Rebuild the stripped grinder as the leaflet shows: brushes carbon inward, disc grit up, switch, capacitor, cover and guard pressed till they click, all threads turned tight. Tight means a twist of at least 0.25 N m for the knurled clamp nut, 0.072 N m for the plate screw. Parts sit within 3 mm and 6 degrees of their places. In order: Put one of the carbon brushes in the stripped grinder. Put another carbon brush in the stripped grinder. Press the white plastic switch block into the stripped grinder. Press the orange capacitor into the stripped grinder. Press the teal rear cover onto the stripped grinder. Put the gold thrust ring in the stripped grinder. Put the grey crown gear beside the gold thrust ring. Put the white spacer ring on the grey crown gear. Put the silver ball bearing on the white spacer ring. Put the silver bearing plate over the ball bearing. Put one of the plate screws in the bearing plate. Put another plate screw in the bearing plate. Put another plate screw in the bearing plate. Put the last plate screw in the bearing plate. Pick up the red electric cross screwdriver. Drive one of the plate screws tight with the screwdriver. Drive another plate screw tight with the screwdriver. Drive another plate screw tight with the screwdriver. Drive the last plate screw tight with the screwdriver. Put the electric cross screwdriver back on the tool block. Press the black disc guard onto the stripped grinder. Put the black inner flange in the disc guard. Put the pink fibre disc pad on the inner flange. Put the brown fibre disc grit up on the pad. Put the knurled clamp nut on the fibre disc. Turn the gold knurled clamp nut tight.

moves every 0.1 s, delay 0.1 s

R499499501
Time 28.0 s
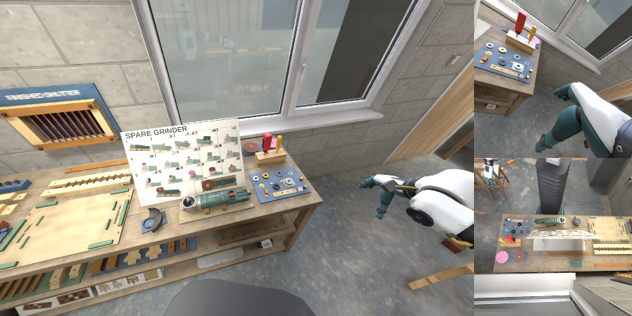C542 R616618329500600500514500599096t515488623i521606624m504606625r487607622l472604602e627567225

R500497502e497513500
R500493504e493534503
R500490509
R500489515
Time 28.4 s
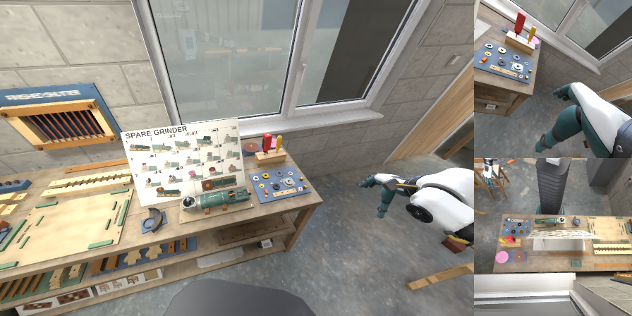C542 R617616331500600500514500599096t515488623i521606624m504606625r487607622l472604602e624578227

R499490519
R499491517
R499493512
hold
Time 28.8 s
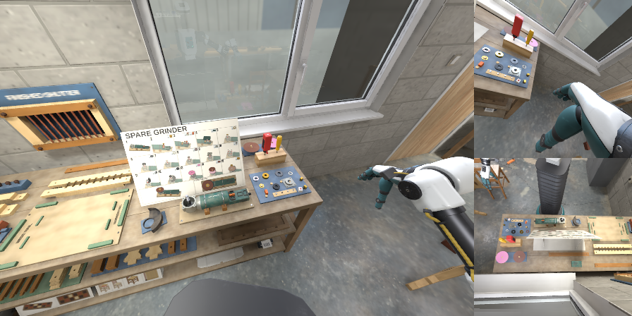C542 R617613336499600500514500599096t515488623i521606624m504606625r487607622l472604602e615597238

hold
hold
hold
hold
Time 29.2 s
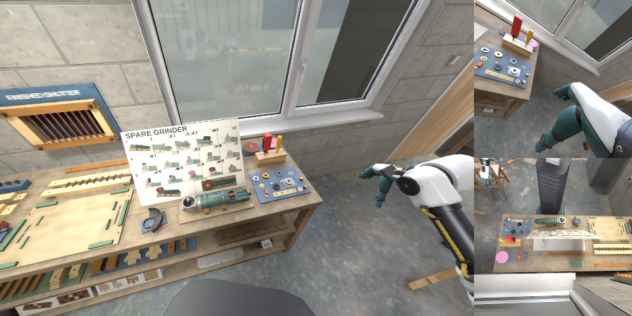C542 R617613337500600500514500599096t515488623i521606624m504606625r487607622l472604602e615598240

R497497501
hold
hold
hold
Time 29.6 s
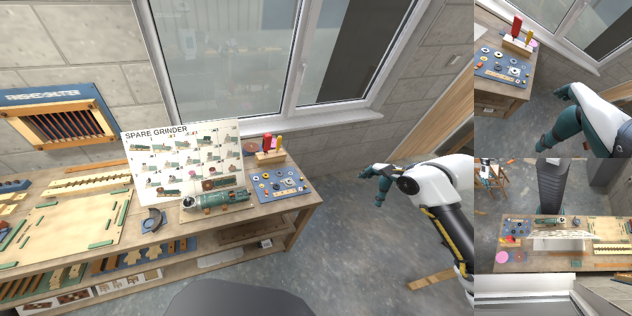C542 R617612337500600500514500599096t515488623i521606624m504606625r487607622l472604602e614598240

hold
Ri499500500m500490500r500497501
Ri497500500m500466493r500476499l501488505
Ri495500500m501445471r501442481l504457504
Ri495500500m502451457r502440455l507437480
Rm502473462r503462450l506450456
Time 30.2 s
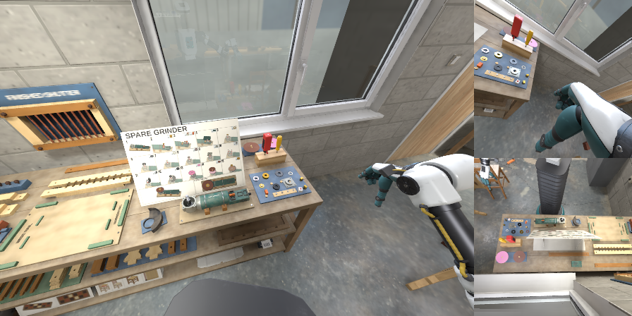C542 R617612337500600500514500599075t515488623i517605624m505551599r488550603l476560605e614598240

Rm501492480r501489468l503478458
Rm501497492r501499489l500498476
Rm500500495l500501494
Rm500500496r500500498l501500498
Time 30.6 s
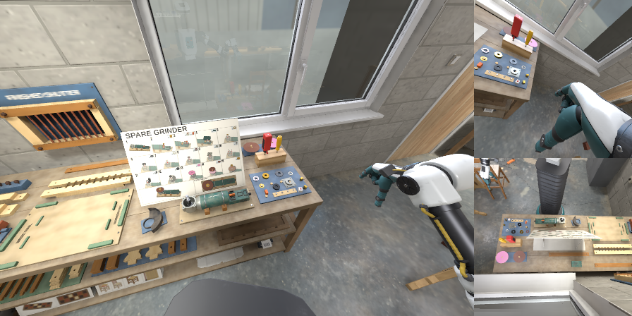C542 R617612337500600500514500599071t515488623i515605624m506543577r490539571l478538562e614598240

Rr500501496l500501498
Rm500500499r500500498l500500498
Rr500500498l500500499
Rr500500498l500500499 B500499503
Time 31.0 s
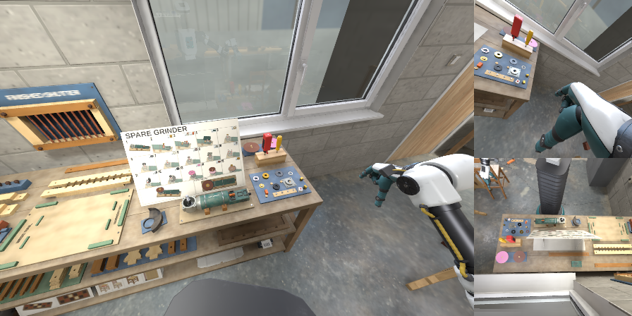C542 R617612337500600500514500599072t515488623i515605624m506543575r490540568l479538560e614598240

Rr500500499 B499495513
Rr500501499 B497489529
B496483546
B496478559
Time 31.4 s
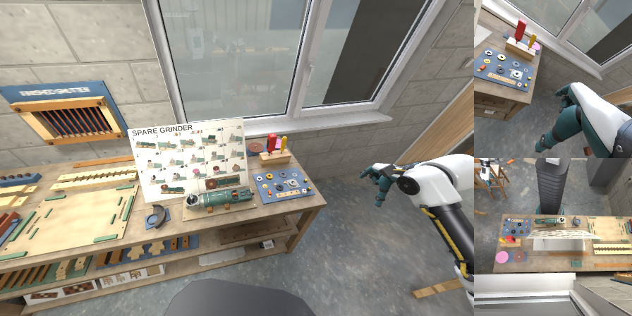C542 R618612337500600500514500599072t515488623i515605624m506543574r490540566l478539559e616598240

B495474567
B495472573
B495472574
B495473571
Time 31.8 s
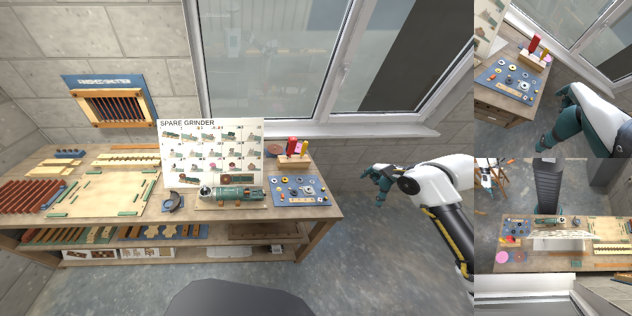C542 R617612337500600500514500599072t515488623i515605624m506543574r490540566l478539559e614598240

B495476562
B496480551
B497486537
B499493520
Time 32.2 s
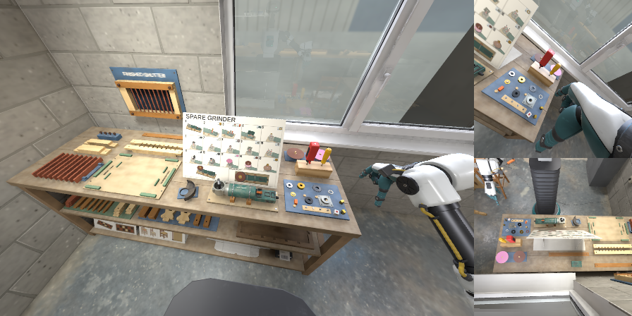C542 R616612337500600500514500599072t515488623i515605624m506543574r490540566l478539559e613598241

hold
hold
hold
hold
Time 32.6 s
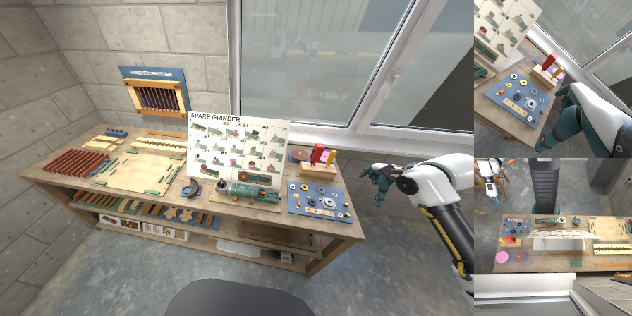C542 R617612337500600500514500599072t515488623i515605624m506543574r490540566l478539559e614598240

hold
hold
hold
R498498500
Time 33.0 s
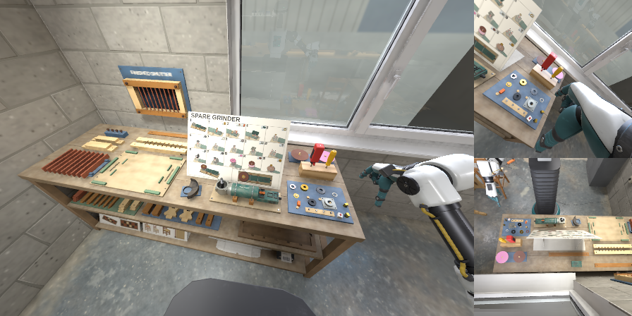C542 R617612337500600500514500599072t515488623i515605624m506543574r490540566l478539559e614598240

hold
hold
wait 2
R499502500e502501498
R499509500e502508498
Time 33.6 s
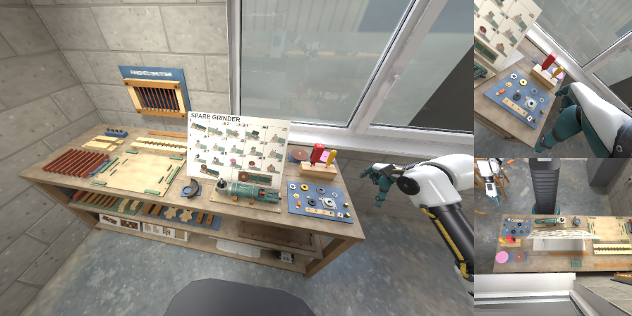C542 R617612337500600500514500599072t515488623i515605624m506543574r490540566l478539559e614598240

R498519500e502516498
R498526500e502522497
R499527500e503522497
R499525500e504520497
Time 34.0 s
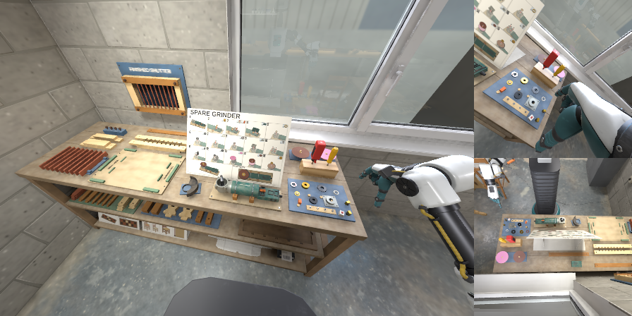C543 R617614336500600500514500599072t515488623i515605624m506543574r490540566l478539559e614599239

R499521500e506517497
R498514500e509512498
hold
hold
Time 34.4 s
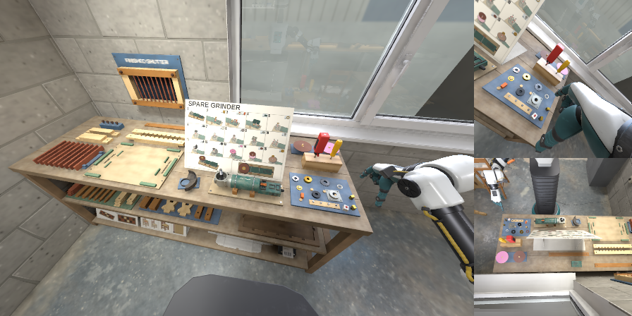C543 R617612334500600500514500599072t515488623i515605624m506543574r490540566l478539559e616595236

hold
hold
R499500500
hold
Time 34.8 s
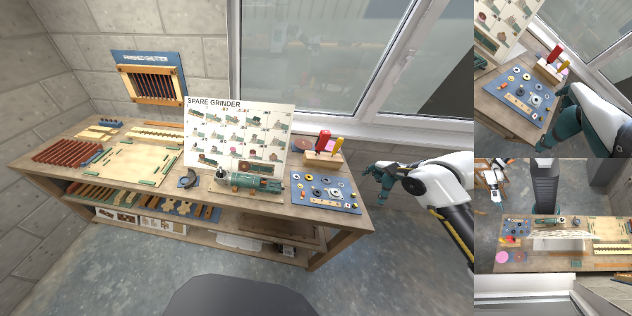C543 R617611334500600500514500599072t515488623i515605624m506543574r490540566l478539559e617595236

hold
R500501501500502500500t500510502i500484502
R501504503500505500500t500512502i500483502
R505509507500509500500t500513501i500485501
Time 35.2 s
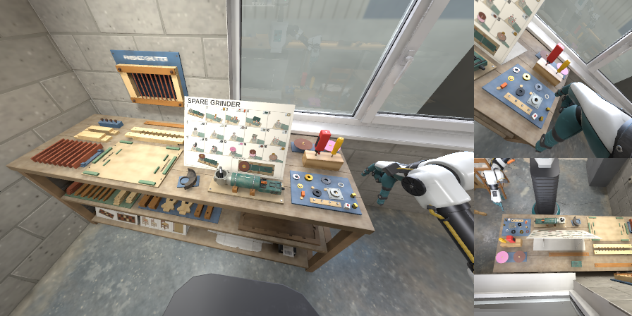C543 R617612334500600500515500599062t515493624i515596625m506543574r490540566l478539559e615596237

R508513511501513500500t500510500i500489500
R511517514501517499500t500509500i500489500
R512519515501520499500t500510500i500489500
R512519516500521499500t500510500i500489500
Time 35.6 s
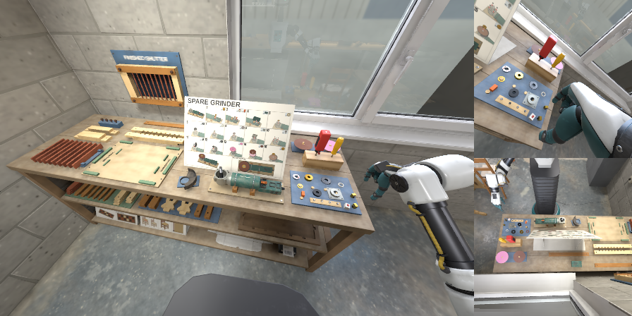C543 R621617339500600501533499595040t515506625i515580626m506543574r490540566l478539559e605608246

R512519515500521499500t500509500i500494500
R512520515500521499500t500509500i500494500
R513521514501521499500t500509500
R513521515501521499500t500503499i500493499
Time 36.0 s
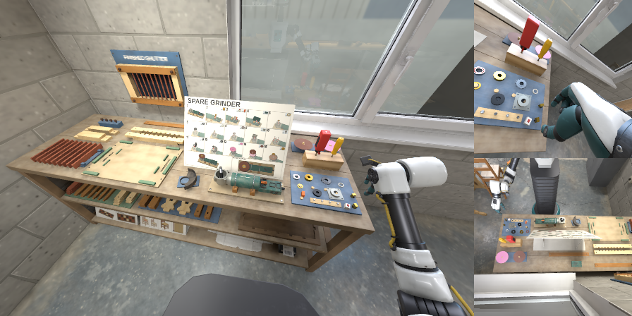C543 R626625344500600501557499582024t515518625i515571626m506543574r490540566l478539559e593615256

R513520514501521498500t501516496i502481495m500500497r500500498l501501498
R512520514500521498500t500505499i500495499m500501500r500499500l501500500
R511520514500520498500t500513497i501491497m500500498r500500498l500500499
R511522514500521499500t499495502i498511503m500500502r500500501l500500501
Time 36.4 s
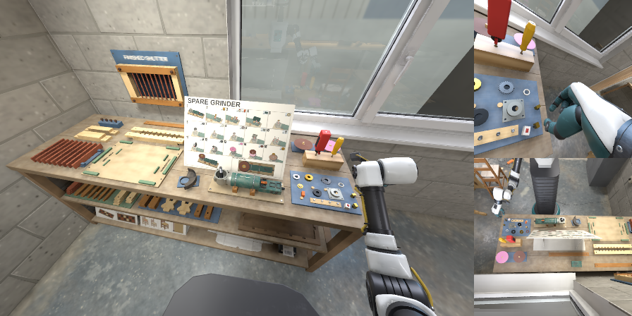C543 R631634350501600501577498564008t516529623i516560623m506544573r490540565l479539559e584617265

R511522513501521499500i499509502l500500501
R511522512501521498500i499510502
R510522511501520498500
R508521510500519498500
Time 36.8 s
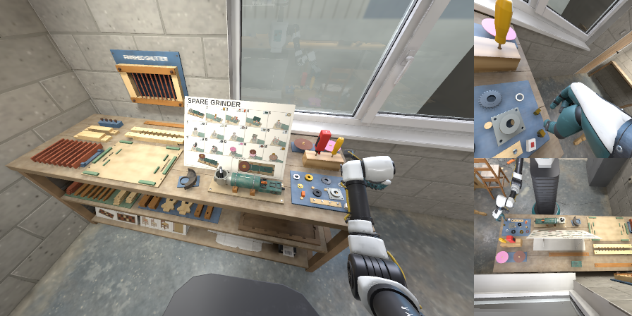C543 R636643355503600501591497541016t515525625i515569625m506543575r490540566l479539560e578615274

R506520508500517499500
R504514505501513499500
R502509501501508499500
R500503499
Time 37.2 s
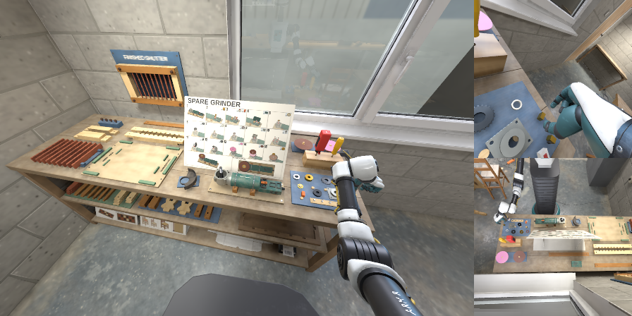C544 R639650358504600501598496521017t515524625i515569625m506543575r490540566l479539560e576611280

hold
hold
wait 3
R499498499500501500500
hold
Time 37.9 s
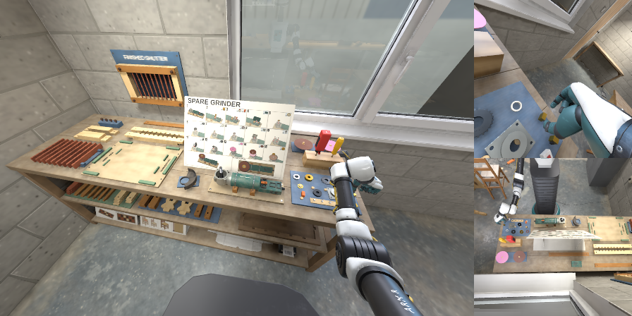C543 R639651358504600501598496520017t515524625i515569625m506543575r490540566l479539560e576611280

R499499499
R499502499
R499507499
R499513498
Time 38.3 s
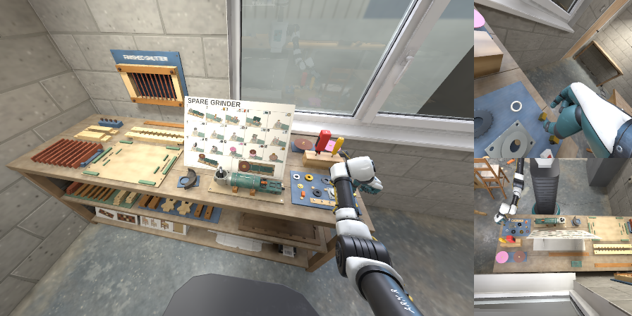C543 R639652358504600501598496519017t515524625i515569625m506543575r490540566l479539560e575611281

R499517498t500507500i500495500
R499515499500501500500
R499511499t500507500i500495500
Rt500506500i500495500
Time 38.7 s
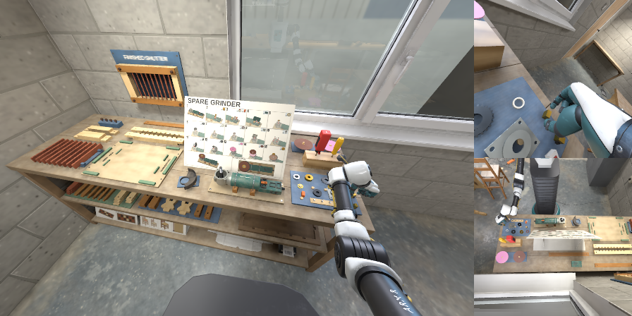C543 R639658358504600501598496518009t515530625i515565625m506543575r490540566l479539560e575611281

Rt500505500i500495500
R499498499t500505500i500495500
Rt500503499i500497499
Rt501508497i501492497m500500498r500500499l500500499
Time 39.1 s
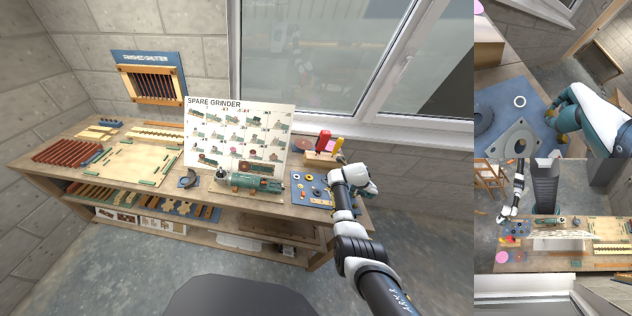C543 R639659358504600501598496518004t515534625i515562626m506543575r490540566l479539560e575611281

Rt501513495i502487495m500500497r500500497l500500497
Rt501515494i502486495m500500497l501500497
Rm500500497r500500497
Rm500500497r500500497l501501498
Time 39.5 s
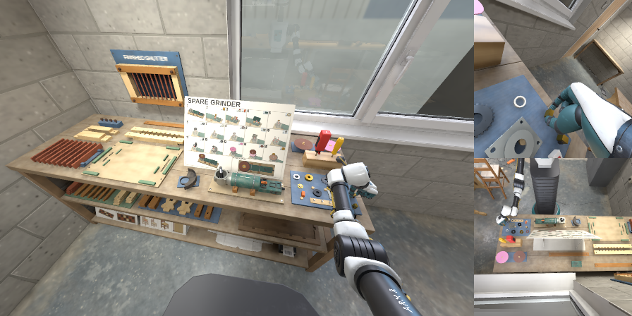C543 R639660358504600501598496518002t515535624i516561625m506544572r490540563l479539557e575611281

R499497498t502514496m500500497l501500498
Rm500500497r500500497l500500498
Rm500500497r500500497l500500498
hold
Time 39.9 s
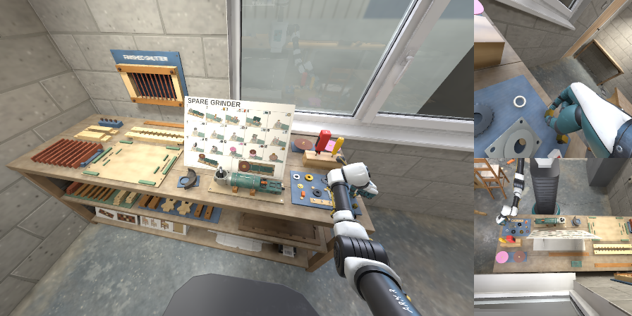C543 R639659357504600501598496518002t515535624i516561625m507544568r490540560l479539554e575611281

Rm500500497r500501497l500501498
hold
R499496499m500500497
R499492499m500501498r499501499l500501499
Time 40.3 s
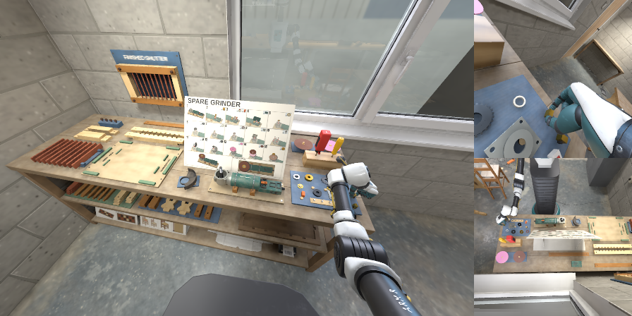C543 R639659357504600501598496518002t515535624i516561625m507544565r491541557l479540552e575611280

R499486499500499500500
R498481500500497500500
R496477499500493500500m500500499r500502499l500501499
R491474499500488500500
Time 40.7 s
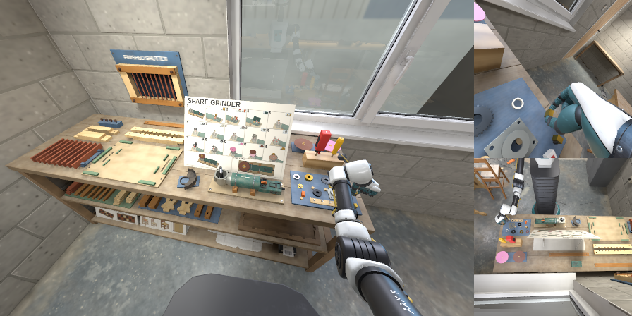C544 R638653358504600501597496522003t515535624i516561625m507545563r490542556l478542551e575612279

R486472499500483500500
R481472500500479500500
R478474500500478500500
R475475501500478500500
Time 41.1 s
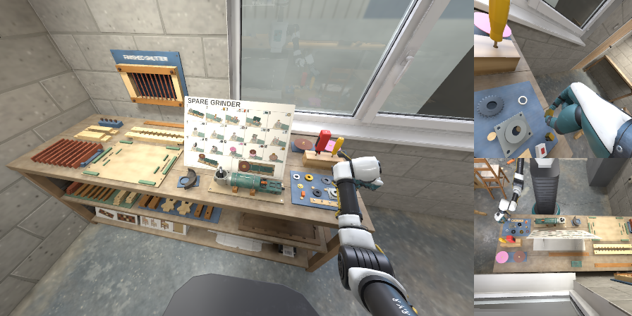C543 R632644358504600502589496545003t515535624i516561625m507545562r490543556l478542551e576616274

R473477501500479500500
R472479501500478500500
R471481501500478500500
R470482501500478501500
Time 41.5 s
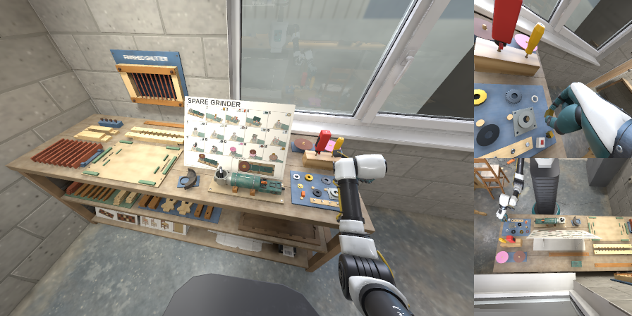C543 R622636359504600503573495569003t515535624i516561625m507545562r490543556l478542551e576618271

R469483501500479501500
R469484501500479501500
R469486501500479500500
R468487501500478500500
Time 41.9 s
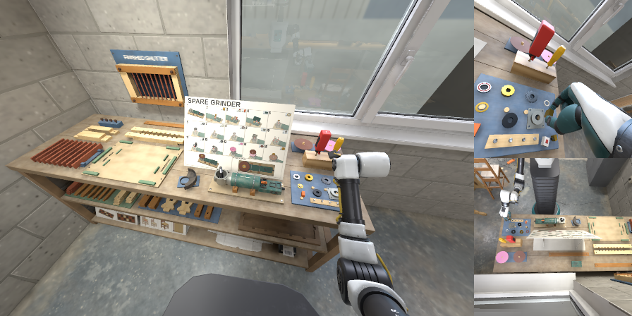C543 R611631360502600503551496586003t515535624i516561625m507545562r490543556l478542551e574620270

R467488502500478500500
R467489502500478501500
R467490502500478501500
R467490501500478501500
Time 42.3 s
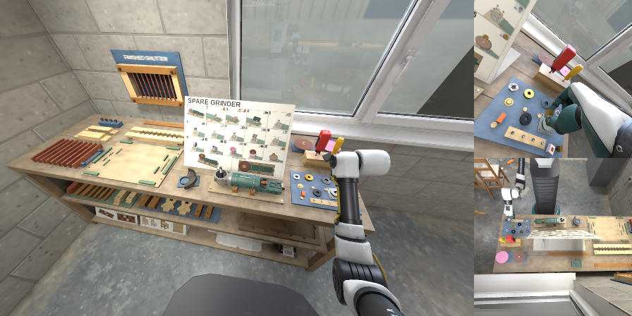C543 R599627361501600504524496597003t515535624i516561625m507545562r490543556l478542551e572620270

R466492501500479500500
R466493501500479500500
R466494501500478500500
R466495501500478501500
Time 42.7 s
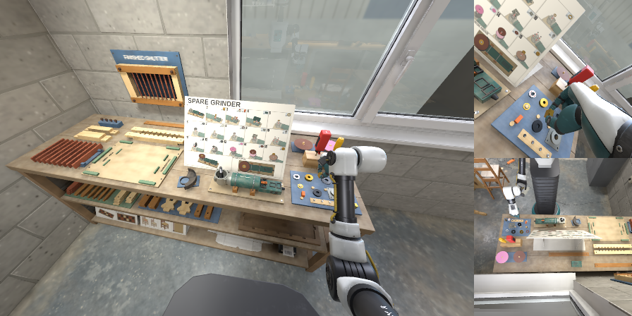C543 R587625362500600504496496600003t515535624i516561625m507545562r490543556l478542551e568620272

R466496502500479501500
R466498502500479501500
R466499502501478500500
R466500501500478500500
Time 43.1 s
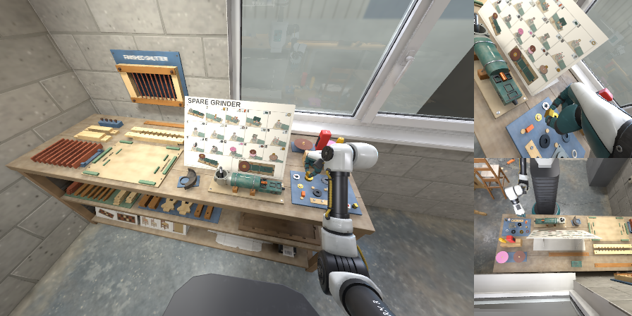C543 R574625363499600504468496595003t515535624i516561625m507545562r490543556l478542551e564620275

R466500501500478500500
R466502501500479501500
R466504501500479501500
R466505501500479500500
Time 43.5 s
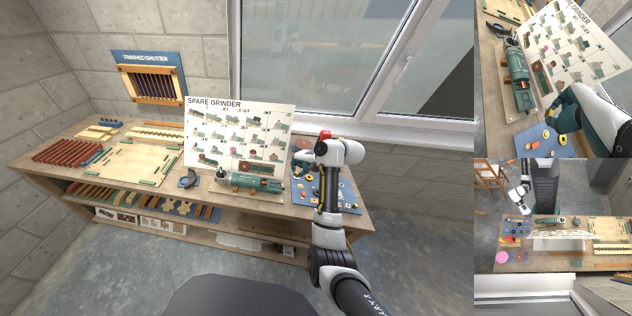C543 R561626363497600503443496582003t515535624i516561625m507545562r490543556l478542551e558619279

R467505502500478500500
R467507501500478500500
R468509501500478500500
R468510501500479500500
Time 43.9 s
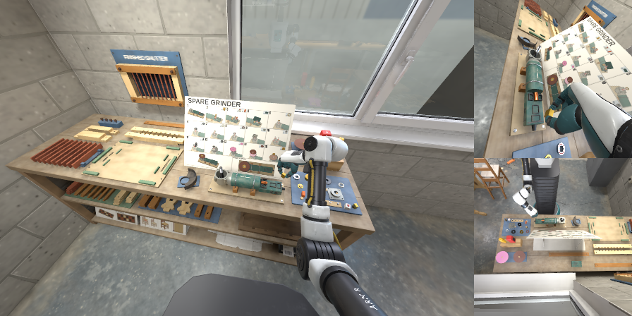C544 R549630364497600502422496562003t515535624i516561625m507545562r490543556l478542551e551616283

R469512501500479500500
R470514501500479501500
R473516501501479501500
R477517501500480500500
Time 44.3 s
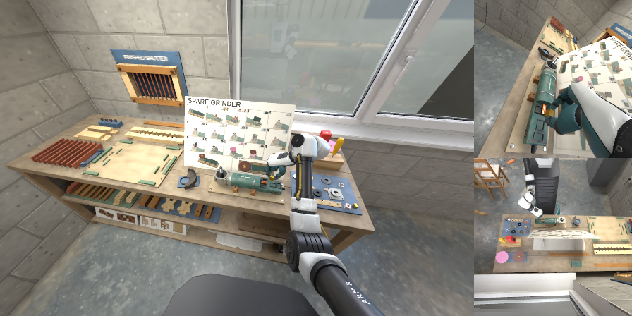C544 R539635365495600501408495538003t515535624i516561625m507545562r490543556l478542551e545613286

R482516501500484500500
R488512500500489500500
R494507499501493500500
R497502499
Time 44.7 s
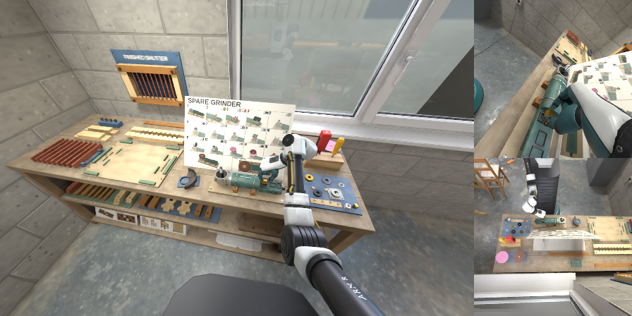C544 R534641365495600501403495522003t515535624i516561625m507545562r490543556l478542551e543611289

hold
hold
Rt503514495
hold
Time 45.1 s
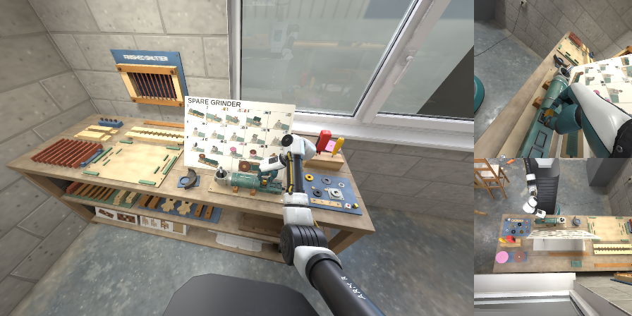C544 R533641366495600501402495521003t515535624i516561625m507545562r490543556l478542551e543611289

hold
hold
hold
R499499499
hold
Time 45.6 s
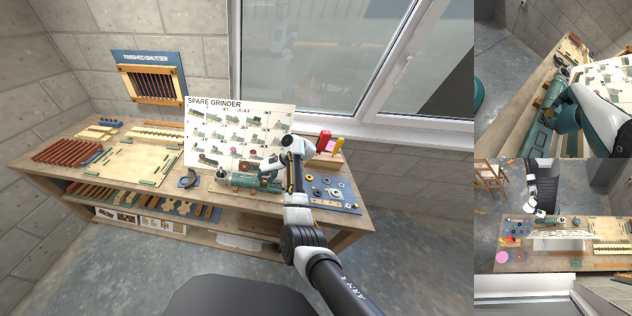C544 R533641366495600501402495521003t516535624i516561625m507545562r490543556l478542551e543611289

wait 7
R501502499501499500500
R502506499
R502509499501499499500
R500507499t500514496
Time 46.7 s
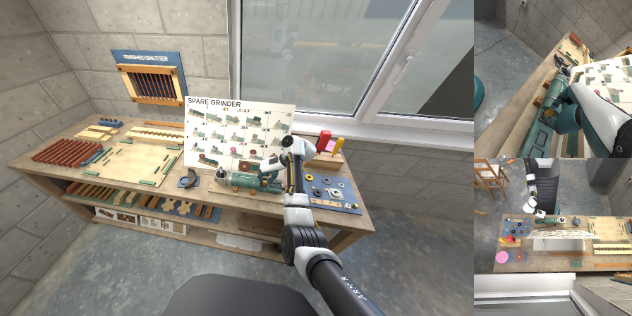C544 R534643366495600502402495520003t516535624i516561625m507545562r490543556l478542551e544612288

R499504499501500500500
hold
hold
hold
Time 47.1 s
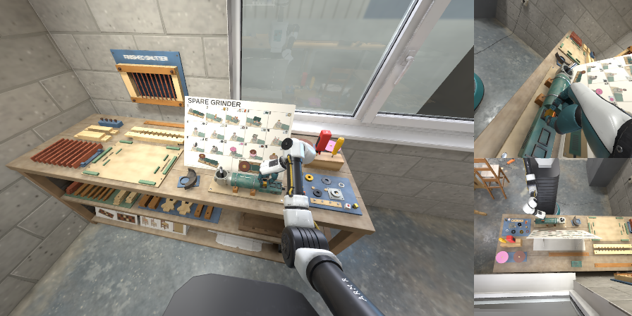C544 R534645366496600503402495520003t515535624i516561625m507545562r490543556l478542551e544612288

Rt501507498i501493498
Rt501500500i500499500
Rt500498500i500502500
Rt500496500i500504500
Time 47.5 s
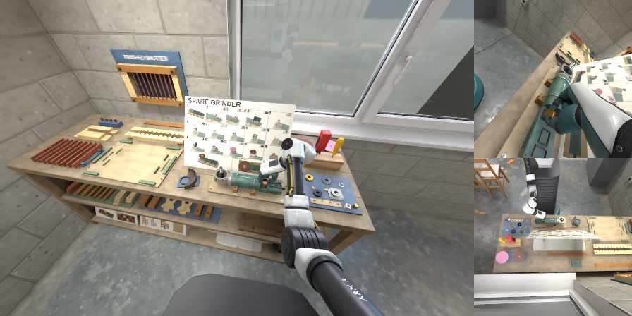C544 R534645366496600503402495520005t515533625i515562625m507545562r490543556l478542551e544612288

hold
Rt500497500i500503500
Ri500503500
Ri499503500
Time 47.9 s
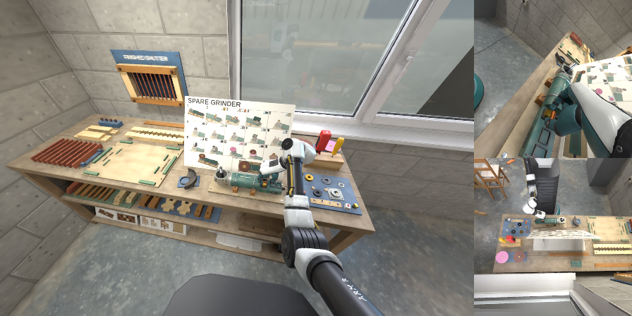C543 R534645366496600503402495520010t515530625i515564625m507545562r490543556l478542551e543612288

Ri499504501
Ri499504501
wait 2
R498493500i499505501
R499488499t500494500i499510501m500500502r500499502l500499501
R505480498500503500500t500495500i499511501m500500504r500498504l500498504
R515478496500506499500i500508500m500500507r500497505l501497504
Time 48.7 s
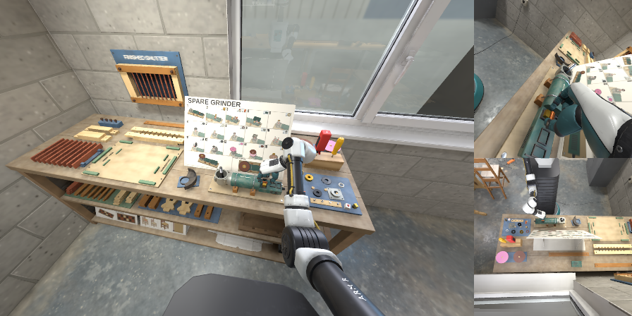C544 R534643365495600503402495520016t515527625i515570626m507545563r490543557l478541551e544612288

R532481493500512499500i500499500r500499506l501499505
R546490489500517500500i500495500m499500506
R555497487499520500500m499499505r500501503l500500503
R557500487499521500500r500500502
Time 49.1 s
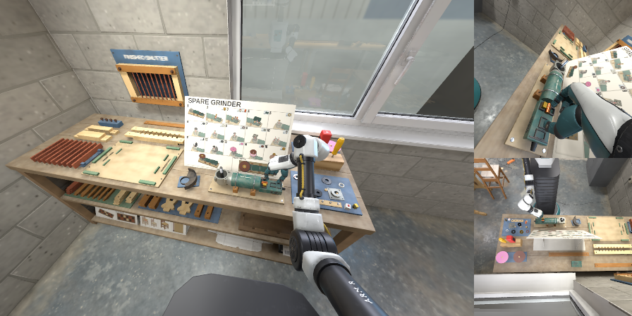C544 R548637363497600503407496536018t515525625i515571626m506544571r490541563l479540557e555616283

R556501488500521500500m500500502r500500502l500500502
R555503488500521500500m500500501
R555503488500520500500r500499501
R556504487500520500500r500499501l501499501
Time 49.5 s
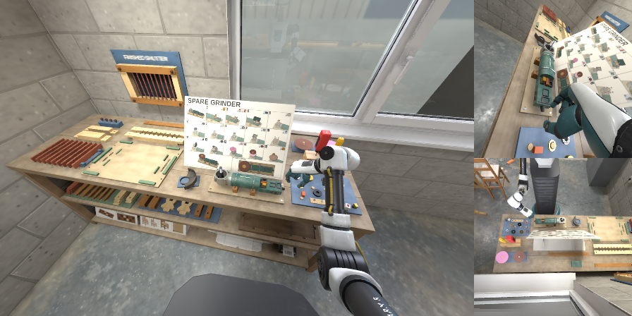C543 R569638358497600503420496560017t515524625i515570626m506543574r490541565l478540559e572619272

R556504487500520500500
R555505488500521500500
R555505488500521500500
R555506488500521500500
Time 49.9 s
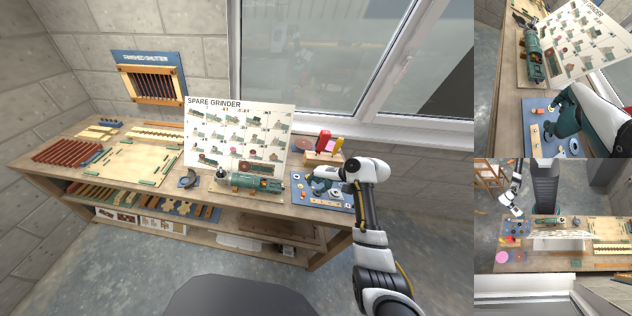C543 R590641354498600504439496579017t515525625i515570626m506543574r490540566l479539560e587617261

R556507487500521500500
R555507488500520500500
R555508488500520500500
R554509488500520500500
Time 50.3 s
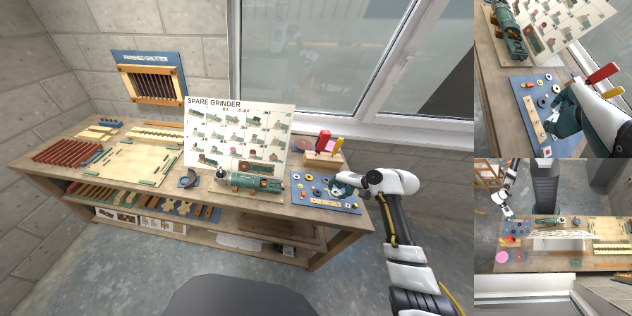C543 R612644349498600504463496593017t515525625i515570626m506543574r490540566l479539560e598613251

R550510489500519499500
R544511490500517499500
R530511493500513499500
R518510495500509500500
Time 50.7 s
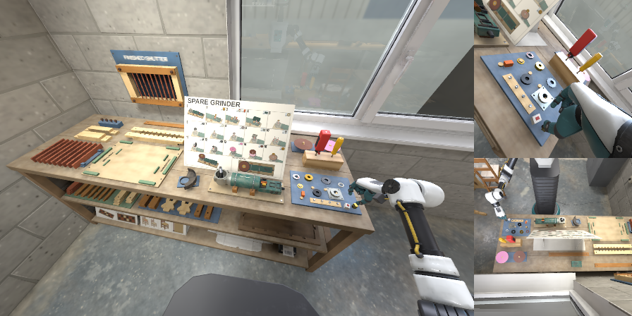C543 R630648345499600504486496599017t515525625i515570626m506543574r490540566l479539560e603609247

R507505497
hold
hold
hold
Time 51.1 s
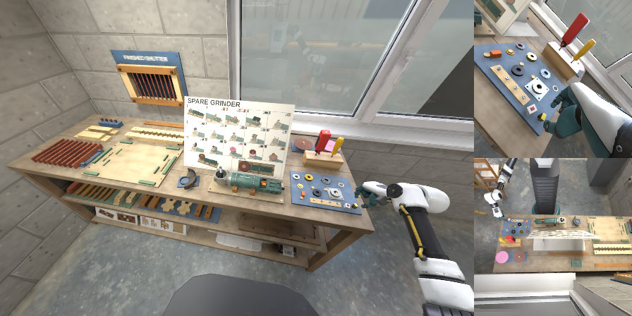C543 R633651344499600504491496600017t515525625i515570626m506543574r490540566l479539560e604609246

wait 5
R499503500
R499509500
R499515500
R499517500501500499500t500506500i500492500
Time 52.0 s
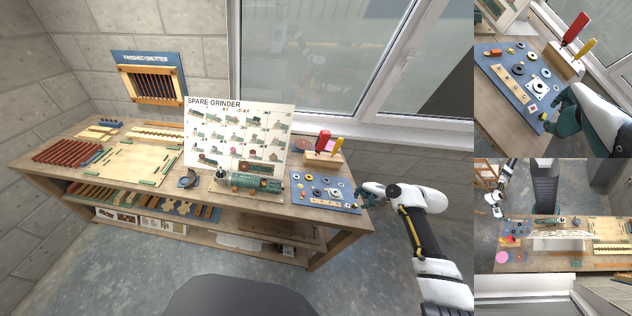C543 R634653344499600504491496600017t515525625i515570626m506543574r490540566l479539560e602610247

R499515500
R499511499t500506500i501492500
R499504499500500500500t500505500i501492500
Rt500505500i501492500
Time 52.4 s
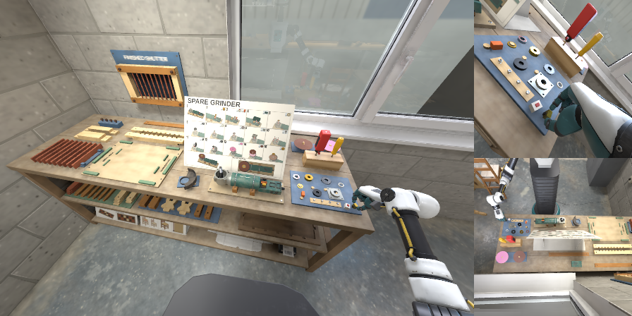C543 R634659344500600505491495600007t515531625i515562626m506543574r490540566l479539560e600612248

Rt500505500
Rt501506498i501493497r500500499
R499499500t501511496i502488495m500500497r500500497l500500498
Rt502516494i503484493l501500497
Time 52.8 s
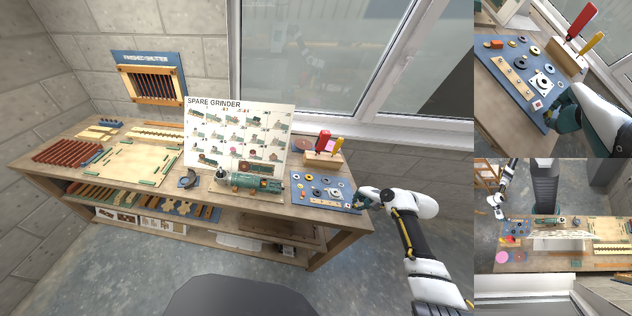C543 R634659344500600504491496600004t515532625i516558626m506543574r490540566l479539560e601612248

Rm500500497r500500497
R499496499i502486495m500500497r500500497l501501497
R499491499t502515496m500500497r500500497
R498485499500499500500m500500497r500500497l500500498
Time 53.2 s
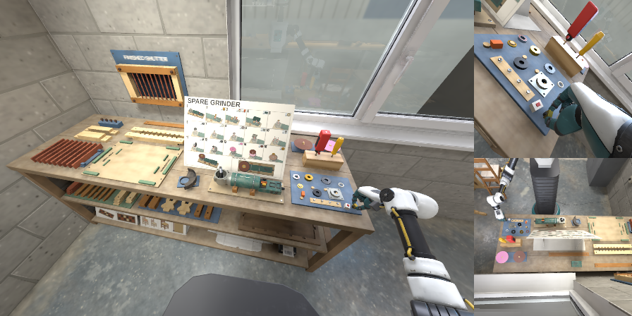C543 R634659345500600504491496600003t515532624i516558626m506544570r490540562l480539556e601612248

R496479500500498500500t502515495m500500497r500500497l500500498
R486474503500494500500
R471471508500488500500m500500497r500501497l500501498
R456472512500482500500
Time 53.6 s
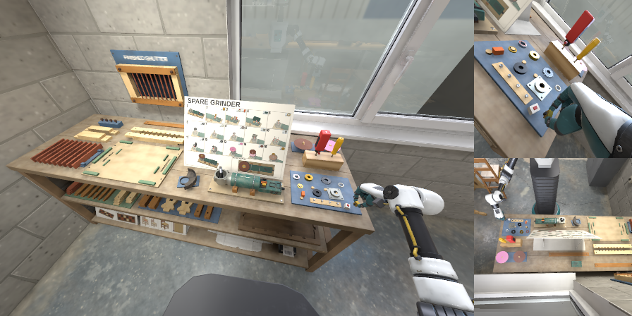C543 R631652345499600504487496599003t515533624i516558626m506544567r491540559l479539553e602610248

R446475515500479500500m500500497l500501498
R443478516500479500500
R441482517500479500500m500501498r499501499l500501499
R441484517500479500500
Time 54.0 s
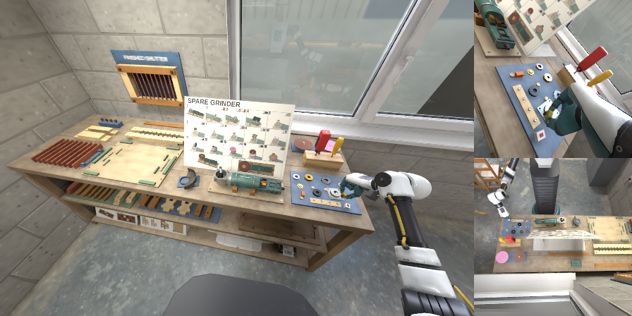C543 R612643351499600504461496592003t515533624i516558626m506544564r491541557l479541551e595614257

R441486517500479500500
R441488516500479500500r500502499l500501500
R440490516500479500500
R440491516499479500500
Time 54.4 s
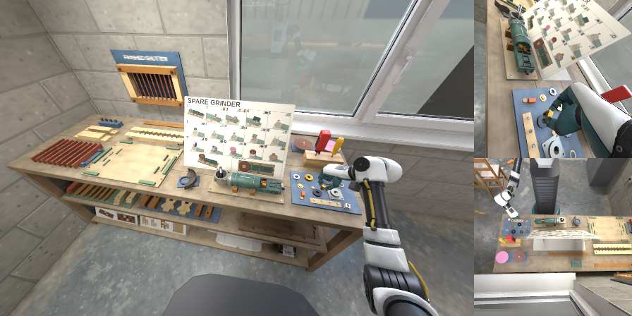C543 R590639358498600504437496578004t515533624i516558626m506545563r490542556l478542551e581616270

R440492517499479500500
R440494517500479500500
R440496517500479501500
R440498517500479500500
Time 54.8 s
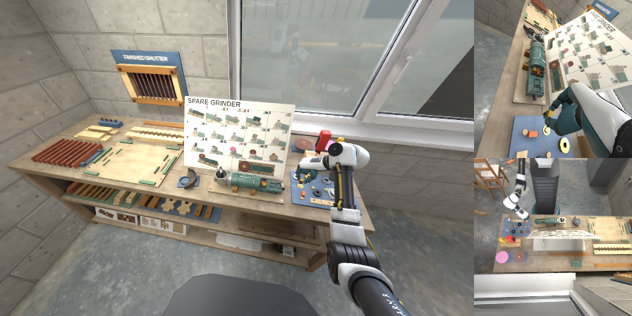C544 R567637365497600503418496558004t515533624i516558626m506545563r490543556l478542551e565614283

R441500517500479500500
R442503516500480500500
R447507514500482500500
R457509511500485500500
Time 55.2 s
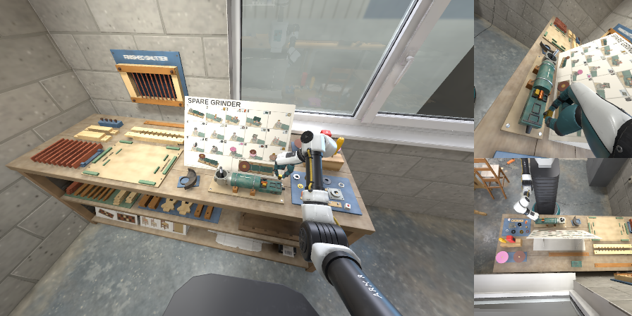C544 R546638372496600501406496534004t515533624i516558626m506545563r490543556l478542551e550606293

R472509507501489500500
R485506503501494500500
hold
hold
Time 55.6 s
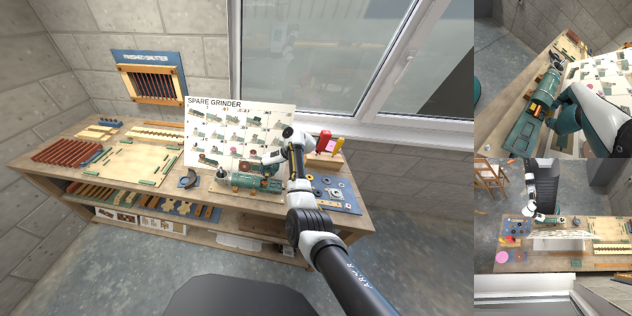C544 R536641374496600501402496521004t515533624i516558626m506545563r490543556l478542551e546603296

hold
R499499499500500500500
hold
hold
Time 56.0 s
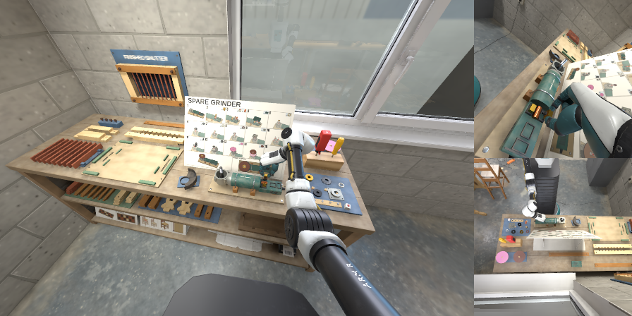C544 R536642375496600501402496521004t515533624i516558626m506545563r490543556l478542551e546603296

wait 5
R499500499499501499500
R498501498498502498500
R498503498498502498500
R498504498498502498500
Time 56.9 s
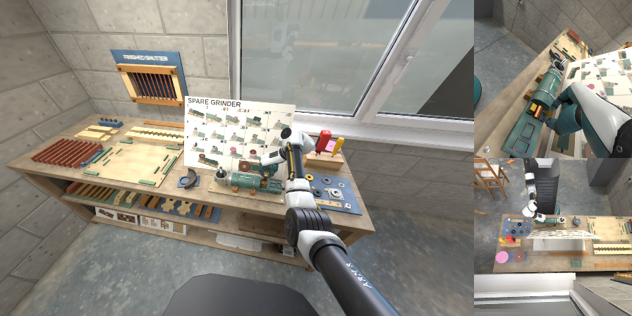C544 R536642374497600499403497522004t515533624i516558626m506545563r490543556l478542551e545603296

R498505498
R498505499
hold
R499500499
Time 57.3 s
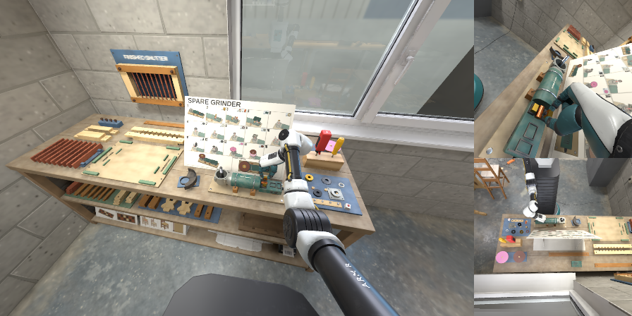C544 R535645374498600498403499524004t515533624i516558626m506545563r490543556l478542551e545603296

hold
hold
hold
Rt501507498i501492498
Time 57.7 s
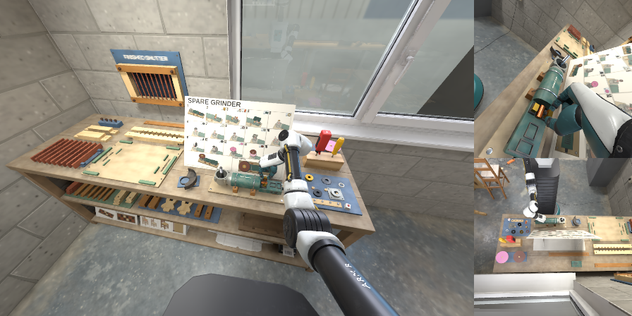C544 R535645374498600498403499524004t515533624i516558626m506545563r490543556l478542551e545603296

Rt501500500i500499500
Rt500498500i500502500
Rt500496500i500504499
Rt500495500i499507499m500500502r500499502l500499501
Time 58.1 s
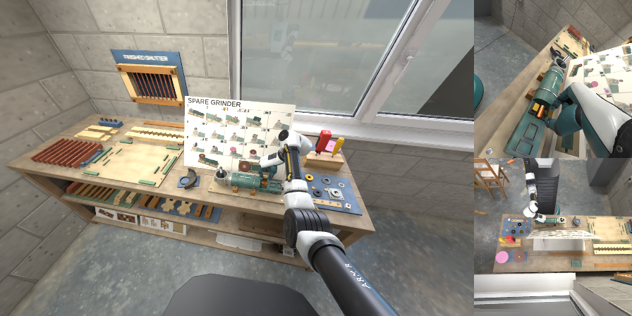C544 R535645374498600498403499524007t515531624i516560626m506545563r490543556l478542551e545603296

Rt500495500i499508499m500501504r500496503l501498505
Rt500499500m500499504r500498506l500499503
Rt500501500i499507501m500498507r500499504l501498506
Rt500502500i499507501m500499506r500500503
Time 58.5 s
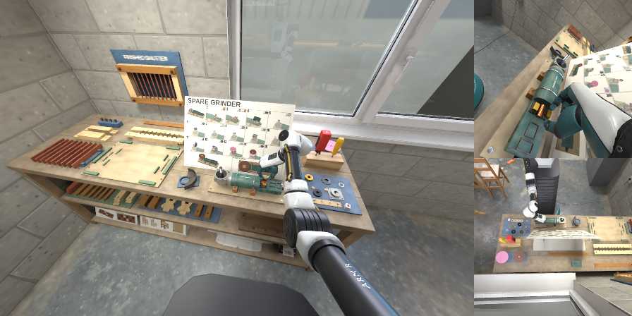C544 R536645374498600498403499524012t515527624i516563624m506545567r490540560l478540555e545603296

R497498500500500500500m500501504r500500502
Ri499508502m500500502r500500502l500500502
Ri498508502m500500502r500500502
Rr500500502
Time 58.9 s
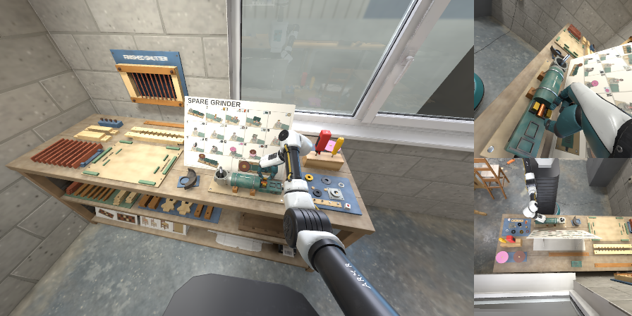C543 R536645374499600498403499524010t515528624i516563624m506544572r490540564l478539559e545603296

R497497499i498509502m500500502r500500502
R497493500r500500502
R498488499t500495500i498515501
R504480497i498515501
R515478493500502500500i499513500
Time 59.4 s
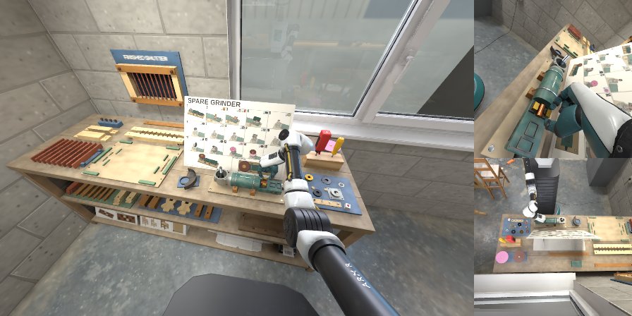C544 R536642374498600498403499524017t515526624i514572626m506544574r490540566l478539559e545603296

R534483488500503500500i501498500
R548492483500504501500i501493499
R556499481500504501500i501492500
R557501481501505500500
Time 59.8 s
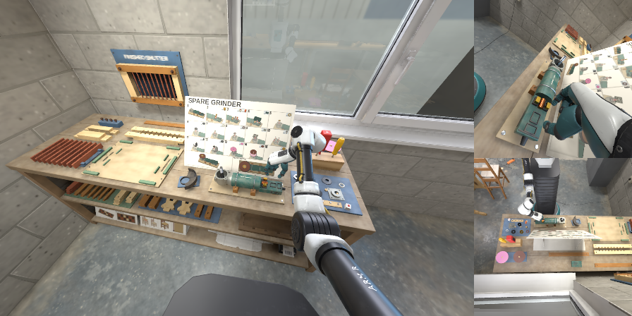C544 R550638369498600498404498528020t515523624i515574625m506544574r490540566l478539559e556607292

R556502481501505500500i500498500
R556504481501505500500
R555505481500504501500
R556505481500504500500
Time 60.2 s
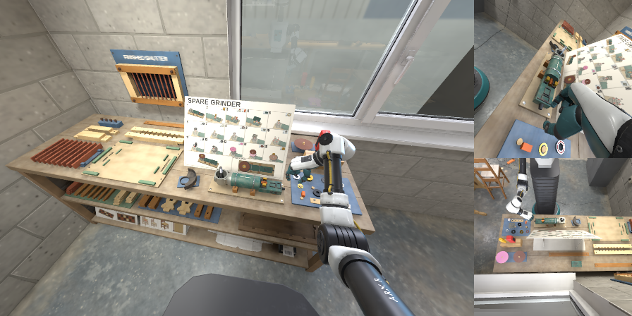C544 R571639362497600500406498534019t515523624i515571626m506544574r490540566l478539559e572609284

R556506481500505500500
R556507481501505500500
R556507481501505501500
R555507481501504500500
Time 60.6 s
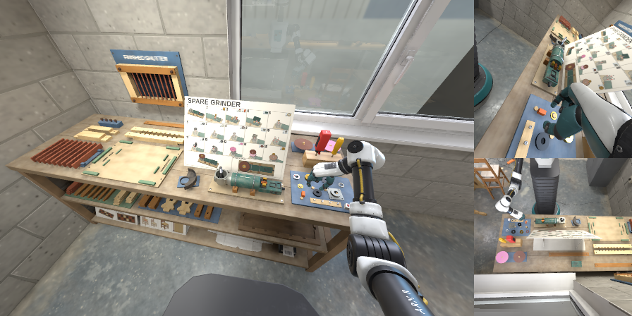C543 R592642355497600500408497539019t515523624i515571626m506544574r490540566l478539559e586607277

R555509481501505500500
R554510481501504500500
R550511482501504500500
R544512485501504500500
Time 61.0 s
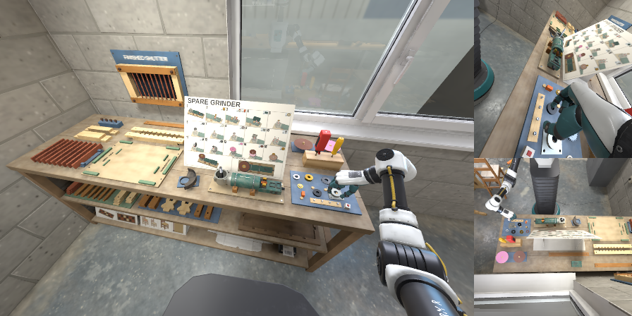C543 R613647348496600501410496544019t515523624i515571626m506544574r490540566l478539559e597601273

R531511489
R518509493500502500500
R506505496
R501501498
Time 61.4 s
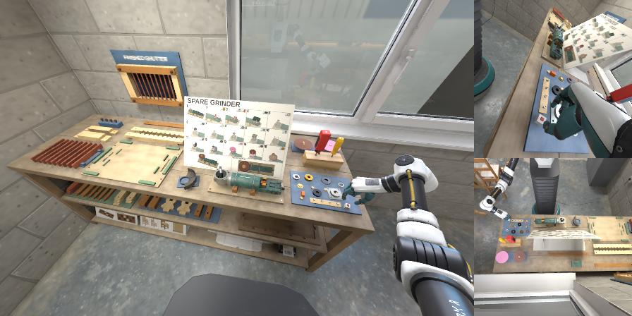C543 R624651345495600502412495548019t515523624i515571626m506544574r490540566l478539559e599597274

hold
hold
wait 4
R498497498
hold
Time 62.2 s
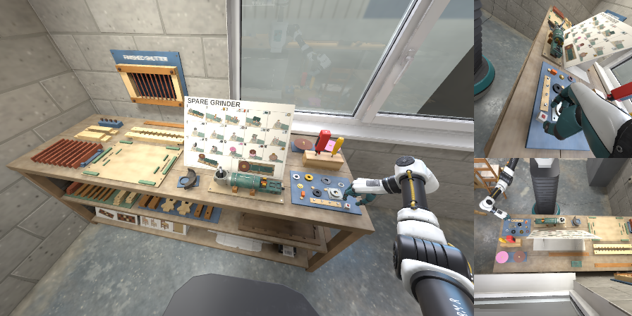C543 R625652344496600502412495548019t515523624i515571626m506544574r490540566l478539559e599597274

hold
hold
hold
R498498499
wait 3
R499503499
R500508499
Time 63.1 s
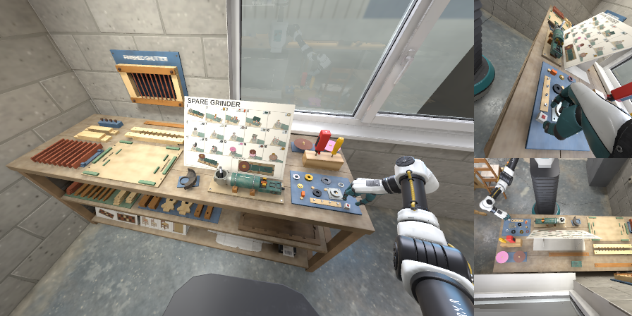C543 R624652344496600502412495548019t515523624i515571626m506544574r490540566l478539559e599597274

R500514499
R500516499t500505500i500494500
R499515499500500499500
R498510499i500494500
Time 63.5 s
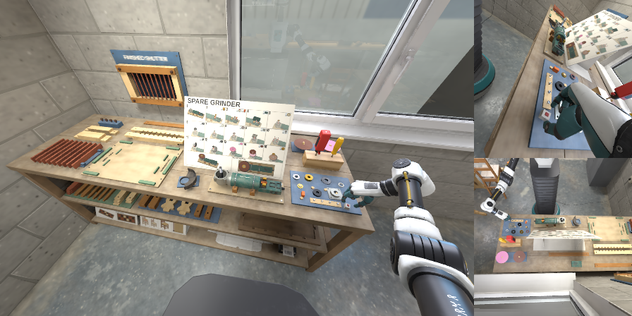C543 R625658344496600502412495548016t515525624i515568626m506544574r490540566l478539559e597595278

Rt500504500i500494500
R498500498t500504500i501494500
Rt500504500i501494500
Rt500504500i501494500
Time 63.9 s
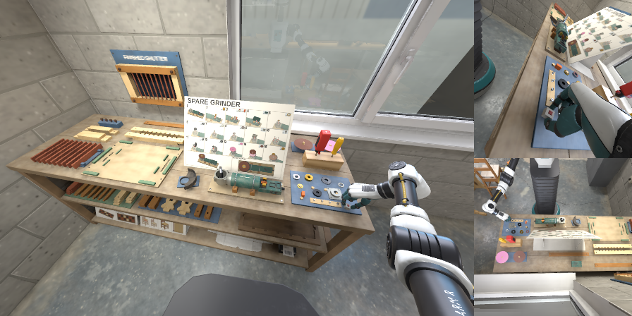C543 R625660345496600502412496548007t515530624i516561626m506544574r490540566l478539559e597595279

Rt500504499i500495498
Rt501510497i502489496m500500497r500500498l500500498
Rt502517494i503484493r500500497l501500497
R498495499i503484494m500500497
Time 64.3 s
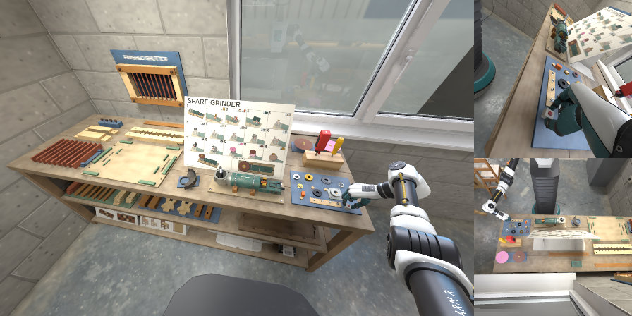C543 R625660345496600502412496548006t515531624i516559625m507544573r490540565l478539558e597595278

R498491499t502518494i503483494m500500497r500500497l501501497
R499486498500501500500i502483494m500500497r500500497
R499481498500503500500m500500497l500500498
R499478497500508500500t502517495m500500497r500500497l500500498
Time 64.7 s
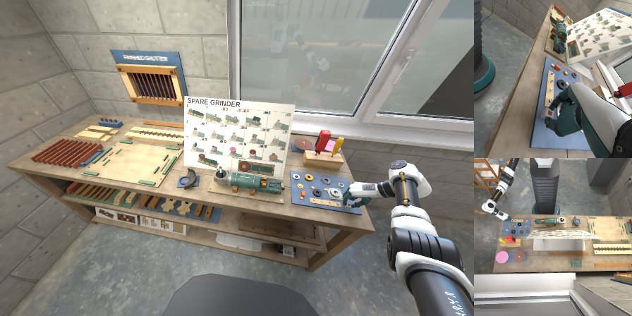C543 R625657345496600502413496548005t515532624i516559626m507544569r490540561l479540555e598597276

R496475497501513500500
R494475495500518500500m500500497r500501497l500501498
R492474495500520500500
R489475494500521500500m500500497l500501498
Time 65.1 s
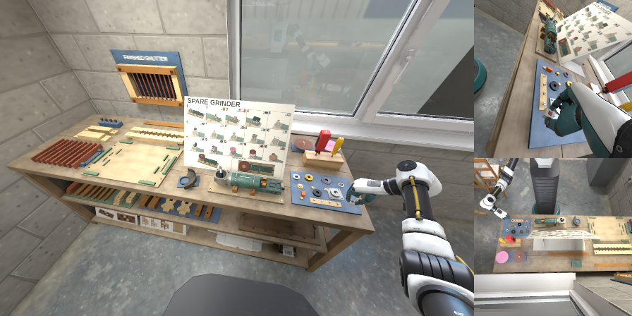C543 R624649344497600502423496563005t515532624i516559626m507544566r490540558l479540553e602603262

R486477492501522500500r499501499
R483480489501522501500
R481482488500522501500m500501499l500501499
R480485487500521501500r500501499
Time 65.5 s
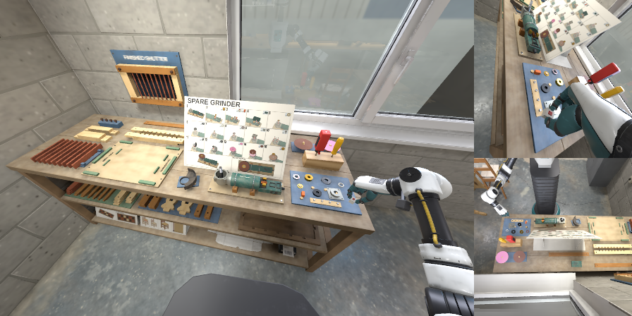C543 R619641341498600504443496582005t515532624i516559626m507544564r490541557l478541551e607605246

R478488487500521500500
R477491486500521500500
R476492486500522500500
R477494486501522501500
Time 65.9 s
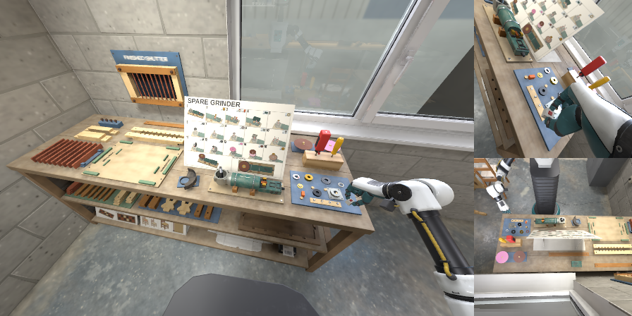C543 R611637336499600504468496595005t515532624i516559626m507545563r490542556l478542551e609605234

R476495486501522501500
R476497486500521500500
R476497486499521500500
R476498486499521500500
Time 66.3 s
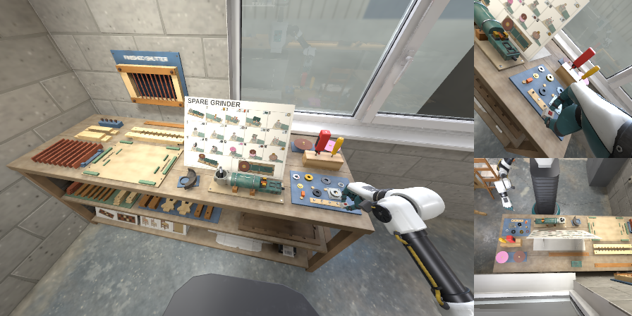C543 R603636331500600505496495600005t515532624i516559626m507545563r490542556l478542551e604611227

R476498487500521500500
R477498487500521500500
R478497488500520500500
R482496490499516500500
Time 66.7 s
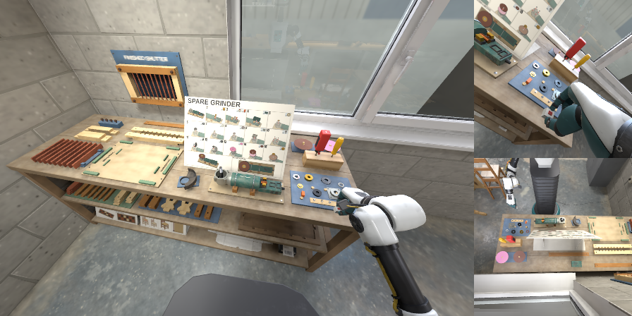C543 R595635326501600505524495597005t515532624i516559626m507545563r490542556l478542551e586625229

R487497493499511500500
R493497496499506499500
hold
hold
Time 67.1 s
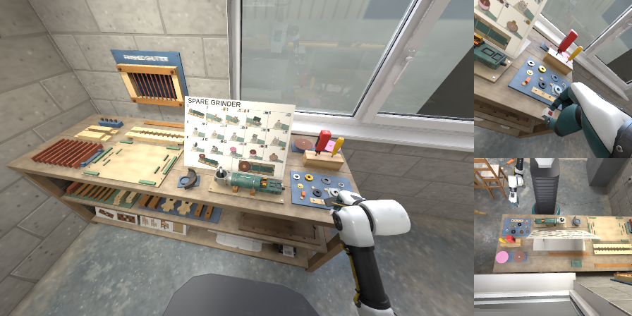C543 R591634323502600505537495593005t515532624i516559626m507545563r490542556l478542551e575630232

R499499500499500500500
hold
hold
hold
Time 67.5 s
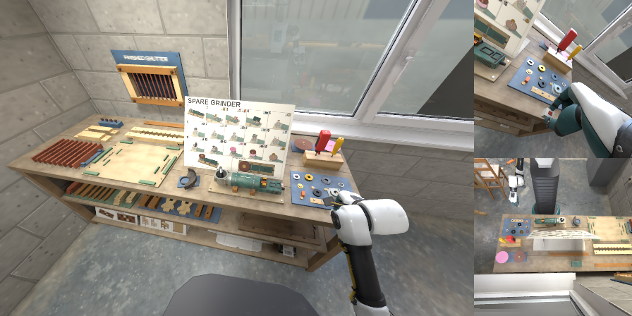C543 R591634323502600504537496593005t515532624i516559626m507545563r490542556l478542551e574631232

hold
R499500501
R499500502
hold
hold
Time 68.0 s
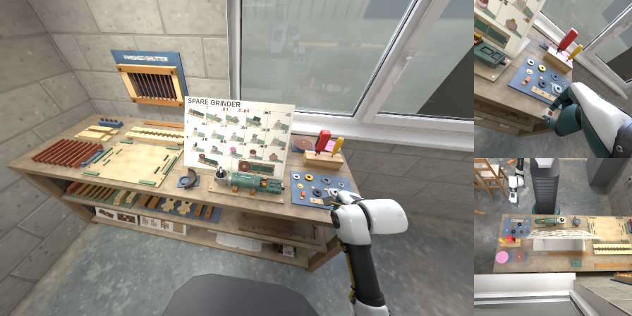C543 R591635324502600504537496593005t515532624i516559626m507545563r490542556l478542551e574631233

hold
B500500501
B500500509
B500500523
B499500539
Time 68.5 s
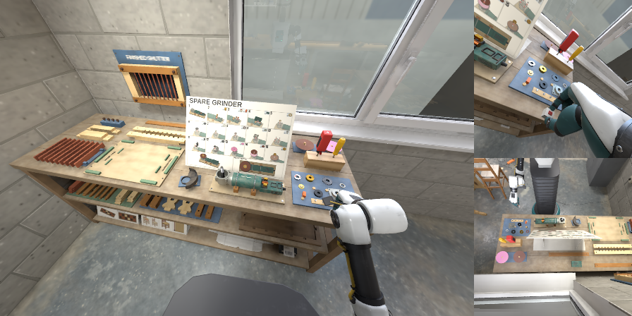C543 R591635324502600504537496593005t515532624i516559626m507545563r490542556l478542551e574631233

B499500554
B499500565
B499501571
R499499501 B498501575
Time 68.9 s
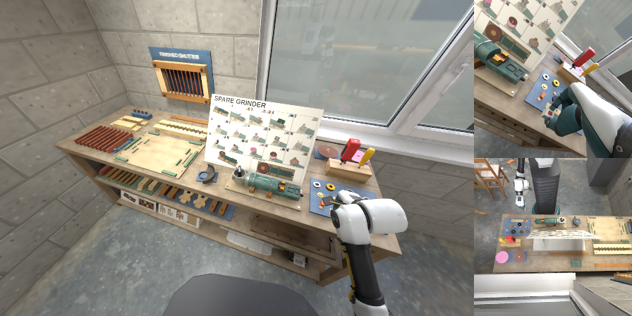C543 R591635324502600504537496593005t515532624i516559626m507545563r490542556l478542551e574631233

B498500572
B499500566
B499500554
B499500540
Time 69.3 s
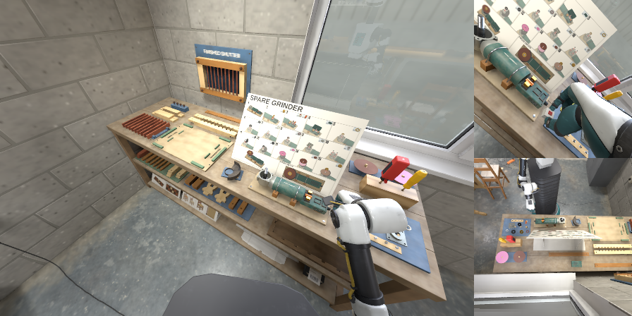C543 R591635324502600504537496593005t515532624i516559626m507545563r490542556l478542551e574631233

B499500524
hold
hold
hold
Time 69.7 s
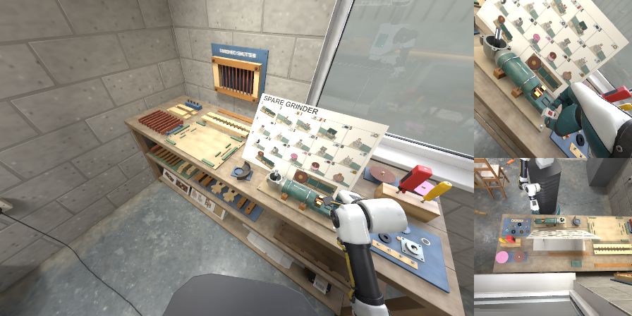C543 R591635324502600504537496593005t515532624i516559626m507545563r490542556l478542551e574631233

hold
hold
R500500504500502500500
R503502509500504500500
R507506518500508500500
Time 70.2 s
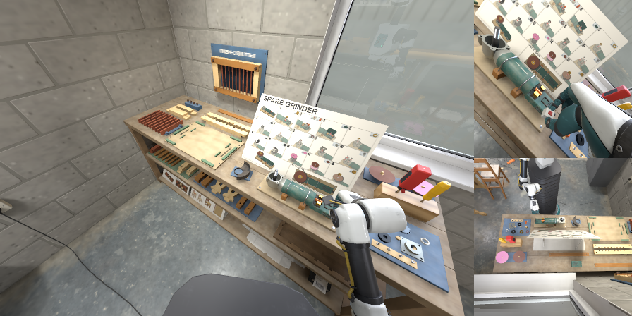C543 R591635325502600504539496592005t515532624i516559626m507545563r490542556l478542551e573631235

R511509526500512500500
R513513530500514500500
R512514529500514499500
R508514520500511499500
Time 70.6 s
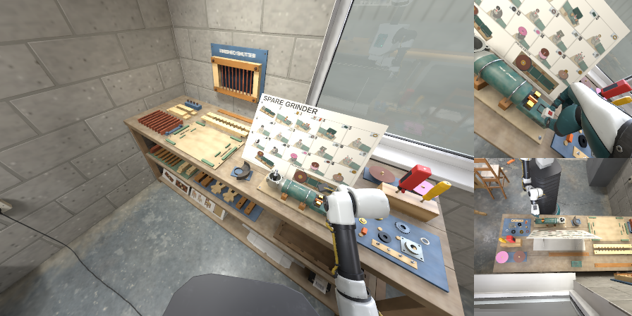C543 R596640335502600503554496584005t515532624i516559626m507545563r490542556l478542551e566632245

R504511511501508499500
Rt503517494r500501500
hold
R499499499
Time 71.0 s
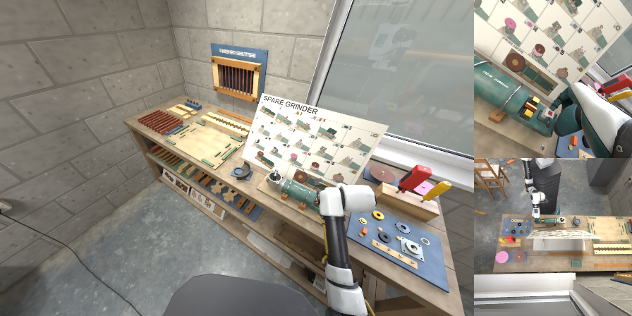C543 R598643338503600504559496580005t516532624i516559626m507545563r490543556l478542551e564632248

hold
hold
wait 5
R500501500500499500500
R500504500500498500500
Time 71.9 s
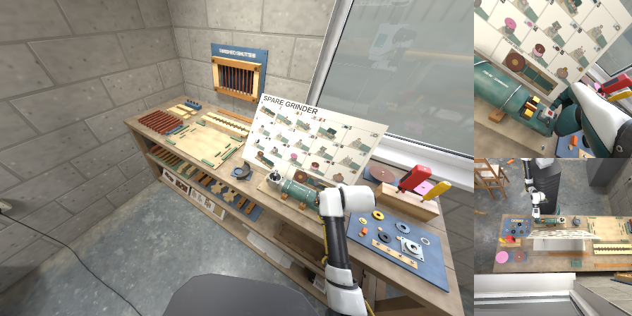C543 R598643338503600504559495580005t516532624i516559626m507545563r490543556l478542551e564632247

R501506499
R500507499
R500506499
R499506500
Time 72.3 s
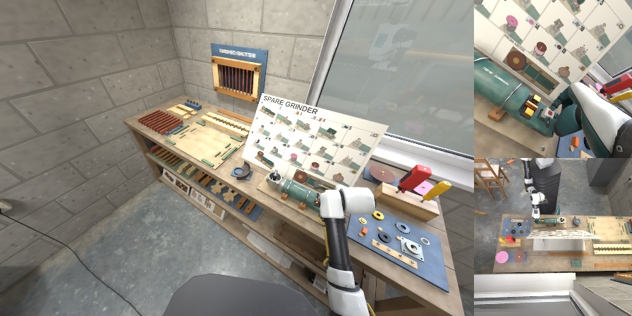C543 R598646338503600504558496581005t516532624i516559626m507545563r490543556l478542551e564632246

hold
hold
hold
R499503499
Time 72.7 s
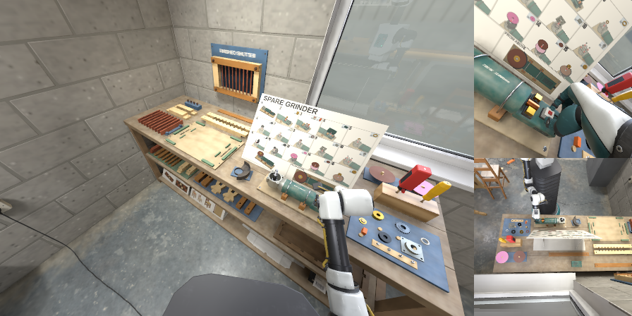C543 R598648338503600504558495581005t516532624i516559626m507545563r490543556l478542551e564632246

R499507499
R499510499
R499512500500500500500
R499510500
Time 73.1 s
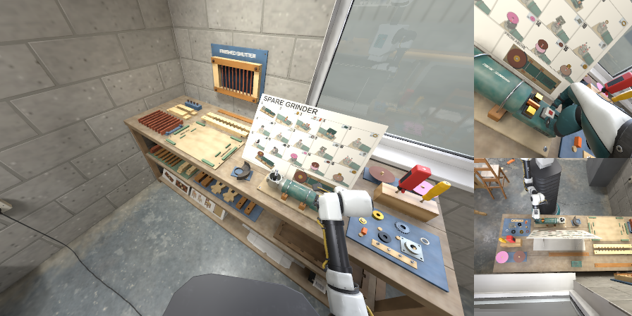C543 R599648339503600505558494581005t516532624i516559625m507545563r490543556l478542551e564632245

R499506500t501517495
R499502500
R499498500
R499495500
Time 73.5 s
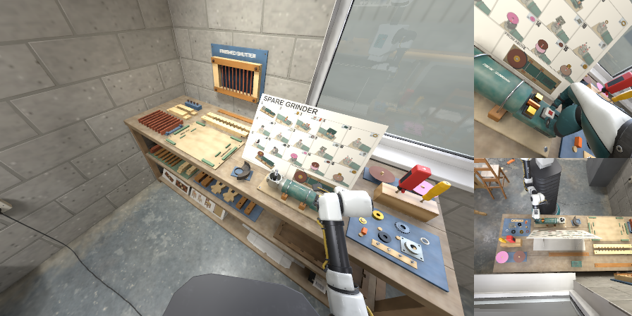C543 R599648338503600505558495581005t516531624i516559625m507545563r490543556l478542551e564632245

R499493500
hold
hold
R499494499
hold
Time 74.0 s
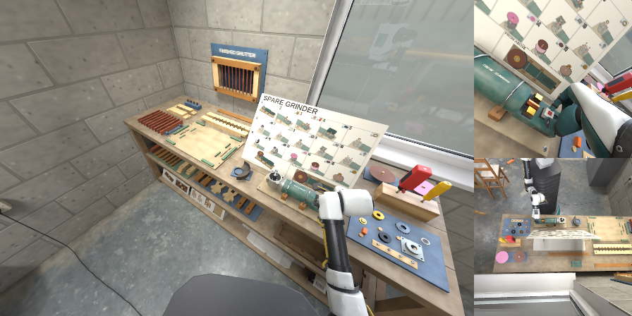C543 R598648338503600504558495581006t516531624i516559626m507545563r490543556l478542551e564632245

hold
R499496499
R499498499t500513496i502487495
Rt500505499i501496499
Rt500499500i500501500
Rt500497500i500503500
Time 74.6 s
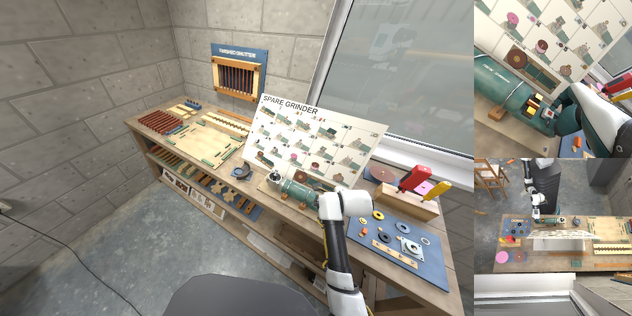C543 R598648338503600504558495581007t516530624i516560626m507545563r490543556l478542551e564632245

Rt500495500i499505500
Rt499494500i499508500m500498503r500499502l500498504
Rt499497500i499506500m500499504r500498506l500499503
Rt499500500m500499508r500499504l501498506
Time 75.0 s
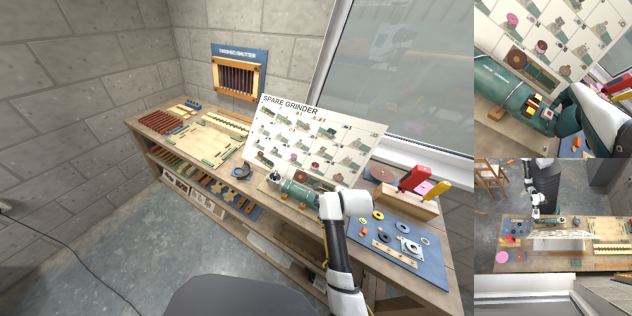C543 R598647338503600504558495581015t515525625i515566626m507544565r490542557l478541552e564632245

Rt500502500
Ri500499500m499500503r500500502l500500503
Rm499500502l500500502
Rm500500502r500500502l500500502
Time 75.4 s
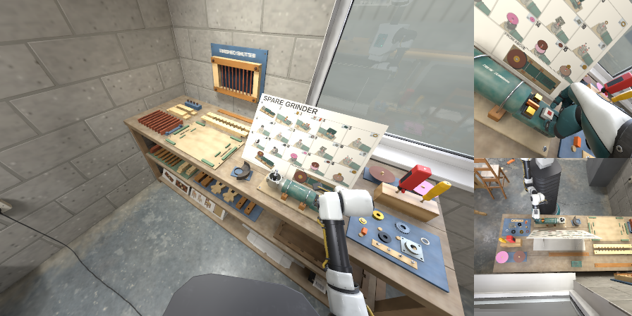C543 R598647338503600504558495581014t515526625i515568626m506543571r490541562l478540557e564632245

Rm500500502r500500502l501499502
Rm500500502r500500502
R499496500r500500502
R499490500
R503483498t500495500i500505500r500499501
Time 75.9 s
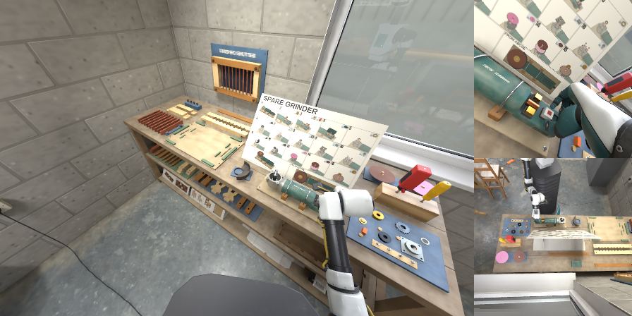C543 R598646338503600504558495581014t515526625i515567626m506543573r490541565l479539559e564632246

R509477493500501500500r500499501
R521480484499502500500
R535490474499503500500
R546502466499503500500
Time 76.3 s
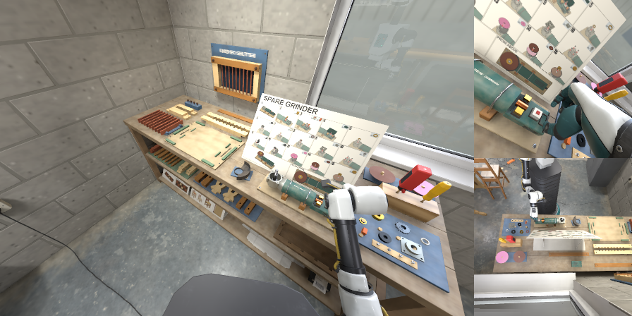C543 R606640333503600504560495580021t515522625i515572626m506543574r490540566l479539559e577629241

R550509463499504501500
R545513466499504501500
R539518471499504501500
R528520479
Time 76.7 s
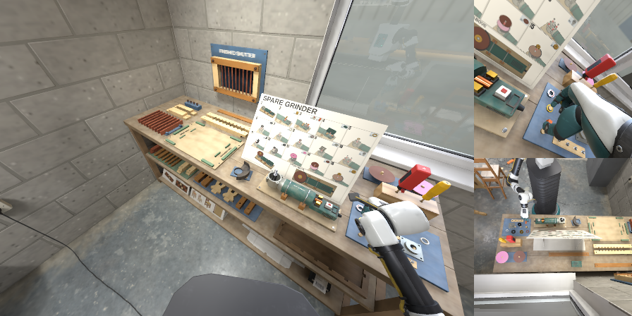C543 R622646320502600502564497577021t515522625i515572626m506543574r490540566l479539559e602612221

R517519488500502500500
R506513496
R501507499
hold
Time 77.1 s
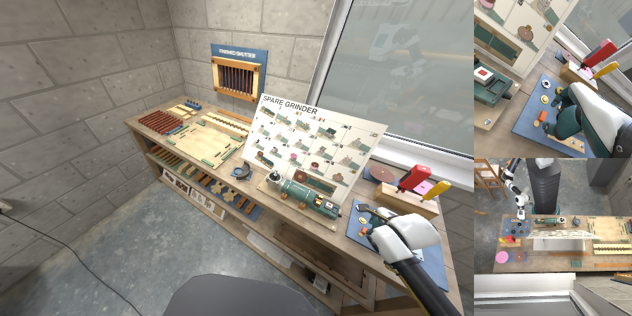C543 R627652317502600502565497576021t515522625i515572626m506543574r490540566l479539559e605609216

hold
hold
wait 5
R499504501
R499509501
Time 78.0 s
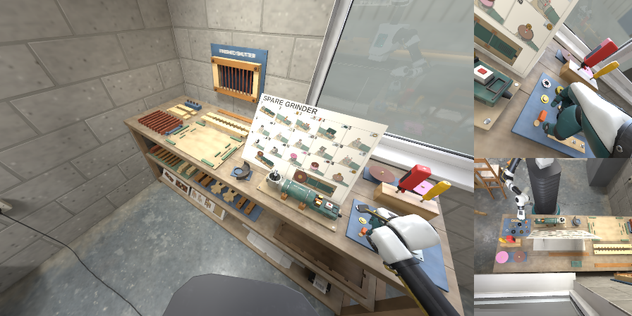C543 R627652317502600502565497576021t515522625i515572626m506543574r490540566l479539559e604609216

R499515500
R499517500t500506500i500493500
R499515500500500500500
R499511501t500506500i500493500
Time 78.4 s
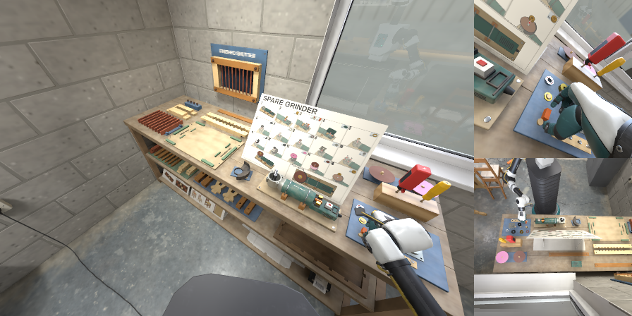C543 R627659317502600502565497576015t515526625i515568626m506543574r490540566l479539559e600614217

R499505501t500505500i501492500
Rt500505500i500498499
Rt500505500i500499499
Rt500504499i501491498
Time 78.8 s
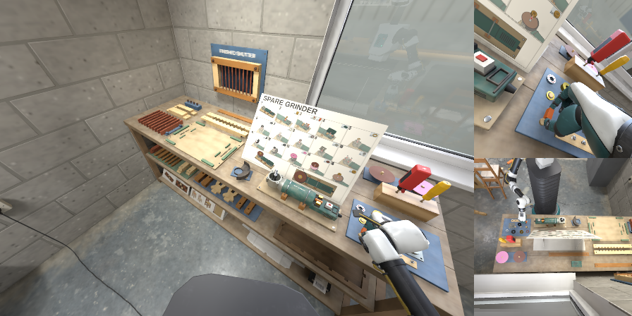C543 R628660317502600502565497576010t515529625i515565626m506543574r490540566l479539559e599615217

Rt501510497i502484496m500500498r500500498l500500498
Rt501516495i503479494m500500497r500500497
Rt501517494i503479493m500500497l501500497
R499498499m500500497r500500497
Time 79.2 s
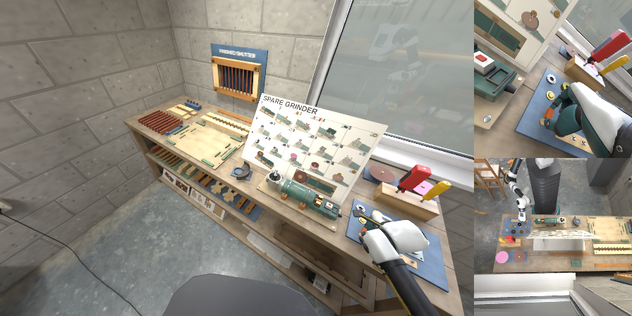C543 R628660317502600502565497576009t515530624i515563626m506543571r490540563l479539557e599615217

R499493499m500500497r500500497l501501497
R498487500m500500497
R497479501m500500497r500500497l500500498
R490474506500499500500t502517495m500500497l500500498
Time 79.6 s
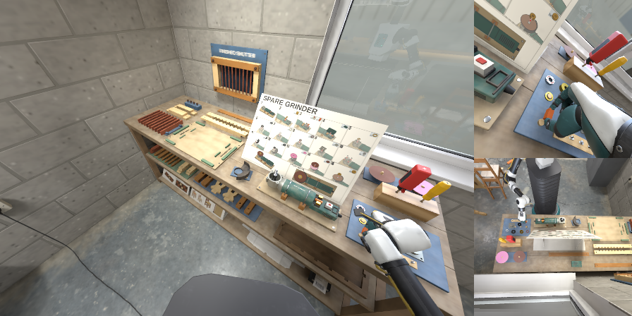C543 R627656317502600502565497576009t515529624i515562626m506543568r490540560l479540554e601613217

R478471514500498500500i503482494m500500497r500501497l500500498
R466470524500497500500
R457473529500497500500m500501498l500501499
R455477531500497500500t502518495m500501498r499501499l500501499
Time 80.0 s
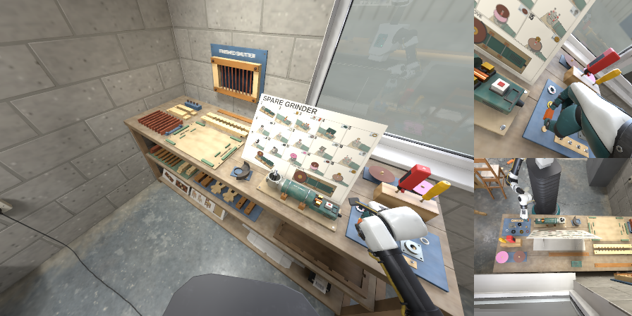C543 R617646324502600502563497578009t515529624i515562626m507544565r491541557l479540552e593621227

R456483529499497500500
R465491523499497500500
R476500515r500501499l500501499
R488505507
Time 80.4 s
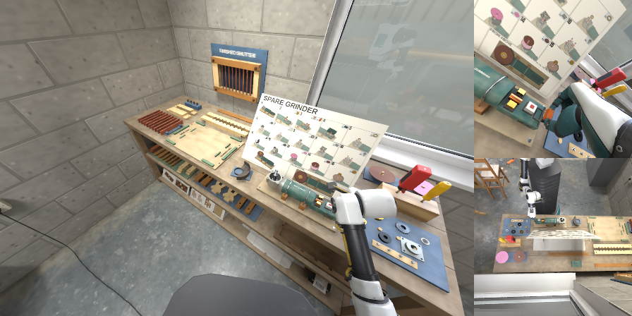C543 R604642333501600502560498580009t515529624i515562626m507545563r490542557l478541551e574630242

hold
hold
hold
hold
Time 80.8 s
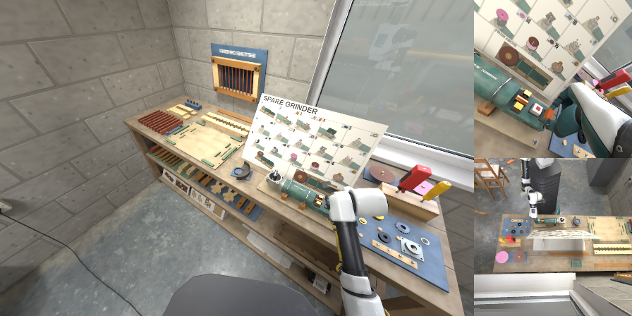C543 R603643334501600502560498580009t515529624i515562626m507545563r490542556l478542551e572630243

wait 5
R500501501500499500500
R500504501500497500500
R500506501
R500507500
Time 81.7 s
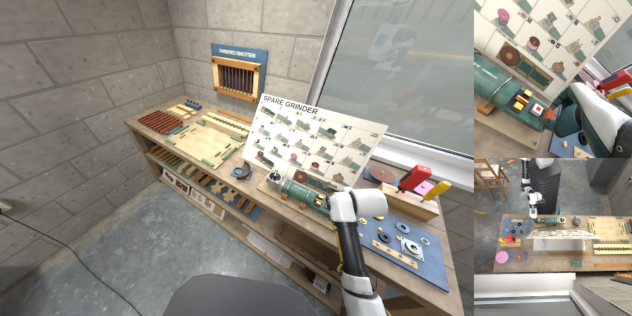C543 R603645334501600502558498582009t515529624i515562626m507545563r490542556l478542551e572630242

R499506500
R499506500
hold
hold
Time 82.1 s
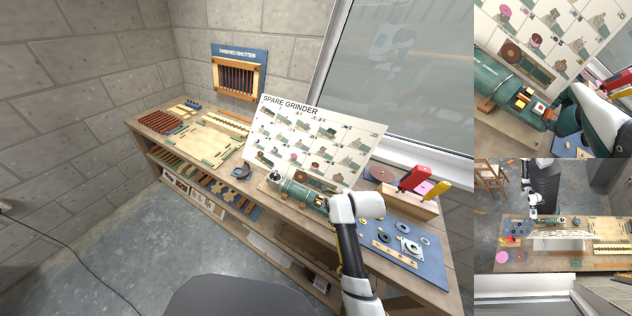C543 R603647335501600502558498582009t515529624i515562626m507545563r490542556l478542551e572631242

hold
R499504500
R499507500
R499511499
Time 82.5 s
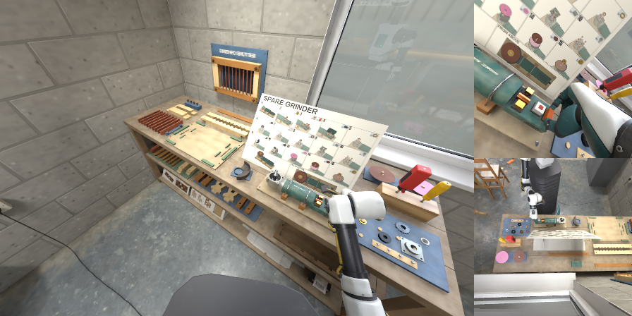C543 R603648335502600502558497582009t515529624i515562626m507545563r490542556l478542551e572631242

R499513499
R499511500
R499506500
R499502500
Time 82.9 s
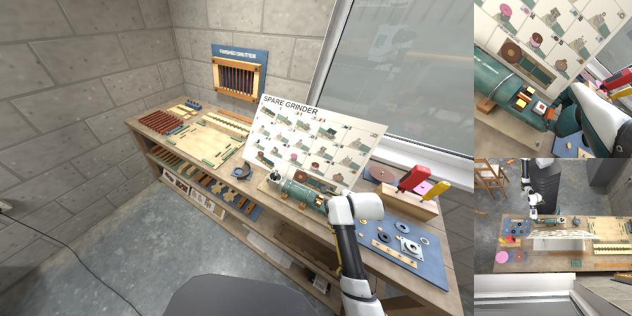C543 R604648335502600503558497582009t515529624i515562626m507545563r490542556l478542551e572631242

R499498500
R499496500
R499494500
R499494500
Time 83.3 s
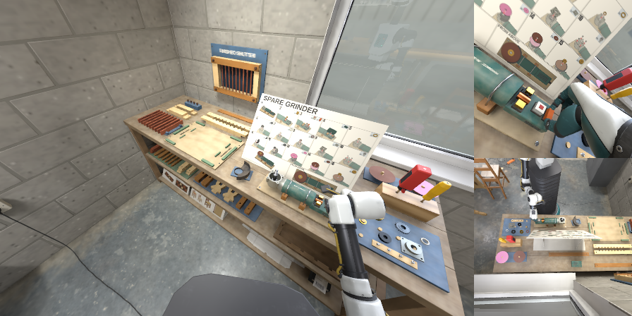C543 R603648334501600502558498582010t515528624i515562626m507545563r490542556l478542551e572631242

R499494499
hold
hold
Ri503481493r500501500
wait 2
R499496500
R499498500t501514496i503486495
Rt500505499i501495499
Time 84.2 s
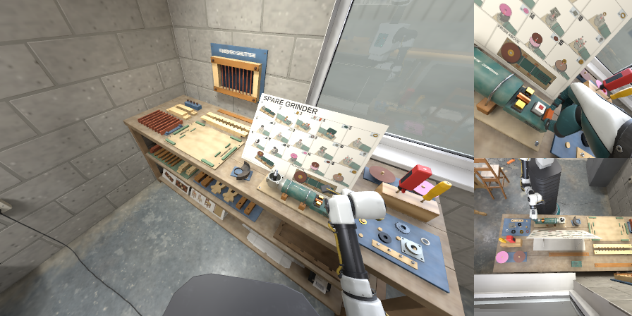C543 R603648334501600502558498582010t515528625i515561626m507544563r490543556l478542551e571631241

Rt500499500i500501500
Rt500497500i499504500
Rt500496500i499505500
Rt500494499i499509499m500501503r500498503l500499504
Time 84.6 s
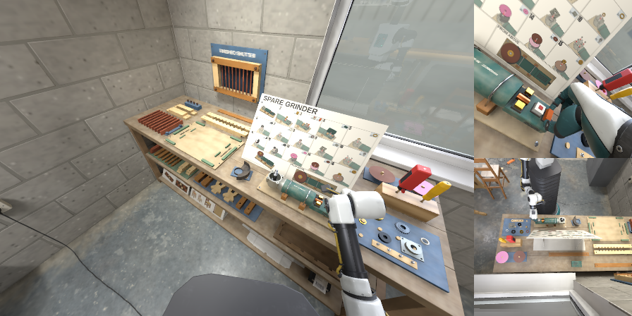C543 R603647335501600502558498582015t515525625i515565626m507544563r490543556l478542551e572631242

Rt500497500i500506500m500499504r500499503l500499503
Rt500500499i500503500m500499508r500498507l501498506
Rt500502500m500499508r500500504l500499503
Rr500500504l500500503
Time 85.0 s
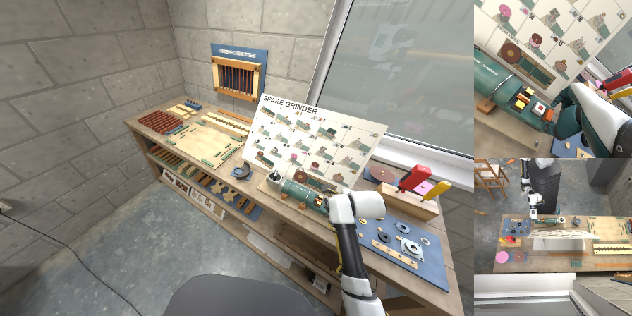C543 R603647335501600502558498582020t515523624i515571626m507543571r490541562l478540556e572631242

Rr500500502l500500502
Rm500500501r500500502
hold
Rr500499501l501500501
R499496499r500499501
R499491499r500499501
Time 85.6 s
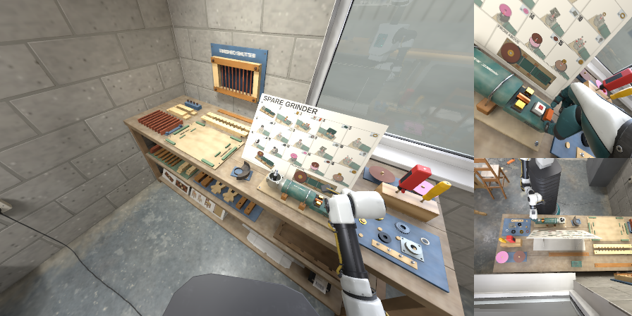C543 R603647335501600502558498582019t515523624i515571626m507543573r490540565l479539559e572631242

R499487499
R499484500
R499487500
hold
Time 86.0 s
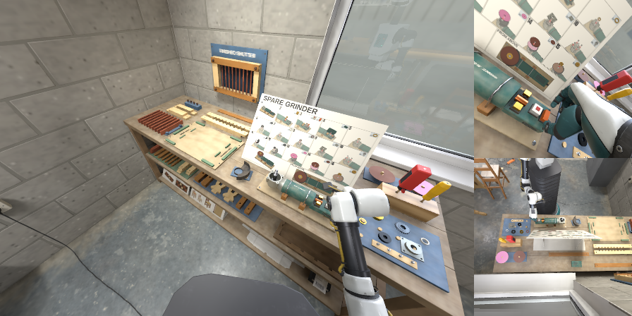C543 R603643334501600502558498582019t515523624i515571626m507543573r490540566l479540559e573630243

hold
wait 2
Rt500496501i501505501m499500505
Rt500486502i502515502m499504522
Rt500474500i505525500m498524542
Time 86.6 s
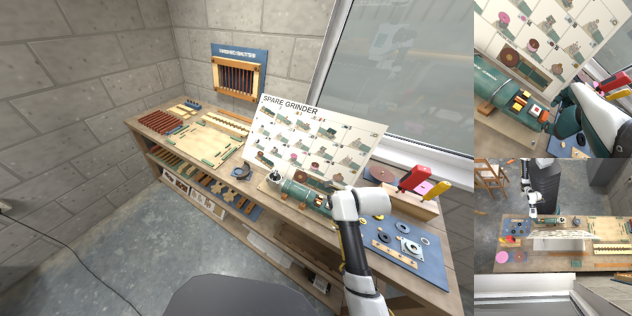C543 R603642335501600502558498582027t515518625i516577627m506543581r490540566l479540559e573630243

Rt500470498i505528497m499555544
Rt500478497i506520497m499554528
Ri504510498m502539509
Rm502517500
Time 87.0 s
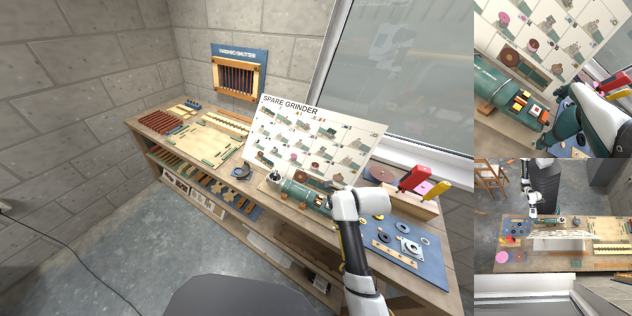C543 R603642335501600502558498582096t515489623i523606624m505600626r490540566l479540559e573630243

Ri501500500
R499497500t500505501i501495501m501495499
R501492500t500511501i500489501m500488500
R505485499499500499500t500508501i500491501m500488500
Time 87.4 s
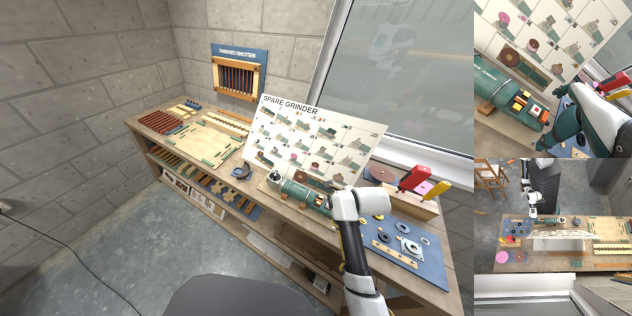C543 R603642335501600502558498582091t515494624i524600625m506600625r490540566l479540559e574630244

R514474498498501498500t500505500m500495500
R523465498498502497500t500501500i501500500
R532457497497503496500t500506501i500498500m500498500
R538454496497503495500t500503500i500497500m500498500
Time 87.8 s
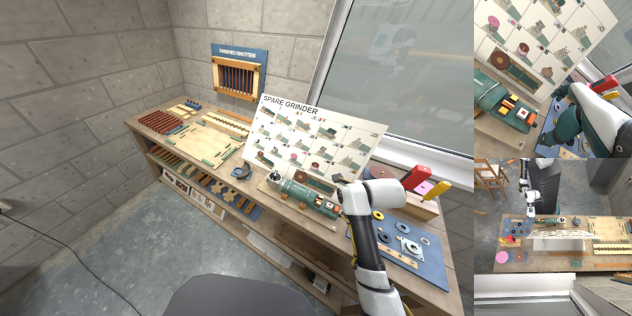C543 R612630334505600499559498581080t515499625i524595626m506594625r490540566l479540559e584624247

R540454496496503495500t500506500i500498500m500497500
R541454496496503495500t500500499i500499500m500499500
R542454496496503495500t500504500i500497500m500497500
R542454496497503495500t500498500i500499500m500501500
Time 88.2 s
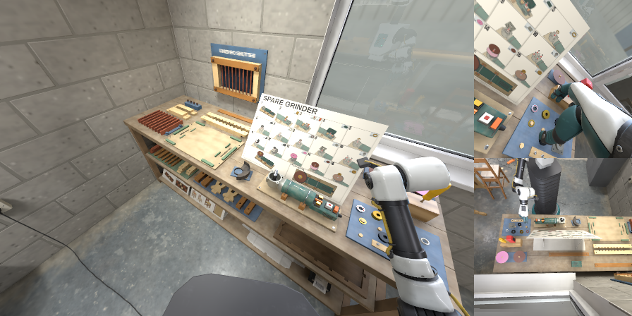C543 R628614332511599493562499578073t515503624i524592626m506591625r490540566l479540559e600612250

R542456496497502496500
R543456496496503496500
R544456496496503495500
R544457496496503495500t500499500
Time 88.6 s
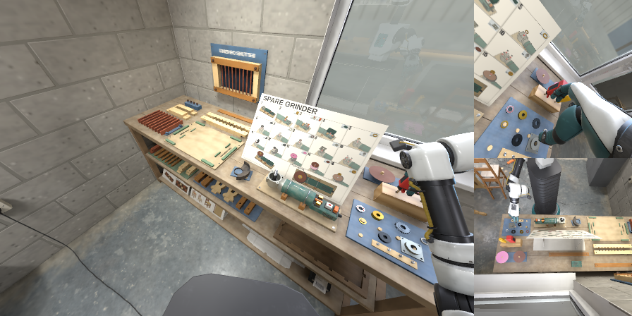C543 R644597330515598488565499576075t515502625i524592626m506592625r490540566l479540559e609599255

R544458496496502495500
R544458496497503495500
R545457495497503495500
R544459495496503495500
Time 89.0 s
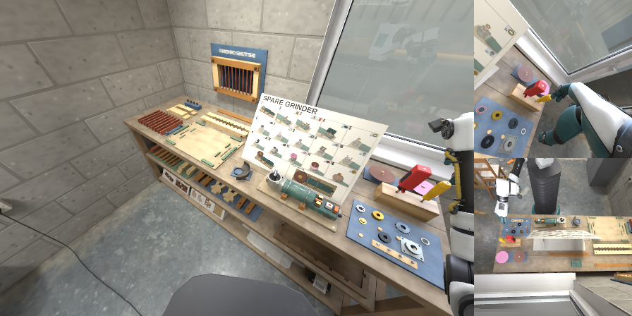C543 R662582328520596483568499574076t515501625i524592626m506592625r490540566l479540559e611588265

R542461496496503495500
R537465497497502495500
R527473497498502496500
R517481497498501497500
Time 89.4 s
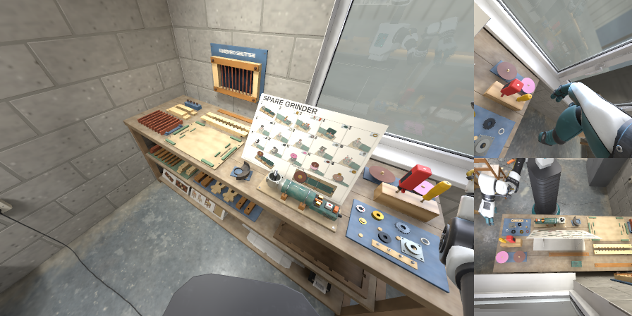C543 R677569326523595478570499572076t515501625i524592626m506592625r490540566l479540559e610576276

R507490499
hold
hold
hold
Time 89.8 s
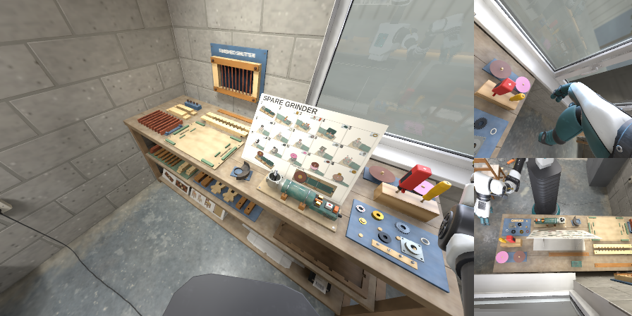C543 R679567326525594477570499571076t515501625i524592626m506592625r490540566l479540559e609573278

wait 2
R498497498
hold
R498497497
hold
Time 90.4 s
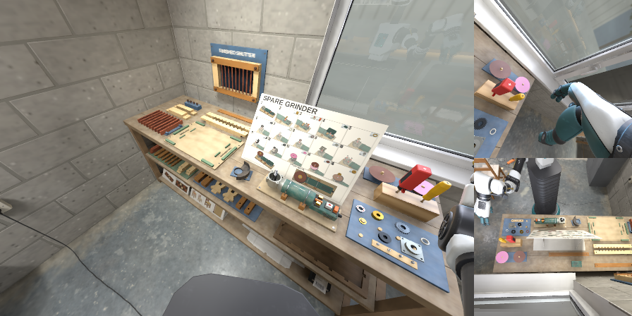C543 R679567326525594477570499571076t515501625i524592626m506592625r490540566l479540559e609574278

hold
R499498499
hold
B502502501
B506505502
B511510503
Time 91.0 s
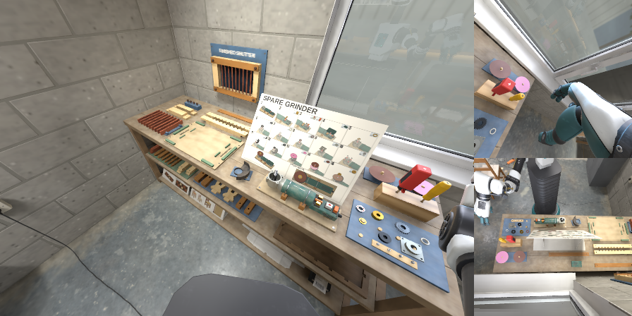C543 R679567326525594477570499571076t515501625i524592626m506592625r490540566l479540559e609574279

B515514505
B519518506
B523521508
B527525509
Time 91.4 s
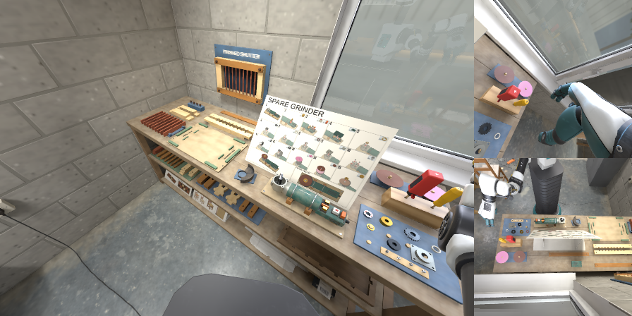C543 R678567326525594477570499571076t515501625i524592626m506592625r490540566l479540559e608574280

B532529510
B535533511
B538536512
B541538513
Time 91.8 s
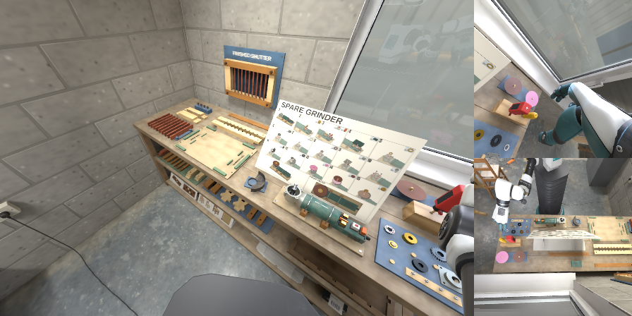C543 R679567326525594477570499571076t515501625i524592626m506592625r490540566l479540559e607574281

B545541514
B547544515
B548545516
B550547516
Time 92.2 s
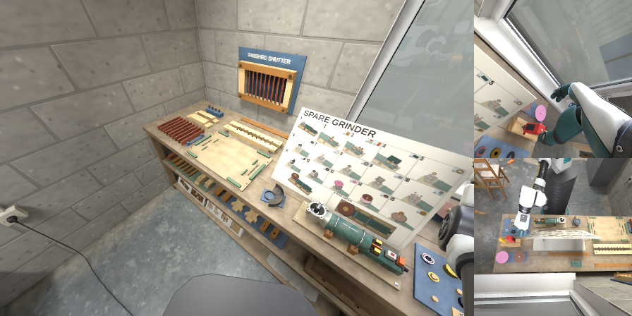C543 R679567326525594477570499571076t515501625i524592626m506592625r490540566l479540559e607574281

B552549517
B552549517
B554550517
B554551517
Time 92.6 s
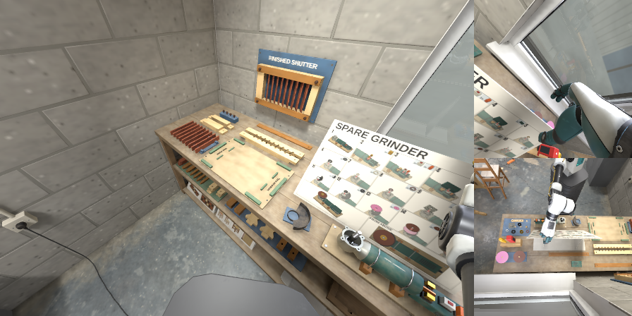C543 R679567326525594477570499571076t515501625i524592626m506592625r490540566l479540559e607574282

B554551517
B554551518
B553549517
B551548517
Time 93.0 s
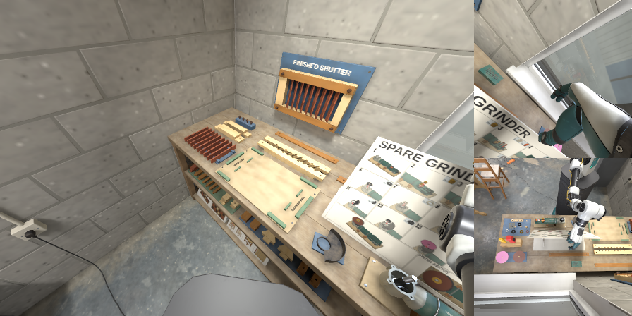C543 R679567326525594477570499571076t515501625i524592626m506592625r490540566l479540559e607574281

B549546516
B548545515
B546543514
B543541514
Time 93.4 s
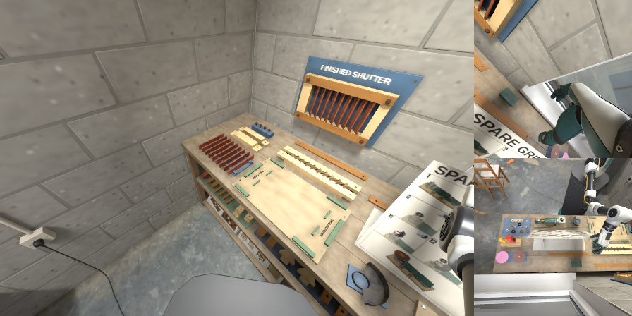C543 R679567326525594477570499571076t515501625i524592626m506592625r490540566l479540559e608574280

B541538514
B538535512
B535532511
B530528509
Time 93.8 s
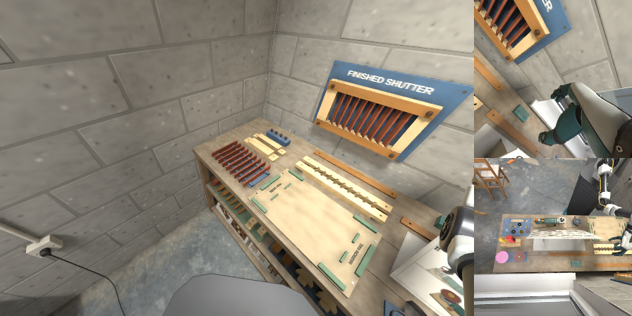C544 R679567325525594476570499571076t515501625i524592626m506592625r490540566l479540559e609574279

B526524509
B522521507
B519517506
B515513504
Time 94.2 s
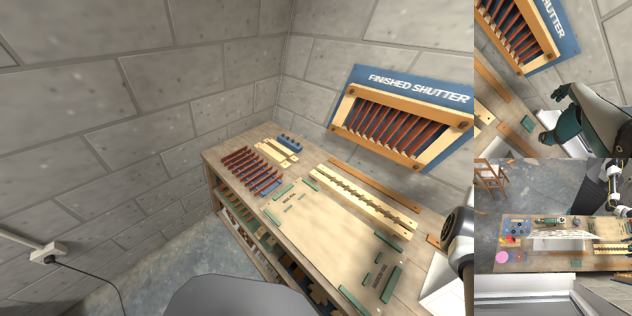C544 R679567325525594477570499571076t515501625i524592626m506592625r490540566l479540559e609574278

B510509503
B505505502
hold
hold
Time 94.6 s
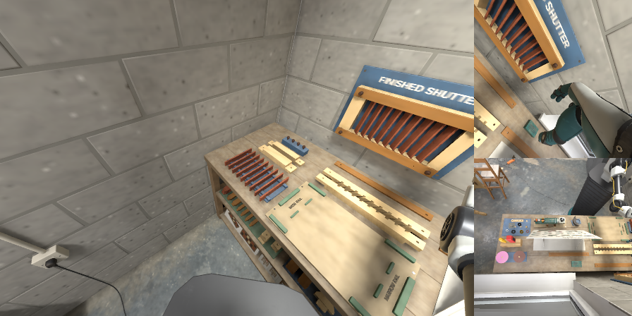C544 R679567325525594476570499571076t515501625i524592626m506592625r490540566l479540559e610573276

hold
hold
hold
hold
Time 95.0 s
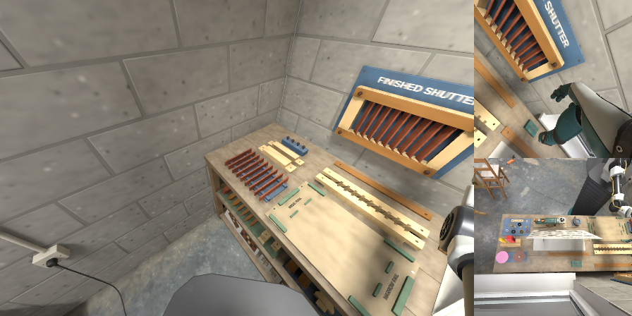C543 R679567326525594477570499571076t515501625i524592626m506592625r490540566l479540559e609574278

hold
hold
hold
hold
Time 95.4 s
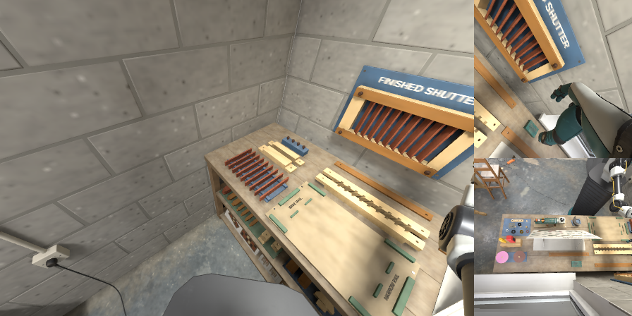C543 R679567326525594477570499571076t515501625i524592626m506592625r490540566l479540559e609574278

hold
R498499499
R498503499e501505500
R499509499e502511500
R499517499e502518500
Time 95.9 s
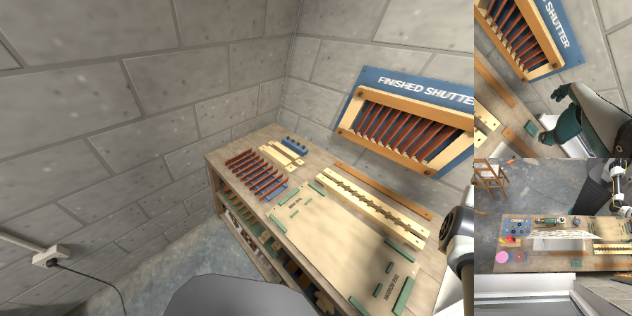C544 R679567326525594477570499571076t515501625i524592626m506592625r490540566l479540559e610575277

R499521499e503523499
R498526499e504528498
R498529500e504531498
R498528500500500500500e504530499
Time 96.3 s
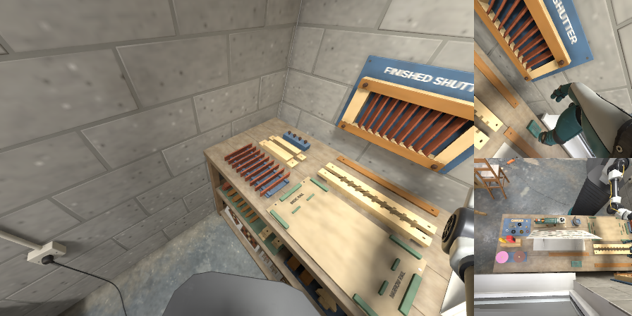C545 R679568324525594476570499571076t515501625i524592626m506592625r490540566l479540559e610576274

R499524499e504527500
R499523499e504527499
R499523498e505526499
R498524499e504527499
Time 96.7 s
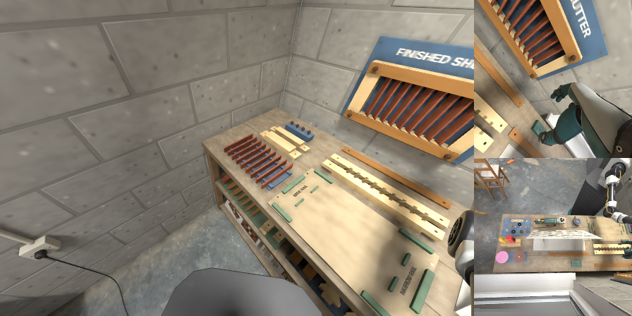C546 R678568320525594476570500571076t515501625i524592626m506592625r490540566l479540559e611577270

R498523499499500500500e505527500
R498521499e504525501
R499519499e505523500
R499518499e505523499
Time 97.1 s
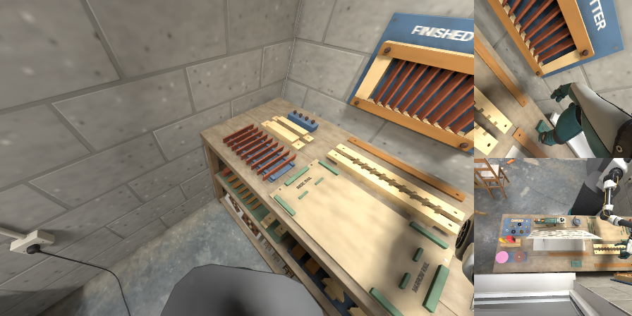C548 R678567316525594475570500571076t515501625i524592626m506592625r490540566l479540559e612576266

R499520499e506524498
R499521499e506525498
R499521499e506525498
R498520499e506525498
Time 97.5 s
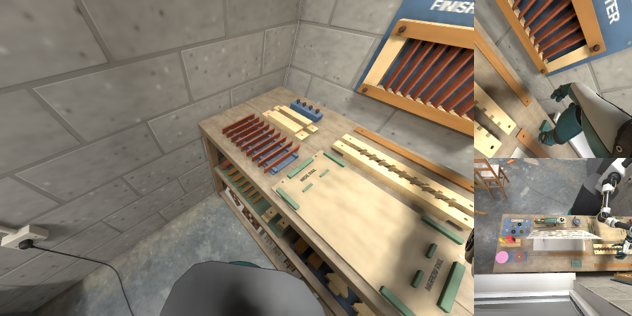C551 R677566312525594476570500571076t515501625i524592626m506592625r490540566l479540559e614576262

R498518499e506524498
R499517498e507523498
R499519498501500500500e507524497
R499518498e507524498
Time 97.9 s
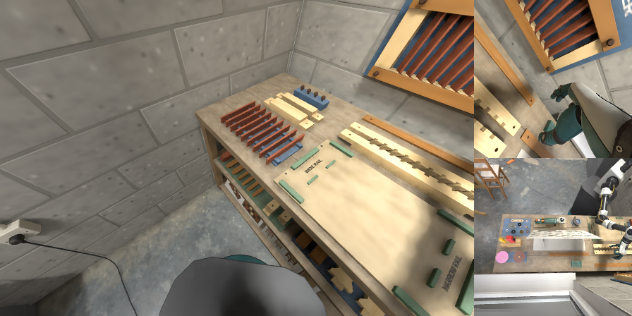C553 R676564307525594476570500571076t515501625i524592626m506592625r490540566l479540559e616575256

R498514498e506522502
R498506498e504514503
Re503506502
R499496497
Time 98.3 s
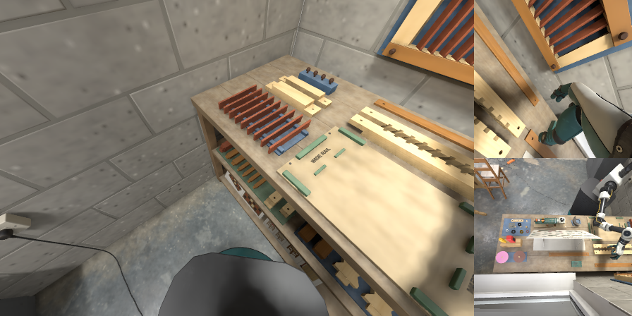C556 R675559302525594476570500572076t515501625i524592626m506592625r490540566l479540559e617571251

hold
R499500499500500500500
hold
hold
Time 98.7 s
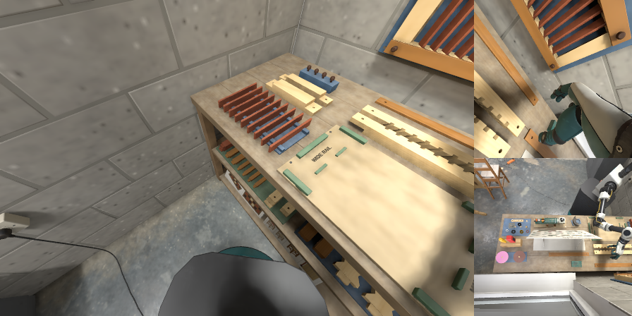C556 R676559301525594477570499572076t515501625i524592626m506592625r490540566l479540559e617571251

B501498499
B503494497
B504492495
B503494497
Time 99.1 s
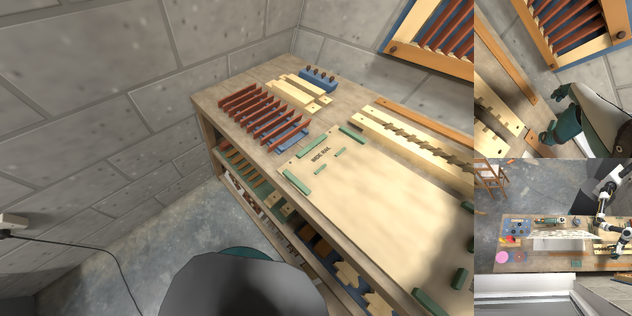C556 R676559301525594477570499572076t515501625i524592626m506592625r490540566l479540559e618571251

hold
hold
hold
hold
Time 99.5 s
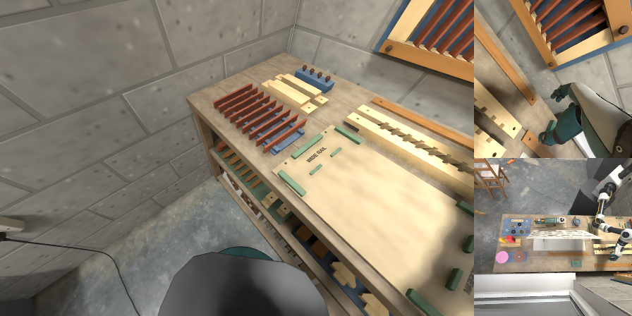C556 R675559301525594477570499572076t515501625i524592626m506592625r490540566l479540559e617571251

hold
R504501497
R509503493499501498500
R520509486497502497500
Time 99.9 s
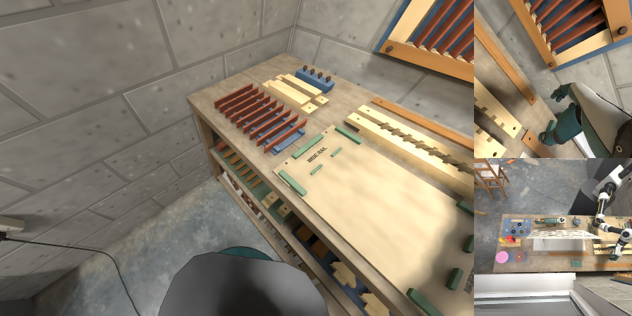C556 R676559301525594476570500572076t515501625i524592626m506592625r490540566l479540559e617571249

R530515481496503496500
R539519476495503495500
R543521474494504494500
R544522473494504494500
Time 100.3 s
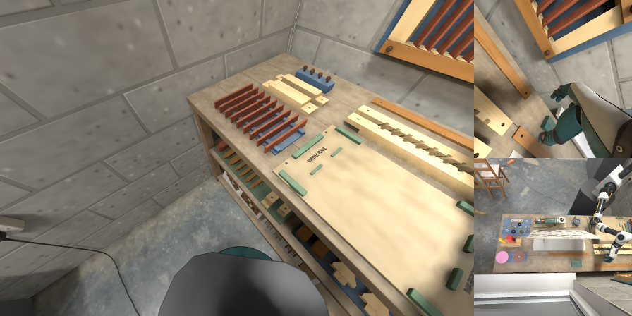C556 R689566294529591470572500569076t515501625i524592626m506592625r490540566l479540559e621570241

R544524473494504494500
R544525473494504494500
R544527473493504493500
R543529474493504493500
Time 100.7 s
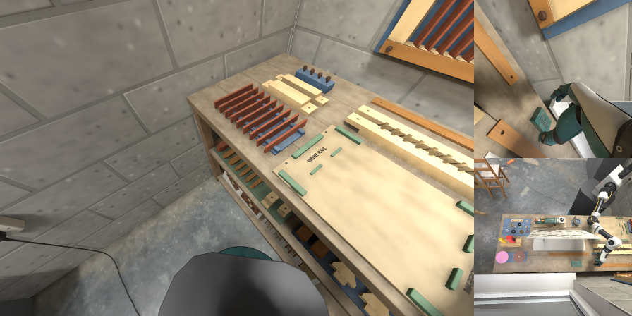C556 R706575283533586461576500565076t515501625i524592626m506592625r490540566l479540559e621570238

R541530476493504494500
R537531478494503494500
R530530482494503495500
R520524487495502496500
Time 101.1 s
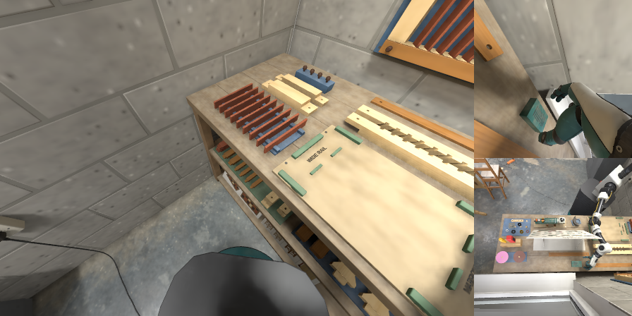C556 R722587274536580452580500561076t515501625i524592626m506592625r490540566l479540559e620570244

R509516494497501497500
R502507497
hold
hold
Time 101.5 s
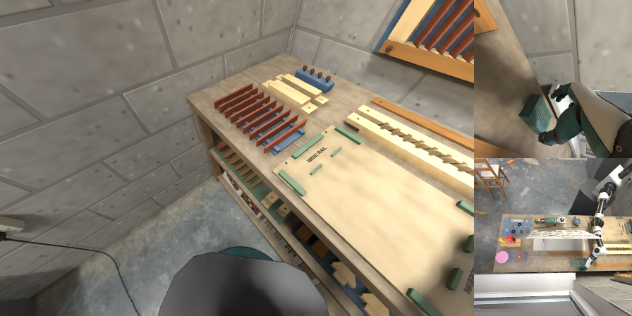C556 R727593271538577448581500559076t515501625i524592626m506592625r490540566l479540559e619569247

R497498499
hold
hold
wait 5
R497503497
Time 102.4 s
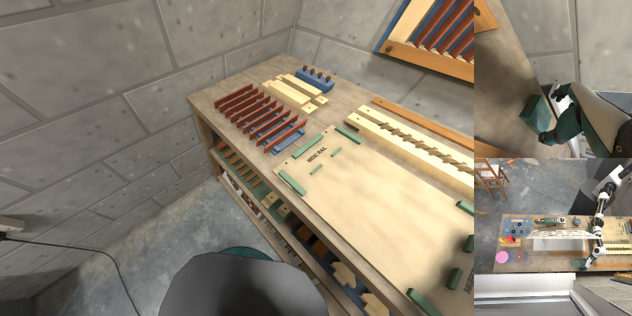C556 R727593271538577448580500559076t515501625i524592626m506592625r490540566l479540559e619569247

R497509495
R498515495
R498517495t500504500i500496500m500495500
R497516497
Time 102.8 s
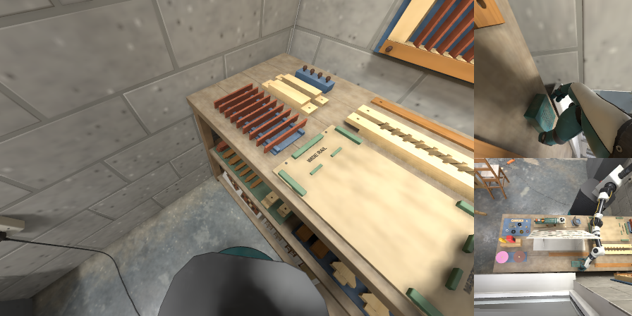C556 R727599270538577448581500559074t515502625i524591626m506592625r490540566l479540559e618571246

R497512498t500504500m500495500
Rt500504500i500496500m500495500
Rt500504500i500496500m500495500
Rt500504500i500496500m500495500
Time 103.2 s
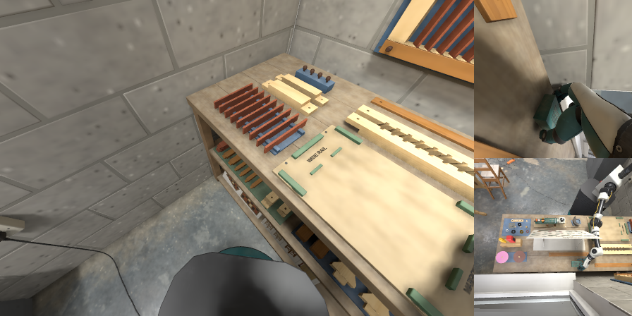C556 R727602270538577448580500559063t515507625i524585626m506585625r490540566l479540559e618573246

Rt500504500i500496500m500495500
R497498498t500504500i500496500m500495500
Rt500504500i500495500m500499500
Rt500499500i500495500m500501500
Rt500503500i500499500m500498500
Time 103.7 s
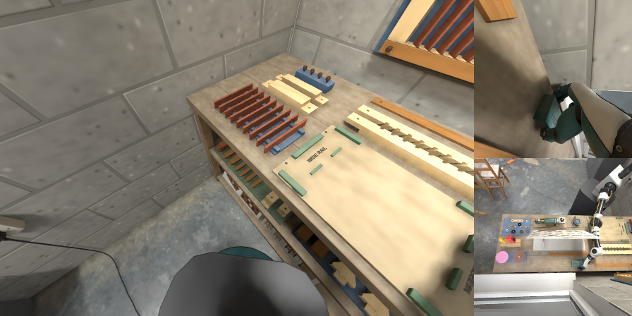C556 R727602270538577448580500559057t515510625i524581626m506581625r490540566l479540559e618573246

Rt500512499i500495499m500493499r500500498l500500499
Rt501522498i499492499m500490498r500500497l500500497
Rt502523497i499490499m500490498
R495498497t502524497i499489499m500488498r500500497
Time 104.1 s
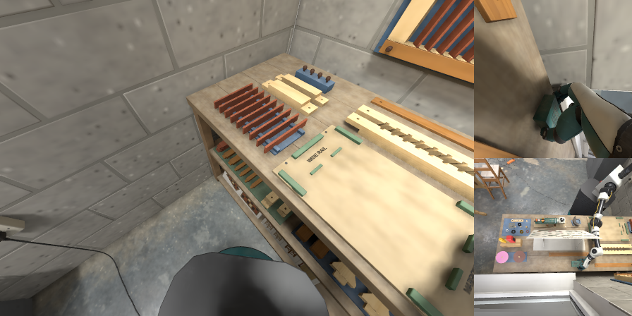C556 R727602270538577448581500559054t515511625i524580625m506580625r490540563l479540557e618573246

Rm500488497r500500497l501501498
Rl501501498
Rr500500497l500501498
hold
Rr500501497l500500498
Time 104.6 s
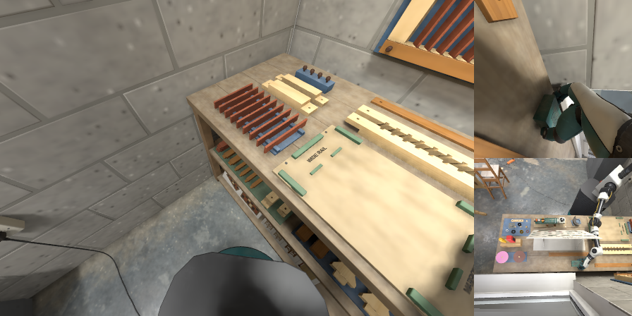C556 R727602270538577448581500559054t515511625i524580625m507580625r491540559l479541554e618574244

R497495498
R497492498l500501498
R498485498r499501499
R498480499
R499471502500497499500
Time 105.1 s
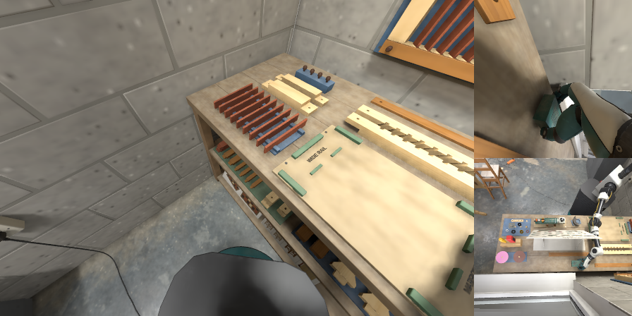C556 R727599270538577448580500559054t515511625i524580625m507580625r490541557l478542552e619572245

R499461508500494500500r500501499l500500499
R497452515500491500500
R490449522500489500500
R482452526500488499500
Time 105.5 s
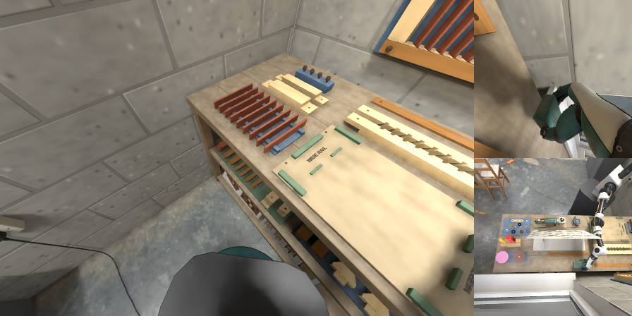C556 R727585275542577452575500566054t516511625i524580625m507580625r490542556l478542551e619564250

R474455527500488499500
R467460528500488500500
R460467527500488500500
R454473526500488500500
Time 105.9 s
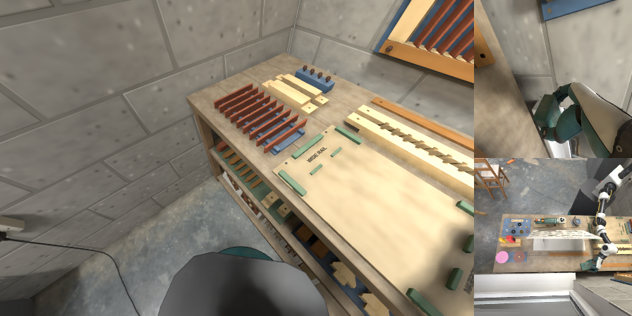C556 R718569286550576459564500577054t516511625i524580625m507580625r490542556l478542551e619566250

R449479523500488500500
R449483518501489501500
R450487514501489501500
R458490508500491501500
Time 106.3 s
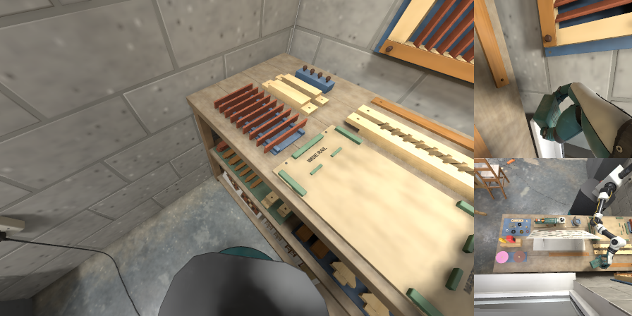C556 R700562295556576467551499586054t516511625i524580625m507580625r490542556l478542551e620571240

R470493504500494501500
R483495501
R492497500
R497498499500500501500
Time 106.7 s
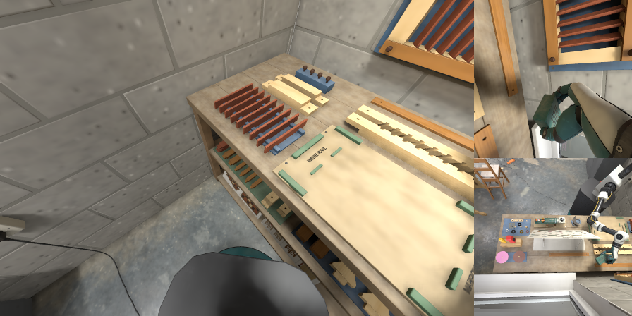C556 R691560298558576471545500590054t516511625i524580625m507580625r490542556l478542551e622570236

hold
hold
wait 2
R500498499
hold
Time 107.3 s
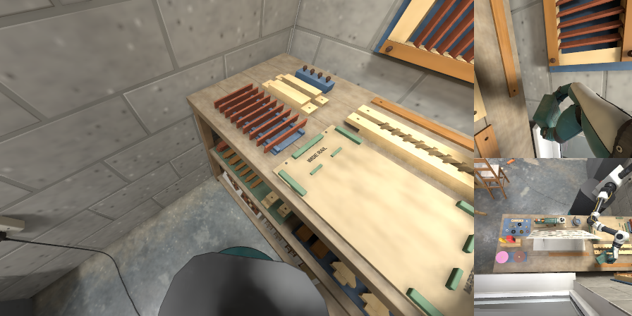C556 R690560298557577471544500590054t516511625i524580625m507580625r490542556l478542551e622570236

R500498499
hold
hold
R498496499
R498493499e499497502
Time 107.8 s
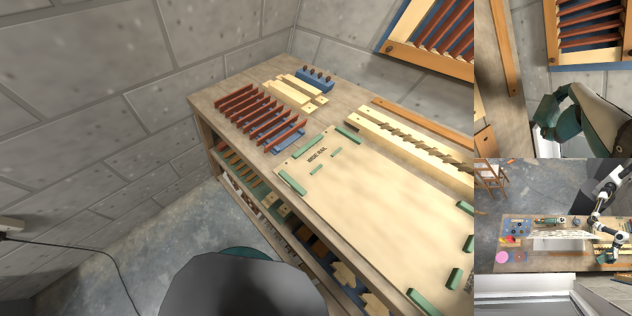C556 R691560298557577471545500590054t516511625i524580625m507580625r490542556l478542551e622570237

R498488498e498492502
R499482498e496487503
R499479498501500500500e495484505
R499474499e493480507
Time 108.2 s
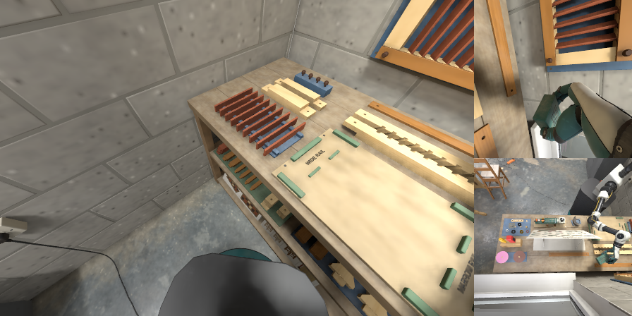C554 R691560300557577472544500590054t516511625i524580625m507580625r490542556l478542551e621571240

R498472499e493477509
R498467499e491474511
R498468499e492473511
R499469499e492473508
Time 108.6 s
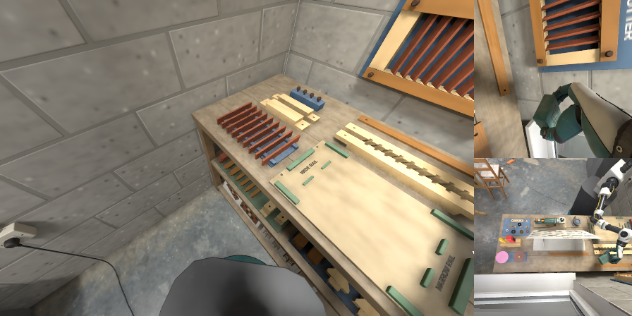C552 R692561305557577472545499589054t516511625i524580625m507580625r490542556l478542551e618572250

R499471499e493473506
R499473499e494474504
R498473499e494474504
R498476499e495475502
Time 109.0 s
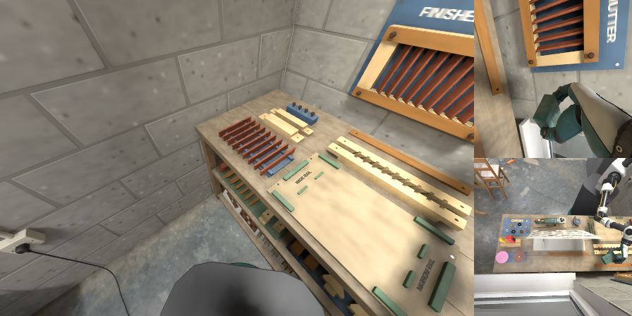C549 R693562311557577472545499589054t516511625i524580625m507580625r490542556l478542551e617574257

R498474499e495474502
R499473499e495473502
R498474500e495474502
R499474500e496474502
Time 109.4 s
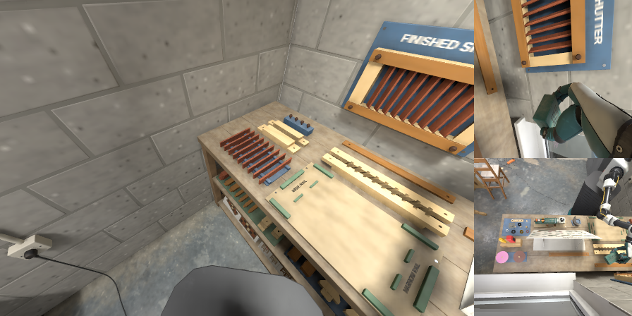C547 R693563315557577472545499589054t516511625i524580625m507580625r490542556l478542551e615574262

R498476500e496475501
R499474499e496473501
R498473499e497473501
R499474499e497473501
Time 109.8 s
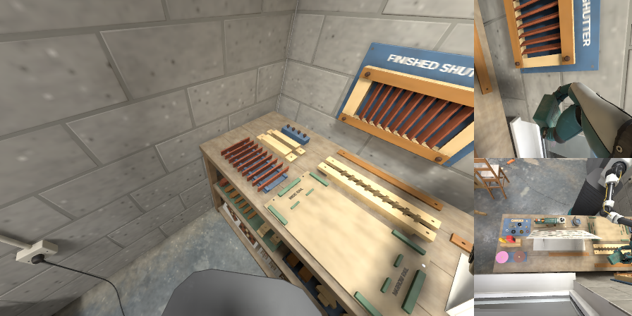C545 R694565319557577472545499589054t516511625i524580625m507580625r490542556l478542551e614574267

R498475500e497474501
R498475500e497474500
R498472499e498472501
R499475499e498474499
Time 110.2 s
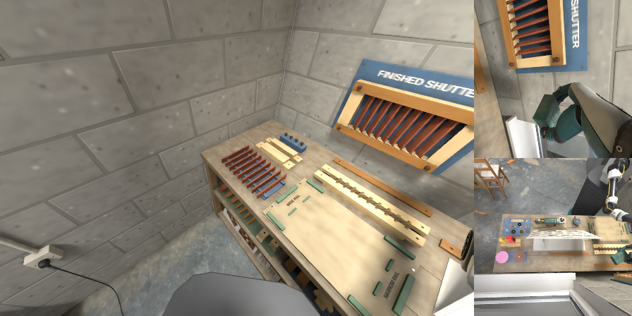C544 R694565322557577472545499589054t516511625i524580625m507580625r490542556l478542551e613575270

R499476499e498475500
R498477499e498476500
R498477499e499476500
R498477499e499476500
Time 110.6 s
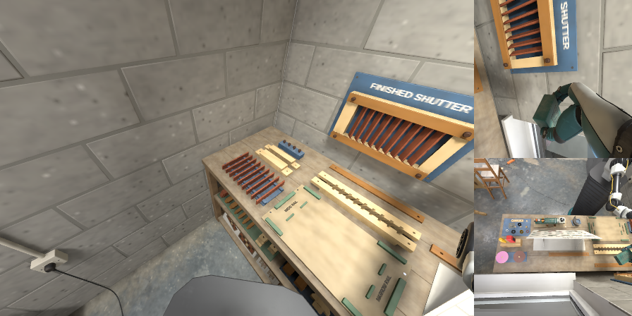C543 R694566324557577472545499589054t516511625i524580625m507580625r490542556l478542551e613575272

R498476499499500499500e499476500
R498476499e499476499
R498479499e500476497
R499482499e501479496
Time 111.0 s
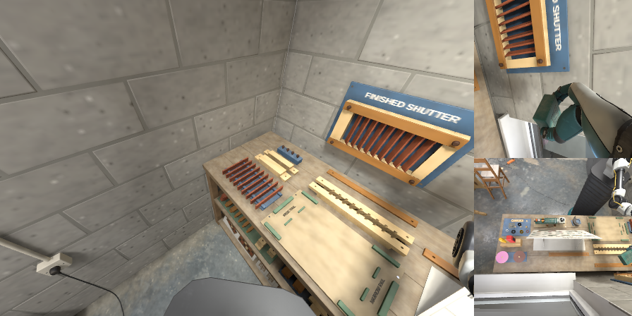C542 R695567325558576471545500589054t516511625i524580625m507580625r490542556l478542551e613575273

R499487499e501486497
R499491499e501491500
R498496499
hold
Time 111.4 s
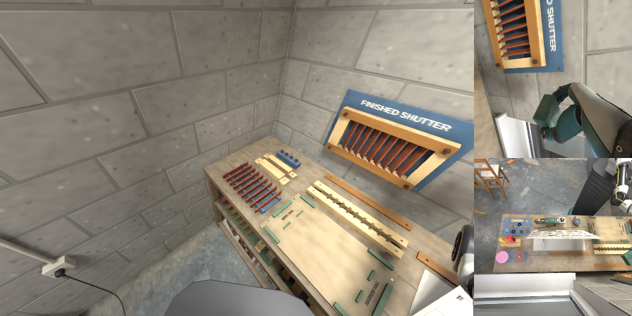C542 R695569325558576471545500589054t516511625i524580625m507580625r490542556l478542551e613577273

hold
hold
B498499500
B496498500
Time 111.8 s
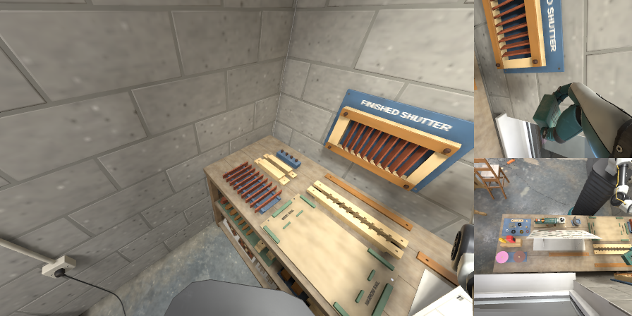C542 R695569325558576471545500589054t516511625i524580625m507580625r490542556l478542551e613577272

B494496501
B492495501
B490493502
B488492502
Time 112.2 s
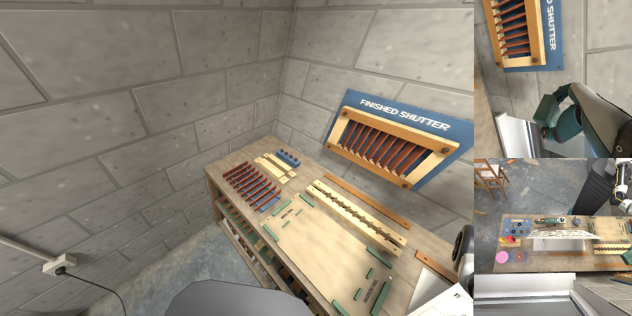C542 R695569325558576471545500589054t516511625i524580625m507580625r490542556l478542551e613577271

B486490502
B484489502
B482488502
B480487502
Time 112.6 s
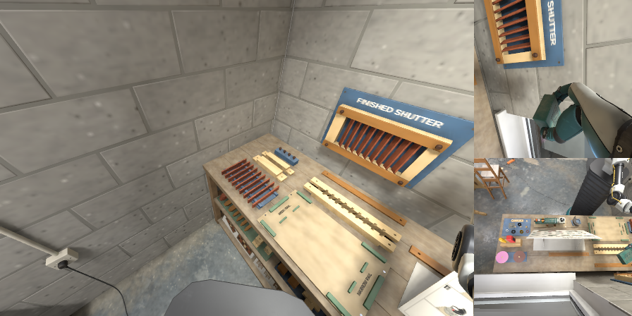C542 R695569325558576471545500589054t516511625i524580625m507580625r490542556l478542551e613577271

B478486503
B476484503
B474483504
B472482504
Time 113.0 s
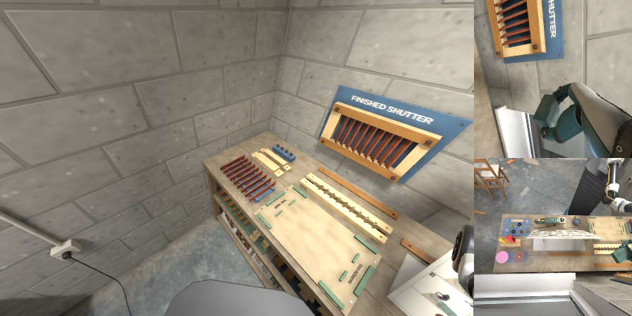C542 R695569325558576471545500589054t516511625i524580625m507580625r490542556l478542551e614577271

B471481504
B469479504
B468478504
B466478504
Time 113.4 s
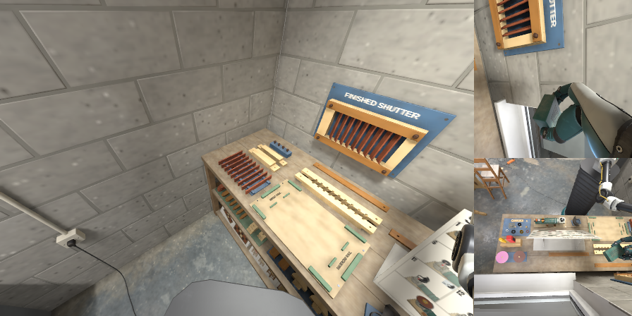C542 R695569325558576471545500589054t516511625i524580625m507580625r490542556l478542551e614577271

B465477504
B463476505
B462475505
B461474505
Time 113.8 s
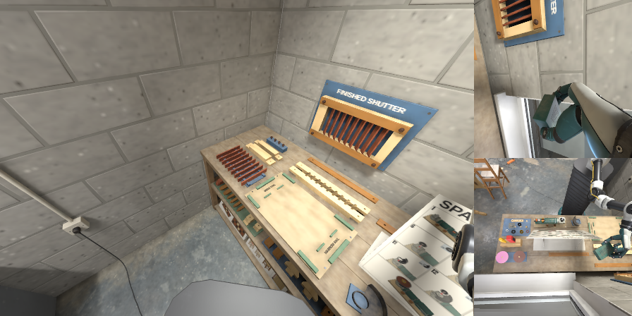C542 R695569325558576471545500589054t516511625i524580625m507580625r490542556l478542551e614577270

B460473505
B459473506
B458472506
B457471506
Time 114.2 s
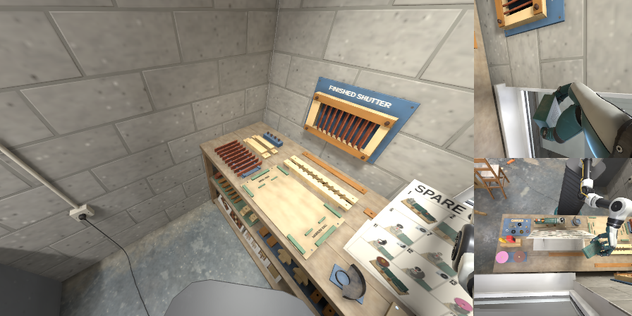C542 R695569325558576471545500589054t516511625i524580625m507580625r490542556l478542551e614577270

B457471505
B457472505
B455471506
B455470506
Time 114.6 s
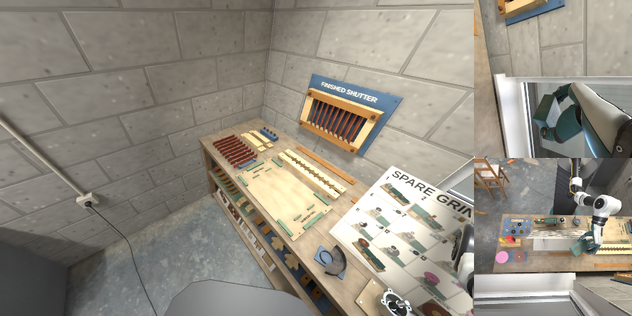C542 R695569325558576471545500589054t516511625i524580625m507580625r490542556l478542551e613577271

B454469506
B454470506
B455470506
B455470506
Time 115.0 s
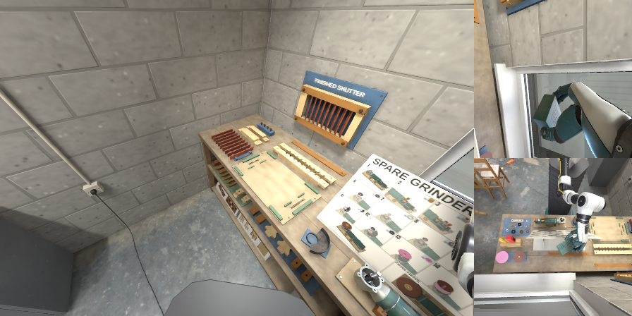C542 R695569325558576471545500589054t516511625i524580625m507580625r490542556l478542551e613577271

B455469506
B455470506
B455470506
B455471506
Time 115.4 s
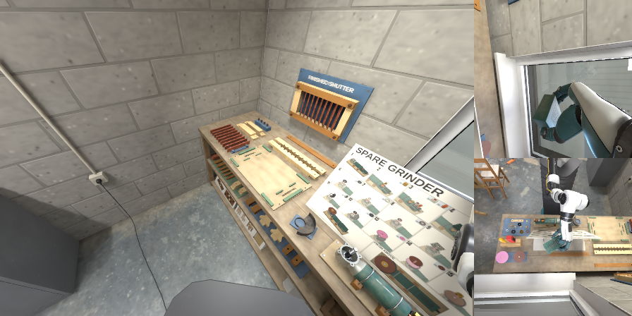C542 R695569325558576471545500589054t516511625i524580625m507580625r490542556l478542551e614577270

B456471506
B457471506
B458471505
B458472505
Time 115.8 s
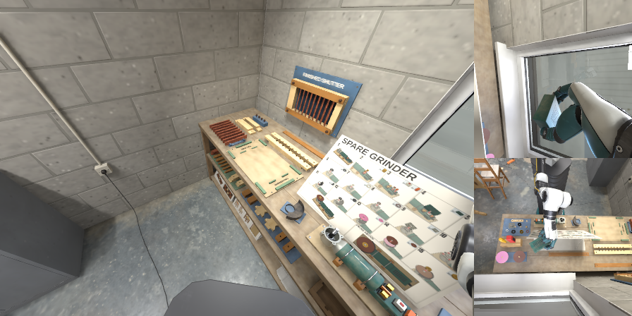C542 R695568326558576471545500589054t516511625i524580625m507580625r490542556l478542551e614577271

B458473505
B460474506
B461474505
B462475505
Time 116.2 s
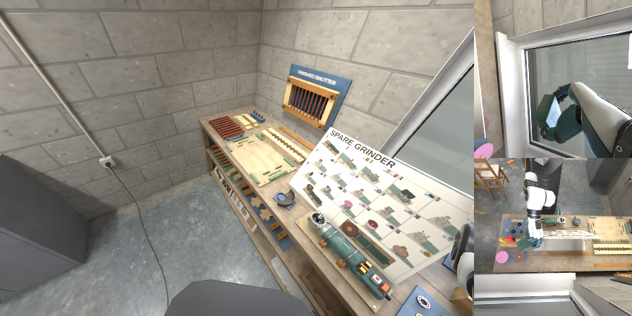C542 R695568325558576471545500589054t516511625i524580625m507580625r490542556l478542551e613577271

B464476505
B465477505
Rt502523496i500489499m499489498r500501500 B467478504
B468479504
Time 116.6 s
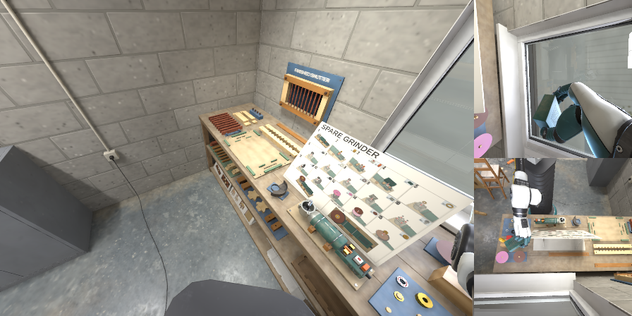C542 R695569325558576471545500589054t516511625i524580625m507580625r490542556l478542551e613577271

B469480504
B471481504
B472481504
B474483503
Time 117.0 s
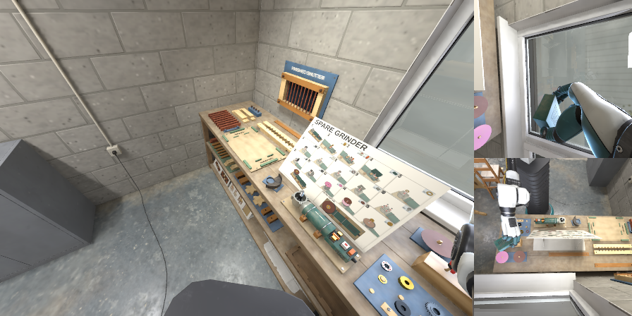C542 R695568326558576471545500589053t516512624i525580626m506580626r490543556l478542551e613577272

B476484503
B478485503
B480486503
B482488502
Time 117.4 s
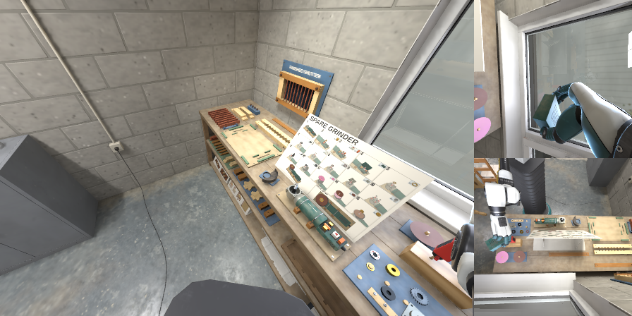C542 R695569325558576471545500589053t516512624i525580626m506580626r490543556l478542551e613577272

B484490502
B485491502
B487492502
B490493501
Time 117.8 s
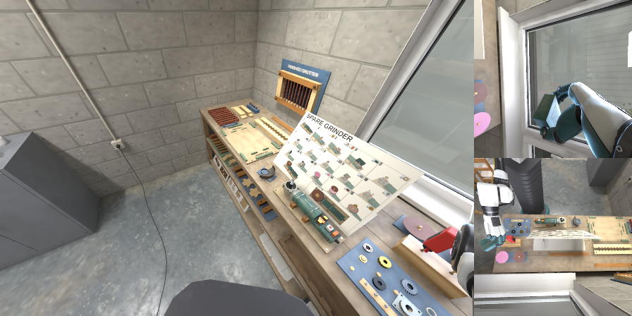C542 R694569326558576471545500589053t516512624i525580626m506580626r490543556l478542551e613577272

B492494501
B494496501
B496498501
hold
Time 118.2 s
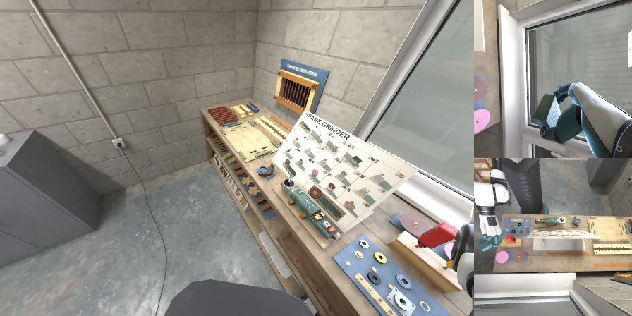C542 R694569326558576471545500589053t516512624i525580626m506580626r490543556l478542551e612577273

hold
hold
hold
hold
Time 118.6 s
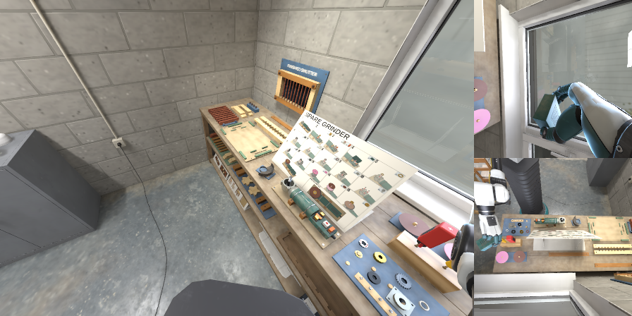C542 R695569325558576471545500589053t516512624i525580626m506580626r490543556l478542551e613577273

Rt500522496m499488497
hold
hold
hold
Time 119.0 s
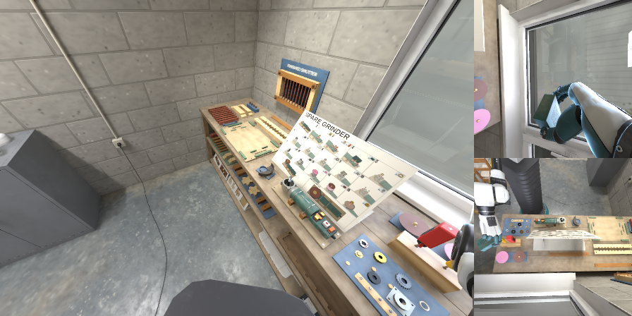C542 R695569325558576471545500589054t516511624i525580626m506580625r490543556l478542551e612577273

R493502500500501500500
R487508501500502500500
R475518502500504500500
R465526504500506500500
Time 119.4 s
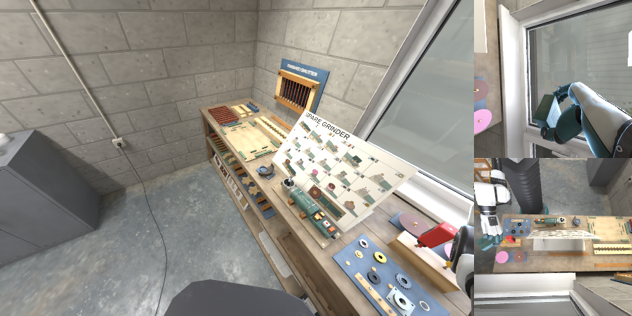C542 R692571326557576470546500589054t515511624i525580626m506580625r490543556l478542551e612581271

R456533505500508500500
R452537506500508500500
R450539507500509500500
R451539507500509500500
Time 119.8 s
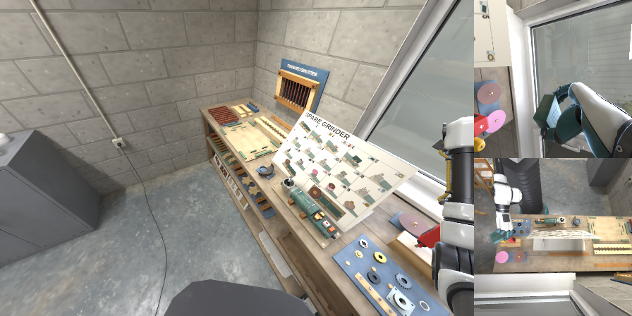C542 R676584328554576465554499584054t515511624i525580626m506580625r490543556l478542551e606595269

R451538507500509500500
R452539506499508500500
R451539506499509501500
R452539506500509501500
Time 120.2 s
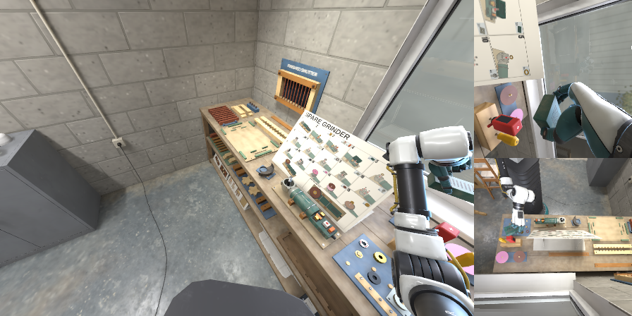C542 R658600331550576459564499577054t515511624i525580626m506580625r490543556l478542551e593607272

R451540507500509500500
R452541507500509500500
R452541507499509500500
R452541506500509500500
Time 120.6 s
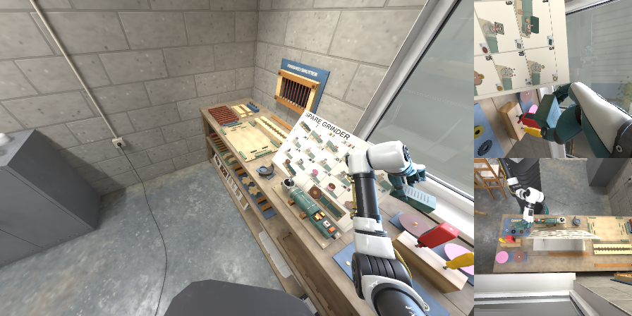C542 R640615334545577454572499569054t515511624i525580626m506580625r490543556l478542551e576617275

R453541506500508500500
R453542506500508500500
R454541506500508501500t502523497i498489498m500488497
R454542506500509501500
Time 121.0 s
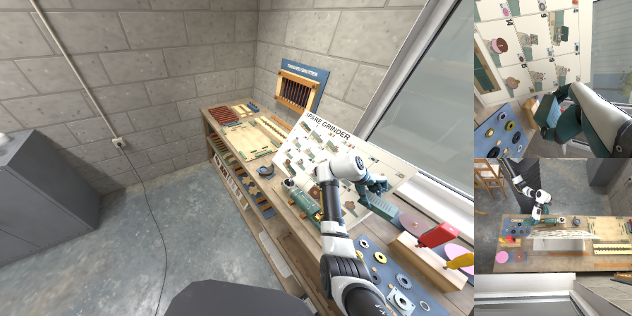C542 R623632336539576449579499561054t515511624i524580626m506580625r490543556l478542551e561621276

R455543506500509500500
R457543506500509500500
R460542505500508500500
R465538504500507500500
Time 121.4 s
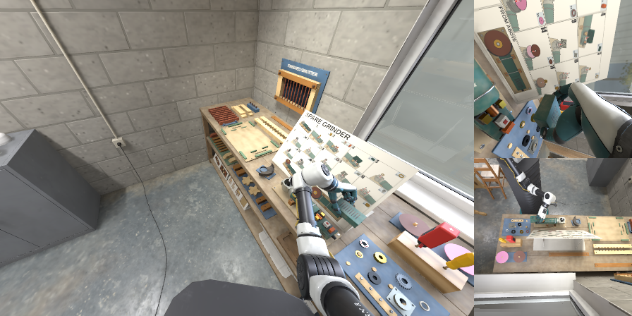C542 R606649339533576445586500551054t516511624i523580625m506580625r490543556l478542551e549622277

R475530503500505500500
R485520502500504501500
R493509500
R497502499
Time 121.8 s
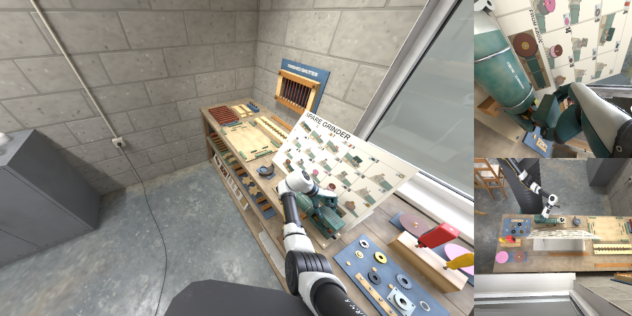C542 R598660340529576442589500545054t516511624i523580625m506579625r490543556l478542551e545621279

hold
Rt500523497
hold
hold
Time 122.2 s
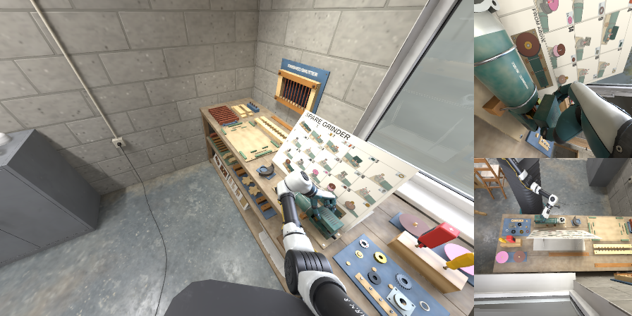C542 R597660340528577442589501545054t516511624i523580625m506579625r490543556l478542551e545621279

R499498500
R500498500500500499500
hold
hold
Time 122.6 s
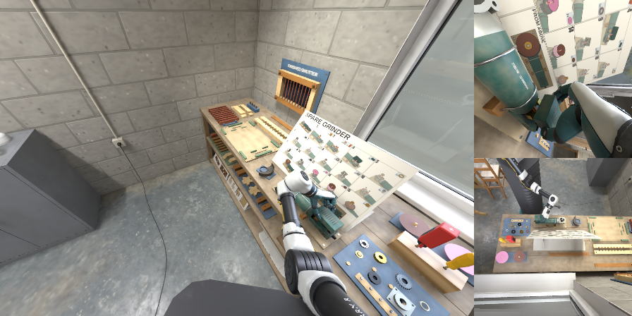C542 R598660340529576442589500545054t515511624i523580625m506580625r490543556l478542551e545621279

R499498500
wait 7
R500500497499499500500
R501502496498498501500
R500507497
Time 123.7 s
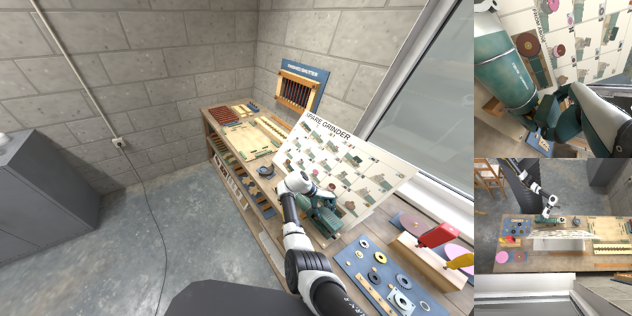C542 R598661340529576442589501546054t515511624i523580625m506580625r490543556l478542551e545621279

R499511499
R498513500
R498512501
R499509501
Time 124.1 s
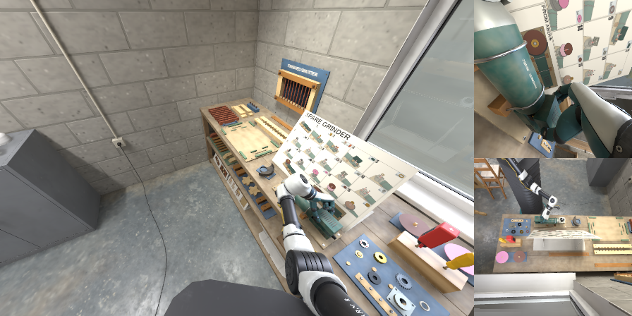C542 R598666340529575441589502546054t515511624i523580625m506580625r490543556l478542551e546621279

R499508500
R499507499
R499507499
hold
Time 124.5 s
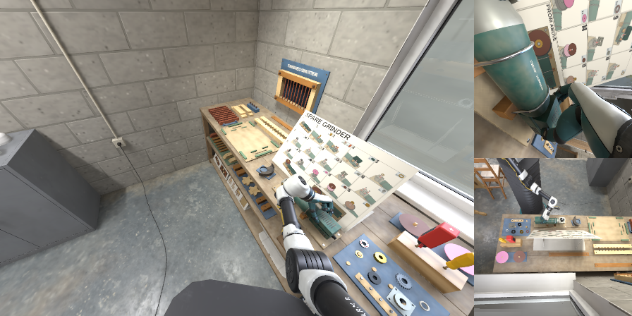C542 R598668341530576442589501546053t515510624i523579625m505579625r490543556l478542551e546620280

hold
Rm501491499
hold
hold
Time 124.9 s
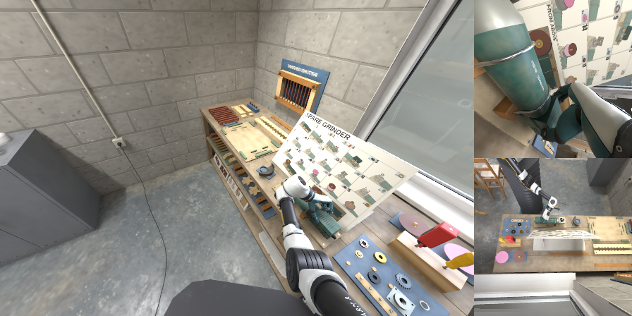C542 R598668341530576442589500546054t514510624i522579625m506578625r490543556l478542551e546620281

R499500498
R499496498499499501500
R499491498
R498485499
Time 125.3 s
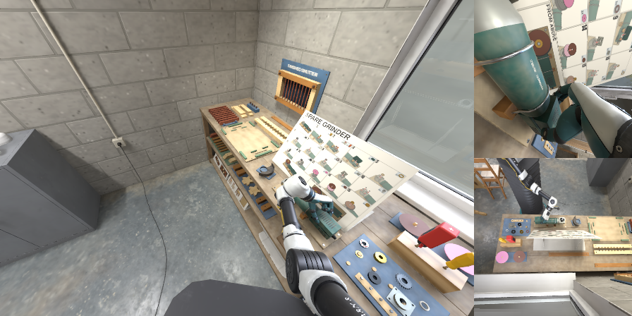C542 R598668340530575441588501547054t514510624i523579625m507579625r490543556l478542551e546621279

R498481499
R498480499
R499483499
R499486499
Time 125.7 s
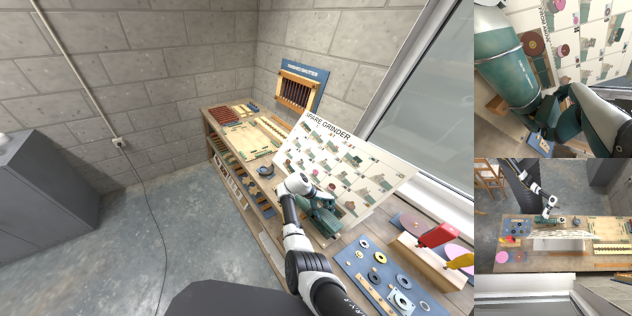C542 R598661340530575441588502547054t514510624i523579625m507579625r490543556l478542551e545621279

R499491500
hold
Rt502524496i500490499m499489497
hold
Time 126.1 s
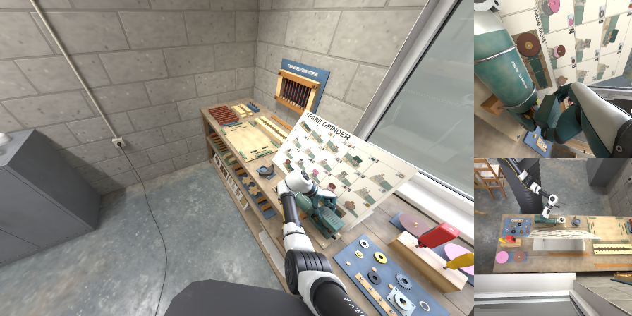C542 R598659340530575441588502547054t514510624i524579625m507579625r490543556l478542551e545621279

hold
hold
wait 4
R500502498499501500500
R501507497498501500500
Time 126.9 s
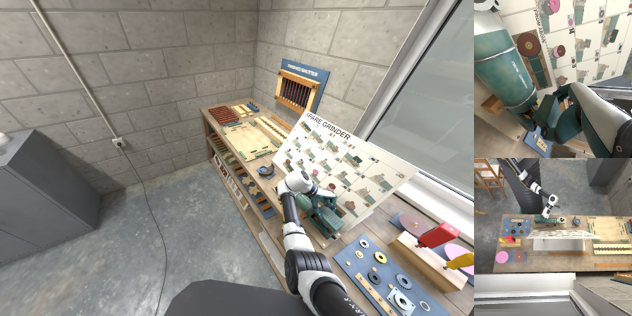C542 R598660340529575441588502547054t515511624i524580625m506579625r490543556l478542551e545621279

R501511498
R499513500499500500500
R498513501
R498511500
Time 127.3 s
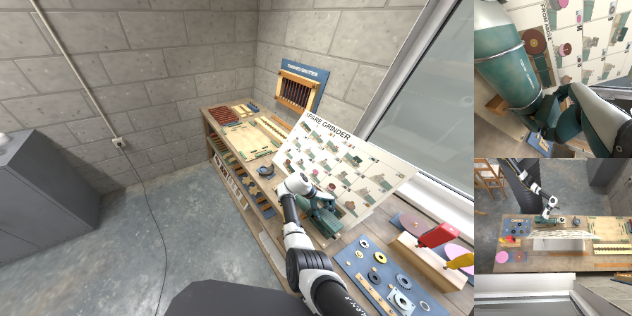C542 R598665340529574439589503546054t515511624i524580625m506579625r490543556l478542551e546620280

R498509500t503523496
R499508499
R499507500
R499507499
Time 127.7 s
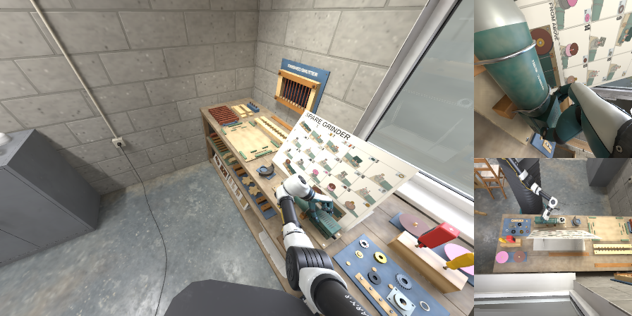C542 R598668341529574440589502546054t516510624i523579625m506578625r490543556l478542551e546619281

hold
hold
hold
R499500499
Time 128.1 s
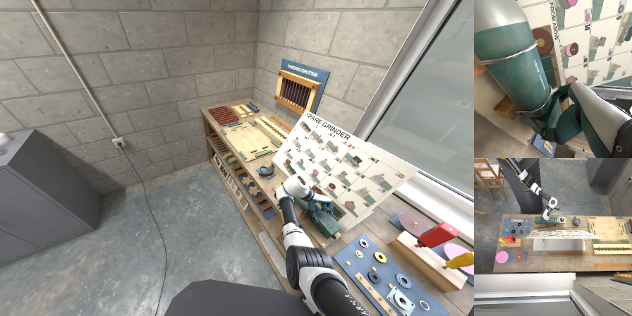C542 R598669341530574440589502546054t516510624i523579625m505578624r490543556l478542551e547619282

R499496499t501524497m501492499
R499490499
R499485500
R499481500
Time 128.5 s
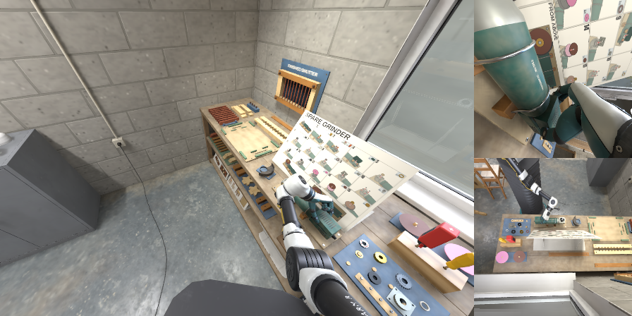C542 R598666340529574440589503546054t516511624i524580625m506579625r490543556l478542551e546620280

R498481499t500524497i498489499m500489498
R498483498
R499486499
R499491499499500500500
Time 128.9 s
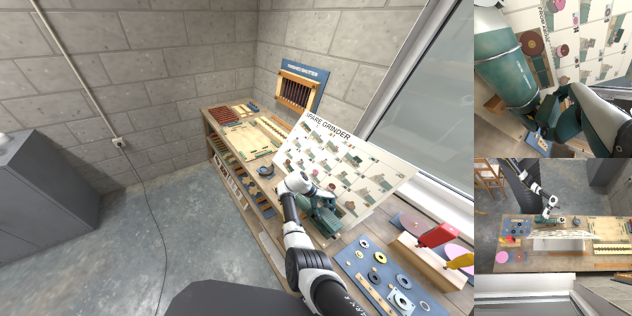C542 R598661340529574440589503546054t516511624i524580625m506579625r490543556l478542551e546620280

hold
hold
hold
hold
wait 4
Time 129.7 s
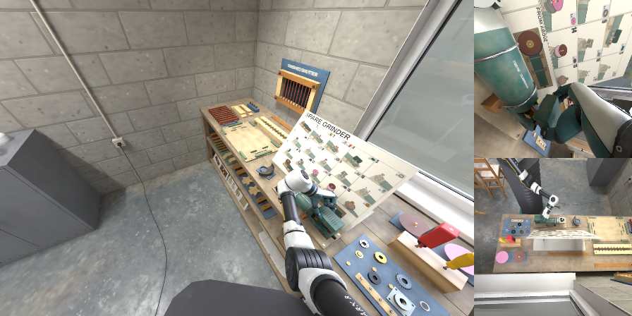C542 R598660340529574439589503546054t516511624i524580625m506579625r490543556l478542551e546620280

R500500499499500500500
R500502499498499500500
R500505499496499500500
R499507499496499500500
R499509499497499500500
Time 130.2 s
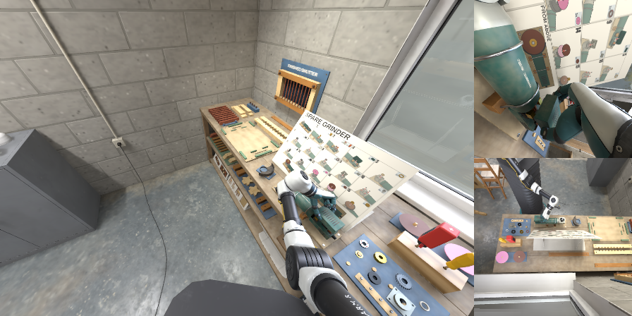C542 R598662340529571436588506547054t516511624i524580625m506579625r490543556l478542551e546619282

R498511500
R498511500
R498510500
R499508500
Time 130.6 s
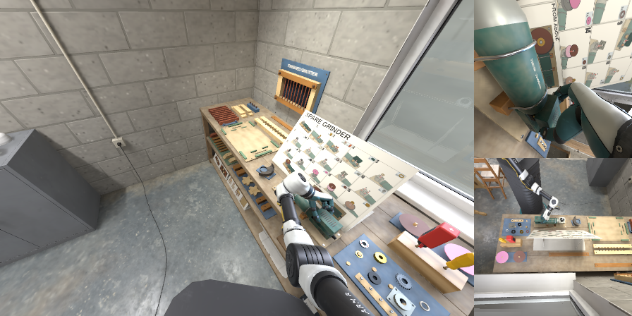C542 R598667340530570436588506547054t516511624i524580625m506579625r490543556l478542551e546618282

R499507500
R499506500
R499505499
R499502499
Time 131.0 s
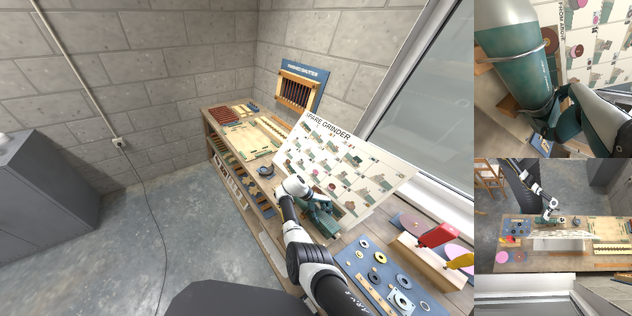C542 R598670341530570436588506547054t516511624i524580625m506579625r490543556l478542551e546618283

R499500499
hold
hold
R499502499t501533493i499483497m500484495
R499505499t502538491i499481497m500481495
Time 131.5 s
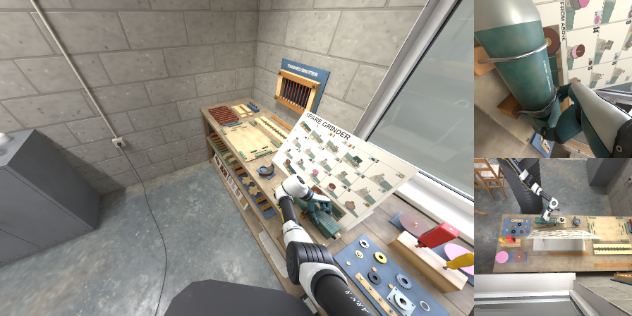C542 R598670341530571436588506547053t515511624i524580625m506579625r490543556l478542551e547618283

R499508499t503540489i498479496m500480494
R499511499i498480497
R499514498t504540490
R499515498
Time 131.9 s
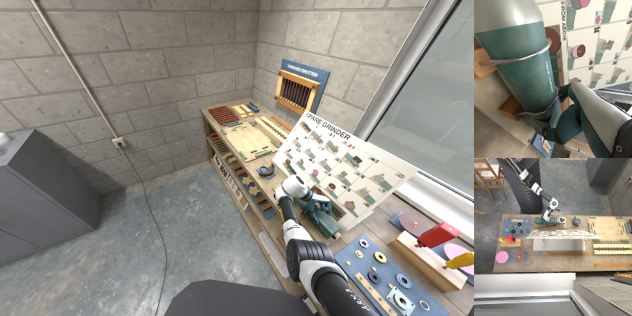C542 R599671342530571436588504547053t512510624i522579625m506578625r490543556l478542551e548616286

hold
R499514497
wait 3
R499509497
R499506497
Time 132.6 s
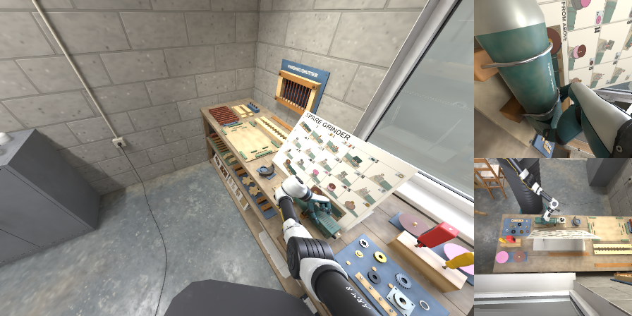C542 R599672342530571436589504546053t510510624i521578625m506578625r490543556l478542551e548616287

R499502497
R499498497
R499495497
R499493498500499501500
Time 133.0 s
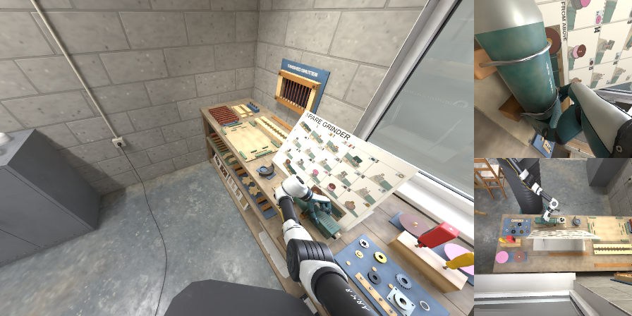C542 R598671341530571436588506547053t513510624i523579626m507578625r490543556l478542551e547617284

R499493498
Rt502540490i499480496
hold
hold
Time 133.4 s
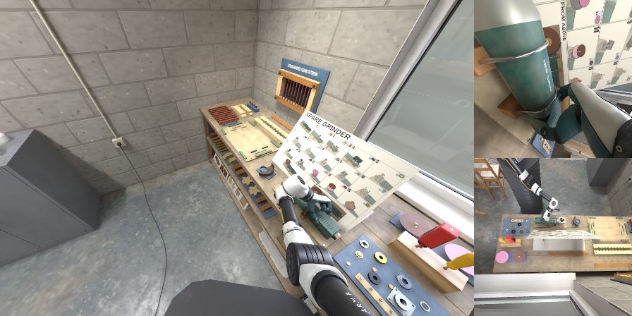C542 R598670340529571436588507548053t516511624i524579626m508578625r490543556l478542551e546618282

R499496499
R499498499t499531494i498484497m498485496
Rt499511499i499495499m499495499
Rt500499500i500501500m500501500
Rt500497500i500503500m501503500
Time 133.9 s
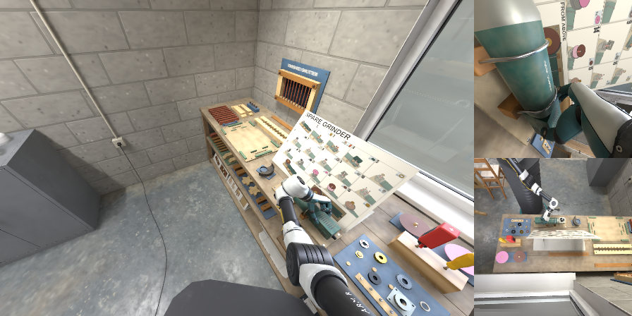C542 R598670340530571436588506548055t516510624i524581626m507580625r490543556l478542551e546618282

R499498499t500495500i500505500m500504500
Rt499492500i500510500m499510500r500498503l500498504
Rt499495500i500506500m499507500r500498506l500499503
Rt500499500m499504500r500499504l501498506
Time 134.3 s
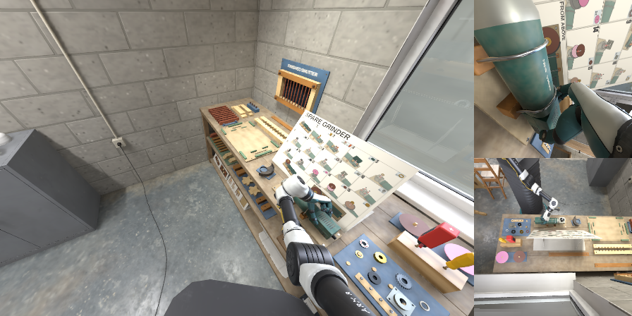C542 R598670340530571436588506547071t515503625i524589626m507588625r490541559l478540553e547618283

Rt500502500r500500502
Rr500500502l500500503
Rt500502500l500500502
Rr500500502
Rr500500502
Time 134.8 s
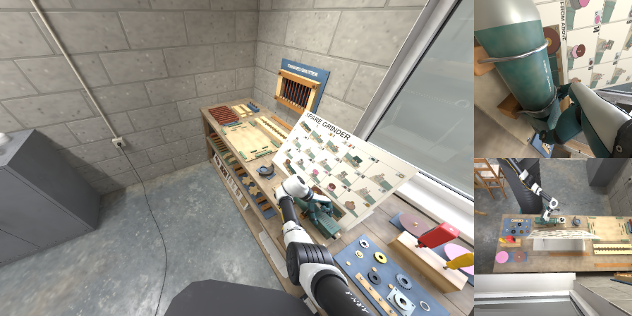C542 R598670340530571436588506548069t515505624i524589626m507589625r490541564l478539558e547618283

Rr500500502l501500501
R499497499r500500502
R499494499
R499489499r500499501
R499484499r500499501
R499484499
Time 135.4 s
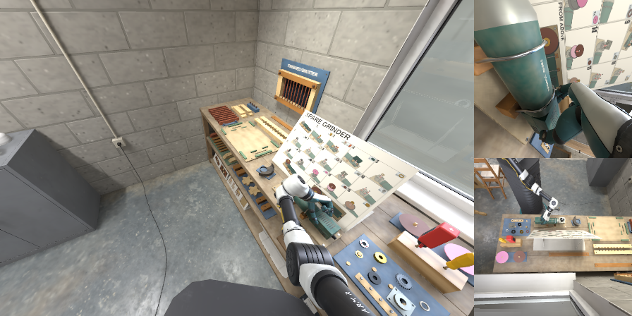C542 R598668340530571436588506547068t515505624i524589626m507589625r490541565l479539559e546618282

R499486499
R499491499
R499494499
hold
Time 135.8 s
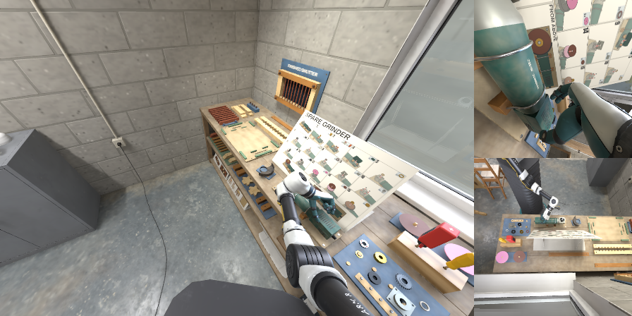C542 R598664340530571436588506548068t515505624i524589626m507589625r490540566l479539559e546619282

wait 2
Rm500499500
Rt500496500i498505500m499487496
Rt500490500i495511500m498466480
Rt500485499i494515499m499460462
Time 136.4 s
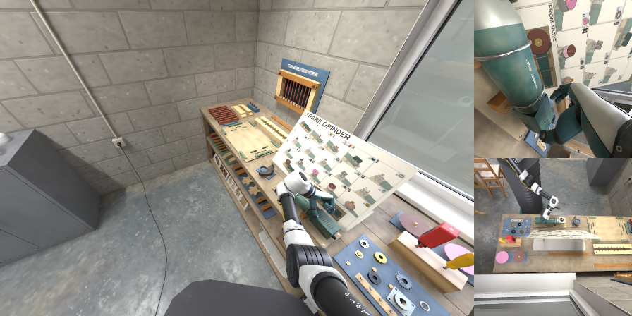C542 R598664340530571436588506548068t515503625i523592626m506580623r490540566l479539559e546619282

Rt500487499i493511498m501471459
hold
Rt500497499
Rm500499494
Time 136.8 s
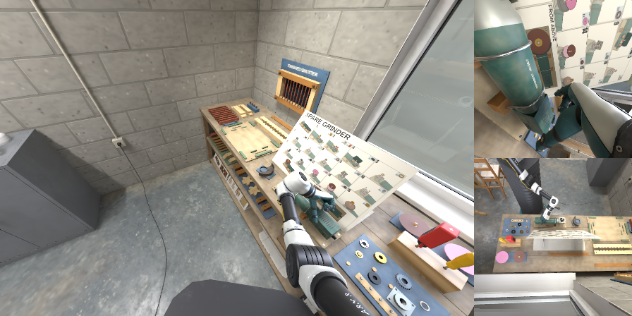C542 R598664340530571436588506548071t515489623i515606624m506544580r490540566l479539559e546619282

Rm500500495
R499497499501500500500t500515501i500489501
R501494497502501501500t500517499
R505491493506502503500t500515497i500487500
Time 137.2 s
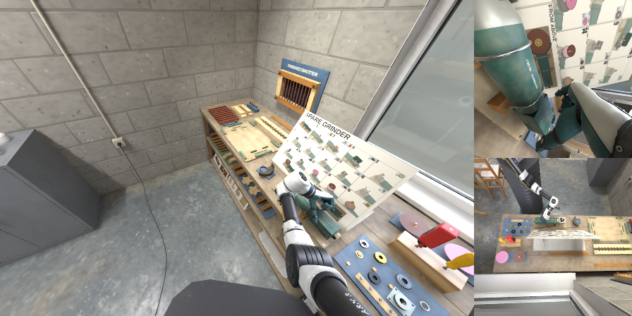C542 R598664340529571436588506548060t515496624i515598625m506543574r490540566l479539559e546619281

R512490487510503504500t500510491i500487489
R518492480513504506500t501511485i501486484
R523496475516504507500t501511486i501489484
R526498472518505508500t501509493i501493494
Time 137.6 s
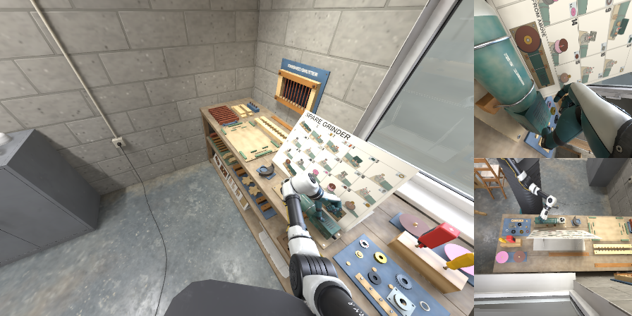C542 R603661335522581445589505545034t516513612i516580612m506543574r490540566l479539559e551625272

R526501472518505507500t499505499m500500499r500500499
R525502472518505507500t500503499i500497499m500500501r499500500
R524504473518505507500t500506497i501493497m500500499r500500499
R524505473518505506500t501512495i502487494m500500497r500500497l500500498
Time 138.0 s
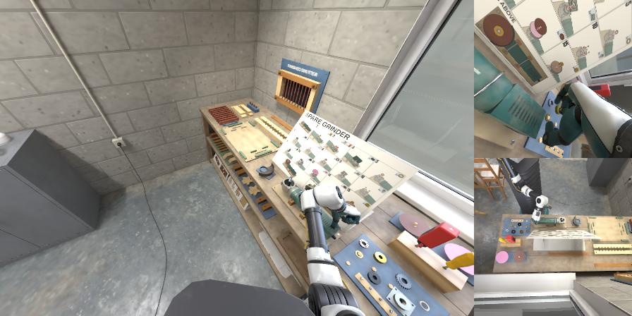C542 R612663326511593466592504540023t516520608i516574608m506543574r490540566l479539559e562631255

R525507473518505506500t500500499i500497499m500500499r500501500l500499500
R524509473518505506500t500496501i499505502m500500502r500500501l500500501
R523511474519505506500m500500502
R521515476519505506500m500500501r500500501
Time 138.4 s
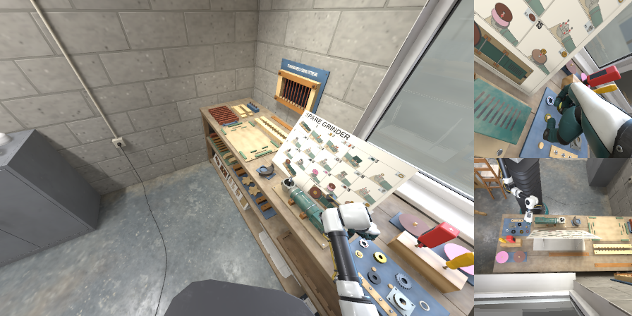C542 R621667317502599489594502535019t516523606i517571607m506543574r490540565l479539559e576630234

R519520478519504505500
R515523482518504505500
R511524486517504504500
R506521492514504504500
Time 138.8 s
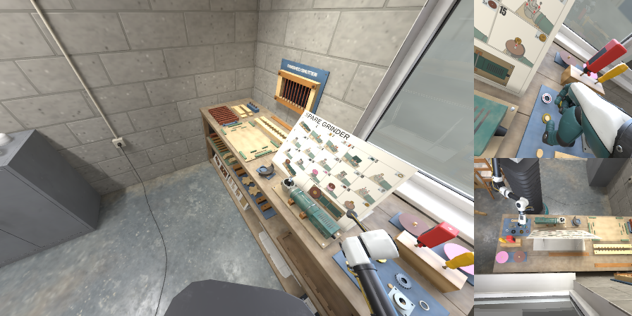C542 R628675310495599513595501530022t516521606i516573608m506543574r490540566l479539560e586624217

R503516496510503502500
R500508499506501501500
R499503499
R499500500
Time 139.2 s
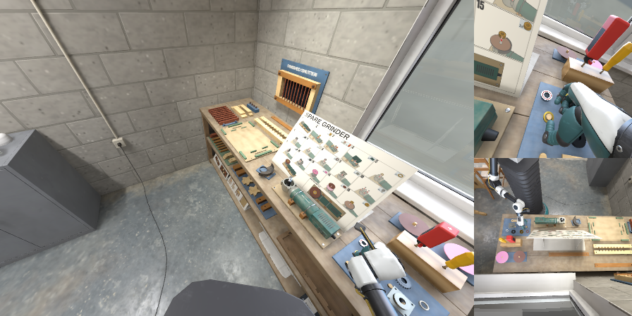C542 R629681309493597525596500527022t516521606i516573608m506543574r490540566l479539560e586623213

hold
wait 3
R499499501
R499499502
hold
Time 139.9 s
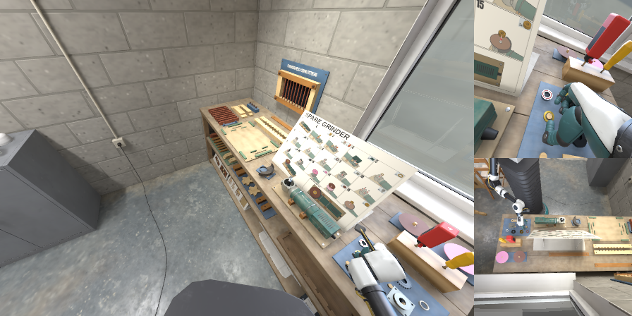C542 R629681309493597525596500527022t516521606i516573608m506543574r490540566l479539560e586623213

hold
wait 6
R499504500
R499509500
R499515500
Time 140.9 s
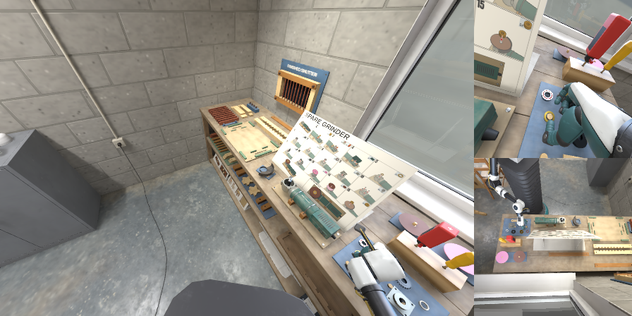C542 R629682309493597525596500527022t516521606i516573608m506543574r490540566l479539560e585624213

R499516500
R500514500
R500509501
R499504501
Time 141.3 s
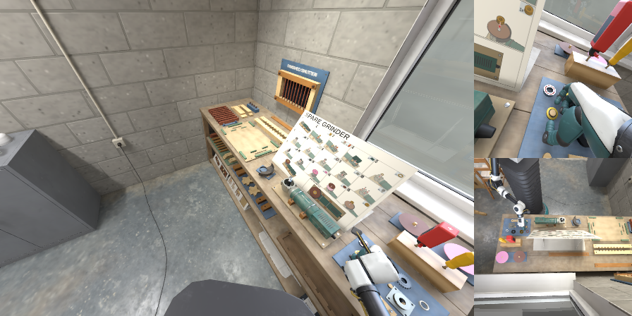C542 R629688309493597525596500527022t516521606i516573608m506543574r490540566l479539560e582626215

hold
hold
hold
Rt501505500i501495500
hold
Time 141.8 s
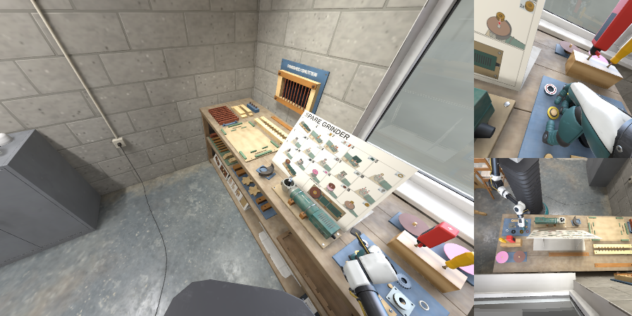C542 R629688309493597525596500527021t516522606i517572608m506543574r490540566l479539560e582626215

Ri501495500
Ri500495500
Ri500495500
Rt499497500i500495500
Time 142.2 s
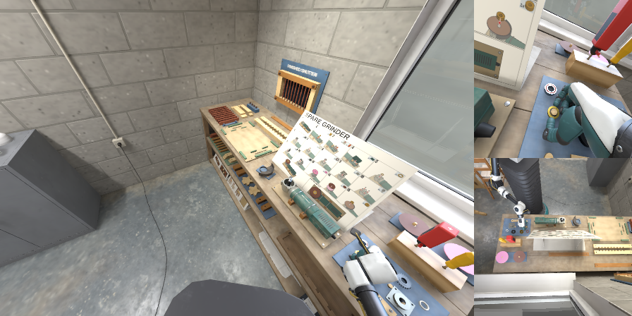C542 R629688309493597525596500527014t517526606i517565608m506543574r490540566l479539560e582626215

Ri500495500
Rt499497501i500495500
R499500500t500499501i500499500
Rt500502500i500499499r500500499l500500499
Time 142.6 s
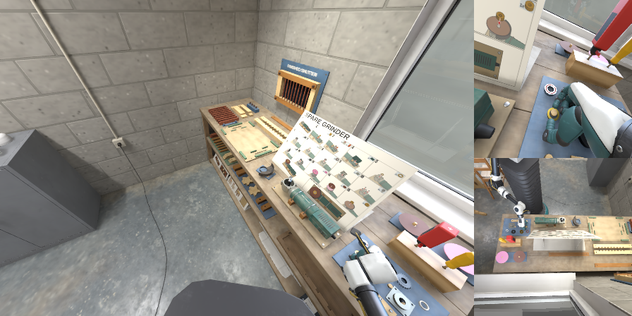C542 R629688309493597525596500527014t517524606i518562608m506543574r490540566l479539560e582626215

Rt500504499i500497498m500500497r500500497l500500497
hold
Rt500503500i501495499m500500497r500500497
Rt500503499i501494498m500500497r500500497l501501498
Rm500500497l501501498
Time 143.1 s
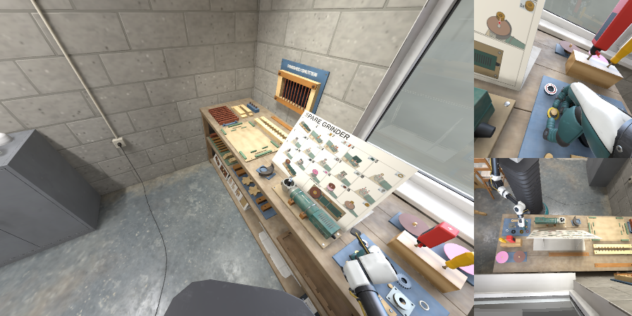C542 R629688309493596525596500527012t517526606i518563608m506543571r490540562l478539557e582626215

Rm500500497r500500497l501501498
hold
Rm500500497r500501497l500500498
R499498500
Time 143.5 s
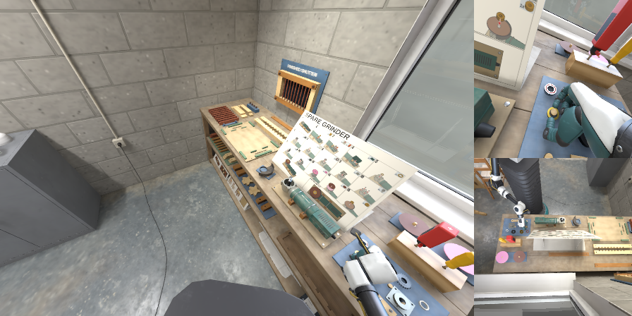C542 R629688309493596525596500527012t518526606i518563608m506543567r490540560l479540554e582626215

R499494500m500500497r500501498l500500498
R500490501
R499485501t499501499i501496498m500501499r499501499l500501499
R498476502500497500500t499500499m500501501r499501500l500501500
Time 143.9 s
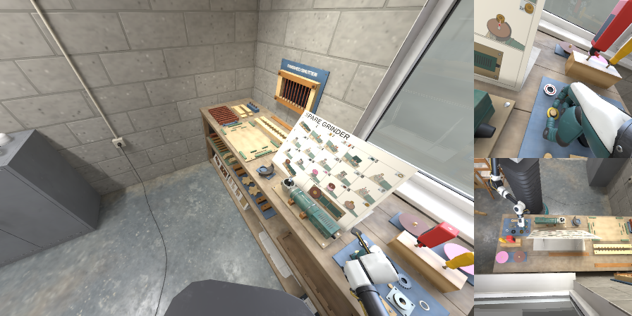C542 R629686309493597525596500527012t518526607i518563608m506543564r490541557l479540552e583625214

R495467506500492500500m500501502r500500502l500500501
R490457514499486500500m500500503l501499502
R483454524499483500500i500497499r500500502
R476456534500481500500
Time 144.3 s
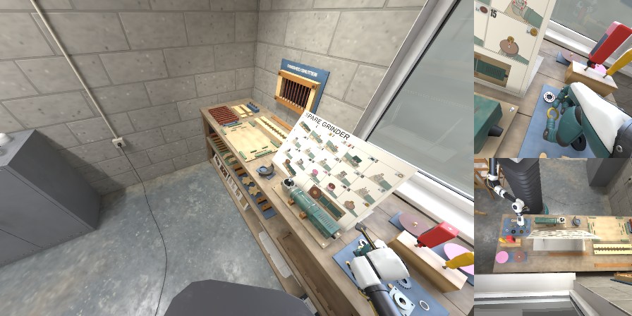C542 R627674312490597524592500538013t517525606i518562608m506544566r490541559l479540554e591620213

R471463540500480501500
R468471544500480501500
R466477547500480500500
R464481549500480500500
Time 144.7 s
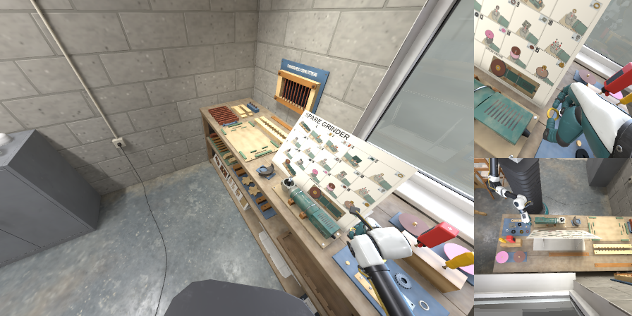C542 R616661327484597521580500560013t517525606i518562608m506544567r490542560l479540554e587624225

R464484549500480500500
R464486550500480500500
R464488549500480500500
R464490549500481500500
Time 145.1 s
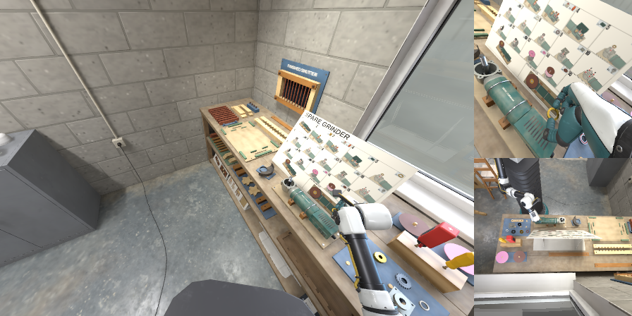C542 R603655346479597516561500579013t517525606i518562608m506544567r490542560l479540554e576629246

R463491549501481500500
R463492550501480500500
R463493550501480500500
R463494550500480500500t500502499
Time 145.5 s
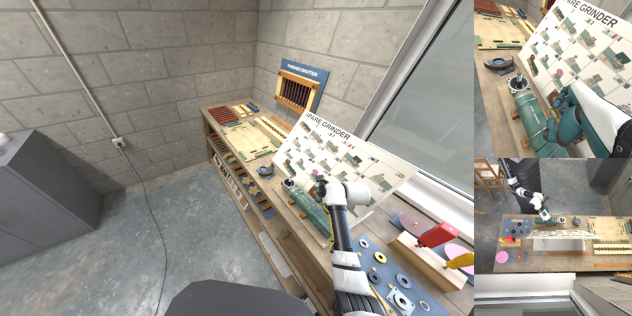C542 R590653364476597510539500592013t517525606i518562608m506544567r490542560l479540554e566626266

R464496548500481499500t500503499i501496499
R465498546501482499500i501496498m500500499r500500499l500501499
R469501540501484500500t500503498i501495497m500500498r500501498
R477503529501488500500i501494497m500500497l500501498
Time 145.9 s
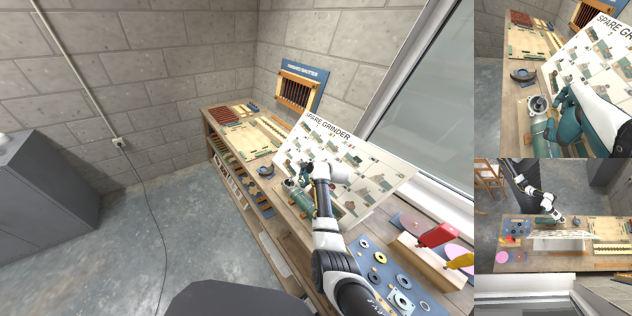C542 R577652382474597503515500599012t517526607i518563608m506544567r490542559l479541554e560615284

R486505517500492500500r500501498
R494504506m500501498r500501498l500501498
Rt499501498i500496498r500500499l500500499
R499498499t499500499i500497499m500500501r500499501l500499501
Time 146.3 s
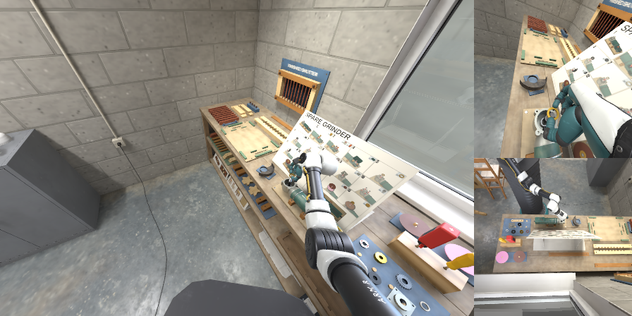C542 R572654389474597500505501600012t517526607i518563608m506545564r490543557l478542551e559611289

Rm500499503r500499502l501499502
Rr500499503l501499502
Rt500501499m500500503l501500502
hold
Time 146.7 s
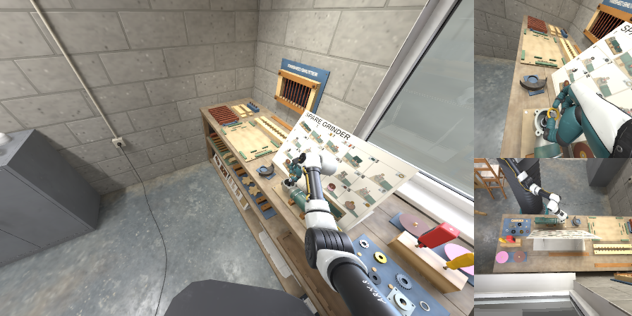C542 R572654389474597501505500600013t517526606i518563608m506544566r490542559l479541553e559611289

R499498498
hold
hold
hold
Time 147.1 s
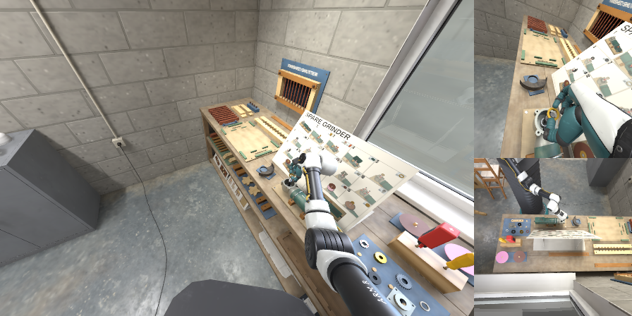C542 R572654389474597501505500600013t517526606i518563608m506544568r490541560l479541554e559611289

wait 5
R500500500501500502500
R501502502502500504500
R501505502
R500507501501500503500
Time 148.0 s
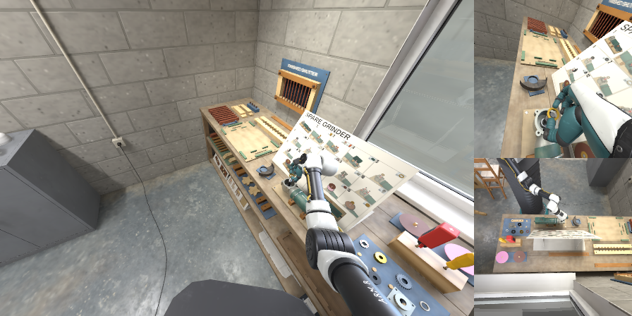C542 R572655389471596502505499600013t517526606i518563608m506544568r490541560l479541554e560611289

R499511500
R500515500
R499519499
R499522499
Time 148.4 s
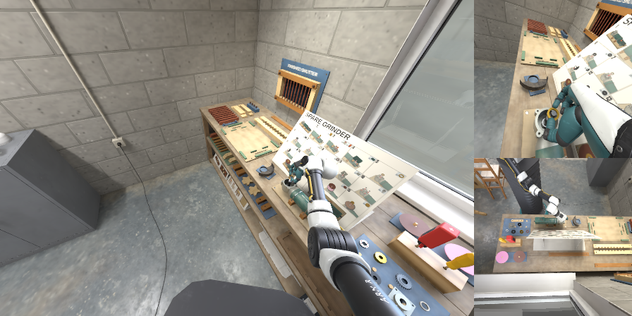C542 R572660390469595503505499600013t517526606i518563608m506544568r490541560l479541554e560610290

R498521499
R499517499
R499509499
hold
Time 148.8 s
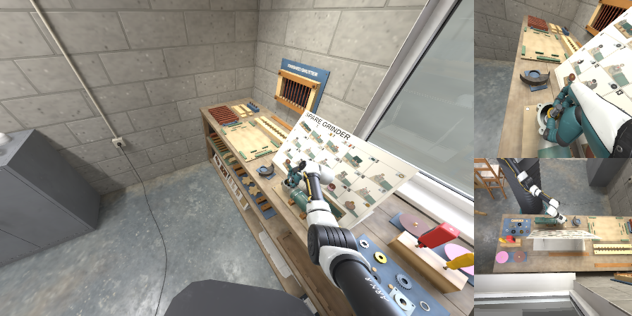C542 R572669390469595502505499600013t517526606i518563608m506544568r490541560l479541554e560609291

hold
hold
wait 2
Rt500501500i500499500
Rt500499500i500501500
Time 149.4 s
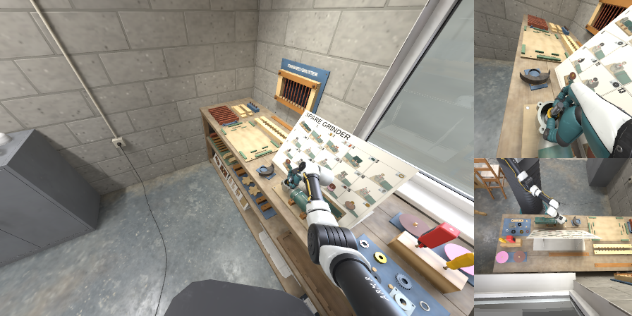C542 R572669390469595503505499600013t517526606i518563608m506544568r490541560l479541554e560609291

Rt500496501i500503500
Rt499494501i499506500
Rt500497500i499509500m500499503r500500502l500500502
Rm500499505
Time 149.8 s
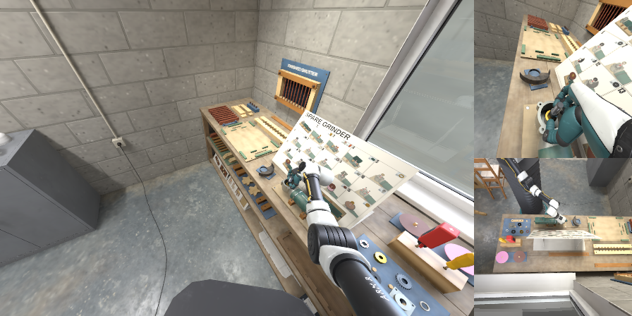C542 R572669390469595503505499600020t516521607i517567608m506544568r490541560l479541554e560609291

hold
Ri500501499m500500503r500500502l500500502
Rm500500502
Rr500500502
Rr500500502l500499501
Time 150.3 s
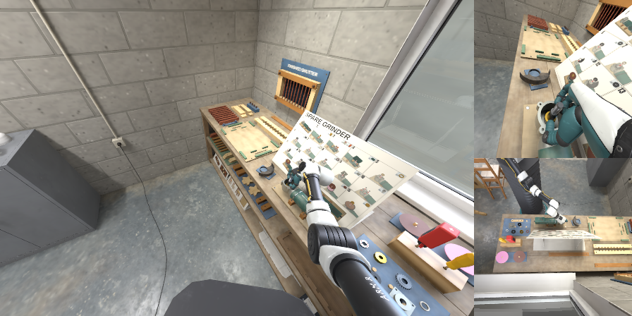C542 R572669390469595503505499600021t517521606i517572607m506543574r490541564l478540558e560609291

hold
Rr500499501
R499495499r500499501l500499501
R499490499
R500479497500501500500l501500501
R501467495500503500500
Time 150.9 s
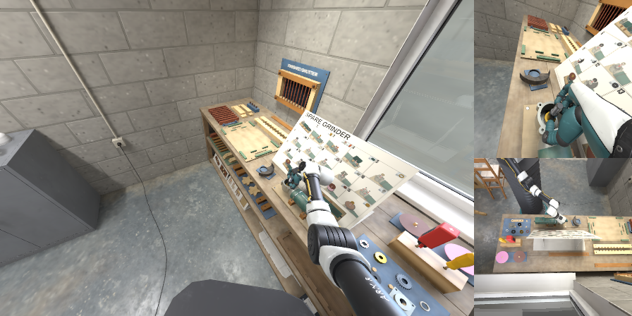C542 R572667390469595503505499600021t517521606i517572607m506543574r490540566l478539559e560610290

R509461487500507500500t499494501i499506501
R519461474500513500500
R530468461499517499500
R535473453499520499500
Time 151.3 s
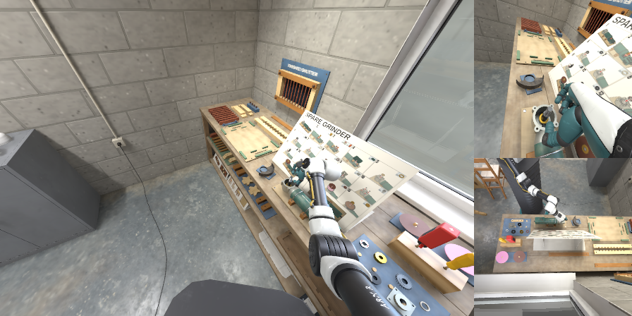C542 R577654384470595507517498599029t516516607i516578608m506543574r490540566l479539560e563618279

R538479451499520500500i500501500
R539484450499521500500
R539488450499521500500
R539491450499521499500
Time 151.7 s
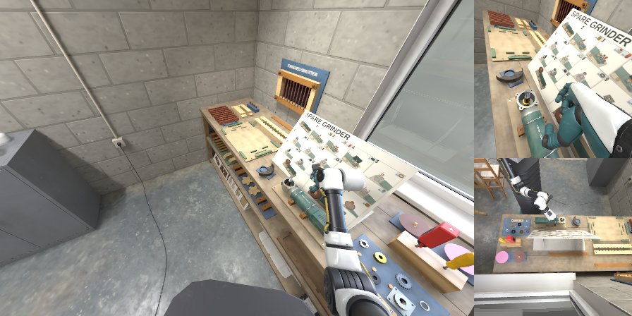C542 R592646366473595514542499591031t516515607i516579608m506543574r490540566l479539560e571626262

R539494450499520500500
R540497449499520500500
R540500449499520500500
R539503450499520499500
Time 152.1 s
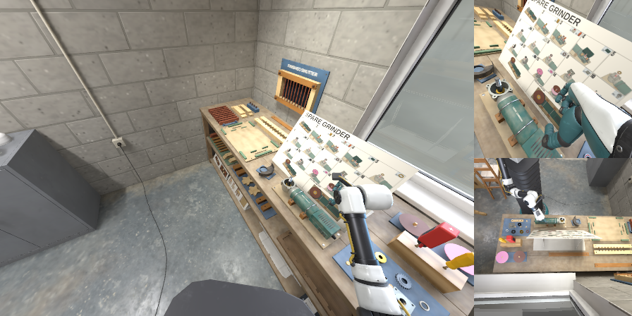C542 R607645347478596520565499576031t516515607i516579608m506543574r490540566l479539560e586625242

R539505451499521499500
R539508451499521500500
R539510451500521500500
R538513452499520500500
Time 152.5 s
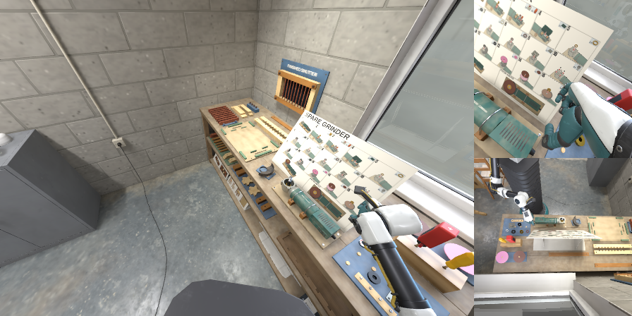C542 R622648329485596524583500555031t516515607i516579608m506543574r490540566l479539560e602613221

R537516453499521500500
R537519454499521500500
R536522455499521500500
R536525456499521500500
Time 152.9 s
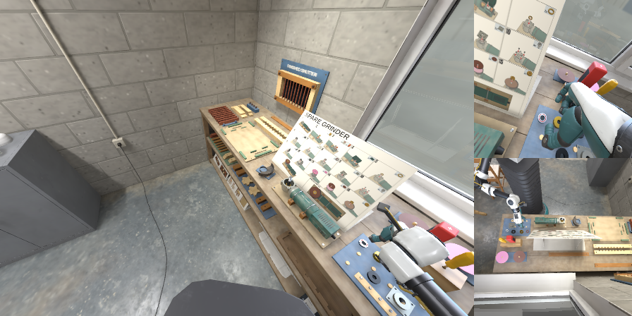C542 R637654311491596526595500531031t516515607i516579608m506543574r490540566l479539560e614593209

R534528458499521500500
R534533458499521500500
R530536463499520500500
R525539468499519500500
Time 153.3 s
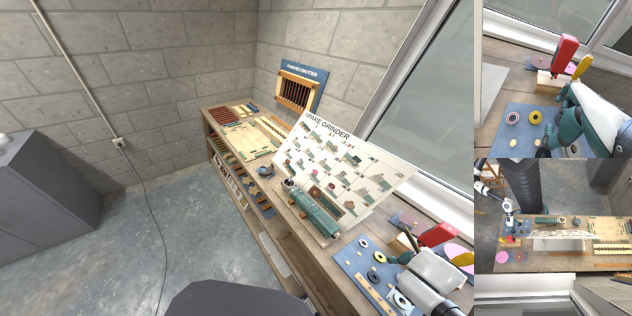C542 R650666294498596527600500505031t516515607i516579608m506543574r490540566l479539560e613592205

R517536477500516499500
R510529486500512499500
R504517494499507500500
R500507499499503500500
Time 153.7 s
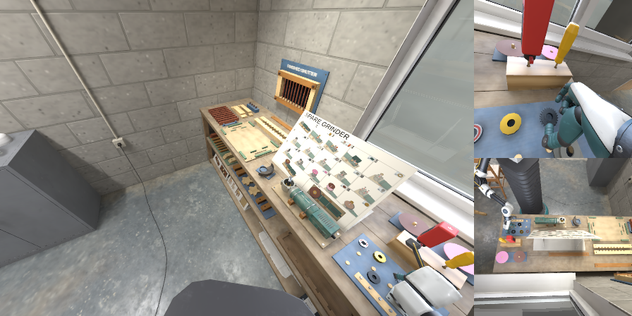C542 R657679286504596527599500485031t516515607i516579608m506543574r490540566l479539560e604605205

R499501501
hold
hold
hold
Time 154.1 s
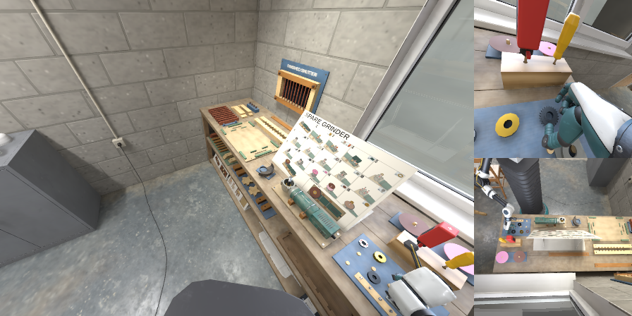C542 R657681286504597526599500484031t516515607i516579608m506543574r490540566l479539560e603606206

hold
hold
R500498502
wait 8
R499504500
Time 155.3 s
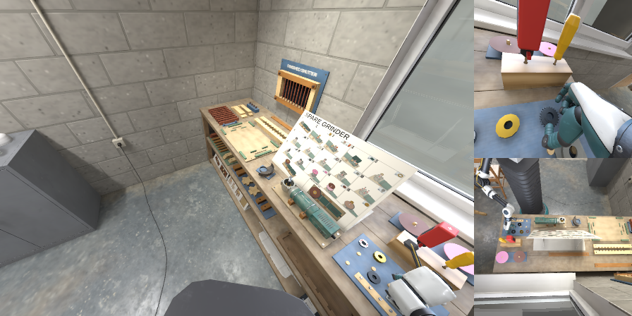C542 R657680286504597526599500484031t516515607i516579608m506543574r490540566l479539560e603607206

R499509500
R498515500500501500500
R498516501
R499514501
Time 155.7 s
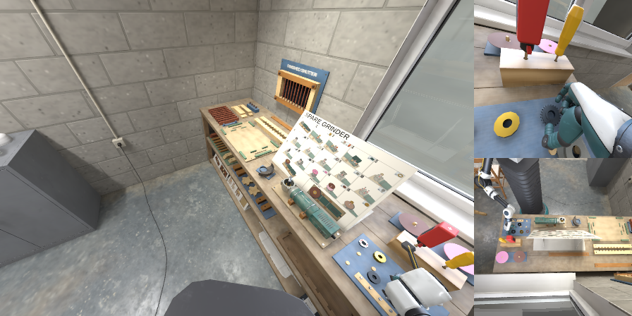C542 R657686286504597526599500483031t516515607i516579608m506543574r490540566l479539560e599611208

R499509500
R499504500
R499501500
hold
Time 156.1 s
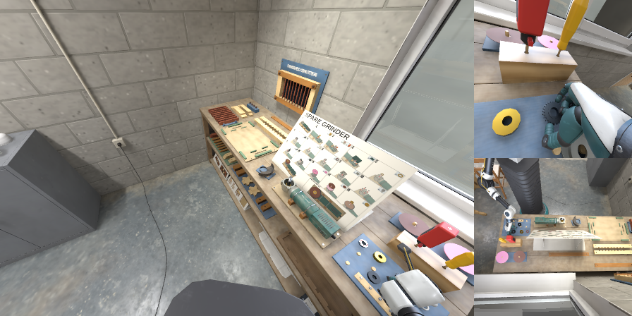C542 R657688286504596526599500483031t516516607i516579608m506543574r490540566l479539560e597613209

hold
Rt500504499i500495499
hold
hold
Rt500501500i500499500
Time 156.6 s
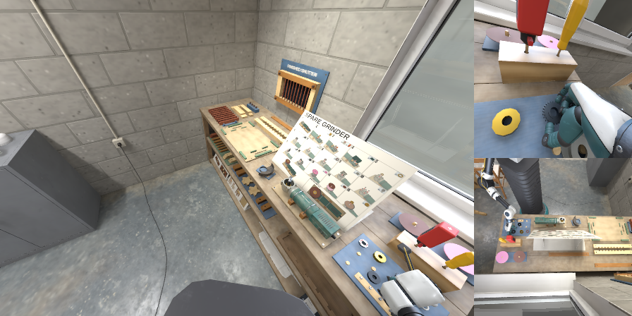C542 R657688286504597526599500483027t516518606i516576608m506543574r490540566l479539560e597613209

Rt500503499i500497499m500500499r500500499l500500499
Rt500505499i501495498m500500497r500500497l500500497
Ri501495499
Rm500500497r500500497l501500497
Rm500500497r500500497l501501498
Rm500500497l501501498
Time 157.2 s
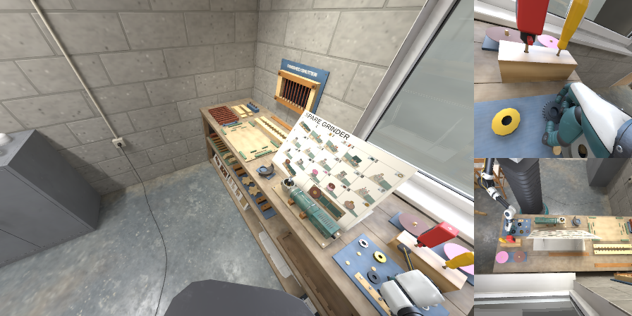C542 R657688286504597526599500483025t516519606i517575607m506543570r490540562l479540556e597614209

Rm500500497r500500497l500500498
hold
R499496501m500500497r500501497l500500498
R499492501
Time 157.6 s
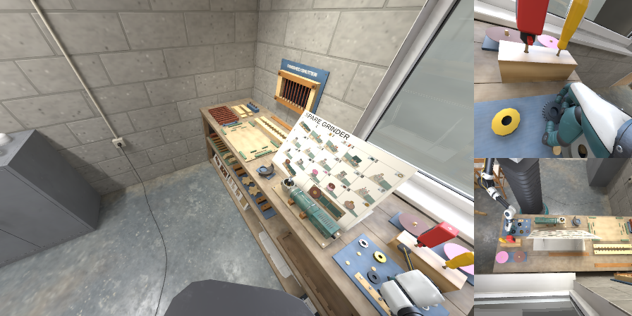C542 R657688286504597526599500483025t516519606i517575607m506543567r491540559l479540553e597613209

R499488501m500500497l500501498
R498485502500499500500m500501498r499501498
R492480510500495500500
R484476519500490500500
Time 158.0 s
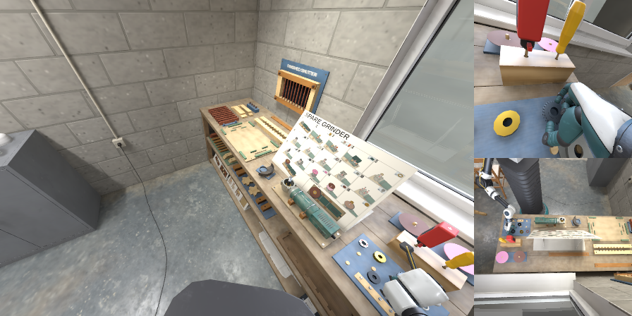C542 R656683287504597526599500485025t516519606i517575608m506544564r490542556l479541552e600610207

R475475532500484500500
R467476541500480500500
R463478546500478500500
R461480547500478500500m500501499r500502499l500501499
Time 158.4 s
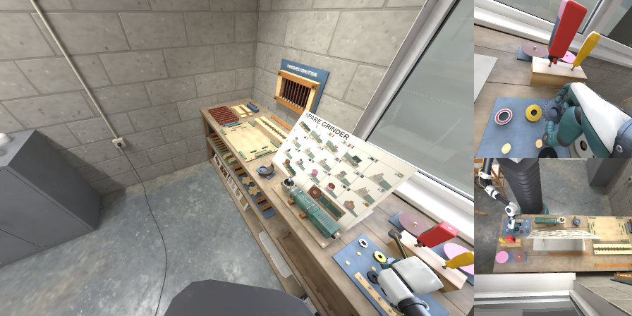C542 R645675301498597526600500509025t516519606i517575608m506544563r490542556l479541551e600611209

R462482547500478500500
R461483547500479500500
R461483547500478500500
R461483548500478500500
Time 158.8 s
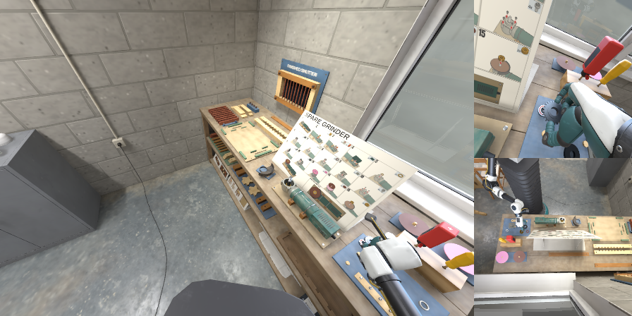C542 R631669318491597524593500536026t516519606i517575608m506545563r490543555l478542551e592620219

R461484548500478500500
R460484548501478500500
R461485547501478500500
R461485548500478500500
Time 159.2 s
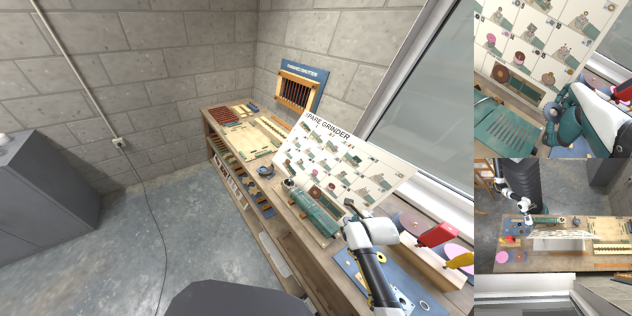C542 R616663336484597521579500561026t516519606i517575608m506545563r490543555l478542551e583627233

R461486548500478500500
R460485548500478500500
R461486547500478500500
R460486547500478500500
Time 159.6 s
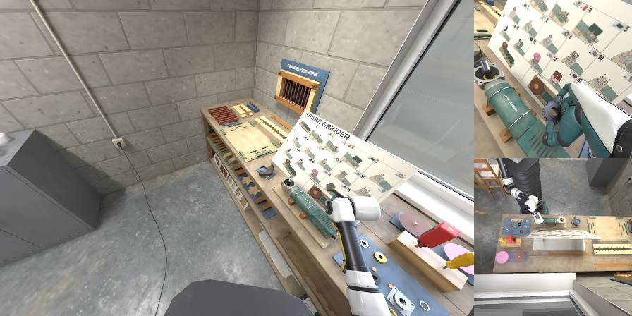C542 R602659354479597515558500581026t516519606i517575608m506545563r490543555l478542551e573629252

R460487547501478500500
R460487547501479500500
R460488548501479500500
R460489547500479500500
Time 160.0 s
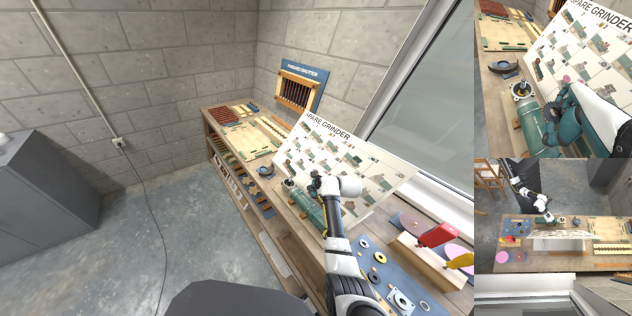C542 R587655372475597509533500594026t516519606i517575608m506545563r490543555l478542551e565623271

R462492544500480500500
R465494540501481500500
R474499529501486499500
R484501518501491499500
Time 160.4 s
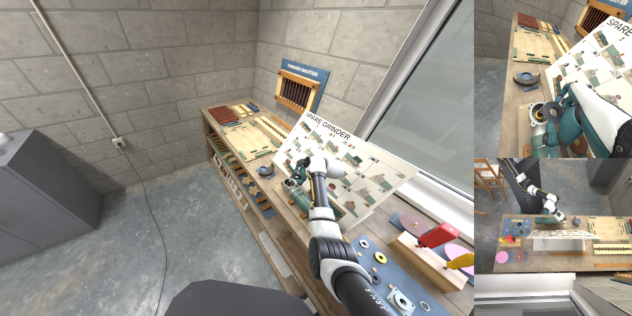C542 R575653388474597502509500600026t516519606i517575608m506545563r490543555l478542551e560612287

R492502507
hold
R499498499500500500500t501504500
hold
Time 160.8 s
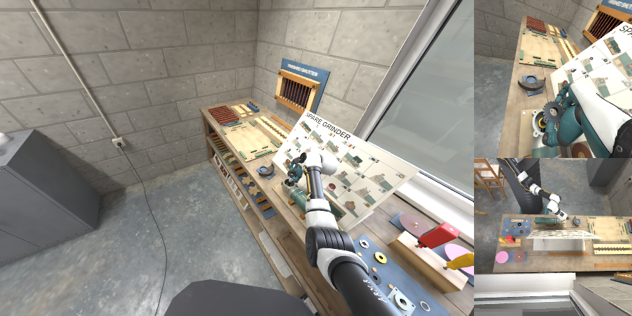C542 R573654390474597502505500600026t516519606i517575608m506545563r490543555l478542551e559610289

hold
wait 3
R499498498
hold
R499498498
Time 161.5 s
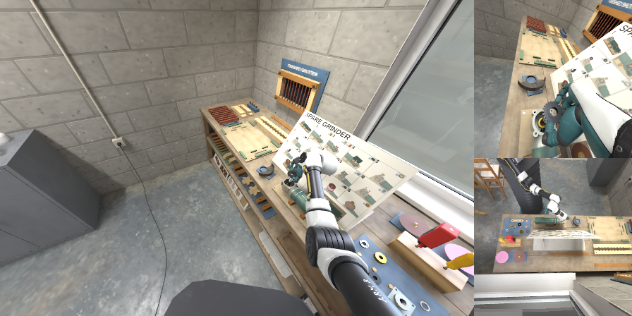C542 R573654390474597501505500600026t517519607i517575608m506545563r490543555l478542551e559610289

hold
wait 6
R498501498499500501500
R497504498498500502500
R498507498
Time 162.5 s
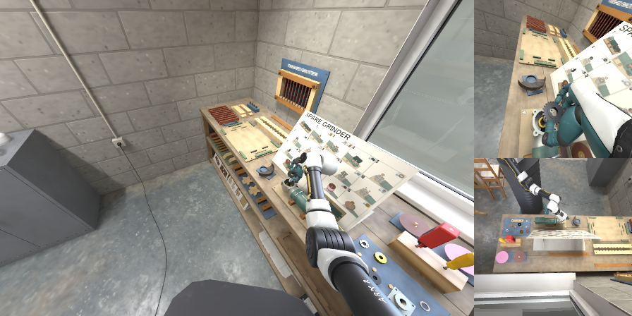C542 R573655389474596501505501600026t517519607i517575608m506545563r490543555l478542551e559610289

R499507499
R499512499
R498515499
R498520499
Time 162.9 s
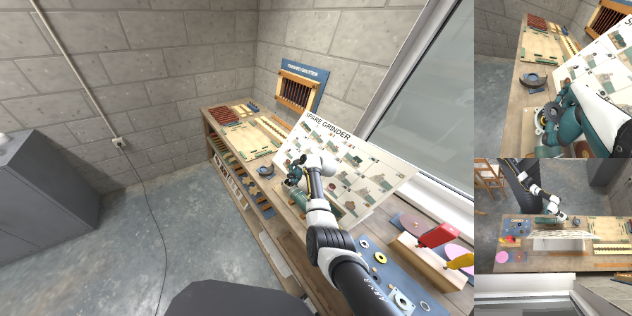C542 R573659389472596499505502600026t517519607i517575608m506545563r490543555l478542551e559610290

R499520499
R499518499
R499514499
R499507499
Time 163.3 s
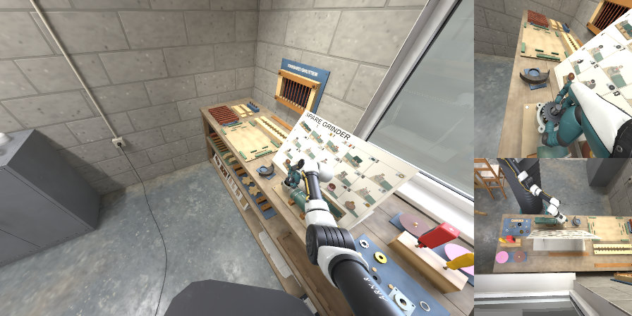C542 R573667389472596499505502600026t517519607i517575608m506545563r490543555l478542551e559609291

hold
hold
Rt500503499i500497499
Rt500501500i500499500
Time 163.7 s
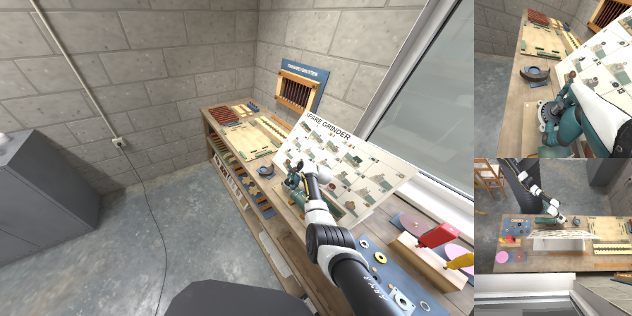C542 R573669389472596500505502600026t517519607i517575608m506545563r490543555l478542551e559609291

Rt500499500i500501500
Rt499497501i500503500
Rt499494504i499505503
Rt499495503m500499505r500499502l500499501
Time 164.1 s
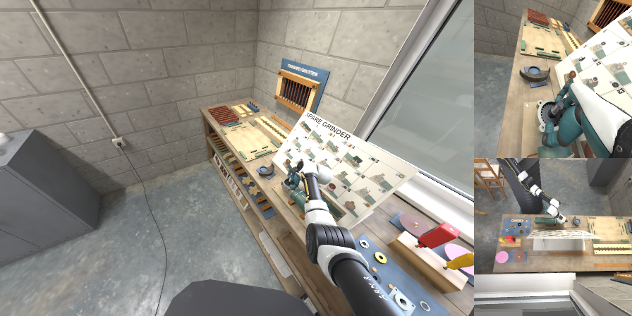C542 R573669389473596500505502600031t516516608i516578608m506545563r490543555l478542551e559609291

Ri499503503m500499506r500498506l501498505
Rm500500506r500498506
Rt499498501m500499504
Rl500500502
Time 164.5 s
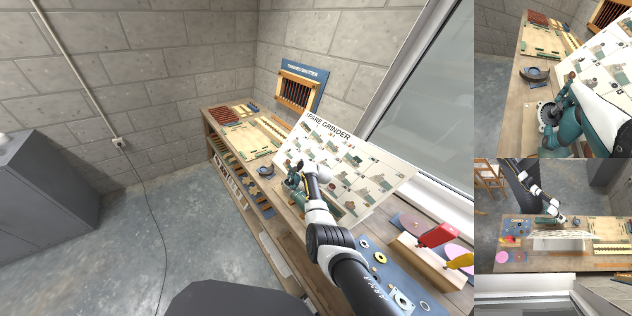C542 R573668390473596500505502600034t516513610i515580611m506544570r490541561l479540555e559609291

Ri499502501r500500501
hold
Ri500502501
hold
R499498498
R499493498i500502501
R501484498500501500500i500502501
R504473498500503500500t500501500i500500499m500500501r500499501l500499501
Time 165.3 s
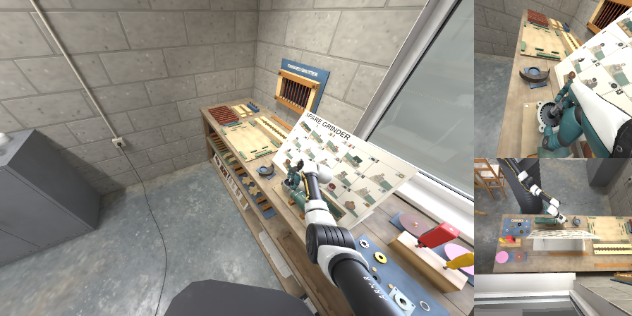C542 R573667389473596500505502600035t515512611i515582612m506543570r490541562l478540556e559609290

R513472491500508500500t501505496i501490496m500500504r500499504l501499503
R524480481500514500500
R533490472500519500500i501496497
R536495468500521500500t501504499i501497499
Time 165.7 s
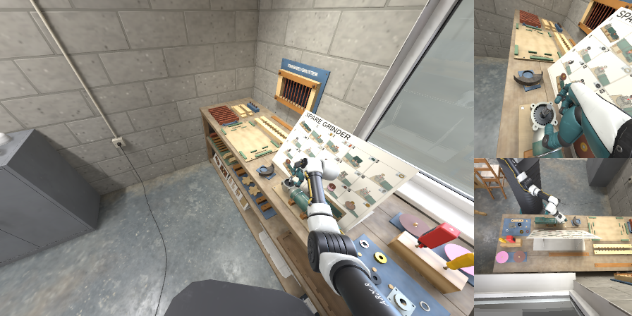C542 R579659385473596503518502598027t516517607i516573608m506543574r490540566l479539559e562616282

R535497466500522500500t501505499
R533498465500522500500t500502499i500499499
R531499464500521500500t500502499i500497499m500500498r500500499l500500499
R531500463500521500500t500502500i499500500m500501500r500499500l500500501
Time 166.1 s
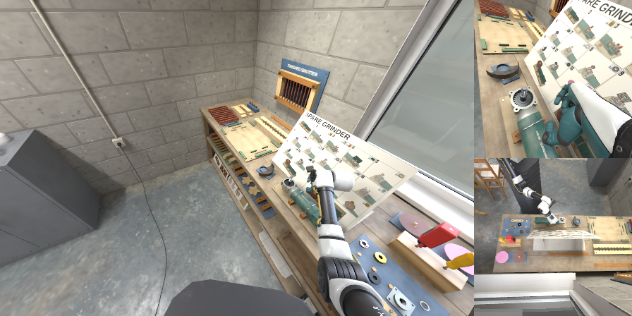C542 R592658373475596511546501589022t516520606i517572607m506543574r490540566l479539559e567624269

R531500463499521499500t500501500i500498500m500500499r500500499l500501500
R531500463499521499500t500501500i500501500m500500501r500500501l500500501
R530500463500522499500
R529501462500522500500
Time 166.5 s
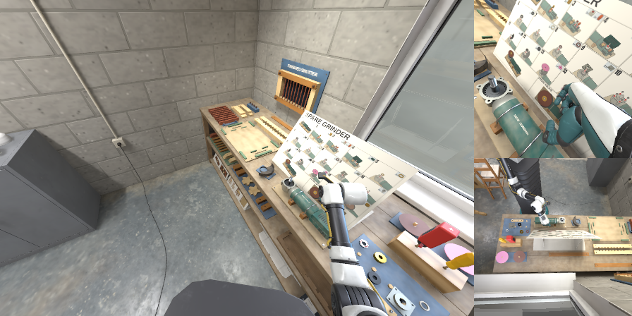C542 R605659359479596517568501573020t516522606i517571607m506544574r490540566l479539560e572628256

R529501461500522500500
R528501462500521500500
R528502462500521500500
R528502462499521500500
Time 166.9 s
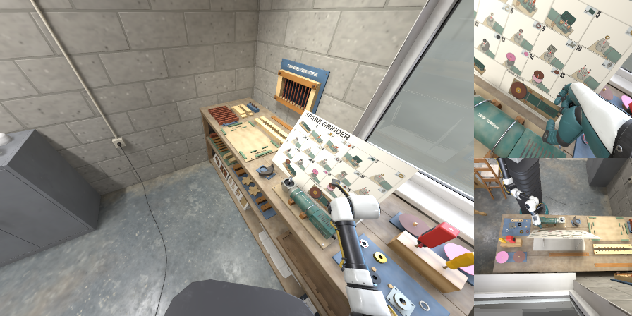C542 R616659345485596523586501551020t516522606i517572607m506544574r490540566l479539560e578628244

R528502462499521499500
R527502462499521499500
R526503461500522499500
R526503460500522500500
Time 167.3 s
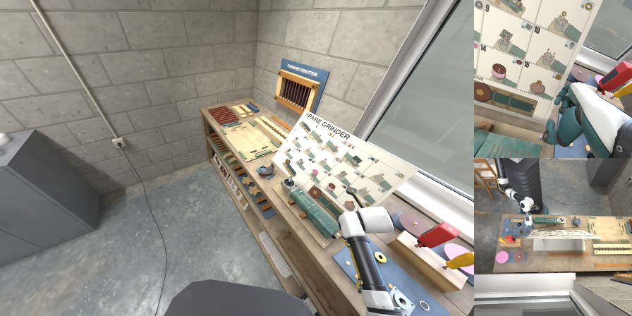C542 R627661330492596526597501525020t516522606i517572607m506544574r490540567l479539560e585626233

R525503461500521500500
R525503461499521500500
R525504461499521500500
R525505461499522500500
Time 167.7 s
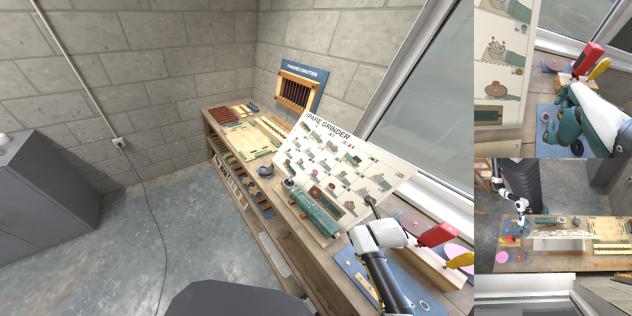C542 R637663315500596527600501497020t516522606i517572607m506544574r490540567l479539560e592621224

R524505461499522500500
R524506461499522500500
R523506460499521499500
R523507460500521499500
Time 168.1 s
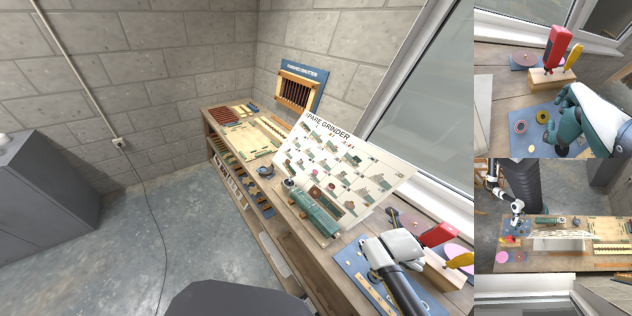C542 R647665300507596526595501469020t516522606i517572607m506544574r490540567l479539560e599615216

R522508460500522500500
R522510460499522500500
R520512461499522500500
R519515461499521500500
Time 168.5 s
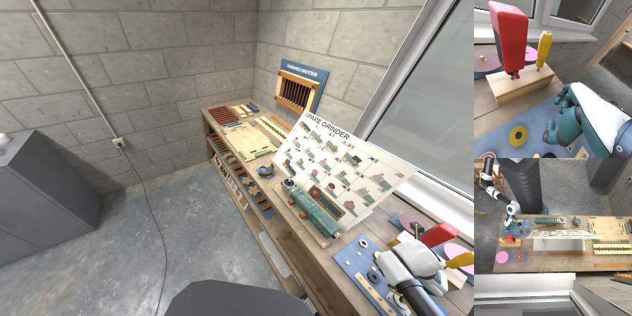C542 R655669285515596522582501443020t516522606i517572607m506544574r490540567l479539560e604608212

R515518464499521500500
R511522469499519500500
R506521477500516500500
R503516486500511500500
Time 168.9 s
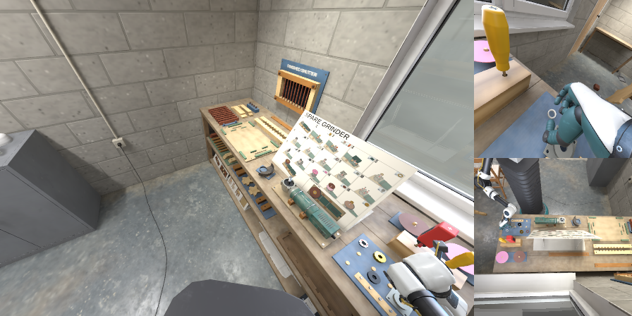C542 R661677271519597517565500424020t516522606i517572607m506544574r490540567l479539560e603609211

R500509493500507500500
hold
R499500500
hold
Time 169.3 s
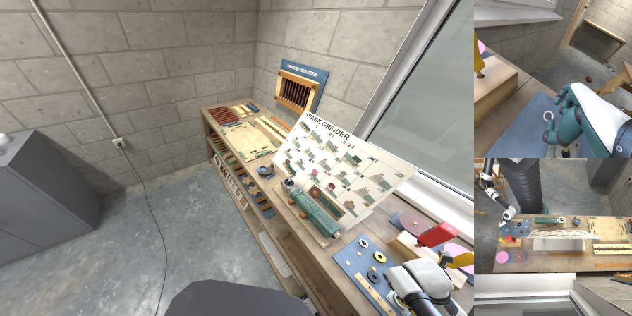C542 R662681268521597516558501418020t516522606i517572607m506544574r490540567l479539560e602610212

hold
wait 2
R499498502
hold
hold
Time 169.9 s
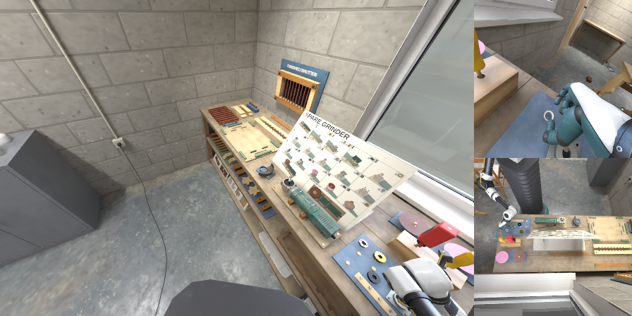C542 R662681269521597516558501419020t516522606i517572607m506544574r490540567l479539560e602611213

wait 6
R499504501
R499509501
R499515501499500499500
R500516501
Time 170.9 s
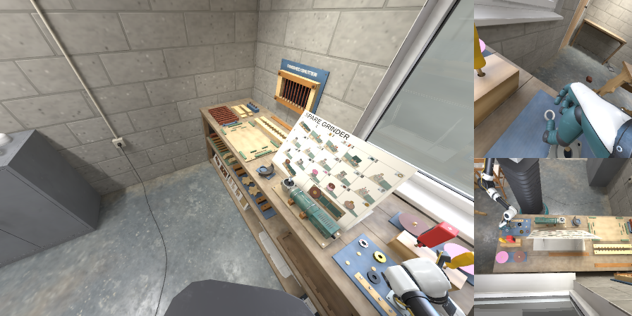C542 R662683269521597515558501419020t516522606i517572607m506544574r490540567l479539560e599614215

R499514501
R499509501
R499504500
hold
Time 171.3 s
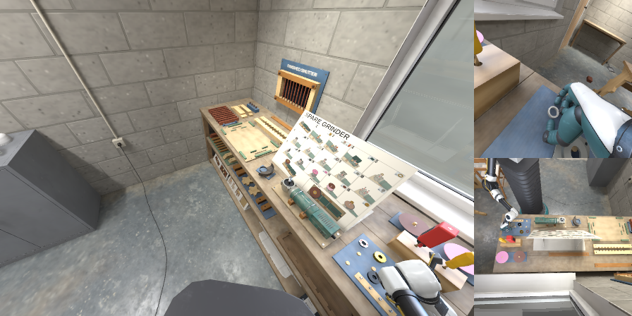C542 R662688269521597515558500419020t516523606i517572607m506544574r490540567l479539560e596617217

hold
Rt501504501i501496501
Ri500496501
Ri500496501
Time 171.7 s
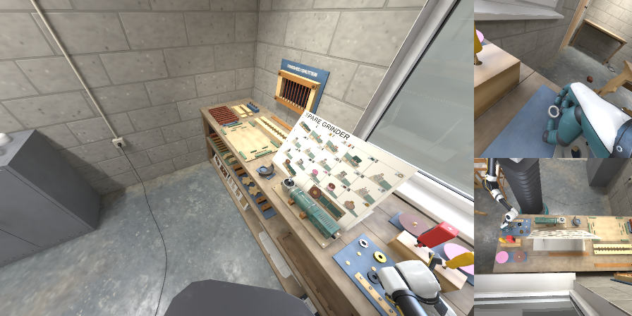C542 R662688269521596515558500419018t517524606i517570607m506544574r490540567l479539560e597617217

Ri500495500
Rt500502500i501495500
Rt500503500i501495500
Rt499498500i500495500
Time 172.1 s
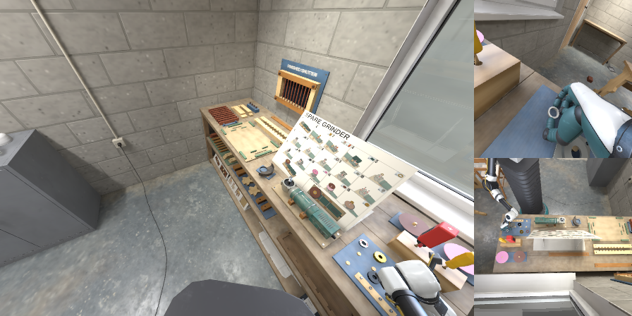C542 R662688269521596515558500419013t518526606i518564608m506543574r490540567l479539560e597617217

Rt500499501i500499500
Rt500502500i500498499m500500499r500500499l500500499
Rt500505499i501497498m500500497r500500497l501500497
hold
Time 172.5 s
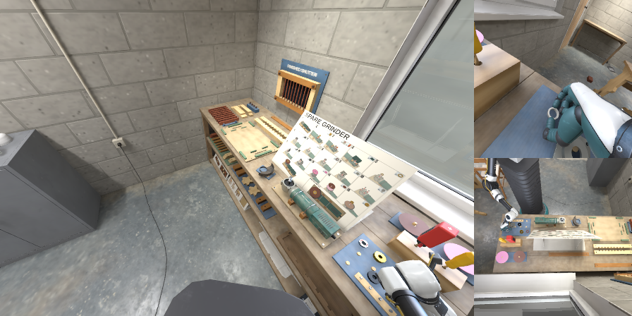C542 R662688269522596515558500419011t518527606i518563608m506544573r490540565l479539559e597617217

Rt500504499i501495498m500500497r500500497l501501497
Rm500500497r500500497l501500497
Rt499503499m500500497r500500497
Rm500500497r500500497l500500498
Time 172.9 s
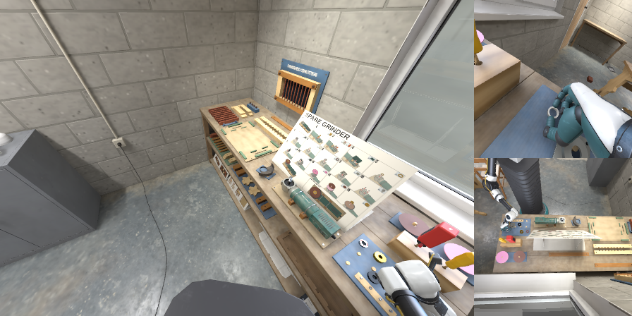C542 R662688269522596515558500419010t518529606i518564608m506544569r490540561l480539555e597617217

hold
R499499499m500500497r500501497l500500498
R499496499
R499492500m500500497r500501498l500501498
R499487501t499502498m500501498r499501498
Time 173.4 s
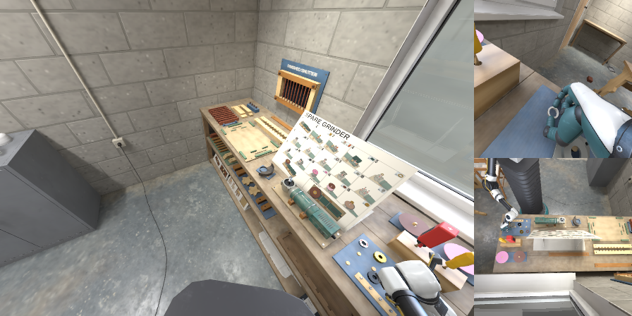C542 R662688269521597515558500419010t518529607i518564608m506544565r491541558l479539553e597616216

R498480502500497500500t499500499i500496499m500501499r499502499
R497471504500492500500m500500502r499501501l500501501
R492465510500486500500r500500502l500500502
R486462517500481500500m500500503r500500502
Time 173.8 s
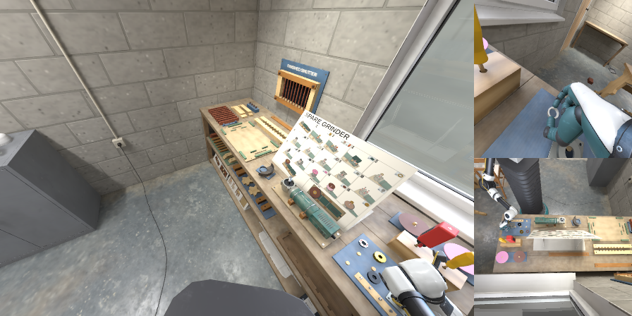C542 R661680270521596516563500422011t517528606i518563608m506544565r490542558l478541553e603609211

R480464525500478501500
R476468531500478501500t500502499i501496498
R473474535500478500500t500503499m500500499
R471478538500478500500r500500499l501500499
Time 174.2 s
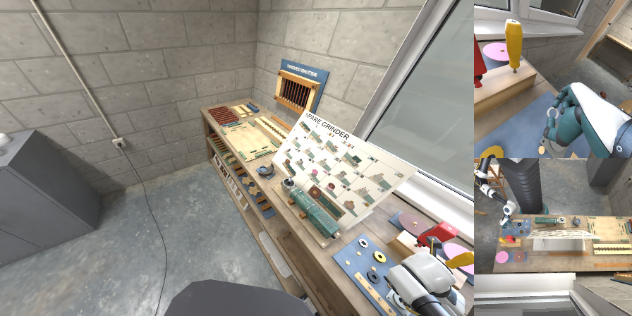C542 R654668279515597521582500442011t518528607i518563608m506544567r490542559l478540554e608602208

R471482539500477500500t499501499i500497499l501500500
R471484540500478500500m500500501r500500501
R470487539500478500500
R469488540500478500500l500500501
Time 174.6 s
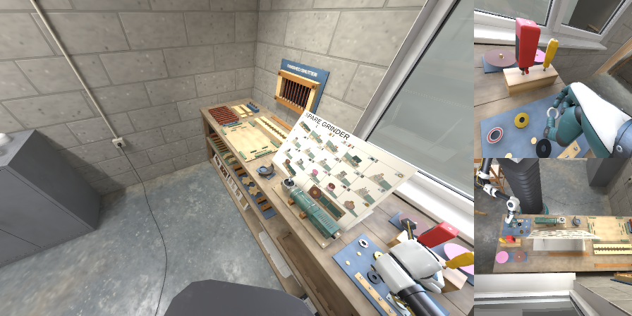C542 R643661294508597524595500469011t517528607i518563608m506544567r490542559l479540554e602610211

R470489540500477500500
R470490541500477500500
R470491541500478500500
R469492541501478500500
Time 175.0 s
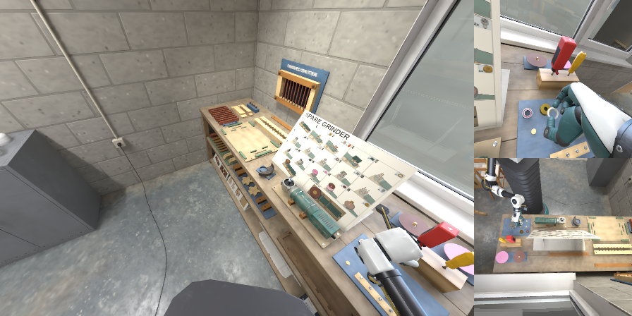C542 R632657309501597525600500498011t517528607i518563608m506544567r490542560l478540555e592620219

R469492541501478500500
R469493541500477500500
R469494541500478500500
R469494541500478500500
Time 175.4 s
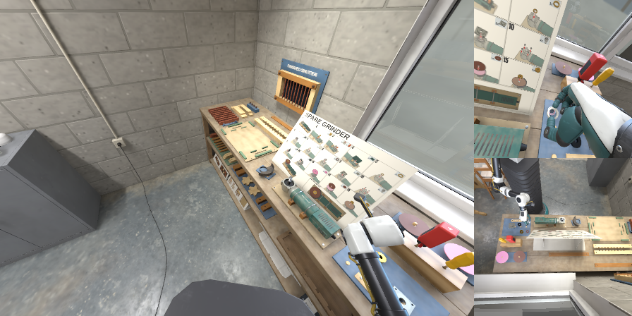C542 R621655325493597524596500527011t517528607i518563608m506544567r490542560l478540555e582627230

R469494540500478500500
R470494540500477500500
R469495540501478500500
R469496540501478500500
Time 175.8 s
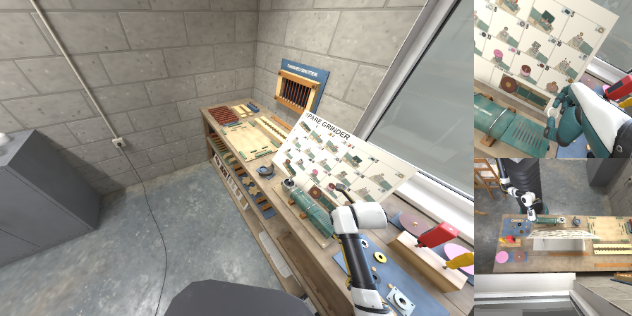C542 R609653340486597521584500554011t517528607i518563608m506544567r490542560l478540555e574630243

R469496541501478500500
R469496541500478500500
R469496541500478500500
R469496540500478500500t501502498i501496498
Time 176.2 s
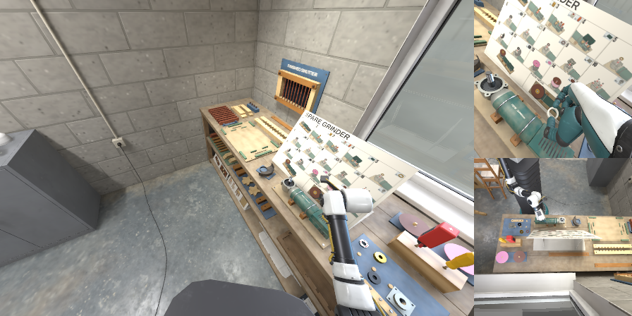C542 R598653356481597517565500576011t517528607i518563608m506544567r490542560l478540555e567629257

R469496540500478500500t500503498m500500499r500500499l501500499
R469497540501478500500i501495498r500500498
R468498540501478500500m500500498l500501498
R468498540501478500500t500503498i501494497m500500497r500501498
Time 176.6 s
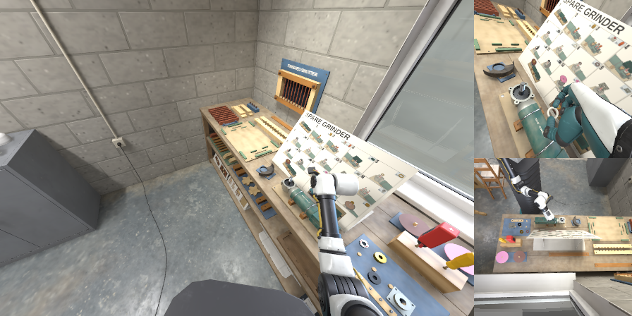C542 R586652371477597510541500591010t518529607i518563609m506544566r490542559l479540554e562623272

R470499539500479500500r500501498l500501498
R471501537500480500500m500501498r500501498
R476503529500483500500
R483504520501488500500
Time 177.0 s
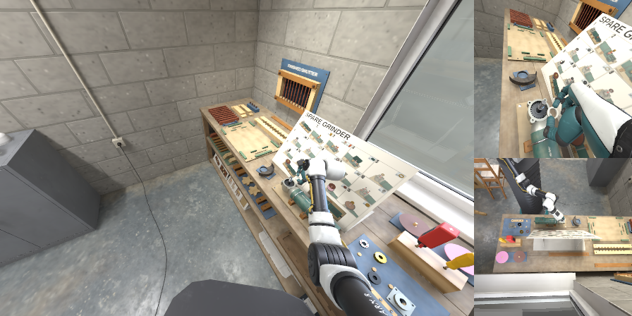C542 R575653386475597503514501599011t518529607i518563608m506545563r490543557l478542551e559613286

R491503510501493500500
Rt499502498i501495498
Rt499501498i501497498m500499501r500500501l500500501
Rm500499503r500499502l501499502
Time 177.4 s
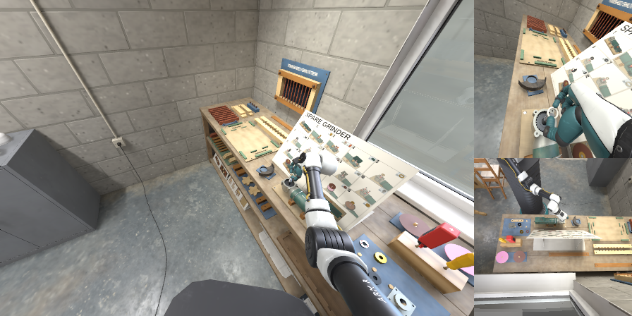C542 R572654390474597501505500600011t518529607i518563609m506545563r490543556l478542551e559610289

Rt499500499i500496498r500499503
Rm500500503l501499502
hold
hold
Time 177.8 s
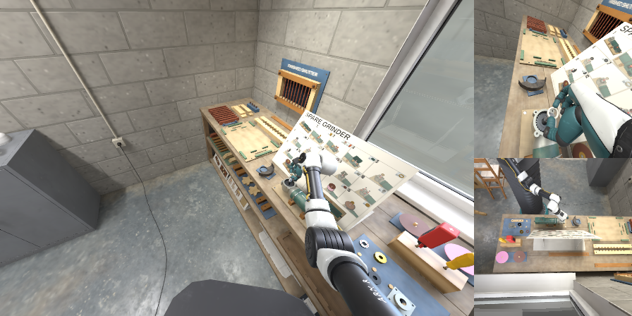C542 R572654390474597501505500600011t517528606i518563608m506544567r490542559l479540554e559611289

R499498498
hold
hold
hold
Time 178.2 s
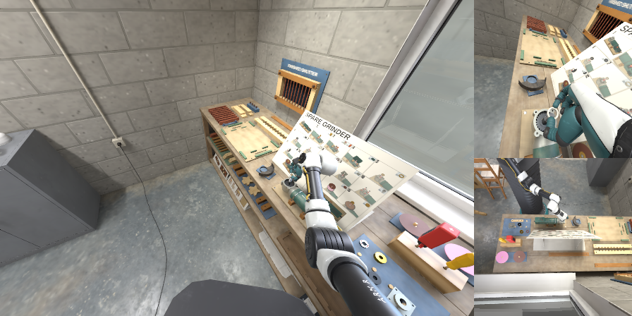C542 R572654389474597501505500600011t517528606i518563608m506544567r490542560l479540554e559611289

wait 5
R499499499498500501500
R499500499496500501500
R500501500494500502500
R500502500493500502500
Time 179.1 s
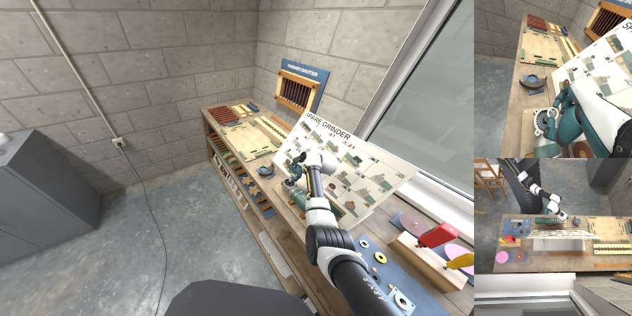C542 R572655389473596497505504600011t517528606i518563608m506544567r490542560l479540554e559609291

R500503500494500502500
R499506499496500501500
R499511499
R499516499
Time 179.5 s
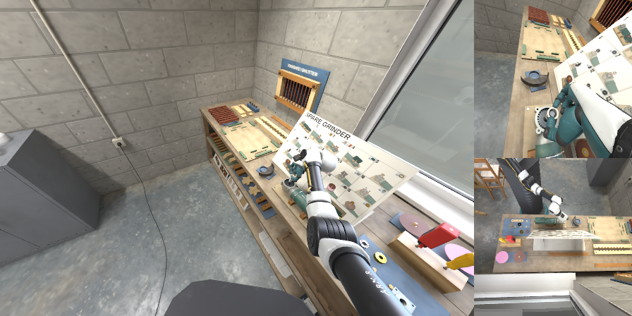C542 R573658389471595491505511599011t517528606i518563608m506544567r490542560l479540554e560605294

R499520499
R499522499
R499520499
R499516499
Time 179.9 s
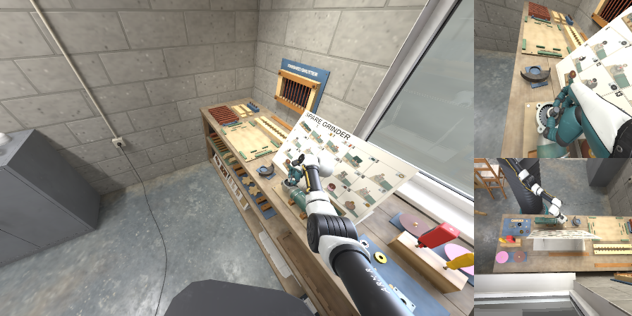C542 R573667389471595491505511599011t517528606i518563608m506544567r490542560l479540554e560603296

R499508499
hold
hold
hold
Ri500499500
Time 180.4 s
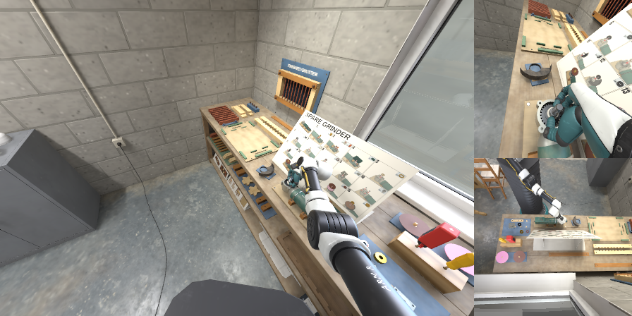C542 R573669389471595492505510599011t517528606i518563608m506544567r490542560l479540554e560602297

Rt500499500i500499500
Rt500498500i500502500
Rt500495500i500504499
Rt499495500i499508500m500500502r500499502l500500501
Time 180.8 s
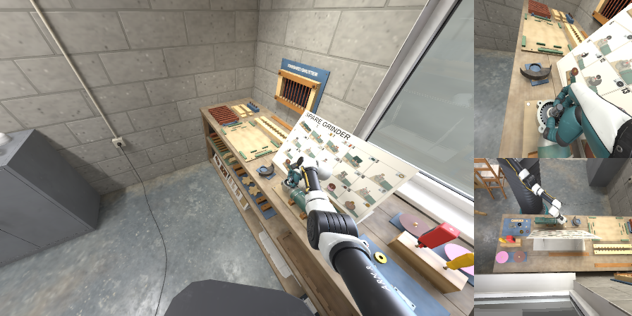C542 R573669389471595491505510599014t517525606i518565608m506544567r490542560l479540554e560602296

Rt499497500m500499504r500498503l500500502
Ri499504500m500499505r500499505l500500503
R499499498m500500504
Ri499503500m500500503r500500502
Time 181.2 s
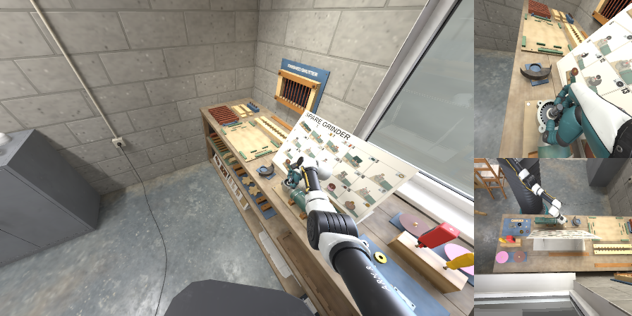C542 R573669389471595492505510599019t516522606i517570607m506543572r490540564l479540557e560602297

Rr500500502l500500502
hold
hold
R499493499i499503501l500499501
R499486499
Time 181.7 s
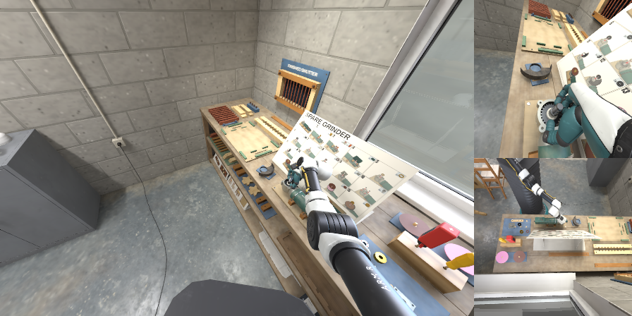C542 R573669389471595491505511599020t516522606i517571607m506543574r490540566l478540559e560602296

R500473499500502500500
R501462497500505500500t500497500i500503500
R506454490501511500500i500502500
R512451483501516500500i500501500
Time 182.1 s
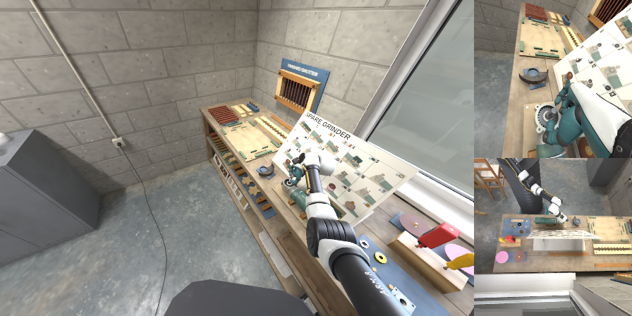C542 R574657388470595494512510599024t516520606i516575608m506543574r490540566l478539560e560608291

R522454474501520500500
R529459467501521499500
R536467461500520499500
R538473457500519499500
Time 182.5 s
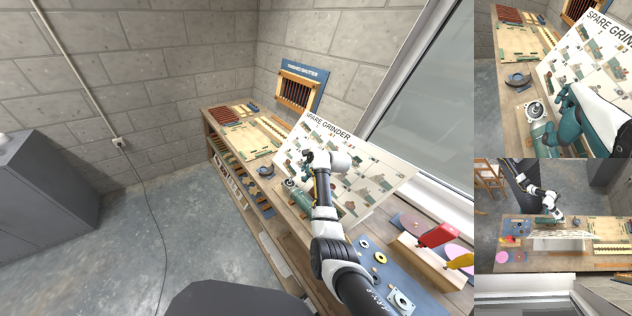C542 R584641377471596504537508593025t516519606i516575608m506543574r490540566l478539560e563617281

R540480456500517500500
R541486454501516499500
R543492454501513499500
R543497453501511499500
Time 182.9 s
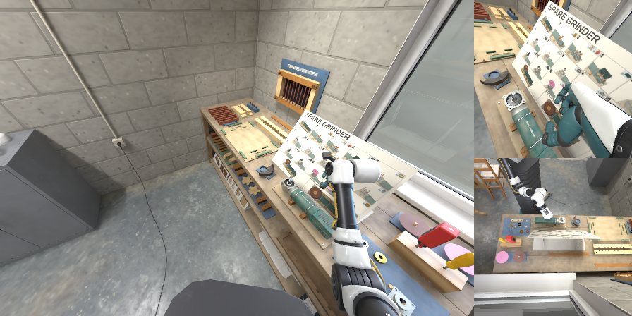C542 R599636361474596511556506583025t516519606i516575608m506543574r490540566l478539560e576622266

R543502454500508499500
R541506454500506499500
R541511455
R540516456501501499500
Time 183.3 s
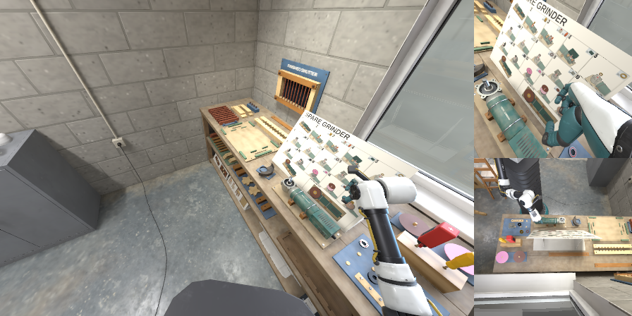C542 R615639344476596514563505577025t516519606i516575608m506543574r490540566l478539560e596618243

R538522459501499499500
R535528461501497499500
R532535465501494499500
R529541469501492499500
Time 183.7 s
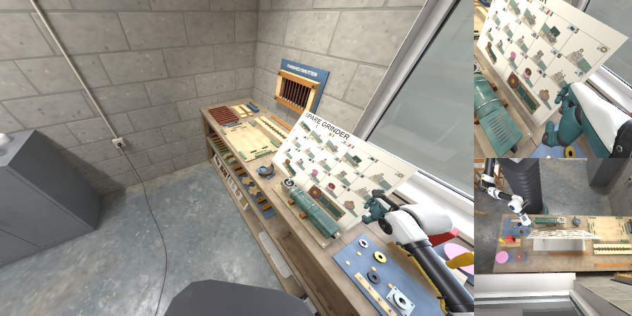C542 R629649329477596514560503580025t516519606i516575608m506543574r490540566l478539560e612602222

R525548474501491499500
R520551479501490499500
R514553485501489499500
R508550491501489498500
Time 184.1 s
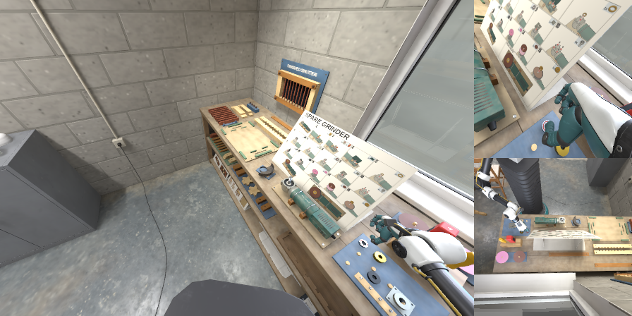C542 R638668320476596512549501587025t516519606i516575608m506543574r490540566l478539560e610603219

R504539495501492499500
R501526497500494499500
R500511499500497499500
hold
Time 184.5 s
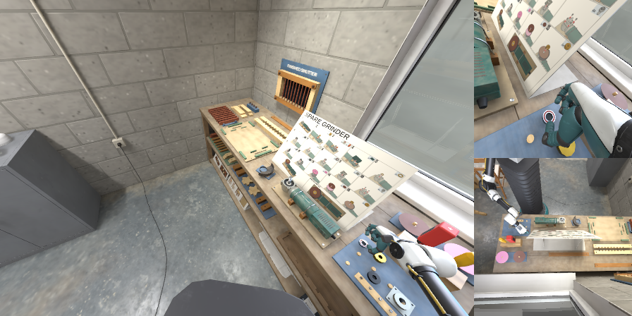C542 R639681318476596510541501591025t516519606i516575608m506543574r490540566l478539560e605610223

hold
hold
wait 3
R499499501
hold
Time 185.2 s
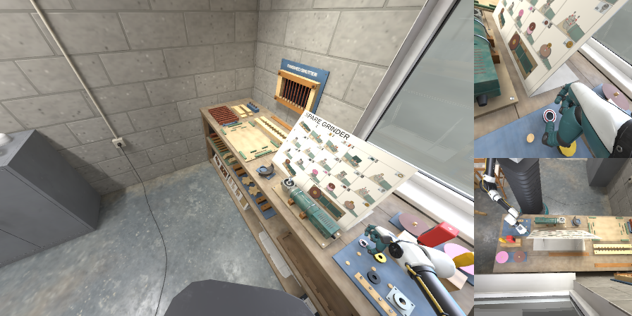C542 R639681319476597510541500591025t516519606i516575608m506543574r490540566l478539560e605610223

R499498501
hold
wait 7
R499504500
R499510499
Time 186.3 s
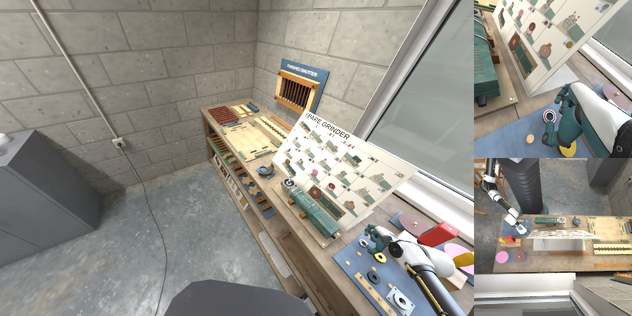C542 R639681319476597510541500591025t516519606i516575608m506543574r490540566l478539560e605610223

R499515499
R499516500
R499514500
R499510500
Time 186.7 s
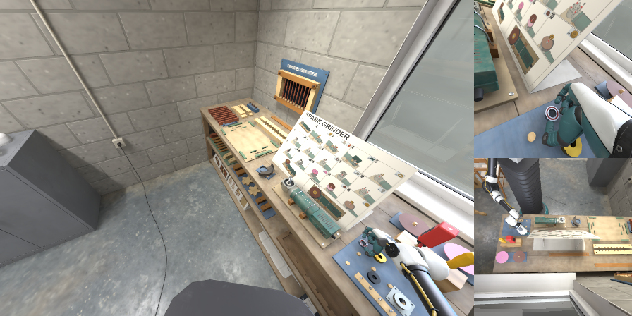C542 R639687319476597510541500591025t516519606i516575608m506543574r490540566l478539560e602614226

hold
R498501500
hold
hold
Rt500504500i500495500
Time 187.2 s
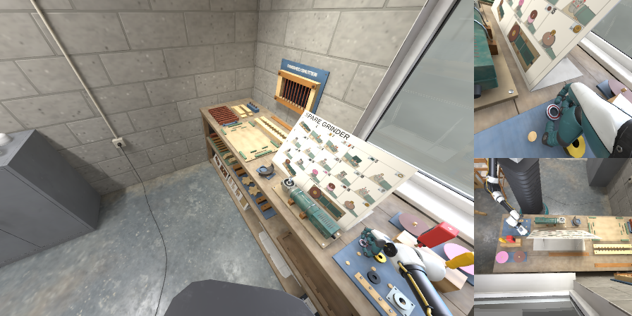C542 R639688319477597511541500591024t516519606i516574607m506543574r490540566l478539560e601614227

hold
hold
Ri500495501
R499500500
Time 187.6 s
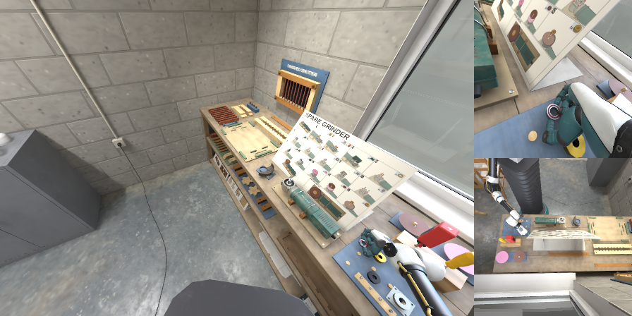C542 R639688319476597510541500591019t517522606i517569607m506543574r490540566l478539560e601614227

Rt500503500i500495500
Rt501504500i501495500
Rt500500501i500499500
Rt500501500i500498499r500500499
Rt500503499i501496498m500500497r500500497l501500497
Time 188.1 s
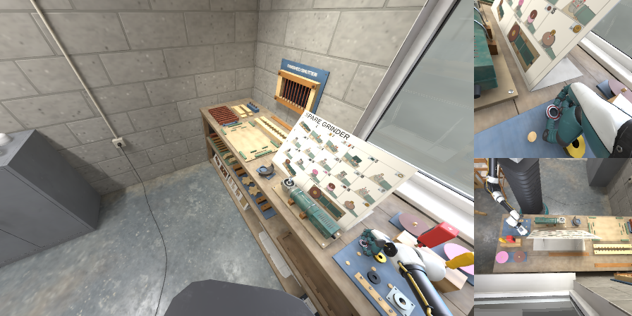C542 R639688319477597511541500591015t517524606i518565608m506543574r490540566l478539560e601614227

hold
Rt500504499i501495498m500500497r500500497
Rm500500497r500500497l501501498
Rm500500497l501501498
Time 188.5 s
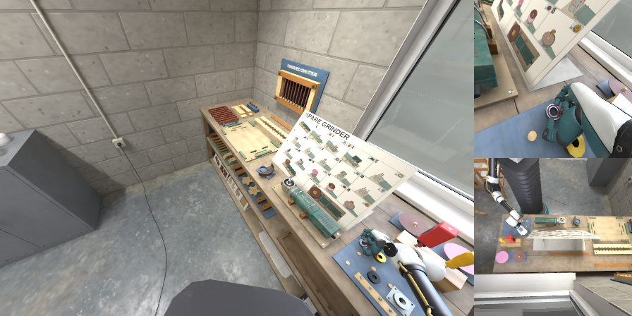C542 R639688319476597511541500591014t518525606i518566608m506544571r490540563l479539557e601614227

Rt499503499m500500497r500500497l500500498
Rm500500497r500500497l500500498
R498497500
R498494500m500500497r500501497l500501498
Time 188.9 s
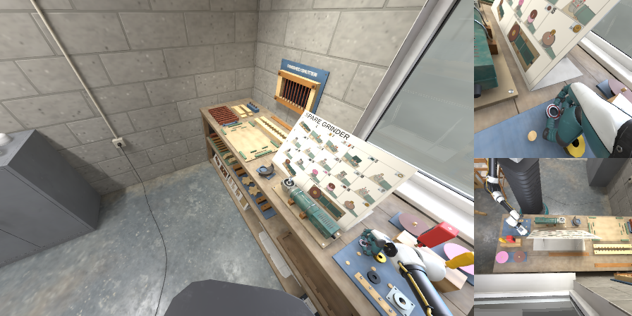C542 R639688319476597511541500591014t518526606i518566608m506544567r491540559l479540554e601614227

R499489501t499502499l500501498
R499484501t499500499i500496499m500501499r499501499
R498475501500499500500m500501501r499501501l500500501
R496464502500498500500m500500502r499501502
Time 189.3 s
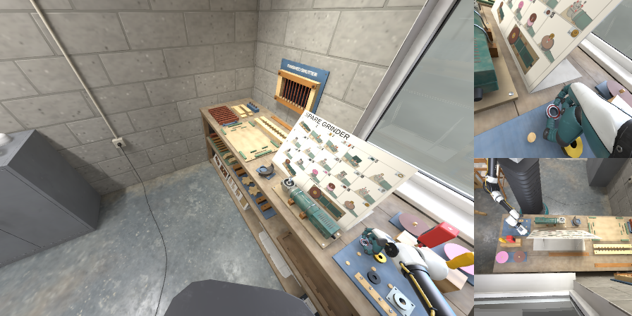C542 R639685319476597510541500591015t517525606i517566608m506544564r490541557l479541552e603612224

R493451507500496500500m500500502l500499502
R488444511500495500500
R482442517500494500500
R476446523500495500500t500502499i501495498
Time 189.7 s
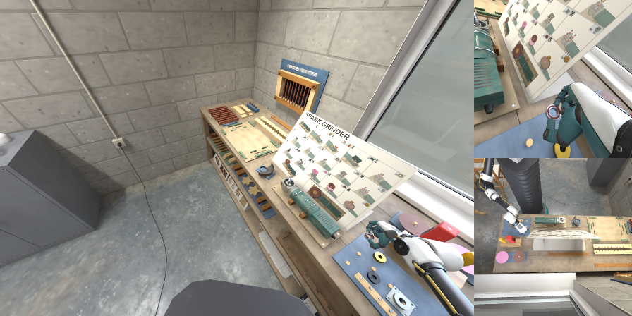C542 R636667322476597510537500593015t517525606i517566608m506544567r490542559l478540554e612601221

R471452529500495501500l501501499
R467458534500495501500t500503499m500500499r500500499
R463464538500494501500i501494498m500500498r500501498l500501498
R461471541500494500500t500502499i501495498
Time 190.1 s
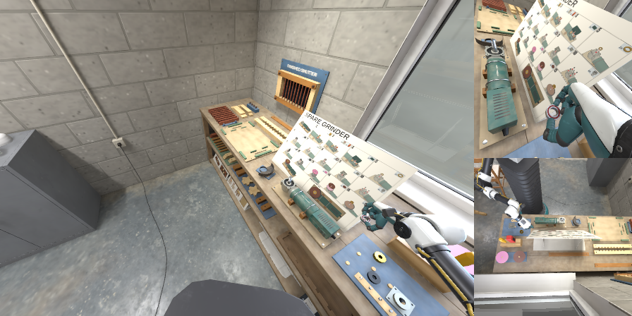C542 R626650333475597508530500595015t517525607i517566608m506544566r490542559l479541553e611604229

R458476543500494500500t500500499i501496498m500500499r501500500l501500500
R457481544500495500500m500500502r500499502l501499502
R457486544500495500500
R457490544500495499500
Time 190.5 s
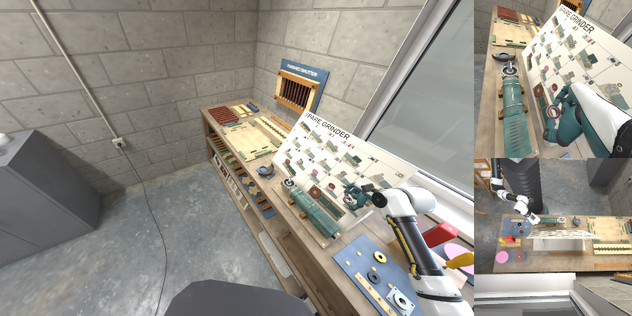C542 R611642349474596506523500597015t517525606i518565608m506544566r490542559l479541553e595617250

R455494545500494499500
R455497544500495500500
R455502544500495500500
R456505544500495500500
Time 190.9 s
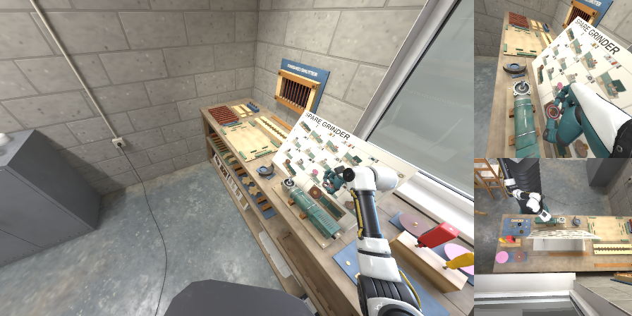C542 R595640366474596504517501599015t517525606i518565608m506544567r490542560l479540554e577619271

R457510543501495499500t500502499i500496499
R458514542501495499500t500503499
R463522536501495499500i501495498m500500499r500500499l500501499
R470525530501496500500t500503499m500500498r500501498l500501498
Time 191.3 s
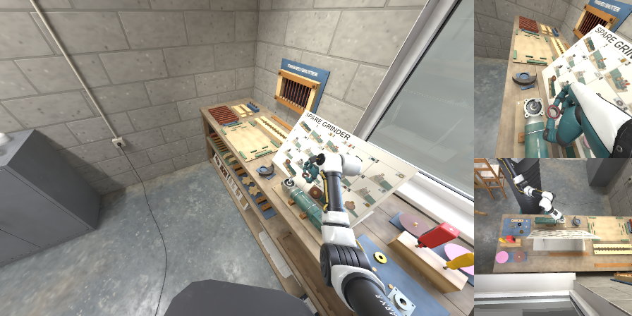C542 R579645382474597502509501600015t517525606i517566608m506544567r490542560l479540554e563614285

R480524519501497500500m500500497
R490518509r500501498l500501498
R497510502m500501498r500501498
Ri500495498
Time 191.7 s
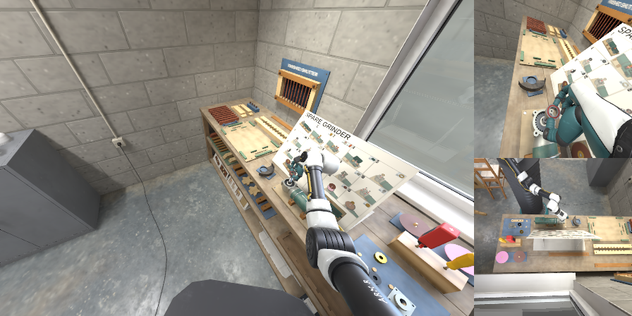C542 R573654389474597501505500600014t517526607i518566608m506544564r490543557l478542552e559611289

R499499499t499500499i500496499m500500501r500499500l501499501
Rm500499503r500499502l501499502
Ri501496498r500499503
Rm500499503l500499502
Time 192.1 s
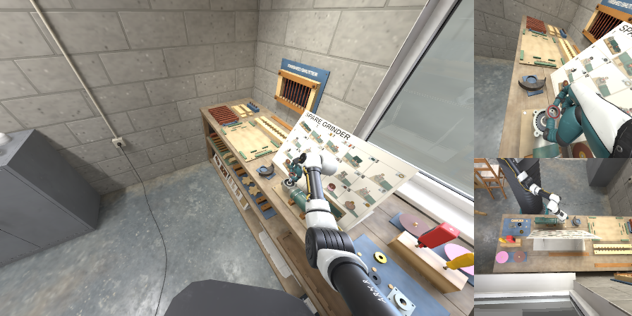C542 R573654390474597502506500600015t517525606i517566609m506544565r490542558l479541553e559611289

hold
R500498498
hold
hold
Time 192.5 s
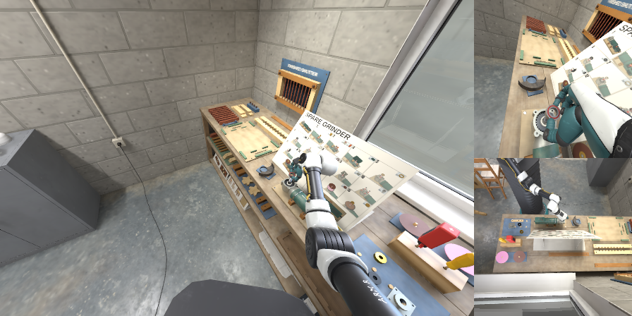C542 R573654389474597502506500600015t517525606i518565608m506544568r490542559l478540554e559611289

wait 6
R499501499
R499505500499500500500
R499508500
R499508500
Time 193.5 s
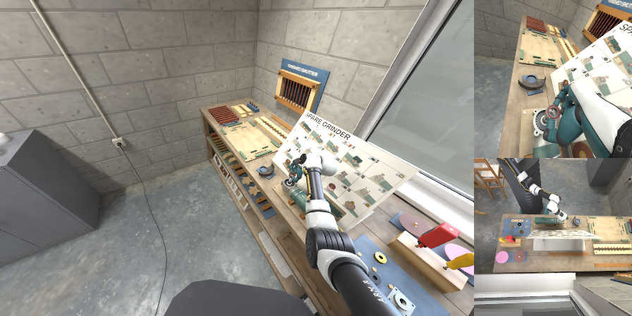C542 R573656389474597501506501600015t517525606i518565608m506544568r490542559l478540554e559610290

R499512499
R499516498
R499520498
R499520499
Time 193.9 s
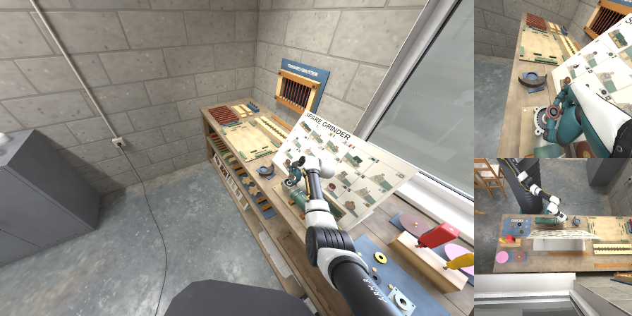C542 R573662389474596501506501600015t517525606i518565608m506544568r490542559l478540554e559610290

R498518499
R498513499
R499507498
hold
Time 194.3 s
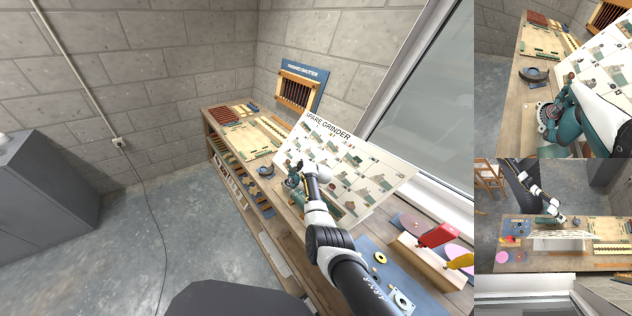C542 R573669389474596501506501600015t517525606i518566608m506544568r490542559l478540554e559609290

hold
R499498499
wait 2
Ri500498500
Rt500501500i500500501
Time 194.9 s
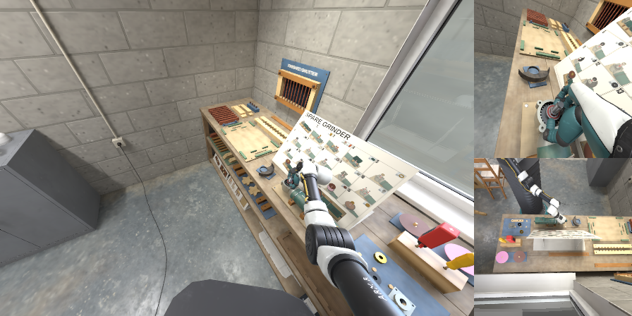C542 R573669389474597501506501600015t517525606i518566608m506544568r490542559l478540554e559609290

Rt500498500i500502500
Rt500495500i500504499
Rt498492501i499508499m500500502r500499502l500500501
Rt499495500i499507499m500500504r500498503l500500502
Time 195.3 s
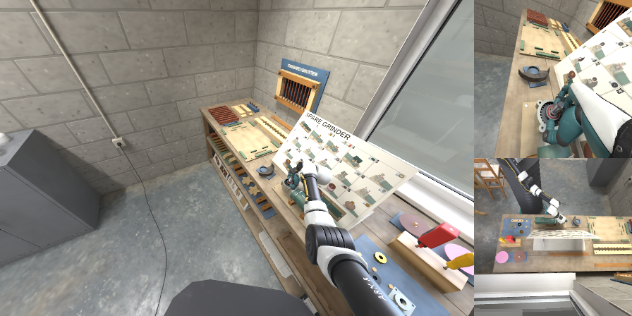C542 R573669389474597501506501600022t516520607i517570608m506544568r490542560l478540554e559609291

Rt500499500m500500505r500498503
Rm500500504r500499503l500500502
hold
Rr500500502l500500502
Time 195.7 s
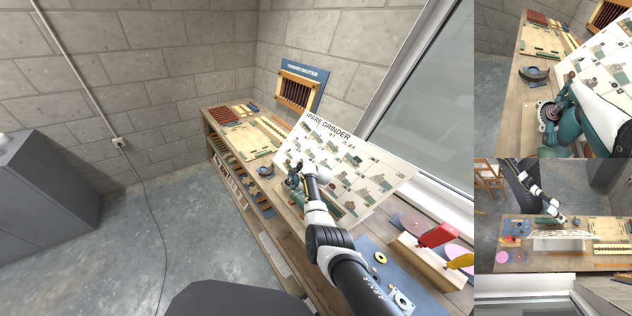C542 R573669389474596501506501600025t516519607i517575607m506543573r490540564l478540558e559609291

Rm500500501r500500502
hold
Rl501500501
R499497499l501499502
R499493499l501500501
R500486499t499497500i499503500l500499501
R503476498500502500500
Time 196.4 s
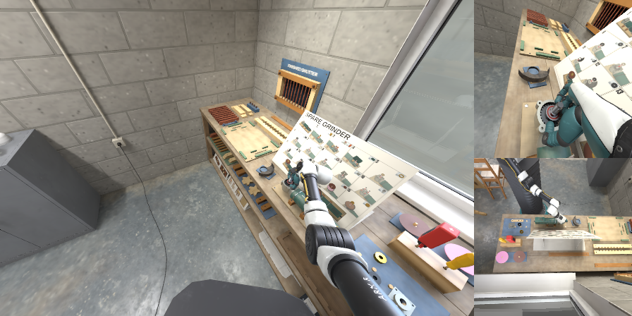C542 R573668389474596501506501600025t516519607i517575607m506543574r490540566l479540559e559610290

R510470494500505500500t500497500
R522476481500511500500
R534486466500517500500
R540496455500520500500
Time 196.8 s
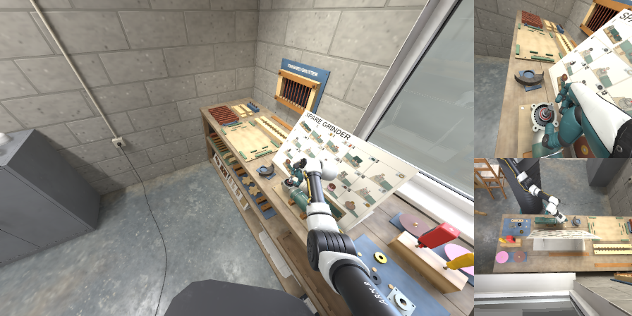C542 R579659385474597503515501599030t516516607i516578607m506543574r490540566l478539560e562616282

R540499452500521500500
R537501451500521500500
R535503450500522500500
R534504450500522500500
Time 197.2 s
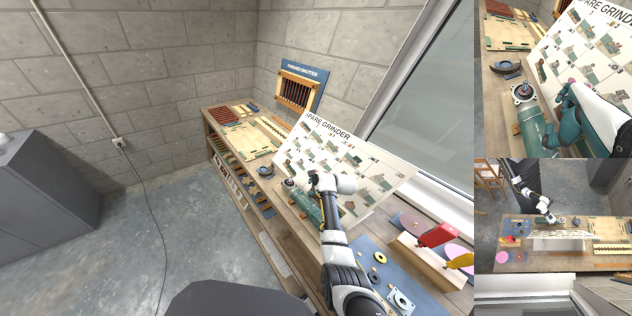C542 R593659368476596511542500591030t516516607i516578607m506543574r490540566l478539560e568626263

R533504450500522500500
R533505449499521500500
R532505448499521500500
R531506448500521500500
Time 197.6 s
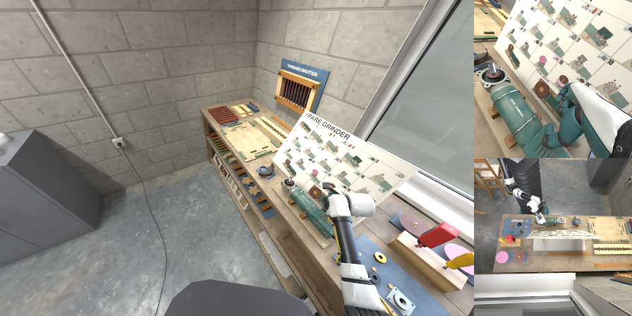C542 R607662349480597517566500575030t516516607i516578607m506543574r490540566l478539560e577629244

R530506448500522499500
R530507448500522499500
R529507447499522500500
R529507447500522500500
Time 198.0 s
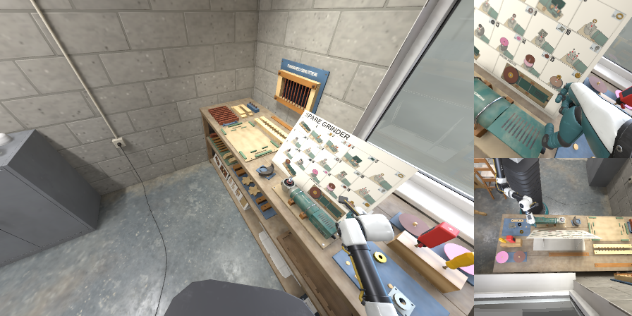C542 R618664330487597522585500553030t516516607i516578607m506543574r490540566l478539560e585625225

R528508447500522500500
R527509447500522500500
R526509447499522500500
R525509447499522500500
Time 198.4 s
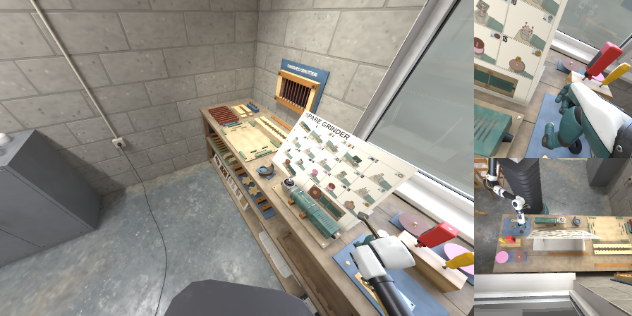C542 R629668309493596525596500527030t516516607i516578607m506543574r490540566l478539560e595615209

R525510447500522500500
R524512446500522500500
R522512447500521500500
R518514450499520500500
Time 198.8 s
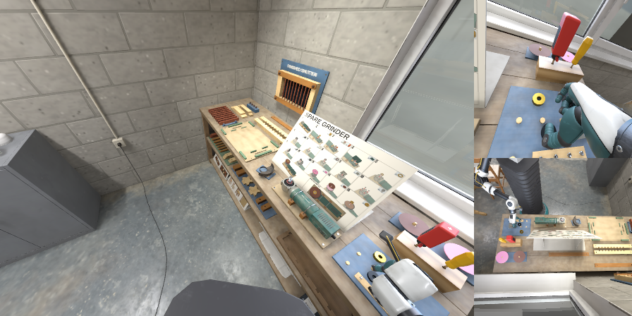C542 R639672289500596526600500499030t516516607i516578607m506543574r490540566l478539560e604601198

R514514455499519500500
R508513467499514500500
R504509480500509499500
R500505490
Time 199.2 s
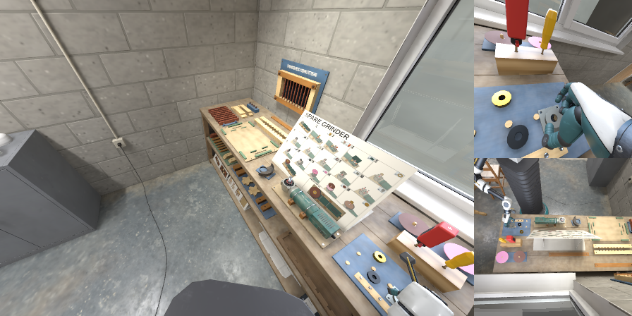C542 R644678273506597525597500478030t516516607i516578607m506543574r490540566l478539560e605597194

R499501497500502500500
hold
hold
hold
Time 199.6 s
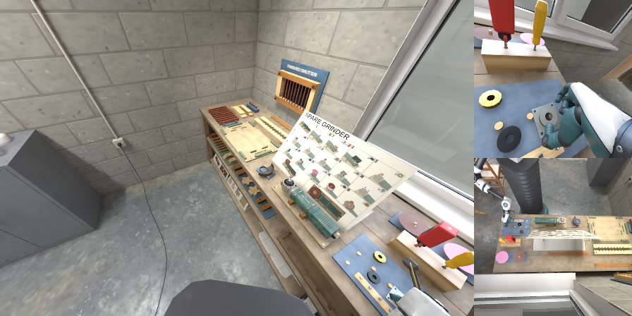C542 R644679271507597525597500475030t516516607i516578607m506543574r490540566l478539560e604597194

hold
hold
R499499503
hold
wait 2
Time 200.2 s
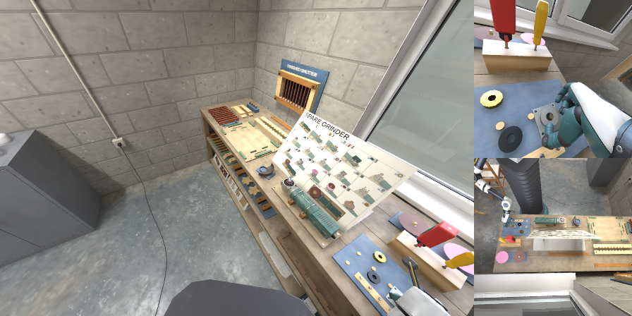C542 R644679272506597525597500475030t516516607i516578607m506543574r490540566l478539560e604598194

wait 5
R499504501
R499509500
R499515500
R499517501
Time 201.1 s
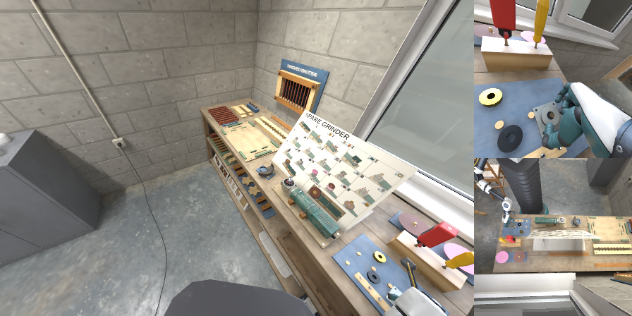C542 R644682272506597525597500475030t516516607i516578607m506543574r490540566l478539560e600602194

R498515501
R498510501
R499504501
hold
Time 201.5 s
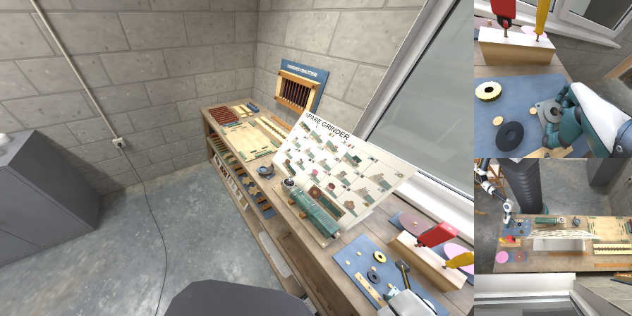C542 R644687272506596525597500475029t516516607i516578607m506543574r490540566l478539560e596607195

R500500500499500500500
hold
hold
Rt500505499i500495500
hold
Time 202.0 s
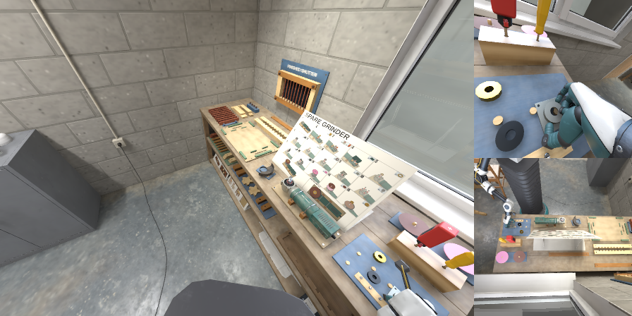C542 R644687272506597525597500475029t516516607i516578607m506543574r490540566l478539560e596607195

Rt500505500
Rt499500500i500499500
Rt500502500i500497500m500500499r500501499l501500499
Rt500504500i501495499m500500497r500500497l501500497
hold
Rt500505499m500500497r500500497l501500497
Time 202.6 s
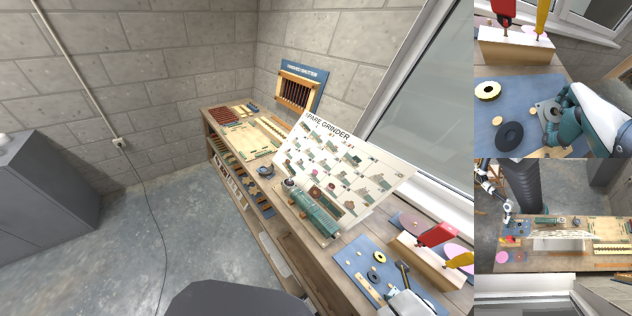C542 R644687272506597525597500475025t516519606i516574608m506543572r490540564l479539558e596607195

Rm500500497r500500497l501501497
Rm500500497r500500497
hold
Rt501506499i501494498m500500497r500501497l500500498
R499496501t501509498i501491497m500500497l500500498
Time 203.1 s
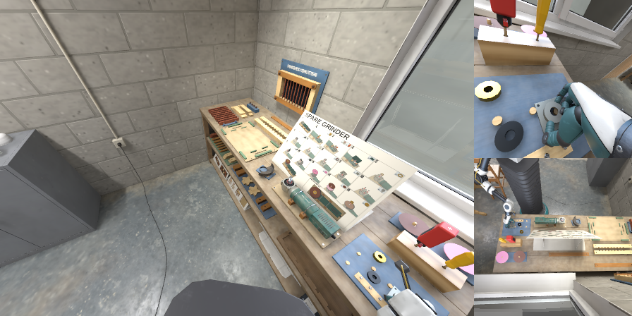C542 R644687272506597525597500475024t516520606i517574607m506543568r490540560l479540554e596607195

R499493501m500500497
R500489502t501509498i501491497m500500497r499501498l500501498
R499485503500499499500t501506499i501494498m500501498
R496477507500496499500t500503499i500496499m500501498
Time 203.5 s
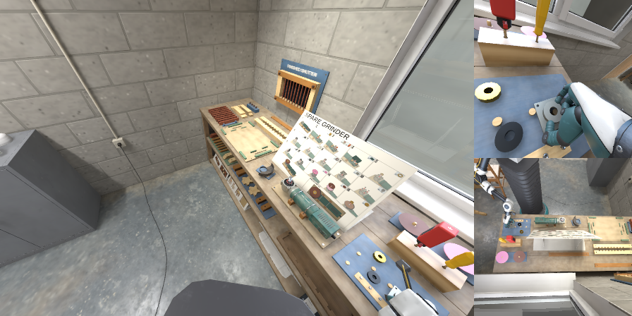C542 R644685272506597525597500475023t517520606i517573607m506544564r490541557l479540552e598604194

R492470513500492500500r500502499l500501499
R485465525500488500500t500505499i501495499
R478465536500485501500t500506499i501494498
R473467545500483500500t500507499i501493498
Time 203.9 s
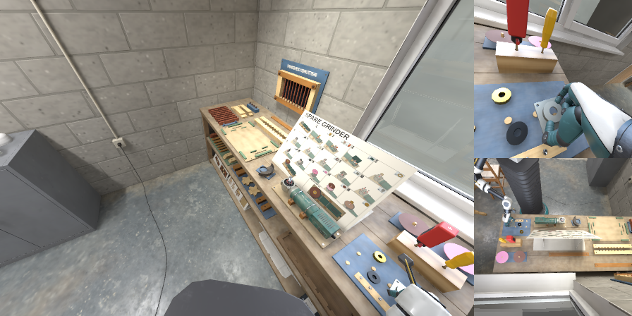C542 R640674278504597526599500486024t517520606i516574607m506545563r490543556l478542551e607595196

R471471548499482500500t500508498i501492497
R469474550500481500500t501509498i501491497
R469477550500481500500
R469479551500482500500t501510497i501490497
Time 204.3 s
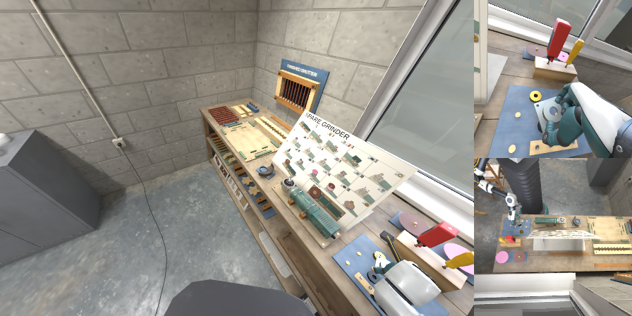C542 R629664295498597525600500510023t516520606i517573607m506545563r490543556l478542551e602606202

R469481552500482500500
R468482553500482500500
R468485552500482500500
R468486552500482500500
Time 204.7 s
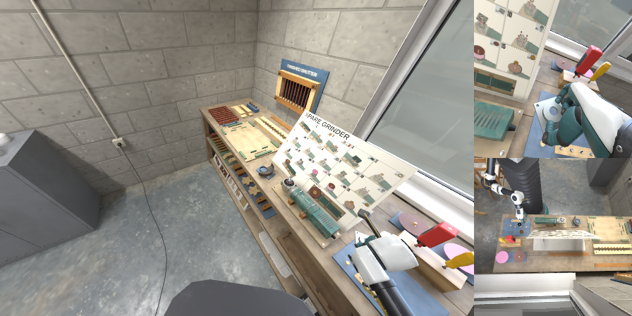C542 R618657315492597524595500533023t517520606i517573607m506545563r490543556l478542551e587623217

R468487551500482500500
R468488552500481500500
R468489552500481500500
R468490553501482500500
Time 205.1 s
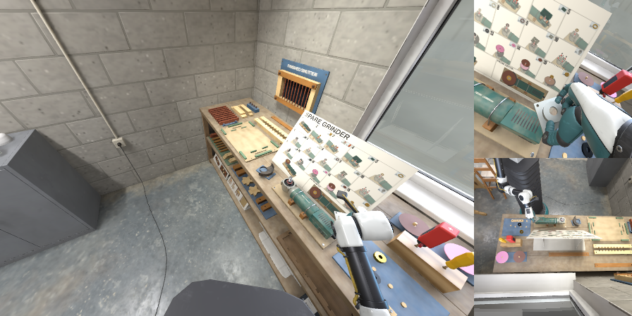C542 R606653334486597521584501554023t517520606i517573607m506545563r490543556l478542551e574631238

R467491553501482500500
R467492553501482500500
R467493552500482500500
R468495551500482500500
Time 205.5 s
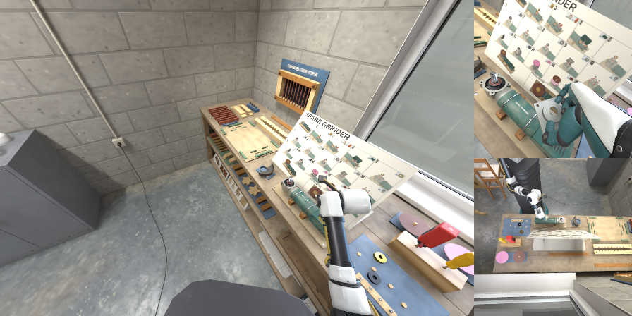C542 R595650354481597517569500573023t517520606i516573607m506545563r490543556l478542551e563630258

R467497552501482500500
R467499552501482500500
R468501551501483500500
R470503548500484500500
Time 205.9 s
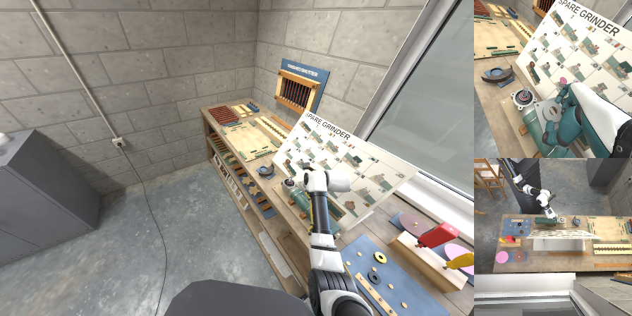C542 R583650374477597512549501587023t517520606i516573607m506545563r490543556l478542551e556622275

R473506542501485500500
R480507530501489500500
R488507517501493500500
R495504507
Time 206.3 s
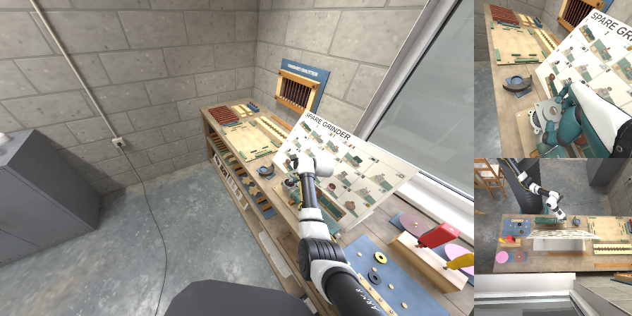C542 R574653389475597508533501594023t517521606i516573607m506545563r490543556l478542551e554614286

hold
hold
hold
hold
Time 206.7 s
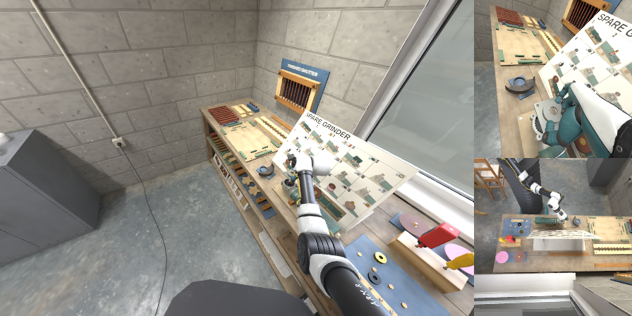C542 R573654390475597508532500595023t517521606i516573607m506545563r490543556l478542551e554614287

hold
R499498497
hold
hold
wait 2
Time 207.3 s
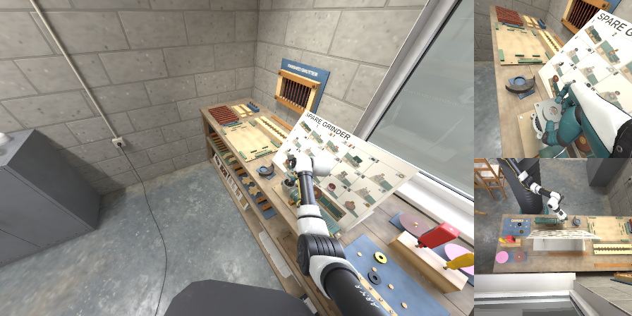C542 R573654390475597508532500595023t517521606i517573607m506545563r490543556l478542551e554614286

hold
R499498499
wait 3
R499499498500499501500
R500501498501499502500
R500504498501499503500
R500507498501500502500
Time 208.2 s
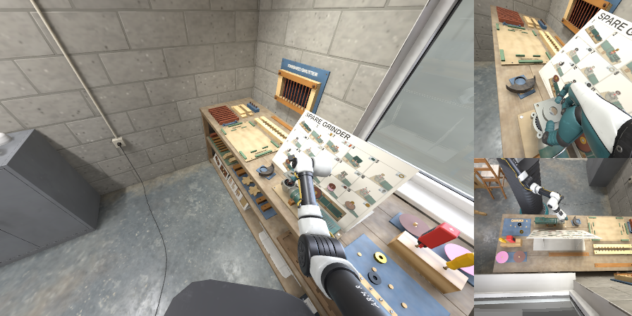C542 R573654389474596508531500595023t517521606i516573607m506545563r490543556l478542551e555615286

R499512498
R498517498
R498520499
R499521499
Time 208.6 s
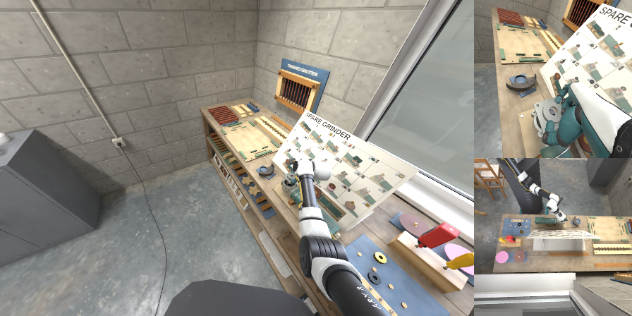C542 R573660389472596509531500595023t517521606i516573607m506545563r490543556l478542551e555615285

R499519499
R500515499
R499507499
R499502499
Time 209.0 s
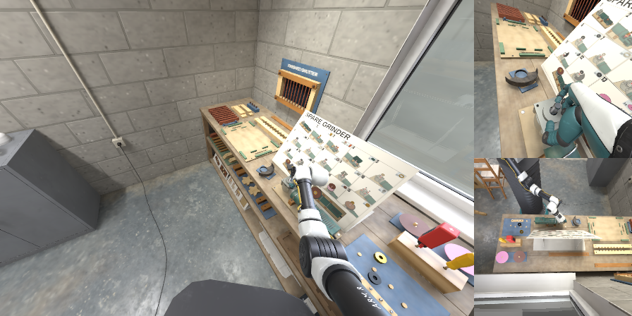C542 R573668389472596509531500595023t517521606i516573607m506545563r490543556l478542551e555615286

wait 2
Rt501505499i501495499
Rt500500501i500499500
Rt500498500i500502500
Rt498496501i500504500
Rt499493503i499506503m500499503r500499502l500499501
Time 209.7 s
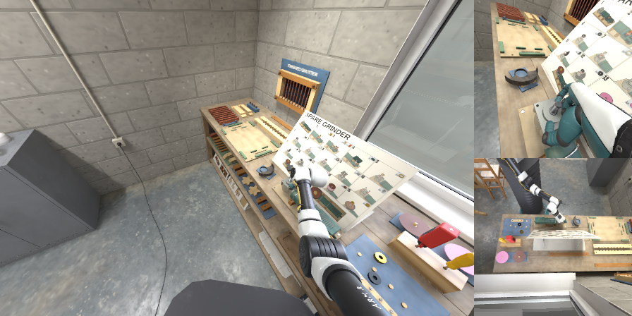C542 R573668389472596509531500595026t517519607i516575608m506545563r490543556l478542551e555615286

Rt498493503i498506503m500499506r500497503l501497503
Rt499493503i499503502m500500507r500498506l501498505
Ri499502501m500500506r500499504
Rt499496502m500500505l500500502
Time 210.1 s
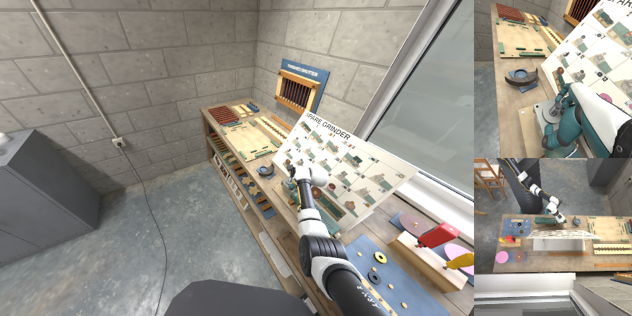C542 R573667390472596509531500595034t516513609i515580610m506544569r490540561l479539555e555615286

Rm500500504r500500502l500501503
Rr500500502
Rr500500502l500500503
Rt498497501r500500502
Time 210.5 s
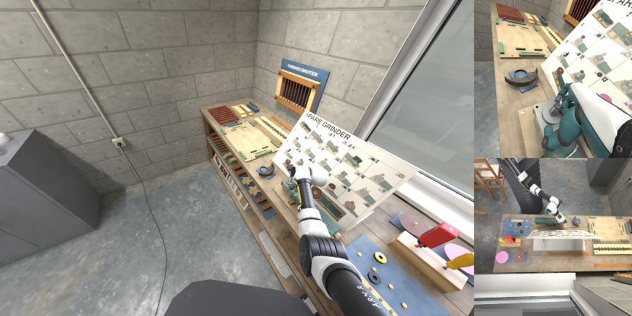C542 R573667390472596509531500595034t516513610i515581611m506544574r490540563l478540558e555615286

Ri500499500r500500502
R498497497r500500502
R499491497t500504498i501494497
R504481495500502499500t502512497i502488497
R512473491500505499500
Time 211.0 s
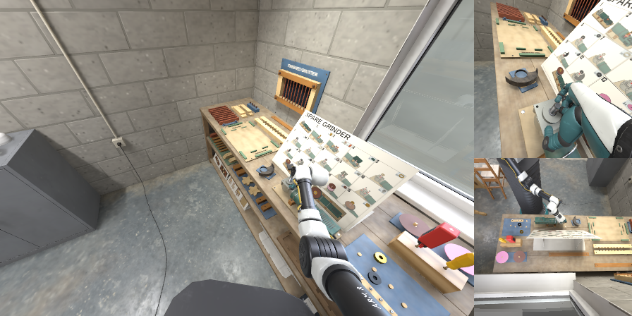C542 R574664389473596509531500595028t515517608i516575608m506544574r490540566l478539559e555615285

R522475476500508498500t502510498i501492499
R529482462500511497500t501508499i501495500
R532490451499513496500t500502500i500499500
R532493449499514496500t500498499i501496498m500500498r500500498l501500499
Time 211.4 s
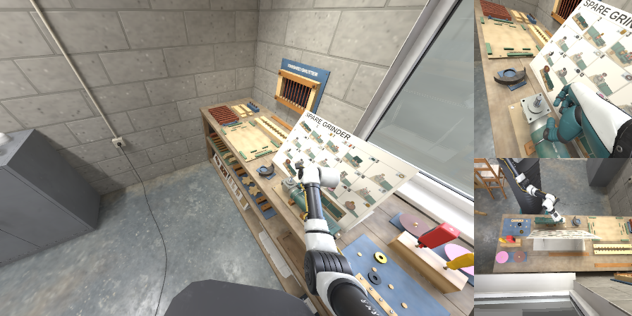C542 R584657377477597512544499590012t517528607i518566608m506544574r490540566l478539559e558623274

R531496447499515497500t500499500i500498500m500500501r500500501l501500500
R529498447498514497500t500502500m500500501r500500501
R528500446498514497500t501504500r500500501l500500501
R528501446498514496500t500502499i500497499m500500499
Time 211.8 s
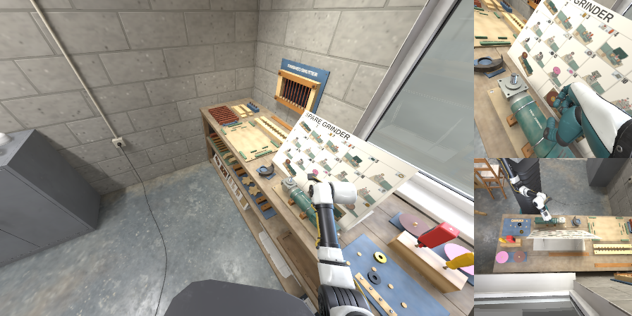C542 R595657357484598514560498580011t517528607i518565608m506544574r490540566l479539559e564630257

R527502445498514496500t500505498i501493498m500500497r500500497l500500498
R526503445498514497500t500501500i500499500m499500500r500500499l500499500
R525504445497514497500i499502501m500500501r500500501l500500501
R525505445497514497500i499504501m500500502
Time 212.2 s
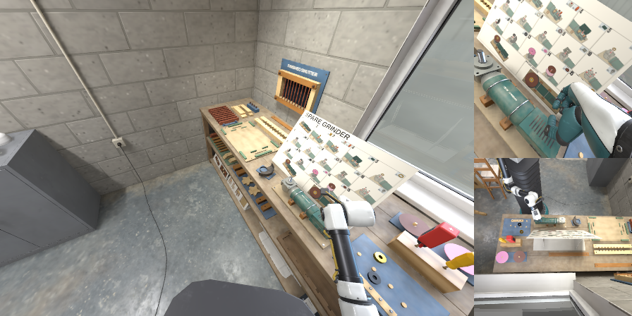C542 R606658337491599514574497568007t517531606i518562607m506544573r490540565l479539559e572631237

R524506445497514497500r500500501
R524507445497514497500
R523508445497514497500
R522509446497514497500
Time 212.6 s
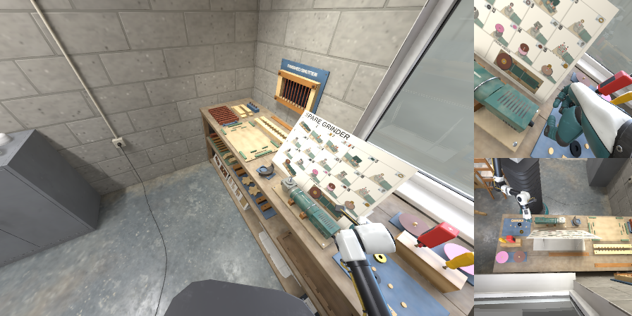C542 R615661315497599512585496553009t517530606i518564608m506544574r490540566l479539560e583626217

R521510446497514497500
R520511446497514498500
R520512445496515498500
R519514446496515498500
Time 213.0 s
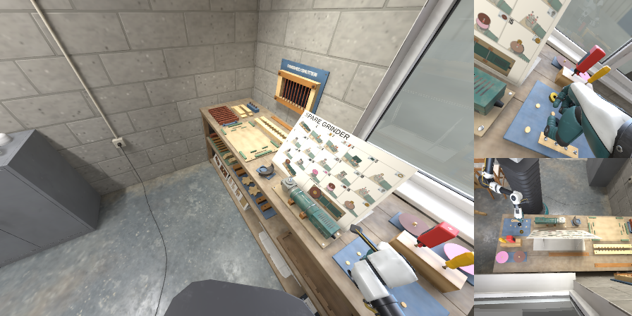C542 R623666295502600509593495537009t517530606i518564608m506544574r490540566l479539560e595612201

R518515446496515498500
R516517447496514498500
R513519451497513498500
R509520458497512499500
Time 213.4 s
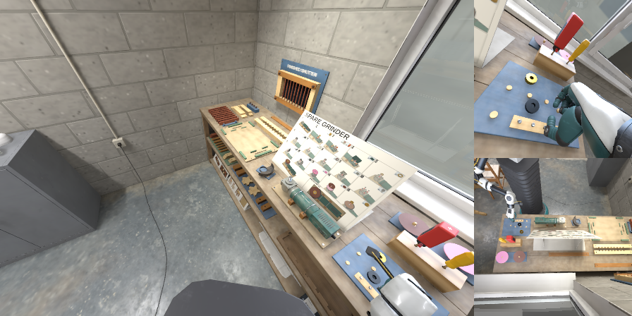C542 R629673274505600503598494519009t517530606i518564608m506544574r490540566l479539560e601599191

R505517469497509499500
R502512482498506499500
R500507492
hold
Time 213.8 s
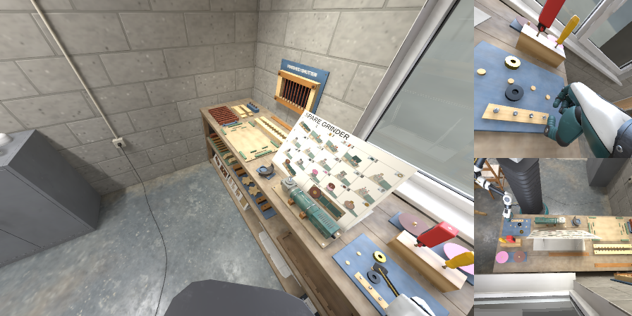C542 R631678265507600501599493510009t517530606i518564608m506544574r490540566l479539560e598599188

hold
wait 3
R499499502
R499499503
hold
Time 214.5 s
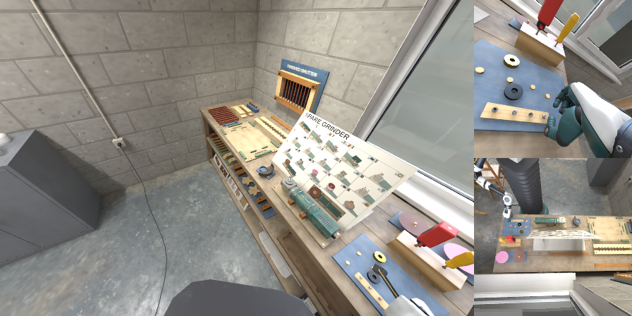C542 R631678265507600501599493510009t517530606i518564608m506544574r490540566l479539560e598600188

hold
hold
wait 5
R499504501
R498510500
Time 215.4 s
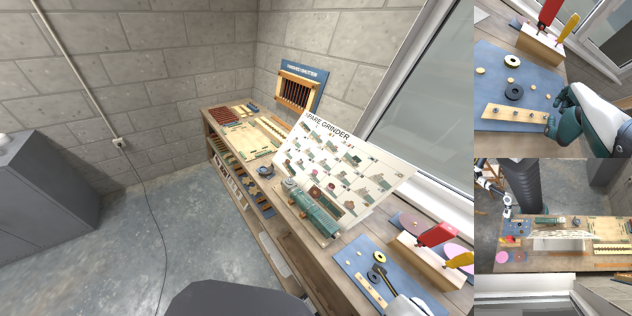C542 R631679265507600501599493510009t517530606i518564608m506544574r490540566l479539560e597601188

R497516500500500501500
R498517501
R498515501t500503499i500497499m500500499r500500499l500500499
R499510501t500501500i500499500m500500501
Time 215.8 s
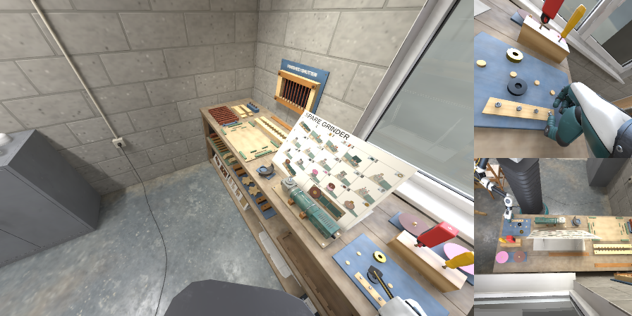C542 R630685265506600501599494510008t518530606i518564608m506544574r490540566l478539560e591607189

R499505501t500503499i500497499m500500499
Rt500499500i500500501m500500501
Rr500500501
Rt500499501
hold
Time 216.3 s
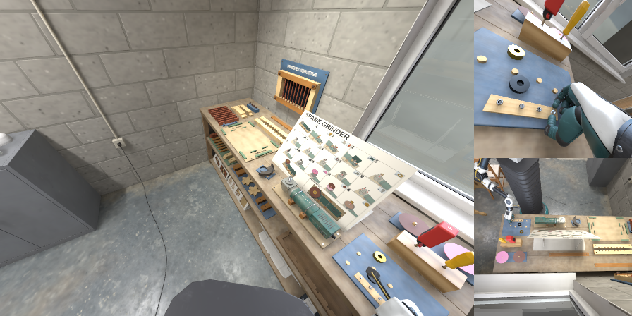C542 R630687265506600501599494510007t518531606i518563608m506543575r490540566l478539559e589609189

hold
R500499500
R501499500
hold
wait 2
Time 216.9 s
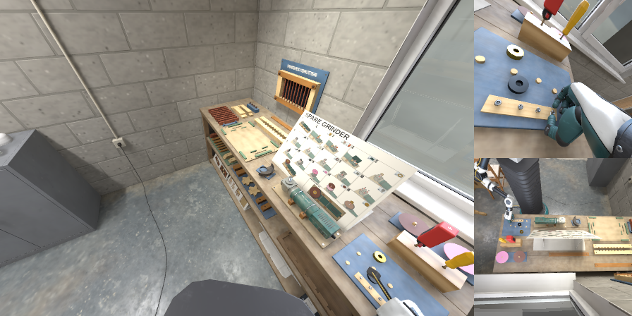C542 R631687265506600501599494510007t518531606i518563608m506543575r490540566l478539559e590608189

Rt500505500i501494500
hold
Ri501494499
Ri500494499
Rt500498499i500499499m500500499r500500499
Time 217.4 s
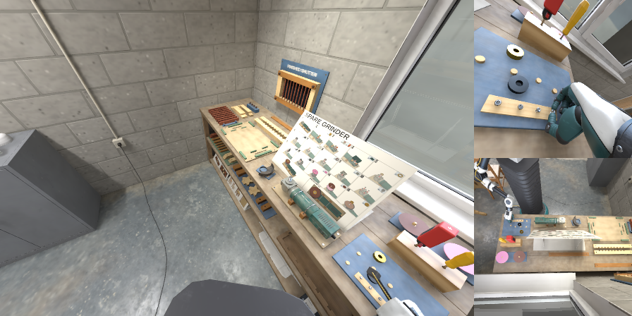C542 R631687265506600501599494510000t518536607i519557608m506543575r490540566l478539559e590608189

Ri500499499m500500498r500500498l501500499
Rt500500499i500498499m500500497r500500497l501500498
hold
R499498501m500500498r500501498
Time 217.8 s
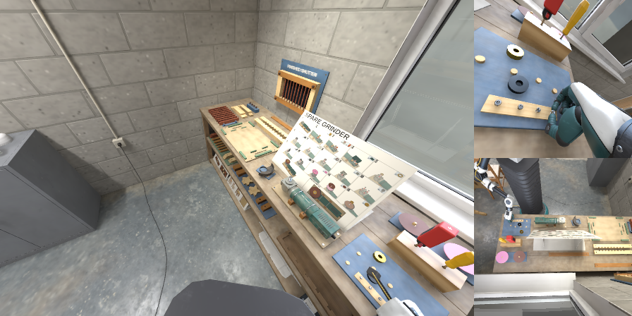C542 R631687265506600501599494510000t517534606i519555608m506543572r490540564l479539557e590608189

Rt500501500
Rm500500499
hold
R499496501
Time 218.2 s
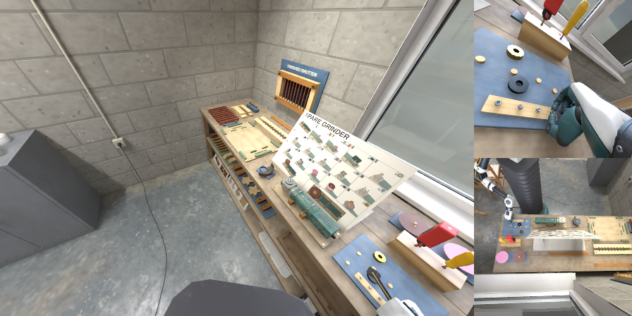C542 R631687265506600501599494510000t517534606i519555608m506544571r490541563l479539557e590608189

R499492501
R499489501
R499486501m500500501r500500501
R496477503499496500500
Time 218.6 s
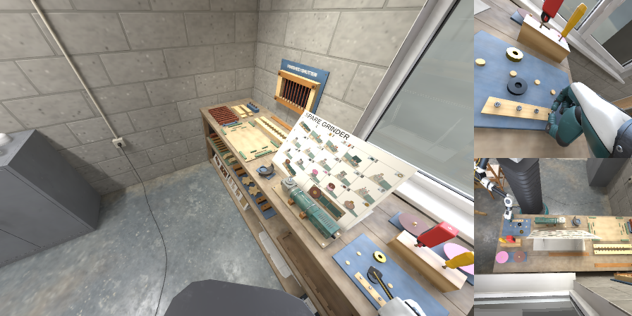C542 R631684265506600501599494510000t517534606i519555608m507543571r490541563l479539557e593605188

R490467507499492500500
R481460516499487500500
R474458526500484500500
R469460536500482500500l500500501
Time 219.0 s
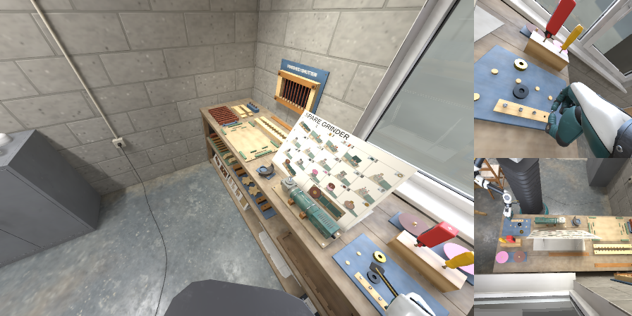C542 R625670270506600501597494524000t517534606i519555608m507543571r490541564l479539557e604592189

R467464542500481500500
R467470546500481500500
R467473548500481500500
R467477550500482500500
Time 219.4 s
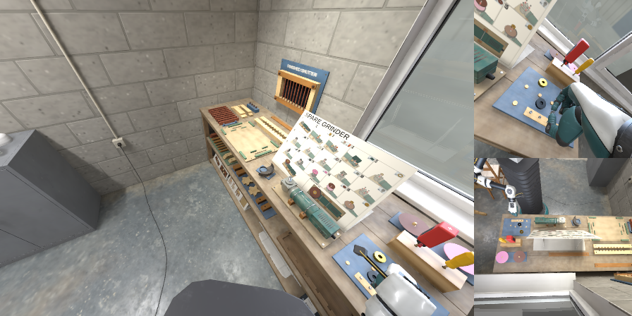C542 R613658286505600502588494547000t517534606i519555608m507543571r490541564l479539558e597605193

R468480552500481500500
R468483554500481500500
R469485553500481500500
R469488554500481500500
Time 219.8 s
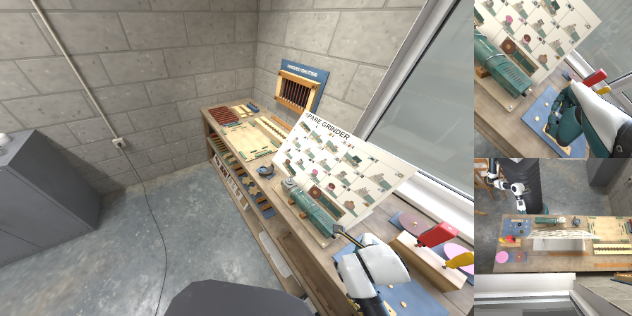C542 R602652306504600504574494567000t517534606i519555608m507543571r490541564l479539558e576628211

R469490553500481500500
R469492555500481500500
R470494555500481500500
R471496556501481500500
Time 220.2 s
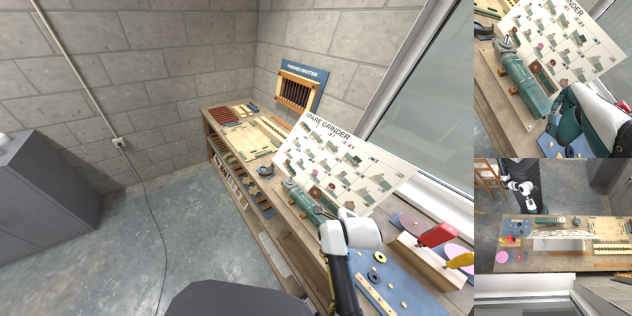C542 R591649326503600504555495583000t517534606i519555608m507543571r490541564l479539558e559635234

R472498555501481500500
R473500555501482500500
R473502555500482500500
R474504555500482500500
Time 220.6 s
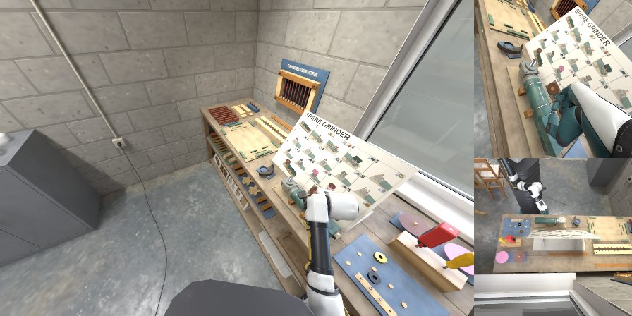C542 R582649347502600505534495594000t517534606i519555608m507543571r490541564l479539558e550633253

R474506556501481500500
R475509555501481500500
R476512555501481500500
R478515554501482501500
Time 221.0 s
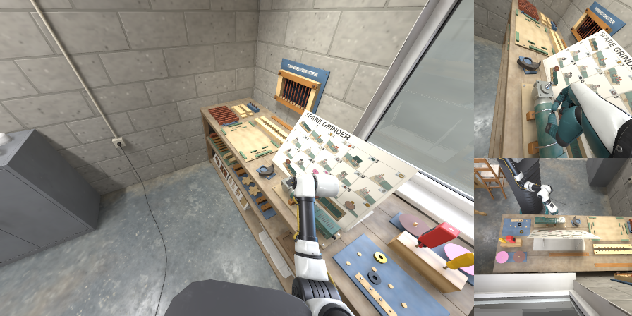C542 R572653369501600505509495599000t517534606i519555608m507543571r490541564l479539558e548627270

R480517553501482501500
R483520550501483500500
R487521543501485500500
R492519530501489500500
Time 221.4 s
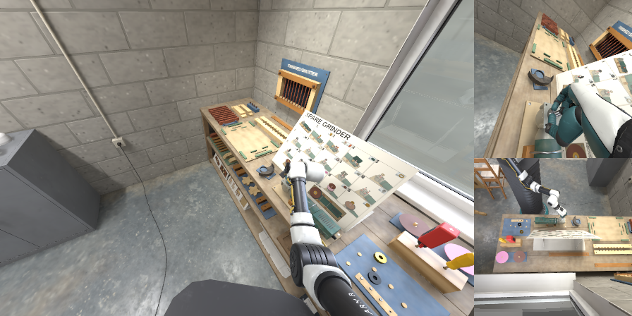C542 R566660388499600505486495599000t517534606i519555608m507543571r490541564l479539558e549615286

R497514518501493500500
R500507507
R501502501
hold
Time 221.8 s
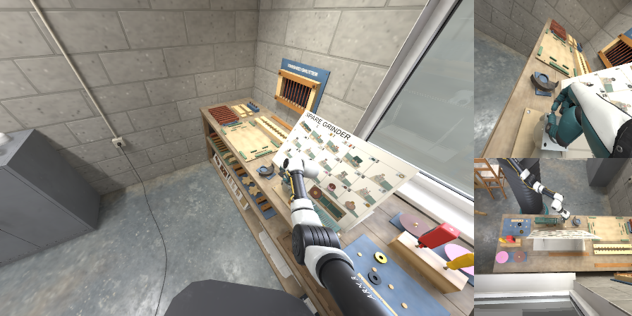C542 R565664393499600506480494598000t517534606i519555608m507543571r490541564l479539558e551610291

R499499498500500500500
hold
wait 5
R499501497
R499503496
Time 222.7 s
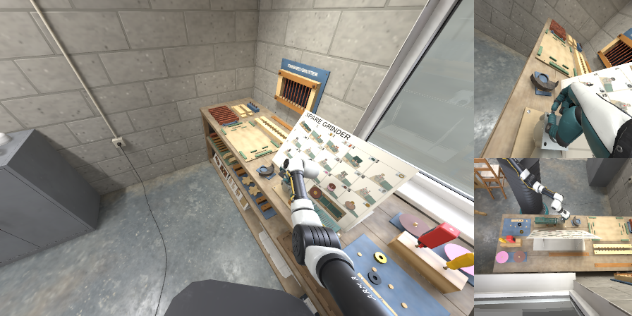C542 R565664393499600505480494598000t517534606i519555608m507543571r490541564l479539558e551610291

R499503496
hold
R499500499
R500501500
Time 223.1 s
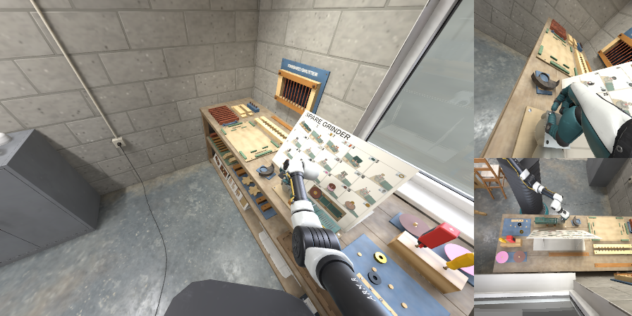C542 R565666392499600505480494598000t517534606i519555608m507543571r490541564l479539558e551611290

R500501501
R500501501
R500501500
R499501500
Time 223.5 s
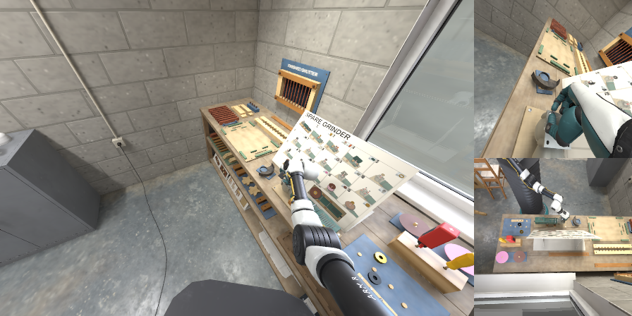C542 R565667393498600505480494598000t517534606i519555608m507543571r490541564l479539558e551610291

R499500499
hold
hold
hold
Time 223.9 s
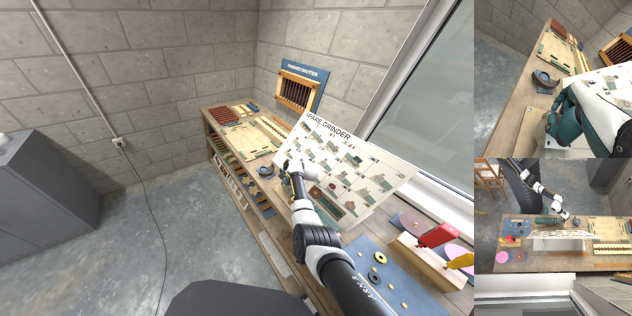C542 R566668393499600505480494598000t518534606i519555608m507543571r490541564l479539558e551610291

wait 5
R499498498
hold
R499498498
hold
hold
R499500498
R499502498
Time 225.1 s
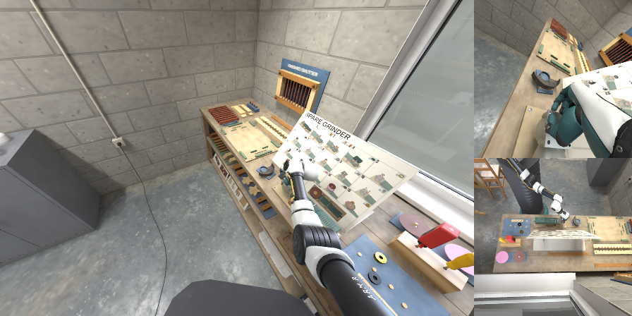C542 R565667392499600505479494598000t518534606i519555608m507543571r490541564l479539558e551610291

hold
R499501498
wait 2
Ri500499500
Ri500499500
Rt500498500i500502500
Rt500495501i499505500
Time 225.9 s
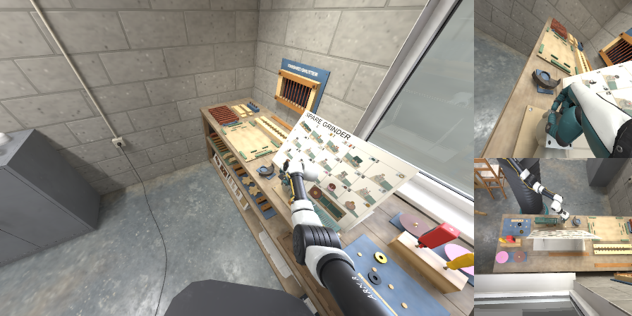C542 R566668392499600505479495598001t518534606i519556608m507543571r490541564l479539558e551610291

Rt500495500
hold
Rt500497500
hold
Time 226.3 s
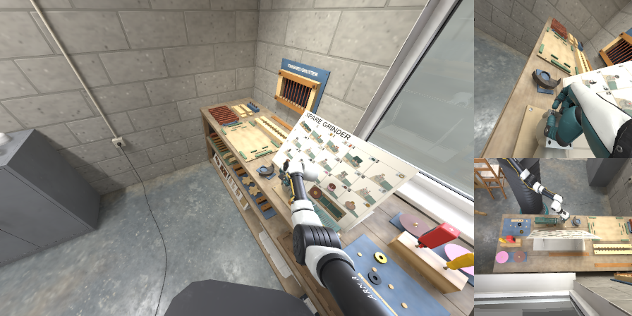C542 R566668392499600505479495598008t518529606i518561608m507544572r490542564l479539558e551610291

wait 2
R499494498t500499501
R500487497500501500500t500497501i500504500m500500501r500499501
R501475494501505500500t500500501m500500502r500499501l500500501
R503465489501510500500t500502500r500499502
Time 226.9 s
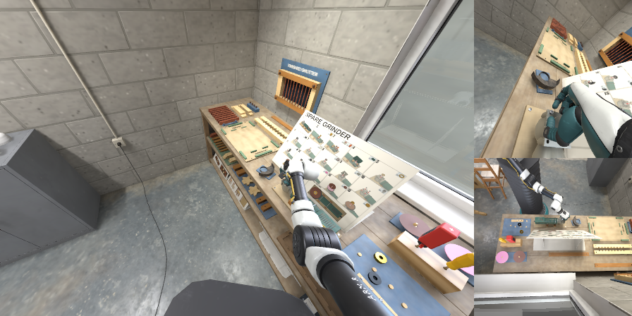C542 R566664392499600505481495598011t518527607i518564608m507543572r490541565l479539558e551611289

R508458478501515500500l500500501
R515457467500519500500m500500501
R520463457500521500500
R524471451499522500500
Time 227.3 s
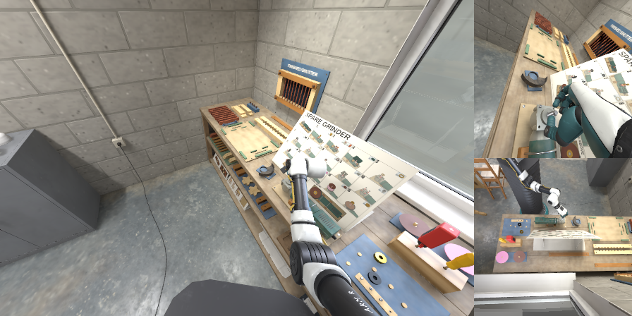C542 R571649381500600506504494600009t518530606i518565608m507543574r490540566l479539559e549620280

R525480447499521500500
R526486445499521500500
R526491444499521500500
R527495443499522500500
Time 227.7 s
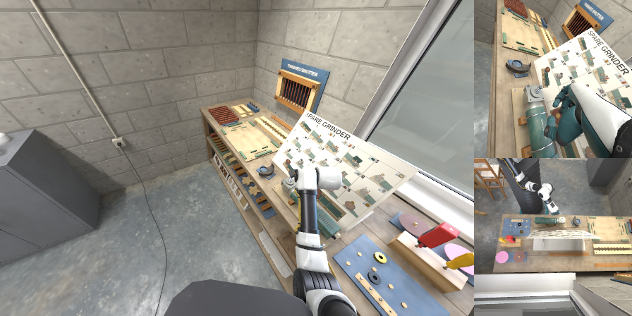C542 R580644361501600506531494595009t518530606i518565608m507543574r490540566l479539559e550628266

R527499444499522500500
R527503444499521499500
R527506444499521499500
R526508445500521499500
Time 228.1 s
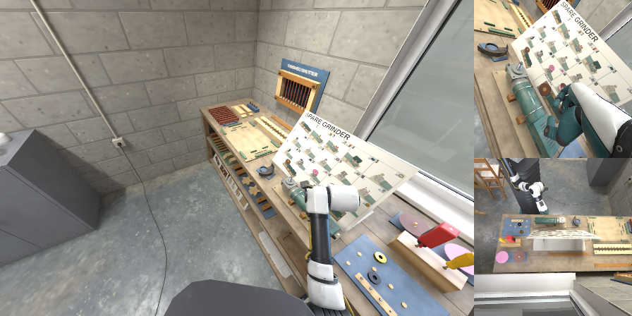C542 R591645340503600505556494583009t518530606i518565608m507543574r490540566l479539559e555634249

R526511445500522500500
R526513446499521500500
R526516446499521500500
R525517446499521500500
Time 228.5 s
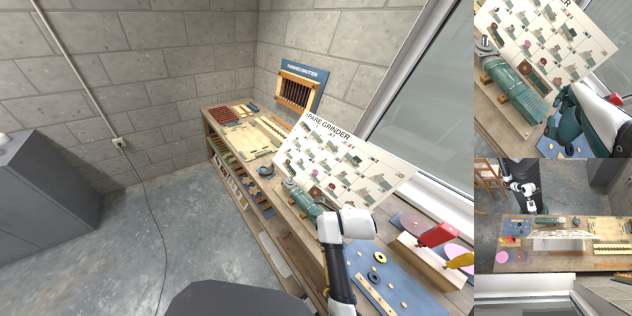C542 R601650319504600504577494564009t518530606i518565608m507543574r490540566l479539559e564634229

R524519447499521500500
R524520448499521500500
R525522449500522499500
R524522450500521499500
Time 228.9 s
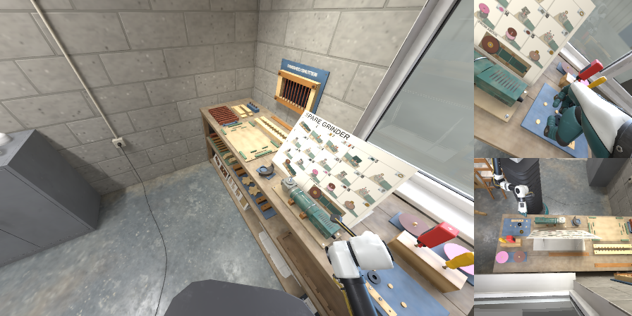C542 R610658299505600503591494540009t518530606i518565608m507543574r490540566l479539559e576627209

R523520452500520499500
R520516457499518500500
R516511468499514500500
R510506480499509500500
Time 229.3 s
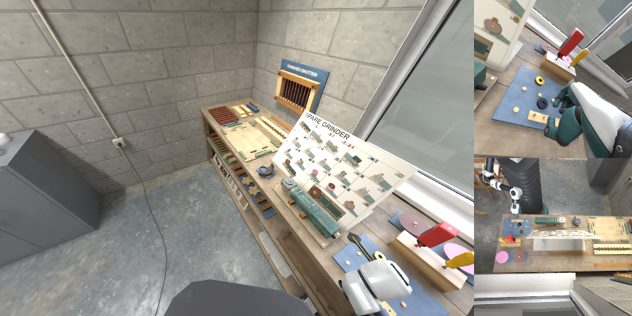C542 R618665282506600501598494518009t518530606i518565608m507543574r490540566l479539559e586616196

R504502491500505500500
hold
R499498501
hold
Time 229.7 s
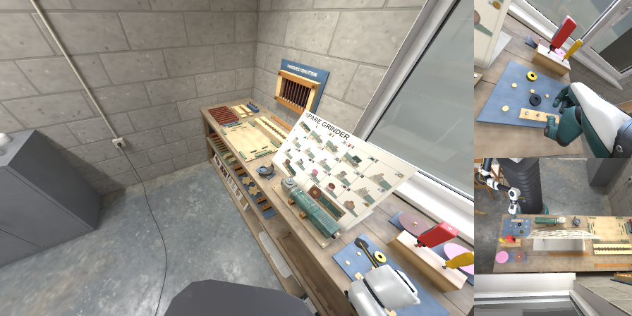C542 R619666279506600501599494513009t518530606i518565608m507543574r490540566l479539559e588614195

hold
B503503500
B512511502
B524523503
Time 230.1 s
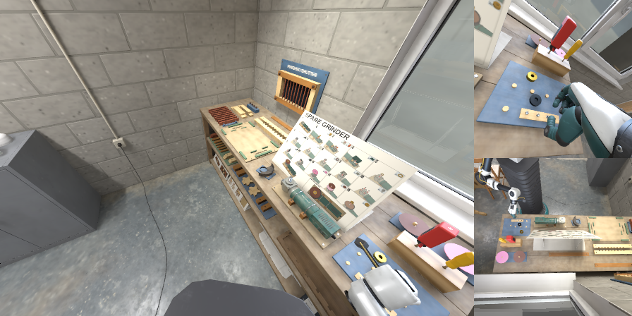C542 R618666280505600502599494513009t518530606i518565608m507543574r490540566l479539559e587614197

B533531504
B536534504
B532530504
B522521503
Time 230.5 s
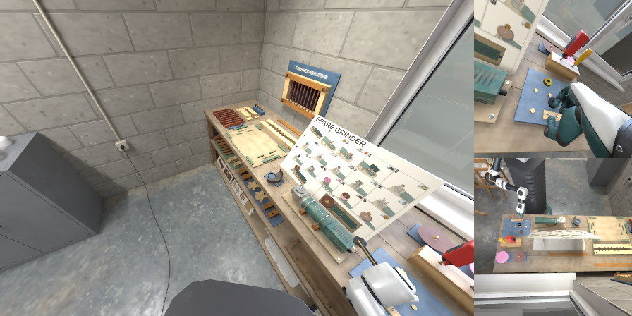C542 R619665279506600501599494513009t518530606i518565608m507543574r490540566l479539559e588615194

hold
R505500493
hold
hold
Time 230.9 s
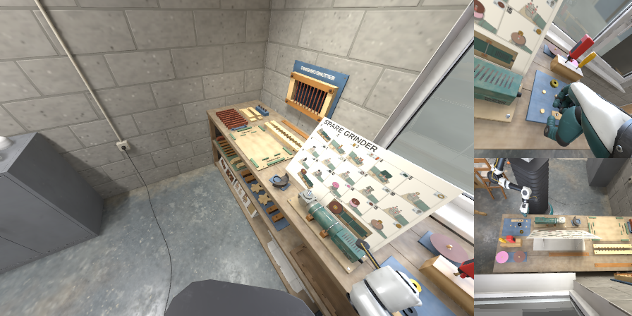C542 R619666279506600501599494513009t518530606i518565608m507543574r490540566l479539559e589613195

hold
hold
hold
hold
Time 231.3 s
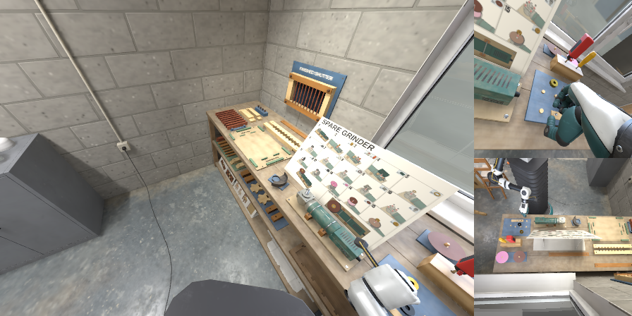C542 R619665279506600501599494513009t518530606i518565608m507543574r490540566l479539559e588614194

hold
hold
hold
R501500498500502500500
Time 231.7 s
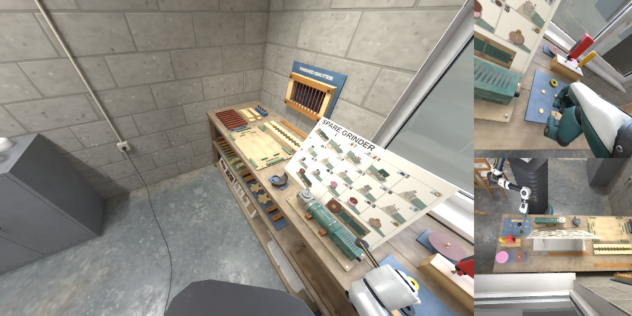C542 R619666279506600501599494513009t518530606i518565608m507543574r490540566l479539559e588614195

R505501493500505500500
R513504483500510500500
R519506475499514500500
R525508468499518500500
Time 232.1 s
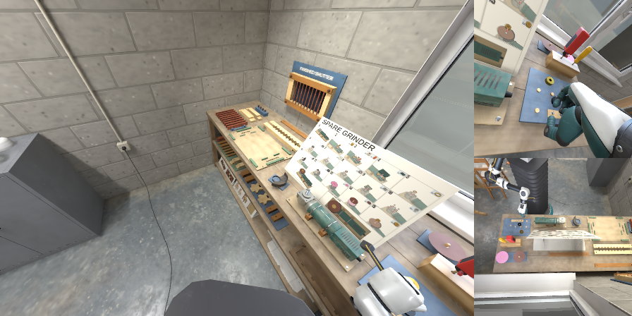C542 R624667273506600501600494502009t518530606i518565608m507543574r490540566l479539559e595607193

R528509464500520500500
R528511463500521500500
R528513464499521499500
R525515468499520500500
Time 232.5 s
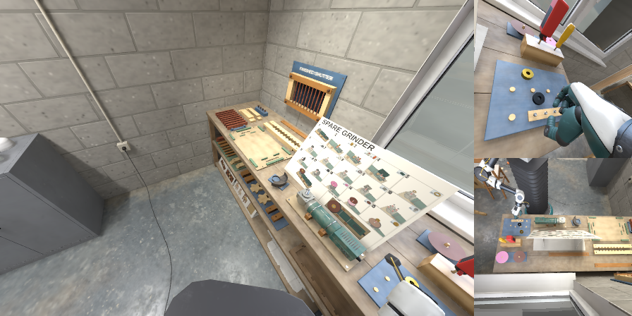C542 R634672259506600499597494476009t518530606i518565608m507543574r490540566l479539559e608590193

R521517473500517500500
R514515482500513500500
R507513490500509500500
hold
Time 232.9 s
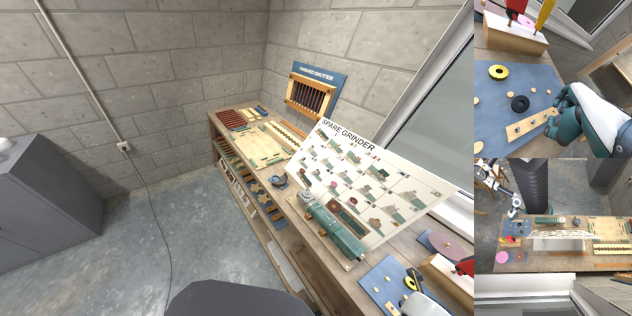C542 R640678251505600498591495458009t518530606i518565608m507543574r490540566l479539559e608590193

R499502500
hold
hold
hold
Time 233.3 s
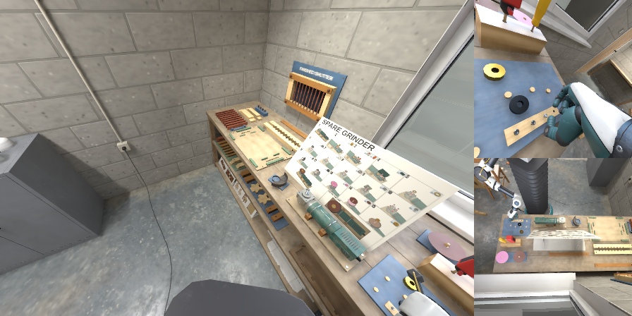C542 R640679251505600498590494458009t518530606i518565608m507543574r490540566l479539559e607592193

hold
hold
R499499502
R499499503
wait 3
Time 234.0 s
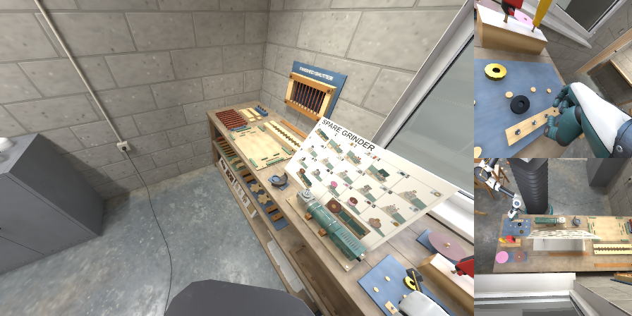C542 R640679251505600498590494458009t518530606i518565608m507543574r490540566l479539559e606593193

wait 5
R500504500
R499510500499500499500
R499515499
R498516500i500499499
R499514500m500500499r500500499
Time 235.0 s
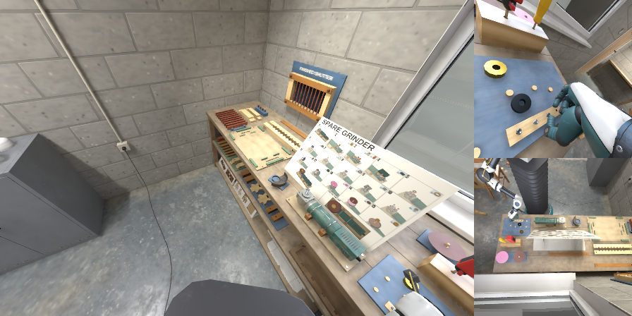C542 R640683251506600497590494457009t518530606i518565608m507543574r490540566l479539559e600601192

R499510501m499500500r499500500
R499504501i500499500r500500499
Rm500500499r500500499l500500499
hold
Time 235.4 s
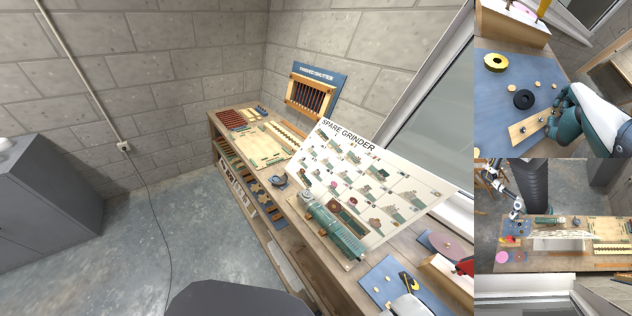C542 R640687251506600497590493458008t518530606i518564607m506543574r490540566l479539559e596605192

hold
Rt500501500i500499500m500500499r500500499l501500499
Rm500500498r500500498
Ri500499500l500500499
Rt500501500i500499500l500500499
Rr500501499
Rt500501500i500499500
Rt500501500
Ri500499500
Rt500501500
Ri500499500
Rt500501500
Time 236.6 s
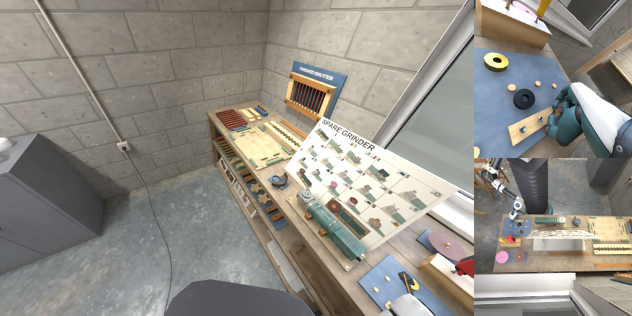C542 R640687251506600497590493458003t518534606i518560608m506543571r490541563l479539557e596605192

Ri500499500
Rt500501500
hold
Ri500499500
Rt500501500
Ri500499499
Ri500499499
hold
Ri500499500
Rt500504500i500496501m500500504r500499504l500500503
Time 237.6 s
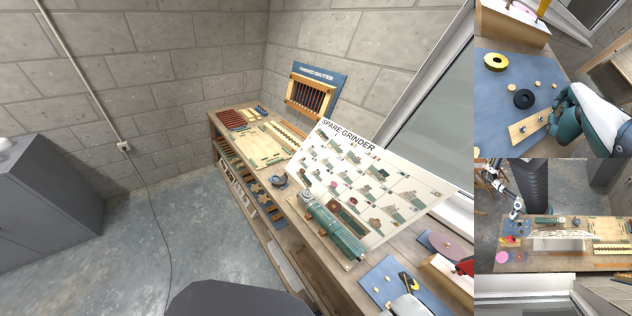C542 R640687251506600497590493458002t518534606i518559607m506543571r490541562l479539557e596605192

hold
Ri501496500
Rt500499499i500499498m500501500r499500500
Rm500500498r500501498l500500498
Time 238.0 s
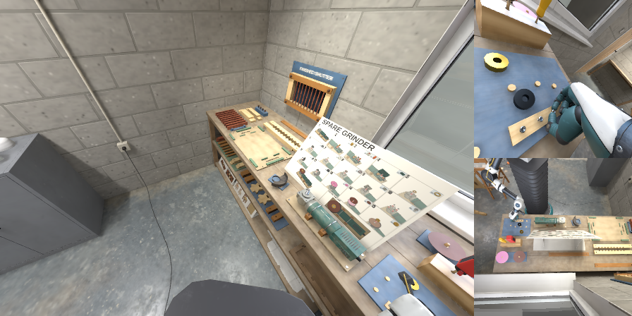C542 R640687251506600497590493458000t518536607i519557608m506543574r490540566l479539560e596605192

Rt500500499i500499499m500500497
Rr500500497l500500498
Rt500502500m500500498r500500498l501500498
hold
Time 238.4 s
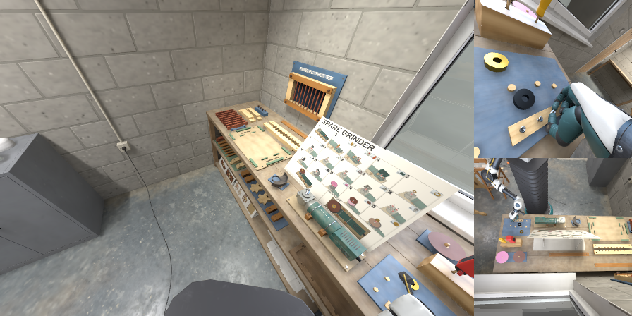C542 R640687251506600497590493458000t517535606i519557607m506543571r490540563l479539557e596605192

Rt500501500
R499496501
R500492501
R500488501l500500501
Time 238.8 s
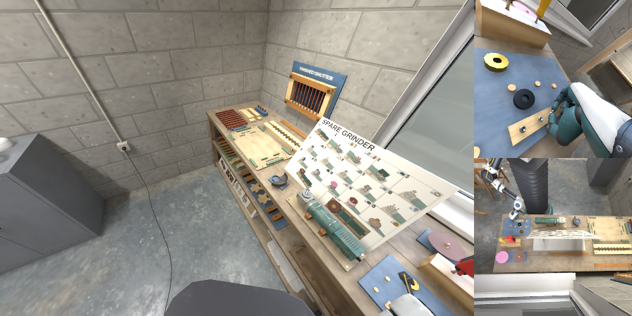C542 R640686251506600497590493458000t517535606i519557607m507543571r490541563l479539556e597604192

R500486502m500500501r500500501
R501483509500495500500
R503481518500490500500
R503480528500483500500
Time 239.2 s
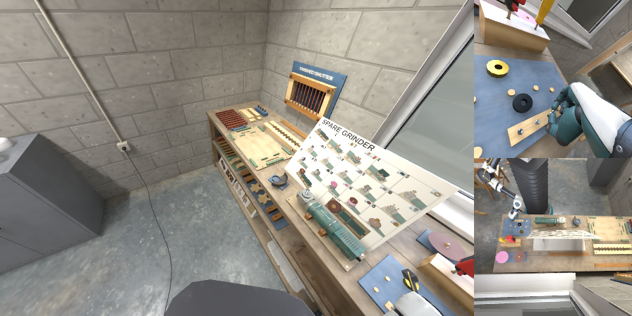C542 R641680254506600498593493463000t517535606i519557607m507543571r490541564l479539557e603598193

R502482534499480501500
R500483539500478501500
R498485540500478500500
R496486541500478499500
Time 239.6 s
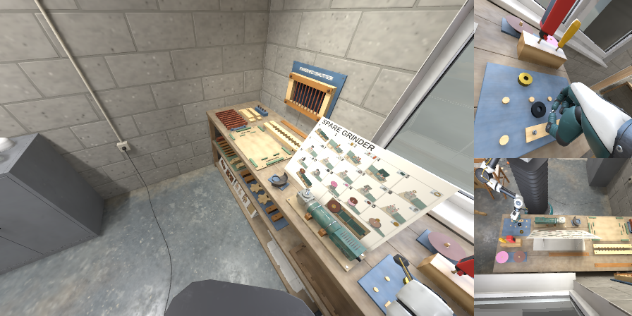C542 R642674267506600499599494489000t517535606i519557607m507543571r490541564l479539557e607595196

R495487541500478500500m500500501
R494487541500478500500
R493488541500478500500
R492489540501478500500
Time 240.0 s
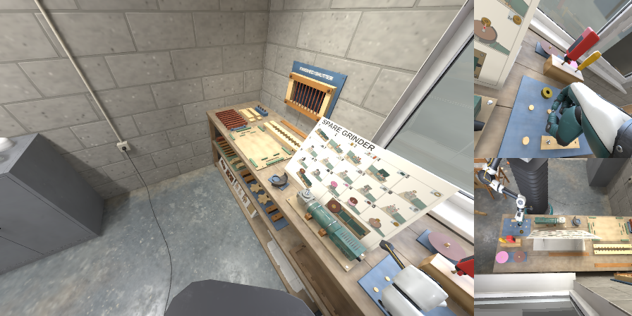C542 R640670282506600500598494518000t517535606i519557607m507543572r490541564l479539557e606599200

R491489541501478500500
R491490541500478500500
R490491541500478500500
R490491540500478500500
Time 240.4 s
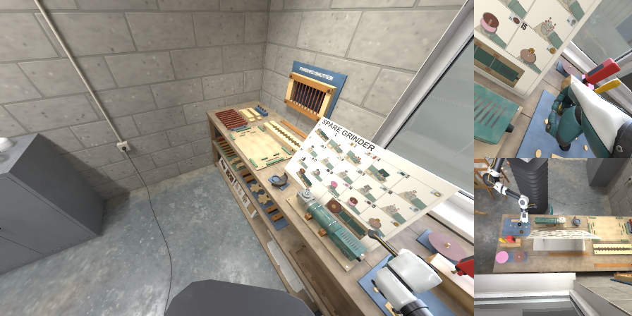C542 R637667297506600502589494545000t517535606i519557607m507543572r490541564l479539557e604606206

R488491540501478500500
R488492540501478500500
R487493540500478500500
R487493539500478500500
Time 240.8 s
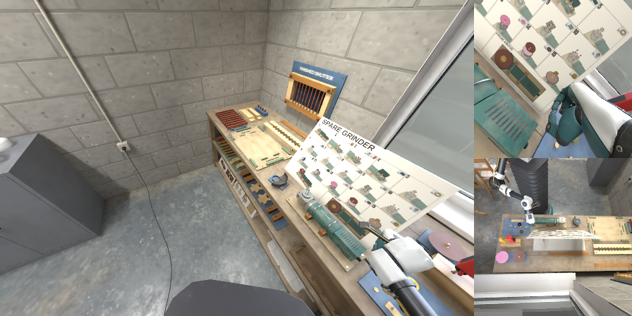C542 R633664313504600504572494569000t517535606i519557607m507543572r490541564l479539557e600612214

R486492539500478500500
R485493539500478500500
R484493540500478500500
R484494539501478500500
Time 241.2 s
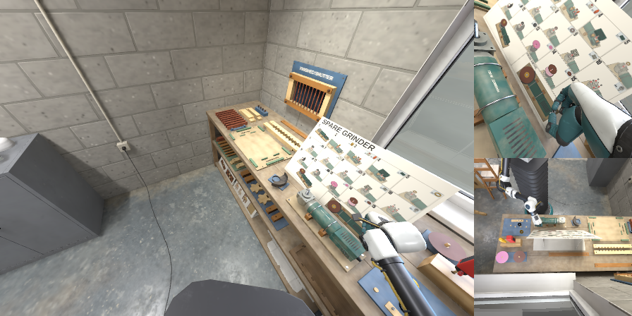C542 R628662327503600504550495587000t517535606i519557607m507543572r490541564l479539557e596618225

R484494539501478500500
R483495538500478500500
R482495537500478500500
R481496537500478500500
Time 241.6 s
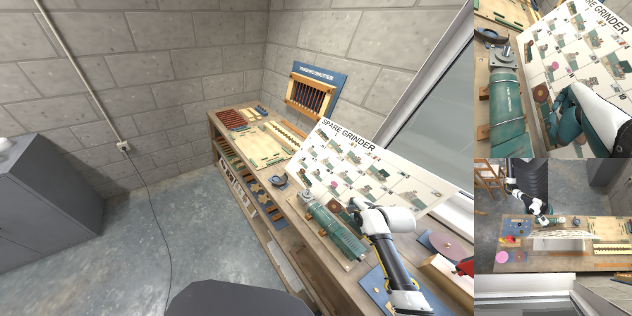C542 R623661342501600505523495597000t517535606i519557607m507543572r490541564l479539557e592621240

R481496537500478500500
R480497536500478500500
R479497536501478500500
R478498535501478500500
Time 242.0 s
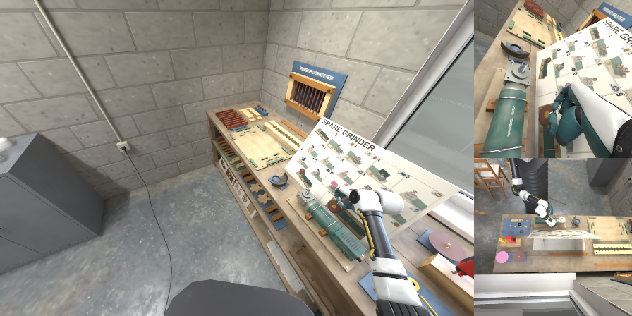C542 R616660356500600505494495600000t517535606i519557607m507543572r490541564l479539557e587620256

R476498535500478500500
R475499533500478500500
R473500532500477500500
R473501530501478499500
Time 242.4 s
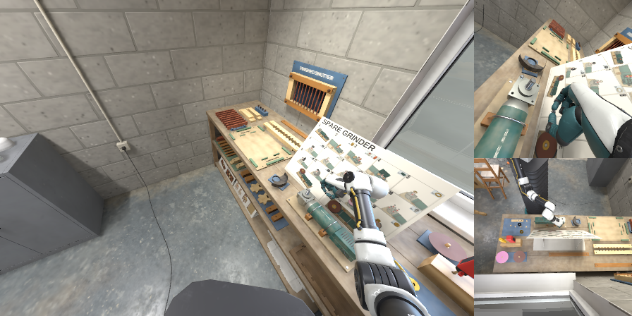C542 R607661369498600505466495594000t517535606i519557607m507543572r490541564l479539557e582614274

R471502528501478499500
R470505522500479500500
R470506515500481500500
R477506506500486500500
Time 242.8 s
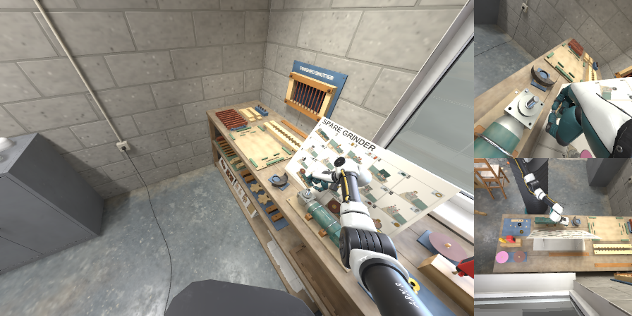C542 R596663378496600504441495581000t517535606i519557607m507543572r490541564l479539557e577603289

R484505500501491500500
hold
hold
hold
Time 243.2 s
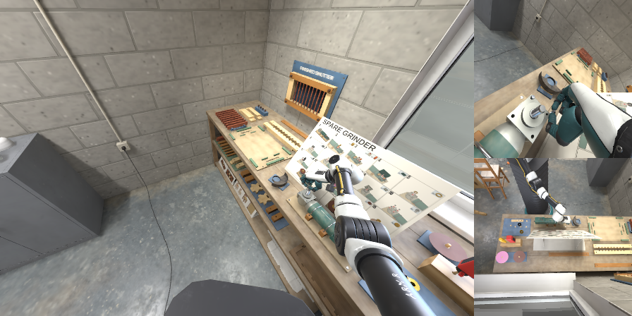C542 R592665379496600505435494576000t517535606i519557607m507543572r490541564l479539557e575601292

hold
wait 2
R498497498
R498497497
hold
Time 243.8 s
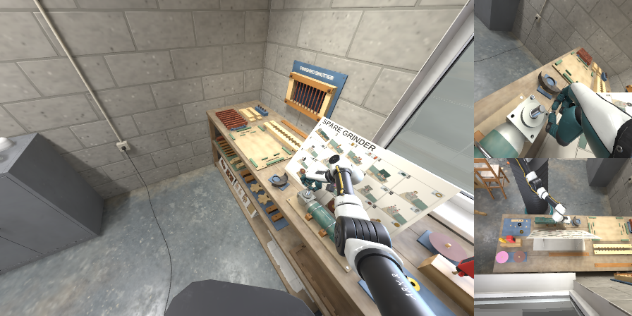C542 R592665378496600505435494576000t517535606i519557607m507543572r490541564l479539557e575602291

R499498497
hold
hold
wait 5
R498499497499499498500
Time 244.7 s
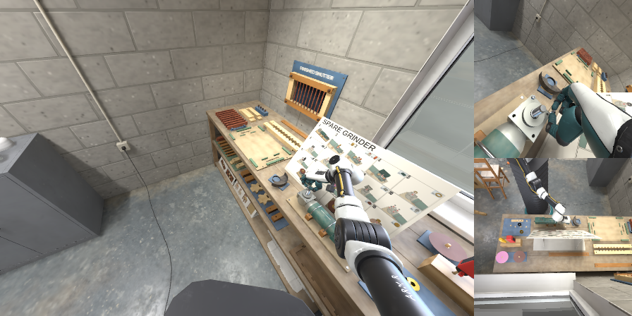C542 R592665378496600504435494576000t517535606i519557607m507543572r490541564l479539557e576602291

R498500496498499497500
R497501495497500497500
R497501496497500497500
hold
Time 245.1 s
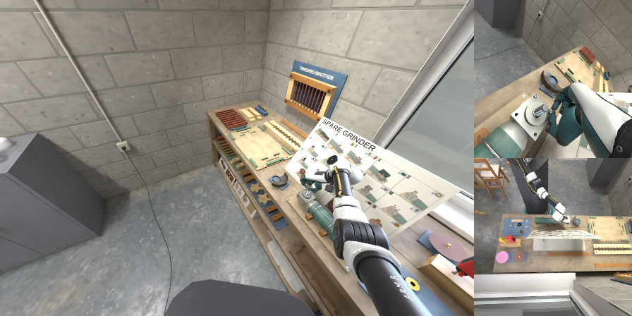C542 R592666377500600501435499576000t517535606i519557607m507543572r490541564l479539557e574603290

R498498498499500499500
R499499499
R499500499
R499501501
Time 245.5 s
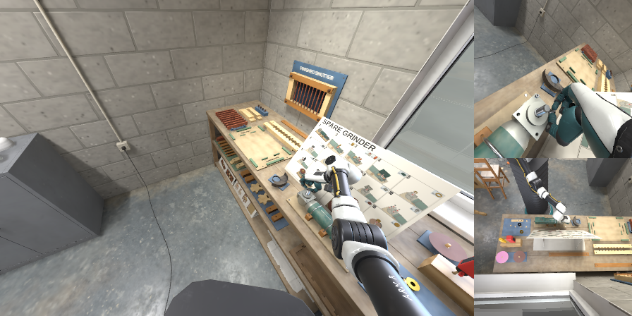C542 R592666377500600500435500576000t517535606i519557607m507543572r490541564l479539557e574603291

R499500501
R499501501
hold
R498500499
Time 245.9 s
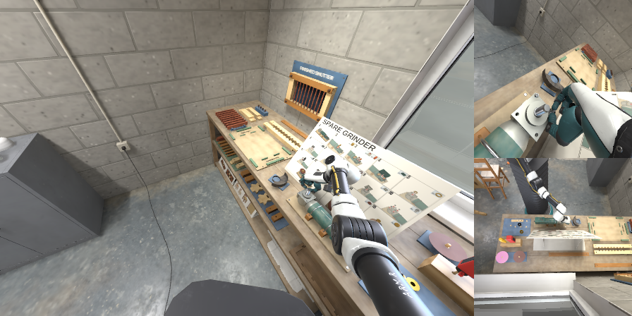C542 R592667377500600500435500576000t517535606i519557607m507543572r490541564l479539557e574601292

hold
hold
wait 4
R499500498
R499501498
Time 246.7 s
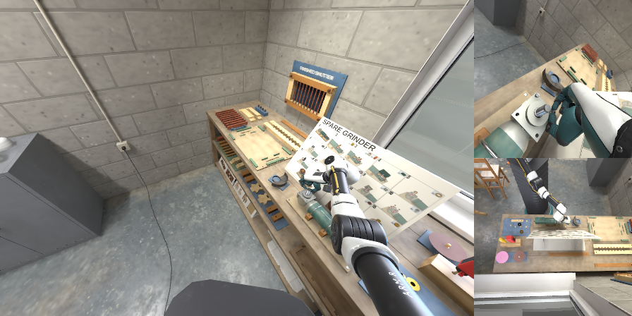C542 R592668377500600500435500576000t517535606i519557607m507543572r490541564l479539557e574601292

R499501498
Ri500500501
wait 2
Ri499500500
Rt500500499i500500499
Rt500498500i500502500
Rt500495501i500504500
hold
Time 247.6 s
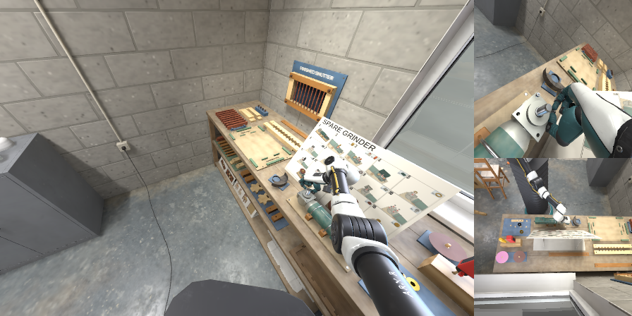C542 R592668377500600500435500576001t517535606i519557607m507543572r490541564l479539557e574601293

hold
Rt500498500i499502500
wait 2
Rt500498501
Ri500499500
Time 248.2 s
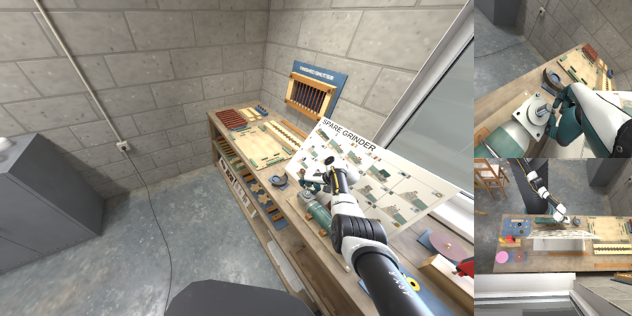C542 R592668377500600500435500576006t517531606i518561607m507543572r490541564l479539557e574601293

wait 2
R499493499
R500487498500501500500t501497501i500503500r500500501
R506482494500505500500t500498501m500500501l500500501
R513480488501511500500t501500500m500500502r500500502l500500502
R519484479501517500500t500501500
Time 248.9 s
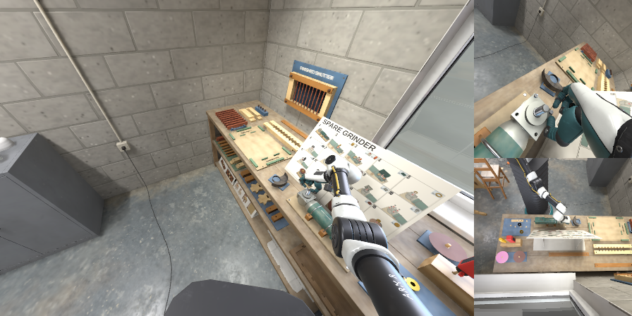C542 R594664376500600500438500578010t518529607i518564607m507543573r490540564l479539558e575606287

R521487471501520500500i500500501
R521492465500522501500
R521493463500522501500
R520496463500522500500
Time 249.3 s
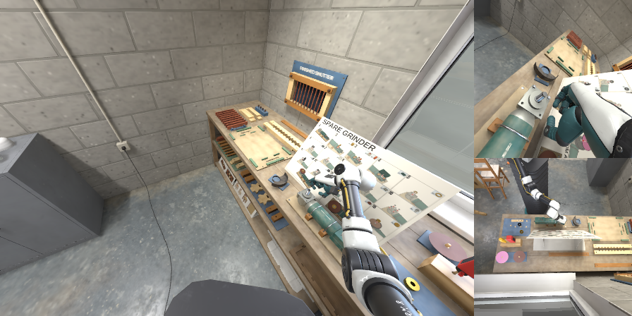C542 R602660366500600501460499592009t518530607i518564608m507543574r490541566l479539559e581618270

R519496463501522500500
R518498462501523500500
R517498461501522500500
R517499461500522500500
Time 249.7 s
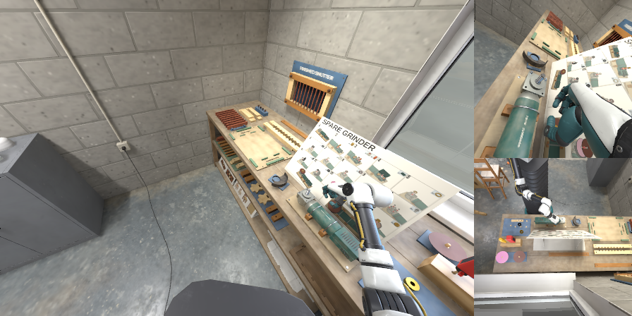C542 R609660352501600502489498599009t518530607i518564608m507543574r490541566l479539559e586623251

R517500461500522500500
R516501462500522500500
R515501461500522500500
R515501461500522500500
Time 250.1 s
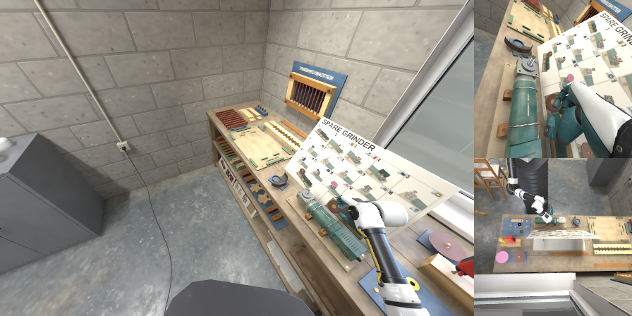C542 R615660337501600502517498598009t518530607i518564608m507543574r490541566l479539559e592622233

R515502462501522500500
R515503461501523500500
R514503461501523499500
R514503461500523499500
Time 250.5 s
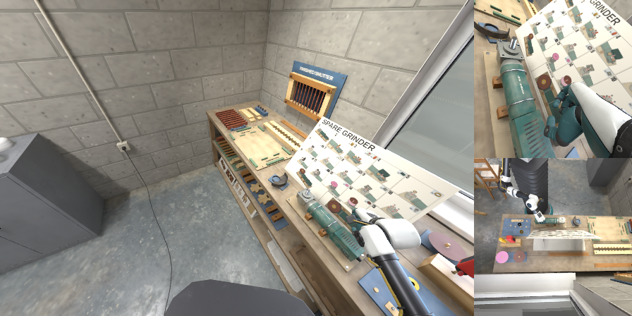C542 R621661322502600503545496589009t518530607i518564608m507543574r490541566l479539559e598616218

R513504462500522500500
R513505462500522500500
R512506461500522500500
R512505461500523500500
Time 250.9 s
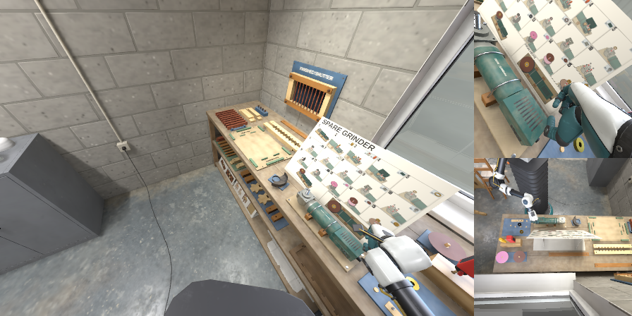C542 R626663308503600503569496573009t518530607i518564608m507543574r490541566l479539559e603607207

R512506461500523499500
R512506461500522499500
R511507461500522499500
R511508461500522500500
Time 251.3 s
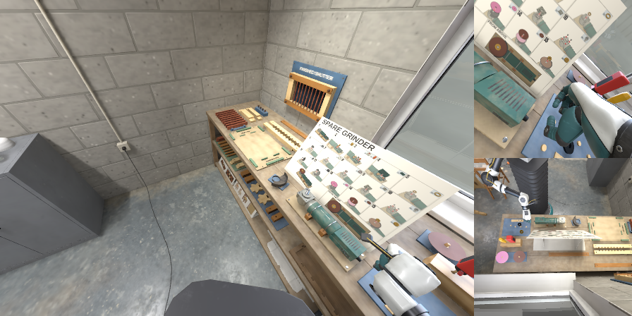C542 R631666292505600502587495550009t518530607i518564608m507543574r490541566l479539559e607598200

R510509462500523500500
R509509462500522500500
R508509462499522499500
R508511462499522499500
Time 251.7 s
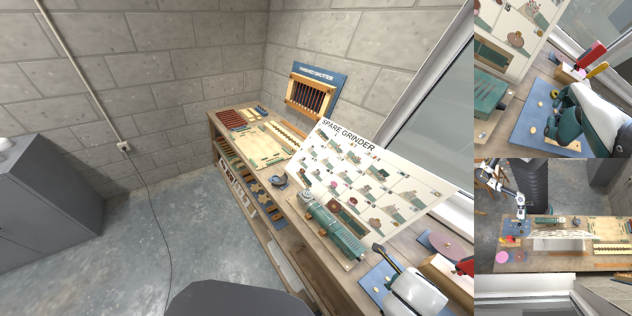C542 R635670277505600502597495522009t518530607i518564608m507543574r490541566l479539559e610591196

R507513463499522499500
R505514466500521500500
R502515469500519500500
R500512478500515500500
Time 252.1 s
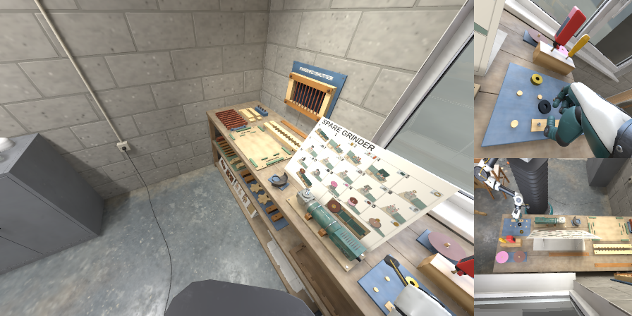C542 R637675263506600500600494494009t518530607i518564608m507543574r490541566l479539559e607592192

R499509487499510499500
hold
R499501499
R499499501500500500500
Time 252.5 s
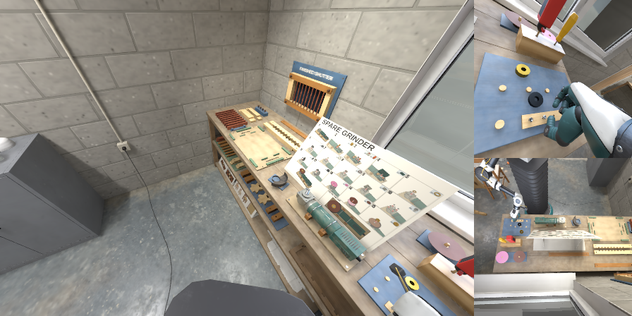C542 R637678258506600499598493482009t518530607i518564608m507543574r490541566l479539559e603596191

hold
hold
R499498501
hold
hold
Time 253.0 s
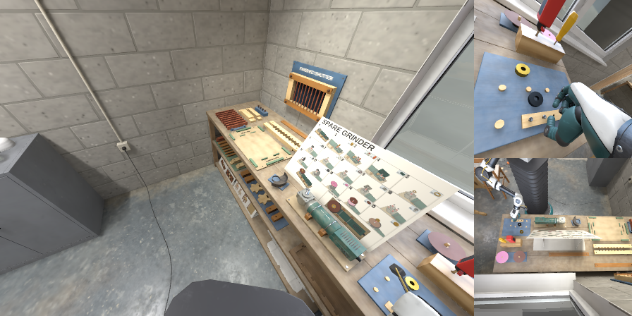C542 R637678258506600499598494482009t518530607i518564608m507543574r490541566l479539559e603596191

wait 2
R499504501
R498511502
R498517502
R498518502i500499499
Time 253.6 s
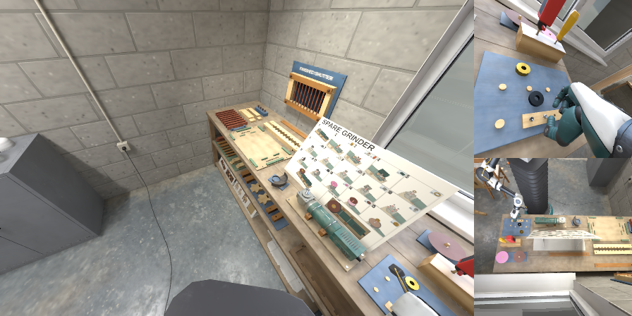C542 R637681258506600499598494482009t518530607i518564608m507543574r490541566l479539559e598602191

R498515501t500501499m500500499
R498510501m499500500
R499505501
Rm500500499r500500499l500500499
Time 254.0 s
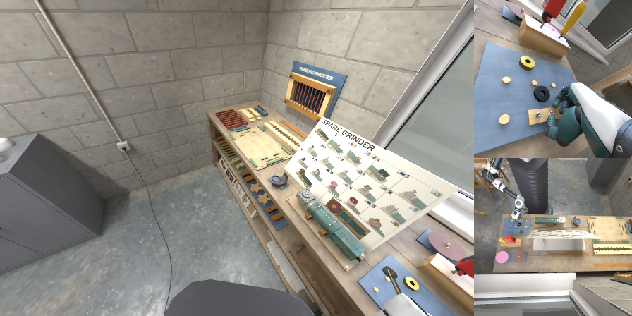C542 R637687259506600499598494482008t518531606i518563607m506543574r490541566l479539559e593607191

hold
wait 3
R499499502
R499499503
hold
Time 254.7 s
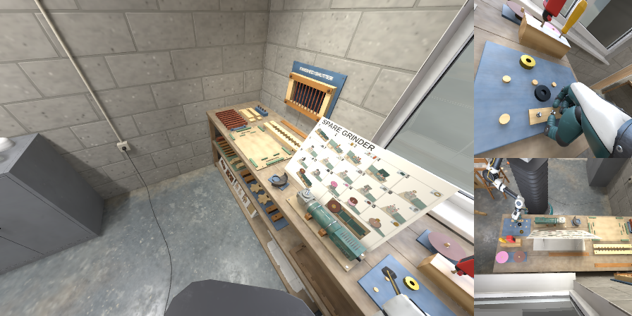C542 R637687259506600499598494482007t518531606i518563607m506543573r490540565l478539558e593608191

hold
hold
R500499500
R500499499i500499500m500500499r500500499l501500499
Rt500501500m500500498r500500498
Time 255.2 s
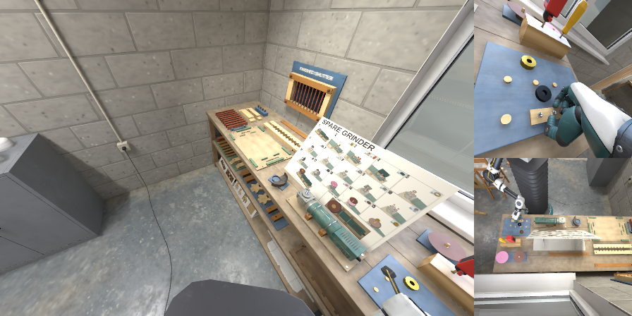C542 R637687259506600499598494482007t518531606i518563607m506543573r490540565l478539558e593608191

R499499500l500500499
Ri500500501m500500502r500500502l500500502
Rt499504501i500496501m500500503
hold
Rt500504501i501495500
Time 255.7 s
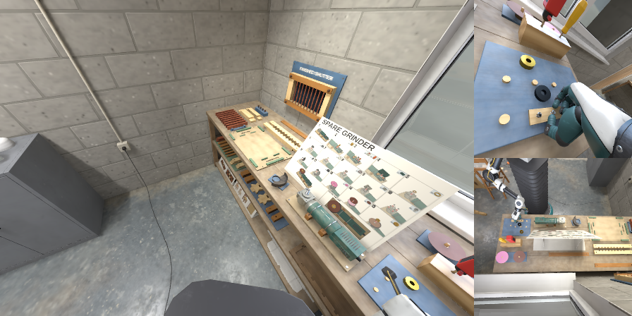C542 R637687259506600499598494482003t517533606i518561608m506543574r491540566l479539559e593607191

Ri500500499
hold
Rt500497500i500499500
Rt500498499i500497499m500500499r500500499l500500499
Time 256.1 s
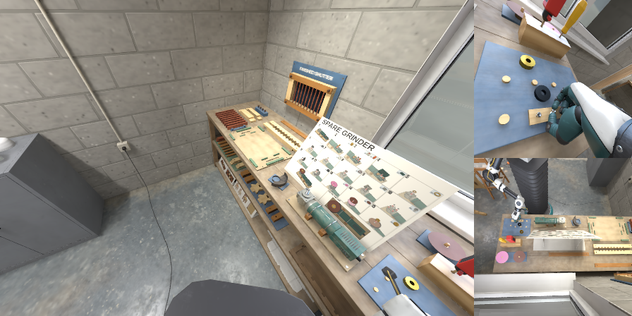C542 R637687259506600499598494482000t517536606i518560608m506543574r490540566l479539560e593607191

Rm500500498r500500498l500500498
Ri500498499m500500497r500500497
Rl500500498
hold
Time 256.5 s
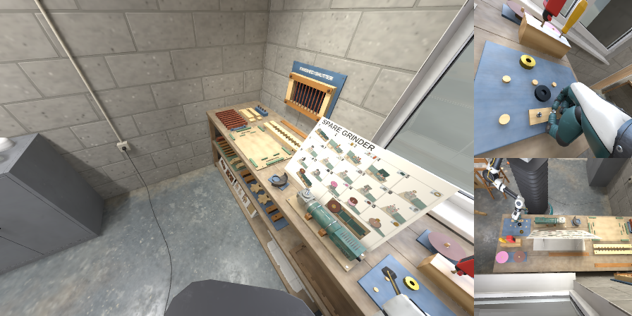C542 R637687259506600499598494482001t517534605i519557607m507543572r491540564l479539558e593608191

Rm500500499
hold
Ri500499500
Rt500501500r499500499
Rm500500499l500501499
Ri500499500
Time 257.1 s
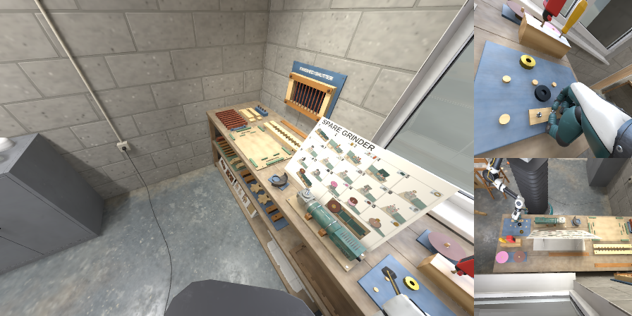C542 R637687259506600499598494482000t517535605i519557607m507543570r490540562l478539557e593608191

Rr500501499
Rt500501500i500498500
hold
Rt500502500
R499497501
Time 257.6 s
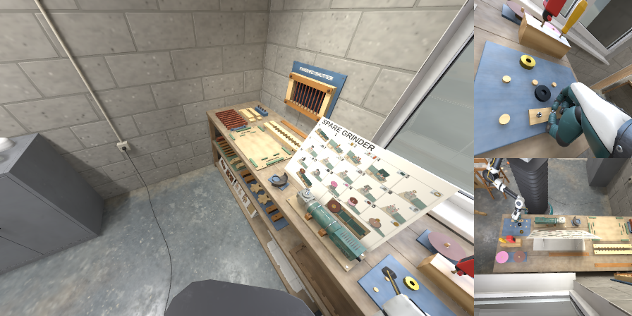C542 R637687259506600499598494482000t517535606i519556608m507543569r490541561l478540556e593607191

R499494501r500500501
R499491501t500501500m500500501
R500489501l501499501
R498484504500498500500r500500501
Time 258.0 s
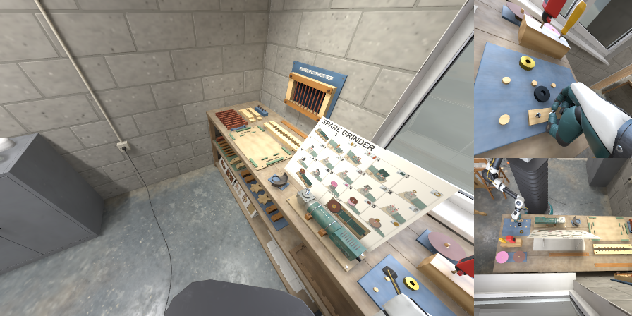C542 R637685259506600499598494483000t517535606i519556608m507543570r490541562l478540556e595605191

R495477511500494500500m500500501
R491471523499489500500l500500501
R486470536499485500500m500500501r500500501
R482472547500482501500
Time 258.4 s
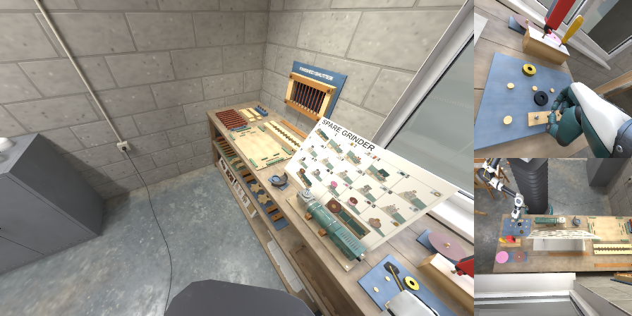C542 R635677264506600499599494492000t517535606i519556608m507543571r490541563l479539557e601600192

R480475553500480500500
R479479555500479500500i500499500m500500501
R478482556500479500500
R478484556500479500500
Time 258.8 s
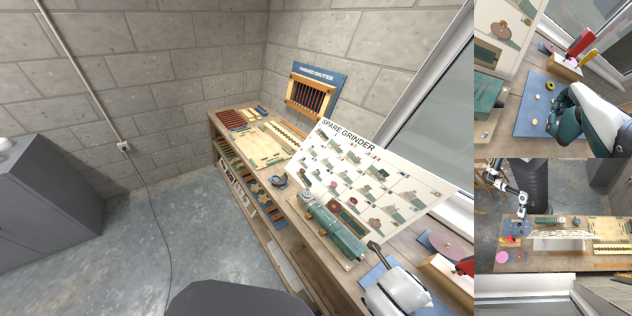C542 R628668283506600501598494518000t517535606i518556608m507543571r490541564l478539558e595611200

R479485556500480500500
R479487556500480500500
R478488557500480500500
R478491556500480500500
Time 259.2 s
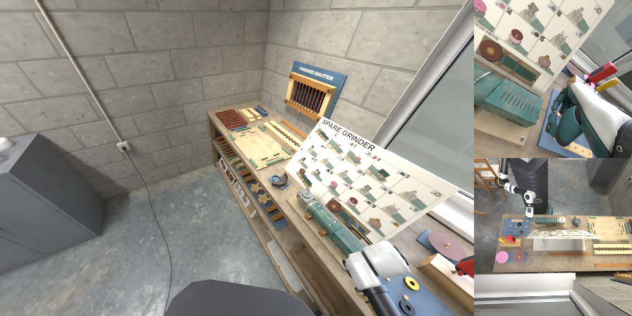C542 R621663304505600502590494543000t517535606i518556608m507543572r490541564l478539558e583625215

R478491557501479500500
R478493557501479500500
R478494557501479500500
R478496557500480500500
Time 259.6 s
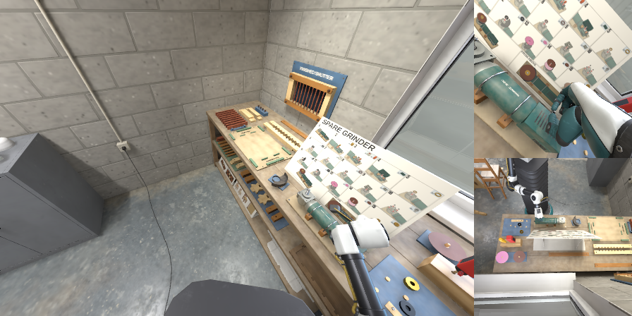C542 R613661326504600503576494565000t517535606i518556608m507543572r490541564l478539558e574631234

R478497557500480500500
R478498557500480500500
R478500557501479500500
R479503554501480500500
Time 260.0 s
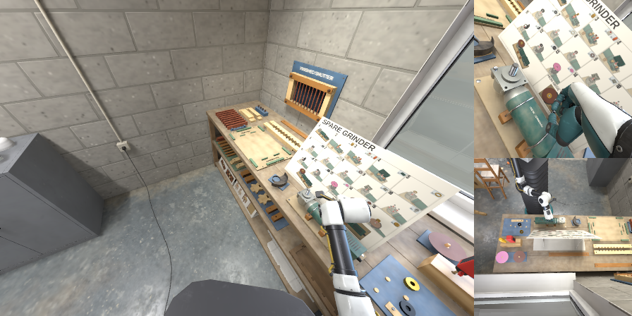C542 R606660347503600504556495583000t517535606i518556608m507543572r490541564l478539558e567630253

R481507549501482500500
R484509539501485500500i500499499
R489509525501490500500
R494506512501494500500
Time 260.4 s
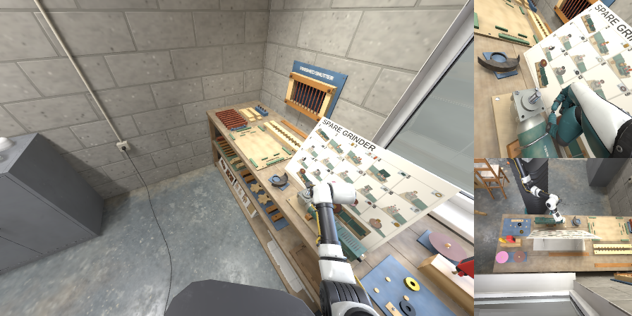C542 R599663365502600505535495593000t517535606i518556608m507543572r490541564l478539558e563626266

hold
R499500499
hold
hold
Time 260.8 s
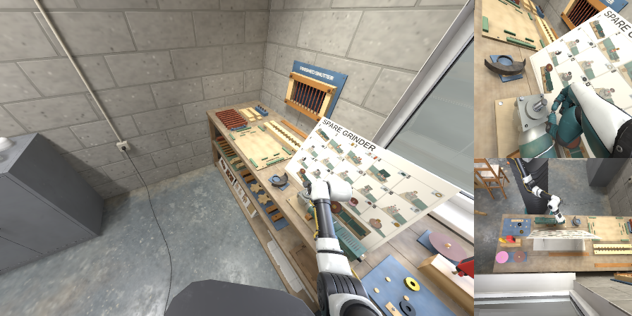C542 R598665367502600506532494595000t517535606i519556608m507543572r490541564l478539558e563626267

hold
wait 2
R499498498
hold
R499498498
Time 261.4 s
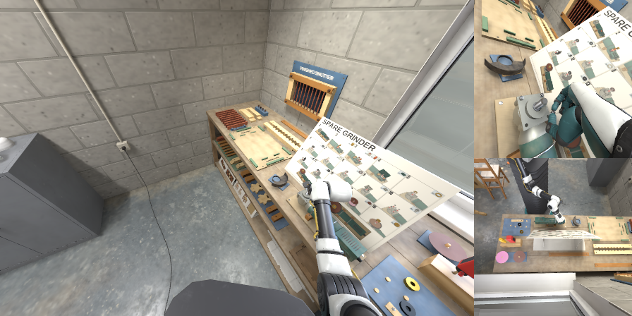C542 R598665367502600506532494594000t517535606i519556608m507543572r490541564l478539558e563626266

hold
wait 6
R497500497
R495501496
R495501496
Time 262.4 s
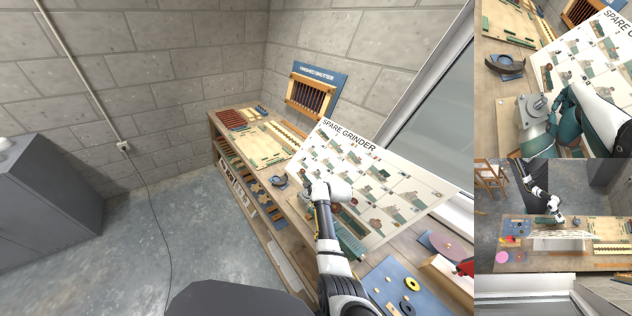C542 R598665366502600506532494594000t517535606i519556608m507543572r490541564l478539558e563627265

hold
R500499499
R501500500
R501501500
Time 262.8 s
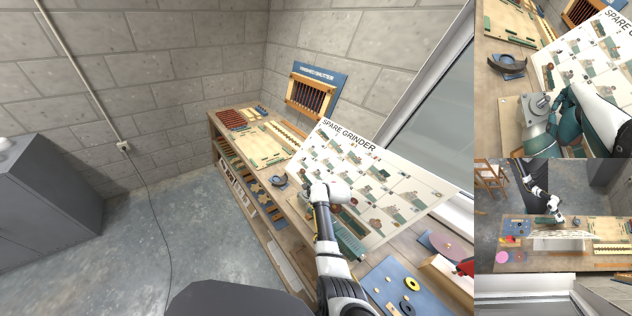C542 R598666366502600506532494594000t517535606i519556608m507543572r490541564l478539558e563627265

R501501501
R500501500
R500501500
hold
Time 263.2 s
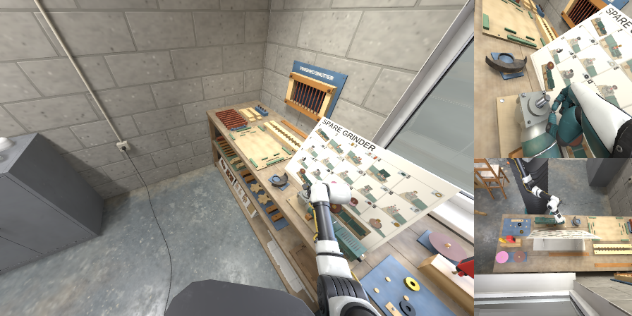C542 R598667366502600506532494594000t517535606i519556608m507543572r490541564l478539558e563627266

hold
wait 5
R498500499
R498502499
hold
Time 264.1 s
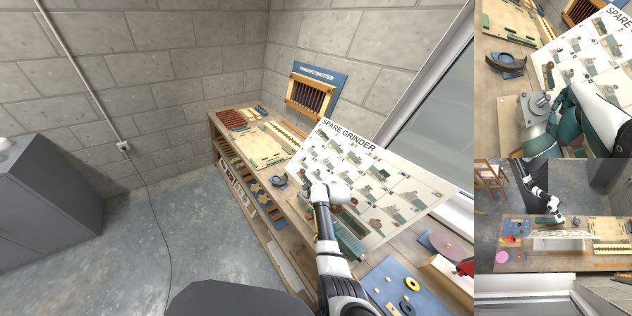C542 R598668366502600506532494594000t517535606i519556608m507543572r490541564l478539558e563627266

R499500499
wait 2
Rt501500500
Rt500500501i500500501
Rt500498500i500502500
Rt500495501i500505500
Ri499505500
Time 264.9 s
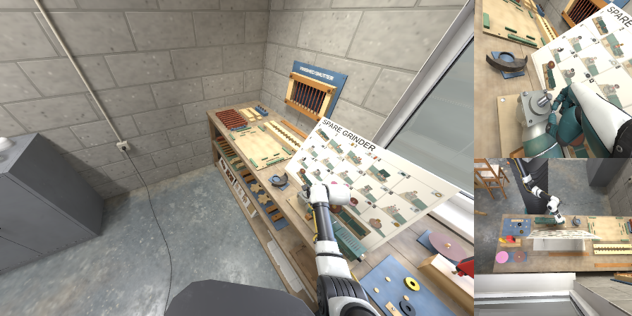C542 R598668366502600506532494594002t517534606i519558608m507543572r490541564l478539558e563627266

hold
Rt500497500
hold
Ri500501500
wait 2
R499493500t500500501
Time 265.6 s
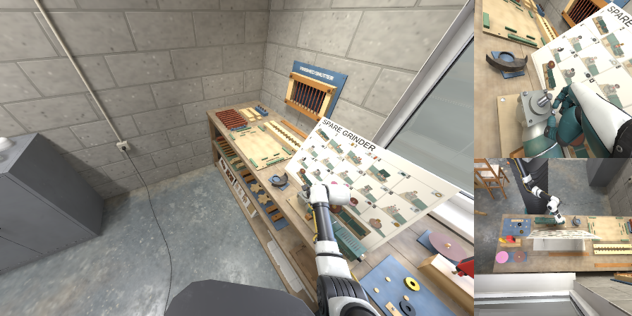C542 R598668366502600506532494594008t517530606i518561607m507543572r490541564l478539558e563627265

R499487498t500499501i499504501r500500501
R503481491500505500500t500500501i499503500m500500501l500500501
R506480480500510500500m500500502r500500502
R511483468500516499500t500501500l500500501
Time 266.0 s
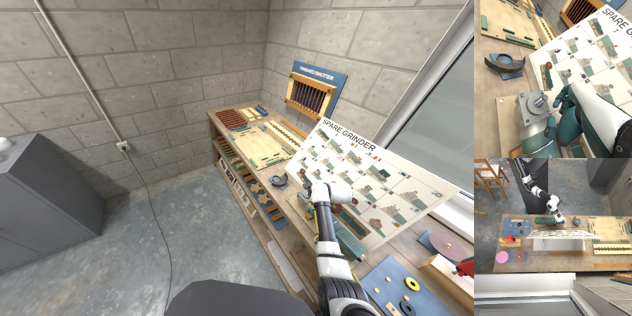C542 R599663363502600506538494592009t517529607i518564608m507543573r490541565l478539558e563628263

R513487458500519500500r500499501l501500501
R516492453500522500500
R517494452499522500500
R516497453499522500500
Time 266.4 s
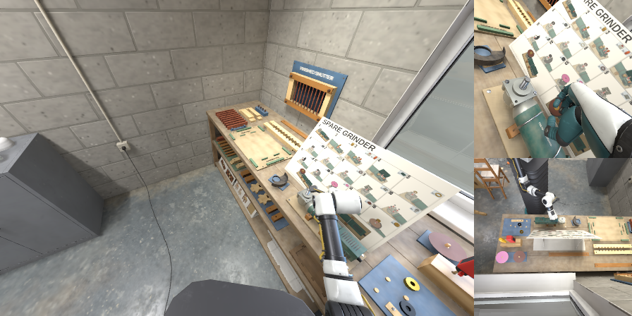C542 R605660347503600505561494579009t517530607i518565608m507543574r490540566l479539559e565631250

R517498453499522500500
R516500452500522500500
R517500453500522499500
R516502453499522499500
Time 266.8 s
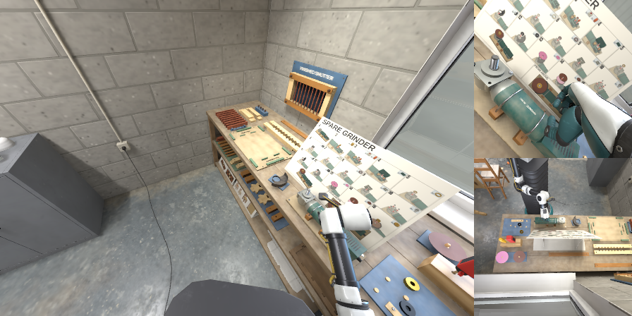C542 R611660329505600504581494559009t517530607i518565608m507543574r490540566l479539559e569632237

R517503453499522500500
R516504453499521500500
R516505454500521500500
R516506454500522499500
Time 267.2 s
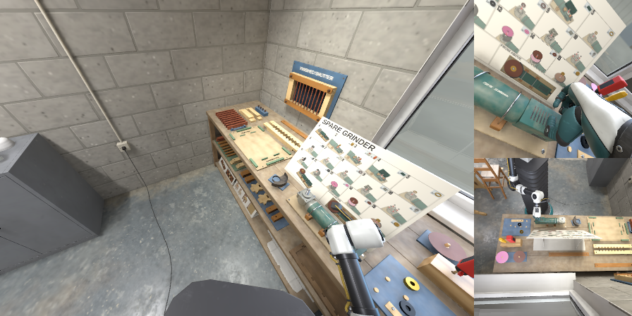C542 R617662311506600502594494534009t517530607i518565608m507543574r490540566l479539559e575630224

R516507454499522500500
R516508454499522500500
R516509454499522500500
R516511455500522500500
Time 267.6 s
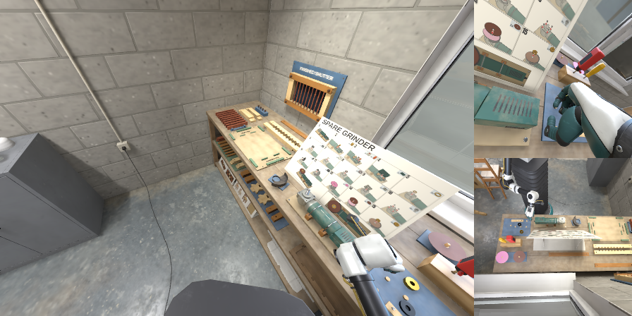C542 R624665293506600501600494506009t517530607i518565608m507543574r490540566l479539559e583625212

R516512455499522500500
R516514456499522500500
R515516458499521500500
R514519461500520500500
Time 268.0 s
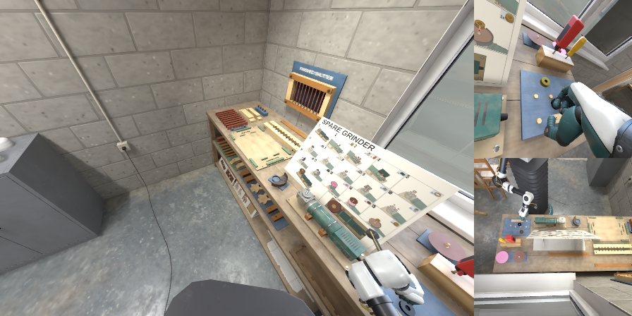C542 R630671276506600499597494477009t517530607i518565608m507543574r490540566l479539559e590616203

R512520467500518500500
R508517477500514499500
R504512488499509500500
R501506496499505500500
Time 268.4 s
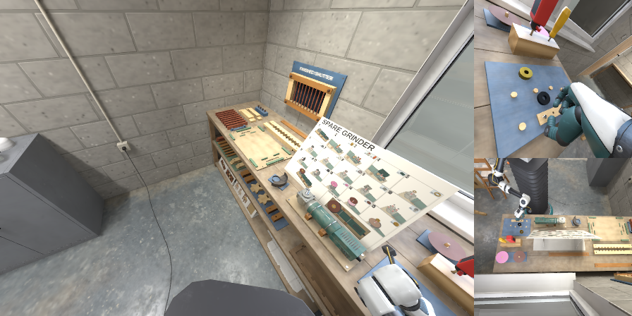C542 R633678266506600498591494459009t517530607i518565608m507543574r490540566l479539559e592614200

hold
hold
R499499501
hold
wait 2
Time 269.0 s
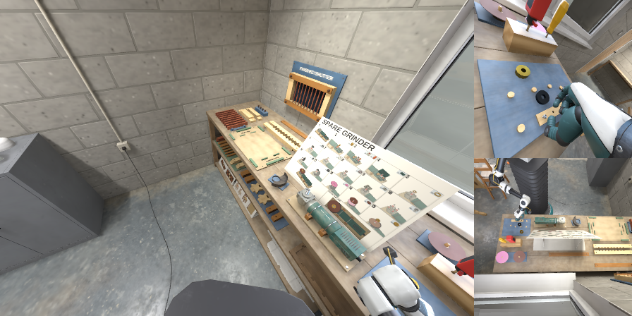C542 R633679266505600497590494457009t517530607i518565608m507543574r490540566l479539559e591615201

R499499503
hold
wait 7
R499504501
R499510500
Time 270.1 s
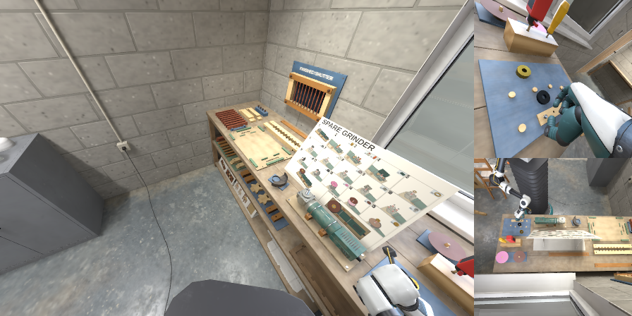C542 R633679266505600497590494457009t517530607i518565608m507543574r490540566l479539559e591615201

R498516500
R498517500
R499514501i500499500
R499510501i500499500
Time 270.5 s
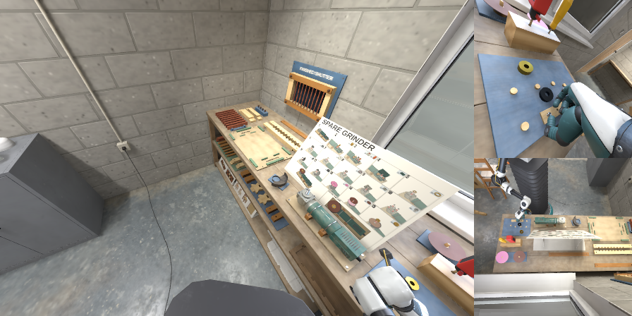C542 R633685266505600497590494457009t517530607i518565608m507543574r490540566l479539559e586619203

hold
Rm499500499r500500499l500500499
Rt500501500
hold
hold
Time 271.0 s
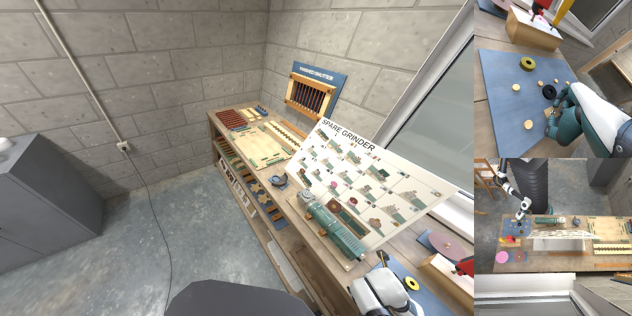C542 R633687266505600497590494457007t517531606i518564607m506543573r490540565l479539559e585620203

R499499500t500501499i500499499m500501501l500500501
Ri500498499m500501499r500501499l500500499
hold
Ri500499500m500500498r500501498
Rt500504501i500496501m500500502r500500502l500500502
hold
Ri500495500
Rt501502500i501495500
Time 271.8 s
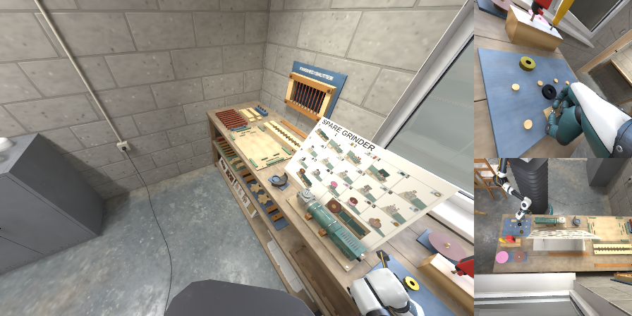C542 R633687266505600497590494457002t517535607i518560608m506543573r490541566l478539560e585620203

Rt500502500i501495500
Rt500498500i500499500
Rt500499499i500499499m500500499r500500499l501500499
Rm500500498r500500498l501500498
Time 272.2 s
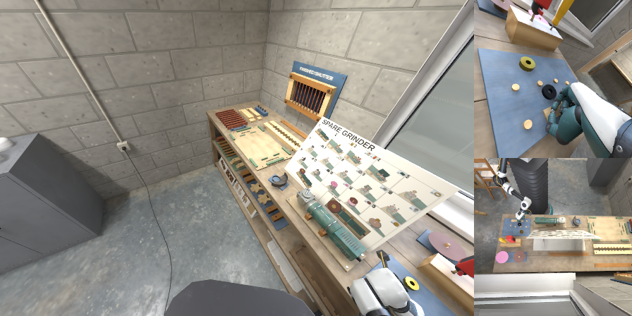C542 R633687266505600497590494457000t517535607i519557609m506544574r490541566l478539560e585620203

Rt500502499i500497499r500500497
Rm500500498l500500498
hold
Rr500500499
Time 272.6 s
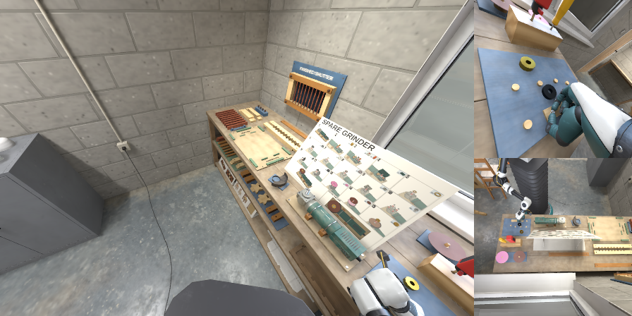C542 R633687266505600497590494457000t517535606i519556608m506544571r490541563l479539557e585620203

Rm500500499
R500498500
R500495500i500499499
R499492501
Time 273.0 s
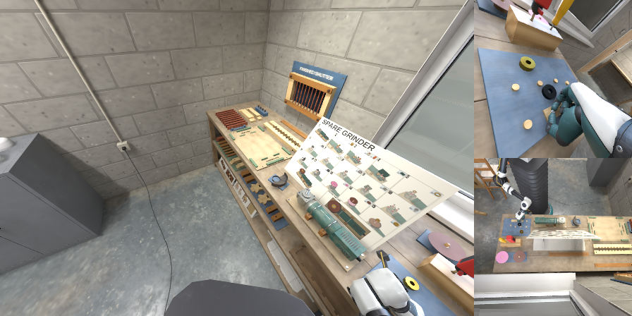C542 R633687266505600497590494457000t517535606i519555608m506544570r490540563l479539557e586619203

R499489501t500501500m500500501
R498486502i500499500
R492478504r500500501
R484471509500499500500l500500501
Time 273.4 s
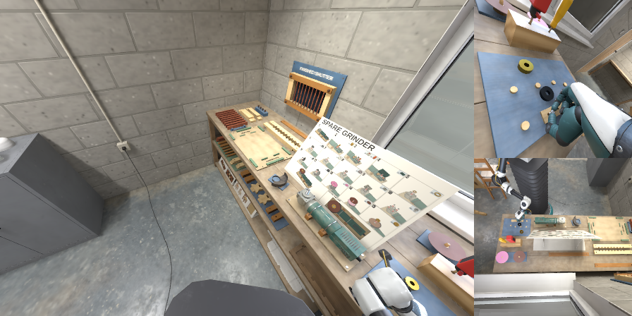C542 R633683266506600497590494457000t517535607i519556608m506544571r490540563l479539557e588617201

R474468520500498500500
R468469532m500500501
R464472542500499500500
R464476547500498500500
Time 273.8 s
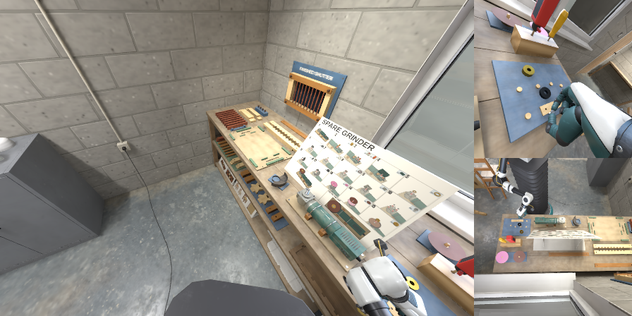C542 R623671274506600498591494459000t517535607i519556608m506544572r490540564l479539558e580625209

R465480550
R466483552499498500500
R468485553499498500500
R469487554
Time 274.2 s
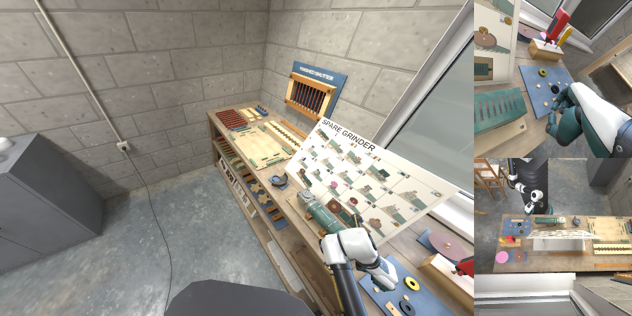C542 R611664293506600497592494461000t517535607i519556608m506544572r490540564l478539558e562634231

R471489555500498500500
R471490555
R473492556501498500500
R473494556501498500500
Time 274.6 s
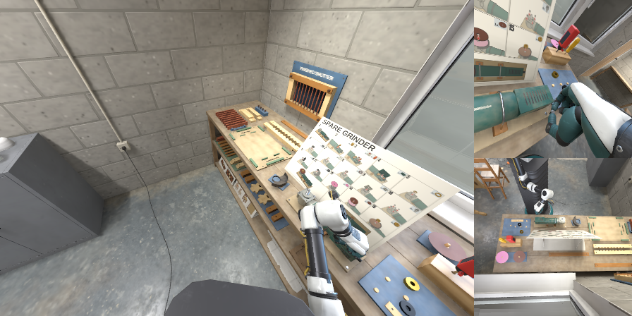C542 R601660313506600497593494463000t517535607i519556608m506544572r490540564l478539558e549633253

R475496557
R476498557501498500500
R478500559501498500500
R480502557501498500500
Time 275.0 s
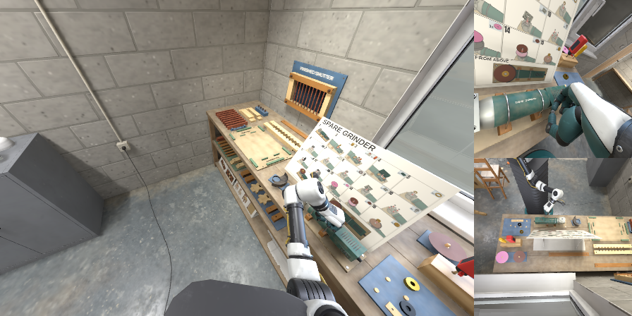C542 R592660335506600497594494465000t517535607i519556608m506544572r490540564l478539558e543626272

R484505554
R488508548501498500500
R493509536
R497507522
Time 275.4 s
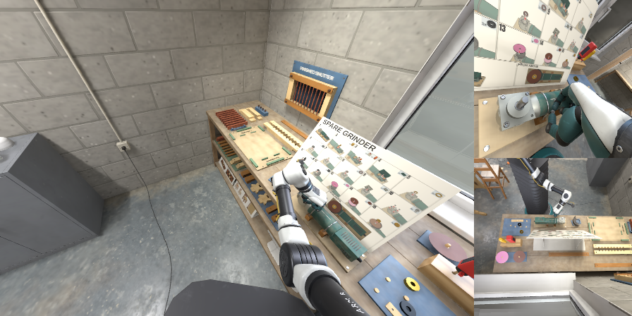C542 R587662355506600498594494468000t517535607i519556608m506544572r490540564l478539558e542614287

R500504509
hold
hold
hold
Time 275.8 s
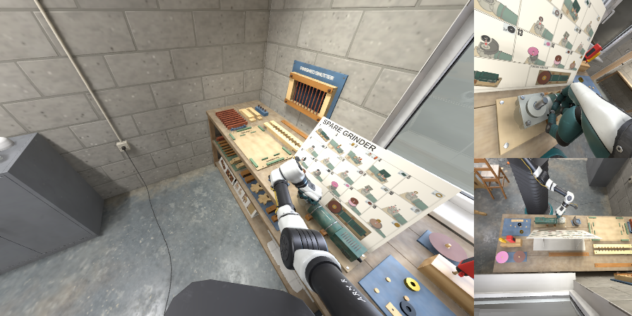C542 R587664359506600498594494468000t517535607i519556608m506544572r490540564l478539558e543612290

hold
hold
R498498498
hold
hold
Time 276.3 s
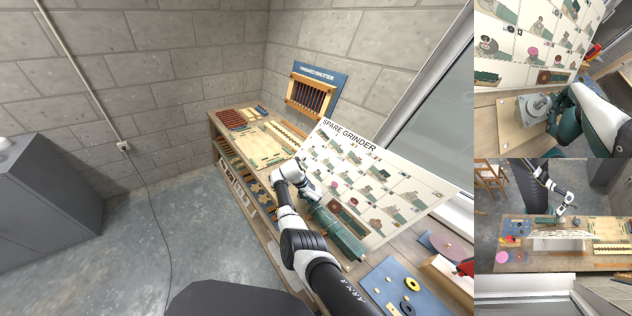C542 R587664359506600498595494468000t517535607i519556608m506544572r490540564l478539558e543612289

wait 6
R499499499
R499500500502500499500
R499501500503500499500
R498501500504500499500
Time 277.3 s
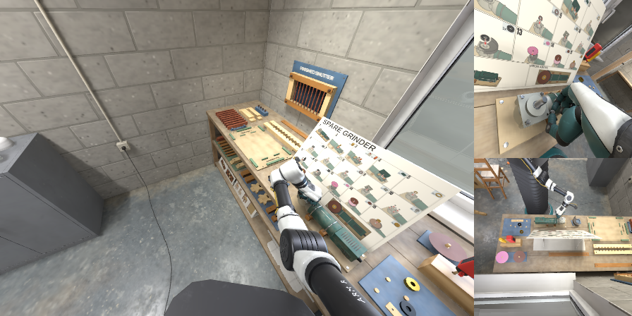C542 R587665359506600500594494468000t517535607i519556608m506544572r490540564l478539558e543613289

R498501500503500499500
R498501499503500498500
hold
R499499499
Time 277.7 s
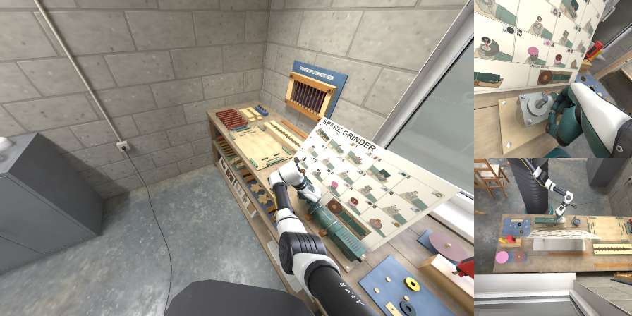C542 R586666360508600504594494467000t517535607i519556608m506544572r490540564l478539558e542614287

R500499499
R500500499
R500501498
R500501498
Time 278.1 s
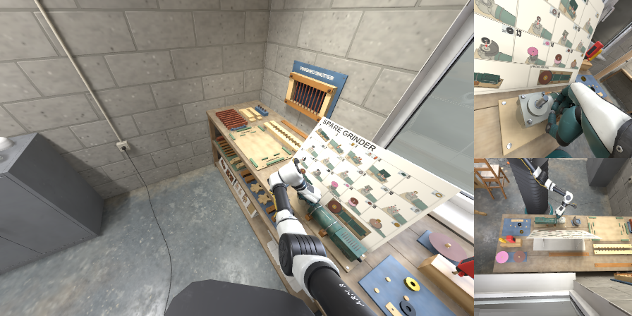C542 R587666360508600504594493468000t517535607i519556608m506544572r490540564l478539558e542614287

R500502497
R500501498
hold
hold
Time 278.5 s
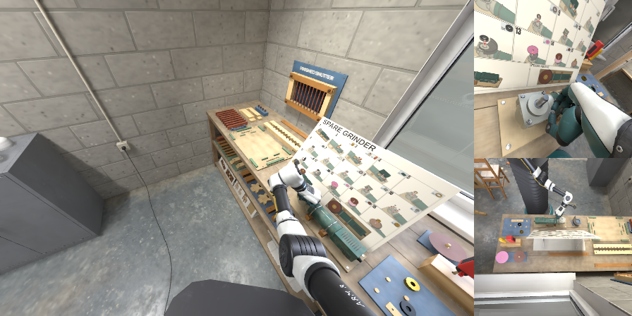C542 R587667359508600504594493468000t517535607i519556608m506544572r490540564l478539558e542614287

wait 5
R499501499
R498503499
hold
hold
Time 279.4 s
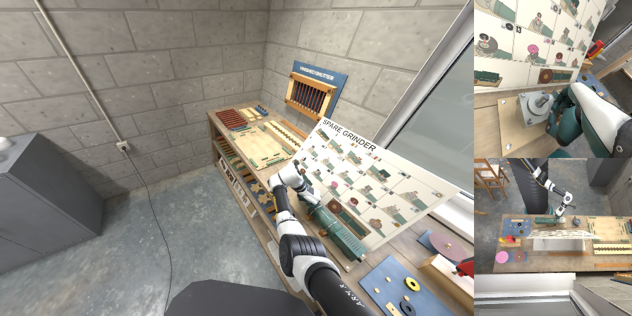C542 R587668359508600504594493468000t517535606i519555608m506544572r490540564l478539558e542614287

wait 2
Rt501500500i500499500
Rt500499500i500501500
Rt500496501i500503500
Rt500495501i499505500
hold
R499499500t500496501
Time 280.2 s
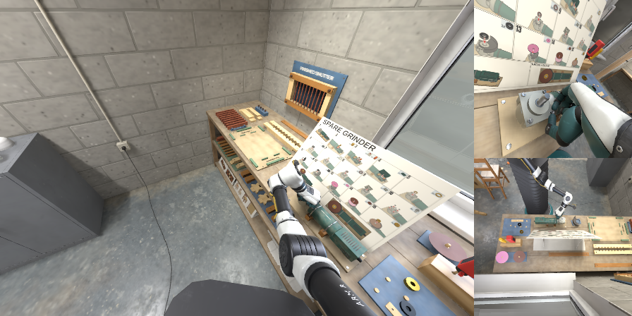C542 R587668359508600504594493467004t517532606i518559608m506544572r490540564l478539558e542614287

Rt500497500i500502500
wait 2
Rt500498501
hold
Rt500499501
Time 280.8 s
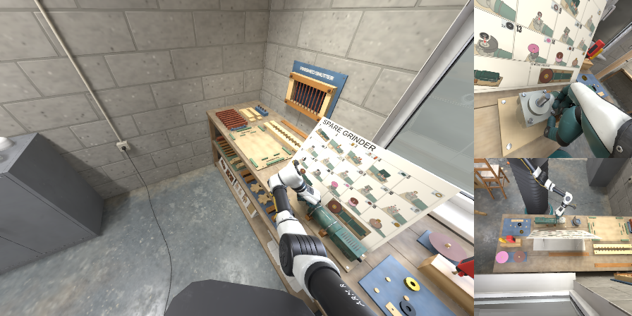C542 R587668359508600504594493468009t517529606i518561608m506544572r490540564l478539558e542614287

hold
R499497499m500500502r500500502l500500501
R499494499t501500500m500500501r500500501
R499489499t501502500i500501500m500500502r500500502l500500501
R499484499t501503500l501500501
R499483499t500502500
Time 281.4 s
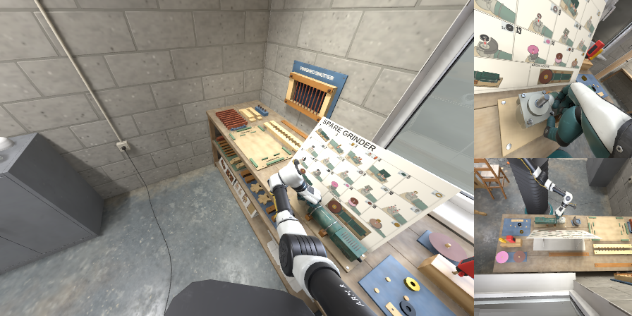C542 R587666359508600504594493468008t518530606i518562608m506544574r490540566l478539559e542614287

R499485499
R499490499
R499494499
hold
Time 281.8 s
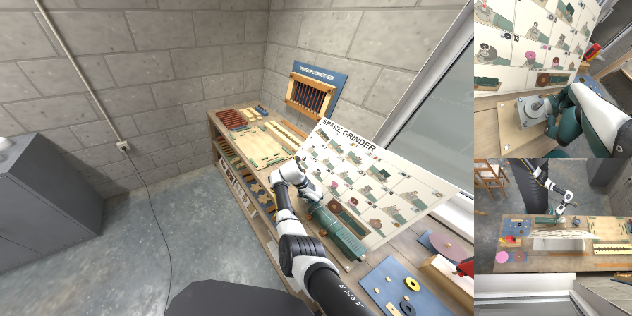C542 R587662359508600504594493468007t518531606i518562608m506544574r490540566l479539559e542614287

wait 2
Rt500499501i499501501m500500501
Rt500494509i498510511m499501509r500499504l500499501
Rt500479517i498525517m498512532r499502526l501497514
Rt498468516i502537513m497541547r497527550l499509537
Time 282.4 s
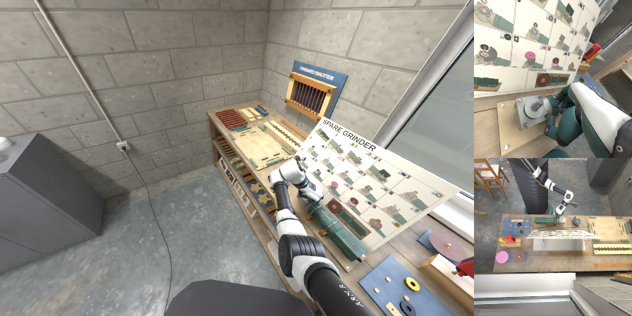C542 R587662359508600504594493468014t518527612i516569616m506543580r490539569l479538560e542614287

Rt497466508i502530505m498554540r495560549l495541546
Rt499478501i505515500m500544518r497558528l491561530
Rt499489498r500540505l494553506
Rt500496499i502502500m500513499l498525495
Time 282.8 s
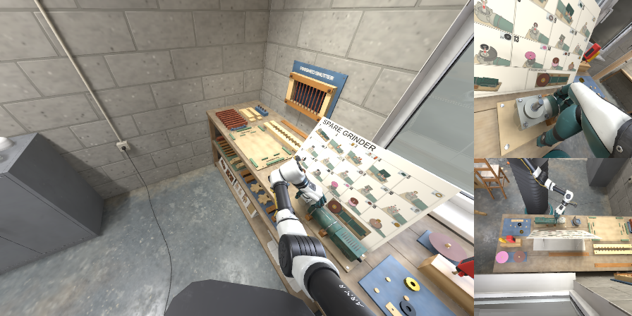C542 R587662359508600504594493468094t516491624i520604625m504596626r486596623l473586609e542614287

Rr501508499l500510495
Rl500505497
Rl500505498
R499496498500499500500t500511501i500489500m500488499r500488500l500494504
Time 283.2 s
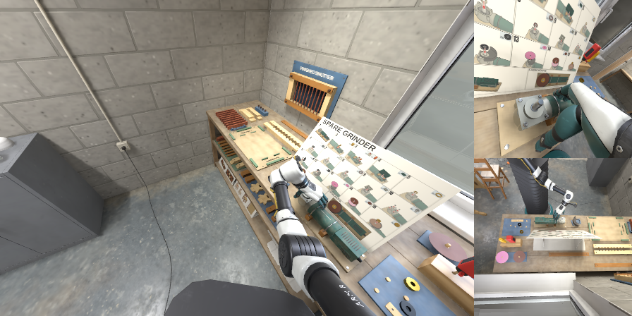C542 R587662359508600504594493468096t515488623i521604625m504606626r487607622l472603603e542614287

R499492497499497501500
R501484493497493501500t500507501i500490500m500488500r500490499
R503475489496488501500t499505500l500499501
R509468483495484501500t500502500m500499500r500497500l500497501
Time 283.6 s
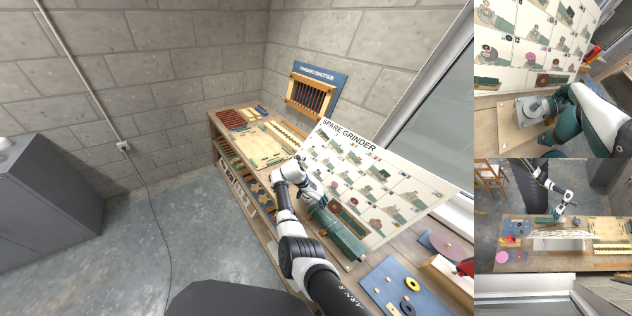C542 R587658358507600502596494473079t515498625i521592625m504593625r487594622l472596606e542617284

R514466479493481501500r500498500
R520466476492480501500i500499500m500499500
R524468475492479501500l500502499
R528470474492479500500t500501500m500499500
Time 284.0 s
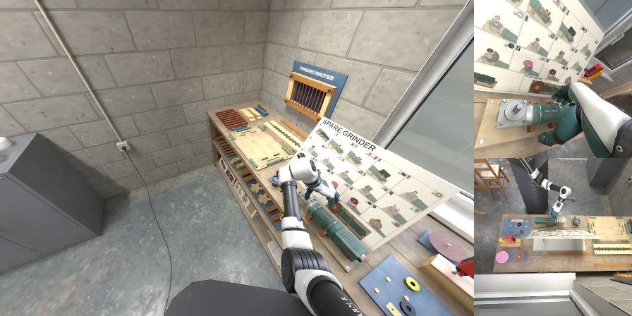C542 R593646350505600495600494498076t515501624i521591625m504592625r487592621l473590609e546622277

R531472473491480500500i500501500
R535473471491480499500
R539474470491481498500
R543476469490481497500
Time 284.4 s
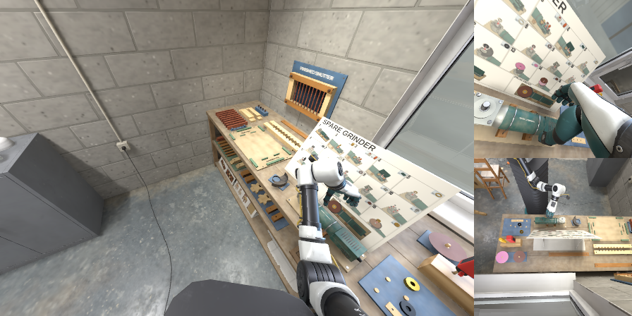C542 R606636339508599486597496525075t515501625i521592625m504592625r487592621l473590609e558625270

R546478468490483497500
R549481468490484496500
R550483469490487496500
R551485470490489495500
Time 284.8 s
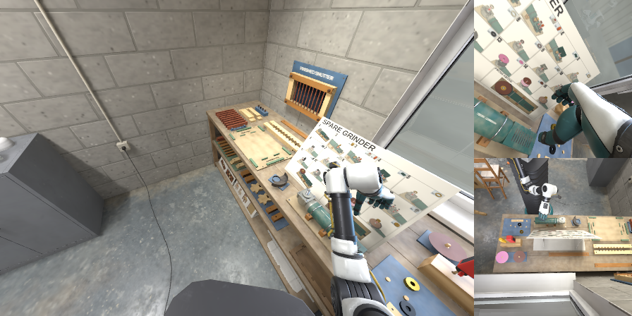C542 R624629327516596476588497547075t515502625i521592625m504592625r487592621l473590609e579624260

R552488471491492495500
R553492473491495495500
R555494474491497495500
R555497475491499495500
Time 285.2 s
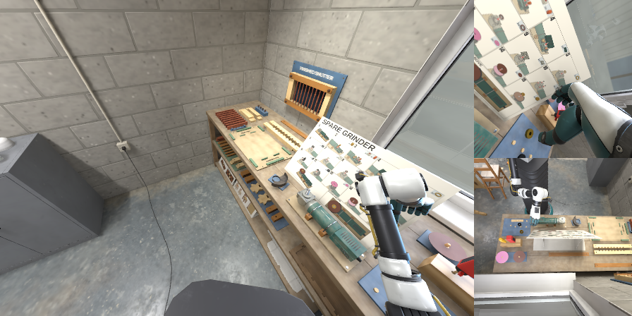C542 R644625316524591466583498555075t515502625i521592625m504592625r487592621l473590609e599615247

R556499476491501494500
R556503479492503494500
R557506481492504494500
R556509483492505495500
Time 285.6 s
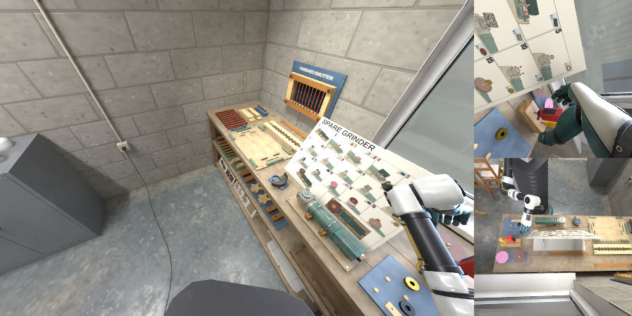C542 R666626307529584455584499554075t515502625i521592625m504592625r487592621l473590609e608606241

R552512486492506495500
R542512491493505496500
R528511496495504497500
R515506499497502497500
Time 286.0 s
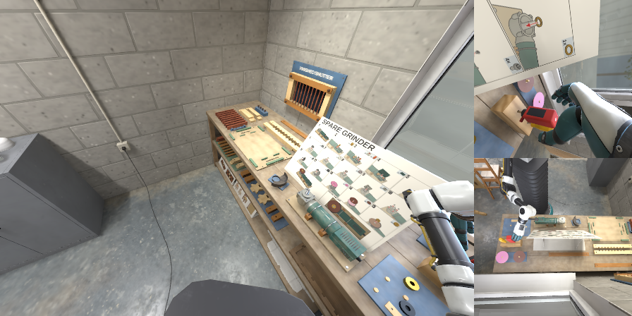C542 R685630301529578445588501548075t515502625i521592625m504592625r487592621l473590609e608604249

hold
hold
hold
R499498499500500500500
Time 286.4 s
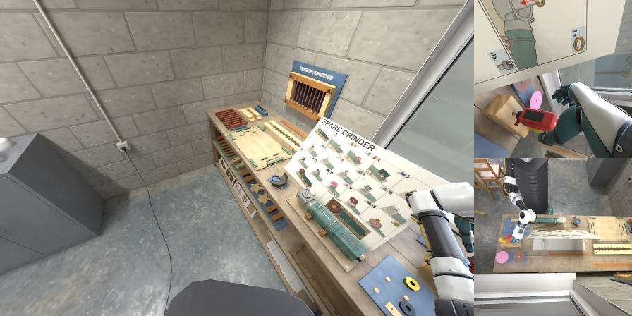C542 R687632301530576443588500547075t515502625i521592625m504592625r487592621l473590609e607605250

hold
hold
hold
hold
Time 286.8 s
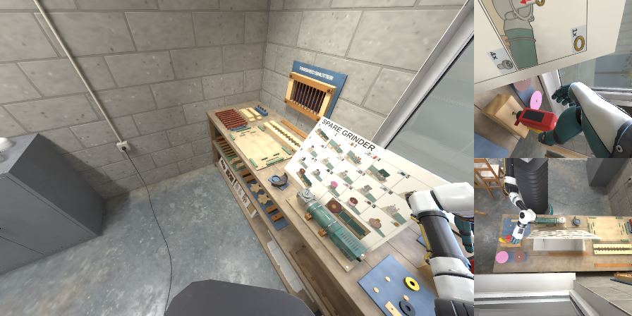C542 R688632301530576443588500547075t515502625i521592625m504592625r487592621l473590609e607605251

hold
R498497500
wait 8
R501502496
R503507492t500505500i500496500m500495500r500495500l499499500
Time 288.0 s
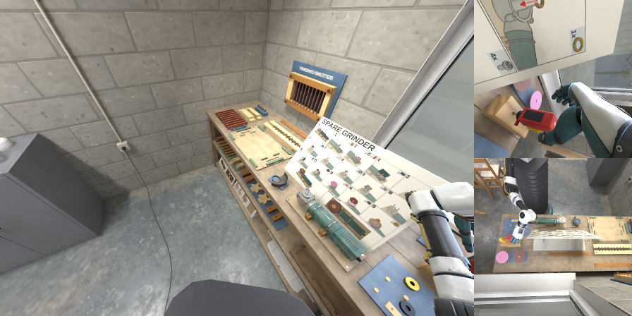C542 R688632301530576443588500547075t515502625i521592625m504592625r487592621l473590609e607605250

R506514486
R507520482i500496500
R509523480t500508500i500496500m500498500
R508523481t499500500i501500500m501500500
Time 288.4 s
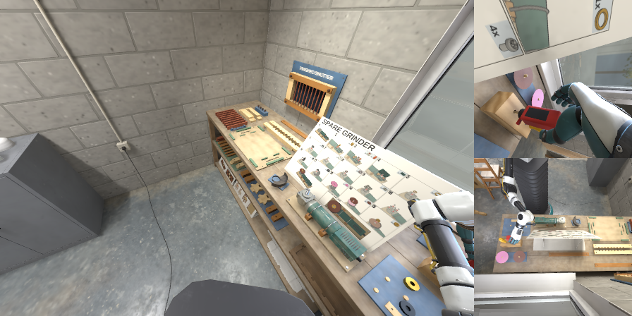C542 R691639295530576443588500547064t515507625i521587625m504587625r487587621l473586610e608605245

R507518484t500499500i501500500l499504499
R504512488i500501500
R502505494t500499500
Rm499500500
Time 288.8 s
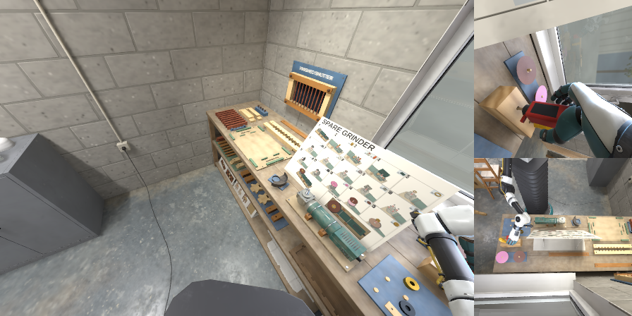C542 R693645290530576443588500547065t515507625i521587625m505587625r487587621l472589609e608605242

R499499500
Rt500504500i500495500m500495500r500495500l500496500
Rm500495500
Rt500504500m500495500r500495500l500496500
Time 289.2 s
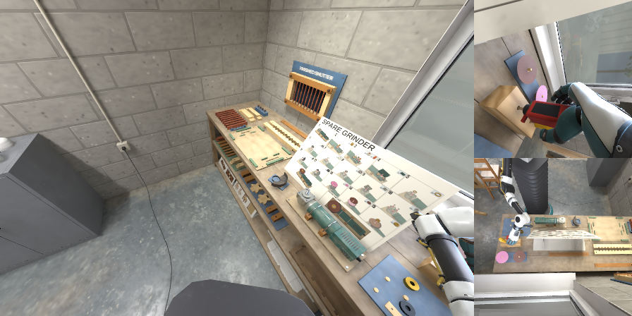C542 R693645290530576443588500547059t515509625i521583625m504583625r487584621l472586610e608605242

Rt500504500i500495500m500495500r500495500l500496500
Rt500504500i500495500m500495500r500495500l500496500
Rt500504500i500495500m500495500r500495500l500496500
Rt500504500i500495500m500495500r500495500l500496500
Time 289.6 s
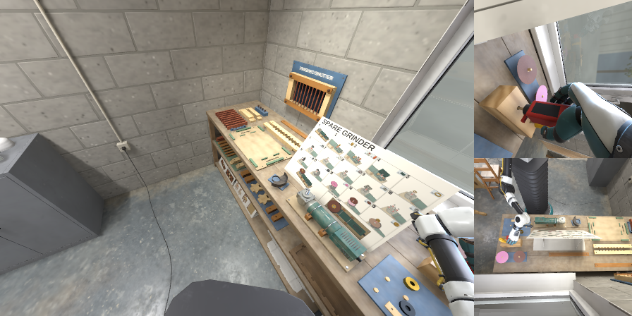C542 R693645290530576443588500547049t515514625i521578625m504577625r487578622l472581609e608605242

Rt500504500i500495500m500495500r500495500l500496500
Rt500504500i500495500m500495500r500495500l500496500
Rt500505500i500495500m500501500r500495500l500496500
Rt500505500i500499500r500495500l500496500
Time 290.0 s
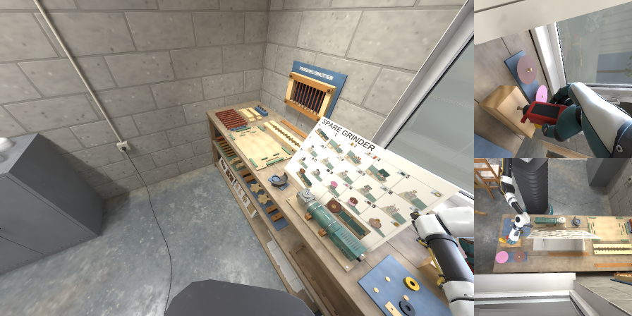C542 R693645290530576443588500547040t515518625i521573626m504573625r487572622l472576609e608605242

Rt500506499i500496499m500498499r500499500l500493500
Rt501521495i500488497m500492498r500497499
Rt503534489i500481495m500489498r500495499
Rt503538486i499478494m500490497r501494498
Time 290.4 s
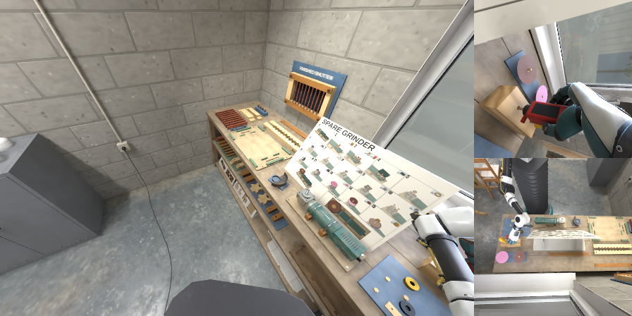C542 R693645290530576443588500547036t516521624i521572625m504572625r487572622l472571610e608605242

Rt503538486i499477493m500489497l501497499
Rm501488497r501494498
Rr500494499
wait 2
R498494499
R498488500
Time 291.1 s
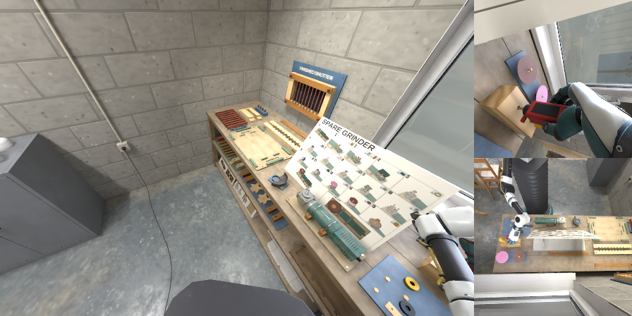C542 R693645290530577443588501547036t516521624i520572625m504572625r487571622l472570609e609605242

R499480500
R499472500
R499465500
R497461499t500538485r501494499l500498500
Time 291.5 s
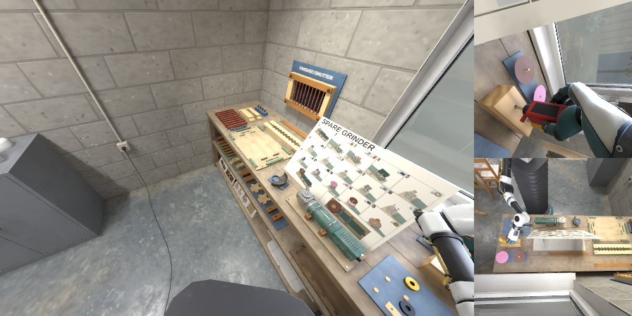C542 R693639290530577443588501547036t518521624i521572625m504571625r487570622l472569609e611602239

R493459499
R485463500500498500500
R470471505500496500500
R455478511500494500500
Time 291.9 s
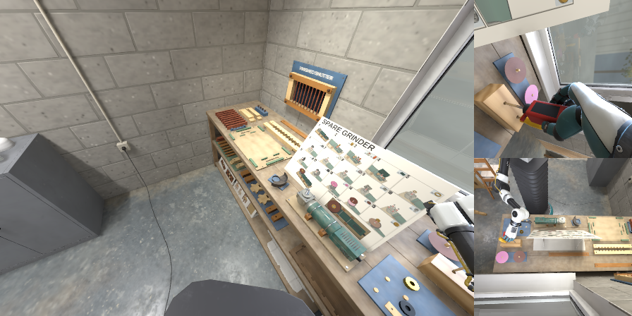C542 R690626291531576444588500548035t518521624i520572625m504571625r488570622l472569609e616595234

R444486518500493500500t499538486r500494498
R442488522500492500500
R441492526500491501500
R443492527499490501500
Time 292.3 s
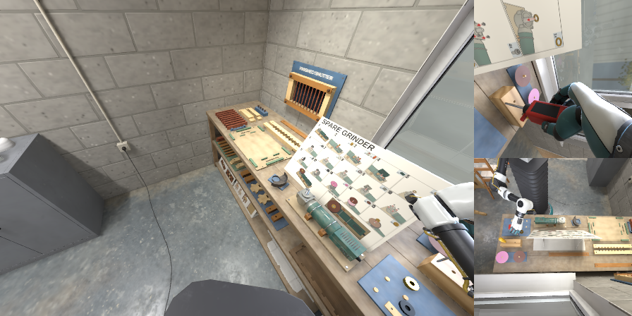C542 R670621298537576447582499557035t518521624i520572625m504571625r487570622l472569609e612601234

R443494529499488501500t498538485m500489496
R444493530499487500500
R445494530500485500500
R446494531500483500500
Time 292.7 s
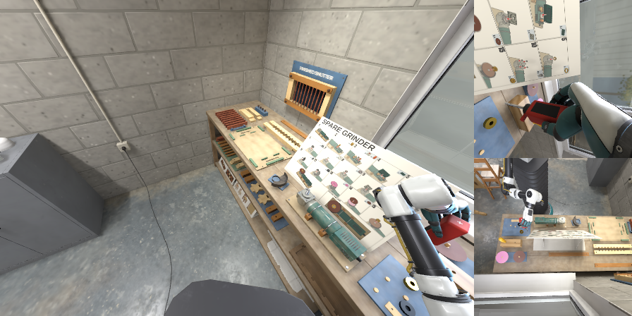C542 R650619309544576453572500569035t517521624i520572625m504571625r487570621l472569609e597616246

R446495531500481501500
R448495530500480501500t497538485l501499500
R451495529500479500500
R455496528500479500500
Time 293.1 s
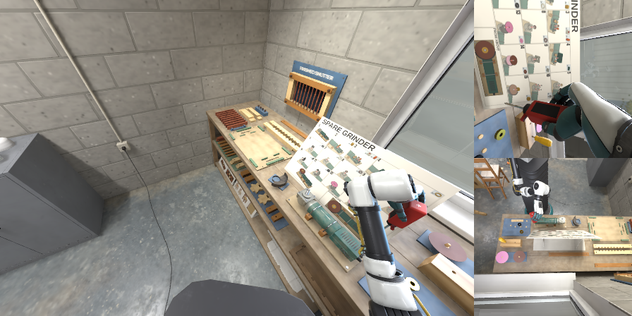C542 R631618321554577465553501585035t517521624i520572625m504571625r487570622l472569609e579625255

R457496527500479500500
R460496525500479500500
R463496523500479500500
R465497523500479500500
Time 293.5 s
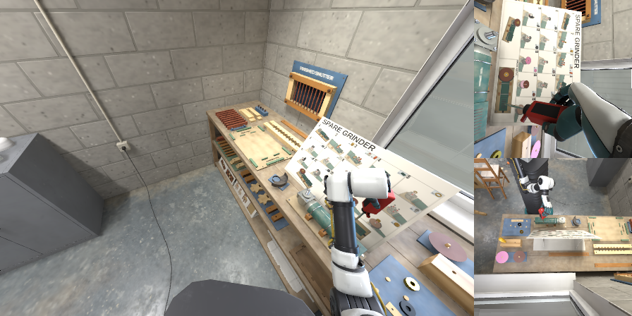C542 R616617332562576481527501596036t516521624i520572625m504571625r487570622l472569609e564628261

R467497522500479500500
R468498522500479500500
R470498521500479500500
R471498521500479501500
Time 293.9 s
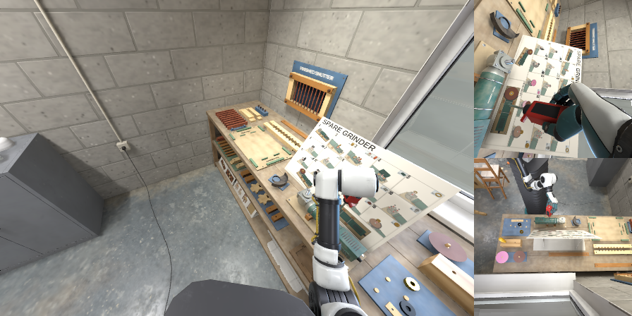C542 R604617342565576499500502600036t516521624i520572625m504571625r487570622l472569609e555629264

R472498520500479501500
R473498521500478500500
R474498521500479500500
R475498521500479500500
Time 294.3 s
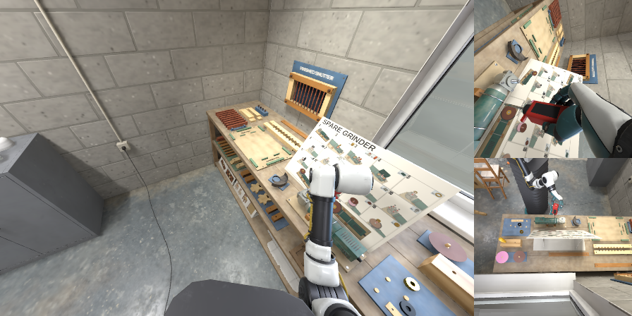C542 R595617351563576517472502596036t516521624i520572625m504571625r487570622l472569609e551628266

R475499520500479500500t497538486
R476500520500478500500
R478500521500478500500
R480501522500479500500
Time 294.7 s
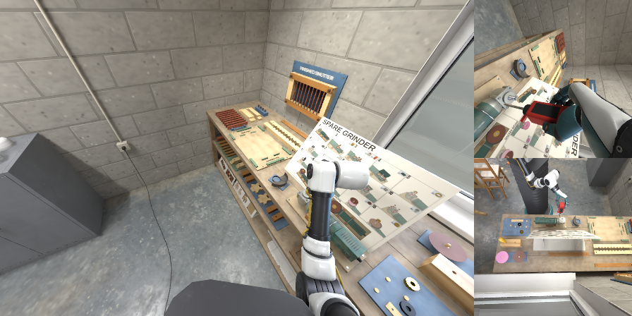C542 R586618360556576533447503584036t515521624i520571625m504571625r487570622l472569609e552627269

R483502521501481500500
R487503519501483501500
R492504514500487501500
R496502509500491500500
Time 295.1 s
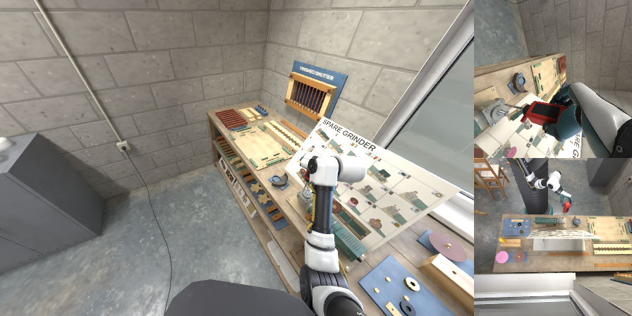C542 R580619369546576546428502569036t515520624i520571625m504571625r487570622l472569609e556625272

R498500503
R498498500501498500500i500479494m501489496r501494498l500498500
hold
hold
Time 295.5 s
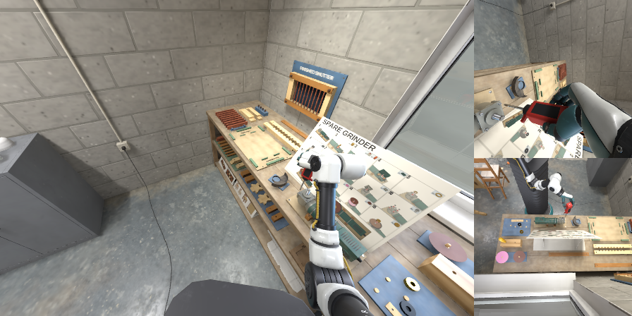C542 R579620371543576548424502565036t515520624i520571625m504571625r487570621l472570609e557624272

hold
hold
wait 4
R499499496
R499502494
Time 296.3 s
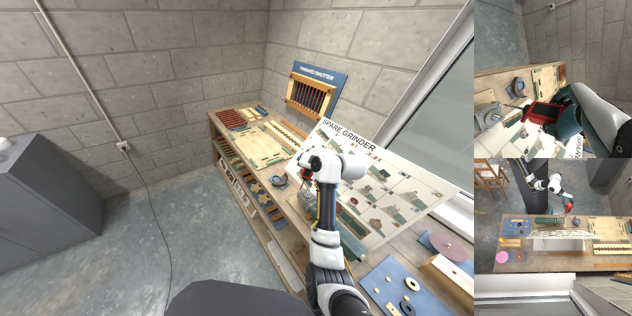C542 R579621371543576548424502564036t515520624i521571625m504571625r487571621l472570609e557624272

R500504494
R499504497
R499504499
R498505499
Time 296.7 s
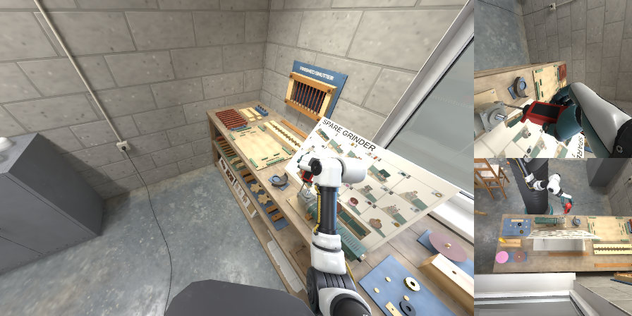C542 R579623370543576549424502564036t515520624i521571625m504571625r487571621l472570609e557626270

hold
hold
Rt500539485r501494499
hold
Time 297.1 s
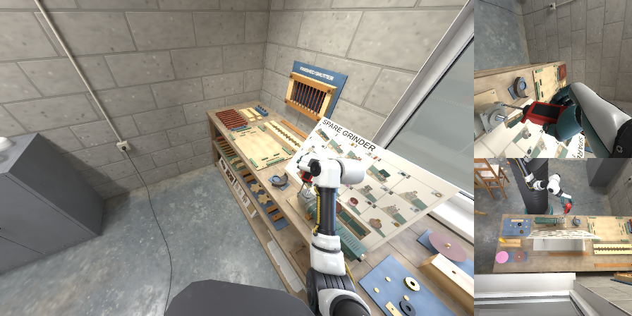C542 R579623370543576549424501565036t514520624i521571625m504571625r487571621l472570609e558626270

hold
hold
R499503499
R499504499
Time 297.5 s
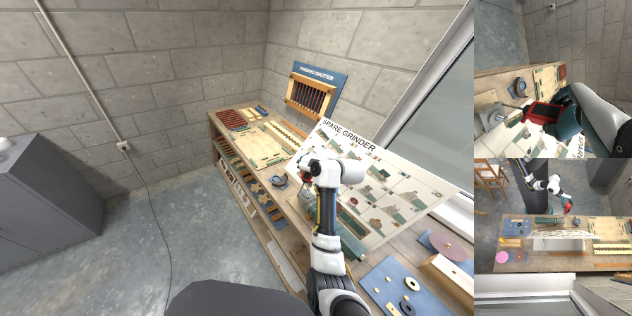C542 R579623370543576549424501564036t514520624i521571625m504571625r488571622l472570609e557626270

hold
hold
R500504499t502539485
hold
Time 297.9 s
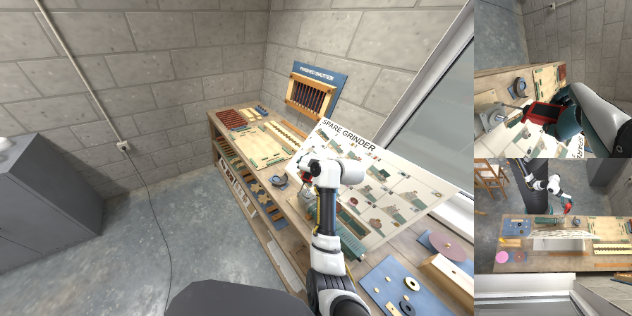C542 R579623370543576549424501564036t514520624i521571625m504571625r488571622l472570609e558626270

hold
R499504499
hold
hold
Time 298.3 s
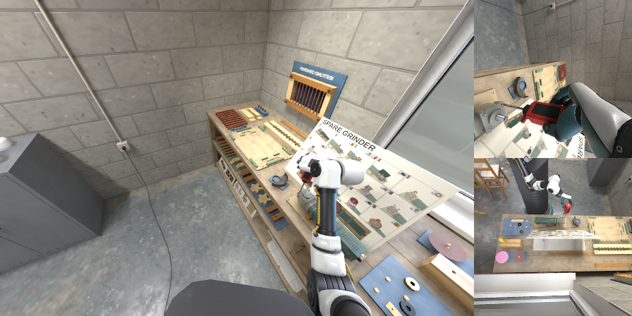C542 R580624370543576549424501564036t514520624i521571625m504571625r488571622l472570609e558626269

hold
hold
hold
hold
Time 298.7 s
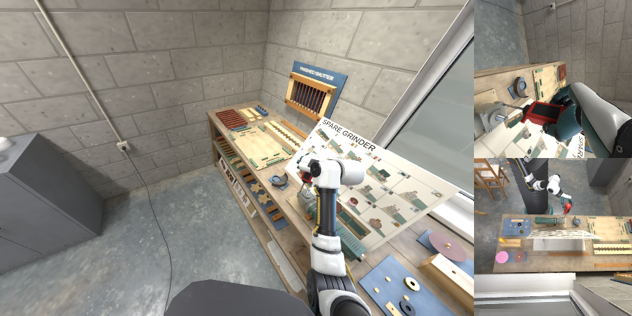C542 R580624370543576549424501564036t514520624i521571625m504571625r488571622l472570609e558626269

hold
hold
hold
Rt503539486m500489496
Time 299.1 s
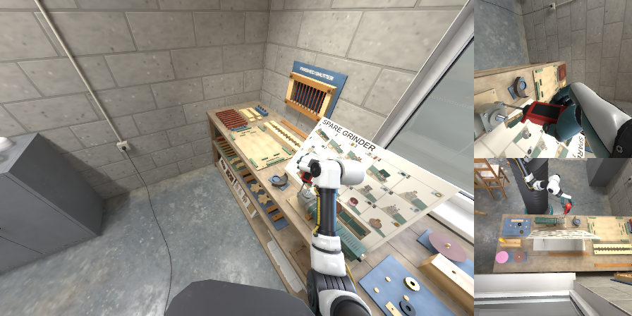C542 R580624370543576549424501564036t514520624i521571625m504571625r488571622l472570609e558626269

hold
hold
hold
hold
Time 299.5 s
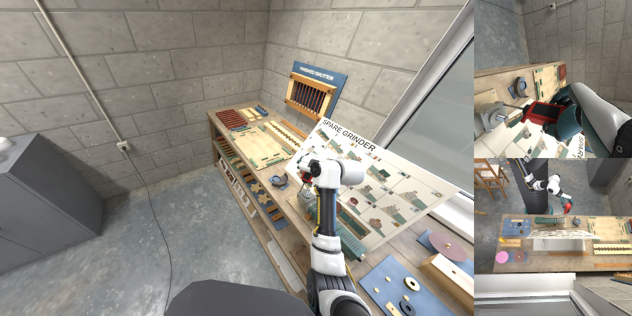C542 R580624370543576549424501564036t515520624i521571625m504571625r488570622l472570609e558626269

hold
R499504499
hold
hold
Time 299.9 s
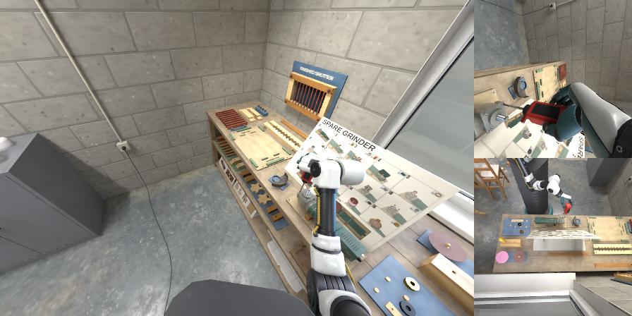C542 R580624370543576549424501564036t515520624i521571625m504571624r488570622l472570609e558626269

hold
hold
hold
hold
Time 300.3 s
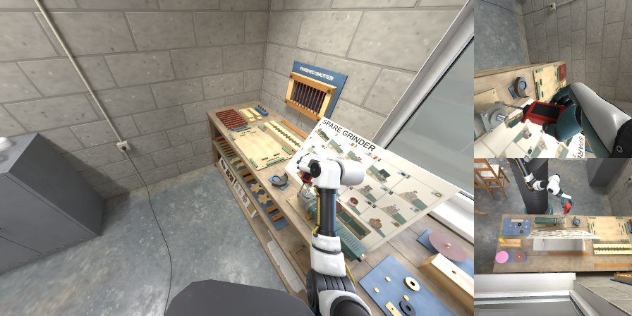C542 R580624370543576549424501564036t515520624i521571625m504571624r488570622l472570609e558626269

hold
hold
hold
hold
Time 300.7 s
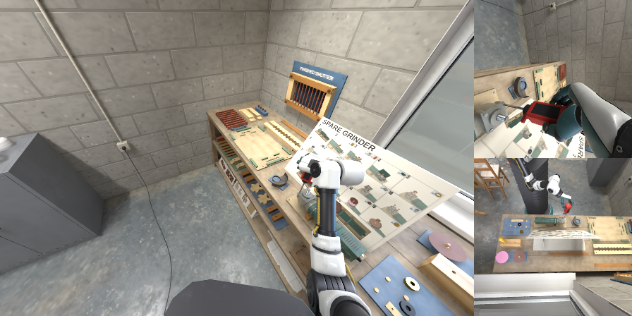C542 R580624370543576549424501564036t515520624i521571625m504571624r488570622l472570609e558626269

hold
hold
hold
hold
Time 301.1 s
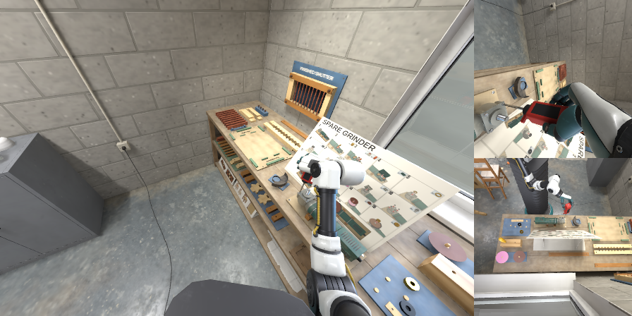C542 R580624370543576549424501564036t515520624i521571625m504571624r488570622l472570609e558626269

hold
R499504500
Rt503539485r500494498
hold
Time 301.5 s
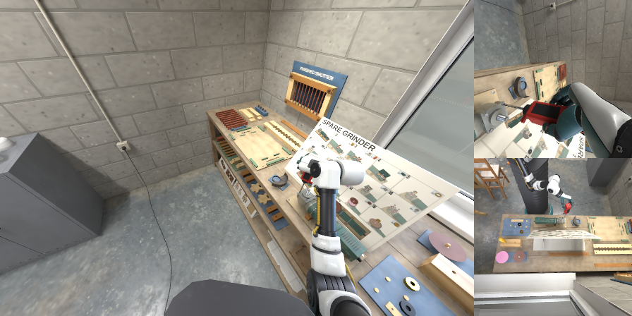C542 R580624370543576549424501564036t515520624i521571625m504571624r488570621l472570609e558626269

hold
hold
hold
hold
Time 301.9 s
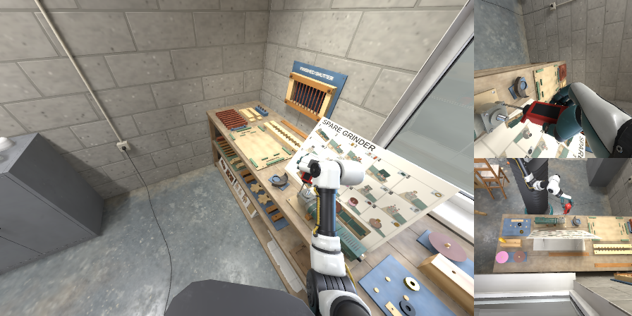C542 R580624370543576549424501564036t515520624i520571625m504571624r487570621l472569609e558626269

hold
hold
hold
hold
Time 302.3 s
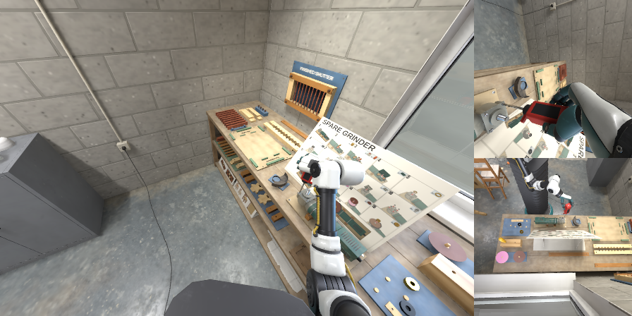C542 R580624370543576549424501564036t515520624i520571625m504571624r487570621l472569609e558626269

hold
hold
hold
R499503499
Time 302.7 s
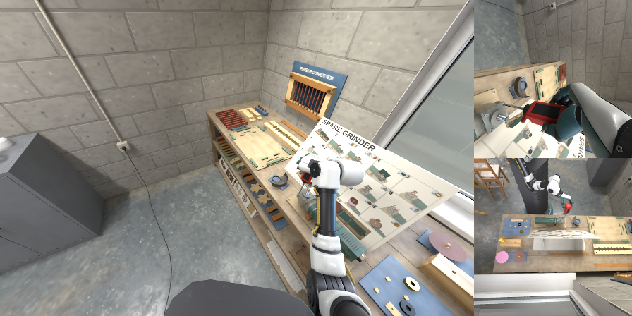C542 R580624370543576549424501564036t515520624i520571625m504571624r487570621l472569609e558626269

hold
R499504499
hold
hold
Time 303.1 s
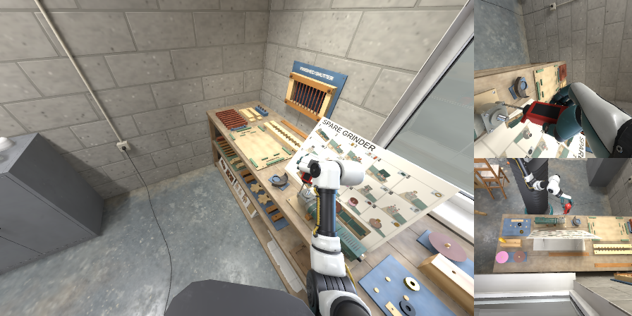C542 R580624370543576549423501564036t515520624i520571625m504571624r487570621l472569609e558626269

hold
hold
hold
Rt506540485i500482495r501495499
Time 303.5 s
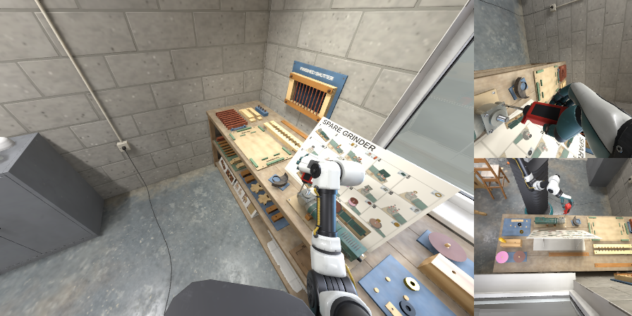C542 R579625370542576550423501564036t513519624i521569625m504570624r487571621l472570609e558626269

hold
hold
R500501500498502500500
R500498500t508541485m500491497r500496499l499497500
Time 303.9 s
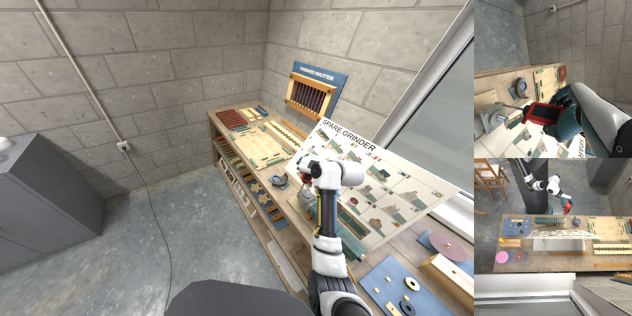C542 R579625370542576550422501563036t512518624i522569625m504570624r488571621l472570609e558626269

R500495500
R500493499
R500492499499501500500t508542485i499483496
R499492498500499500500
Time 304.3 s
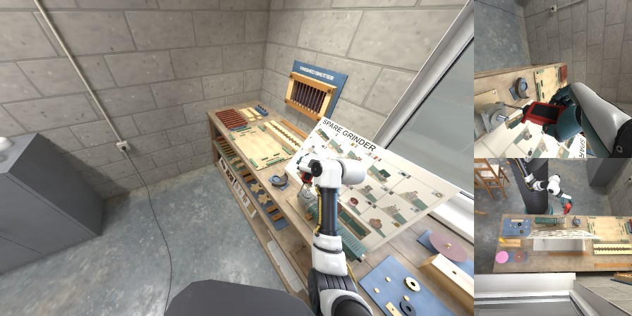C542 R579624369542577549422502563036t516519625i522570625m504570624r488571621l472569609e558626269

R499493498501497500500i499481494m500490497l499497500
R498493498501497500500
R498494498501497500500t503539485i499479493
R498494498501496500500
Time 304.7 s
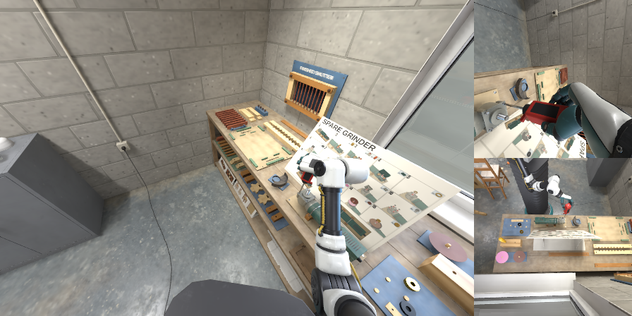C542 R579624369540577550420502560036t519521625i522571626m504571625r488570621l472569609e560625269

R498494498501496500500
R499495498501496500500t501539485m500489496r500496499l500499500
R500499498500496500500
R501499499500495500500
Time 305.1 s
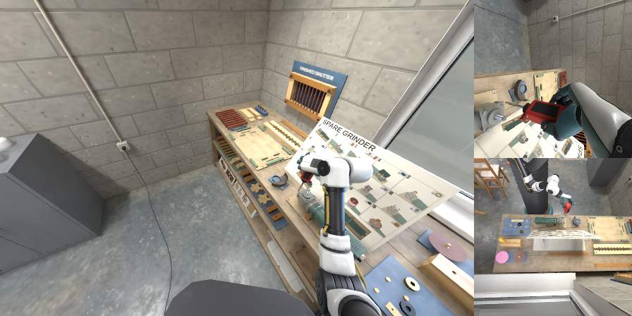C542 R580622369537576553417502555035t519521624i522572626m504571624r488570621l472568609e564625269

R500499499500495500500t499538485i499477493
R499498499500495500500
R499497498500496500500
R499497498500496500500
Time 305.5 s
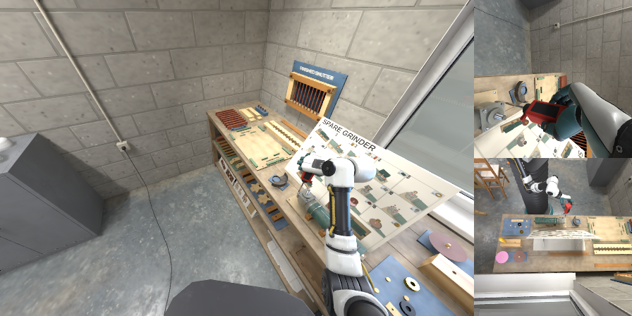C542 R580623369533576555413502550035t519521624i522572626m504571624r488570621l472568610e567624268

R499497498500495500500t498538485l501499500
R499497498500495500500
R500497499500496500500
R499497499500497500500
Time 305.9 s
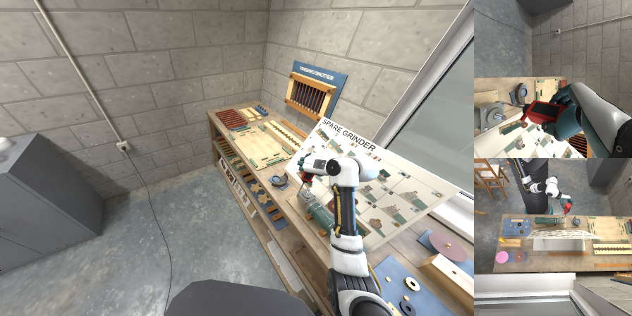C542 R580623369530577557410502544035t518521624i522572625m504571624r488570621l472569610e570623268

R499497499500498500500
hold
Rt498538485l501498499
hold
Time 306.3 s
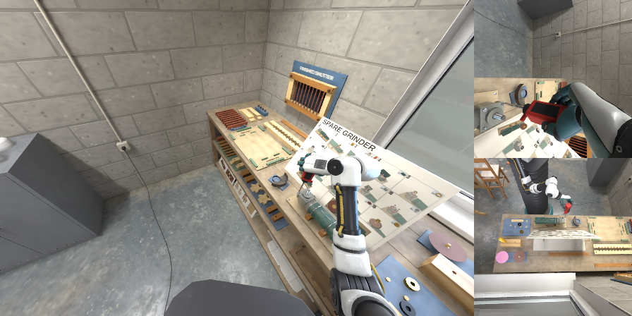C542 R580622369529577557410502543036t518521624i522572625m504571624r488570621l473568609e571623268

hold
R499493499
R500490500500502500500
R501489503500505499500t497538485l501499500
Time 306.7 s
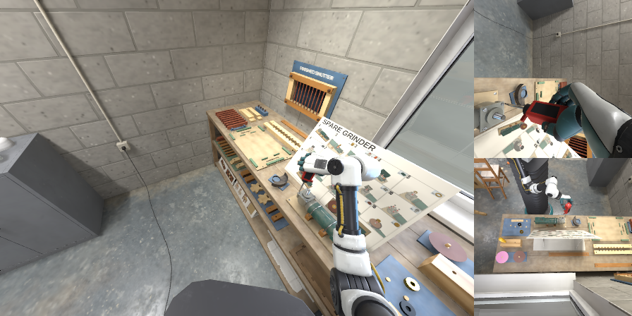C542 R580621369529577557410502543036t517521624i522572625m504571624r488570621l473569609e571622269

R502493505500508499500
R503496507500510500500
R504496507500511500500
R504496507500511500500
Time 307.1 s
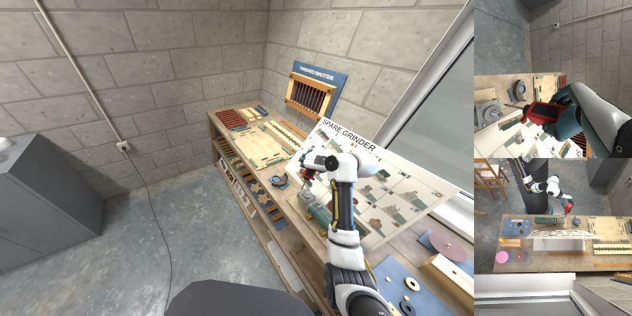C542 R582620372536577553416502554036t516520624i522571625m504571624r487571621l473570609e567622272

R505496507500511499500
R510498508500509499500
R515499508500507499500
R517500507
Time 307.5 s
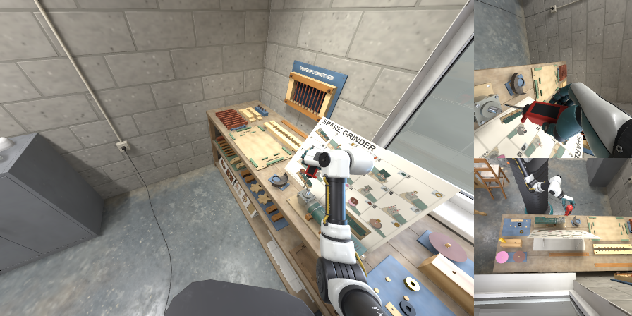C542 R587620375542577548423503564036t516520624i522571625m504571624r487571621l473570609e565621275

R515500505
R509499502i499479494r501496500l500499500
hold
hold
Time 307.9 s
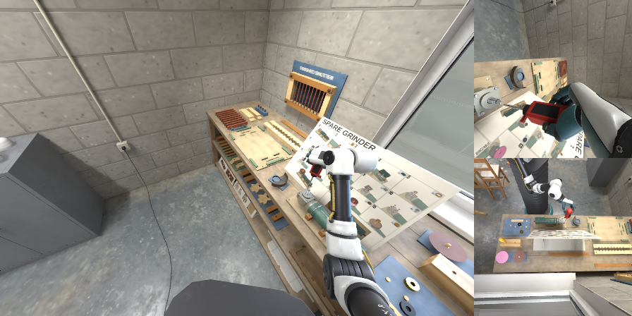C542 R591621376543577547424503564036t515520624i522571625m504571624r488571621l472570609e568620275

R498497499
hold
hold
hold
hold
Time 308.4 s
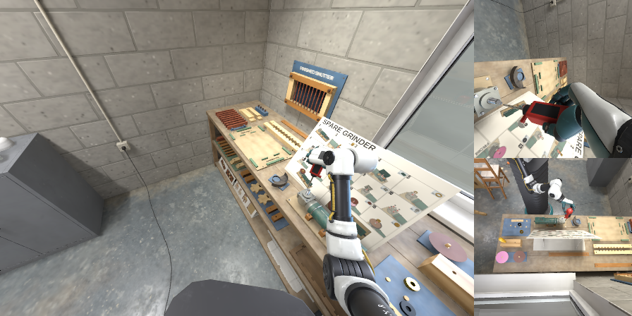C542 R591621376543577547424503564036t515520624i522571625m504571625r488571622l472570609e568620275

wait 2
R497498497
R496500495
R496503495
R497504497
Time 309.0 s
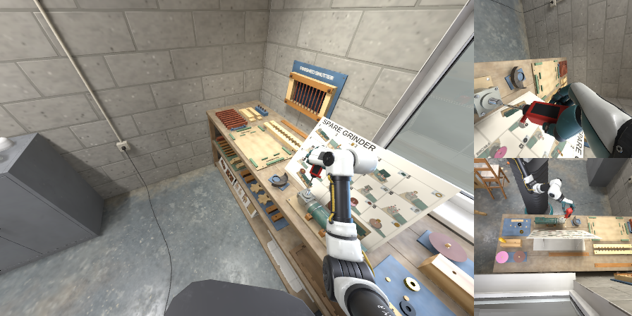C542 R590622375543577547424503564036t515520624i522571625m504571625r488571622l472570609e568620274

R498504498
R498504499
Rt500538486r500494499l500498500
hold
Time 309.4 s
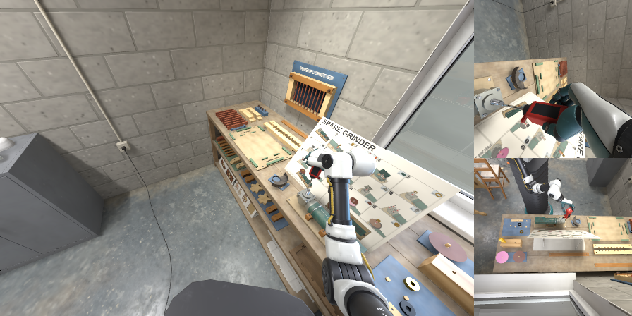C542 R590623376543576548424503564036t515520624i521571625m504571624r488571622l472570609e567621274

hold
R499503499
R499504499
hold
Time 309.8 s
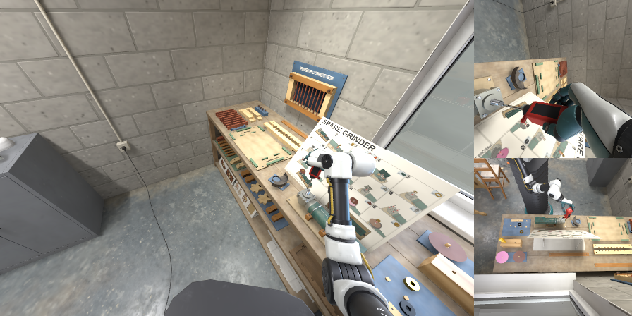C542 R590623376543576548424503564036t515520624i521571625m504571624r487571622l472570609e567621274

hold
hold
hold
hold
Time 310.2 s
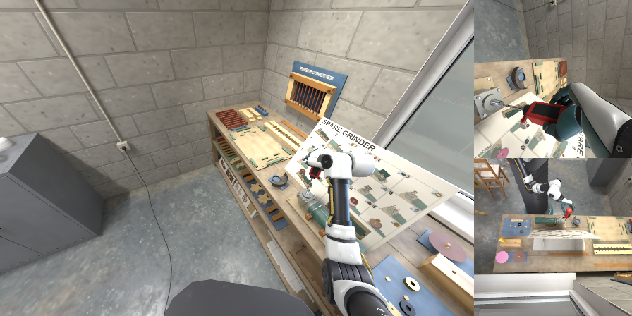C542 R590623376543576548424503564036t515520624i521571625m504571624r487571622l472570609e567621274

R499504499
hold
hold
hold
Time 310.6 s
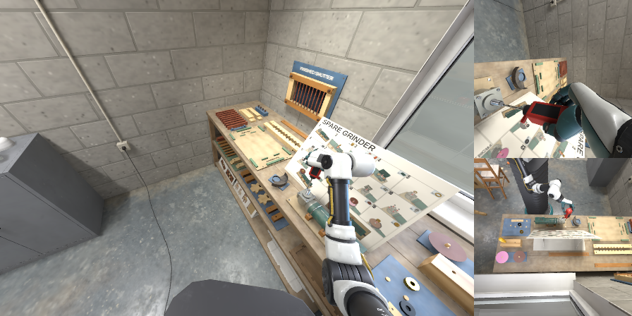C542 R590623376543576548424503564036t515520624i521571625m504571624r487571622l472570609e567621273

hold
hold
Rt502539486m501488497l502497499
hold
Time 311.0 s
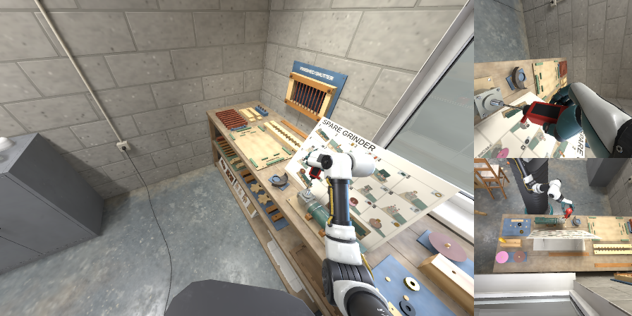C542 R590623376543576548424503564036t515520624i521571625m504571625r487571622l472570609e567621273

hold
hold
Ri499479494m501489496l500498500
hold
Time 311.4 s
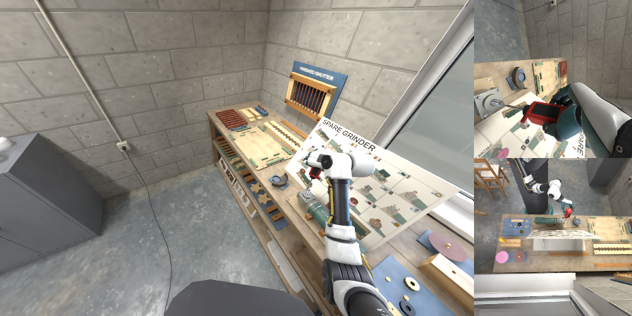C542 R590623376543576548424503564036t515520624i521571625m504571625r487571622l472570609e567621273

R499504499
hold
hold
hold
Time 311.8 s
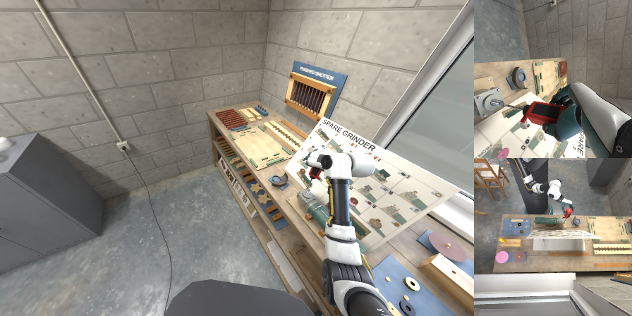C542 R590623376543576548424503564036t515520624i521571625m504571625r487571622l472570609e567621273

hold
hold
hold
hold
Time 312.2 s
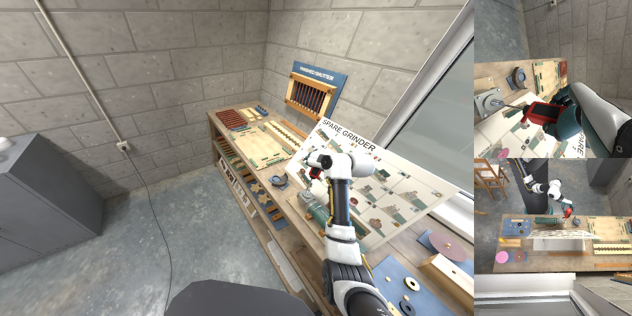C542 R590624376543576548424503564036t515520624i521571625m504571625r487571622l472570609e567621273

hold
hold
R499504499
hold
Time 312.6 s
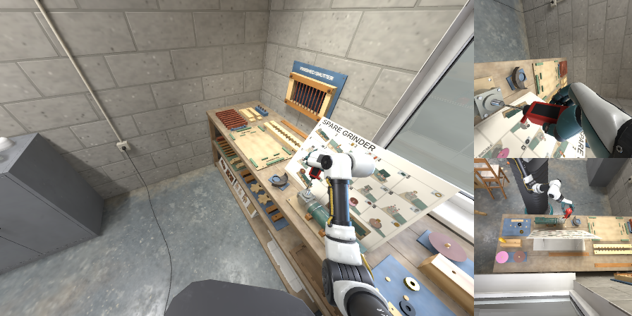C542 R590624376543576548424503564036t515520624i521571625m504571625r487571622l472570609e567621273

hold
Rt503539486l501498500
hold
hold
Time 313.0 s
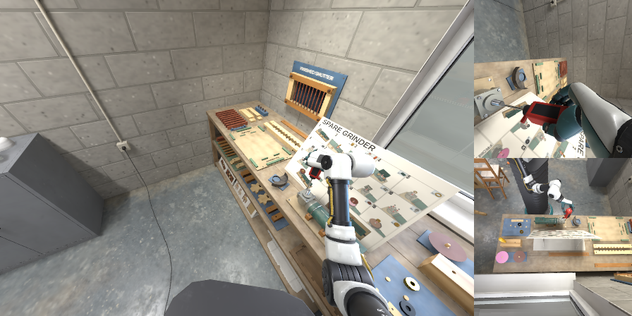C542 R590624376543576548424503564036t515520624i521571625m504571625r487571622l472570609e567621273

hold
hold
hold
hold
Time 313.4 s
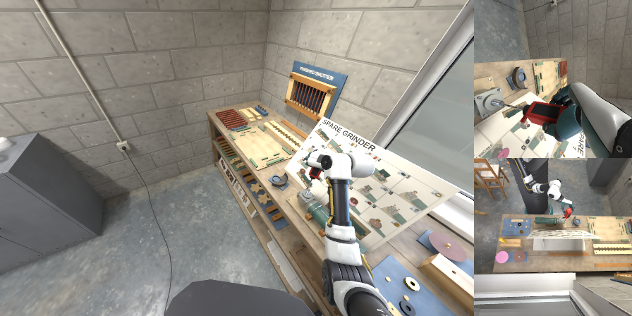C542 R590624376543576548424503564036t515520624i521571625m504571625r487570622l472570609e567621273

R499504500
hold
hold
R499504499
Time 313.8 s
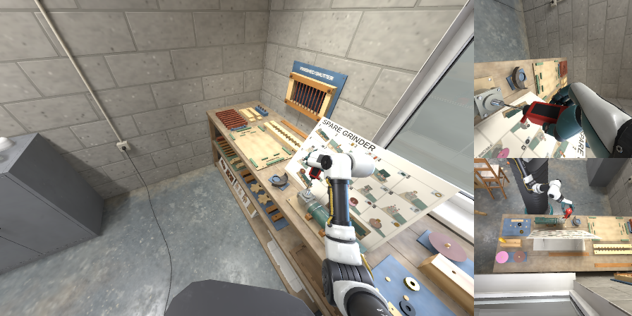C542 R590624376543576548424503564036t515520624i521571625m504571625r487570622l472570609e567621273

hold
hold
hold
hold
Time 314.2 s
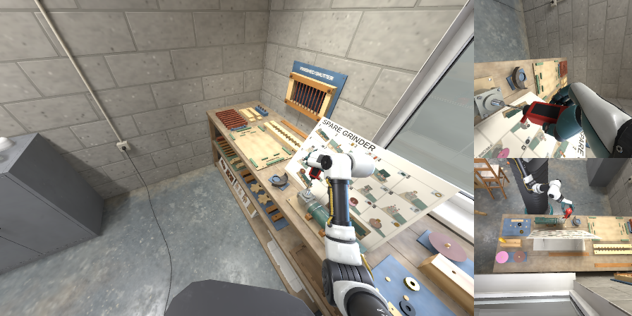C542 R590624376543576548424503564036t515520624i521571625m504571625r487570622l472570609e567621273

hold
hold
hold
hold
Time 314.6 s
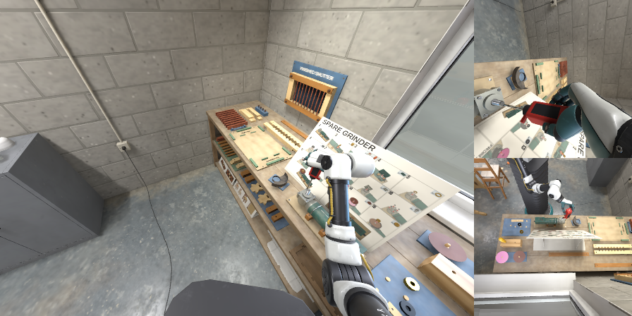C542 R590624376543576548424503564036t515520624i521571625m505571625r487570622l472570609e567621273

hold
hold
hold
hold
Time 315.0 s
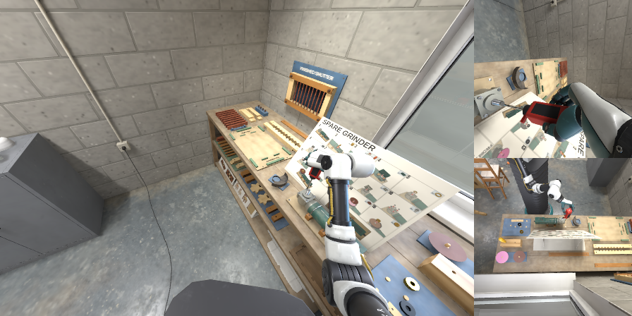C542 R590624376543576548424503564036t515520624i521571625m505571625r487570622l472570609e567621273

hold
hold
hold
R499503499
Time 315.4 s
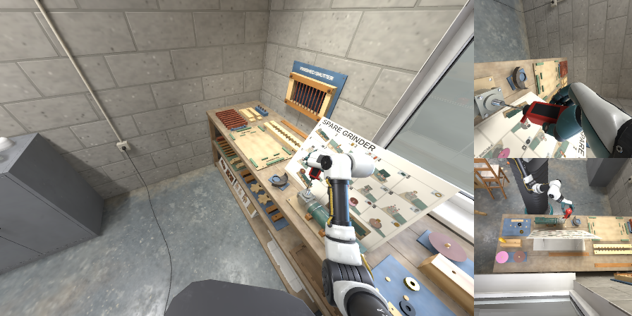C542 R590624376543576548424503564036t515520624i521571625m505571625r487570622l472570609e567621273

hold
hold
hold
hold
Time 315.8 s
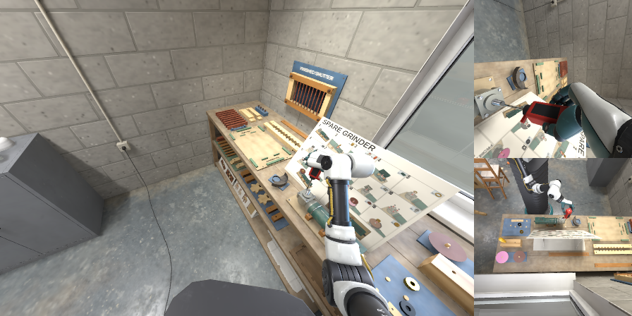C542 R590624376543576548424503564036t515520624i521571625m505571625r487570622l472570609e567622273

hold
hold
hold
R499504499t505540485i499480494
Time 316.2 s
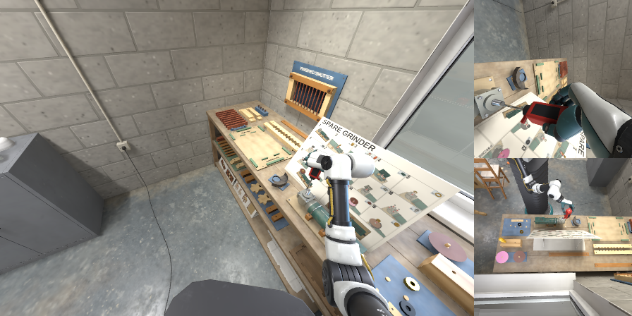C542 R590624376543576548423503564036t514519624i521570625m505570624r488571622l472570609e568622273

hold
R500503499
hold
Rt507541485i500482495m500490497
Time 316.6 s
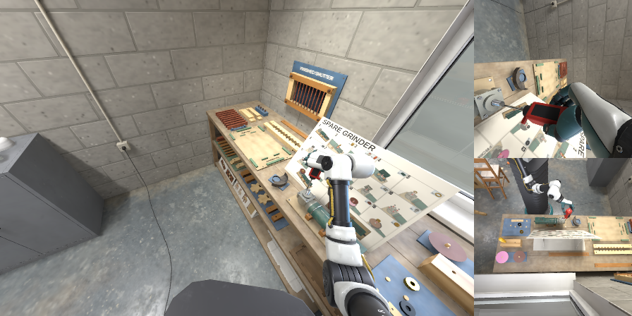C542 R590624376542576549423502563036t513519624i520569625m505570624r488571621l472570609e568622273

hold
R500503499
hold
Rt509542485i499483495m500491498
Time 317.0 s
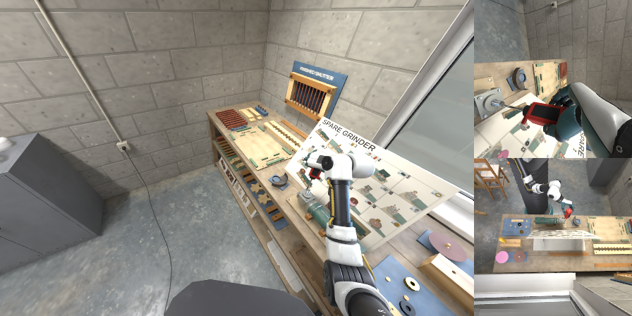C542 R590624376542576549422502563036t512518625i521569625m505570624r488571621l473571609e568622273

R500502499
R500499499
R500496499t510542484l499498500
R500494499
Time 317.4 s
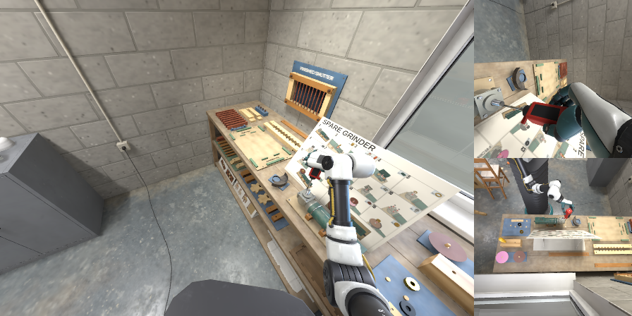C542 R590624375542577549423503563036t515519625i521570625m505570625r488571621l472570609e568621273

R499492498500501500500
R499492498500500500500t506540485i499480494m500490497l500497500
R498492498501498500500
R498492498501497500500
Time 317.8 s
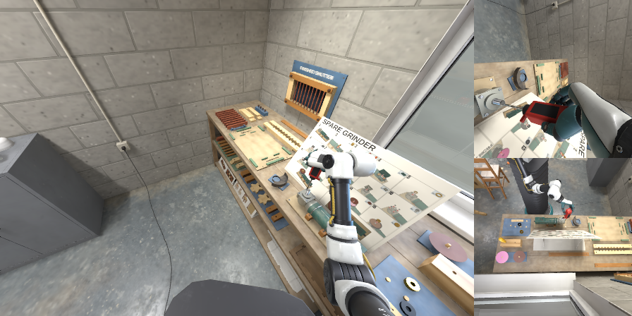C542 R590624375542577548422504562036t518520624i521571626m505571625r488570622l472569609e568621273

R498493498501496500500
R499493498501496501500t502540485i499479493m500489496r500494498l500498500
R498493499501496501500
R498493498501496501500
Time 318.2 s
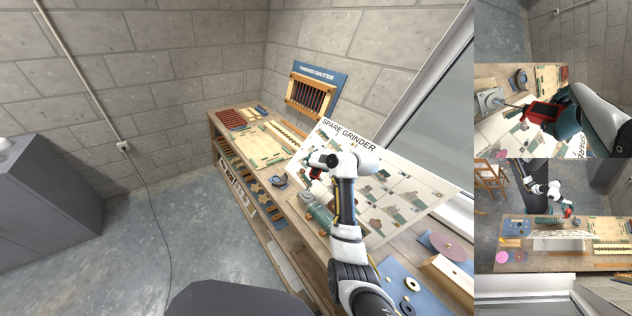C542 R590622375539577551418503558035t520521624i521572625m504570625r488569621l472567609e571620273

R499499498500496500500t500539485i499477493r500496499
R500500498500496500500
R500499499500495500500t498539485
R500498498500495500500
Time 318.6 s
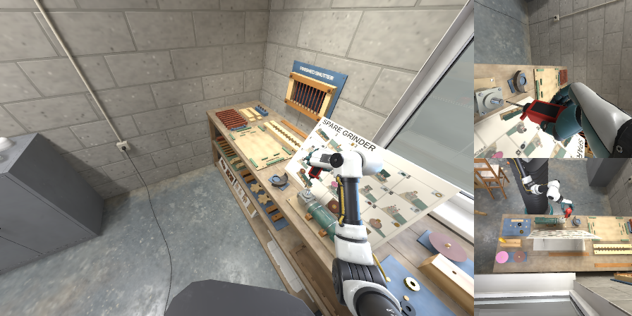C542 R590622375536577553415503553035t520521624i520572625m504570625r487568621l472567609e573619272

R500497498500495500500
R499498498500495500500
R499498498500495500500t497538485
R499498498500496500500
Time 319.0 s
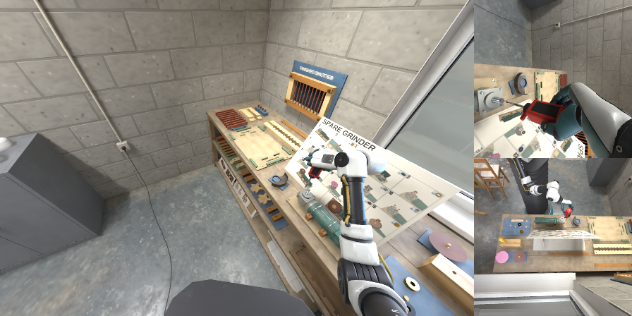C542 R590623375532577555412502547035t519521624i519572625m504570625r487568621l472567609e576618272

R499497498500496500500
R499497498500496500500
R499497499500497500500t497538485r501495499l501500500
R499497499
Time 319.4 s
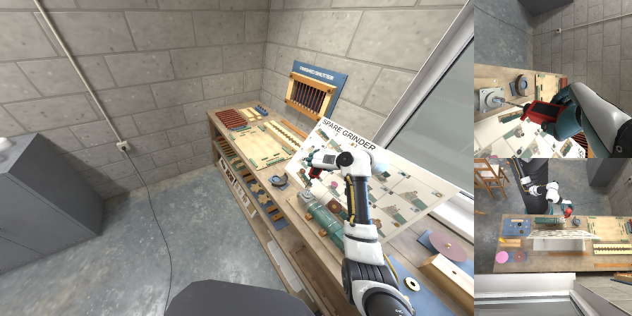C542 R590623375529577557410502543035t518521624i519572625m504570625r487569621l472567609e578617272

hold
Rt496538485l500498499
hold
hold
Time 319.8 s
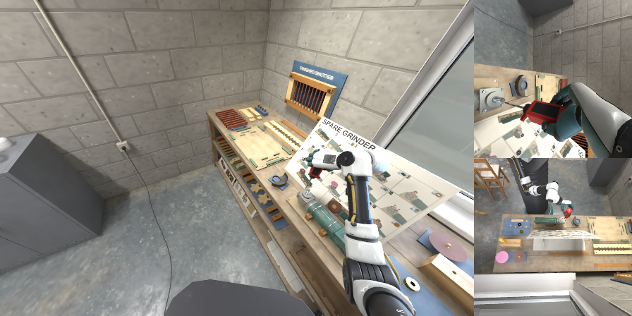C542 R590622375529577557410502543035t517520624i519571625m504570625r488569622l472568609e578617272

R499493498i501478494l501498500
R500489498501502499500
R501489496501505499500
R502493495500508500500
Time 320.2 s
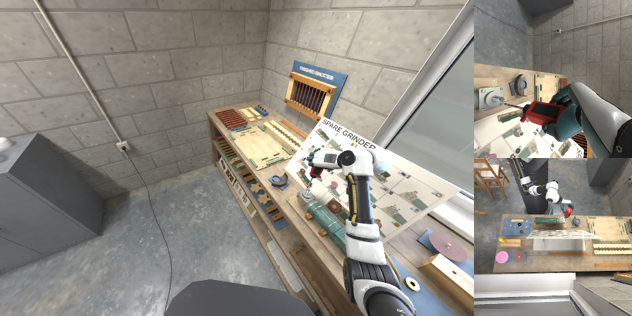C542 R591620374531577556411503545036t516520624i521571626m504570625r488569622l473568609e578617272

R502496494500509501500
R503496494500510500500
R503497493500510500500
R503497493500511500500
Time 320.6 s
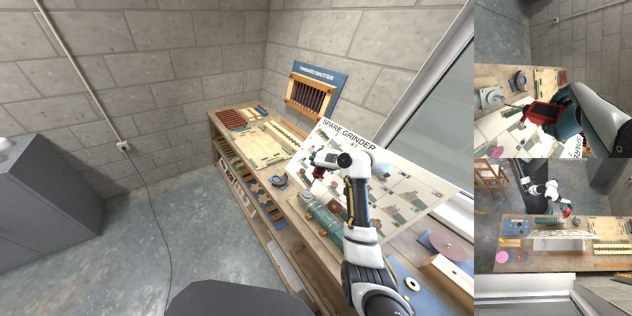C542 R593620372537577552417502556036t516520624i521571626m504570625r488569622l473568609e576619271

R504498489500509500500
R506499485500508500500
R507501482
R505500484
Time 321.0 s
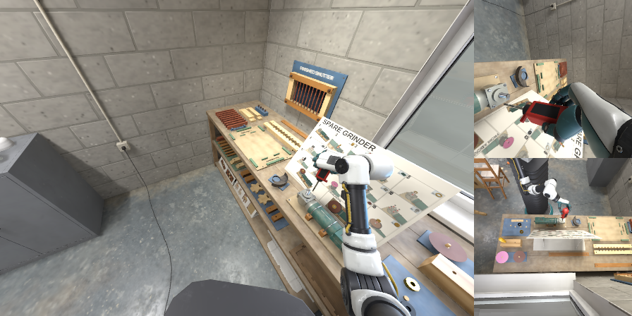C542 R596620367542577547424502564036t516520624i521571626m504570625r488569622l473568609e577621266

R502499490
R499498496
hold
Rt497539486i499480494
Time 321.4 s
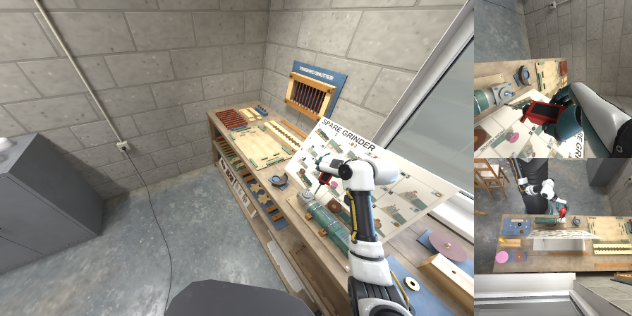C542 R596621365542577548423502564036t516520624i521571626m504570625r488569622l473568609e579622264

hold
hold
R499497498
hold
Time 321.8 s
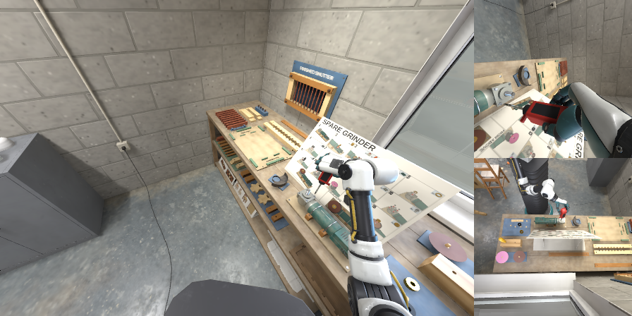C542 R596621365542577548423502564036t516520624i520571625m504570625r488569622l473568609e579622264

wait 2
R499500497
R499502495
R499504495
R499504497
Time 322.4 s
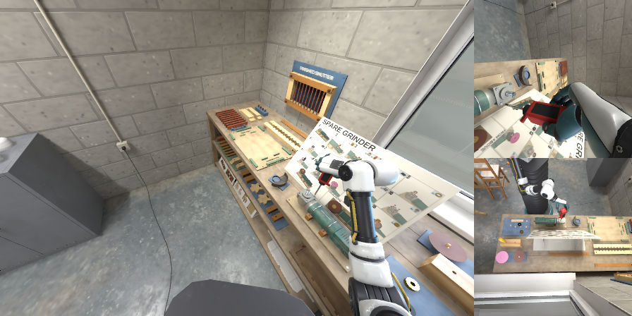C542 R596622364542577548423502564036t516520624i520571625m504570625r488569622l473568609e579622262

R499504498
R499503499
R499503499
R499503499
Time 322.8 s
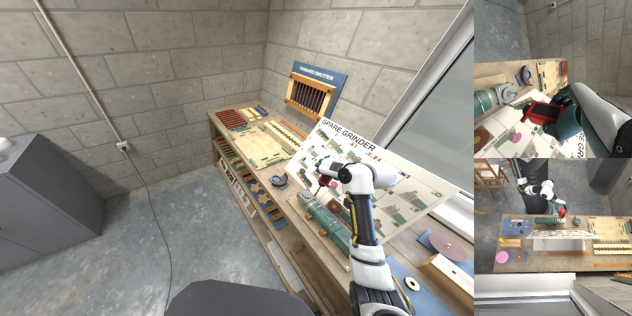C542 R597623364542577548423502564036t515520624i520571625m504570625r488570622l472568609e579623261

hold
hold
hold
R499504499
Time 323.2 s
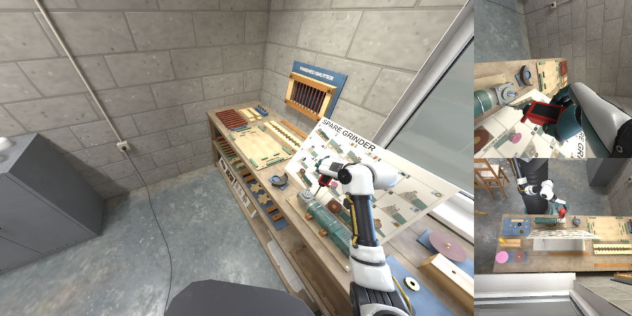C542 R597623364542577548423501564036t515520624i520570625m504570625r488570622l472568609e580623261

hold
R499504499
hold
hold
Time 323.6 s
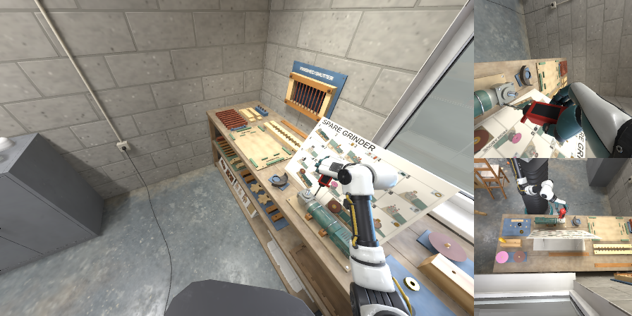C542 R597623364542577549423501564036t514519624i520570625m504570625r487570622l472568609e580623261

hold
hold
hold
hold
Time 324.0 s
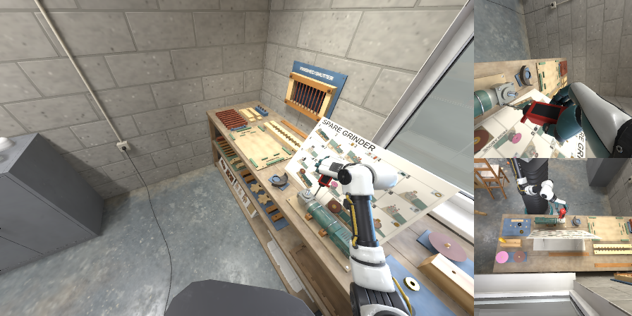C542 R597623364542577549423501564036t514519624i520570625m504570625r487570622l472568609e580623261

hold
R499504499
hold
hold
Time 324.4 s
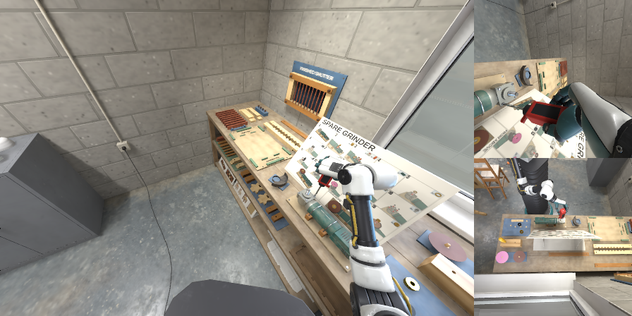C542 R597623364542577549423501564036t514519624i520570625m504570625r487570622l472568609e580623261

hold
hold
Rt500540486m500490497l500497500
hold
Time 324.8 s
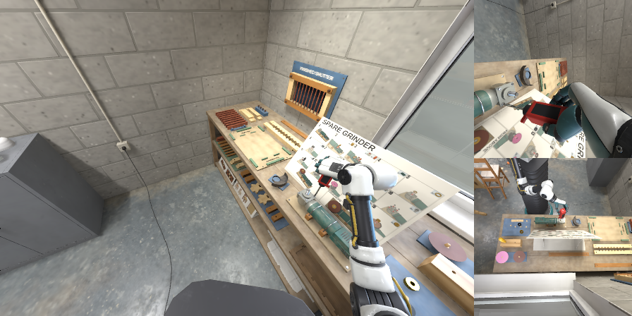C542 R597623364542577549423501564036t514519624i520570625m504570625r487570622l472568609e580623261

hold
R499504500
hold
hold
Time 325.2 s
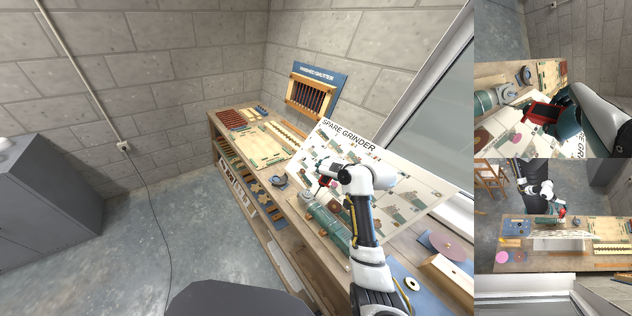C542 R597624364542577549423501564036t514519624i520570625m503570625r487570622l471568610e579623261

R500504499
hold
hold
R499504499
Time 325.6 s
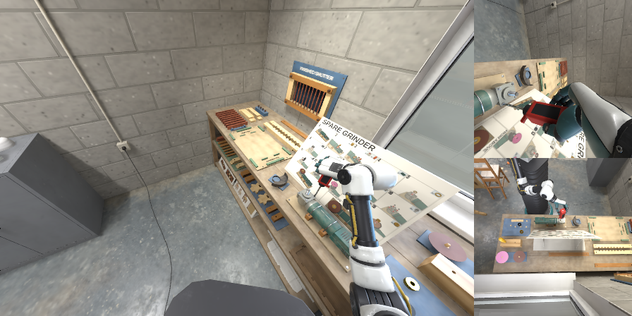C542 R597624364542577549423501564036t514519624i520570625m503570625r487570622l471568610e580623261

hold
hold
hold
hold
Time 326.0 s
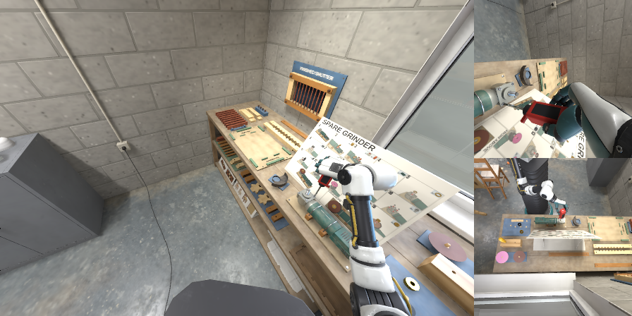C542 R597624364542577549423501564036t514519624i520570625m503570625r487570622l471568610e580623261

hold
hold
R499504499t501540485i501481494l501498499
hold
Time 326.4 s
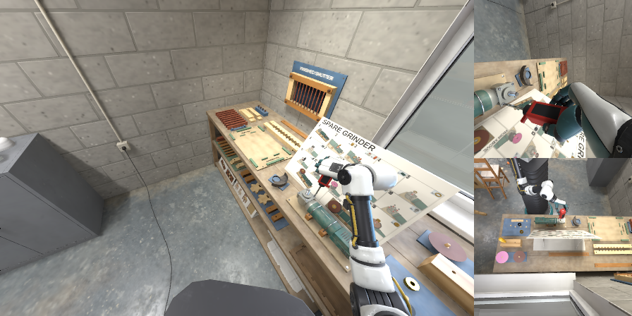C542 R597624364542577549423501564036t514519624i520570625m503570625r487570622l471568610e580623261

hold
hold
hold
hold
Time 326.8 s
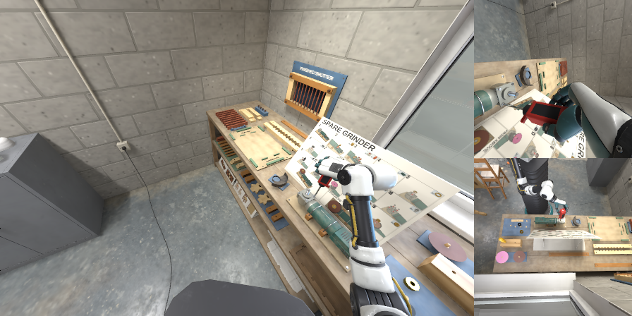C542 R597624364542577549423501564036t514519624i521570625m504570625r488570622l472569609e580623261

hold
hold
R499504499
hold
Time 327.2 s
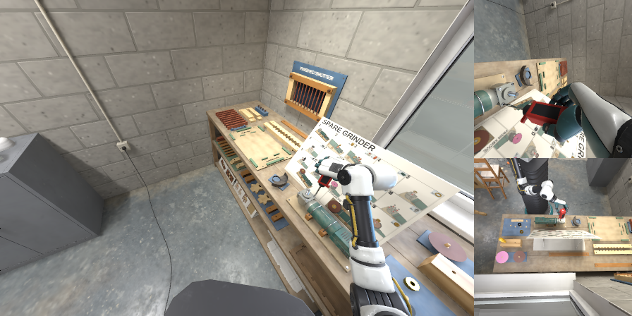C542 R597624364542577549423501564036t514519624i521570625m504570625r488570622l472569609e580623261

hold
hold
Rt502540486i499481495
hold
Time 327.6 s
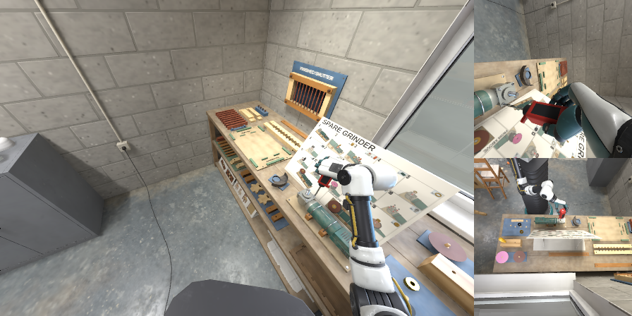C542 R597624364542577549423501564036t514519624i521570625m504570625r488570622l472569609e579623261

hold
hold
hold
R499504500
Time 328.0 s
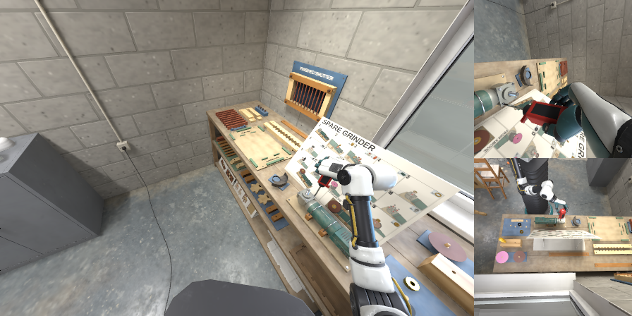C542 R597624364542577548423501564036t515520624i520570625m504570625r487570622l472569609e579623261

hold
hold
hold
R500504499
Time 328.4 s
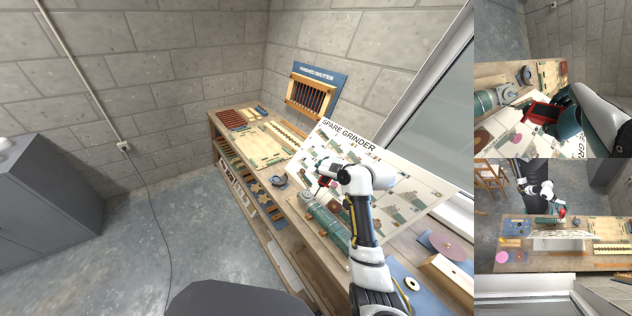C542 R597624364542577548423501564036t515519624i520570625m504570625r487570622l472569609e579623261

hold
hold
hold
hold
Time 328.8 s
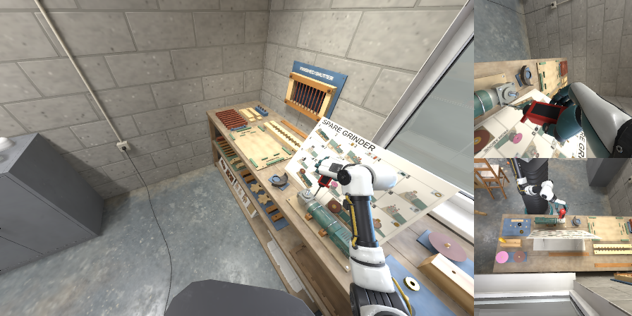C542 R597624364542577548423501564036t515519624i520570625m504570625r487570622l472569609e579623261

hold
hold
hold
hold
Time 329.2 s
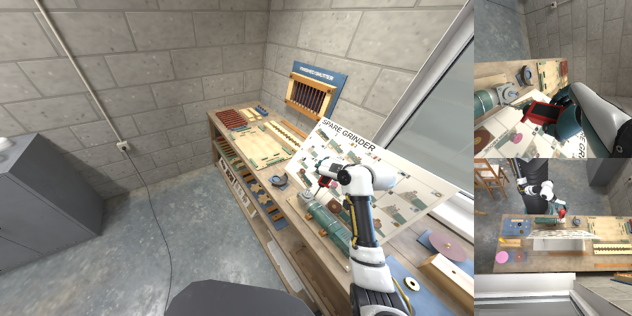C542 R597624364542577548423501564036t515519624i520570625m504570625r488570622l472569609e579623261

hold
R499504500
hold
hold
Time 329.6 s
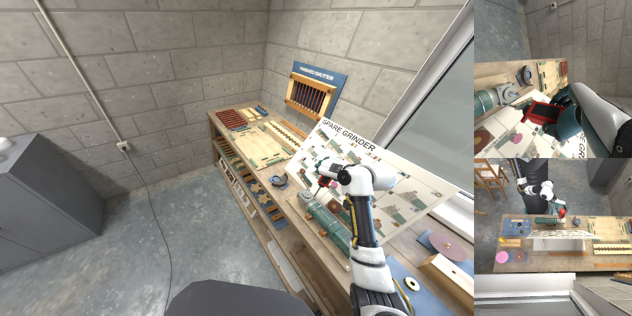C542 R597624364542577549423501564036t514519625i521570625m504570624r488570622l472569609e580623261

Rt504541485i500482495r500494498
hold
hold
Rt506542485i500484496m500492498r500495499l499497500
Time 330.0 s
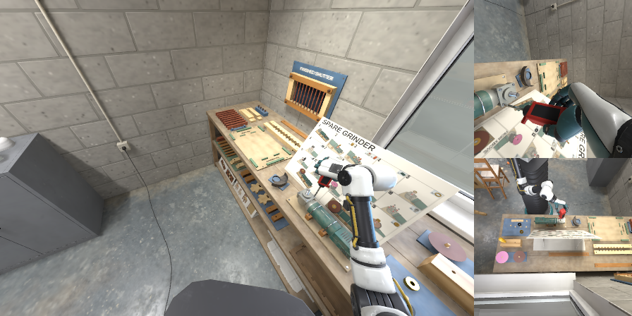C542 R596624364541577549422501563036t513518625i521568625m504570624r487570621l473569609e580623261

hold
hold
hold
R500504499t507542484i499484495
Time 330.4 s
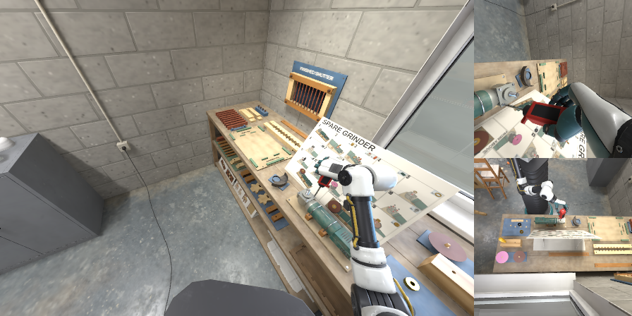C542 R597624364541577549423501563036t513518625i522569625m504570624r487570621l472569609e580623260

hold
hold
hold
hold
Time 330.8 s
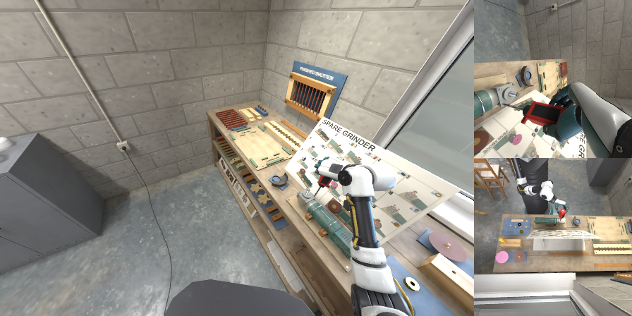C542 R597625364541576549422501563036t513518625i521568625m504570624r487570621l472569609e580623260

Rt509542485r500495499
hold
hold
R500501500
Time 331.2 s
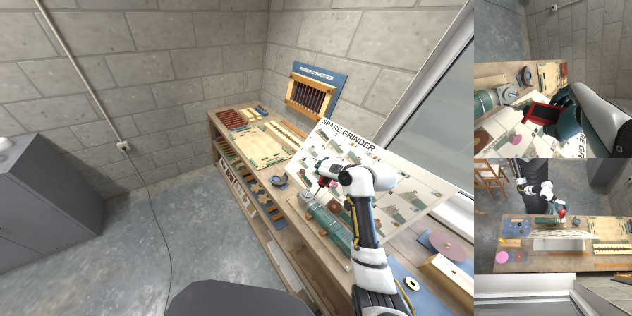C542 R597625364541576550422501563036t513518625i521568625m504569624r487570621l472569609e580623260

R500499500
R500496500t510542484i499485496l499497500
R500493499
R499492499500501500500
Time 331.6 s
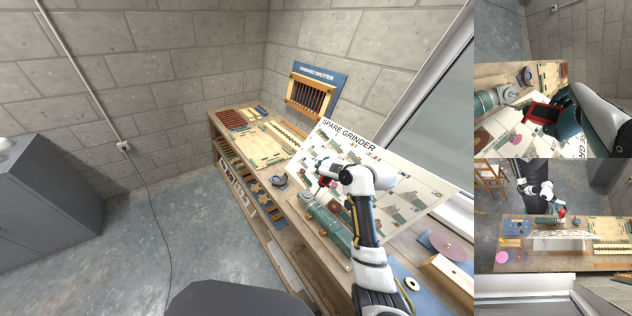C542 R596624364541577549422502563036t514518625i521568625m504570624r487570621l472569609e580623260

R499492499500500499500t509543484r500496499
R499492499500499499500
R499492498500499500500
R499492498501498500500
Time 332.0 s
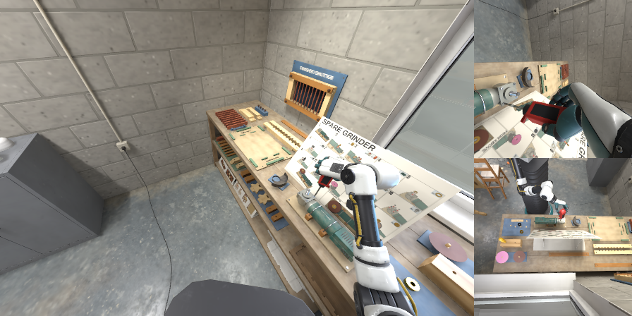C542 R596624364539577550420503560036t516519625i521570625m504570624r487570621l472569609e581622260

R499492498501497500500i499482495l498497500
R498493498501497500500
R498493498501498500500
R498493498501497500500t505541484m500490496l499499500
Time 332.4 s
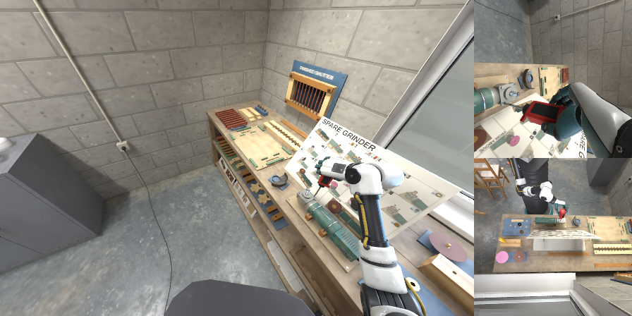C542 R596624363537577552417503555036t518520625i521570626m504570625r487570621l472568609e584621259

R498493498501497500500
R498493498501497500500
R498493498501497500500t502540485i499480494r501496499
R498493498501496500500
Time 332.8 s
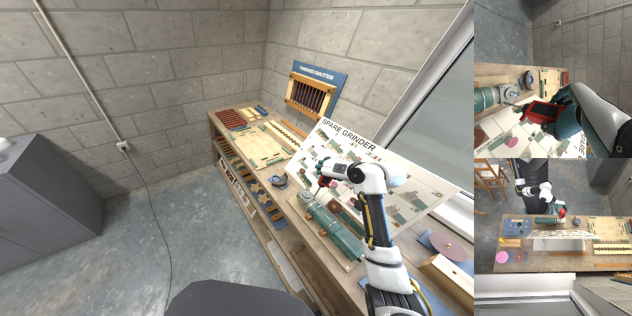C542 R597624363534577554414503551036t519520625i521571626m504571625r487570621l471568609e586619259

R498493498500496501500
R498494498500496501500t500539485i500478493r500496499l501498500
R500501497499496501500
R501501499500496500500
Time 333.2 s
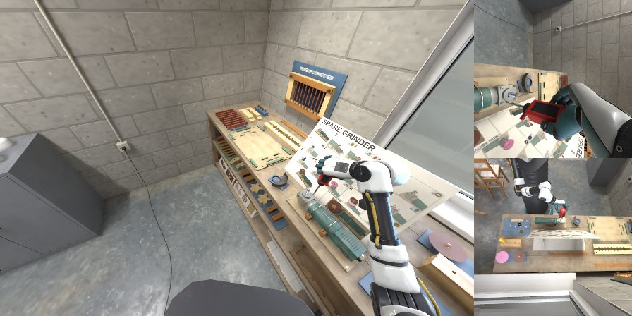C542 R597622364531577556411502546035t520521625i521572626m503571625r487569621l472567609e589618259

R500500499500496500500t498538485l501500500
hold
hold
hold
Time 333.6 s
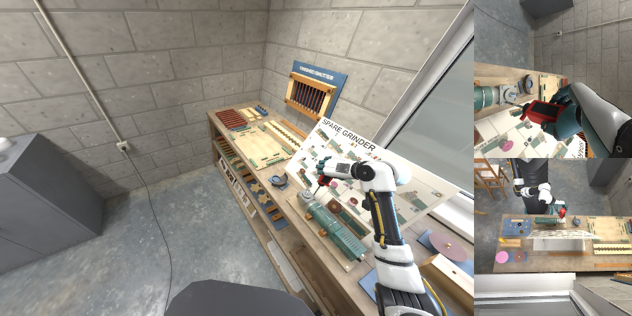C542 R597623364528577557409502542035t519521625i522572626m503571625r487569621l472568609e590617259

Rt497538485m501489496l500498499
hold
R499498498
hold
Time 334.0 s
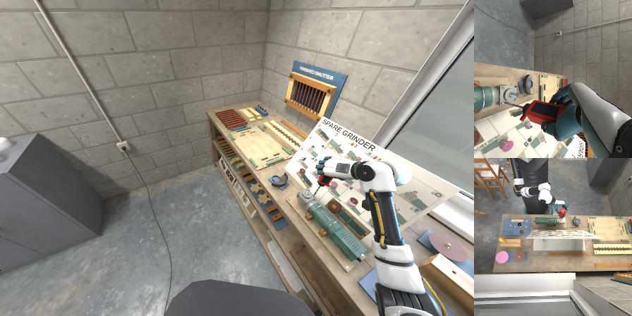C542 R597623364528577557409502542035t518521624i522571626m504571625r487569621l472568609e590617259

hold
Rt497539485r501496499
hold
hold
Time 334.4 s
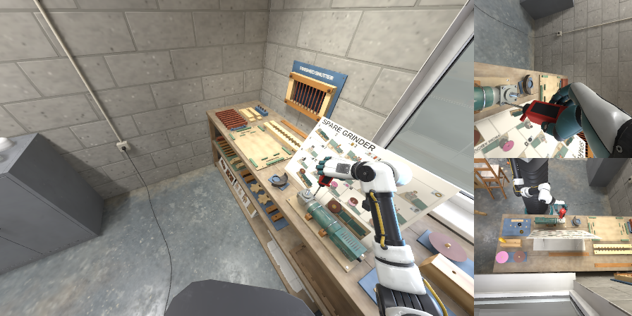C542 R597623364528577557409502542035t518520625i522571626m504571625r488570621l472568609e590617259

R498493498500501500500
R496490498500502500500
R494490496500505499500t496539485
R492493495500508499500
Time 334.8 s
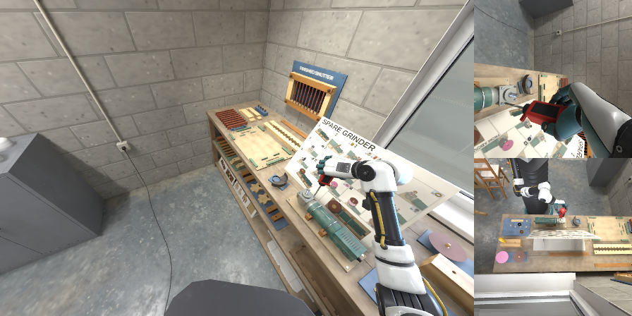C542 R596621363530577556411502545036t518520625i522571626m504571625r488570621l472568609e590617259

R490496493501510499500
R490496493501511500500
R490497493501511500500
R490497494500511499500
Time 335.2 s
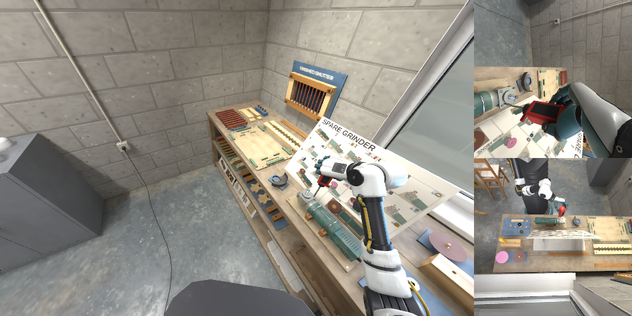C542 R594620361538577552418502557036t517520624i522571626m504571625r488570621l472568609e583622258

R485498495500509499500
R479499496500507499500
R478500497
R481500497
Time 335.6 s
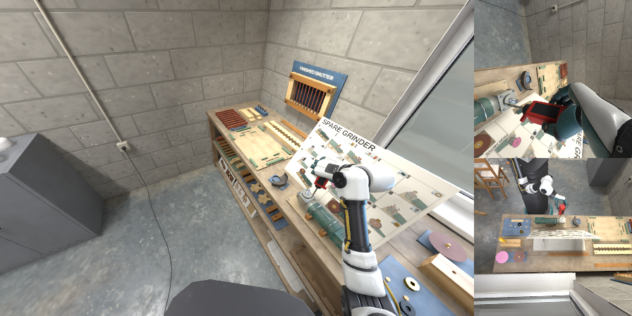C542 R588621359543576548424503564036t517520624i522571625m504571625r488570621l472568609e571626260

R489499498
hold
R498498499
hold
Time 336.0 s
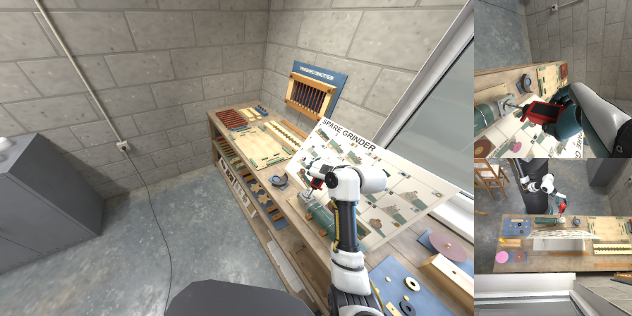C542 R585621359543576548424503564036t517520624i522571625m504571625r488570621l472568609e568627261

hold
hold
Rt496539485i499479494
hold
hold
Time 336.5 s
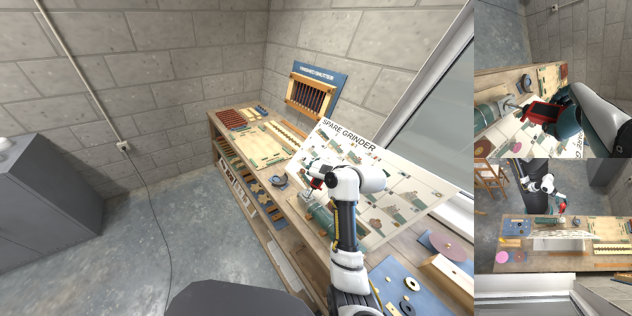C542 R585621359543576548424503564036t516520624i522571626m504571625r488570621l472569609e568627261

hold
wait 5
R497499499
R496502498
R497504498
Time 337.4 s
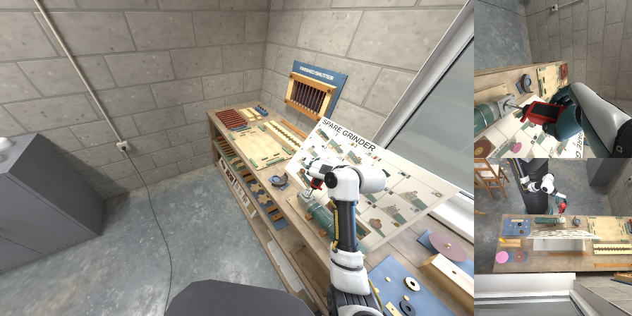C542 R585622359543576548424503564036t516520624i522571626m504571625r488570621l472569609e567628261

R498504498
R499503499
R499504499
hold
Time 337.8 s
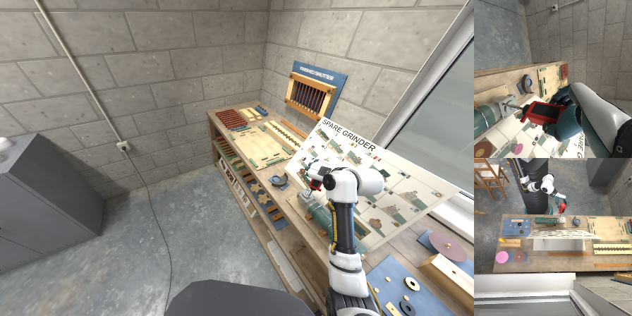C542 R585623359543576549424503564036t515520624i521570625m504571625r488570621l471569609e567628260

hold
hold
hold
R499504500
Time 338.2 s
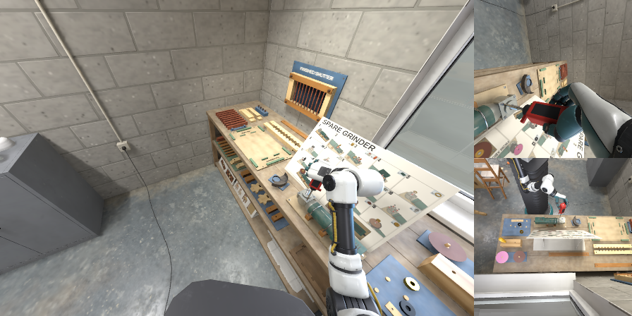C542 R585623359543576549424502564036t514520624i521570625m504571625r487570621l471569609e567628260

hold
hold
R500504499t500540485r501496500l501497500
hold
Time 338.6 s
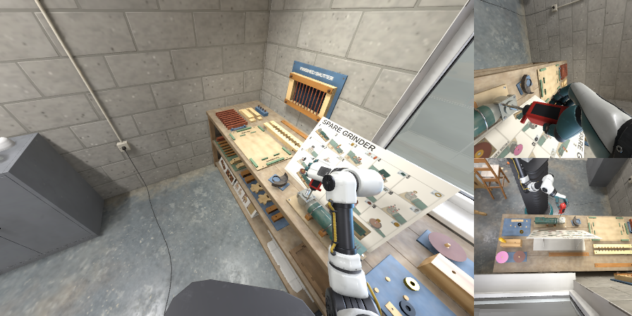C542 R585623359543576549424502564036t514520624i521570625m504571624r487571621l471570609e567628260

hold
hold
hold
Rt501540485i499480494r501494499
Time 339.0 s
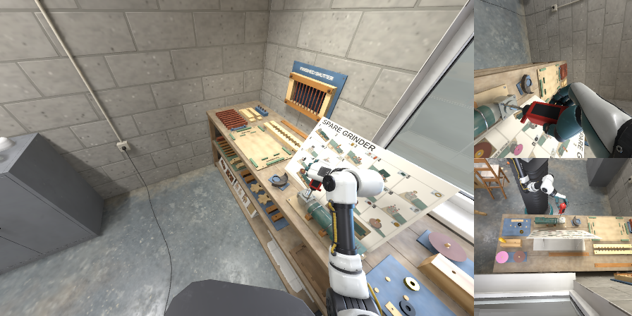C542 R585623359543576549424502564036t514520624i521570625m504571624r488571622l471570609e567628260

hold
hold
R499504500
hold
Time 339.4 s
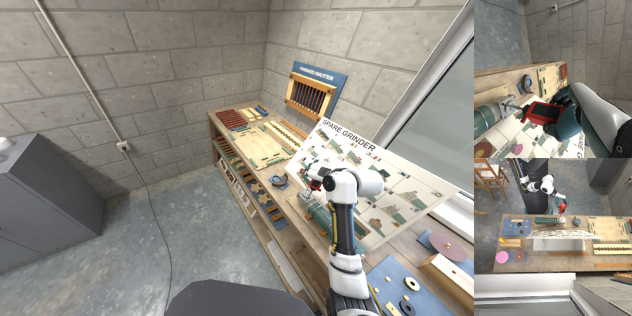C542 R585623359543576549424502564036t514520624i521570625m504571624r488571622l471570609e567628260

hold
R500504499
hold
Rt502540485r500495499
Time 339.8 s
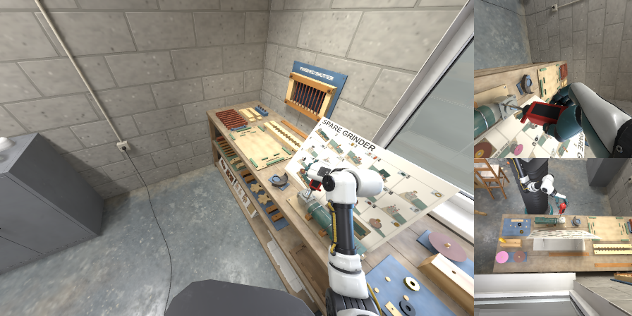C542 R585624359543576549424502564036t514520624i521570625m504571624r488571622l471570609e567628259

hold
hold
hold
R499504500
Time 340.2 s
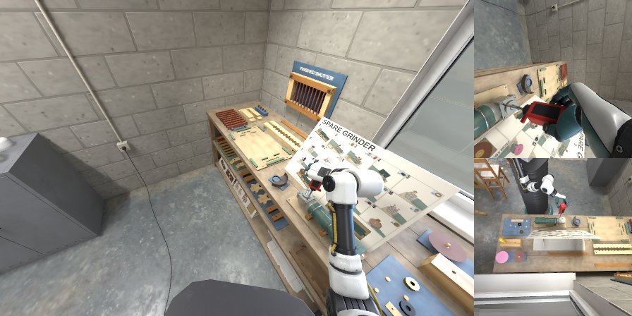C542 R585624359543576549424502564036t514520624i521570625m504571624r488570622l471569609e567628259

hold
hold
hold
hold
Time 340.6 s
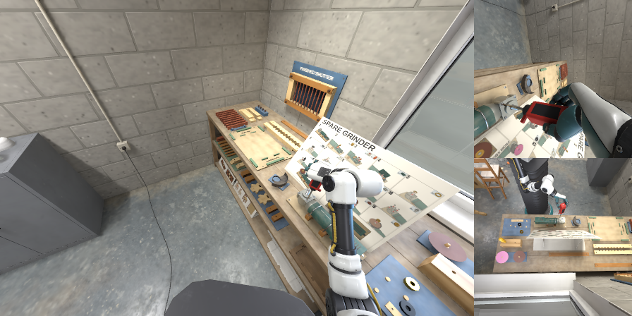C542 R585624359543576549424502564036t514520624i521570625m504571624r488570622l471569609e567628260

Rt503540485
hold
hold
hold
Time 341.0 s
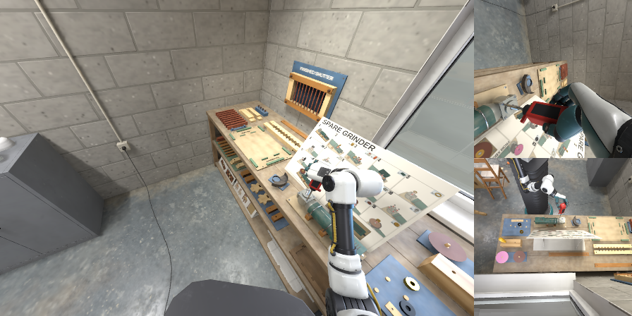C542 R585624359544576549424502564036t515520624i521570625m504571624r488570622l471569609e567628260

R500504500
hold
hold
R499504499
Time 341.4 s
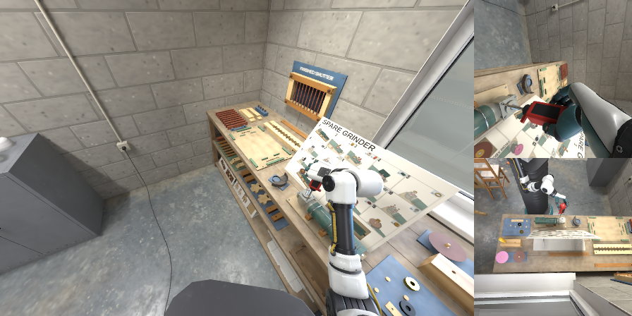C542 R585624359544576549424502564036t515520624i521570625m504571624r488570622l471569609e567628260

hold
hold
hold
hold
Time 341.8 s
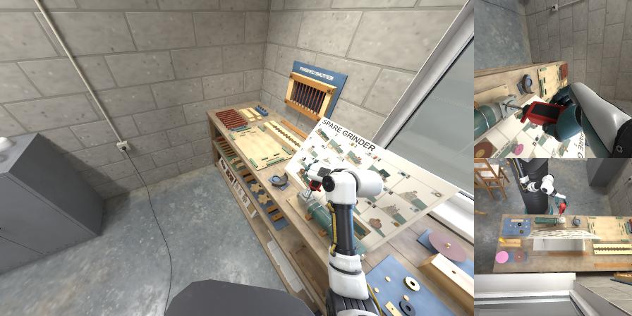C542 R585624359544576549424502564036t515520624i521570625m504571624r488570622l471569609e567628259

hold
hold
hold
R499504500
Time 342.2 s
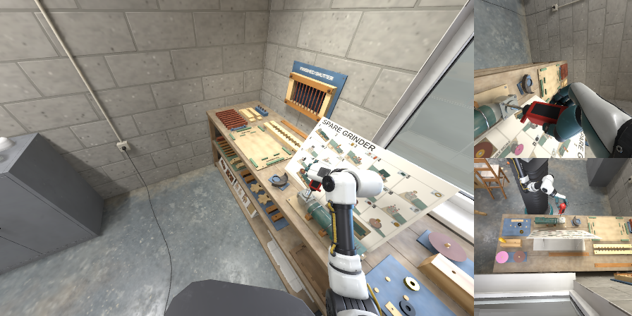C542 R585624359544576549424502564036t515520624i521570625m504571624r488570622l471569609e567628259

hold
hold
hold
hold
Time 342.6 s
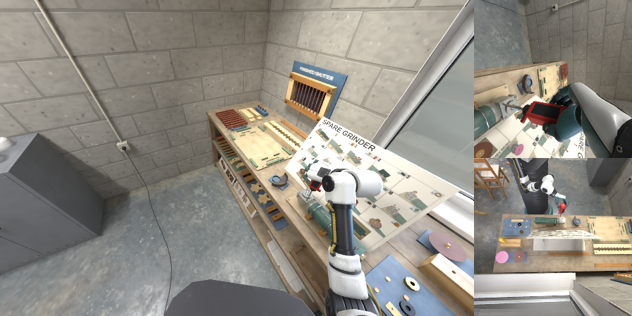C542 R585624359544576549424503564036t515520624i521570625m504571624r488570622l471569609e566629259

hold
hold
hold
Rt504540485r500495499
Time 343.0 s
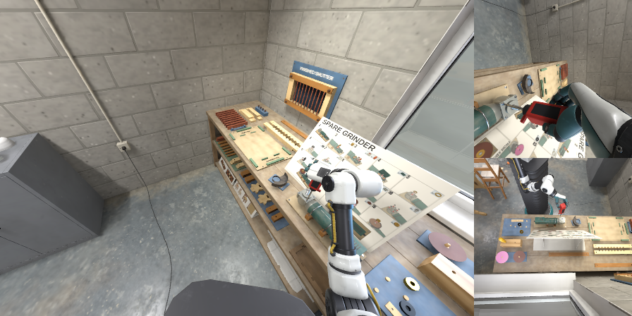C542 R585624359543576549423503564036t515520624i521570625m504570624r488570622l471569609e566629259

hold
hold
R500503500
R500504500
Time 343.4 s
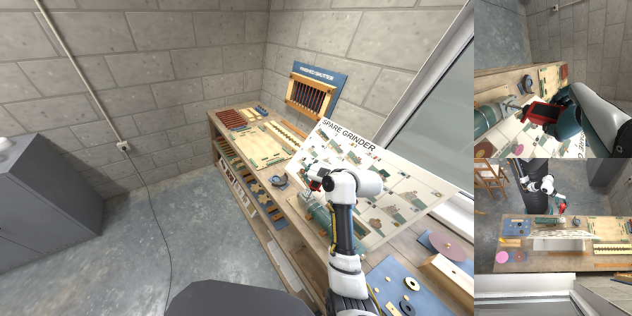C542 R585624359543576549423503564036t515520624i521570625m504570624r487570622l471569609e567629259

hold
hold
hold
Ri499483495m501491498l500497500
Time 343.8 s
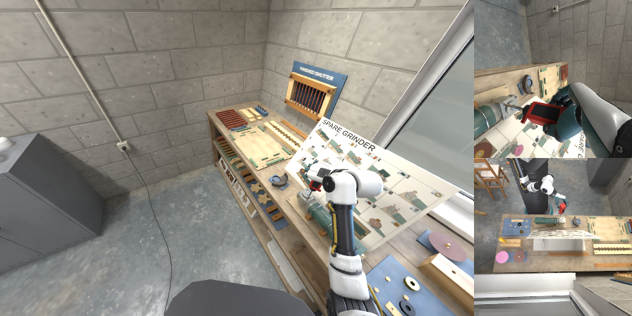C542 R585624359543575550423502563036t513518625i521568625m504570624r487570621l472570609e567629259

hold
hold
R500501500t508542485m500492498
R500498500
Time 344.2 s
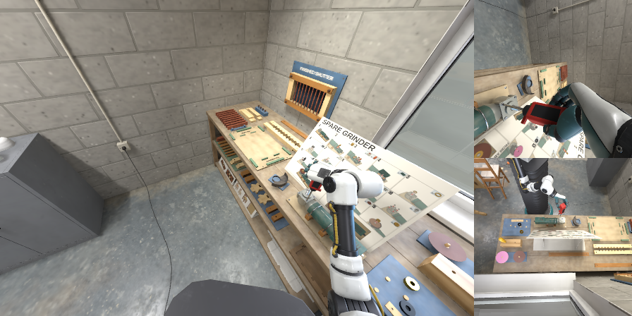C542 R585625359543575550422502563036t512518625i520568625m505570624r487570621l471570609e568628259

R500495500
R500493499t509542485l499496500
R500492499499501500500
R499492499500500500500
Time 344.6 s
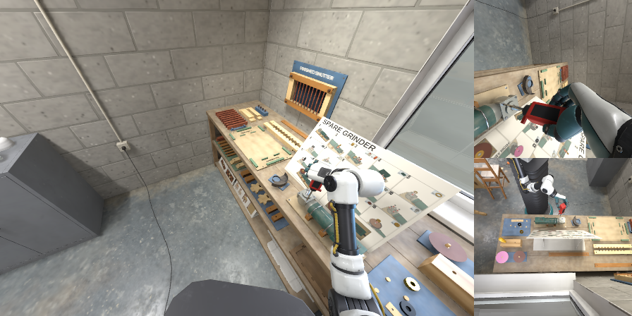C542 R585624359542576549422503562036t514518625i521568625m505570624r488570621l471569609e568628259

R499492498500499500500t508543484l499497500
R499492498501498500500
R499492498501498500500
R499493498501498500500
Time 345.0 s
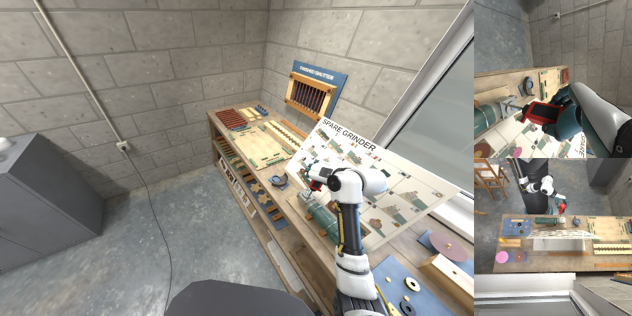C542 R585624359539577551419503558036t516519625i521569625m505570624r488570622l471569610e571627258

R498493498500497500500
R498493498500497500500
R498493498501497500500
R498493498501497500500
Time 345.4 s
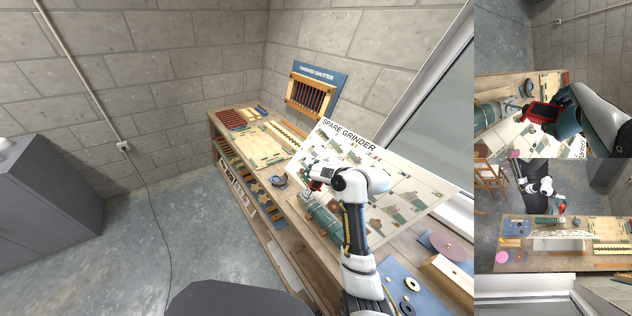C542 R585624359537577553416504554036t518520625i521570625m505571625r488570622l471569610e574626258

R498493498501497500500t503540484i499480494m500490497r500495499l499499500
R498494498501497501500
R498494498501496501500
R498494497501496500500
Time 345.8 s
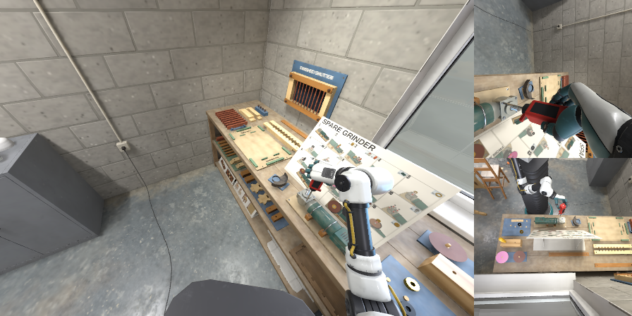C542 R585624359534577555413503549036t519521624i521571626m505571625r488570622l471569610e577625257

R498494497501496500500t500539485r500494498l501498499
R498497497500496500500
R499501498499496501500t498538486i500477493m500489496l502500500
R500500499500497501500r501495499l501499500
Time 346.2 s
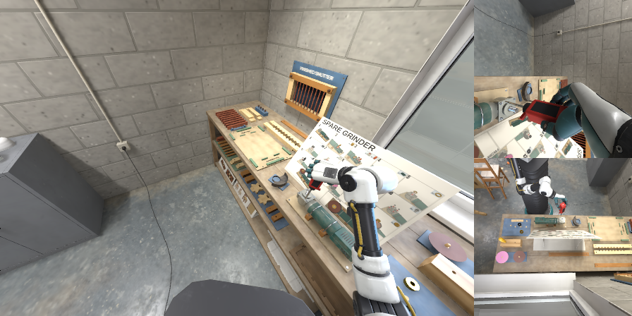C542 R585622359531576557410503544035t520521624i520572626m504571625r487569621l472568609e581624257

hold
R499498499500499500500
Rt497538485
hold
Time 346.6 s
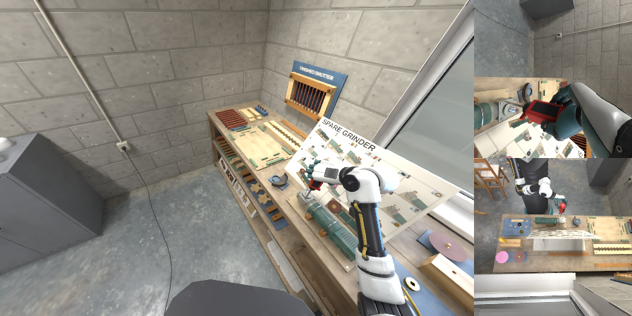C542 R585622359529576558410502543035t520521624i520572626m504571625r488569622l472567609e582623256

hold
R499492499t496538485l501499500
R499485498
R499472498
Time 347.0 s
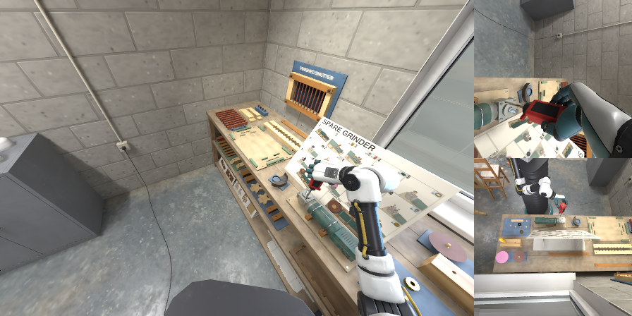C542 R585621359529576558410502543035t518521624i520572626m504571625r488569622l472568609e582623257

R500465497500502500500
R505466495500509500500
R511474492500516500500t496538485r501494498l501498500
R515482489500520500500
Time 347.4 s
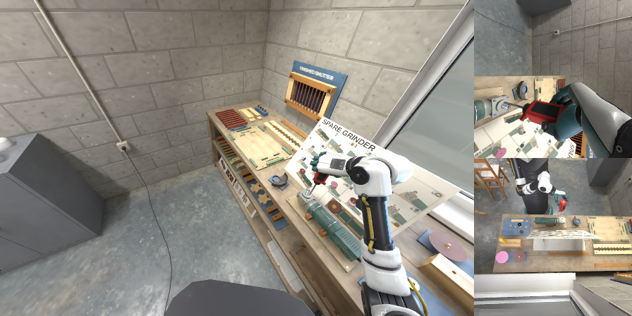C542 R587610357535577554414502551035t518521624i520572626m504571625r488570622l472568609e584620260

R518486487500522499500
R520489486500522499500
R520490486500522499500
R521491486500522500500t496538485l502497499
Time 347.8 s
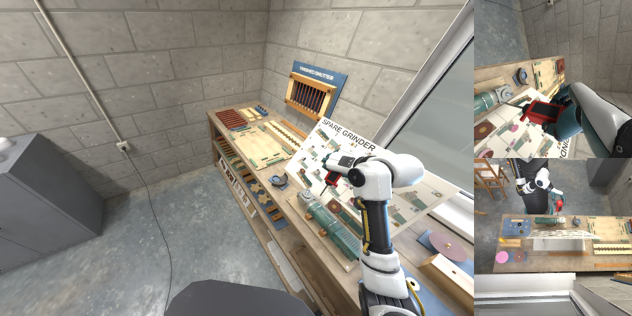C542 R596606352549576542432503573036t517521624i520571625m504571625r488570622l472568610e583621260

R521492485500522500500
R522493485500522499500
R522494485500522499500t496539485i500479494r500495499l501498500
R523494486500523499500
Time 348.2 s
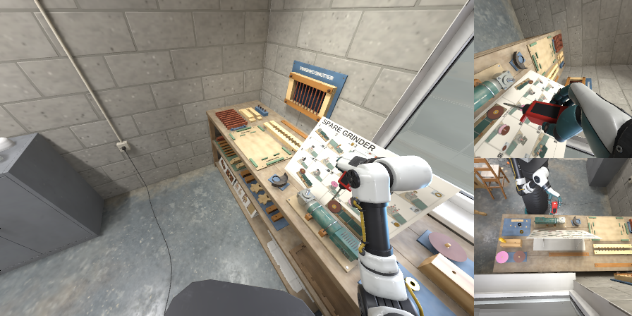C542 R605604346559576527456502590036t516520624i521571625m504571625r488570622l473568609e582622260

R523494486500522500500
R524494485500522500500
R525495484500522499500
R526496484500522499500
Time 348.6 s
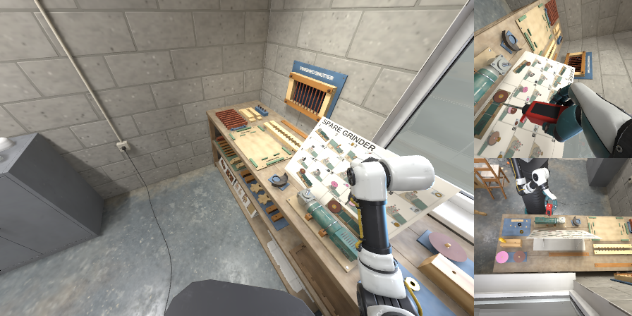C542 R615603340564577509484502599036t515520624i521571625m504571625r487570622l473569609e583621260

R526496484500522499500
R527496484500522499500r501493498l501498499
R528497483500522499500
R530498482500522500500
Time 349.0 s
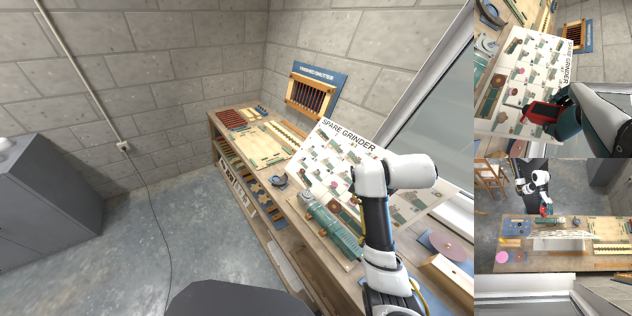C542 R626603333564577490513502599036t515520624i521571625m504571625r488570622l473570609e586619260

R531499482500522500500
R533500481500523500500
R534500480500522499500
R537501478499522499500
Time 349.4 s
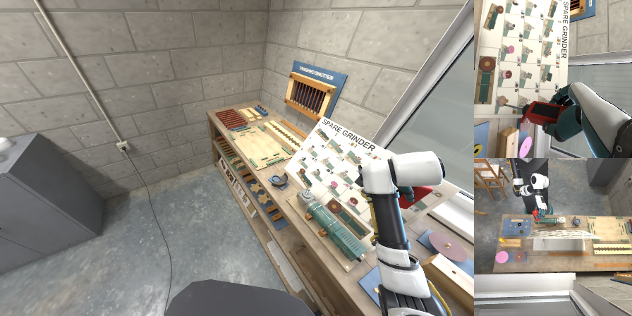C542 R638604325558577472541502591036t515520624i521571625m504571625r488570622l473570609e593615257

R538502477499522499500
R541504475500522499500
R543505473500522499500
R547507472500521499500
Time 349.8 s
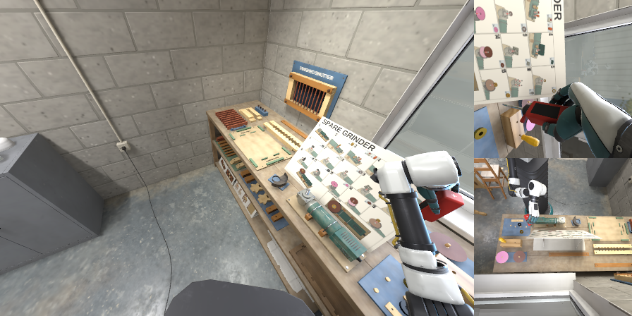C542 R654606315548576456565502576036t515520624i521571625m504571625r488570622l473570609e603609252

R550509470500521500500
R552512469500520500500
R551515468500519499500
R550518469500517499500
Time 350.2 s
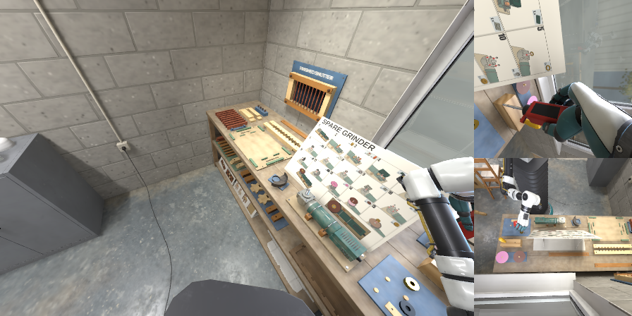C542 R673611303534576445583503555036t515520624i521571625m504571625r488570622l473570609e611601246

R548521470500516499500
R544525473500514499500
R536527477500511499500
R524524485500508500500
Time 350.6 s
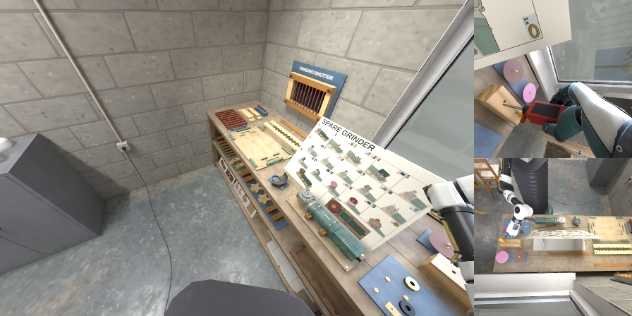C542 R690621292523576440592502538036t515520624i521571625m504571625r488570622l473570609e613598246

R513517492500505500500
R504508498
hold
R498497499t499539486l500498500
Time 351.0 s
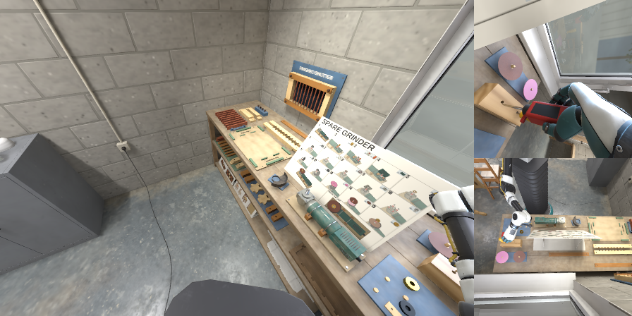C542 R693626290520576439594503534036t515520624i521571625m504571625r488570622l473570609e612599248

hold
R498498499
hold
hold
hold
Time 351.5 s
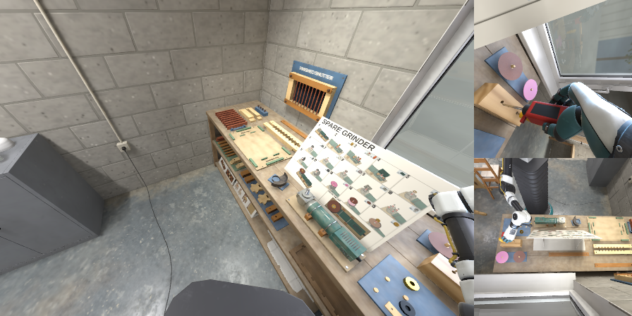C542 R693627290520576439594503534036t515520624i521571625m504571625r488570622l472570609e612599248

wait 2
R499498500499500498500
R500500502498500497500
R500503502
R500506501
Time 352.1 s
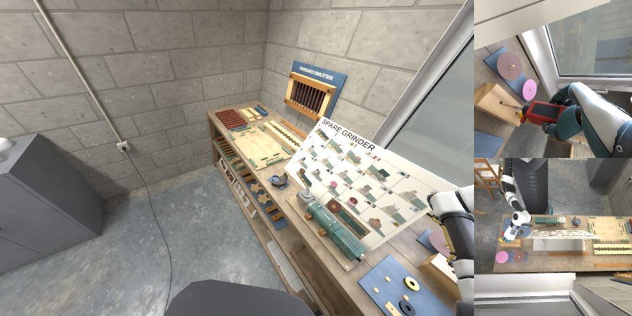C542 R694627291522575437594501534036t515520624i521571625m504571625r488570622l472570609e610600250

R500507499
R499506499
R498505500
R498504500
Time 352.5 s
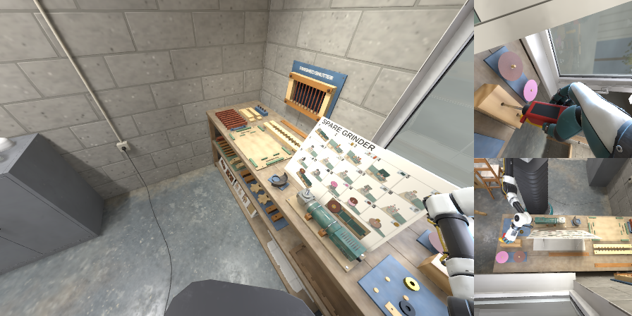C542 R694631291522575437594501534036t515520624i521571625m504571625r488570622l472570609e610601251

hold
hold
hold
hold
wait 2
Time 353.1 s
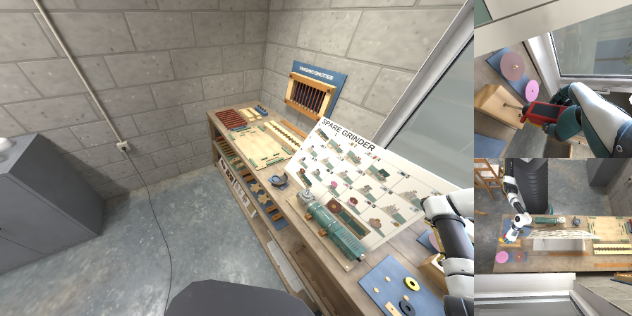C542 R694632291522575437594501534036t515520624i521571625m504571625r488570622l472570609e609601251

R498496499
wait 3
R498502499
R498507499
R498516499
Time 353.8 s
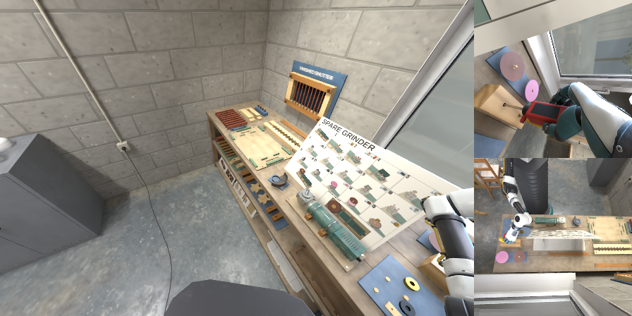C542 R694633291522575437594501534036t515520624i521571625m504571625r488570622l472570609e609602251

R499520499
R498522500
R498519500
R498513500
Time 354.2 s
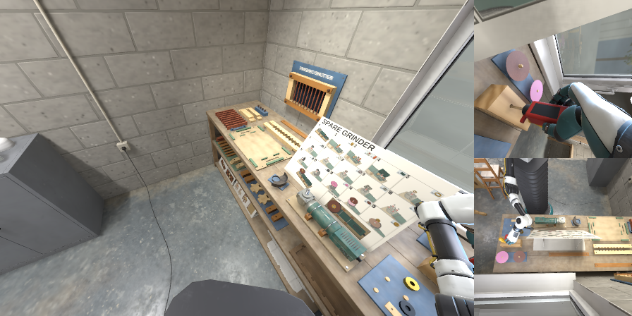C542 R694641291522575437594501534036t515520624i521571625m504571625r488570622l472570609e606604253

R498508499t500539486i500480495m500489496l500497500
R498503499
hold
hold
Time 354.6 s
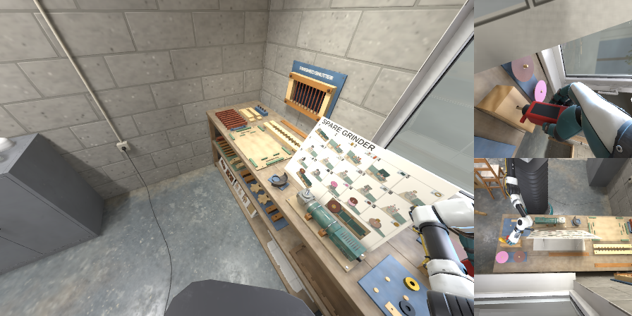C542 R694645291522575437594501534036t516520624i522571626m504571625r488570622l472569609e606605254

hold
Rt499521495i499490498m500494498r500497499l500499500
R499497499t501500500i500499500m500499500r500499500l500501500
Rt500498500i500502500m500502500r500502500l500502500
Rt499496500i501504500m500504500r500505500l500504500
R498498499t499492499i500510499m500511500r500511500l500513500
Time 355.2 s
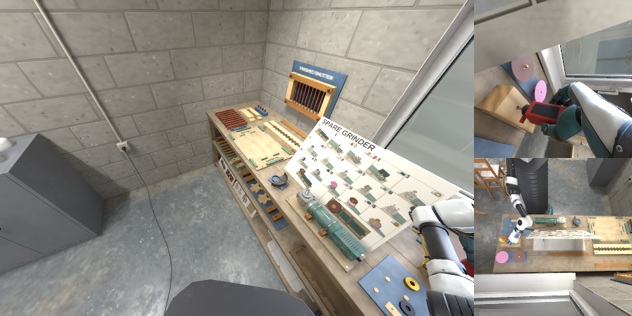C542 R694645291522575437594501534040t517517625i522572626m504572625r488571622l472571609e606605254

Rt499486499i500516499m500516500r500515500l500518500
Rt499490499i499512499m500511500l500514500
Rt500496500i499506500
hold
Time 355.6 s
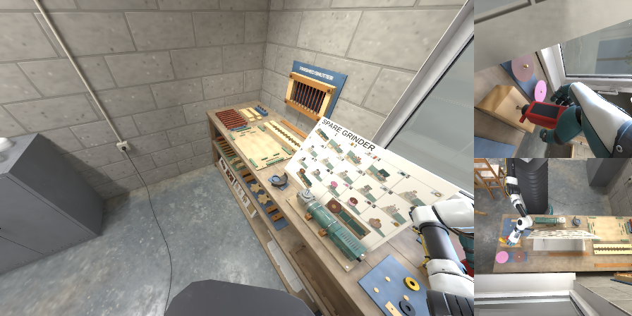C542 R695645291522575437594501534067t515505624i521587625m504587625r488586622l472589609e606605254

hold
Rt500501500i500499500
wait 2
R497495502
R496490505
R494482512
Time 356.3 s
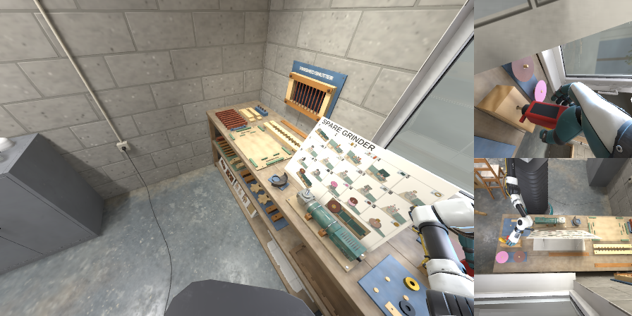C542 R694644292522575437594501534065t515506624i521587625m504587625r488587622l472589609e606605254

R492477517
R491473521
R491474520
R493479515
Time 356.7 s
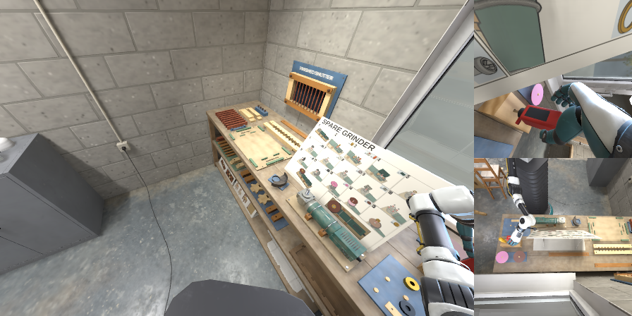C542 R692636299522575437594501534065t515506624i521587625m504587625r488587622l472589609e605603261

R494485509
R496492504
R498495501
hold
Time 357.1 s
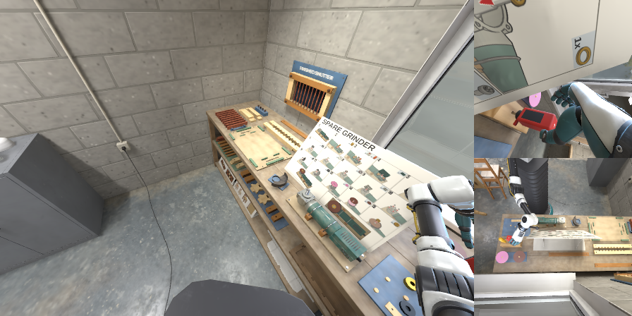C542 R691632302522575437594501534065t515506624i521587625m504587625r488587622l472589609e604601263

hold
Ri500501500
Rt500496501i501506501m500503501r500493499
Rt500489501i502512501m501510501r500472490l503481501
Rt500484499i502516499m502516500r502455466l507456487
Rt500486498i502510498m502516499r502463450l506451463
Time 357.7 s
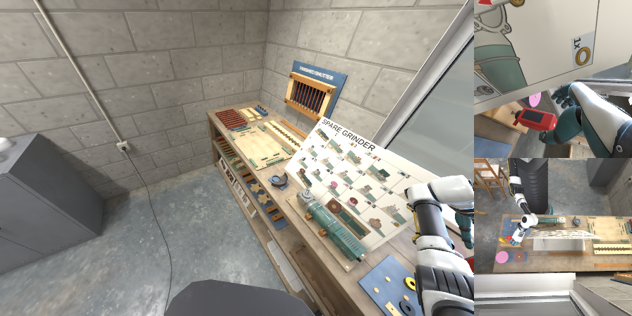C542 R691632302522575437594501534081t515499625i522597626m504593626r488568616l474577611e604601263

Ri501506498r502483457l503472452
Ri501503499
Rl501501487
Rl500501496
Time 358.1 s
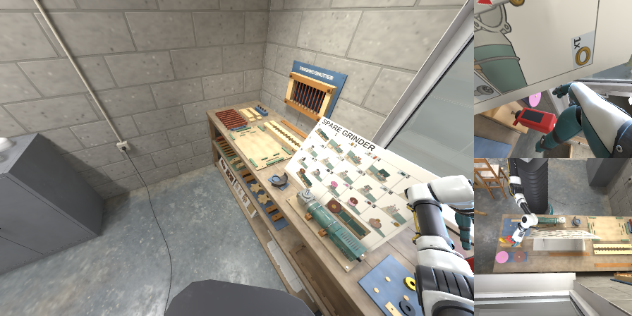C542 R691632302522575437594501534096t515488623i524606624m506606625r490540567l479538563e604601263

Rl500501497
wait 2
R498492499501499500500
R496485499501497500500
R494471500502495501500
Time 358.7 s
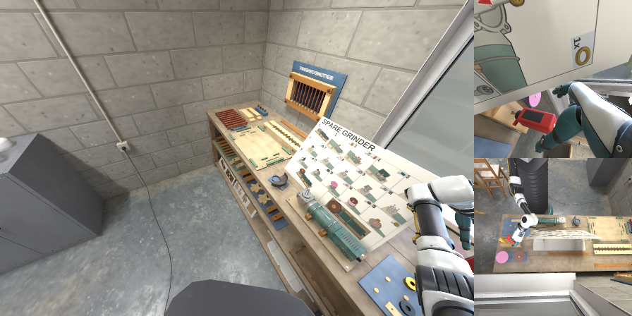C542 R691631302522575438594501535096t515488623i524606624m506606625r490540566l478539559e605601262

R490460501503492502500
R486449503505490503500
R480446505505488503500
R474445509505488504500
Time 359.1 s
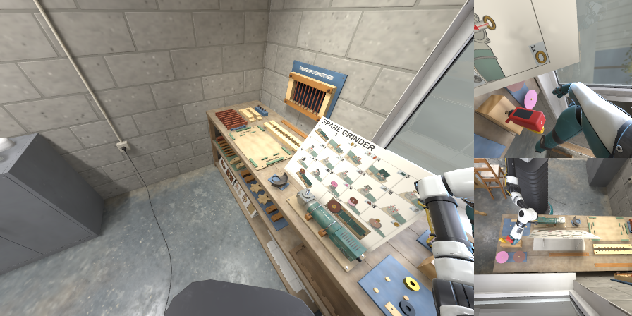C542 R687617303527578444589501545096t515488623i524606624m506606625r490540566l478539559e610599254

R468449511505488504500
R462456515505488505500
R457465517504488505500
R451482520504487505500
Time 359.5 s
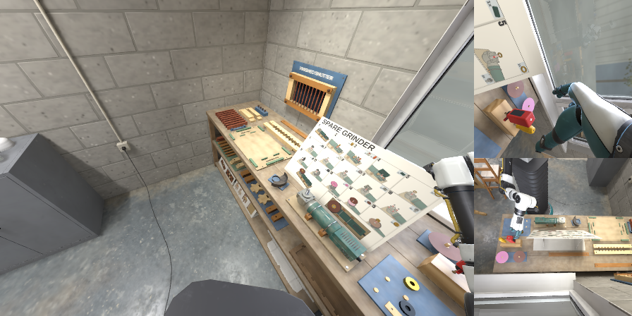C542 R675599308532583454581502559096t515488623i524606624m506606625r490540566l478539559e614595251

R449498521504487505500
R450517521504488505500
R455528518504488506500
R460539516504488506500
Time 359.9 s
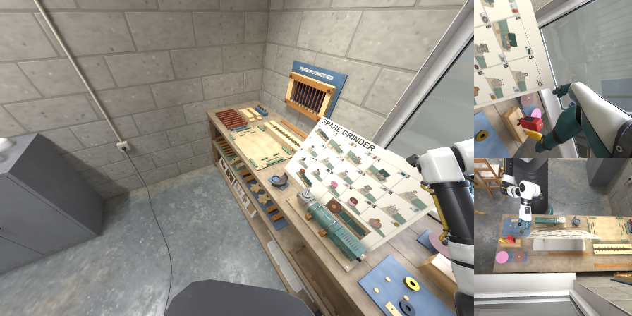C542 R658600317534587464570503571096t515488623i524606624m506606625r490540566l478539559e610601251

R464542514503488506500
R467546513503488506500
R469546513503488506500
R473544511503488505500
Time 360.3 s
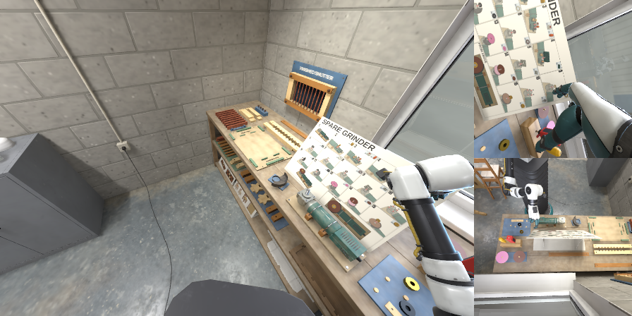C542 R645617323532591473557504582096t515488623i524606624m506606625r490540566l478539559e604610246

R475538510503490505500
R480527507502492504500
R486516505501495502500
R492506503
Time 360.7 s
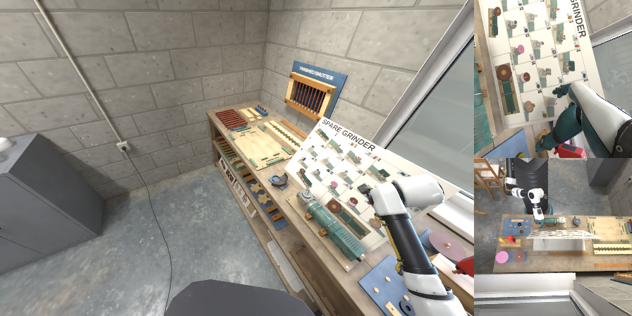C542 R636631326530593479546505588096t515488623i524606624m506606625r490540566l478539559e599616242

hold
hold
hold
hold
hold
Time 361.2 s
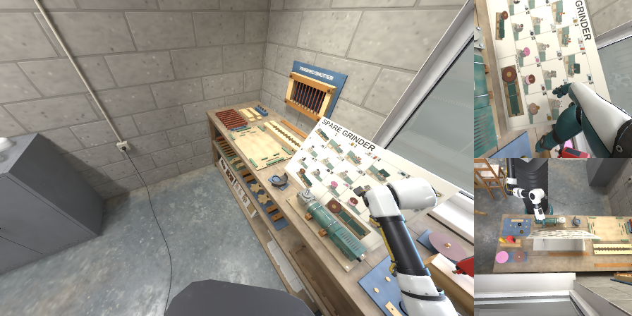C542 R635632327530593480545505589096t515488623i524606624m506606625r490540566l478539559e598616243

R499499501
hold
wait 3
B500500501
B501498510
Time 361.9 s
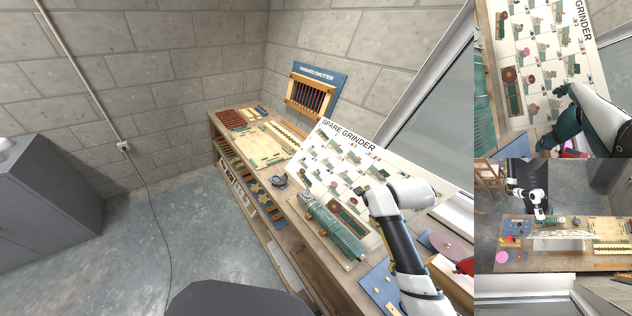C542 R635632327530593480545505589096t515488623i524606624m506606625r490540566l478539559e597617243

B503494525
B505490542
R501500502500500501500 B507487555
B508484566
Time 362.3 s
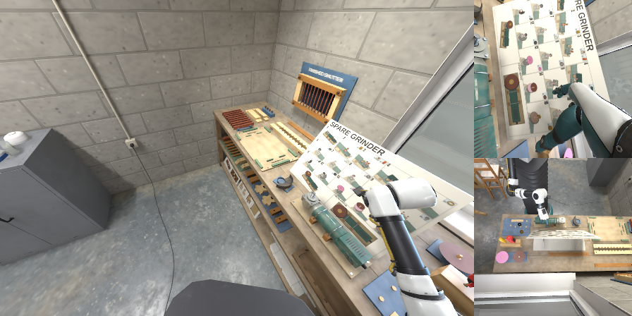C542 R636632327530593480545504589096t515488623i524606624m506606625r490540566l478539559e599616246

B508483571
R498499501 B509483573
B509484569
B507486560
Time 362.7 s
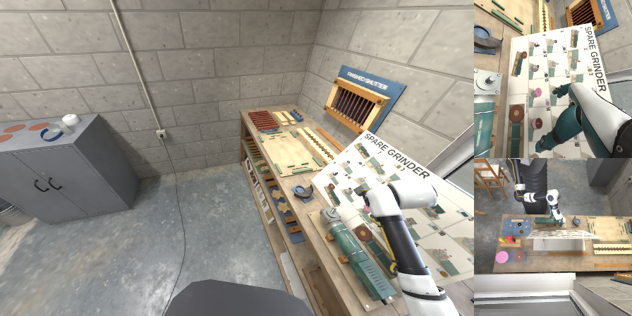C542 R635632327530593480545505589096t515488623i524606624m506606625r490540566l478539559e598616246

B505489548
B503492533
B502496515
hold
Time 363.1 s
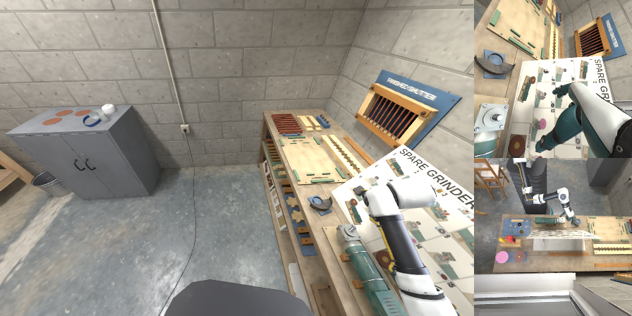C542 R635632327530593480545505589096t515488623i524606624m506606625r490540566l478539559e597616243

hold
hold
hold
hold
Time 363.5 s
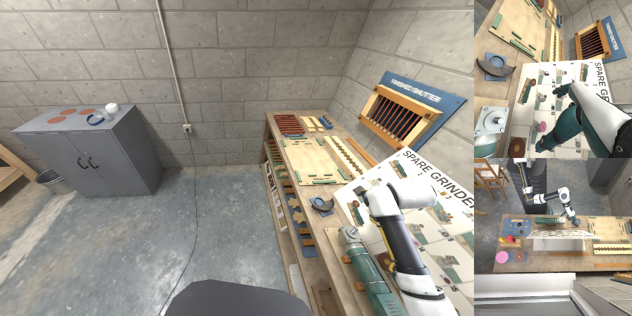C542 R635632327530593480545505589096t515488623i524606624m506606625r490540566l478539559e598616243

hold
R496501504500498501500
R491503510501496502500
R484504522501492504500
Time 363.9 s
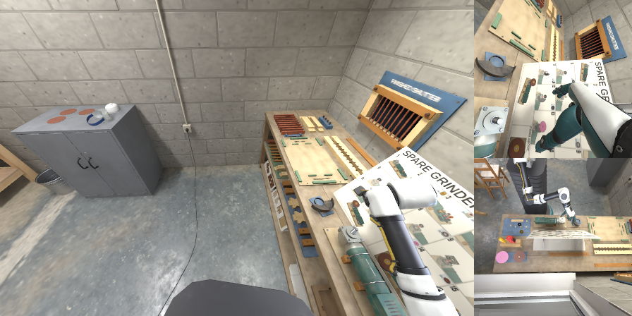C542 R635633328529594480544505590096t515488623i524606624m506606625r490540566l478539559e597617244

R479504532502488505500
R473504542502484507500
R470505547502482508500
R470510549501481509500
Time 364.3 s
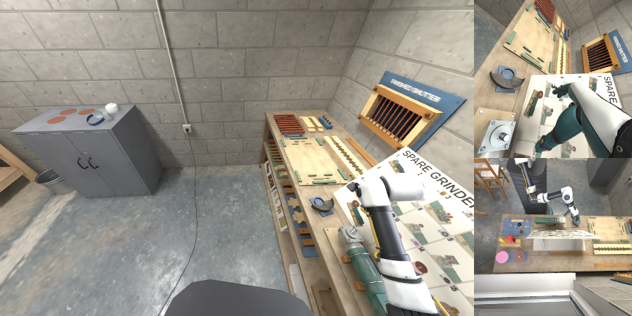C542 R627635341525596487528506596096t515488623i524606624m506606625r490540566l478539559e588619257

R471518546501481509500
R474529540500481509500
R478538533500481509500
R484547525499482509500
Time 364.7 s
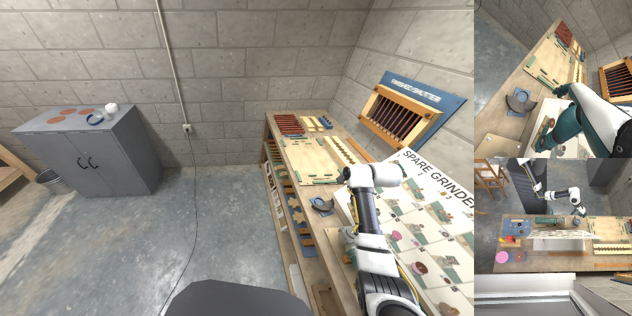C542 R617644358516598492503508600096t515488623i524606624m506606625r490540566l478539559e581618269

R489552518499482509500
R493552510499483508500
R497547505499485507500
R499535501499489505500
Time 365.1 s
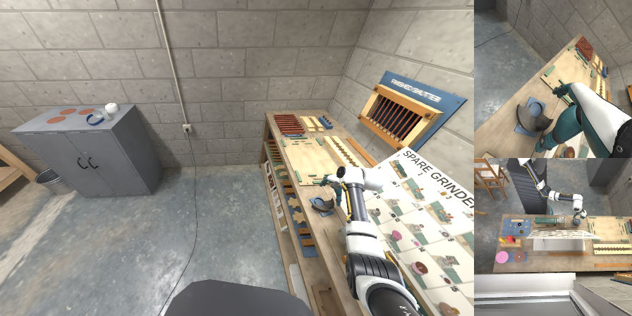C542 R612663365506600492479509597096t515488623i524606624m506606625r490540566l478539559e580613276

R499522500499493503500
R499510499500496501500
hold
hold
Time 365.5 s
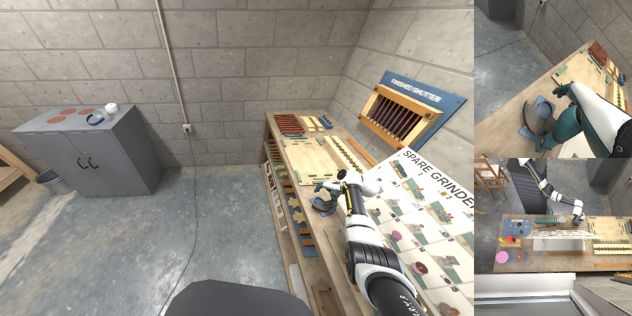C542 R612672366503600491470509595096t515488623i524606624m506606625r490540566l478539559e580610280

hold
R499498499
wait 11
R499502498
R500506498
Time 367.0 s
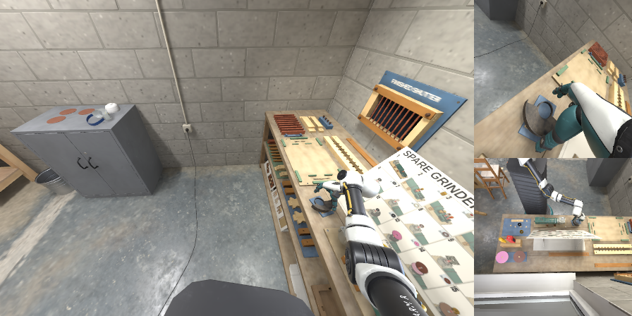C542 R612672366503600492470509595096t515488623i524606624m506606625r490540566l478539559e580611280

R500512497500501501500
R500515498
R499517498
R499516499t500510501i500492501m500494500
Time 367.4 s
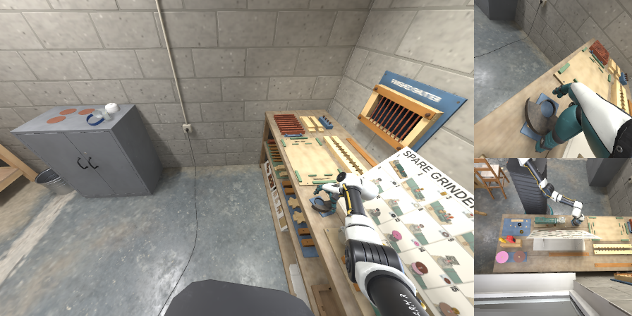C542 R613677365502600491470509595096t515488623i524606624m506606625r490540566l478539559e580609281

R499512499i500491501
R499508499t500509501i500492501m500494500
Rt500507500i500494500m500494500
R499500498t500504500i500499500m500494500
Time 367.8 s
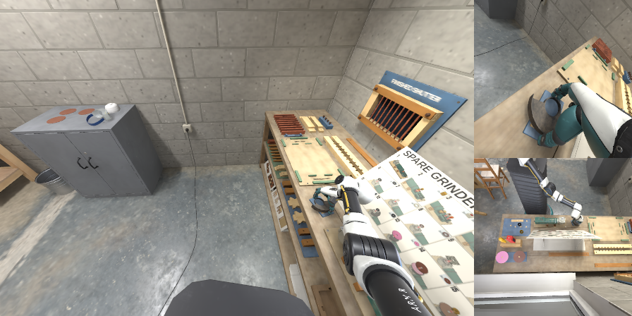C542 R613682365502600491470509595086t515497624i524598625m506600625r490540566l478539559e580607284

Rt500502500m500499500
Rt500513501i499493501m500495500r500500499l501500499
Rt500524501i499486502m500489501r500500497l501500497
Rt501533499i499482502m500483500
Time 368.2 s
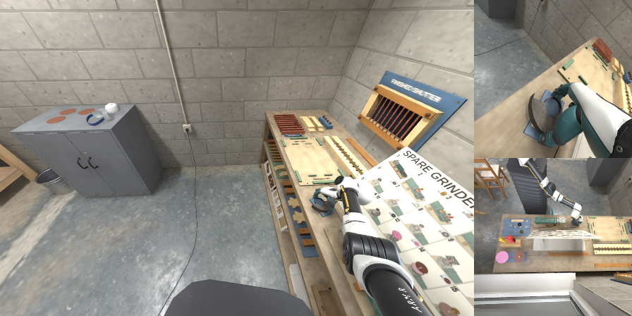C542 R613683365502600492470508595082t515500624i524596625m506598625r490540565l479539558e580607284

Rr500500497l501500497
Ri498482501m500483499r500500497l501500498
Rl501500498
R499496499r500500497l500500498
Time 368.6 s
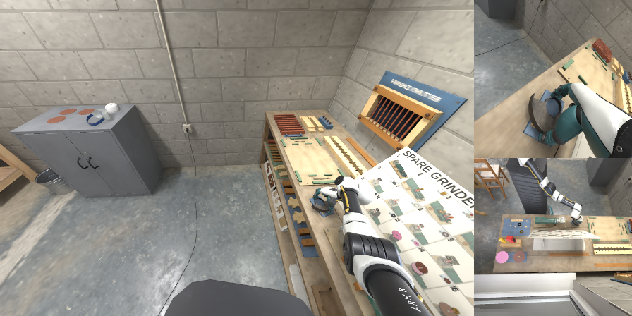C542 R613682365502600492470508595081t515501624i525596626m506598625r490540561l479539555e580607284

R499492499
R499484499r500501497l500500498
R499476499500501499500
R500464499500504499500
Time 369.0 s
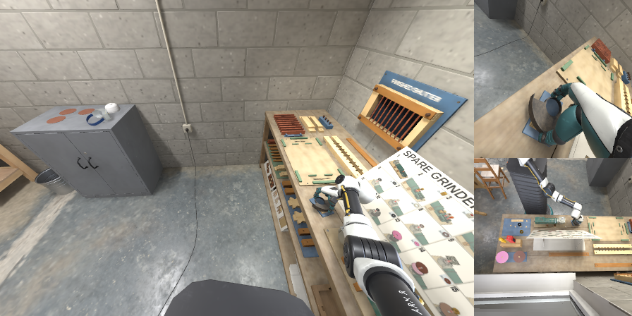C542 R613678365502600492471509595081t515501624i525596626m505598625r490540558l479539553e580610281

R502451500500508500500r500501498l500501499
R504440500500510500500
R506437500500511500500
R506437500500512500500r499501499l500501499
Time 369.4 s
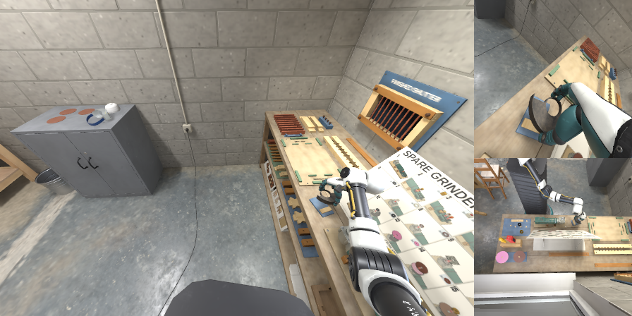C542 R615658365502600492482508598081t515501624i525596626m505598625r490541557l478540552e583612276

R507440501500511501500
R506450500499509500500
R504463500499506500500
R500478499499504500500
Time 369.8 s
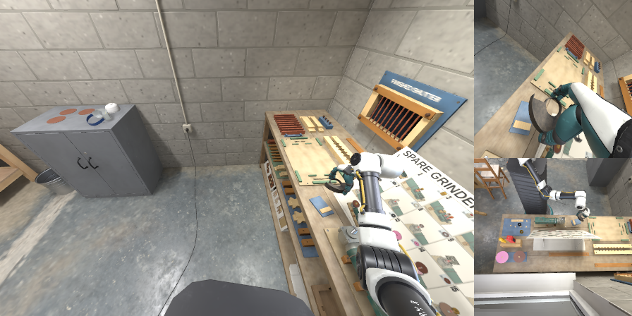C542 R617640366501600491494509599081t515501624i525596626m505598625r490542556l478541551e585609277

R500489499
hold
hold
hold
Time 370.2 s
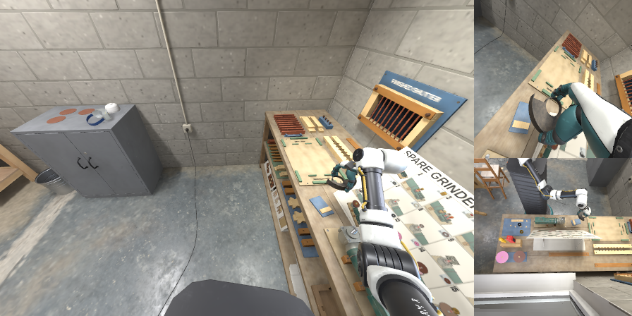C542 R617638365500600491496509599081t515501624i525596626m505598625r490542556l478541551e586609278

B499500500
B492499500
B480496501
R498497496501500500500 B465494501
R499495493 B453492501
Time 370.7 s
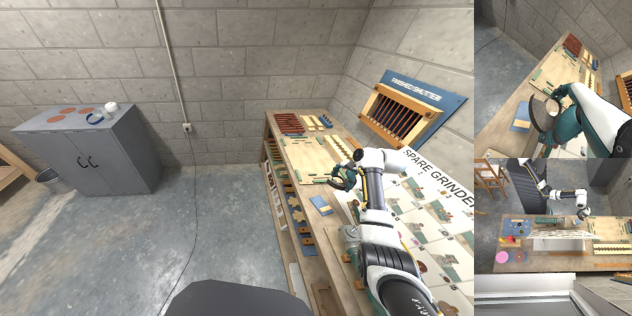C543 R617638364500600490496510599081t515501624i525596626m505598625r490542556l478541551e587609271

B443490500
Rt502531498i497483501m502483500r500501499l500501500 B438489501
B437489501
B441490501
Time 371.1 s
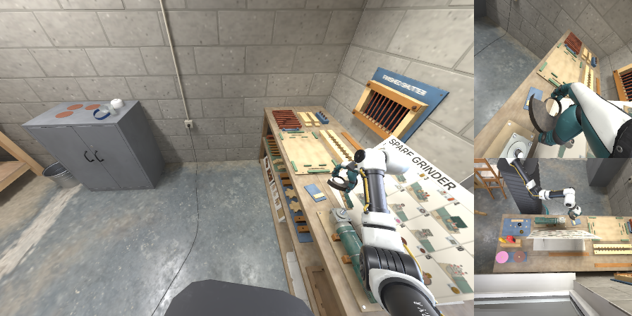C542 R617637365500600492496508600081t515501624i524596626m506598625r490542556l478542551e586609274

B449491500
B459493500
B473496500
hold
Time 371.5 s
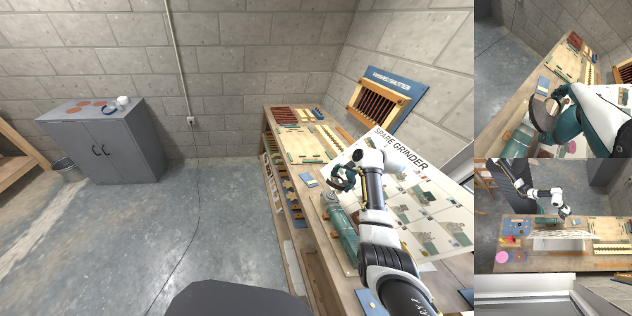C542 R617637367500600492496508600081t515501624i524596626m506598625r490543556l478542551e585609279

hold
hold
hold
hold
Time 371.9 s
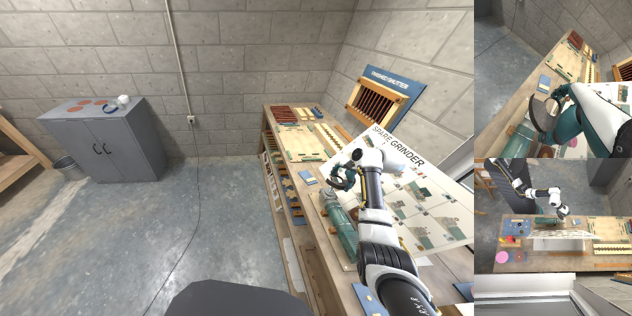C542 R617638366500600491496509600081t515501624i524596626m506598625r490543556l478542551e586609277

hold
hold
R499498499
hold
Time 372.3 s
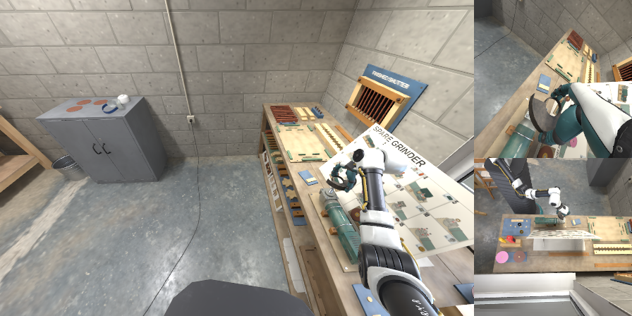C542 R617637366500600491496509600081t515501624i524596626m506598625r490543556l478542551e586609278

hold
hold
R499502498
R499508498
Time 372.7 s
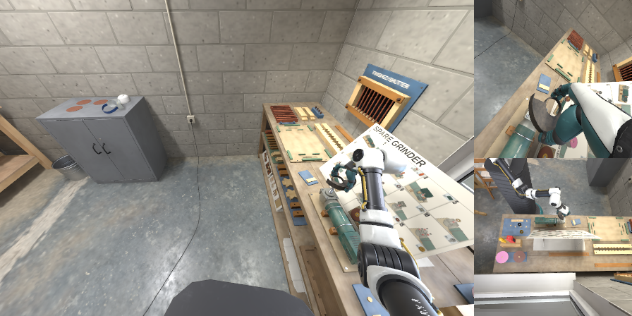C542 R617638366500600491496509600081t515501624i524596626m506598625r490543556l478542551e586609277

R500518498
R500524498
R500523498
R499515499
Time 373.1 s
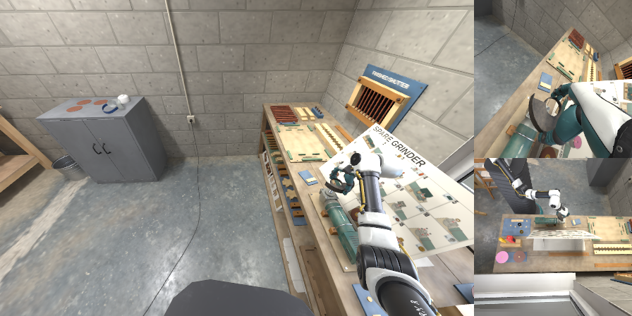C542 R618645365500600491496509600081t515501624i524596626m506598625r490543556l478542551e585611276

R498506499
R498501499
hold
hold
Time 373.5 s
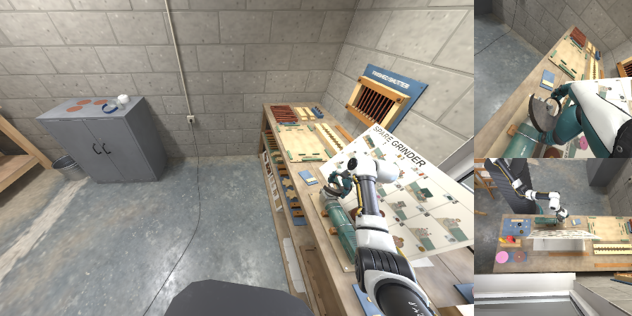C542 R618649365500600491496509600081t515501624i524596626m506598625r490543556l478542551e584611276

hold
hold
R499498498
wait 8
R499502499
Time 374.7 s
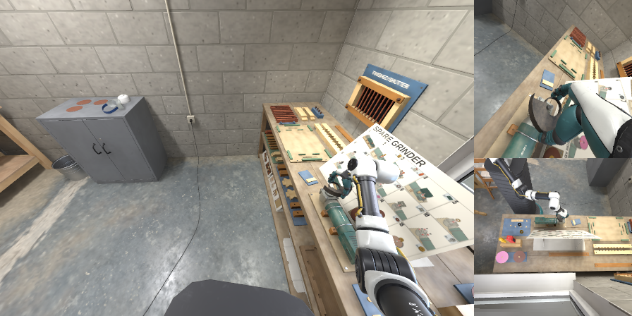C542 R618649365500600491496509600081t515501624i524596626m506598625r490543556l478542551e584611275

R498507499
R498514499
R498517499501500500500
R499517499
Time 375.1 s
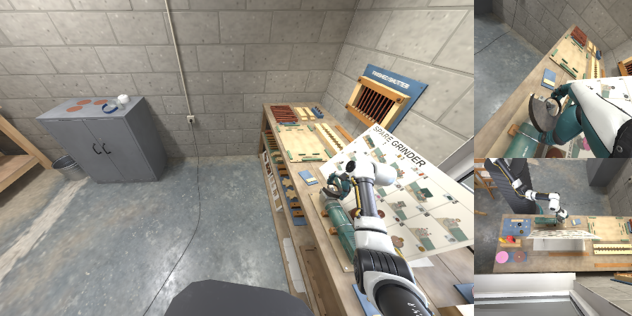C542 R618654365500600491496508600081t515501624i524596626m506598625r490543556l478542551e584612275

R498515499
R499511500
R499509499
R499507499
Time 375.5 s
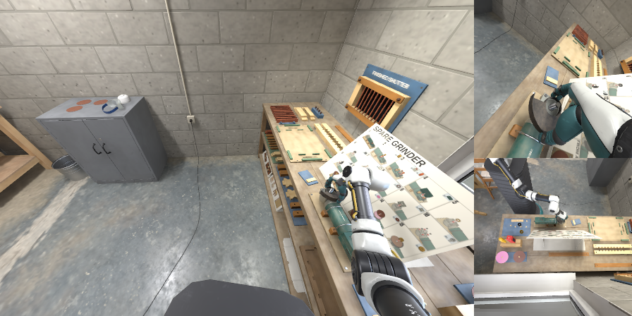C542 R618659365500600492496508600081t515501624i524596626m506598625r490543556l478542551e583613275

R498507499
hold
hold
R499498499
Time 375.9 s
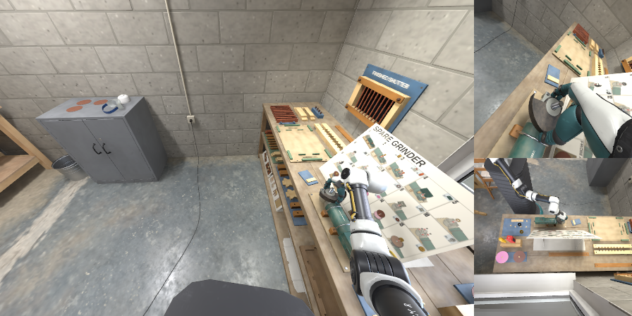C542 R617662365500600492496508600081t515501624i524596626m506598626r490543556l478542551e582613275

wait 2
R499501499t503540495i497477500m500478498
R499504499t504542494i497476500m500477498
R499507499t504543494
R498510499t503543494m501477498
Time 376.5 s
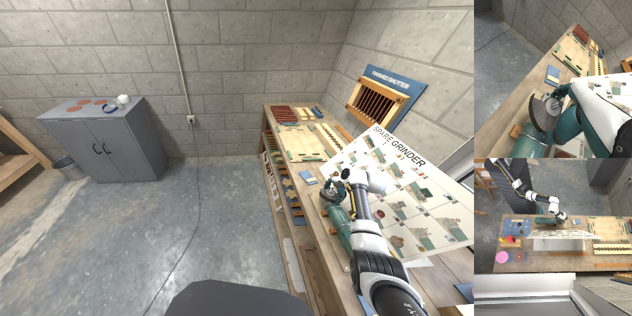C542 R618662366500600493496507600080t516501624i524595625m506598625r490543556l478542551e582613276

R498512498
R498514498
R499514498
Rt501544494i498478500m500478498
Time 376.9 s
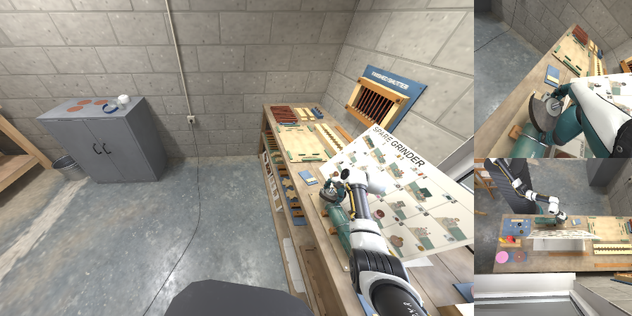C542 R618663367500600494496506600080t516501624i524595625m506597625r490543556l478542551e583613277

R499513498
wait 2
R499510498
R499506498
R499502498
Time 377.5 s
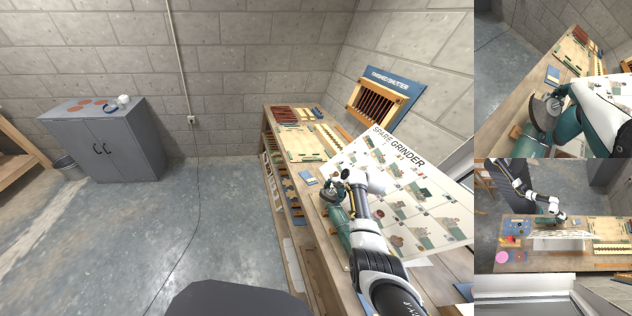C542 R618663367500600493496507600080t516501624i525595625m505597625r490543556l478542551e583613277

R498498498
R498494498
R499492498
R499491499
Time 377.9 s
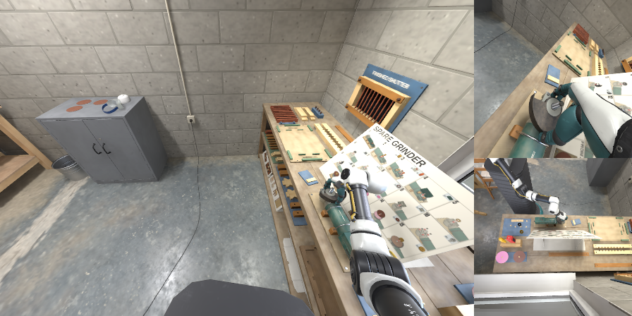C542 R617662365500600492496508600080t516501624i525595625m505598625r490543556l478542551e582613274

hold
hold
R499494499
R499495499t501533497i498483501m501482499
R499496499t500511500i499494500m500494500
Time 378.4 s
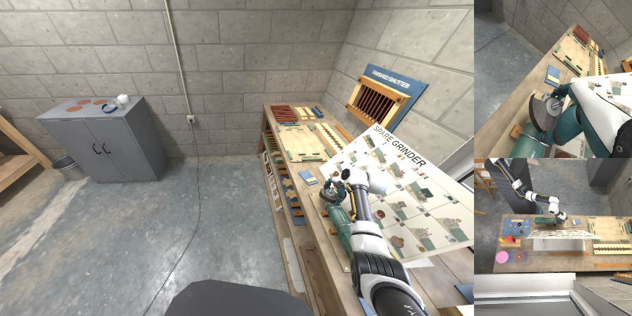C542 R617662365500600493496507600080t516502624i526595625m505598625r490543556l478542551e582613274

Rt500499500i500501500m500501500
Rt500497500i500503500m500503500
Rt500495500i500505500m500504500
Rt499489499i499508499m501507500r500498504l501498503
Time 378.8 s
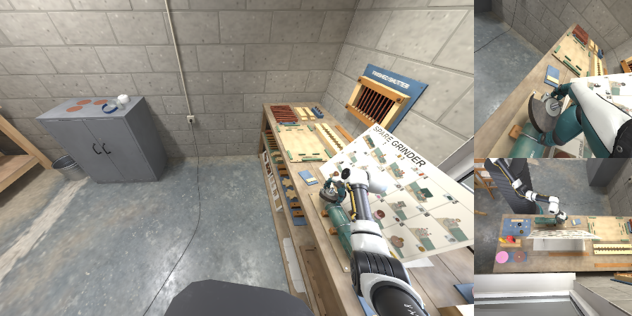C542 R618661365500600493496507600087t516498624i526599625m505601625r490543556l478542551e582613275

Rt499491499i498505500m501504500r500499504l500499503
R498499499500500500500t499495499m501500500r500498507l500499504
Rt500501500i499499501
Rr500500504l501498504
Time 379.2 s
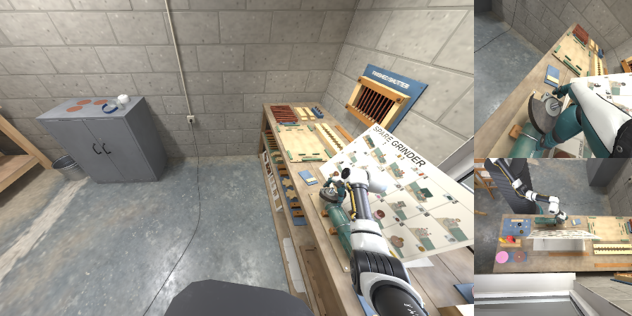C542 R617661365500600492496508600096t515490623i524604625m506604625r490540562l478541555e582613275

Rr500500502
Rr500500502l501499503
R499499499r500500502
hold
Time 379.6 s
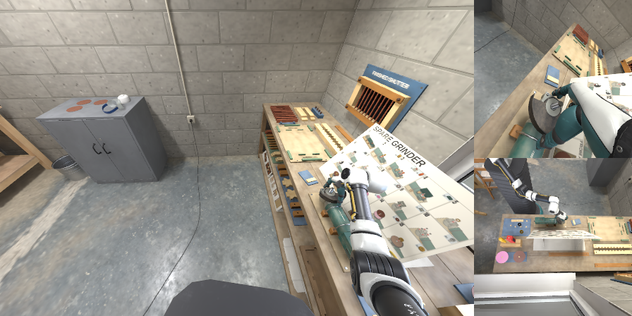C542 R617661365500600492496508600096t515491624i524602626m506604625r490540565l479539559e582613275

R499496499r500500501l500500501
R499491499
R499484499
R499477499
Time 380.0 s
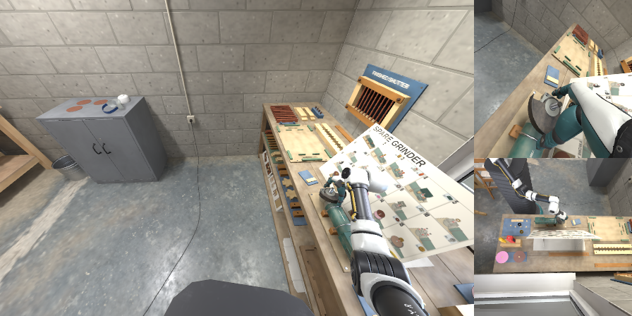C542 R617659365500600492496508600096t515491624i524602626m506604625r490540566l478539560e583613275

R499475499
R499477499
R499485499
hold
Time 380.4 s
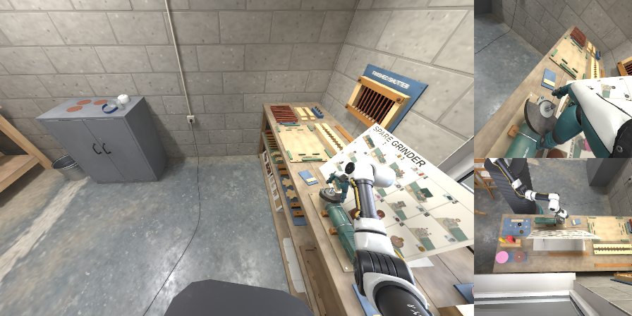C542 R617652365500600493496507600096t515491624i524602626m506604625r490540566l478539560e584612275

hold
R498498499
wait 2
Rt500499500i499502499m500493500
Ri496503499m499468493
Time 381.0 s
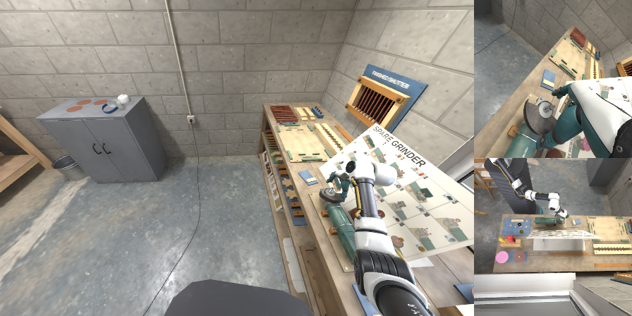C542 R617651365500600492496508600096t515491624i524601626m506602625r490540566l478539560e584612275

Rt500498500i493504499m499447472
Rt500498500i493505498m500452455
R499498499m501474462
Rm501493481
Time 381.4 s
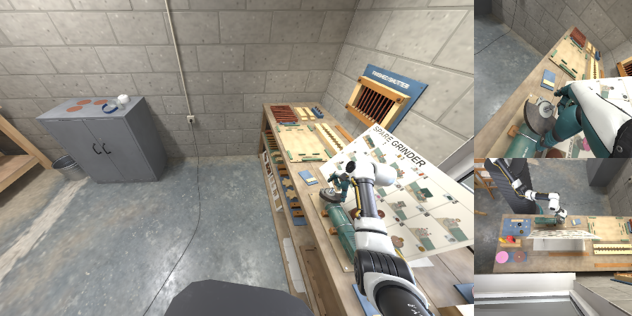C542 R617651365500600492496508600072t515488623i516605624m505545584r490540566l478539560e584612275

Rm501498493
Rm500499494
Rt500510502i500494502
R500496495500502500500t500516501i500488502
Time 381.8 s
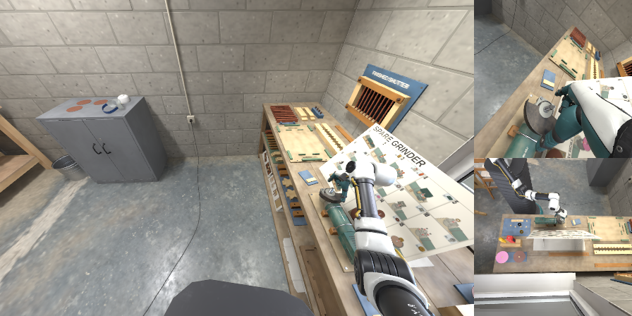C542 R617651365500600492496508600069t515490624i515605624m506544575r490540566l478539560e584612275

R500494490500505501500t500515499
R502494480501510501500t500510494i500489497
R503496471501514502500t500509488i500490491
R505500462501518502500t500510484i500487484
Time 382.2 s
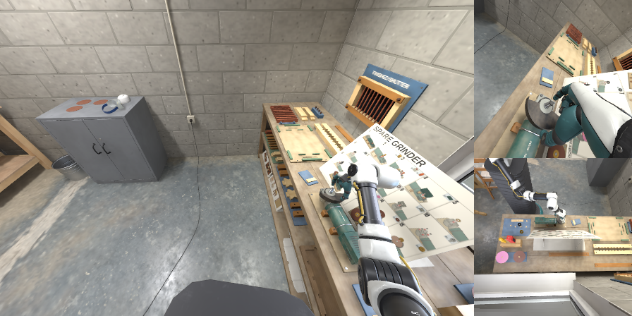C542 R618650359498600493507507600042t516508619i515587622m506543574r490540566l478539560e586616267

R504503458501520503500t501509494i500493495
R504505456501521502500t500511499i501487495m500500498r500500498l501500498
R505506456501521502500t499501498i500498497m500500501r500499500l501500500
R505507456502521502500t500507496i501492496m500500499r500500498l500500499
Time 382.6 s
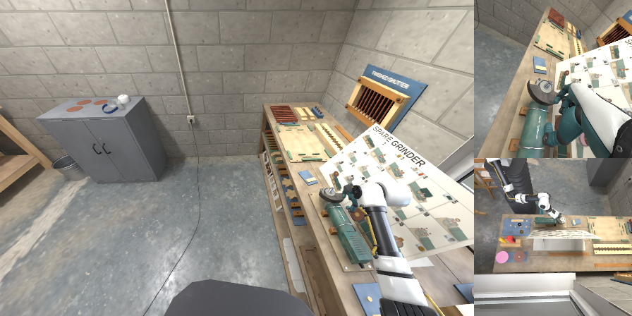C542 R620652344494600496533506594024t516520612i516574612m506543573r490540565l479539559e592620248

R505507457502521503500t501514493i502487495m500500497r500500497l500501498
R504508457502520503500t500497498i500503497m500500501r500500501l500500501
R505508457502521502500t500494499i499507497m500500502r500500502
R504509457502521502500t500489501i499511499l500500502
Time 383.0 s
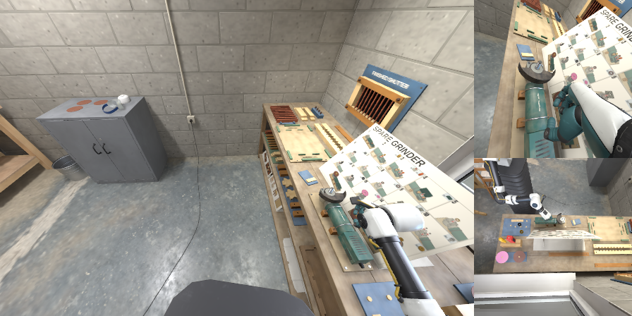C542 R622655327490600502557504582022t516521607i516574608m506543574r490540565l479539559e598617227

R504509457502521502500t500495500
R504509457502521502500i500502500
R504509458502521501500
R504510458502521501500
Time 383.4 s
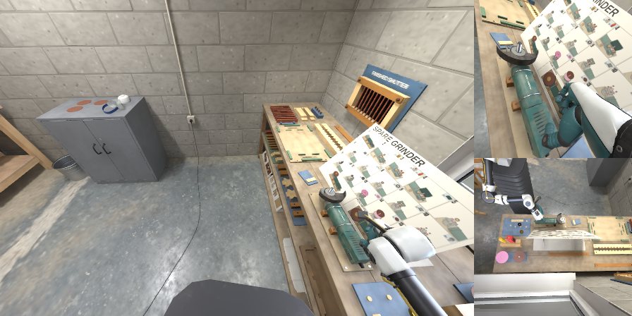C542 R623659311490599507577503564029t516516607i516578608m506543574r490540566l478539560e605607211

R504510459503521501500
R504511459503521501500
R504511459503521501500
R504511459502521501500
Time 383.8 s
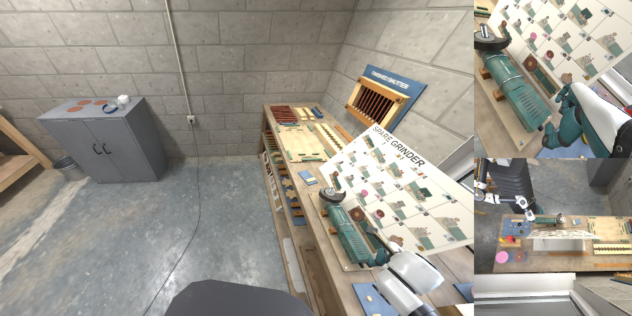C542 R625664296492599514591502540030t516516607i516578608m506543574r490540566l478539560e610594200

R504511459502521500500
R504512458503521500500
R503513459503521500500
R503513460503521500500
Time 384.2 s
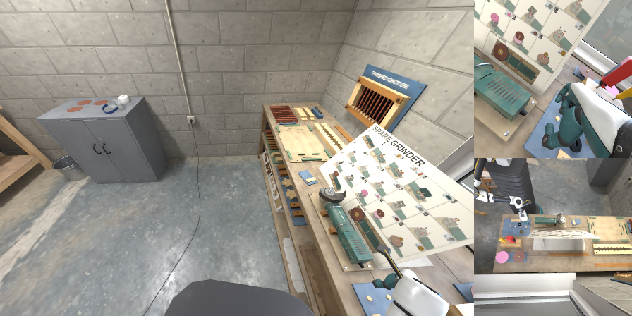C542 R627668280496598520599501514030t516516607i516578608m506543574r490540566l478539560e613585195

R503513460502521500500
R503514460502521499500
R504515461502521499500
R503516464502520499500
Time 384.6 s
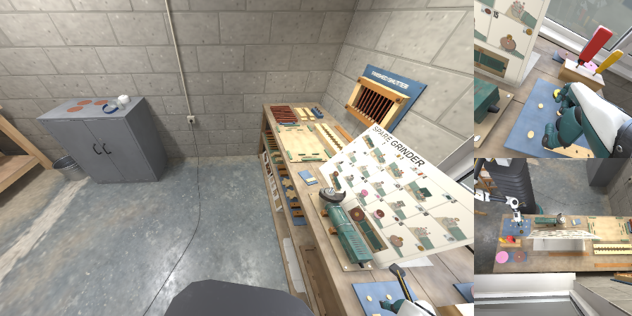C542 R628674265503597524599500487030t516516607i516578608m506543574r490540566l478539560e606587187

R502516469502517499500
R501513479501513499500
R501510488501509499500
R500505496
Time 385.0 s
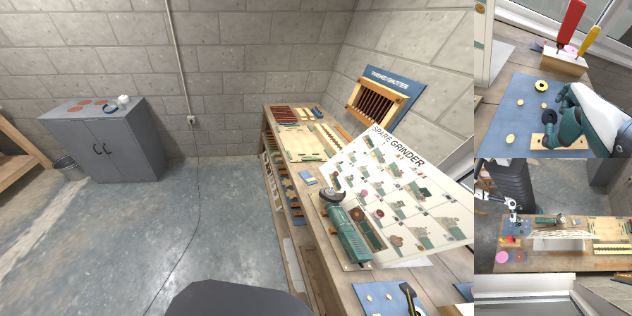C542 R630680255508596525595500469030t516516607i516578608m506543574r490540566l478539560e598593183

hold
hold
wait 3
R499499502
R499499503
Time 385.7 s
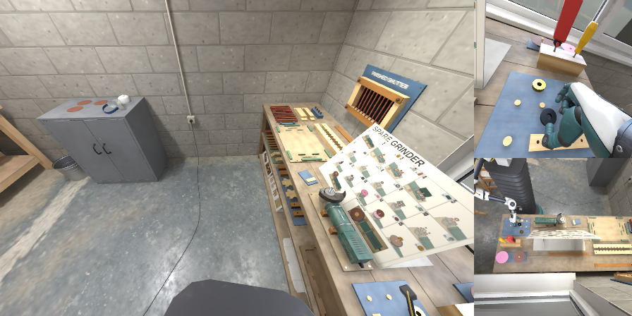C542 R630680255509596525595500468030t516516607i516578608m506543574r490540566l478539560e597594182

hold
hold
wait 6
R499504501
R499510501
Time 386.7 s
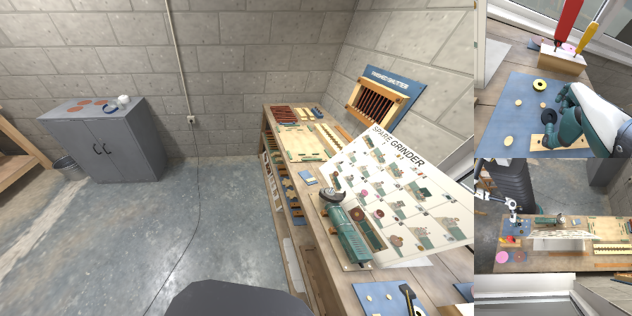C542 R630680255509596525595500468030t516516607i516578608m506543574r490540566l478539560e596595182

R499516500
R499517500
R499515500499500500500
R498511501
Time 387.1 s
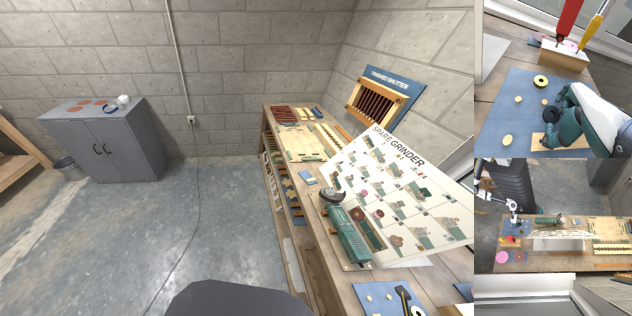C542 R630687255509596525595500467030t516516607i516578608m506543574r490540566l478539560e589603182

hold
R499504501
Rt499497501
hold
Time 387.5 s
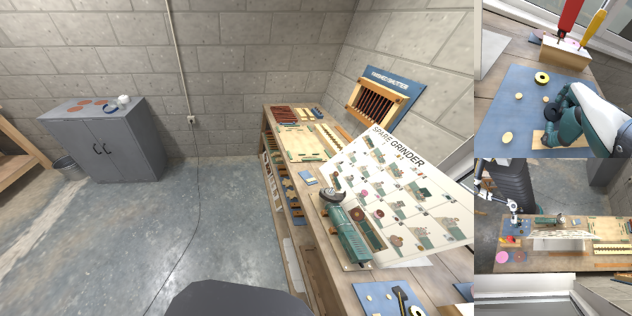C542 R630688255508597525595500468028t517518606i516578608m506543574r490540566l478539560e590603183

hold
R500502500t499496501
R500501500t500504500i501495500
hold
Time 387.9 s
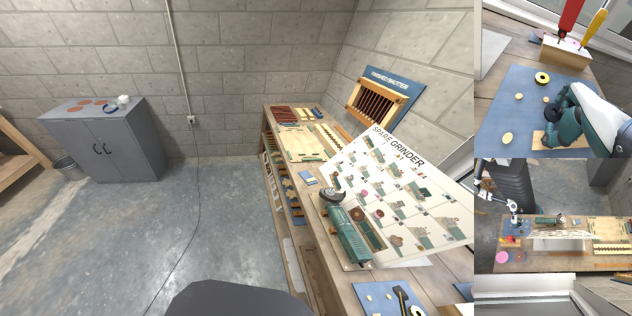C542 R630688255507597525595501468029t517517607i516578608m506543574r490540566l478539560e590602183

R499501501i500495500
Rt500504500i500495500
Ri500495500
Ri501495500
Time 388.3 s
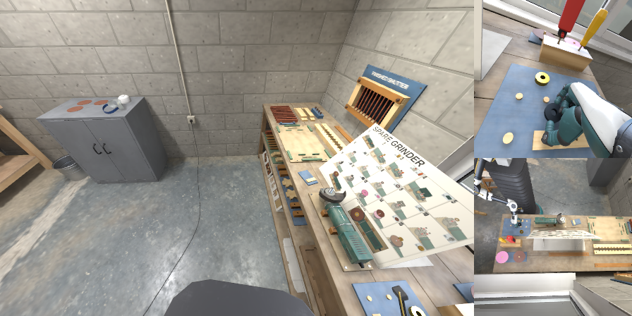C542 R630688255508597525595500468022t517521606i517571608m506543574r490540566l478539560e589603182

Rt499499500i500499499
Rt499502499i500497498m500500498r500500498l501500498
Rt499503499i500497498m500500497r500500497
Ri501495499m500500497l501500497
Rt500504500m500500497r500500497
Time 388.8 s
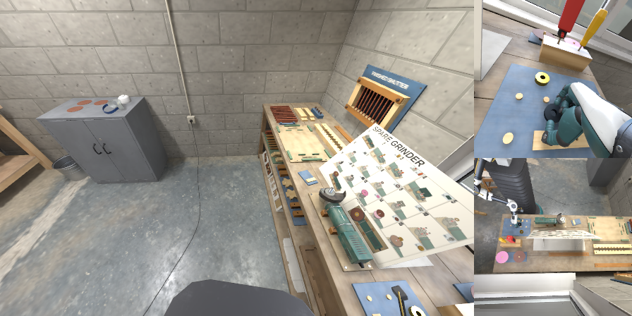C542 R630688255508597525595500468020t517522606i517570607m506544572r490540564l479539558e589603182

Rm500500497r500500497l501500498
Rm500500497l500500498
Rt499504499m500500497r500500497l500500498
R500498500
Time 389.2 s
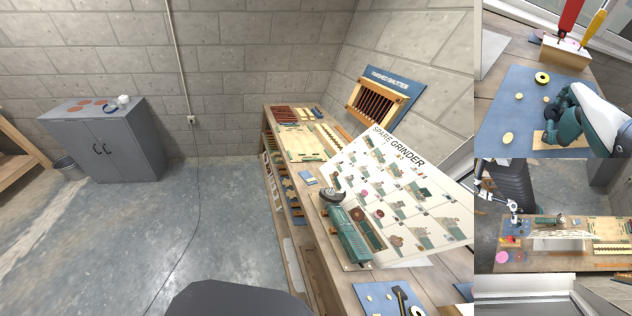C542 R630688255508597525595500468020t518522607i517570608m506544568r490540561l479539555e589603182

R500495500m500500497r500501497l500501498
R500492500
R499488501t500502499i500496499m500501497l500501498
R499483504500498500500t500501499i500497499m500501500r500502500l500501500
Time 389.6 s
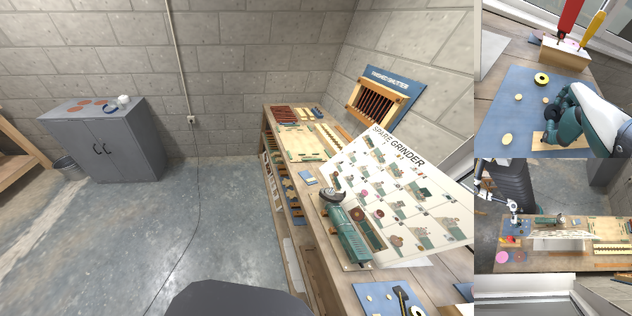C542 R630686255509597524595500467020t517522607i517570608m506544565r490541558l479540553e591601182

R498476510500493500500m500500501r500501501l500500501
R498473519500487500500m500500503
R497472530500482500500r500500502l501499501
R495474539500480500500t500502499r500500501
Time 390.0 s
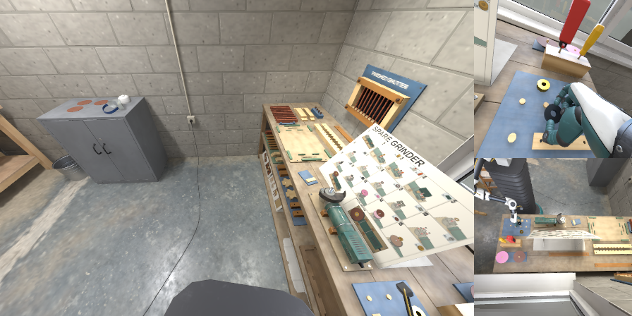C542 R629678259506597525598500478020t517522607i517570608m506544566r490542559l478541553e602590185

R494476544500479500500i500496499
R494480544500479500500t501503499i501496499m500500499r500500499l500501499
R494481545500478500500i501495498m500500498r499501498
R495483546500478500500t500504498m500500497r499501497l500501498
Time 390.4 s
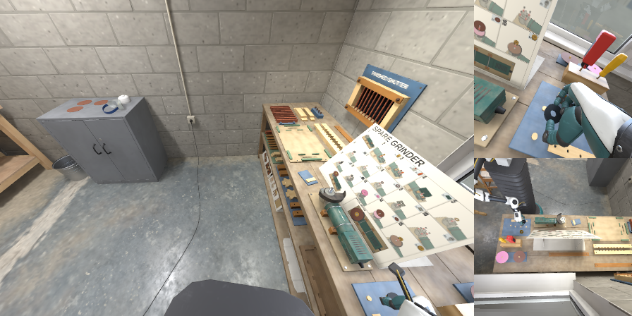C542 R627670275499597526600500505020t517522607i517570608m506544567r490542559l479541553e613581194

R495484547500478500500m500500497
R495485548500479500500
R494486547500479500500
R494486547500479500500
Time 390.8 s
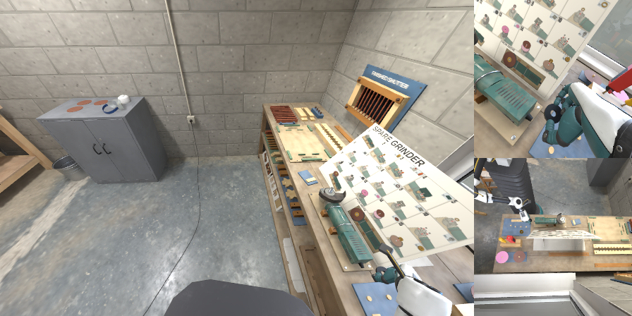C542 R626664292491597524594500533020t517522607i517570608m506544563r490543557l478541552e615584200

R494487547500478500500
R495488548500478500500
R495488548500479499500
R494488548501479499500
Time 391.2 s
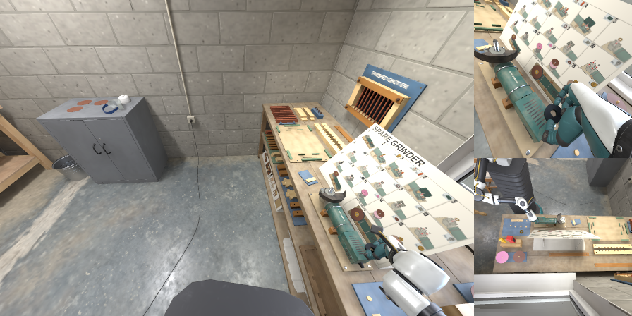C542 R624660310484597520581501558020t517522607i517570608m506544563r490543557l478541552e610599207

R494489548501478500500
R494490548500478500500
R495490548500478499500
R494491548500478499500
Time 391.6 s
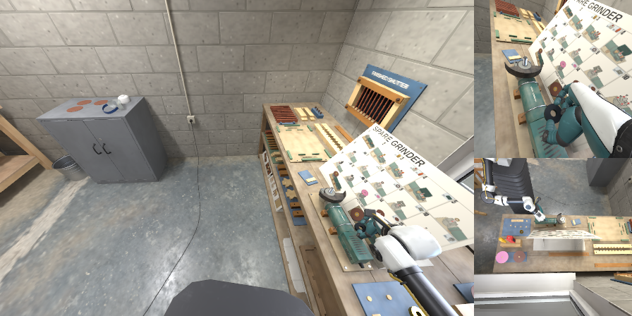C542 R622656327479597516562501579020t517522607i517570608m506544563r490543557l478541552e603612223

R494491548500478499500
R494492548500479500500
R494492549501479500500
R494494548501479500500
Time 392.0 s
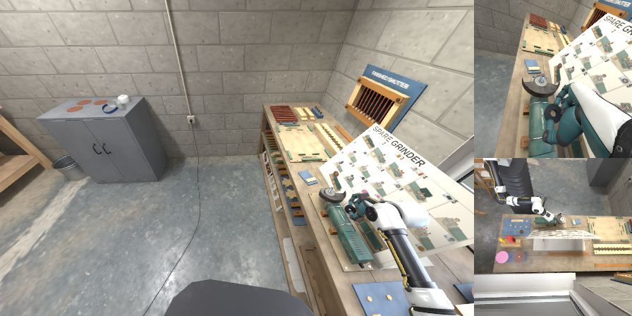C542 R621654345475597509537501593020t517522607i517570608m506544563r490543557l478541552e597616245

R494494548501478499500
R494496546500479499500
R494498543500480499500
R495501534500484499500
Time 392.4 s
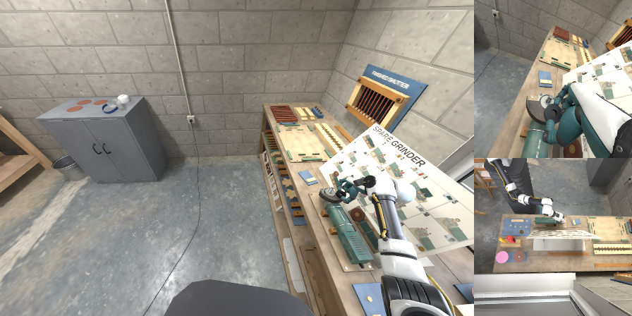C542 R619653363474596502510501599020t517522607i517570608m506544563r490543557l478541552e591610271

R496503522501489499500
R497502510501494499500
hold
R499498499
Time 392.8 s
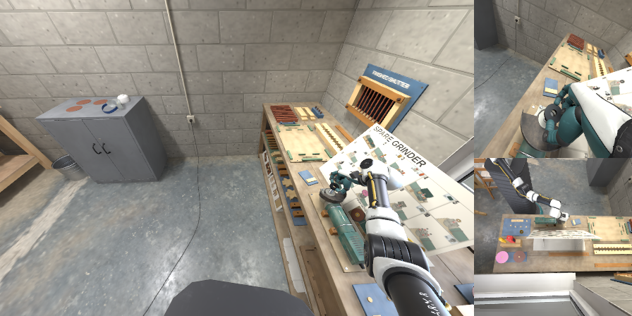C542 R618655371474596499496500600020t517522607i517570608m506544563r490543557l478541552e589603281

hold
hold
hold
hold
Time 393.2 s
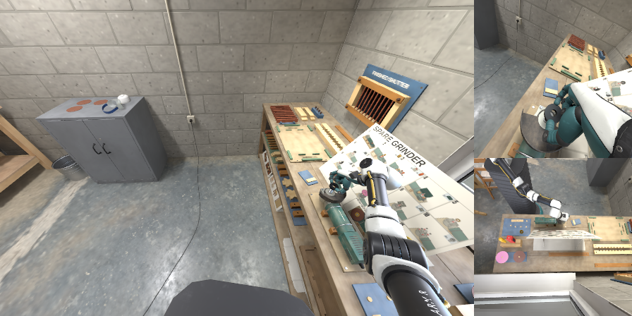C542 R618655371474597499496500600020t517522607i517570608m506544563r490543557l478541552e589603282

R499497498
R499497497
R499497497
hold
hold
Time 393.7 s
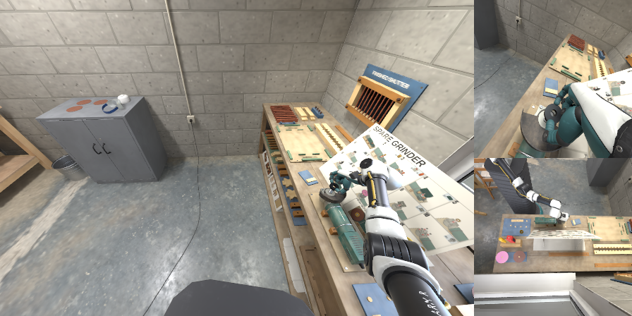C542 R618655371474597499496500600020t517522607i517570608m506544563r490543557l478541552e589603281

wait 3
Rt501504498i500496499m500501499r500501499l500501499
hold
hold
R500497497 B500500501
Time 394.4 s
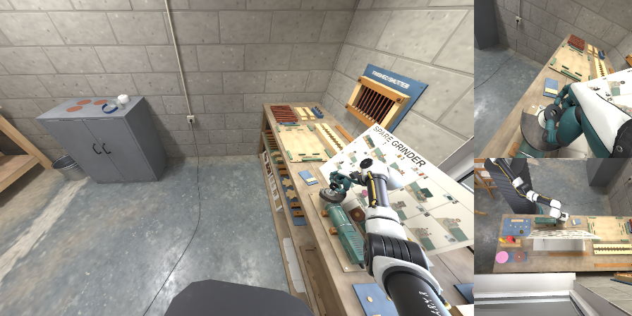C542 R618655371474597499496500600020t518522607i517570608m506545562r490543556l478542551e589603281

R503497494500501500500 B500500504
R509498490500502500500 B500500509
R513498486500503500500 B500500514
R516498483500504500500 B500500518
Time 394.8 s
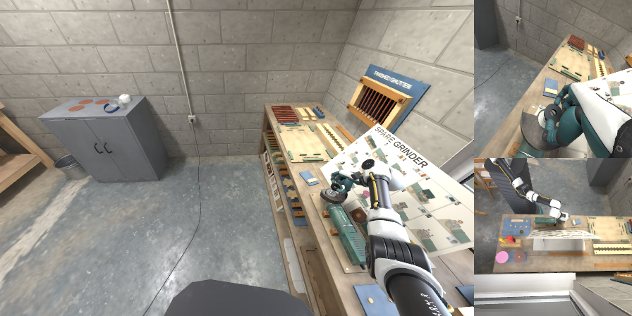C542 R620654369474597499498500600020t518522607i517570608m506545562r490543556l478542551e591604279

R517497482500504500500 B500500519
R517498482500504500500 B500500519
R515498484500503500500 B500500516
R510498487500502500500 B500500512
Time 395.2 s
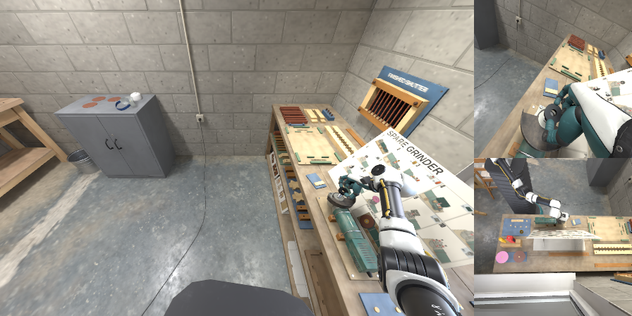C542 R627654362474597501503500600020t518522607i517570608m506545562r490543556l478542551e595605272

R505498492 B500500507
R501497496500501500500
R499497499
hold
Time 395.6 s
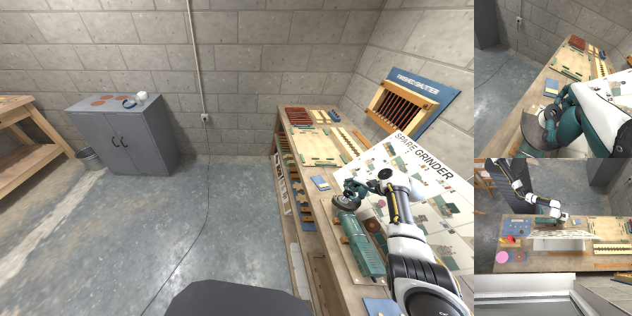C542 R629654360474597501505500600020t518522607i517570608m506545562r490543556l478542551e596606270

hold
hold
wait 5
R498498499498500500500
R498499499496500500500
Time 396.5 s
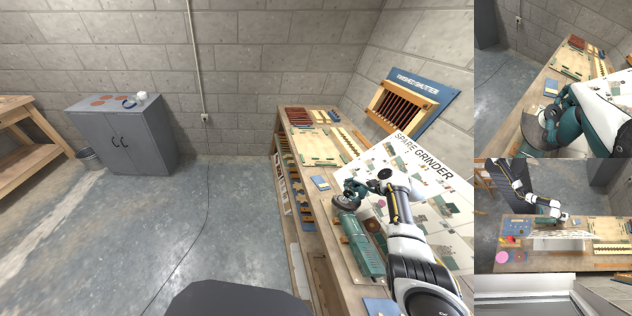C542 R629655360474597500505501600020t518522607i517570608m506545562r490543556l478542551e596605270

R498499500494500500500
R497500500494500500500
R497502500495500500500
R498506498
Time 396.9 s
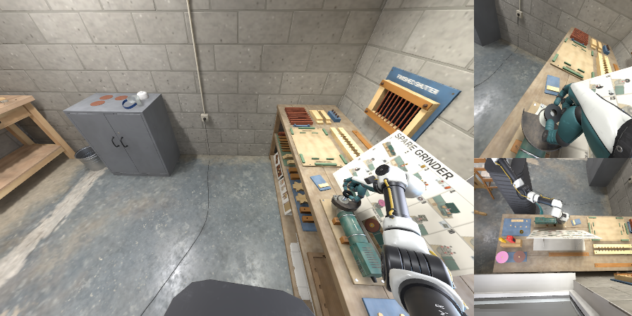C542 R629656360473596493505509600020t518522607i517570608m506545562r490543556l478542551e594603275

R499511498t499504498i501495499
R499516498
R498516499
R498513499
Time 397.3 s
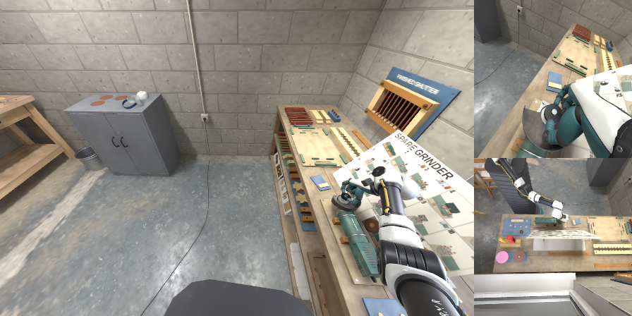C542 R629662360473596492505509599020t517523607i517570608m506545562r490543556l478542551e593603277

R498507499
hold
hold
hold
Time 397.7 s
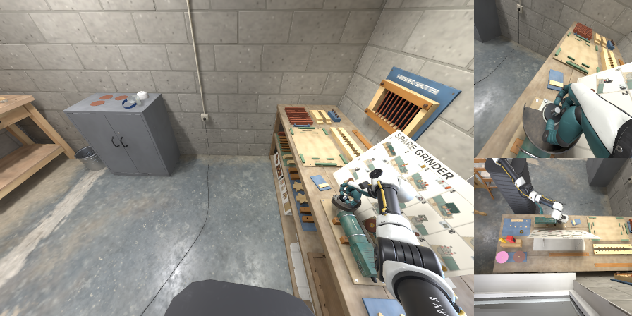C542 R629664360473596492505509599020t517523607i517570608m506545562r490543556l478542551e593602278

Rt500502499i500497499
Rt499500500i500499500
Rt500498500i500502500
Rt499495500i500504500
Rt499492501i499509499m500499503r500499502l500499501
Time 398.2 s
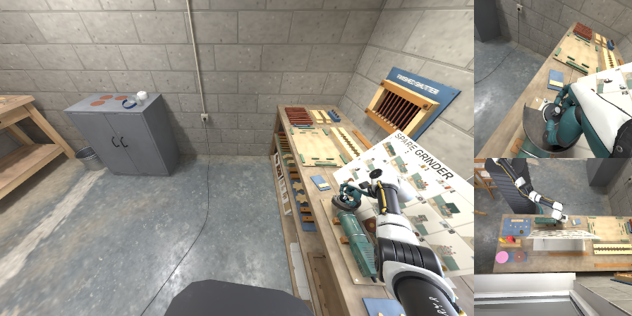C542 R629664360473596492505509599023t516520607i517572608m506545562r490543556l478542551e593602278

Rt499495500i499507499m500499506r500498506l501498505
Rr500499504l500499503
Rm500500506r500497504l501498505
Rm500500505r500498504l501499504
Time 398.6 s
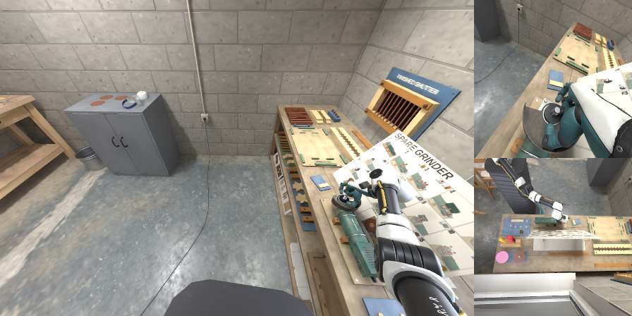C542 R629664360473596492505509599031t516516607i516579608m506544569r490541561l478540555e593602278

Ri500499500m500499505r500499505l501499504
hold
Rl500500501
Rm500500501l500500501
R499497499
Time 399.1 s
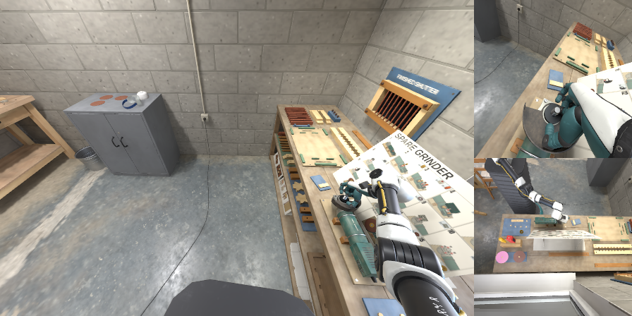C542 R629664360473596492505509599030t516516607i516578608m506543574r490540566l479539559e593602278

R499492499
R499486499
R499475498
R498468499
R498468499
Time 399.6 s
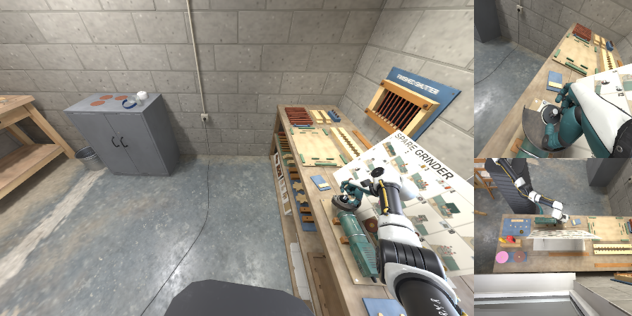C542 R629658360474596492505509599030t515516607i516578608m506543574r490540566l478539560e594603275

R498477499
R499486498
hold
hold
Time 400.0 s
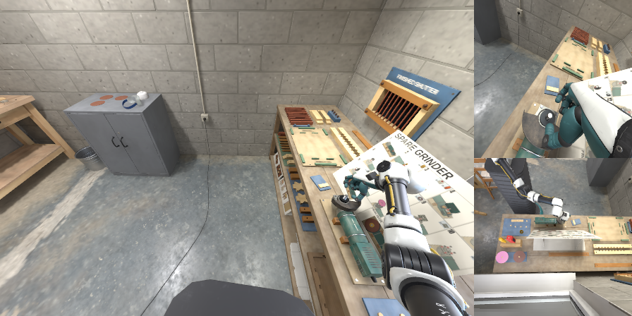C542 R629651360474596492505509599030t515516607i516578608m506543574r490540566l478539560e595603275

hold
Rt501499501i500503501m500500501
Rt501490509i499514505m499505512r500499505l501500501
Rt502475512i501533505m498525533r499509529l501499514
Rt500462506i504542500m498565538r496545548l497520540
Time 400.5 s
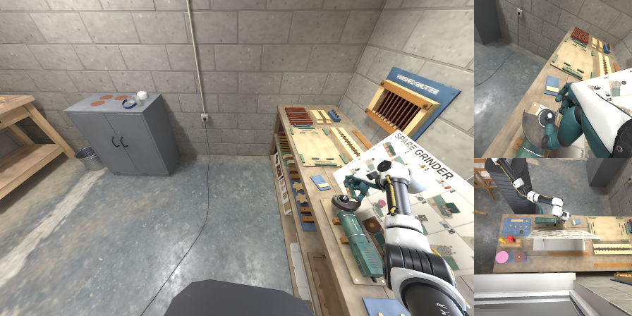C542 R629651360473596492505509599041t517510613i515587611m505545582r490539569l479539561e595603274

Rt498459491i506535494m499578520r496579536l492562539
Rt497472488i504520493m500557501r499580508l489583509
Rt499486490m500526493l494562488
Rm500510496r501519491l499527483
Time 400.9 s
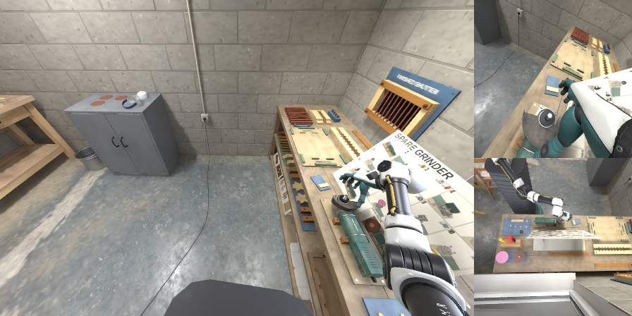C542 R629651360473596492505509599096t514468611i521629607m504623611r487620611l470608598e595603275

Rt501498497r500506496l501508492
R498495499t500507507i501488510m500490509r500489509l502496504
R496490498t500511509r500489510l502493507
R490483494t500511508i500487510m500488509r500488509l501494506
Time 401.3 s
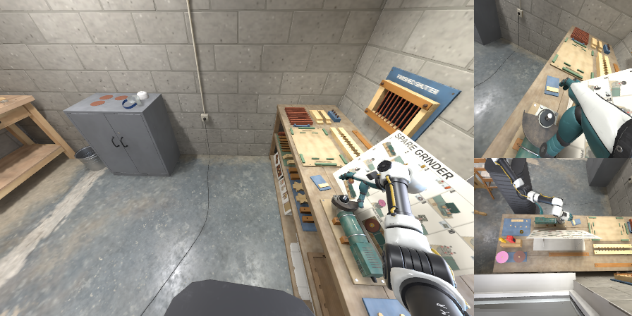C542 R629650360473596492505509599096t515468610i521625612m504624614r487625610l471620590e596603274

R480478488t500509505i500494504l501495504
R471475483t500501502i500499500m500500499r500497502
R466476481t500498499i500498501m500499500l500498502
R469481483500499500500i500499501
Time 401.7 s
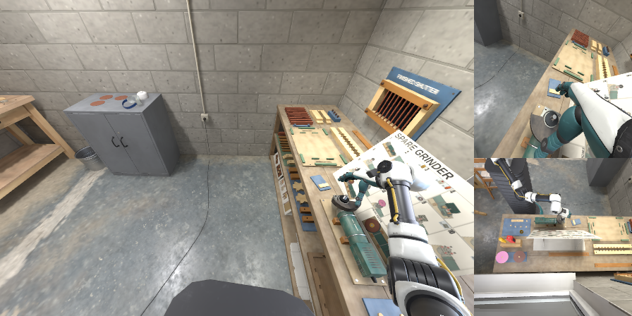C542 R621642356474596493505509599096t515477617i521616618m504616619r487616616l472613595e597609264

R477487487t500500499
R487491492t500504502i500501500m500501500
R494495497t500504502i500498501m500500501
Rt500500501i500499500
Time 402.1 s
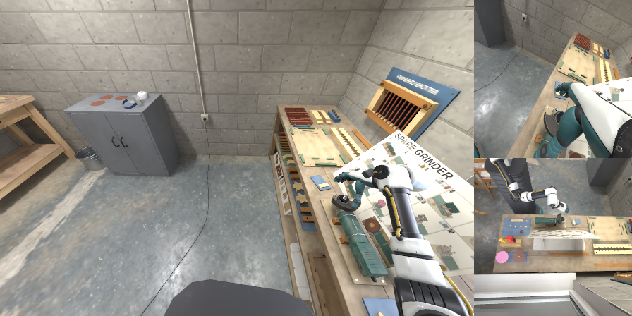C542 R614638352474596492504509600096t515477617i521616619m504616619r487616616l472613596e598611260

Rt500501500m500499500
hold
Ri500501500
Rt501500500
Rt500500501 B497499500
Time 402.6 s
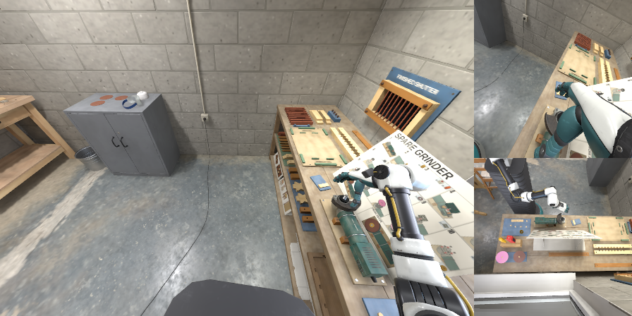C542 R613638352474596492504509599096t516479617i521615619m504615620r487616616l472613596e597611260

B489497499
Rt499500500 B476495498
B464492497
B453490497
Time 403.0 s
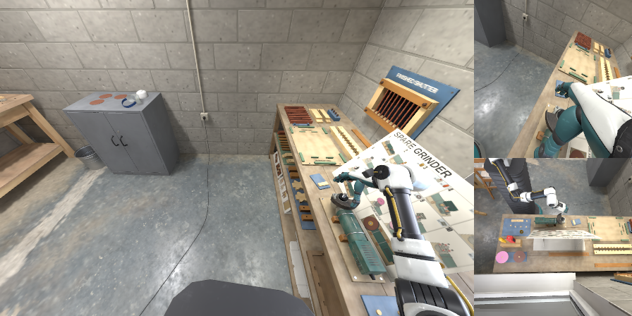C543 R613639350474596492504510599096t515479618i521615619m504615620r487616616l472613596e598611253

B445488496
B441487496
B441486496
B444487496
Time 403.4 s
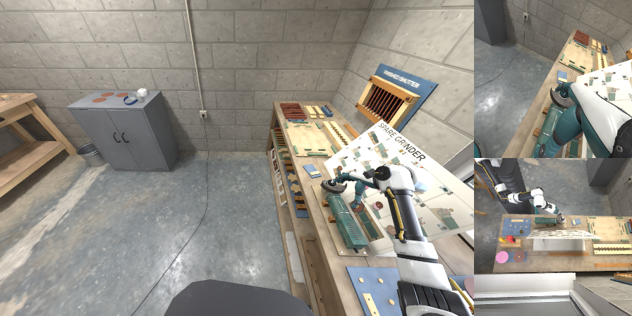C542 R614638352474596493504509600096t515479618i521615619m504615620r487616616l472613596e598611257

B448488496
B457491496
B467493497
B480496498
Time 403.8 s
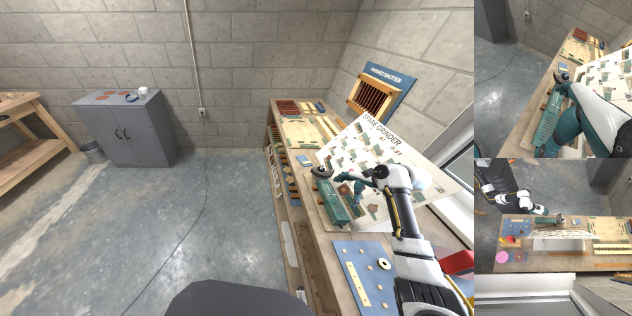C542 R613638353474596493504509600096t515479618i521615619m504615620r487616616l472613596e597611260

hold
hold
hold
hold
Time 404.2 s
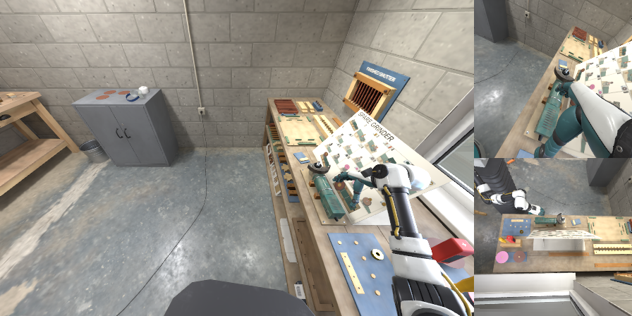C542 R613638353474596492504509599096t515479618i521615619m504615620r487616616l472613596e597611261

hold
hold
hold
hold
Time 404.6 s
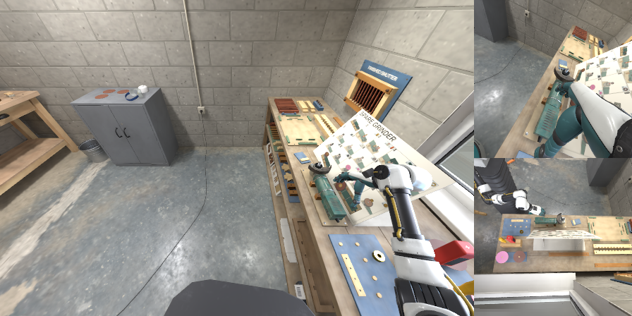C542 R613638352474596492504509600096t515479618i521615619m504615620r487616616l472613596e598611260

hold
hold
R499498499 B497497500
B492492499
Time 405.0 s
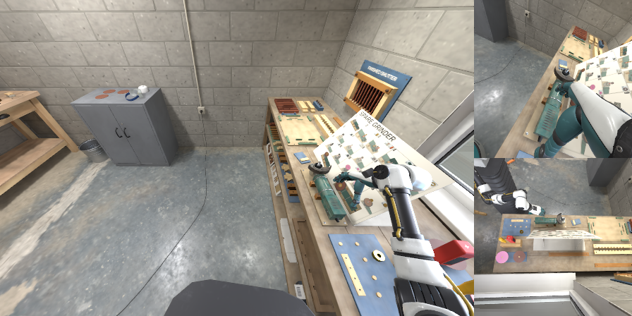C542 R613638352474596492504509599096t515479618i521615619m504615620r487616616l472613596e598611259

B487487499
B482483499
B478479499
B474475498
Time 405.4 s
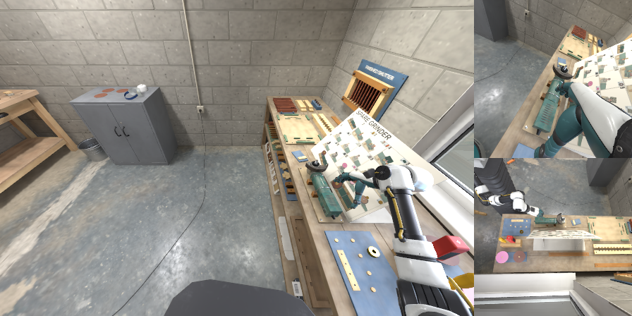C542 R614638351474596492504509599096t515479618i521615619m504615620r487616616l472613596e600611257

B471472498
B469470498
B468468498
B466467498
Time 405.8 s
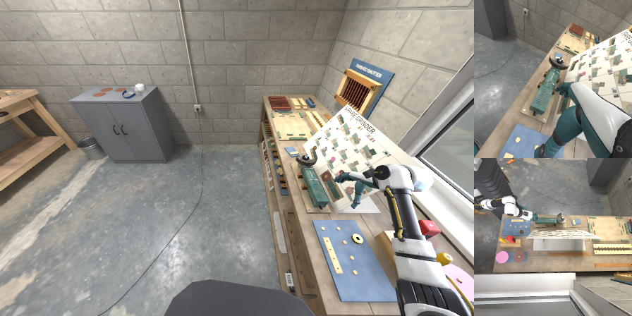C542 R614638352474596492504509599096t515479618i521615619m504615620r487616616l472613596e600611257

B466467498
B467468498
B469470498
B471472498
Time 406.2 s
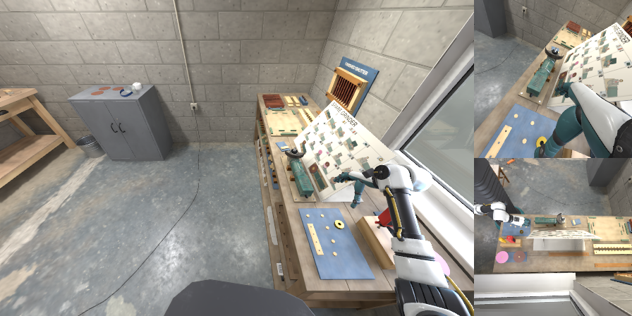C542 R613638352474596492504509600096t515479618i521615619m504615620r487616616l472613596e598611258

B474475498
B478479499
B482482499
B487487499
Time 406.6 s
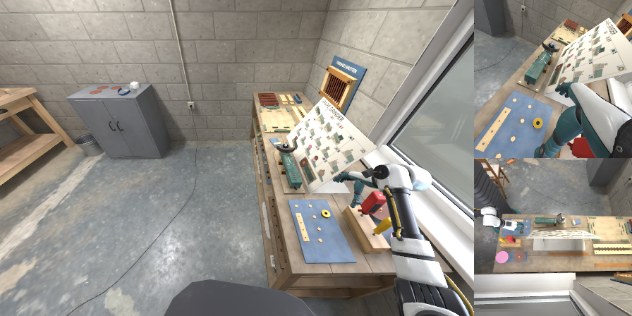C542 R613638352474596492504509600096t515479618i521615619m504615620r487616616l472613596e598611260

B492492499
hold
hold
hold
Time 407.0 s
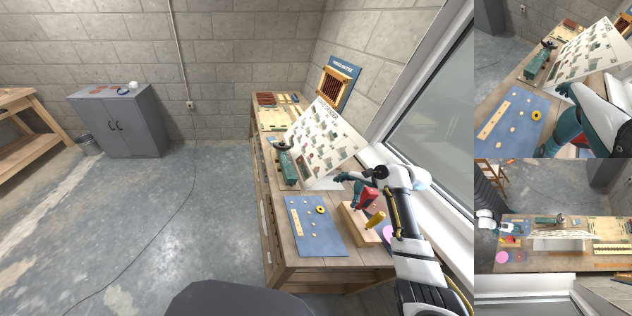C542 R613638352474596493504509600096t515479618i521615619m504615620r487616616l472613596e597611261

hold
hold
hold
hold
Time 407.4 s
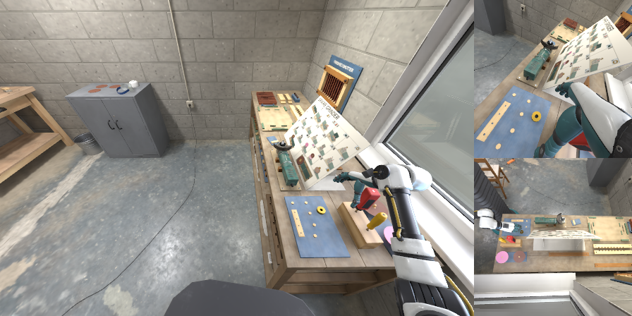C542 R614638352474596492504509599096t515479618i521615619m504615620r487616616l472613596e598611260

hold
hold
R505498499500501500500
R513496499501503499500
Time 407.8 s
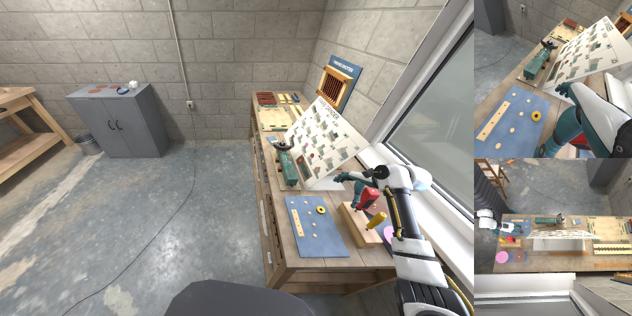C542 R613638352474596492504509599096t515479618i521615619m504615620r487616616l472613596e598611260

R527491497501505498500
R537485495501507498500
R548479492502509498500
R553477489502511497500
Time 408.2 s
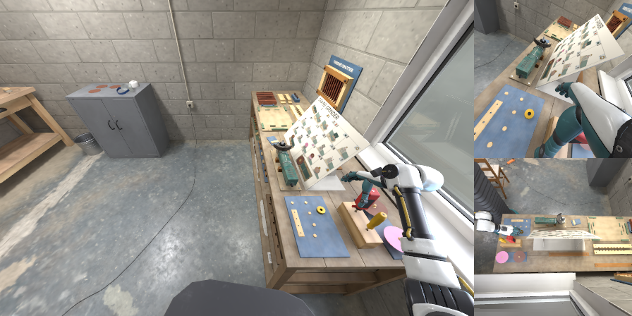C542 R625635351475597495511508599096t515479618i521615619m504615620r487616616l472613596e604605258

R555480484502511496500
R554487481502511497500
R553498477502511497500
R551508474502511497500
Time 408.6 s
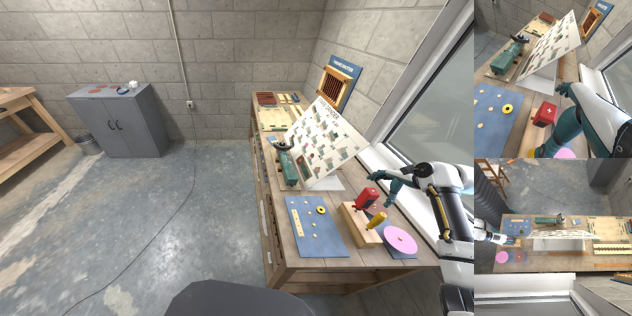C542 R646629345478598501525505597096t515479618i521615619m504615620r487616616l472613596e612597252

R547519472501511496500
R542528472501511496500
R535537472501511496500
R529543473501511496500
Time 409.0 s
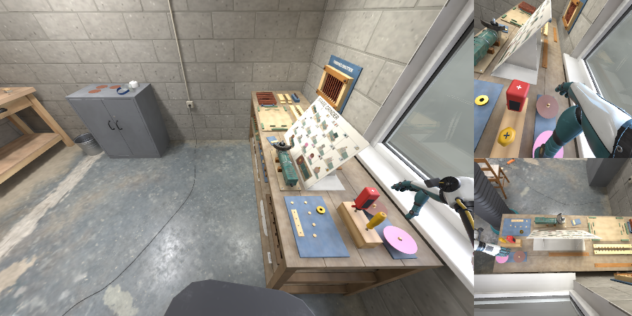C542 R664638335483598505539502592096t515479618i521615619m504615620r487616616l472613596e615595244

R522548475501511496500
R516551477501511496500
R509550480501510496500
R504546484501509497500
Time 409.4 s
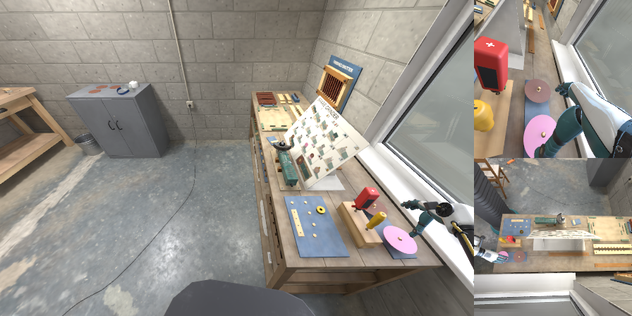C542 R673656326488599509552499585096t515479618i521615619m504615620r487616617l472613596e612600240

R500535489500507498500
R498523493500505498500
R498510497
hold
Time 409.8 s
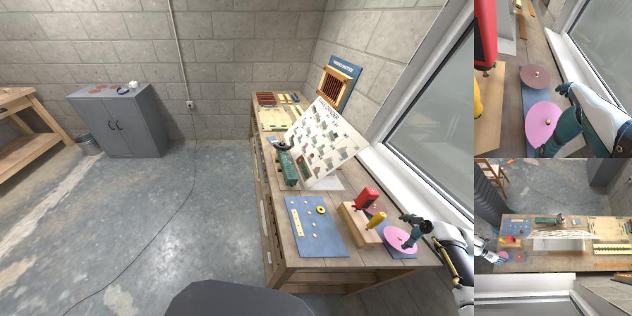C542 R673670322492599510559497581096t515479618i521615619m504615620r487616617l472613596e609605240

hold
hold
R498498499
hold
hold
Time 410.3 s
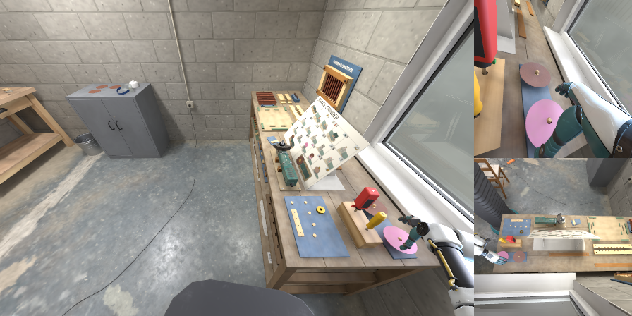C542 R673670322492599510559497580096t515479618i521615619m504615620r487616617l472613596e609605240

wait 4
R499503499
R499508498
R499515498
R498516498
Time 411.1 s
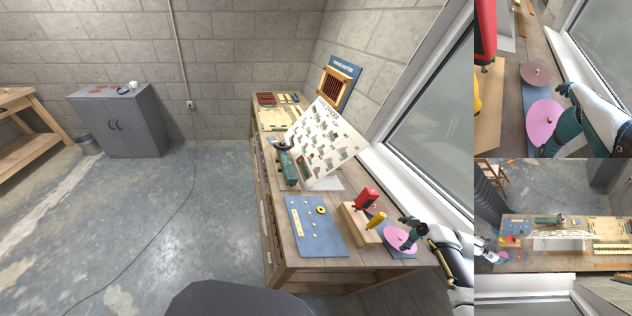C542 R674672322492599510559497581096t515479618i521615619m504615620r487616617l472613596e608606242

R498515499
R498510499
R499505499
R499500499
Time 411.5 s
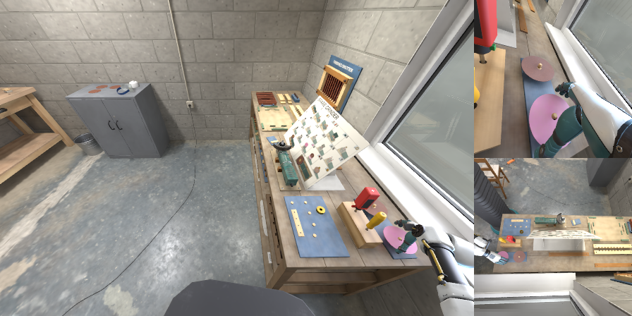C542 R674678322492599510559497581096t515479618i521615619m504615620r487616617l472613596e606607245

hold
Rt500505503i500493504m500496503r500493504l500494504
Rt500511506i500487506m500489506r500487505l500490507
Rm500489505l500490506
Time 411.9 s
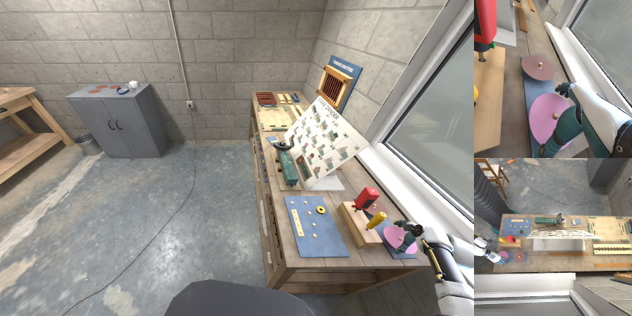C542 R674678322492599510559497580096t515481619i521612621m504613621r487612619l472609599e606607245

Rt500505502i500495502m500496502r500496502l500496503
Ri500501500m500501500r500498501l500498501
Ri500501500
Rr501500500
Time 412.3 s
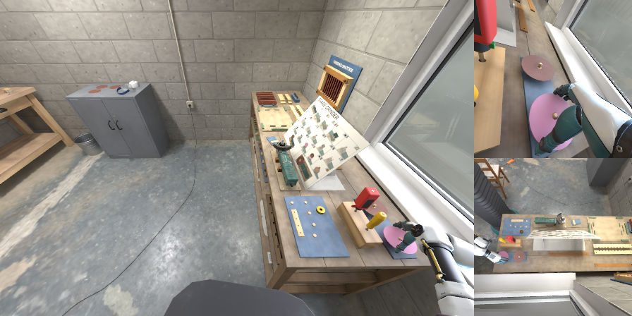C542 R674678322492599510559497580096t515484622i521607624m504609624r487606621l472602603e606607245

hold
Ri500498501m500499500
Rr500499500
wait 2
R498494500
R498489500
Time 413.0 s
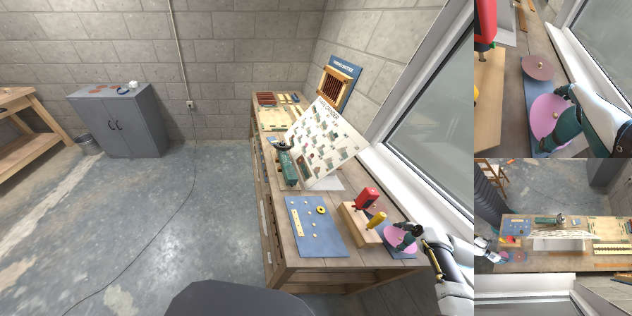C542 R674678322492599510559497580096t515486622i521607624m504609624r488607621l472602603e606607245

R498482499500501500500
R498475499500502500500
R497463500500505500500
R495453501500509500500
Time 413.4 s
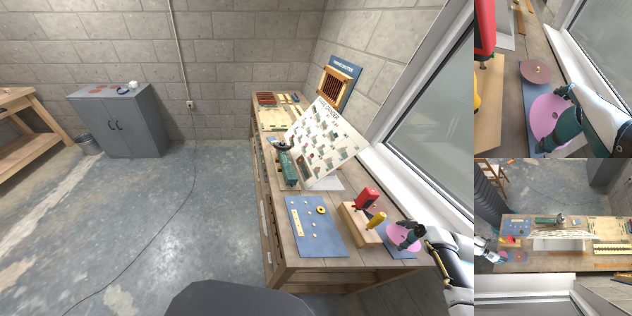C542 R673670322492599510561497579096t515486622i521607624m504609624r488607621l472602603e609606239

R491444502500511500500
R487442504500512500500
R484441506500513500500
R482442508500513501500
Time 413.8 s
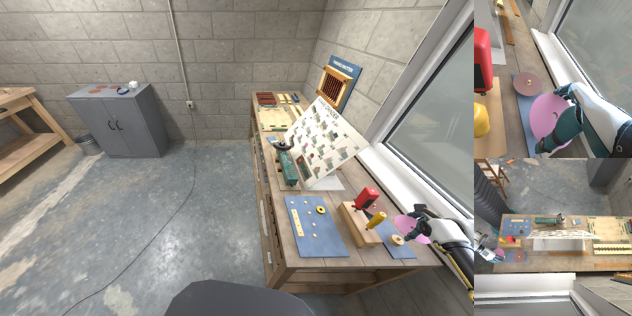C542 R670649323495599511573496568096t515486622i521607624m504609624r488607621l472602603e615597230

R479443509500513501500
R476445511500512501500t498502500m501499500r500498501
R471448512500512500500
R467451514500512500500
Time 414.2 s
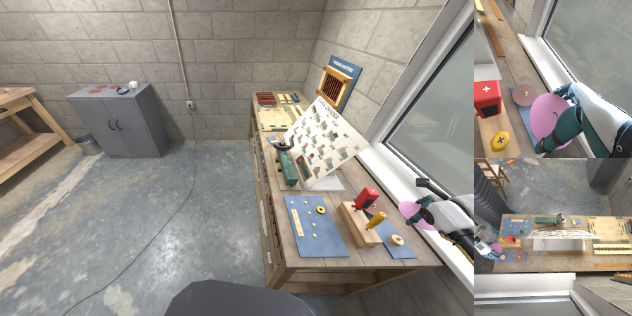C542 R661629327496599512583496555096t514486622i521607624m504609624r488607621l472602603e619591230

R464459516500512500500
R465466516500511501500
R472476513499507501500t501502501i499499500r500499500
R482483508499504501500
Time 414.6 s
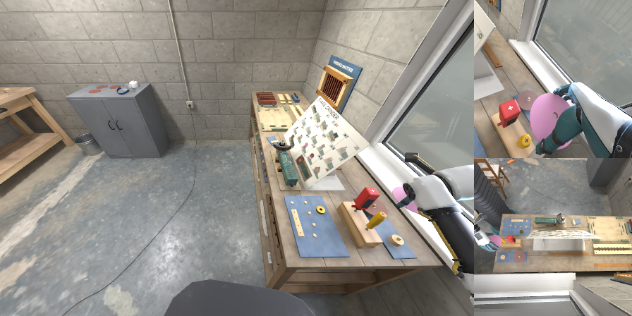C542 R650616333498599513590496543096t514485621i521606624m505609624r488606621l472602603e612601242

R491491503499502500500
Rt500504502m499498501l500499501
Ri501502499r500499500l501500500
Rt500504502i501500500m499494501r500497500l501499501
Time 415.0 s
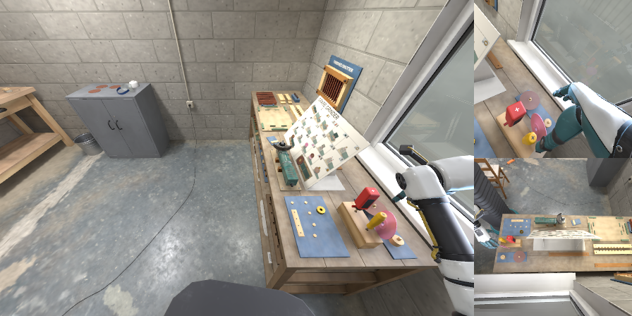C542 R648614333498599512591497541096t515488623i520601626m504608625r488606621l472602604e610602246

Rl501500500
Rl499501499
Ri500503499
hold
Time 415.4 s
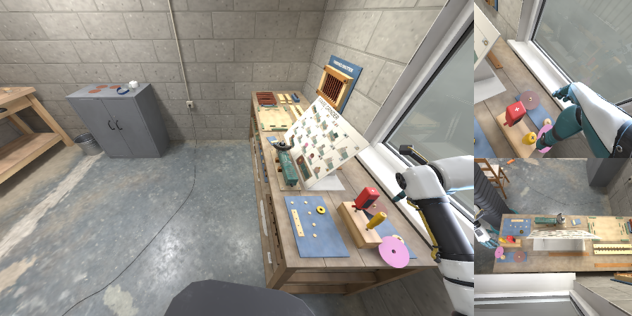C542 R648614333498599512591497541094t515491624i521599626m504603625r488603621l472601604e610603246

Rl501499501
hold
hold
Rl500501500
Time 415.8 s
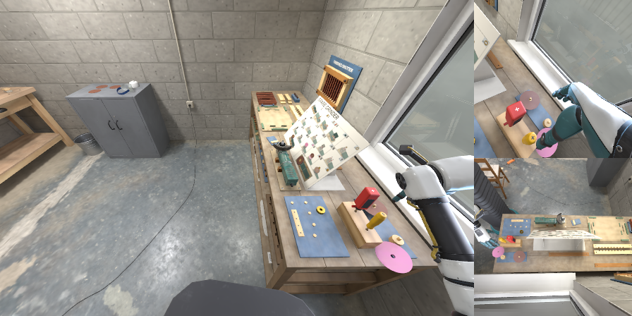C542 R648614333498599512591497541095t515491624i521600626m504602625r488603621l473600604e610603246

hold
R499498500t500495498i500508497m500506499r500506499l499506496
R503500502500498500500t500485493i500512494m500514494r500514494l500511492
R509504505499495499500t499486493i500512494
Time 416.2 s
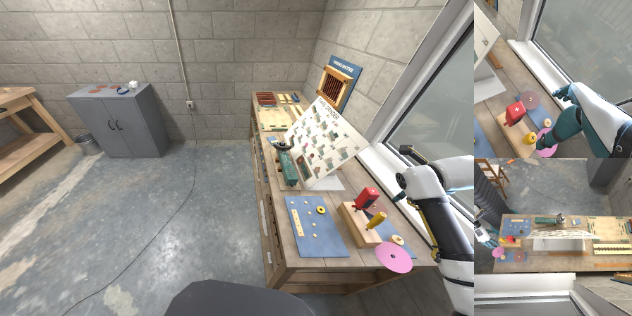C542 R648614334498599512591497542096t515486622i521603625m504609624r488609620l473604603e610602246

R520510511498491499500t500491495i500511494
R529516515497487499500i500510494
R537522517497483498500i500508495l499504497
R540527516497480497500i500506496r500501500
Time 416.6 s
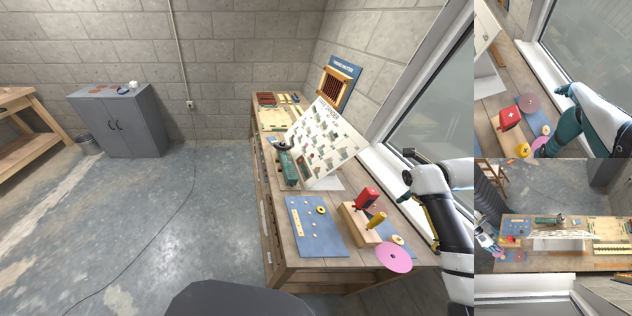C542 R658620338497600508583498556096t515477617i521612621m504616619r488617615l473609599e610601251

R540533512497479497500i500504497
R537537507498479496500i501504497l499504497
R530543498498479496500i501504497
R522546490498479496500i501504497l499504497
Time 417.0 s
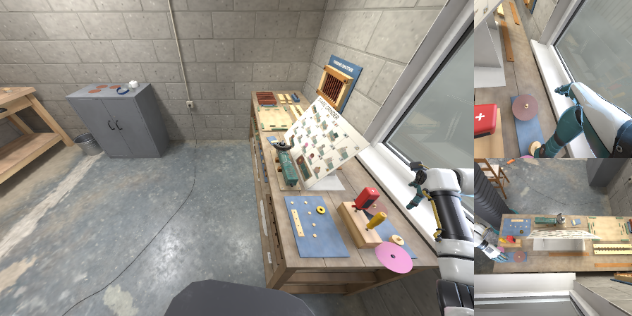C542 R673634341499600503565498576096t515477617i521613621m504616619r487618615l472612597e609599257

R512547481498480496500i500504497
R504546474498480495500i500504497
R495544468498480495500i500504497
R488542465499479496500i500504497
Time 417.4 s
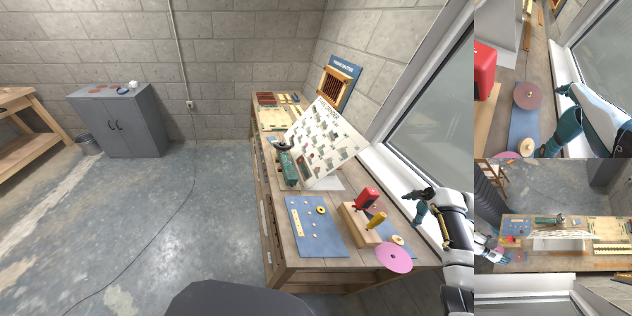C542 R676653333504600500542498591096t515477617i521613621m504616619r487618615l472614595e610601251

R482538463499479496500i500504497
R478535462499480496500i500504497
R475532462499480496500i500504497
R472530462499480496500i500503497
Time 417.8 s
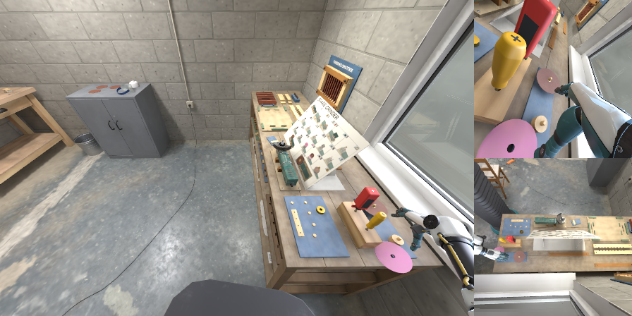C542 R669667319509600500516498599096t515477617i521613621m504616619r487618615l472614595e612602234

R471526464500481496500i500503497
R472521468500483497500i501503497
R478514476500487498500i501504497
R485508485499492499500i501504497
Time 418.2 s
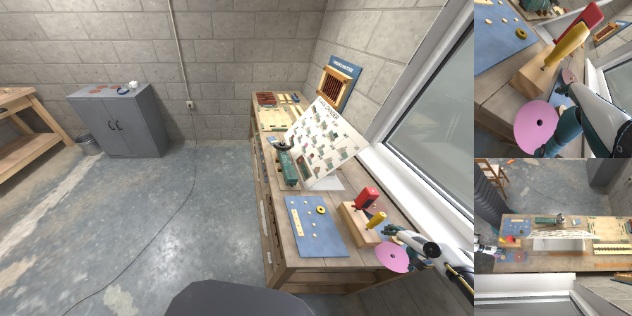C542 R659676308514599503493498600096t515477617i521612621m504616619r487618615l472614595e614598221

R491503493499496500500i500504497
Ri500504497
Ri500504497
Ri500504497
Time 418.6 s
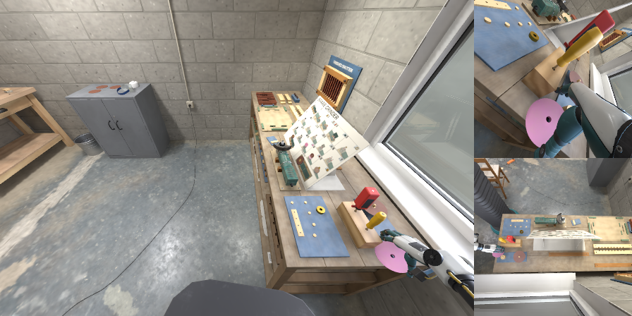C542 R657677306514599503489499599096t515477617i521613621m504616619r487618615l472614595e614597219

R499498500i500504497
Ri500504497
Ri500504497
Ri500504497
Ri500504497
Ri501504497
R499500500i501504497
R501505501i500504497
R502511502i500504497
R503515502i500504497
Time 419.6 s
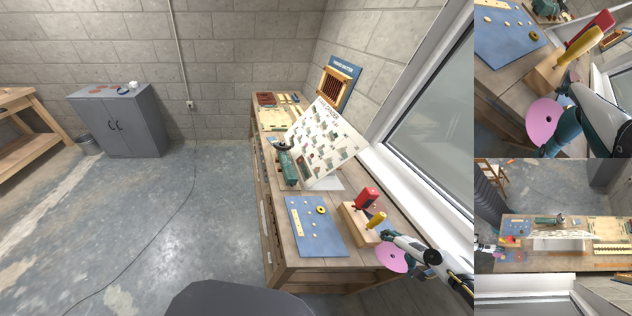C542 R658679306514599503489499599096t515477617i521613621m504616619r487618615l472614595e613599221

R503515501500500499500i500504497
R502512500i500503497
R501508500i500503497
Ri501504497
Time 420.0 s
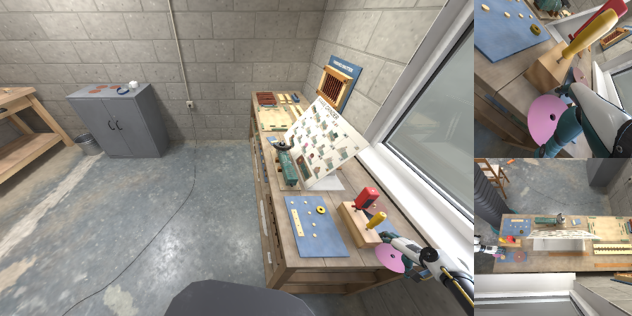C542 R659685306514599503489499599096t515477617i520613621m504616619r487618615l472614595e610604225

Ri501504497
Ri501504497
Rt500508505i500490504m500490506r500488506l500490507
Rt500512506m500488506r500487506l500489508
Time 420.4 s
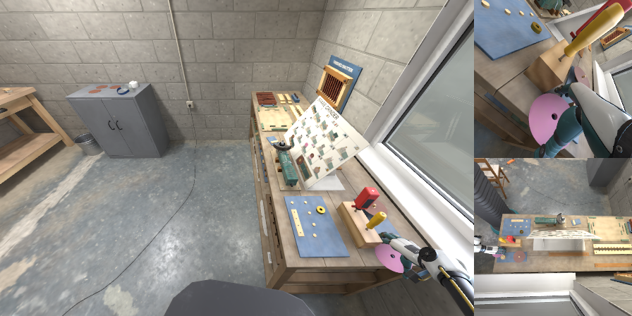C542 R659686306514599503489499599096t515478618i521610622m504615620r488615617l472612597e610604225

Ri500492503m500488505r500488505l500490507
Rt500504501i500499500m500495501r500497501
Rt500506502i500498500m500501499r500496500l500496502
Rl500498501
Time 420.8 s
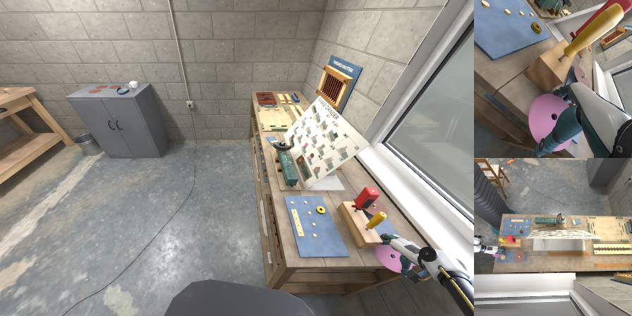C542 R659685306514599503489499599096t515482621i521604625m504607624r488604621l472602604e610604225

Rt500507503
hold
hold
hold
hold
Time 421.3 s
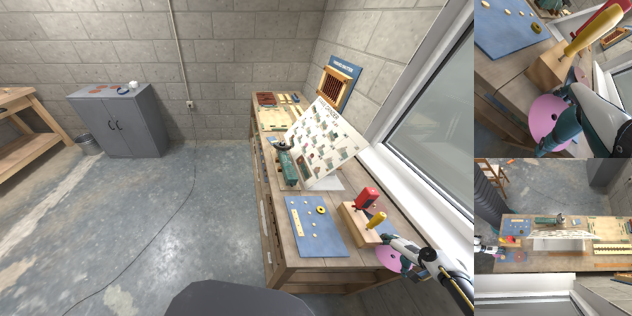C542 R660685306514599503489499599096t515482621i521603625m504608624r487603621l472601604e610604225

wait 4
R499497500
R499494500
R499492500
R499490500
R500488501
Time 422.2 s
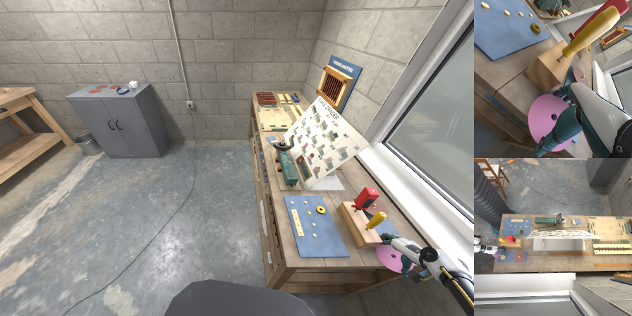C542 R659684306514599503489499599096t515482621i521603625m504608624r487603621l472601604e611603224

R501486501
R502485502i500501500r500498501
R503484503500501501500
R504484506500503503500
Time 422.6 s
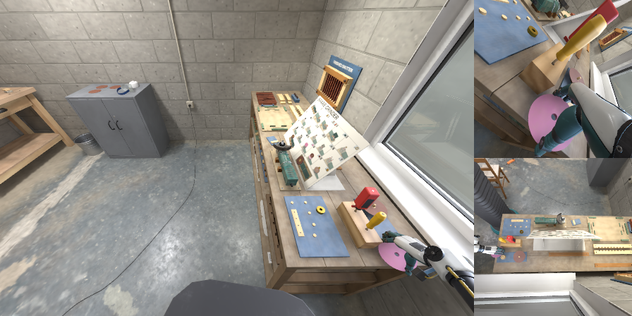C542 R661679307514599503490499599096t516483621i521605625m504609623r487603621l472601604e613599223

R505484510500504504500
R505485514501505505500t499505502i499498501m500499501r501498501
R504487515501506505500
R504488516501507506500t498505502r501498500
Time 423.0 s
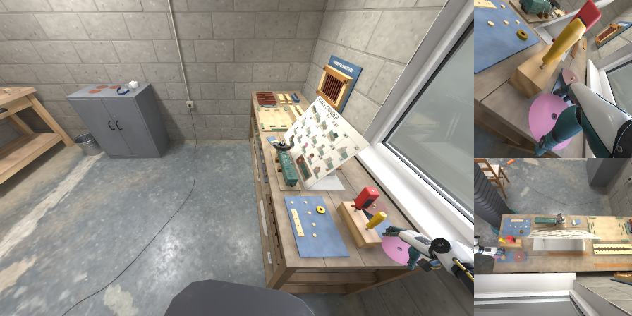C542 R663674311508600503496497600096t515484621i521605624m504609624r487604622l472601604e614599227

R504488515501507506500r501499500
R504487515501506505500
R503488515501506505500
R503488515501507505500
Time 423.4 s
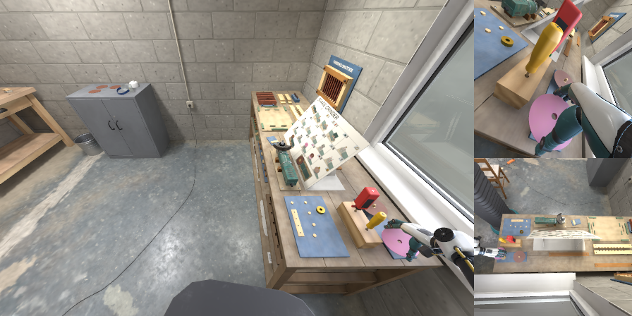C542 R665670317501600504505496600096t514484622i521605624m504609624r488605621l472601604e613600233

R503488514501507505500
R502488514501507504500t501505502r500498501
R502489513500508504500
R501489513500508504500
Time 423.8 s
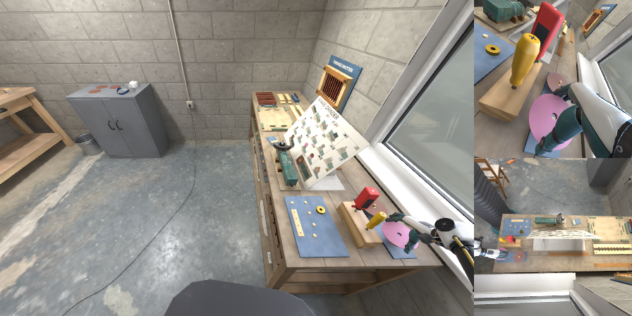C542 R666667322495600505515496599096t515484622i521605624m504609624r488605622l472601604e612600239

R502488513500508504500
R501489512501506504500
R501491509501505503500
R499494505
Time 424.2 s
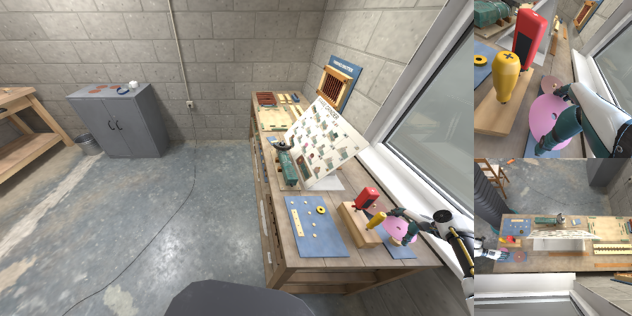C542 R667663327490599507523496597096t515484622i521605624m503609624r487604622l472601604e612600244

hold
hold
R499498499500500500500
hold
hold
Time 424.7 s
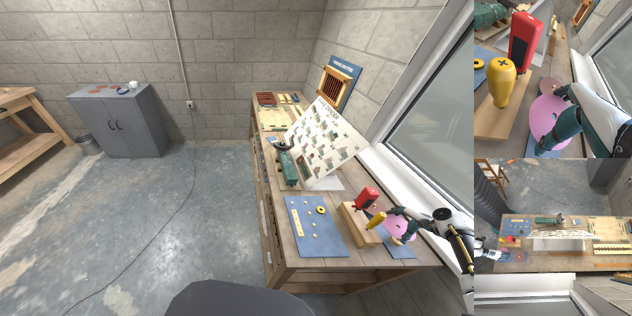C542 R667663328489599507524496597096t515484622i521605624m503609624r487604622l472601604e612600245

R498497499
hold
Rt499504501i500497501r501499500
hold
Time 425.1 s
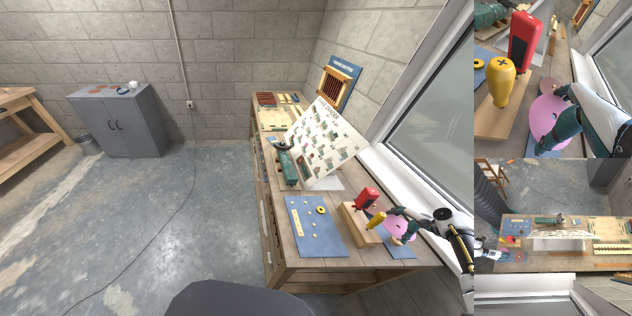C542 R667663327489599507524496597096t515484622i521605624m503609624r487604622l472601604e612600245

hold
Rt500506502i500497501m501497501r499500500l500501500
Rt501505502m500496501r499500500
Rt500503501i500501500m500495501r499499500
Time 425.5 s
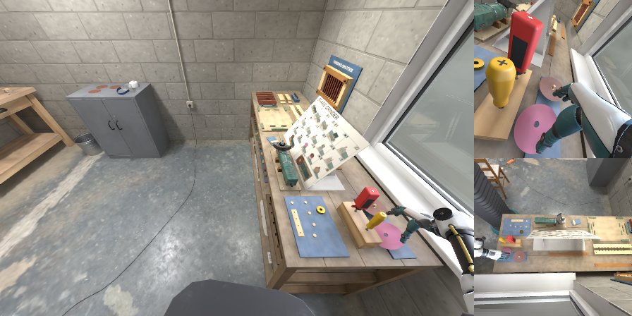C542 R667663327489599507524496597096t515489623i521601626m504607625r488604622l472602604e612600245

Rt500503501i500501500m500501500
Rt500503501m500501500
Rt500499500i500501500m500498500
hold
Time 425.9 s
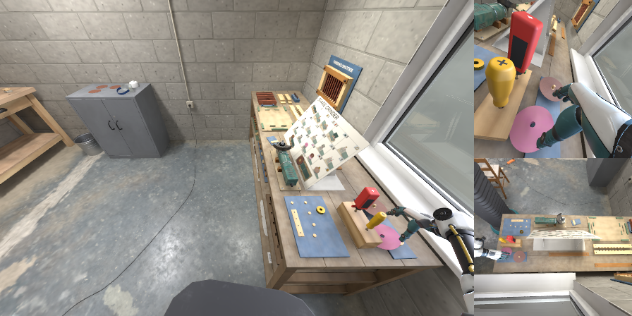C542 R667663327489599507524496597095t515494625i521602626m504606625r487603622l472600605e612600245

Rt500497499i501501500m500498500r500495500
Rt500497499i502503499m501501500r500473497l501487504
Rt500497499i502504499m502503500r502443474l505456499
Rt500497499i502503499m502503500r502447454l507440475
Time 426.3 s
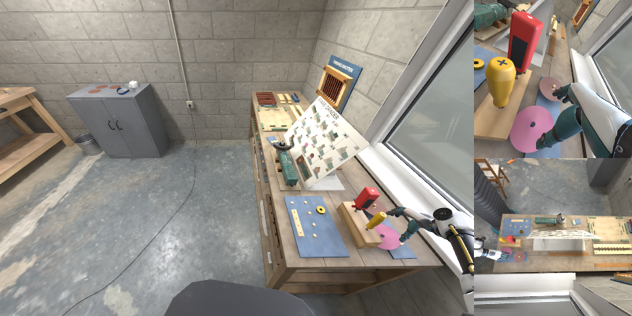C542 R667663327489599507524496597096t515490624i522603625m504603625r487584621l473592608e612600245

Rr504469453l505456452
Rl502484458
Rr500499491l500501479
Rr500500494l501500495
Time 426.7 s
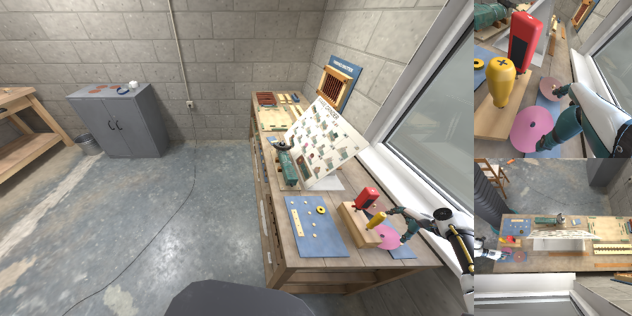C542 R667663327489599507524496597096t515488623i524604625m506606625r490540571l478538564e612600245

Rl501501497
R498498499499501500500t500516502i500489501m500489500
R499497499499503501500t500517502i500488501m500488500
R499496498498507502500t500514501i500489500m500488500
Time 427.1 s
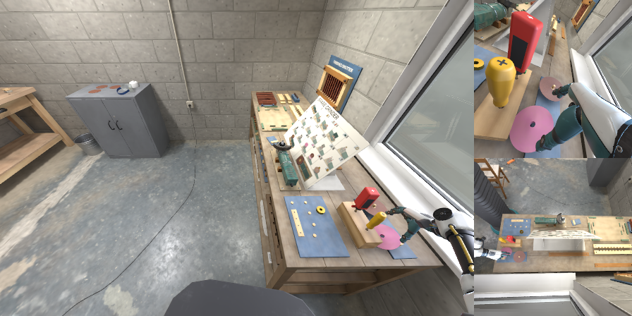C542 R667663327489599506525497597088t515496625i523598626m506600625r490540566l479539560e612600245

R499494497497511503500t500510499i500492499m500488500
R499494495496515503500t500510500i500490500m500488500
R500495494496518504500t500513500i500489500m500488500
R500497493496519505500t500512500i500488500m500488500
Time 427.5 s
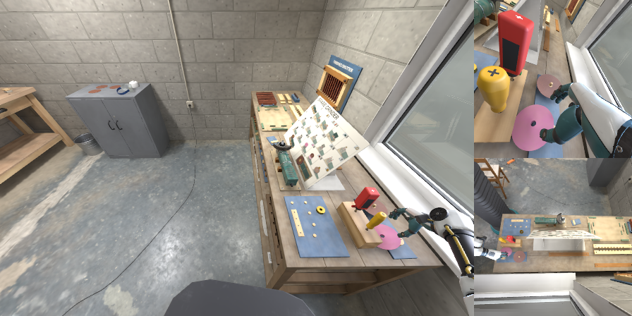C542 R667662326486599504540502592059t515511625i523585626m506584625r490540566l479539560e612601242

R500499492496519506500t500509500i500489500m500488500
R500500491496520507500t500509500i500488500m500488500
R500502491496520507500t500509500i500488500m500489500
R501502491497520507500t500502499i500498499m500498499
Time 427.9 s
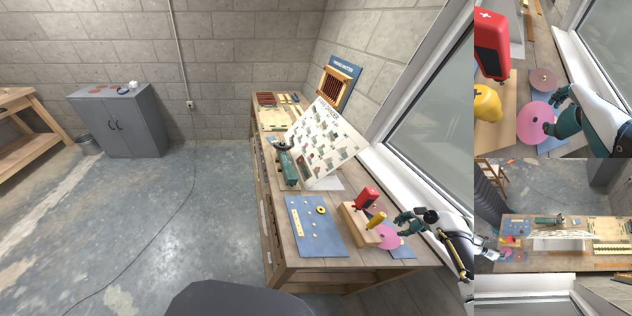C542 R668662323479598504561510578031t515523625i524570626m506570626r490540566l479539560e611602240

R500502491497519507500t500502500i500496500m500497500
R500502491498520507500t500502499i500497499m500498499
R501502491498520507500i500496500r500500498l500500498
R501503491498520507500t500501500i500499500m501500500r500501500l500499500
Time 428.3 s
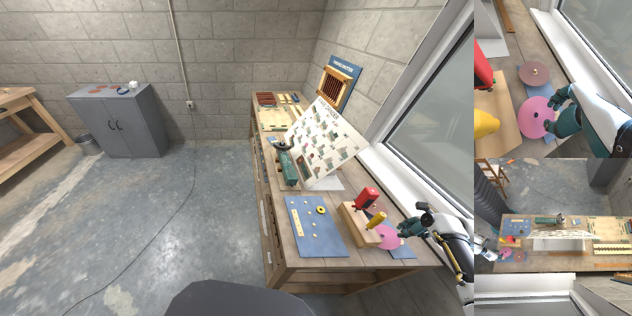C542 R668664320471595507578519559022t515527624i524564625m506565625r490540566l479539559e611603239

R501503491499519507500t500501500m501500500r500500499l500500499
R500503491499519508500t500499500m500501500r500500501l500500501
R500503490500519508500t500502500i500498500m500499500r500500499l500501500
R500503491500520507500t500501500i500499500m500500501r500500501l500500501
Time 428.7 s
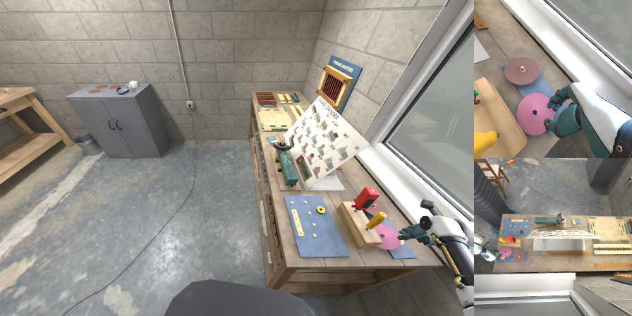C542 R668665317464592514588529538021t515528624i524564625m506565625r490540565l479539559e611603239

R500503490501520507500t500502500m500499500r500500499l500500499
R500503490501520507500i500501500m500499500r500500501l500500501
R500503490502519507500
R500503491502519507500
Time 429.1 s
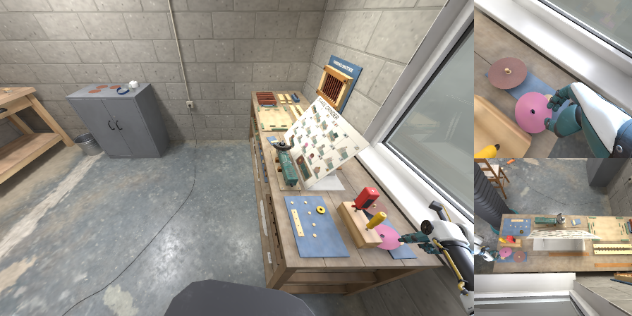C542 R669667314461588526592537514019t515530624i524563625m506564625r490540565l478539559e611603236

R500504491502519507500
R499503491503520507500
R499504490503520507500
R499503490504520507500
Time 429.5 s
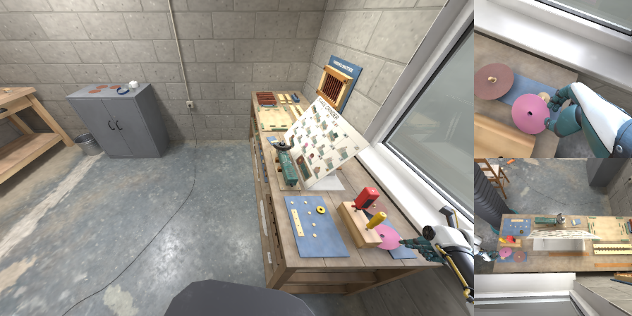C542 R669669311461583539589545492019t515530624i524564625m506564625r490540566l478539560e612602232

R499504491504519506500
R498504490505519506500
R499504491505520506500
R499504491505520506500
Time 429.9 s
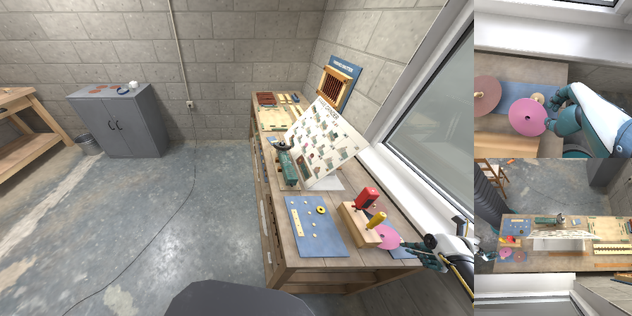C542 R669671308466578553580553473019t515530624i524564625m506564625r490540566l478539560e613601227

R498505492505520505500
R497505492506519504500
R497505494506519504500
R497505495506519504500
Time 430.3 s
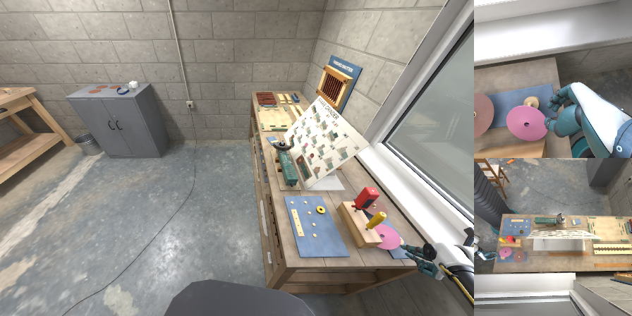C542 R669673306477571566568561458019t515530624i524564625m506564625r490540566l478539560e613600223

R496506498506518504500
R495505499505515503500
R496503501504511501500
R497500501502506500500
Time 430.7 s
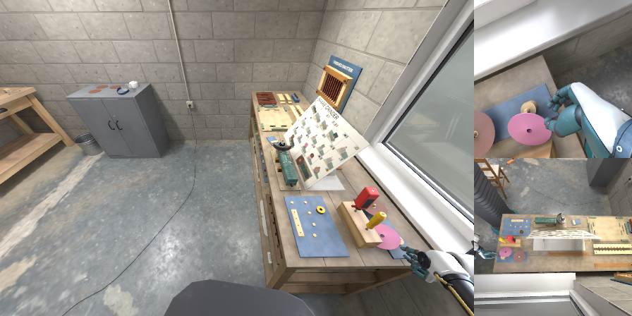C542 R669676306489565575554567449019t515530624i524564625m506564625r490540566l478539560e611602221

hold
hold
R499499500
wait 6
R497500502502501501500
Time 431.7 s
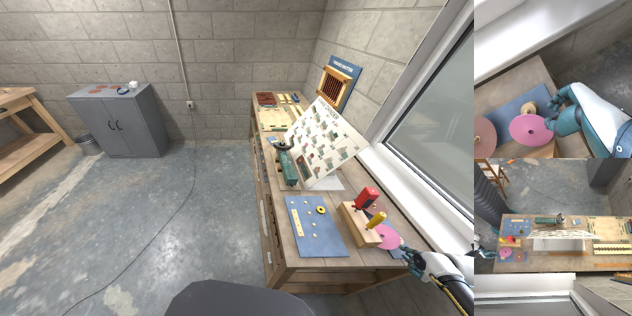C542 R669676306492564576553568448019t515530624i524564625m506564625r490540566l478539560e611602221

R495501505504501502500
R494503508504501503500
R493503510504500502500
R494503512
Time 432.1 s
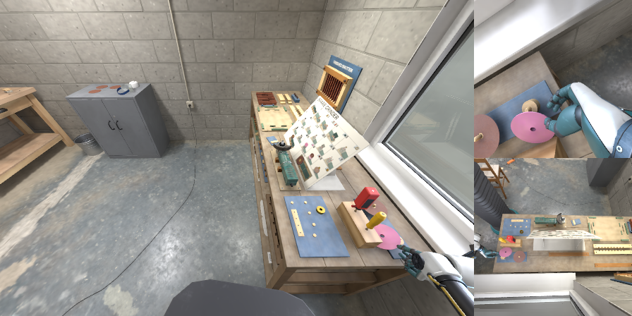C542 R667677309491560579550572451019t515530624i524564625m506564625r490540566l478539560e610604222

R494503512
R495502512
R495501510500500500500
R497500507
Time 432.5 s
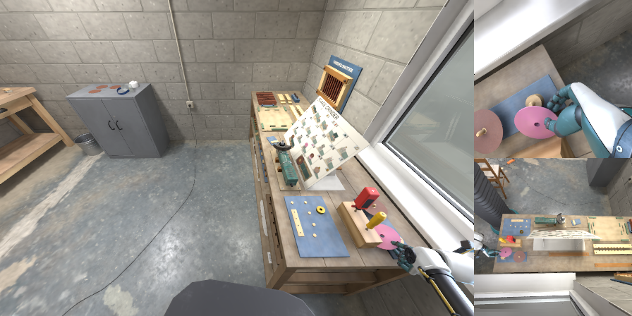C542 R666679313491559580550572452019t515530624i524564625m506564625r490540566l478539560e607608226

hold
hold
Rt500503500i500495500m500496500
hold
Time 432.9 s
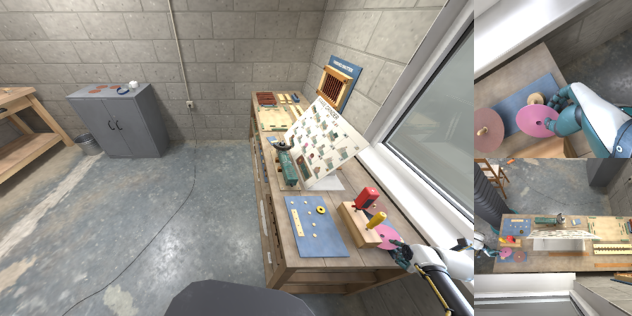C542 R666679314491559580550572452017t515531624i524563625m506563625r490540566l478539560e607609227

Rt500503500i500495500m500495500
Rt500503500i500494500m500495500
Rt500503500i500495500m500495500
Rt500503500i500494499m500495500
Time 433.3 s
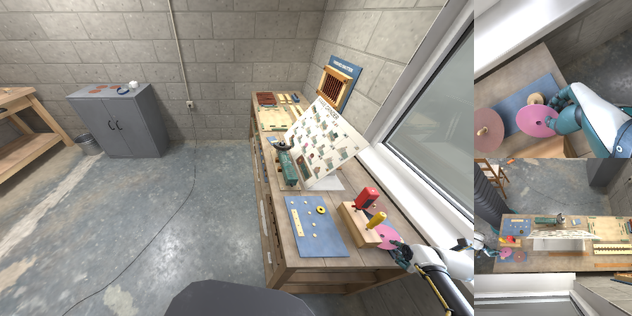C542 R666679314491559580550572452007t516534624i524556626m506557625r490540566l478539560e607609227

Rt499503500i500494499m500495500
Rt499503500i500496500m500495500
Rt500501500i499499500m500499500
Rt501506498i499498499m499498499r500500499l501500498
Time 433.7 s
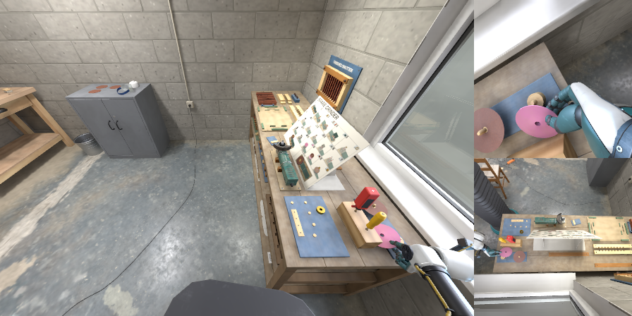C542 R666679314491559580550572452002t515536624i524552626m507552626r490540566l478539560e607609227

Rt502512496i498495497m499496497r500500497
Rt501513495i498494497m499495497l501500497
Rt501513496i498492497m500494497r500500497
Rr500500497l501500497
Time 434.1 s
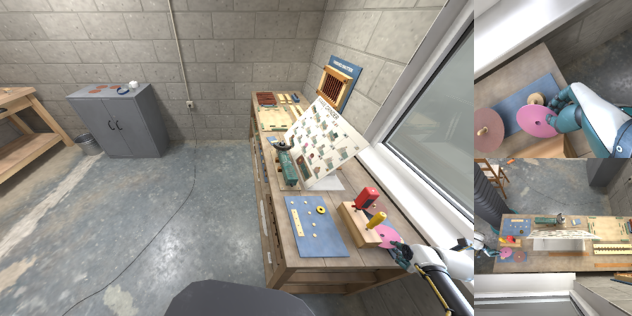C542 R666679314491559580550572452000t515538624i523553625m506552625r490540563l479539557e607609227

Rr500500497
Rr500500497l500500498
Rr500500497l500500498
hold
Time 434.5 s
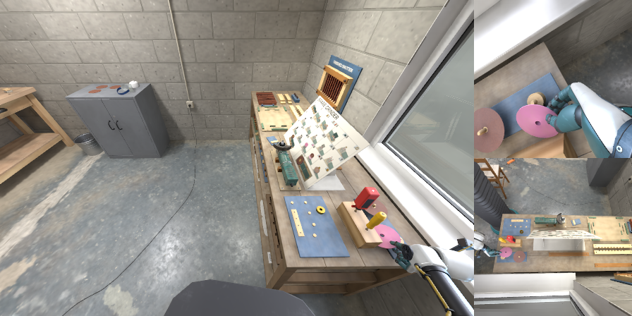C542 R666679314491559580550572452000t515538624i523552625m507552625r490540560l479539554e607609227

Rr500501497l500501498
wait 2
Rr499501499l500501499
hold
R499498500501500501500
R499497499502500502500r500502499l500501499
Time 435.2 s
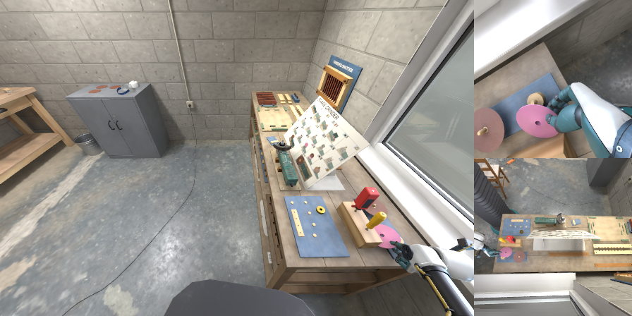C542 R666679314491559580550572452000t515538624i523552625m507552625r490542556l478541551e607608227

R500496499504499502500
R500495499505498502500
R500495500506498503500
R500495499505499504500
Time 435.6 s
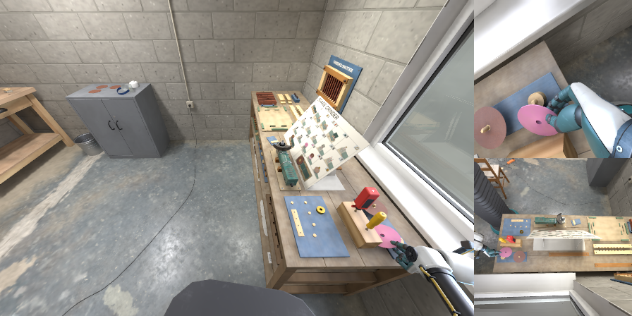C542 R666678314488555583548576457000t515538624i523552625m506551625r490543556l478542551e608606225

R500495499505499504500
R500494499506498503500
R500494499506498503500
R500494499507499504500
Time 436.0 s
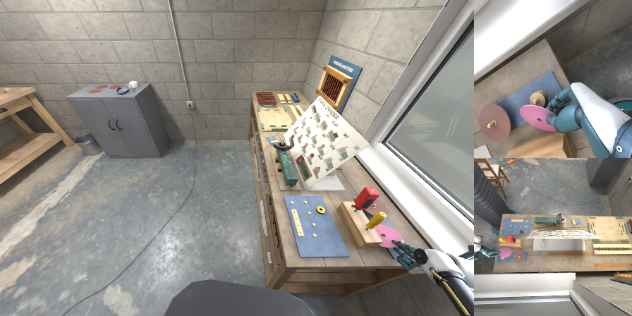C542 R666677314484548586545581464000t515538624i523552625m506551625r490543556l478542551e610604224

R501494500507500505500
R501494500507500505500
R500494500507500505500
R500494499507500505500
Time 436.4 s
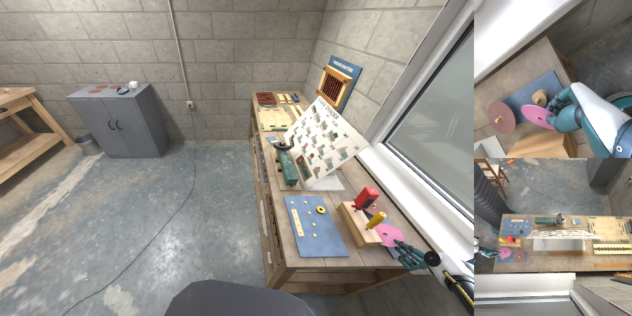C542 R667675314481538590540587472000t515538624i523552625m506551625r490543556l478542551e612601223

R500494499507500506500
R500494500507500506500
R500493501507502506500
R500493502506504507500t501513495m499496498
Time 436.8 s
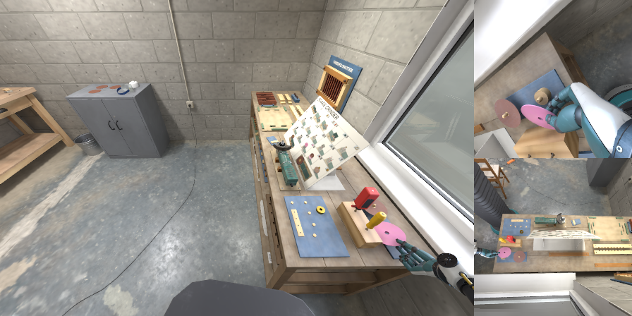C542 R667673314479528594533592480000t515538624i523552625m506551625r490543556l478542551e613599224

R499494502506505508500
R499494503506506508500
R498494503506506508500
R498494503506506508500
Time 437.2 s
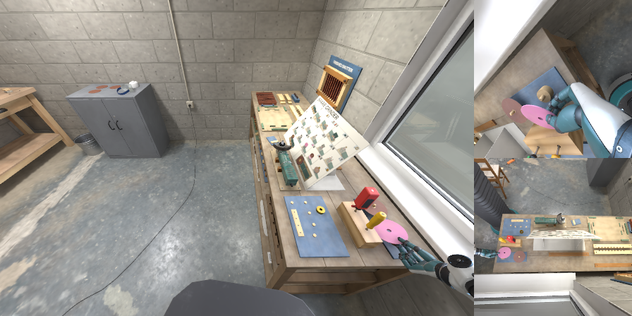C542 R668671315483518597523596486000t515538624i523551625m506551625r490543556l478542551e614598224

R499494503506506509500
R499494503506506509500
R498494504506506509500
R498494504506506508500
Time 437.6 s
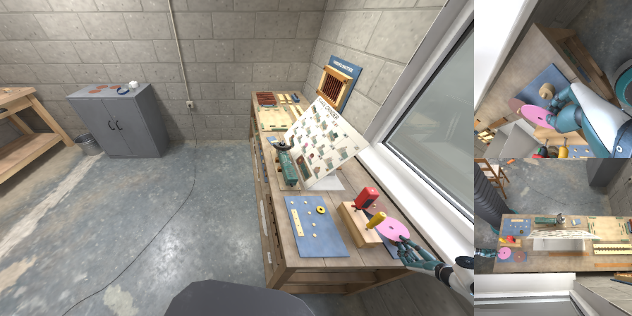C542 R668669316489509599510599493000t515538624i523551625m506551625r490543556l478542551e614598225

R498494503506506507500
R498495502505505506500
R499496501503503504500
R499497501
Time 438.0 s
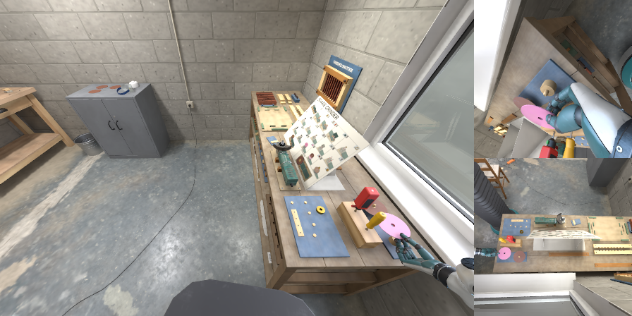C542 R668668317496501600501600499000t515538624i523551625m506551625r490543556l478542551e614598225

hold
R498498500500500500500
hold
hold
hold
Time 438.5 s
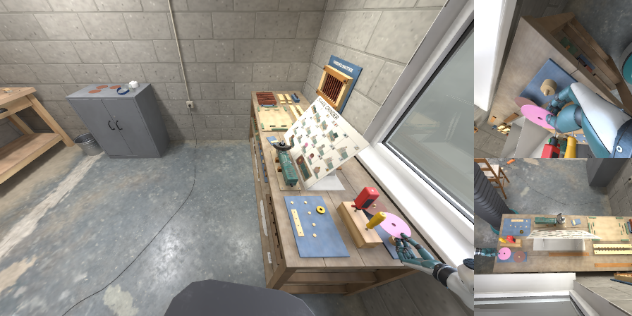C542 R668668317497500600500600500000t515538624i523551625m506551625r490543556l478542551e614598226

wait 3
R500492502502500499500
R503486505504500497500
R508474511506499495500
R512465515509499493500
R515456517511499491500
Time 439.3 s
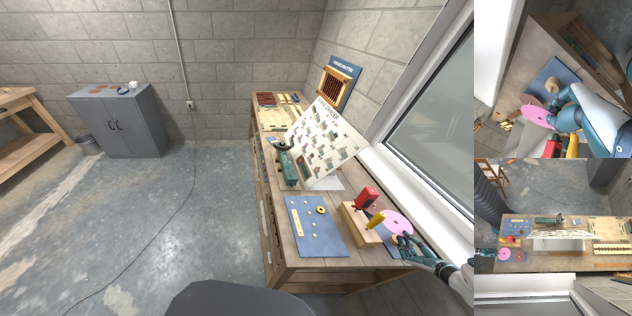C542 R671662320496495600504600505000t515538624i523551625m506551625r490543556l478542551e616596227

R515454517512499490500t501514495m500497499
R515454516511500490500
R515454516512502490500
R515454517512504490500
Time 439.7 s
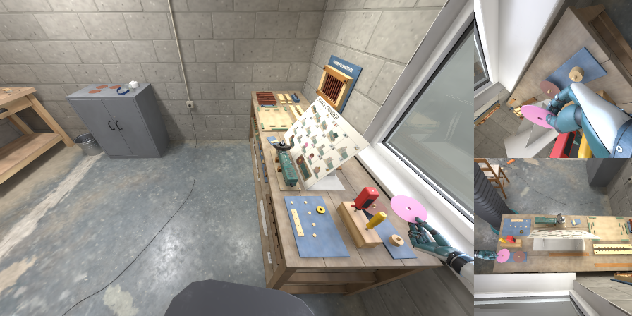C542 R677645326494481598517597520000t515538624i523551625m506552625r490543556l478542551e619591228

R514456518512506491500
R514458520512509493500
R513463521512511495500
R511469521511513498500
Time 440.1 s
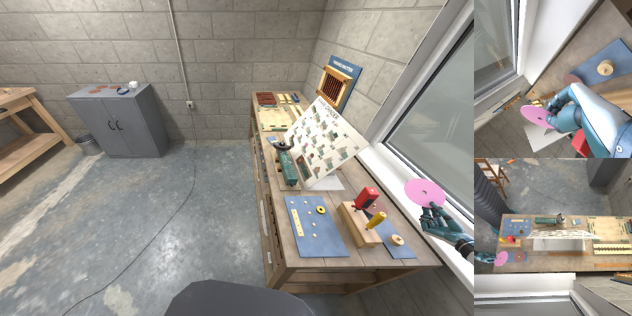C542 R683628333500466594529590532000t515538624i523551625m506552625r490543556l478542551e620588231

R508476520511514500500
R506481518510515502500
R505483517510515503500
R504484516509515504500
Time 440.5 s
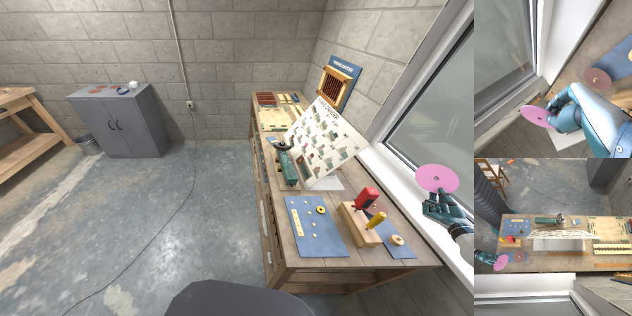C542 R688620340516454587536585538000t515538624i523551625m506552625r490543556l478542551e618591234

R503484515509515504500
R501485513509515505500
R501485511509515505500
R500484510509515506500
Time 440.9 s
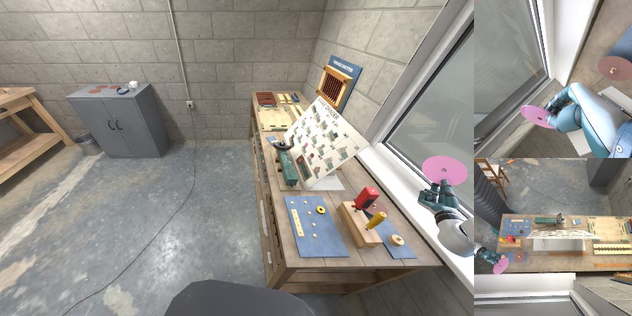C542 R691614345535446576539583541000t515538624i523551625m506552625r490543556l478542551e616595238

R499483509509514506500
R498484508509514506500
R497485507509514506500
R496485505509514506500
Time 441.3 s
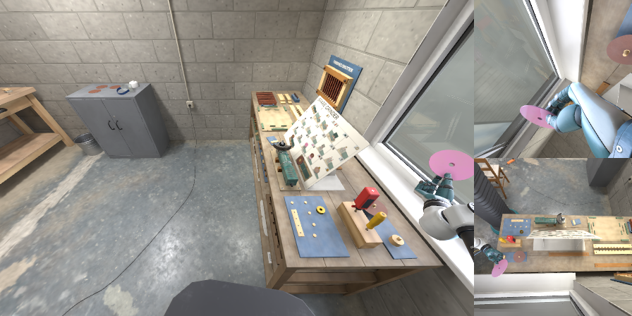C542 R692609348552441561540581543000t515538624i523551625m506552625r490543556l478542551e613598244

R495485504509514507500
R494485503509514507500
R493486502509514508500
R491487501509513508500
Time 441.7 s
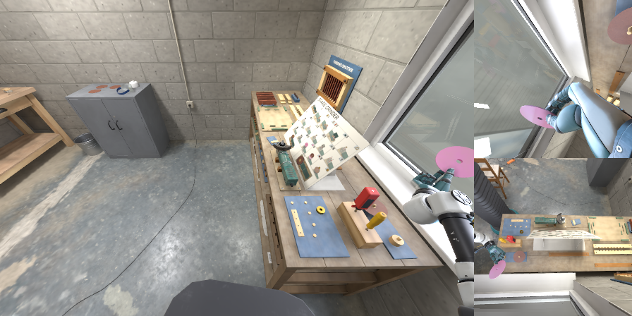C542 R691604349567440543541579545000t515538624i523551625m506552625r490543556l478542551e610601249

R490487500509513508500
R488488500509513508500
R487488499509513509500
R485489499509513509500
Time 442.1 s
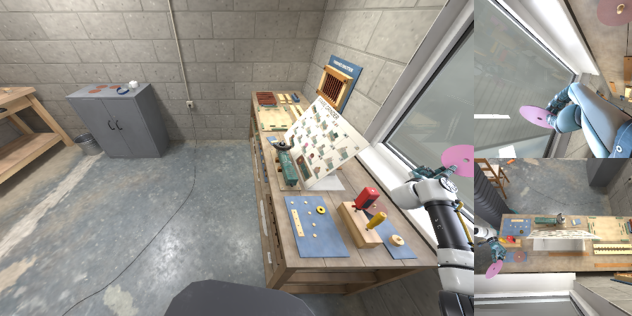C542 R688601348580444524541578547000t515538624i523551625m506552625r490543556l478542551e607602255

R484490498508513510500
R482490498508513510500
R481490497508512510500
R480490496508512510500
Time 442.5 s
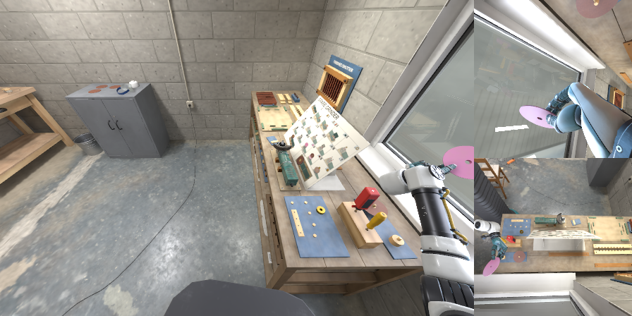C542 R683598347589454504538578549000t515538624i523551625m506552625r490543556l478542551e604603261

R478491496508512510500
R476491496507512511500
R474491496507512511500
R474491496507512511500
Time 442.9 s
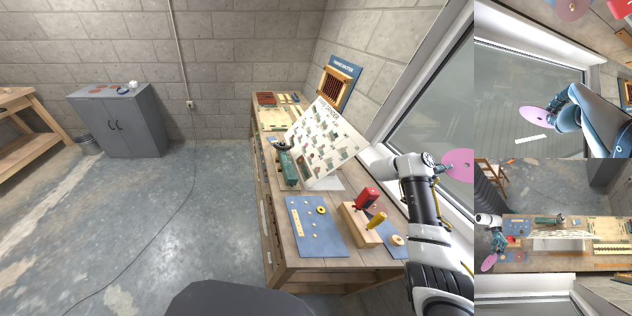C542 R675596345594467486535579551000t515538624i523551625m506552625r490543556l478542551e600603268

R472491496507512512500
R471491496507511512500
R471491496506510511500
R476494496505508509500
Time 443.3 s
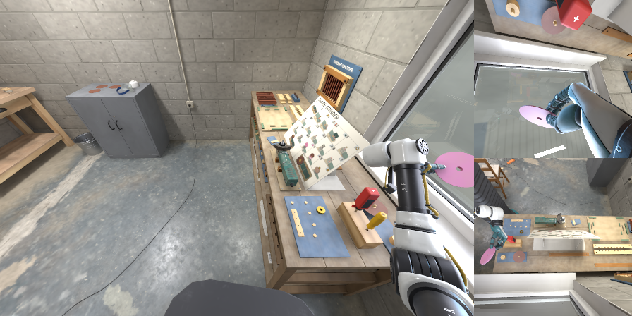C542 R665594344594484470530579553000t515538624i523551625m506552625r490543556l478542551e597602274

R483494497503506506500
hold
R496497499
hold
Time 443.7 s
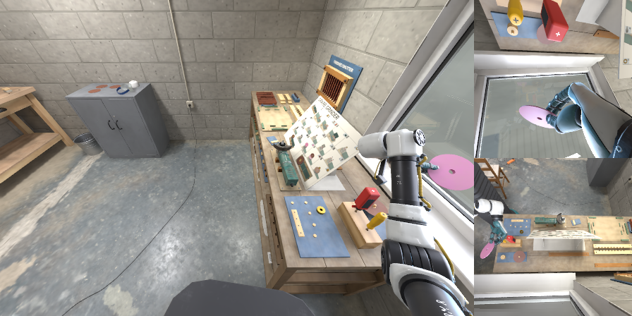C542 R659593343593492464528579554000t515538624i523551625m506552625r490543556l478542551e595601276

hold
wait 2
R499497497
hold
hold
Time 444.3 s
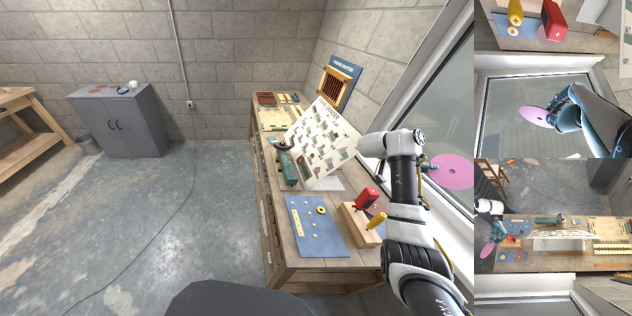C542 R659593342593492464528579554000t515538624i523551625m506552625r490543556l478542551e595601276

hold
Rt503514495i499494498m500496498
hold
hold
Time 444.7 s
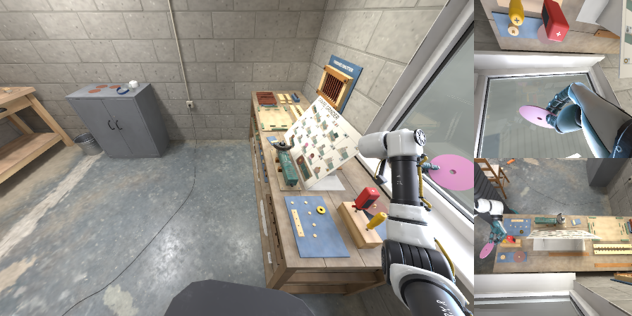C542 R659593342593492464528579554000t515538624i524551625m506552625r490543556l478542551e595601276

hold
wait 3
B501501500
B505505499
B512512497
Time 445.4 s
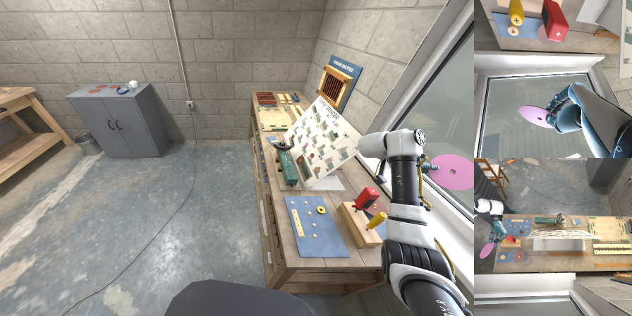C542 R659593343593492464528579554000t515538624i524551625m506552625r490543556l478542551e595601277

B519519495
B525525494
B531530493
B536536491
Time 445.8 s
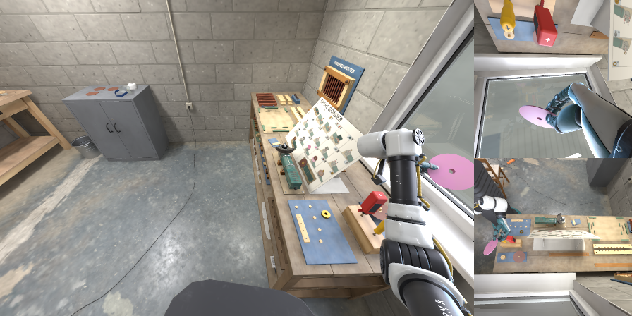C542 R658593343593492464528579554000t515538624i524551625m506552625r490543556l478542551e594602277

B541540490
B545544489
B548547488
B549549487
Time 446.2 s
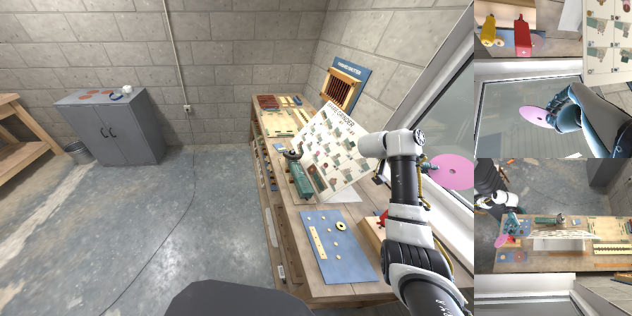C542 R659593343593492464528579554000t515538624i524551625m506552625r490543556l478542551e595602277

B551550487
B551550488
B550549488
B548547488
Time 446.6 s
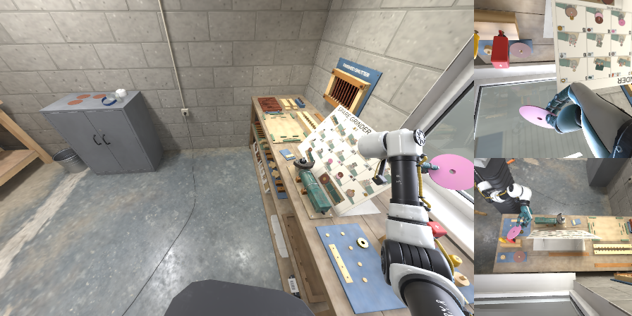C542 R660593342593492464528579554000t515538624i524551625m506552625r490543556l478542551e596601276

B546545489
B542542490
B538537491
B533532492
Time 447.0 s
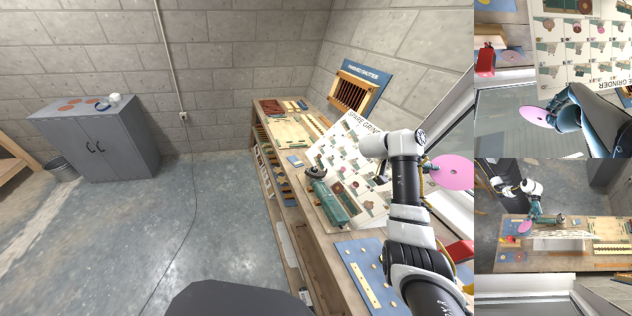C542 R660593342593492464528579554000t515538624i524551625m506552625r490543556l478542551e596601275

B527526493
B520521494
B513513496
B507507498
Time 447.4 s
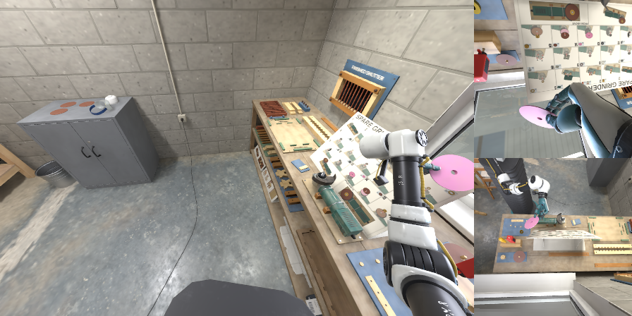C542 R660593341593492464528579554000t515538624i524551625m506552625r490543556l478542551e597601274

hold
hold
hold
hold
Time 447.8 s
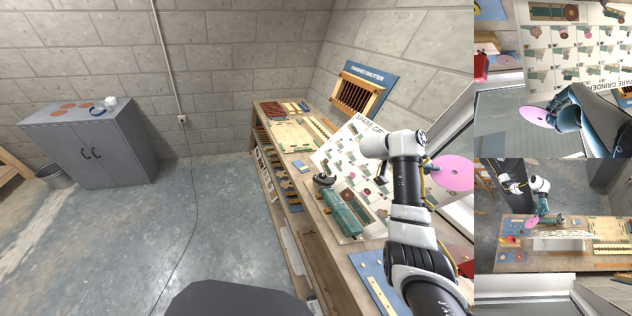C542 R660593342593492464528579554000t515538624i524551625m506552625r490543556l478542551e595601276

hold
hold
hold
hold
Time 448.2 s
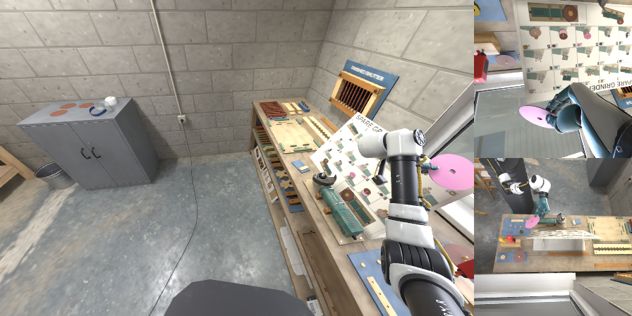C542 R659593343593492464528579554000t515538624i524551625m506552625r490543556l478542551e595601276

R499498498
B502501500
B507505499
B513509497
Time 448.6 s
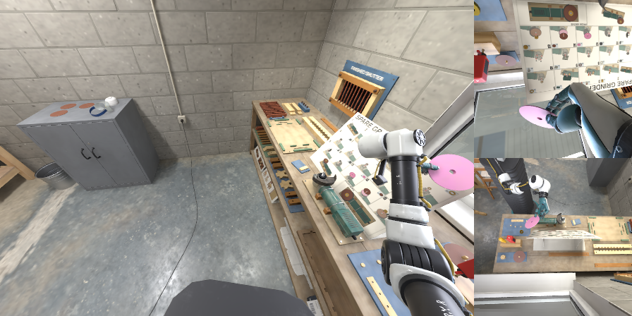C542 R659593343593492464528579554000t515538624i524551625m506552625r490543556l478542551e595602277

B520514495
B527518495
B533523494
B537526493
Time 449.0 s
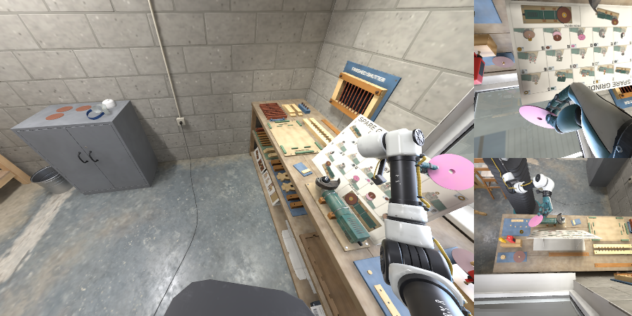C542 R659593343593492464528579554000t515538624i524551625m506552625r490543556l478542551e594602277

B541528491
B545530491
B548533490
B550534490
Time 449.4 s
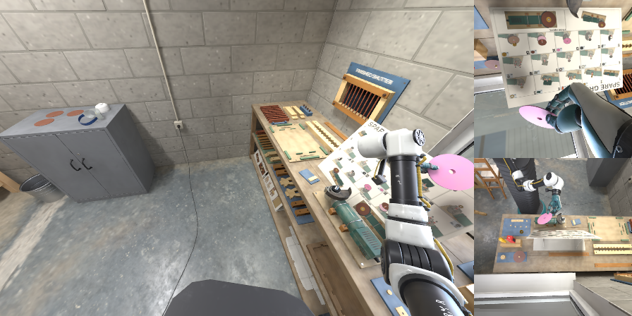C542 R659593343593492464528579554000t515538624i524551625m506552625r490543556l478542551e595602277

B551534490
B551534490
B549534490
B548533490
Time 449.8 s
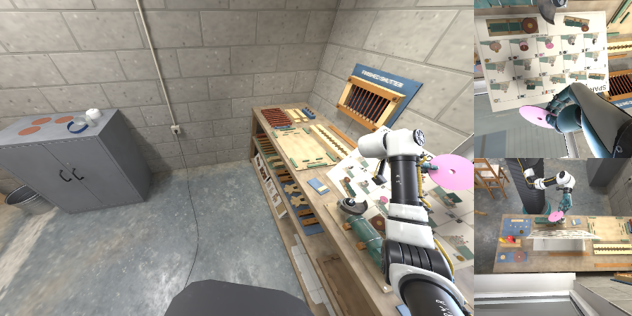C542 R659593342593492464528579554000t515538624i524551625m506552625r490543556l478542551e595601276

B545531491
B541528492
B537525492
B532522493
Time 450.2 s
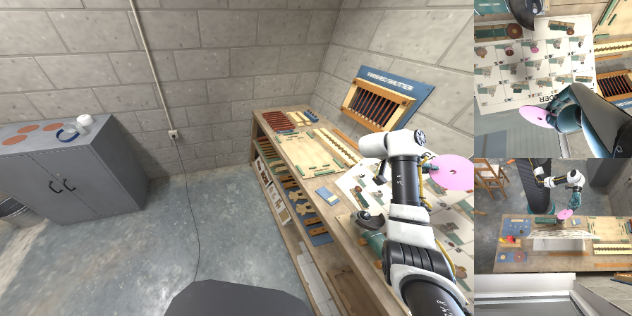C542 R660593342593492464528579554000t515538624i524551625m506552625r490543556l478542551e596601275

B526518495
B520513496
B514509497
B507504499
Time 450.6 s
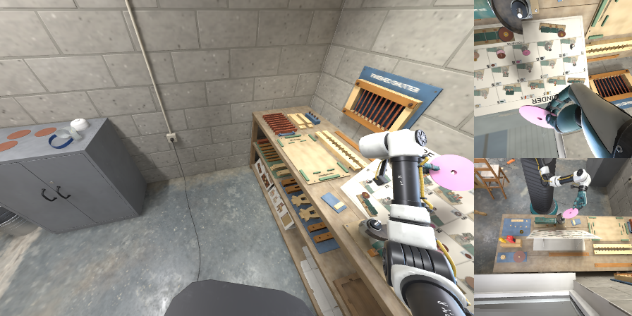C542 R660593342593492464528579554000t515538624i524551625m506552625r490543556l478542551e596601274

hold
hold
hold
hold
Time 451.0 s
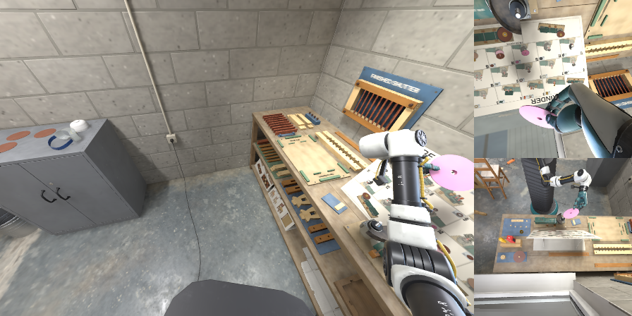C542 R659593342593492464528579554000t515538624i524551625m506552625r490543556l478542551e595602276

hold
hold
hold
hold
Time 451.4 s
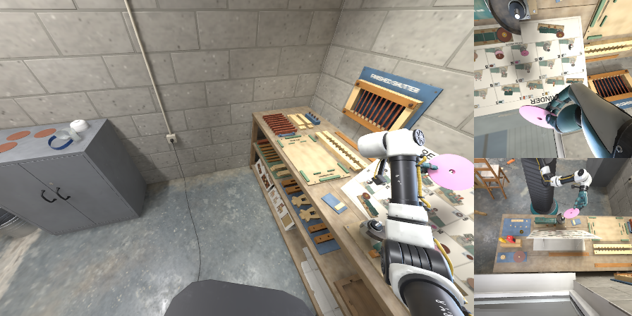C542 R659593343593492464528579554000t515538624i524551625m506552625r490543556l478542551e595601276

R496503497499500502500
R492511496498500505500
R485524494496499509500
R479535491494499513500
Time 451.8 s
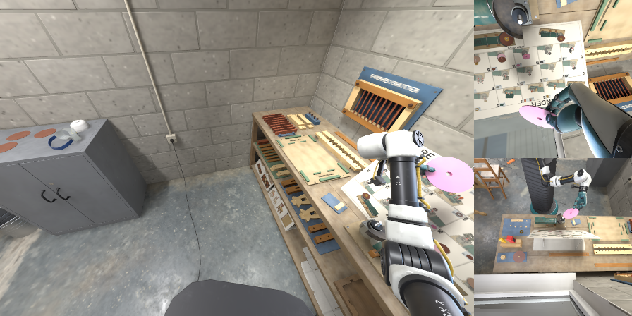C542 R657598342593496464523582552000t515538624i524551625m506552625r490543556l478542551e595603275

R475545488490499515500
R473549487487500515500
R473553487484500513500
R472554487482499511500
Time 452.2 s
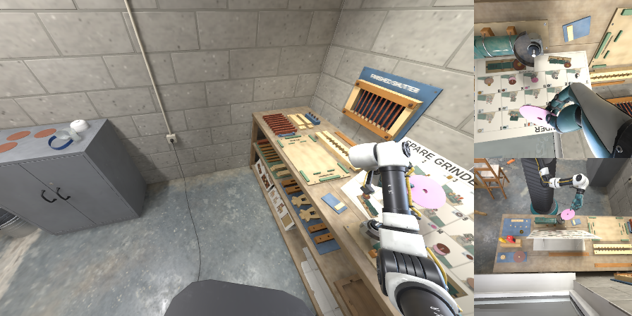C542 R648617338593509465506592539000t515538624i524551625m506552625r490543556l478542551e592608273

R473556487480499508500
R475555488480499505500
R478554490480500502500
R481549492482499500500
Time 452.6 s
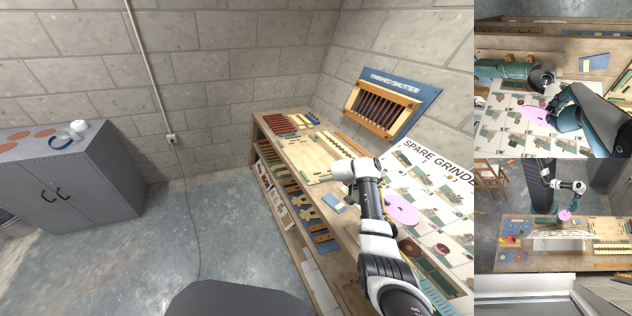C542 R639639333593507463498599514000t515538624i524551625m506552625r490543556l478542551e583614274

R487536494487499498500
R492523496492499498500
R496510498
R498503499499500500500
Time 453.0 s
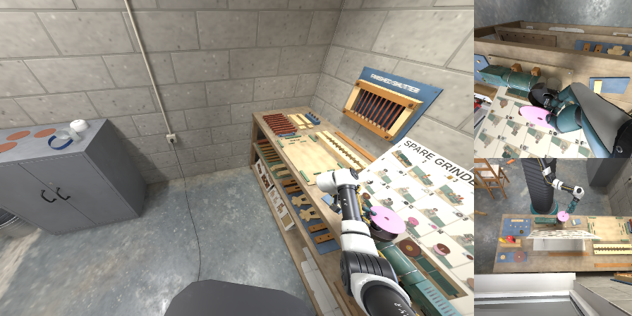C542 R635650332593500464500600500000t515538624i524551625m506552625r490543556l478542551e577615276

hold
R499498499
hold
hold
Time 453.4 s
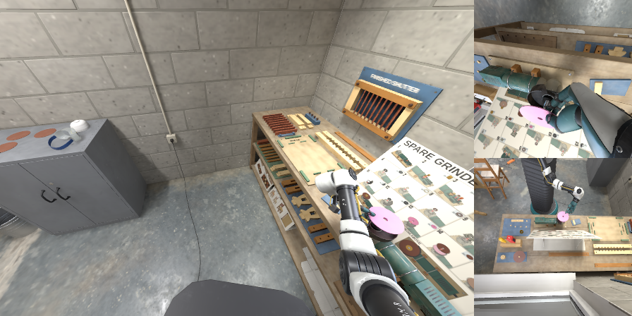C542 R635650332593500464500600500000t515538624i524551625m506552625r490543556l478542551e577615276

hold
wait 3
R499502500501500500500
R499506500502500500500
R499510501503500500500
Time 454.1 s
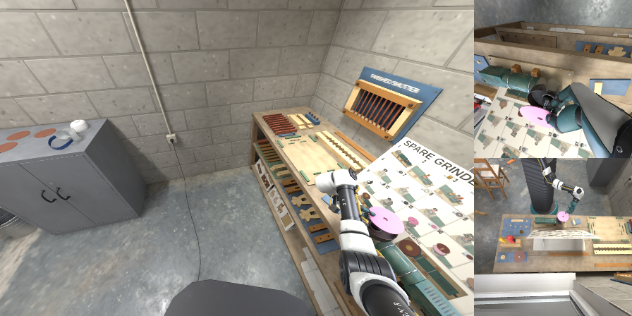C542 R635651332593501464500600501000t515538624i524551625m506552625r490543556l478542551e577615276

R499510500
R499509500
R499506499
R498504499
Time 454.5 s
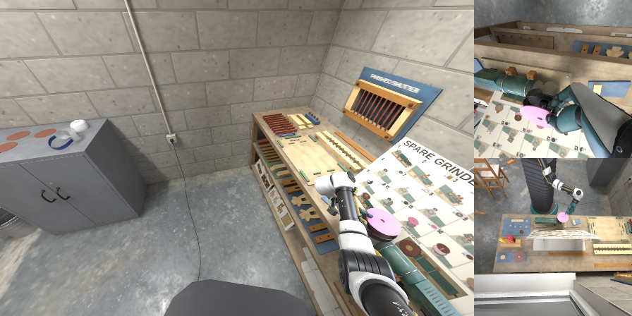C542 R635655333593501463500600503000t515538624i524551625m506552625r490543556l478542551e576615277

R499502499
R499501499
hold
Ri498493497m500497499
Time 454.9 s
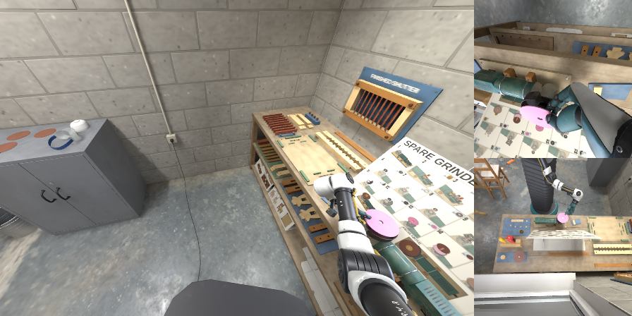C542 R635657333593501464500600503000t515538624i524551625m506552625r490543556l478542551e576615277

hold
hold
hold
hold
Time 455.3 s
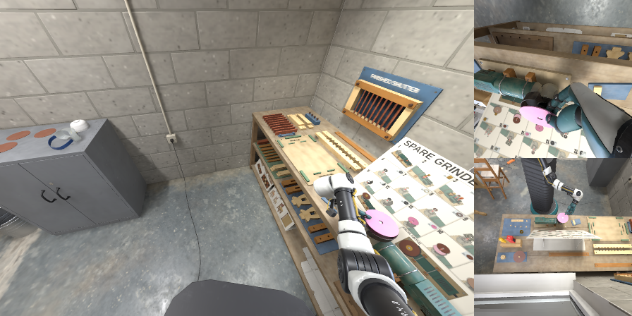C542 R635657333593502464500600503000t515538624i524551625m507552625r490543556l478542551e576615277

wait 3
R499501499501500500500
R499504499
R499506499502500499500
R499507499502500499500
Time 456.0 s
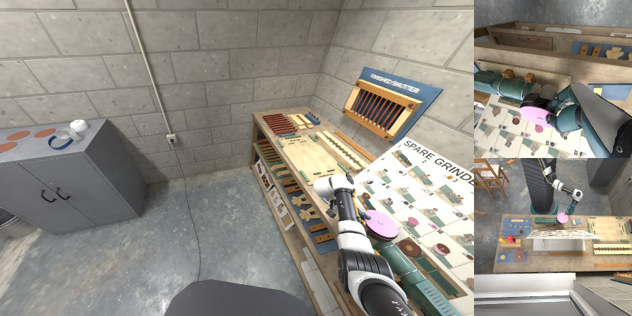C542 R635658333593502464500600504000t515538624i524551625m507552625r490543556l478542551e576615277

R499506499
R499505499
hold
hold
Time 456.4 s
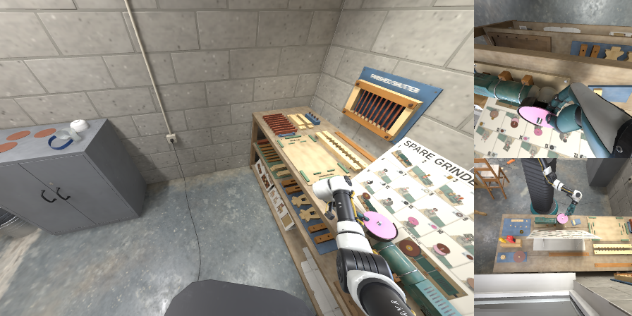C542 R635661333593502464500600505000t515538624i524551625m507552625r490543556l478542551e576615277

R499498499
hold
hold
Rt501507498i499497499m500498499
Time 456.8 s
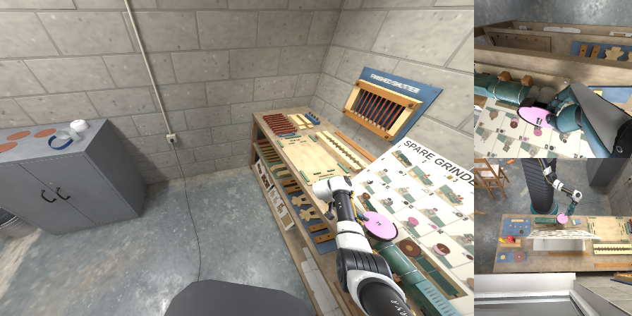C542 R635661333593502464500600506000t515538624i524551625m507552625r490543556l478542551e576615277

Rt501500500i500499500m500499500
Rt500498500i500502500m500502500
Rt500496500i500504500m500505500
Rt500495500i501509500m500509500r500499502l500499501
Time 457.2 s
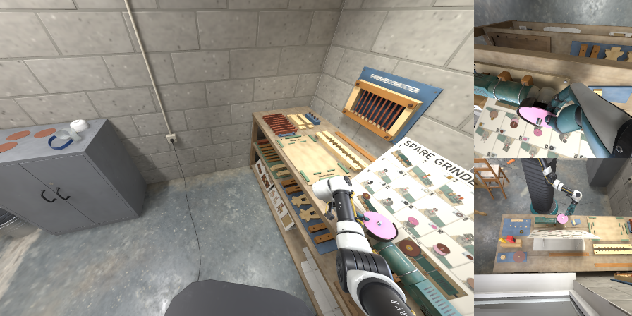C542 R635661333593502464500600506004t515535624i524553625m507554625r490543556l478542551e576615277

Rt500495500i500508500r500496504l501497503
Rt500499500r500499505l500498504
Rt500501500r500499503l501499506
R497498500t500502500m499501500r500501505l501499505
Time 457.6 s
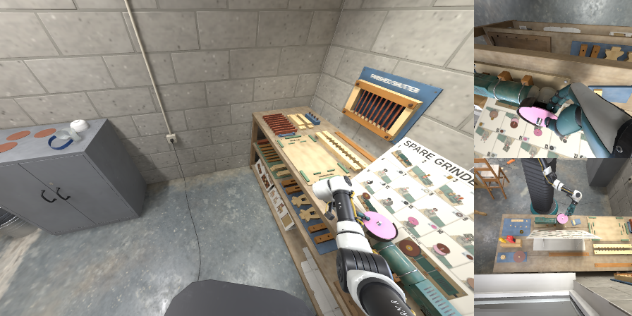C542 R635661333593502464500600506014t515532624i524561625m507561625r490541560l478540555e576615277

R493498501
R488498503l500500502
R484498505r500500502
R483498505l500500501
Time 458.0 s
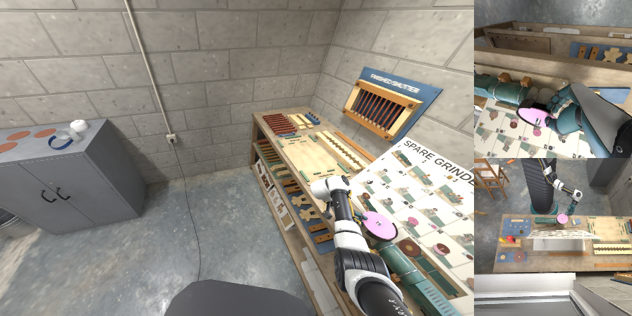C542 R632661334593502464500600506013t515533624i524561625m506561625r490541564l478539559e573615278

R485498504
R489498502r500499501
R494498501
hold
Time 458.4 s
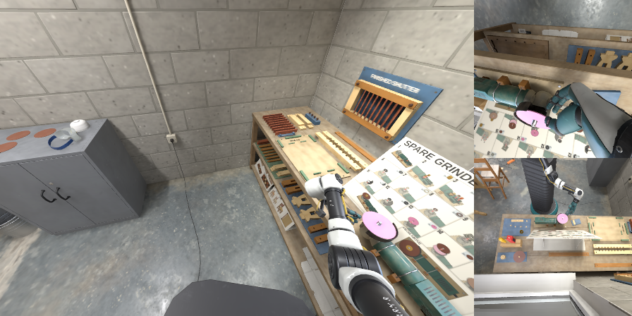C542 R628661335593502464500600506013t515533624i524561625m506561625r490540566l479539559e571616279

hold
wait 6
R500498503502498499500
R500498508503496499500
R501498517506491498500
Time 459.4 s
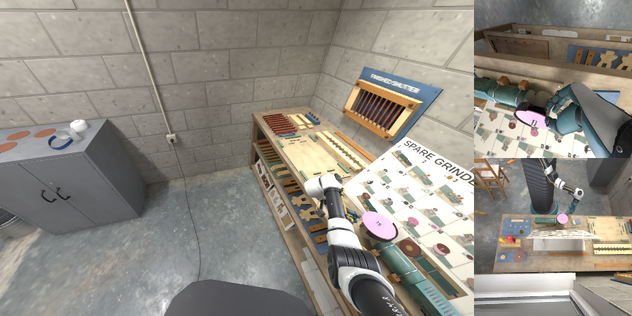C542 R628661336594502465501600507013t515533624i524561625m506561625r490540566l479539559e571616279

R501497525508488497500
R500497531511485495500
R499495534512483495500
R497494536512482495500
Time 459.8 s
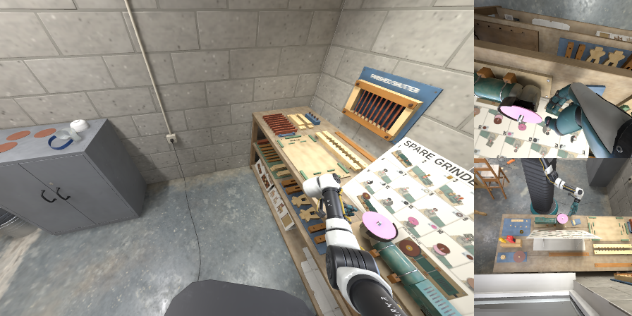C542 R629661347598500480503598518013t515533624i524561625m506561625r490540566l479539559e569616279

R495491536512482495500t500498500i500503500m501502500
R492490536512482495500
R491489535512482494500t500498500i500502500m500502500
R488488535512482494500
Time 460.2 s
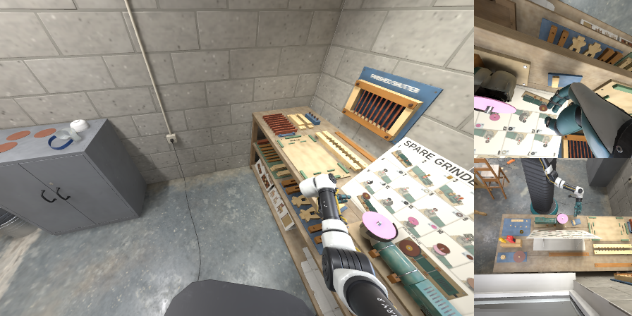C542 R628658362600495502504594534017t515531624i524563625m507563625r490540566l479539559e567618278

R487486534512481494500
R487483532511482495500
R489481531511482494500
R491478529512483494500
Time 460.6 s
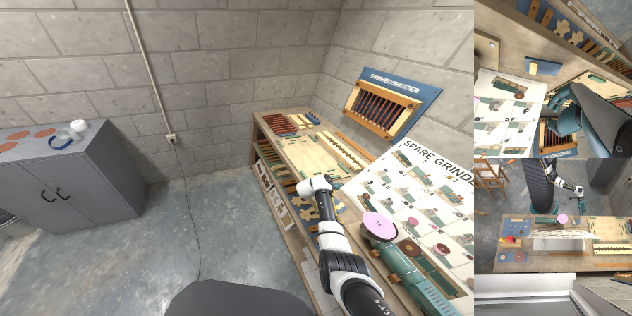C542 R624653376596486524501588548018t515530624i524563625m506563625r490540566l479539559e566619278

R493476526513483493500
R496473523513483493500
R498471520512483492500
R501468518512483492500
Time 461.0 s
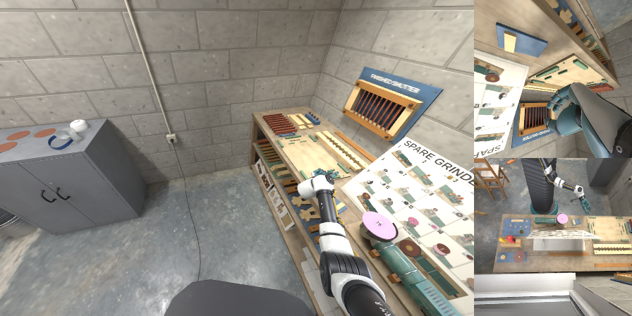C542 R621643387587472541496579562018t515530624i524563625m506563625r490540566l479539559e568619276

R503467515512484491500
R506464512512484491500
R507462509512484491500
R509460505511484490500
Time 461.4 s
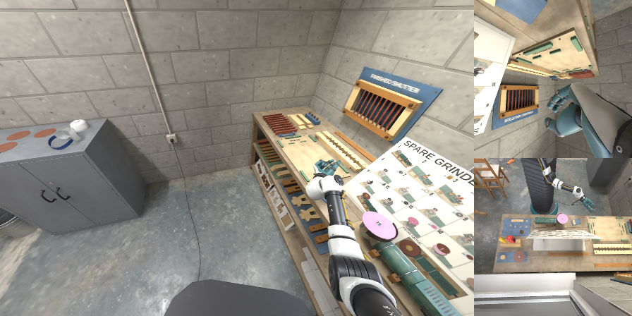C542 R622631393573456552490569572018t515530624i524563625m506563625r490540566l479539559e574619273

R509460502511484490500
R507460499510483489500
R505462498509484490500
R503469496507486491500
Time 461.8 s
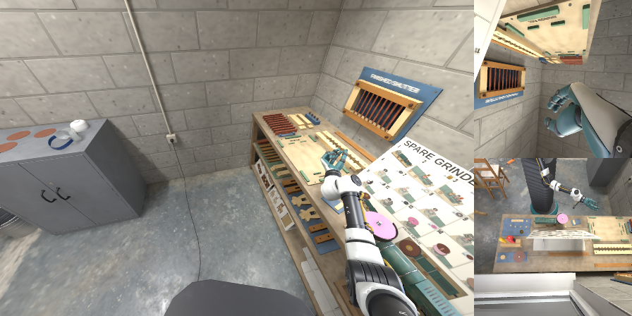C542 R625616394554440559483560578018t515530624i524563625m506563625r490540566l479539559e583616270

R500476496505490493500
R499481496503492494500e506499495
R498481496502493494500
R498479495502491493500
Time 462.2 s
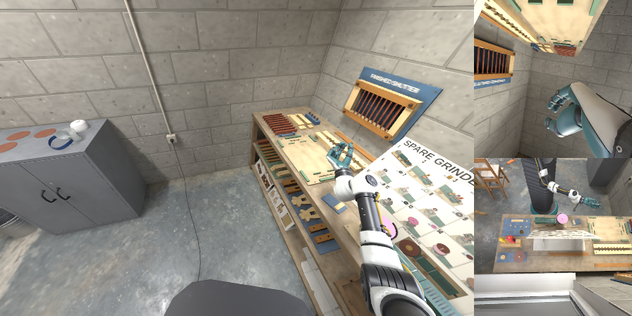C542 R625608394540432561478558579018t515530624i524563625m506563625r490540566l479539559e586615268

R498475492503489490500
R498473489502486486500
R498474487501486484500
R498478487499487482500
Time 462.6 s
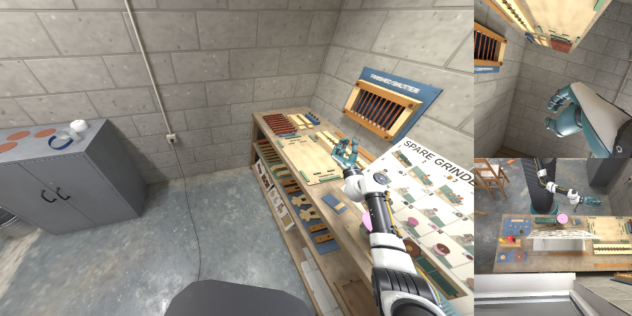C542 R624599391520426564474559576018t515530624i524563625m506563625r490540566l479539559e593612264

R499483488497489482500
R500487488495490481500
R502492488494491481500
R504496488493493481500
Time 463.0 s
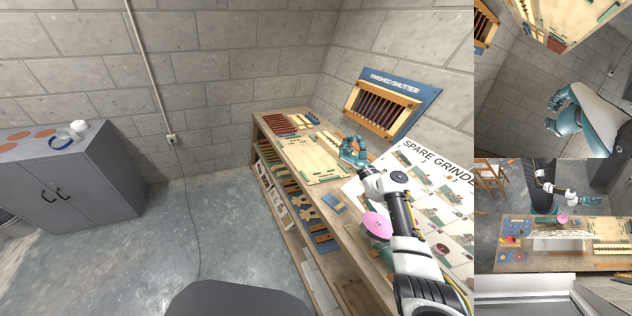C542 R623594387493428569478569569018t515530624i524563625m506563625r490540566l479539559e600608260

R507497488493495480500
R509499488492497480500
R511500488491498480500
R513502488490499481500
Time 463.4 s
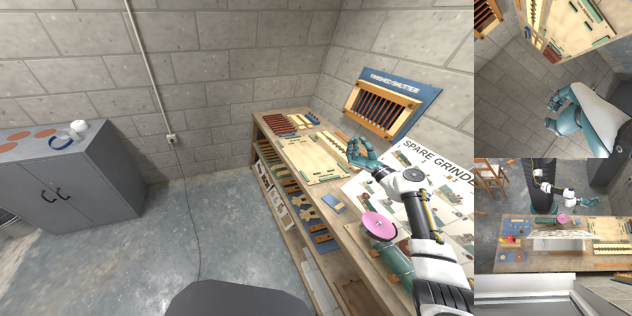C542 R626595383472440575493579561018t515530624i524563625m506563625r490540566l479539559e604605257

R515501488490499481500
R517502487490500481500
R518501487490501481500
R520501486489502482500
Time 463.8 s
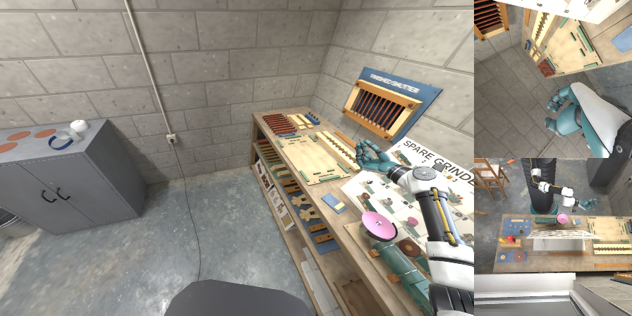C542 R631597379458460581513586549018t515530624i524563625m506563625r490540566l479539559e608602254

R521500485488502482500
R523499483488503482500
R524498483488503482500
R525497483489504483500
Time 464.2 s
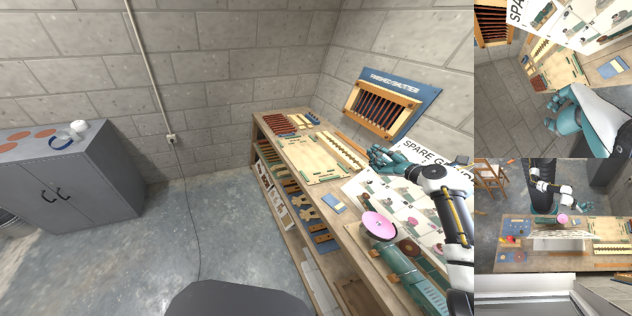C542 R640599373454484587535587535018t515530624i524563625m506563625r490540566l479539559e612598251

R524495483489505484500
R520495485491504487500
R514495489493503490500
R508496493496502494500
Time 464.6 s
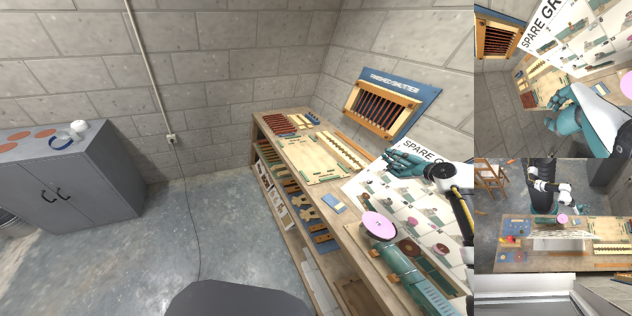C542 R649599367457505590553582521018t515530624i524563625m506563625r490540566l479539559e614595250

hold
hold
hold
hold
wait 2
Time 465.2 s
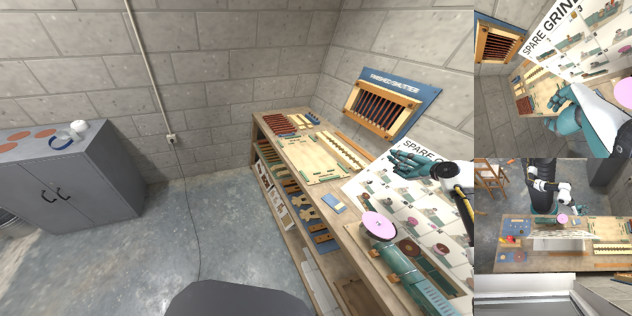C542 R651599366459509591556581518018t515530624i524563625m506563625r490540566l479539559e615594249

R498499500
hold
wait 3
B499499500
B497498501
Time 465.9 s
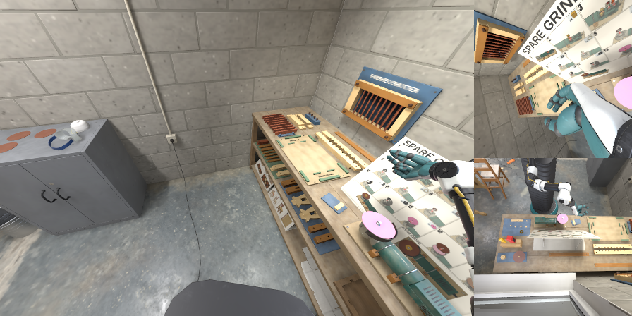C542 R651599366459509591556581518018t515530624i524563625m506563625r490540566l479539559e615595249

B494497502
B491495502
B488493503
B486491504
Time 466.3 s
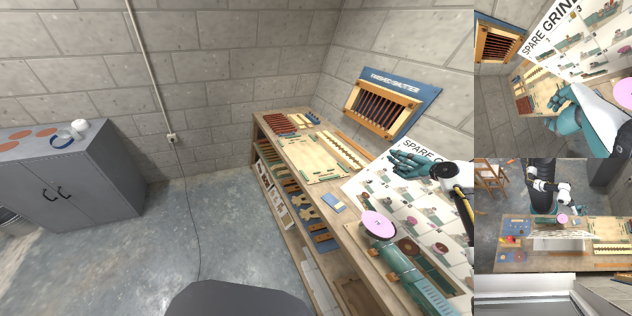C542 R651599366459509591556581518018t515530624i524563625m506563625r490540566l479539559e615594248

B483490505
B481489505
B479487505
B476486506
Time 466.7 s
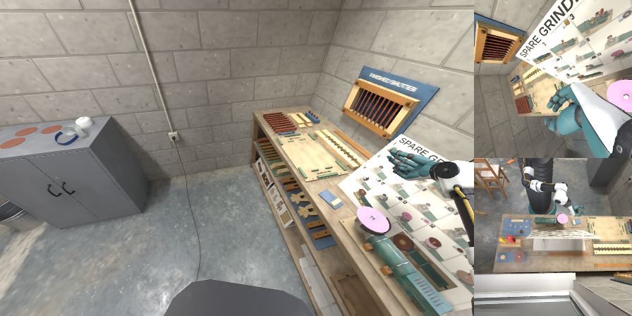C542 R651599366459509591556581518018t515530624i524563625m506563625r490540566l479539559e615594248

B474484507
B472483508
B469481508
B467481508
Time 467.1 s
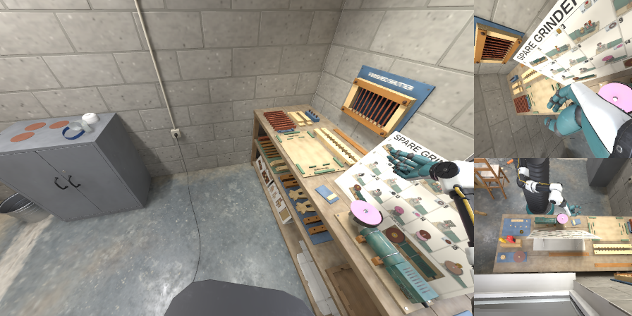C542 R651599366459509591556581518018t515530624i524563625m506563625r490540566l479539559e616594247

B465479509
B464478510
B462477510
B461477510
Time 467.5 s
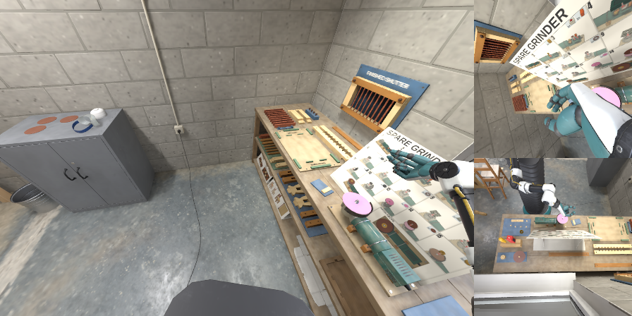C542 R651599366459509591556581518018t515530624i524563625m506563625r490540566l479539559e616594247

B459475511
B458474512
B457474512
B455473512
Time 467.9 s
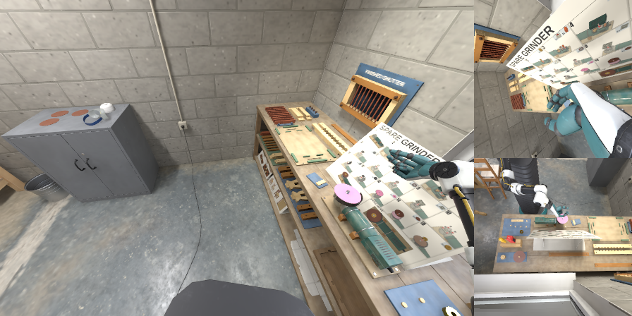C542 R651599366459508591556581518018t515530624i524563625m506563625r490540566l479539559e616594247

B454472512
B454472512
R499498499 B454472512
B453472512
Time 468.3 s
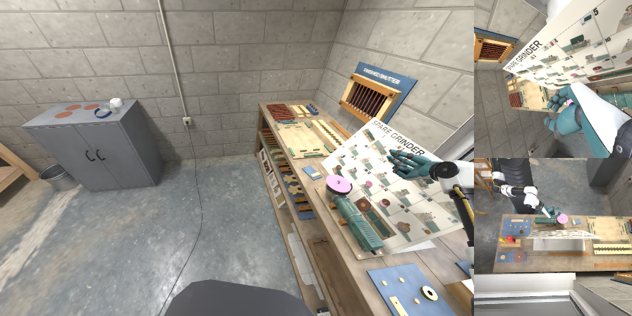C542 R651599366459509591556581518018t515530624i524563625m506563625r490540566l479539559e616595247

B453472512
B452471513
B453471513
B453471513
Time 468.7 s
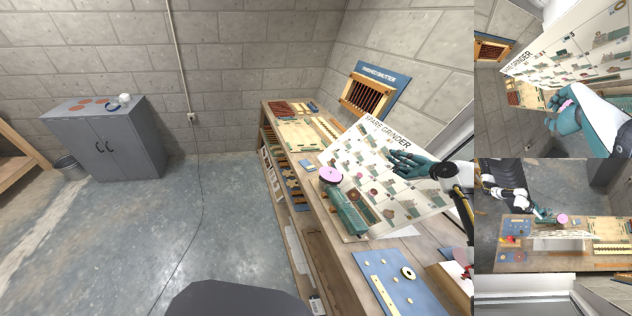C542 R651599366459509591556581518018t515530624i524563625m506563625r490540566l479539559e616595247

B454472512
B454472512
B455473512
B455473512
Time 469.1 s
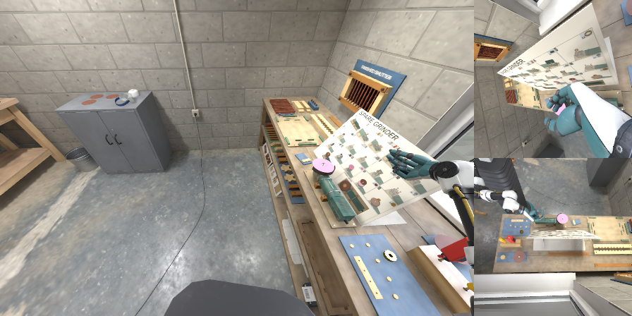C542 R651599367459508591556581518018t515530624i524563625m506563625r490540566l479539559e615595248

B456473511
B457474511
B458475511
B459475511
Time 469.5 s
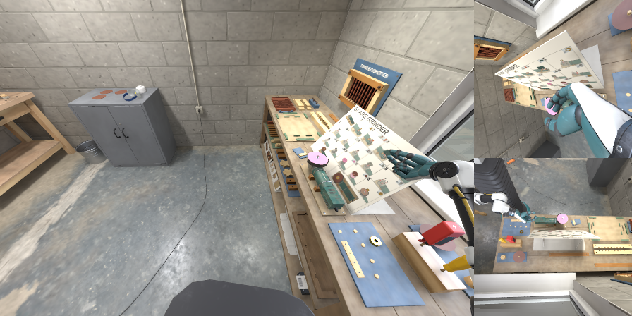C542 R651599367459508591556581518018t515530624i524563625m506563625r490540566l479539559e615595248

B461476511
B463478510
B465479509
B466480509
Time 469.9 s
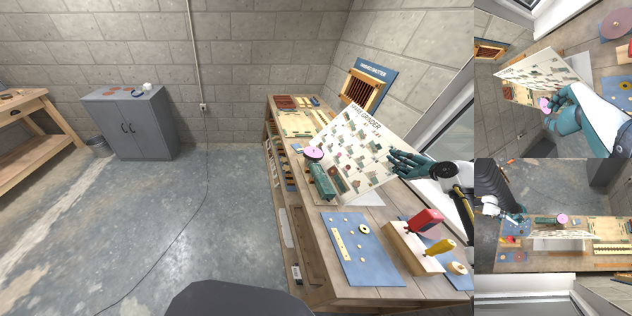C542 R651599367459508591556581518018t515530624i524563625m506563625r490540566l479539559e615595248

B469481508
B470482508
B472483507
B475485507
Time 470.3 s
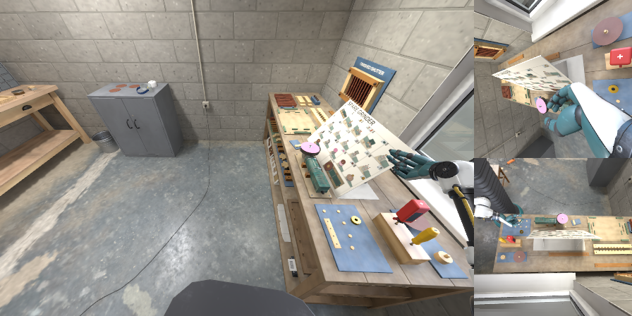C542 R651599367459508591556581518018t515530624i524563625m506563625r490540566l479539559e615595249

B477486506
B480488506
B482489505
B485491504
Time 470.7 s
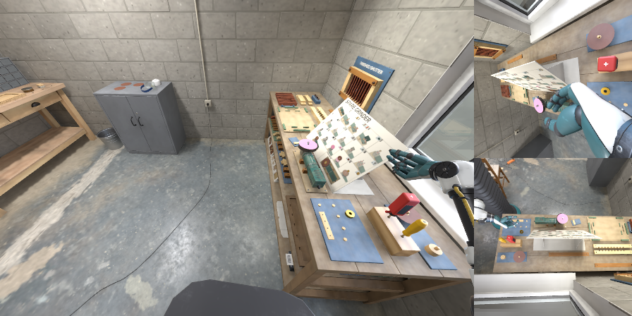C542 R651599367459508591556581518018t515530624i524563625m506563625r490540566l479539559e615595249

B487492503
B490494503
B492496502
B495498501
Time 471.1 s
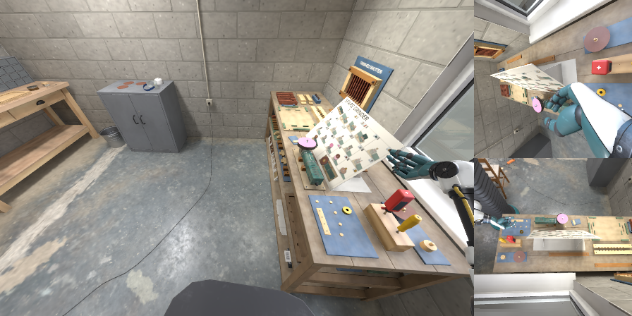C542 R651599367459508591556581518018t515530624i524563625m506563625r490540566l479539559e614595250

hold
hold
hold
hold
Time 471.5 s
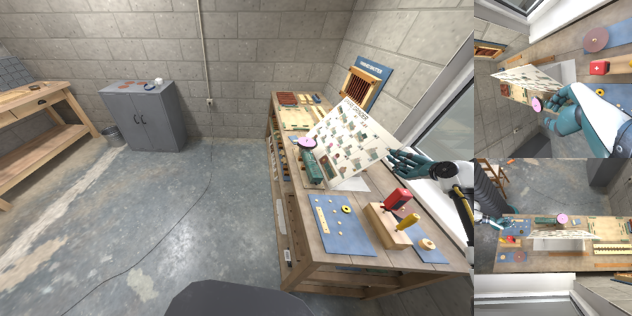C542 R651599367459509591556581518018t515530624i524563625m506563625r490540566l479539559e615595250

hold
hold
hold
hold
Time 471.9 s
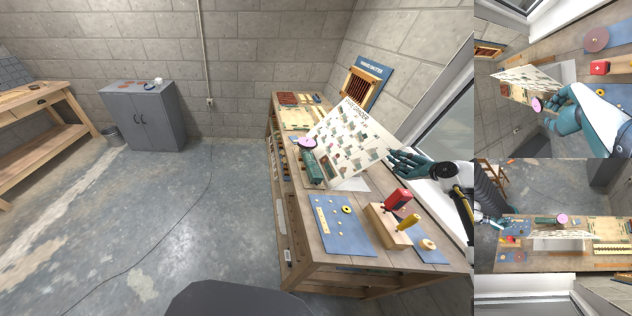C542 R651599367459508591556581518018t515530624i524563625m506563625r490540566l479539559e614595250

hold
B500499500
B499496501
B499491502
B498486503
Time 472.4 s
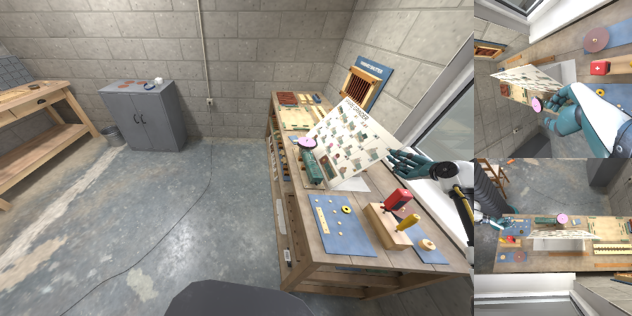C542 R651599366459509591556581518018t515530624i524563625m506563625r490540566l479539559e616594249

B497480504
B496475506
B496471507
B496467508
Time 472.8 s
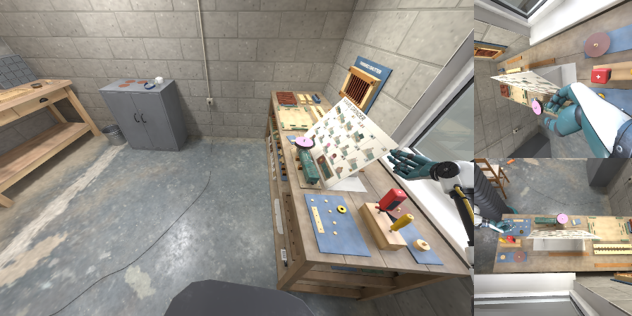C542 R652599366459508591556581518018t515530624i524563625m506563625r490540566l479539559e615594250

B495464508
B495461509
B494457510
B494455510
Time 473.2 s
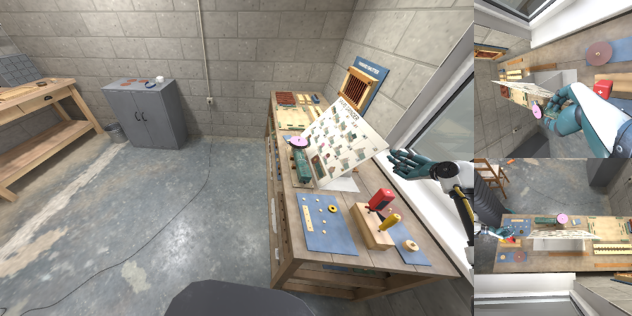C542 R651599366459509591556581518018t515530624i524563625m506563625r490540566l479539559e615594249

B494453511
B494452511
B493451511
B493451511
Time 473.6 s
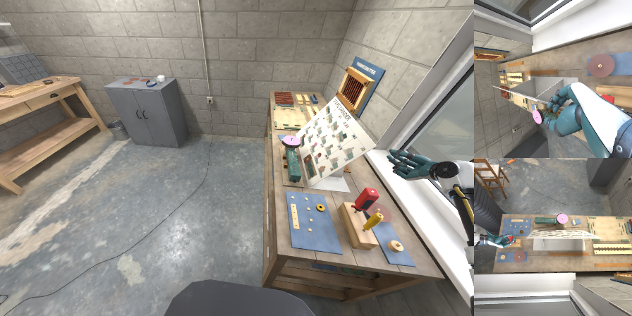C542 R651599366459508591556581518018t515530624i524563625m506563625r490540566l479539559e614594249

B493452511
B494454511
B494455510
B494457510
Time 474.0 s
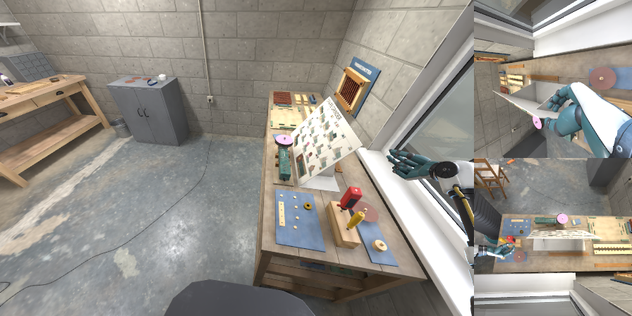C542 R651599367459508591556581518018t515530624i524563625m506563625r490540566l479539559e614595250

B495460509
B495464509
B496467507
B496470507
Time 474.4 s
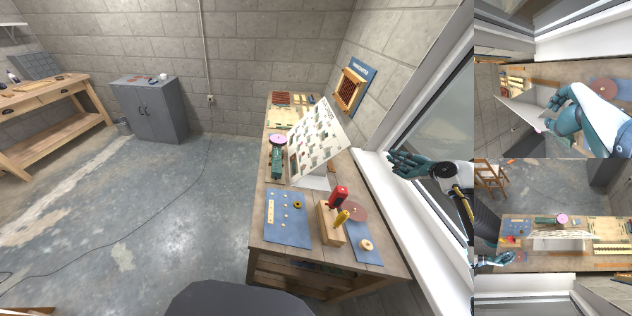C542 R650599367459508591556581518018t515530624i524563625m506563625r490540566l479539559e614595250

B497475505
B497480505
B498486503
B498491502
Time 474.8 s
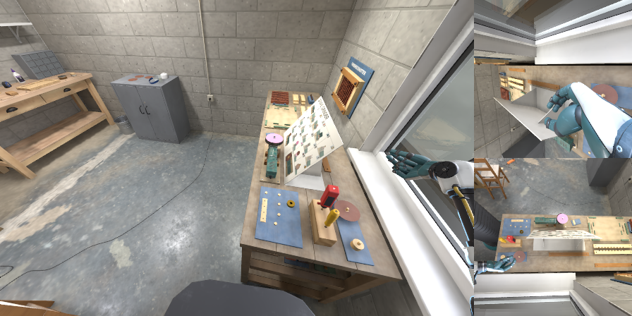C542 R650599367459508591556581518018t515530624i524563625m506563625r490540566l479539559e613595250

hold
hold
hold
hold
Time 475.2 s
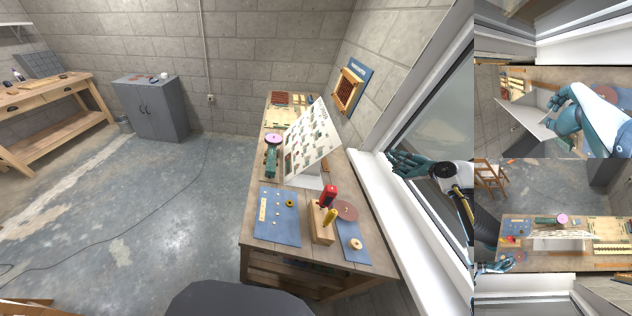C542 R650599367459509591556581518018t515530624i524563625m506563625r490540566l479539559e615595250

hold
hold
hold
hold
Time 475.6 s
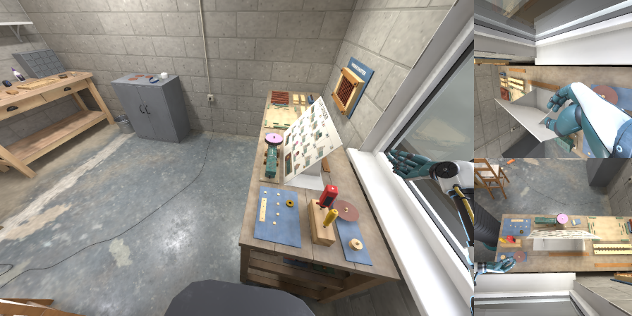C542 R651599366459508591556581518018t515530624i524563625m506563625r490540566l479539559e614594250

hold
R497503497498500500500
R497510493496500501500
R495521487492499501500
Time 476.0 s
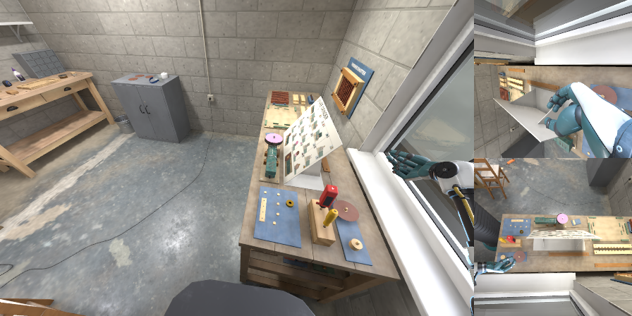C542 R651601366459510591556581516018t515530624i524563625m506563625r490540566l479539559e615595249

R494530481488498502500
R491539474484498502500
R491542470482499502500
R490543467481499502500
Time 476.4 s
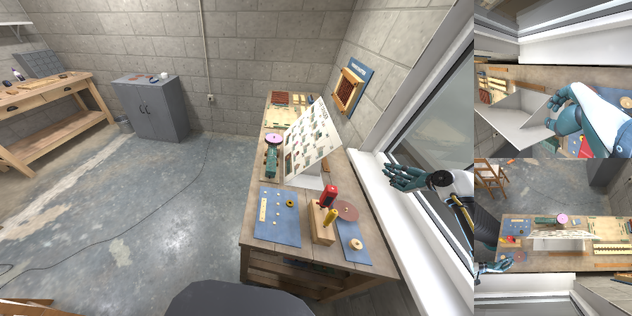C542 R648615357457525587553585502018t515530624i524563625m506563625r490540566l479539559e615595243

R491542466481499502500
R493542466482499503500
R498543468483501503500
R505546473486505505500
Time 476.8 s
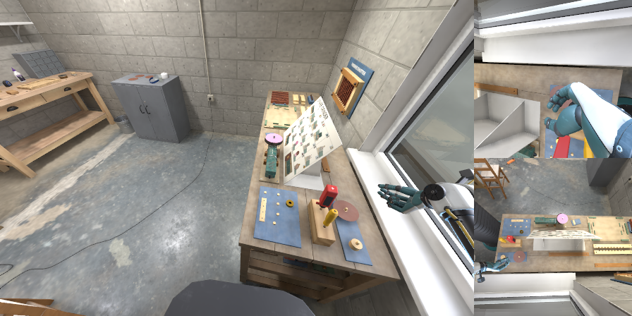C542 R646633344455543578550585482018t515530624i524563625m506563625r490540566l479539559e616596238

R511549480489508506500
R512552486491510508500
R510554490493511509500
R503554492493510509500
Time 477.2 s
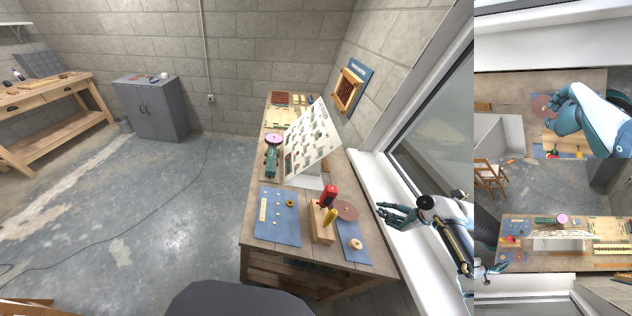C542 R650653338459548577538586466018t515530624i524563625m506563625r490540566l479539559e610603243

R497555491493509508500
R490550492493507507500
R487543495494506506500
R487527502496504504500
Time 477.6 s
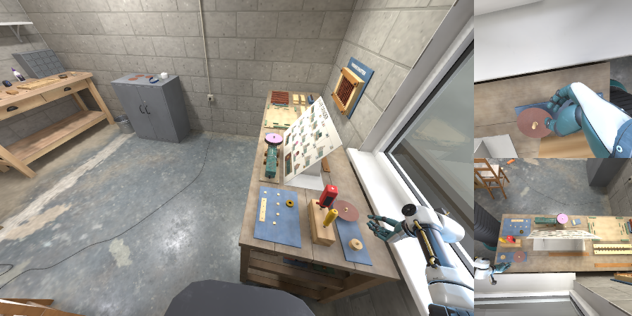C542 R648673335462551577525586456018t515530624i524563625m506563625r490540566l479539559e604608251

R490513507
R494503507
hold
hold
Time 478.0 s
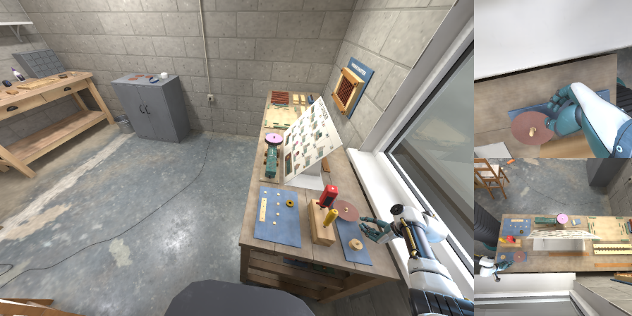C542 R646677338462551577523586454018t515530624i524563625m506563625r490540566l479539559e601610255

hold
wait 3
R500497499
hold
hold
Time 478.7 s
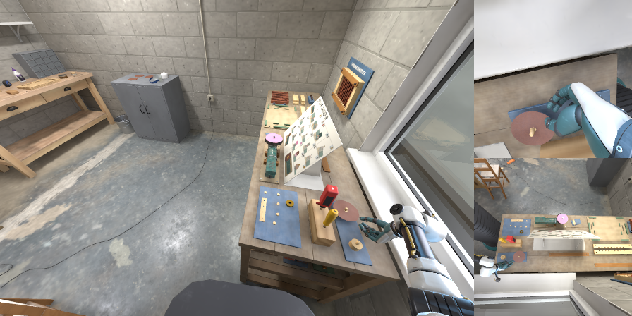C542 R647677338462552577523586454018t515530624i524563625m506563625r490540566l479539559e601609256

hold
R498498499
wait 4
R497501502
R494503506
R492505510
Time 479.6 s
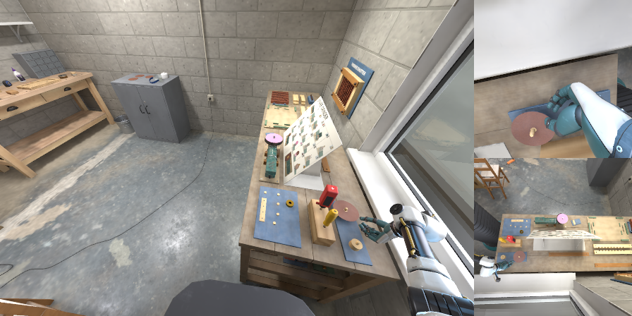C542 R646678339462551577523586454018t515530624i524563625m506563625r490540566l479539559e600609257

R491503512
R492501512
R493499510
R495498506500500500500
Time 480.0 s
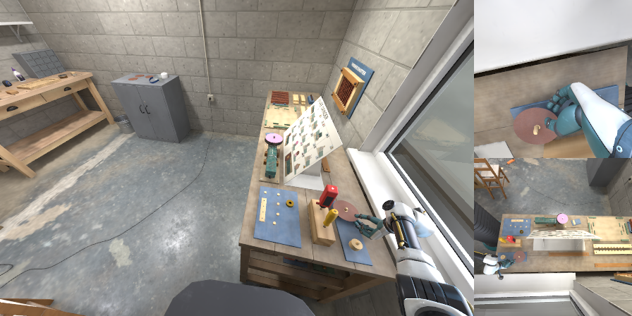C542 R643679343462552577523586454018t515530624i524563625m506563625r490540566l479539559e598609262

hold
hold
Rt500505500i500496500m500496500
hold
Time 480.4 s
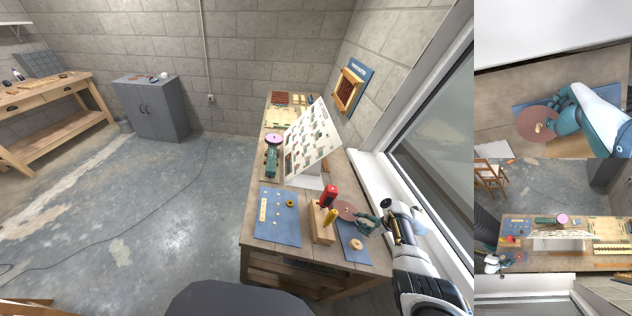C542 R643679344462551577523586454016t515531624i524563625m506563625r490540566l479539559e597609264

Rt500505500i500496500m500495500
Rt500505500i500495500m500495500
Rt500504500m500495500
Rt500504500i500495500m500495500
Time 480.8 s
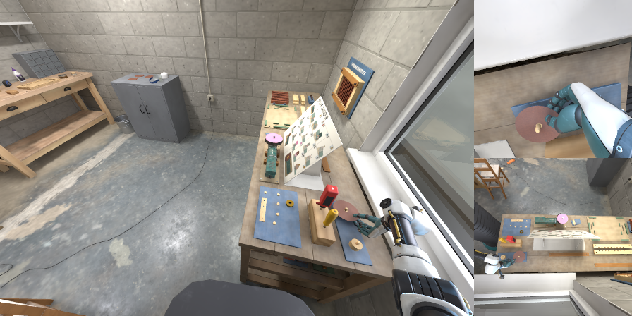C542 R643679344462551577523586454004t515538624i524557625m506556625r490540566l479539559e597609264

Rt500504500i500495500m500495500
Rt499500500i500495500m500495500
Rt500504498i499499499m500499499
Rt501509497i499498499m500498498r500500497l500501498
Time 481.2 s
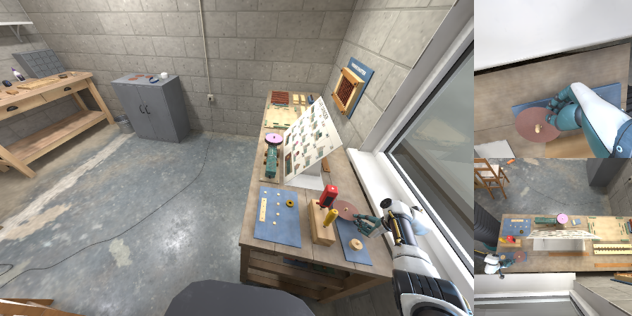C542 R643679344462551577523586454001t515537625i524553626m506553626r490540566l479539559e597609264

Ri499500499m500499498l501500497
Ri500497499m500497499r500500497l501501497
Rm500496498r500500497l501501498
Rr500500497l500500498
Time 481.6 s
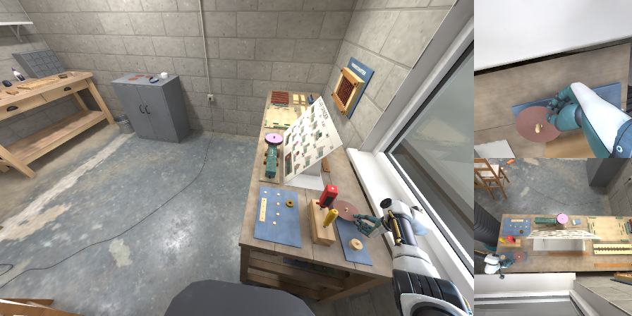C542 R643679344462551577523586454000t515540624i524554626m506554626r490540562l479540556e597609264

Rr500500497l500500498
hold
R499497499500500501500r500501498l500501498
R499497499502500501500
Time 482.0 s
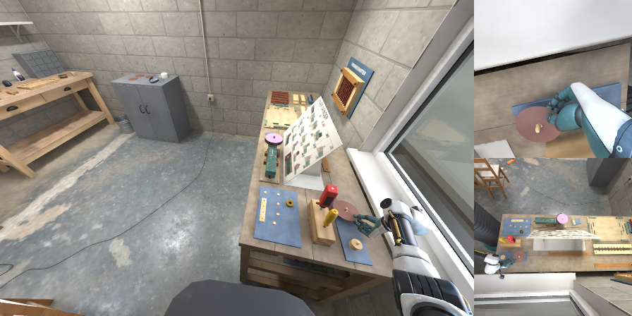C542 R643679344462551577523586454000t515540624i524554625m507554625r490540559l479540554e597609264

R499496499503500502500
R498496498504500502500r499501499l500501499
R499495498505500502500
R498495498505500502500
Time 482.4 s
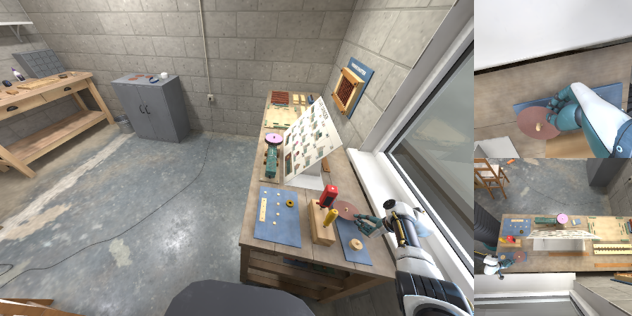C542 R643678344461547579520589458000t515540624i524554625m507553625r490542558l478541552e599609262

R499495498505500502500
R499495498505500502500
R499495498505500502500
R498494499505500503500
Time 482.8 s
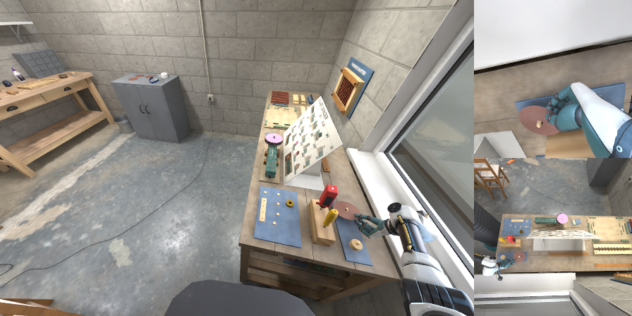C542 R643677344460540582518592464000t515540624i524554625m507553625r490542558l478542552e600609259

R498494498505500503500
R499494498505500502500
R499494498505500502500
R499493499505500502500
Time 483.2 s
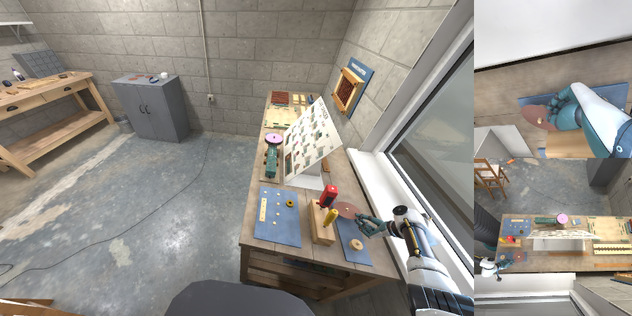C542 R643676344458533585515594470000t515540624i524553625m507553625r490542558l478542552e601609256

R499491499504500502500
R499488499504500502500
R499482499504500502500
R498475500507501503500
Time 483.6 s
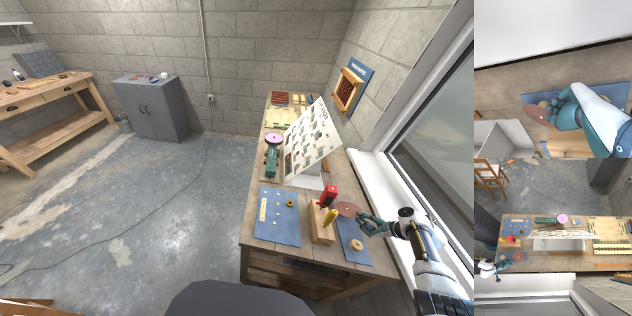C542 R643672344458528586512596475000t515540624i524553625m507553625r490542558l478542552e603608253

R496471501510501504500
R495471502515502505500
R494472502518503507500
R494471501519504508500
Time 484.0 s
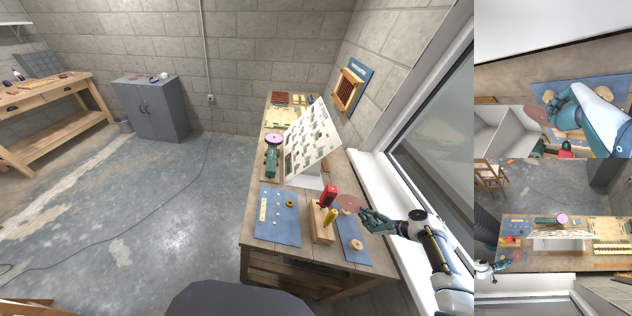C542 R642661345459510591506599492000t515540624i524553625m507553625r490542558l478542552e607607244

R495469500519505509500
R495468499519507509500
R495468497517508510500
R494467496516509511500
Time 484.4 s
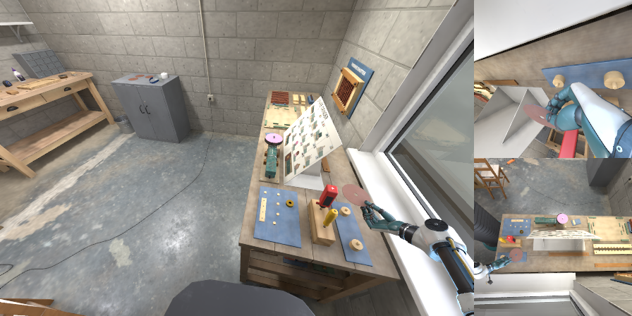C542 R641649345467483593494599516000t515540624i524553625m507553625r490542558l478542552e611603234

R496467496515510511500
R498469499514512511500
R502471502512514509500
R507474507511516507500
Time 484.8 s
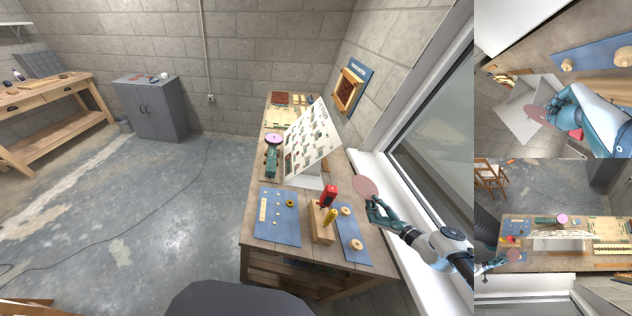C542 R641637345486463592485593535000t515540624i524553625m507553625r490542558l478542552e615597226

R512476511510518504500t501507498i499497499m499498500r500501499
R516478514509519501500
R517479515508519499500
R519480516507520498500
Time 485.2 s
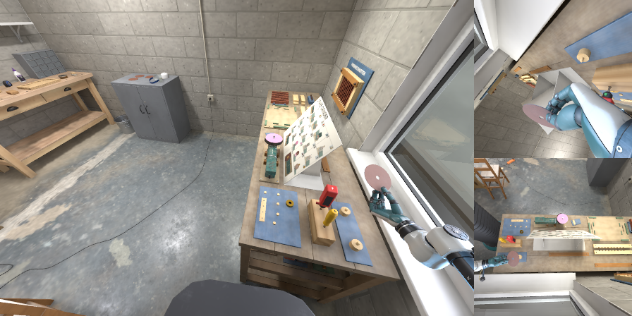C542 R648628349508452587493587548000t515540624i524553625m506553625r490542557l478542552e615597227

R520480516507520497500
R520480516506520496500
R520480515505521497500
R519481514503521497500
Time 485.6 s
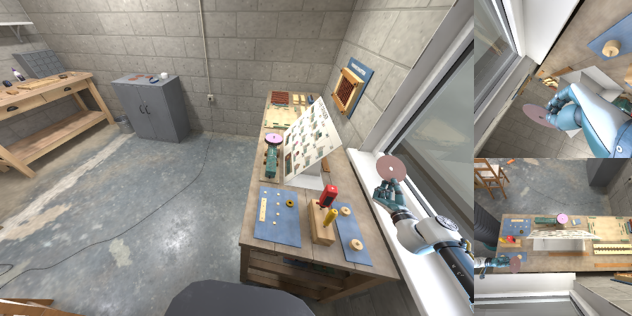C542 R657621354528444578511583555000t515540624i524553625m506553625r490542557l478542552e612602232

R518482513502521498500
R516481511502521499500
R514482510501522500500
R511482508500522501500
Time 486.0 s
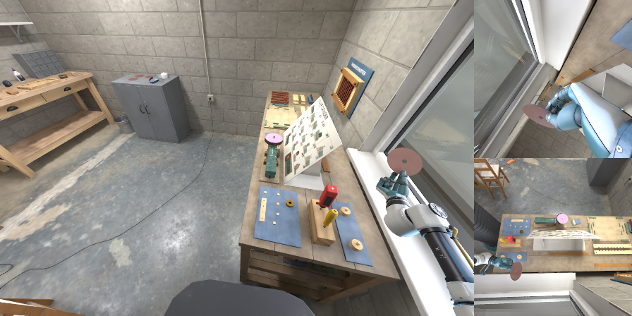C542 R665615358547442566527581551000t515540624i524553625m506553625r490542557l478542552e608606241

R508483508499521502500
R506484506498521503500
R503485506497521504500
R500486505496520506500
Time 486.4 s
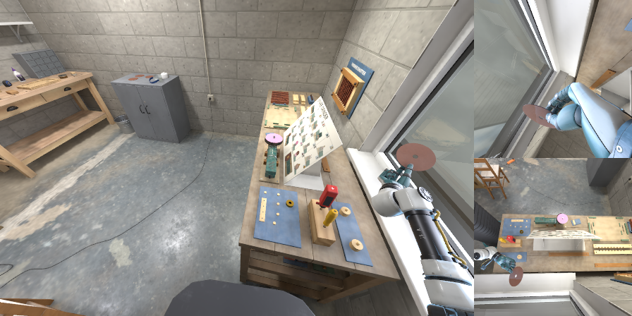C542 R669610360566446552537584540000t515540624i524553625m506553626r490542557l478542552e604608251

R495486505495520508500
R491486504494519509500
R486486505493517510500
R483486505492516511500
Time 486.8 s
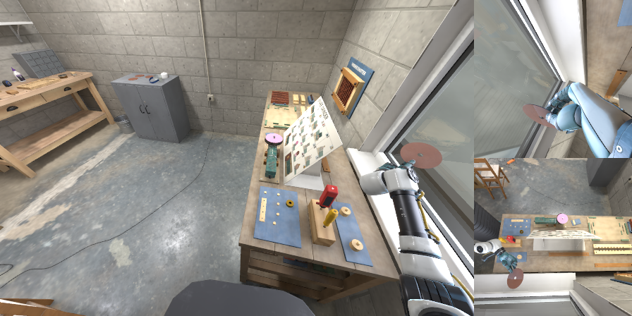C542 R667606362582458538535590524000t515540624i524553625m506553626r490542557l478542552e598608264

R478486505491514512500
R474485505490513514500
R470484504490512514500
R469484504491510514500
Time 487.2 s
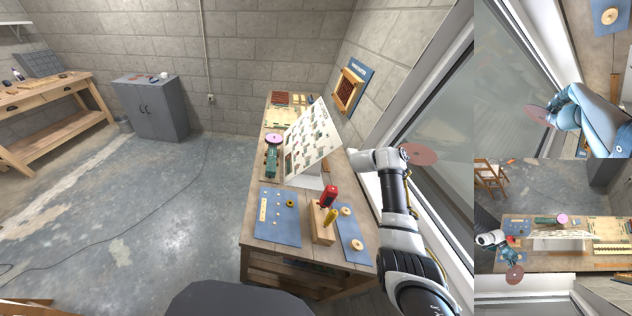C542 R659602363594477527522597507000t515540624i524553625m506553626r490542557l478542552e592604277

R472486503492507512500
R480489502495505509500
R488492500497503505500
hold
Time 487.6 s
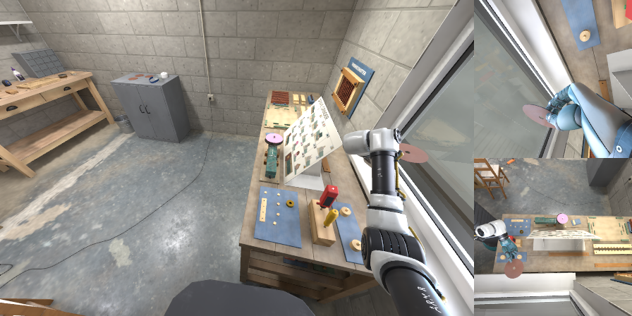C542 R651599364597491521509600498000t515540624i524553625m506553626r490542557l478542552e588601284

hold
R499498499500500500500
hold
hold
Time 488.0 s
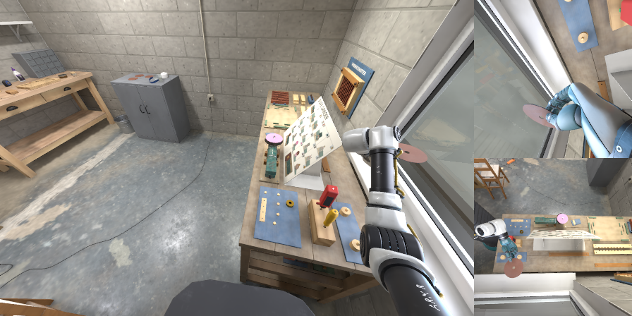C542 R651599364598492521509600498000t515540624i524553625m506553626r490542557l478542552e587600285

hold
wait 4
B500505498
B501514495
B503525490
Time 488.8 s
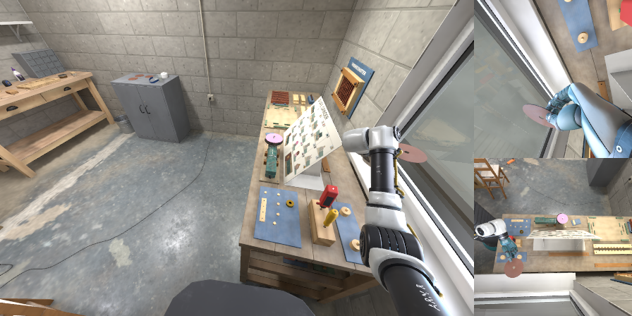C542 R650599364598492521508600498000t515540624i524553625m506553626r490542557l478542552e585600285

B504535486
B505545483
B506554480
B507561476
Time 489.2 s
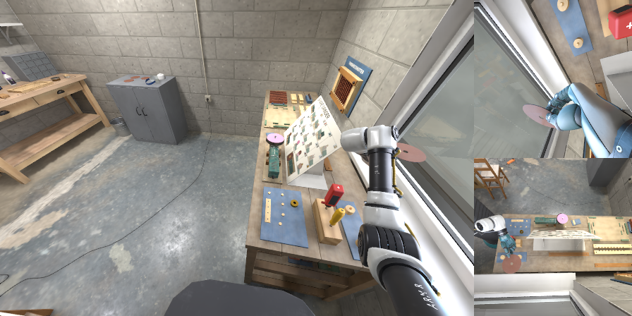C542 R649598365597492521509600498000t515540624i524553625m506553626r490542557l478542552e583601285

B507566474
B508569473
B508571473
B508572472
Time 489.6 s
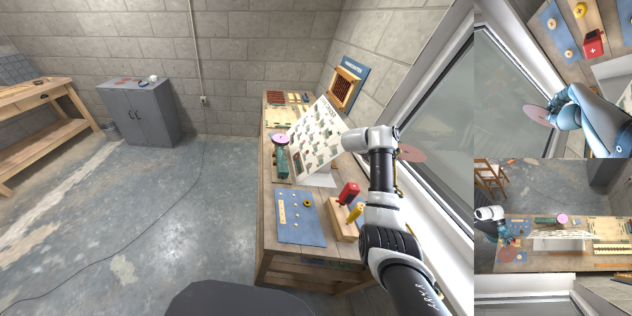C542 R650598365597492521509600498000t515540624i524553625m506553626r490542557l478542552e584600285

B508569473
B508566474
Rt500507498m500497498 B507561477
B505553480
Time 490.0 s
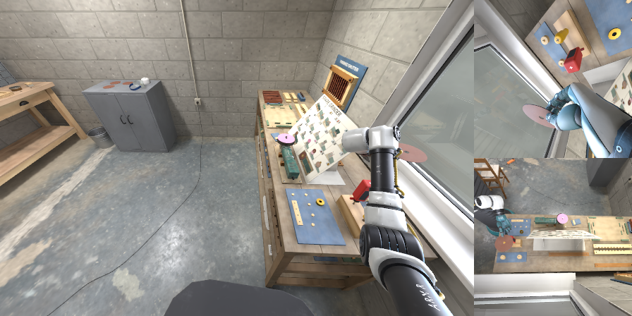C542 R651598365597492521509600498000t515540624i524553625m506553625r490542557l478542552e586600285

B505545482
B504535486
B502524490
B501514495
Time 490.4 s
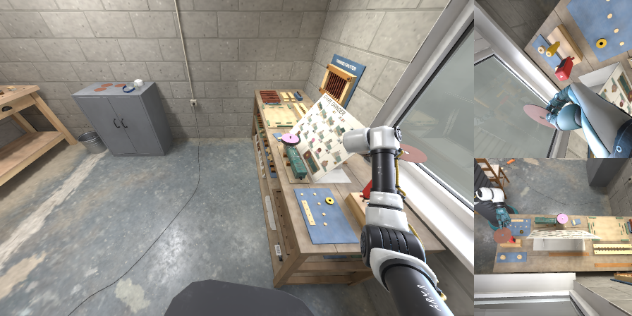C542 R652598364597492521509600498000t515540625i524553625m506553625r490542557l478542552e589600284

R501499498
hold
hold
hold
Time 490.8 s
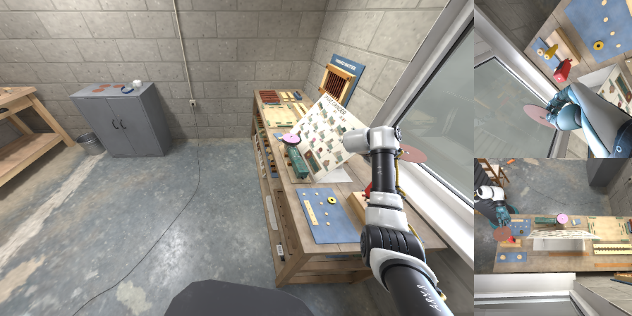C542 R651599364598492521509600498000t515540625i524553625m506553625r490542557l478542552e588600284

hold
hold
hold
hold
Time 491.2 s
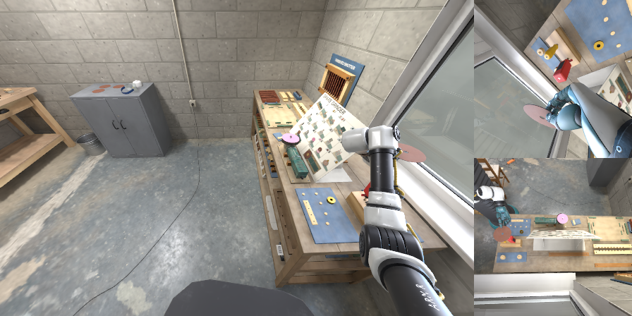C542 R651598364597492521509600498000t515540625i524553625m506553625r490542557l478542552e587600285

hold
hold
hold
B501501500
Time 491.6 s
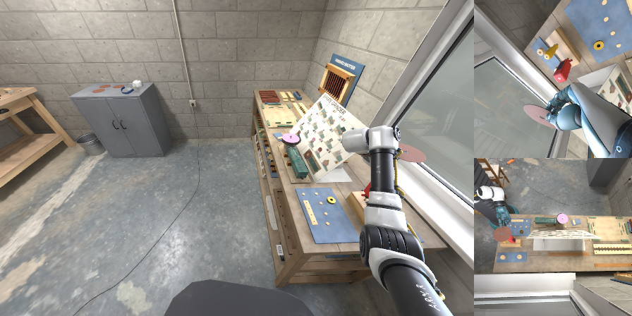C542 R651599364598492521509600498000t515540625i524553625m506553625r490542557l478542552e587600285

B503503498
B507506496
B511510494
B514513493
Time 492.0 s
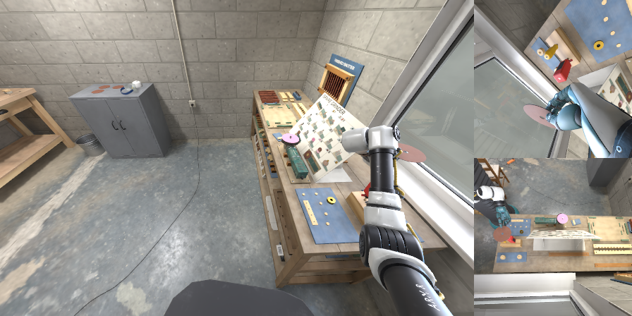C542 R650598365597492521509600498000t515540625i524553625m506553625r490542557l478542552e586600286

Rm500498499 B518516491
B521519489
B525523487
B528526485
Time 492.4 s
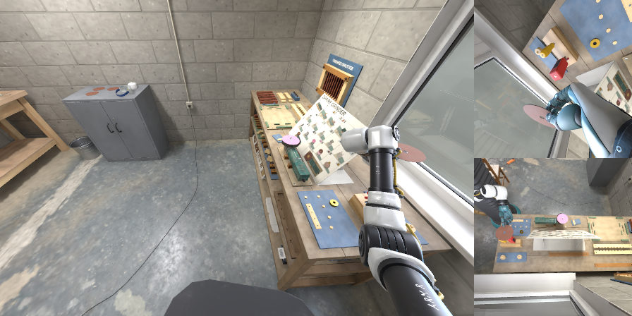C542 R650598365597492521509600498000t515540625i524553625m506553625r490542557l478542552e586600286

B532529483
B535531482
B538534481
B540536479
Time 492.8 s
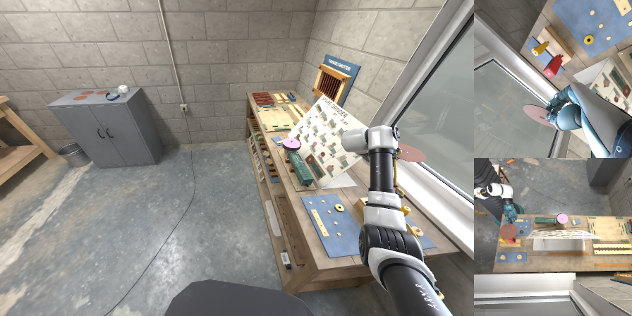C542 R650598365597492521509600498000t515540625i524553625m506553625r490542557l478542552e586600287

B543538477
B545540476
B548543475
B549544474
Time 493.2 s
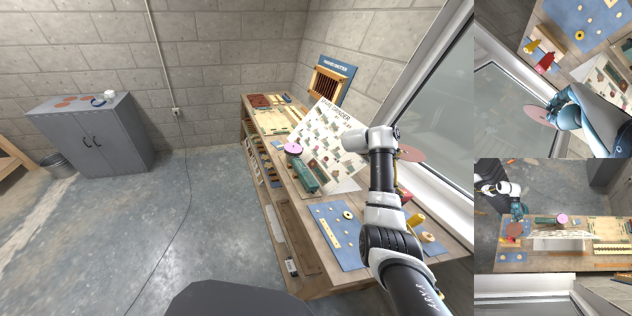C542 R650598365597492521509600498000t515540625i524553625m506553625r490542557l478542552e585600287

B550544474
B552546473
B554547472
B554548472
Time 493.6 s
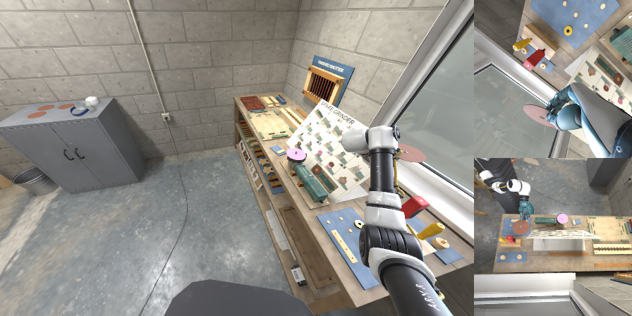C542 R651599365597492521509600498000t515540625i524553625m506553625r490542557l478542552e586600288

B554548472
B555548472
B556548471
B555548472
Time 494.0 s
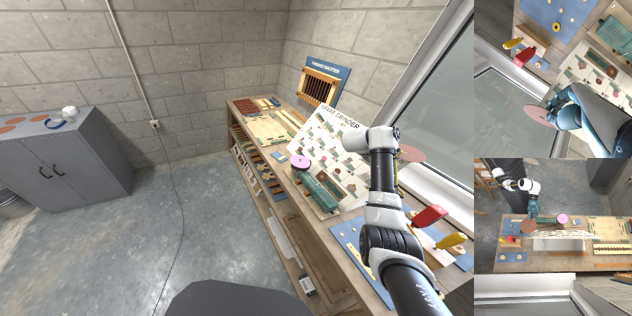C542 R651598365597492521509600498000t515540625i524553625m506553625r490542557l478542552e586600287

B554548472
B553547472
B551546473
B550545474
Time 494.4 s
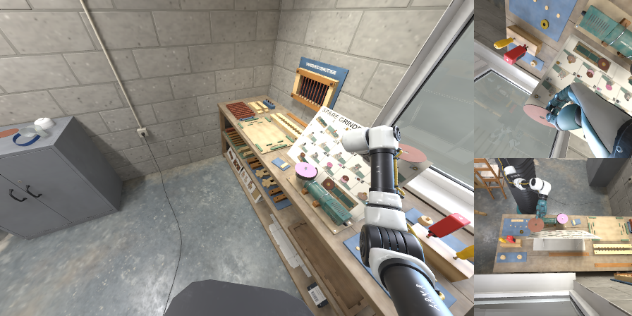C542 R651598364597492521509600498000t515540625i524553625m506553625r490542557l478542552e586600287

B548543475
B547541475
B545540476
B543538478
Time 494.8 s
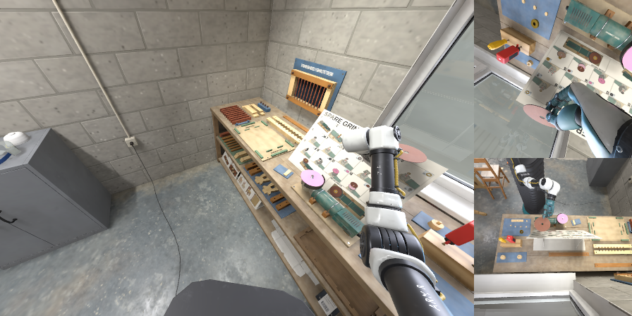C542 R651598364597492521509600498000t515540625i524553625m506553625r490542557l478542552e587600286

B540536479
B538534480
B534531482
B532528484
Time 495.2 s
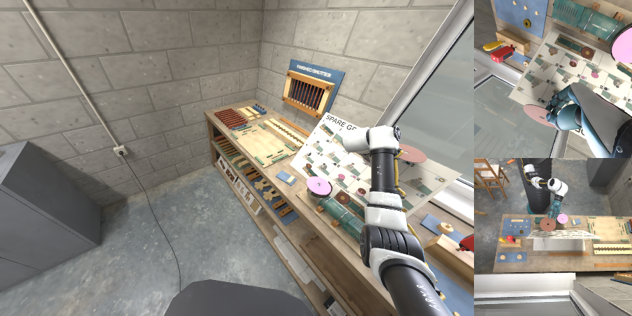C542 R651598364597492521509600498000t515540625i524553625m506553625r490542557l478542552e587600285

B528525485
B525523487
B521520489
B518516490
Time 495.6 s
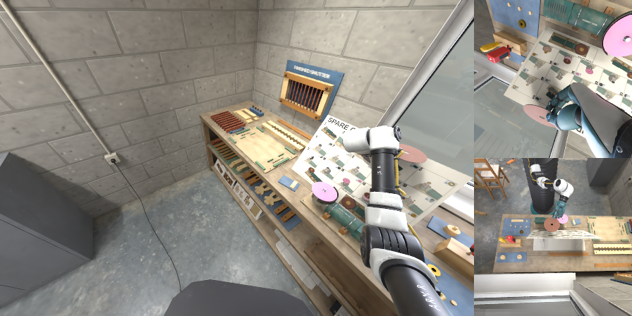C542 R651599364598492521509600498000t515540625i524553625m506553625r490542557l478542552e587600285

Rm500498500 B514512492
B511510494
B507506497
hold
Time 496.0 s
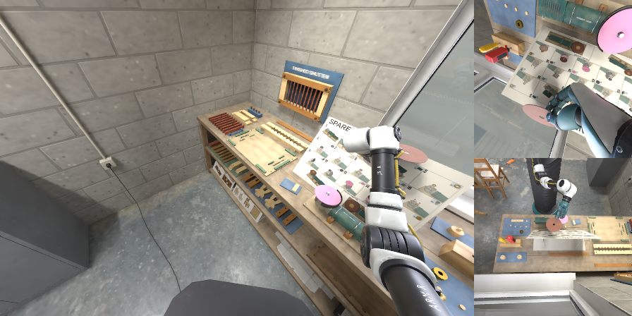C542 R651599364598492521509600498000t515540624i524553625m506553626r490542557l478542552e588600284

hold
hold
hold
hold
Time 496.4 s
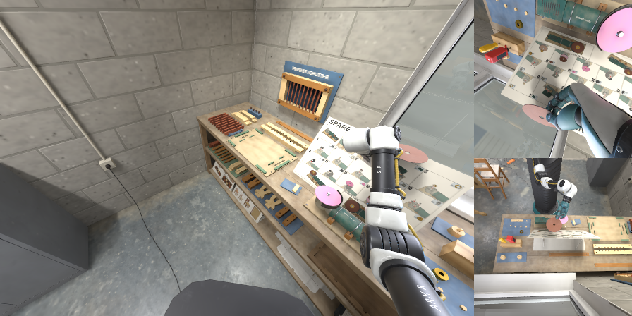C542 R651599364598492521509600498000t515540625i524553625m506553626r490542557l478542552e587600285

hold
hold
hold
hold
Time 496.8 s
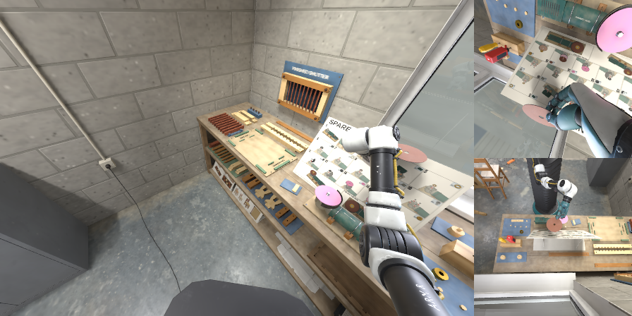C542 R651599364597492521509600498000t515540625i524553625m506553626r490542557l478542552e587600285

R494493501499501501500
R487488504497502503500
R474478510493503506500
R464476512491504509500
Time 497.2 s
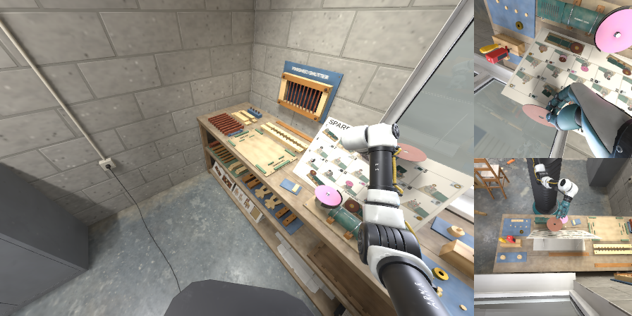C542 R648596366598495519506600495000t515540625i524553625m506553626r490542557l478542552e584597289

R456490513493505510500
R455514511497506510500
R458536507501506509500
R464545503503507507500
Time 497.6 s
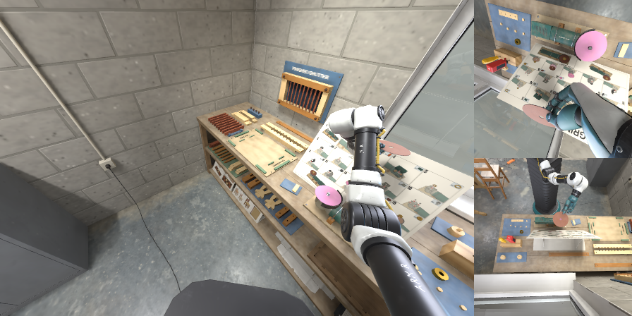C542 R633597370599509513493599488000t515540625i524553625m506553626r490542557l478542552e575593297

R467551499504507506500
R467551497504507506500
R465550496504506506500
R464550494503507506500
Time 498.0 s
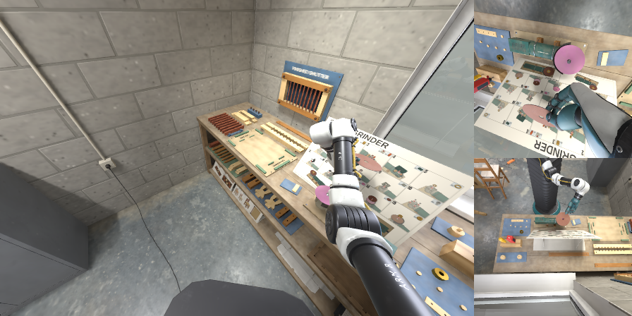C542 R620616370598517505484598494000t515540625i524553625m506553626r490542557l478542552e568599296

R463549492503507505500
R464547490503507505500
R465544489503507505500
R469539489502507505500
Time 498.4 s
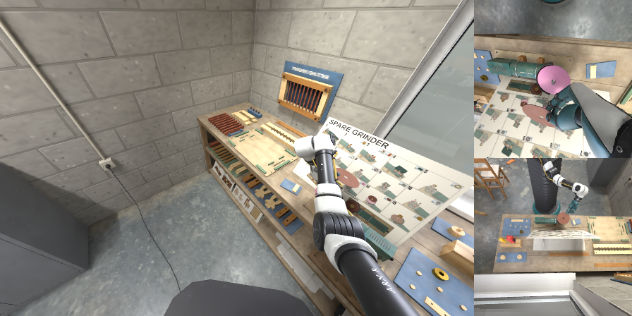C542 R607636368597523496477597499000t515540625i524553625m506553626r490542557l478542552e561604294

R475528491502505503500
R483518493501503502500
R491508496
R496502497t501507497m500497498
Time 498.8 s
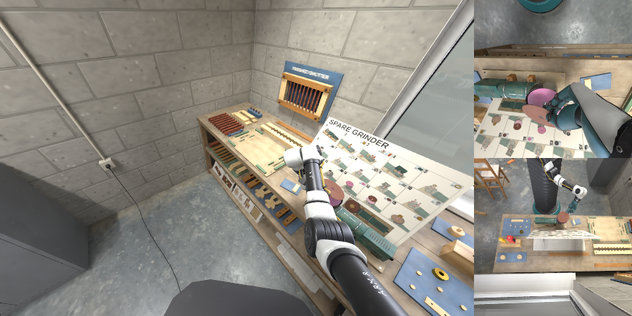C542 R599647365596527491473596503000t515540625i524553625m506553626r490542557l478542552e558607293

hold
hold
hold
hold
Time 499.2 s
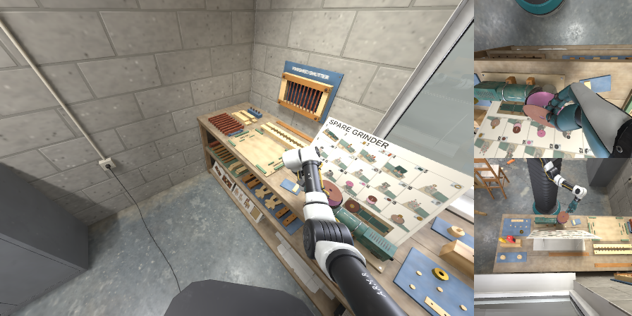C542 R598647364596528491473596503000t515540624i524553625m506553625r490542557l478542552e558607293

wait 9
R499501499500500499500
R499503499499500497500
R498507499498500495500t501506499m500498500
R497508499498499494500r500500501
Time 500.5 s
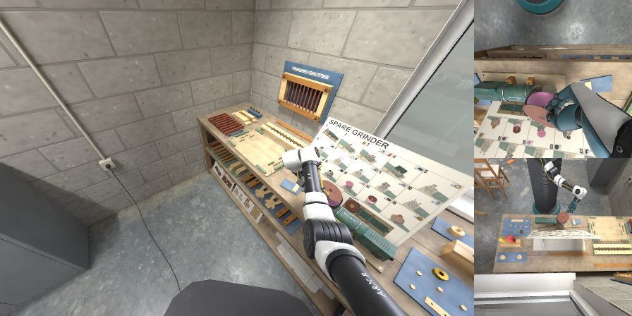C542 R598648364596525490475597502000t515540624i524553625m506553625r490542557l478542552e557606294

R497510498499499495500t501506498
R498510498499500496500i499498499l501499501
R499509498
R499507499
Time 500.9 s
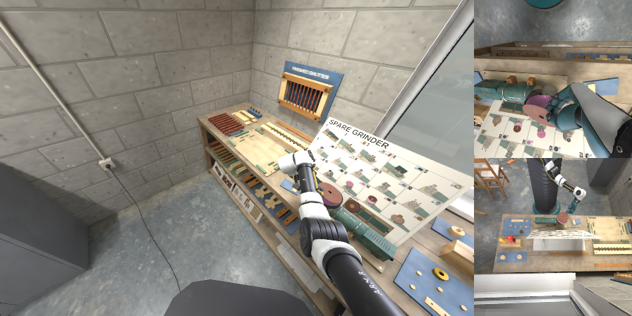C542 R598652364598519490481598500000t516540624i523553625m507553626r490542558l479541553e555605295

hold
hold
hold
hold
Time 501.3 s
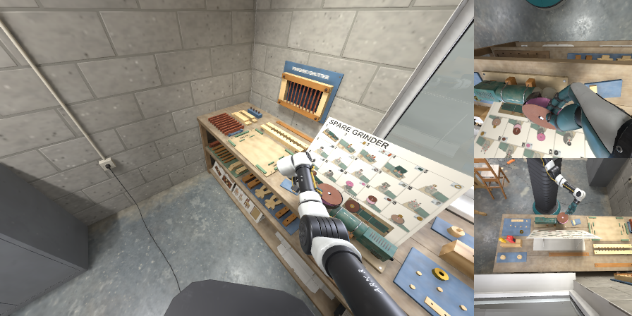C542 R598654364598519490481598500000t516540624i523553625m507553626r490542558l479541553e555605295

R498498499t500504499m500499499
R497498499t500501500i500499500
R496498499t500499500i500501500m500501500
R495497499t500497500i500504500m500504500
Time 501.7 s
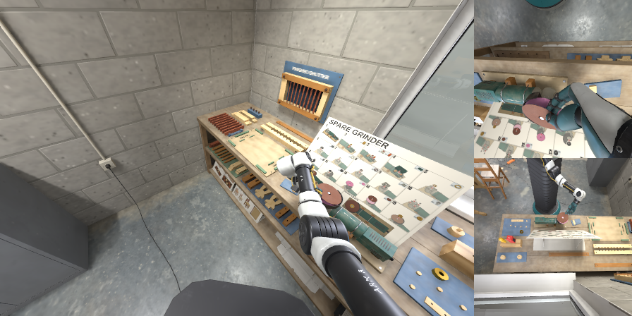C542 R597654364598519490481598500000t515539625i523554625m507553625r490542558l479541553e555605295

R494498499t500495500i500506500m500506501
R493498500t500494500i500506500m500509500r500498503l500499502
R492499500t500496500m500505500r500499504l500499504
R492499500r500500504
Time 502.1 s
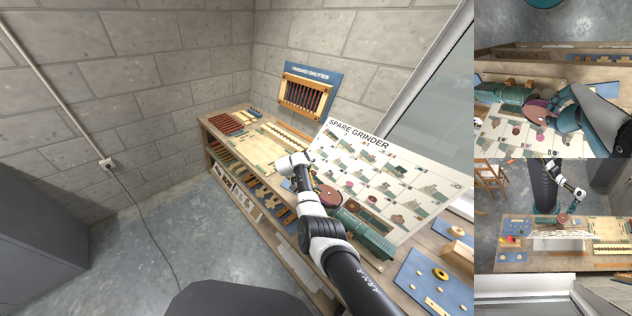C542 R595654364598519490481598500013t515533624i523560625m507561625r490541561l478540555e554605295

R491500499r500501503l500500503
R490500499r500500502
R489500500r500500502l500500502
R489499500
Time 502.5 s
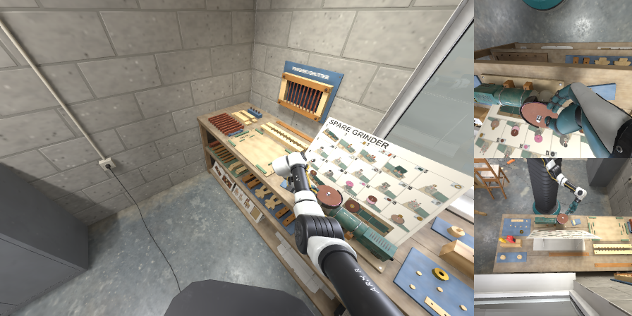C542 R592655365598519490481598500013t515533624i523561625m507561625r490541564l478540558e552605296

Rr500499501
Rr500499501
hold
hold
Rr500500501
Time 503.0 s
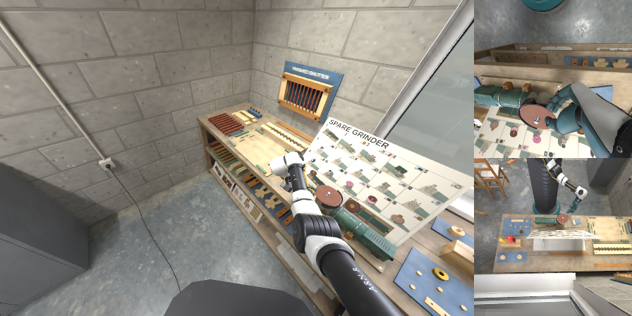C542 R591655365598519490481598500013t515533624i523561625m507561625r490541566l478540559e551604296

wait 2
R495492499
R492485499
R489476498500497500500
R491469496500495499500
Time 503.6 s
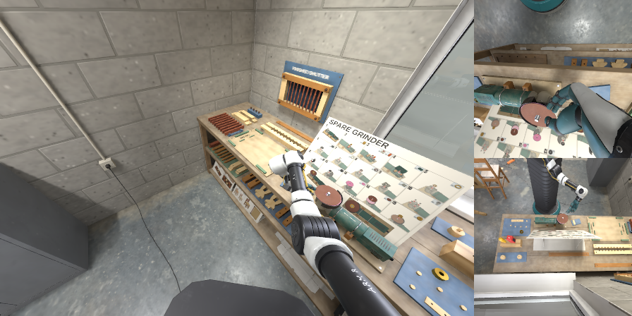C542 R589650365598519491481598499013t515533624i523561625m507561625r490541566l478540559e550606294

R498467492500490497500
R509467488500485494500
R522471486500483490500
R532472487501484486500
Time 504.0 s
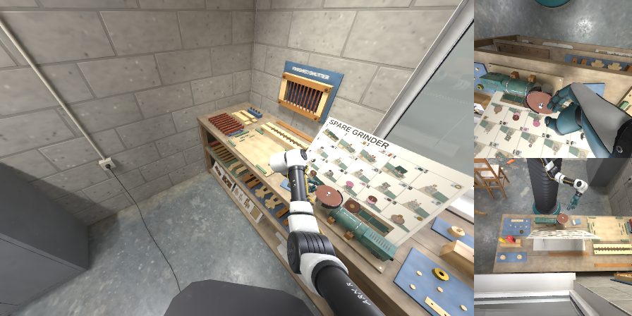C542 R591639362599514508487599497013t515533624i523561625m507561625r490541566l478540559e548617284

R537476493502485483500
R537479498503486482500
R536481503503487482500
R535482505503487482500
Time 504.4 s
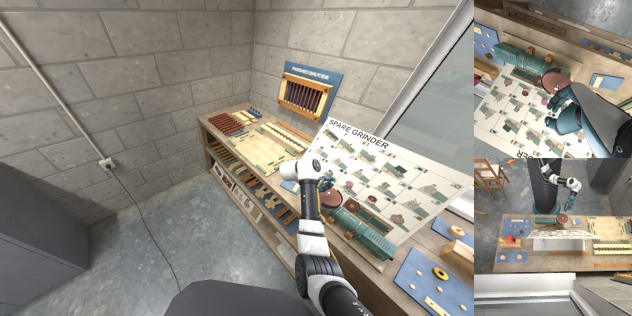C542 R605630362596492526509600500013t515533624i523561625m507561625r490541566l478540559e553623275

R534484508503487482500
R532486509503487482500
R532487511503486483500
R531488512503486483500
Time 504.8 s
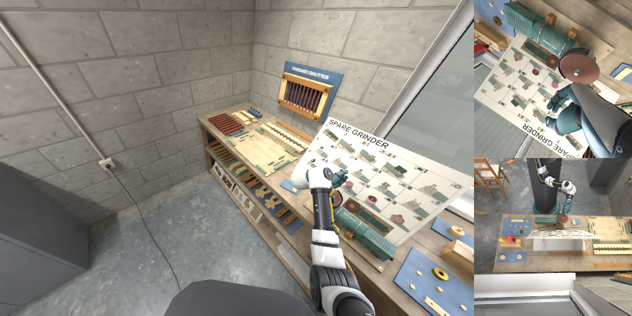C542 R618624366586469541531595507013t515533624i523561625m507561625r490541566l478540559e562625269

R529489513502485484500
R527490513502485484500
R526491512501484484500
R524491510501484485500
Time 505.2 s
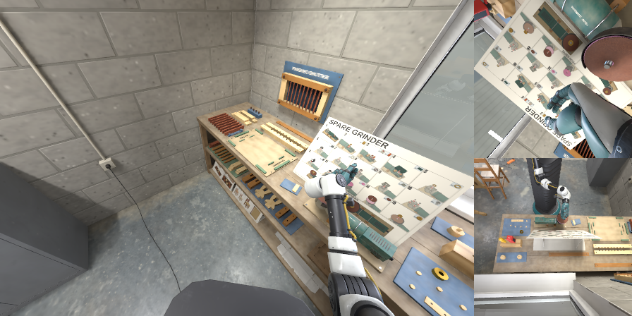C542 R628620372568451555548586517013t515533624i523561625m507561625r490541566l478540559e572624265

R522492508500484485500
R520492507499483486500
R519494506498483486500
R517494504497482487500t500495500i500505500m500504500
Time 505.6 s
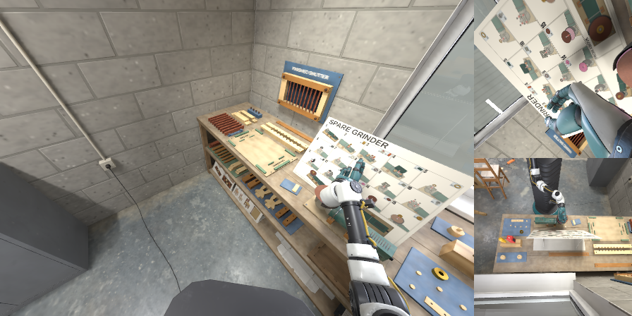C542 R636617376544441568559576527013t515533624i523561625m507561625r490541566l478540559e582622260

R515495502497482487500t500483500i500517500m500516500
R514496500496482487500t500480500i500521500m500520500
R513497497496482488500
R512498495495482489500
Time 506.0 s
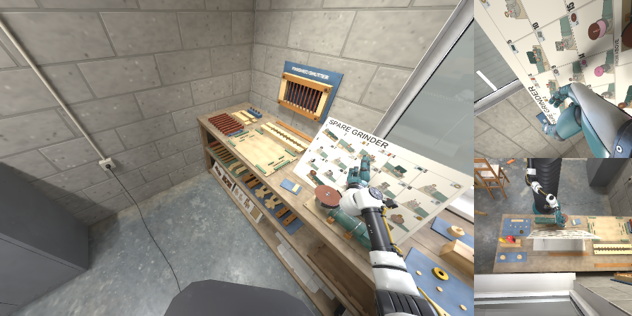C542 R640616377517440578563568538051t515514625i523581625m507580626r490541566l478540559e592618255

R511499492495481490500t500497500
R510500491494482490500
R508501489494484491500
R506500489494486492500
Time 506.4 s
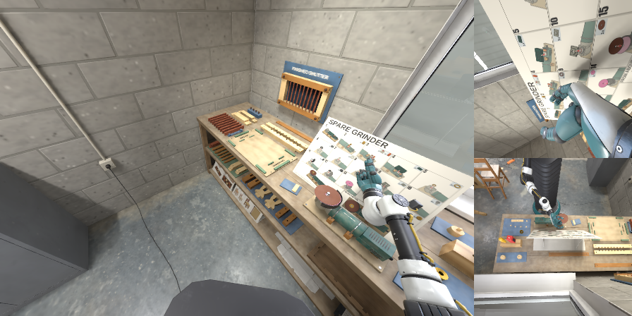C542 R644617374491445583561563548056t515511625i523582625m507582626r490541566l478540559e600612250

R505500488494486494500
R505499485493485494500
R506500481492484493500
R507500476491483493500
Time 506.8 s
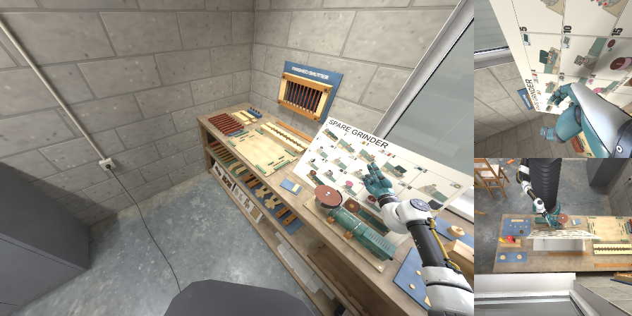C542 R645619368470454584556563554056t515511625i523582625m507582626r490541566l478540559e607607245

R508500473490482493500
R508502470488482494500
R508504467487482493500
R508507465487484493500
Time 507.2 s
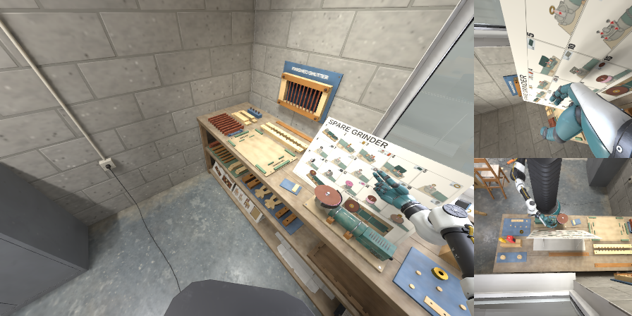C542 R648621357448470580548567556056t515511625i523582625m507582626r490541566l478540559e614599240

R509509464486485493500
R509512462484487493500
R510515462483489492500
R510518462482491491500
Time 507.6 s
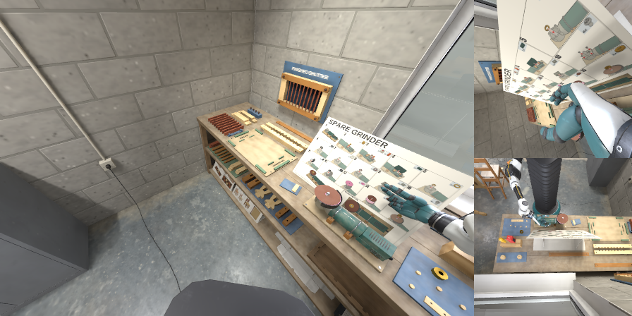C542 R651627343433491574545574550056t515511625i523582625m507582626r490541566l478540559e618591236

R512521462482492490500
R513523463482493490500
R514525464482494489500
R514525465482496488500
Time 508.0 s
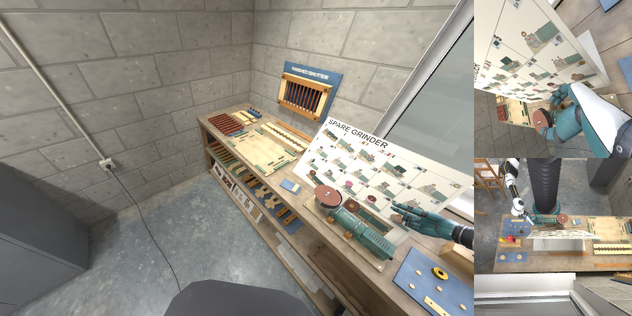C542 R656638329427517566551578537056t515511625i523582625m507582626r490541566l478540559e620588233

R515526466482497487500
R516526467483498486500
R517525469484498486500
R517524470485498484500
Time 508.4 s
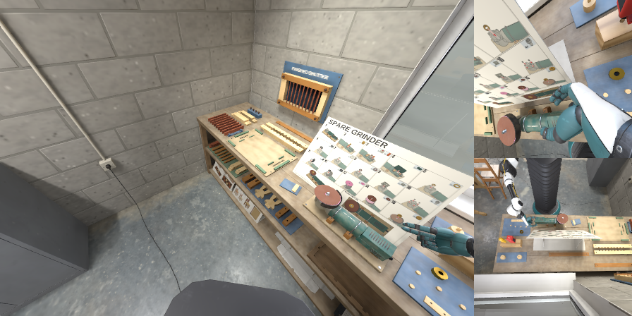C542 R663649316430543557563575521056t515511625i523582625m507582626r490541566l478540559e621587230

R517523472486498484500
R518522474486498483500
R518520475487498482500
R518517475488497482500
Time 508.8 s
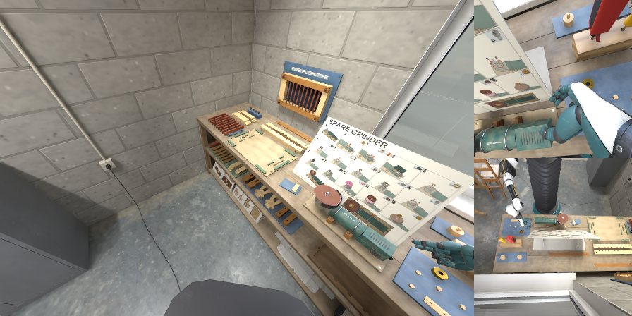C542 R671659305440567545578562510056t515511625i523582625m507582626r490541566l478540559e620588228

R518514476488497482500
R518511477489496482500
R517510479489495481500
R517507480489494481500
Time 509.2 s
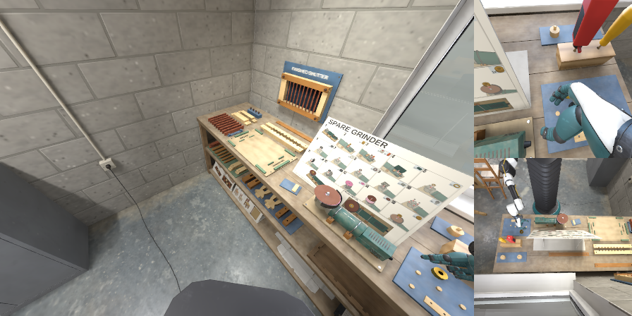C542 R679666296456585530590544507056t515511625i523582625m507582626r490541566l478540559e619590225

R516505482490494481500
R515502483490493482500
R514501484490492482500
R512499487491491482500
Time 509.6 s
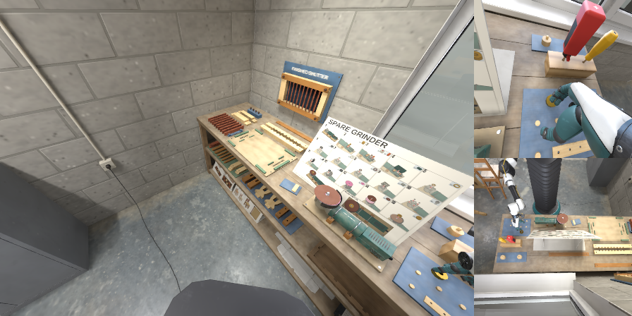C542 R686668288476596515597523511056t515511625i523582625m507582626r490541566l478540559e618592223

R511498489491491482500
R509501491492491484500
R507506493493492486500
R503513495496494491500
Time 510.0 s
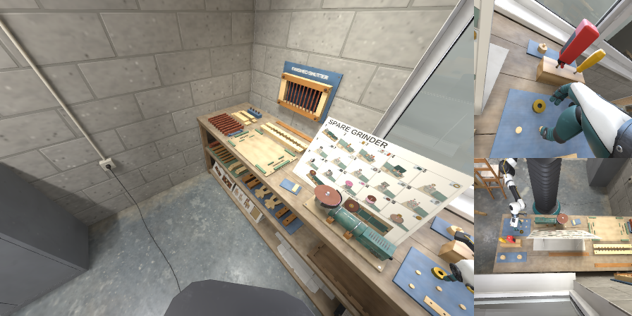C542 R691669284496600502598504521056t515511625i523582625m507582626r490541566l478540559e615595221

R500514498498497495500
R499510500
hold
R499499500
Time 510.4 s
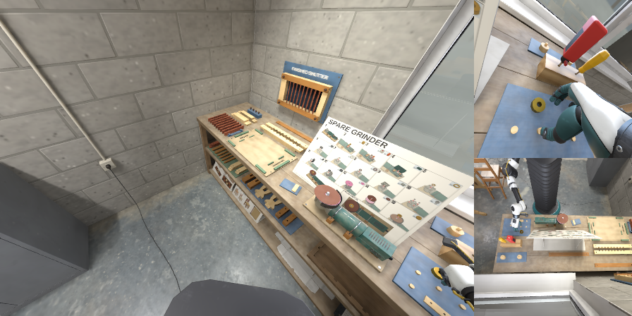C542 R692674284500600500597500523056t515511625i523582625m507582626r490541566l478540559e613600222

hold
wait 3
B506498500
B516495500
B523493500
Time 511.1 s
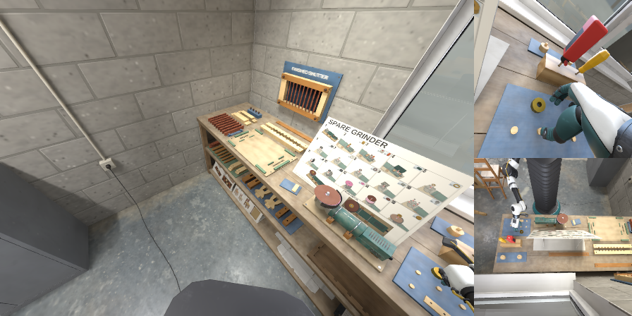C542 R692673284500600501597500523056t515511625i523582625m507582626r490541566l478540559e614600225

B521494500
B513496500
hold
hold
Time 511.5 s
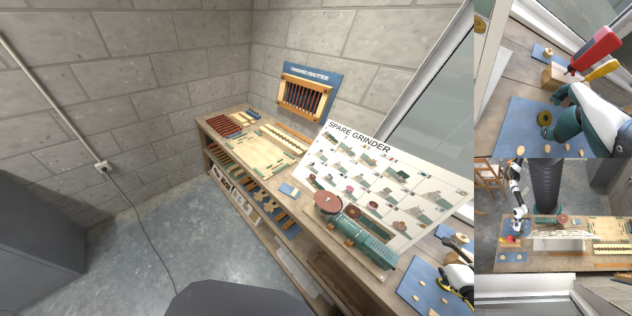C542 R691675282500600500597500523056t515511625i523582625m507582626r490541566l478540559e611600219

hold
hold
hold
hold
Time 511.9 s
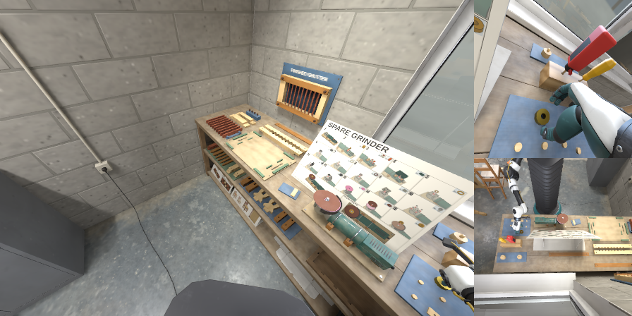C542 R692673284500600500597500523056t515511625i523582625m507582626r490541566l478540559e613600223

hold
hold
hold
hold
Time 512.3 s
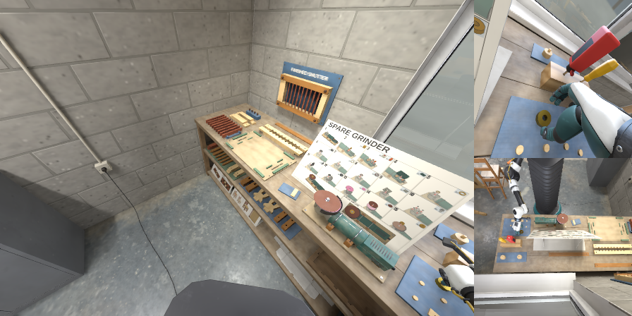C542 R692674283500600500597500523056t515511625i523582625m507582626r490541566l478540559e612600222

hold
hold
hold
hold
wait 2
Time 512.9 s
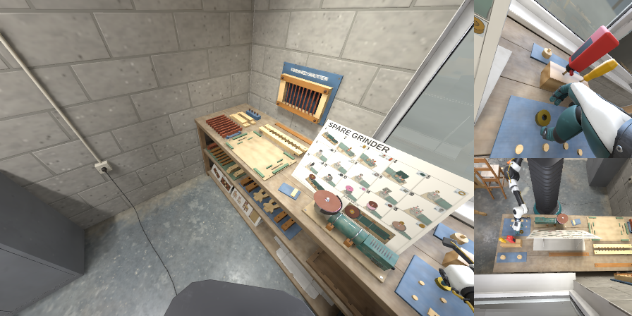C542 R692674284500600500597500523056t515511625i523582625m507582626r490541566l478540559e613600222

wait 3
R499504500
R498510500
R498517500
R498519500t500506500i500495500m500495500
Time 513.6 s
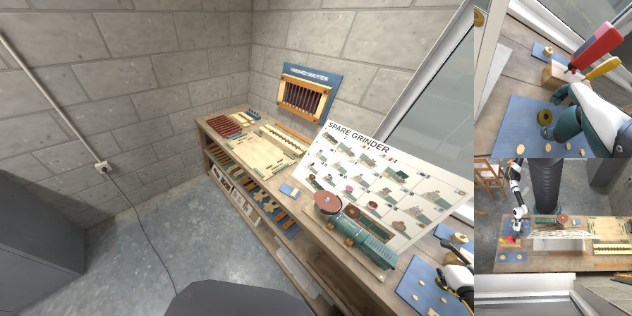C542 R692677284500600500597500523056t515511625i523582625m507582626r490541566l478540559e611603225

R498518499
R498512500i500495500m500495500
R499505500t500504500i500495500m500494500
Rt500504500m500495500
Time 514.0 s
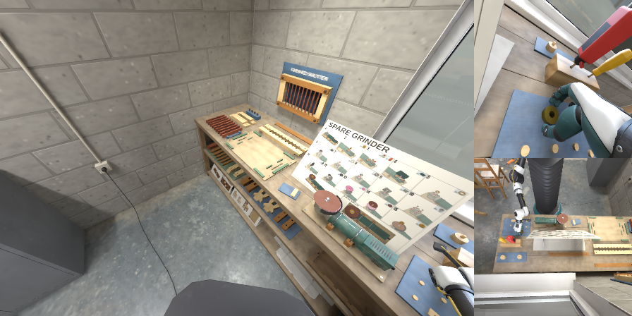C542 R692684284500600500597500524044t515517625i523577625m507576626r490541566l478540559e608607229

Rt500504500i500495500m500494500
Rt500504500i500496500m500494500
Rt500505500i500496500m500494500
Rt499501499i500496500m500500499
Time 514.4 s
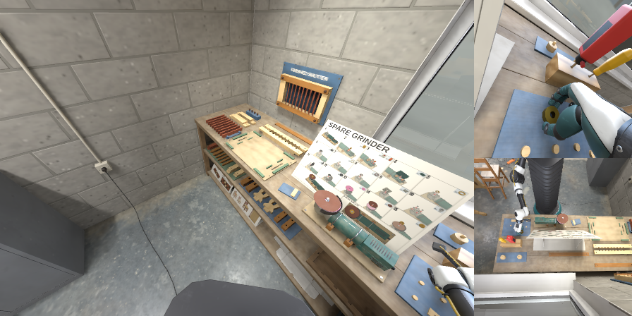C542 R692684284500600500597500523035t516521625i523571625m507570626r490541566l478540559e608607230

Rt499500499i500496500
Ri500496500
Ri500501500
R498498500t501508499i500498499m499497499r500500499
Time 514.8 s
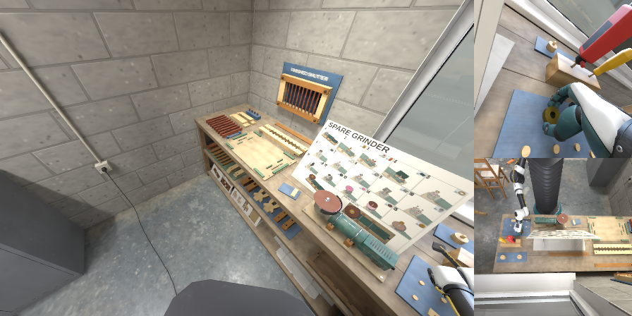C542 R692684284500600500597500523035t515520624i523568625m507571625r490541566l478540559e608607230

Rt501511498i500497499m499495499r500500497l501500497
R498498501t501510499i500496499
Rt500510498i499495499m500494498r500500497
Rt500512498i499495499m500493498r500500497l501501498
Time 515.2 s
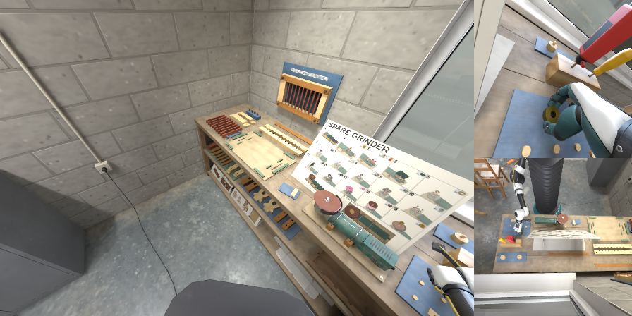C542 R692684284500600500597500523031t515523624i524567625m506571625r490540563l479540556e608607230

Rt500513497i499494499m500492498l501501498
Rt500515497i499494499m500491498r500500497l500500498
Ri499493499r500500497l500500498
Rt501516496i499493498m500491497l500500498
Rr500501497l500501498
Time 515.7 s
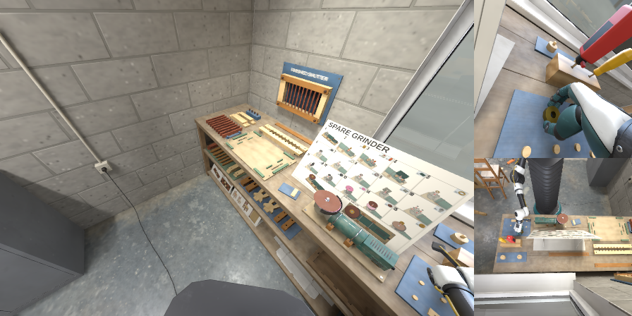C542 R692684284500600500597500523030t515523624i523566625m506570625r490540559l479540553e608607230

Rm500490497l500501498
Rt500517496
Ri499493498r500501499l500501499
R498497499t500518496
R498493499i499492498r499501499
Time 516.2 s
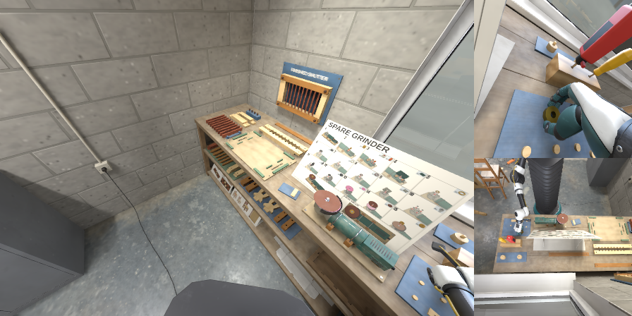C542 R692684284500600500597500523030t515523624i523566625m506570625r490542557l478542551e608607230

R498488500t501519495m500489496r499501499
R498480501
R494475504500501500500t501520495
R484469512500502500500
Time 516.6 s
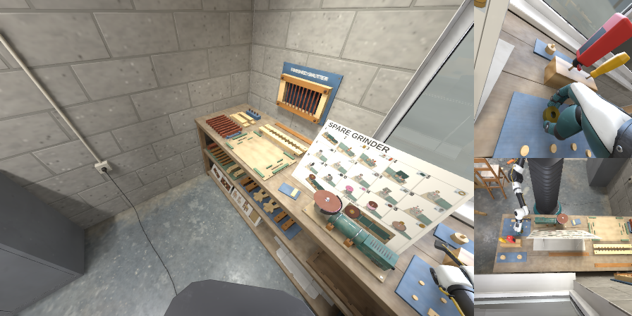C542 R691678284500600500597500523029t515524624i523566625m506570625r490542556l478542551e610604225

R472465522500502500500m500488496r500501500
R462465530
R457469534500499500500
R454474537500496501500
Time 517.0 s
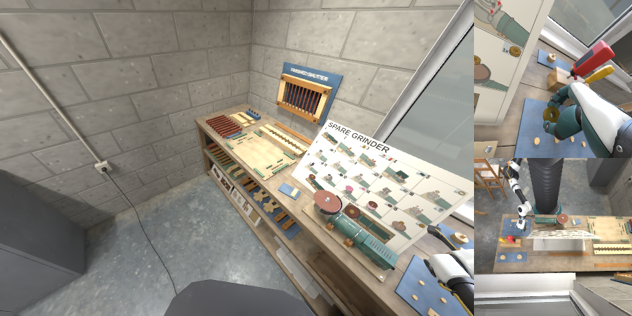C542 R679667294501600500598499522029t515524624i524566625m506570625r490543556l478542551e613600220

R453476538500493501500
R453478538499488501500
R454480537499484500500
R458483534500480500500
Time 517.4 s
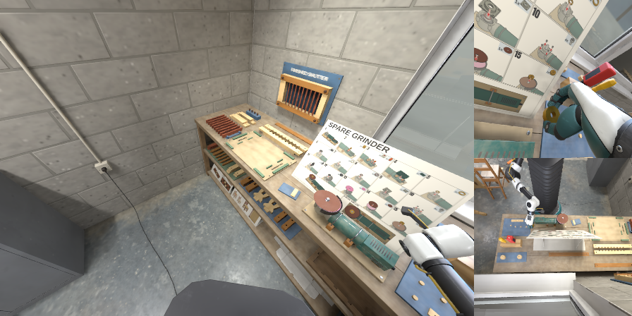C542 R662659308500600500594500535029t515524624i524566625m506570625r490543556l478542551e610604223

R461485531500479500500
R466488527500478500500
R470489524500478501500
R473491522500478501500
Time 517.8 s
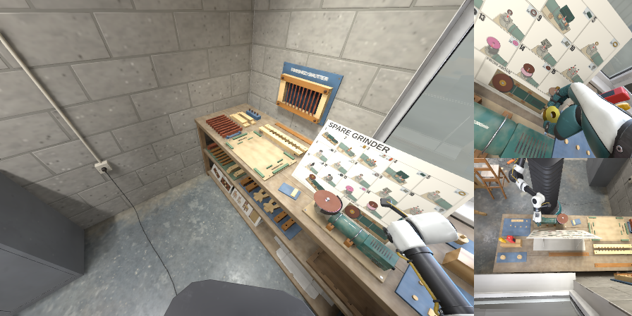C542 R649655319500600500580500559029t515524624i524566625m506570625r490543556l478542551e607608226

R475491520501478500500
R476492519501479500500
R478493517500479500500
R479493517500478500500
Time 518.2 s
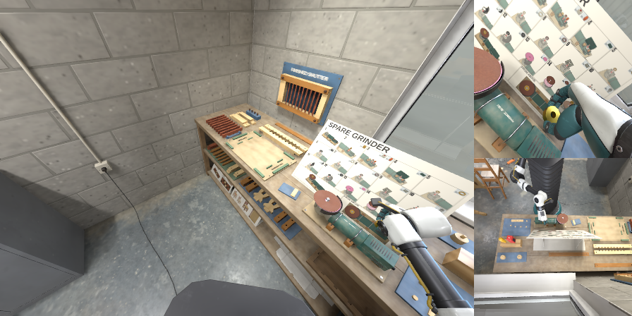C542 R641652326500600500561500579029t515524624i524566625m506570625r490543556l478542551e606609229

R480493516500478500500
R481494515500479500500
R481494514500479501500
R482495514500478501500
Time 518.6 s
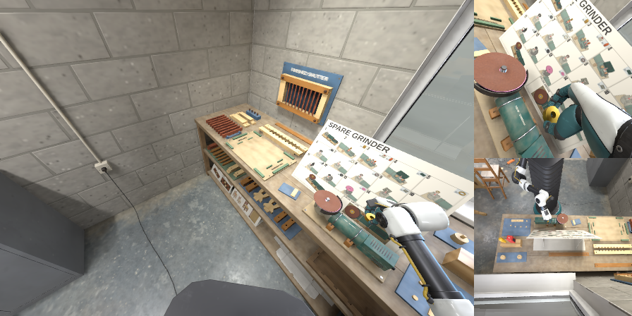C542 R634651332500600499536500593029t515524624i524566625m506570625r490543556l478542551e605610232

R482494514501478500500
R483495513501478500500
R483495513500479500500
R484495512500479500500
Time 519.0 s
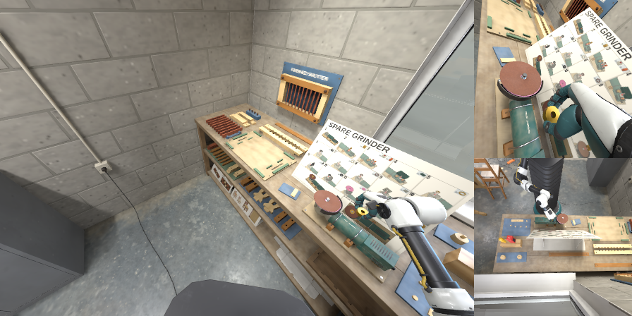C542 R628649338500600500508500600029t515524624i524566625m506570625r490543556l478542551e605611237

R483495512500479500500
R484495512500478500500
R484496512500478500500
R484496512500478500500
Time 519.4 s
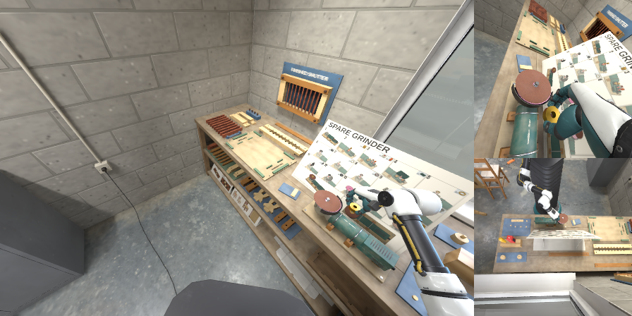C542 R622648342500600500480500598029t515524624i524566625m506570625r490543556l478542551e603611245

R485496512500479500500
R485496511500479500500
R485497511500479500500
R484497511500478500500
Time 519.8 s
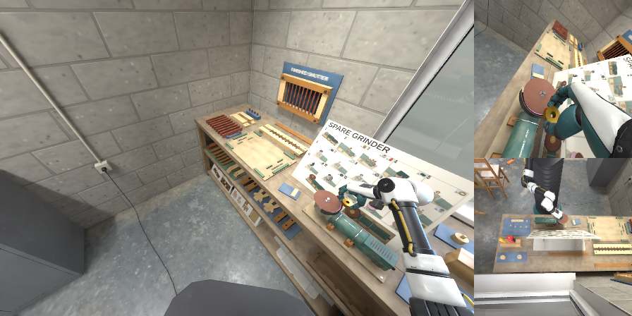C542 R617648347500600500453500588029t515524624i524566625m506570625r490543556l478542551e600611254

R485497511500478500500
R485497510500478500500
R485498510500478500500
R485498510500479500500
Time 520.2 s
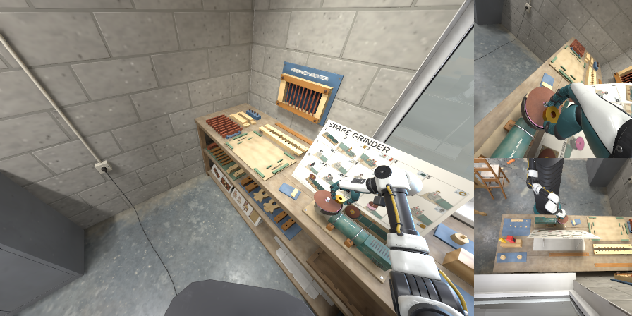C542 R612648351500600500430500571029t515524624i524566625m506570625r490543556l478542551e595610266

R486499510500479500500
R487501509500480500500
R489502508500482500500
R491502505500487500500
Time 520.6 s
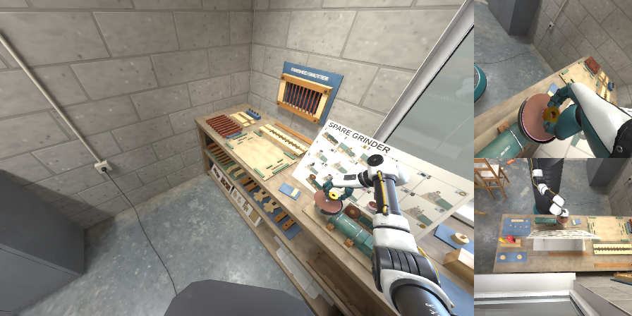C542 R607649355500600500414500550029t515524624i524566625m506570625r490543556l478542551e590605277

R494500502500491500500
Rt500520494
R498498499
hold
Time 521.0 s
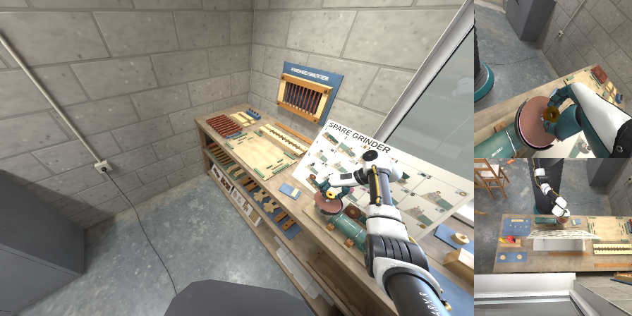C542 R606649356500600500410500543029t514524624i524566625m506570625r490543556l478542551e589603280

hold
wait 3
R500498498
hold
hold
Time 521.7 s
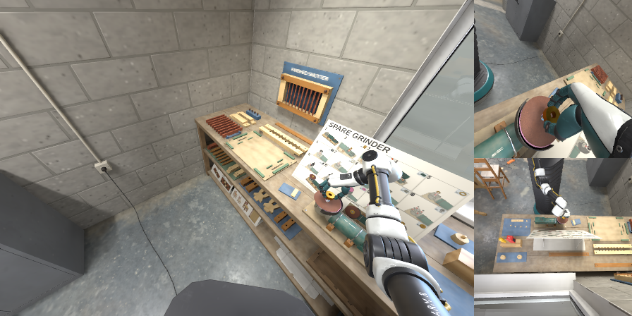C542 R606650356500600500410500543029t514524624i524566625m506570625r490543556l478542551e589603280

hold
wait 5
R498500497
R497503496
R497506496
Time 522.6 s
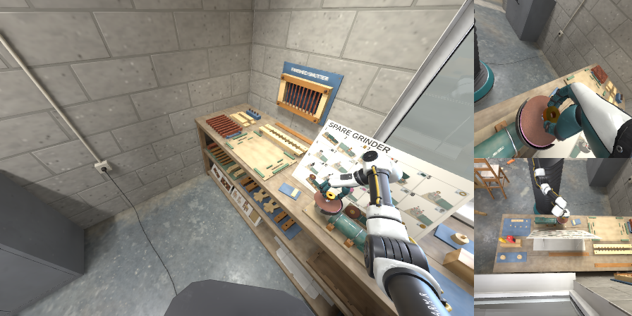C542 R606651355500600500410500544029t514524624i524566625m506570625r490543556l478542551e589604280

R498506498
R499505499
R499504499
R499502499
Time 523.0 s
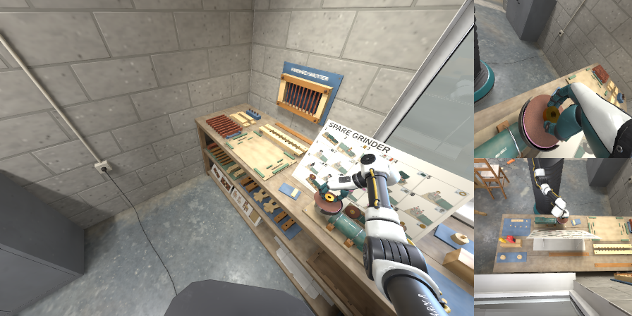C542 R606654355500600500410500544029t514524624i524566625m506570625r490543556l478542551e588605280

hold
hold
R498499500500517499500
R497499500500535499500
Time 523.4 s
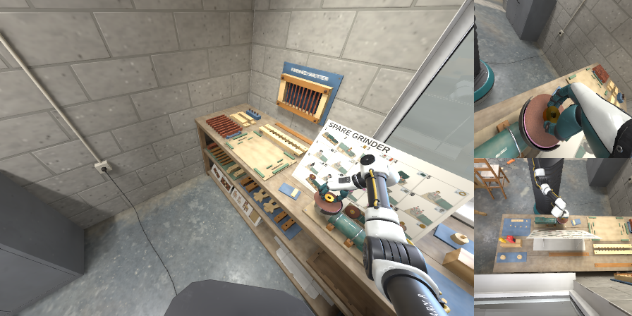C542 R606654355500600500412500548029t515523624i524566625m506570625r490543556l478542551e589606278

R497499500500547500500
R497499501501548500500
R497499502501548500500
R498499502500549500500
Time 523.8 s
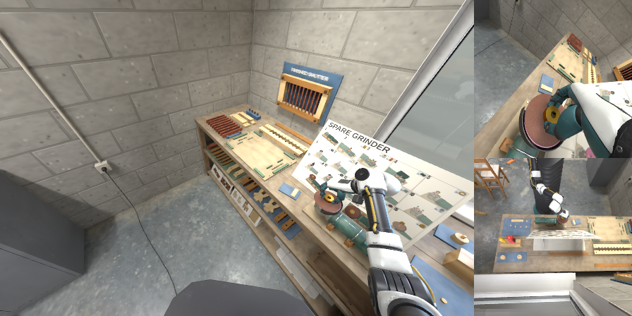C542 R605654356500600500455500589029t514523624i524566625m506570625r490543556l478542551e587617263

R498499502500549500500t502521494
R499499502500548500500
R499499502500548499500
R499499502500548499500
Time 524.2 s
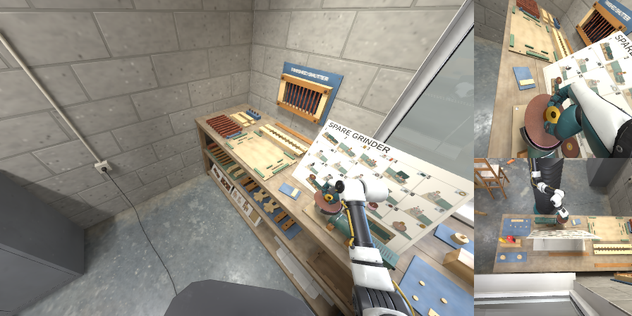C542 R605654357499600500517500599029t514523624i524566625m506570625r490543556l478542551e577625260

R500499502500549499500
R500499502500548499500
R501499502500548499500t503521494
R501499502499548500500
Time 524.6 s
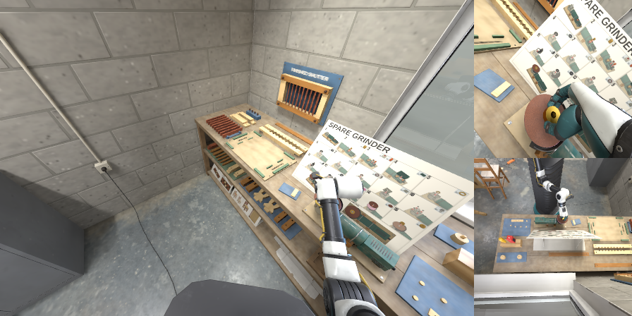C542 R606654357500600501571500570029t514523624i524566625m506570625r490543556l478542551e563626266

R501499501499549500500
R501499501499549500500
R501499501499549499500
R502499500499548499500t502516497i499495499m500491497
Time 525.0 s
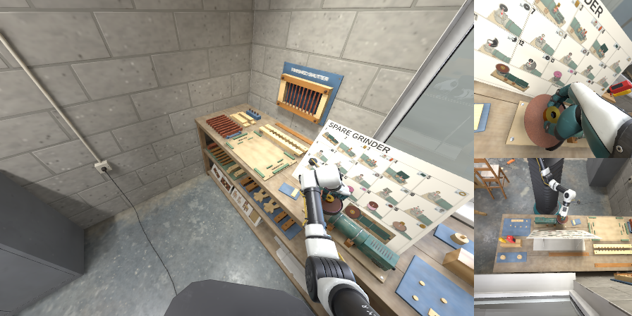C542 R607654358499600500599500514029t514523624i523565625m506570625r490543556l478542551e557620279

R502499500500548500500t501505499i500498500m500497499
R502499499500545500500t501499500i500501500m500501500
R500499499499531500500t501497500i500504500m500503500
R499498499499515500500t501496500i500506500m500505500
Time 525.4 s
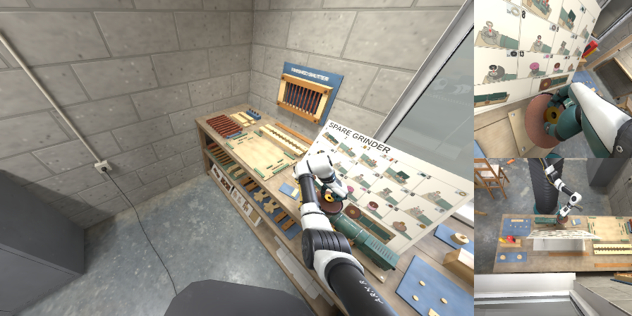C542 R608654358500600500592500460034t513520624i524567625m506572625r490543556l478542551e557609291

Rt502494500i500510500m500507500r500498503l501498503
Rt501496500m500505500r500499503l500499503
R499498498t501498500m500502500r500498507l501498505
Rr500500504l500499503
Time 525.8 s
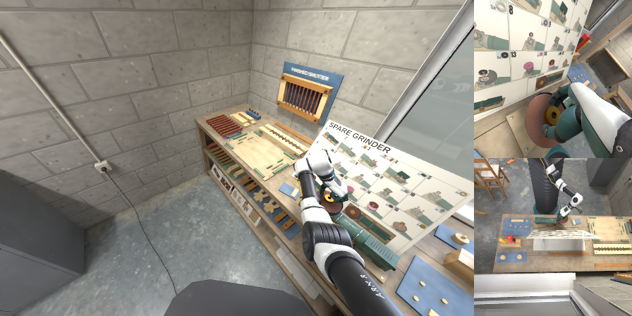C542 R608654357500600500590500457046t515516624i524576625m507578625r490542560l478541554e557608292

Rr500500504
Rr500500502l500500502
Rr500500502
R498498498r500500502
R498498497l500500502
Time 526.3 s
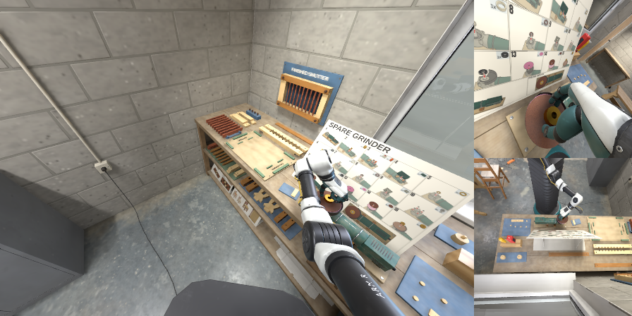C542 R608654357500600500590500457046t515516624i524577625m506578625r490541565l478540558e557608292

Rr500499501
R498498498l501500501
Rr500499501
hold
R499498499
R499498499500489500500
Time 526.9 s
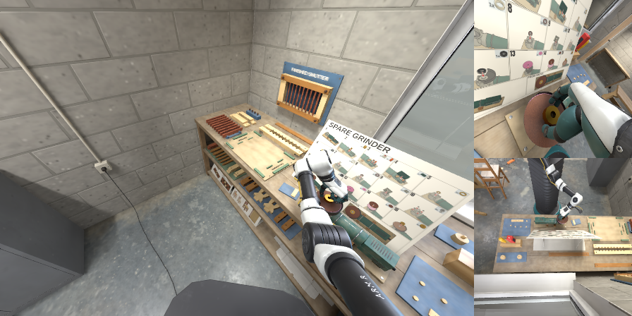C542 R607654357500600500590500457046t515516624i524577625m506578625r490540566l479540559e557609292

R498499500500469500500
R498499499500451500500
R497498498501442500500
R498497498501441499500l500499500
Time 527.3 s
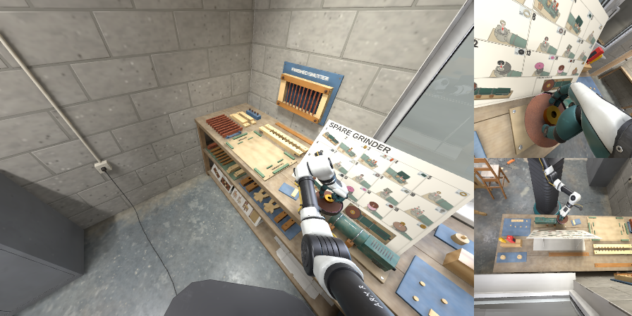C542 R607655357499600499600501498046t515516624i524577625m506578625r490540566l479540559e557620279

R498498498501440499500
R498498499500440500500
R497498499500440500500
R497498499501441500500
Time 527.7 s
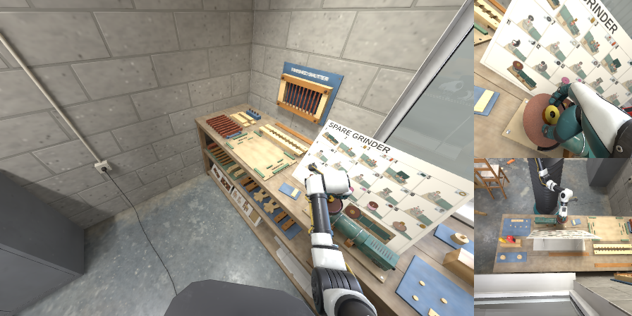C542 R607654357500600499572501569046t515516624i524577625m506578625r490540566l479539559e565626265

R498499498501440501500
R499498498500440501500
R499497498500440501500
R499497498500440501500
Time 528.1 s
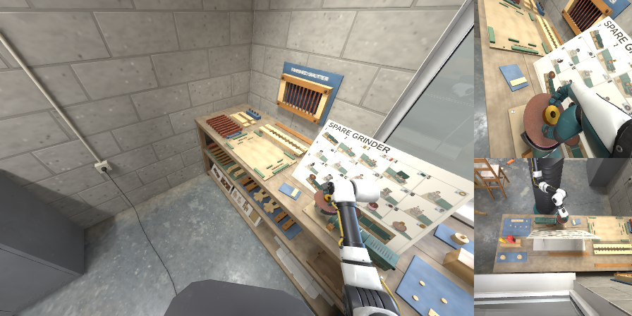C542 R606655356501600499502501600046t515516624i524577625m506578625r490540566l479539559e581622260

R499498497500441501500
R500497498500443502500t500505500i500496500m500495500
R500497498500446502500
R500497499500451501500i500496500m500495500
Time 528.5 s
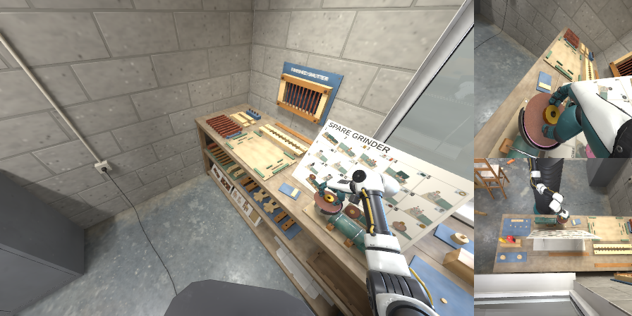C542 R606655356501600500433501574042t515518624i524575625m506575625r490540566l479539559e589611271

R499497499500466501500t500504500i500496500m500496500
R498497499500485501500
R499498498500512500500t500502500i500501500m500499500
R498498498500534499500t501509499i500498500m500496499r500500498l500501499
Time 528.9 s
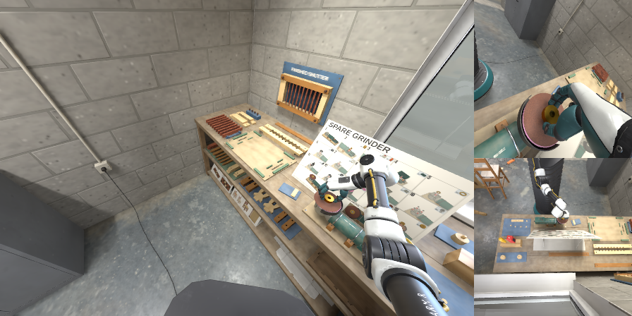C542 R606655355500600500411500545035t515520624i524570625m506571625r490540566l479539559e589606278

R498498498500548500500t501516497i499495499m500493498r500500497l501500497
R497498500500554500500t503519495i499492498m499491496
R497498501500557500500r500500497l501501497
R496498502501559500500t504517496i499491498m499489497r500500497l501501498
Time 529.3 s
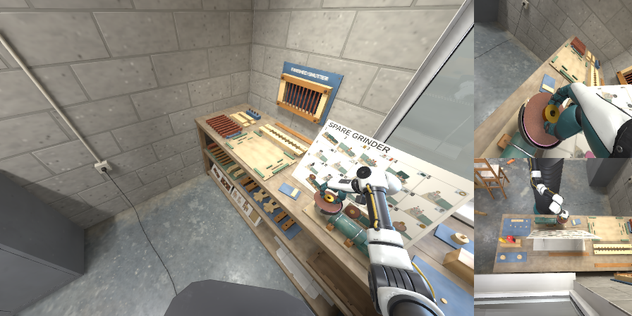C542 R606655356500600499452501588032t514523624i523570625m506571625r490540564l479539557e587618263

R497497502501561500500i499492499l500500498
R498497502501561500500t503518496r500500497l500500498
R498498502501560500500t503517496m500491497l500500498
R499498502500561499500t502514497i500495499m501493498r500501497l500501498
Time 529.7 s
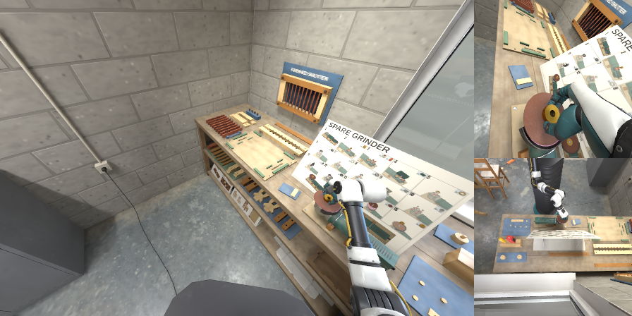C542 R606655356499600499527501596032t514523624i523569625m505570625r490540560l479540554e572626261

R499498502500561499500t502511498i500496499m501494498l500501498
R500498502500561499500t502510498i500497499m500495498r500501498
R500498502500561499500t503508499i500498500m500496499r500501498l500501499
R500498502499561499500
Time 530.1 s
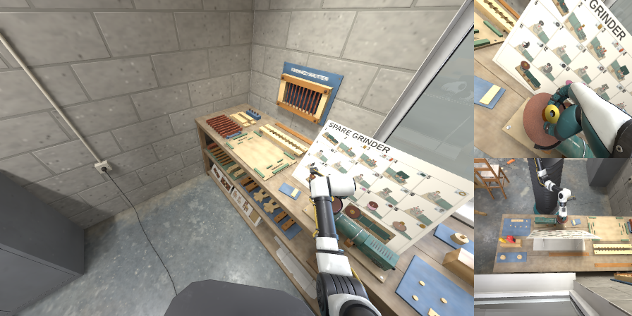C542 R607655357499600500587501549033t513522624i524569625m506570625r490541557l478541552e559624272

R501497502499561499500t502505500i500499500m500498500r500501500
R501498501499559499500t500501500i500500499m500499500r500499501l500499500
R501497499499551499500t499497500i500503500m500502500
R500497498499531499500t499495499i500505500m500504499
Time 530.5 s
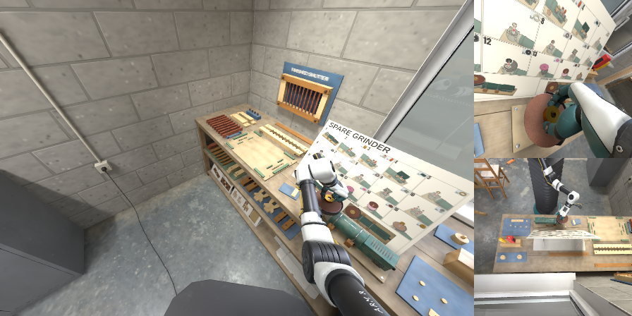C542 R607655357499600500596501474033t514522625i524568625m507571626r490541557l478541551e557611289

R498497498500504499500t500494500i500507501m500506500r500500502l500500502
R497498498500475500500t501496500i500506500m500505500r500500504l501499503
R497498499500454500500t501498500r500499504
R498498499500443500500t501500500i500502500r500498503l501499505
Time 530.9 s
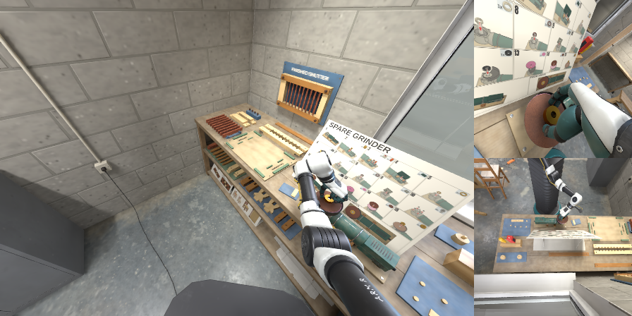C542 R607655357500600500597500476045t514516624i524576625m507577625r490540560l478540554e556616284

R498498499501441500500r500500502
R498498499501440500500r500500502
R497498499501440500500r500500502l500500502
R497498499500440500500r500500502
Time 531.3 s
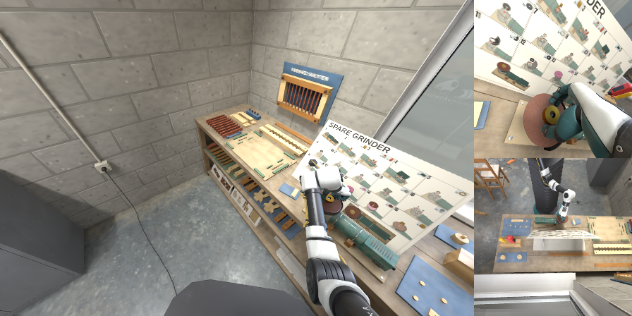C542 R607655357500600500586500550046t514516624i524577625m507578625r491539563l479539558e561625269

R498498498501440500500
R498498498501440500500l500500501
R498498498501440501500r500501501
R498497498500440501500
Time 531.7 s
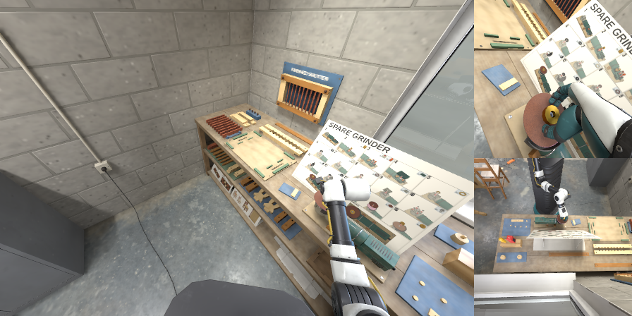C542 R606655356501600499526500597046t515516624i524577625m507578625r491539565l479539559e577625260

R499497498500440501500
R500497498500441501500
R500497499500443502500t500505500i500495500m500495500
R500497499500446502500
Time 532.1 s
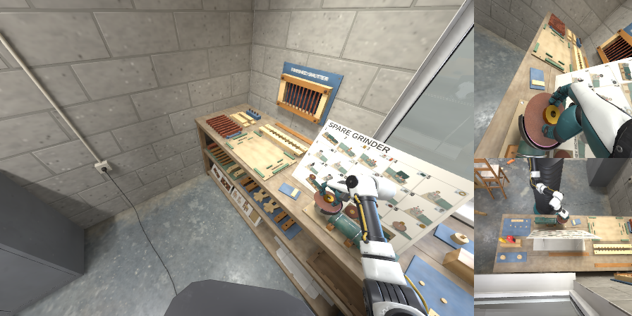C542 R606655356501600499451501587046t515516624i524577625m507577625r491540566l479539560e588615266

R500497499500449501500t500505500i500495500m500495500
R499497498500462501500t500504500i500496500m500496500
R498496498500479501500t500502500i500499500m500498500
Rt501510498i499496499m500495498r499500498l500500498
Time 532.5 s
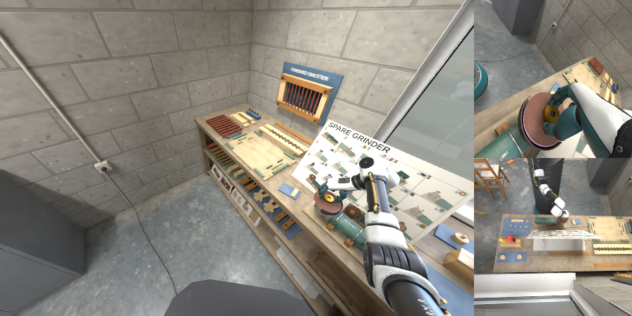C542 R606655355500600500411500545035t515521624i524571625m507572626r491540566l479539560e588604280

Rt501515497i499494499m500493498r500500497l501500497
Rt501514497
Rt501514497i500494499m499492498r500500497l501501497
Rt502514497i499493498m499491497r500500497
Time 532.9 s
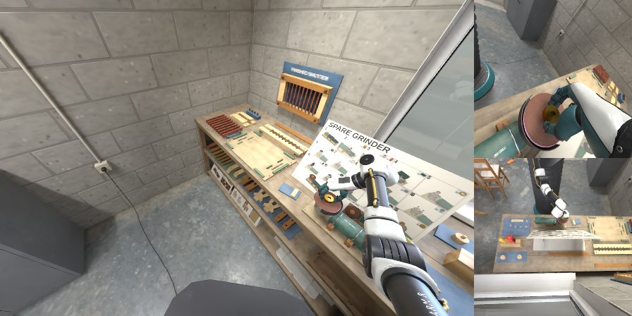C542 R606655355500600500410500543033t514523624i524569625m506571625r490540563l479539557e588604280

R498498499500504500500t501510498i500495499m500493498l500500498
R498498499500519499500t501509498i499496499m500494498r500500497l500500498
R498498500500536499500i500497500m500495499l500500498
R498498500500548500500t502509499r500501497l500501498
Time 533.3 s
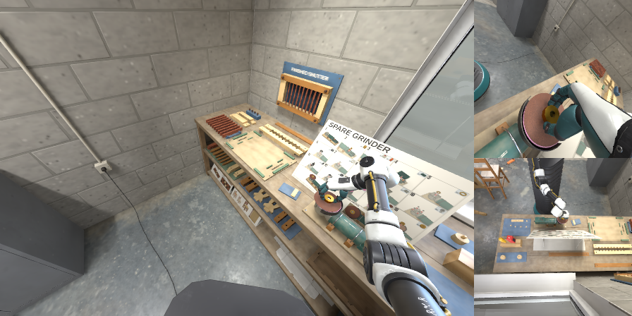C542 R606655355501600499421501561033t514522624i524569625m506571625r491540559l479540554e589609273

R498498500501553500500t502510498l500501498
R498498501501557500500t502511498i499496499m500494498
R498498501500559500500t502509498r499501499l500501498
R498498502500560500500t502507499i499497499m500495499
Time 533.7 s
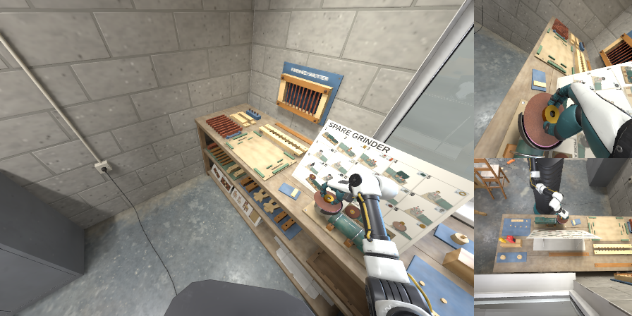C542 R606655356500600500481500598033t514522624i524569625m506571625r490541557l479541552e584620260

R498498502500560499500i500498499m500496499r499502499
R499498501500560499500l500500501
R499498501500560499500t502509499
R500498501500561499500t502510498i499497499m500494498
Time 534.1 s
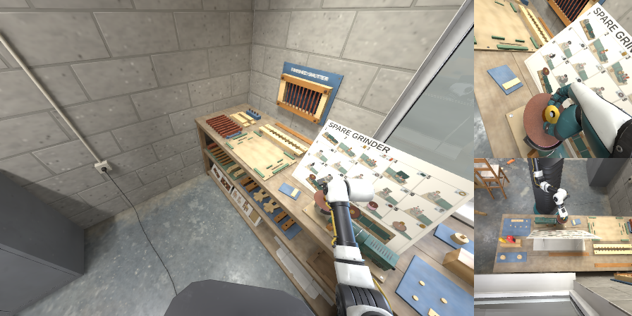C542 R606655357499600500556500583033t514522624i524569625m506571626r490543556l478542552e568627263

R500498501499561499500i499496499l500500499
R500498501499561499500
R500498501499561499500t502511498
R500498501499560499500t501506499i500498500m500497499
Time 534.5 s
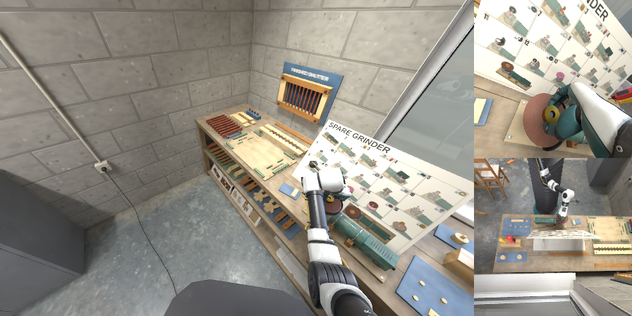C542 R607655357499600501598501519033t514522624i523569625m506571625r490543556l478542551e557622277

R500498500499559500500t501500500i500501500m500500501l500500501
R500497500499548499500t501498500i500503500m500502500
R500497499499529499500t501496500i500505500m500504500
R499498499499502500500t501496500i500506500m500506499r500499502l501500501
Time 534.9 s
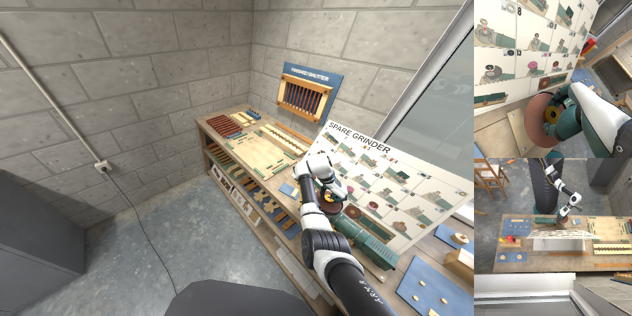C542 R608655357501600501591500458038t514519624i523572625m506573626r490543556l477542551e557609291

R498498499499473501500r500500504l501498505
R497498498499453500500t501498500i500503500m500502500r500499504l501499504
R497498498500443500500l501497504
R497498498500440500500r501497504l501499503
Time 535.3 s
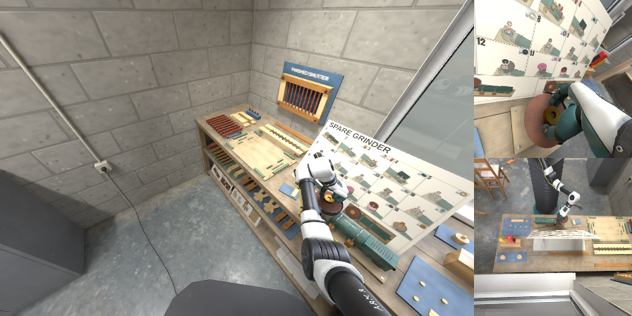C542 R607655357500600500600500505046t515516624i523576625m506578625r490542561l478540556e556619280

R497498499500439500500r500499505l501499503
R497498499501440500500r500499504
R498498499501440500500i500501501l500500502
R498498499501440500500r500500501
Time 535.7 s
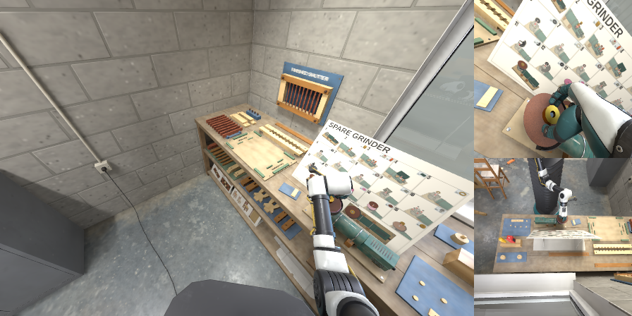C542 R606655357500600500567500574046t515516624i524577625m506577625r490540565l479539559e565626265

R498499498500440500500
R498498498500440501500
R498498498500440501500
R499497498500440501500
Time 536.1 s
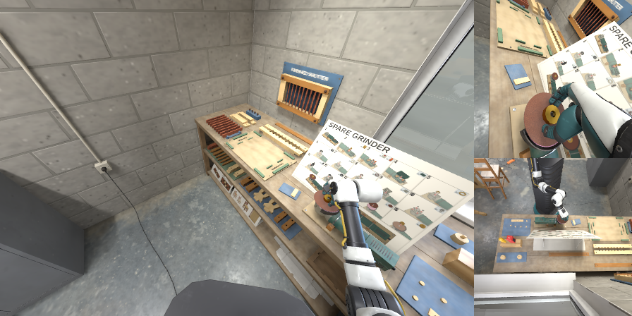C542 R606655356501600499494501600046t515516624i524578626m506577625r490540566l478539560e581622260

R499498498500441502500
R500497498500443502500t500505500i500494500m500495500
R500497499500447502500
R500497499500450501500t500505500i500494500m500495500
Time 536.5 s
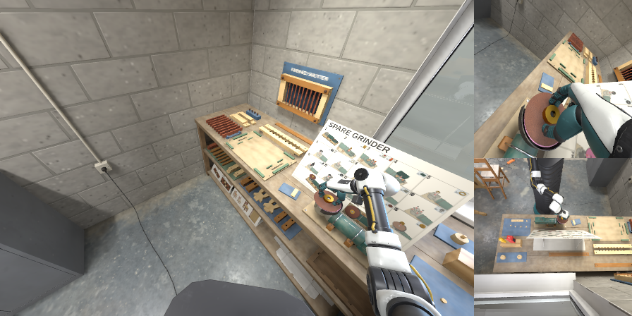C542 R606655356501600500428501570039t515519624i524573626m506574625r490540566l478539560e589612271

R499497499500464501500t500504500i500497500m500496500
Rt500502500i500497500m500498500
R499498498500507500500t500510498i500494498m500496498r500500498l501501498
R498498499500528500500t500515497i499493498m500494498r500500497
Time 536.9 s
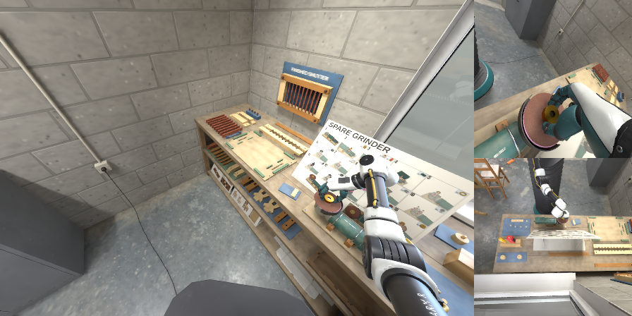C542 R606655355500600500412500547033t516521624i524569625m506570625r490540565l479539559e588605279

R498498499500544500500t500513497m500495498l501500497
R498497500500552500500t502512498i499494499m500494499r500500497l501500497
R498498501500556500500r500500497
R497498501500558500500l500500498
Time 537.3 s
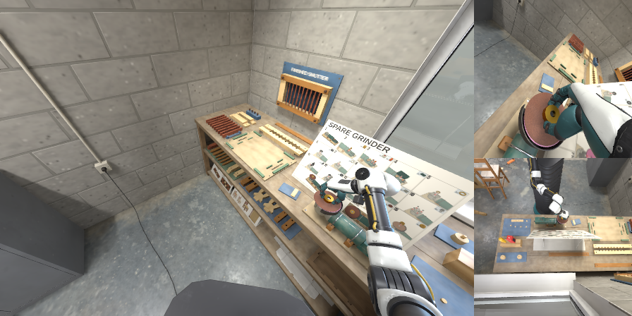C542 R606655356500600499456501590031t515523624i524568625m507570625r490540562l479539556e587617264

R497498502501559500500t502510498i499495499m499495499r500500497l500500498
R498498502501560500500t502508499i499497500m499496499l500500498
R499498502500560499500t502505499i500498500m500498499r500501497l500501498
R500498502499561499500t502504499i500499499r500501499
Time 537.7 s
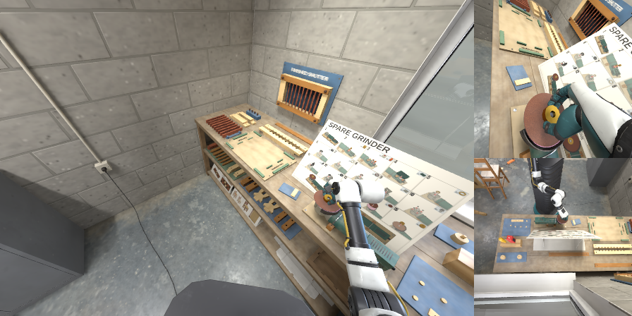C542 R606655357499600500532500595032t515522624i523568626m506570625r490540559l479540553e573626260

R500498501499560499500t502503499i500499499m500499499r500502500l500501500
R500498501500561499500t501502500m500499500r500501502l500500502
R501499500499561499500t501505499m500498499r500500502
R501499500499560500500t501509499i499497500m500495499
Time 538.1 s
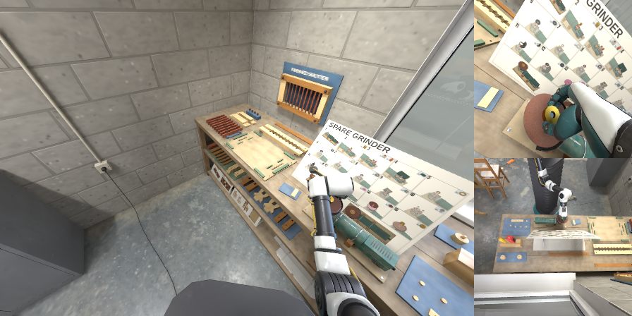C542 R607655357499600501590500545032t516522624i524568625m506571625r490542560l478540554e559625271

R501499499499560500500t501508499m500496499r500500499l500500499
R501499499499560500500t500502500i500499500m500499500l500500499
R500499499498555499500t500498500i500502500m500502500
R499498498498537500500t501496500i500504500m500504500
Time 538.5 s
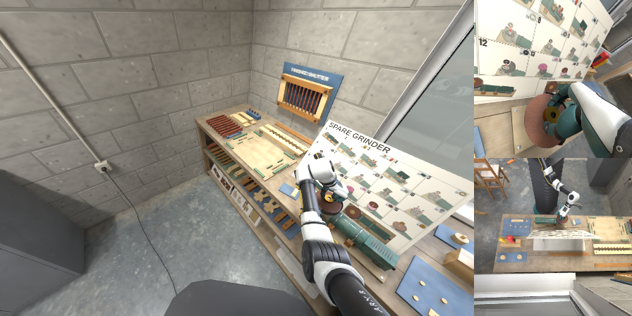C542 R608655357500600501596500471033t515521624i523567625m507571625r490541559l478540554e557613288

R498498498498514500500t501494500i500508500m500506500r500500501l500500501
R498498498499483500500i500509500m500506500r500499503l500500502
R498498498500460500500t500498500i500506500m500504500r500498503l500500503
R497499498500445500500t499500500m500501500r500498503
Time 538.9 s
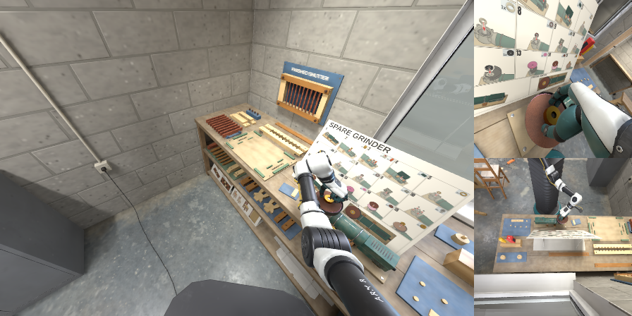C542 R607655357500600500598500480047t516516624i523577625m507578625r490540561l478540556e556615285

R497498498500442500500r500499503
R497498499500440500500l500500502
R498498499500440500500r500501503l501499503
R498498499501439500500
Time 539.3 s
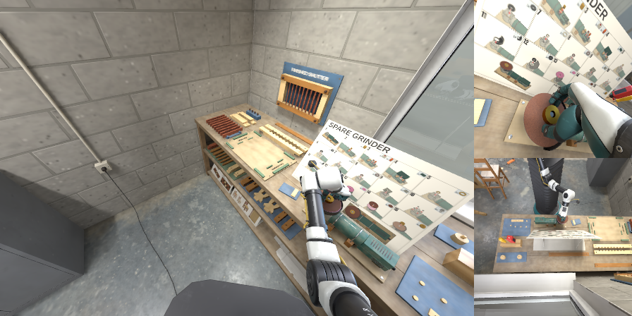C542 R607655357500600499584501554046t515516624i523577625m507577625r490539565l478540558e560625270

R498498499501440500500
R498498498501440500500
R498498498500440501500
R498498497500440501500
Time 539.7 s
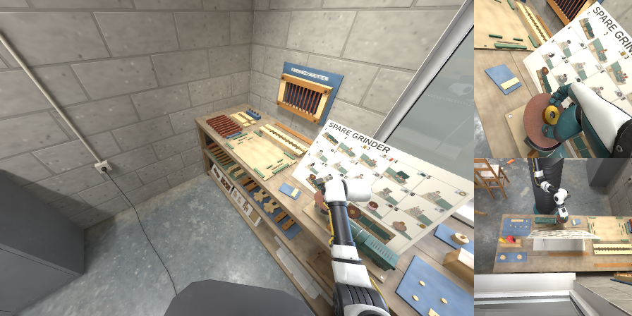C542 R606655356501600499521500598046t515516624i523577625m507577625r491540566l479539560e575625260

R499498498500440501500
R499498498500441501500
R500498498500442502500t500504500i500497500m500497500
R500497498500445502500t500505500i500496500m500495500
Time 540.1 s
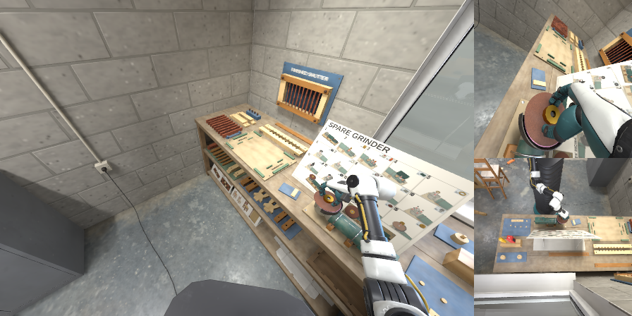C542 R606655356502600500447501585045t515517624i523577625m507577625r491540566l479539560e588616265

R500497499500449501500t500505500i500496500
R499497499500458501500t500505500i500496500m500495500
R498497499500474501500t500502500i500499500m500499500
Rt500508498i500497499m500497499r500500499l500500499
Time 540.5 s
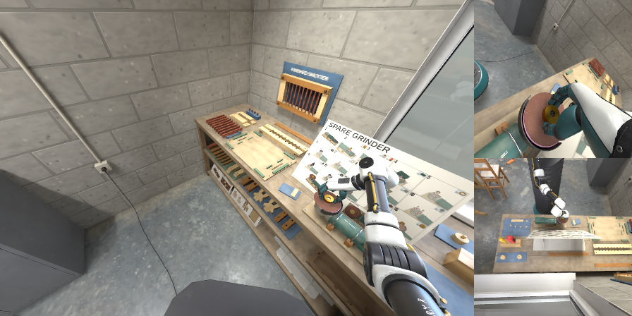C542 R606655356500600501411500545036t515520625i523572625m507572625r491540566l479539560e588605280

Rt501516496i500494499m499494498r500500497l500500497
Rt502521494i499492498m499491497
Rt502520495r500500497l501500497
Rt502520495i499491498m500489497r500500497l501501498
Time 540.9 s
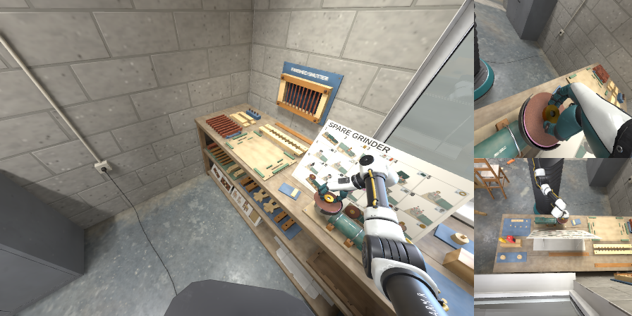C542 R606655355500600500410500543032t515523624i523570624m506571625r491540563l479539557e588604280

R498497499500501500500l501501498
R498497499500514500500i499492499m500490497r499500497l500500498
R498497499500531500500t502519496i499494499m500491498l500500498
R497497499500545500500t502516496i499495499m500493498r500501497l500500498
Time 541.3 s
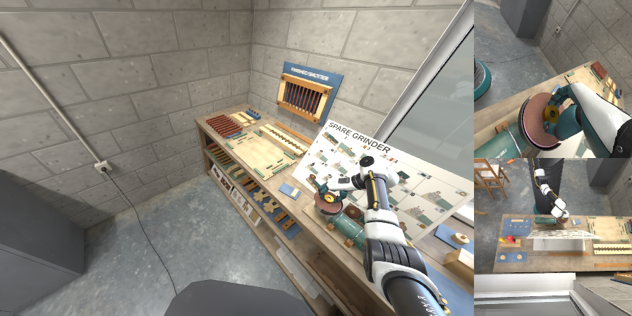C542 R606655355500600500418500558032t515523624i523569625m506570625r490540560l479540554e589608274

R497497500500552500500t501514497i500496499m500494498l500501498
R497498501500556500500t502510498i500497499m500495498r500501498l500501498
R497498502500559500500t502509498m500496498r499501498
R498498502500559499500i499498500m500495499l500501499
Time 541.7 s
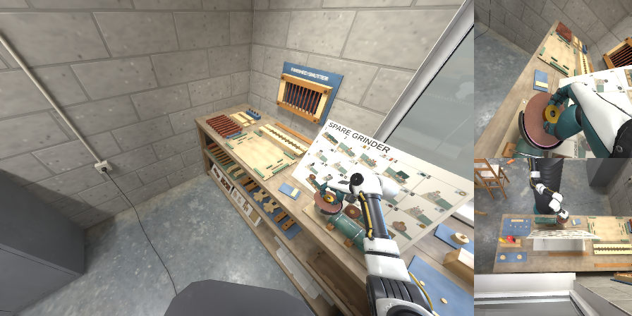C542 R605655356500600499475500597033t514522624i524569625m506571625r490541557l478541552e584620261

R498497502500560499500r500501499
R499497502500561499500t503513497i499496499m500494498r500502499
R499498502500561499500
R500498502500560499500i500495499m500493498
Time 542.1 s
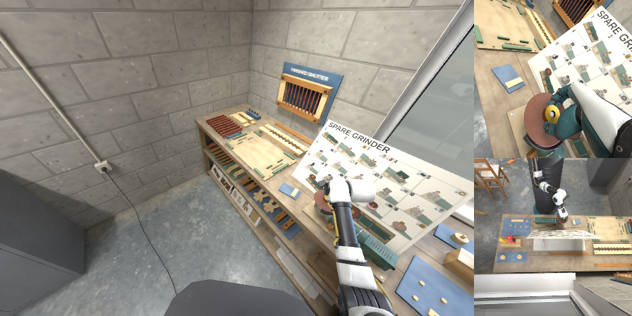C542 R606655357499600500551501586033t514522624i523569625m506571625r490543556l478542551e569627262

R500497502500560499500t503514497m500492498
R500497501499560499500t504516497i500494499
R501497501499560499500
R501497501499560499500t502510498i499496499m500495498
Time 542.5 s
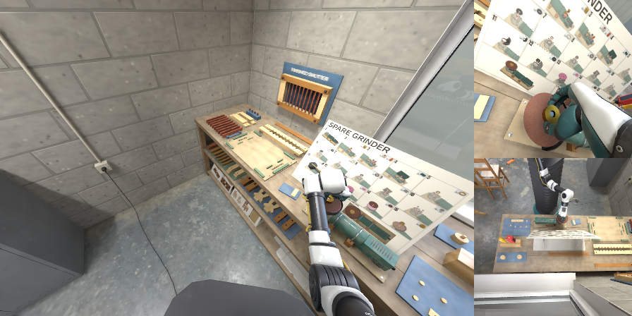C542 R607655357499600501597501525032t514522624i524569625m506570625r490543556l478542551e558623275

R501497501499560499500t500502500i500499500m500499500
R501497500499554499500t500499500i500502500m500502500
R500497500499535499500t501497500i500504500m500504500
R499497499499510500500t502495500i500507500m500505500r500499501l500500501
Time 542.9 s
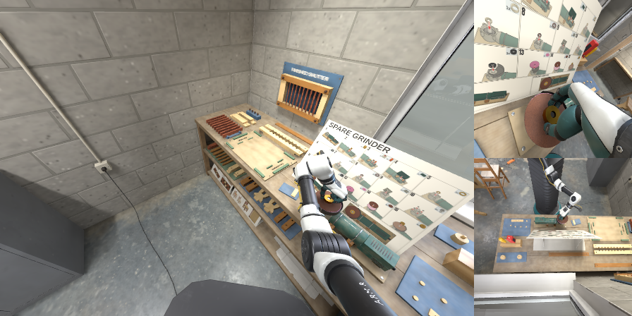C542 R608655357500600501591500459036t513520624i524570625m506573625r490543556l478542551e557610290

R498498499499481500500m500505500r500498504l501498503
R498498498499458500500t501497500i500504500l500499503
R497498498499445500500r500499507l501498505
R497497498500441500500t501500500r500499505l500499503
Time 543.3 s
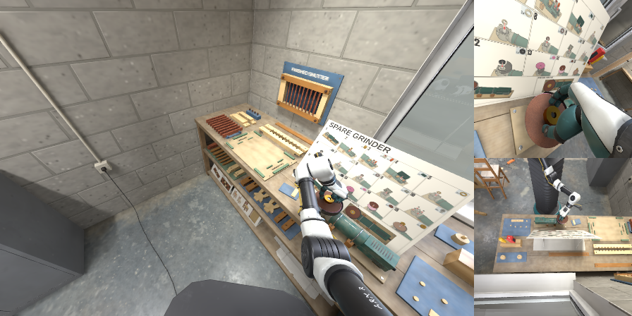C542 R607655357499600500600501500046t514516624i524576625m506578625r490541560l478540555e556618281

R497498499500440500500r500499504
R498499499501439500500m501500500r500500502l500500502
R498499499501440500500r500500502
R498498498501440500500
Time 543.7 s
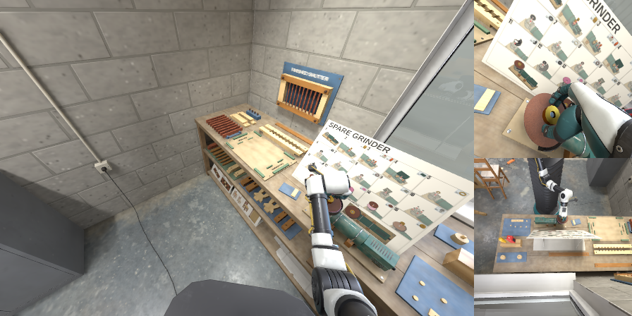C542 R606655357500600499571500570046t515516624i524577625m506578625r490540565l478539558e564626266

R498498498500440500500i500501500l501500502
R498498498500439500500
R498498498500440501500
R499498498500442502500
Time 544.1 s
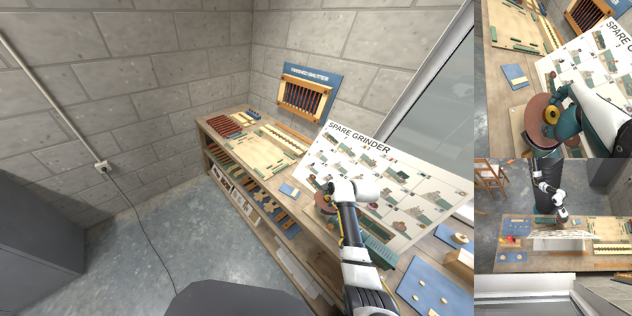C542 R606655356501600499500501600046t515516624i524577625m507578625r490540566l479539560e580623260

R500497498500443502500
R500498498500443502500t500504500i500497500m500497500
R500497498500446501500t500505500i500496500m500495500
R500497498500449501500t500505500
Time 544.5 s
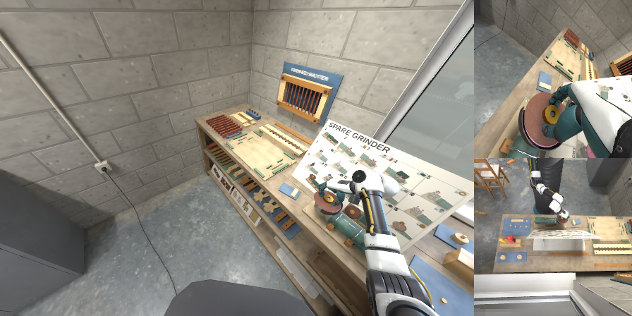C542 R606656356501600500433501574041t515519624i524575625m507575625r490540566l479539560e588613269

R499497499500458501500t500504500i500496500m500495500
R498497499500474501500t500504500i500496500
R498497498500496500500t500501500i500501500m499500500
R499498499500521500500t500508498i500499500m499498499r500500499l500500499
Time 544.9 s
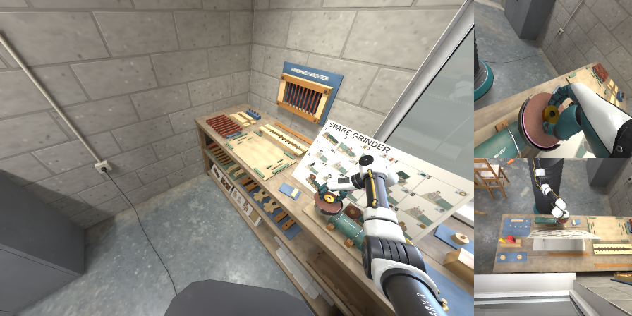C542 R606655355500600500411500545035t516521625i524571625m506571625r490540566l479539560e588605279

R498498499500539500500t500515496i499496499m500495498r500500497l500500497
R498498499500550500500t501516496i499494499m500494498
R496498500500554500500t502516497i499494499m500492498r500500497l501500497
R497498501501557500500t503517496i500493499m500490497r500500497l501501498
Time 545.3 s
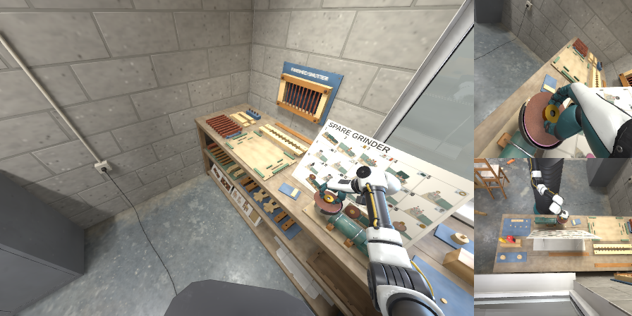C542 R606655356500600499449501586031t514525624i523571625m506571625r490540563l479539557e588616265

R497498502501558500500l501501498
R497498502501559500500t503518496i499492499m500489497r500500497l500500498
R498498503500559500500t503516497i499494499m499490498l500500498
R499498503500560499500t503514497i499496499m499493498r500501497l500500498
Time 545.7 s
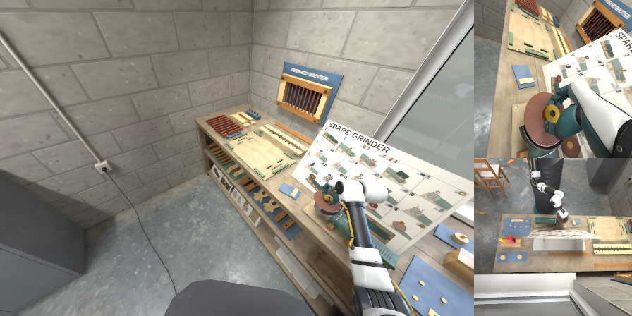C542 R606655356499600500522501598031t514524624i523569625m506570625r490540559l479540554e576625260

R499498502500561499500t503511497i500497499m500494498l500501498
R499498502500561499500t503508498i500499500m500496499
R500498502500561499500t502506499i499500500m500497499r499501499l500501499
R500498502500560499500i499500500r499502500
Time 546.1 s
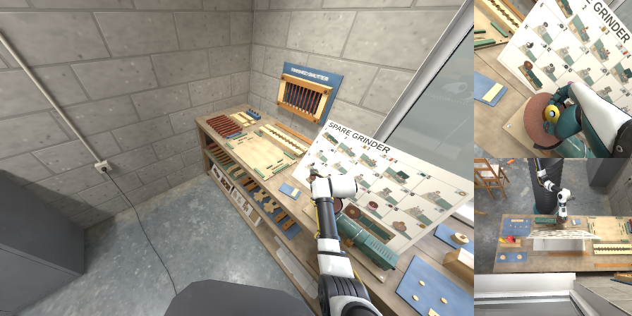C542 R607655357499600500584501554032t515523624i523570625m506570625r490541557l479541552e561625269

R501498501500561499500i500499500m500496499
R501498501499560499500t501504500i500499500m500498500r501500500
R501498500499559499500t500500499i501500500m500501500r501499500
R500497500499547499500t500498500i500503500m500503500
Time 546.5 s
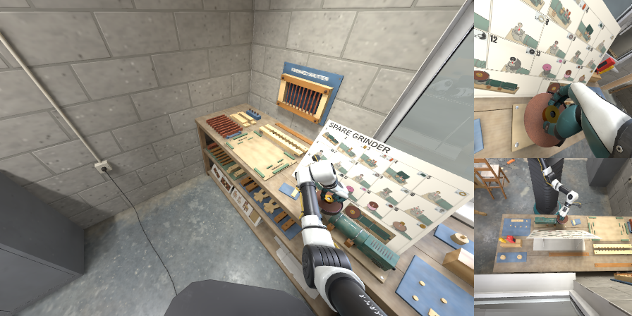C542 R607656357499600501598501479033t514522624i523570625m506571625r491542557l478541552e557615286

R500497498499527499500t500496500i500505500m500504500
R499497498499498500500t501495500i500506500m500505500r500499502l500499502
R498498498500471500500t501495500i500505500m500504500r499500504l500498503
R497498499500451500500t501497500r499499503l501497503
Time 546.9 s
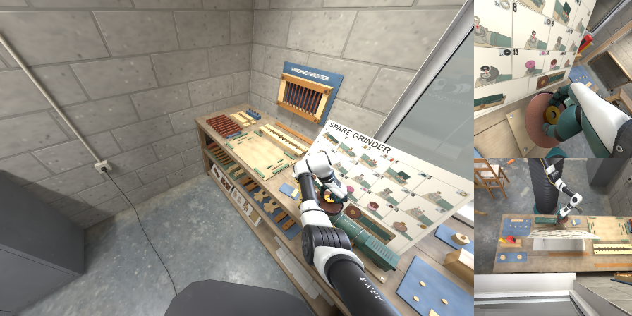C542 R607655357499600500596500471044t515517624i524576625m506577625r490541559l478540553e556613287

R497498499500443500500t500499500l501499505
R497498499500441500500r500500502
R498498499501440500500r500500502
R498498499501440500500r500500502l500500502
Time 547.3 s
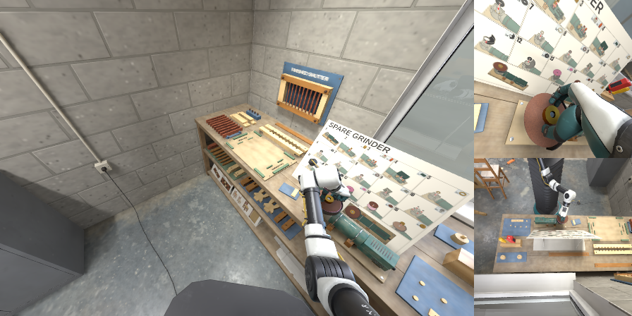C542 R607656357499600499589501545047t515516624i523577625m506578625r490541562l479539558e559624271

R498498499501440500500r500500502
R497498498501440500500r500500502
R497498498501440500500r500500502
R498498498500441501500r500500502
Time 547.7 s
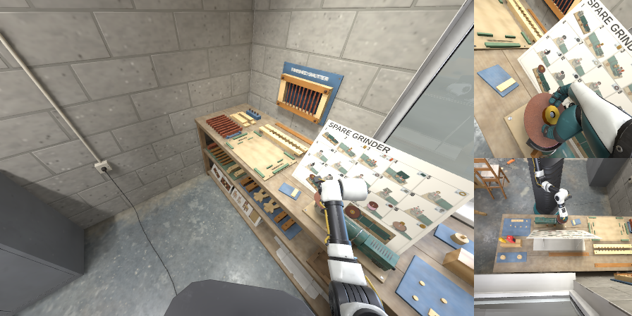C542 R606655357501600500531500595047t515516624i523577625m506578625r490540565l479539559e573626260

R499498498500441501500
R500498498500442501500
R500498498500443501500
R500497498500445502500t500505500i500496500m500495500
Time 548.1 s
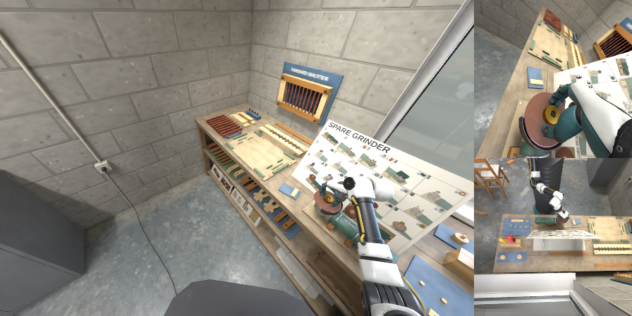C542 R606656356502600499457501590047t515516624i523577625m506578625r490540566l479539559e587618263

R500497498500447502500
R500497499500450501500t500505500i500495500m500495500
R499497499500463501500t500504500i500496500m500496500
R498496499500481501500t500501500i501500500m500499500
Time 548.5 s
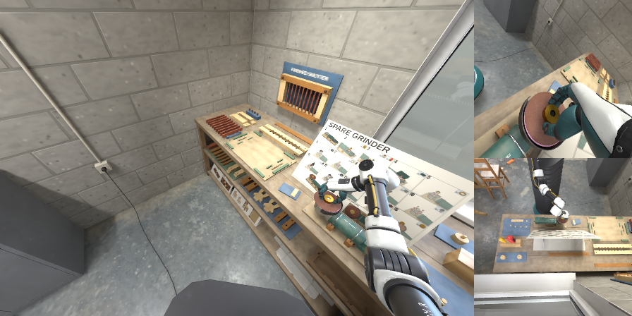C542 R606656356500600500412500547036t515520624i523572625m506572625r490540566l479539559e588605279

R498497498t501509499i500497500m500496499r500500498l500500499
Rt501513497i499495499m500494498r500500497l501500497
Rt501509498i499497499m500496498
Rt501509498r500500497l501501497
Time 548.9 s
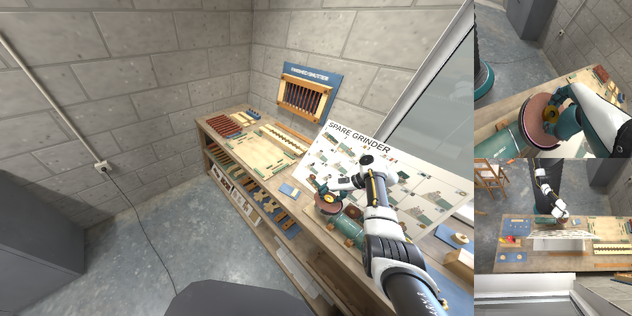C542 R606656355500600500410500543033t515522624i523570625m506571625r490540563l479539557e588604281

Rt501509498i500498499m500495498r500500497l501500497
R498498499500505499500t502514497i500495499m500493498l500500498
R498498499500521499500t502517496i500494499m500492498r500500497l500500498
R498498499500537500500t502519495i499494499m500491497l500500498
R497498499500549500500i499494499r500501497l500501498
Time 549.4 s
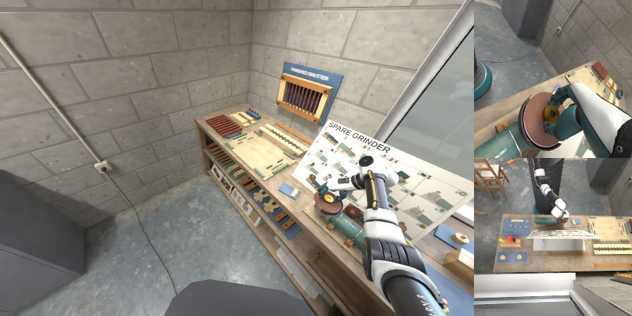C542 R606656355501600500418501557032t515523624i524569624m506570625r490540560l479539554e589610273

R497498500500553500500t503520495i499492498m500490497l500501498
R497498501501557500500t503519496i499492499r500501498
R497498501501557500500t504518496r500501498l500501499
R497498502501558500500t503517496i499494499m500491498
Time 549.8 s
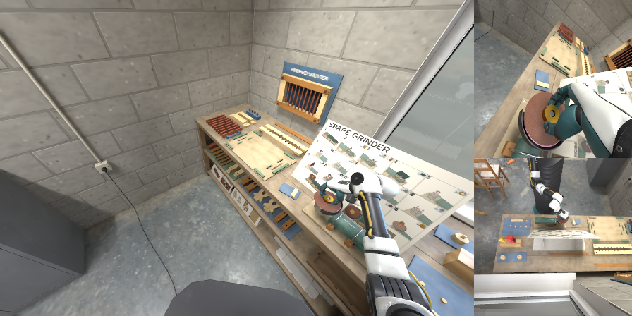C542 R606656356500600500473500596031t514523624i524569625m506570625r490541557l479540552e583621260

R498498502500559500500t504514497i499495499m500493498r499501499l500501499
R499498502500560499500t504512498i499496499m500494499r499502499
R499498502500561499500t504510498i500497499m500495499
R499498502500561499500t503509499i500498500m500496499
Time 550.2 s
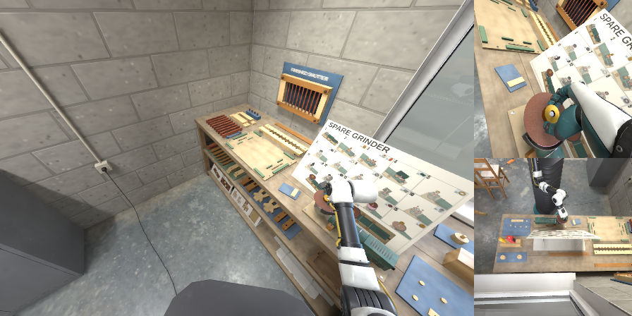C542 R606656357499600500547500588032t514522624i523569625m506570625r490543556l478542551e567627263

R500498502499561499500t502508499
R500498502499561499500i499498500
R500498502499560499500t503507498i499499499m500497499r500500501l500500501
R500498501499560499500t502504500i500499500m500498500
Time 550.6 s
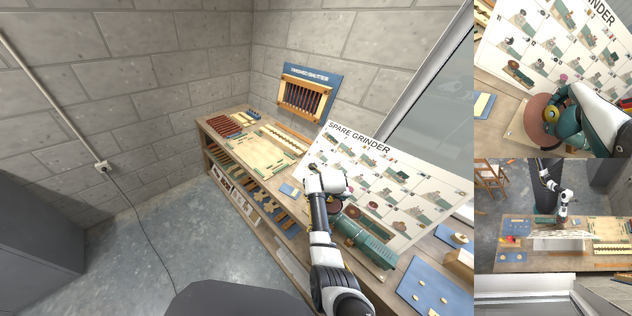C542 R607656357499600500596501529033t514522624i523569625m506570625r490543556l478542551e557622277

R501498501499559499500t501500500i501500500m500499500r500500499l500500499
R501497500499549499500t501498500i501502500m500502500r500500499l500500499
R500497500499529499500t501496500i500505500m500504500
R499497499500501500500t500494500i500507500m500507500r500499502l501499502
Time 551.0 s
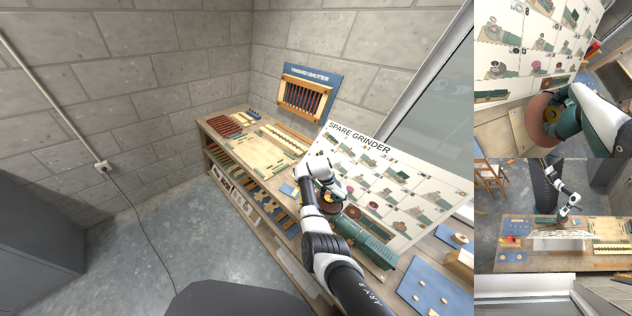C542 R608656357500600500592500460036t515520624i524570625m506572625r490543555l478542550e557609291

R498498498500473500500t500496500i500506500m500505500r500499504l501499503
R497498498500453500500r500497505l501498506
R497498498500443499500r500498506l501498504
R497498499500440500500r500500504l501498503
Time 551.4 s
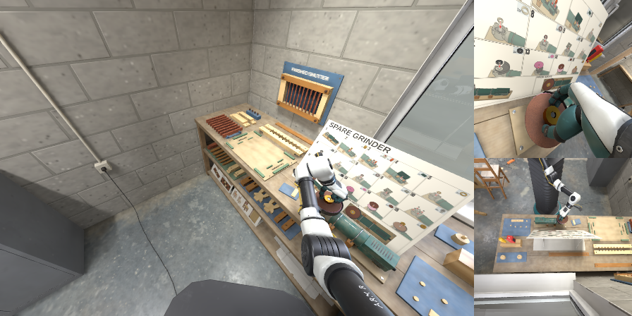C542 R607656357499600500600501496046t514516624i524577625m506577625r490541560l478540555e556619280

R498498499500440500500r500501504l501499503
R498498499500440500500r500500502l500500502
R498498499501440500500r500500502
R498498498501440500500t500501500l500500501
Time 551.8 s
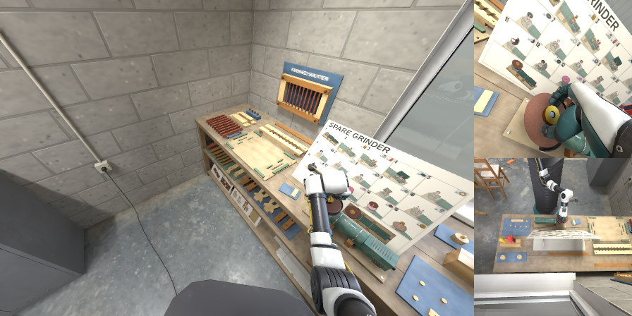C542 R606656357500600499573501568047t515516624i524577625m506578625r490541565l479538558e565626265

R498498498501440501500r500500501l500500501
R498498498501440501500
R498498498500441501500
R499498498500442501500
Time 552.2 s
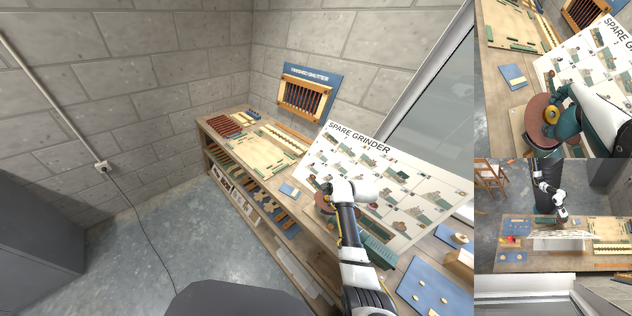C542 R606656356501600500504500600046t515516624i524577625m506578625r490541566l478539559e581623260

R500497498500443501500
R500497498500444502500t500505500i500495500m501495500
R500497499500447502500
R500498499500450501500t500505500m500495500
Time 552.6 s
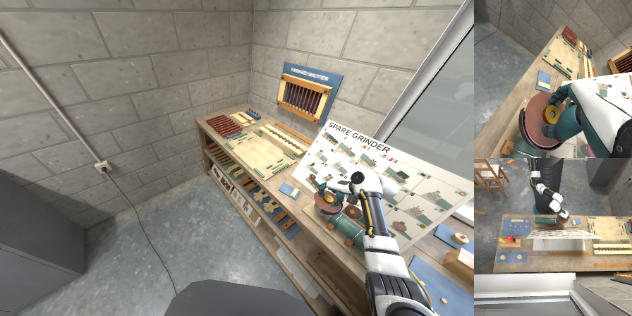C542 R606656356501600500436501577041t515519624i524575625m506575625r490541566l478539559e589612270

R499497499500462501500t500501500m500499500
R498497498500479501500t501505499i499498500m500497499
R499497498500504500500t501514497i499494499m500494498r500500497l501501498
R498498499500527500500t502522495i499490498m500490497l501501497
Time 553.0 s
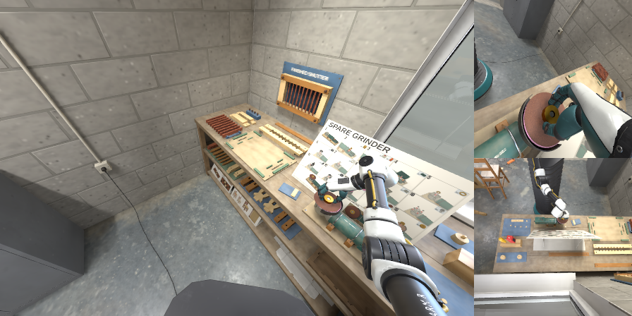C542 R606656355500600500410500543035t515522624i524572625m506571625r490541565l478539559e588605279

R498498499500543500500r500500497
R497497500500551500500t502520495i499491498m499490497r500500497l501501498
R497498501500555500500t502516496i499493499m499491498l501501498
R497498502500557500500t502513497i499495499m499493498r500500497l500500498
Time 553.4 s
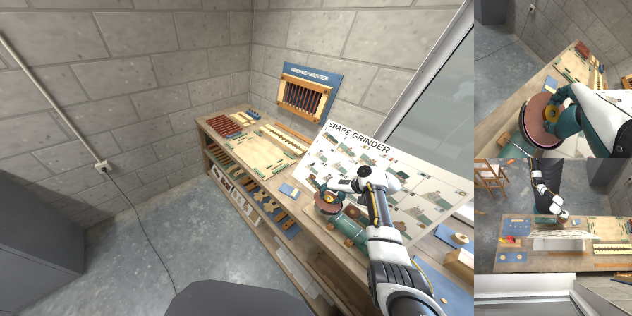C542 R606656356500600499446501584030t515524624i524569625m506570625r490541561l479540556e587617264

R497498502501558500500t502509498i499497500m500495499l500500498
R498498502501559499500t502507499i500498500m500496499r500501497l500500498
R499498502500560499500t502506499i500499500m500497499l500501498
R499498502500560499500t502505499
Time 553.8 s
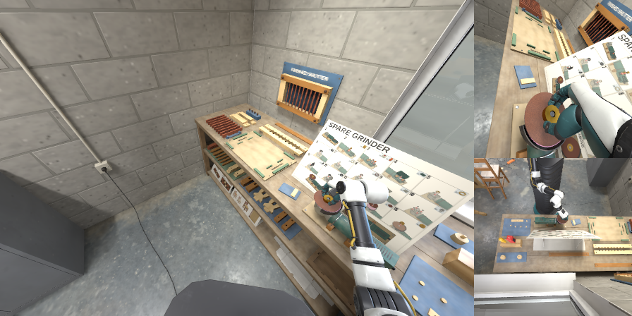C542 R606656356499600500518500598032t515523624i524569625m506570625r490541558l479540553e574626260

R500498502500560499500t502504500i499500500m500498500r500501500l500501500
R500498502500561499500r500500501l500500502
R501498501499561499500r500500502
R501498501499561499500t501504499i500501500r500499502
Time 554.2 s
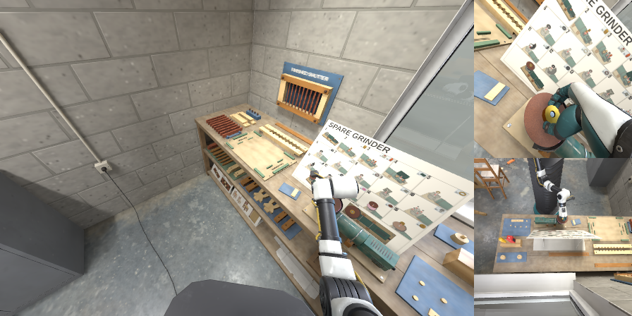C542 R607656357499600501582500557033t515522625i523569625m506571625r490542558l478541553e560625270

R501498500499560499500t501502499m500499499
R501498500499560499500t500501500m500499500r500500499
R500498499499557499500t500499500m500501500l500500499
R500497499499541499500t500497500i500503500m500503500
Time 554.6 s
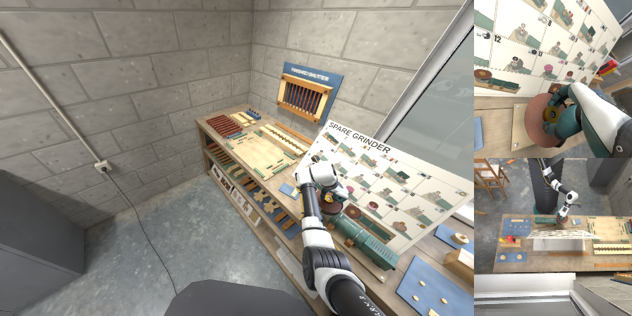C542 R607656357499600501599501483035t515521625i523570625m506571625r490541559l478541554e557613287

Rt501496500i500505500m500505500
R498498498499489500500t501494500i500506500m500506500r500500502l501499502
R498498499500464500500t500496500m500504500r500500504l501498503
R497499498500447500500t500499500
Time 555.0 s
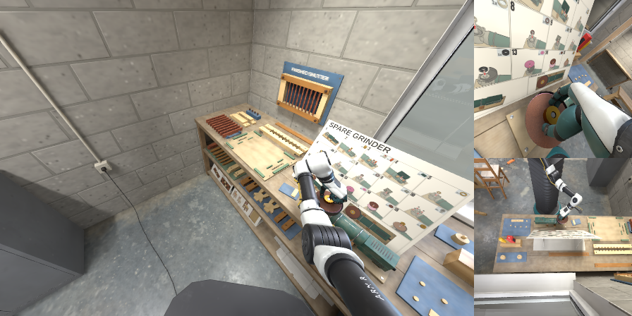C542 R607656357500600500595500468045t515516625i523576625m506577625r490541560l479540554e556614286

R497498499500442500500r500501503l500499503
R497498499500440500500r500500502
R498498499500440500500r500500502
R498498499501439500500m500499500l500500502
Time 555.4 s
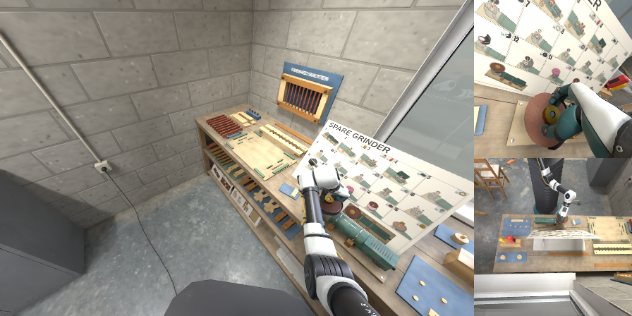C542 R607656357499600499591501541046t515516625i523577625m506578625r490541564l479539558e560625270

R498498498501440500500i501500500r500499501
R498498498501440500500r500499501
R498498498501440500500
R498498498500441501500r500500501
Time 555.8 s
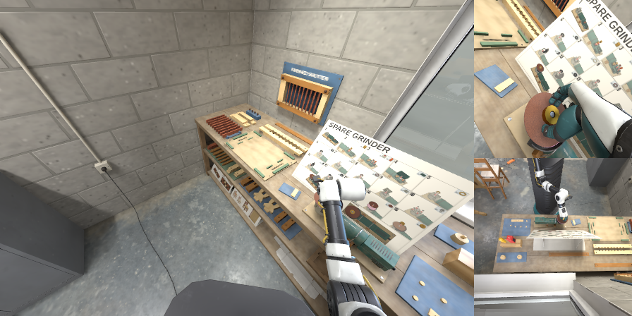C542 R606656357501600499535500594046t515516625i524577625m506577625r490541565l478539559e574626260

R499498498500441501500
R499498498500443502500
R500498498500443502500
R500498498500445501500t500506500i500495500m500495500
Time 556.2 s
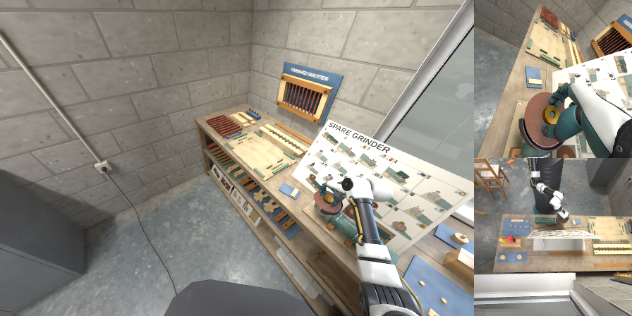C542 R606656356501600500461501592046t515516625i524577625m506577625r490541566l478539560e587617264

R500498498500447501500
R499498498500453501500t500506500i500495500m500495500
R499498499500469501500t500504499i500498500m500498500
Rt500511497i499495499m500495498r500500498l501501498
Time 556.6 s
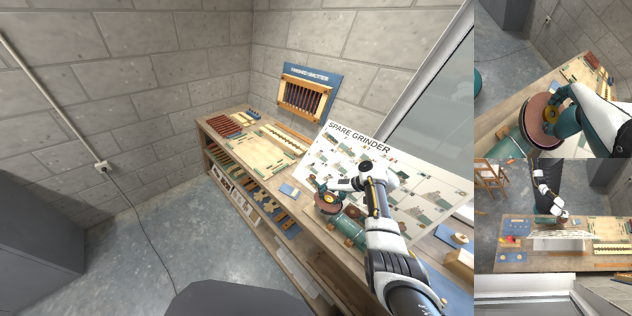C542 R606656355500600500413500549036t516521625i524572625m506572625r490541566l478539560e588605280

R499498499500497500500t500520495i499492498m500492497r500500497
Rt499521495i499491498m500490497l501501497
R498497499t499520495i499492498m500490497r500500497
Rm500489497r499500497l500500498
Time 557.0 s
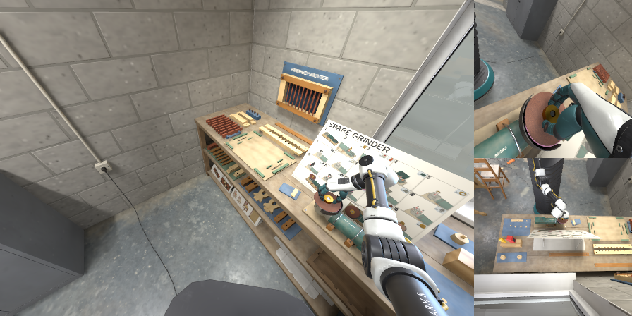C542 R606656355500600500410500543031t517524624i524569625m506571625r491541563l479540557e588604281

Rt499517496i499493499m500490498l500500498
R498497500500509500500t499515497i499495499m500492498r500500497l500500498
R498498500500525500500t499513497i500496499m500494498l500501498
R498498500500540500500t499508498i500499500m500497499r500501497l500501498
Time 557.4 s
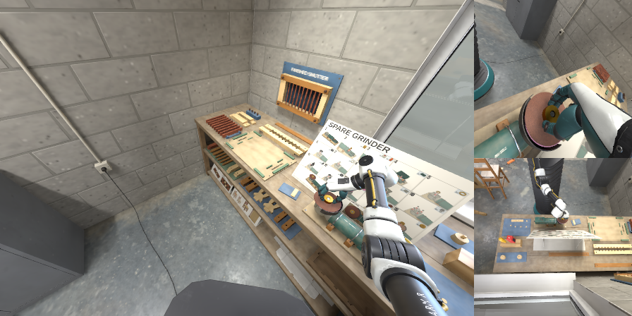C542 R606656355500600500413500549031t517523624i523568625m506570625r490541560l479540554e588607277

R498498500500550500500t499501500i500503501m499500500l500501498
R498498501500554500500t500503500i500502501m500499500r500501500l501500500
R498498501501556500500t501506499i500499500m500497499
R498499501501556499500l500500501
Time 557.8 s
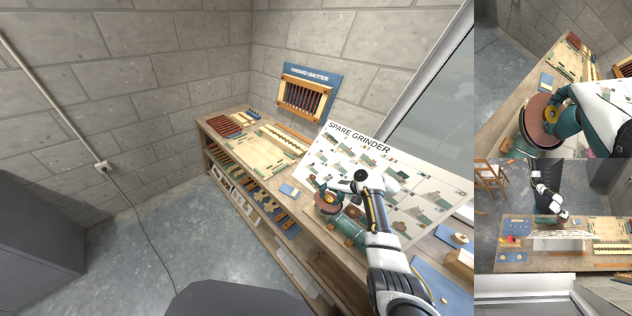C542 R606656356500600499460501592034t515522625i524570626m506571625r490542558l479541553e586619262

R498499501500556499500i499497499m500496499
R498499502500557499500t502505499r500500501
R499499502500557500500t503507499m499495499
R500499501500557499500t503509499i500497500r499500500
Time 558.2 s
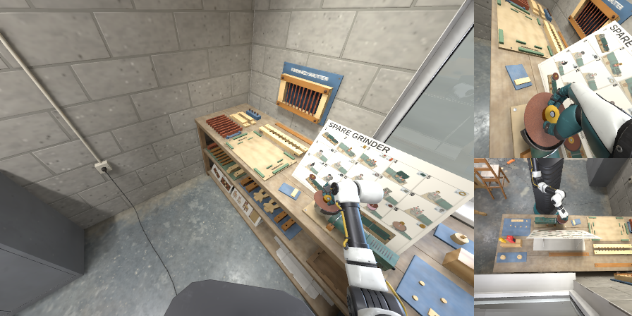C542 R606656357499600500531500595033t515522624i523569625m506570625r490542559l478541554e571626261

R500498501499556499500t504511499m500495499r499501498l500500499
R500498501499556499500t503509499m500496499
R500499501499557499500t501505499i500499499m500498499r500500499
R501499501499557499500t500501500i500501500m500499500r500500501l501500501
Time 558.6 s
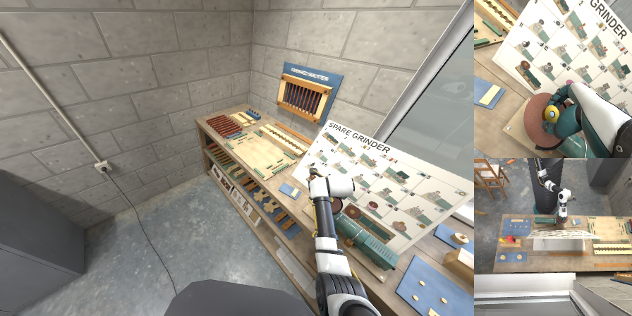C542 R607656357499600501587501549032t516523625i524569626m506570625r490542558l478541553e559624272

R501499501499557499500t500501500i500501500r500500501l500500501
R501499500499552499500t501499500m500501500
R500499498499534499500t501498500i500503500m500503500
R499499498499511500500t501496500i500506500m500505500
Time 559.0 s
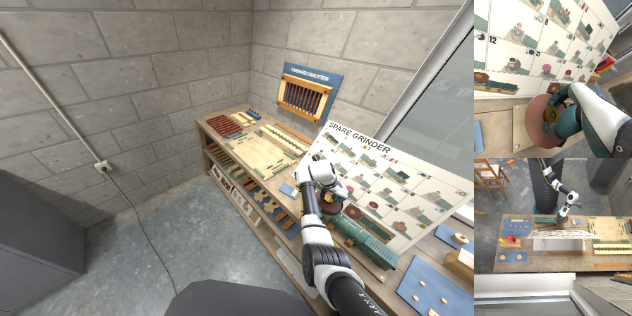C542 R607656357500600501598500482036t515520625i524570625m506572626r490542559l478541554e556614286

R498499497499481500500t501494500i500507500m500507500r500498503l501499502
R497499498499459500500t500494499m500507500r500499504l501499504
R497499497499447500500m500506500r500499505l500500503
R497499498500444500500r500500504l500500502
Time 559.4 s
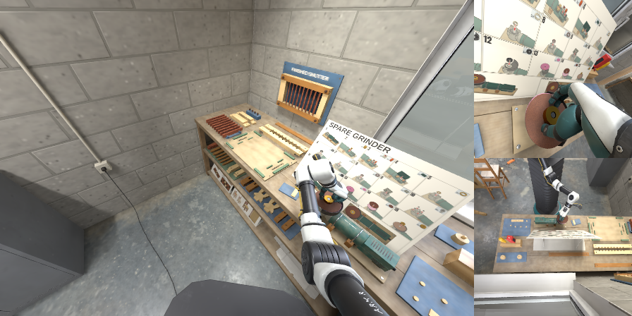C542 R607656357500600500600500509048t516515625i524577625m506579625r490541562l478540556e557621277

R498499499500443500500t499501500r500499503l500500502
R498498499501443500500l501499502
R498498499501443500500t500507500i500497500m500497500
R498498498501443500500t501513499i499494499m500494499r500500497l501500498
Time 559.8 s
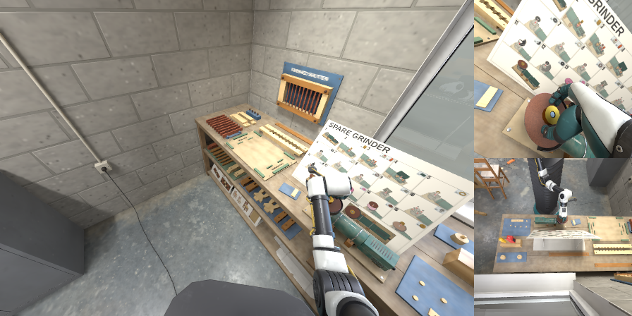C542 R606656357500600500568500574049t515515624i524577625m506581625r490540566l478539559e566627264

R498499498500444500500t501517497i499492498m500491498
R498498497500443500500t499496500i500503500m500499500r500500501l500500501
R499498498500443501500t497492501i501507501r500500502l500500502
R501498499500443501500t496490501i501508501
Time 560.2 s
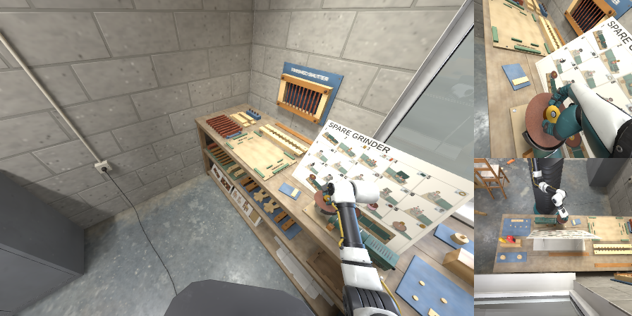C542 R606656356501600499501501600038t517521624i523574625m506575624r490540565l479539558e582622260

R501498499500444501500t499496500r500500501l500500501
R500498498500445501500t500506500i500496500m500496500
R500498498500447501500t500507500
R500498498500451501500m500496500
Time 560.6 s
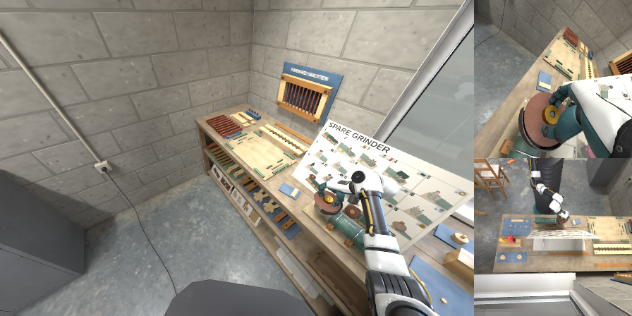C542 R606656356501600500434501575043t515518624i524577625m506575625r490540566l478539559e588612271

R499498498500464501500t500504500i500495500m500496500
R498498498500481501500
Rt500505499i500498500r500500499
Rt500513497i499496499m500496499r500500497l501500498
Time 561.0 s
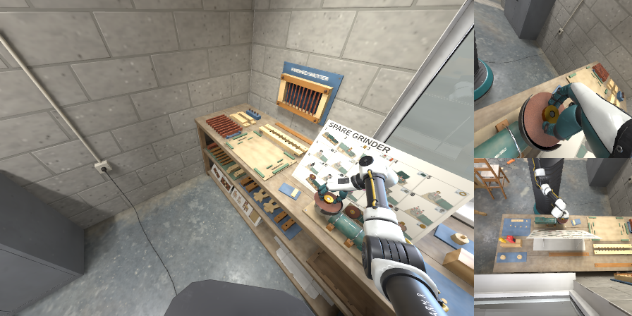C542 R606656355500600500410500543034t516522625i524571625m506571625r490540566l478539560e588604280

Rt501520494i499493498m500492497
Rt501515496i499495499m500494498r500500497l501500497
R498498500i500495499m500492498r500500497
Rt500514497r500500497l501500498
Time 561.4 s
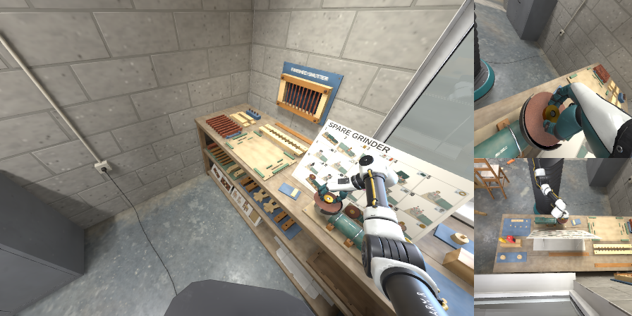C542 R606656355500600500410500543030t516525624i523569625m506571625r490540563l479539557e588604281

Rr500500497l500500498
Rt501520495i499493499m500489497r500500497l500500498
Rt502533489i498487497m500484494l500500498
Rt503537485i498485495m499482492r500501498l500501498
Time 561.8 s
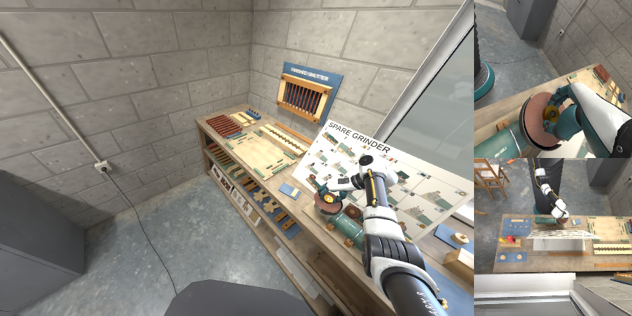C542 R606656355500600500410500543029t516524624i524568625m506570625r490540559l479540554e588604281

Rt503539484i498484495m499480492l500501498
Rr500501498
Ri498484495r500501499l500501498
Rr500501499
hold
R498498500500512499500
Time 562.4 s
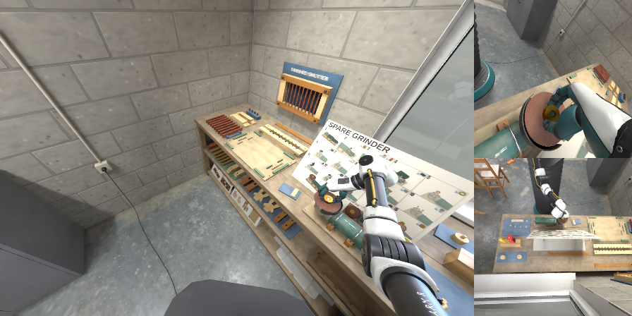C542 R606656355500600500410500543028t516525624i524567625m506570625r490541557l478541551e588604281

R498498500500529499500r499501499
R497498500501544500500
R498498501501551500500
R498499501501555500500t503535487i498486496m500482493r500501499
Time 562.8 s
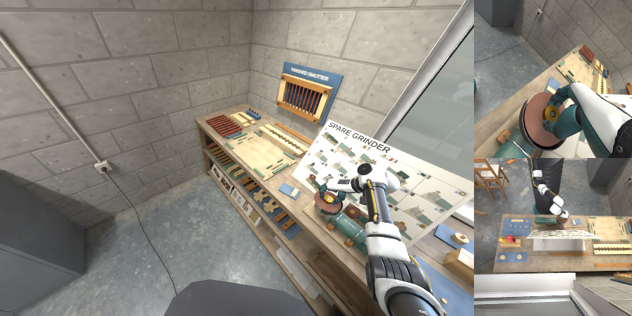C542 R606656356500600499440501580028t516525624i524567625m506570625r490542556l478541551e588614267

R498499502500557500500t503537485i498485495m500481492
R498499502501559500500t503538484i497484495m499480492
R499499502501559500500
R499499502500559499500t504539484
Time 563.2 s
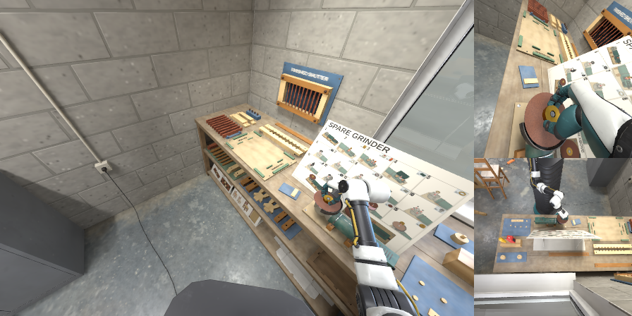C542 R606656356499600500510500600028t515525624i523567625m505570625r490543556l478541551e578624259

R500499502500560499500
R501499502500560499500
R502499501500559499500
R502498501499555499500
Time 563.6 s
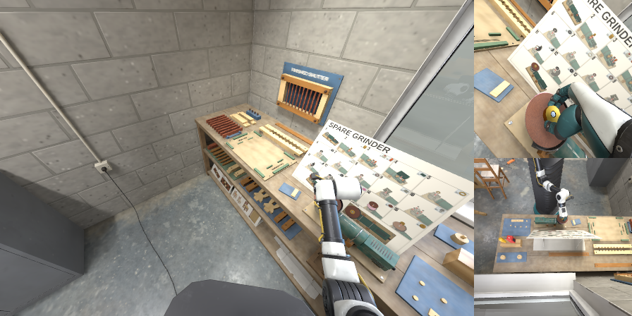C542 R606656357499600501577500564028t512525624i523566625m505570625r490543556l478541551e563626267

R502498500499536498500t509539483i498486495
R502498498499517499500
Rt516539484m499478491
hold
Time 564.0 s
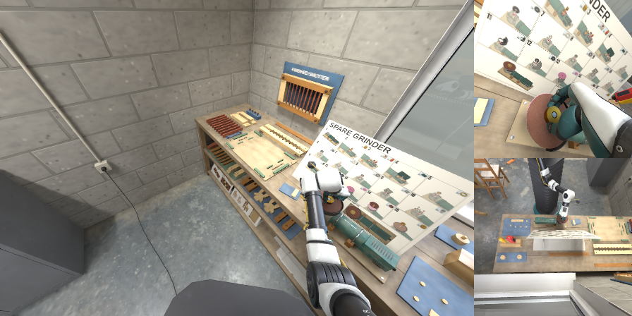C542 R607656357500600501593500538028t507525624i523564624m506570625r490543556l478541551e558624272

R501498497t517540483i498488496
hold
Rt517540483
R501498497499509499500
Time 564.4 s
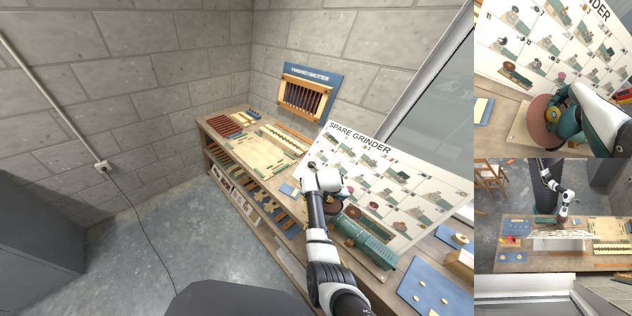C542 R606656357500600501592500538028t509525624i523565624m506570625r490543556l478541551e558624272

R502498497499520499500t518540483
R502498498499522500500
R501498497500515500500
Rt518540482
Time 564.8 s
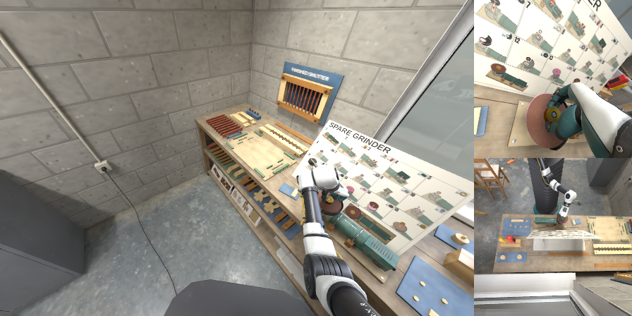C542 R607656357500600500598500519028t510525624i523564624m506571625r490543556l478541551e557621276

R501498496
hold
hold
R501498497499513500500t518541482i498487496
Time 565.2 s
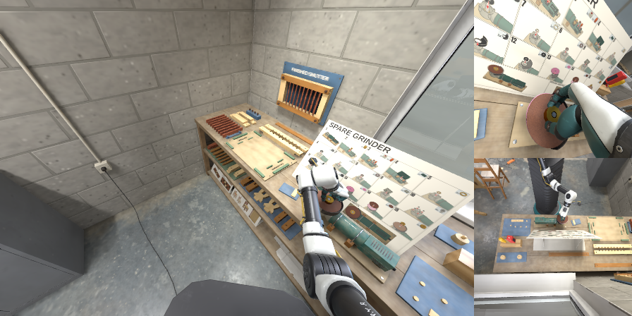C542 R607656357500600501598500518028t512525624i524565624m507571625r490543556l478541551e557621276

R502498497499523500500
R502498497499521499500
R501499494499512499500t498533485i498488495m499479492
Rt491512495i498488496m499479492
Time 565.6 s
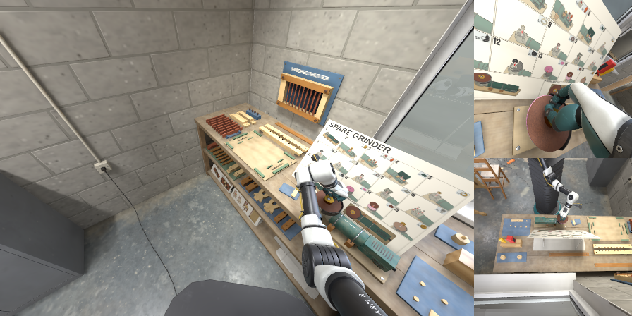C542 R608656357501600501600499497000t529554614i522560623m506564624r490543556l478541551e556618280

hold
Ri499486495
R493498494498501501500t493512494i499484494m499480491
Rt493513493
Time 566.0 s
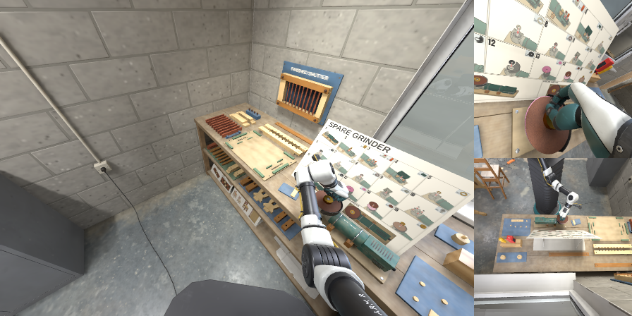C542 R607656357501600501600499496000t528554616i523560624m508563625r490543556l478541551e555618280

Ri498483494
R493499495499506501500t492514493m495479491
R494499496499517501500
R494499495499521501500t492515491i496482493m495478490
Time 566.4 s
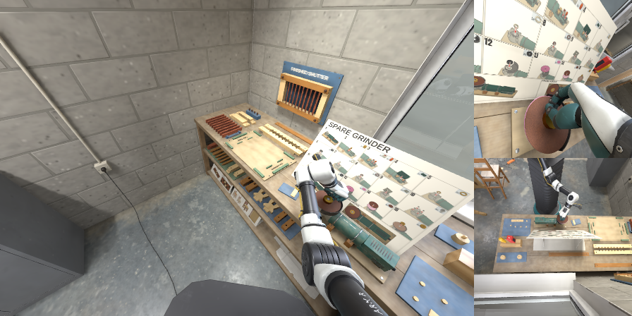C542 R607656357501600501599499488000t527555617i524560625m507564626r490543556l478541551e555616283

R493500494t493515491i496481493m498476489
Ri497480492m500475488
R492502496499501502500m506479490
Rt492516491m503479489
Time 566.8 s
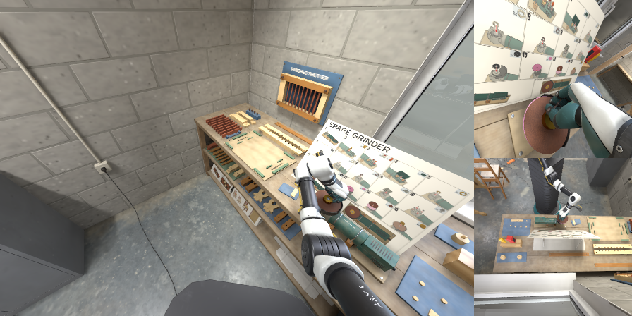C542 R608655356502600501597499476000t530555617i525559625m506561626r490543556l478541551e555614286

R492502500t491516491m499478489
hold
Rt493515491
Rt491504498i497489496m496487493r500499502l500499501
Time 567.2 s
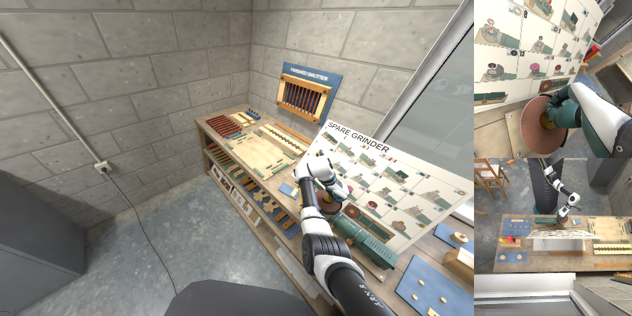C542 R608655357502600500597498475000t529555617i525560625m510560626r490543556l478541551e556614287

Rt490479506i499504499m497502497r500499504l501499503
Rt488464508i501515500m497516499r500498508l501498507
Rt486459508i501516500m498518499r500499505l501499505
Rt486451508i500512500m499516500
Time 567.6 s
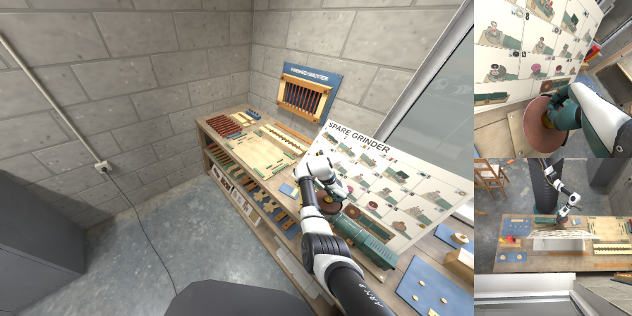C542 R608654358502600501597499475015t521543619i525572625m507573625r490541562l479539556e556613287

Rt488456503m499506500r500500502l500500502
Rt490461501i499501500m500500501
Rt497484500r500500502l500500502
Rt503509501r500500502
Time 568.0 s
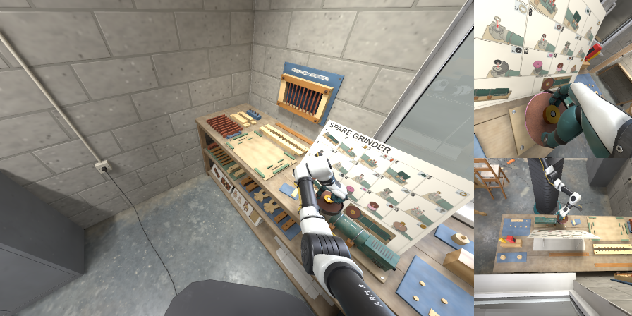C542 R607656357500600500597500475064t510499623i524577625m506578625r490541564l478539558e556614287

R498499499500497500500t505517502m500499500
R498499499500479500500
R497499499500460500500t502507500
R498499498500447500500t501508499i500495499m500495499r500500499
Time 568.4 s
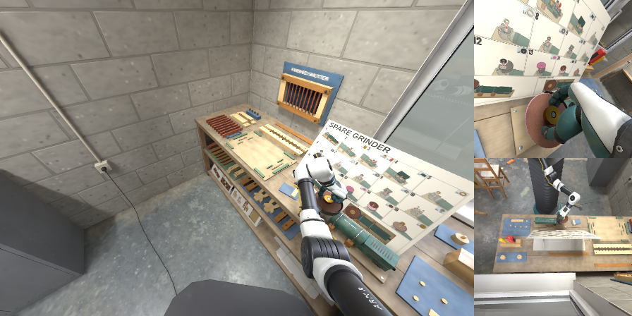C542 R607656357500600500600500498047t515515624i524577625m506577625r490541566l478539559e556618281

R498499498500443500500t501519497i499489499m500490498r500500497l501500498
R498499498500443500500t501521496i499489498m500490497
R498499498500443500500t501511498i499491499m500492499r500500497l501501497
R499498498500443500500t497502500i500497500m500495500r500500497
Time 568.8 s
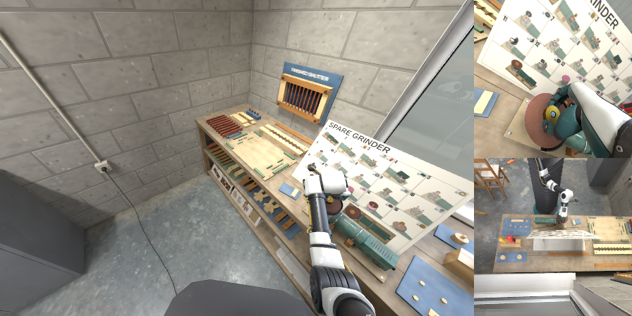C542 R606656357500600499576501565029t520525623i523568624m506571624r490540563l479540557e562626267

R499498498501443500500t494492501i501502501m501499501l500500498
R498499497500442500500r500501498l500500498
R499499496501442500500r500501500l500499500
R499499497500442501500t498498500r500500502l500500502
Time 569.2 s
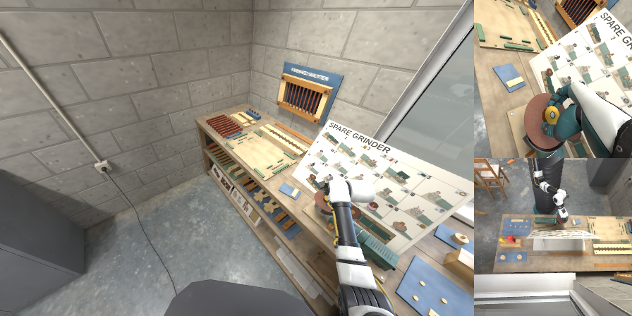C542 R606656357501600499512501599037t515518624i524570625m507570625r490541560l479540555e577624260

R499499497500443501500r500499503
R498499497500443501500i500499500r500499503l500500502
R498499497500443501500t500506500i500501500m500501500r500500504l500499503
R499499497500446501500t500509499i500498500m500497499r500500502
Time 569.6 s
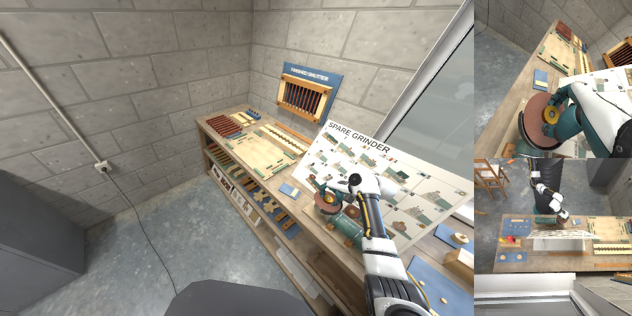C542 R606656356501600499442501582037t515519624i524570625m507570625r490540564l478539558e588615267

R500499498500450501500t501519496i499492498m499492497r500501499l501500499
R499499498500463501500t502527493i499487497m499486496r500500497
R498498497500480500500t501523494m500487496
Rt498523494i499487497r500500497l501500498
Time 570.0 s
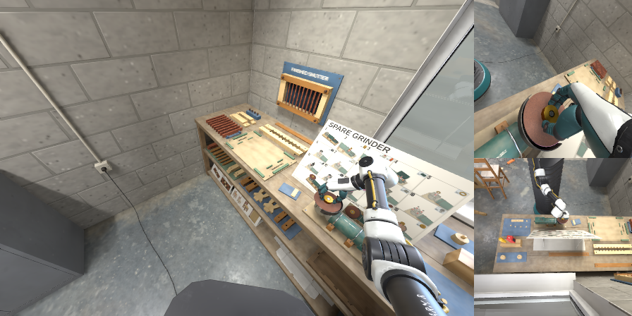C542 R606656355500600500410500544030t518524624i524568625m505569625r490540563l479539557e588604280

Rt496517496i499492498m501490497r500500497l501500498
Rt496509498i499496500m501495499l500500498
Rt496507499i499498500r500500497l500500498
Rt496505499i499498500m500496499l500500498
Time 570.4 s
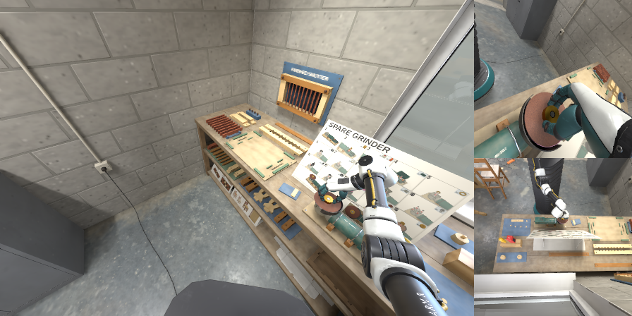C542 R606656355500600500410500544031t516523624i524568625m506570625r490540560l479539554e588604281

Rm500495499l500501498
Rt498519495i499492498m500489496r499502499l500501499
Rt500532488i498485495m500483493l500501500
Rt501537486i498483494m499480492r500501499l500501499
Rt501537485i498482494m499479491r500501498
hold
Rl500501499
hold
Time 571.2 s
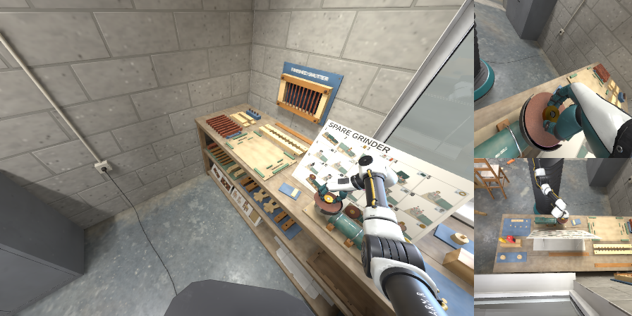C542 R606656355500600500410500544028t516524624i524566625m506569625r490543556l478542551e588604281

hold
R499499500500511500500
R499499500500523500500
R498499500501531500500
R499499501501531500500
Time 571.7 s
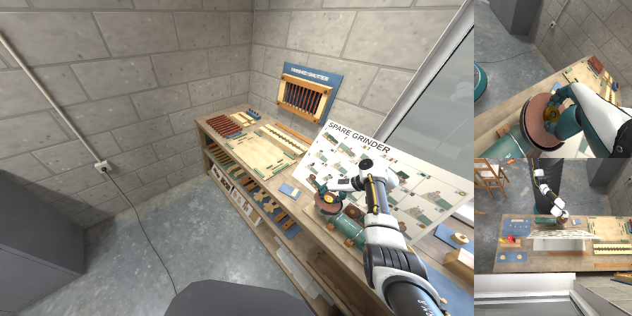C542 R606656355500600500422500563028t510524624i524564624m508570625r490543556l478542551e589610274

R500498502501521500500t509537485i497485495m498477491
hold
Rt516537486i497487496
R501498503500502499500
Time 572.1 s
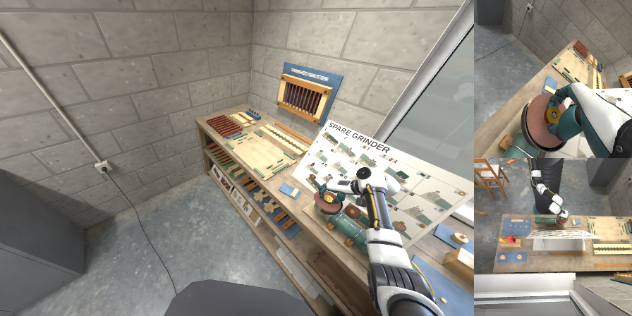C542 R606656355499600500434499575027t505524623i525563624m509570625r490543556l478542551e589613269

Rt518538485i497487495
hold
Rt519539485
Rt510521495i498493498m498487496
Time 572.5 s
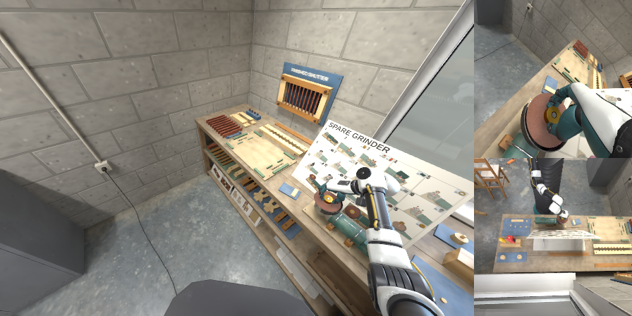C542 R605656355499600500434499575028t507524623i525563624m509570625r490543556l478542551e589613268

Rt499500500i499500500m500499500
Rt499498500i500502500m500502500
Rt500497499i500504500m500504500
Rt503491500i500512500m499510500r500499502l500499501
Rt507486500i499518500m499516500r500499504l501498505
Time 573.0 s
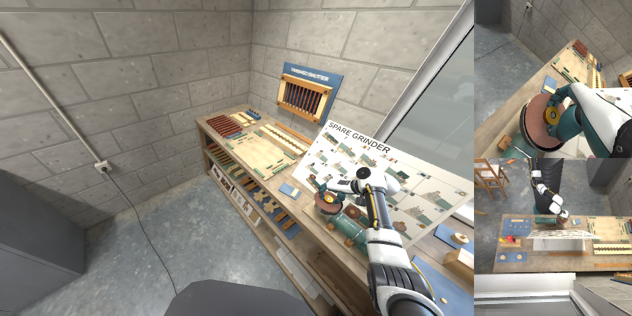C542 R606656356500600500435500576038t506519623i525569625m509575625r490542557l478542551e589613268

Rt507491501i498516500m498517500l500499503
Rt505497500i499507500m497513499r500499506l501498504
Rt503502500i499500500m497507499r500499505l501498503
Rt502502500m499499500r500499505
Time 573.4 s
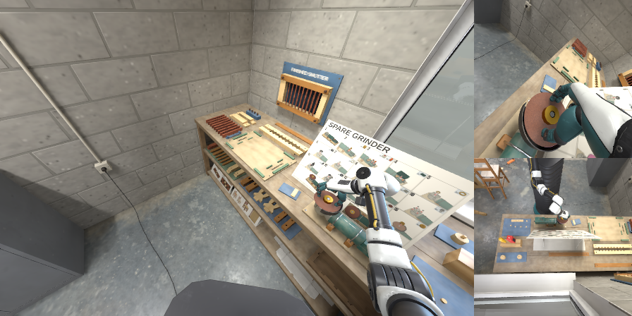C542 R606656356500600500435500576062t514510624i524583625m506592624r490541563l479539556e589613268

Rm500496501l500500503
Rt501501501m501495501
Rm501495501
Rm501495500
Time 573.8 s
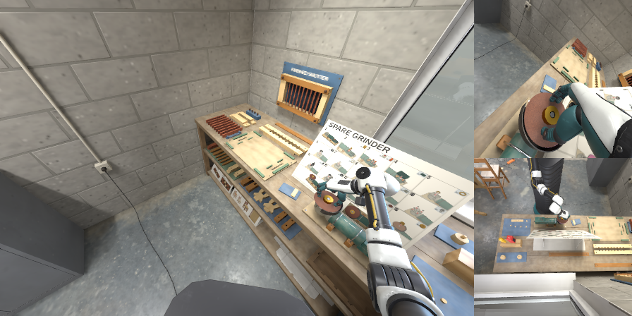C542 R606656356500600500435500576058t515512624i524582625m506588625r490540566l479539559e589613268

Rm500495500
R499499499t500504500i500497501m500498500
Rt501512499i500494500m500496499r500500498l500501498
Rt501517498i500492500m500494499r500500497l501500497
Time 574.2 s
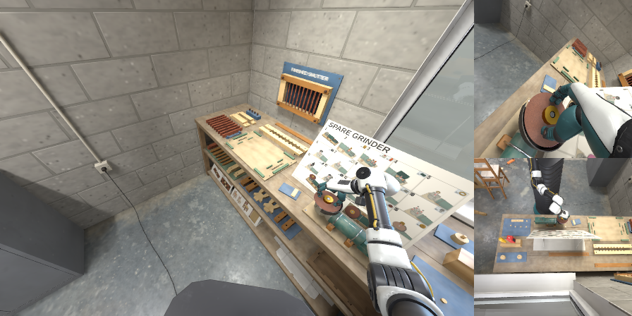C542 R606656356500600500435500576051t515515624i524580626m506583625r490540566l478539559e589613268

Rt501510498i500496499l501501497
Rt500506499i500495499m500496500r500500497l501501498
Rt500503500i500496500r500500497l500500498
Rt499502500i500498500l500500498
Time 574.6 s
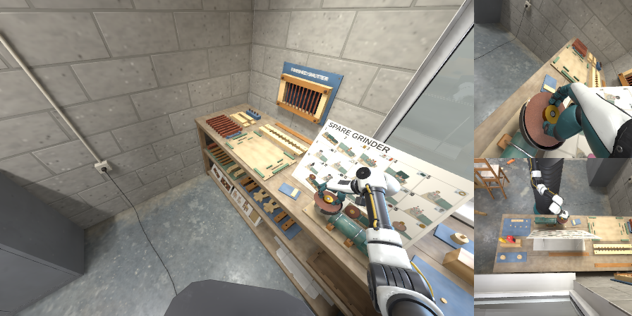C542 R606656356500600500435500576038t516522624i524573625m506577624r490540562l479540556e589613268

Rt499490501i500508501m500504501r500500502l500500502
Rt499488501i500509501m500505501r500500503l500499503
Rt499487500r500499503
Rt500491500i500503500r500500502l500500502
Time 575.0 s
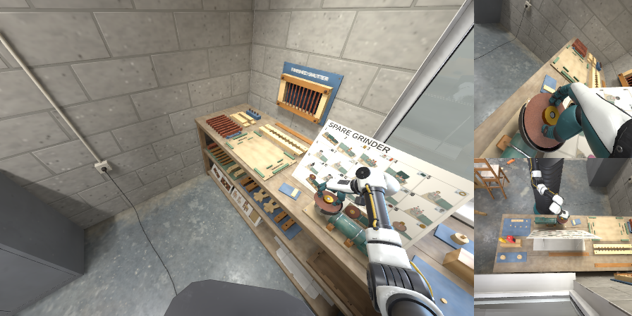C542 R606656356500600500435500576054t515511625i524580626m506581625r490540564l479539557e589613268

R500497499t500496500r500500502l500500502
R500492499t500502500i500502500
R499484498t500504500
R497470497
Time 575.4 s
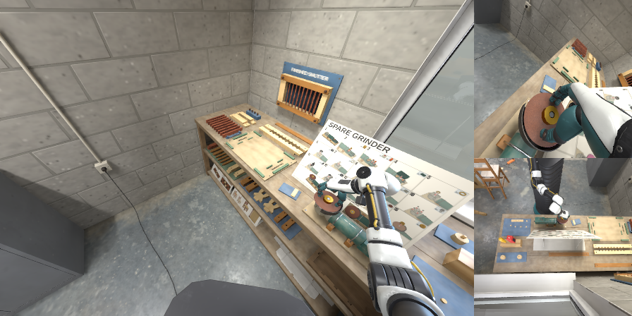C542 R606654356500600500435500576057t515510625i524582626m506582625r490540566l478539559e589613268

R493460493t500502500
R488453486
R480455478
R473464468
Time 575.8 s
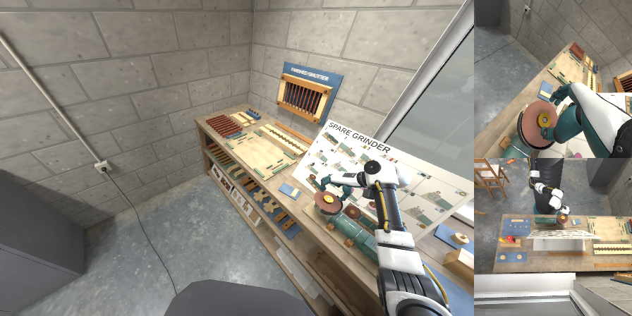C542 R602638351500600501435500576056t515511625i524582626m506582625r490540566l478539559e594612263

R467474462
R465480459
R468483463
R475487473
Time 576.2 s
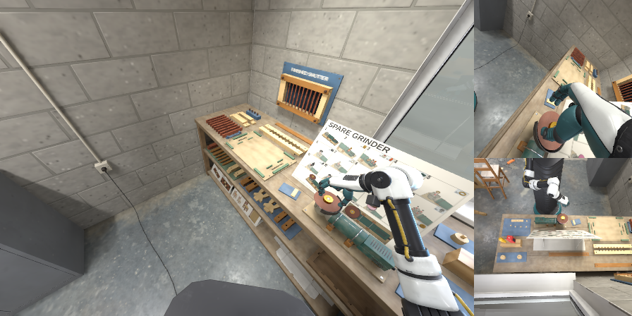C542 R590630338501600501435500576056t515511625i524582626m506582625r490540566l478539559e600613248

R483492483
hold
R497498498
hold
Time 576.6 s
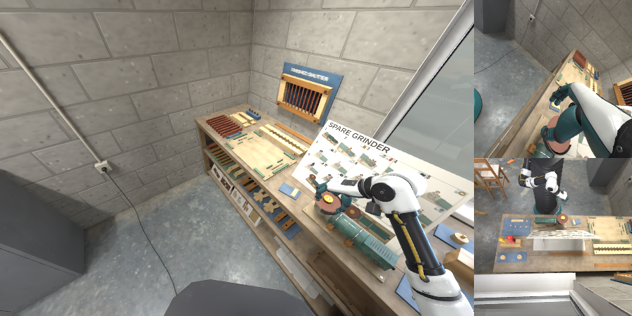C542 R586628333500600500435500576056t515511625i524582626m506582625r490540566l478539559e602613244

hold
hold
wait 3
R498499501
hold
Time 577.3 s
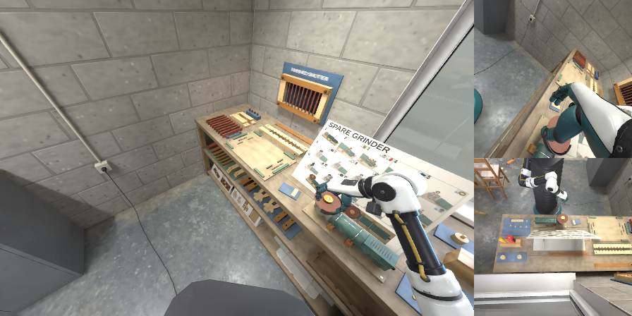C542 R586628333500600500435500576056t515511625i524582626m506582625r490540566l478539559e602613244

hold
hold
hold
hold
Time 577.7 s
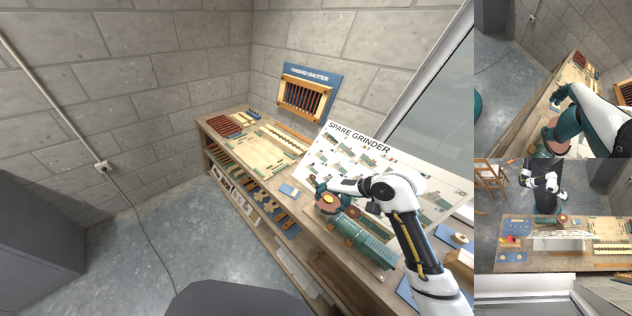C542 R586628334500600500435500576056t515511625i524582626m506582625r490540566l478539559e601613245

hold
hold
hold
hold
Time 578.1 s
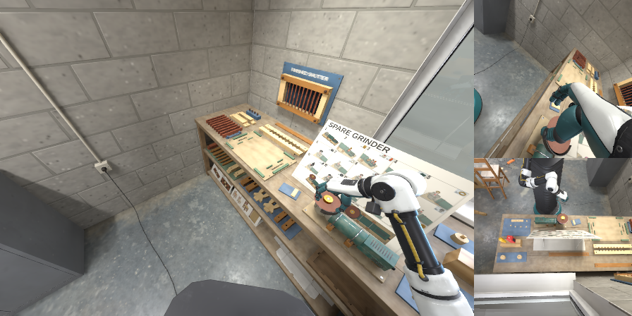C542 R586628333500600500435500576056t515511625i524582626m506582625r490540566l478539559e601613245

done
